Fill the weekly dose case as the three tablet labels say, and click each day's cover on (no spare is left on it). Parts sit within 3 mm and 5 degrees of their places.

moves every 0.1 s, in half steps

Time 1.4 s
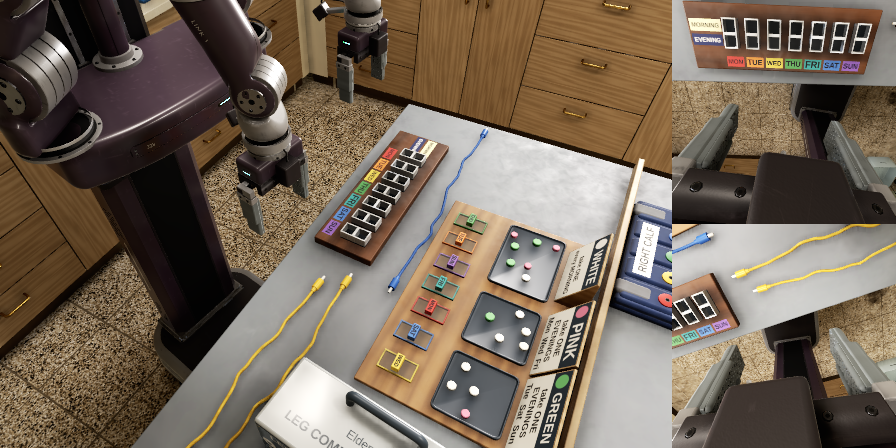C548 R473647394500600500436500423094e437530399 L509641471499600500436499423094e477521476

R497498500 L497498500
hold
B500500498
B500500497
B500500495
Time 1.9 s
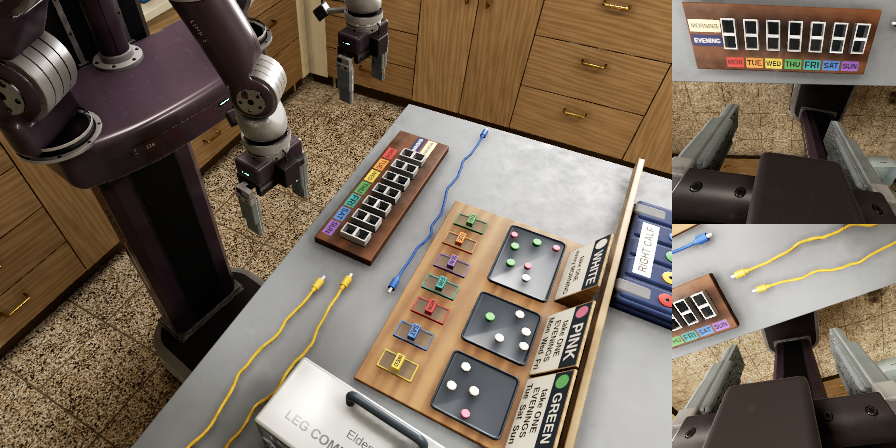C548 R472646393500600500436500424094e437530399 L509641471499600500436499423094e477521475

B499500494
B499500492
B500499491
B500499490
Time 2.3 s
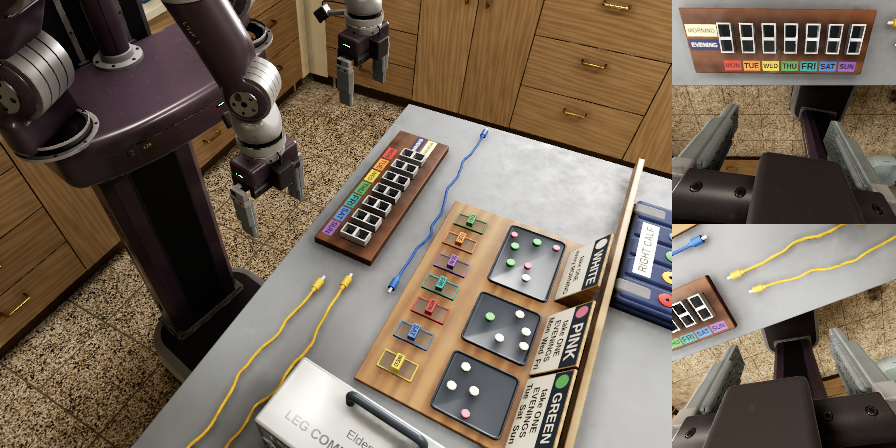C548 R471646392500600500434500425094e435530398 L509640469499600500434499425094e477521474

B499500489
B499500487
B499500486
B499500485
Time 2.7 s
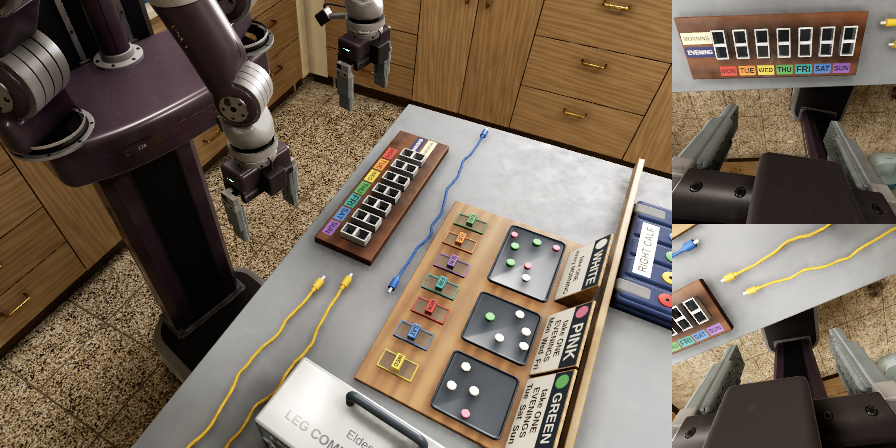C548 R468646390500600500431500428094e433530397 L509641465499600500431499427094e478521471

B499499485
B499499484
B499500483
B499500483
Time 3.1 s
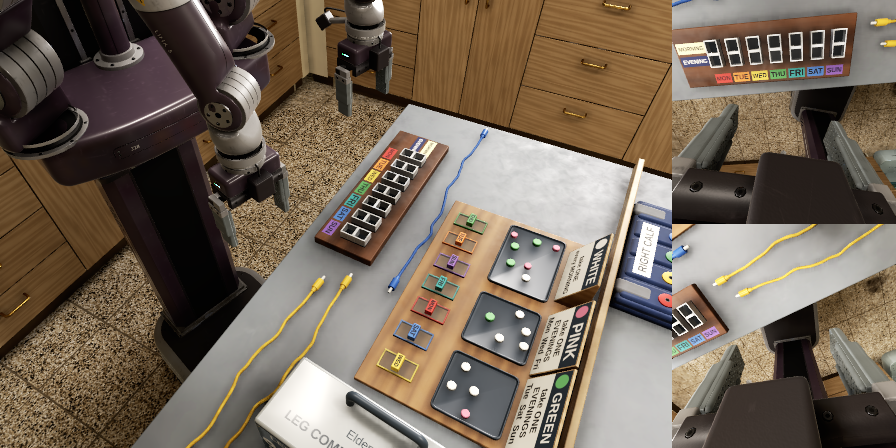C548 R464646386500600500427500432094e430530396 L509640459499600500427499431094e478521468

B499499483
B499499483
B499500483
B499500483
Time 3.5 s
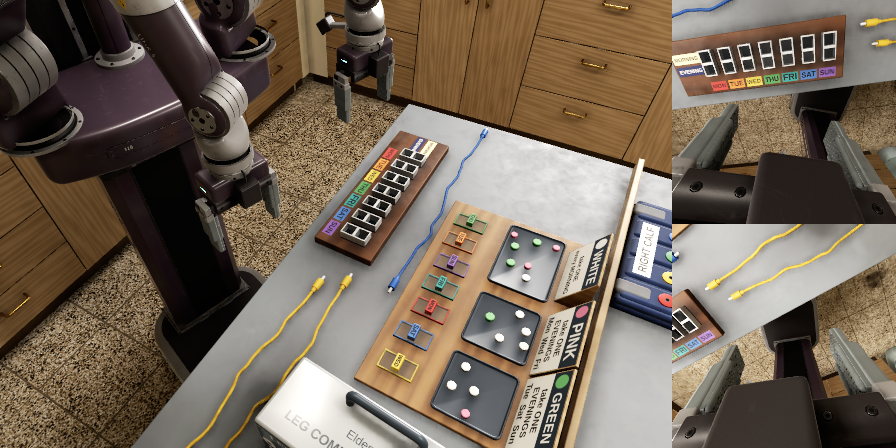C548 R459646384500600500424500436094e426530395 L509640454499600500424499435094e478521464

B499499484
B499499484
B499500484
B499500485
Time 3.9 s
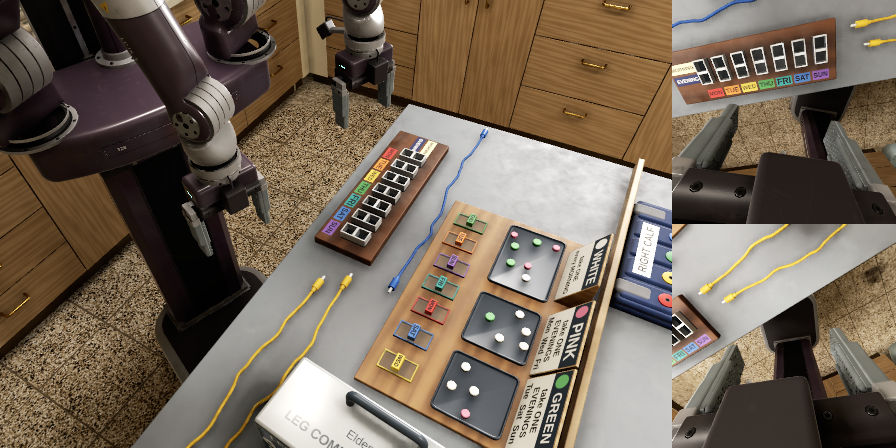C548 R455646381500600500420500439094e423530395 L508640449499600500421499439094e478521461

B499500486
B499500487
B500499488
B500499490
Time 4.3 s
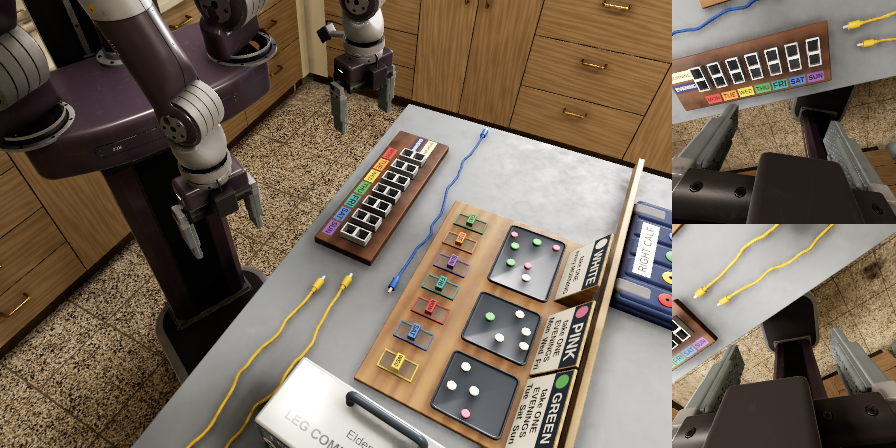C548 R452646380500600500418500443094e420530394 L508641445499600500418499442094e478521458

B499500491
B499500492
B500500493
B500500495
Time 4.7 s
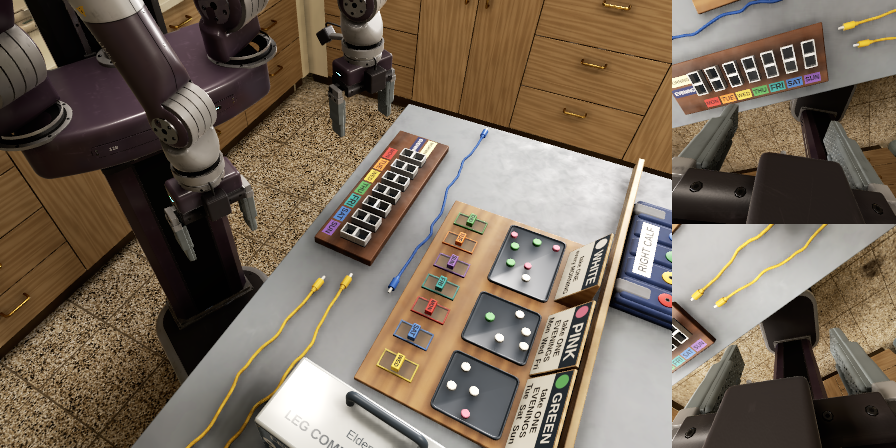C548 R451646379500600500417500444094e418530394 L507640443499600500417499444094e478521456

B500500497
B500500498
hold
hold
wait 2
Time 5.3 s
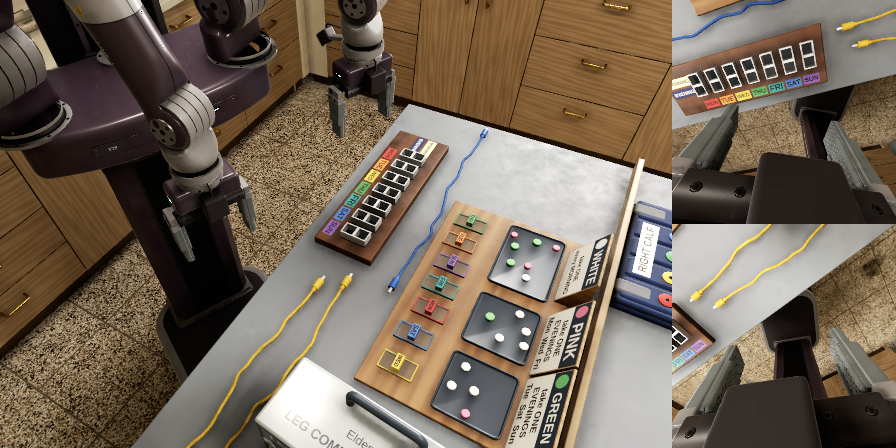C548 R450646378500600500417500445094e418530394 L507641442499600500417499445094e478521456

hold
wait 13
B498500492
B495499476
B492498459
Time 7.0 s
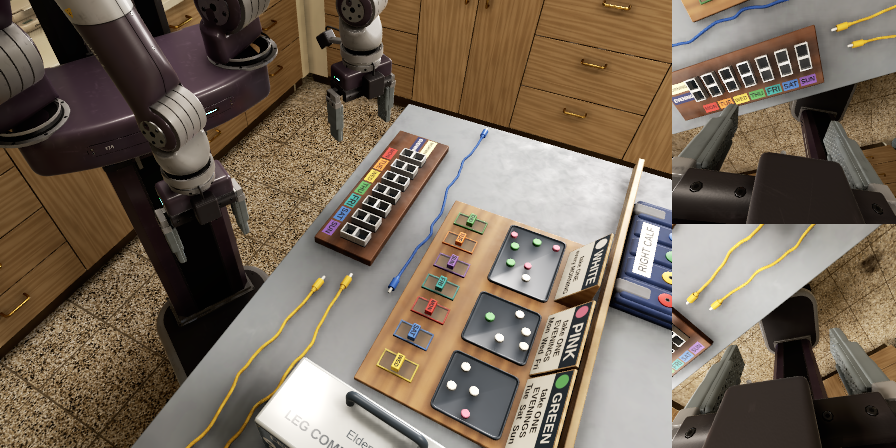C548 R446647377500600500414500449094e415530394 L506641438499600500414499449094e478521454

B490498448
B490498447
B491498455
B494499470
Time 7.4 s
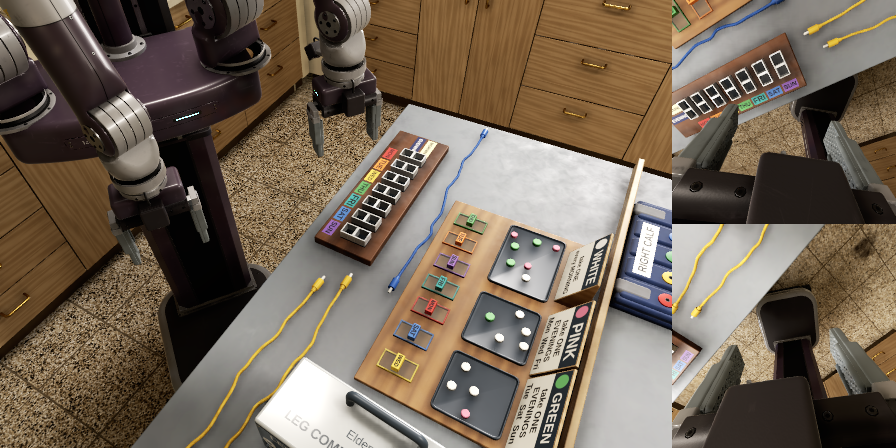C548 R431646375501600500408500461094e403529396 L500640428499600501408500461094e474521446

B497500486
B500500488
B501500476
B500500460
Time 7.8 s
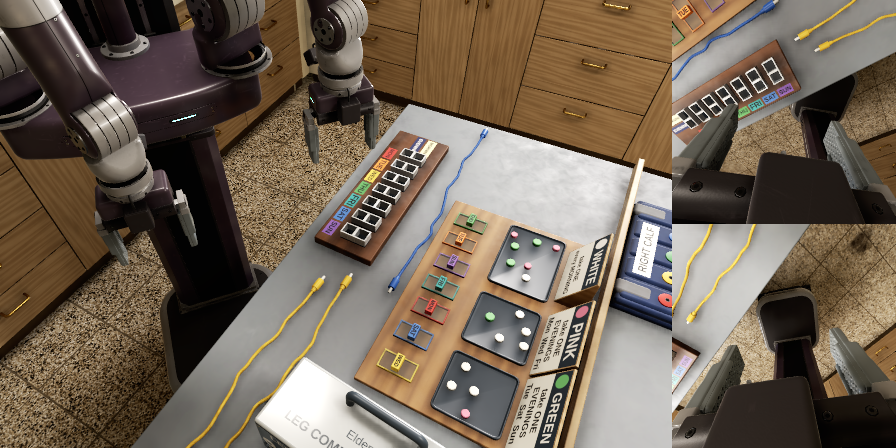C548 R427646374500600500406500467094e399530397 L498641423499600501406499466094e473521442

B500500447
B500500438
B500500434
B500500435
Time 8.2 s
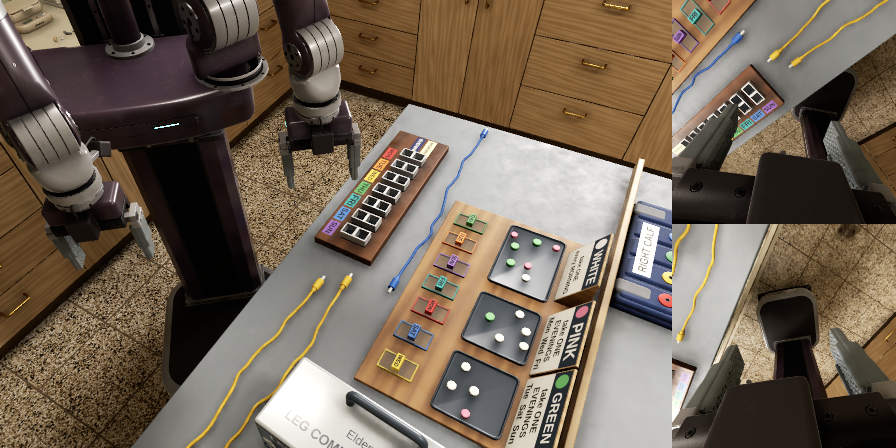C548 R409646371500600500401500487094e388529398 L488640403499600501401499487094e469521430

B500500440
B500500449
B500500463
B500500478
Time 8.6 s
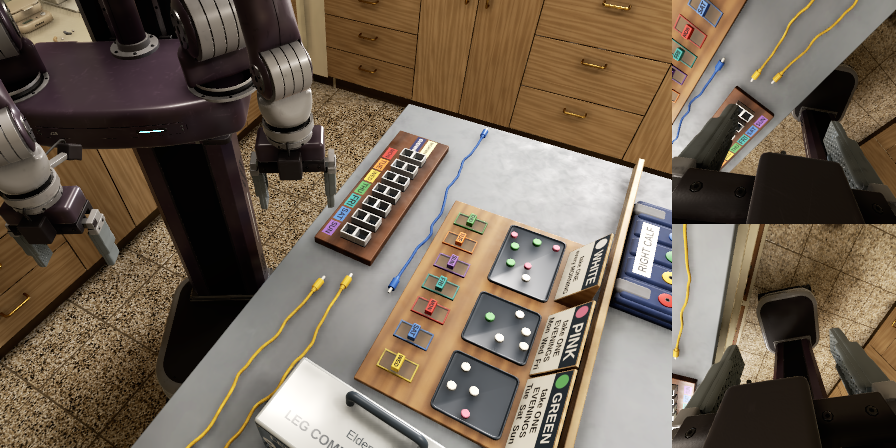C548 R397647370500600500400500500094e379529401 L480640392499600501400499500094e463521419

hold
hold
hold
hold
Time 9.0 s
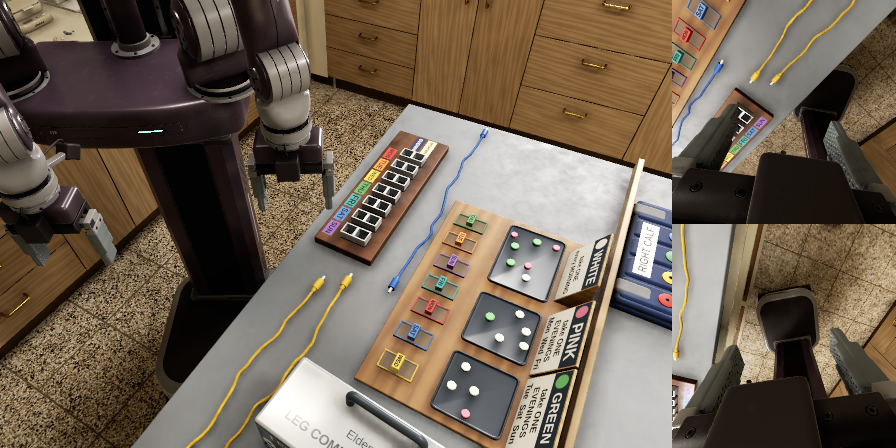C548 R396646371500600500400500502094e378530401 L479641391499600501400499501094e463521418

hold
L523498500498488499500
L552500494496476499500
L579500492496474499500
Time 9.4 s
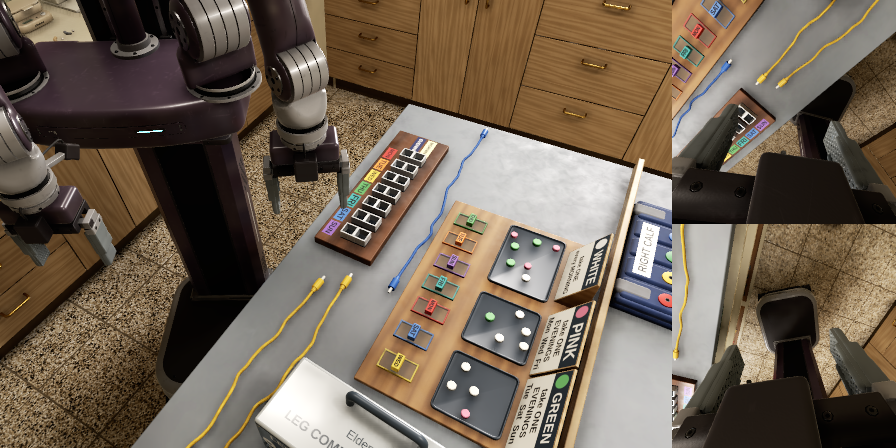C548 R396646371500600500400500502094e378530401 L487641390499600499401499490094e466522418

L597500491497474498500
L606500490497472498500
L604500488495472496500
L604500488495472496500
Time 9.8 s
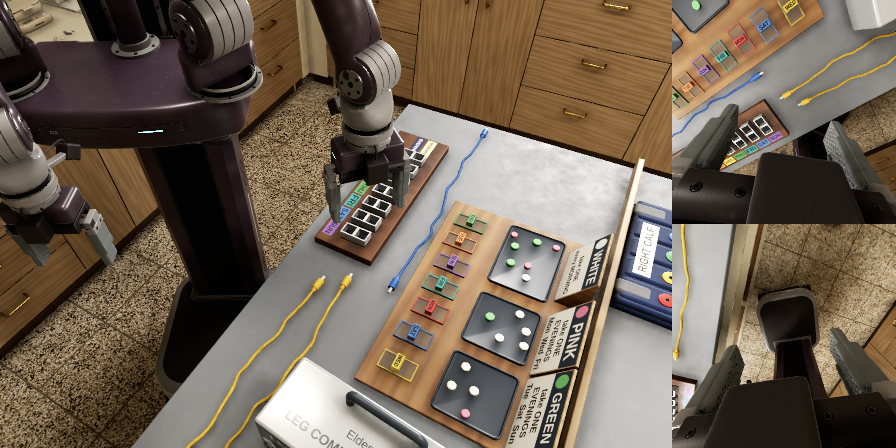C548 R396646370500600500400500502094e378529401 L510641387500600496405499470094e477526416

L606500490496472495500
L606500490496472495500
L604500488496474495500
L606500490496472495500
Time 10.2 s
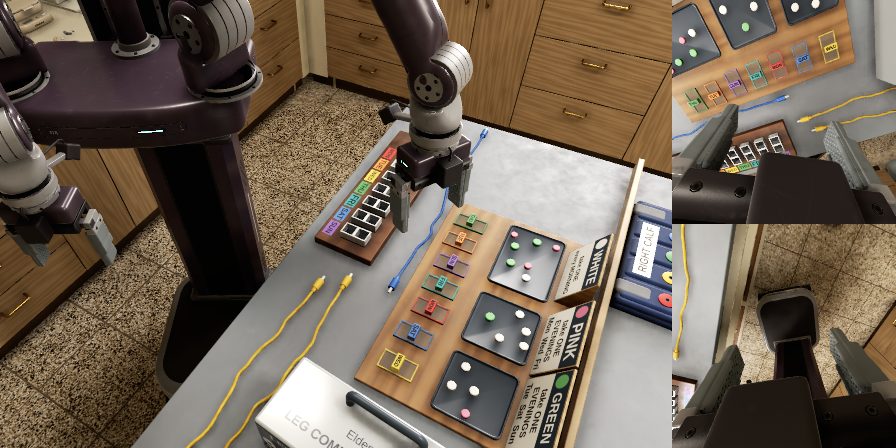C548 R396646370500600500400500502094e378529401 L534642384503600494413500450094e490533414

L606500490496472495500
L606498490496472495500
L606498490496472495500
L603500490496474495500
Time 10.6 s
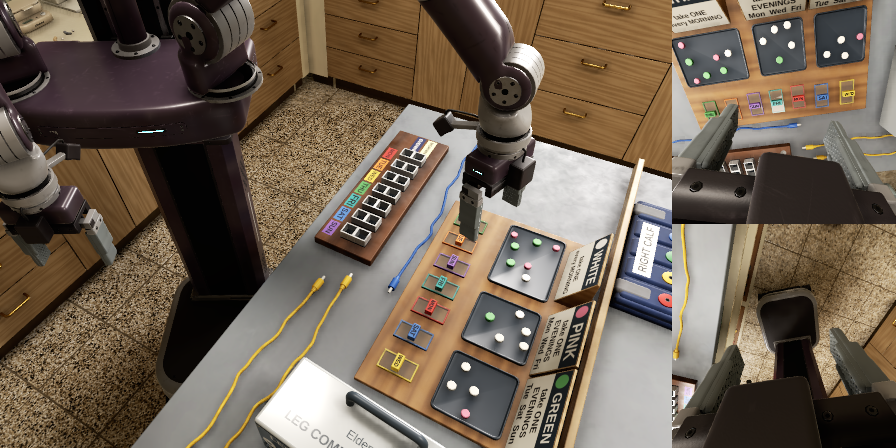C548 R396646370500600500400500502094e378529401 L557642381507600493426500433094e502543413

L597500491496474495500
L578498493498472493500
L554498495498474493500
L527496498496484495500
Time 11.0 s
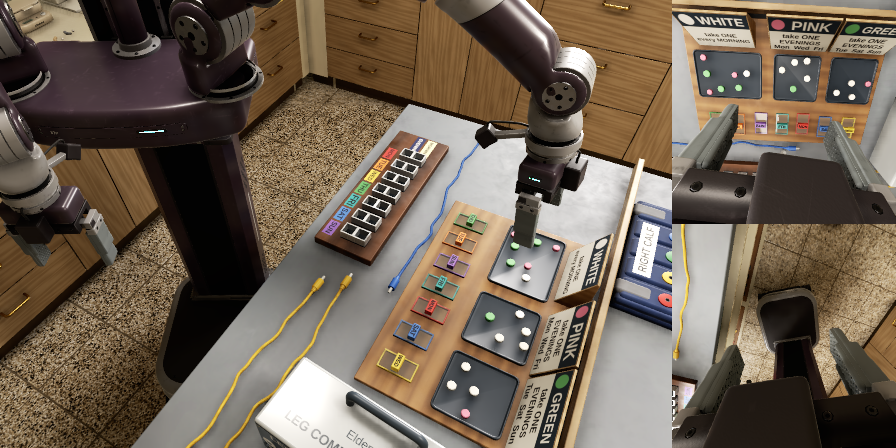C548 R396646370500600500400500502094e378529401 L573643380511599493440501420094e510553411

hold
hold
hold
hold
hold
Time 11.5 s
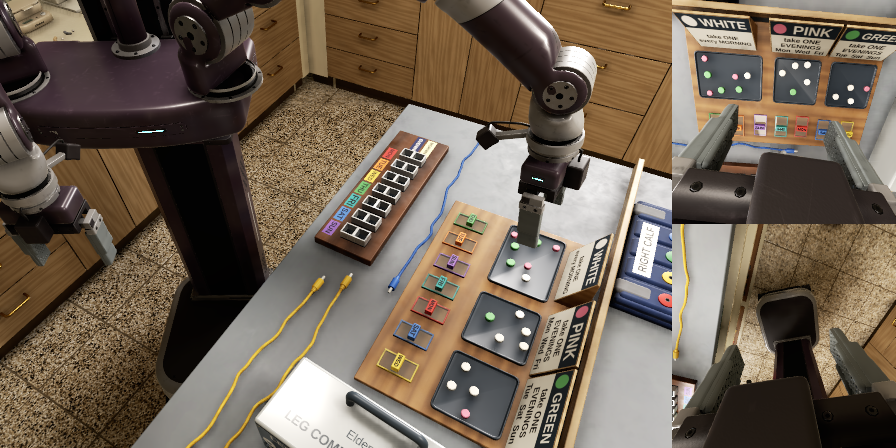C548 R396646371500600500400500502094e378529401 L573643379512599493440501420094e511553411

hold
L498496503
hold
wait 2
R499502502 L498500503
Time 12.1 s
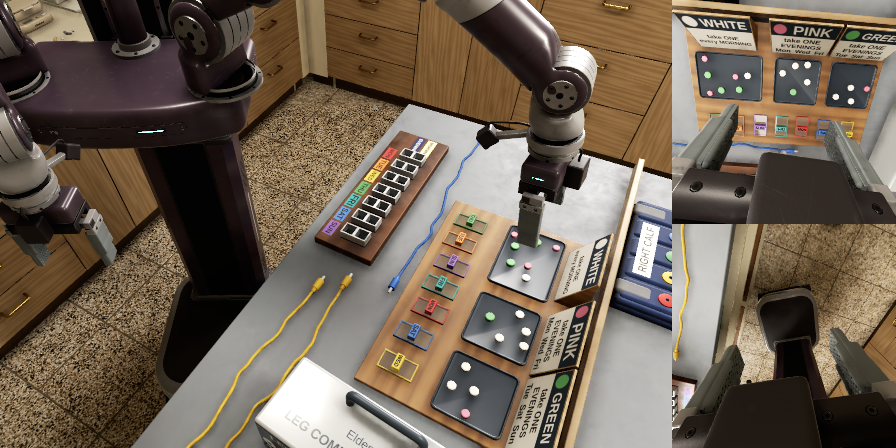C548 R396647370500600500400500502094e378529401 L573643380512599493440501420094e511553411

R499510502e500512500 L496510502e501514498
R498522503e500526503 L497522500e501528498
R498536503e500536500 L499534502e501540498
R499544502e504544495 L498542503e503546500
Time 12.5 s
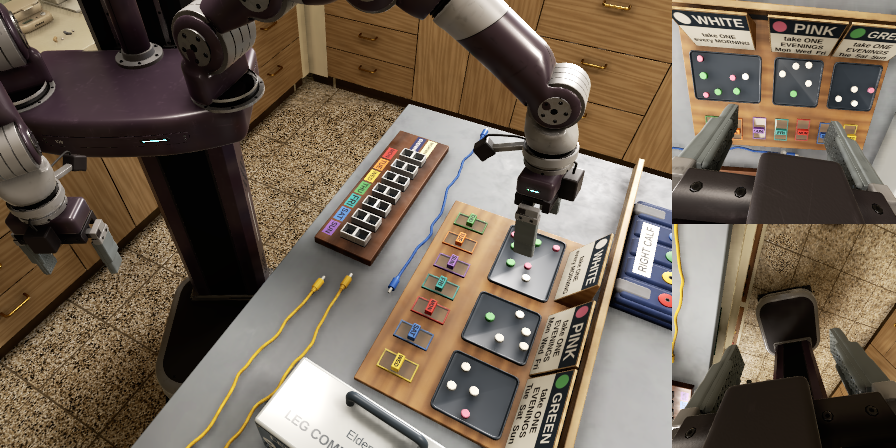C548 R396652371500600500400500502094e378535401 L573648380512599493440501420094e511558411

R499550502e505548494 L498548503e504550498
R497544500e502544497 L499544502e504546498
R496538502e500540500 L499538502e501542498
R498538503e502540501 L496536502e501542498
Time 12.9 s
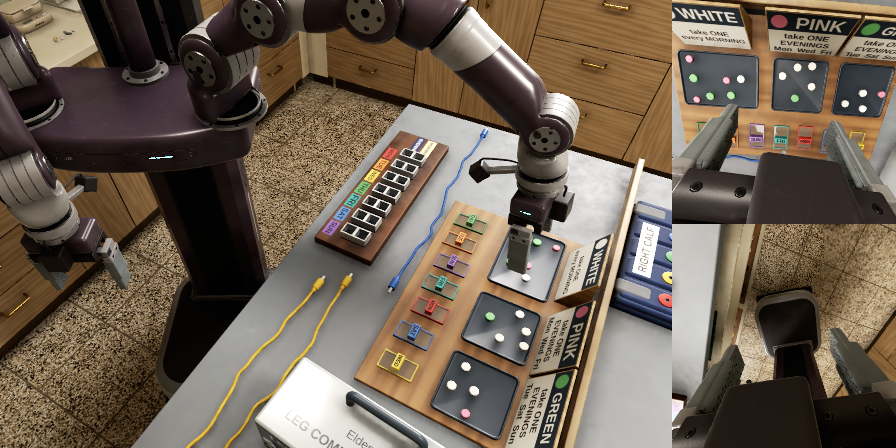C548 R396662370500600500400500502094e378545400 L573659380512599493440501420094e511568411

R499538502e502540501 L498534503e501542498
R499538502e502542501 L498536503e501544498
R499538502e500540503 L499536502e501544498
R498540503e500542500 L497540500e501546498
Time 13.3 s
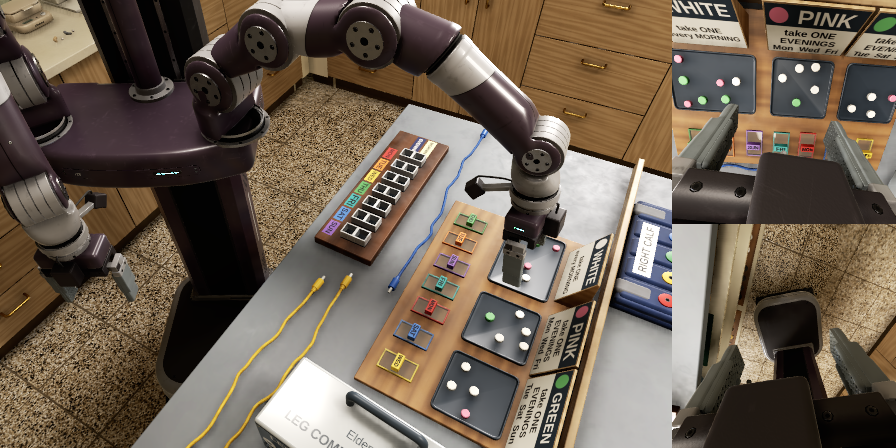C548 R396673370500600500400500502094e378554401 L573669380512599493440501420094e511577411

R498540503e500540500 L498538503e501542498
R498540503e501542498 L498538503e501542498
R499536502e500540500 L499536502e501542498
R497534500e499538502 L499532502e501540498
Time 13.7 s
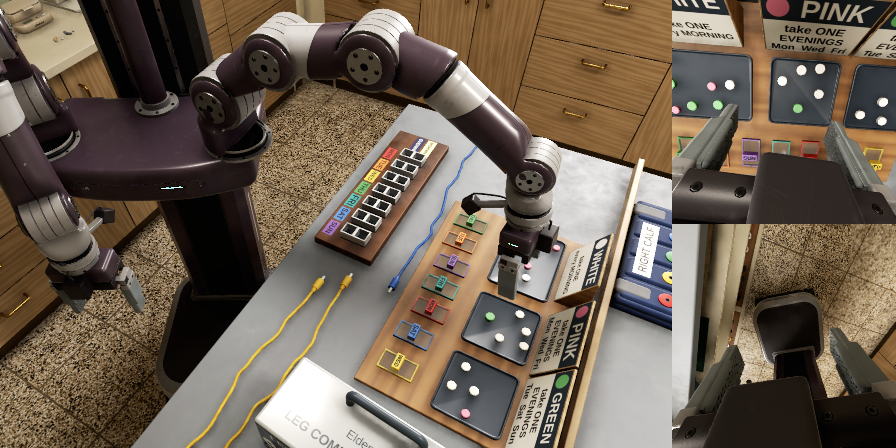C548 R396681371500600500400500502094e378563401 L573678380512599493440501420094e511586411

R497528500e498534506 L496526502e500536500
R499516502e498522506 L498514503e498526499
hold
L499498502
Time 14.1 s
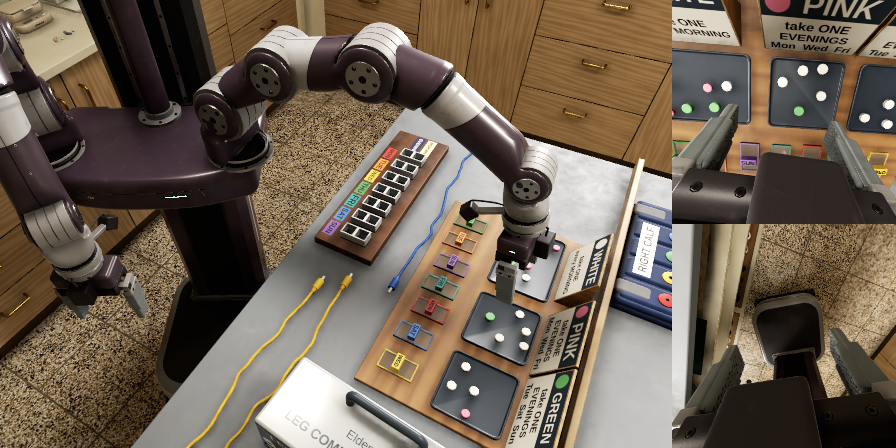C548 R396684371500600500400500502094e378568402 L573680380512599493440501420094e510591412

hold
hold
hold
L486506485500502500500
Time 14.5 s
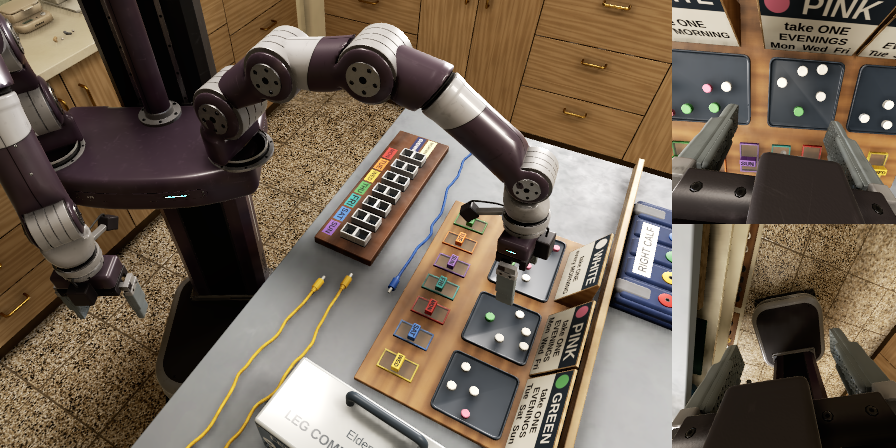C548 R396685371500600500400500502094e378568401 L573681379512599493440501420094e511591411

L476512462500506500460
L467518440500508500460
L460522427500506500460
L456526422499506502471
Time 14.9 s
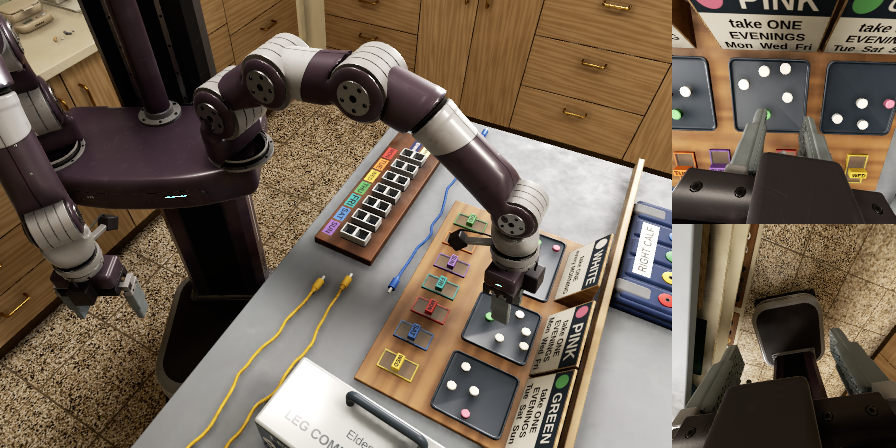C548 R396685370500600500400500502094e378568401 L565686365511599493436502423025e508594404

L455526421497506500500
L456526419497506500500
L456526419497508500500
L460532427498508499500
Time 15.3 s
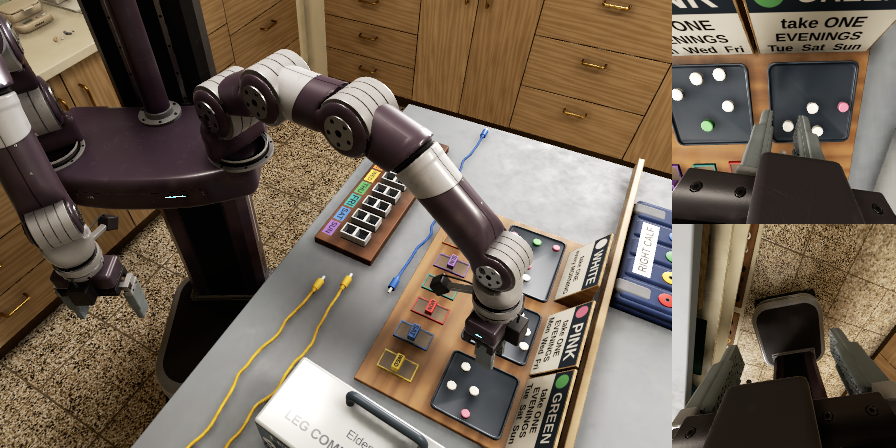C548 R396685370500600500400500502094e378568402 L556692347510599491432501426025e504601394

L465536436498506499500
L476538459499506502500
L488534483499506502500
L495520496
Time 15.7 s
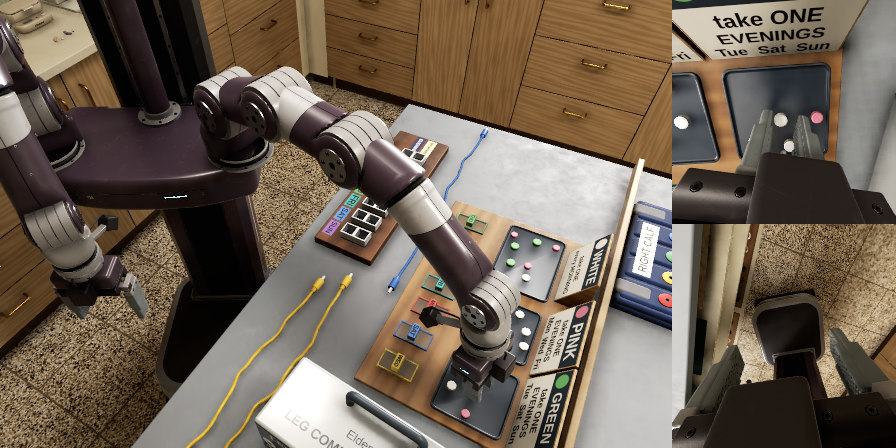C548 R396685370500600500400500502094e378567402 L552701339509599491429500429025e502611388

L499504502498502499500
hold
hold
L500508503
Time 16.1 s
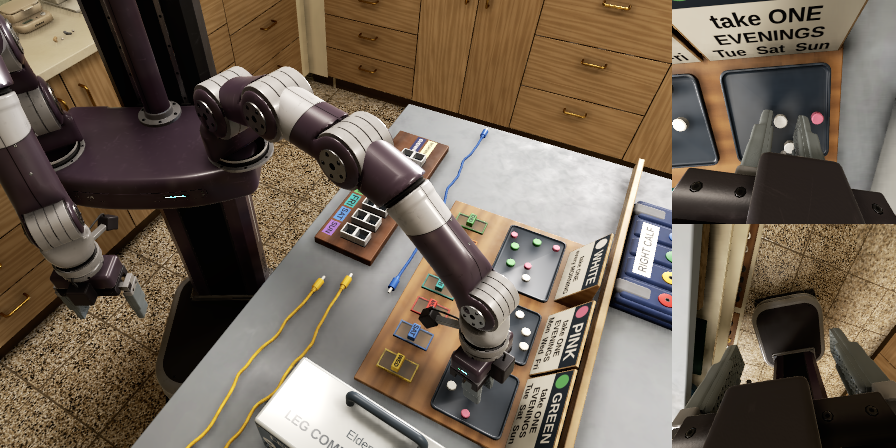C548 R396685371500600500400500502094e378568402 L552701339510599491429500430025e502611388

L503516502
L502516501
L499512502
L499504502
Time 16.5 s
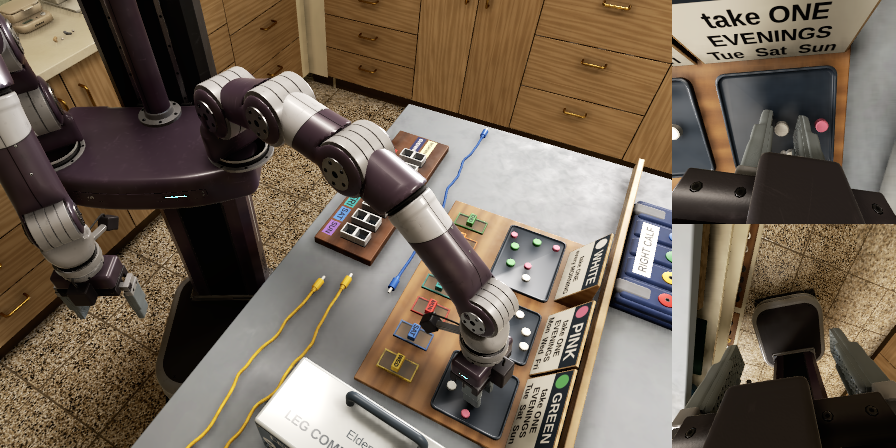C548 R396685370500600500400500502094e378568402 L552705339510599491429500430025e503614388

L499500502
hold
hold
L498496503500500500489
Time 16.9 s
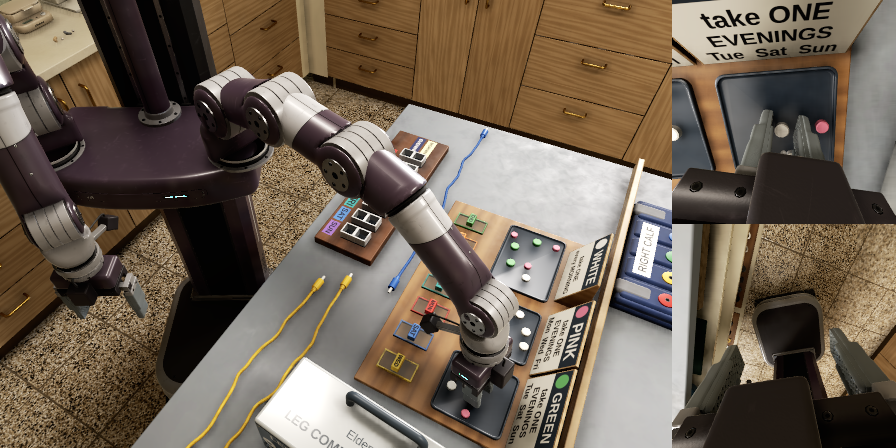C548 R396685371500600500400500502094e378568402 L552705339510599491429500430025e503615388

hold
hold
L499498502
L499494502
L496474505498494499500
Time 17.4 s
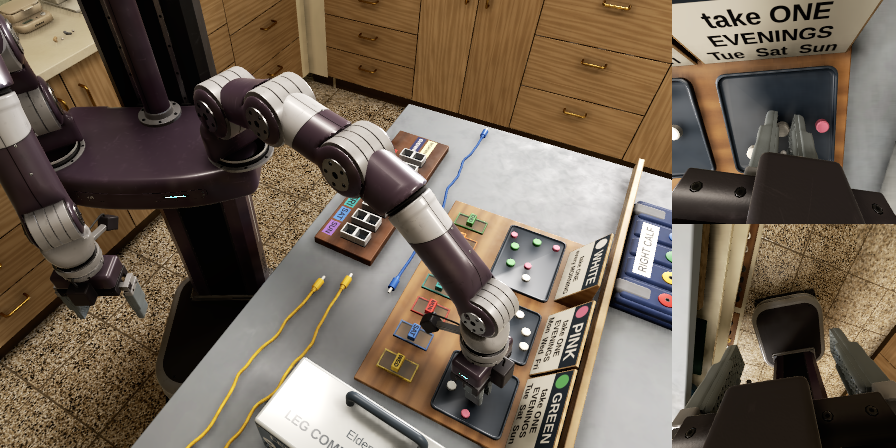C548 R396685371500600500400500502094e378568402 L552705339510599491429500430015e503615388

L493452512498488499500
L477446540500488500500
L463454569502488501500
L455472586500488500500
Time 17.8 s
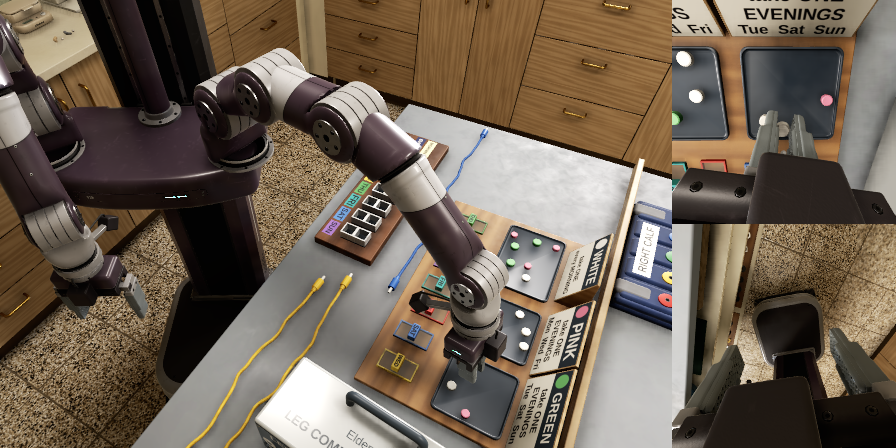C548 R396685370500600500400500502094e378568402 L548695347511599491436500423015e500599392

L452488594500488500500
L450496595502488501500
L450498595502486501500
L449500594500486503500
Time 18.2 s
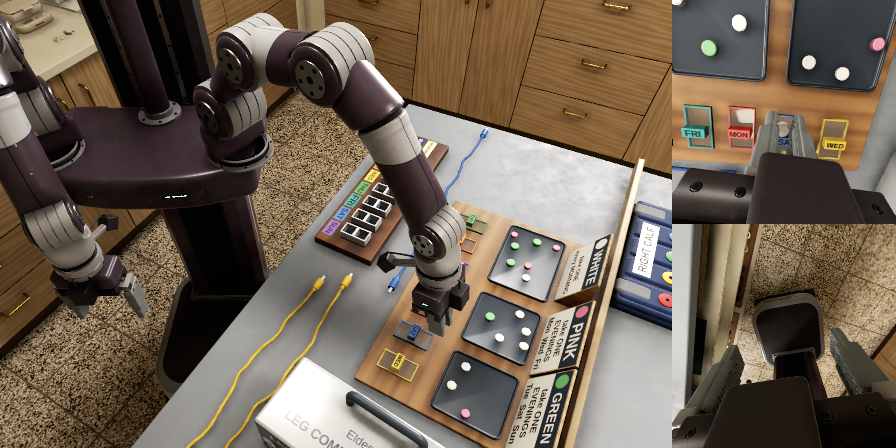C548 R396685371500600500400500502094e378568401 L538694367512599491443500418015e495584402

L449500597502488501500
L450498595502488501500
L448498596502486501500
L450500595502486501500
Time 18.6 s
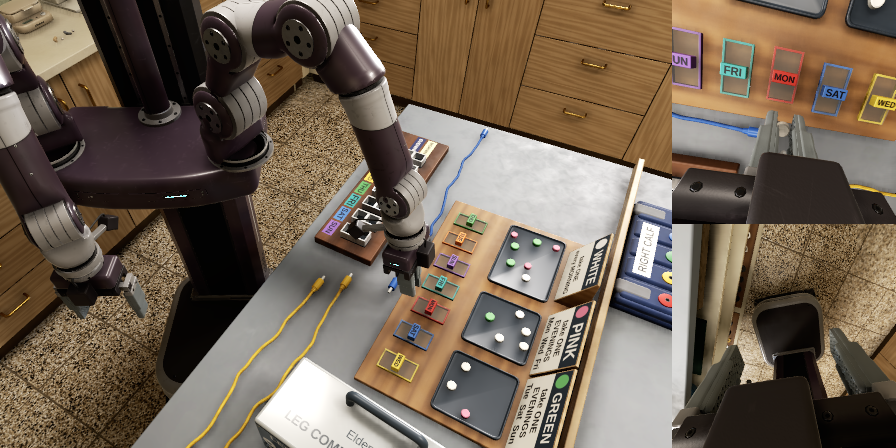C548 R396685371500600500400500502094e378568401 L527694388513599493452500412015e491576413

L452500594502488501500
L450498595502488501500
L450498595502488501500
L452500594502488501500
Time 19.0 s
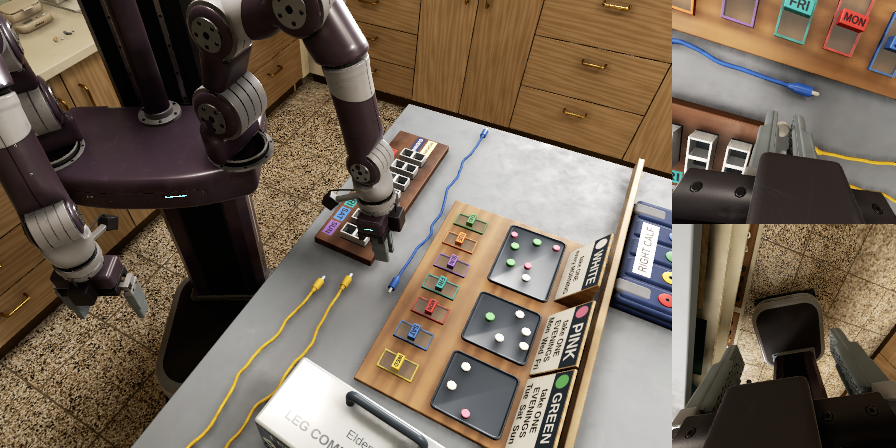C548 R396685371500600500400500502094e378568401 L516694409513599494460500408015e487571423

L454502588502486501500
L464502571502486501500
Re501500498 L477504550502488501500e477504533
L490502530e482506521
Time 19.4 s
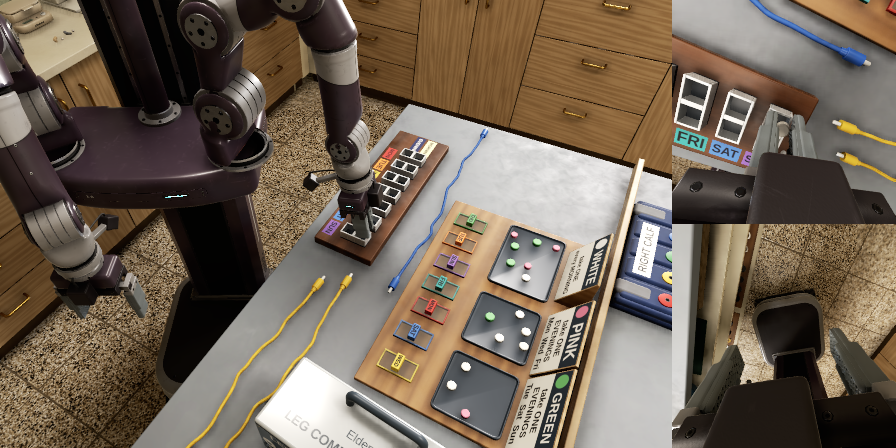C548 R396685371500600500400500502094e378568401 L508695423513599495470500405015e484570431

Le491502508
hold
hold
hold
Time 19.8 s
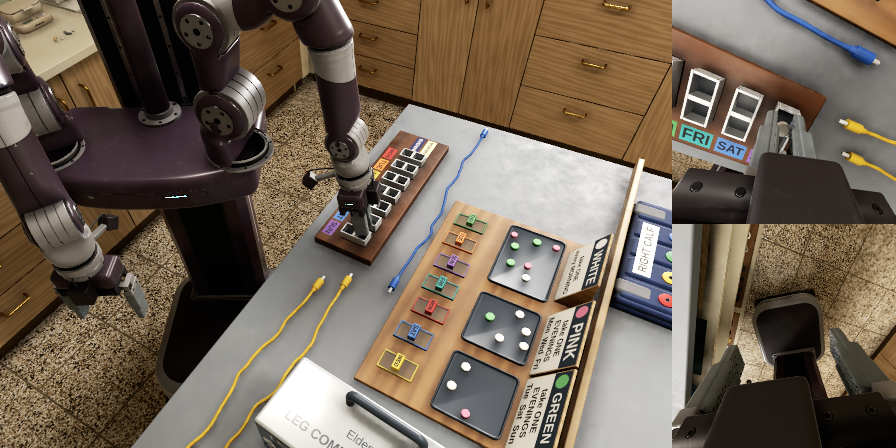C548 R396685371500600500400500502094e378568401 L508695424513599496470500405015e484570432

hold
L501506498
Re501500498 L502514497e500518497
Re502500497 L501514498e496518499
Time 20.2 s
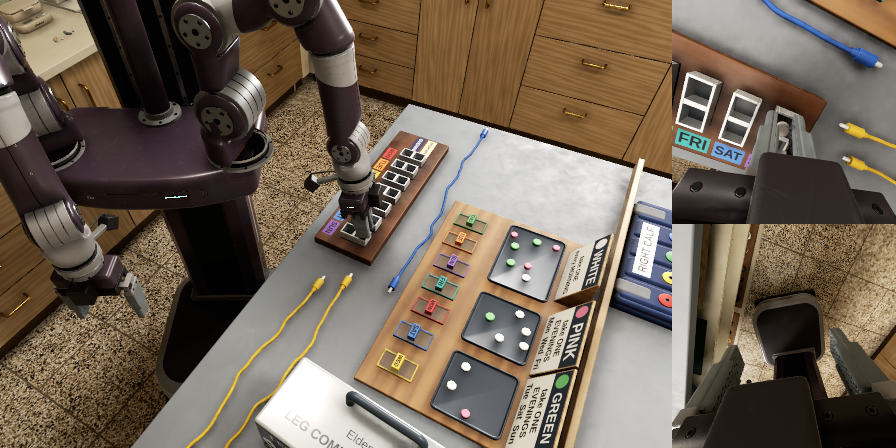C548 R396685371500600500400500502094e378567401 L509697424513599496470500405015e484572432

L498508499e500510500
Le503504500
L499498502500500500507
L499498502
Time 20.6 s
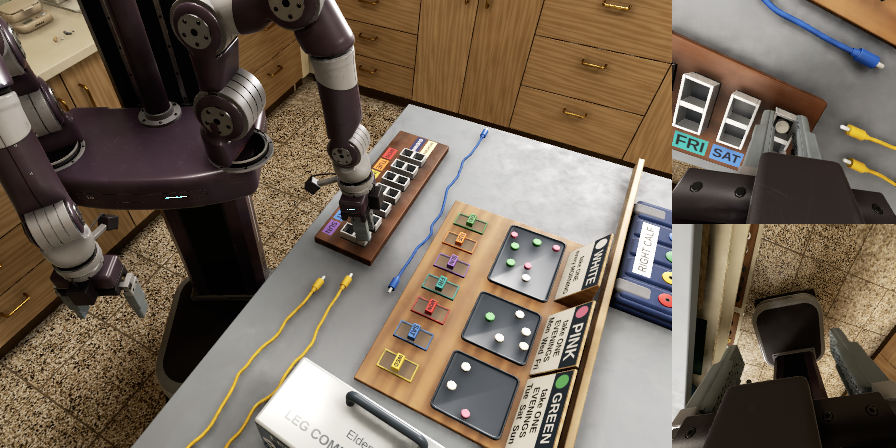C548 R396685371500600500400500502094e378567401 L509698424513599496470500405022e484573432

hold
hold
L498496499498502499500
Re499500502 L505488494500514497500e525486494
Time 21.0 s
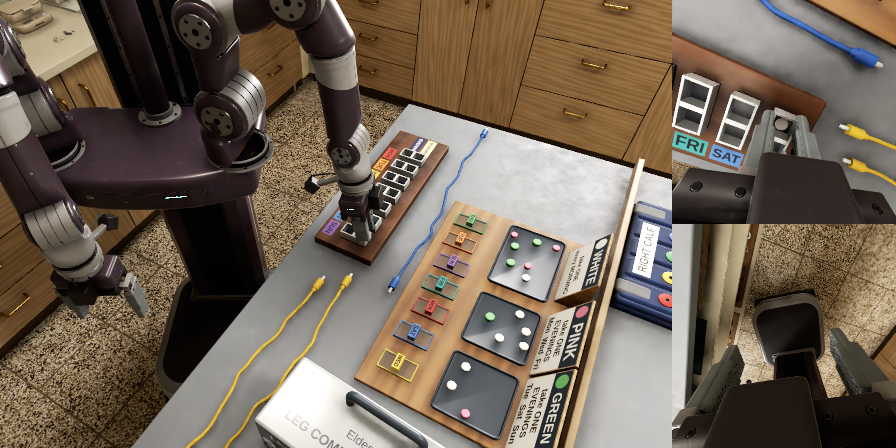C548 R396685371500600500400500502094e378567401 L509697423513599496468500405022e484573431

Re498500503 L514482488500528497503e538478489
L531484476498536499500
L545490464498536499500
L554494455498536499500
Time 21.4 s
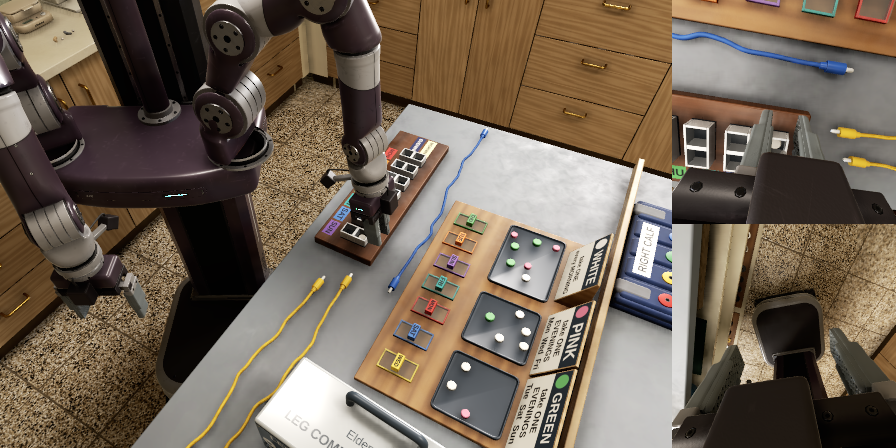C548 R396685371500600500400500502094e378568401 L517695417512599492444500417025e494569427

L555494454498534496500
L546496462498528496500
L533496473497520498500
L528496476497518498500
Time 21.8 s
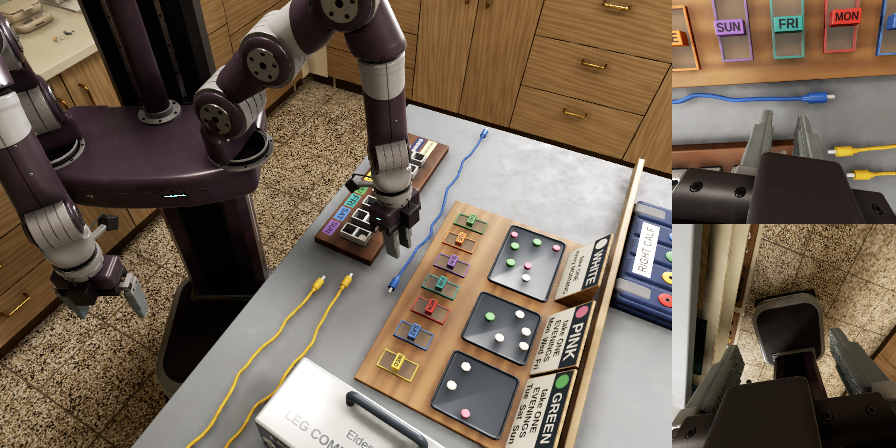C548 R396685371500600500400500502094e378568401 L525695410512599488430500428025e502570423

L530494477498518499500
Re500502500 L536494472500520500500e505512494
L545496467498526499500e501518496
L547496465499530502500
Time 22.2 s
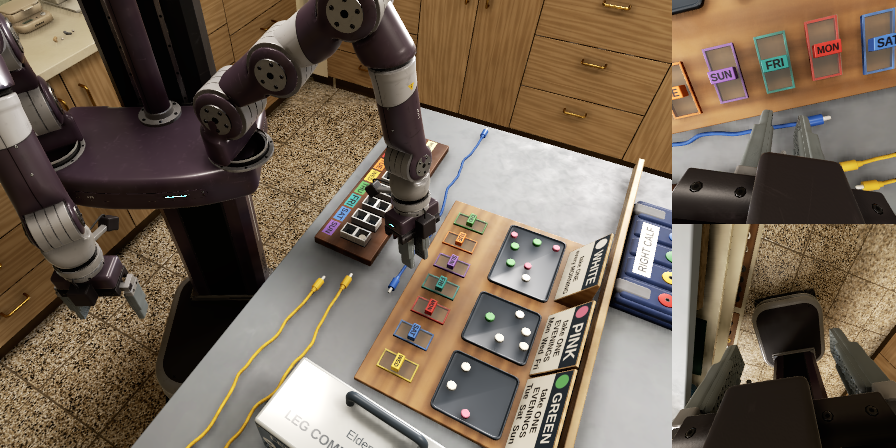C548 R396685370500600500400500502094e378568402 L534695402511598484419500442025e504573421

L557490461500534500500
L557496458501536498500
L558498453498536499500
L558496453497536498500
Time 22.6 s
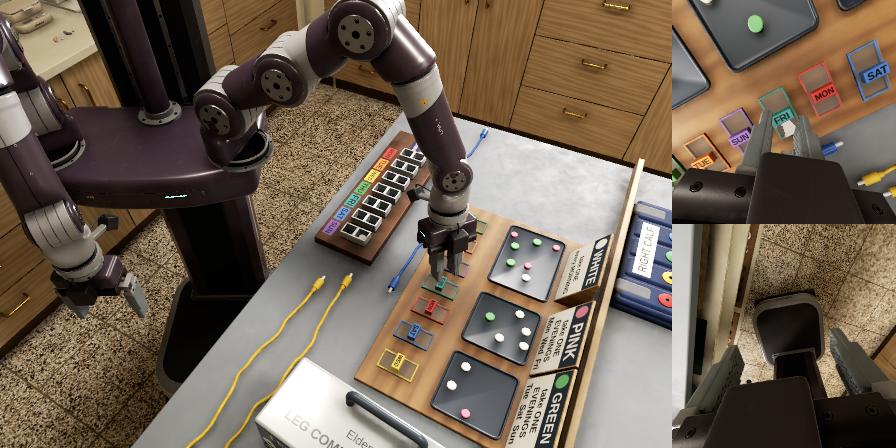C548 R396685371500600500400500502094e378568402 L548695392506598482406499466025e508579418

L555496454497536498500
L554496455497534498500
L555496457496534499500
L557498455496536499500
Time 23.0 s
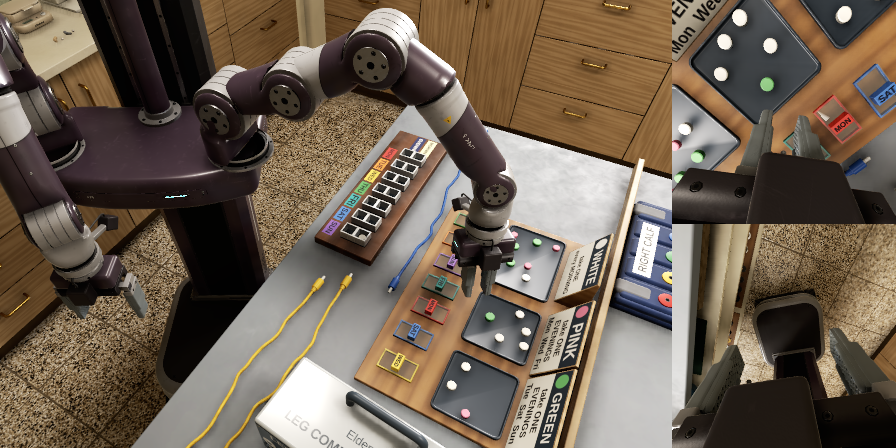C548 R396685371500600500400500502094e378568402 L560694382500598479400499493025e513588415

L558498453494536498500
L555498454494536498500
L555500454496534499500
L549502459496532499500
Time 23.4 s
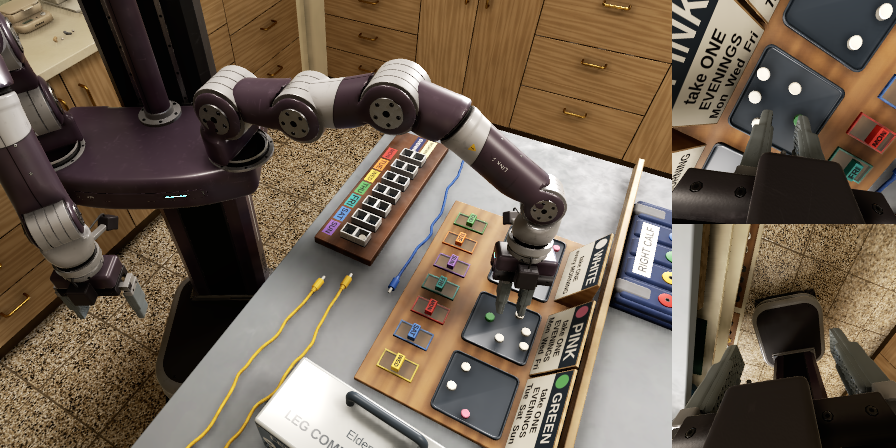C548 R396685371500600500400500502094e378568402 L573695372494597477402499520025e519605411

L526504475496520499500
hold
hold
L498496503498500499500
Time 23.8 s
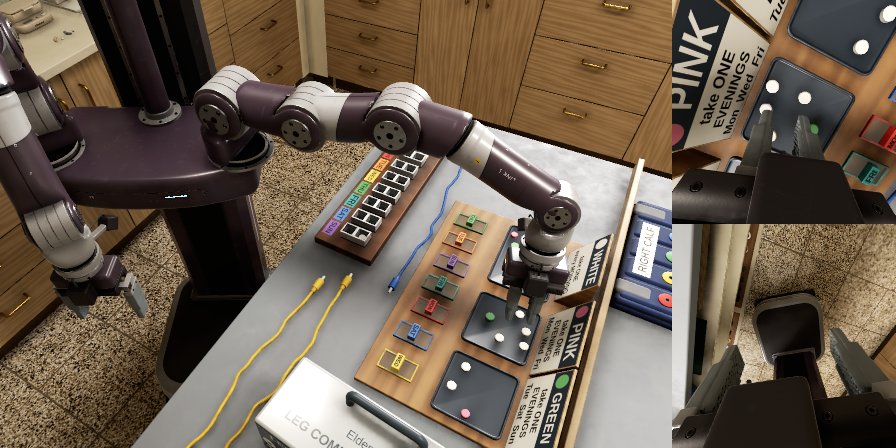C548 R396685371500600500400500502094e378568402 L575695370493597476403500526025e520614410

hold
hold
L499498502496488495500
L499496502494476488500
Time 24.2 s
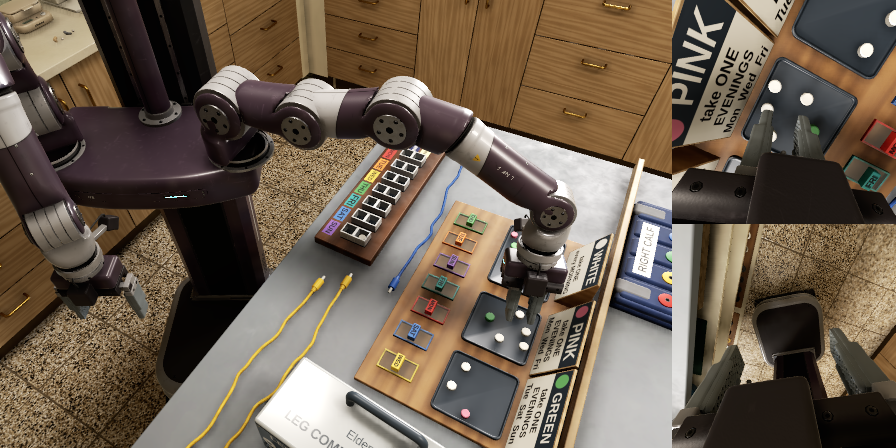C548 R396685370500600500400500502094e378568402 L576696370497597474402503520025e520612410

L495492504492472487500
L492492504492472487500
L494492505491472488500
L491492506491472488500
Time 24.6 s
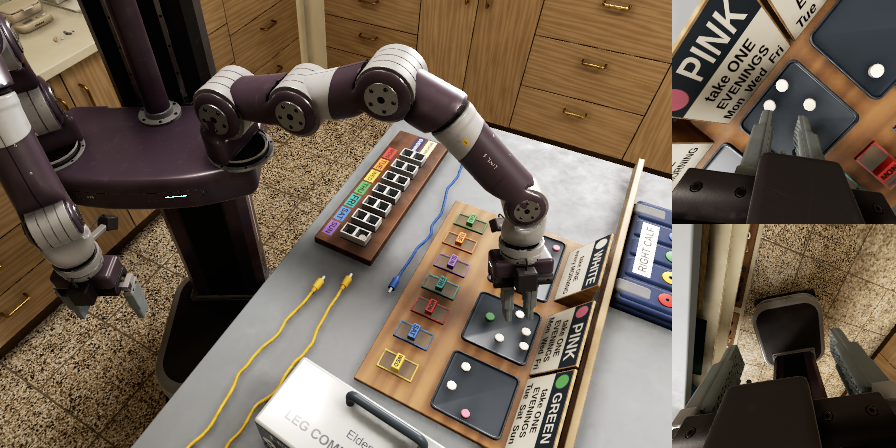C548 R396685371500600500400500502094e378568402 L575695370513594469401513498025e517599411

L490492507490472490500
L487490508488474489500
L485490506487474488500
L488490506487474490500
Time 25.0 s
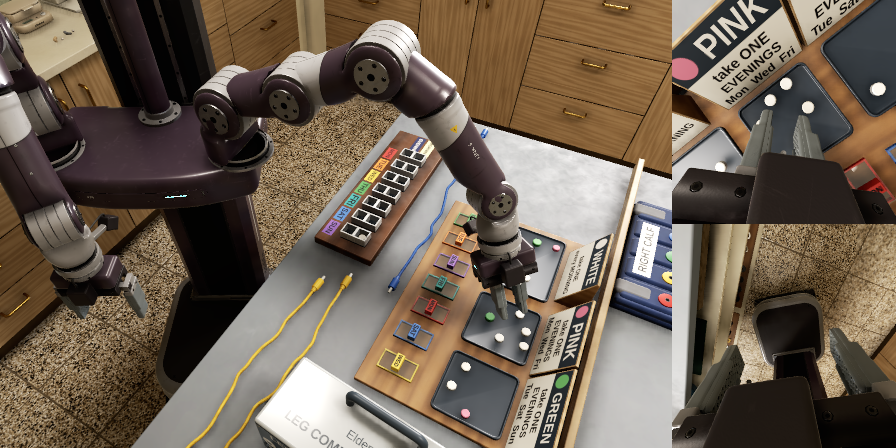C548 R396685371500600500400500502094e378568402 L572693371526590466404520478025e513591412

L490490507490474490500
L490490507493474490500
L492490507494474491500
L494494508494474491500e489492492
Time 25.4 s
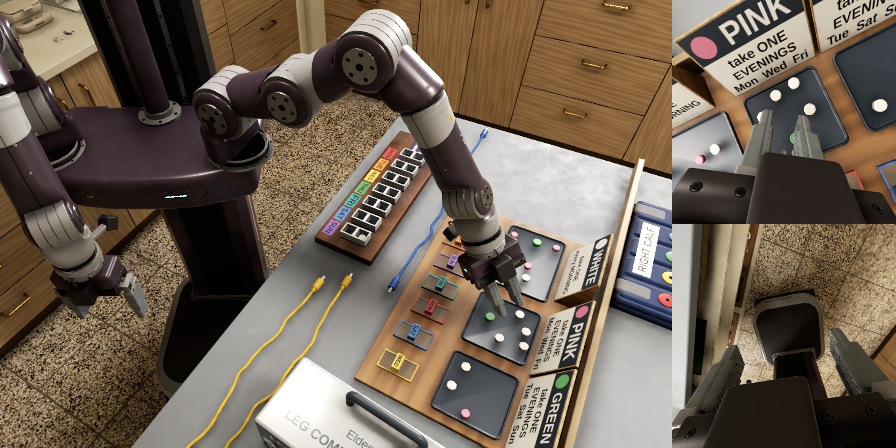C548 R396685371500600500400500502094e378568402 L571691373540586468413525457025e510586411

L497496508493474490500e494494491
L498498509493470490500
L499502512495470496500
L498506513499474504500
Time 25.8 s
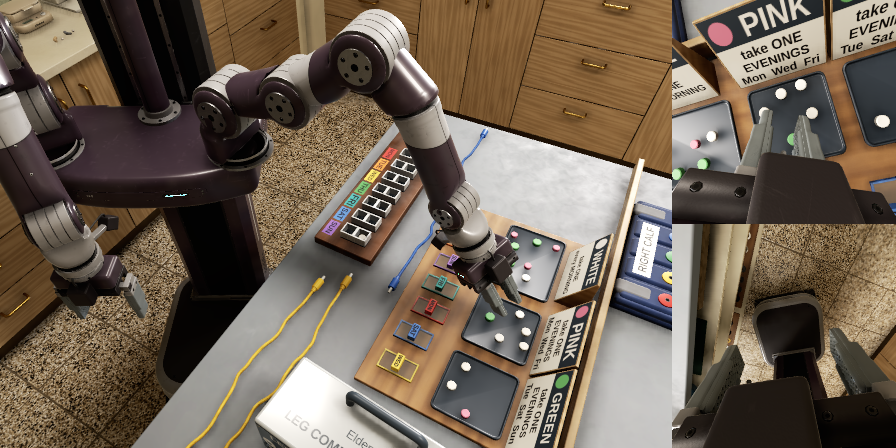C548 R396685370500600500400500502094e378568401 L570692373547584472423525442025e508586409

L498506503500486513500
Re501500498 L498504503500490513500e499512502
L495504506500494507500
hold
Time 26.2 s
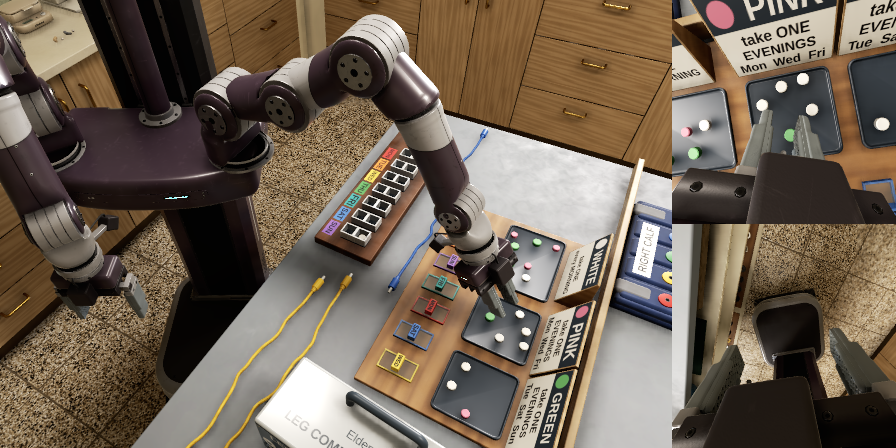C548 R396685371500600500400500502094e378568401 L569694374543587476425520437025e508587409

hold
hold
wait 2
L500498503499498502500
L499502504501490508500
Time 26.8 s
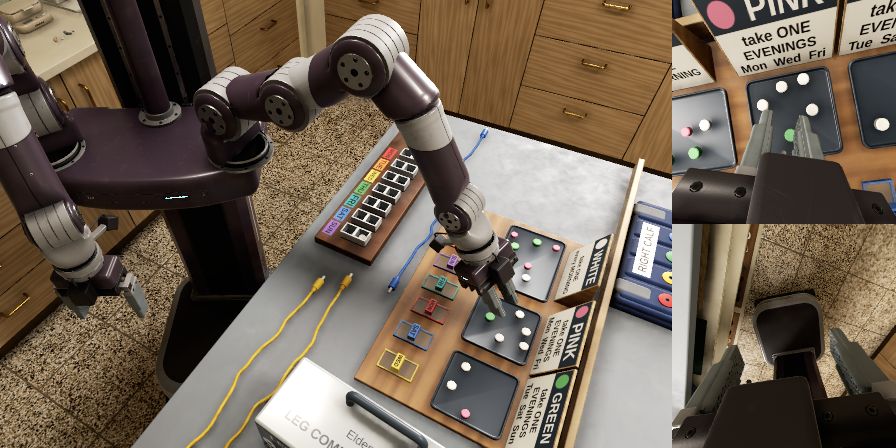C548 R396685371500600500400500502094e378568401 L570694374543587476425519436025e508587409

L495508504501486518500
L492512501500482523500
L493514502502478524500
L494514505504476525500
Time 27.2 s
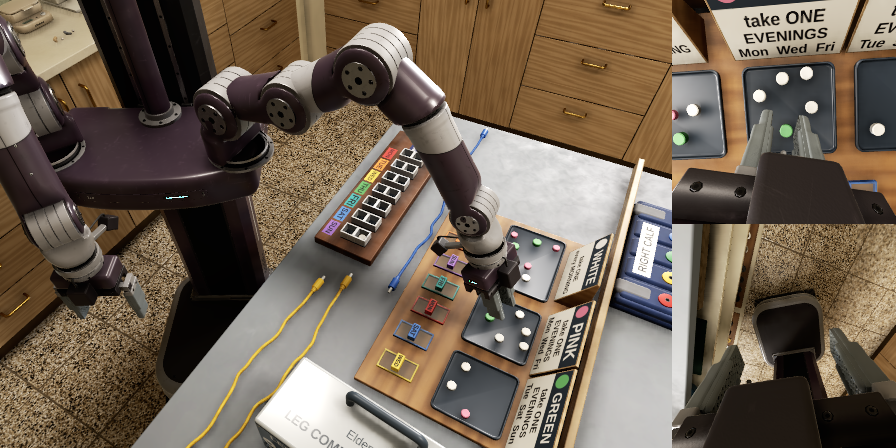C548 R396685371500600500400500502094e378568401 L569696374532593482433509427025e510590408

L491514506504474525500
L492514504506474525500
L494514505508476523500
L495510504505480516500
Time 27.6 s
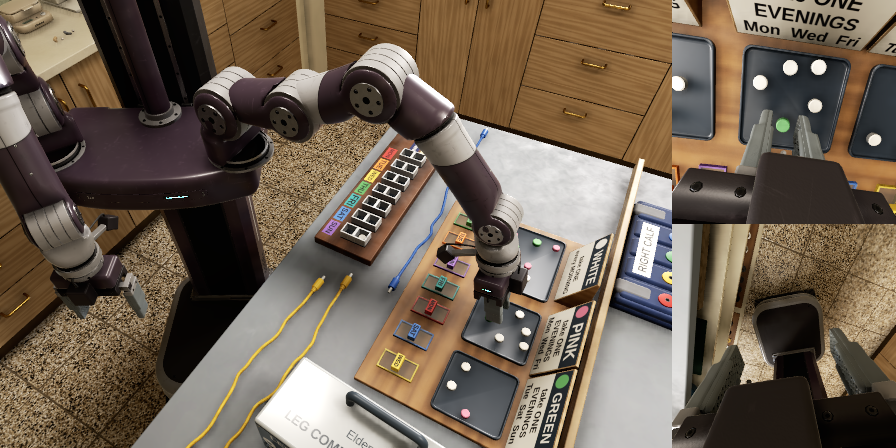C548 R396685371500600500400500502094e378568401 L568700375516598491448501415025e512597406

L496502502501490508500
hold
hold
hold
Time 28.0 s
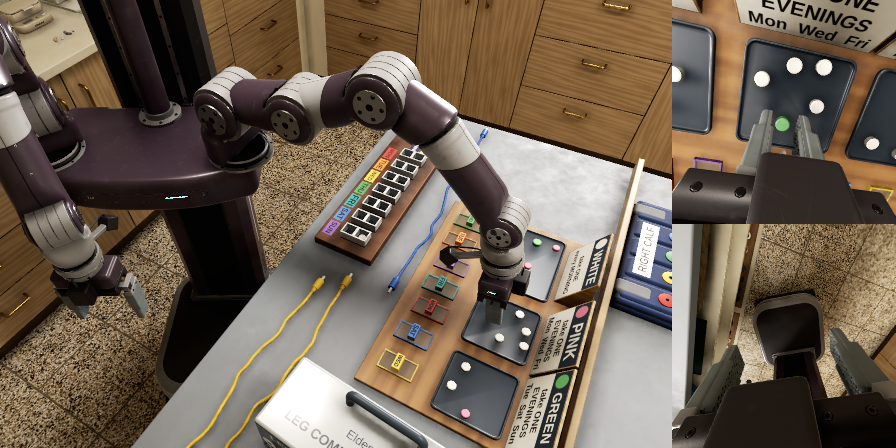C548 R396685371500600500400500502094e378568401 L567701375512599493451500413025e513599406

L499508502
L498516503
L496516502
L497512500
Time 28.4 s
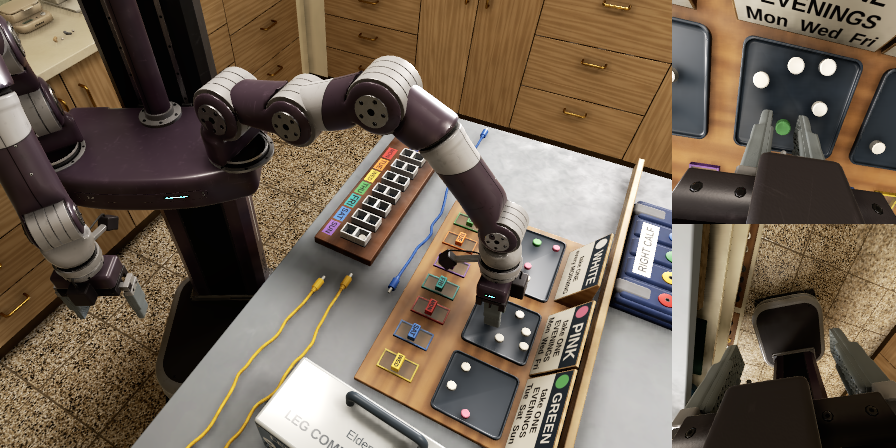C548 R396685371500600500400500502094e378568401 L567704375512599493451500413025e514601405

hold
hold
L499498502500500500489
hold
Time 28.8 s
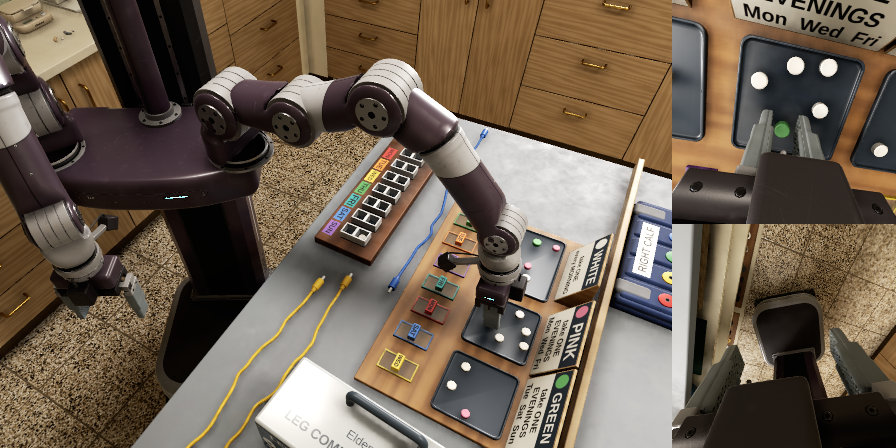C548 R396685371500600500400500502094e378568401 L567705375512599493451500413025e514602405

hold
hold
hold
hold
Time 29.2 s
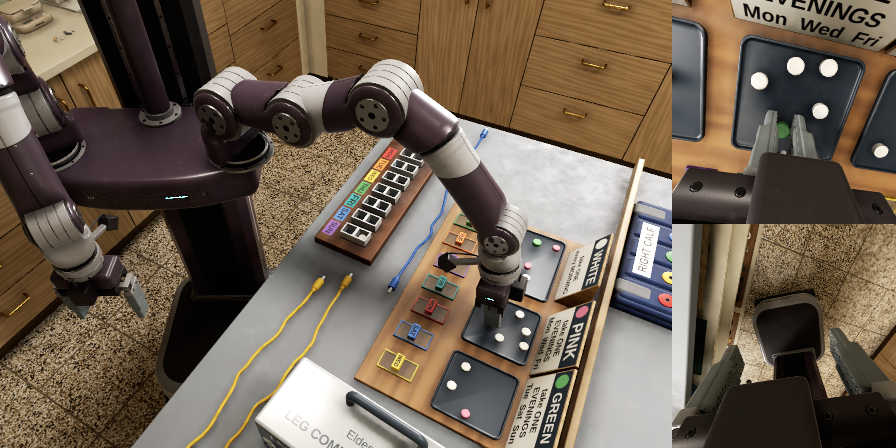C548 R396685371500600500400500502094e378568401 L567705375512599493451500413016e514602405

L498492503
L496472505500498500500
L490452510500494500500
L465448526500494500500
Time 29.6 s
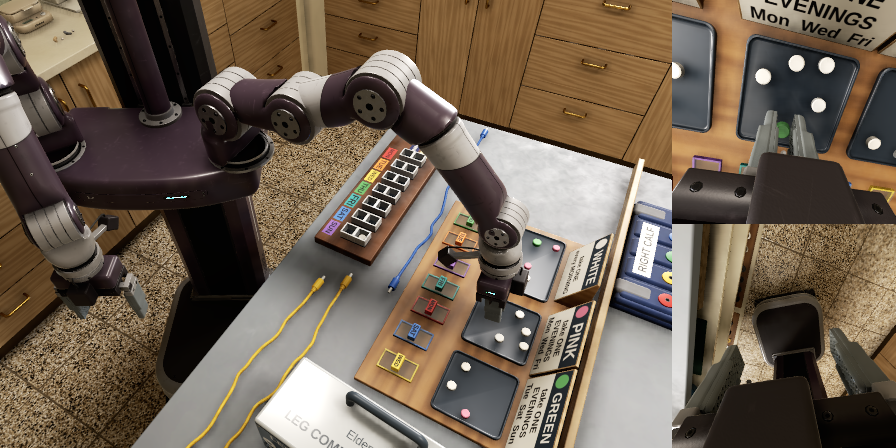C548 R396685370500600500400500502094e378568401 L566700376512599493453500412016e513597406

L441456548500494500500
L427472560500492500500
L421488565500492500500
L418498566502492501500
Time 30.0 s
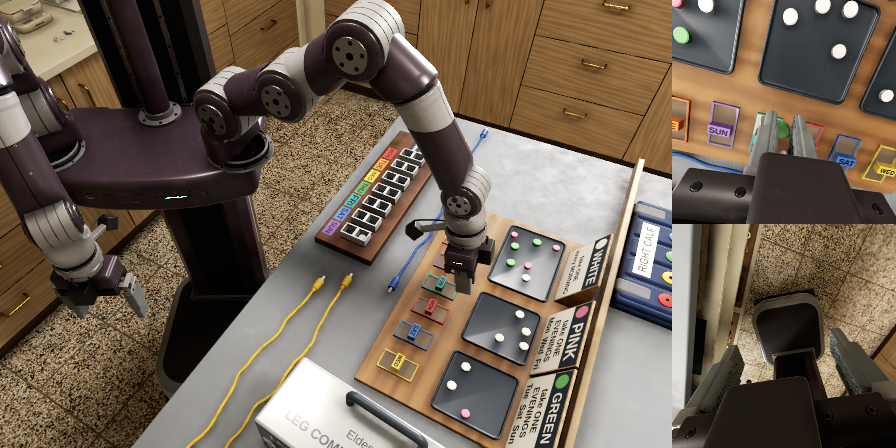C548 R396685371500600500400500502094e378568401 L552693388514599493458500409016e506581412

L417500567502492501500
L417498567502494501500
L419498567502494501500
L432500557500494503500
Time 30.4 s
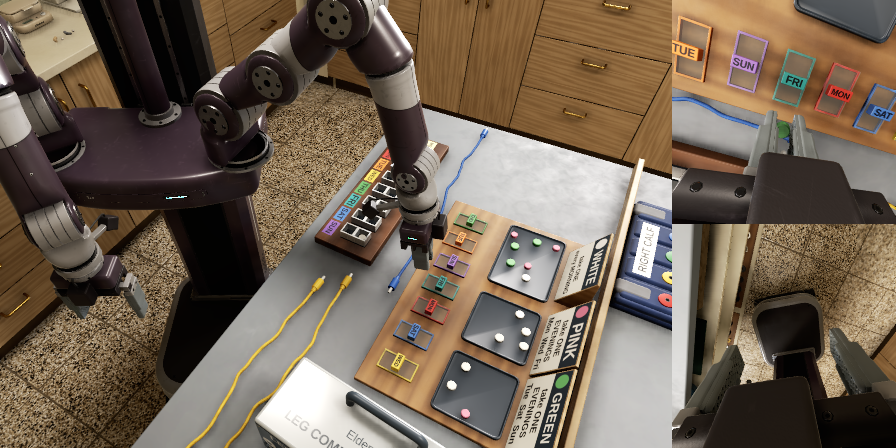C548 R396685371500600500400500502094e378568401 L534693402514599495463500407016e501572417

L447500543500496503500
L453500539502496501500
L450498540500496500500
L445498543500494500500
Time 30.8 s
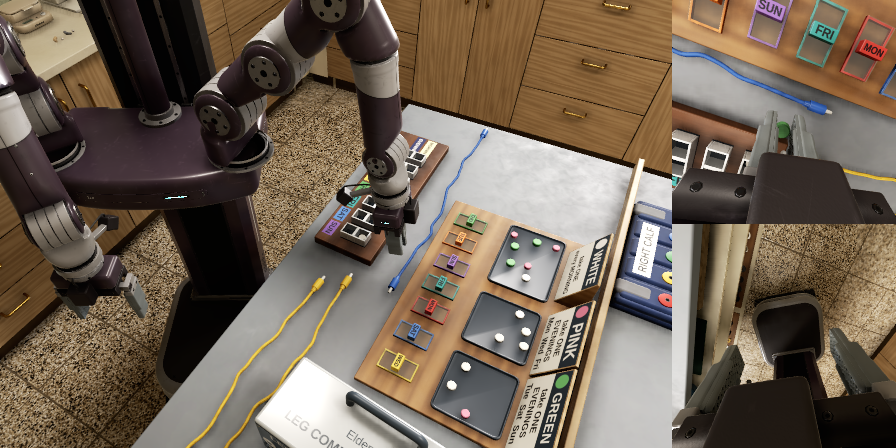C548 R396685371500600500400500502094e378568401 L523693411513599494466499406016e499568421

L441498548503494500500
L433500555502494501500
L428500559500494500500
L437502550500494500500
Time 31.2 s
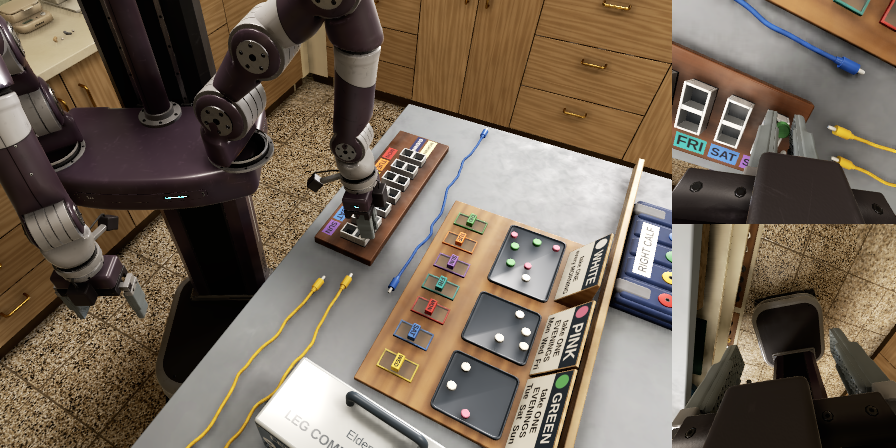C548 R396685371500600500400500502094e378568401 L509693423514599495470499404016e497567427

L455504536502492501500
L473504522
hold
hold
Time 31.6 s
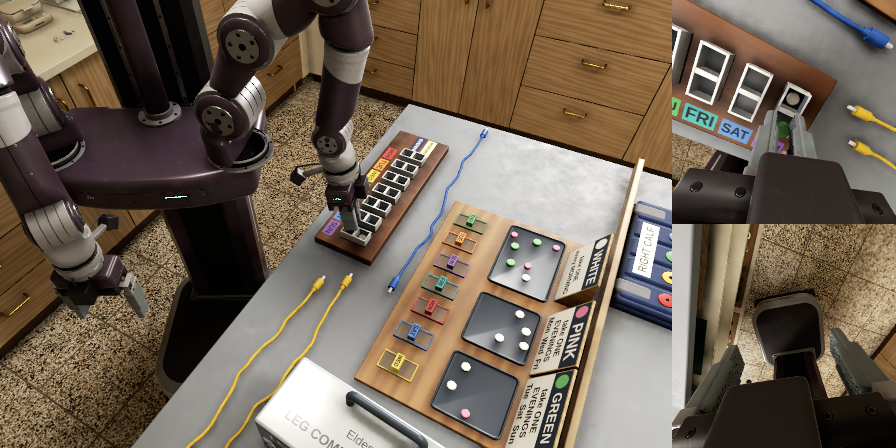C548 R396685371500600500400500502094e378568401 L502694428514599496474500403016e497568429

hold
hold
hold
hold
L499508502
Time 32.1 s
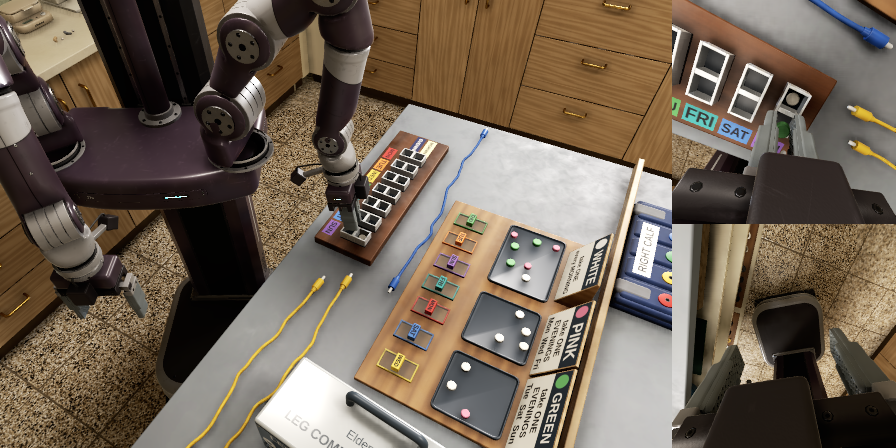C548 R396685371500600500400500502094e378568401 L502694428514599496474500403016e497567429

Re501500498 L497518500e511520498
L500516500e508518499
Re501500498 L499508502e502510501
hold
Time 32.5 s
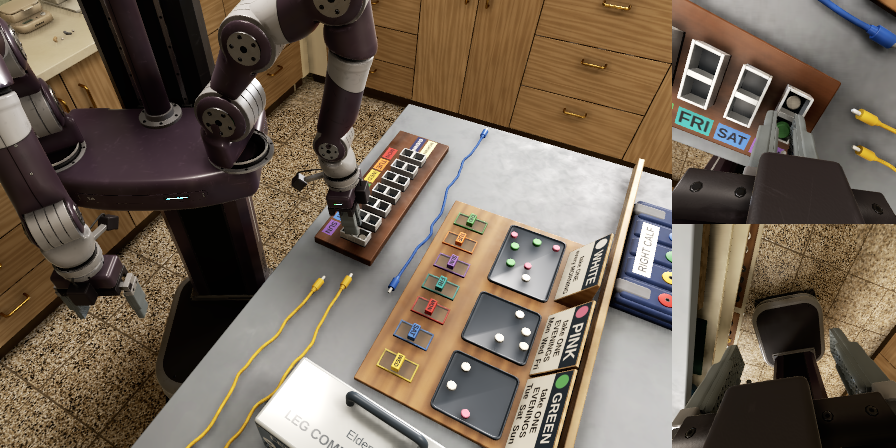C548 R396685370500600500400500502094e378567401 L502698428514599496474500403016e499571429

L497498500500500500507
hold
hold
hold
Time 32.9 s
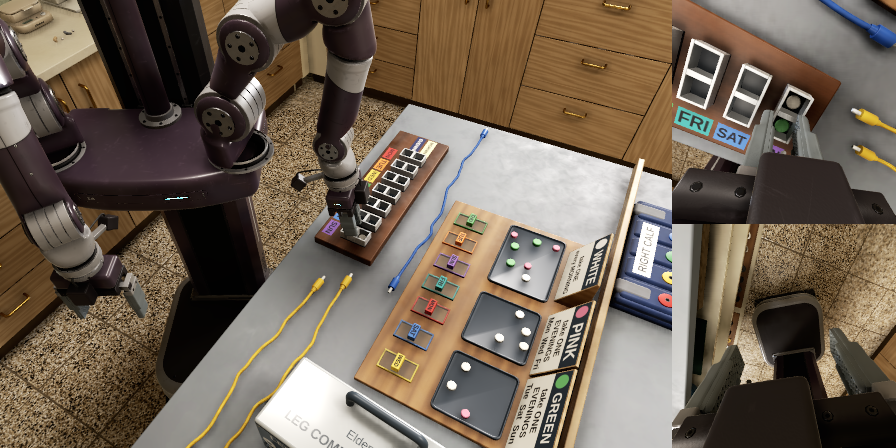C548 R396685371500600500400500502094e378567401 L502698428513599496474500403023e498571429

L500496500
L513488490498502499500
Re501500498 L531478476498506496500e472482497
Re502500497 L554482458500512497497e475488486
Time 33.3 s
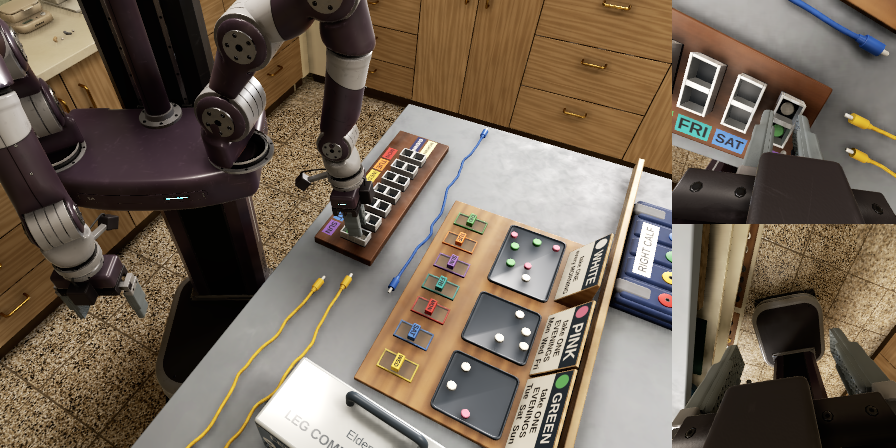C548 R396685371500600500400500502094e378567401 L506696425515599495472500404023e495569428

L572490444500514497500
L581494439498512496500
L583496437498512496500
L583498437498510496500e527518471
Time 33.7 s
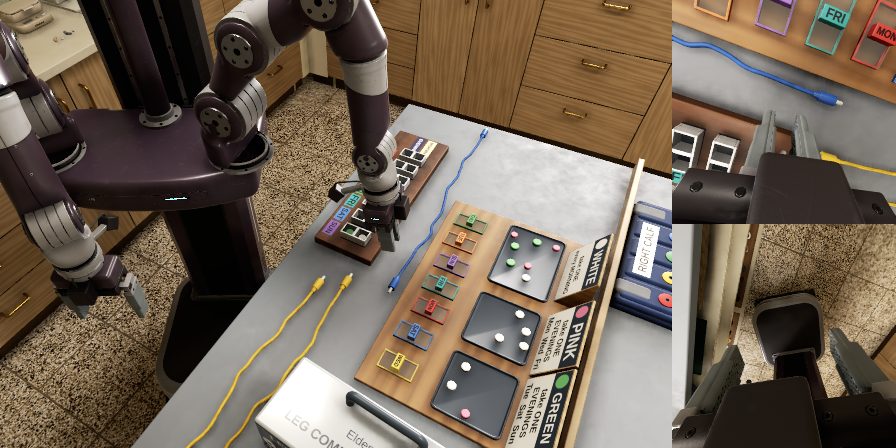C548 R396685371500600500400500502094e378567401 L521694413516599494464500407020e496570423

Re498502503 L580498438498508496500e533520470
L582498434498508496500
L582498434498508496500
L581496436496506495500
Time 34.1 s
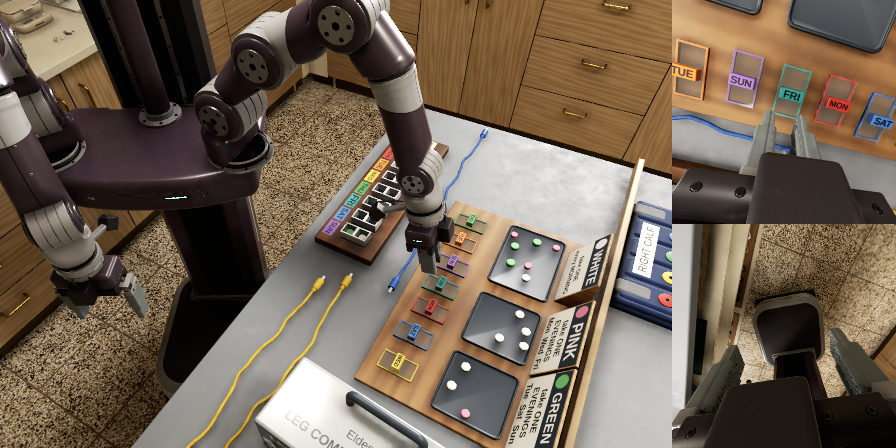C548 R396685371500600500400500502094e378567401 L542694397517598492457500410020e502576416

L581496439496504495500
L584498438498504496500
L583498437498506496500
L583498437496504495500
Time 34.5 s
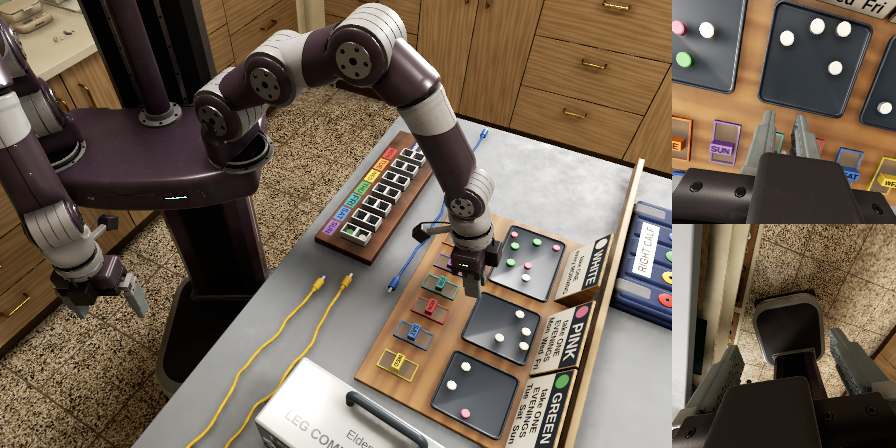C548 R396685371500600500400500502094e378567401 L561694383519598490453500412020e508586411

L581498439496504495500
L580504440496504495500
L574512445
L549524465496502495500
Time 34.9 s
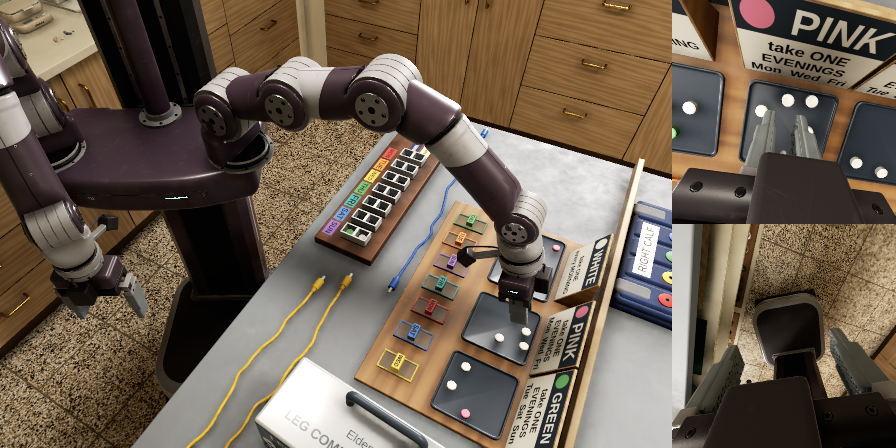C548 R396685371500600500400500502094e378567401 L578696369520597488451500413020e515603405

L526530482
L511520496498500496500
hold
hold
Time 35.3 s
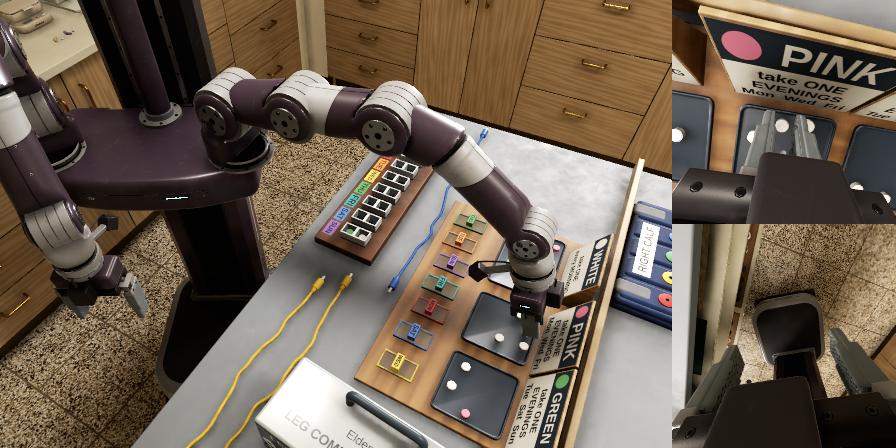C548 R396685371500600500400500502094e378567401 L582700367522597487451500413020e516610404

hold
L497508500
L497518500
L496520502
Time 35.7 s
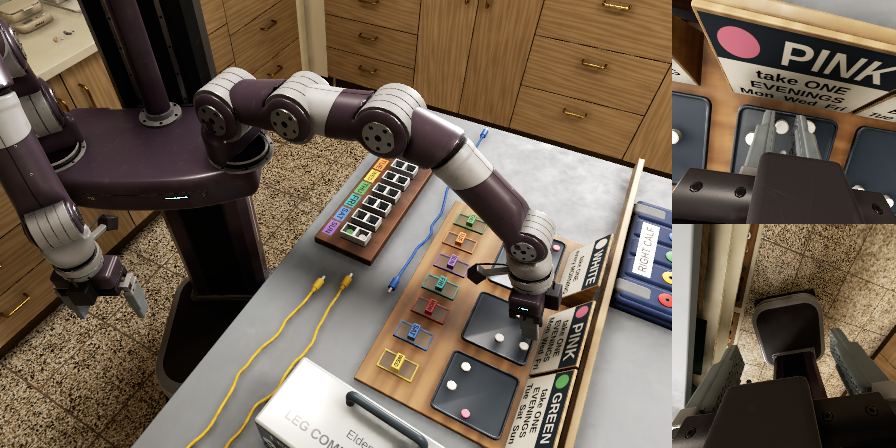C548 R396685371500600500400500502094e378567401 L582703367523597487451500413020e516611404

L498514503
L499504502
hold
hold
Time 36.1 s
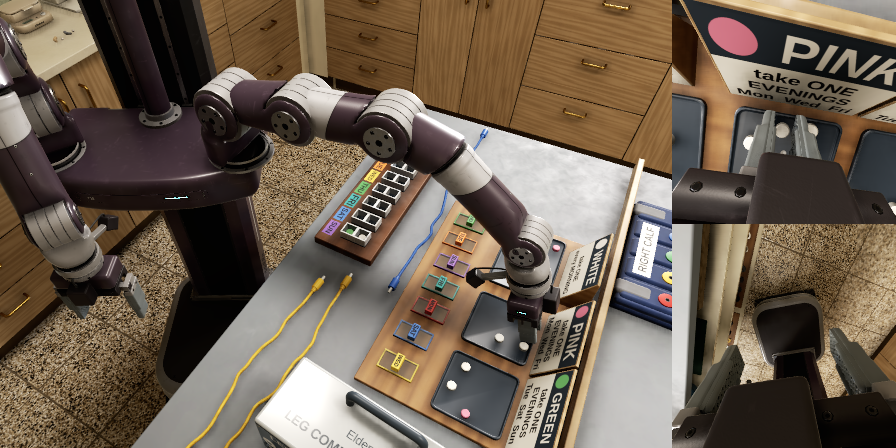C548 R396685371500600500400500502094e378567401 L582705367523597487451500413020e517613404

L498498503500500500493
hold
hold
hold
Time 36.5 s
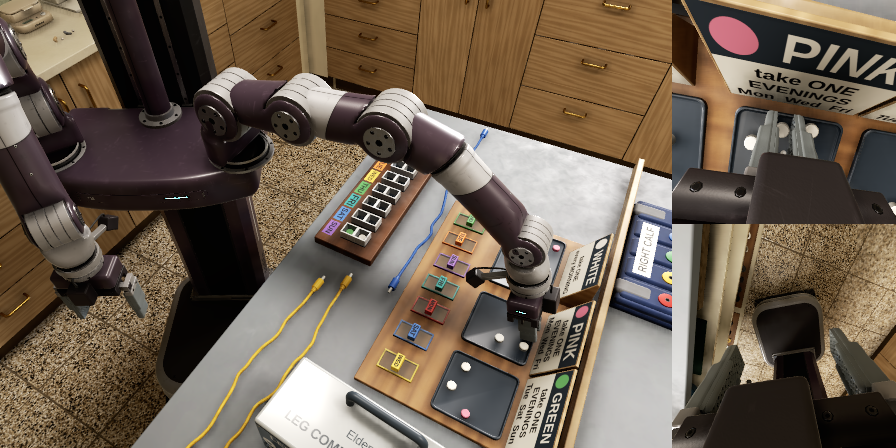C548 R396685371500600500400500502094e378567401 L582705367522597487451500413015e517613404

L496484502
L495462504
L481446518500498500500
L457446543500496500500
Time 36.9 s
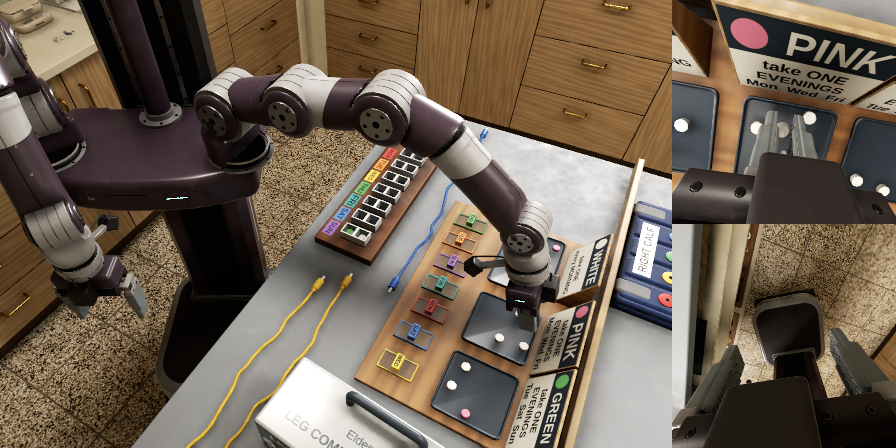C548 R396685370500600500400500502094e378567401 L579697370523597487452500413015e515605405

L439458561500496500500
L429478571500494500500
L425494576500494500500
L425498576500494503500
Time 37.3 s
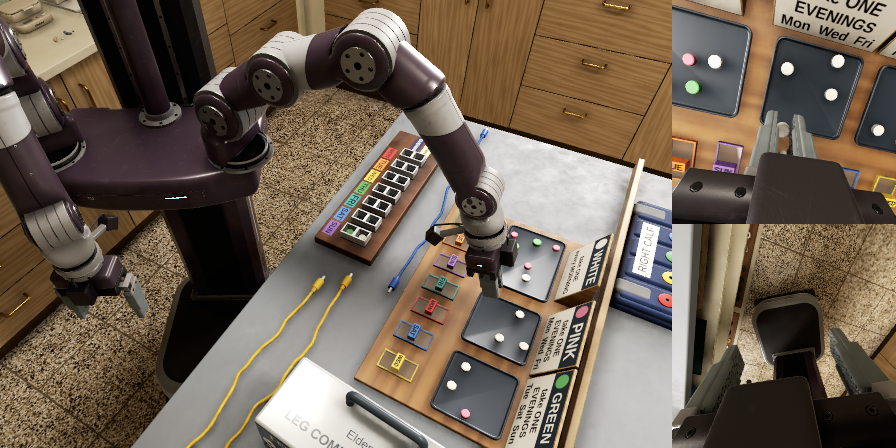C548 R396685371500600500400500502094e378567401 L564693385524596487455500411015e509586412

L425498576500492503500
L424500578502490501500
L423500575502490501500
L425498576502490501500
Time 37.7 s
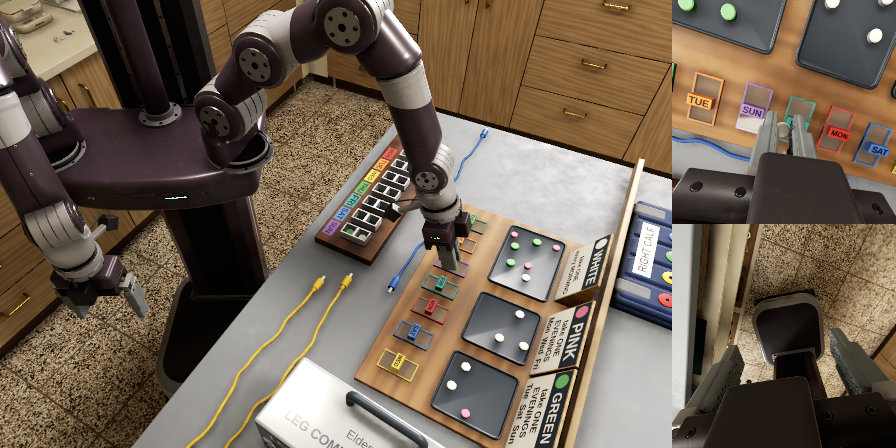C548 R396685371500600500400500502094e378567401 L548693401525596489462500408015e503576419

L430498573502490501500
L438500566502490501500
L443500562500490503500
L438500566499486502500
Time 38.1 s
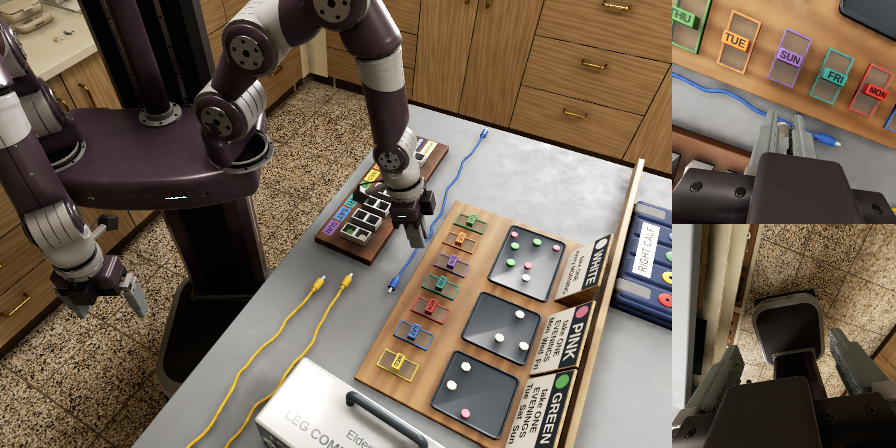C548 R396685371500600500400500502094e378567401 L534693415525596491469500405015e499571425

L430500573500484500500
L429500574502482501500
L430500573502480501500
L444502558502482501500
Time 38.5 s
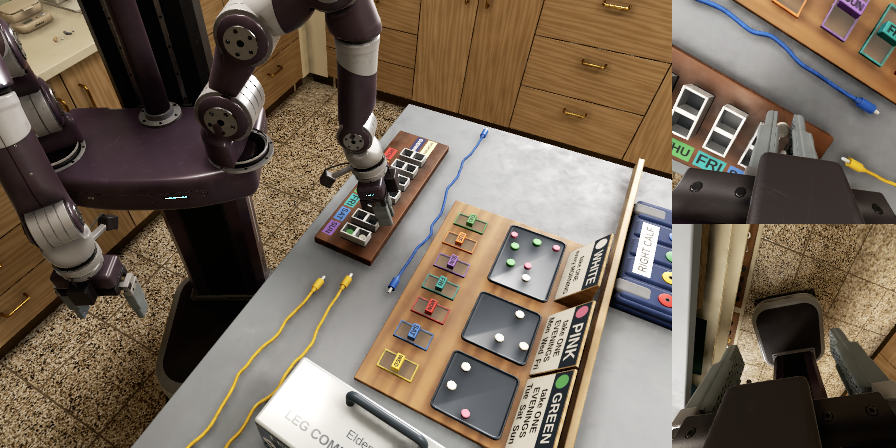C548 R396685371500600500400500502094e378567401 L519693430526596495483499401015e496568434

L461504541502486501500
L478504523
L491502508
L496500502500498500500
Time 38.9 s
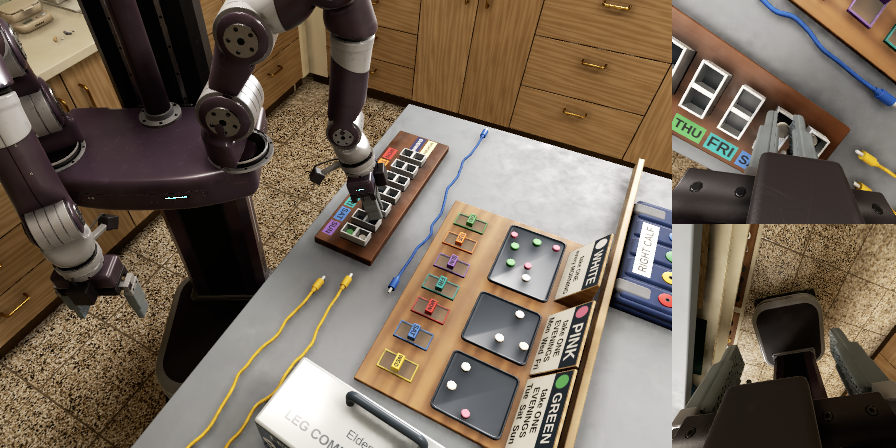C548 R396685371500600500400500502094e378567401 L515694434526597496488500401015e496569437

hold
hold
L499508502
L499516502
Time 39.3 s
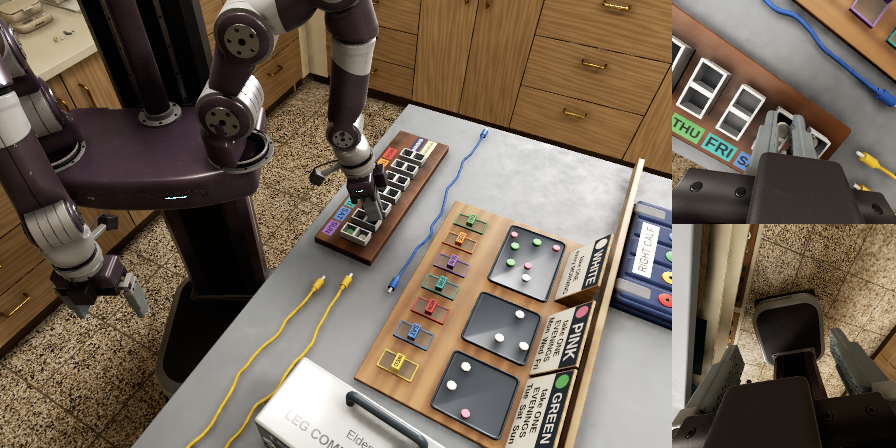C548 R396685371500600500400500502094e378567401 L515695434526597496488499401015e497570437

L499514502e507516498
L499510502
hold
L497498500500500500507
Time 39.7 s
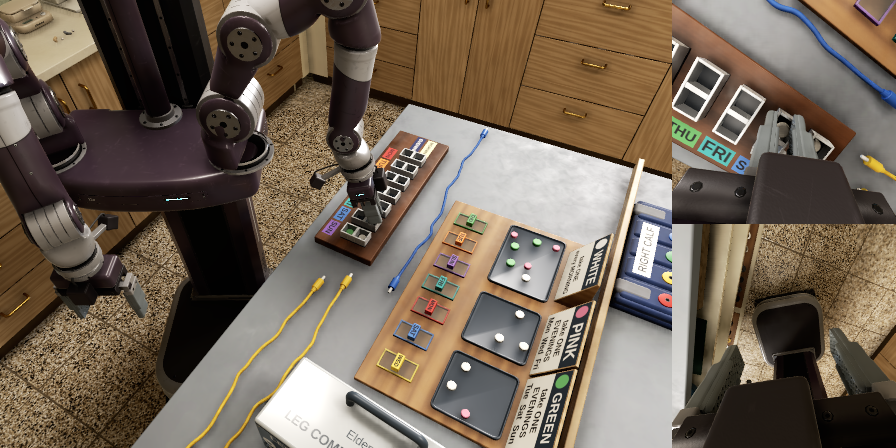C548 R396685371500600500400500502094e378568402 L515697434526597496488499401015e499572437

hold
hold
hold
L503496500
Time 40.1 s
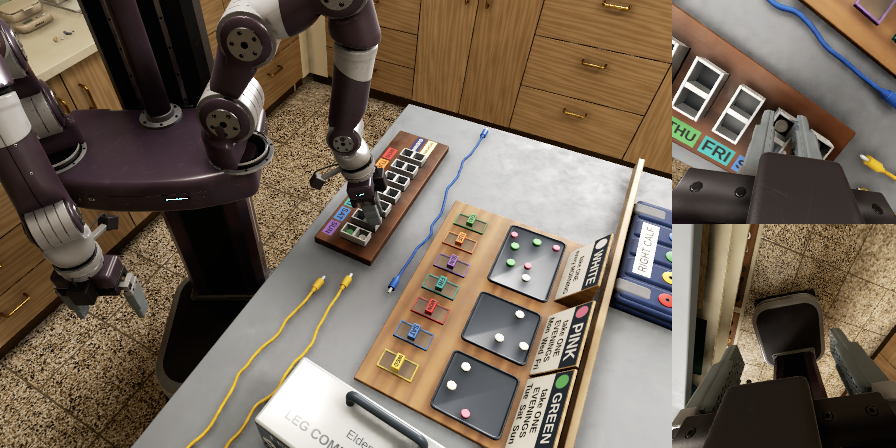C548 R396685371500600500400500502094e378568402 L515697434526597496488500401022e499572437

L516488495500502500500
L535480487500504503503
L561482476502506504500
L584490466500508503500
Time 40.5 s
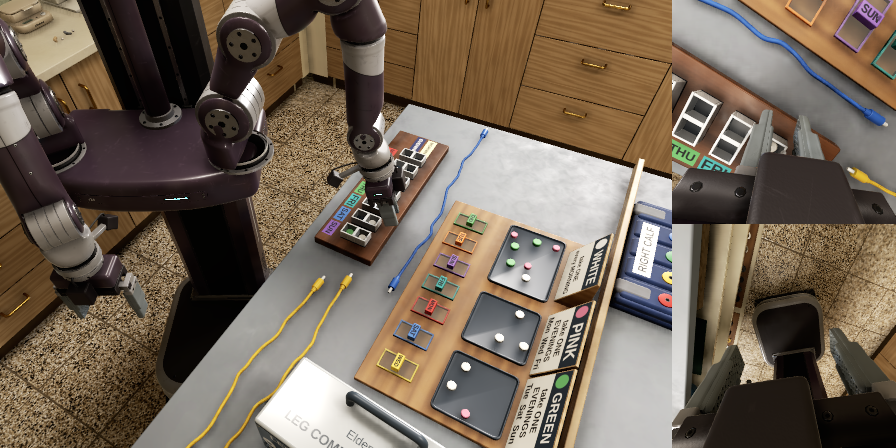C548 R396685371500600500400500502094e378568402 L526694430524597496485500401025e498570435

L593496463500508503500
L595498464500506503500
L595496464500506503500
L593496463500506503500
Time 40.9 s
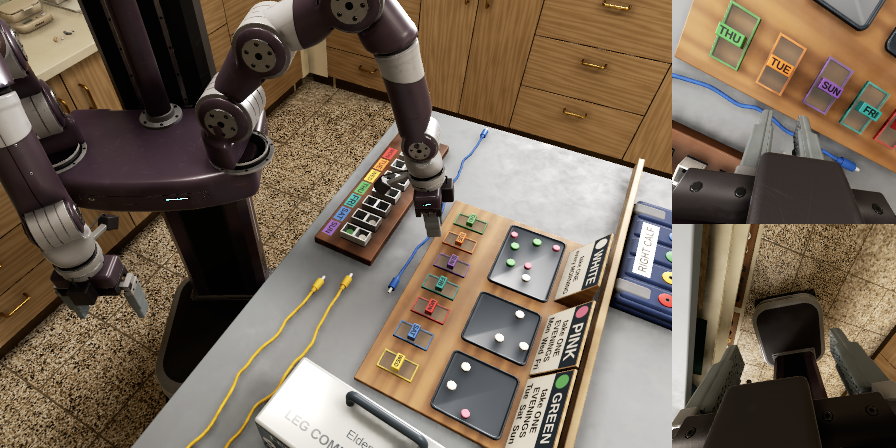C548 R396685371500600500400500502094e378568402 L548694422520598496479500402025e504575431

L593496463500504503500
L593498463500504503500
L595498464499504502500
L595500464499504502500
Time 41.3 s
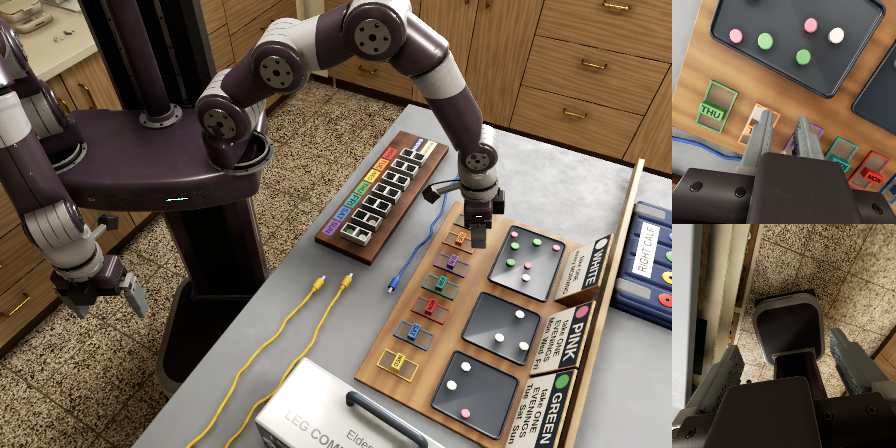C548 R396685371500600500400500502094e378568402 L569694413516599496476500403025e512584427

L591504466
L583512470502502501500
L556524479500502503500
L527532491
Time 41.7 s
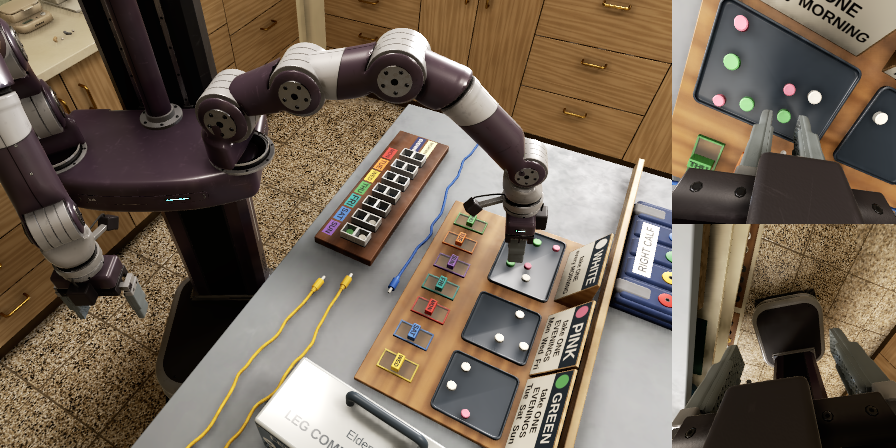C548 R396685371500600500400500502094e378568402 L584699407513599496475500403025e520600424

L508520499
L499504502
L496498502500500500500
hold
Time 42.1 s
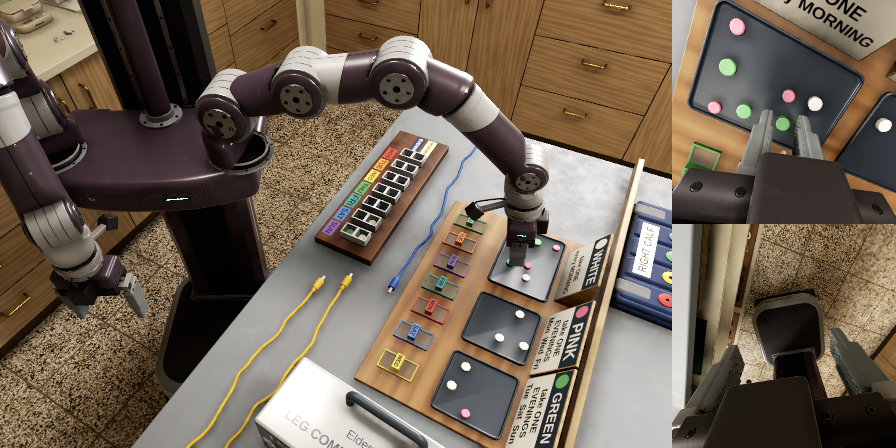C548 R396685371500600500400500502094e378568402 L584701407513599496475500403025e522603424

hold
Re506496492 L500508500
L500516500
L498518499
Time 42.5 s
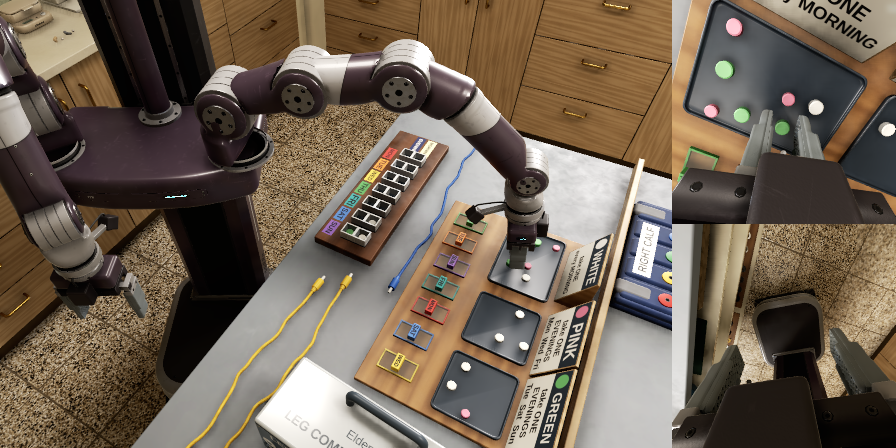C548 R396685371500600500400500502094e378567401 L585703407513599496475500403025e522604423

L496514502
L499504502
hold
hold
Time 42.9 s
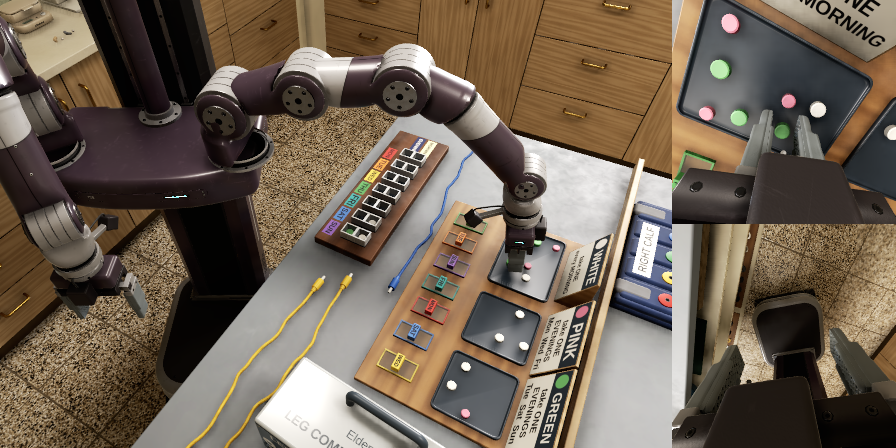C548 R396685371500600500400500502094e378567401 L585705407513599496475500403025e523606423

L499496502500500500489
hold
hold
hold
L497494500
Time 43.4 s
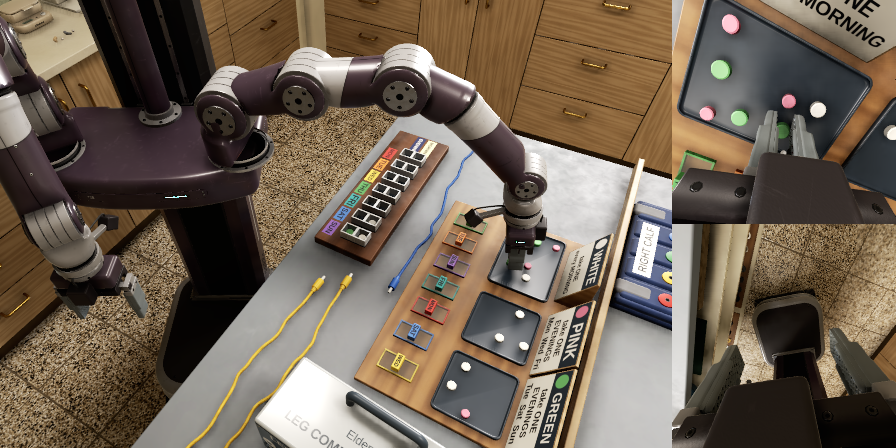C548 R396685371500600500400500502094e378567401 L585705407513599496475500403016e523606423

L496474502
L488454506
L460448517500498500500
L431452528
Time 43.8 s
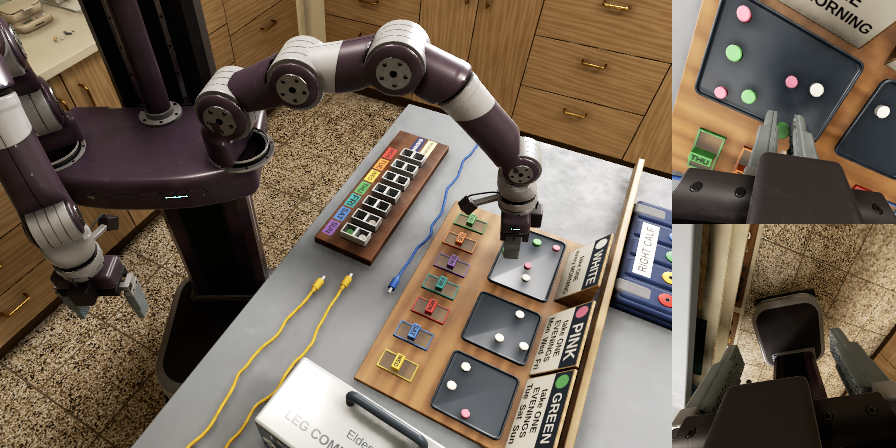C548 R396685371500600500400500502094e378567401 L579696409514599496476500403016e520597424

L412470536500498500500
L404488540500496500500
L401498541500496503500
L401500541500496503500
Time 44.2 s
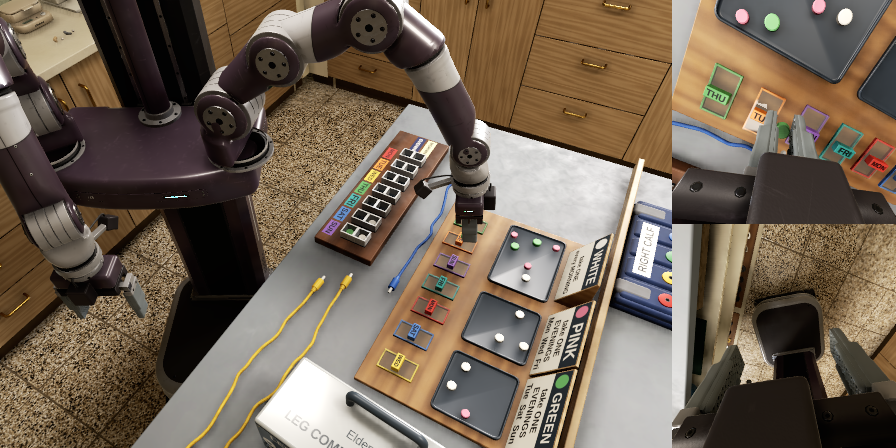C548 R396685371500600500400500502094e378567401 L559693417515599496478500402016e511581428

L401500541502494501500
L401498541502494501500
L403498542500494503500
L403500542500494503500
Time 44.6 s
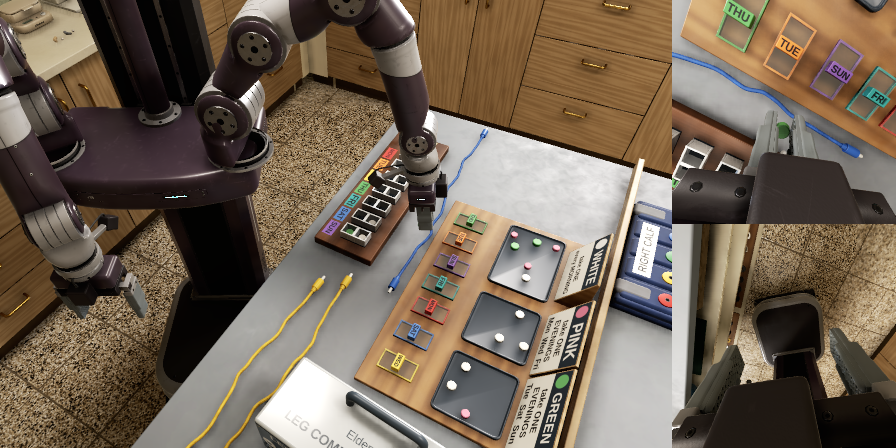C548 R396685371500600500400500502094e378567401 L540693425515599497482500402016e503573432

L401500541500494503500
L403500542500492500500
Re501500498 L405500539500490500500e460488523
Re502500497 L411502538499490502500e458494523
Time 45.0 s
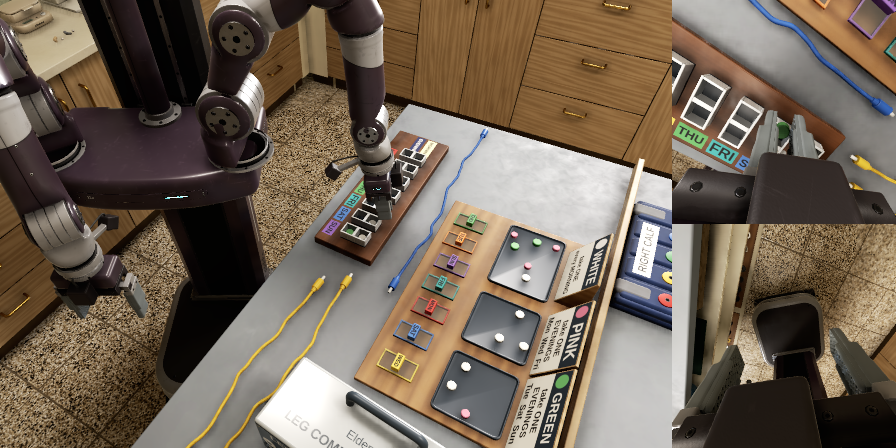C548 R396685371500600500400500502094e378567400 L517693435515599498489500401016e495568437

L429504531500492503500e477498518
L452504521500492503500e494500511
R500500500 L476504512e499502504
Le500502500
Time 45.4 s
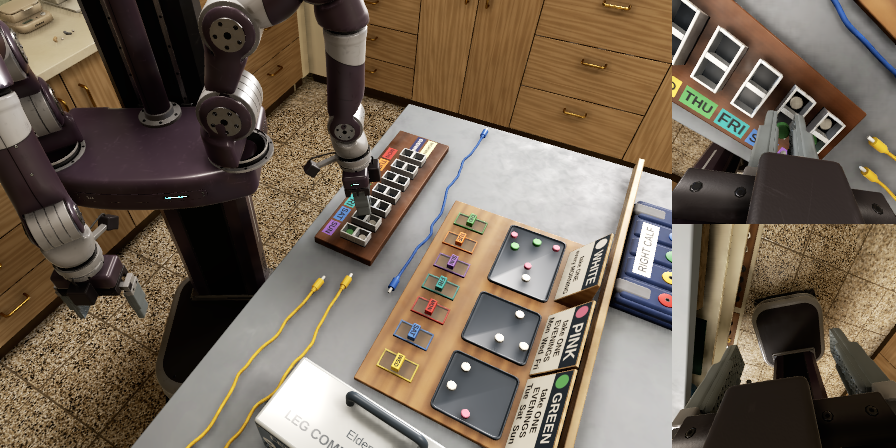C548 R396685371500600500400500502094e379567400 L509694438514599499493500400016e492568440

hold
L497498500
hold
hold
L499508502
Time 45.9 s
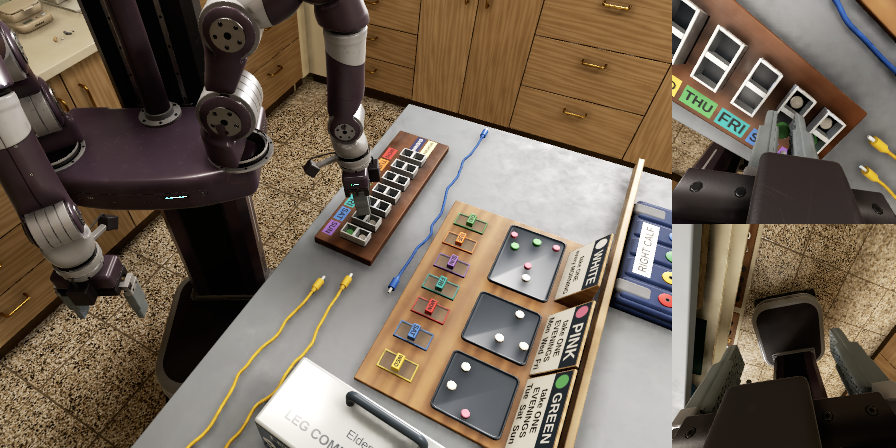C548 R396685371500600500400500502094e379567400 L509695438514599499493500400016e492568440

L497516500
L497516500
L497510500
hold
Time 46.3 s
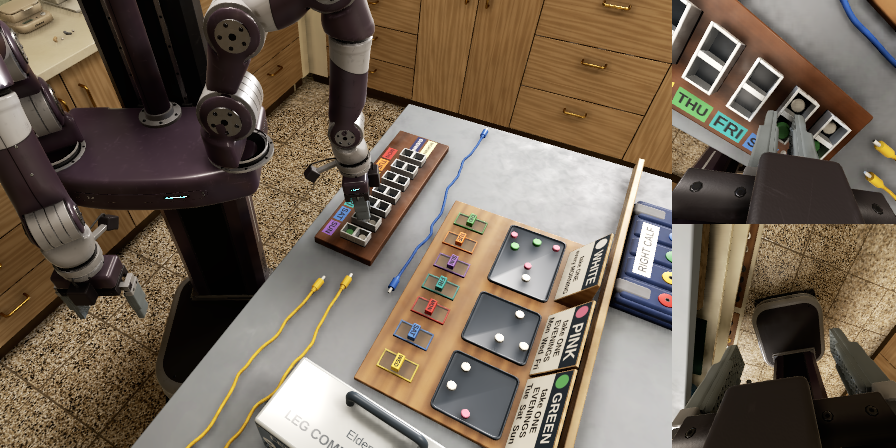C548 R396685371500600500400500502094e379567400 L508698438514599499493500400016e495571439

L499500502501500498507
L500498500
L500496497500502500500
L504486481500508500500
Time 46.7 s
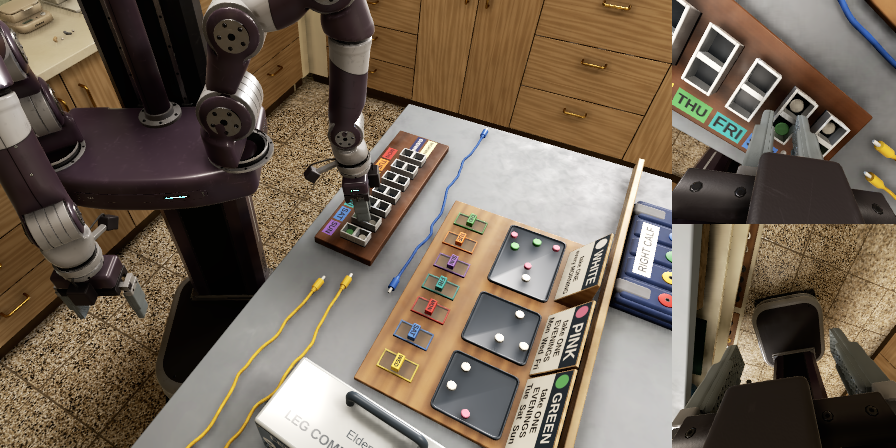C548 R396685371500600500400500502094e379567400 L509697437514599499492500400023e495571439

L512478461500516500500
L520482437500526500500
L528490421500532500500
L532496409497534500500
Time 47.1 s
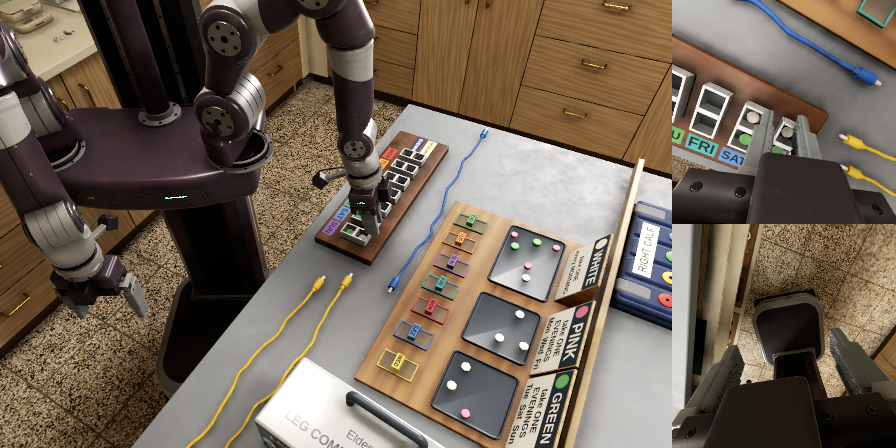C548 R396685371500600500400500502094e379567400 L514694423514599496471501404023e493569430

Re501500498 L534498398497534500500e493514447
Re502500497 L534498395500532500500e490518447
L534496393498528499500
L532498391498526499500
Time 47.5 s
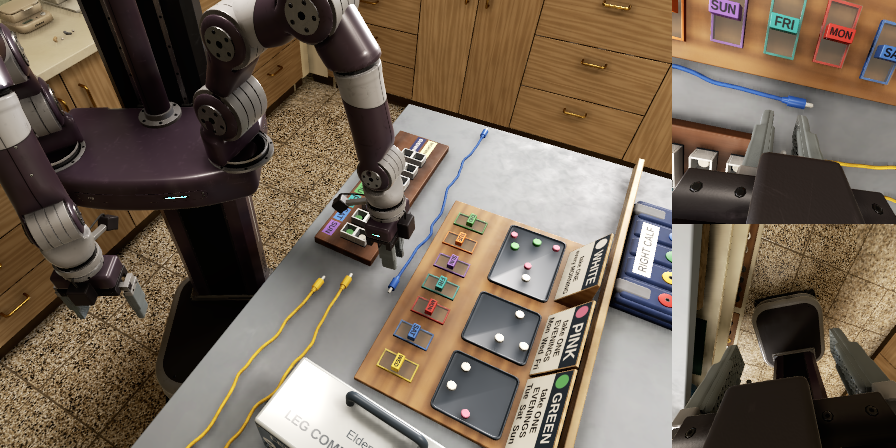C548 R396685371500600500400500502094e379567400 L523694400512599493450500413023e492572419

L534498393497524500500
L535498394497520500500
L537498395498518499500
L537498398498516499500
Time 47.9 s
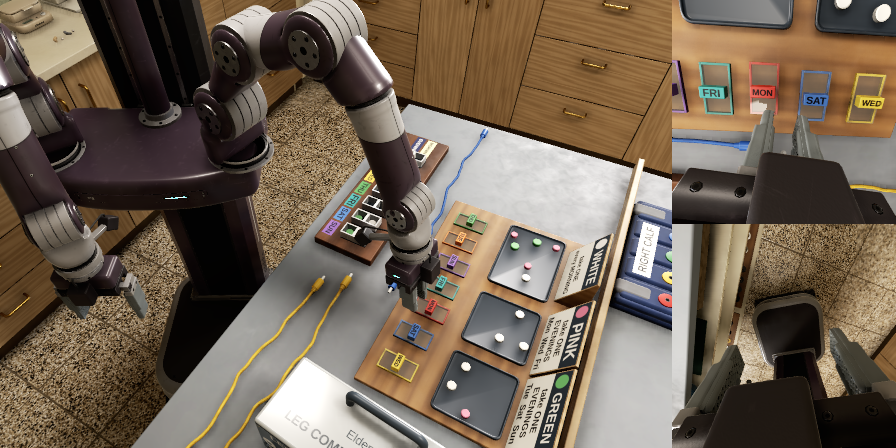C548 R396685370500600500400500502094e379567400 L531695376511599492438501422023e494578407

L536496399498514499500
L534496398498514499500
L537498398497514500500
L538504401497512500500
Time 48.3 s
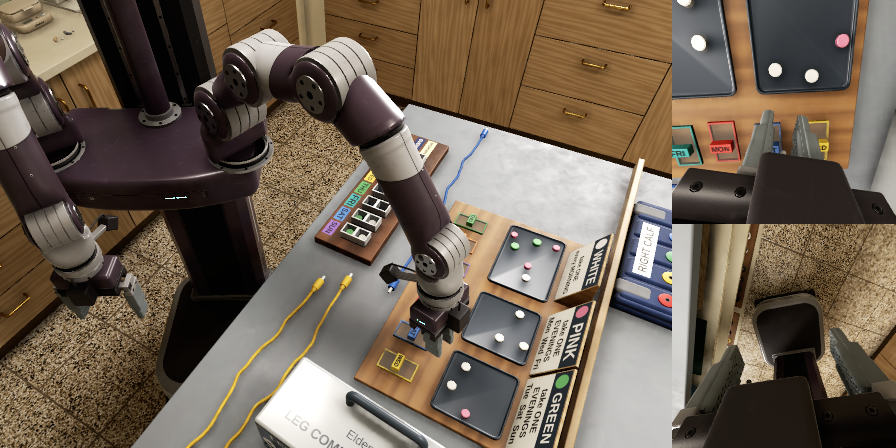C548 R396685370500600500400500502094e379567400 L539695354509599491430500429023e496588396

L534512408498510499500
L523524437
L511532468497502498500
L506520489
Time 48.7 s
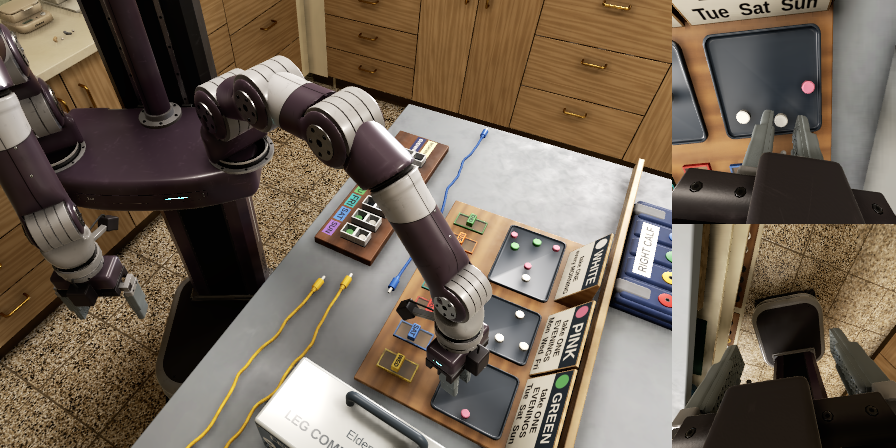C548 R396685370500600500400500502094e379567400 L543701342509599490427500431023e499601389

hold
hold
hold
L500510503
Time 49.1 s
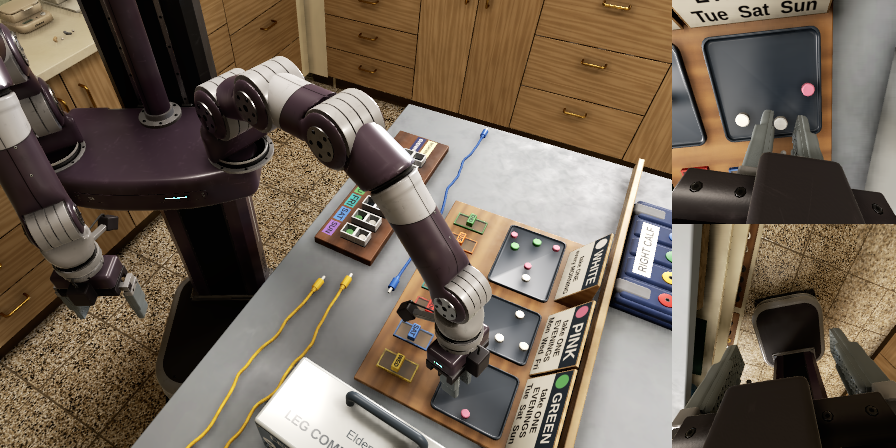C548 R396685371500600500400500502094e379567400 L543701341510599489427500431023e499602388

L500520503
L500518503
L500510503
L498506503
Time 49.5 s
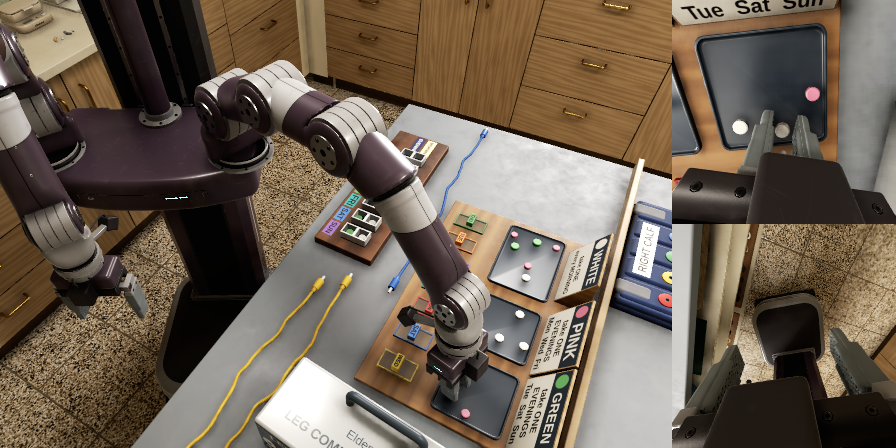C548 R396685370500600500400500502094e379567400 L544705342510599489427500431023e500605388

hold
hold
L499496502500500500490
hold
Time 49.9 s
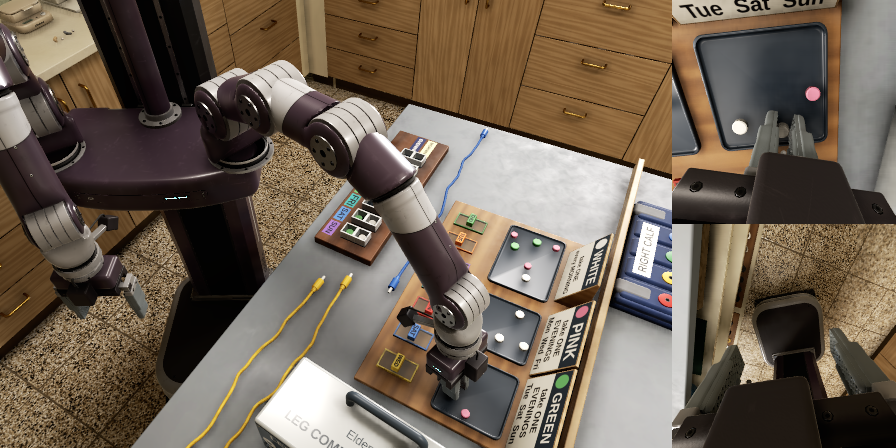C548 R396685370500600500400500502094e379567400 L544705342510599489427500431015e500605388

hold
hold
L498494503
L496474505
L496452512
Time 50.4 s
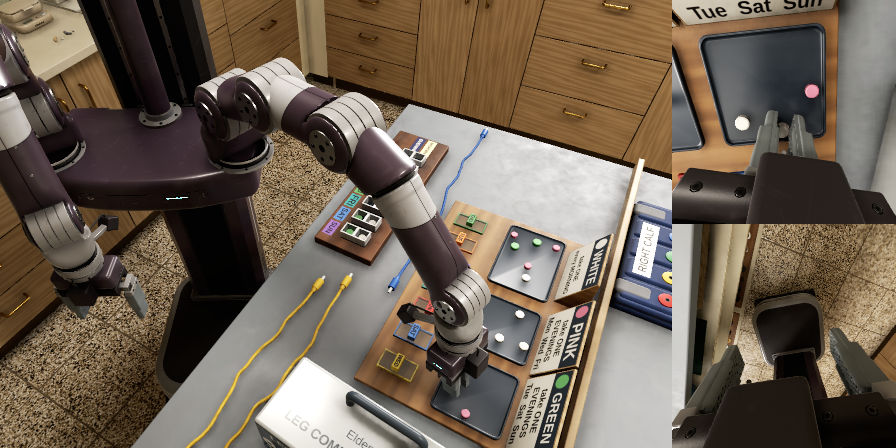C548 R396685370500600500400500502094e379567400 L543703342510599489427500431015e499603388

L490446543500496500500
L482452574500492500500
L478468592500488500500
L477488600502486501500
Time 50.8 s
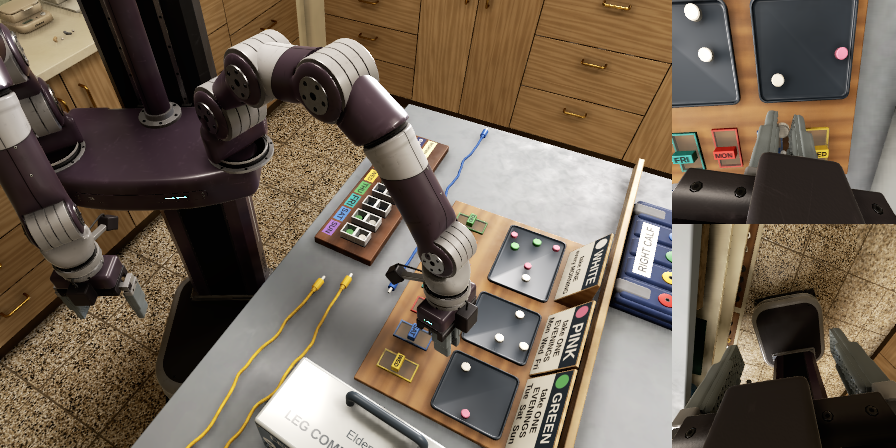C548 R396685371500600500400500502094e379567400 L540693358511599489432500426015e497589397

L477498603502486501500
L476498605502484501500
L476498605502482501500
L476500605502482501500
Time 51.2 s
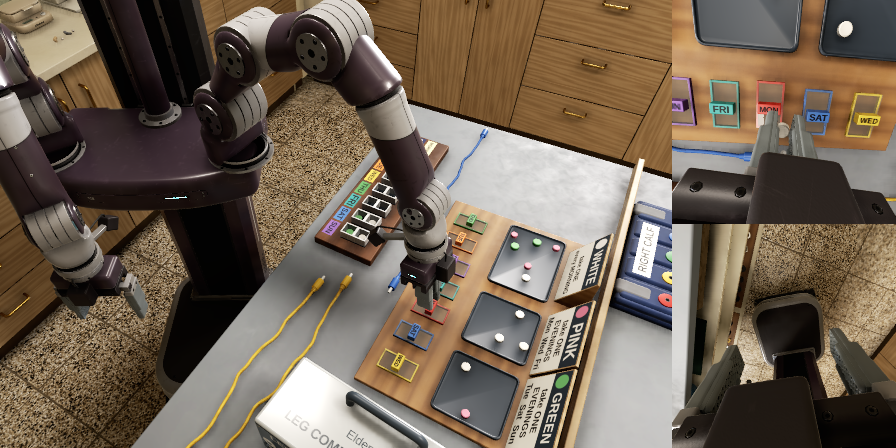C548 R396685371500600500400500502094e379567400 L536693378511599491441499419015e496580408

L476500605503480500500
L476498605503478500500
L477498603502476501500
L478500606500474500500
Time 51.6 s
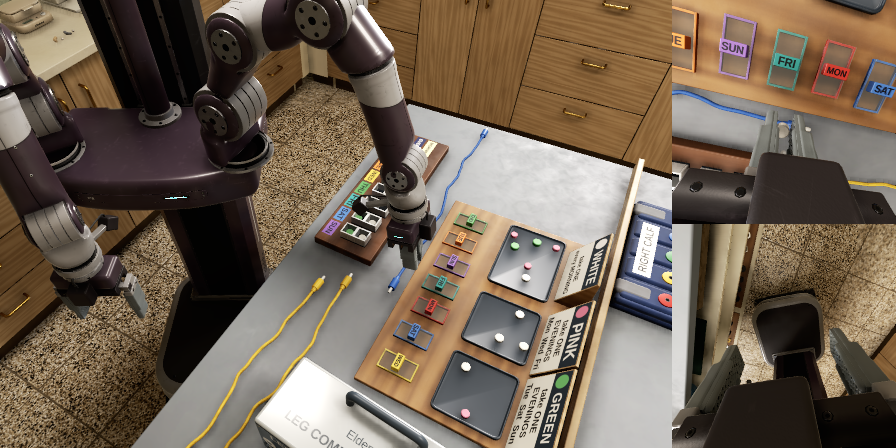C548 R396685371500600500400500502094e379567400 L530693403513599493457499410015e495574419

L476500608500472500500
L476498605502470501500
L477500603502468501500
L478500602502468501500
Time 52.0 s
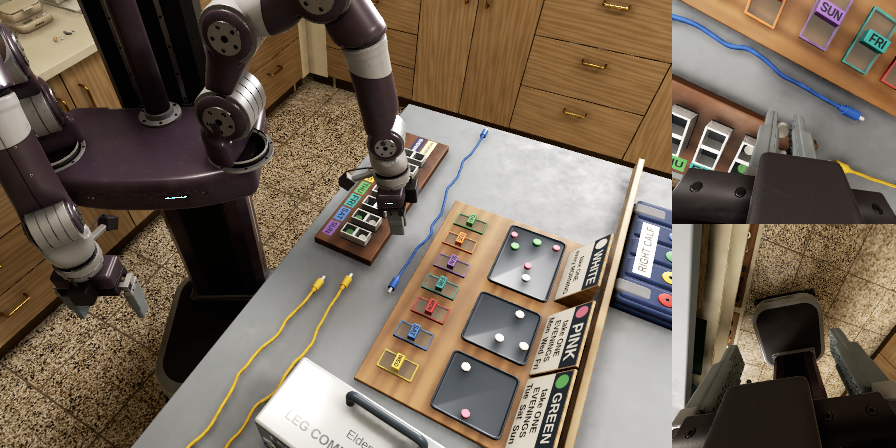C548 R396685371500600500400500502094e379567400 L525693425514599496479499402015e493571431

L478500599503468500500
L479502594503468500500
L483504575500474500500
L488506556500482500500
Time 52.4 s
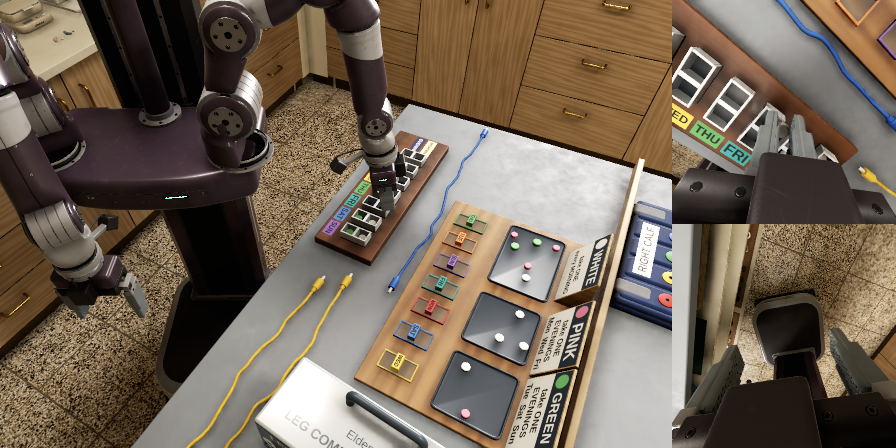C548 R396685371500600500400500502094e379567400 L522694442514599500500500400015e493570441

L493504535500490500500
hold
hold
hold
hold
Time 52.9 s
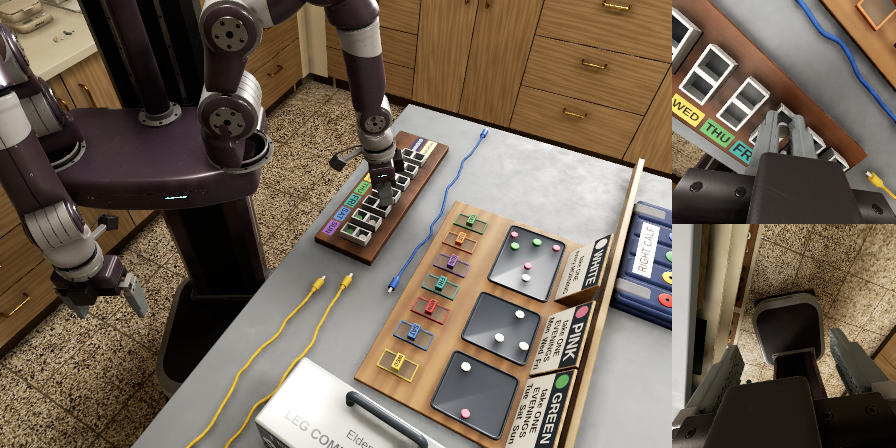C548 R396685371500600500400500502094e379567400 L521694445514599500503500400015e493570444

hold
L499508502
Re501500498 L499516502e504518501
L499514502e503518500
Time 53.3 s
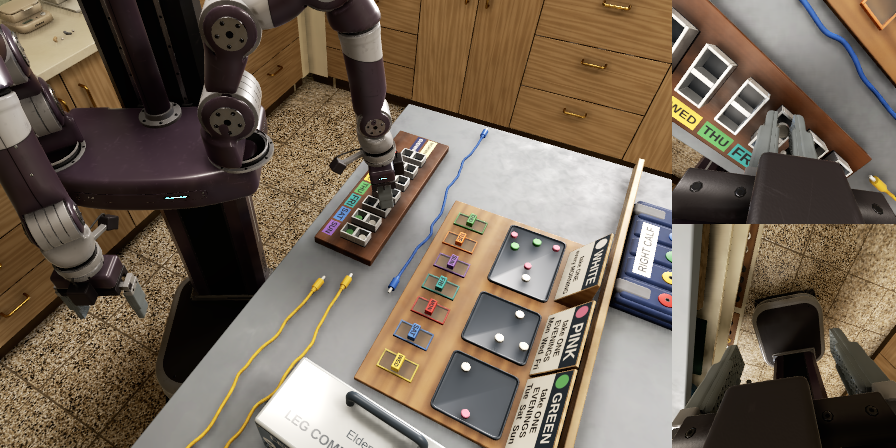C548 R396685371500600500400500502094e379567400 L521697445514599500503500400015e494572444

L497508500e500512500
L497504500
L497500500500500500507
hold
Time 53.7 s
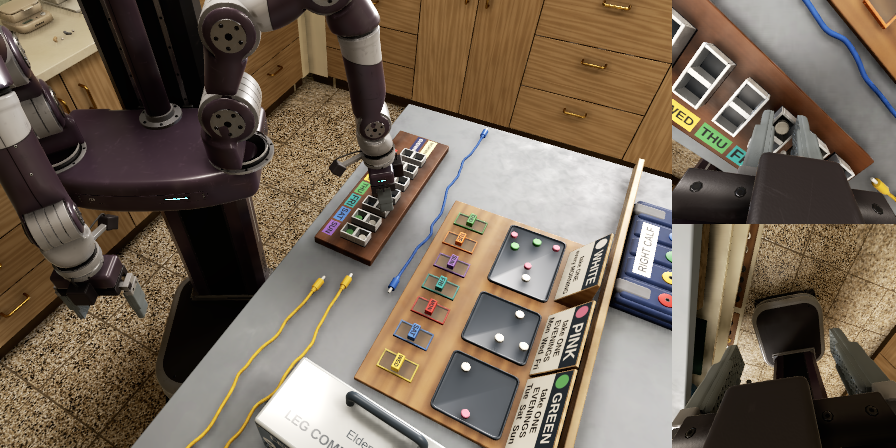C548 R396685371500600500400500502094e379567400 L521698445514599500503500400022e493574444

hold
hold
L501496498
L517486490500504497500e506492495
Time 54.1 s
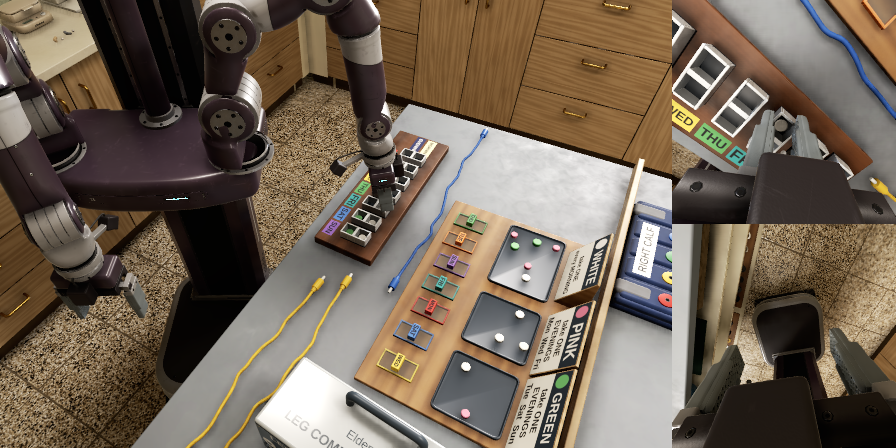C548 R396685371500600500400500502094e379567400 L522697444514599500502500400022e493574444

Re502496497 L538478479500508497497e521484488
L565482464500512497500e531496479
L587492451499516494500
L595494444499516494500
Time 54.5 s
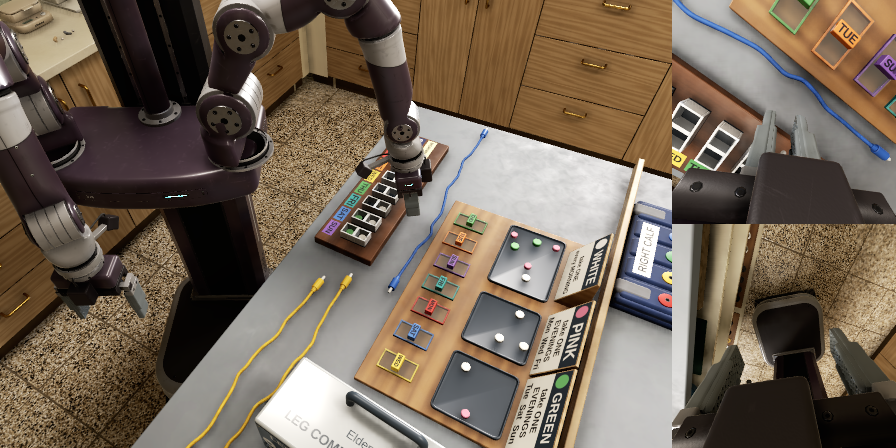C548 R396685371500600500400500502094e379566399 L538695436517599499492500400019e499573440

L596494442499514494500
L597496445499512494500
L598496446499512494500
L595496447498510493500
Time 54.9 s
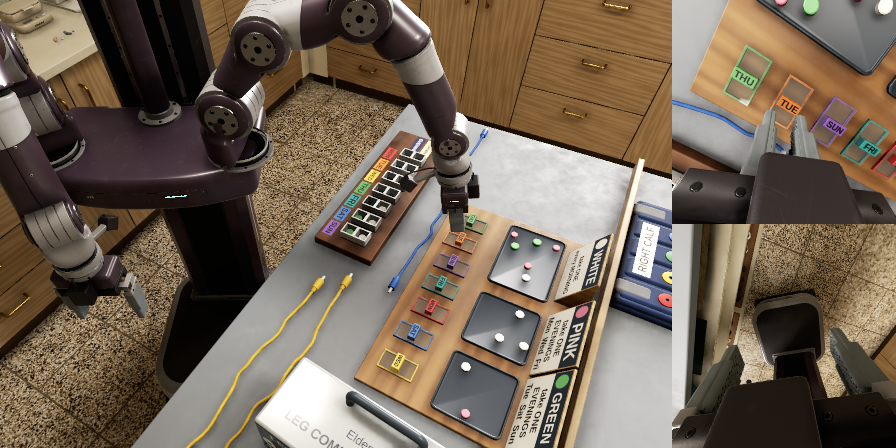C548 R396685371500600500400500502094e379566400 L560695424519598497483501401019e507580433

L595496447498508493500
L595496447498508496500
L595498447496508495500
L594502448498508493500
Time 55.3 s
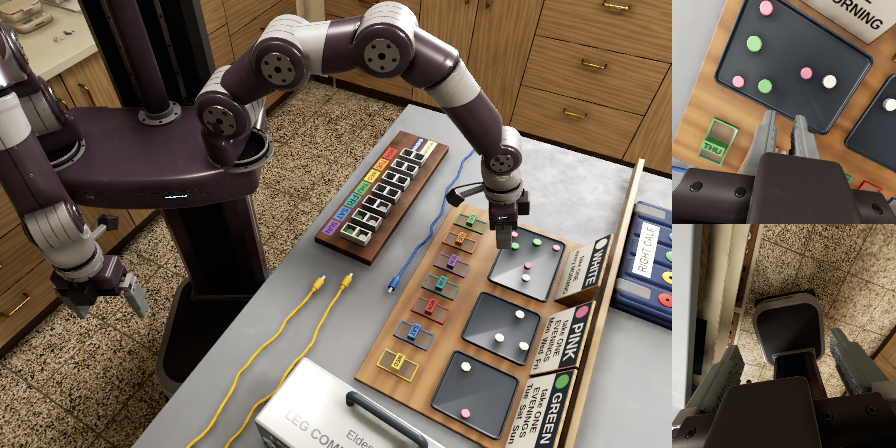C548 R396685371500600500400500502094e379566400 L578695413521598495478500402019e515591427

L589508452498506493500
L561522469498504493500
L532530484498502493500
L512520494
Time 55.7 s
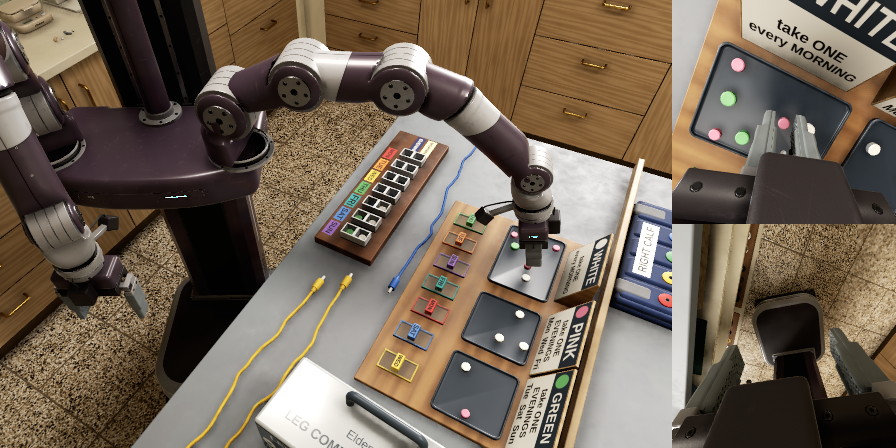C548 R396685370500600500400500502094e379566400 L593700405524597494475500403019e522606424

hold
hold
hold
L497508500
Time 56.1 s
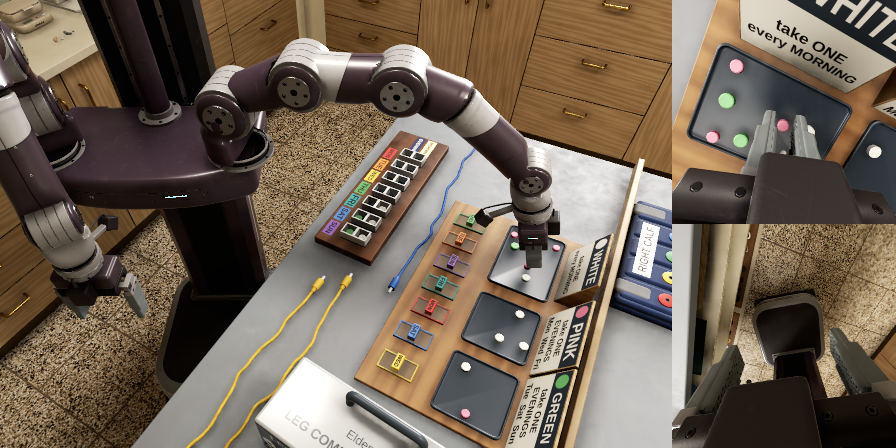C548 R396685371500600500400500502094e379566400 L593701405525597493475500403019e522606424

L498516499
L497516500
L497512500
L497506500
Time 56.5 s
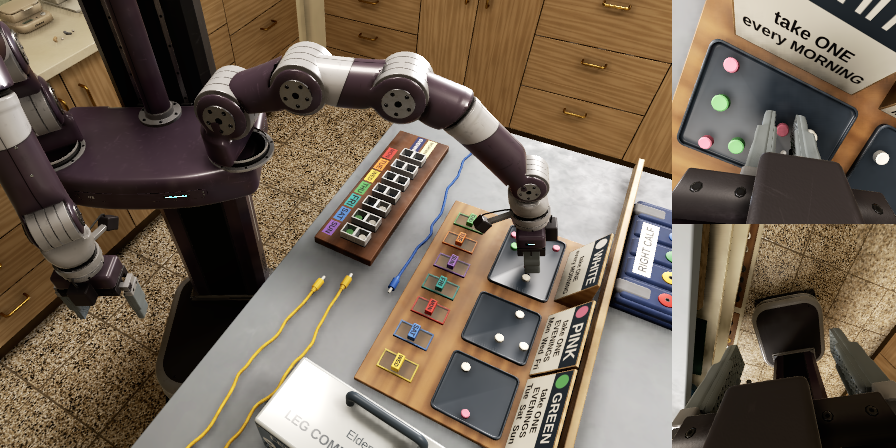C548 R396685371500600500400500502094e379566400 L593705405525597493475500403019e522609423

hold
hold
L498498503500500500492
hold
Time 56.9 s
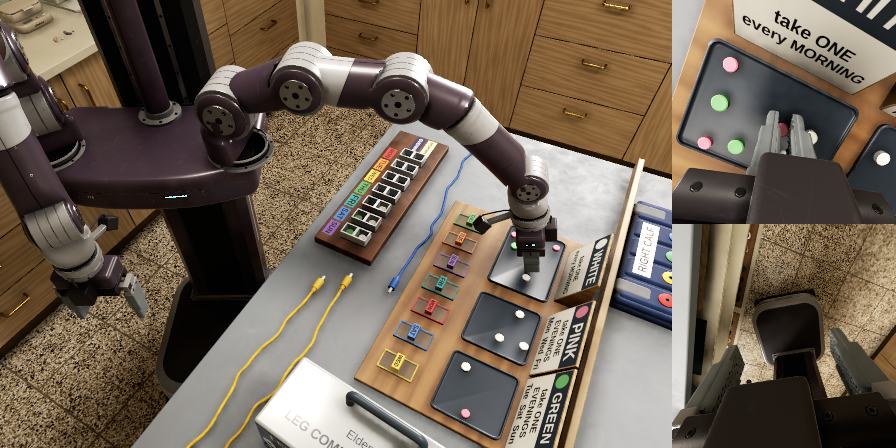C548 R396685371500600500400500502094e379566400 L593705405525597493475500403013e522609423

hold
hold
L496484502
L493458502
L474444515500498500500
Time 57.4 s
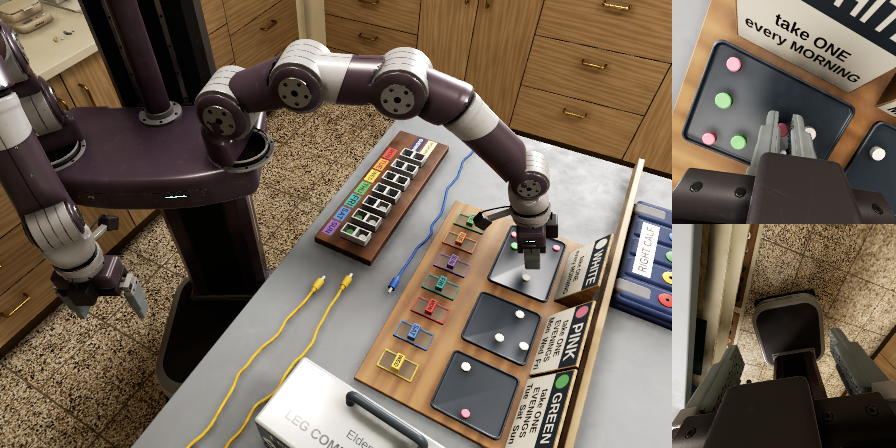C548 R396685370500600500400500502094e379566400 L592701405525597493475500403013e521606424

L442446534500496500500
L418462546500496500500
L406482552500494500500
L402494556502492501500
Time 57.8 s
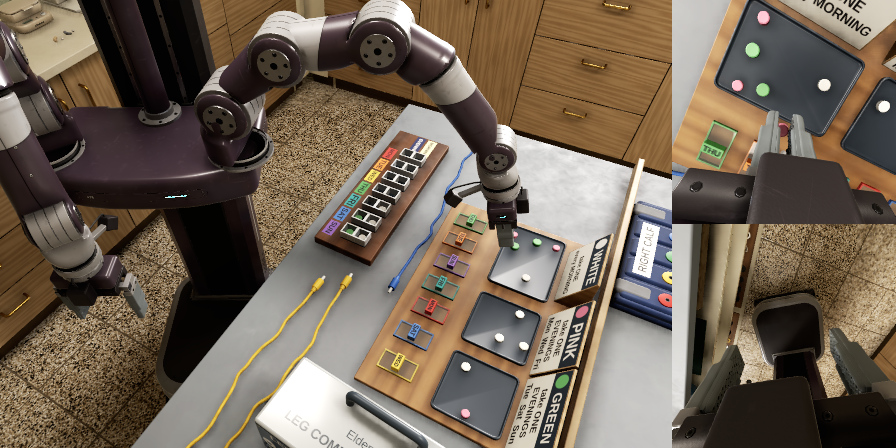C548 R396685371500600500400500502094e379566399 L576693414527596494478500402013e513588428

L402500556500492503500
L402500556500492503500
L401500555500490503500
L401500555502490501500
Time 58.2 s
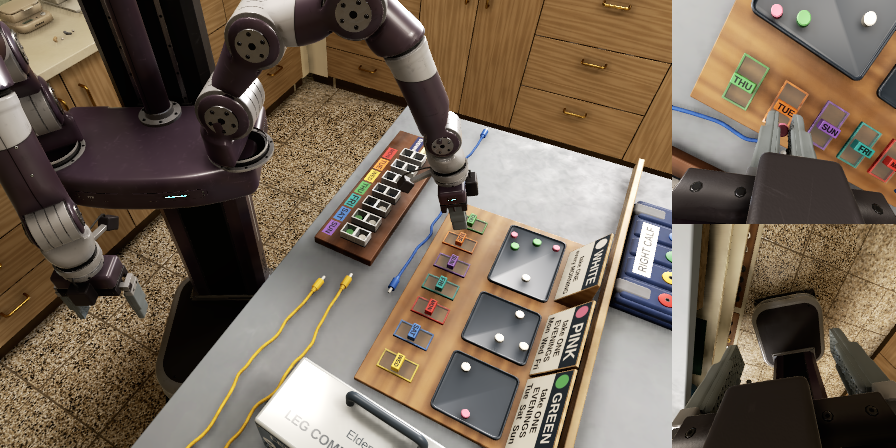C548 R396685371500600500400500502094e379566399 L555693426526596496485500401013e504578434

L402500556502488501500
Re499500502 L402500556499486502500e474470528
Re498500503 L402500556499486502500e478474529
L404500558502484501500e474480531
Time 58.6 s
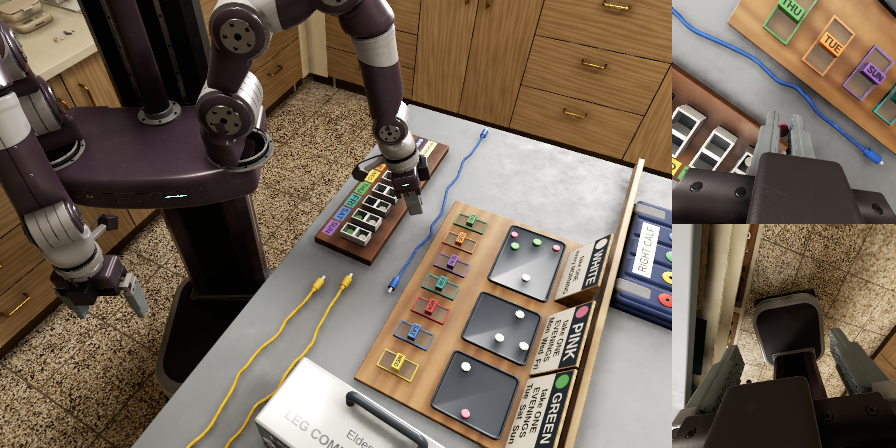C548 R396685371500600500400500502094e379567400 L534693437527596498494499400013e497571440

L405500559502480501500
L418502548502482501500
L438506536502486501500
L462506524502490501500
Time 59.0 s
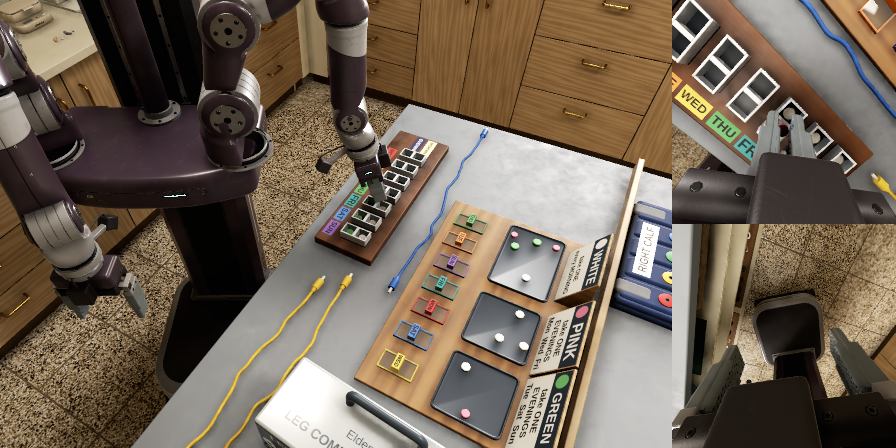C548 R396685371500600500400500502094e379567400 L516694448527596502507500400013e492569446

L484502511
hold
hold
L497508500
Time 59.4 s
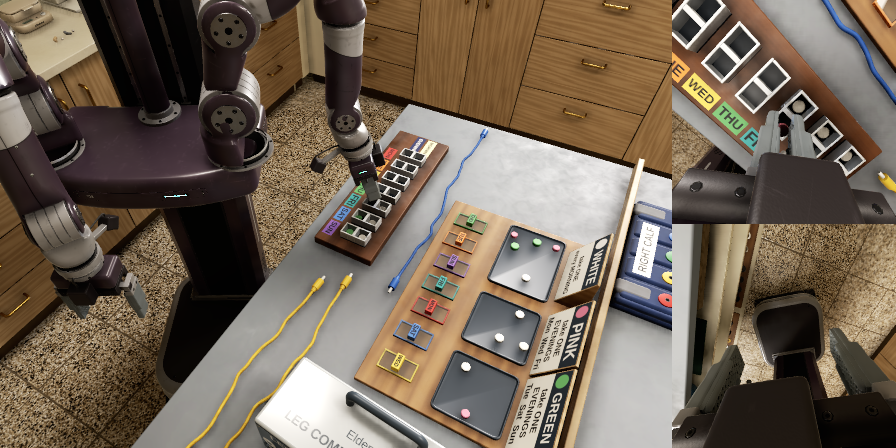C548 R396685371500600500400500502094e379567400 L515694449526596503509500400013e492569447

L498518499
L500516500
L500508500
L499502502
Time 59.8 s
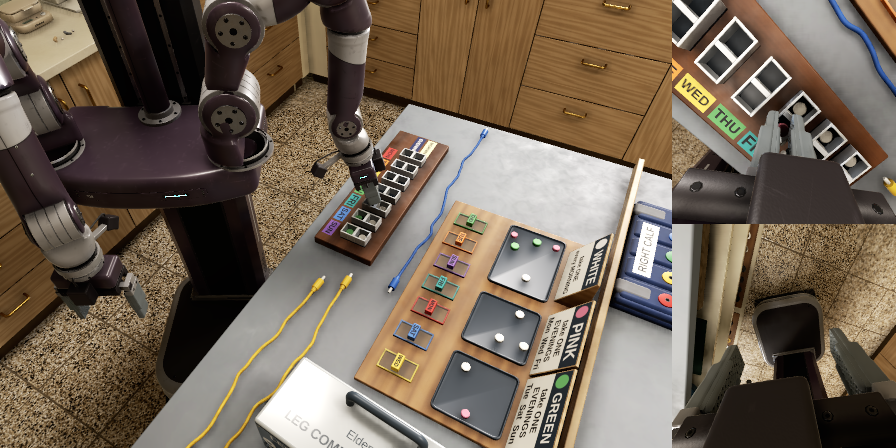C548 R396685371500600500400500502094e379567400 L515697449526597503509500400013e495572447

L497500500498500499507
hold
hold
hold
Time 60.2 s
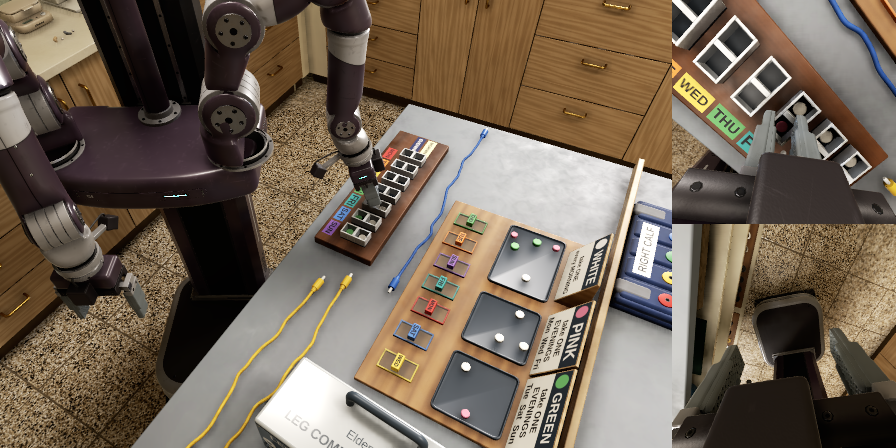C548 R396685371500600500400500502094e379567400 L515698449526596502509500400020e495572447

L500496497
L504486481500508503500
L513478460500518503504
L523484437500526503500
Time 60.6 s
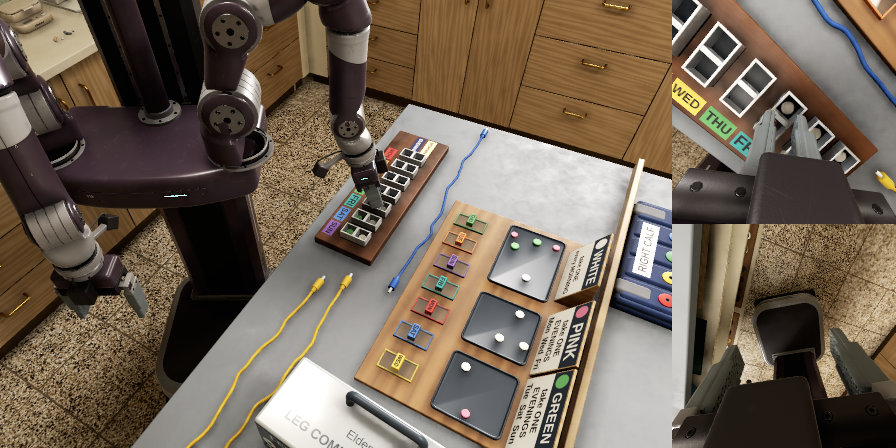C548 R396685371500600500400500502094e379567400 L516695444525597501502500400020e493570443

L528492416500534503500
L532496404499536504500
L534498398498536503500
L536498397499534502500
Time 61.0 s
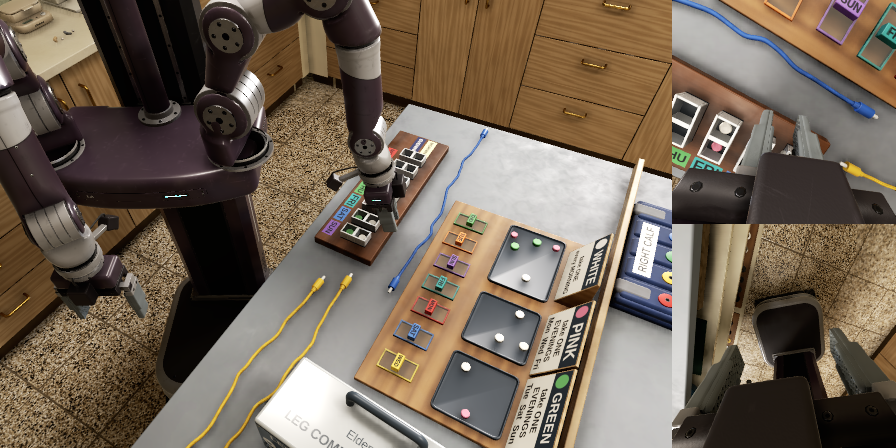C548 R396685371500600500400500502094e379567400 L523694424522597495476500403024e494570431

L538498393500532503500
L536498392500528503500
L536498387499526502500
L534498388499524502500
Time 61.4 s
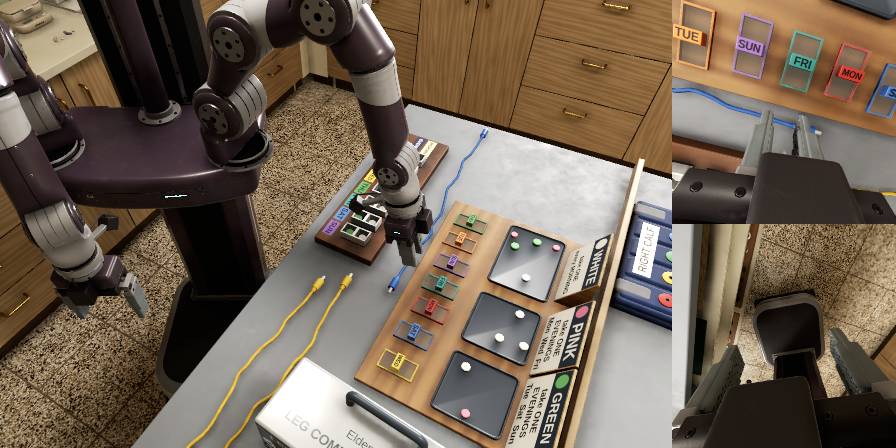C548 R396685371500600500400500502094e379567400 L532695401518598491456500410024e496574419

L536498389500522503500
L538496391502520501500
L539496392499518502500
L537498395499516502500
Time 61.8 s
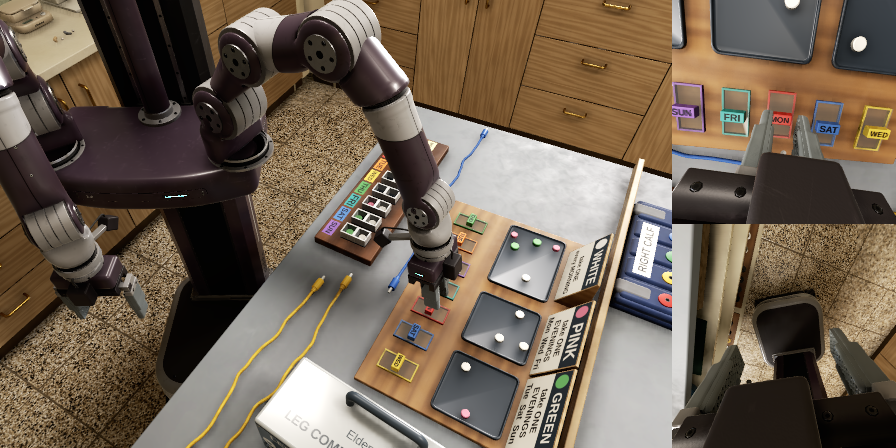C548 R396685370500600500400500502094e379567400 L541694377514599491442500418024e499581407

L537498398499516502500
L537502398499514502500
L535510404500512500500
L525524434500508500500
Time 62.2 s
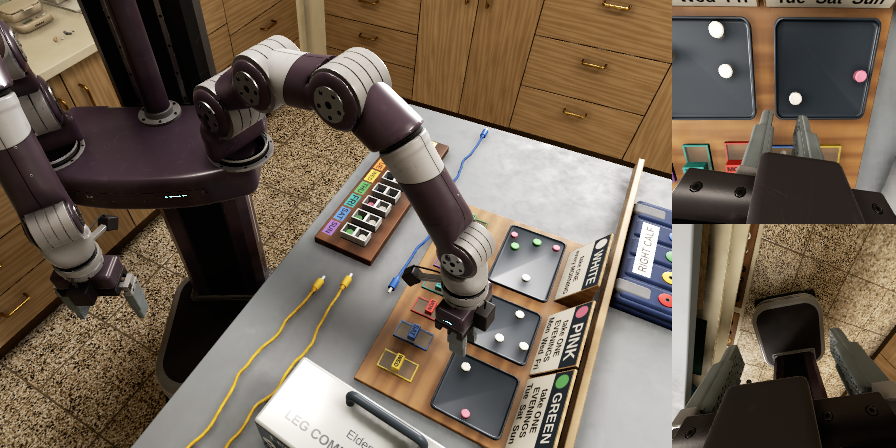C548 R396685370500600500400500502094e379567400 L549696354511599490434500425024e502594395

L513532467499504502500
L506520489
L501506498
hold
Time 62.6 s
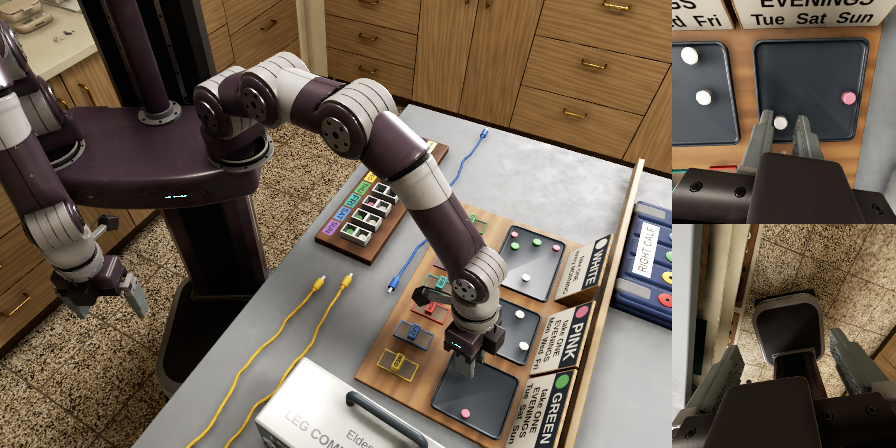C548 R396685371500600500400500502094e379566400 L551701350510599490433499426024e503601393

hold
L500508503
L502516504501500498500
L502518504
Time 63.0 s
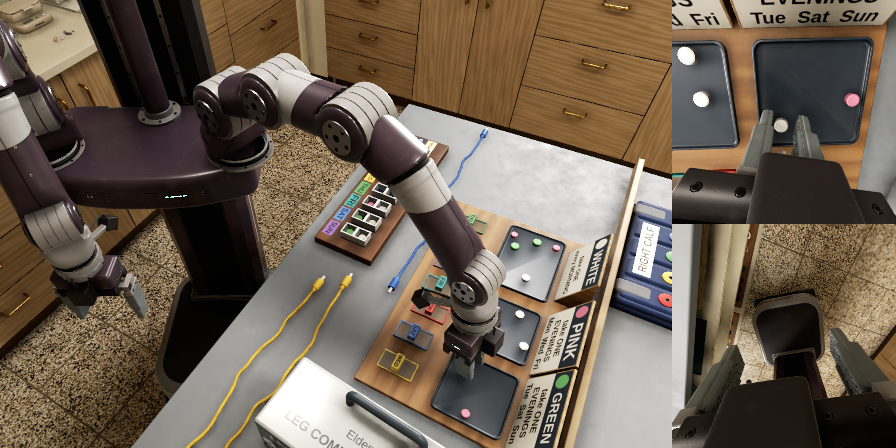C548 R396685370500600500400500502094e379567400 L551703350511599490433500426024e504603392

L499512502500500500500
L498506503
hold
hold
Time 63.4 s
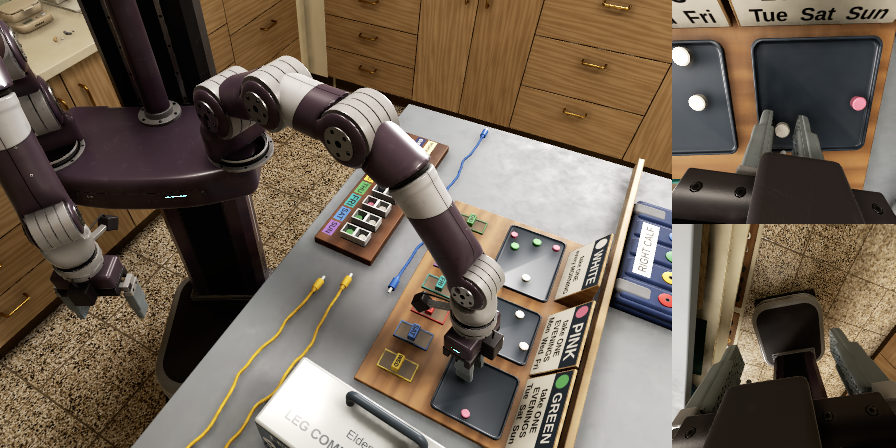C548 R396685370500600500400500502094e379567400 L551705350510599491433500426024e504604392

hold
L499496502500500500489
hold
hold
hold
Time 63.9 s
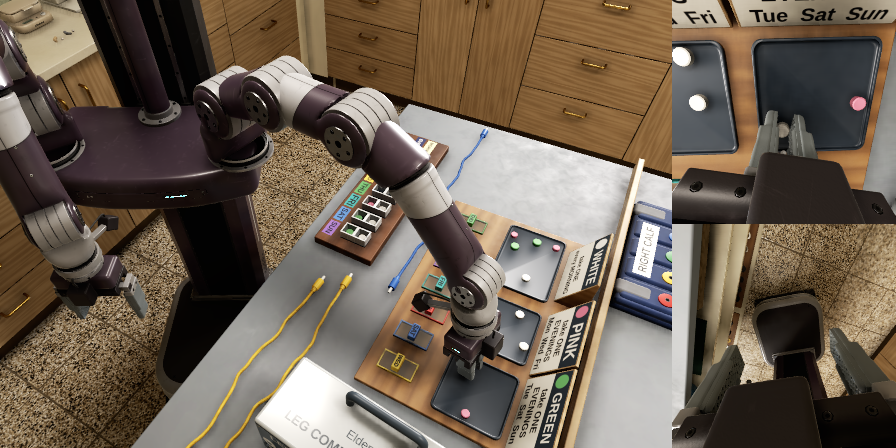C548 R396685371500600500400500502094e379567400 L551705350510599491433500426015e504604392

L498484503
L496462505
L492448527500496500500
L484448561500492500500
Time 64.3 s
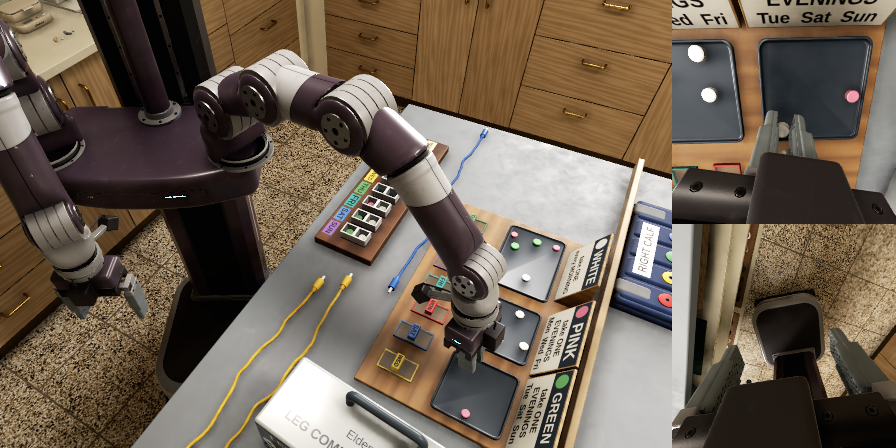C548 R396685370500600500400500502094e379567400 L551699352511599491434500425015e503598394

L479460587500488500500
L477480600500486500500
L477494603502484501500
L476498605502482501500
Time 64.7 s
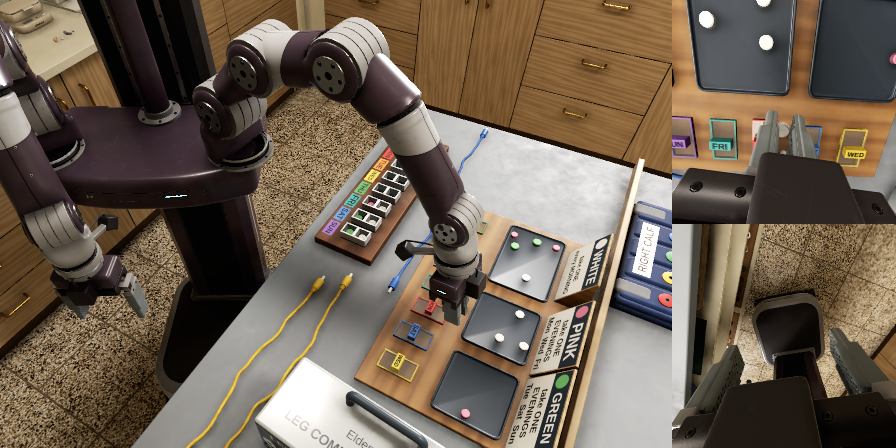C548 R396685371500600500400500502094e379567400 L547693370512599491440500420015e501584405

L475498606502482501500
L473498605502480501500
L475500606502478501500
L475500606502476501500
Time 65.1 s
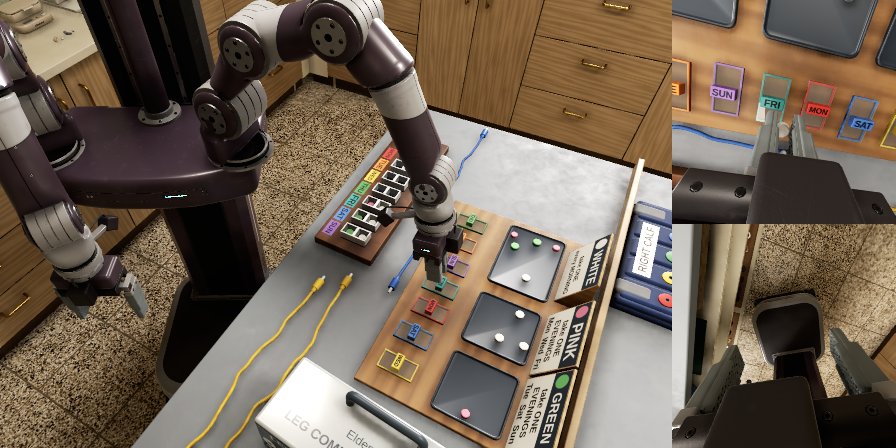C548 R396685371500600500400500502094e379567400 L541693396513599493455500411015e500577417

L475500606502476501500
L475500606502474501500
L476498608501472498500
L475498606501470498500
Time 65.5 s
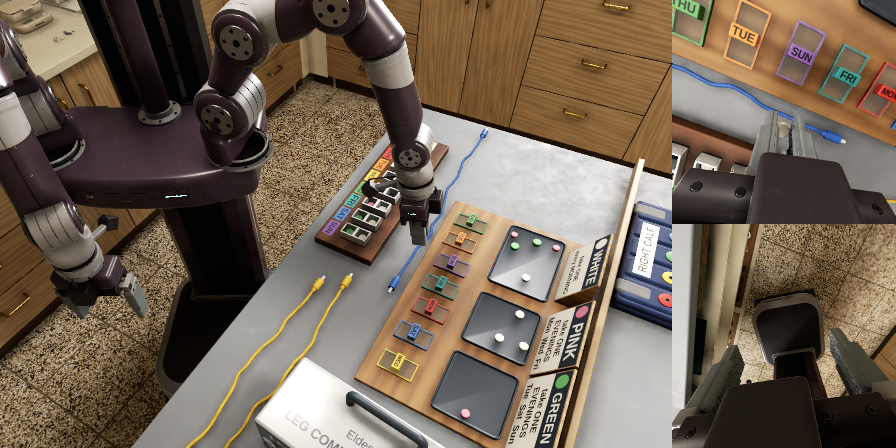C548 R396685371500600500400500502094e379567400 L536693418514599495473499404015e499573429

L475500606502468501500
L475500606502466501500
L477498603502466501500
L477500600502466501500
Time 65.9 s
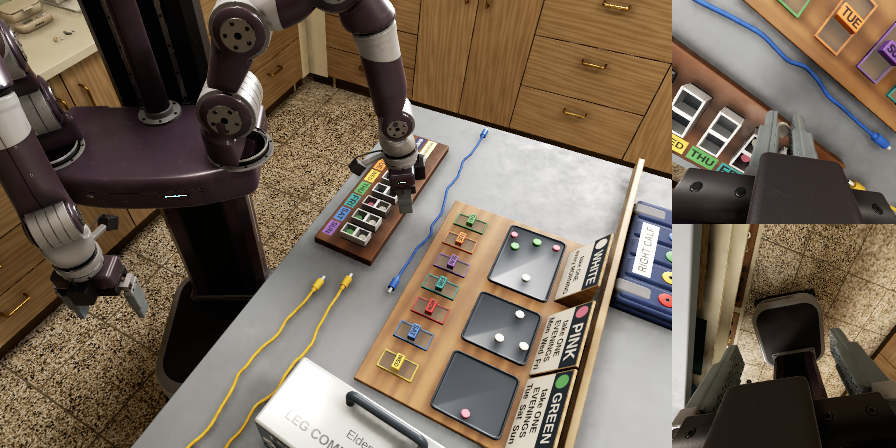C548 R396685371500600500400500502094e379567400 L531693440514599499498499400015e497571441

L479502587502470501500
L484504568500478500500
L490504543501486498500
L494502521
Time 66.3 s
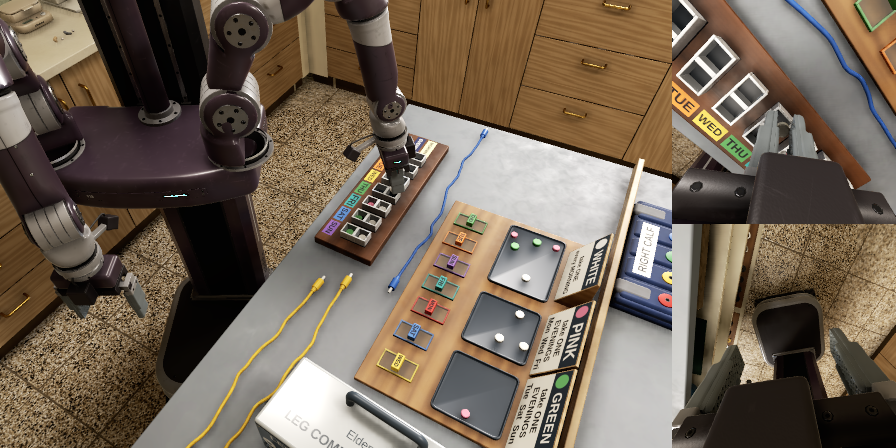C548 R396685371500600500400500502094e379567400 L528694454514599501515499401015e496571450

hold
hold
hold
L496508502
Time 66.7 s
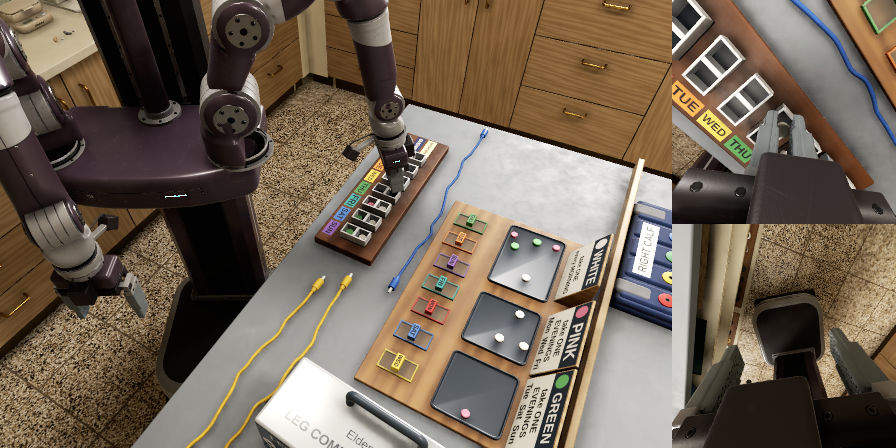C548 R396685371500600500400500502094e379567400 L527694455514599502515500401015e496571450

L497518500
L499516502
L499508502500500500500
L497502500
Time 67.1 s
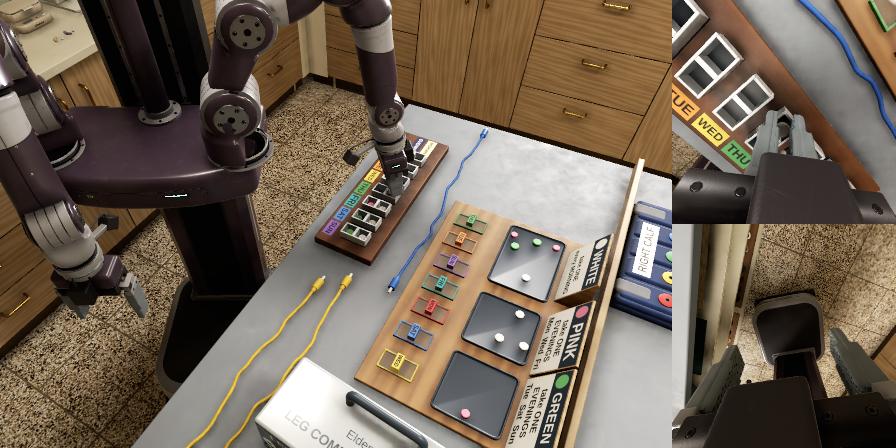C548 R396685371500600500400500502094e379567400 L527698455514599502516500401015e499574451

L497500500500500500507
hold
L501496498
L508486483500506500500
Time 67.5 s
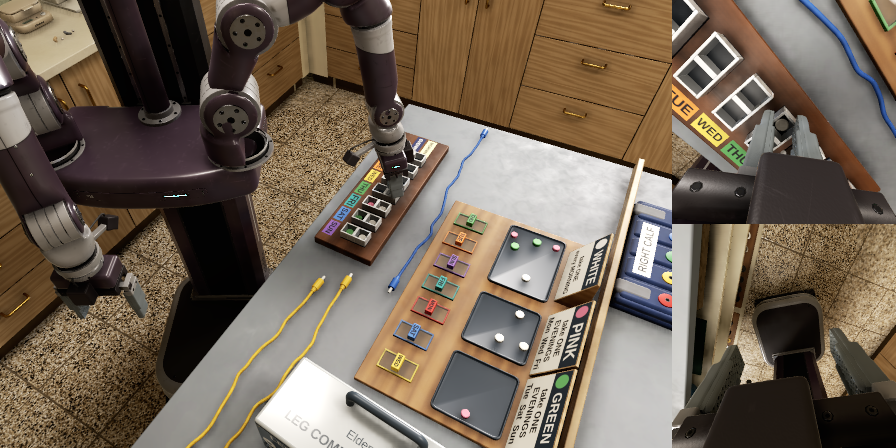C548 R396685371500600500400500502094e379567400 L527698455514599502516500401022e499574451

L515478464500514500500
L527482435500524500500
L536490412500530500503
L542496404500532500500
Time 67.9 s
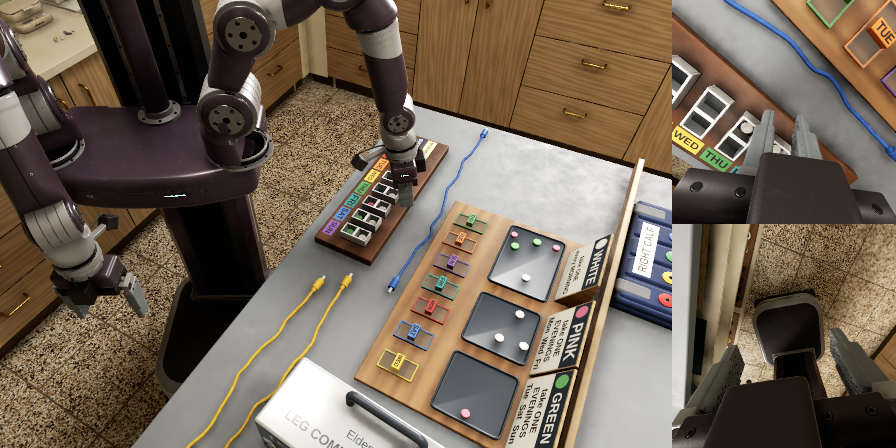C548 R396685371500600500400500502094e379567400 L532695445514599501502500400022e499573442

L544498403498530499500
L545498401498528499500
L542498401498528499500
L542498401498526499500
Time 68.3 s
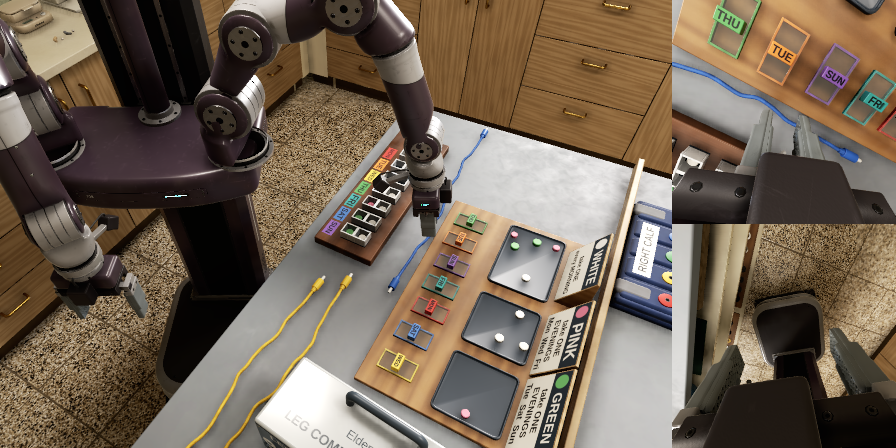C548 R396685371500600500400500502094e379567400 L543695421514599498477501403025e502576430

L542498404497522500500
L544496403497520500500
L544496403498520499500
L544498403498520499500
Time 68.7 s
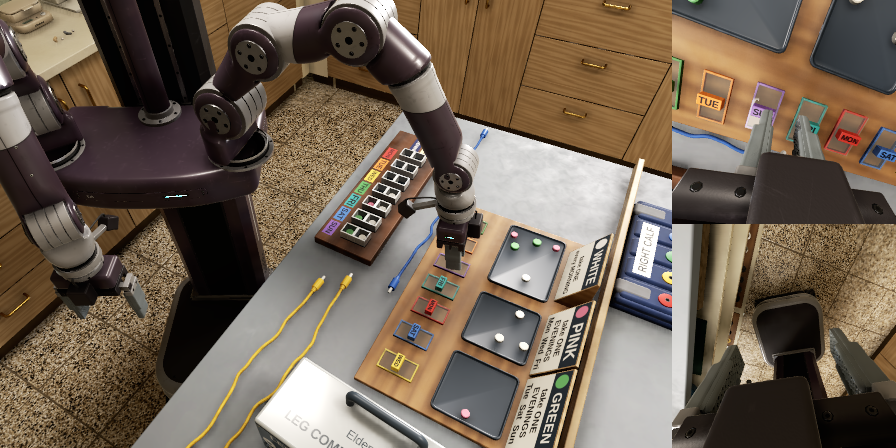C548 R396685371500600500400500502094e379567400 L553694399513599496462501408025e506582418

L541498406498518499500
L542498404498516499500
L542500404497514500500
L543504407496512499500
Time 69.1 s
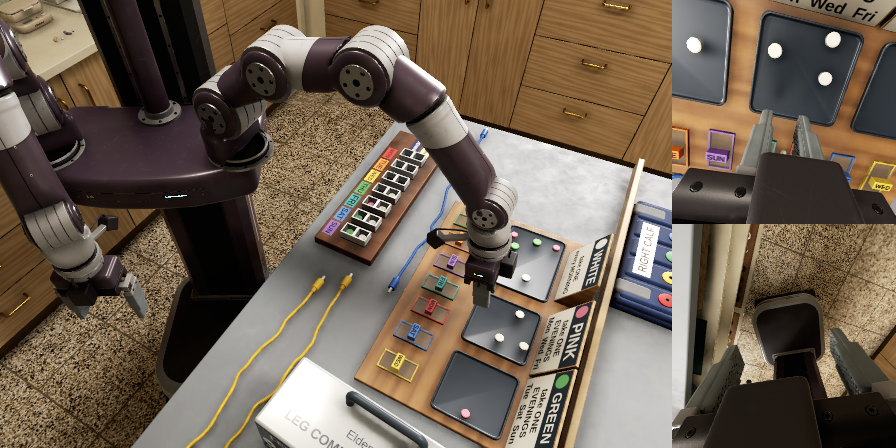C548 R396685370500600500400500502094e379567400 L563695378511599494451501413025e509593408

L538512416497512498500
L525524444
L512530471498504499500
L506518489
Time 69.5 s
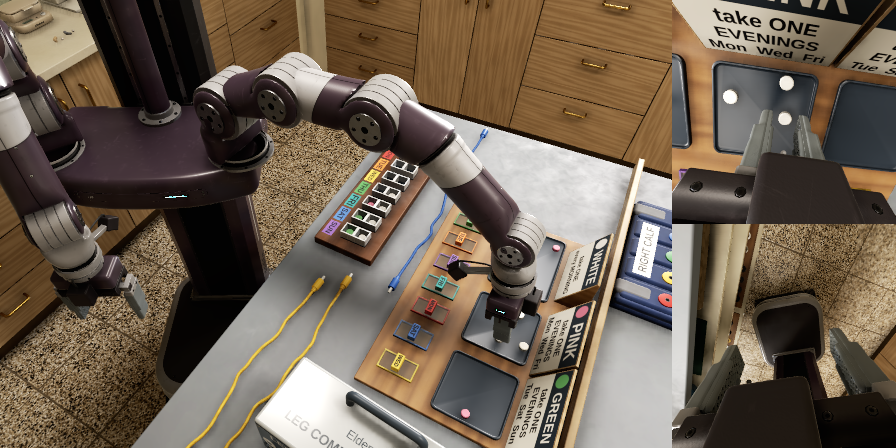C548 R396685370500600500400500502094e379567400 L569700365511599493446500416025e512606401

L501504498
hold
hold
L499508502
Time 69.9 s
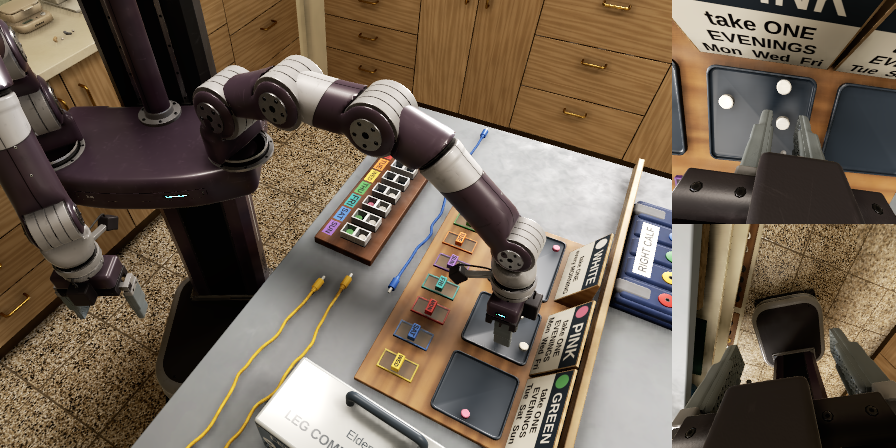C548 R396685371500600500400500502094e379567400 L569701364512599493445500416025e512607401

L497518500
L497518500
L499512502
L499504502
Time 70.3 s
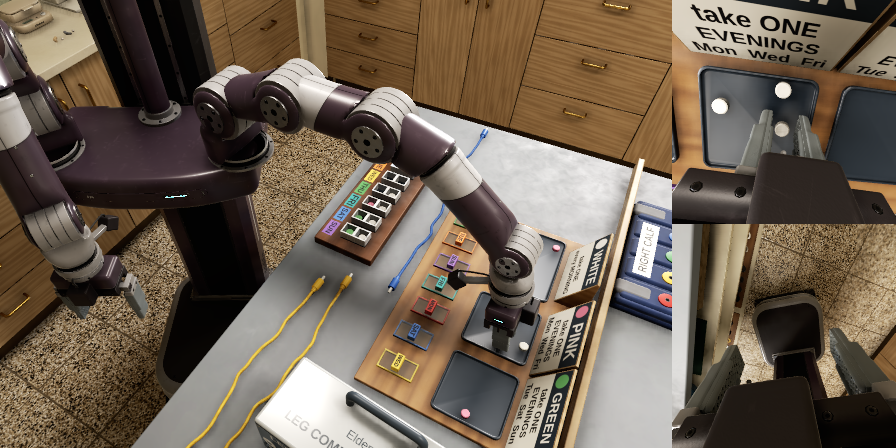C548 R396685370500600500400500502094e379567400 L569705364512599493445500416025e513610400

L498500503
hold
hold
L499496502500500500488
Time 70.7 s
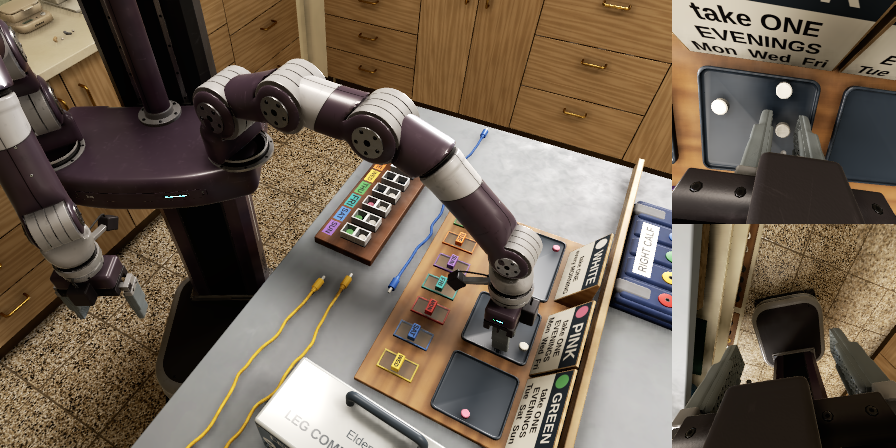C548 R396685371500600500400500502094e379567400 L569705364512599492445500416025e513610400

hold
L499494502
L496474505
L493452512
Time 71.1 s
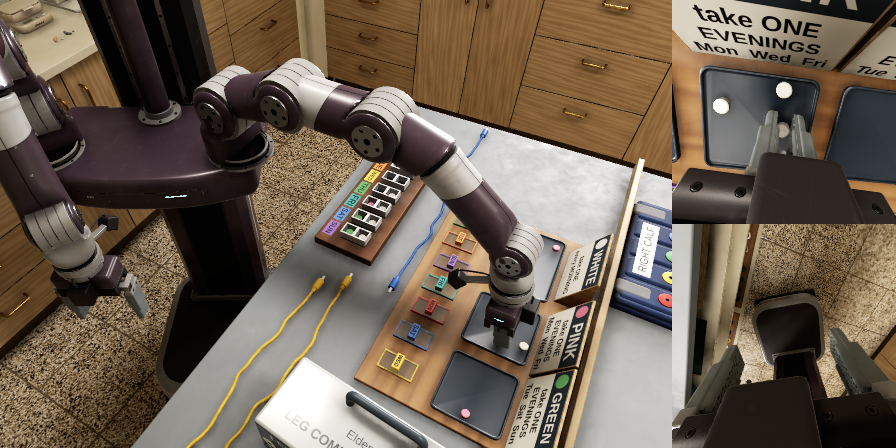C548 R396685370500600500400500502094e379567400 L569703364512599493445500416015e513608401

L484444541500494500500
L473452572500490500500
L467470590500488500500
L464488598500484500500
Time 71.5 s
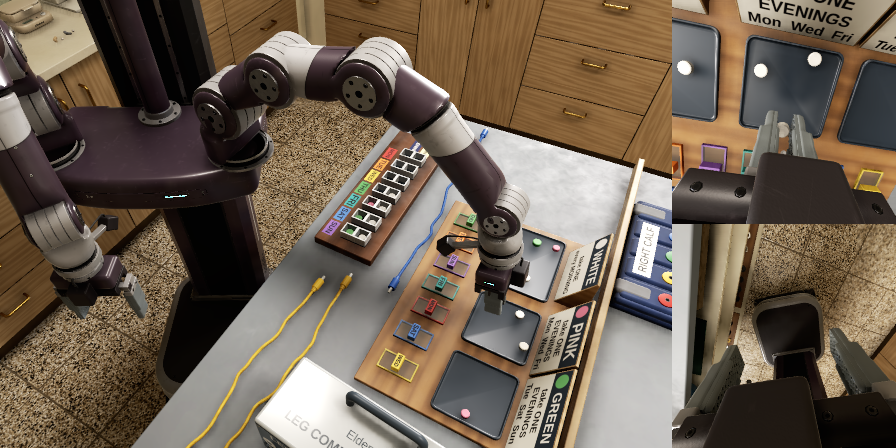C548 R396685371500600500400500502094e379567400 L564694378513599493451500413015e509593408

L464498601502482501500
L464500601502482501500
L464498601502482501500
L464498601502480501500
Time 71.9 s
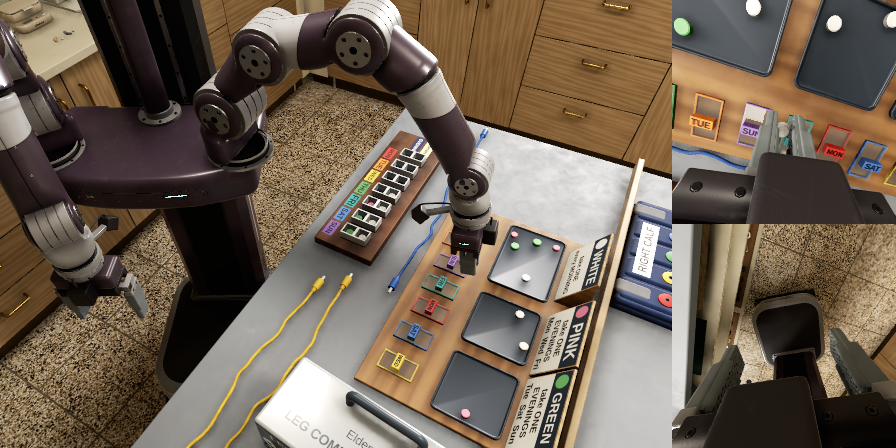C548 R396685370500600500400500502094e379567400 L557693399514599494463500407015e507583419

L463498602500478500500
L463498602500478500500
L464500603502476501500
L464500603502474501500
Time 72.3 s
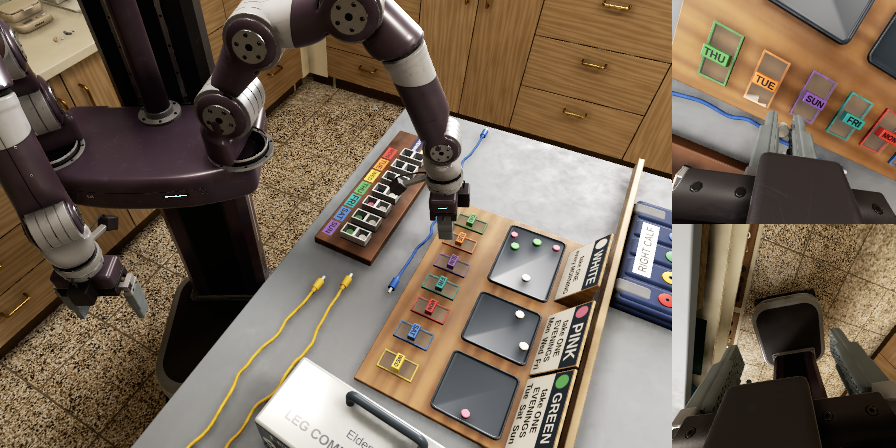C548 R396685371500600500400500502094e379567400 L549693421514599496480499402015e504577431

L464500601502474501500
L464498601502472501500
L464498603502470501500
L463500602502468501500
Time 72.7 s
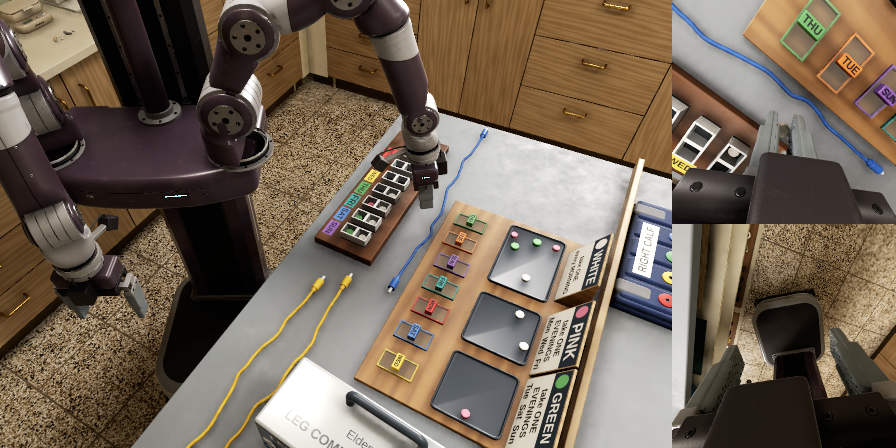C548 R396685371500600500400500502094e379567400 L541693443514599499501499400015e501574443

L464500601502468501500
L466500595503470500500
L473504572503476500500
L481506551502482501500
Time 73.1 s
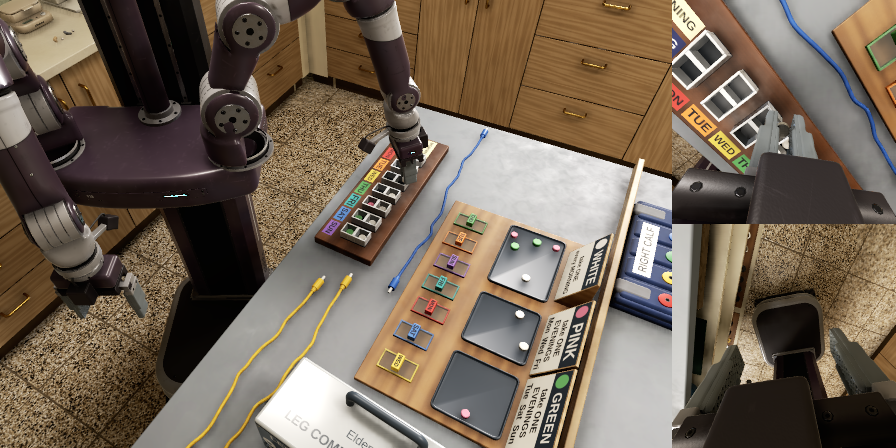C548 R396685371500600500400500502094e379567400 L535694462514599503522500402015e498573454

L489504527
L494500511
L498498503
hold
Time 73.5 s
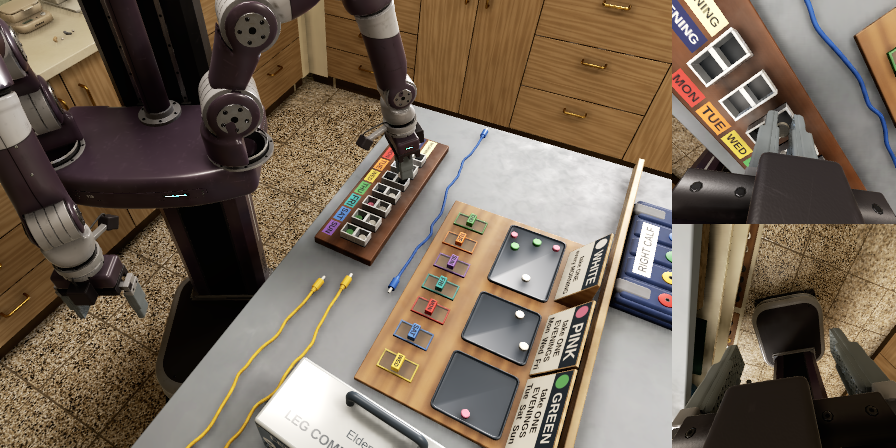C548 R396685371500600500400500502094e379567400 L533694466513599504526500403015e498574456

L499500502
L499508502
L498516499
L498516499
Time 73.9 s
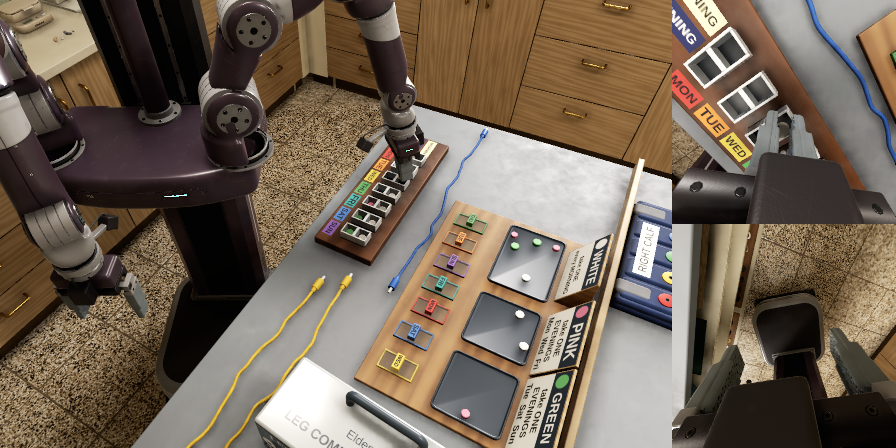C548 R396685371500600500400500502094e379567400 L533696466513599504526500403015e499575456

L500510500
hold
L497498500498498499507
hold
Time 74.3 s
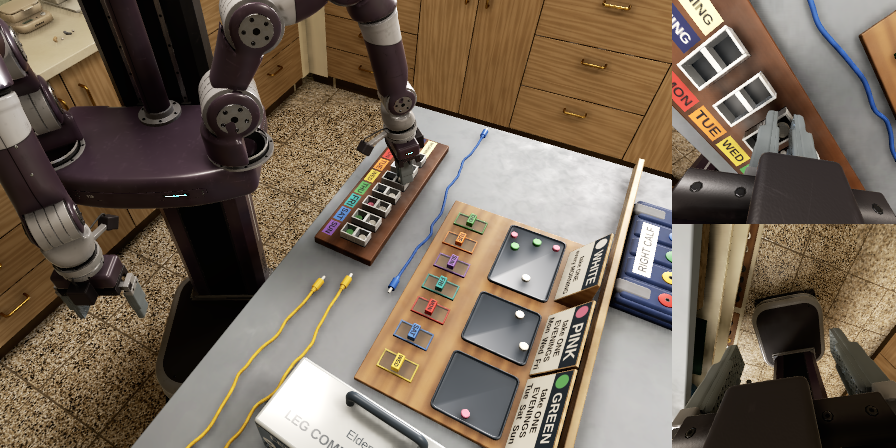C548 R396685371500600500400500502094e379567400 L534698466513599503526500404020e500576457

hold
hold
L500496497501502498500
L500488480501508498500
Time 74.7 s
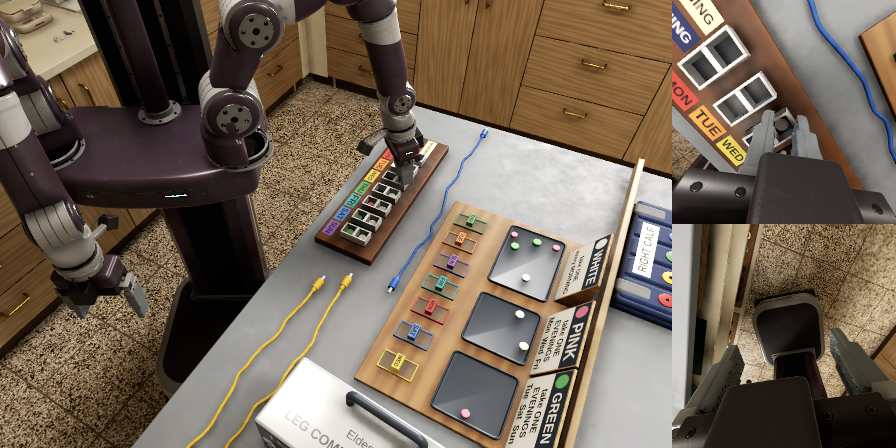C548 R396685371500600500400500502094e379567400 L534698466514599503526500404022e500576456

L501478458501514498500
L506480432501522498500
L509490409500530497500
L510496397500534497500
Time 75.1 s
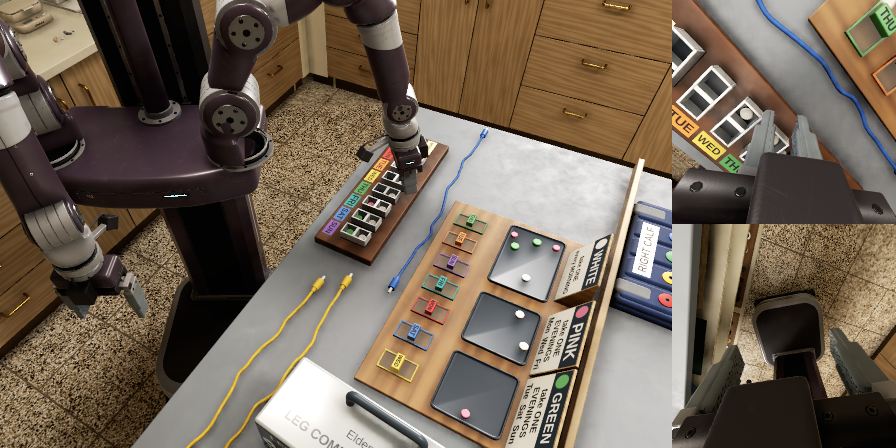C548 R396685371500600500400500502094e379567400 L535694452516599502510500401022e499573448

L510498394500534497500
L509498392498534499500
L508498390497534498500
L509498389498534496500
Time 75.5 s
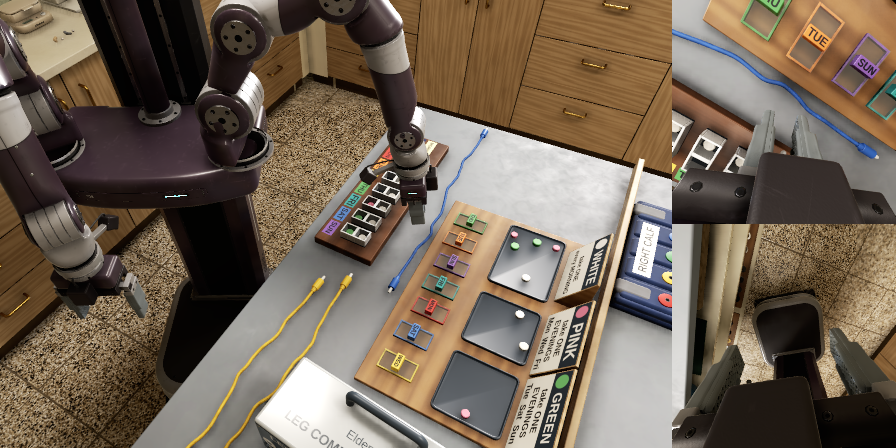C548 R396685371500600500400500502094e379567400 L537694428517598498484501401022e499574434

L510498390498532496500
L509498389497530498500
L509498389497530498500
L508498390497528498500
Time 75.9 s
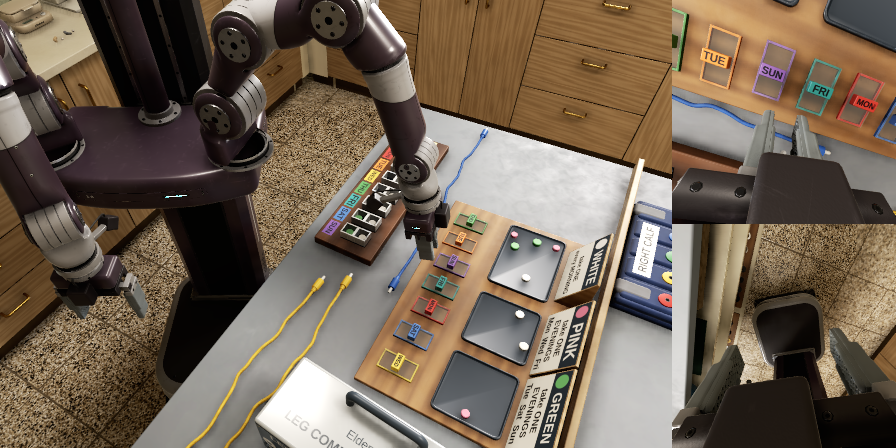C548 R396685371500600500400500502094e379567400 L540694408518598494464501407022e499576421

L508498390497526498500
L506498392497524498500
L509498392497524498500
L509496392497522498500
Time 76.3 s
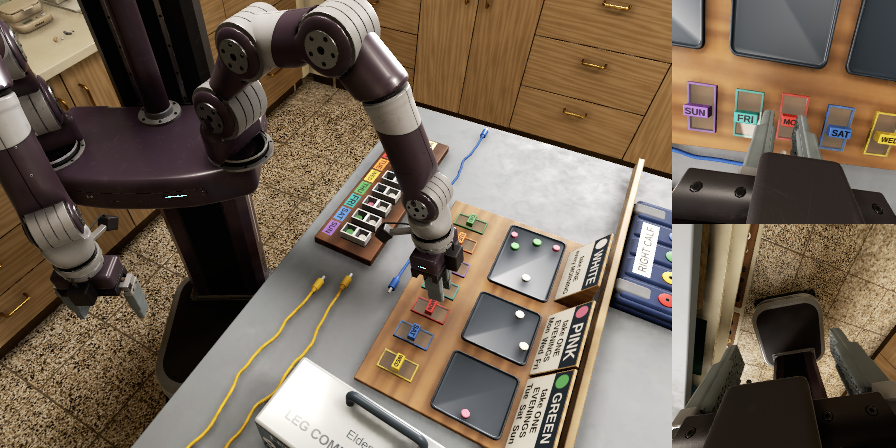C548 R396685370500600500400500502094e379567400 L542695381518598489445501416022e498581409

L509496392497520498500
L508498393496520499500
L508498393496518499500
L510496394497516498500
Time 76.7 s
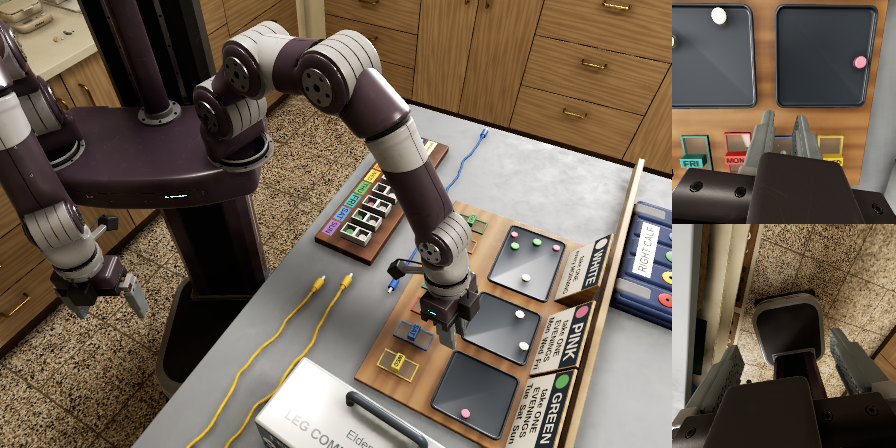C548 R396685370500600500400500502094e379567400 L544695357517597485434500425022e498588398

L510498394497516498500
L508504396495514496500
L507510405495512496500
L504522435496508499500
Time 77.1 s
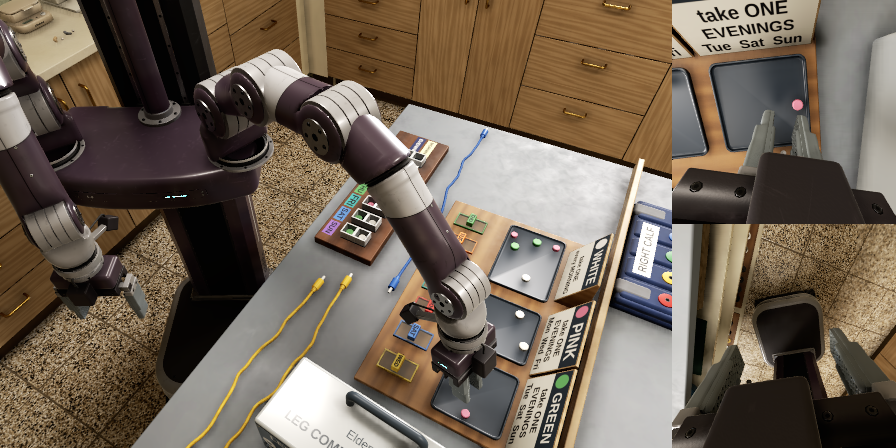C548 R396685370500600500400500502094e379566400 L546696334517597483426501433022e498601387

L503530467496504499500
L502520487497502498500
hold
hold
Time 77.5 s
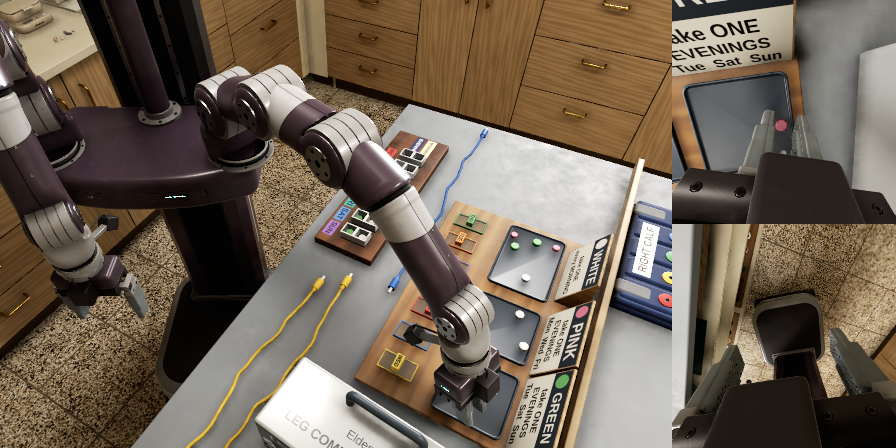C548 R396685371500600500400500502094e379566400 L547700329517597481425500434022e498607385

hold
L499508502
L500518503
L499518504
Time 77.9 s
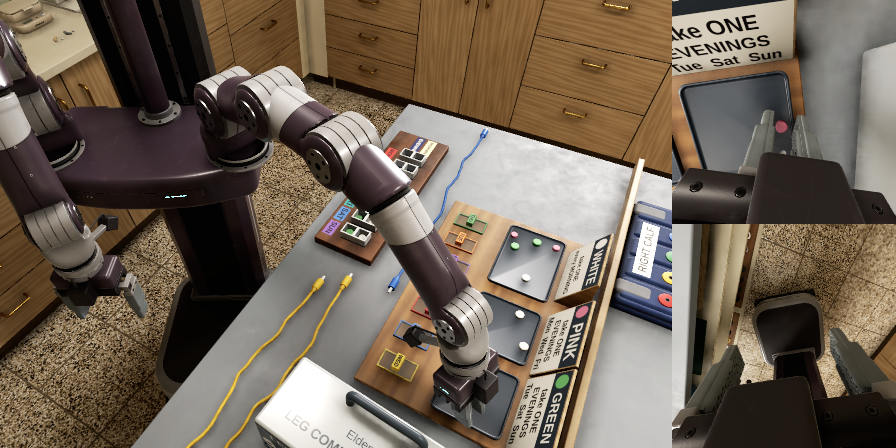C548 R396685370500600500400500502094e379567400 L547703330517597481425500434022e498609385

L499512502
hold
hold
hold
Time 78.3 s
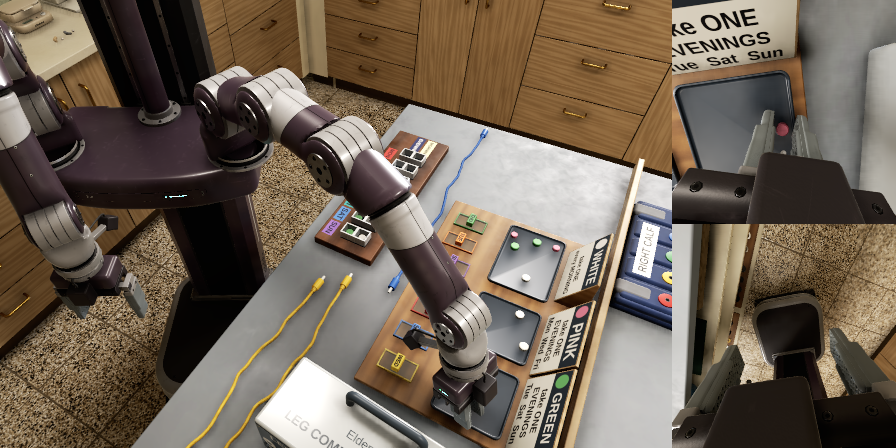C548 R396685371500600500400500502094e379566400 L547705330517597481425500434022e499610385

L499500502500500500490
hold
hold
hold
L498486503
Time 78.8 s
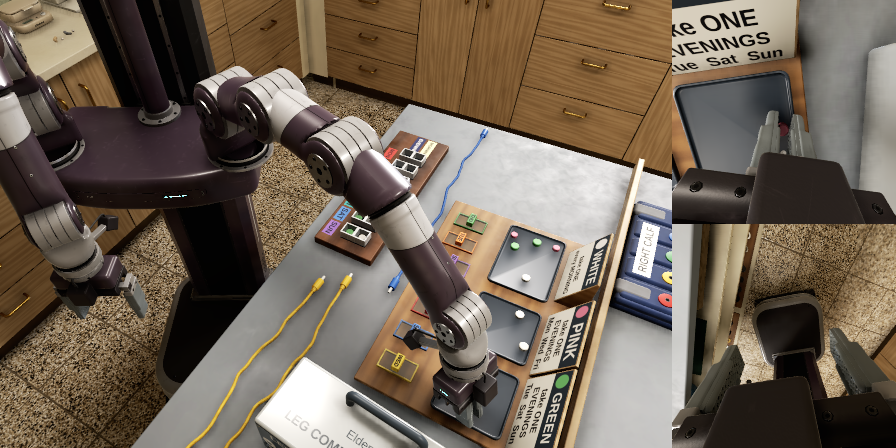C548 R396685371500600500400500502094e379567400 L547705330517597481425500434013e499611385

L498462506
L495446526498498499500
L489446562498494499500
L485460589500490500500
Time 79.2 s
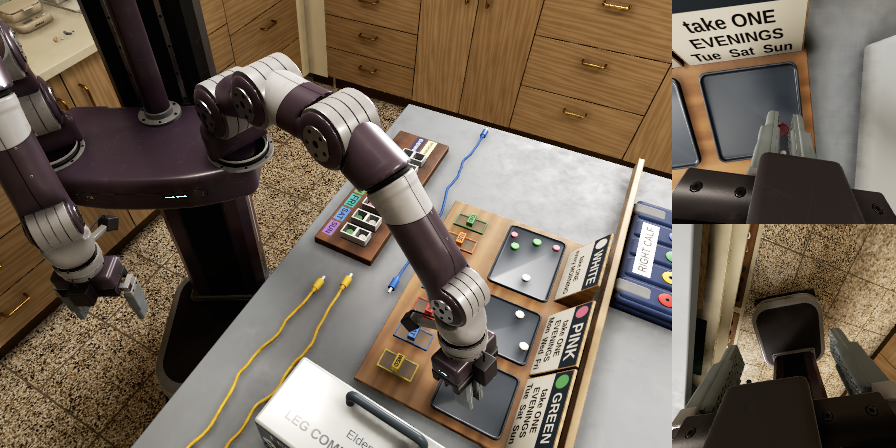C548 R396685370500600500400500502094e379566400 L546696336518596480426500433013e497598389

L484480604502488501500
L484494608502486501500
L483498605502484501500
L482498607502484501500
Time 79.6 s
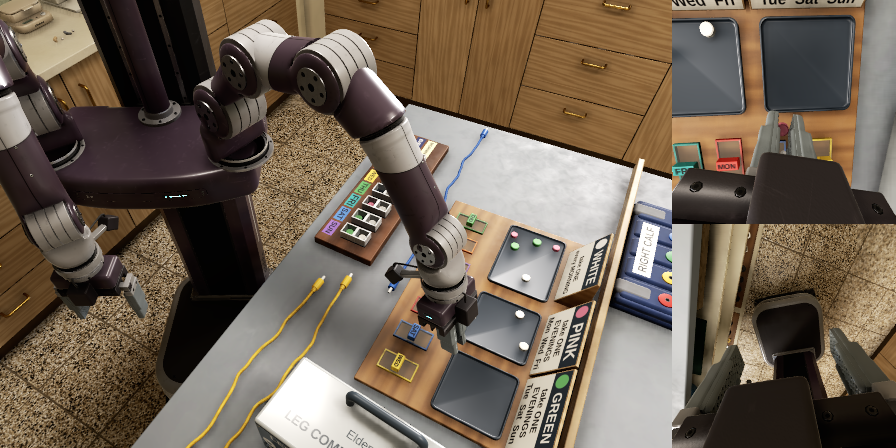C548 R396685371500600500400500502094e379567400 L543693359520596482433500425013e496586400

L484498608502484501500
L485498609502482501500
L484500608502480501500
L484500608502478501500
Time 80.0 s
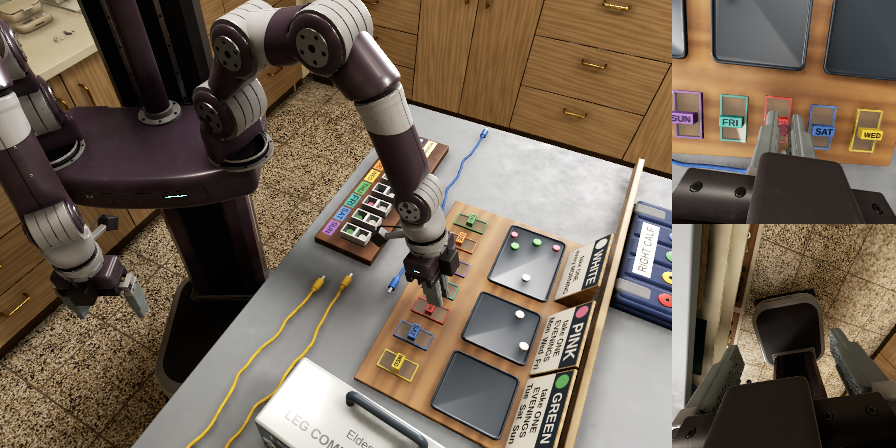C548 R396685371500600500400500502094e379567400 L540693379521596484442499418013e496578411

L484500608502476501500
L482498610500474500500
L484498611501474498500
L486500612503472500500
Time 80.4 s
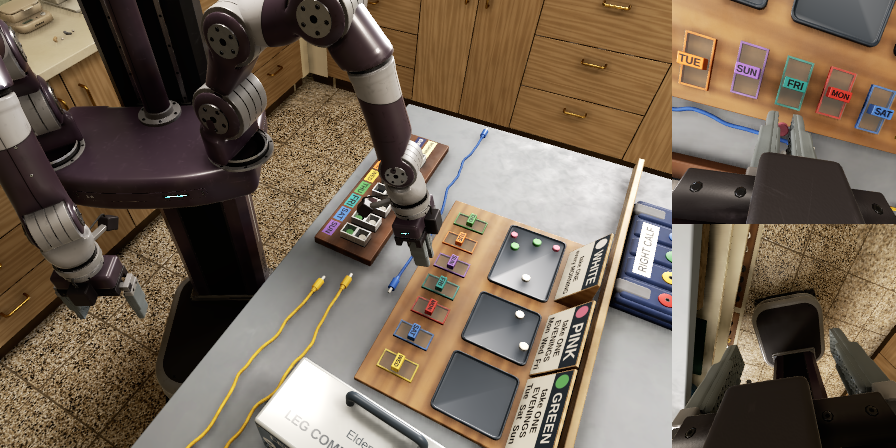C548 R396685371500600500400500502094e379567400 L537693401524596488458499409013e494574422

L486500615502470501500
L485500616502468501500
L485500616500466500500
L484500614500466500500
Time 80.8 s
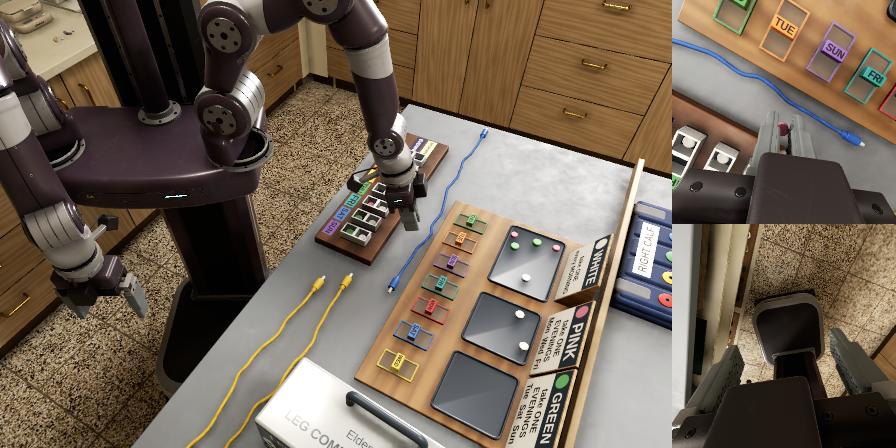C548 R396685371500600500400500502094e379567400 L533693425526596495480500402013e494572434

L482500610500466500500
L484500608502466501500
L486498605502466501500
L486498602502466501500
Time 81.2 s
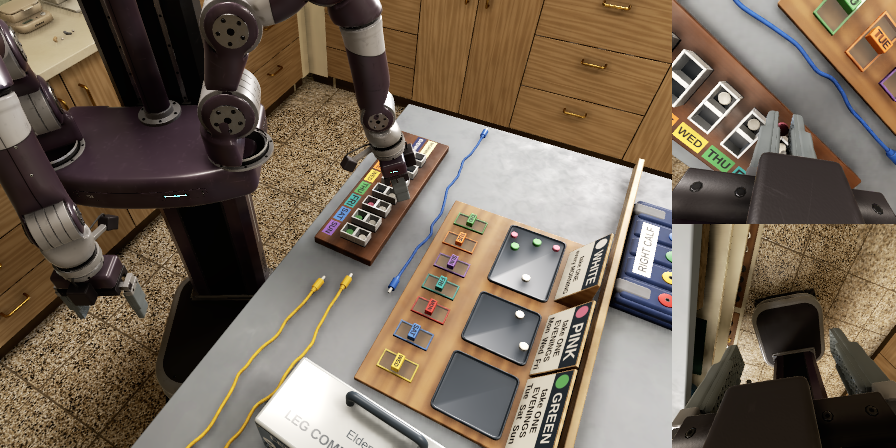C548 R396685371500600500400500502094e379567400 L530693449526597502509499400013e493571446

L484500601501466498500
L485502589501470498500
L487504570502478501500
L491502546502486501500
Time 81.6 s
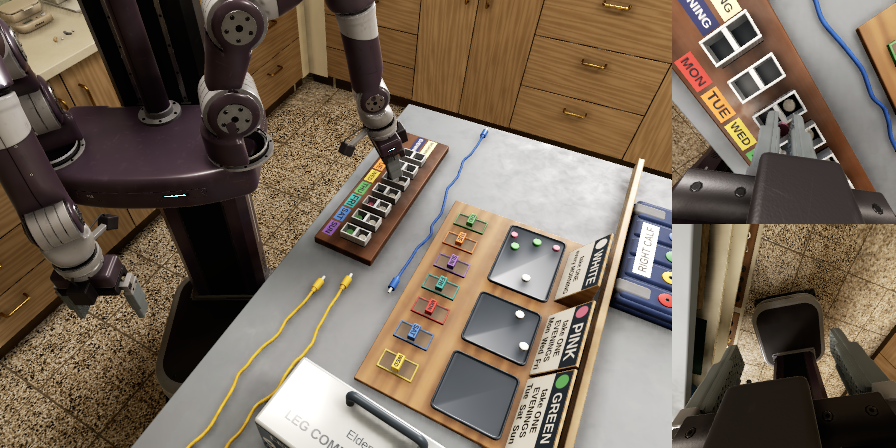C548 R396685371500600500400500502094e379567400 L527694467525597507529499404013e492572456

L495500524
hold
hold
hold
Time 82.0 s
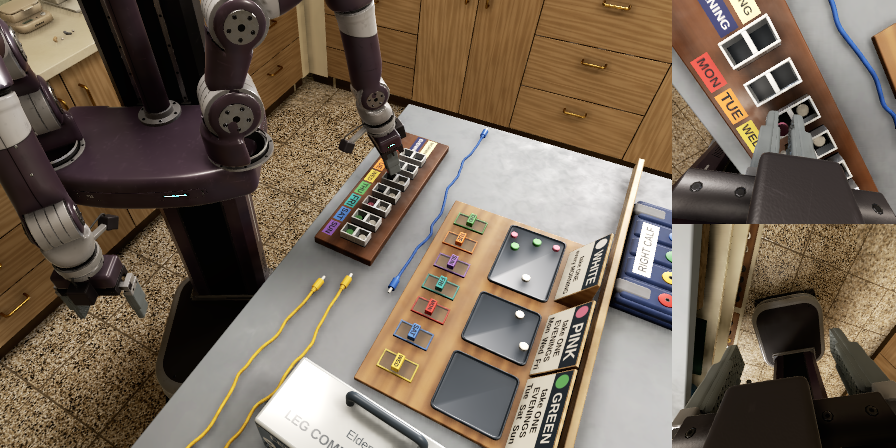C548 R396685371500600500400500502094e379567400 L527694470524597508532500405013e492572458

L499508502
L500518500
L498516499
L498508499
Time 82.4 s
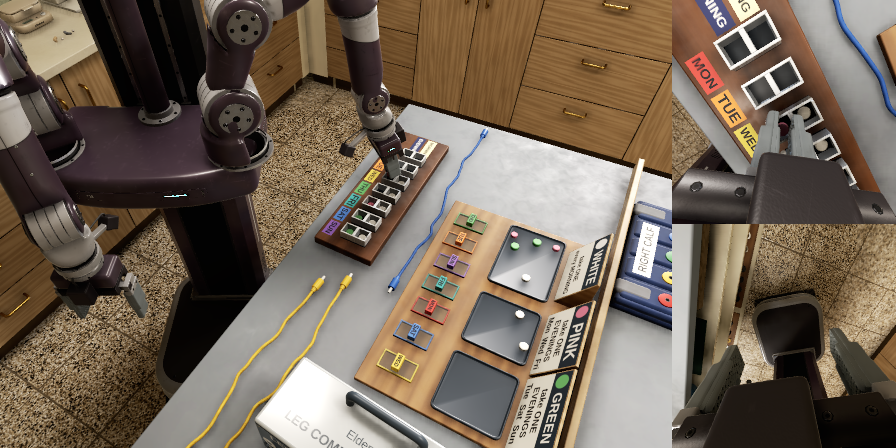C548 R396685371500600500400500502094e379567400 L527697470524597508532500405013e494574458

L497504500
L497500500500500500507
hold
hold
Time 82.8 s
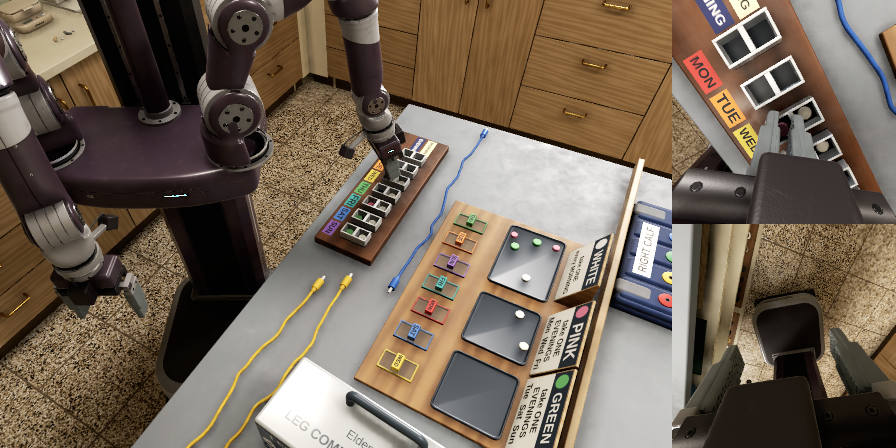C548 R396685371500600500400500502094e379567400 L527698470524597508532500405013e495575459

hold
hold
hold
L500496497
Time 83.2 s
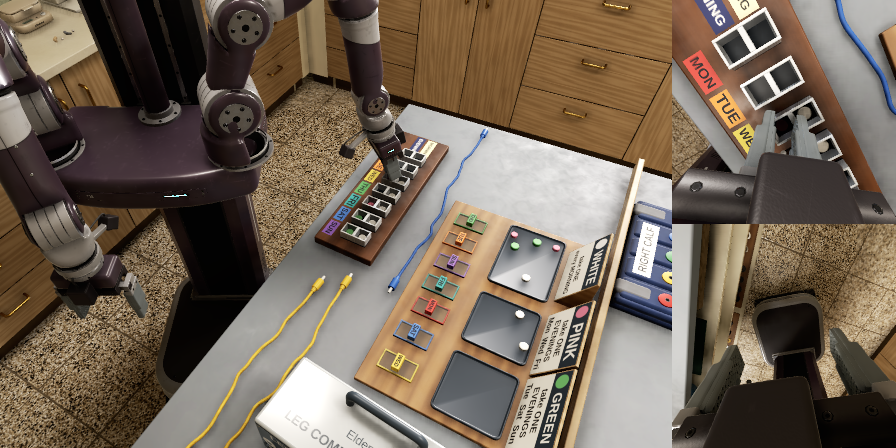C548 R396685371500600500400500502094e379567400 L527698470524597508532500405020e495575459

L509486482501508498500
L523478460501516498504
L538484433500524500500
L549492412499532502500
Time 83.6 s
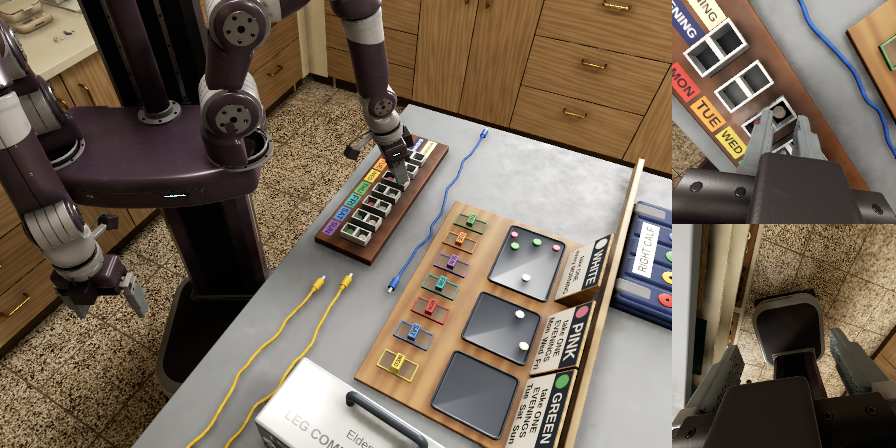C548 R396685371500600500400500502094e379567400 L532695461526596506521501402024e495573453

L556496399500534500500
Re501500498 L557496398498532499500e515514444
L557498395498530499500e516520442
L556496392498530499500e521520443
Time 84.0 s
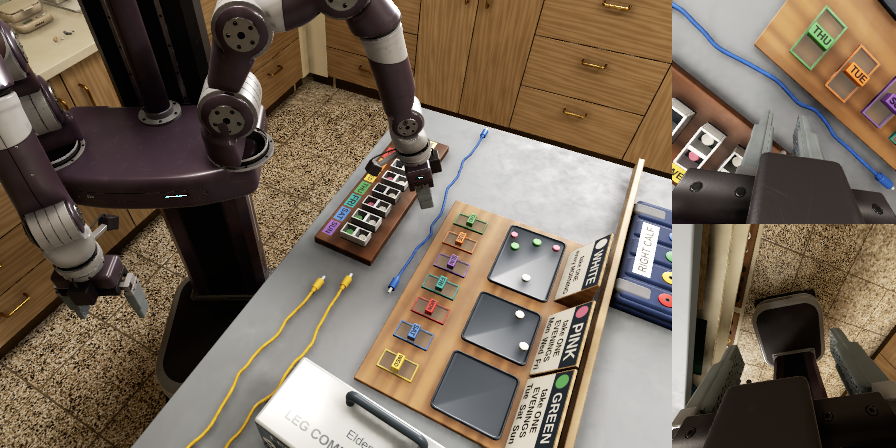C548 R396685371500600500400500502094e379567400 L545695441526597499497500400024e500576441

L556496392500528500500e522522444
L557496395500524500500
L556498397498524499500
L554498398497522498500
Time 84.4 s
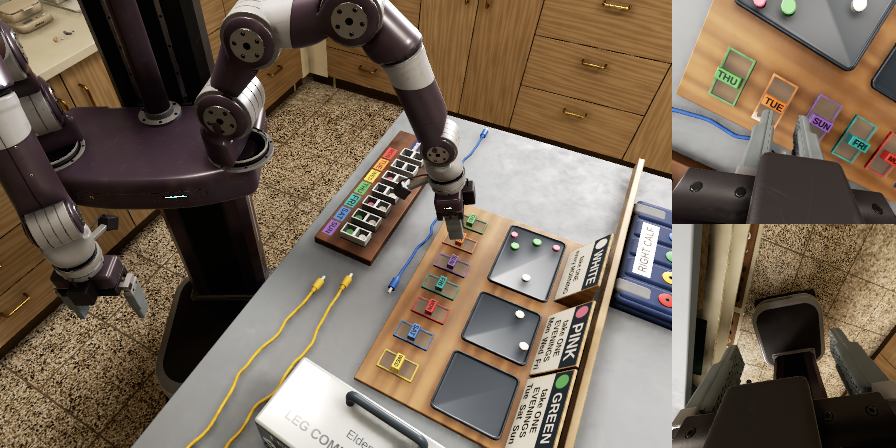C548 R396685371500600500400500502094e379567400 L557695418525597495478501403024e505581429

L555496401498520499500
L555496401498518499500
L555498401498518499500
L555498404498516499500
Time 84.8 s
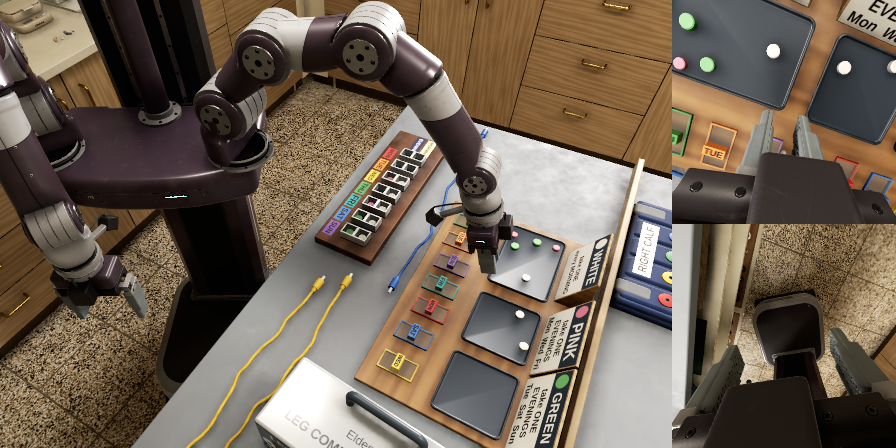C548 R396685371500600500400500502094e379567400 L570694396524597492464501407024e510589419

L556502407498514499500
L550510415498512499500
L534524438498508499500
L520532467497504498500
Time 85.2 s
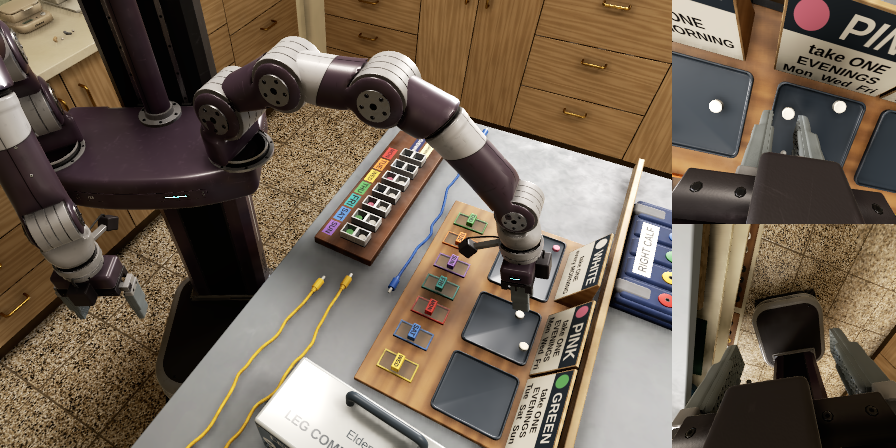C548 R396685370500600500400500502094e379567400 L579697379523597490456501410024e515603410

L508520489497502498500
hold
hold
hold
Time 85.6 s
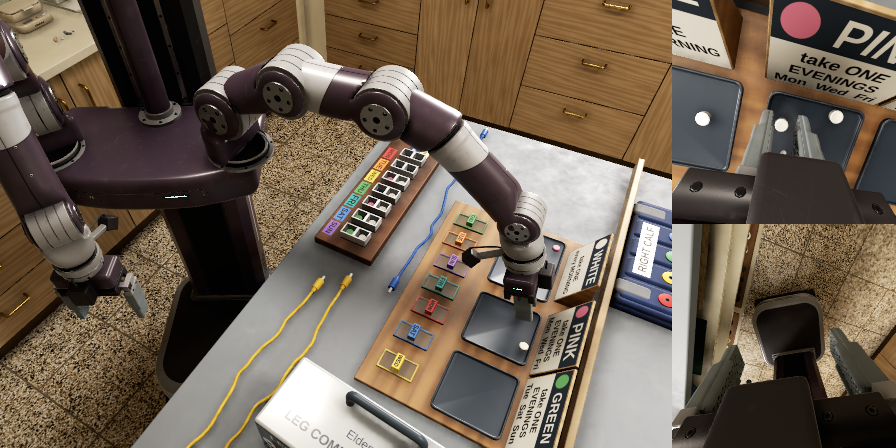C548 R396685371500600500400500502094e379567400 L581700376523597488455500411024e515606409

L499508502
L499518502
L498518503
L498512503
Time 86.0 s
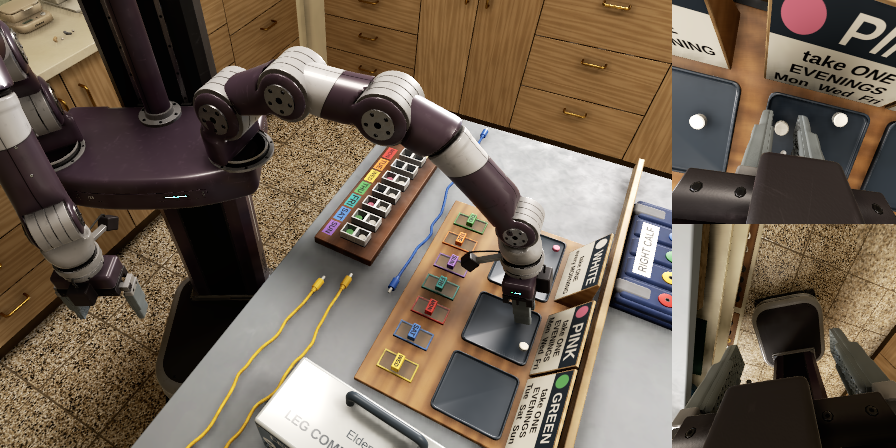C548 R396685370500600500400500502094e379567400 L581704376523597488455500411024e516609409

hold
L499500502
L499500502500500500489
hold
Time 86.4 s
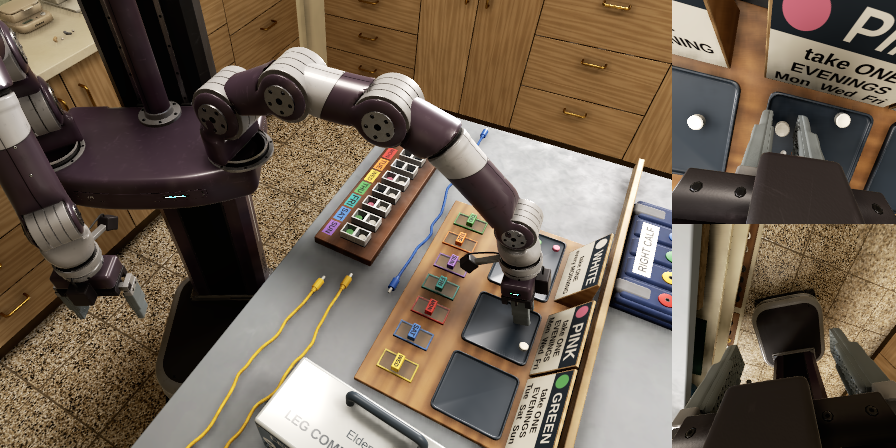C548 R396685371500600500400500502094e379567400 L581705376523597488455500411024e516609409

hold
hold
L499496502
L498474503
L494452511
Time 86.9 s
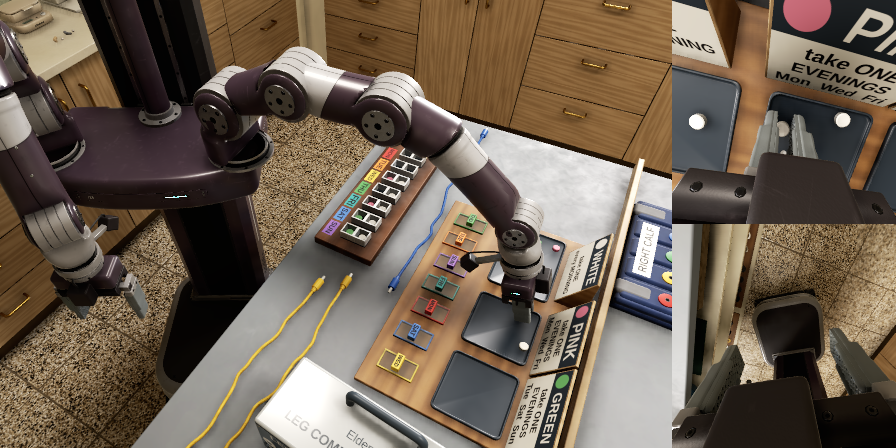C548 R396685370500600500400500502094e379567400 L581703376523597488455500411015e516608409

L481446541500494500500
L469452571500490500500
L461468588500486500500
L459488594502484501500
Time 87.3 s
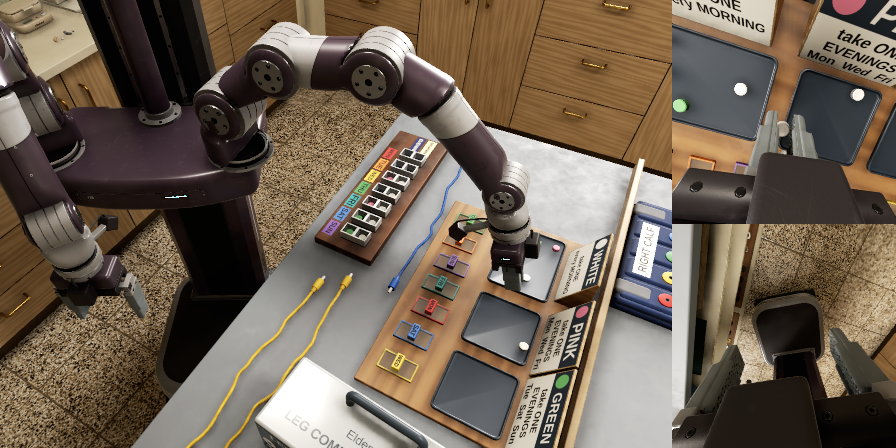C548 R396685371500600500400500502094e379567400 L576693389525596490461500408015e512593416

L459498597502484501500
L460500600502482501500
L457498600500480500500
L457498600500480500500
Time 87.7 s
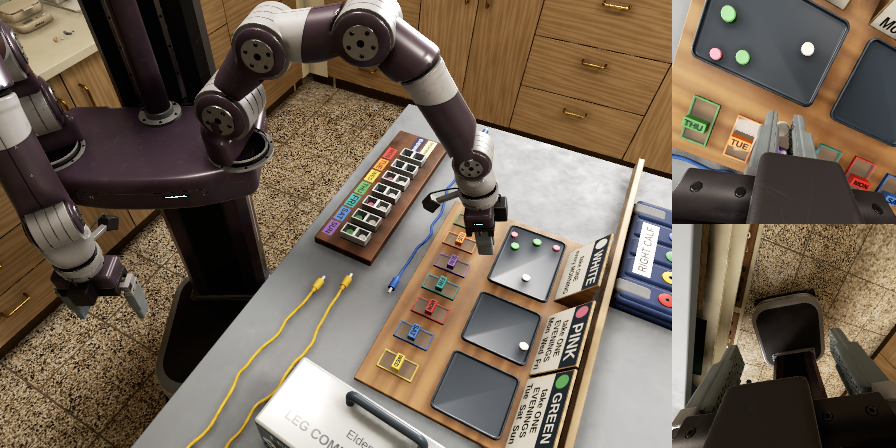C548 R396685371500600500400500502094e379567400 L567693411526596493474500403015e508584427

L457500600500480503500
L457500600500478503500
L458500601502476501500
L458500601502476501500
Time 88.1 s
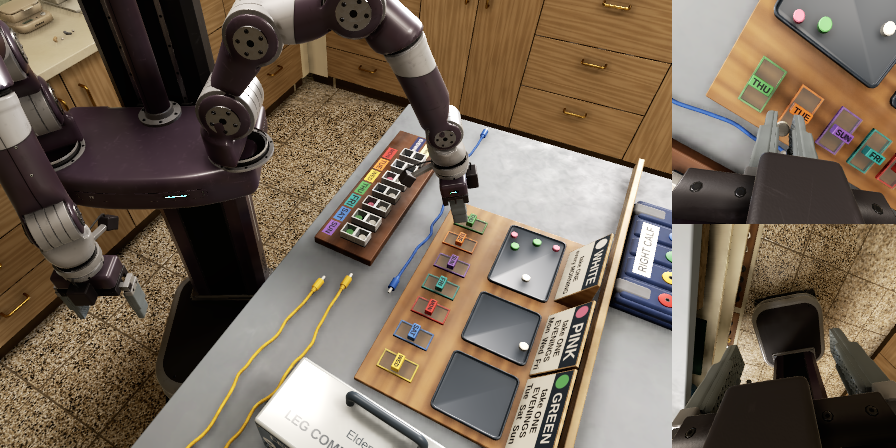C548 R396685371500600500400500502094e379567400 L558693432526596497491499400015e504579438

L457500600502474501500
L457498600502472501500
L457498600502472501500
L458500601501470498500
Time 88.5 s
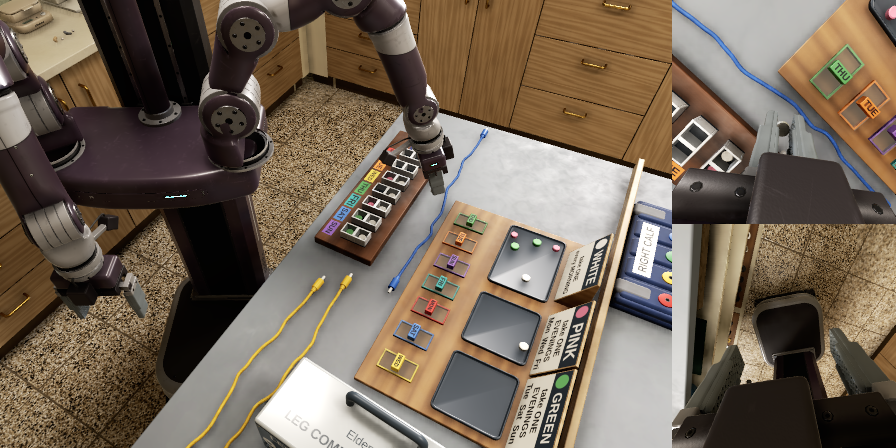C548 R396685371500600500400500502094e379567400 L550693451526597502508499400015e500576448

L458500601500470500500
L459500594502472501500
L467504577502478501500
L477506553502484501500
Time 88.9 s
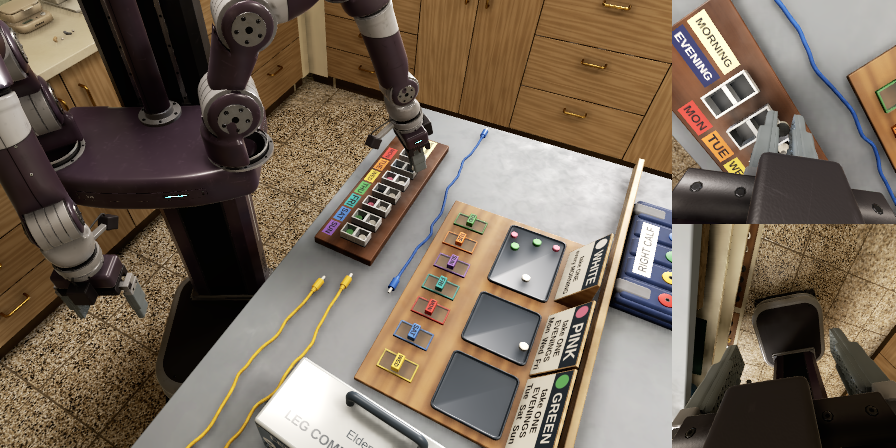C548 R396685371500600500400500502094e379567400 L541694472525597507531499405015e497575458

L487502530
L493500512
hold
hold
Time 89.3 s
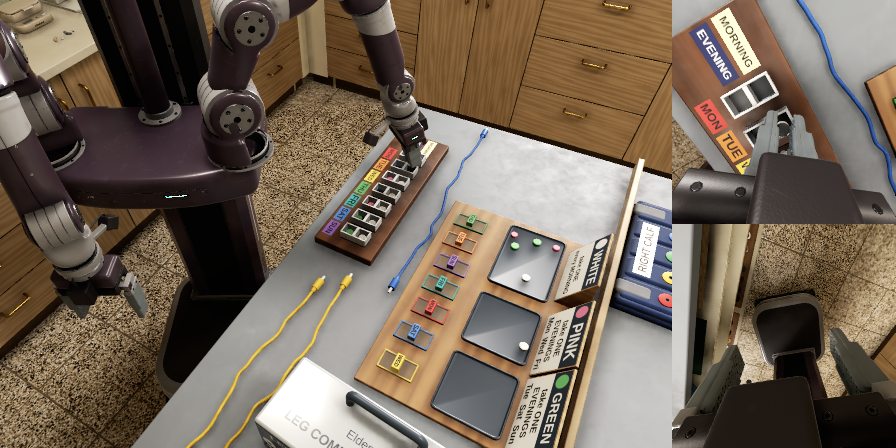C548 R396685371500600500400500502094e379567400 L540694476524597509534500406015e496576460

L499508502
L499518502
L497516500
L497508500
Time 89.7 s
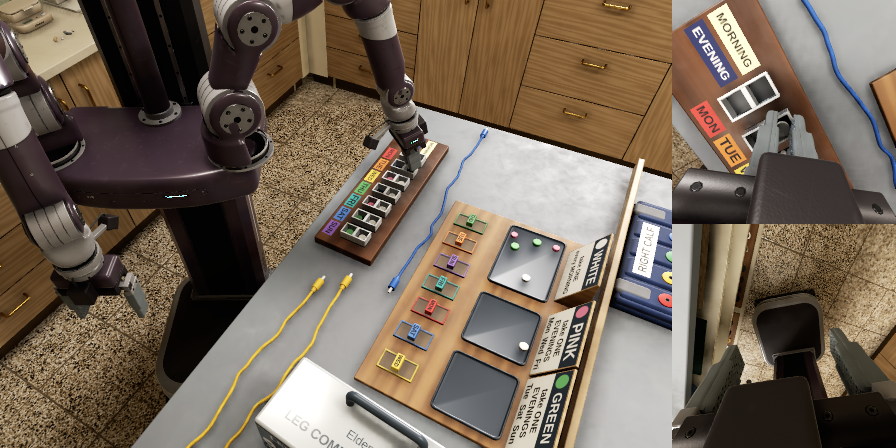C548 R396685371500600500400500502094e379567400 L540697476524597509534500406015e498578461

hold
L497500500500500500507
hold
hold
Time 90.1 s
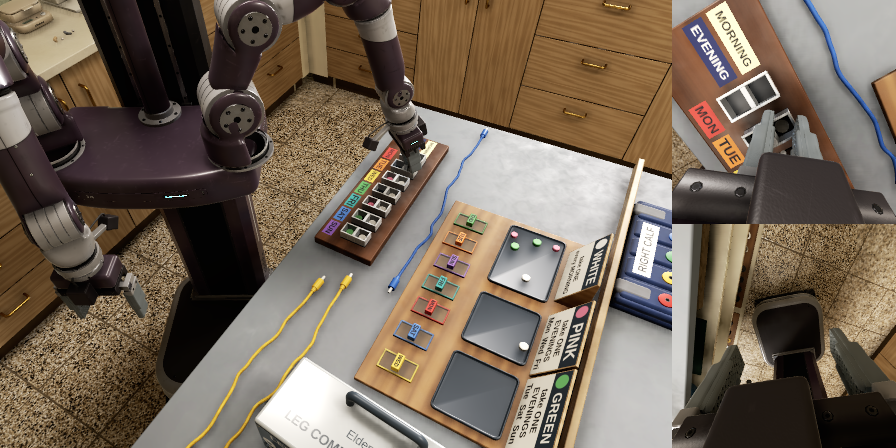C548 R396685371500600500400500502094e379567400 L540698476524597509534500406022e498578461

hold
L501496498
L511486486500504500500
L524478468499510502503
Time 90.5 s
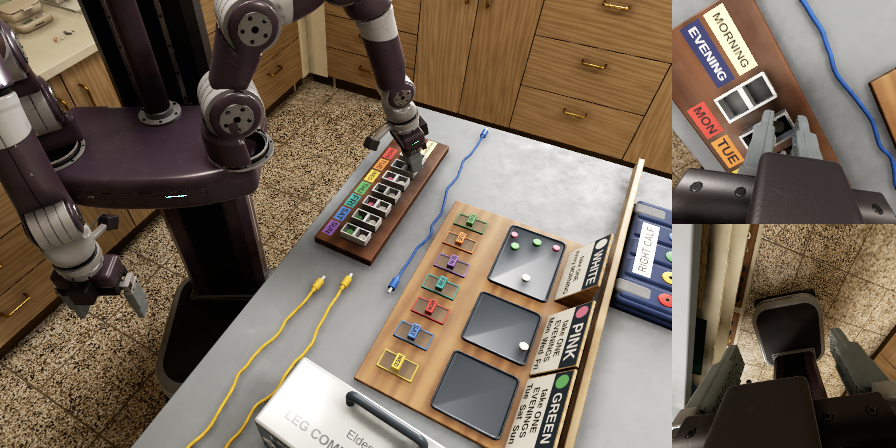C548 R396685371500600500400500502094e379567400 L540697476524597509534500406022e498578460

L544484445498518503500
L563492427499524504500
L568496421499526504500
L567498418498524503500
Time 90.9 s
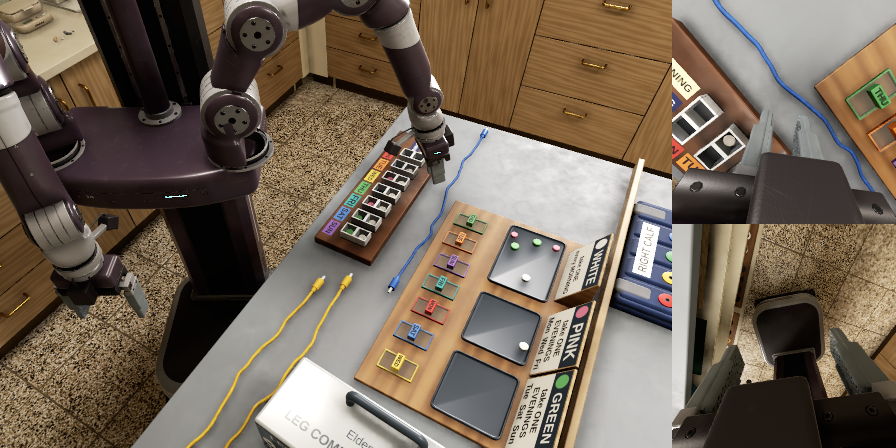C548 R396685371500600500400500502094e379567400 L551695463522597505519501402025e504579452

L567498418498524503500
L568496421499522502500
L569496419499520502500
L567498418498520503500
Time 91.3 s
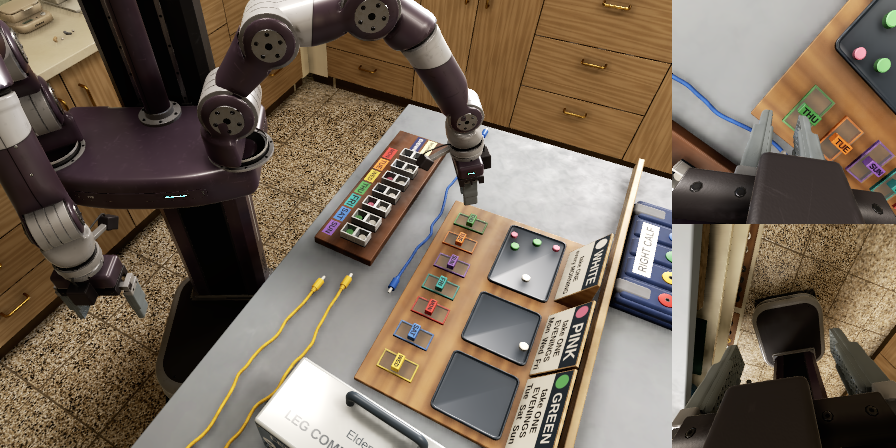C548 R396685371500600500400500502094e379567400 L568694443519598501500501400025e511585442

L568500421498518503500
L568500421499518502500
L565504424499516502500
L560510430500514503500
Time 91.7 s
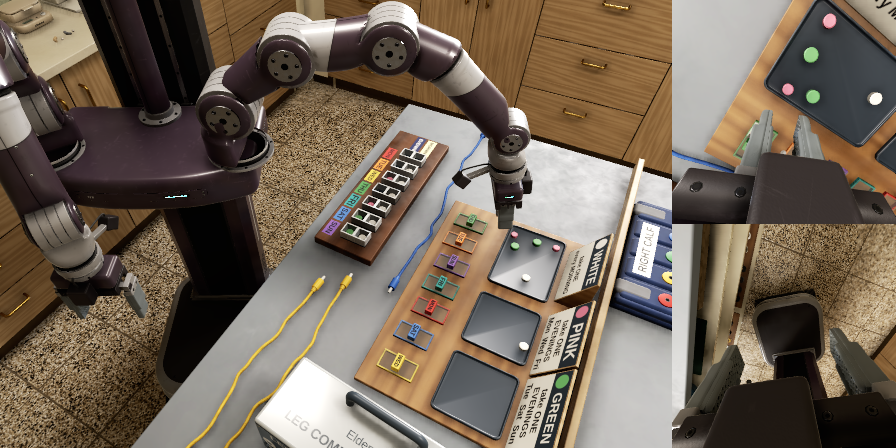C548 R396685371500600500400500502094e379567400 L583695425516599498487500401025e519596433

L541524453500508503500
L521530476499504502500
L506520492
hold
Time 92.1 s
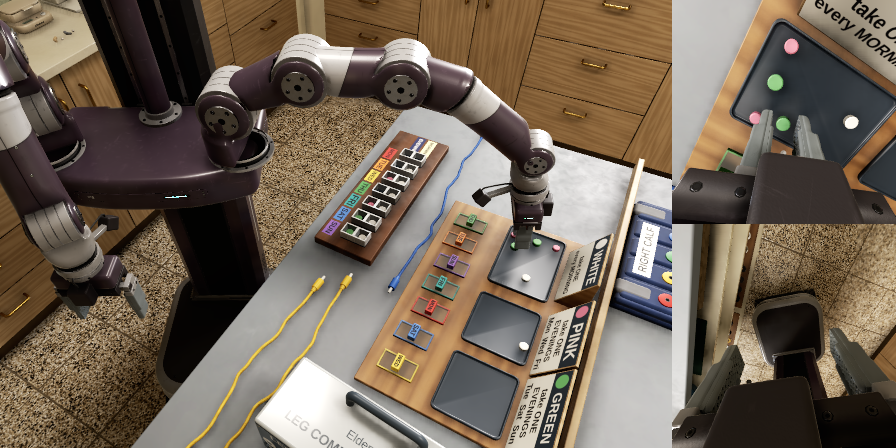C548 R396685371500600500400500502094e379567400 L590701418514599498483500401025e523607430

hold
hold
L498508499
L498516499
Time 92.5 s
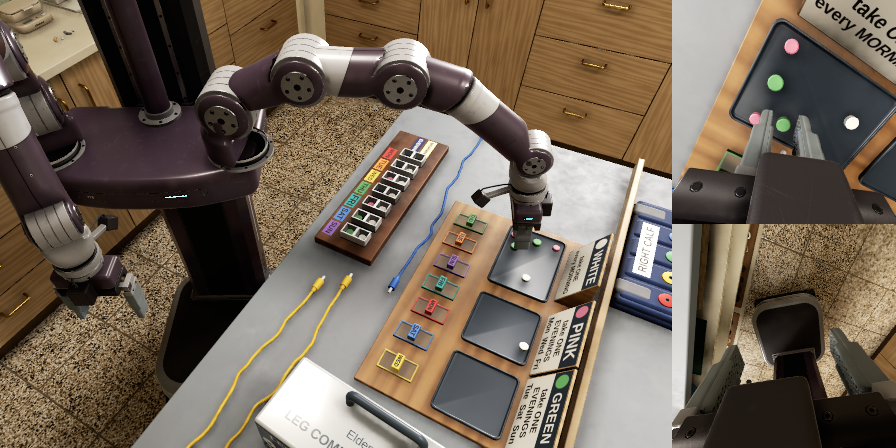C548 R396685371500600500400500502094e379567400 L589702418514599498483500401025e523608430

L498516499
L499512502
hold
hold
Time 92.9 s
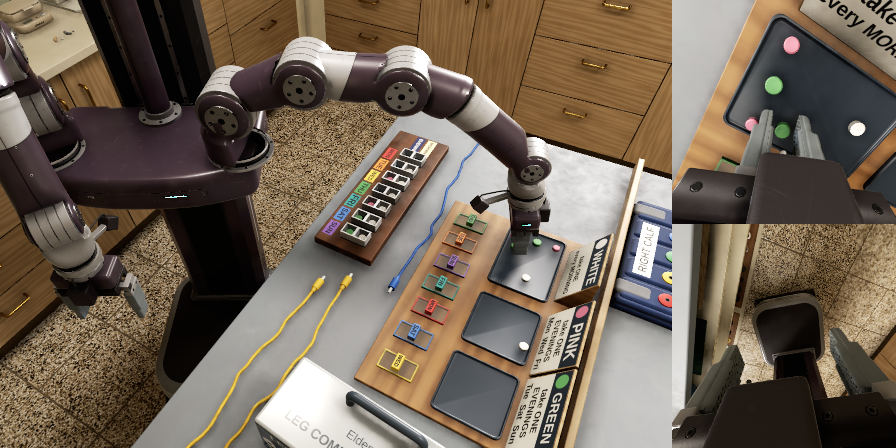C548 R396685371500600500400500502094e379567400 L589705418514599498483500401025e523610429

L497496500500500500489
L497498500
hold
hold
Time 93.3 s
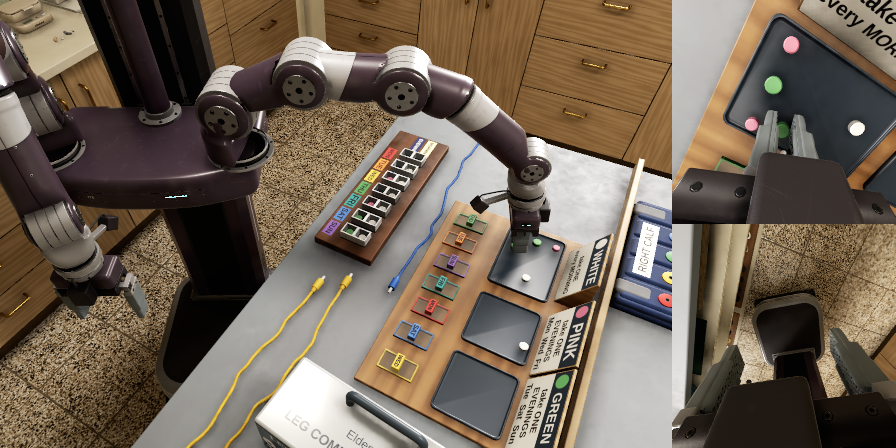C548 R396685371500600500400500502094e379567400 L589705418514599498483500401016e523610429

L499494502
L496474505
L490452510
L469448531500494500500
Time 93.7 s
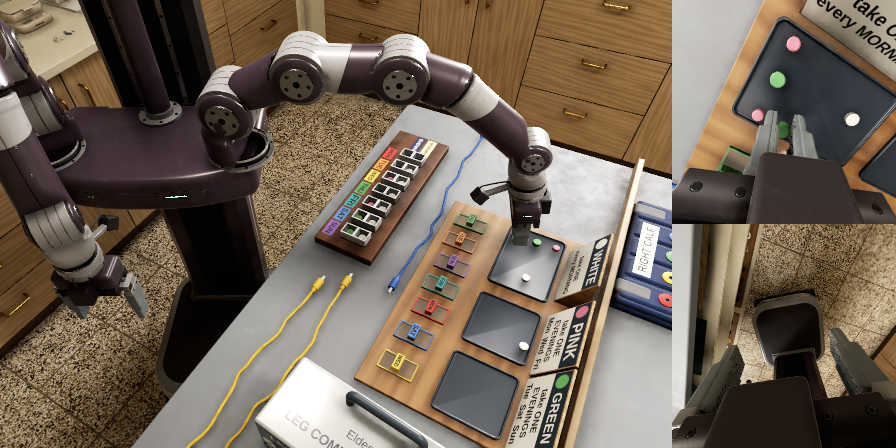C548 R396685370500600500400500502094e379567400 L588698420514599498483500401016e522605430

L448454556500490500500
L434472571500488500500
L429488577500484500500
L428498579500482503500
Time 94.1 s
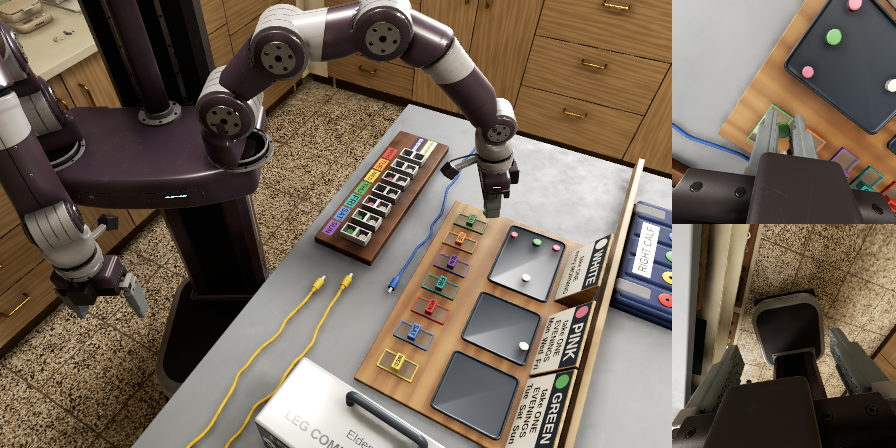C548 R396685371500600500400500502094e379567400 L576693433515599499492500400016e515590437

L428500579500482503500
L428500579502482501500
L427498580502480501500
L428498579500478500500
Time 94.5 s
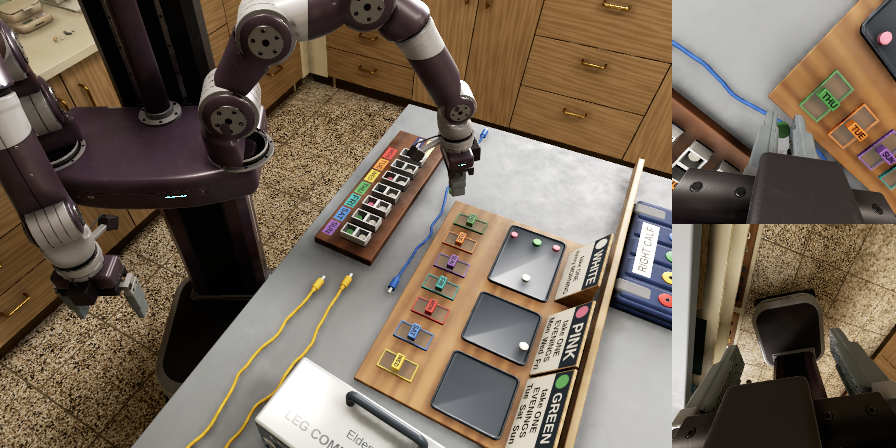C548 R396685371500600500400500502094e379567400 L559693452515599501509500400016e508582446

L428500579500478500500
L428500579500476503500
L427500580500474503500
L431500575502474501500
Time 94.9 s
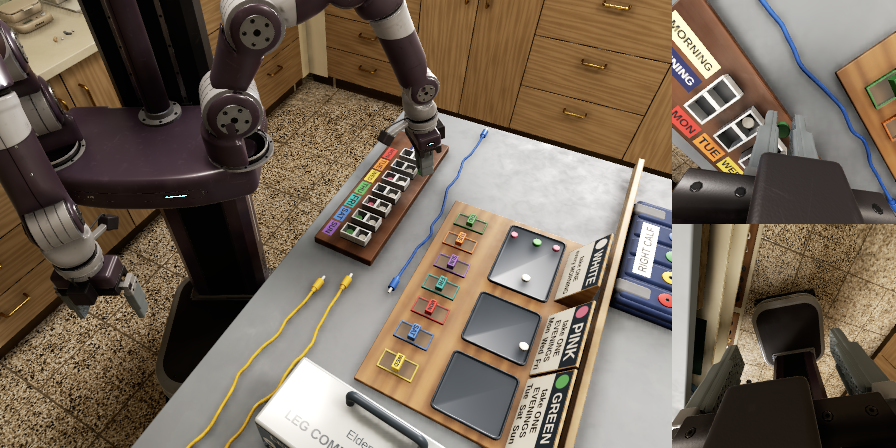C548 R396685371500600500400500502094e379567400 L543693469514599503527499404016e501577456

L434500571502474501500
L448504556502478501500
L463506539502486501500
L482502521502492501500
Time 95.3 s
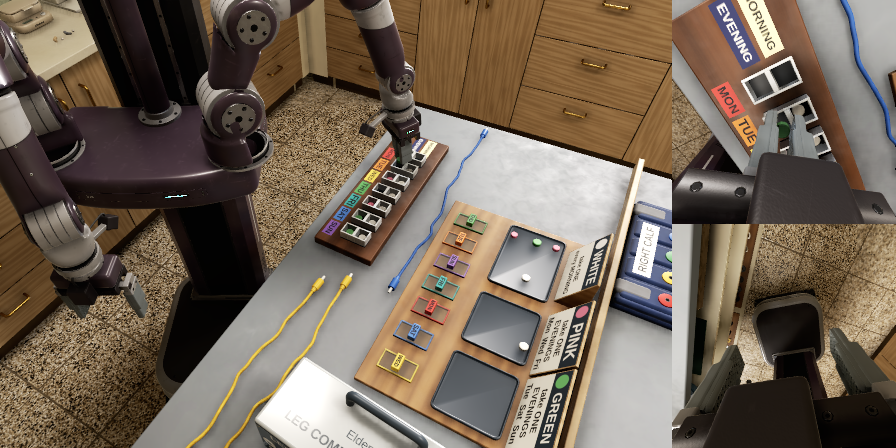C548 R396685371500600500400500502094e379567400 L533694480513599505540500408016e496576463

L494500508
hold
hold
L498508499
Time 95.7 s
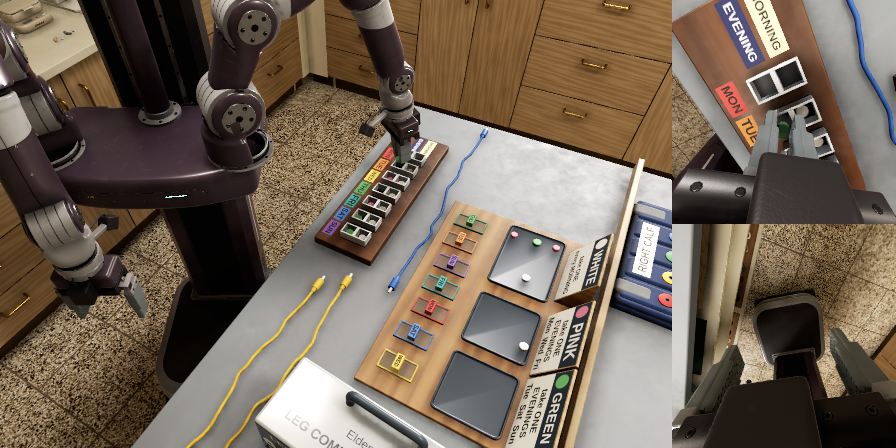C548 R396685371500600500400500502094e379567400 L533695480513599506541500409016e496576463

L498516499
L497516500
L497510500
hold
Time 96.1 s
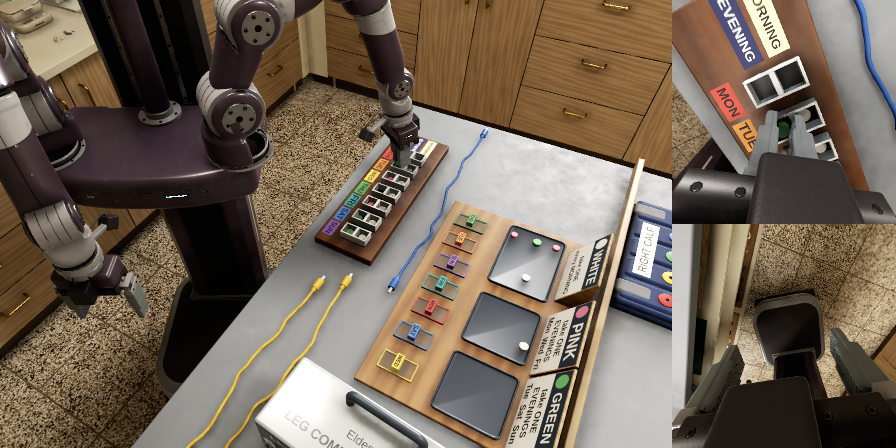C548 R396685371500600500400500502094e379567400 L533698480513599506541500409016e497578464

L498498499500500500507
hold
hold
hold
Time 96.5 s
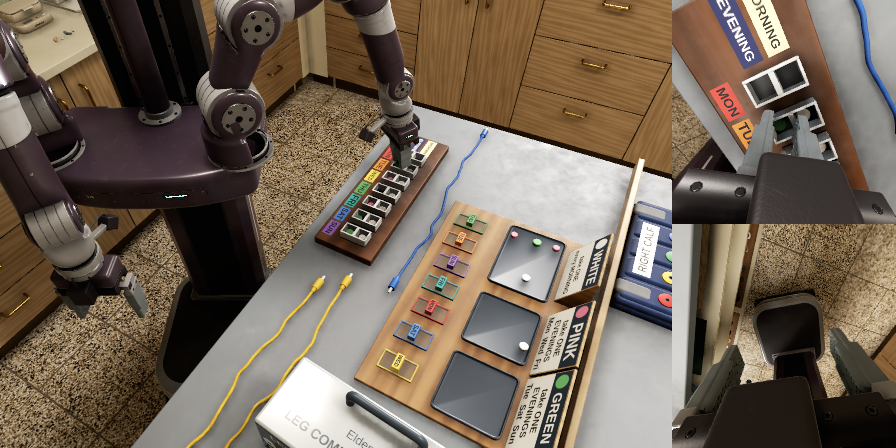C548 R396685371500600500400500502094e379567400 L533698480513599506541500409023e497578464

L500496497500502500500
L509486484500506497500
L521478468500512497500
L538482443501520498500
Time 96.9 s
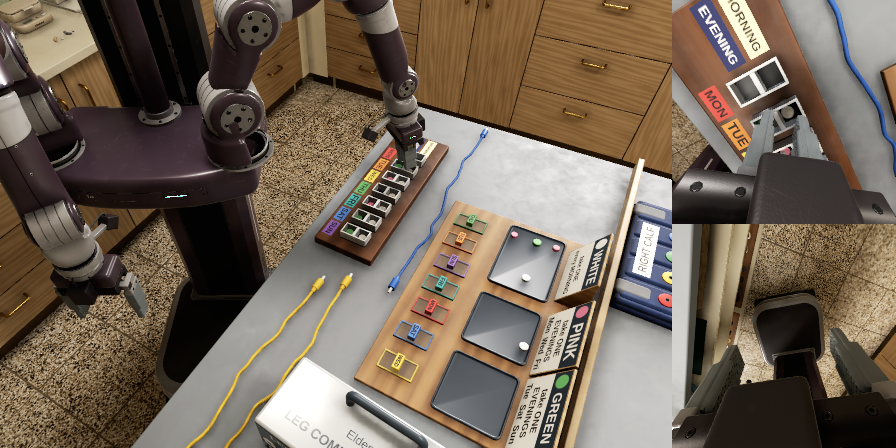C548 R396685371500600500400500502094e379567400 L537695475514599505534500406023e497577461

L552490421502526497500
L556496412501528496500
L559498412498530496500
L559498412498528496500
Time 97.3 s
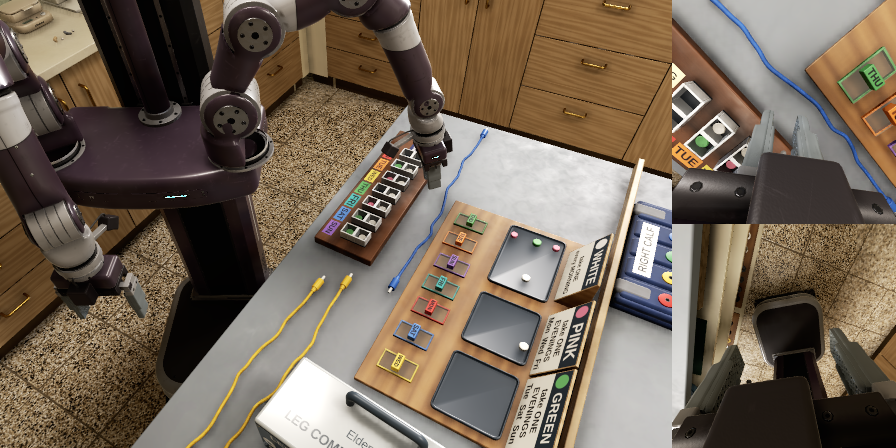C548 R396685371500600500400500501094e379567400 L550695456517598503513500401023e502578451

L558498413498526496500
L559498409499526494500
L559498409498524496500
L559496412498522496500
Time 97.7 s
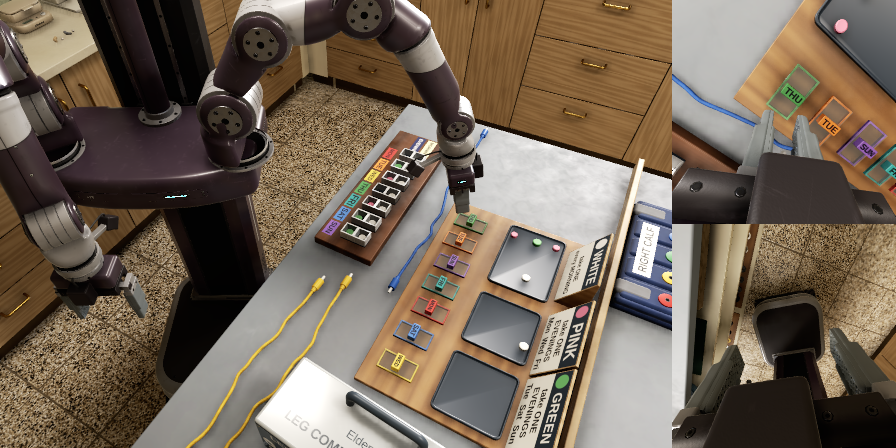C548 R396685371500600500400500502094e379567400 L563695436520598499495500400023e508582440

L559498412498520496500
L559498412498520496500
L559498412499518494500
L558498413499516494500
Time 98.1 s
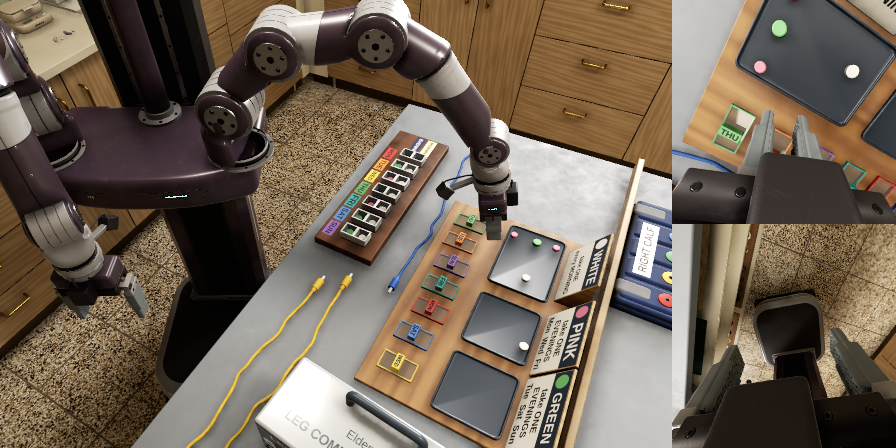C548 R396685371500600500400500502094e379567400 L576695417522598497481501402023e513589430

L558498413496516495500
L557504415496516495500
L552510424498514496500
L537522448498508496500
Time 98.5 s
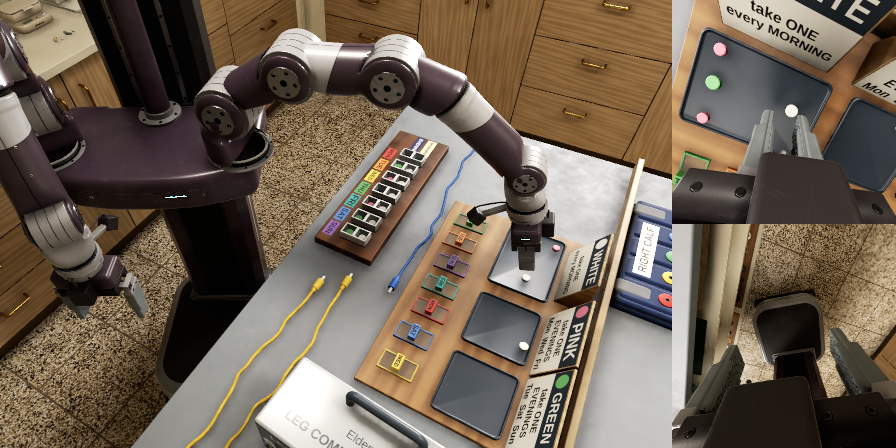C548 R396685370500600500400500502094e379567400 L588697399523597493470500405023e518601421

L518530473496504495500
L506520492
hold
L499498502
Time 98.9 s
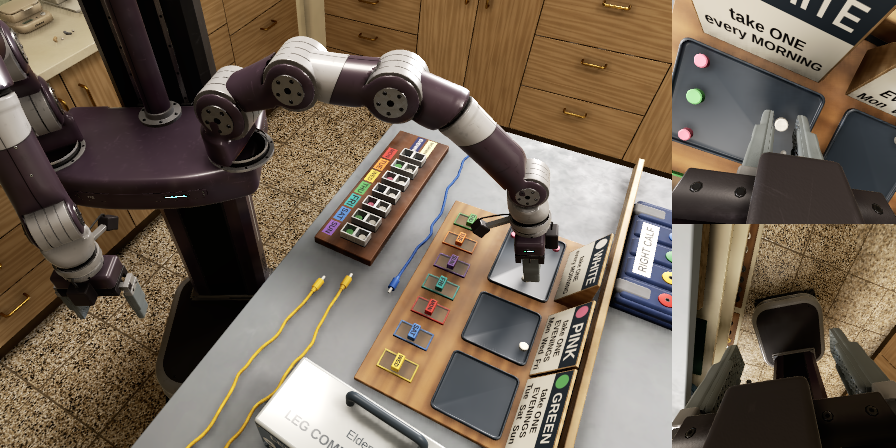C548 R396685371500600500400500502094e379567400 L590700397525597492469500405023e520606420

hold
L499500502
L499508502
L498516503
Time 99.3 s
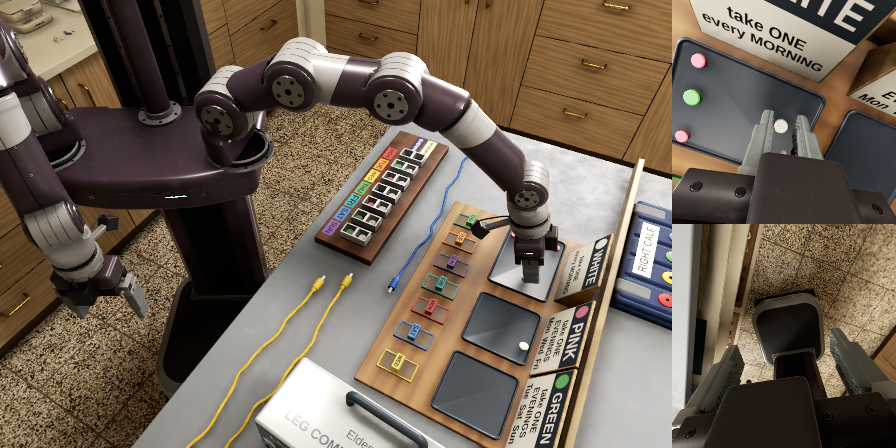C548 R396685371500600500400500502094e379567400 L590702397525597492469500405023e520607420

L498516503
L499512502
L499506502
hold
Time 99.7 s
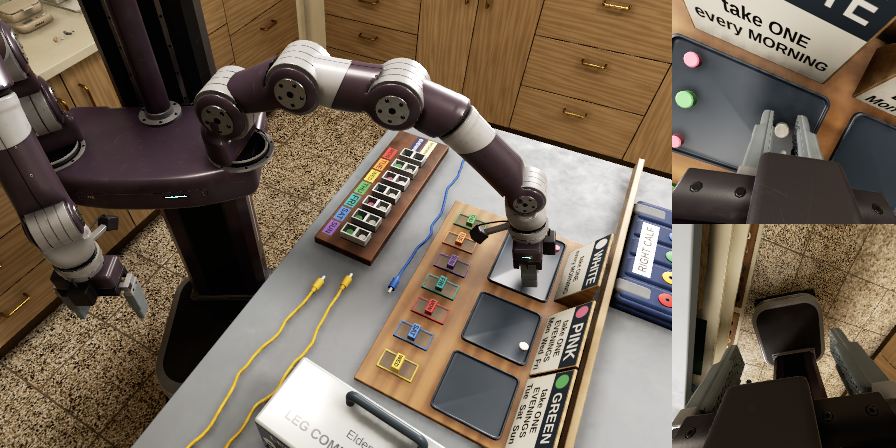C548 R396685370500600500400500502094e379567400 L590705397525597492469500405023e520610419

hold
L499496502500500500490
hold
hold
hold
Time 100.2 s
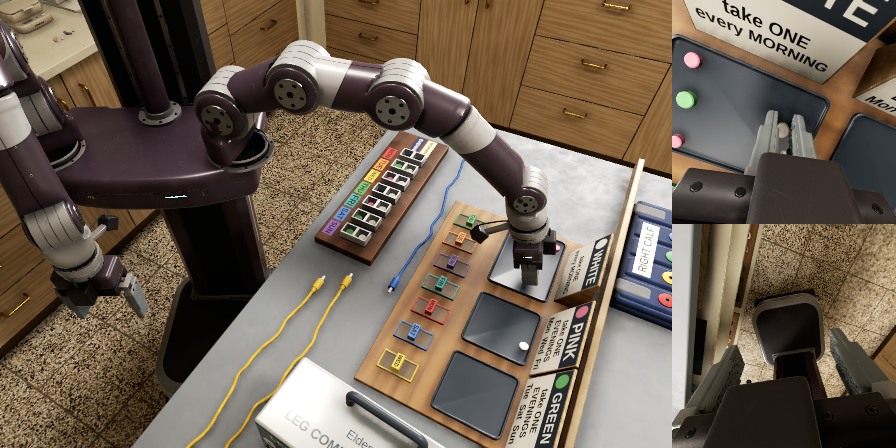C548 R396685371500600500400500502094e379567400 L590705397525597492469500405015e520610419

L498484503
L495460506
L485448526500496500500
L469448557500490500500
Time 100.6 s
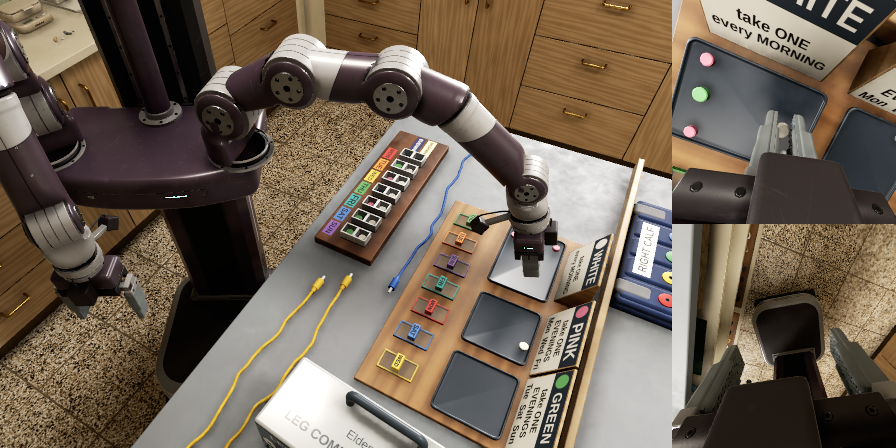C548 R396685370500600500400500502094e379567400 L589698400525596492470500404015e519603421

L458462581500486500500
L453480595500484500500
L452494597502482501500
L451498598502482501500
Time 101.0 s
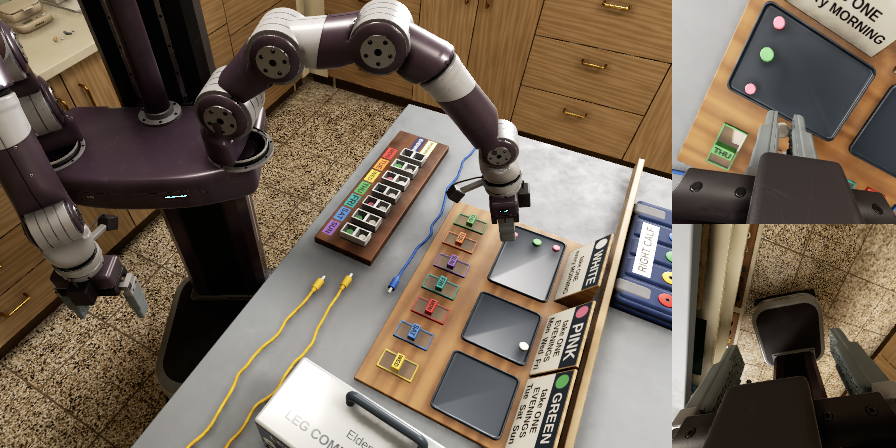C548 R396685371500600500400500502094e379567400 L579693419526596495482500402015e513590431

L451500598502480501500
L450498600502478501500
L450498600500478500500
L451500598500478500500
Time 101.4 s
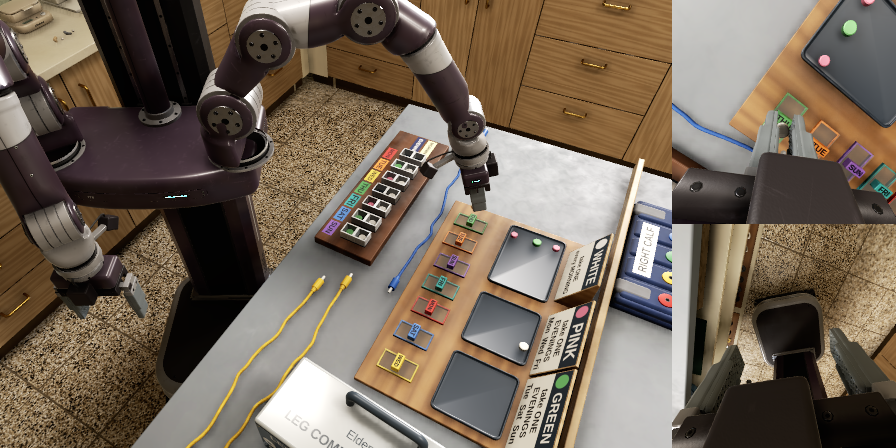C548 R396685371500600500400500502094e379567400 L570693437527596499495500400015e509583441

L450500600502476501500
L451498598502474501500
L450498600502472501500
L448500601502472501500
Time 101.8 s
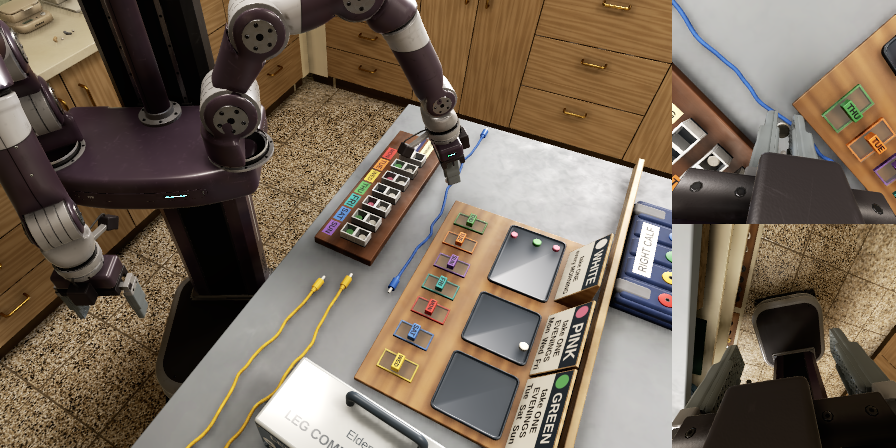C548 R396685371500600500400500502094e379567400 L558693461526596504517500401015e504580452

L450500600502472501500
L452500597500472500500
L456502585500476500500
L469504561502482501500
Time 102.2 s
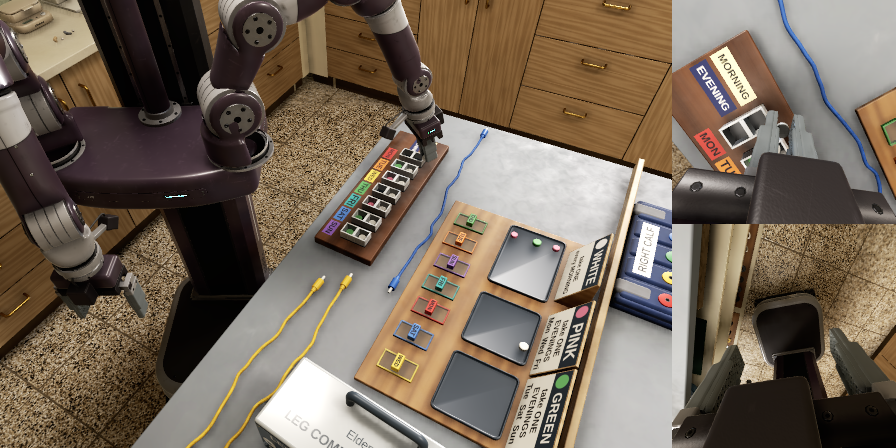C548 R396685371500600500400500502094e379567400 L548693481525596509536499407015e499579463

L479504537502488501500
L490500517
hold
L499498502
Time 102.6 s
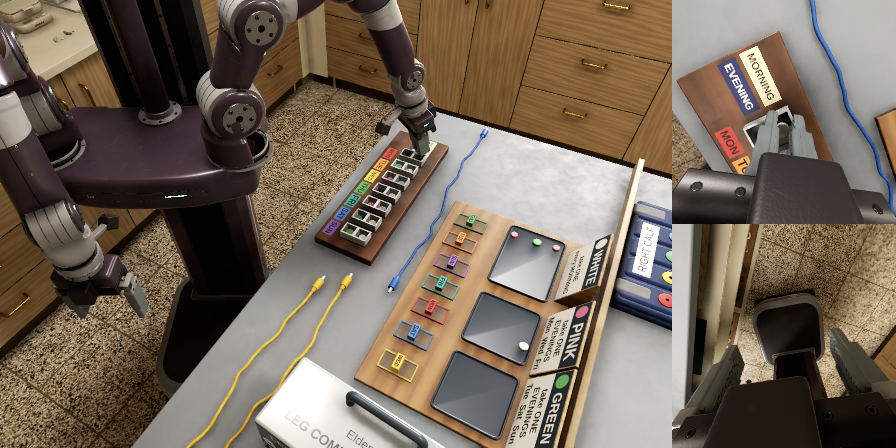C548 R396685371500600500400500502094e379567400 L546694486524597510541500409015e498579465

hold
L499504502
L497514500
L498516499
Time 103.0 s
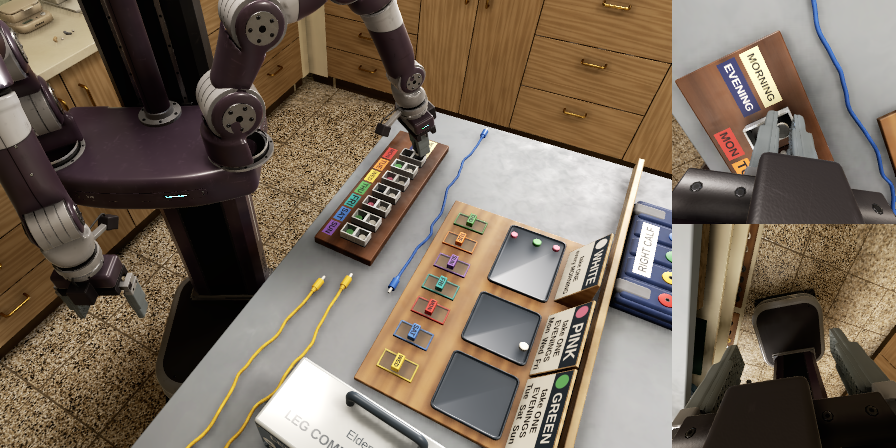C548 R396685371500600500400500502094e379567400 L546696486524597511541500409015e499580466

L500512500
hold
L497500500
L497498500500500500507
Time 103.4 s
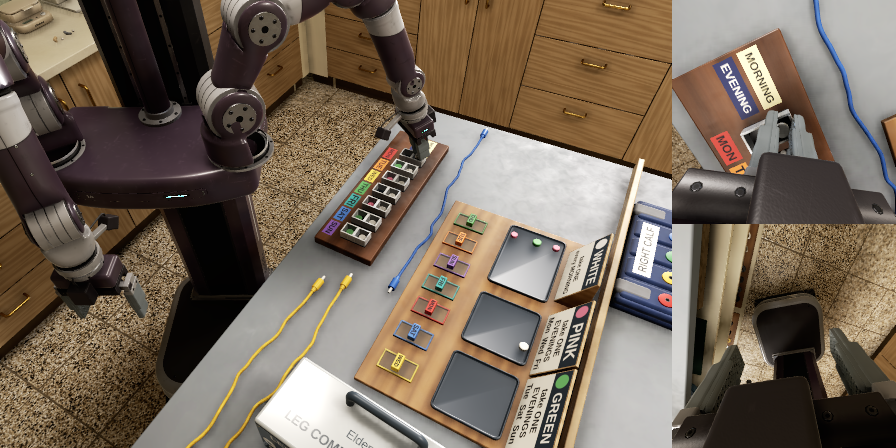C548 R396685371500600500400500502094e379567400 L546698486524597511541500409015e500581466

hold
hold
hold
L504494491500502500500
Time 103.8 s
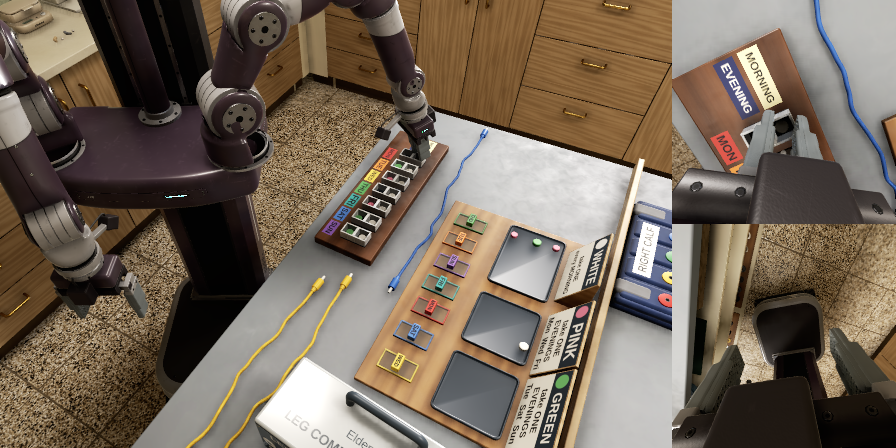C548 R396685371500600500400500502094e379567400 L546698486524597511541500409022e500581466

L515482476499508502500
L531480456498514503500
L548486433499520504500
L558494421499524504500
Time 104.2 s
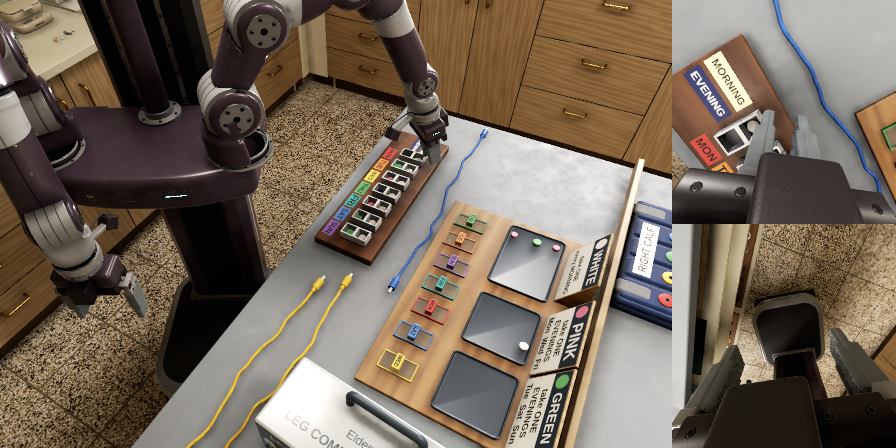C548 R396685371500600500400500502094e379567400 L553695477522597508531500405022e503581460

L561498416498524503500
L562498414498524503500
L563498417499524502500
L563498417499522502500
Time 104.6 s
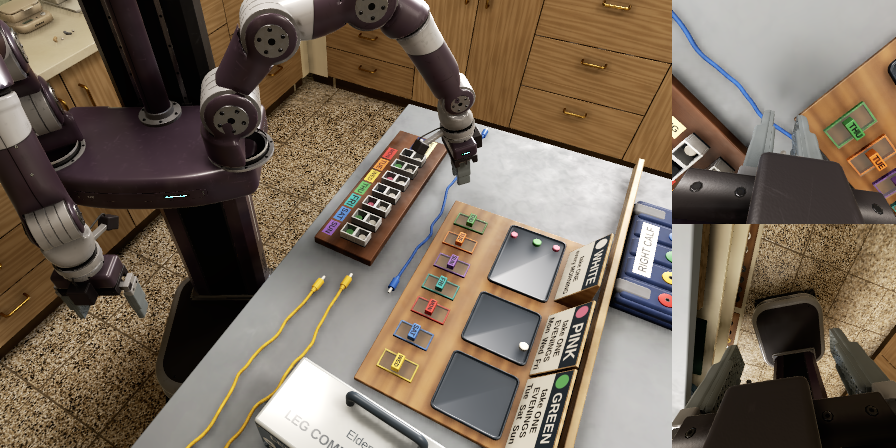C548 R396685371500600500400500502094e379567400 L567695459520598504513501401022e510585451

L560498417498520503500
L561498416498520503500
L561498416498520503500
L562502419499518502500
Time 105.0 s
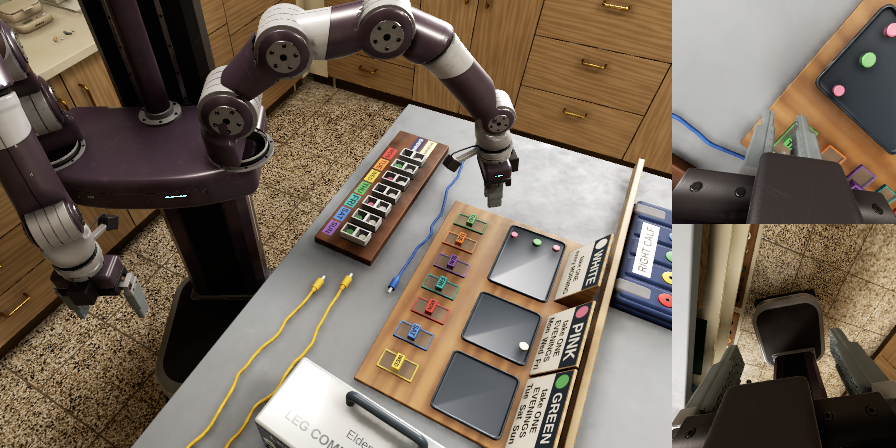C548 R396685371500600500400500502094e379567400 L581695440517599500498500400022e517593441

L558508423499516502500
L544518438500512503500
L525530464500508503500
L511526486499504502500
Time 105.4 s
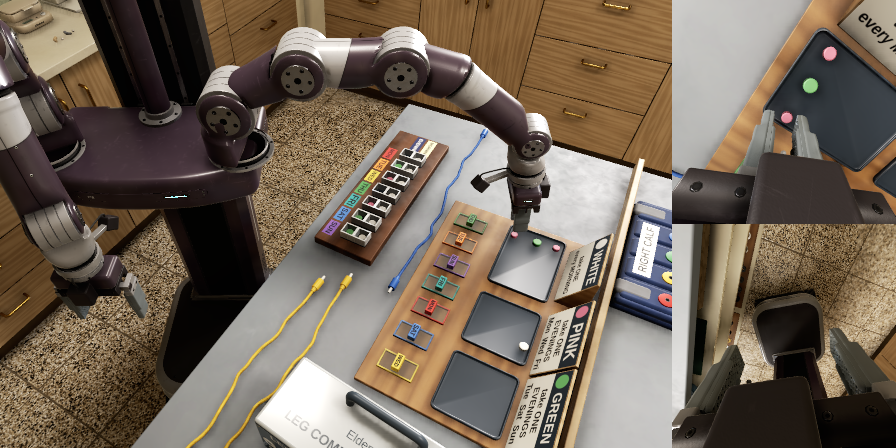C548 R396685370500600500400500502094e379567400 L591699427514599499489501401022e523606434

L502510497
L499500502
hold
L499498502
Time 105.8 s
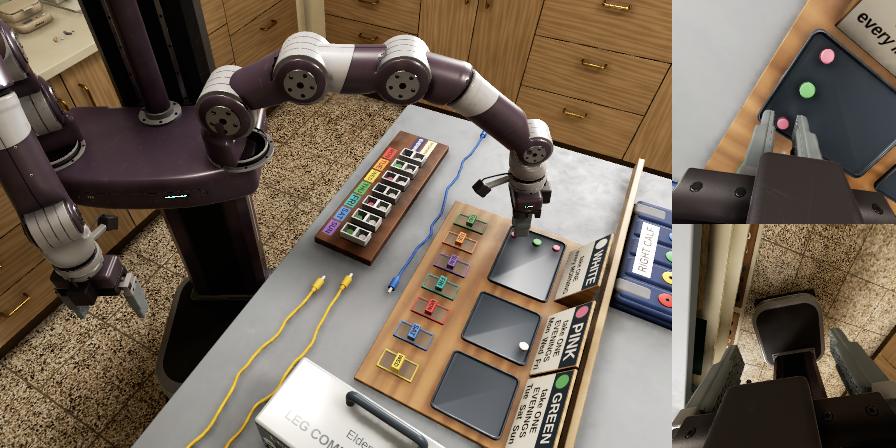C548 R396685371500600500400500502094e379567400 L591701426514599499489500401022e524608434

L500504500
L498514499
L497516500
L497514500
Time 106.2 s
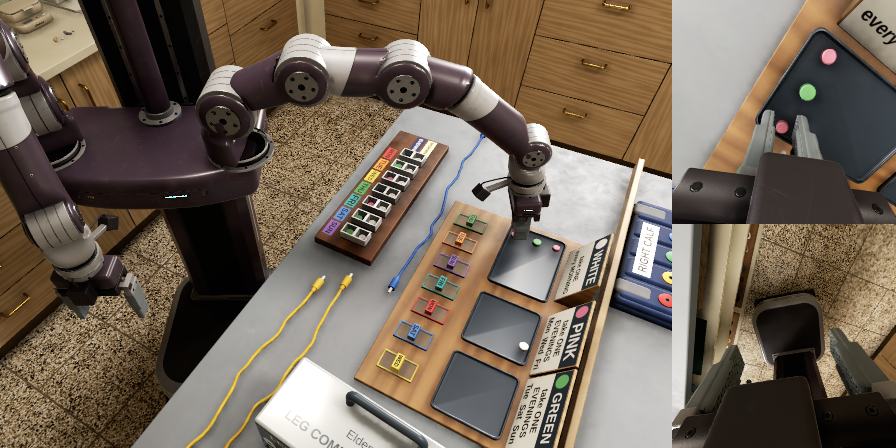C548 R396685371500600500400500502094e379567400 L591703426514599499489500401022e524610434

L499510502
hold
hold
L499498502498500499490
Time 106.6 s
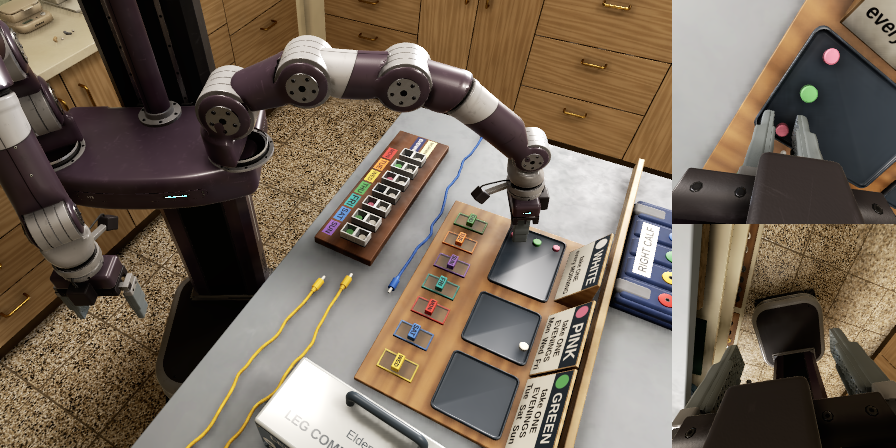C548 R396685371500600500400500502094e379567400 L591705426514599499489500401022e524611434

hold
L499498502500500500500
L497498500
L497494500
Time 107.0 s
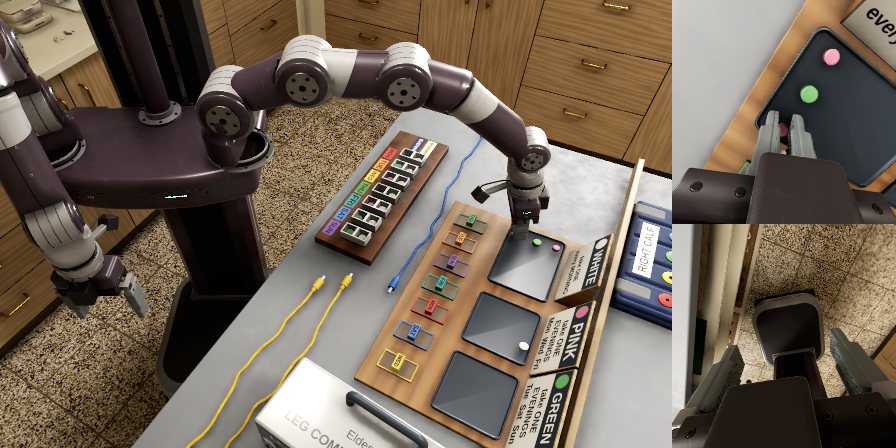C548 R396685371500600500400500502094e379567400 L591705426514599498489500401013e524611434

L496476502
L491454508500498500500
L473448532500494500500
L452454557500490500500
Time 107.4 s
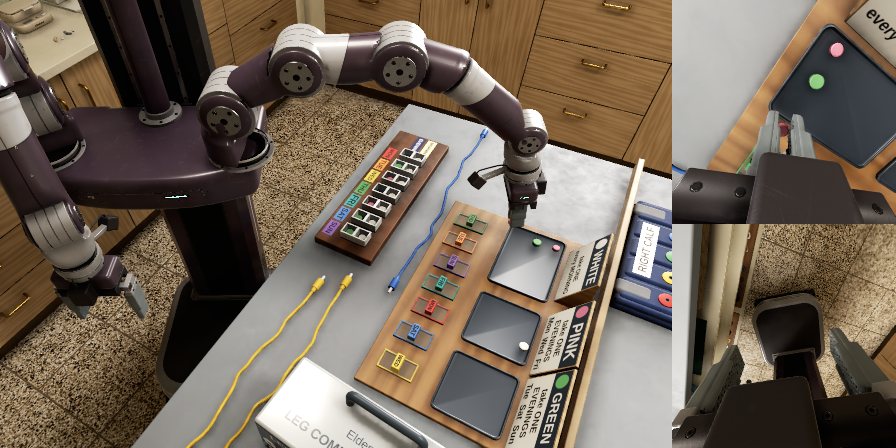C548 R396685370500600500400500502094e379567400 L587696431514599499492500400013e522603436

L440468573500486500500
L434486581500484500500
L433498582500482503500
L433500582500480503500
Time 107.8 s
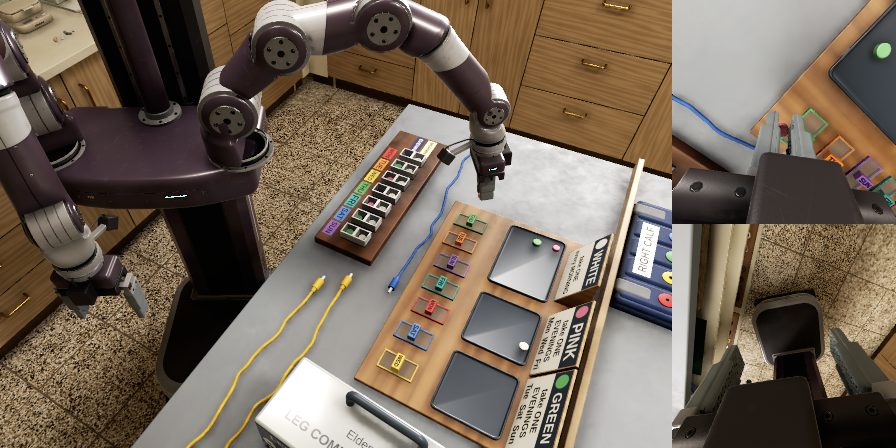C548 R396685371500600500400500502094e379567400 L574694448514599500504500400013e515590444

L433498582502480501500
L433498582502480501500
L433500582500478500500
L433500582500476500500
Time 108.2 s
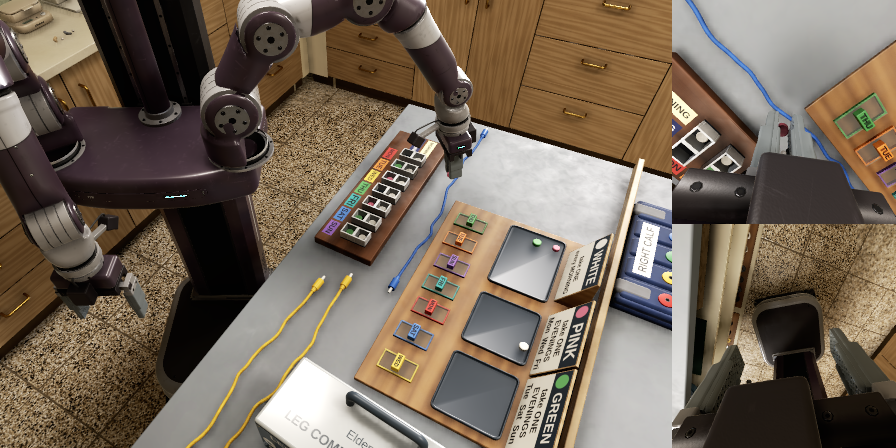C548 R396685371500600500400500502094e379567400 L559693466515599502521499402013e508583454

L433498582500476503500
L434500581500476503500
L435500579502474501500
L439500574502474501500
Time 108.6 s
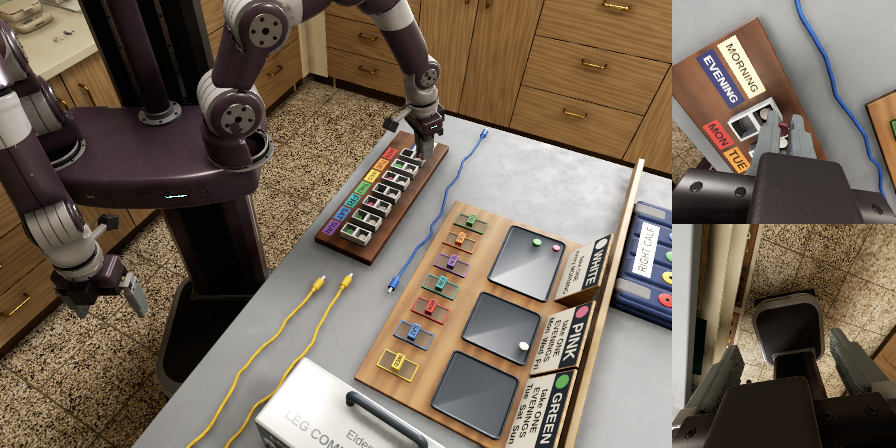C548 R396685371500600500400500502094e379567400 L545693483514599505539499408013e501580463

L452502557502480501500
L465506539502486501500
L482504521
hold
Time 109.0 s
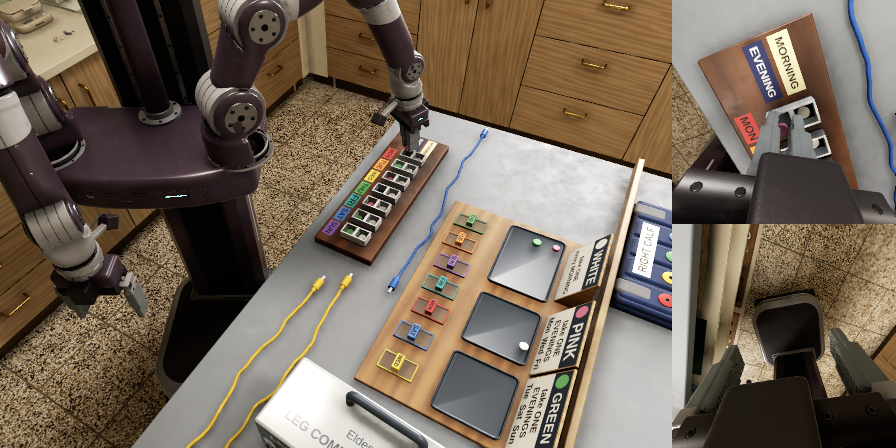C548 R396685371500600500400500502094e379567400 L539695490513599506546500411013e498579468

hold
hold
L499508502
L499516502
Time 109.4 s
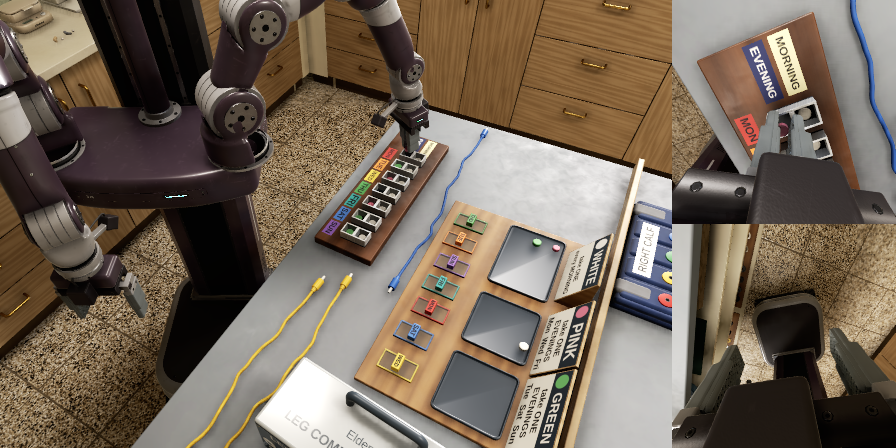C548 R396685371500600500400500502094e379567400 L539696490513599507546500411013e498580469

L498516499
L498510499
hold
L497498500500500500507
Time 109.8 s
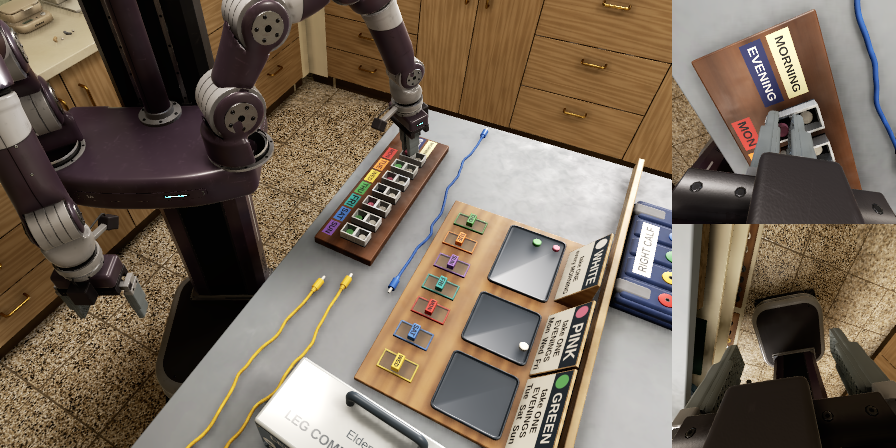C548 R396685371500600500400500502094e379567400 L540698490513599507546500411013e499582469

hold
hold
L498490499
L498480499500500500540
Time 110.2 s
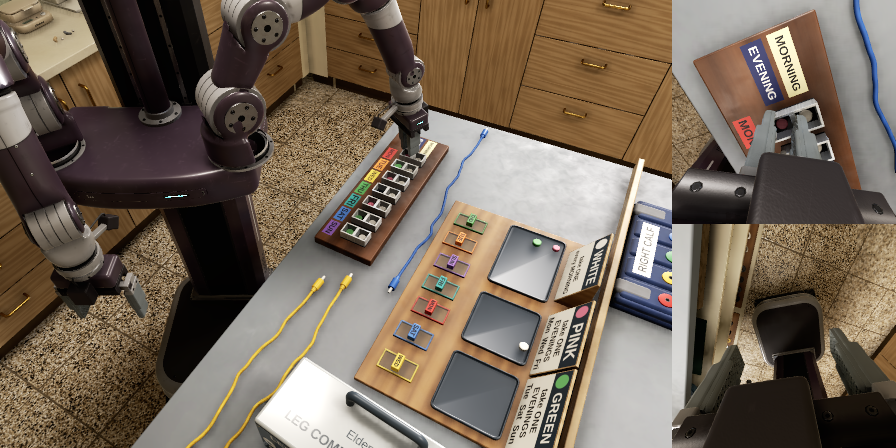C548 R396685371500600500400500502094e379567400 L539697490512599507546500411034e499581469

L496470495500508500540
L493462490499516502540
L490460480498524503534
L486460469499532504500
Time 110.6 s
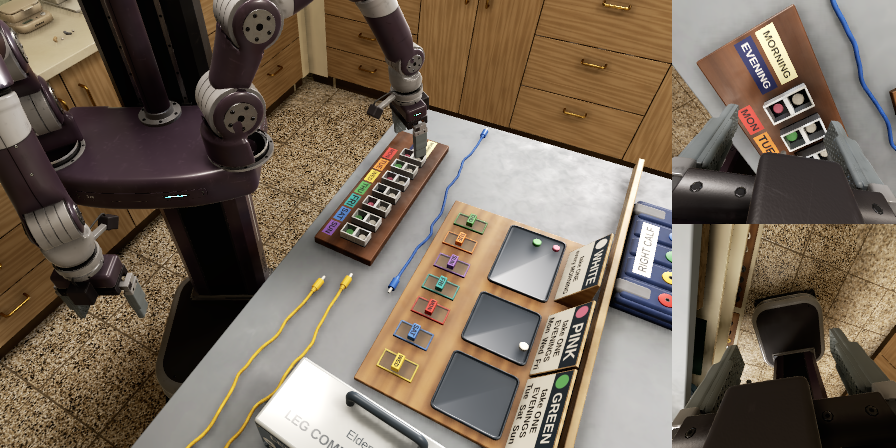C548 R396685371500600500400500502094e379567400 L538689487512599504533500406094e495576467

L482464461499536504500
L480470457499536504500
L479474454499534504500
L478478453498534506500
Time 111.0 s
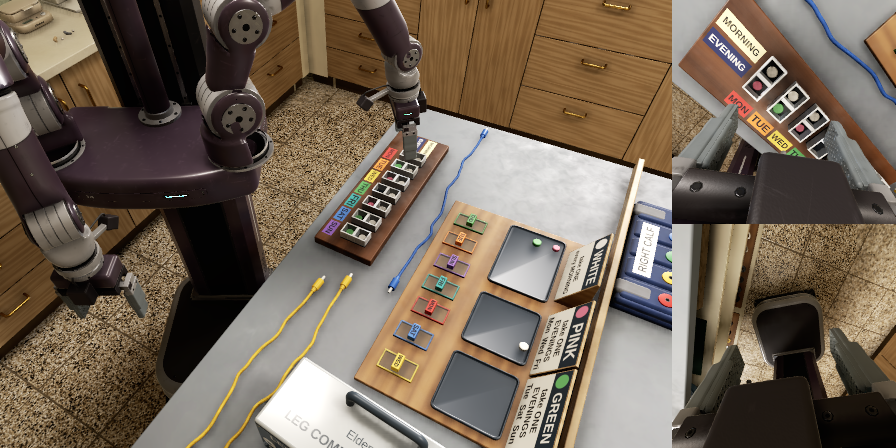C548 R396685371500600500400500502094e379567400 L534682477509600501506501400094e490569461

L478478453498536506500
L478478453499534504500
L478478453499534504500
L478478453501536506500
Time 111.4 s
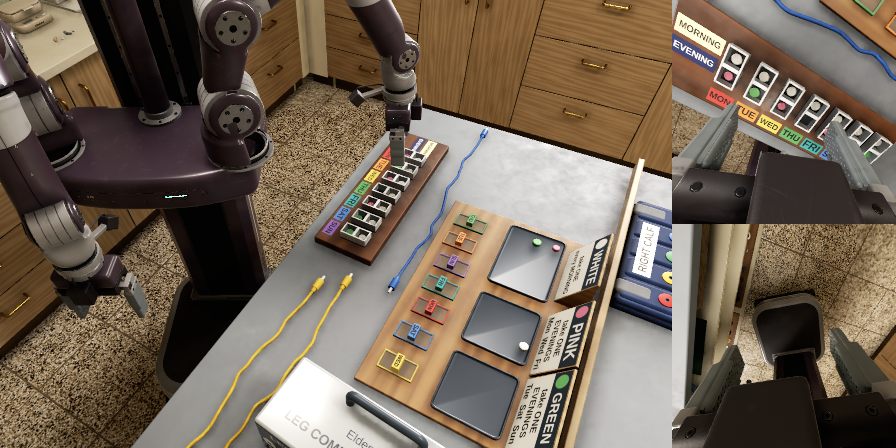C548 R396685371500600500400500502094e379567400 L529678467506600499479500402094e486565455

L478480456502536504500
L481482458500536503500
L482482464499534504500
L485484471501534506500
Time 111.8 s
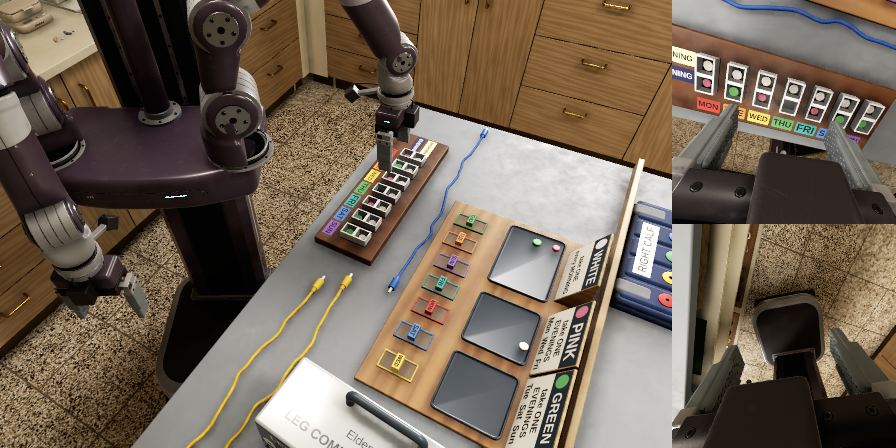C548 R396685371500600500400500502094e379567400 L525674458502600499453500412094e482562450

L488490479502534504500
L491492486502532504500
L495494494500520503500
hold
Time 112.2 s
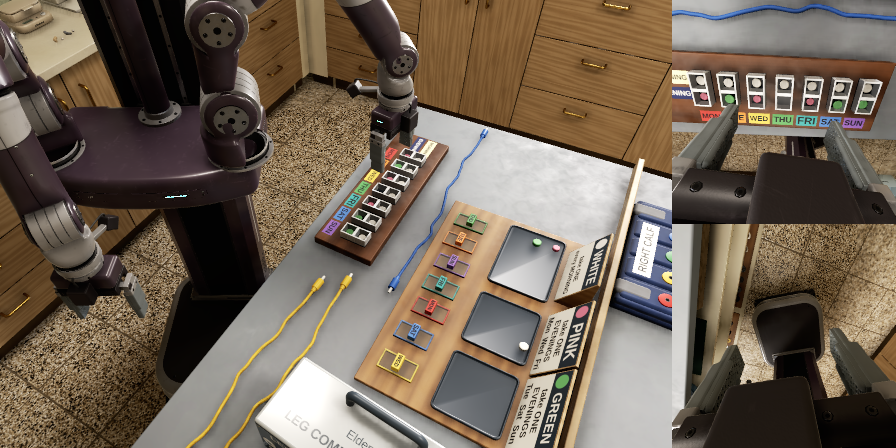C548 R396685371500600500400500502094e379567400 L524673456500600500437500423094e481561448

hold
L496502505505512504460
L496506509510526510500
L496508515513530512500
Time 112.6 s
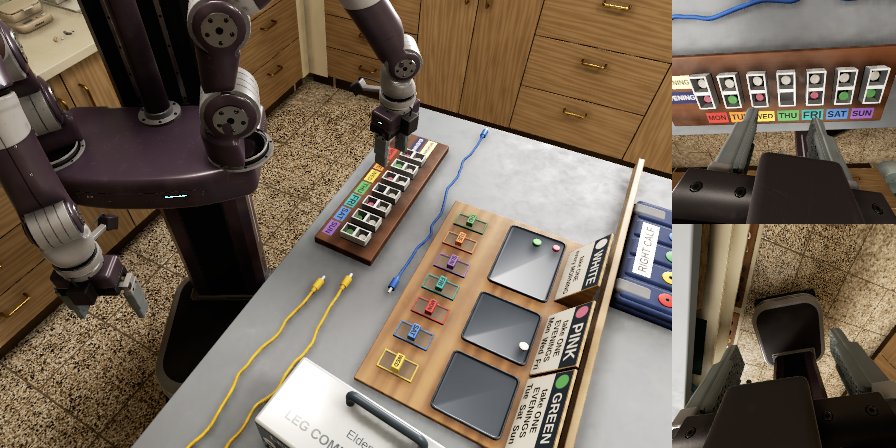C548 R396685371500600500400500502094e379567400 L524674457495600505428500431054e483561448

L498510519513532512500
L499512522513532510500
L499514524514530508500
L498516526516530509500
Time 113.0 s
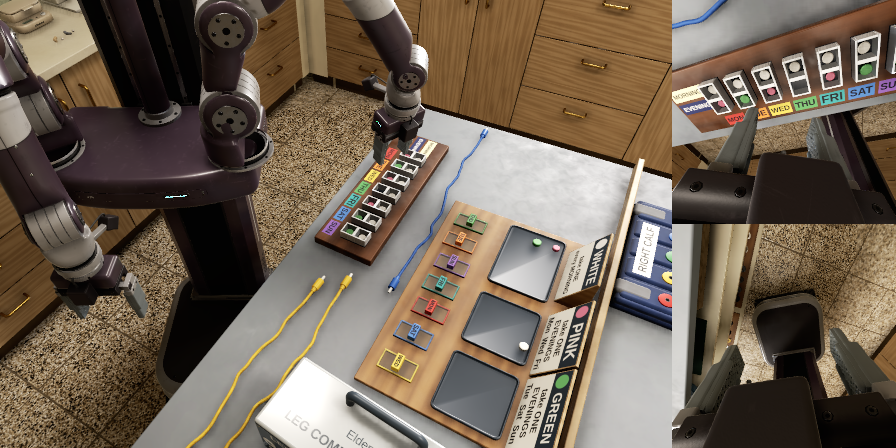C548 R396685371500600500400500502094e379567400 L524677462490598517413500451054e487564447

L501518528517530508500
L503520530516530505500
L501520531516530505500
L503518530516530505500
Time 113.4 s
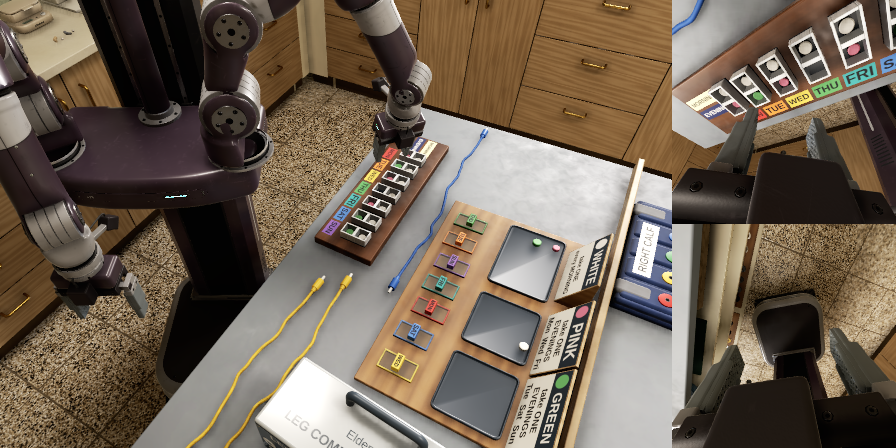C548 R396685371500600500400500502094e379567400 L525682469491595531404500472054e492568447

L503520530518530503500
L501520531516530502500
L501518531517530500500
L503518530518532499500
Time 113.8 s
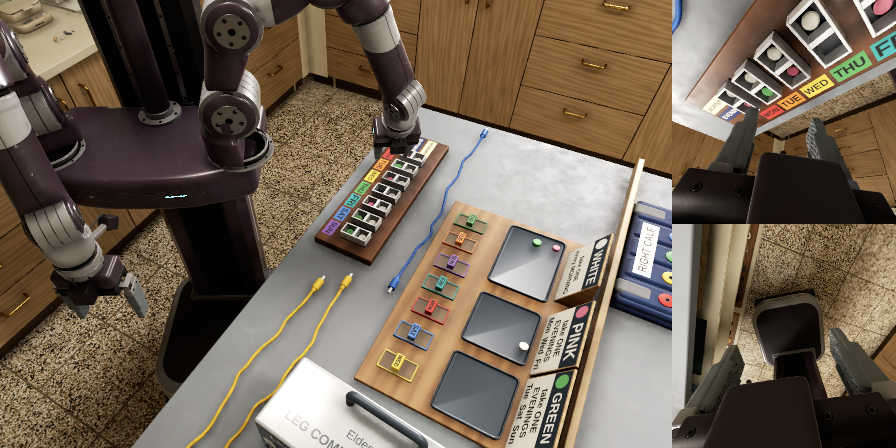C548 R396685371500600500400500502094e379567400 L525686475496590543400500493054e494573447

L504518528518532499500
L505516526517530498500
L505516524517530498500
L504516518517530498500
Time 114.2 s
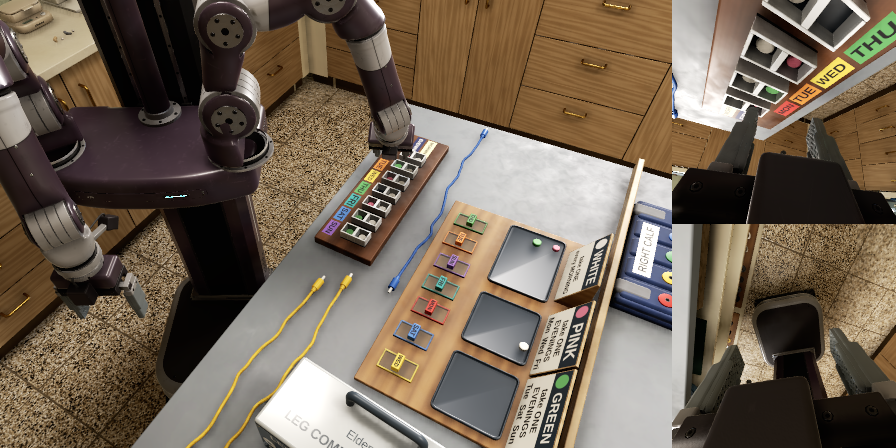C548 R396685371500600500400500502094e379567400 L527690481509584553401499517054e494578447

L505514514516530495500
L504512511518530493500
L502510507516530492500
L503506502516530492500
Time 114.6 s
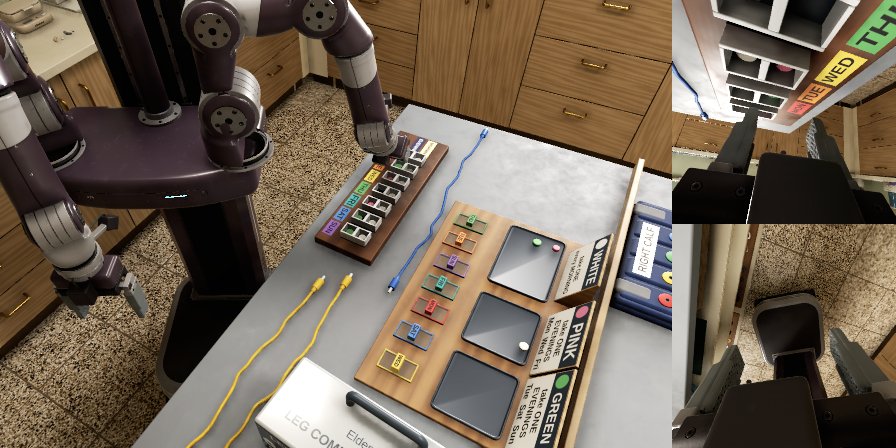C548 R396685371500600500400500502094e379567400 L528694483527575560409500542054e490584446

L504504501513528492500
L503502500508518496500
hold
L499498502501502498500
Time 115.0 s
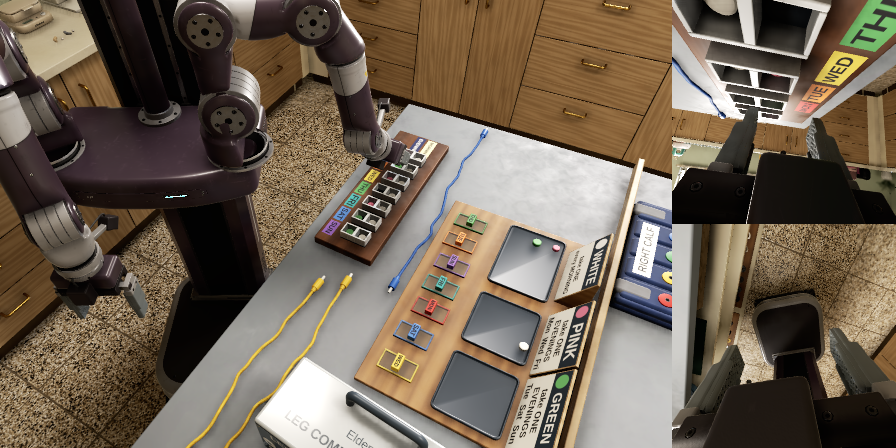C548 R396685371500600500400500502094e379567400 L529694483536571560414499552054e488587446

hold
L497498500
hold
hold
L485500514
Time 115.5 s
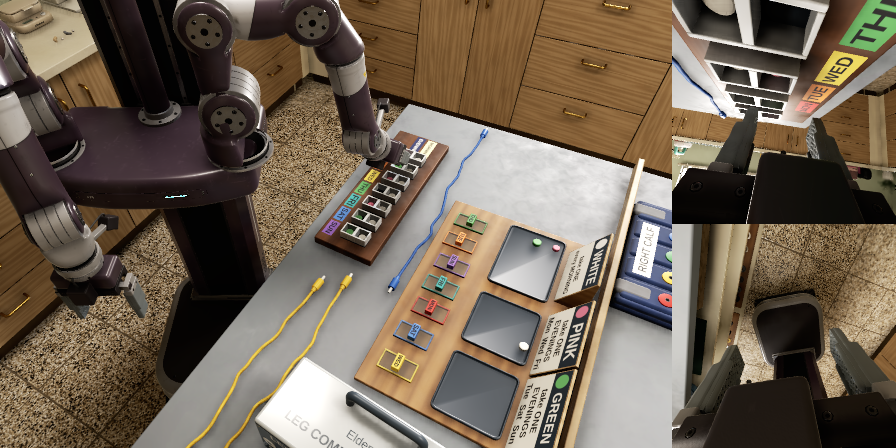C548 R396685371500600500400500502094e379567400 L529694483537571560415500552054e487587446

L471502525502498497500
L477506520514498491500e509524502
Re501500498 L491510506522500487500e528542486
L500512497517500490500
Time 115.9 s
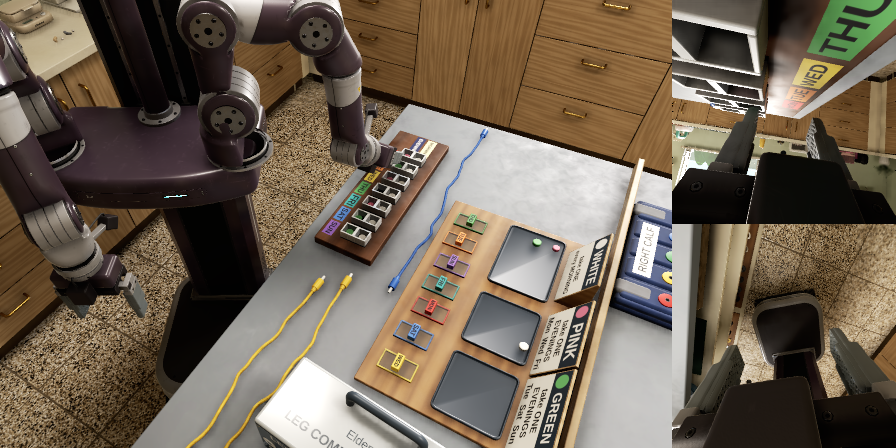C548 R396685371500600500400500502094e379567400 L525696486541561568414500552054e489592446

L500512497
L497508500501500498500
L496504502
L497502500492500504500
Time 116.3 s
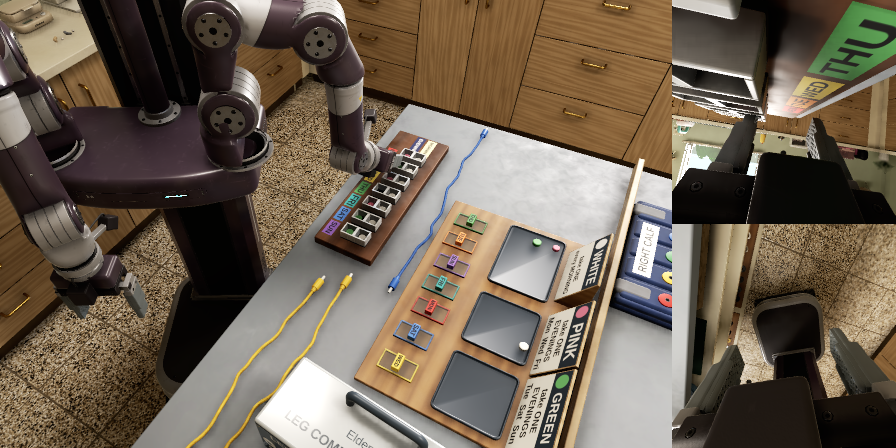C548 R396685371500600500400500502094e379567400 L525698486541560568414501551054e490595445

L500502497484500511500
L501502496483500512500
L500502497482502511500
L500502497483502510500
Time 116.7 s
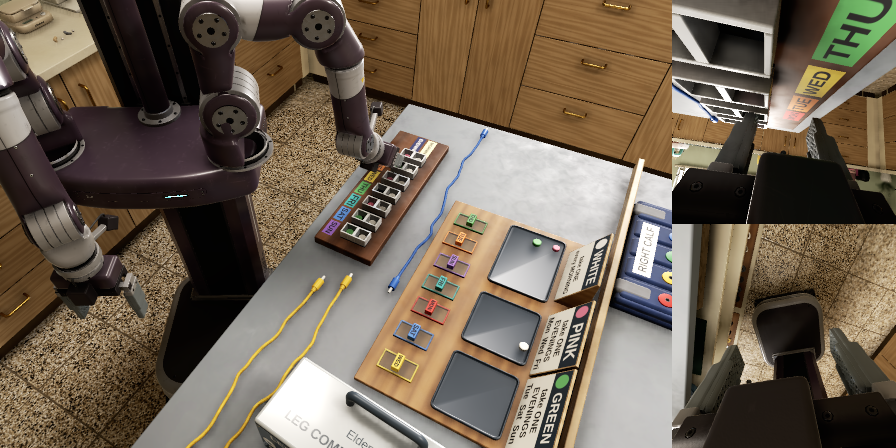C548 R396685371500600500400500502094e379567400 L526698486537571560414500552054e489590448

L500502497486500509500
L500496497490500507500
L498492499498500503500
L500482500509500494500
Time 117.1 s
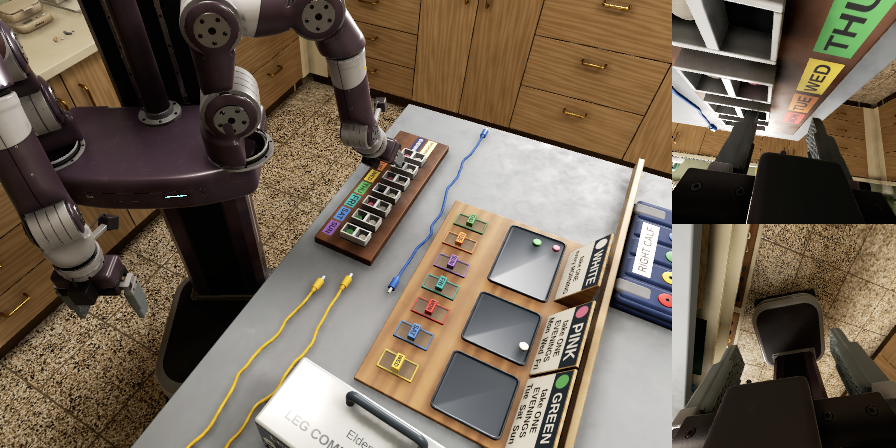C548 R396685371500600500400500502094e379567400 L526698485533576556414500552054e488587450

L501474498516500489500
L510480493
L520490490
L518496493
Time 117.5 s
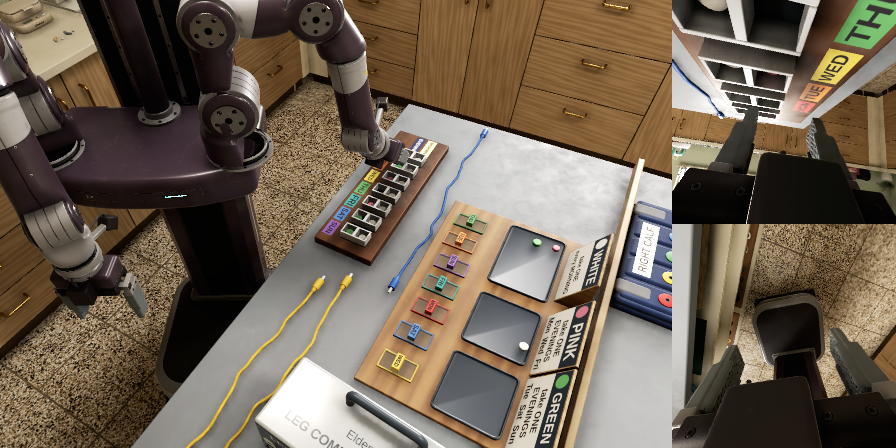C548 R396685371500600500400500502094e379567400 L529694483536571560414500552054e489586447

hold
hold
hold
hold
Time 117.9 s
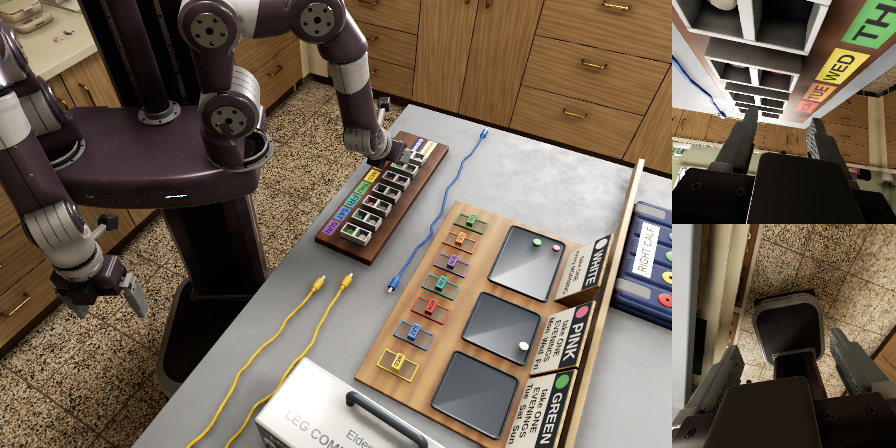C548 R396685371500600500400500502094e379567400 L529694483536571560414500552054e489586446

L512500491
L525500484
L528498483
L524498485
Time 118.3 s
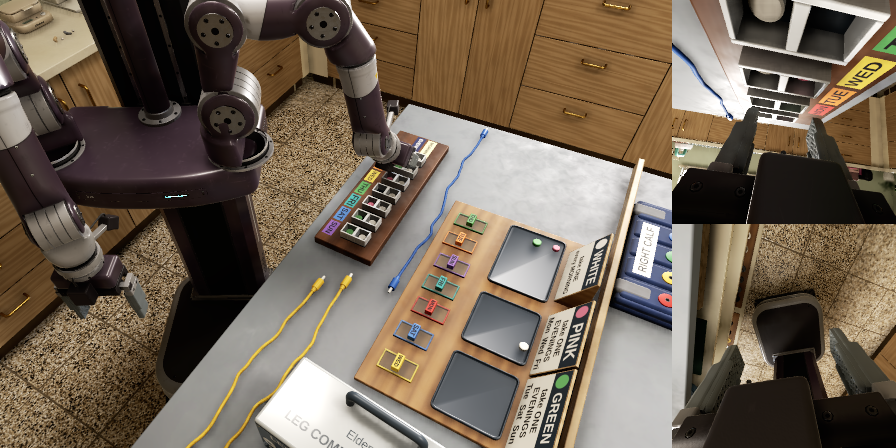C548 R396685371500600500400500502094e379567400 L534695481536571560414500552054e492587444

L513496492
L502498497
hold
hold
L482500514
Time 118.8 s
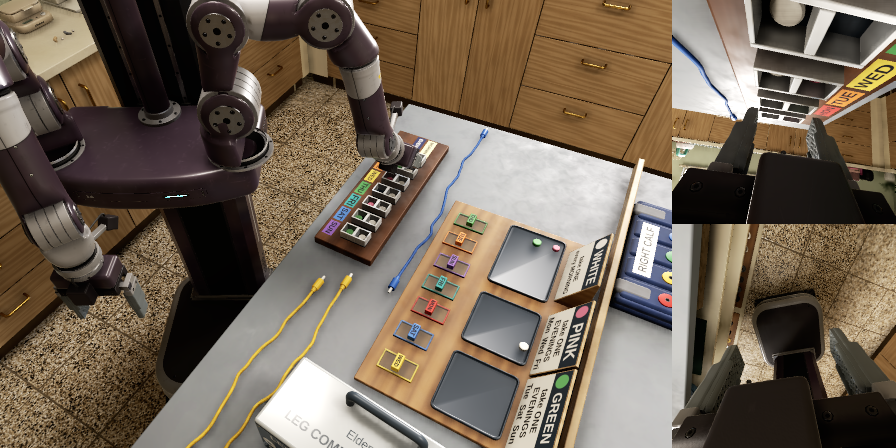C548 R396685371500600500400500502094e379566400 L536694479536571560414500552054e493587444

L470502523501500498500
L478506516506500495500
L489512504510500493500
L497514500508500496500
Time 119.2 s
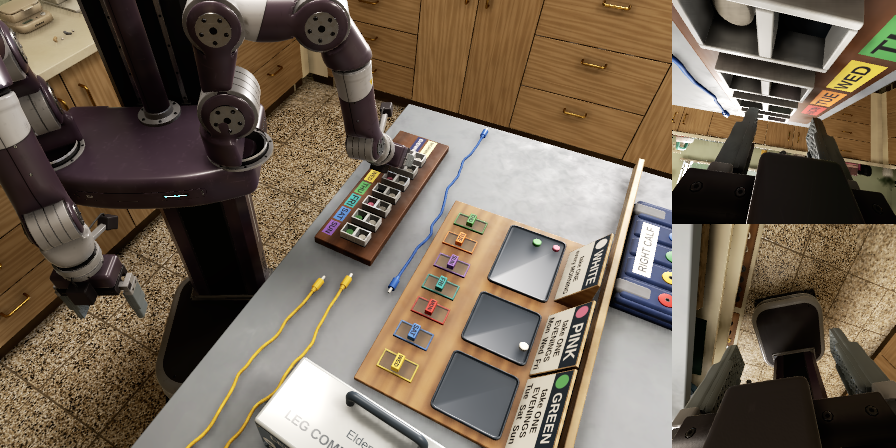C548 R396685371500600500400500502094e379567400 L532696482538568563414500552054e491590445

L500512500
L497510500
L497504500
L498502499495500504500
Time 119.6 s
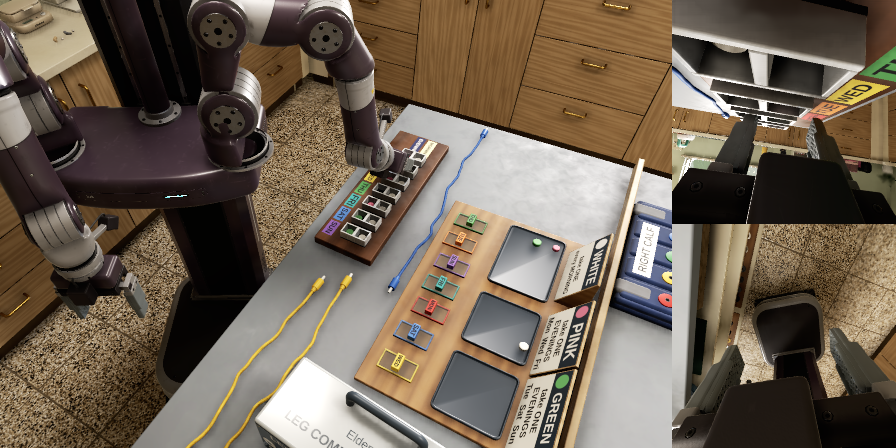C548 R396685371500600500400500502094e379566400 L532698482539566564414500552054e493593444

L502502497491500506500
L502502497490500507500
L502500497490500507500
L500496497
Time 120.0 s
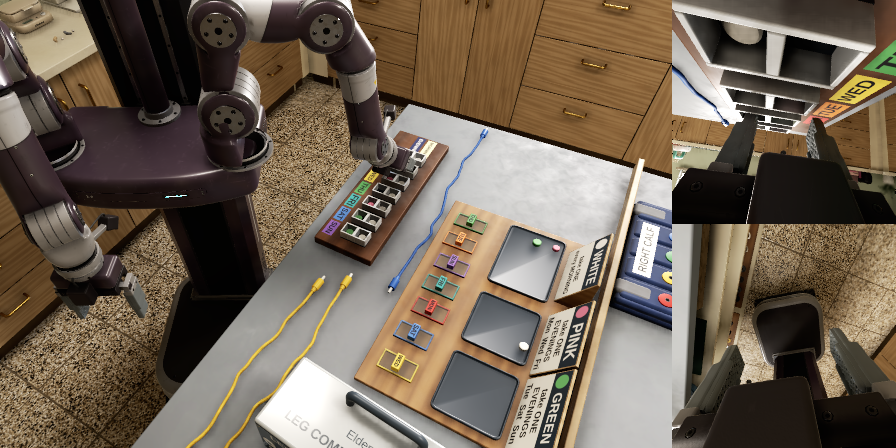C548 R396685371500600500400500502094e379567400 L533699482536573559414500552054e493590446

L498490499
L497480500502500497500
L500476500505500496500
L510482493504500498500
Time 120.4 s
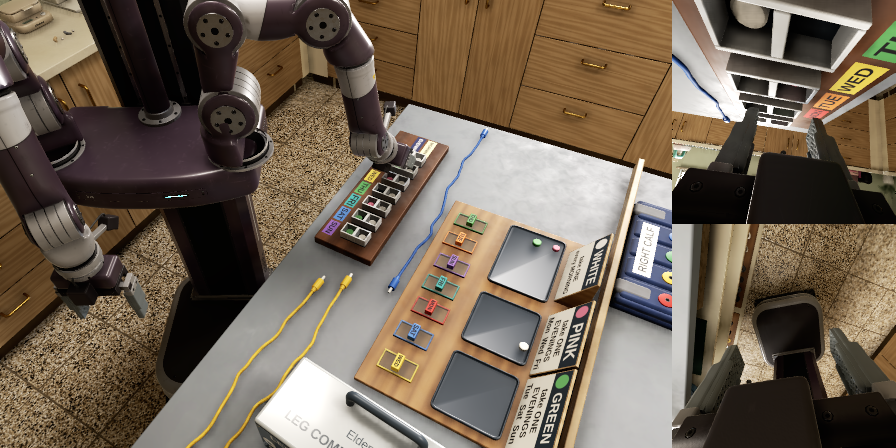C548 R396685371500600500400500502094e379567400 L532695481536572560414500552054e491588445

L521490488
L516496492
hold
hold
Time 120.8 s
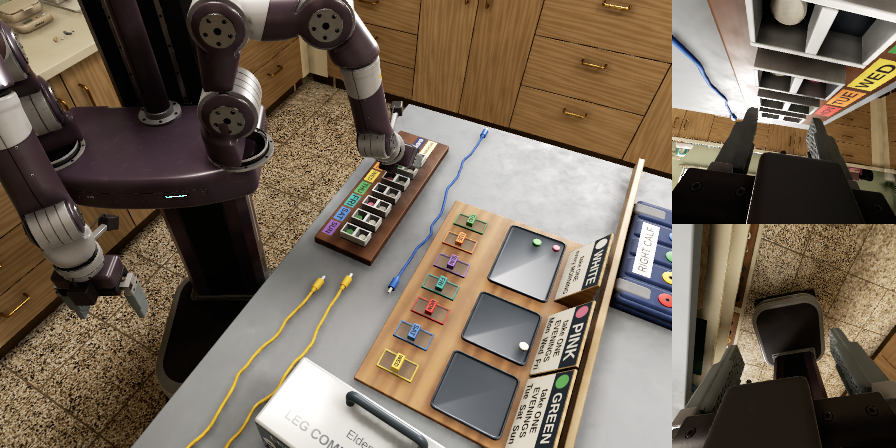C548 R396685371500600500400500502094e379567400 L536695480536571560414500552054e493587444

hold
hold
L483498480
L463498457
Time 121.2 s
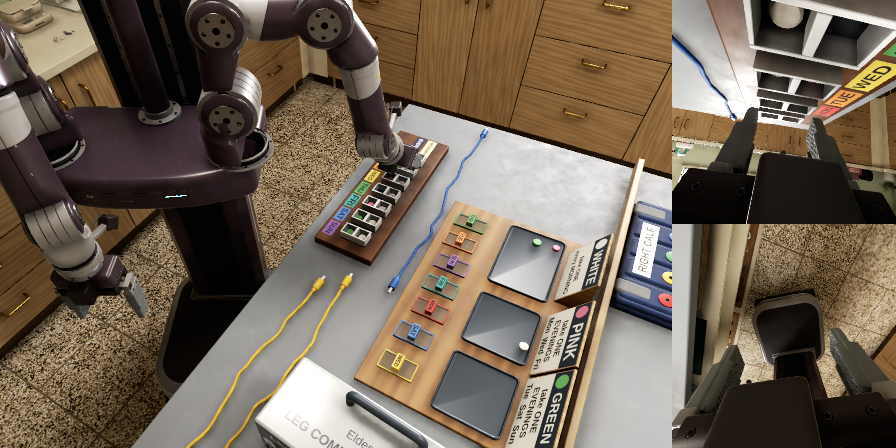C548 R396685371500600500400500502094e379567400 L534694478536571560414500552054e492587442

L445498436
L433500422
L428500416
L428500416
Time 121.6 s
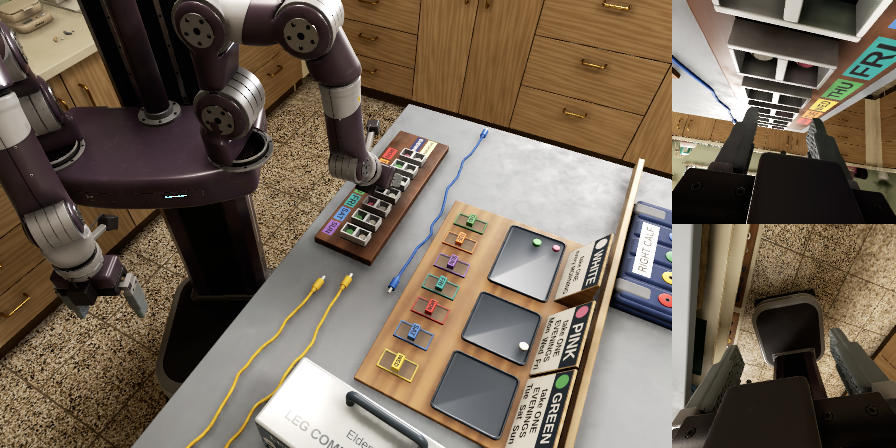C548 R396685371500600500400500502094e379567400 L521694462537571560414500552054e486585430

L429502419
L432502424
L445500441
L460500457
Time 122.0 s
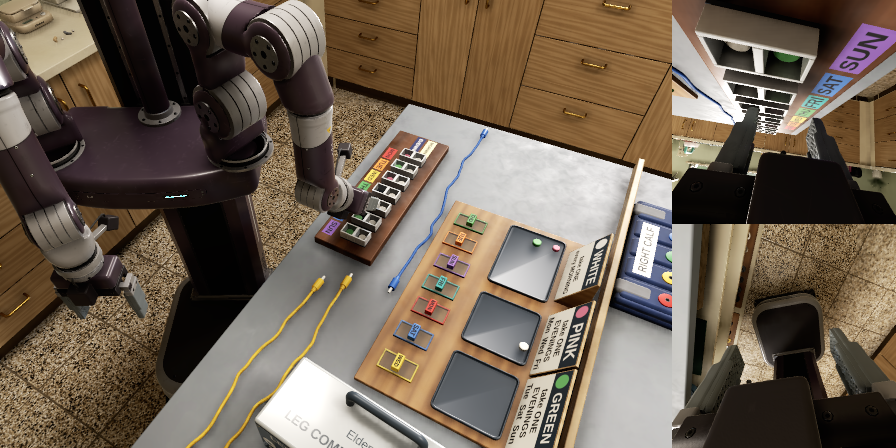C548 R396685370500600500400500502094e379567400 L507694445537570561415500552054e479585415

L478500479
hold
hold
hold
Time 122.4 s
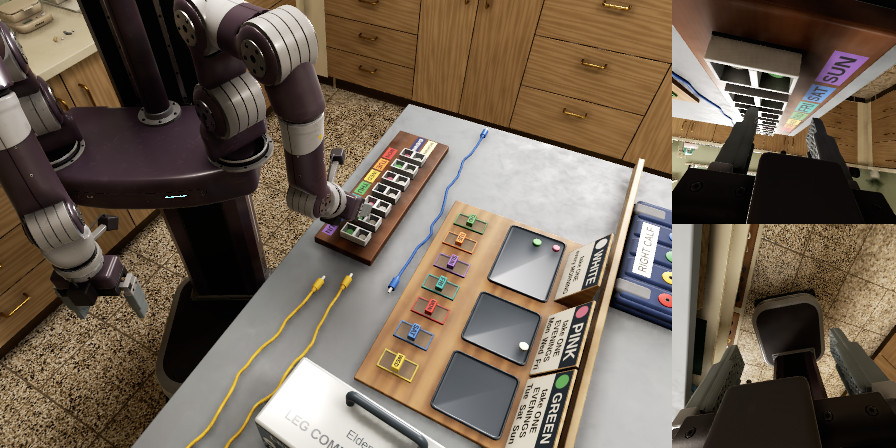C548 R396685371500600500400500502094e379567400 L505694443537571561414500552054e477585413

L480500510496500502500
L465504516492500504500
L475508514483500510500
L491514508476500515500
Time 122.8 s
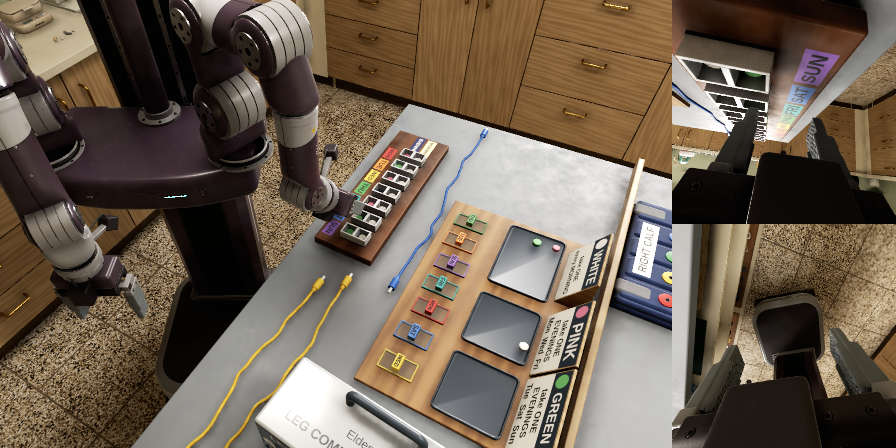C548 R396685370500600500400500502094e379567400 L500696445534576555414500552054e475582417

L498514503483500512500e515490524
L499510502e514502501
L500508500e509506494
L498506499501500498500e503508492
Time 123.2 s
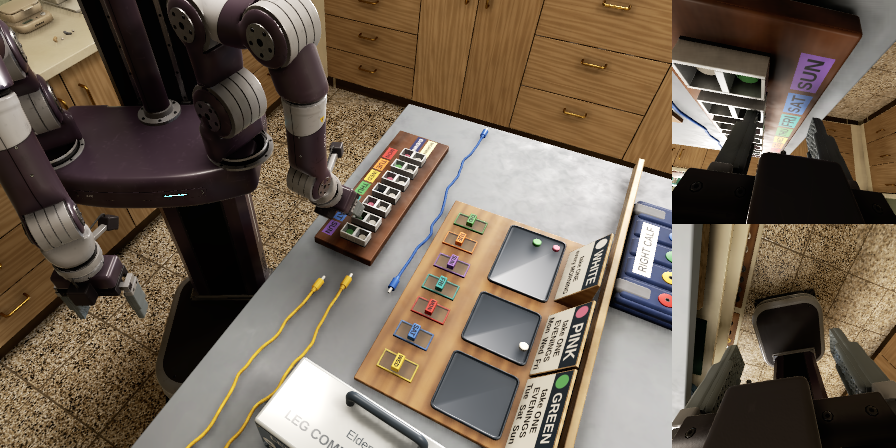C548 R396685371500600500400500502094e379566399 L500698445529582550414499552054e478582419

L500500500508500493500e501514478
L502500501518500489500
L504500501522500487500
L504500501522500487500
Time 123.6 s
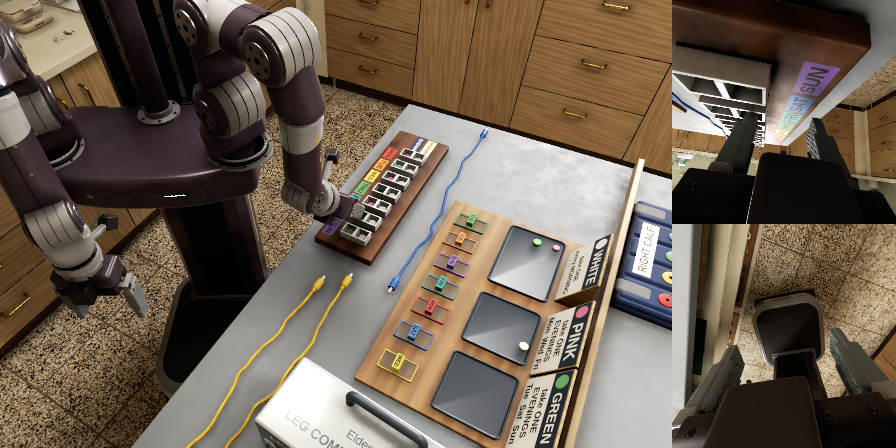C548 R396685371500600500400500502094e379566399 L501698445535573558414500552054e478587412

L506500502522500487500
L504500501521500488500
L502496501515500494500
L500492503503500500500
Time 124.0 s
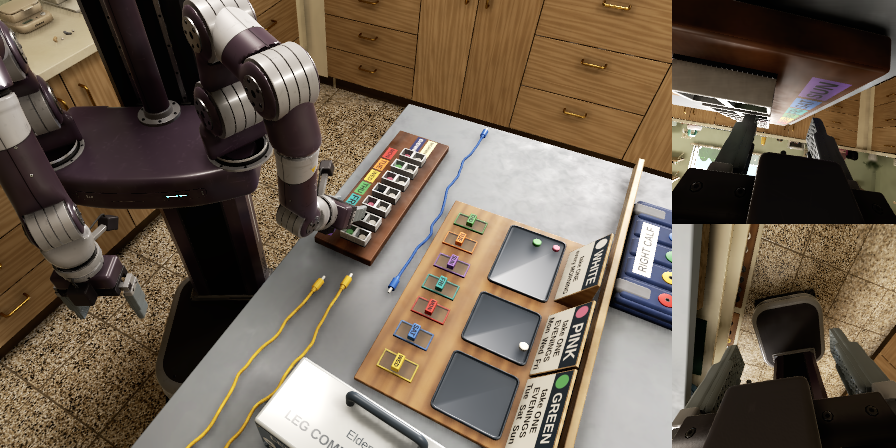C548 R396685370500600500400500502094e379566399 L502698445541560568414500551054e478594404

L499484504487500508500
L500478503476500515500
L509484494483500510500
L518492486495500504500
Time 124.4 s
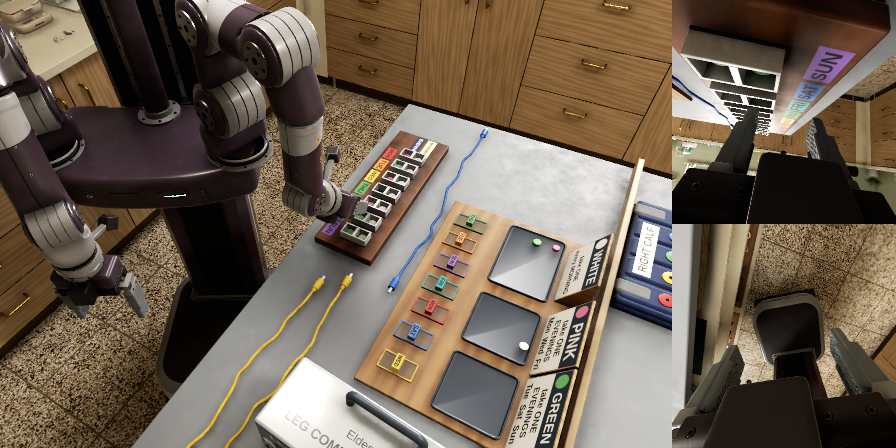C548 R396685371500600500400500502094e379566399 L503694444537571561414500551054e478585412

L514496488
hold
hold
hold
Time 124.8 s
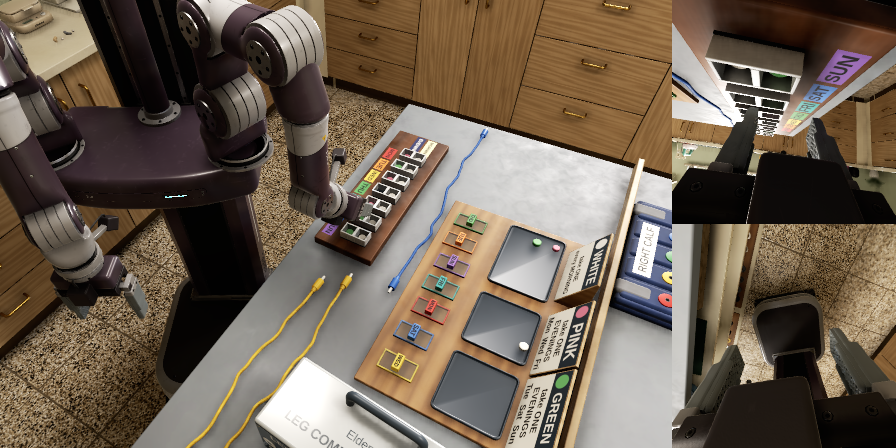C548 R396685370500600500400500502094e379566399 L505694443536571561414499551054e479584412

hold
L513494490492500504500
L532490477484500508471
L552492464479500512500
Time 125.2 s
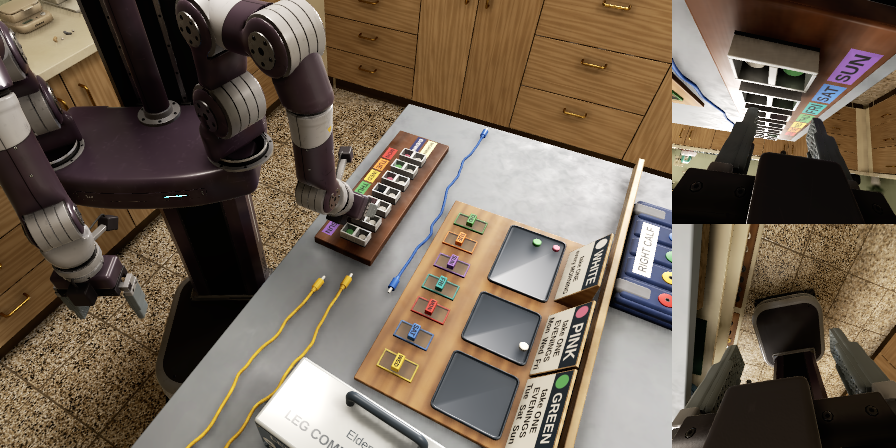C548 R396685370500600500400500502094e379566399 L509693440534575556414500551049e480581414

L567498455475500514500
L576500449474500515500
L577500448474500515500
L578500446474500515500
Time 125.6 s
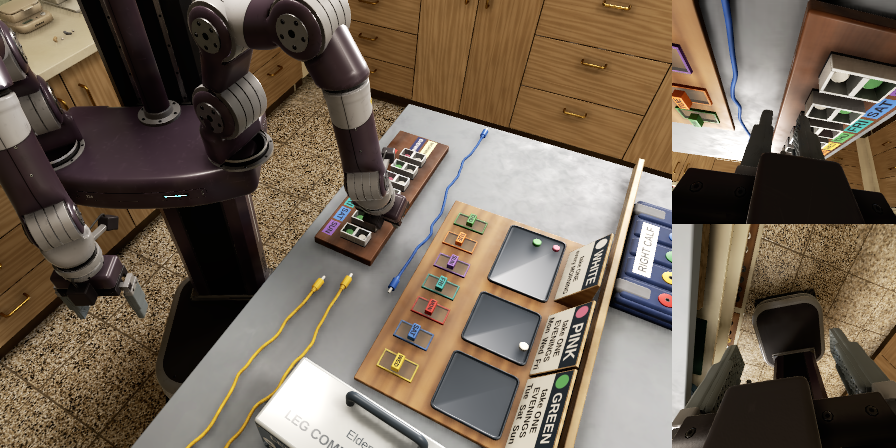C548 R396685371500600500400500502094e379566399 L525694429523588541414499551025e490577418

L577500448474502515500
L577500448473502512500
L577500448473500512500
L574506448472500514500
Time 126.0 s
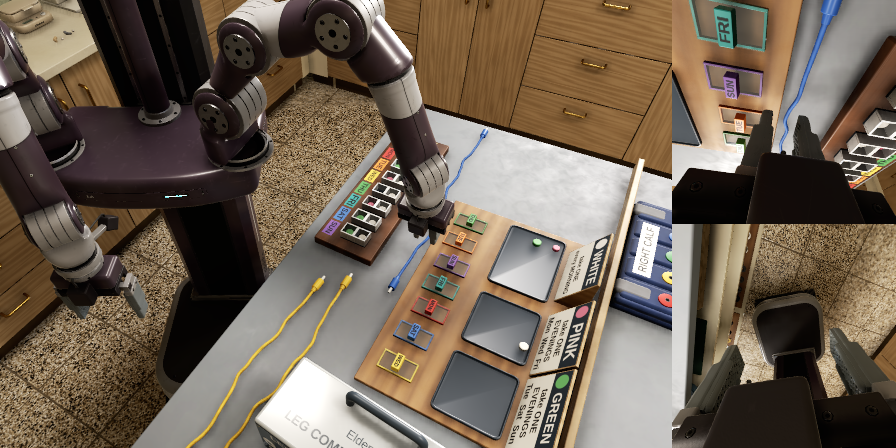C548 R396685371500600500400500502094e379566399 L540694418514596525414499551025e502579418

L566512452472500514500
L541520466474500515500
L517524480474500515500
L504514491483500510500
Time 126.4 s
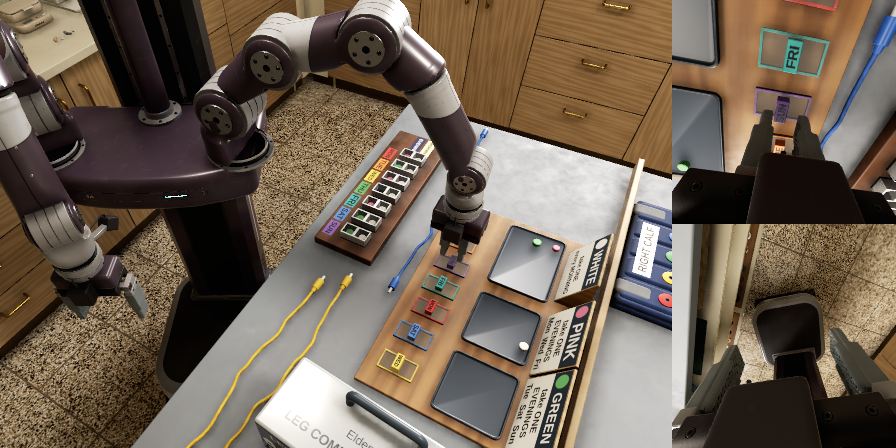C548 R396685370500600500400500502094e379566399 L553699409501600502414500551025e511586421

L497504498
hold
hold
hold
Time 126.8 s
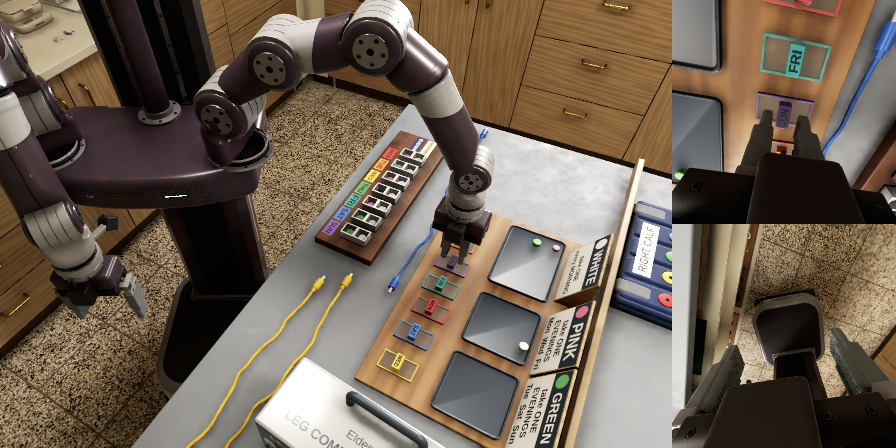C548 R396685371500600500400500502094e379566399 L553700408499600500414500551025e512587422

hold
L497510500
L497522500
L497524500
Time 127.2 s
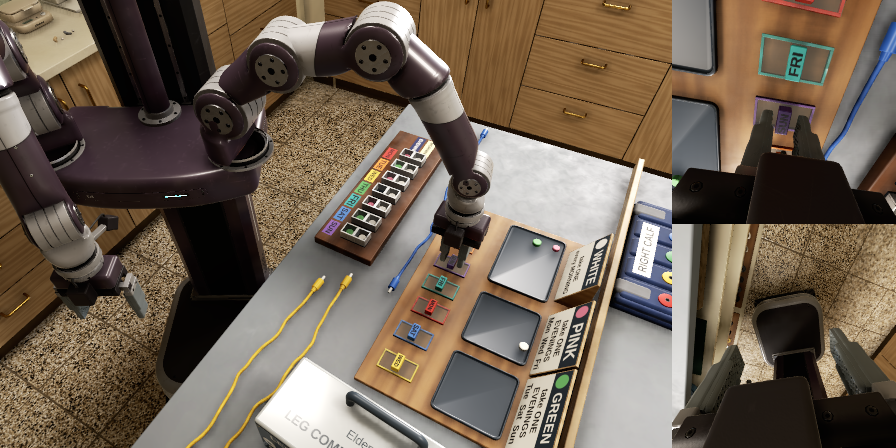C548 R396685371500600500400500502094e379566399 L553703408499600500414499551025e513589421

L497520500
L499510502
L499502502
hold
L499498502498500499485
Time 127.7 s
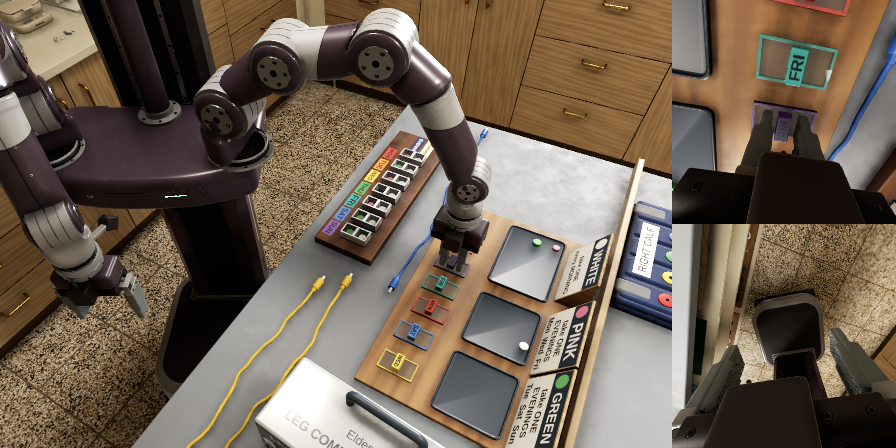C548 R396685371500600500400500502094e379566399 L553705408499600500414499551025e514591421

hold
hold
hold
L497486500
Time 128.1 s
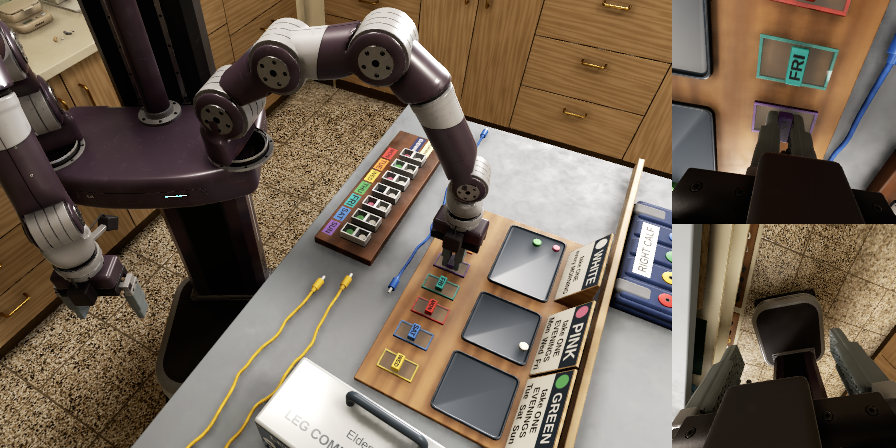C548 R396685371500600500400500502094e379566399 L553705408500600499414500551013e514591421

L497466500
L486444505
L468430513
L445436523
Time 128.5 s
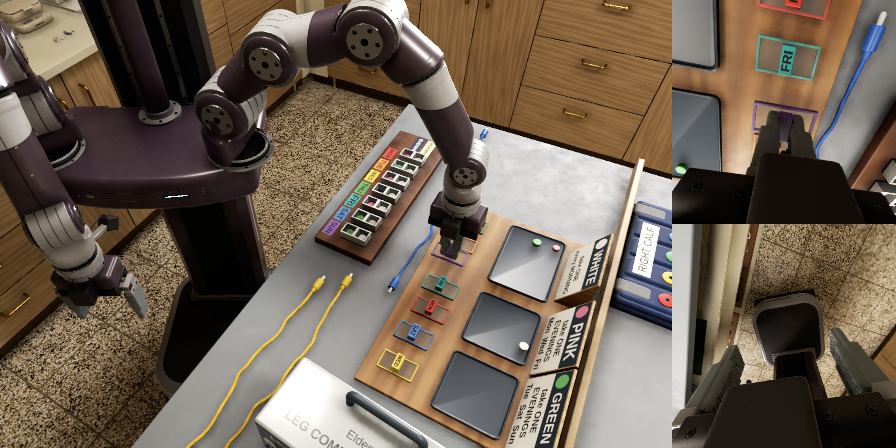C548 R396685370500600500400500502094e379566399 L550694409500600499414501551013e508581423

L424462531
L412482534
L408494536
L407498537502502501500
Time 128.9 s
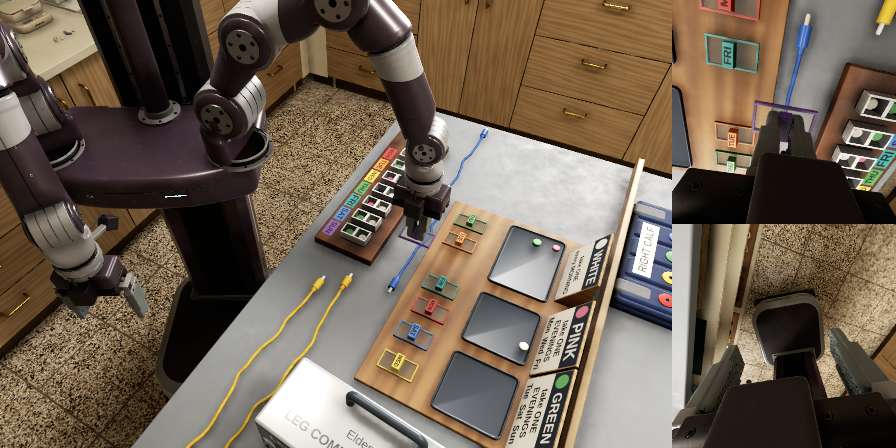C548 R396685371500600500400500502094e379566399 L532689416501600499414501551013e499571427

L407498537
L409498534
L412500534
L424500531
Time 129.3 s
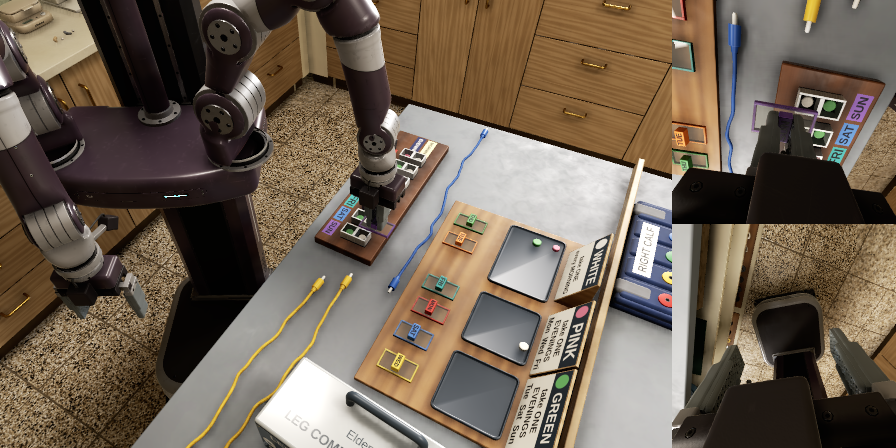C548 R396685371500600500400500502094e379566399 L512689423501600499414501551013e490565430

L443500522
L464500515
L485498506
hold
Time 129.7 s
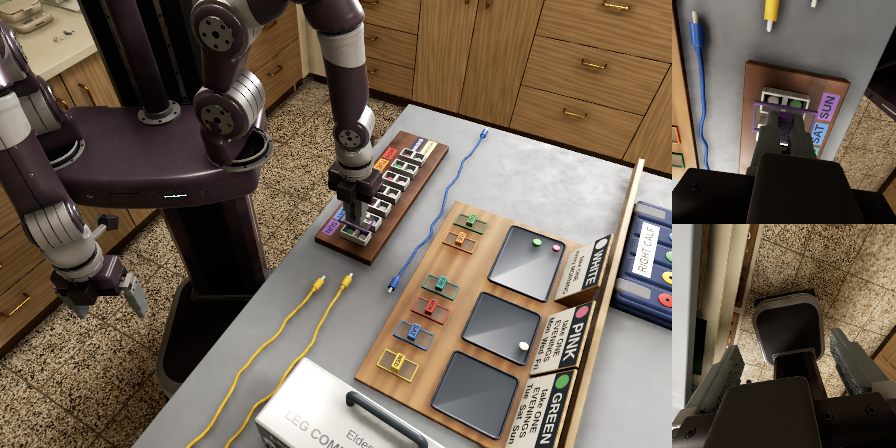C548 R396685371500600500400500502094e379566399 L504689427500600500414500551013e488564431

hold
L500516500497502508500
L503532500493502512500
L503530500
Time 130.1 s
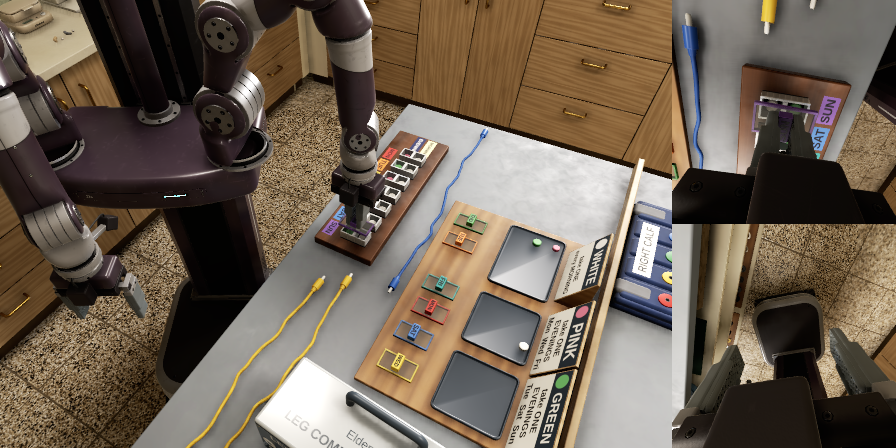C548 R396685371500600500400500502094e379566399 L504693426495600497415497552013e492568432

L499518502
L496510502
L497504500
L494500498
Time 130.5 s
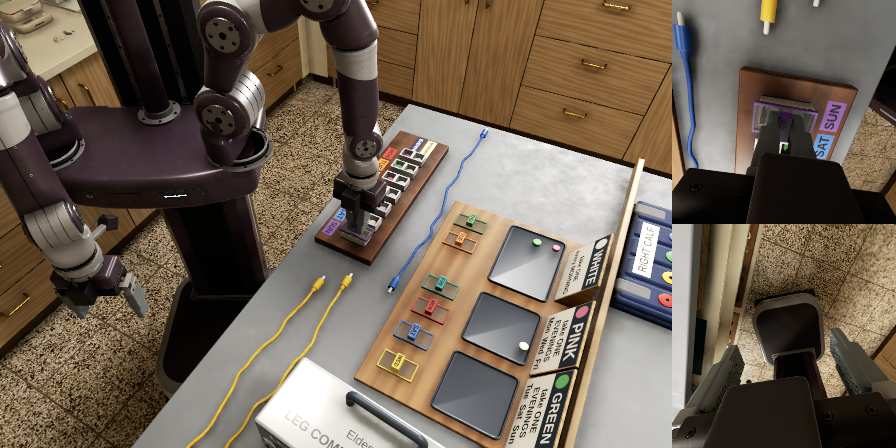C548 R396685371500600500400500502094e379566399 L504696426494600497415497552013e493570432

L491500498
L493502500501500498500
L497502500502500494500
L497502500503500492500
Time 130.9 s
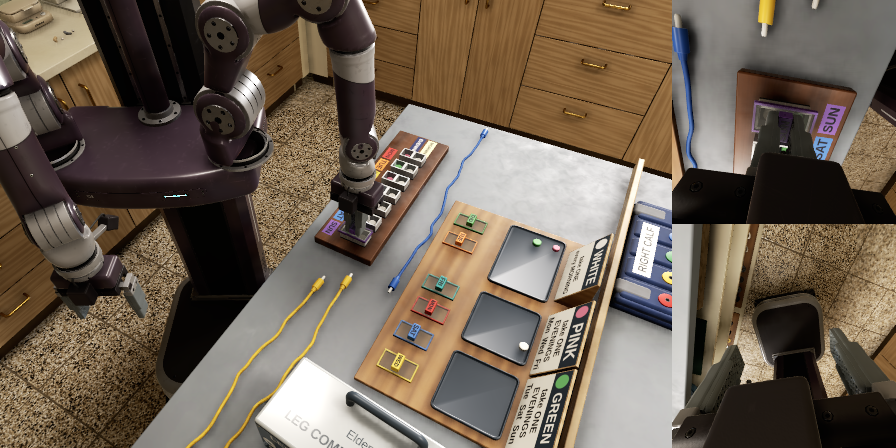C548 R396685371500600500400500502094e379566399 L503697426497600498415499552013e493571431

L497504500505500494500
L499510502
L499514502
L499520502
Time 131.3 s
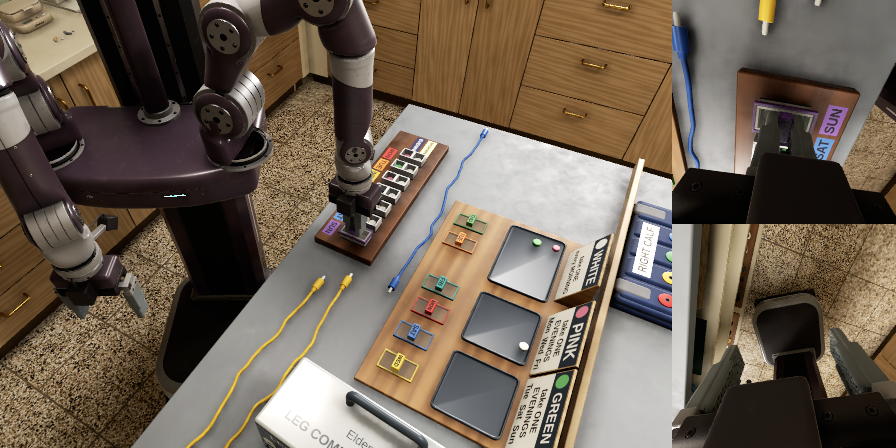C548 R396685371500600500400500502094e379566399 L503698426500600500415500552013e494571429

L499524502
L499524502
L499522502
L499514502
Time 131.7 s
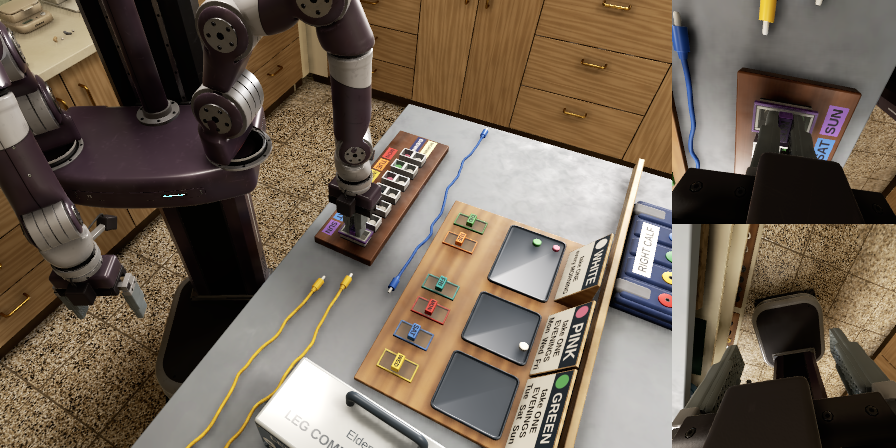C548 R396685371500600500400500502094e379567399 L504698426500600499415501552013e494571429

L499504502
L499500502
L499496502
hold
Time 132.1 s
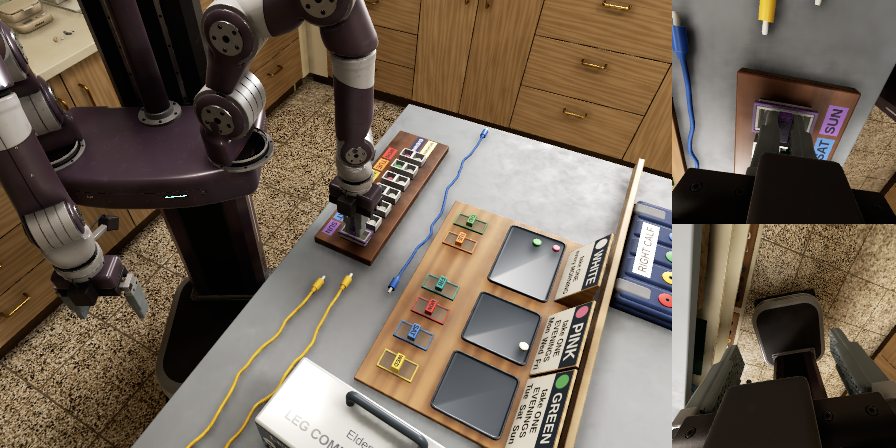C548 R396685371500600500400500502094e379567400 L504698426499600500415500552013e495571429

hold
hold
L499496502500500500510
hold
hold
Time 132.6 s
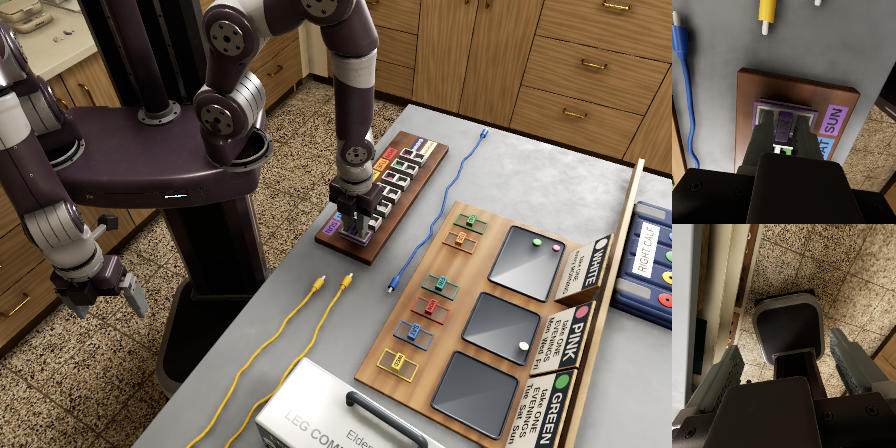C548 R396685371500600500400500502094e379566399 L504697426499600500415499552023e495571429

hold
L497496500
L497484500
L500472497
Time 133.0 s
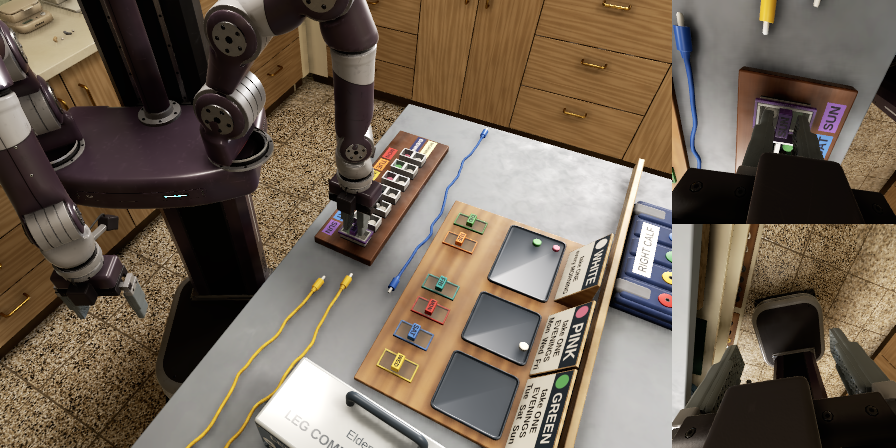C548 R396685371500600500400500502094e379566399 L504695426499600500415500552023e495569429

L507476480
Re499500502 L516486462e515488466
L522492444
L528496433
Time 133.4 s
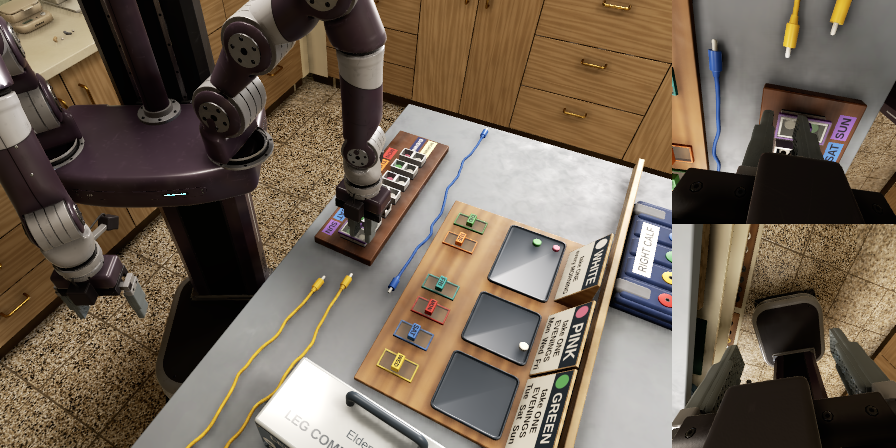C548 R396685371500600500400500502094e379566400 L508693416499600500415499552023e497566423

L530496427498500499500
L534496418498498499500
L538498411
L540498405
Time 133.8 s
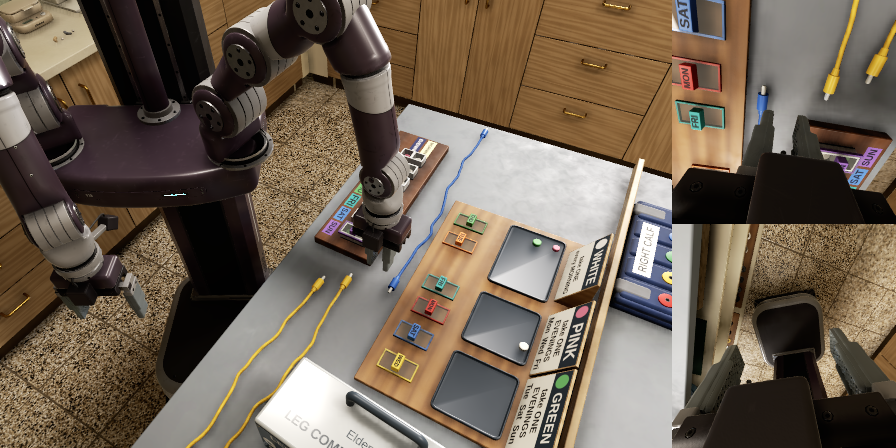C548 R396685371500600500400500502094e379566400 L516693398500600501414499551023e495569412

L538498406
L538498406
L539500409
L536508412
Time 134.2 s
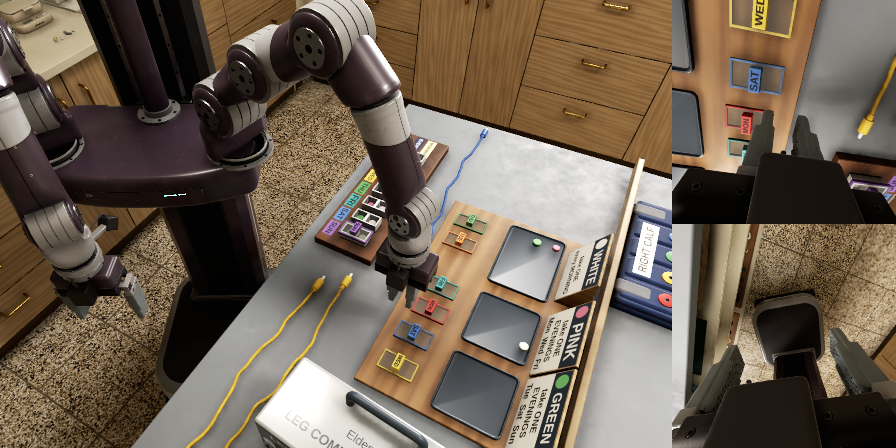C548 R396685370500600500400500502094e379566400 L525693377500600501414499551023e496576402

L531520426497498500500
L518530456
L506530482
L502514497
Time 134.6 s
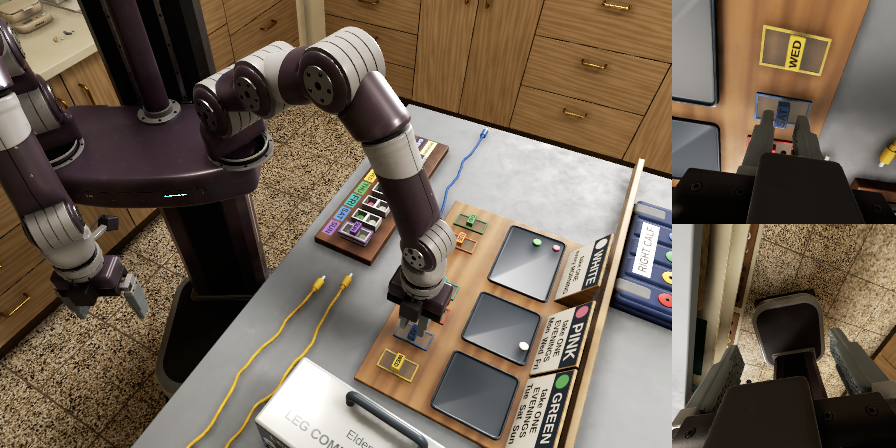C548 R396685370500600500400500502094e379566400 L528700369499600501414499551023e499584396

L499502502
hold
hold
L500510500
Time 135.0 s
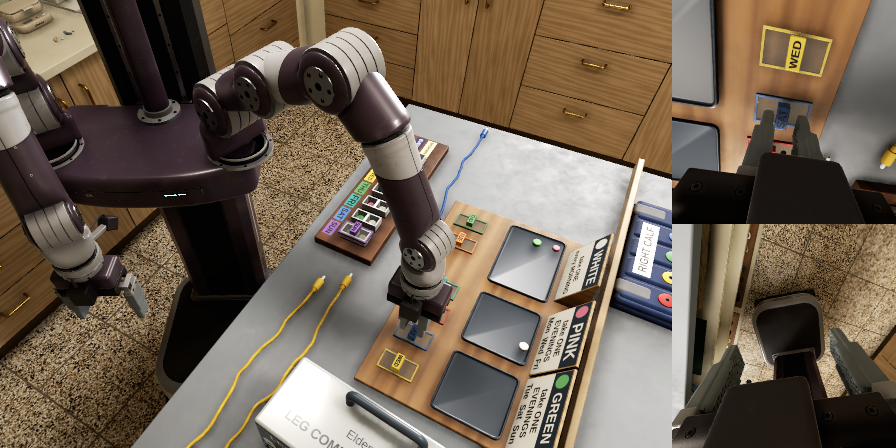C548 R396685371500600500400500502094e379566400 L528700368499600500414499551023e499585396

L502522501
L500524503
L499520502500500497500
L499510502
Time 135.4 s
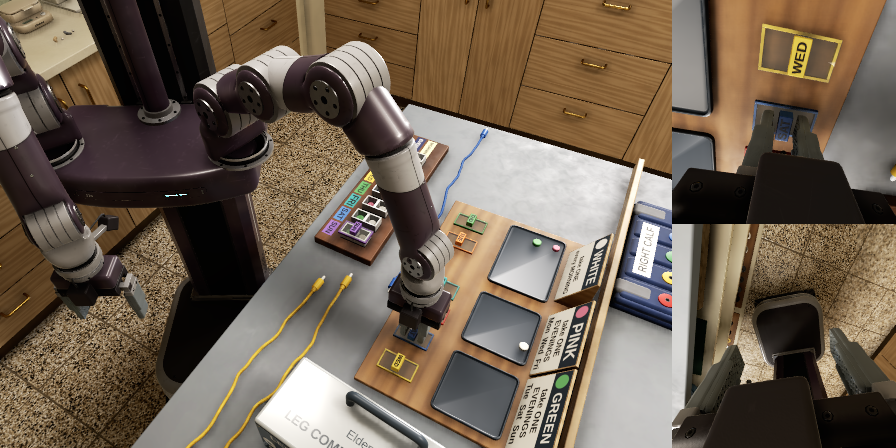C548 R396685370500600500400500502094e379566400 L529705368500600500414500551023e500589394

hold
hold
L498498503500500500487
hold
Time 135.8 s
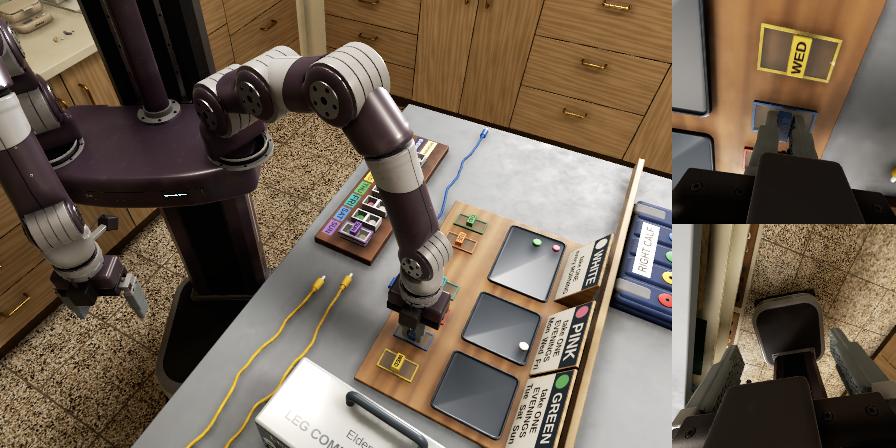C548 R396685370500600500400500502094e379566400 L529705369500600500414500551013e500589394

hold
hold
L497494500
L499474502
L497448508
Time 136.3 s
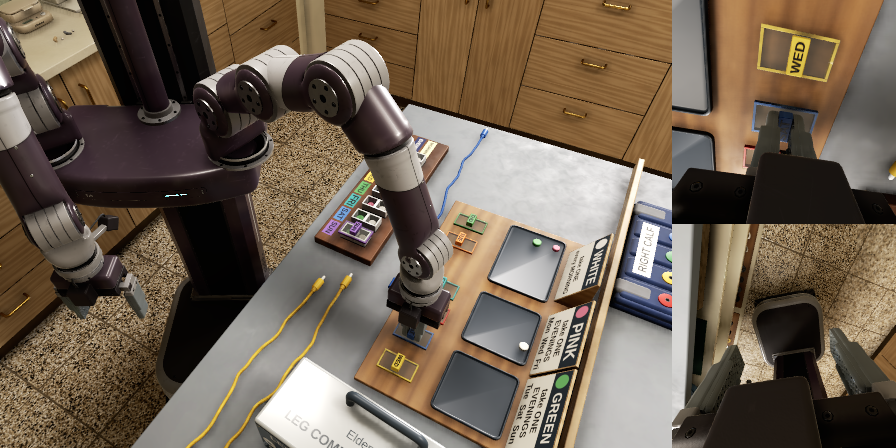C548 R396685370500600500400500502094e379566400 L529703368500600500414500551013e500587395

L490432530
L482430557
L477452580
L472478597
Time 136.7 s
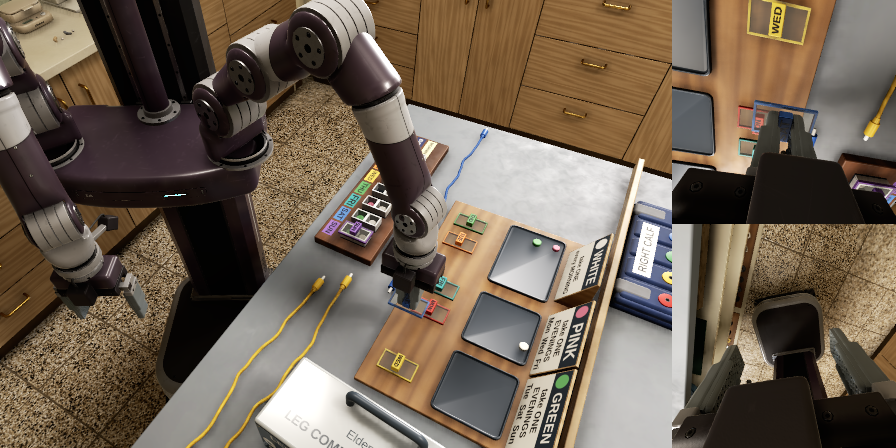C548 R396685371500600500400500502094e379566400 L526690379501600499414501551013e495574404

L470492603
L470498603
L470500603502502501500
L469498604
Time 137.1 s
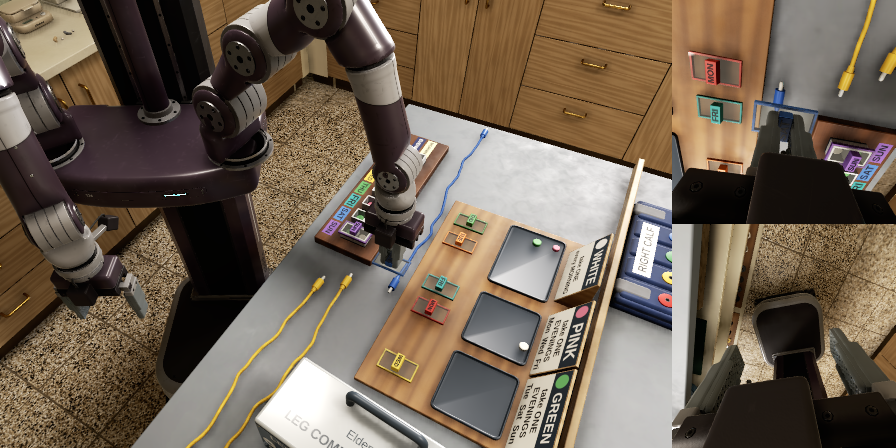C548 R396685370500600500400500502094e379567400 L519690402500600499414501551013e495568416

L470498605
L470498605
L470500603
L472500597
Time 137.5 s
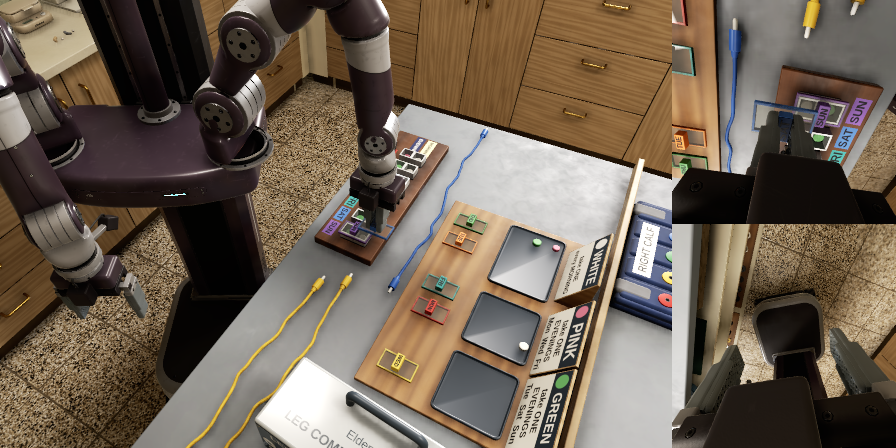C548 R396685371500600500400500502094e379567400 L513689424500600499414501551013e496564429

L477498578e493496552
L482500554503502500500
L490500530
hold
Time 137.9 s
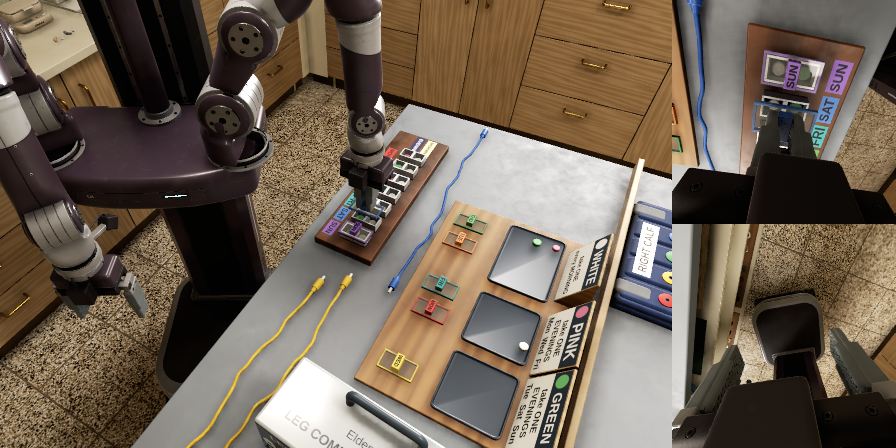C548 R396685371500600500400500502094e379567400 L510689436500600500415500552013e495563438

hold
L499498502
L498500503
L502516504496500505500
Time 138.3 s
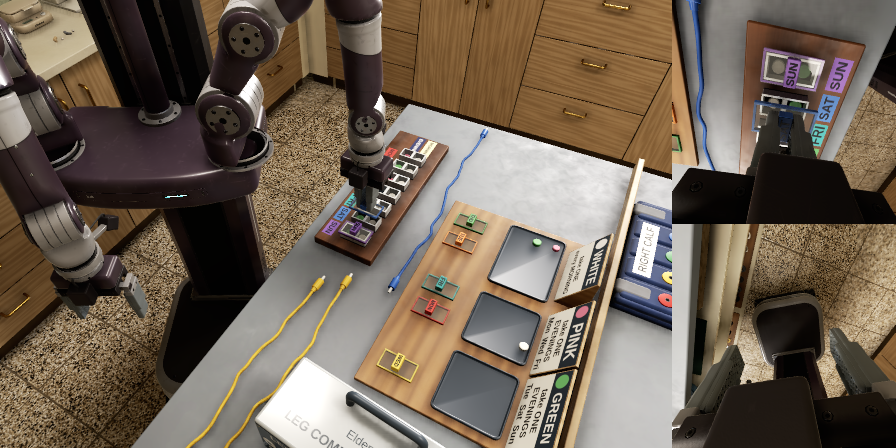C548 R396685371500600500400500502094e379567400 L510690436500600500415500552013e495564438

L508530503493500512500
L505528504
L499520502
L497510500
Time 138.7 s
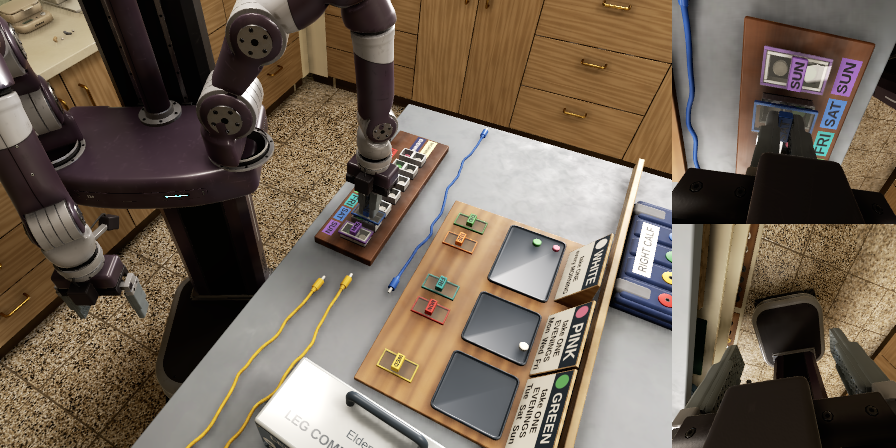C548 R396685371500600500400500502094e379567400 L511696437494600497415497552013e501570439

L496504499
L493500500
L491500498
L493500500501500496500
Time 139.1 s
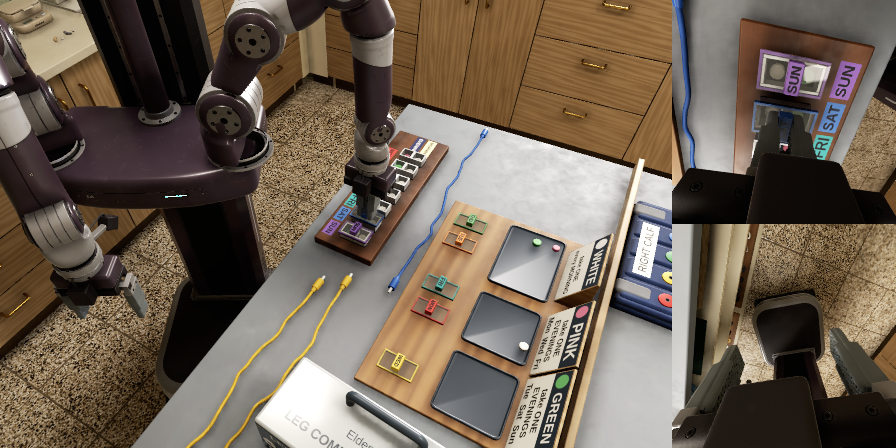C548 R396685371500600500400500502094e379567400 L510697436495600497415497552013e501570439

L497502500502498494500
L499504502505500494500
L500506500505500494500
L500510500
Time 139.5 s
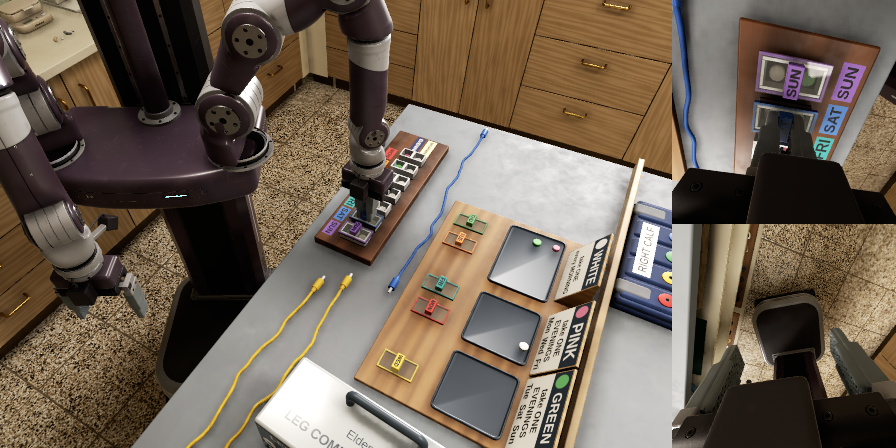C548 R396685371500600500400500502094e379567400 L510697436499600500414500552013e501571437

L499514502
L499520502
L499524502
L499524502
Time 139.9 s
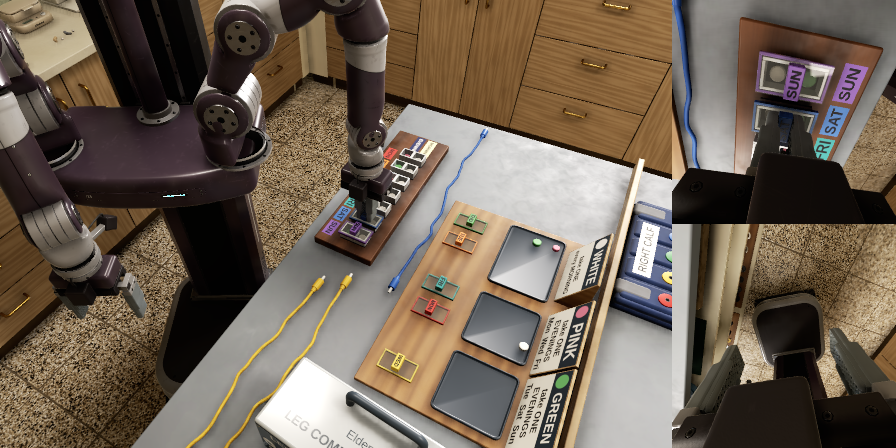C548 R395685371500600500400500502094e379567400 L510698436501600499414501552013e500572438

hold
L500514503
L500504503
L499500502
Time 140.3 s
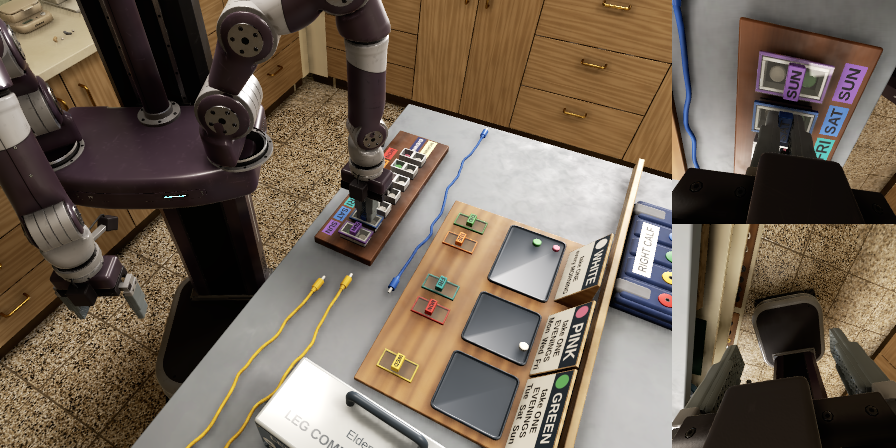C548 R396685370500600500400500502094e379567400 L510698436500600500414500551013e500571438

L499496502
hold
hold
hold
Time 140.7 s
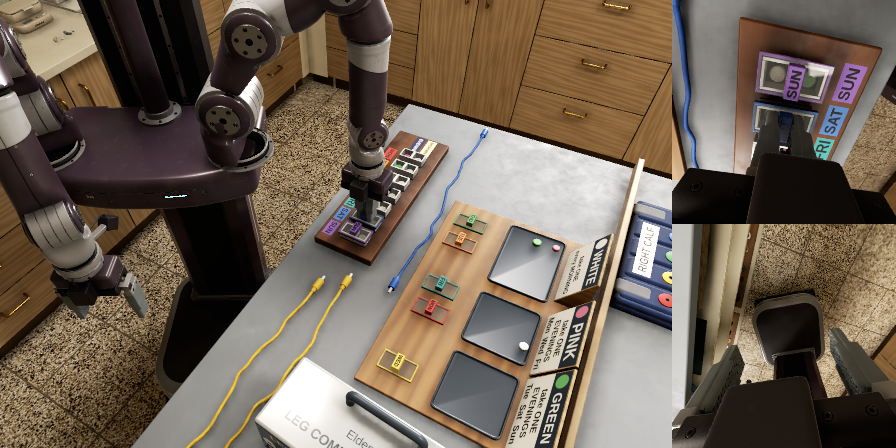C548 R396685371500600500400500502094e379567400 L510698436499600500414500551013e501571437

L499496502500500500510
hold
hold
hold
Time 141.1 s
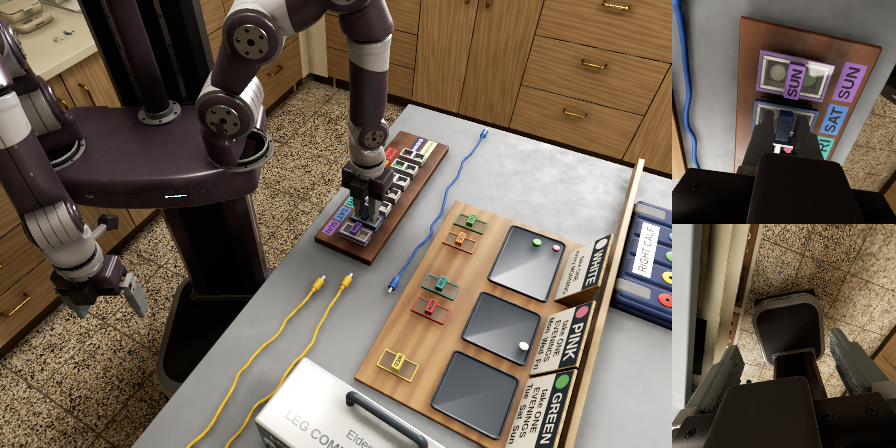C548 R396685371500600500400500502094e379567400 L510697436499600500414500551023e501571437

L499490502
L499476502
L507474490
L519482474
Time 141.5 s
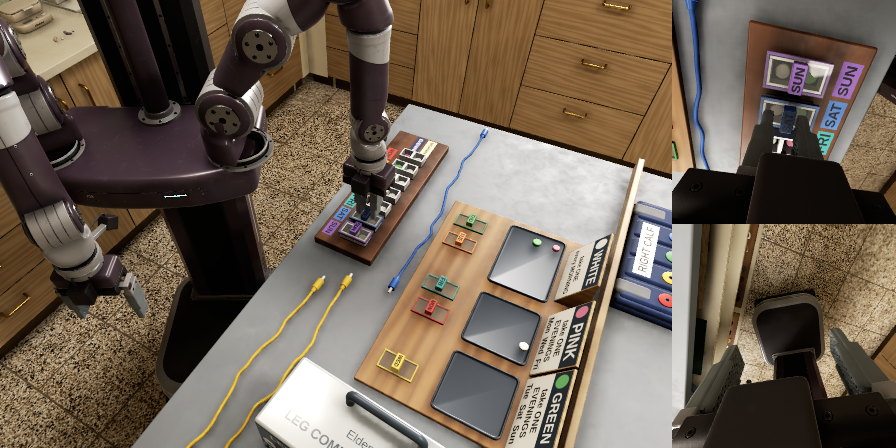C548 R396685371500600500400500502094e379567400 L511693435500600499414500552023e500567437

L533490460500500500500
L550494440
L562496424
L567496418
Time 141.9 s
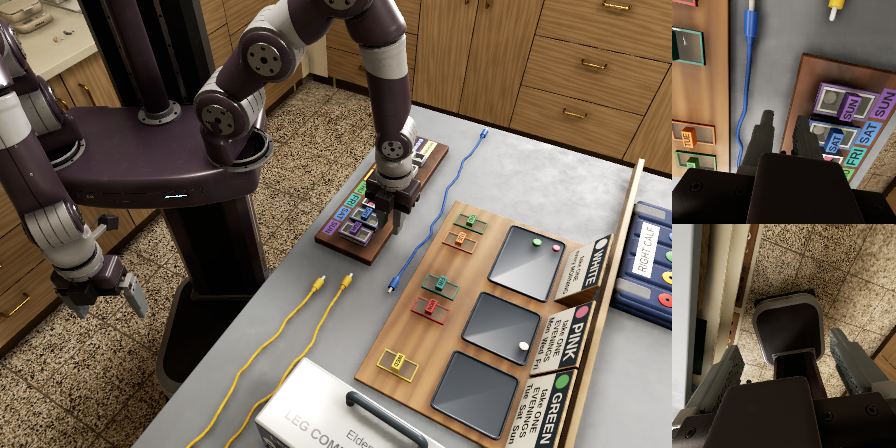C548 R396685371500600500400500502094e379567400 L523692421499600500414499552023e501568428

L567498418
L569498419498498499500
L566502422
L563508423
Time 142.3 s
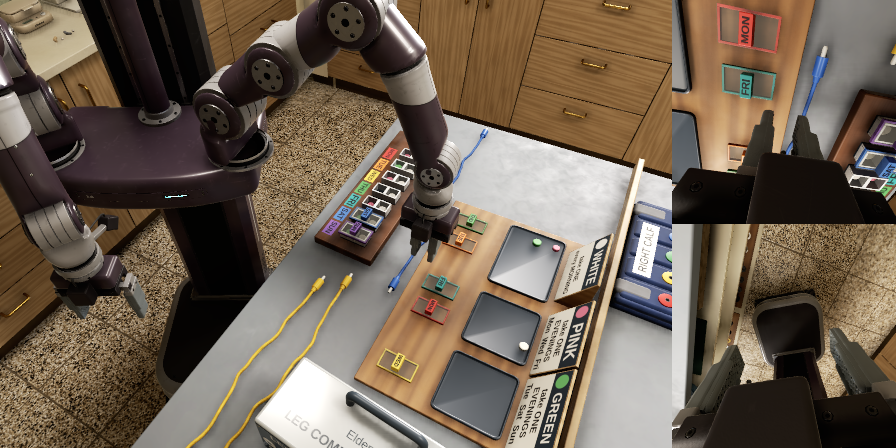C548 R396685371500600500400500502094e379567400 L538693403499600501414499551023e505575418

L555520434
L533532460
L513532482
L502516497
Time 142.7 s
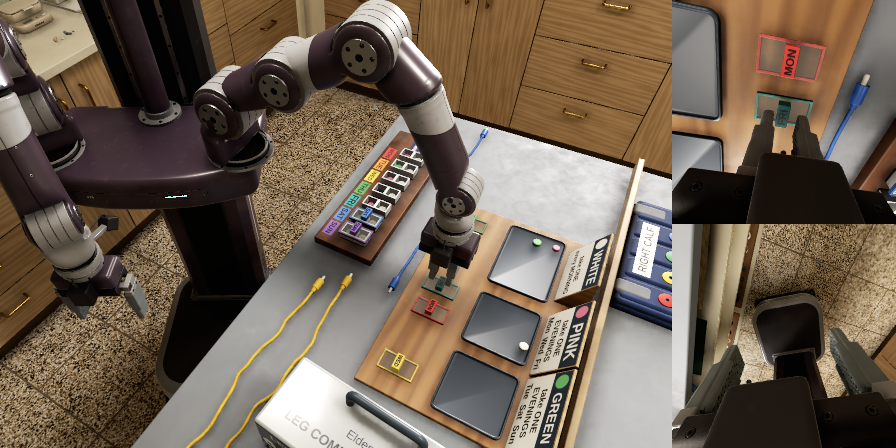C548 R396685370500600500400500502094e379567400 L545699395499600501414499551023e509584412

hold
hold
hold
L499512502
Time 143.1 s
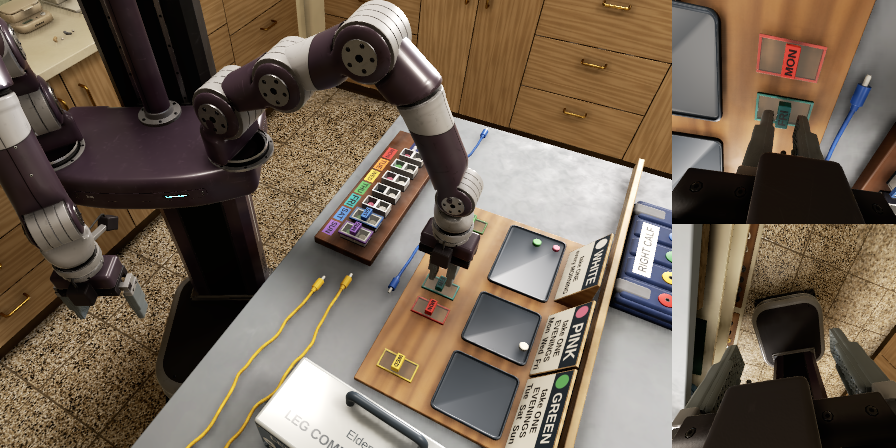C548 R396685371500600500400500502094e379567400 L545700395500600500414500551023e509584412

L500524500
L500524500
L499518502
L498510503
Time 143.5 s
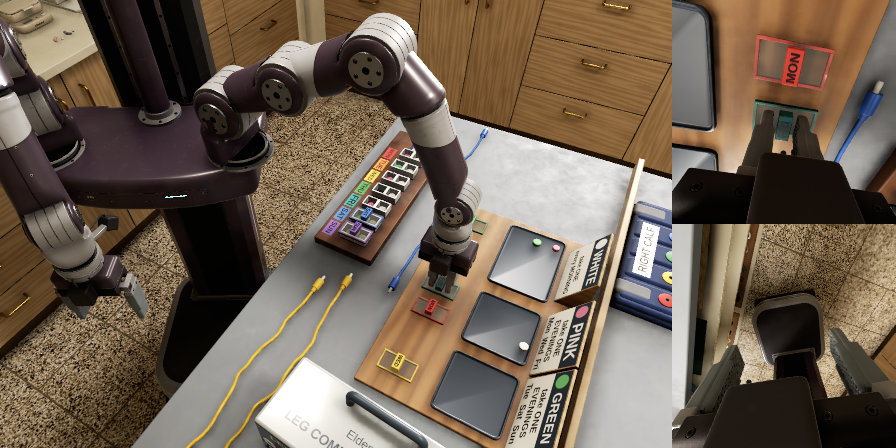C548 R396685370500600500400500502094e379567400 L545705395500600500414500551023e511588411

hold
hold
L499498502500500500487
hold
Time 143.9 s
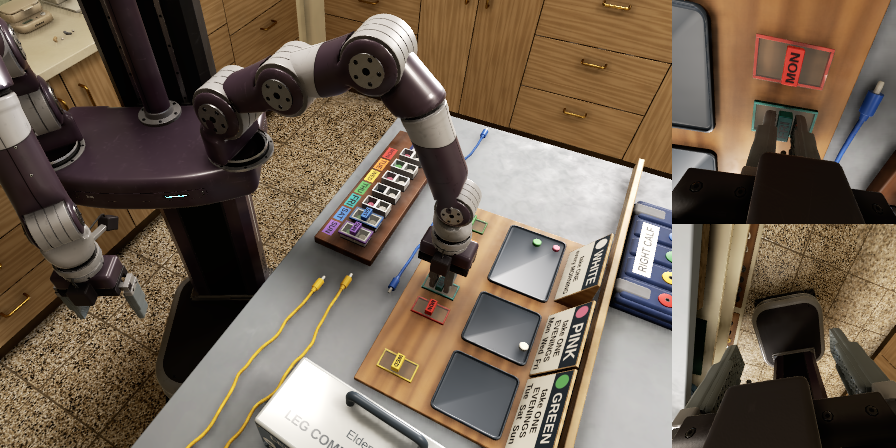C548 R396685371500600500400500502094e379567400 L545705395500600500414500551019e512588411

hold
hold
L499494502
L499474502
L495448506
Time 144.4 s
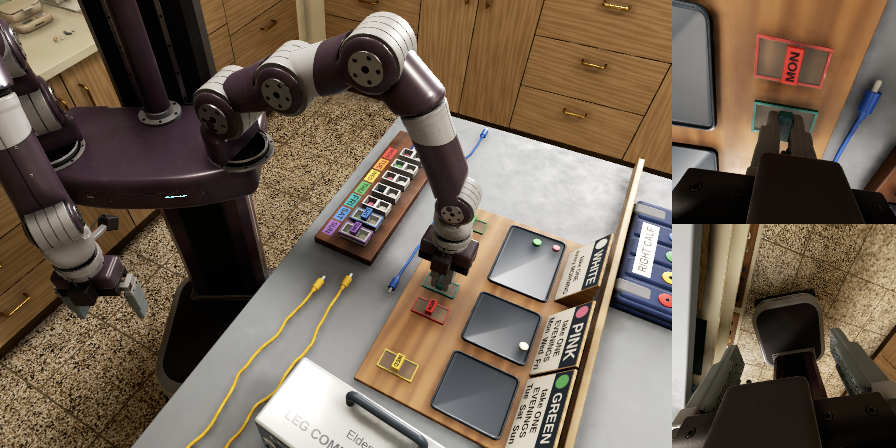C548 R396685370500600500400500502094e379567400 L545703395500600500414500551013e511587412

L482434527
L469430551
L457452573
L451478588
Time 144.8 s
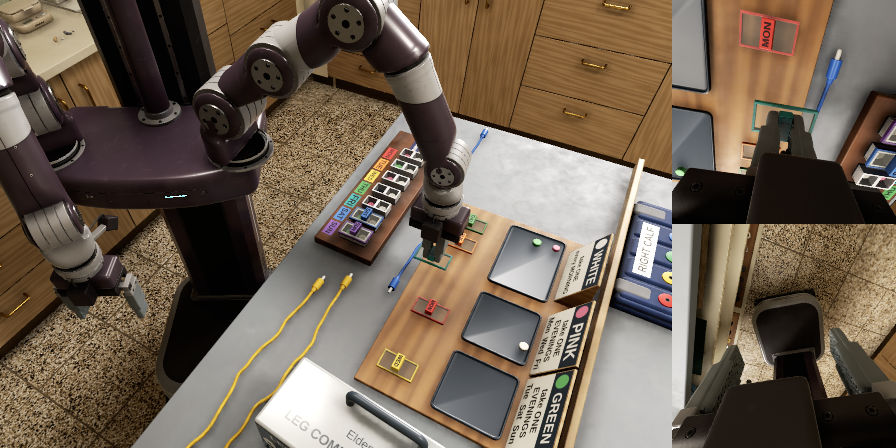C548 R396685371500600500400500502094e379567400 L539690405500600500414500551013e504574420

L449494594
L446498595
L446498595
L444500593
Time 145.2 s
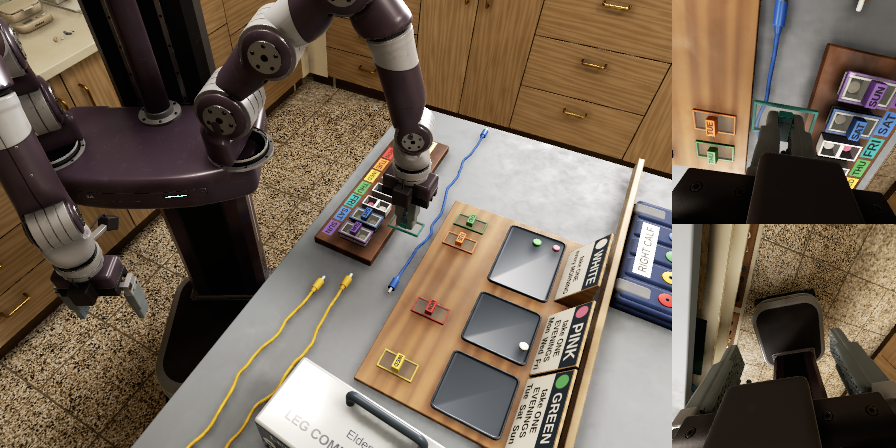C548 R396685371500600500400500502094e379567400 L528689425500600499414501551013e501567432

L444500593502502501500
L451498588
L460498570
L470500550
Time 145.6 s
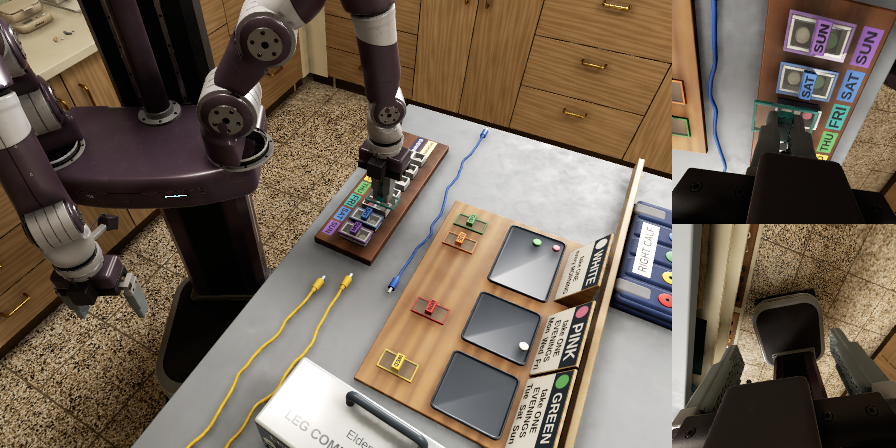C548 R396685371500600500400500502094e379567400 L518689443500600499414501552013e498564443

L482500527
hold
hold
hold
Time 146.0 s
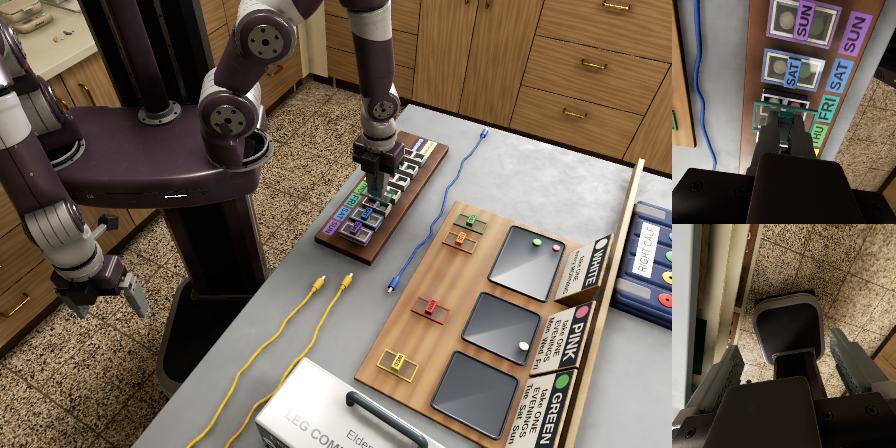C548 R396685371500600500400500502094e379567400 L516689446500600499414500552013e498564446

L502516504496500505500
L505532504493500510500
L505530504
L500520503499500502500
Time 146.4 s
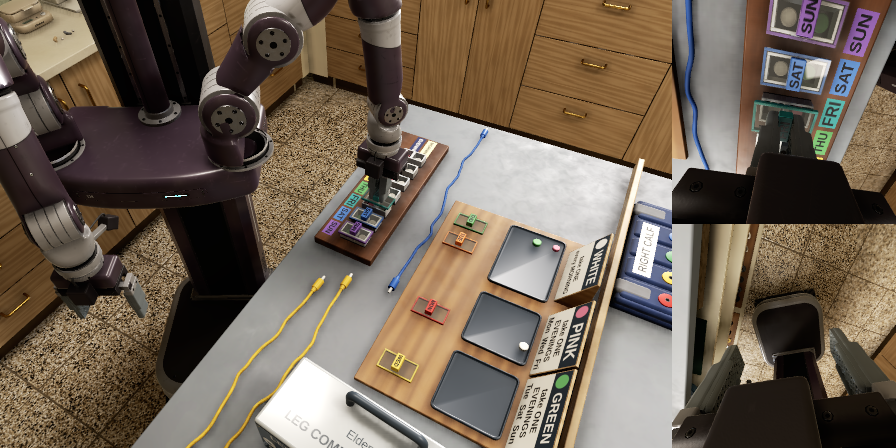C548 R396685371500600500400500502094e379567400 L517695447495600496414498552013e503569448

L497510500
L496504499500500500500
L493502500
L491500498
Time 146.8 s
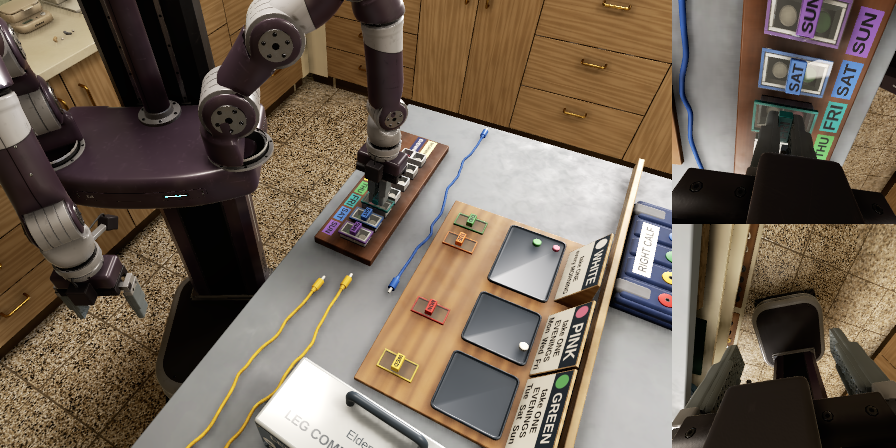C548 R396685371500600500400500502094e379567400 L517697447495600496414497552013e505571448

L493502500502500497500
L497502500504500495500
L497504500505500494500
L499506502505500494500
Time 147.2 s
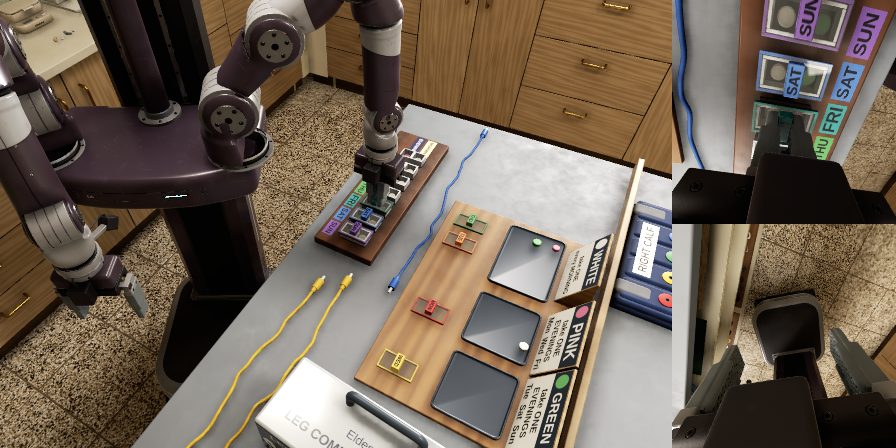C548 R396685371500600500400500502094e379567400 L516697447498600499414499552013e505571447

Re501500498 L500508500e500510497
Re502500497 L500516500501500498500e501516498
L500522500
L500524503
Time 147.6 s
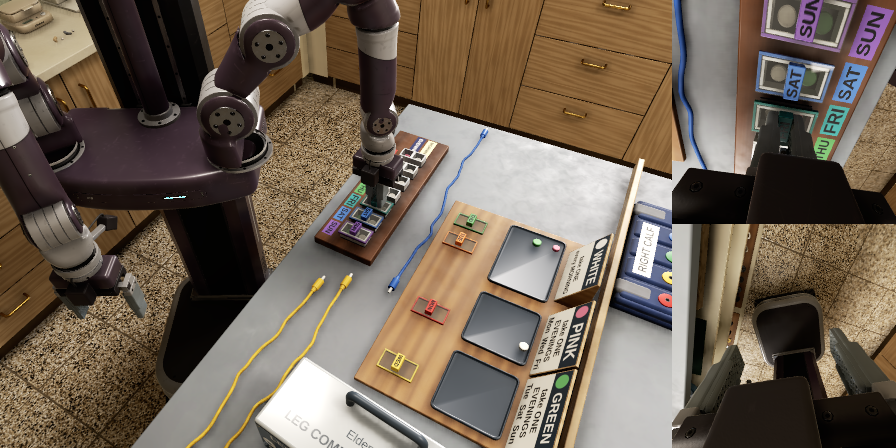C548 R396685371500600500400500502094e379567400 L516698447500600500414500552013e504572446

L500526503
L499524502
L499516502
L499506502
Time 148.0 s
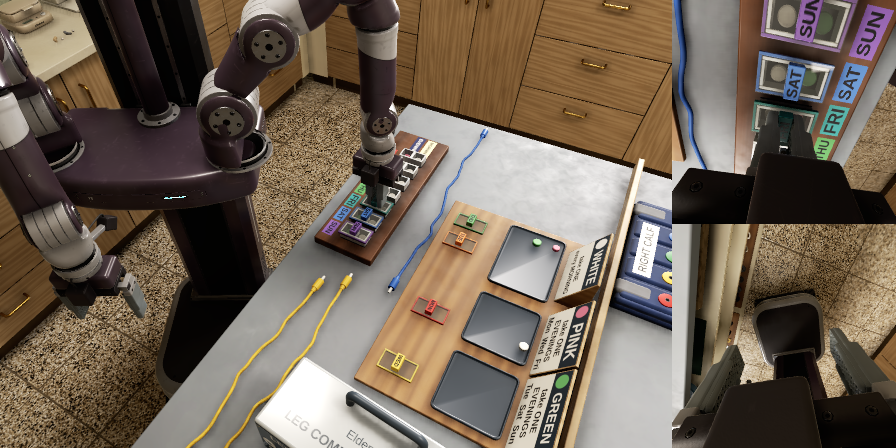C548 R396685371500600500400500502094e379567400 L516698447500600500414500552013e504572446

L499500502
L499498502
L499496502
hold
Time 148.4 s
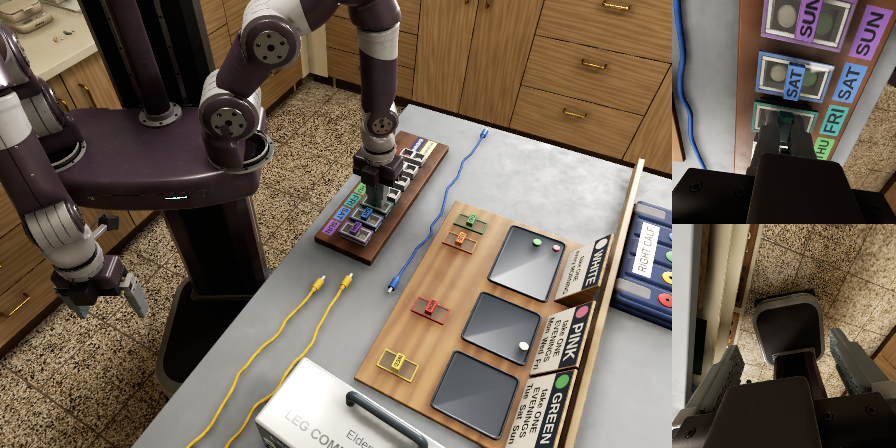C548 R396685371500600500400500502094e379567400 L516698447500600500414500552013e504571446

hold
L500496503498500499510
hold
hold
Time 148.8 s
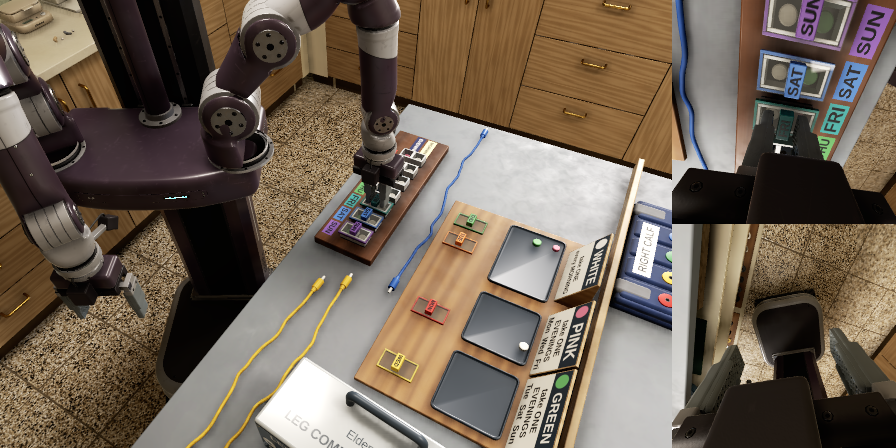C548 R396685371500600500400500502094e379567400 L516697447500600500414500552023e504571446

L497500500500500500500
L497492500
L497478500
L510472497
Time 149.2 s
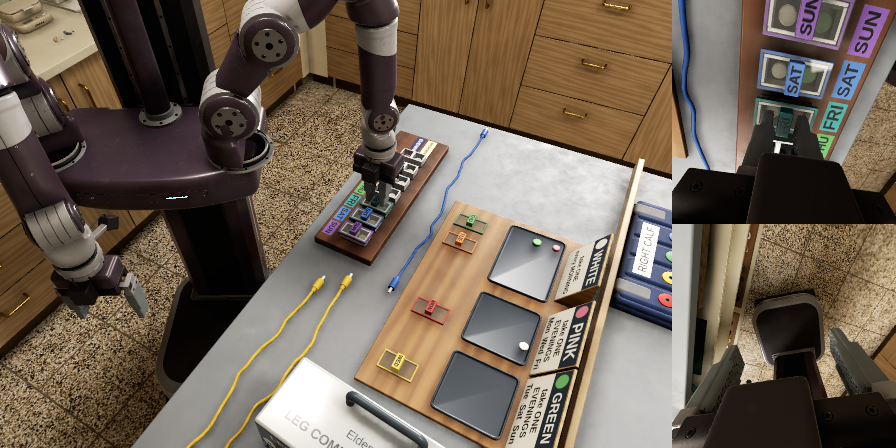C548 R396685371500600500400500502094e379567400 L516695447500600500414500552023e502569446

L532478494
L558488489
L582496484
L596498482500498500500
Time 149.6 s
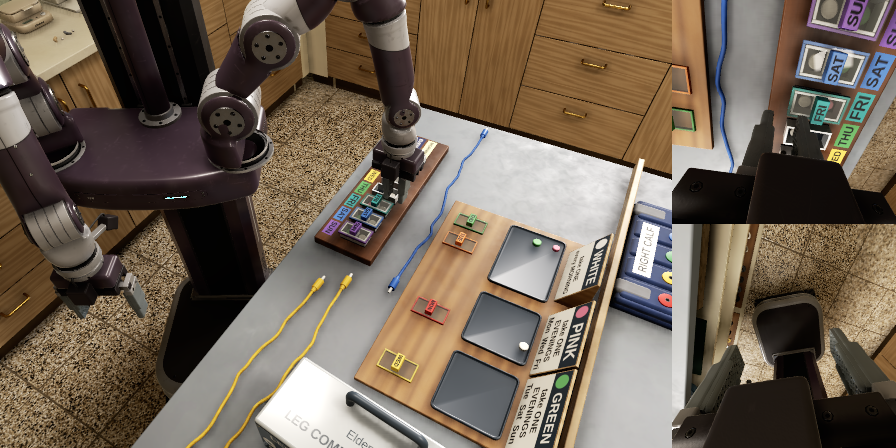C548 R396685371500600500400500502094e379567400 L529693444500600500414500552023e503570444

L600498483
L600498483
L602498482
L599502482
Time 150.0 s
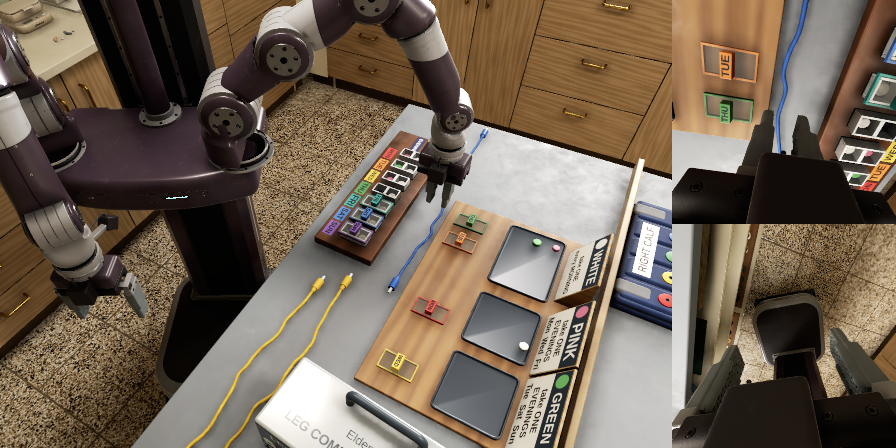C548 R396685371500600500400500502094e379567400 L552693440499600500414499551023e511578441

L593512483
L572522487500498497500
L542532494
L517530498
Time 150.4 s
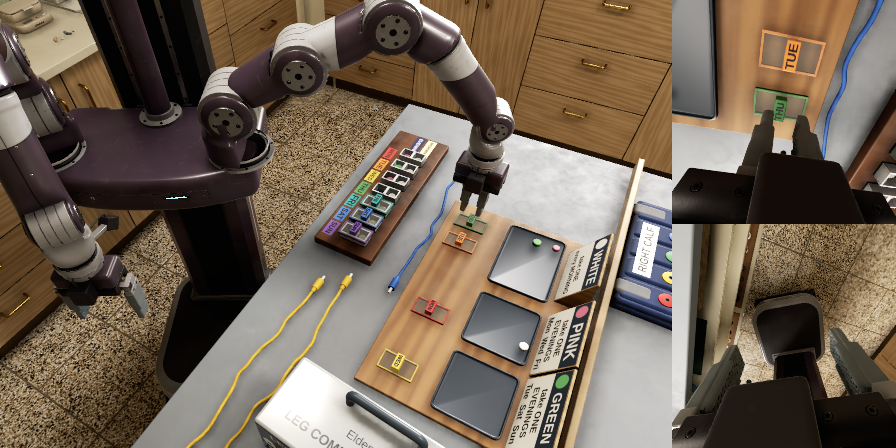C548 R396685371500600500400500502094e379567400 L567697437499600500414499550023e519590439

hold
hold
hold
hold
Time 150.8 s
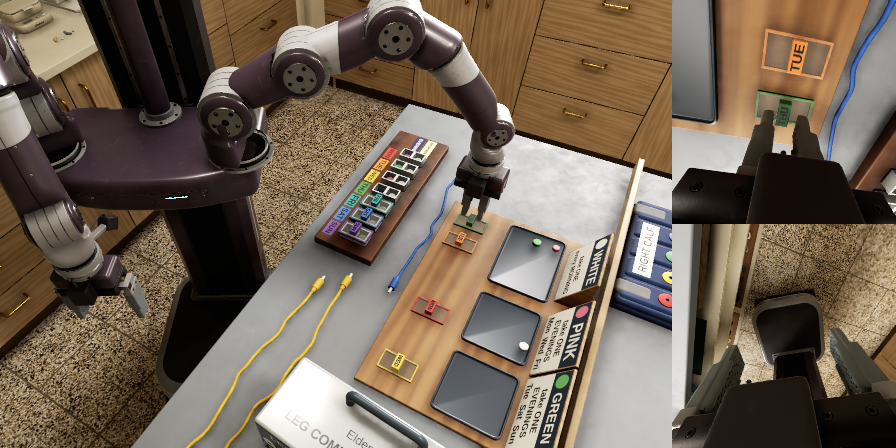C548 R396685371500600500400500502094e379567400 L568699437500600500414500550023e520591439

L498512499
L498524496
L498526496498502499500
L497520500
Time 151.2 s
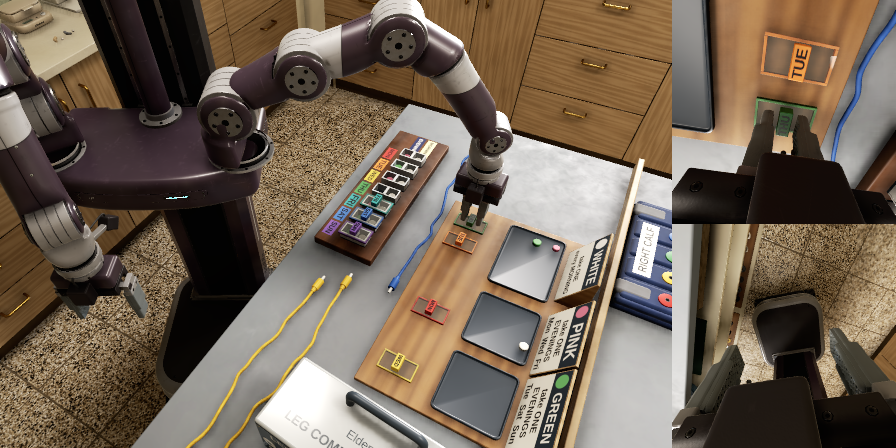C548 R396685371500600500400500502094e379567400 L568704437500600500414500551023e521594439

L498510503500500500500
hold
hold
L498498499500500500487
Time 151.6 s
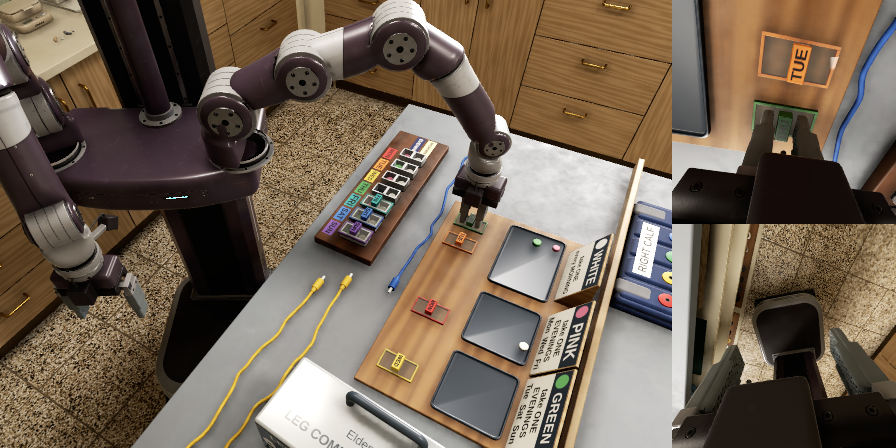C548 R396685371500600500400500502094e379567400 L568705437500600500414500551023e521595439

hold
hold
hold
L499494502
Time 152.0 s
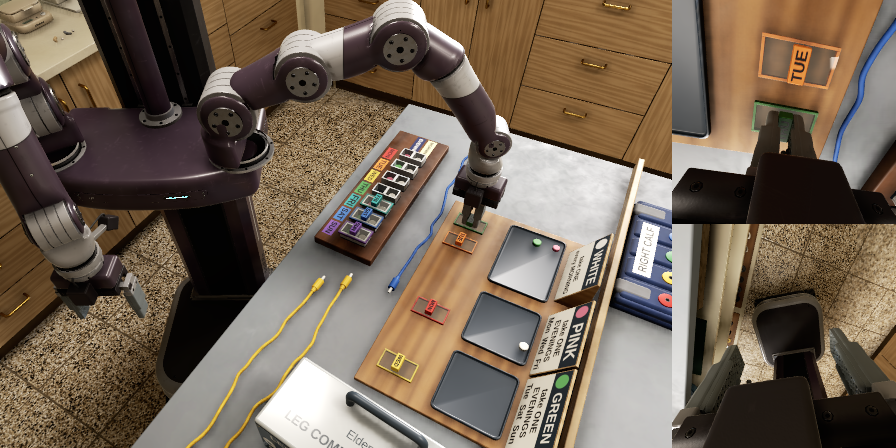C548 R396685371500600500400500502094e379567400 L568705437500600500414500551013e521595439

L498472503
L492446504
L468432513
L441432525
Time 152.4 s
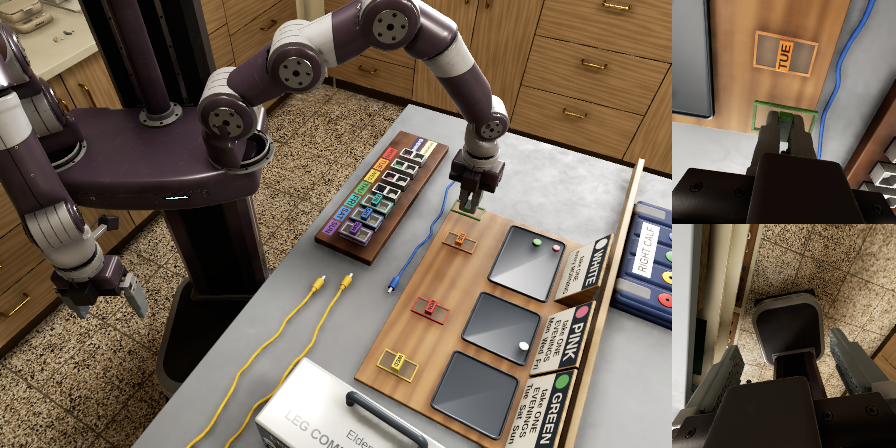C548 R396685371500600500400500502094e379567400 L565696438500600500414500551013e517587440

L418454536
L405480543
L398494546
L398498546
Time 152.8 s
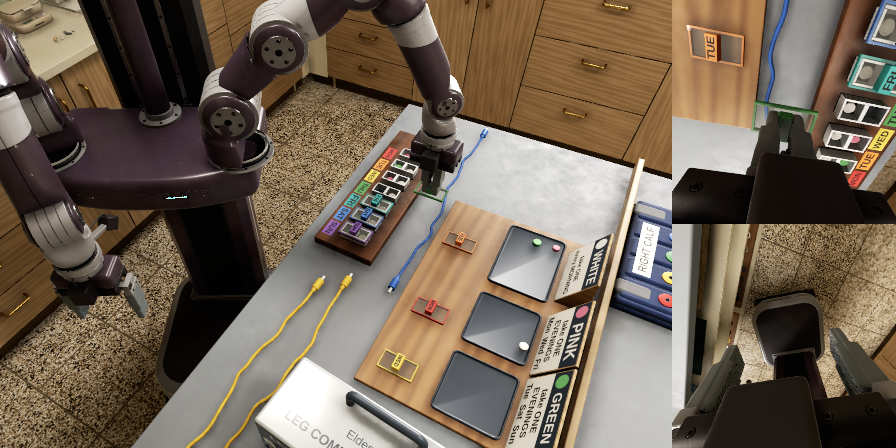C548 R396685371500600500400500502094e379567400 L543689448501600499414501551013e507573445

L399500544502502501500
L403500542
L419500534
L445500523
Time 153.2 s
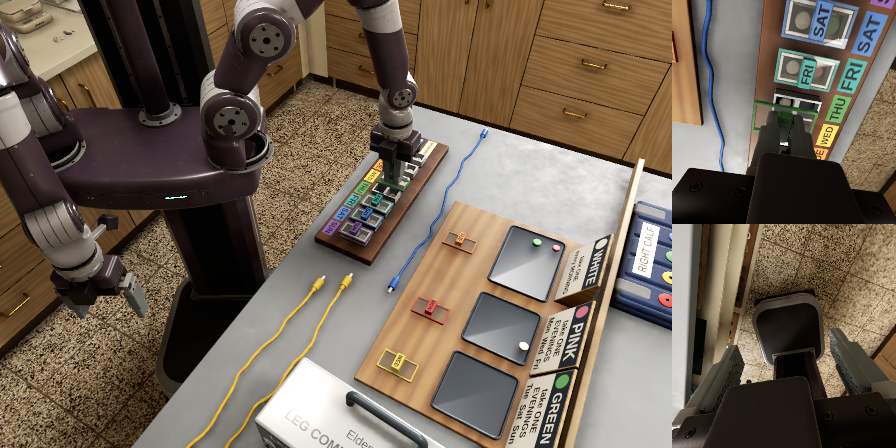C548 R396685371500600500400500502094e379567400 L524689456501600500414501551013e499567451

L470498513
hold
hold
hold
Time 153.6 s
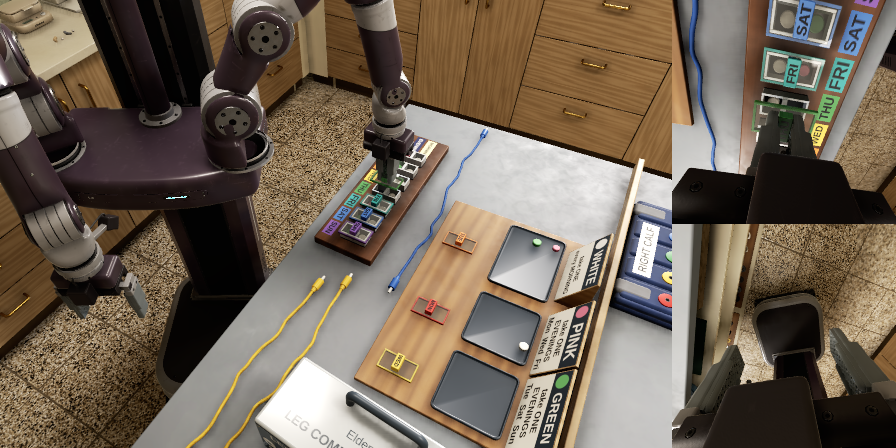C548 R396685371500600500400500502094e379567400 L522689457500600500414500552013e497566452

L502516501495500506500
L504532501493500512500
L503530502
L500520503499500502500
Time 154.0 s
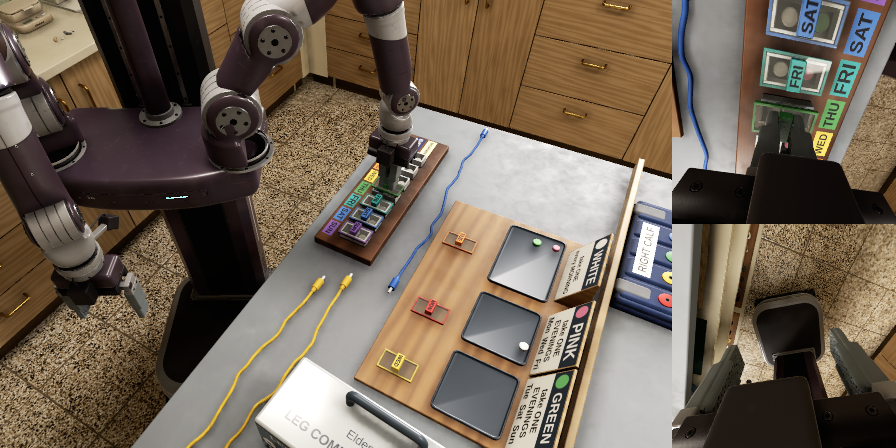C548 R396685371500600500400500502094e379567400 L523695457494600497414497552013e503571454

L497510500
L497504500
L494502498
L491502498
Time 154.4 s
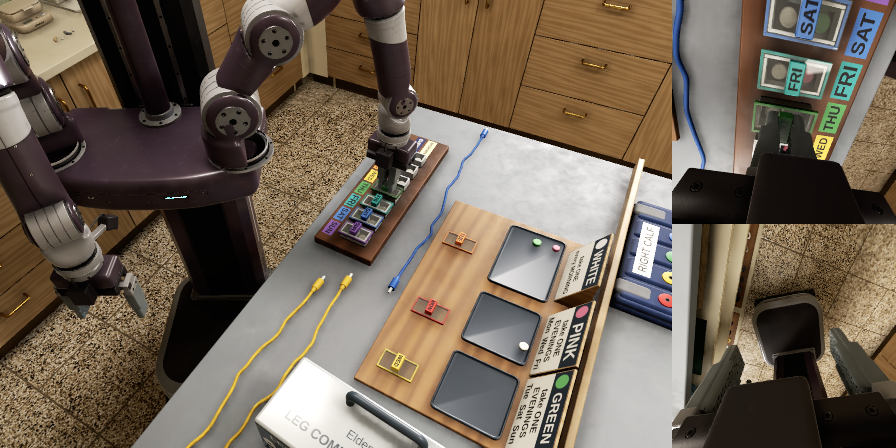C548 R396685371500600500400500502094e379567400 L522697457495600497414497552013e504573454

L493502500501500496500
L496502499502500494500
L496504499505500494500
L500506500505500494500
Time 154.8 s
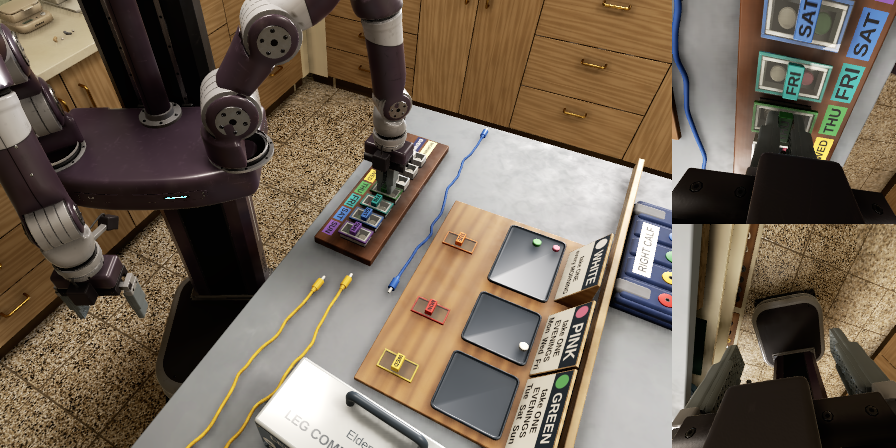C548 R396685371500600500400500502094e379567400 L522698457499600499414500552013e504573454

L500510500
L499516502
L499522502
L499526502
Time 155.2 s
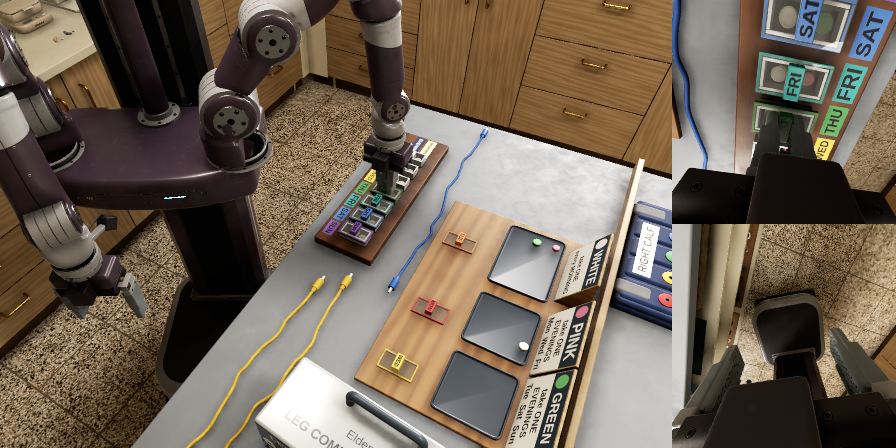C548 R396685371500600500400500502094e379567400 L522698457500600499414501552013e504573454

L499526502
L499524502
L499516502
L499506502
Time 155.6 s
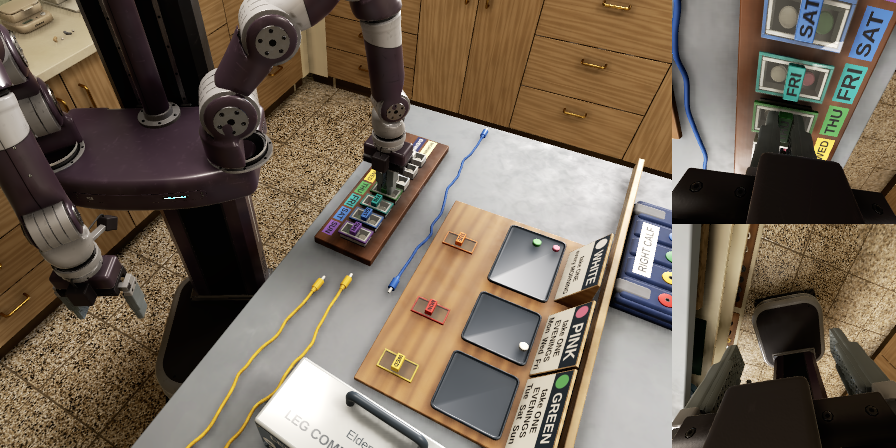C548 R396685371500600500400500502094e379567400 L522698457500600499414500552013e504573454

L499500502
L499498502
L499496502
hold
hold
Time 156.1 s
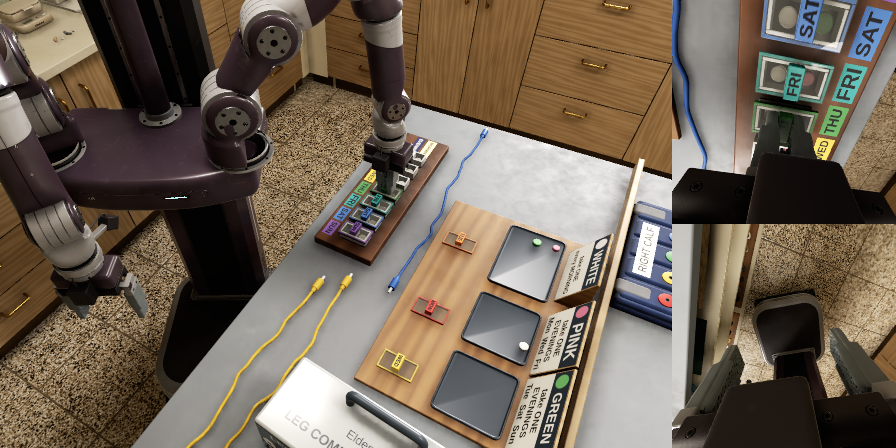C548 R396685371500600500400500502094e379567400 L522698457500600499414500552013e504573453

L499496502501500498510
hold
hold
hold
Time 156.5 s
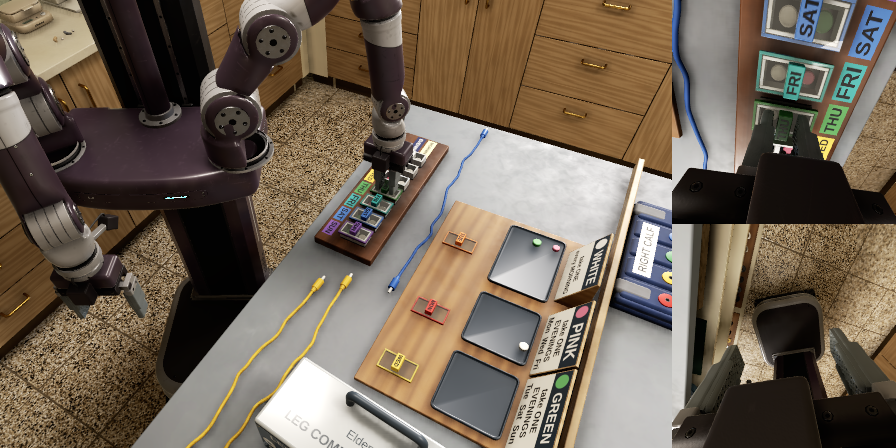C548 R396685371500600500400500502094e379567400 L522697457500600500414500552023e503573453

L497492500
L498478499
L498474486
L498480463
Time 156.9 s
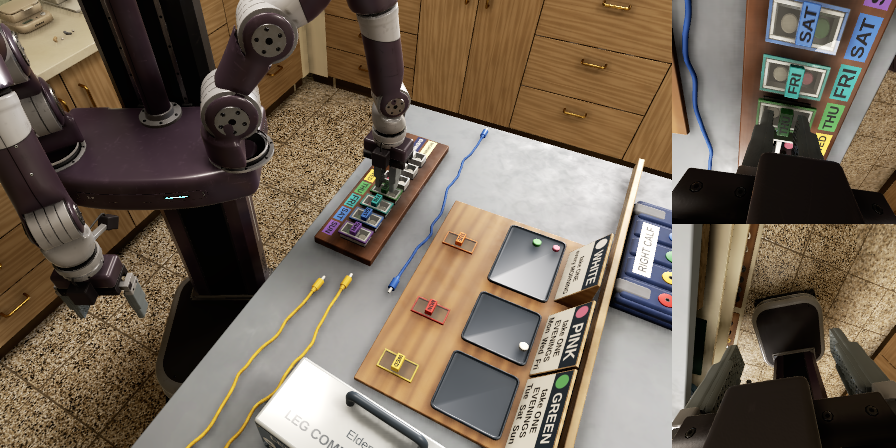C548 R396685371500600500400500502094e379567400 L522694454500600500414500552023e501570452

L498488436
L498494410
L496498396497500500500
L495498391
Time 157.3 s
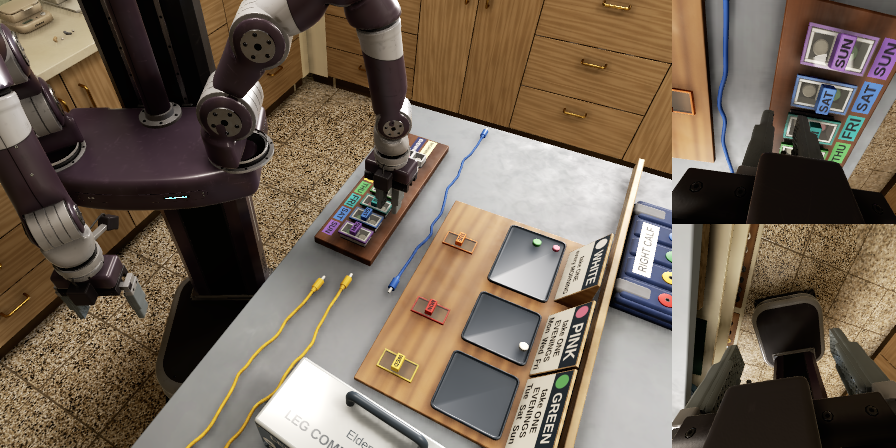C548 R396685371500600500400500502094e379567400 L522693435500600500414500551023e500568439

L495498391
L495500391
L495500391
L496498389
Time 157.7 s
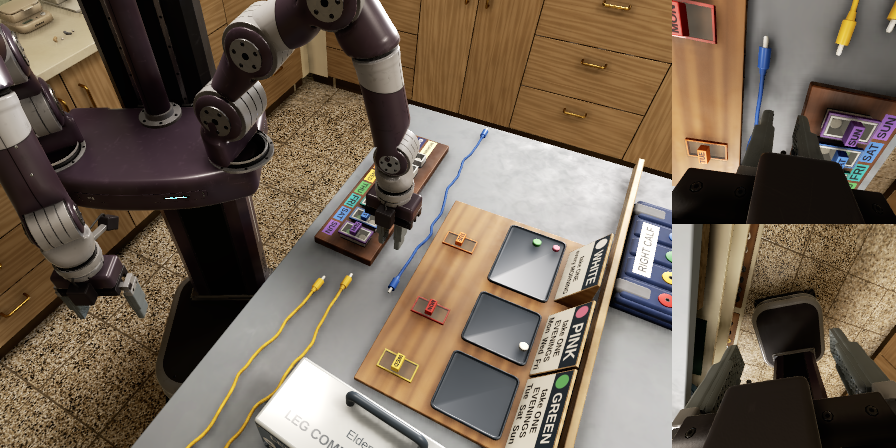C548 R396685371500600500400500502094e379567400 L521693411500600501414500552023e498570422

L496498392497498500500
L494498392
L495498391
L496498389
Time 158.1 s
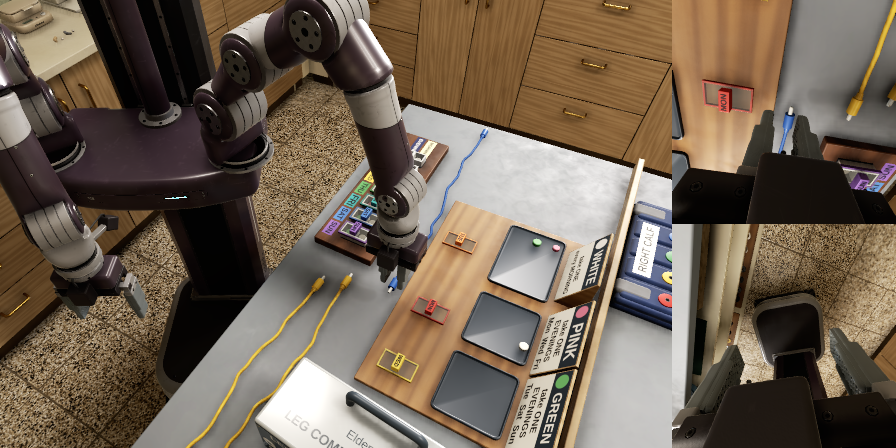C548 R396685371500600500400500502094e379567400 L521693387501600501414500551023e494573408

L495498391
L496498392
L497502395
L496510396
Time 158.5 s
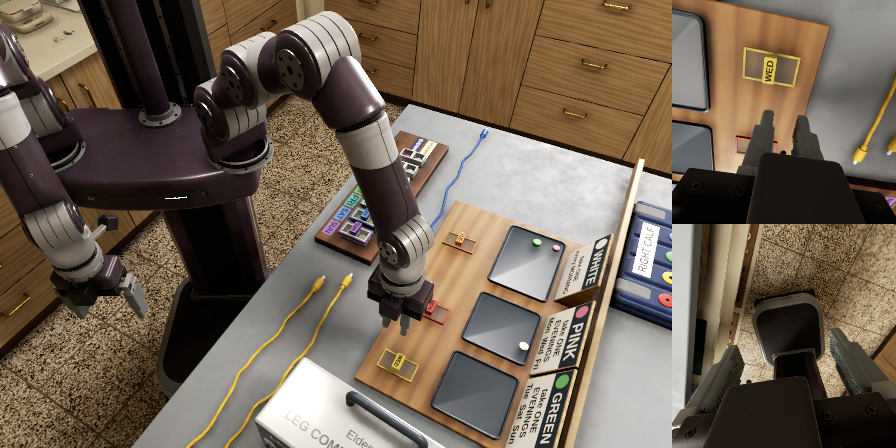C548 R396685370500600500400500502094e379567400 L520693363501600501414500551023e491579396

L497522418
L499534452497500500500
L497530480
L498512496
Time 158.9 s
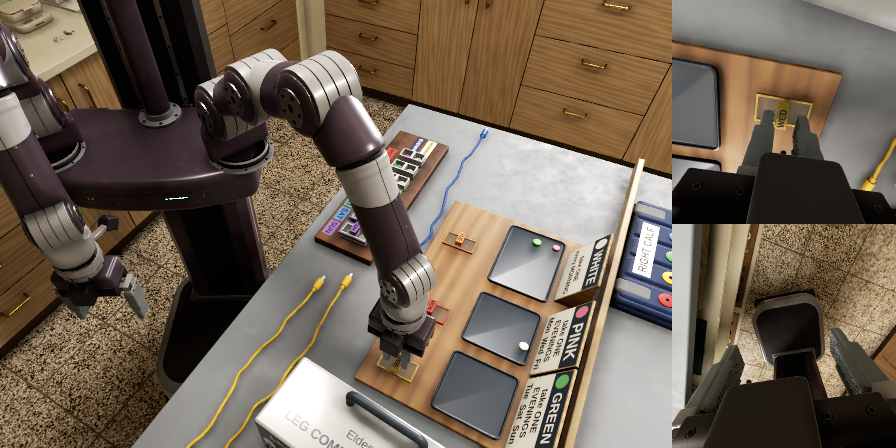C548 R396685370500600500400500502094e379567400 L520700353500600500414500551023e491588389

hold
L499498502
hold
L499506502
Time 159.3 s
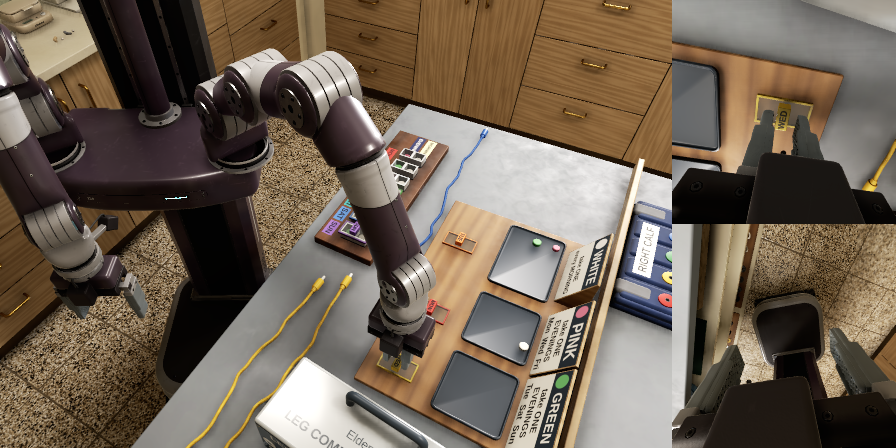C548 R396685371500600500400500502094e379567400 L520700353500600500414500551023e491588388

L500518503
L502522504
L500520503
L499514502
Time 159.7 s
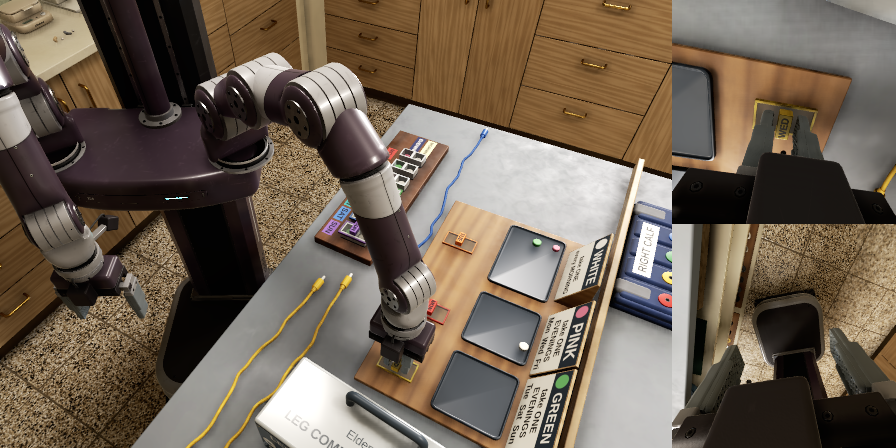C548 R396685370500600500400500502094e379567400 L520705354500600500414500551023e493592387

L497506500
hold
hold
L499498502500500500487
hold
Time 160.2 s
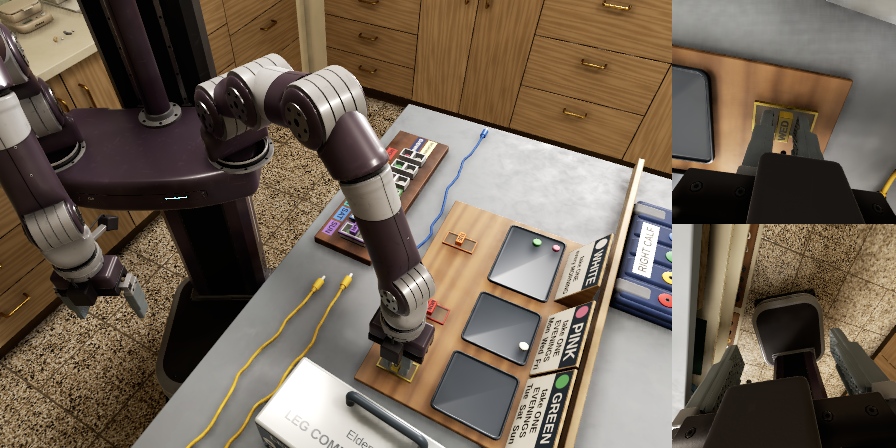C548 R396685371500600500400500502094e379567400 L520705354500600500414500551013e493592387

hold
hold
L499494502
L498472503
L500444510
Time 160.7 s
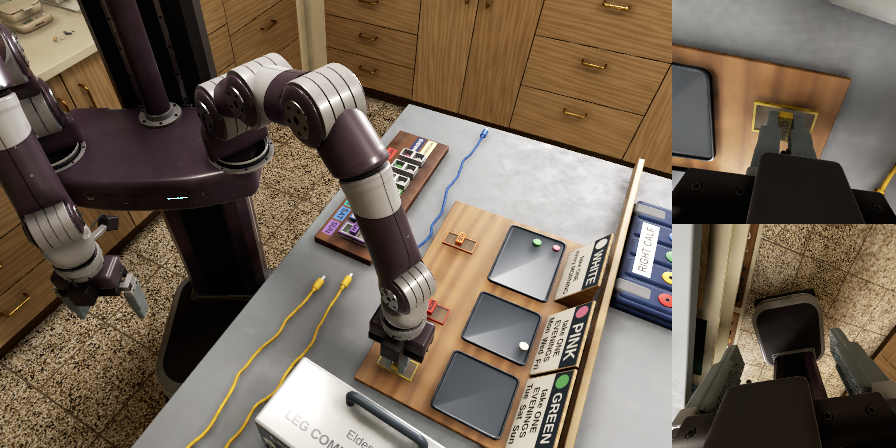C548 R396685370500600500400500502094e379567400 L520703354500600500414500551013e492590388

L502430537
L501432568
L504456594
L506482608
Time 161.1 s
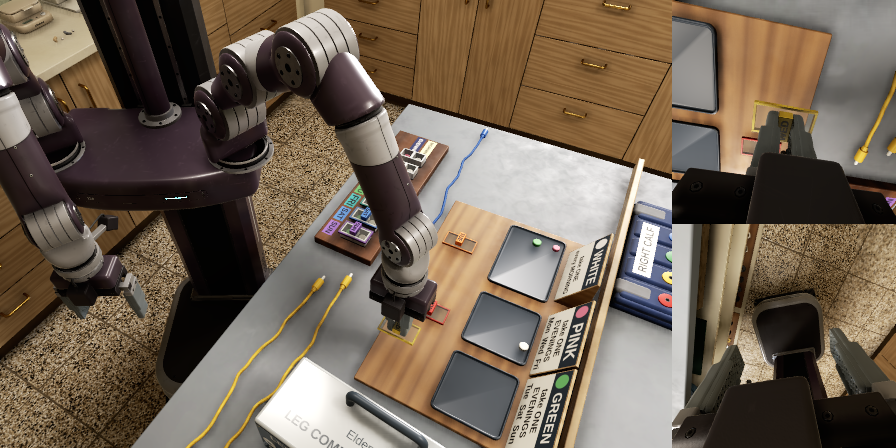C548 R396685371500600500400500502094e379567400 L521690367500600499414501551013e491577398

L507494613
L506498615
L506498615
L506498615
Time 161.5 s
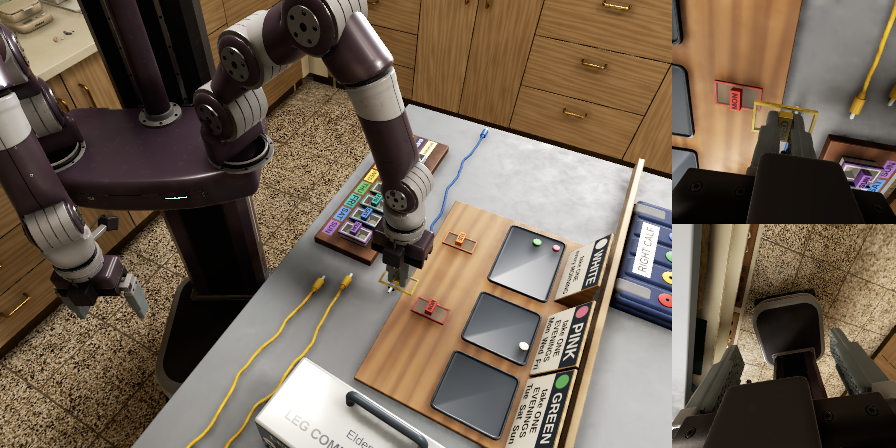C548 R396685370500600500400500502094e379567400 L523690391500600499414501551013e494571412

Re499500502 L506500615e521482558
L506500615
L506500615
L506500615
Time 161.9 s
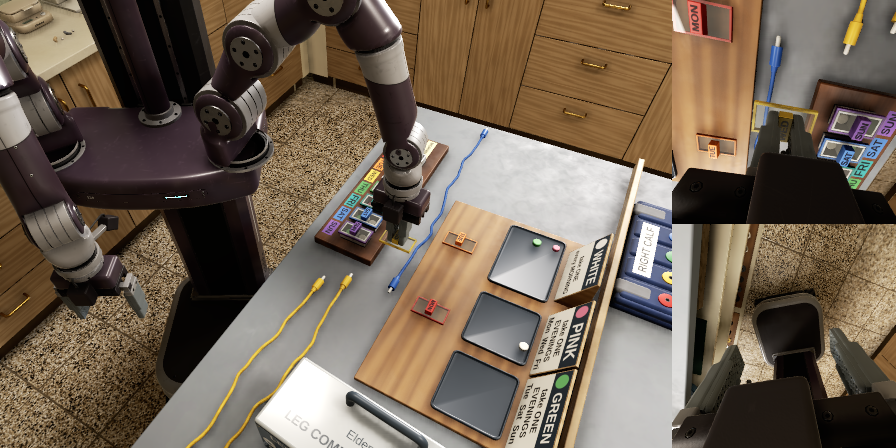C548 R396685371500600500400500502094e379567400 L525690416500600498414501551013e498568426

L506498618503502500500
L506498618
L505500616
L506500615
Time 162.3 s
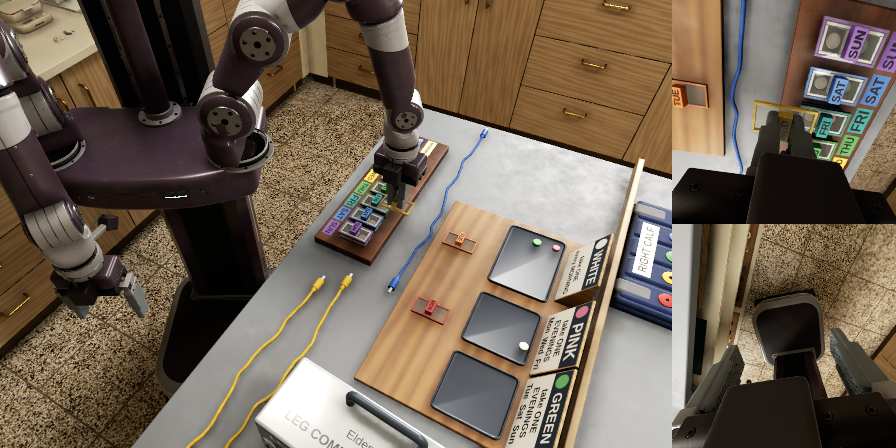C548 R396685371500600500400500502094e379567400 L526690441500600498414501552013e500567442

L507498613
L506498608
L504500588
L503500562
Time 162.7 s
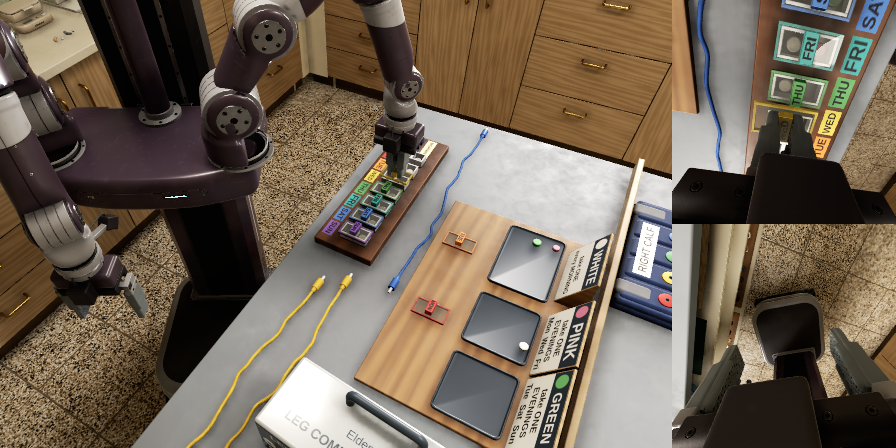C548 R396685371500600500400500502094e379567400 L528690463500600498414501552013e499569456

L500498533
L499498512503500500500
hold
hold
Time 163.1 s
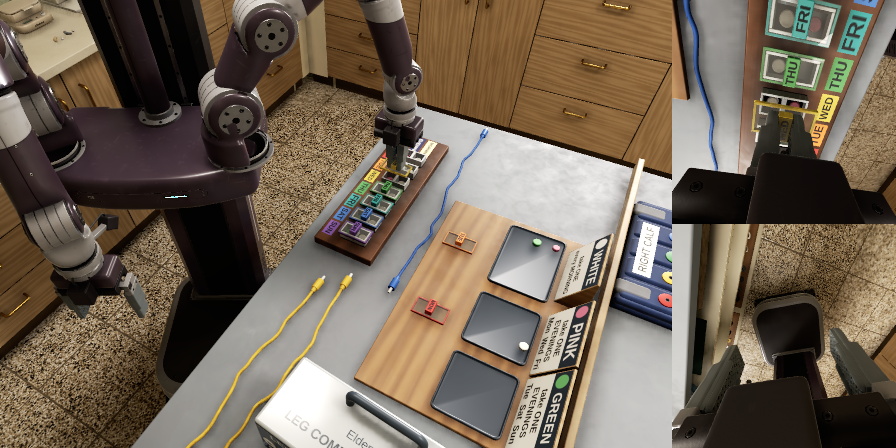C548 R396685371500600500400500502094e379567400 L528690467500600499414500552013e499569459

hold
hold
L503516500498500506500
L506530499494502511500
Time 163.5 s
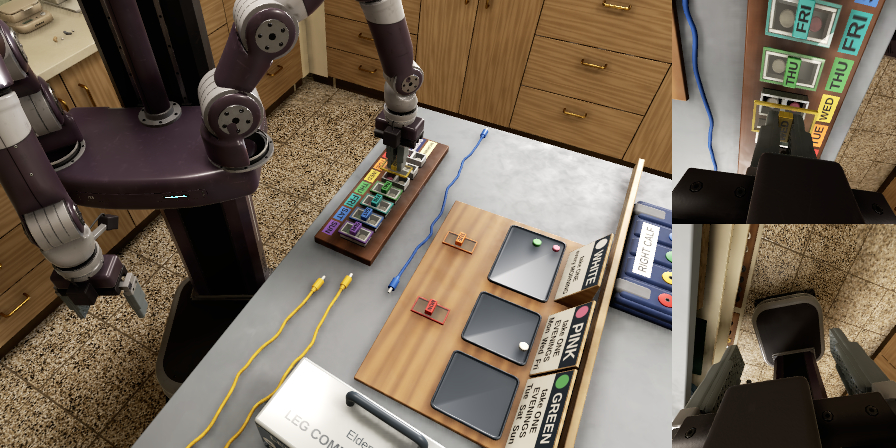C548 R396685371500600500400500502094e379567400 L528690467499600499414500552013e501571459

L504530501494502508500
L500520500
L497510500
L497504500
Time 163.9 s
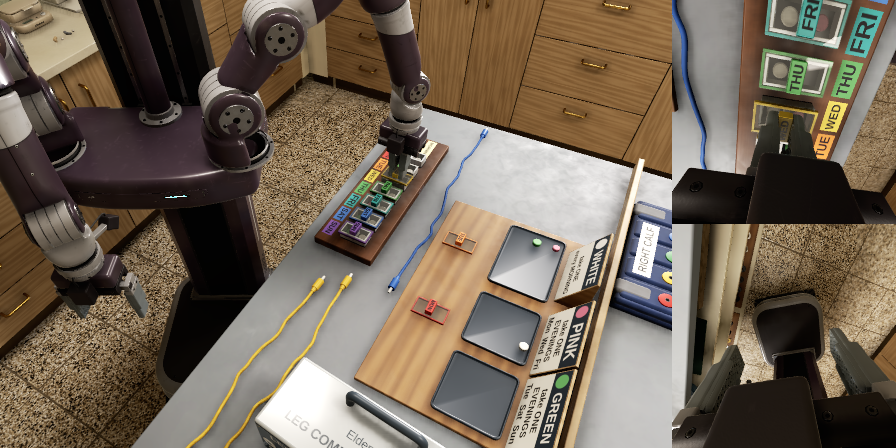C548 R396685371500600500400500502094e379567400 L529696467494600496415497552013e505575461

L493500500
L491500498
L494502498502500497500
L496502499505500494500
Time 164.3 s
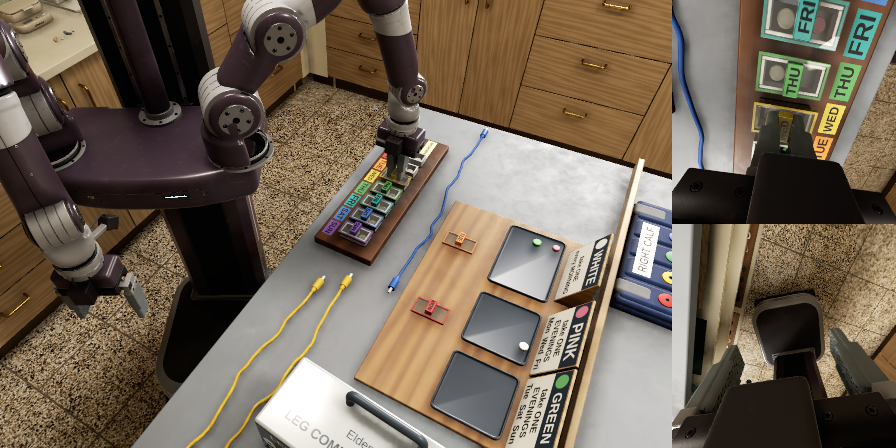C548 R396685371500600500400500502094e379567400 L528697467495600497415498552013e505575460

L497502500505500494500
L500504500503500492500
L500508500
L500516500
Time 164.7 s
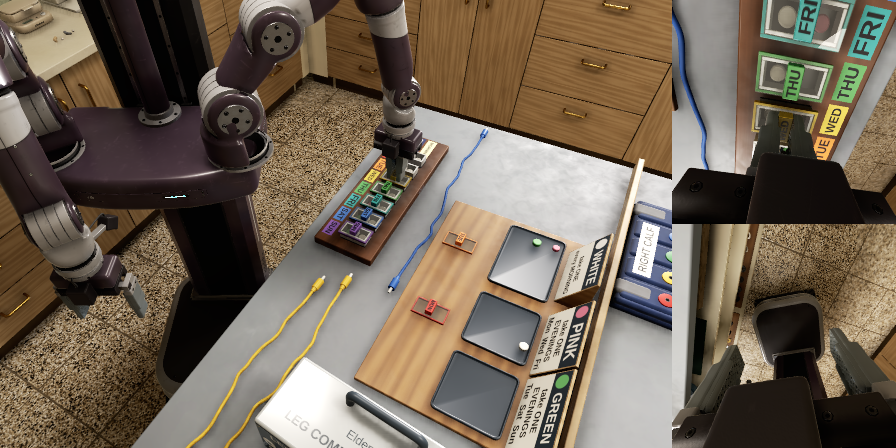C548 R396685371500600500400500502094e379567400 L528698467500600499415501552013e504575460

L500522500
L499524502
L499526502
L499524502
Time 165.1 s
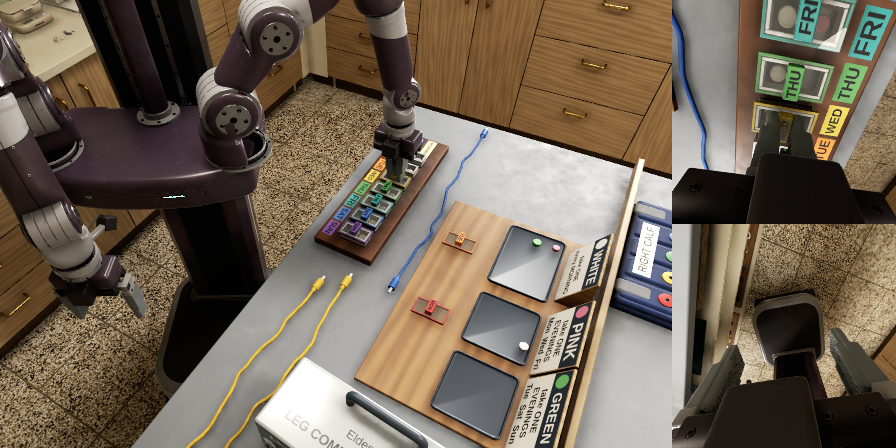C548 R395685371501600500400501502094e379567400 L528698467501600499415501552013e505576460

L499516502
L499506502
L499500502
L499498502
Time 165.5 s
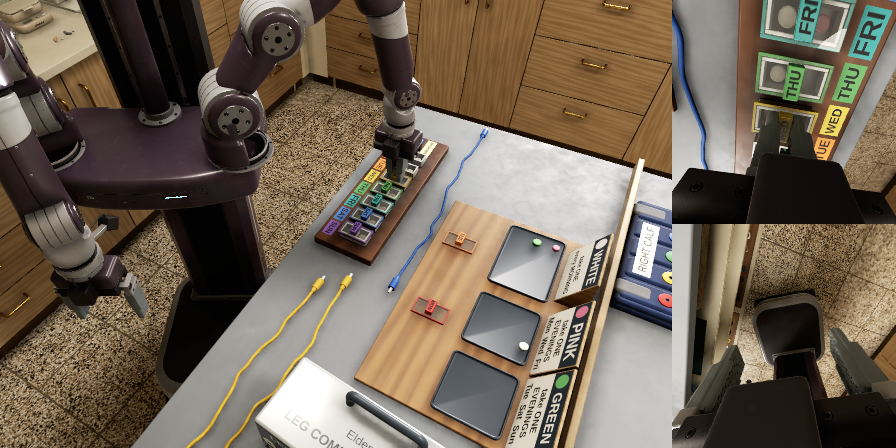C548 R396685371500600500400500502094e379567400 L528698467500600499415500552013e504575460

L499496502
hold
hold
L499496502500500500510
hold
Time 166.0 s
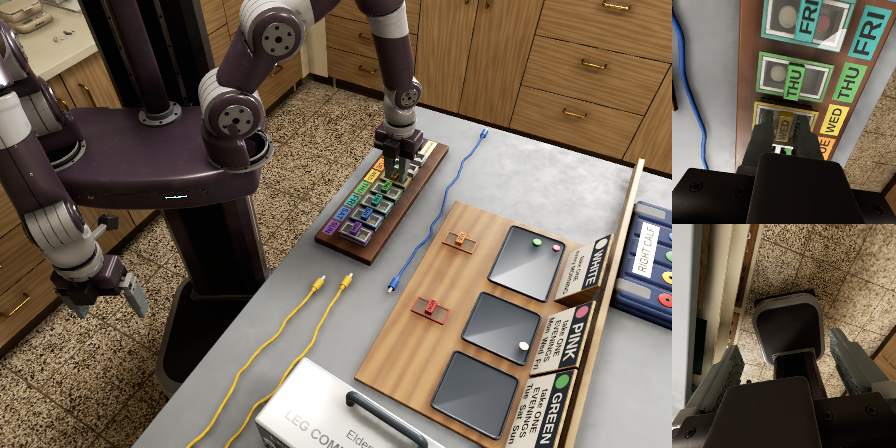C548 R396685371500600500400500502094e379567400 L528698467500600499415500552023e504575460

hold
hold
L498492499
L498478499
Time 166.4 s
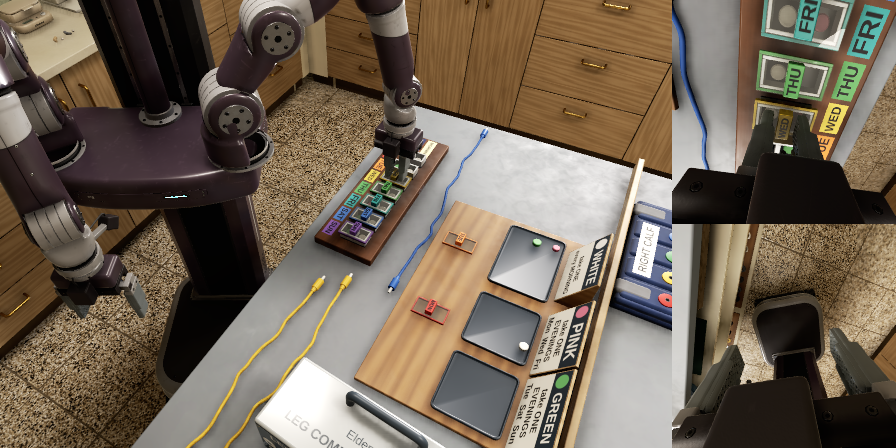C548 R396685371500600500400500502094e379567400 L529697467500600499415500552023e504574460

L506472489
L519480472
L533488450500498500500
L549496429
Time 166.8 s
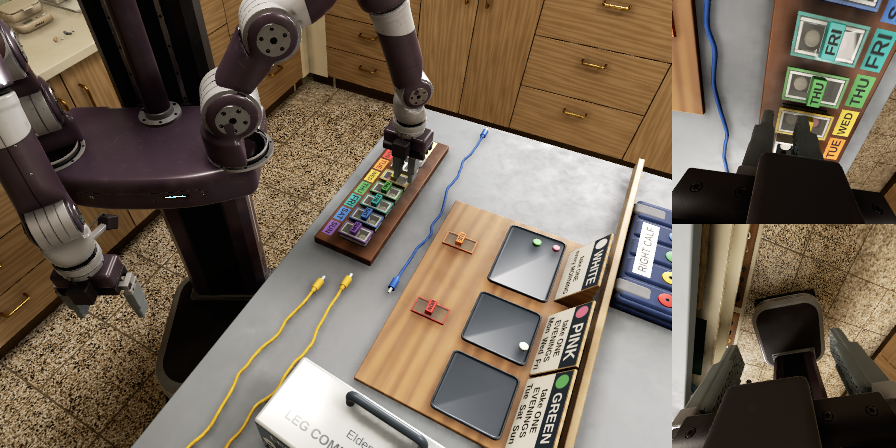C548 R396685371500600500400500502094e379567400 L534693459500600500414500552023e503572455

L557498418
L561498413
L561498413
L560498415
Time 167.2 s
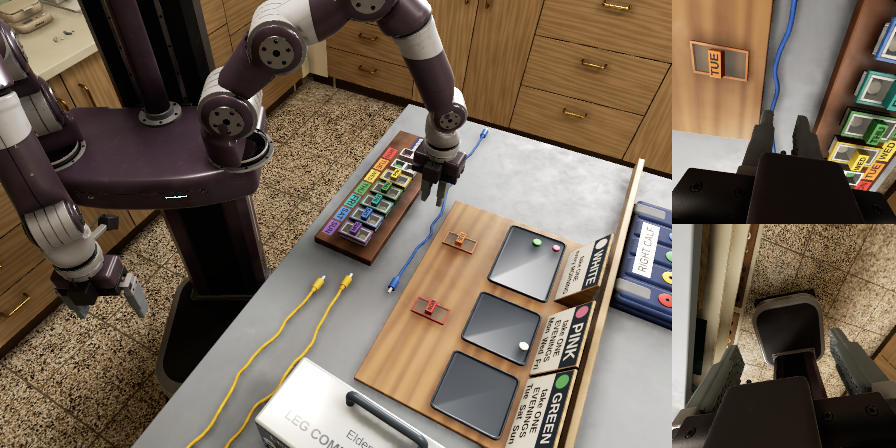C548 R396685371500600500400500502094e379567400 L548693440499600500414499552023e509576442

L558502416498498499500
L556510419
L545522437
L527532465
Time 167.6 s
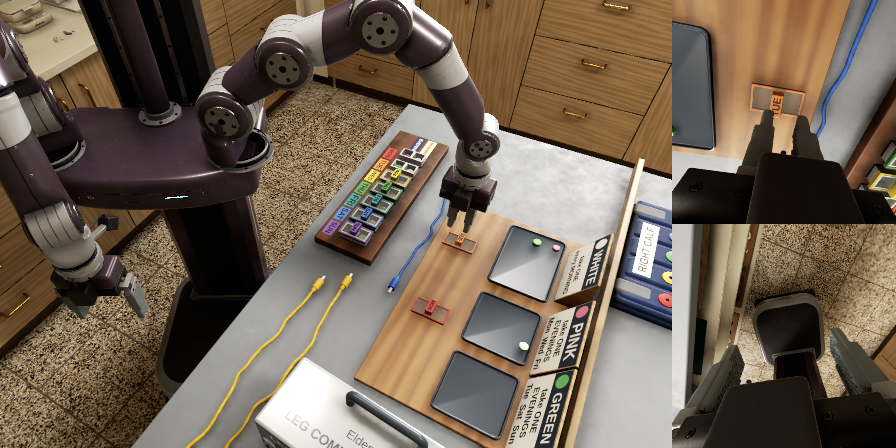C548 R396685371500600500400500502094e379567400 L558696426499600501414499551023e514584432

L511528486
L502514497
hold
hold
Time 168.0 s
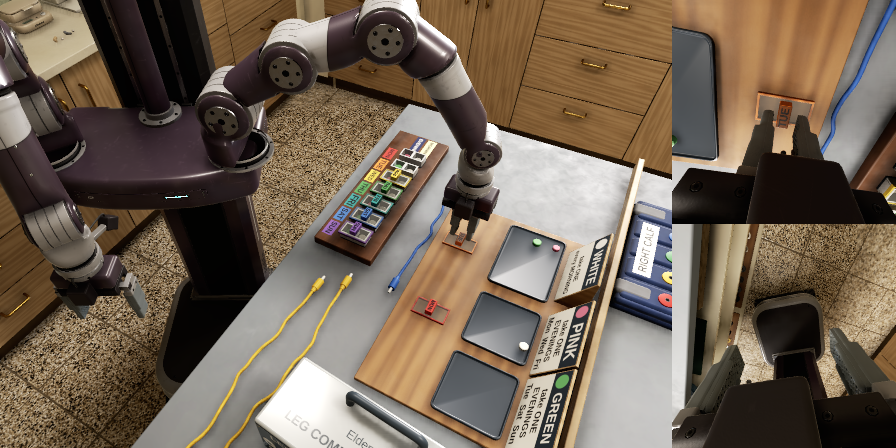C548 R396685371500600500400500502094e379567400 L560700424500600500414500551023e516588431

hold
L497512500
L496524499
L498524499
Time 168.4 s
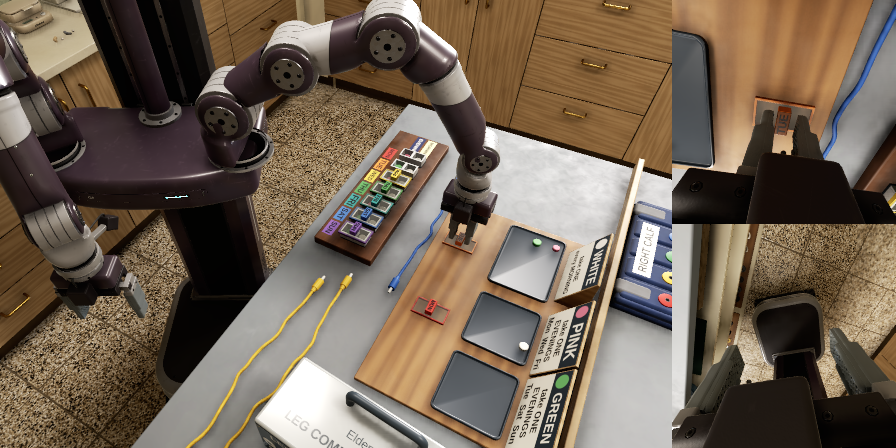C548 R396685371500600500400500502094e379567400 L559703423500600500414500551023e517590431

L500518500
L497510500
hold
hold
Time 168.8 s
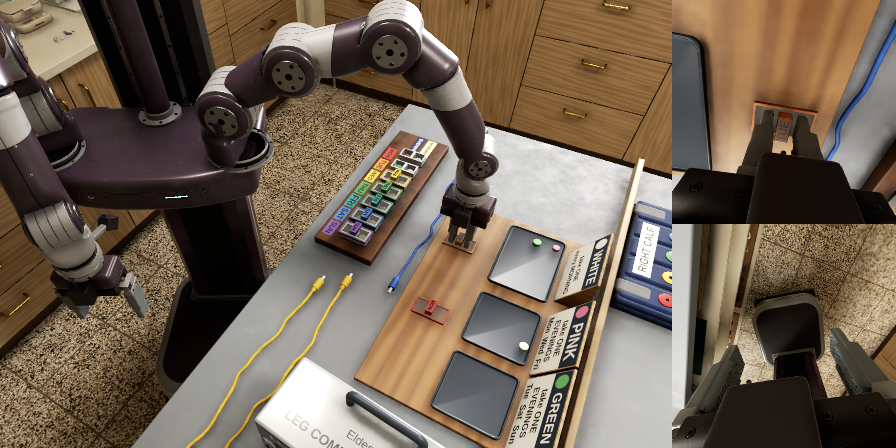C548 R396685371500600500400500502094e379567400 L559705423500600500414500551023e518592430

L499498502498500499487
hold
hold
hold
L499494502
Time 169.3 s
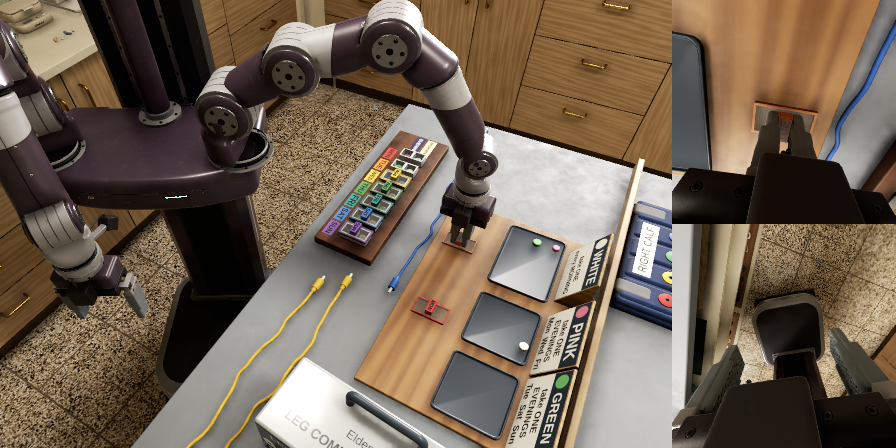C548 R396685371500600500400500502094e379567400 L559705423500600499414500551013e518592431

L499474502
L495450506
L484434528
L473430555
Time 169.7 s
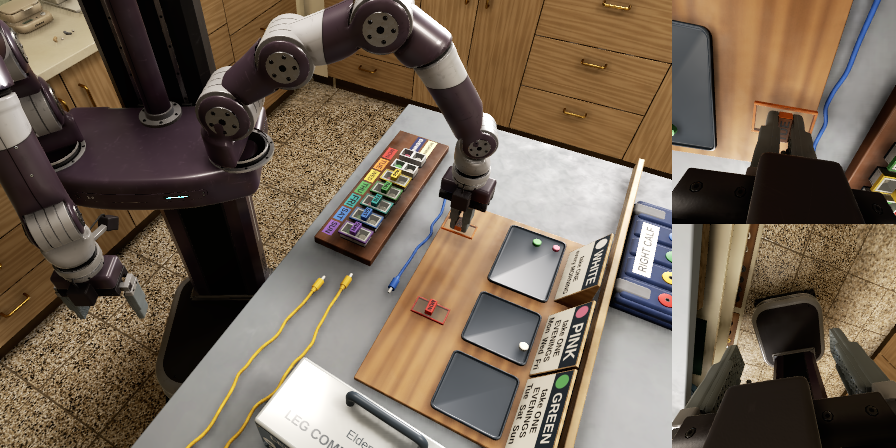C548 R396685370500600500400500502094e379567400 L558694427501600499414501551013e514584433

L464452578
L456478592
L455494596502500501500
L454498598
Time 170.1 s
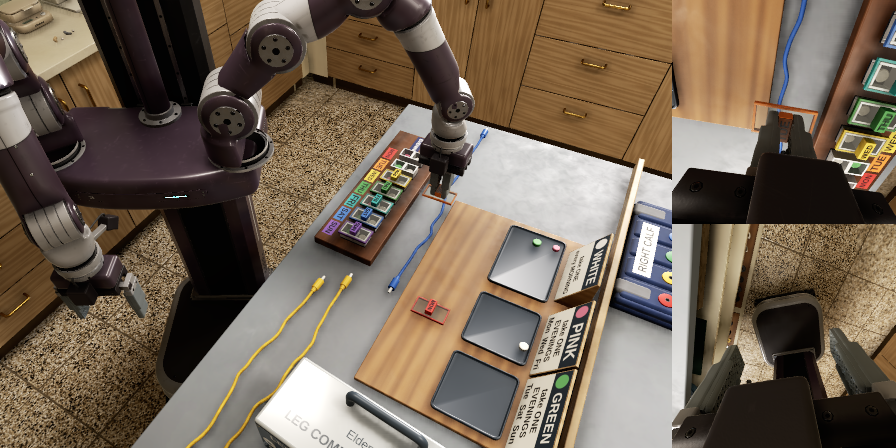C548 R396685371500600500400500502094e379567400 L549690447501600499414501551013e508576444

L452498599
L452498599502502501500
L452500597
L457500590
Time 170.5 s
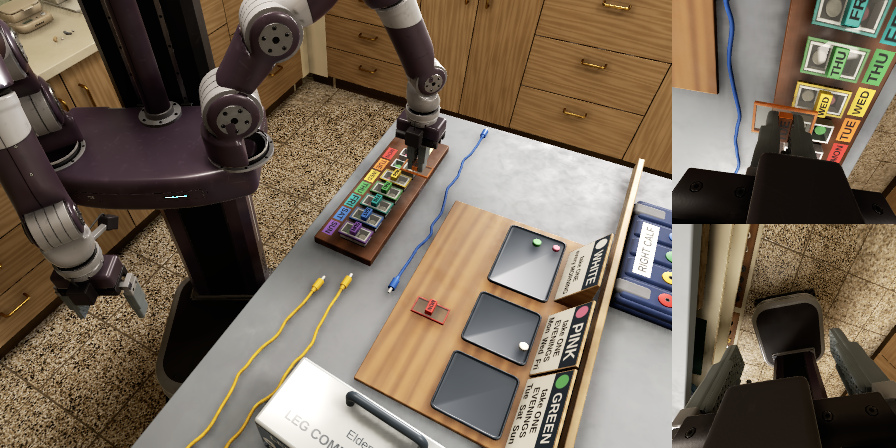C548 R396685371500600500400500502094e379567400 L539690468500600499414501552013e503573457

L466500572
L474498551
L484498528
hold
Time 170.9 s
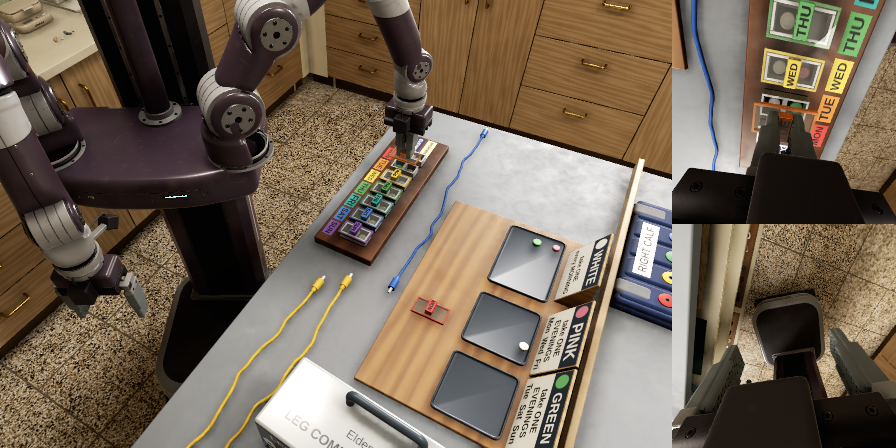C548 R396685371500600500400500502094e379567400 L534689477500600499414501552013e500572464

hold
hold
hold
L502516501498500506500
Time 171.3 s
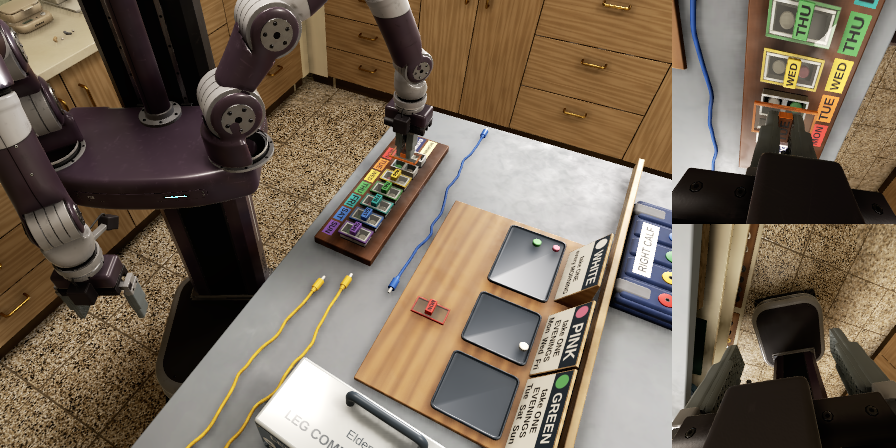C548 R396685371500600500400500502094e379567400 L535690477499600499414500552013e500572464

L506532502494502511500
L504530501494502508500
L500520500
L497510500
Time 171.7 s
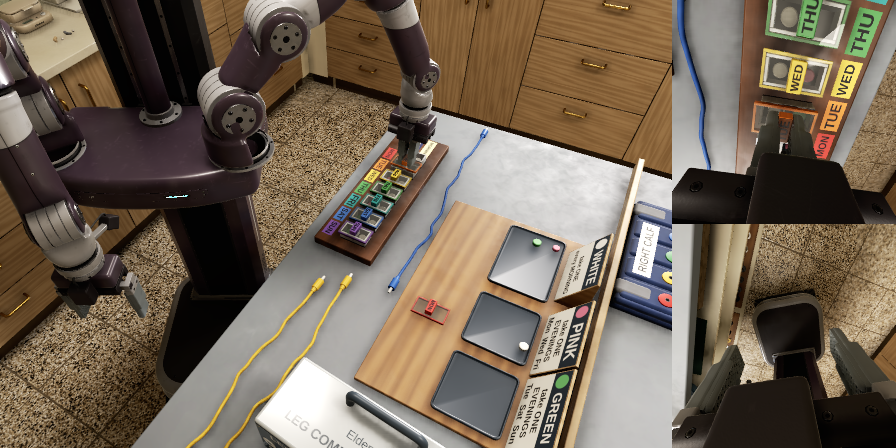C548 R396685371500600500400500502094e379567400 L536696477494600496415497552013e505578466

L497504500
L493502500
L491500498
L492500497502500497500
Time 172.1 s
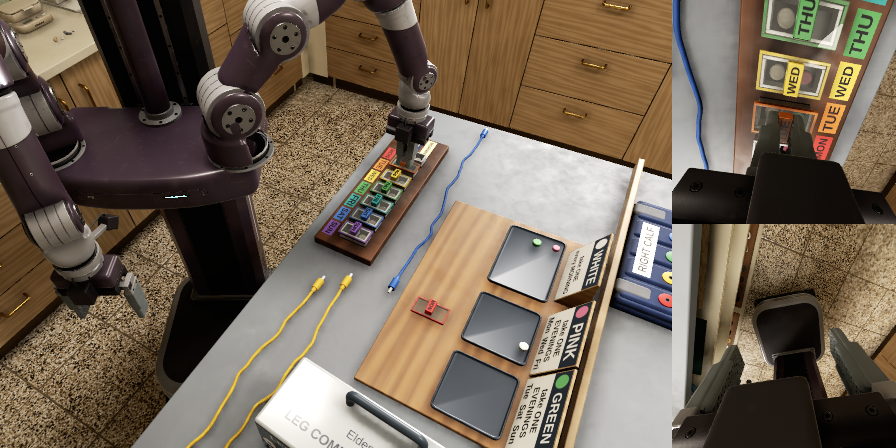C548 R396685371500600500400500502094e379567400 L535697477495600496415498552013e505579466

L496502499505500494500
L498504499505500494500
L500506500505500494500
L500508500
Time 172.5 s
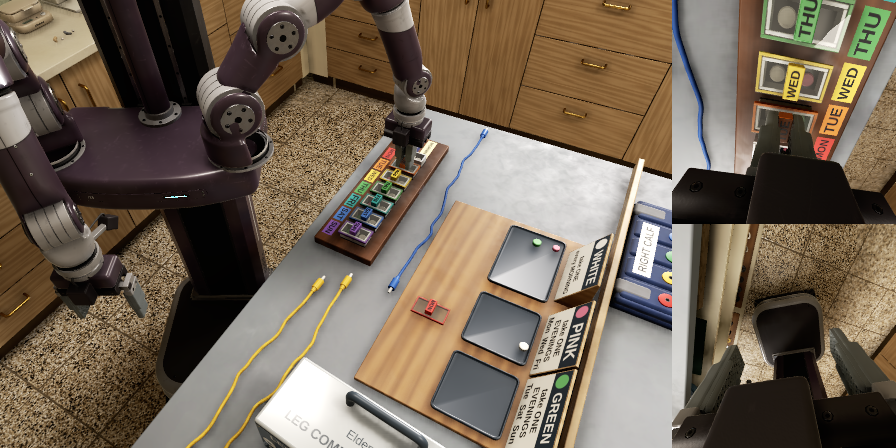C548 R396685371500600500400500502094e379567400 L535698477500600500415500552013e505578465

L499514502
L499520502
L499524502
hold
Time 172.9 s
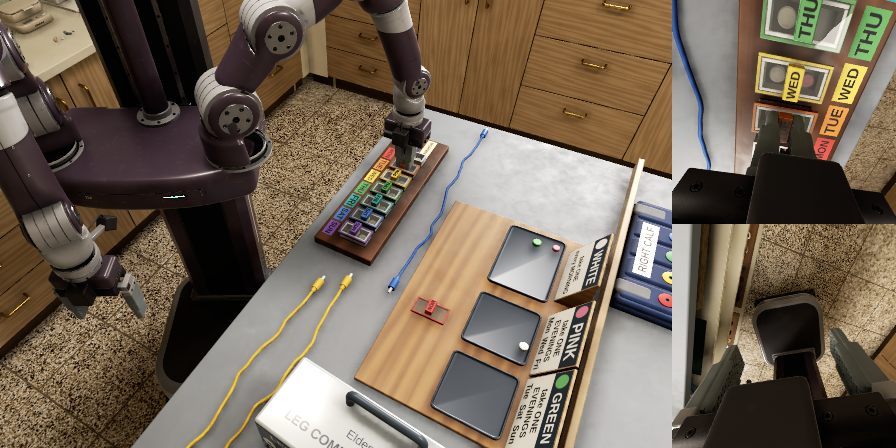C548 R395685370501600500400501502094e379567400 L535698477500600500415500552013e505579465

hold
L499514502
L499506502
L499500502
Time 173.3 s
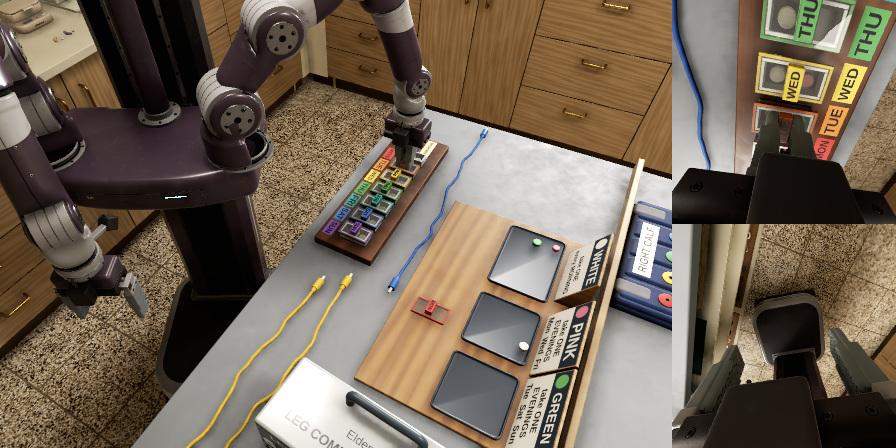C548 R396685371500600500400500502094e379567400 L535698477500600500415500552013e505578465

L499498502
L499496502
hold
hold
L499496502498500499510
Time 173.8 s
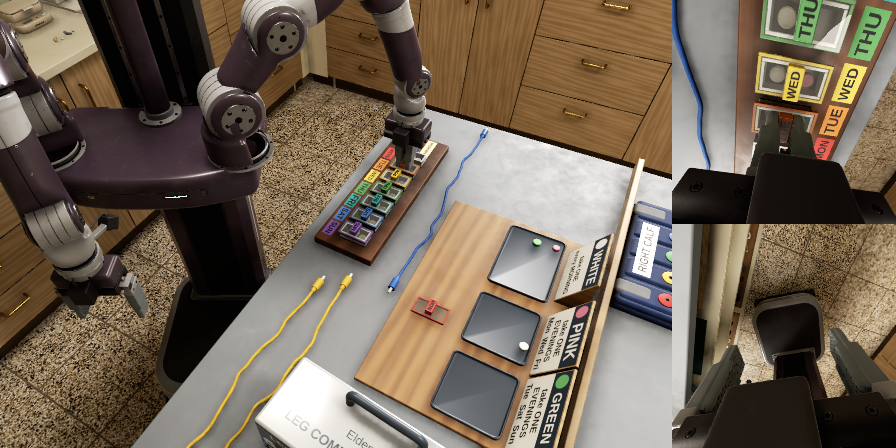C548 R396685371500600500400500502094e379567400 L535698477500600500415500552013e505578465

hold
hold
hold
L498492499
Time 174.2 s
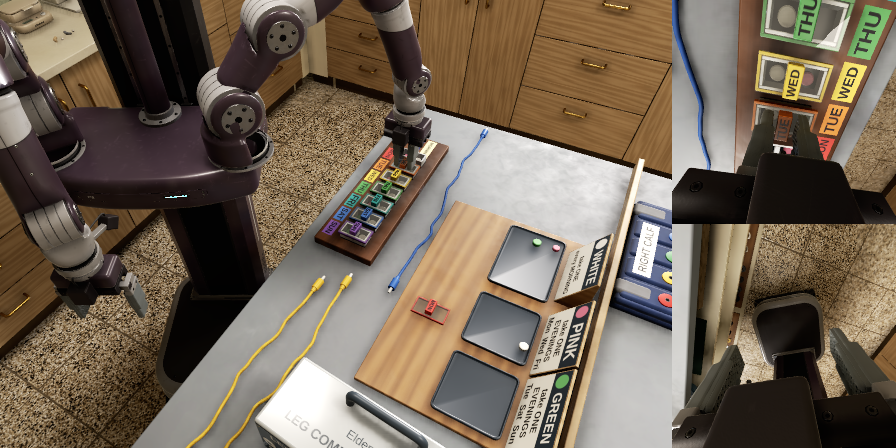C548 R396685371500600500400500502094e379567400 L535698477500600499415500552023e505578466

L498478499
L498472486
L499478462
L502488431
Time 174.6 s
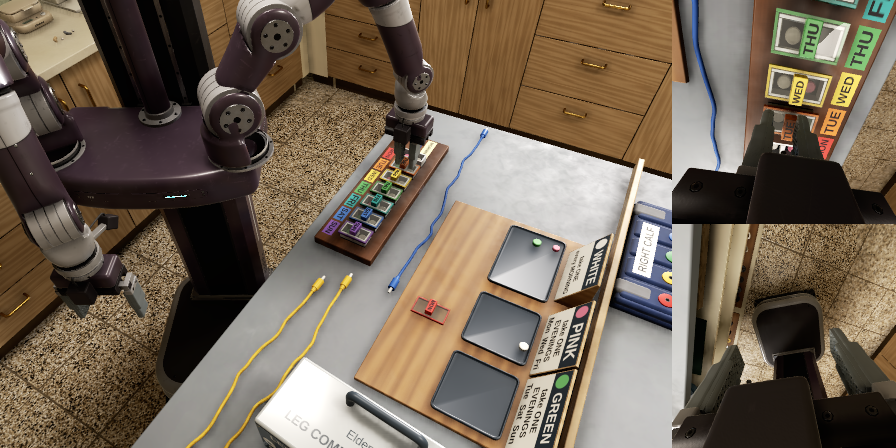C548 R396685371500600500400500502094e379567400 L535693471500600499415500552023e503574462

L502496404
L503498390500500500500
L503498387
L501498386
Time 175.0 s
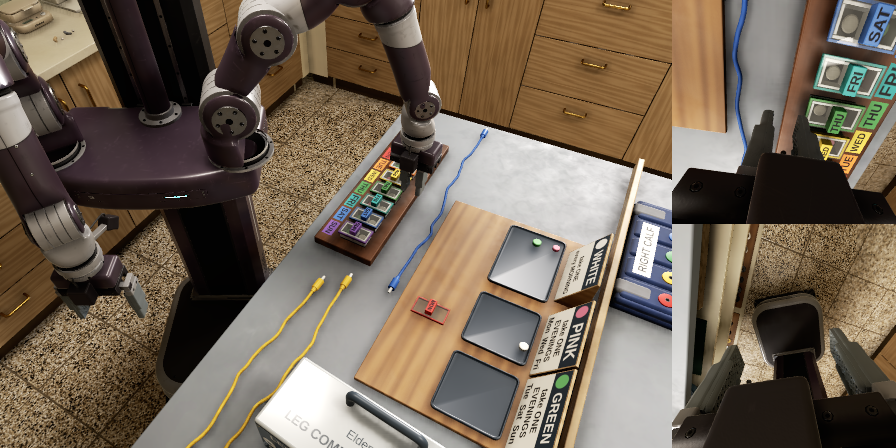C548 R396685371500600500400500502094e379567400 L536693448500600501415500552023e504573447

L502500388497498500500
L503500387
L501498386
L503498387
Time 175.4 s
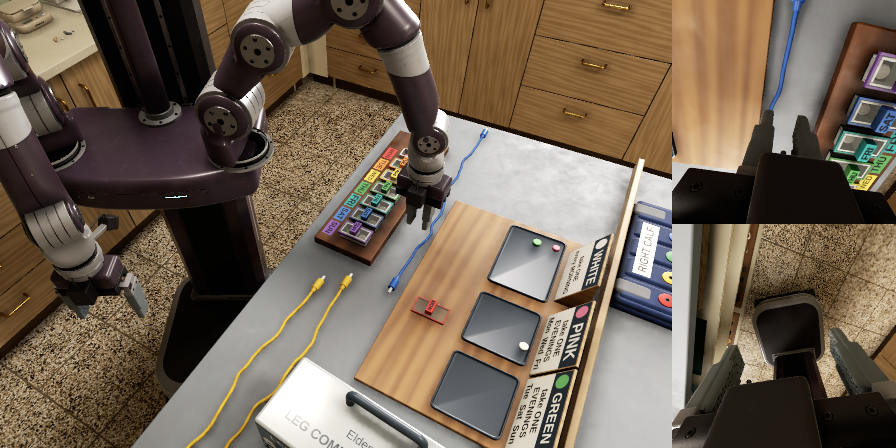C548 R396685371500600500400500502094e379567400 L537693423500600501414500551023e504573432

L503498387
L501498386
L503498387
L504502388
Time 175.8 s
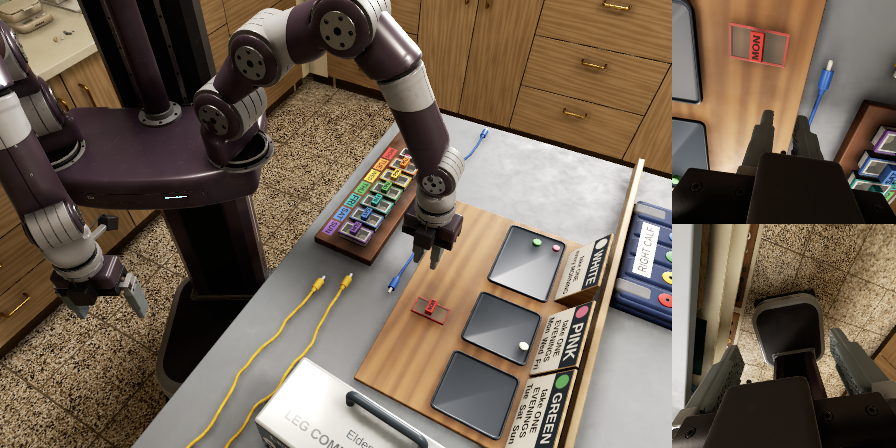C548 R396685371500600500400500502094e379567400 L538693398500600501414500551023e502577417

L504510392497498500500
L502520414
L500534450
L498530479
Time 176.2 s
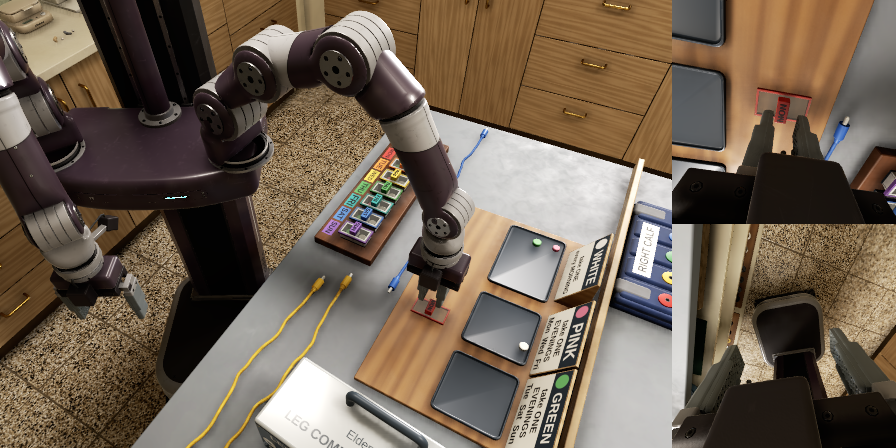C548 R396685370500600500400500502094e379567400 L538698382500600501414499551023e503584406

L499514494
hold
hold
hold
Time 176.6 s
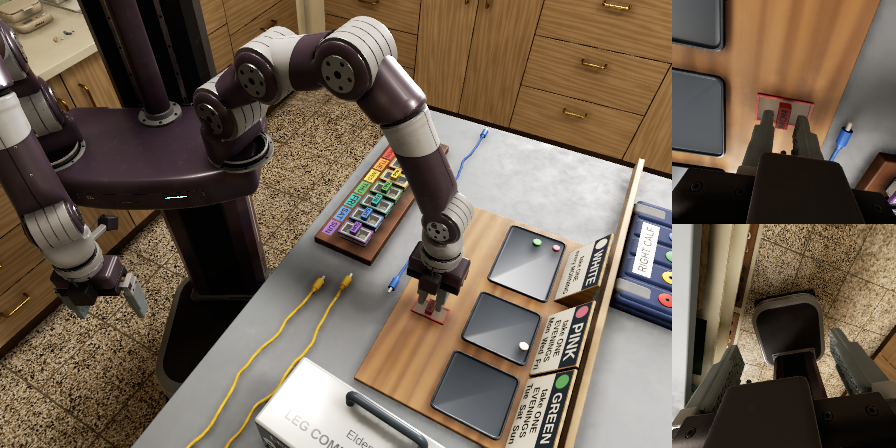C548 R396685371500600500400500502094e379567400 L538700381500600500414500551023e504586405

L499510502
L499522502
L500524503
L499520502
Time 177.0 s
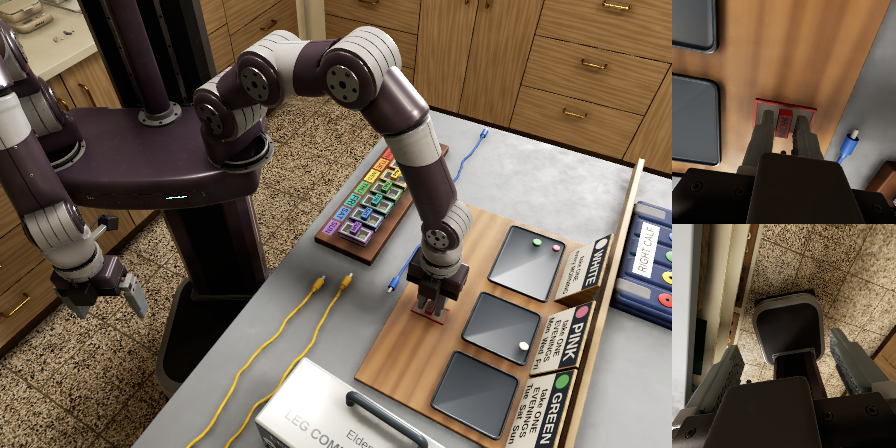C548 R396685370500600500400500502094e379567400 L538704382499600500414500551023e505589404

hold
L499500502
hold
L499498502498500499487
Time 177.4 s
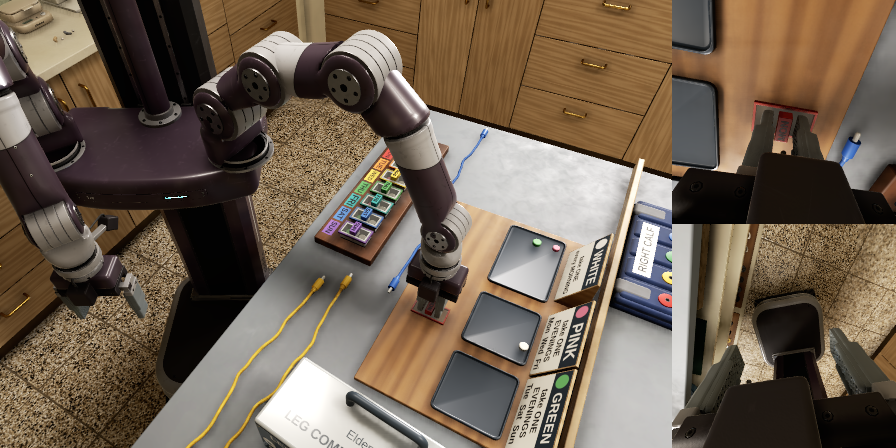C548 R396685371500600500400500502094e379567400 L538705382500600500414500551023e505590404

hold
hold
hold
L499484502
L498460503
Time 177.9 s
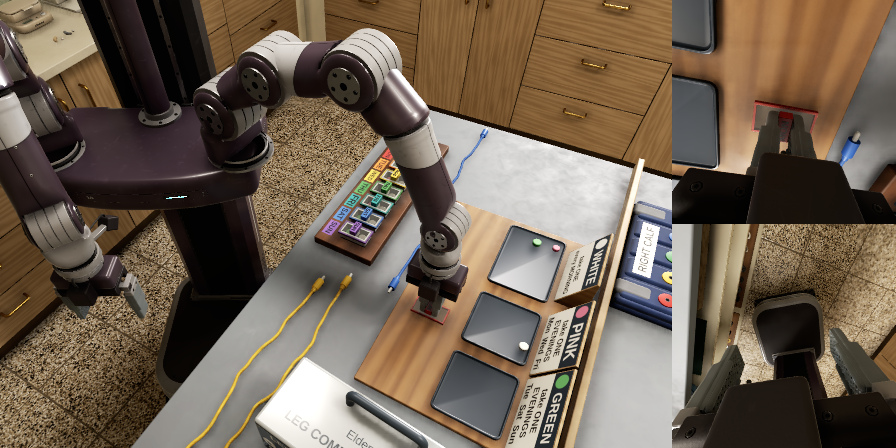C548 R396685370500600500400500502094e379567400 L538704381500600499414500551013e505589404

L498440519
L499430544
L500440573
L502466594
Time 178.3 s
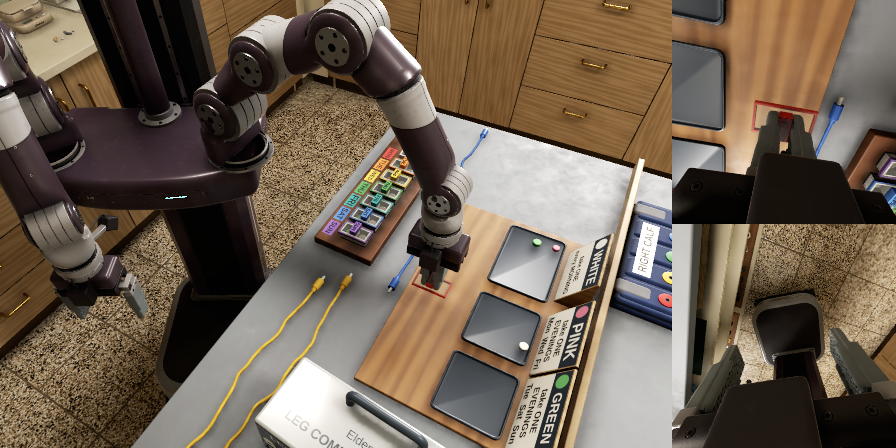C548 R396685371500600500400500502094e379567400 L538691390500600499414501550013e501578412

L502488604
L501496608
L501498611503500500500
L501498608503500500506
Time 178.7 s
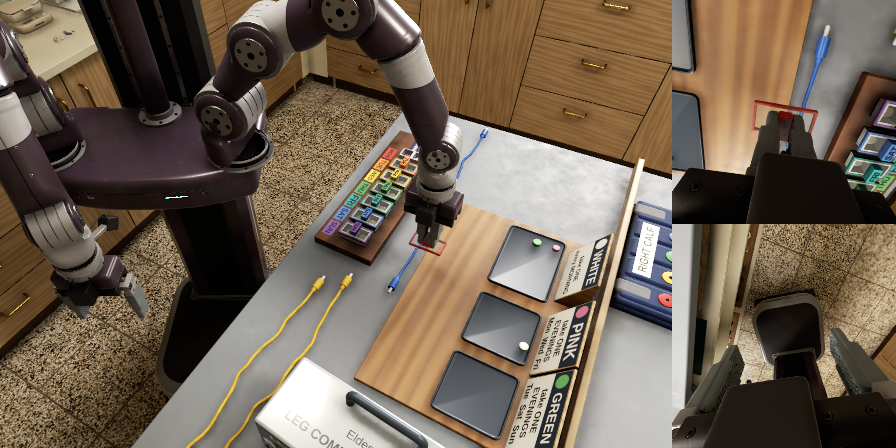C548 R396685371500600500400500502094e379567400 L539689410500600498414501551013e502573426

L499500607
L500500610503502500500
L501500608
L501498608
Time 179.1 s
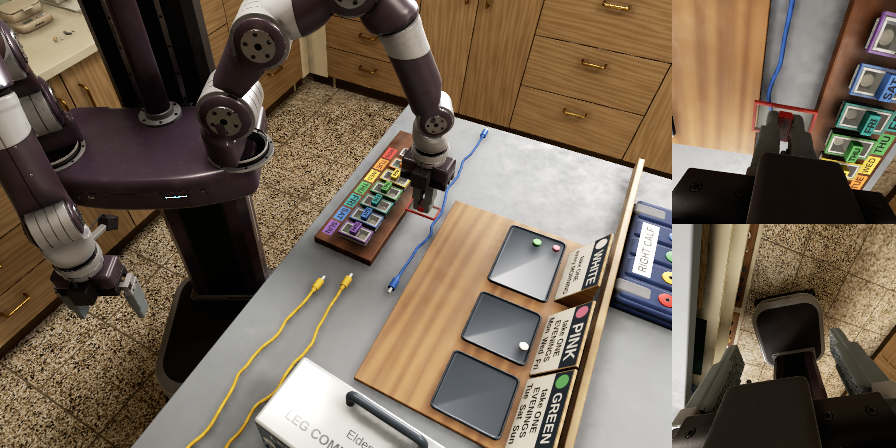C548 R396685371500600500400500502094e379567400 L540689437500600499414501551013e503572440

L501498608
L501500608
L501500608
L499500607
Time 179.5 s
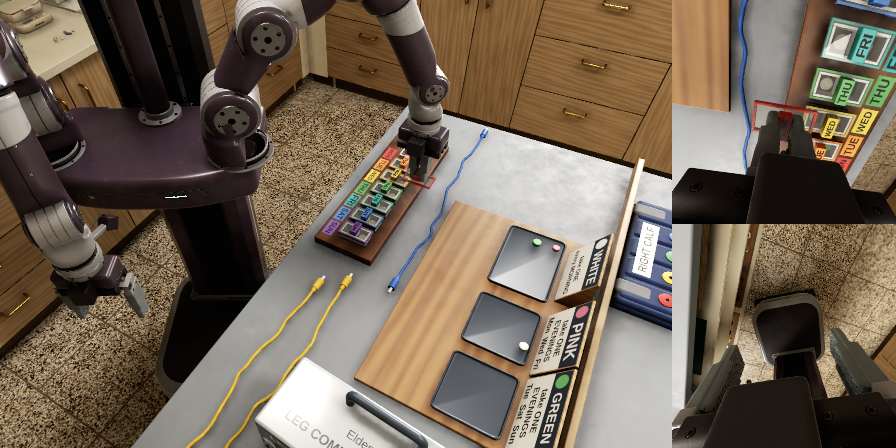C548 R396685371500600500400500502094e379567400 L540689460500600498414501551013e503573454

L500500606
L500500606
L501498591
L500498570
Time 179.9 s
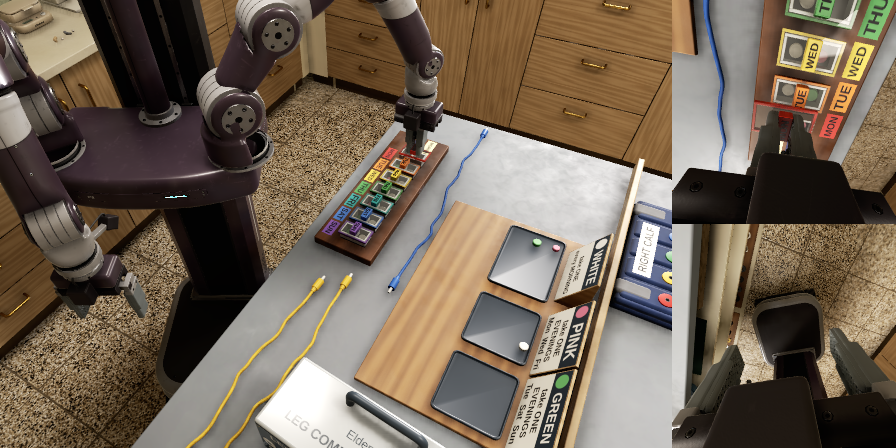C548 R396685371500600500400500502094e379567400 L541689482500600498414501551013e502576466

L499500542
L498500519
L499498504
L498498499502502501500
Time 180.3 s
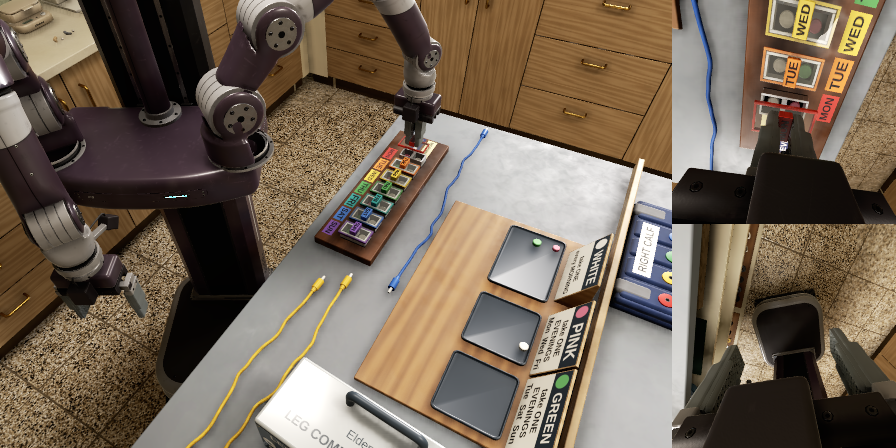C548 R396685371500600500400500502094e379567400 L541690488500600499414501551013e502577469

L498498499
hold
L500508500499498502500
L503524500494500508500
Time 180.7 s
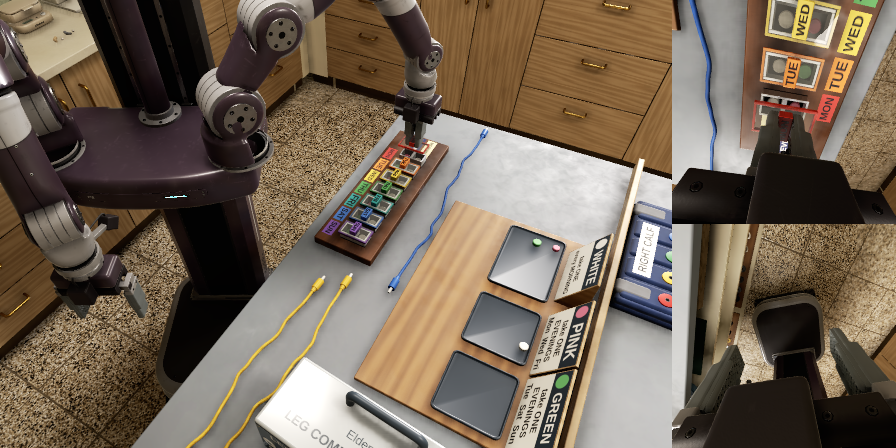C548 R396685371500600500400500502094e379567400 L541690487499600499414500552013e503578469

L503530500493500510500
L502524501
L500516500
L498508499
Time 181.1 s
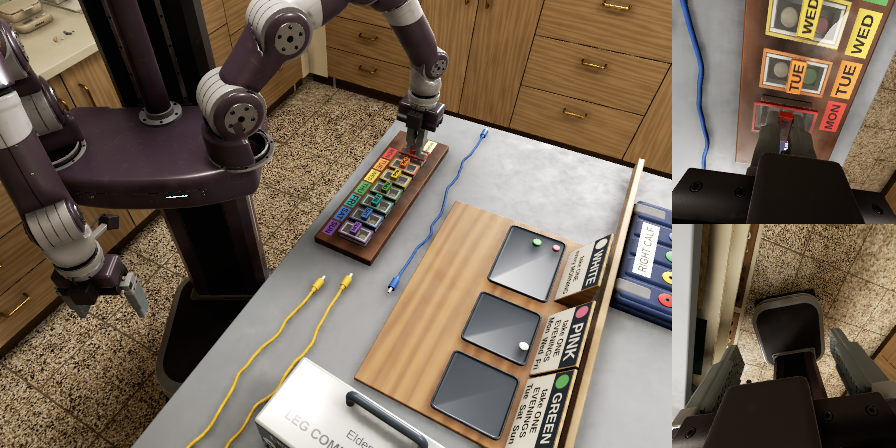C548 R396685371500600500400500502094e379567400 L542696488494600496414497552013e506583471

L494502498
L491500498
L491502498501500498500
L494502498504500495500
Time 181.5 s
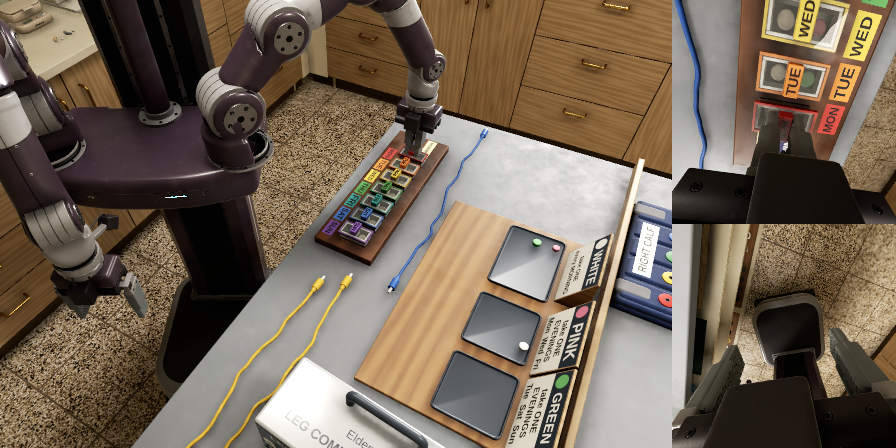C548 R396685371500600500400500502094e379567400 L541697487495600496414498552013e506583471

L496502499504500495500
L498504499504500495500
L498508499504500495500
L498514499
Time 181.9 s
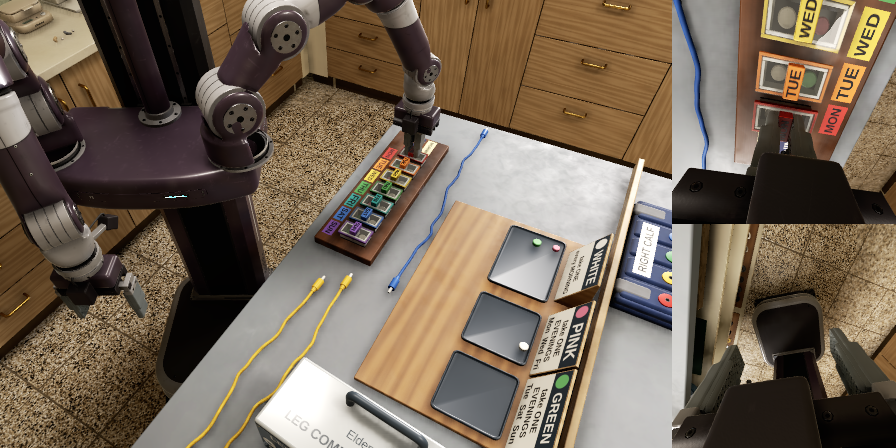C548 R396685371500600500400500502094e379567400 L541697487500600500414500552013e505582470

L498520499
L498526499
L498526499
hold
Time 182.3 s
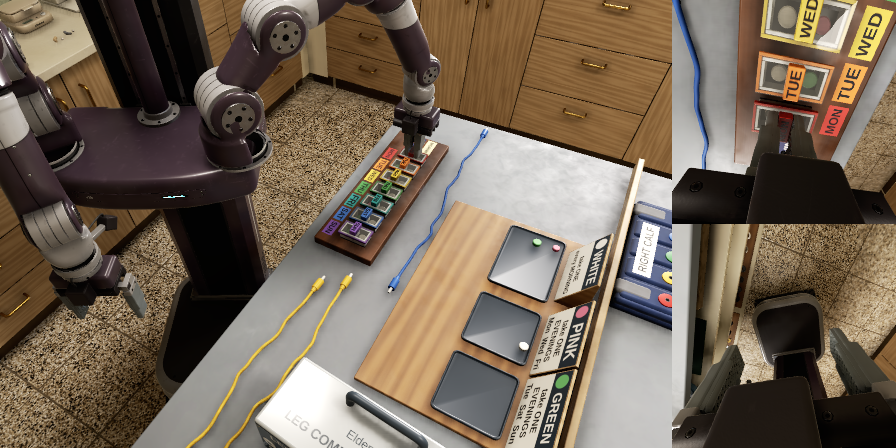C548 R396685371500600500400500502094e379567400 L541698487500600500414500552013e506583471

L498520499
L498510499
L498502499
L498498499
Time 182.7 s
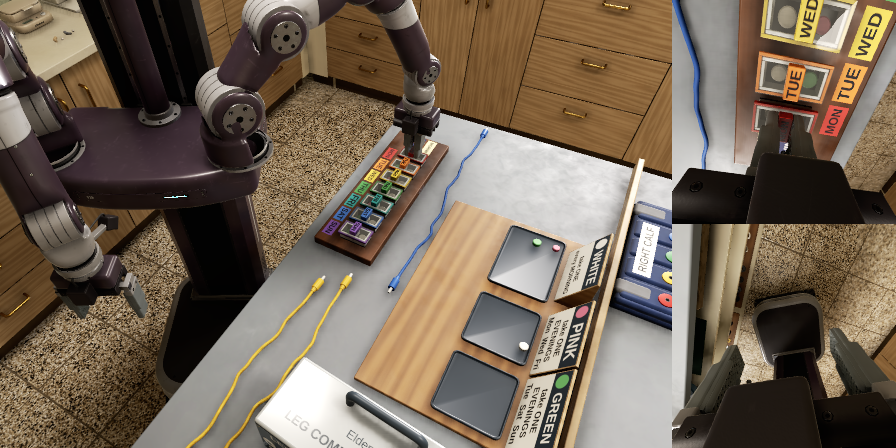C548 R396685371500600500400500502094e379567400 L541698487500600500414500552013e506583470

L498496499
hold
hold
L498496499498500499510
hold
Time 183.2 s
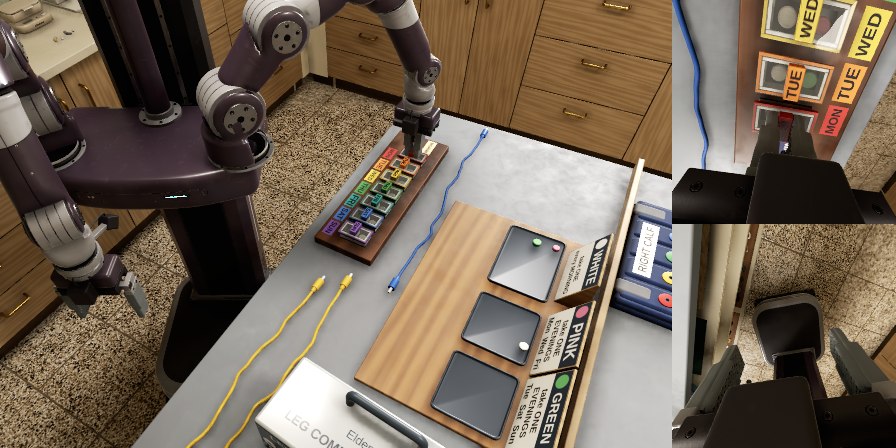C548 R396685371500600500400500502094e379567400 L541698487500600499414500552024e506582470

hold
hold
L497490500
L497476500
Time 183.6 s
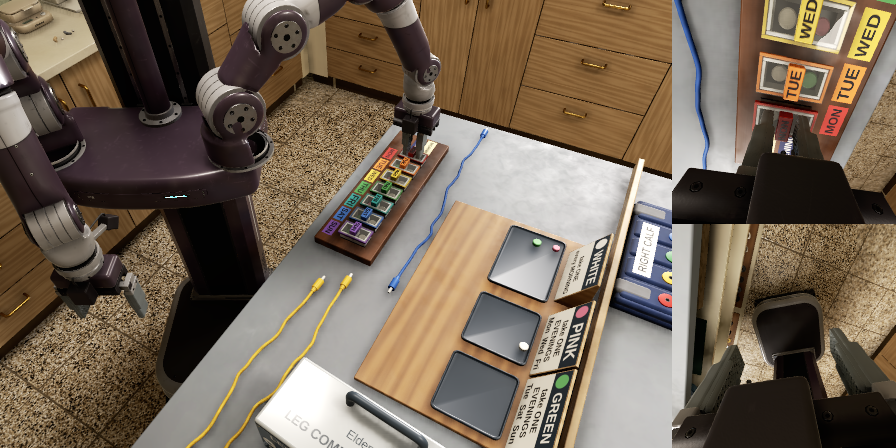C548 R396685371500600500400500502094e379567400 L541697487500600499414500552023e505582470

L497464500
L496456499
L485446494500500500540
L468434483500500500540
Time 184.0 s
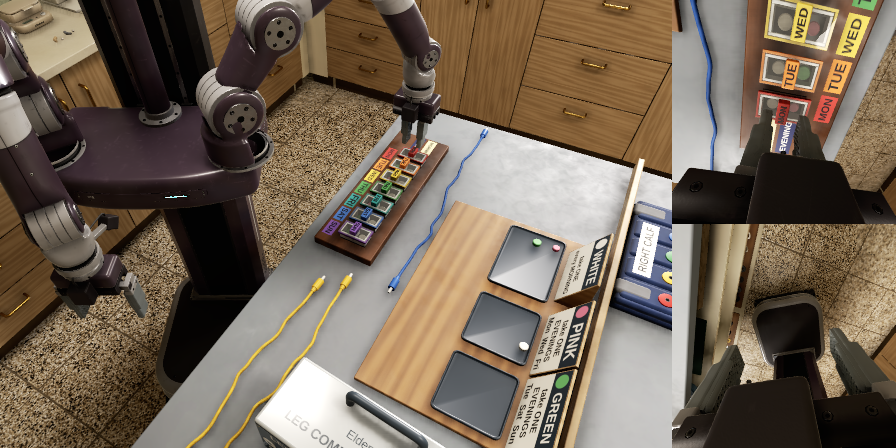C548 R396685371500600500400500502094e379567400 L540689487500600499414501552026e500575468

L449432474500500500540
Re499500502 L433440469500500500531e446438472
L425450466
L428458466
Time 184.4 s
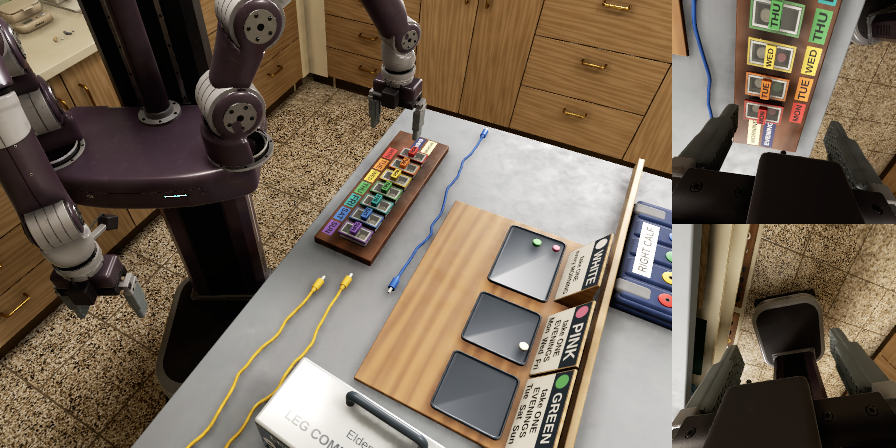C548 R396685371500600500400500502094e379567400 L526674481501600500414501552094e487561462

L439466469
L452474477
L470484487
hold
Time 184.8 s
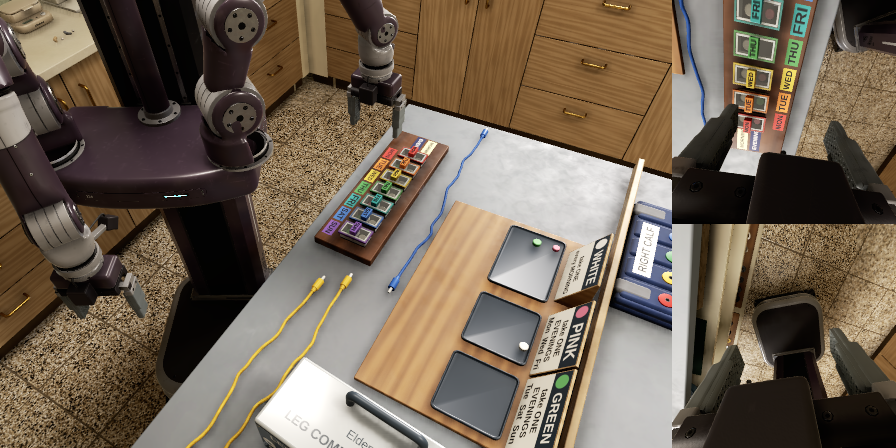C548 R396685371500600500400500502094e379567400 L516668475501600500414501552094e478555457

L496498499
hold
hold
hold
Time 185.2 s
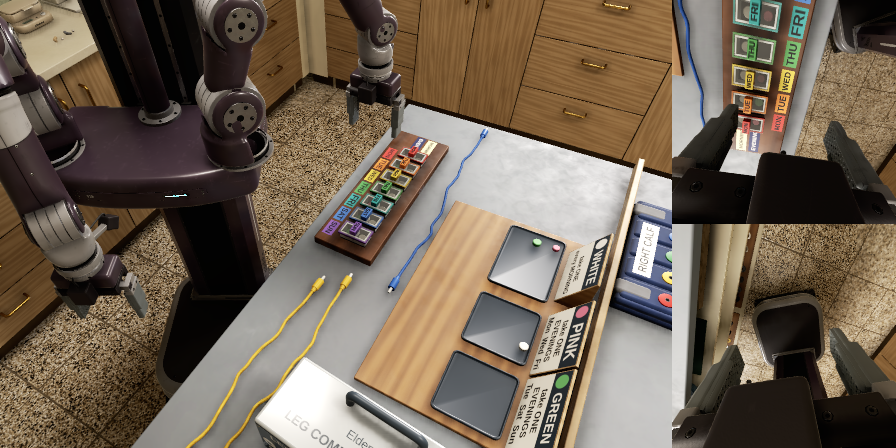C548 R396685371500600500400500502094e379567400 L516668475501600499414501552094e478555457

hold
hold
hold
hold
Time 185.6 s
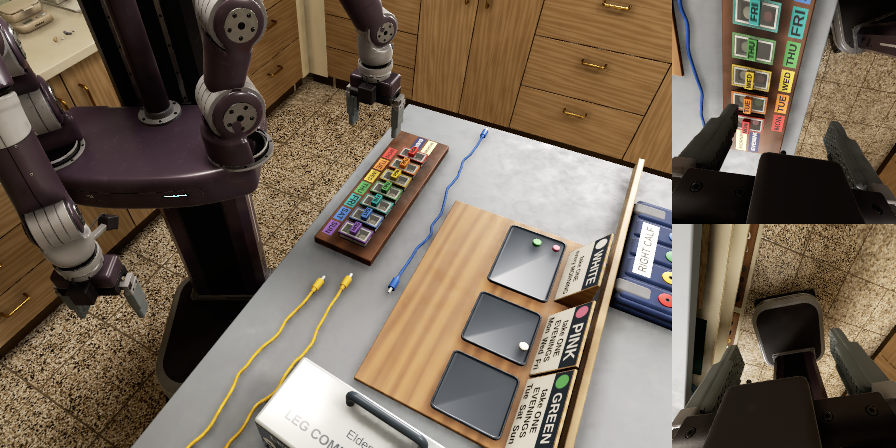C548 R396685371500600500400500502094e379567400 L516668475501600499414501552094e478555457

hold
hold
hold
hold
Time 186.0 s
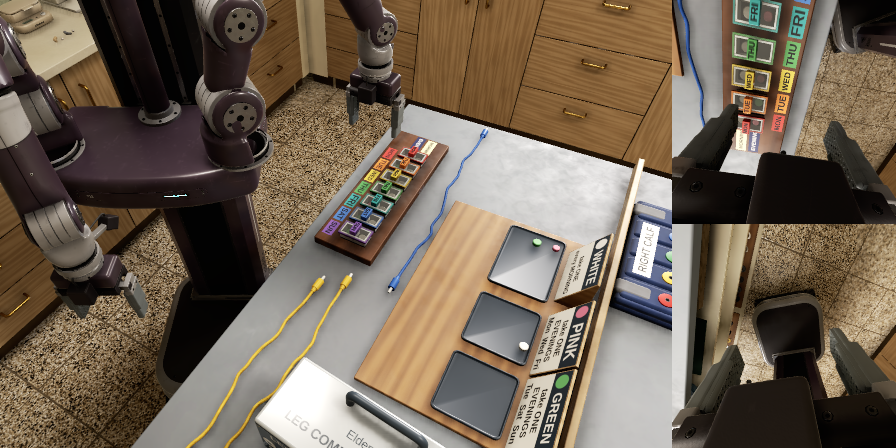C548 R396685371500600500400500502094e379567400 L516668475501600499414501552094e478555457

done
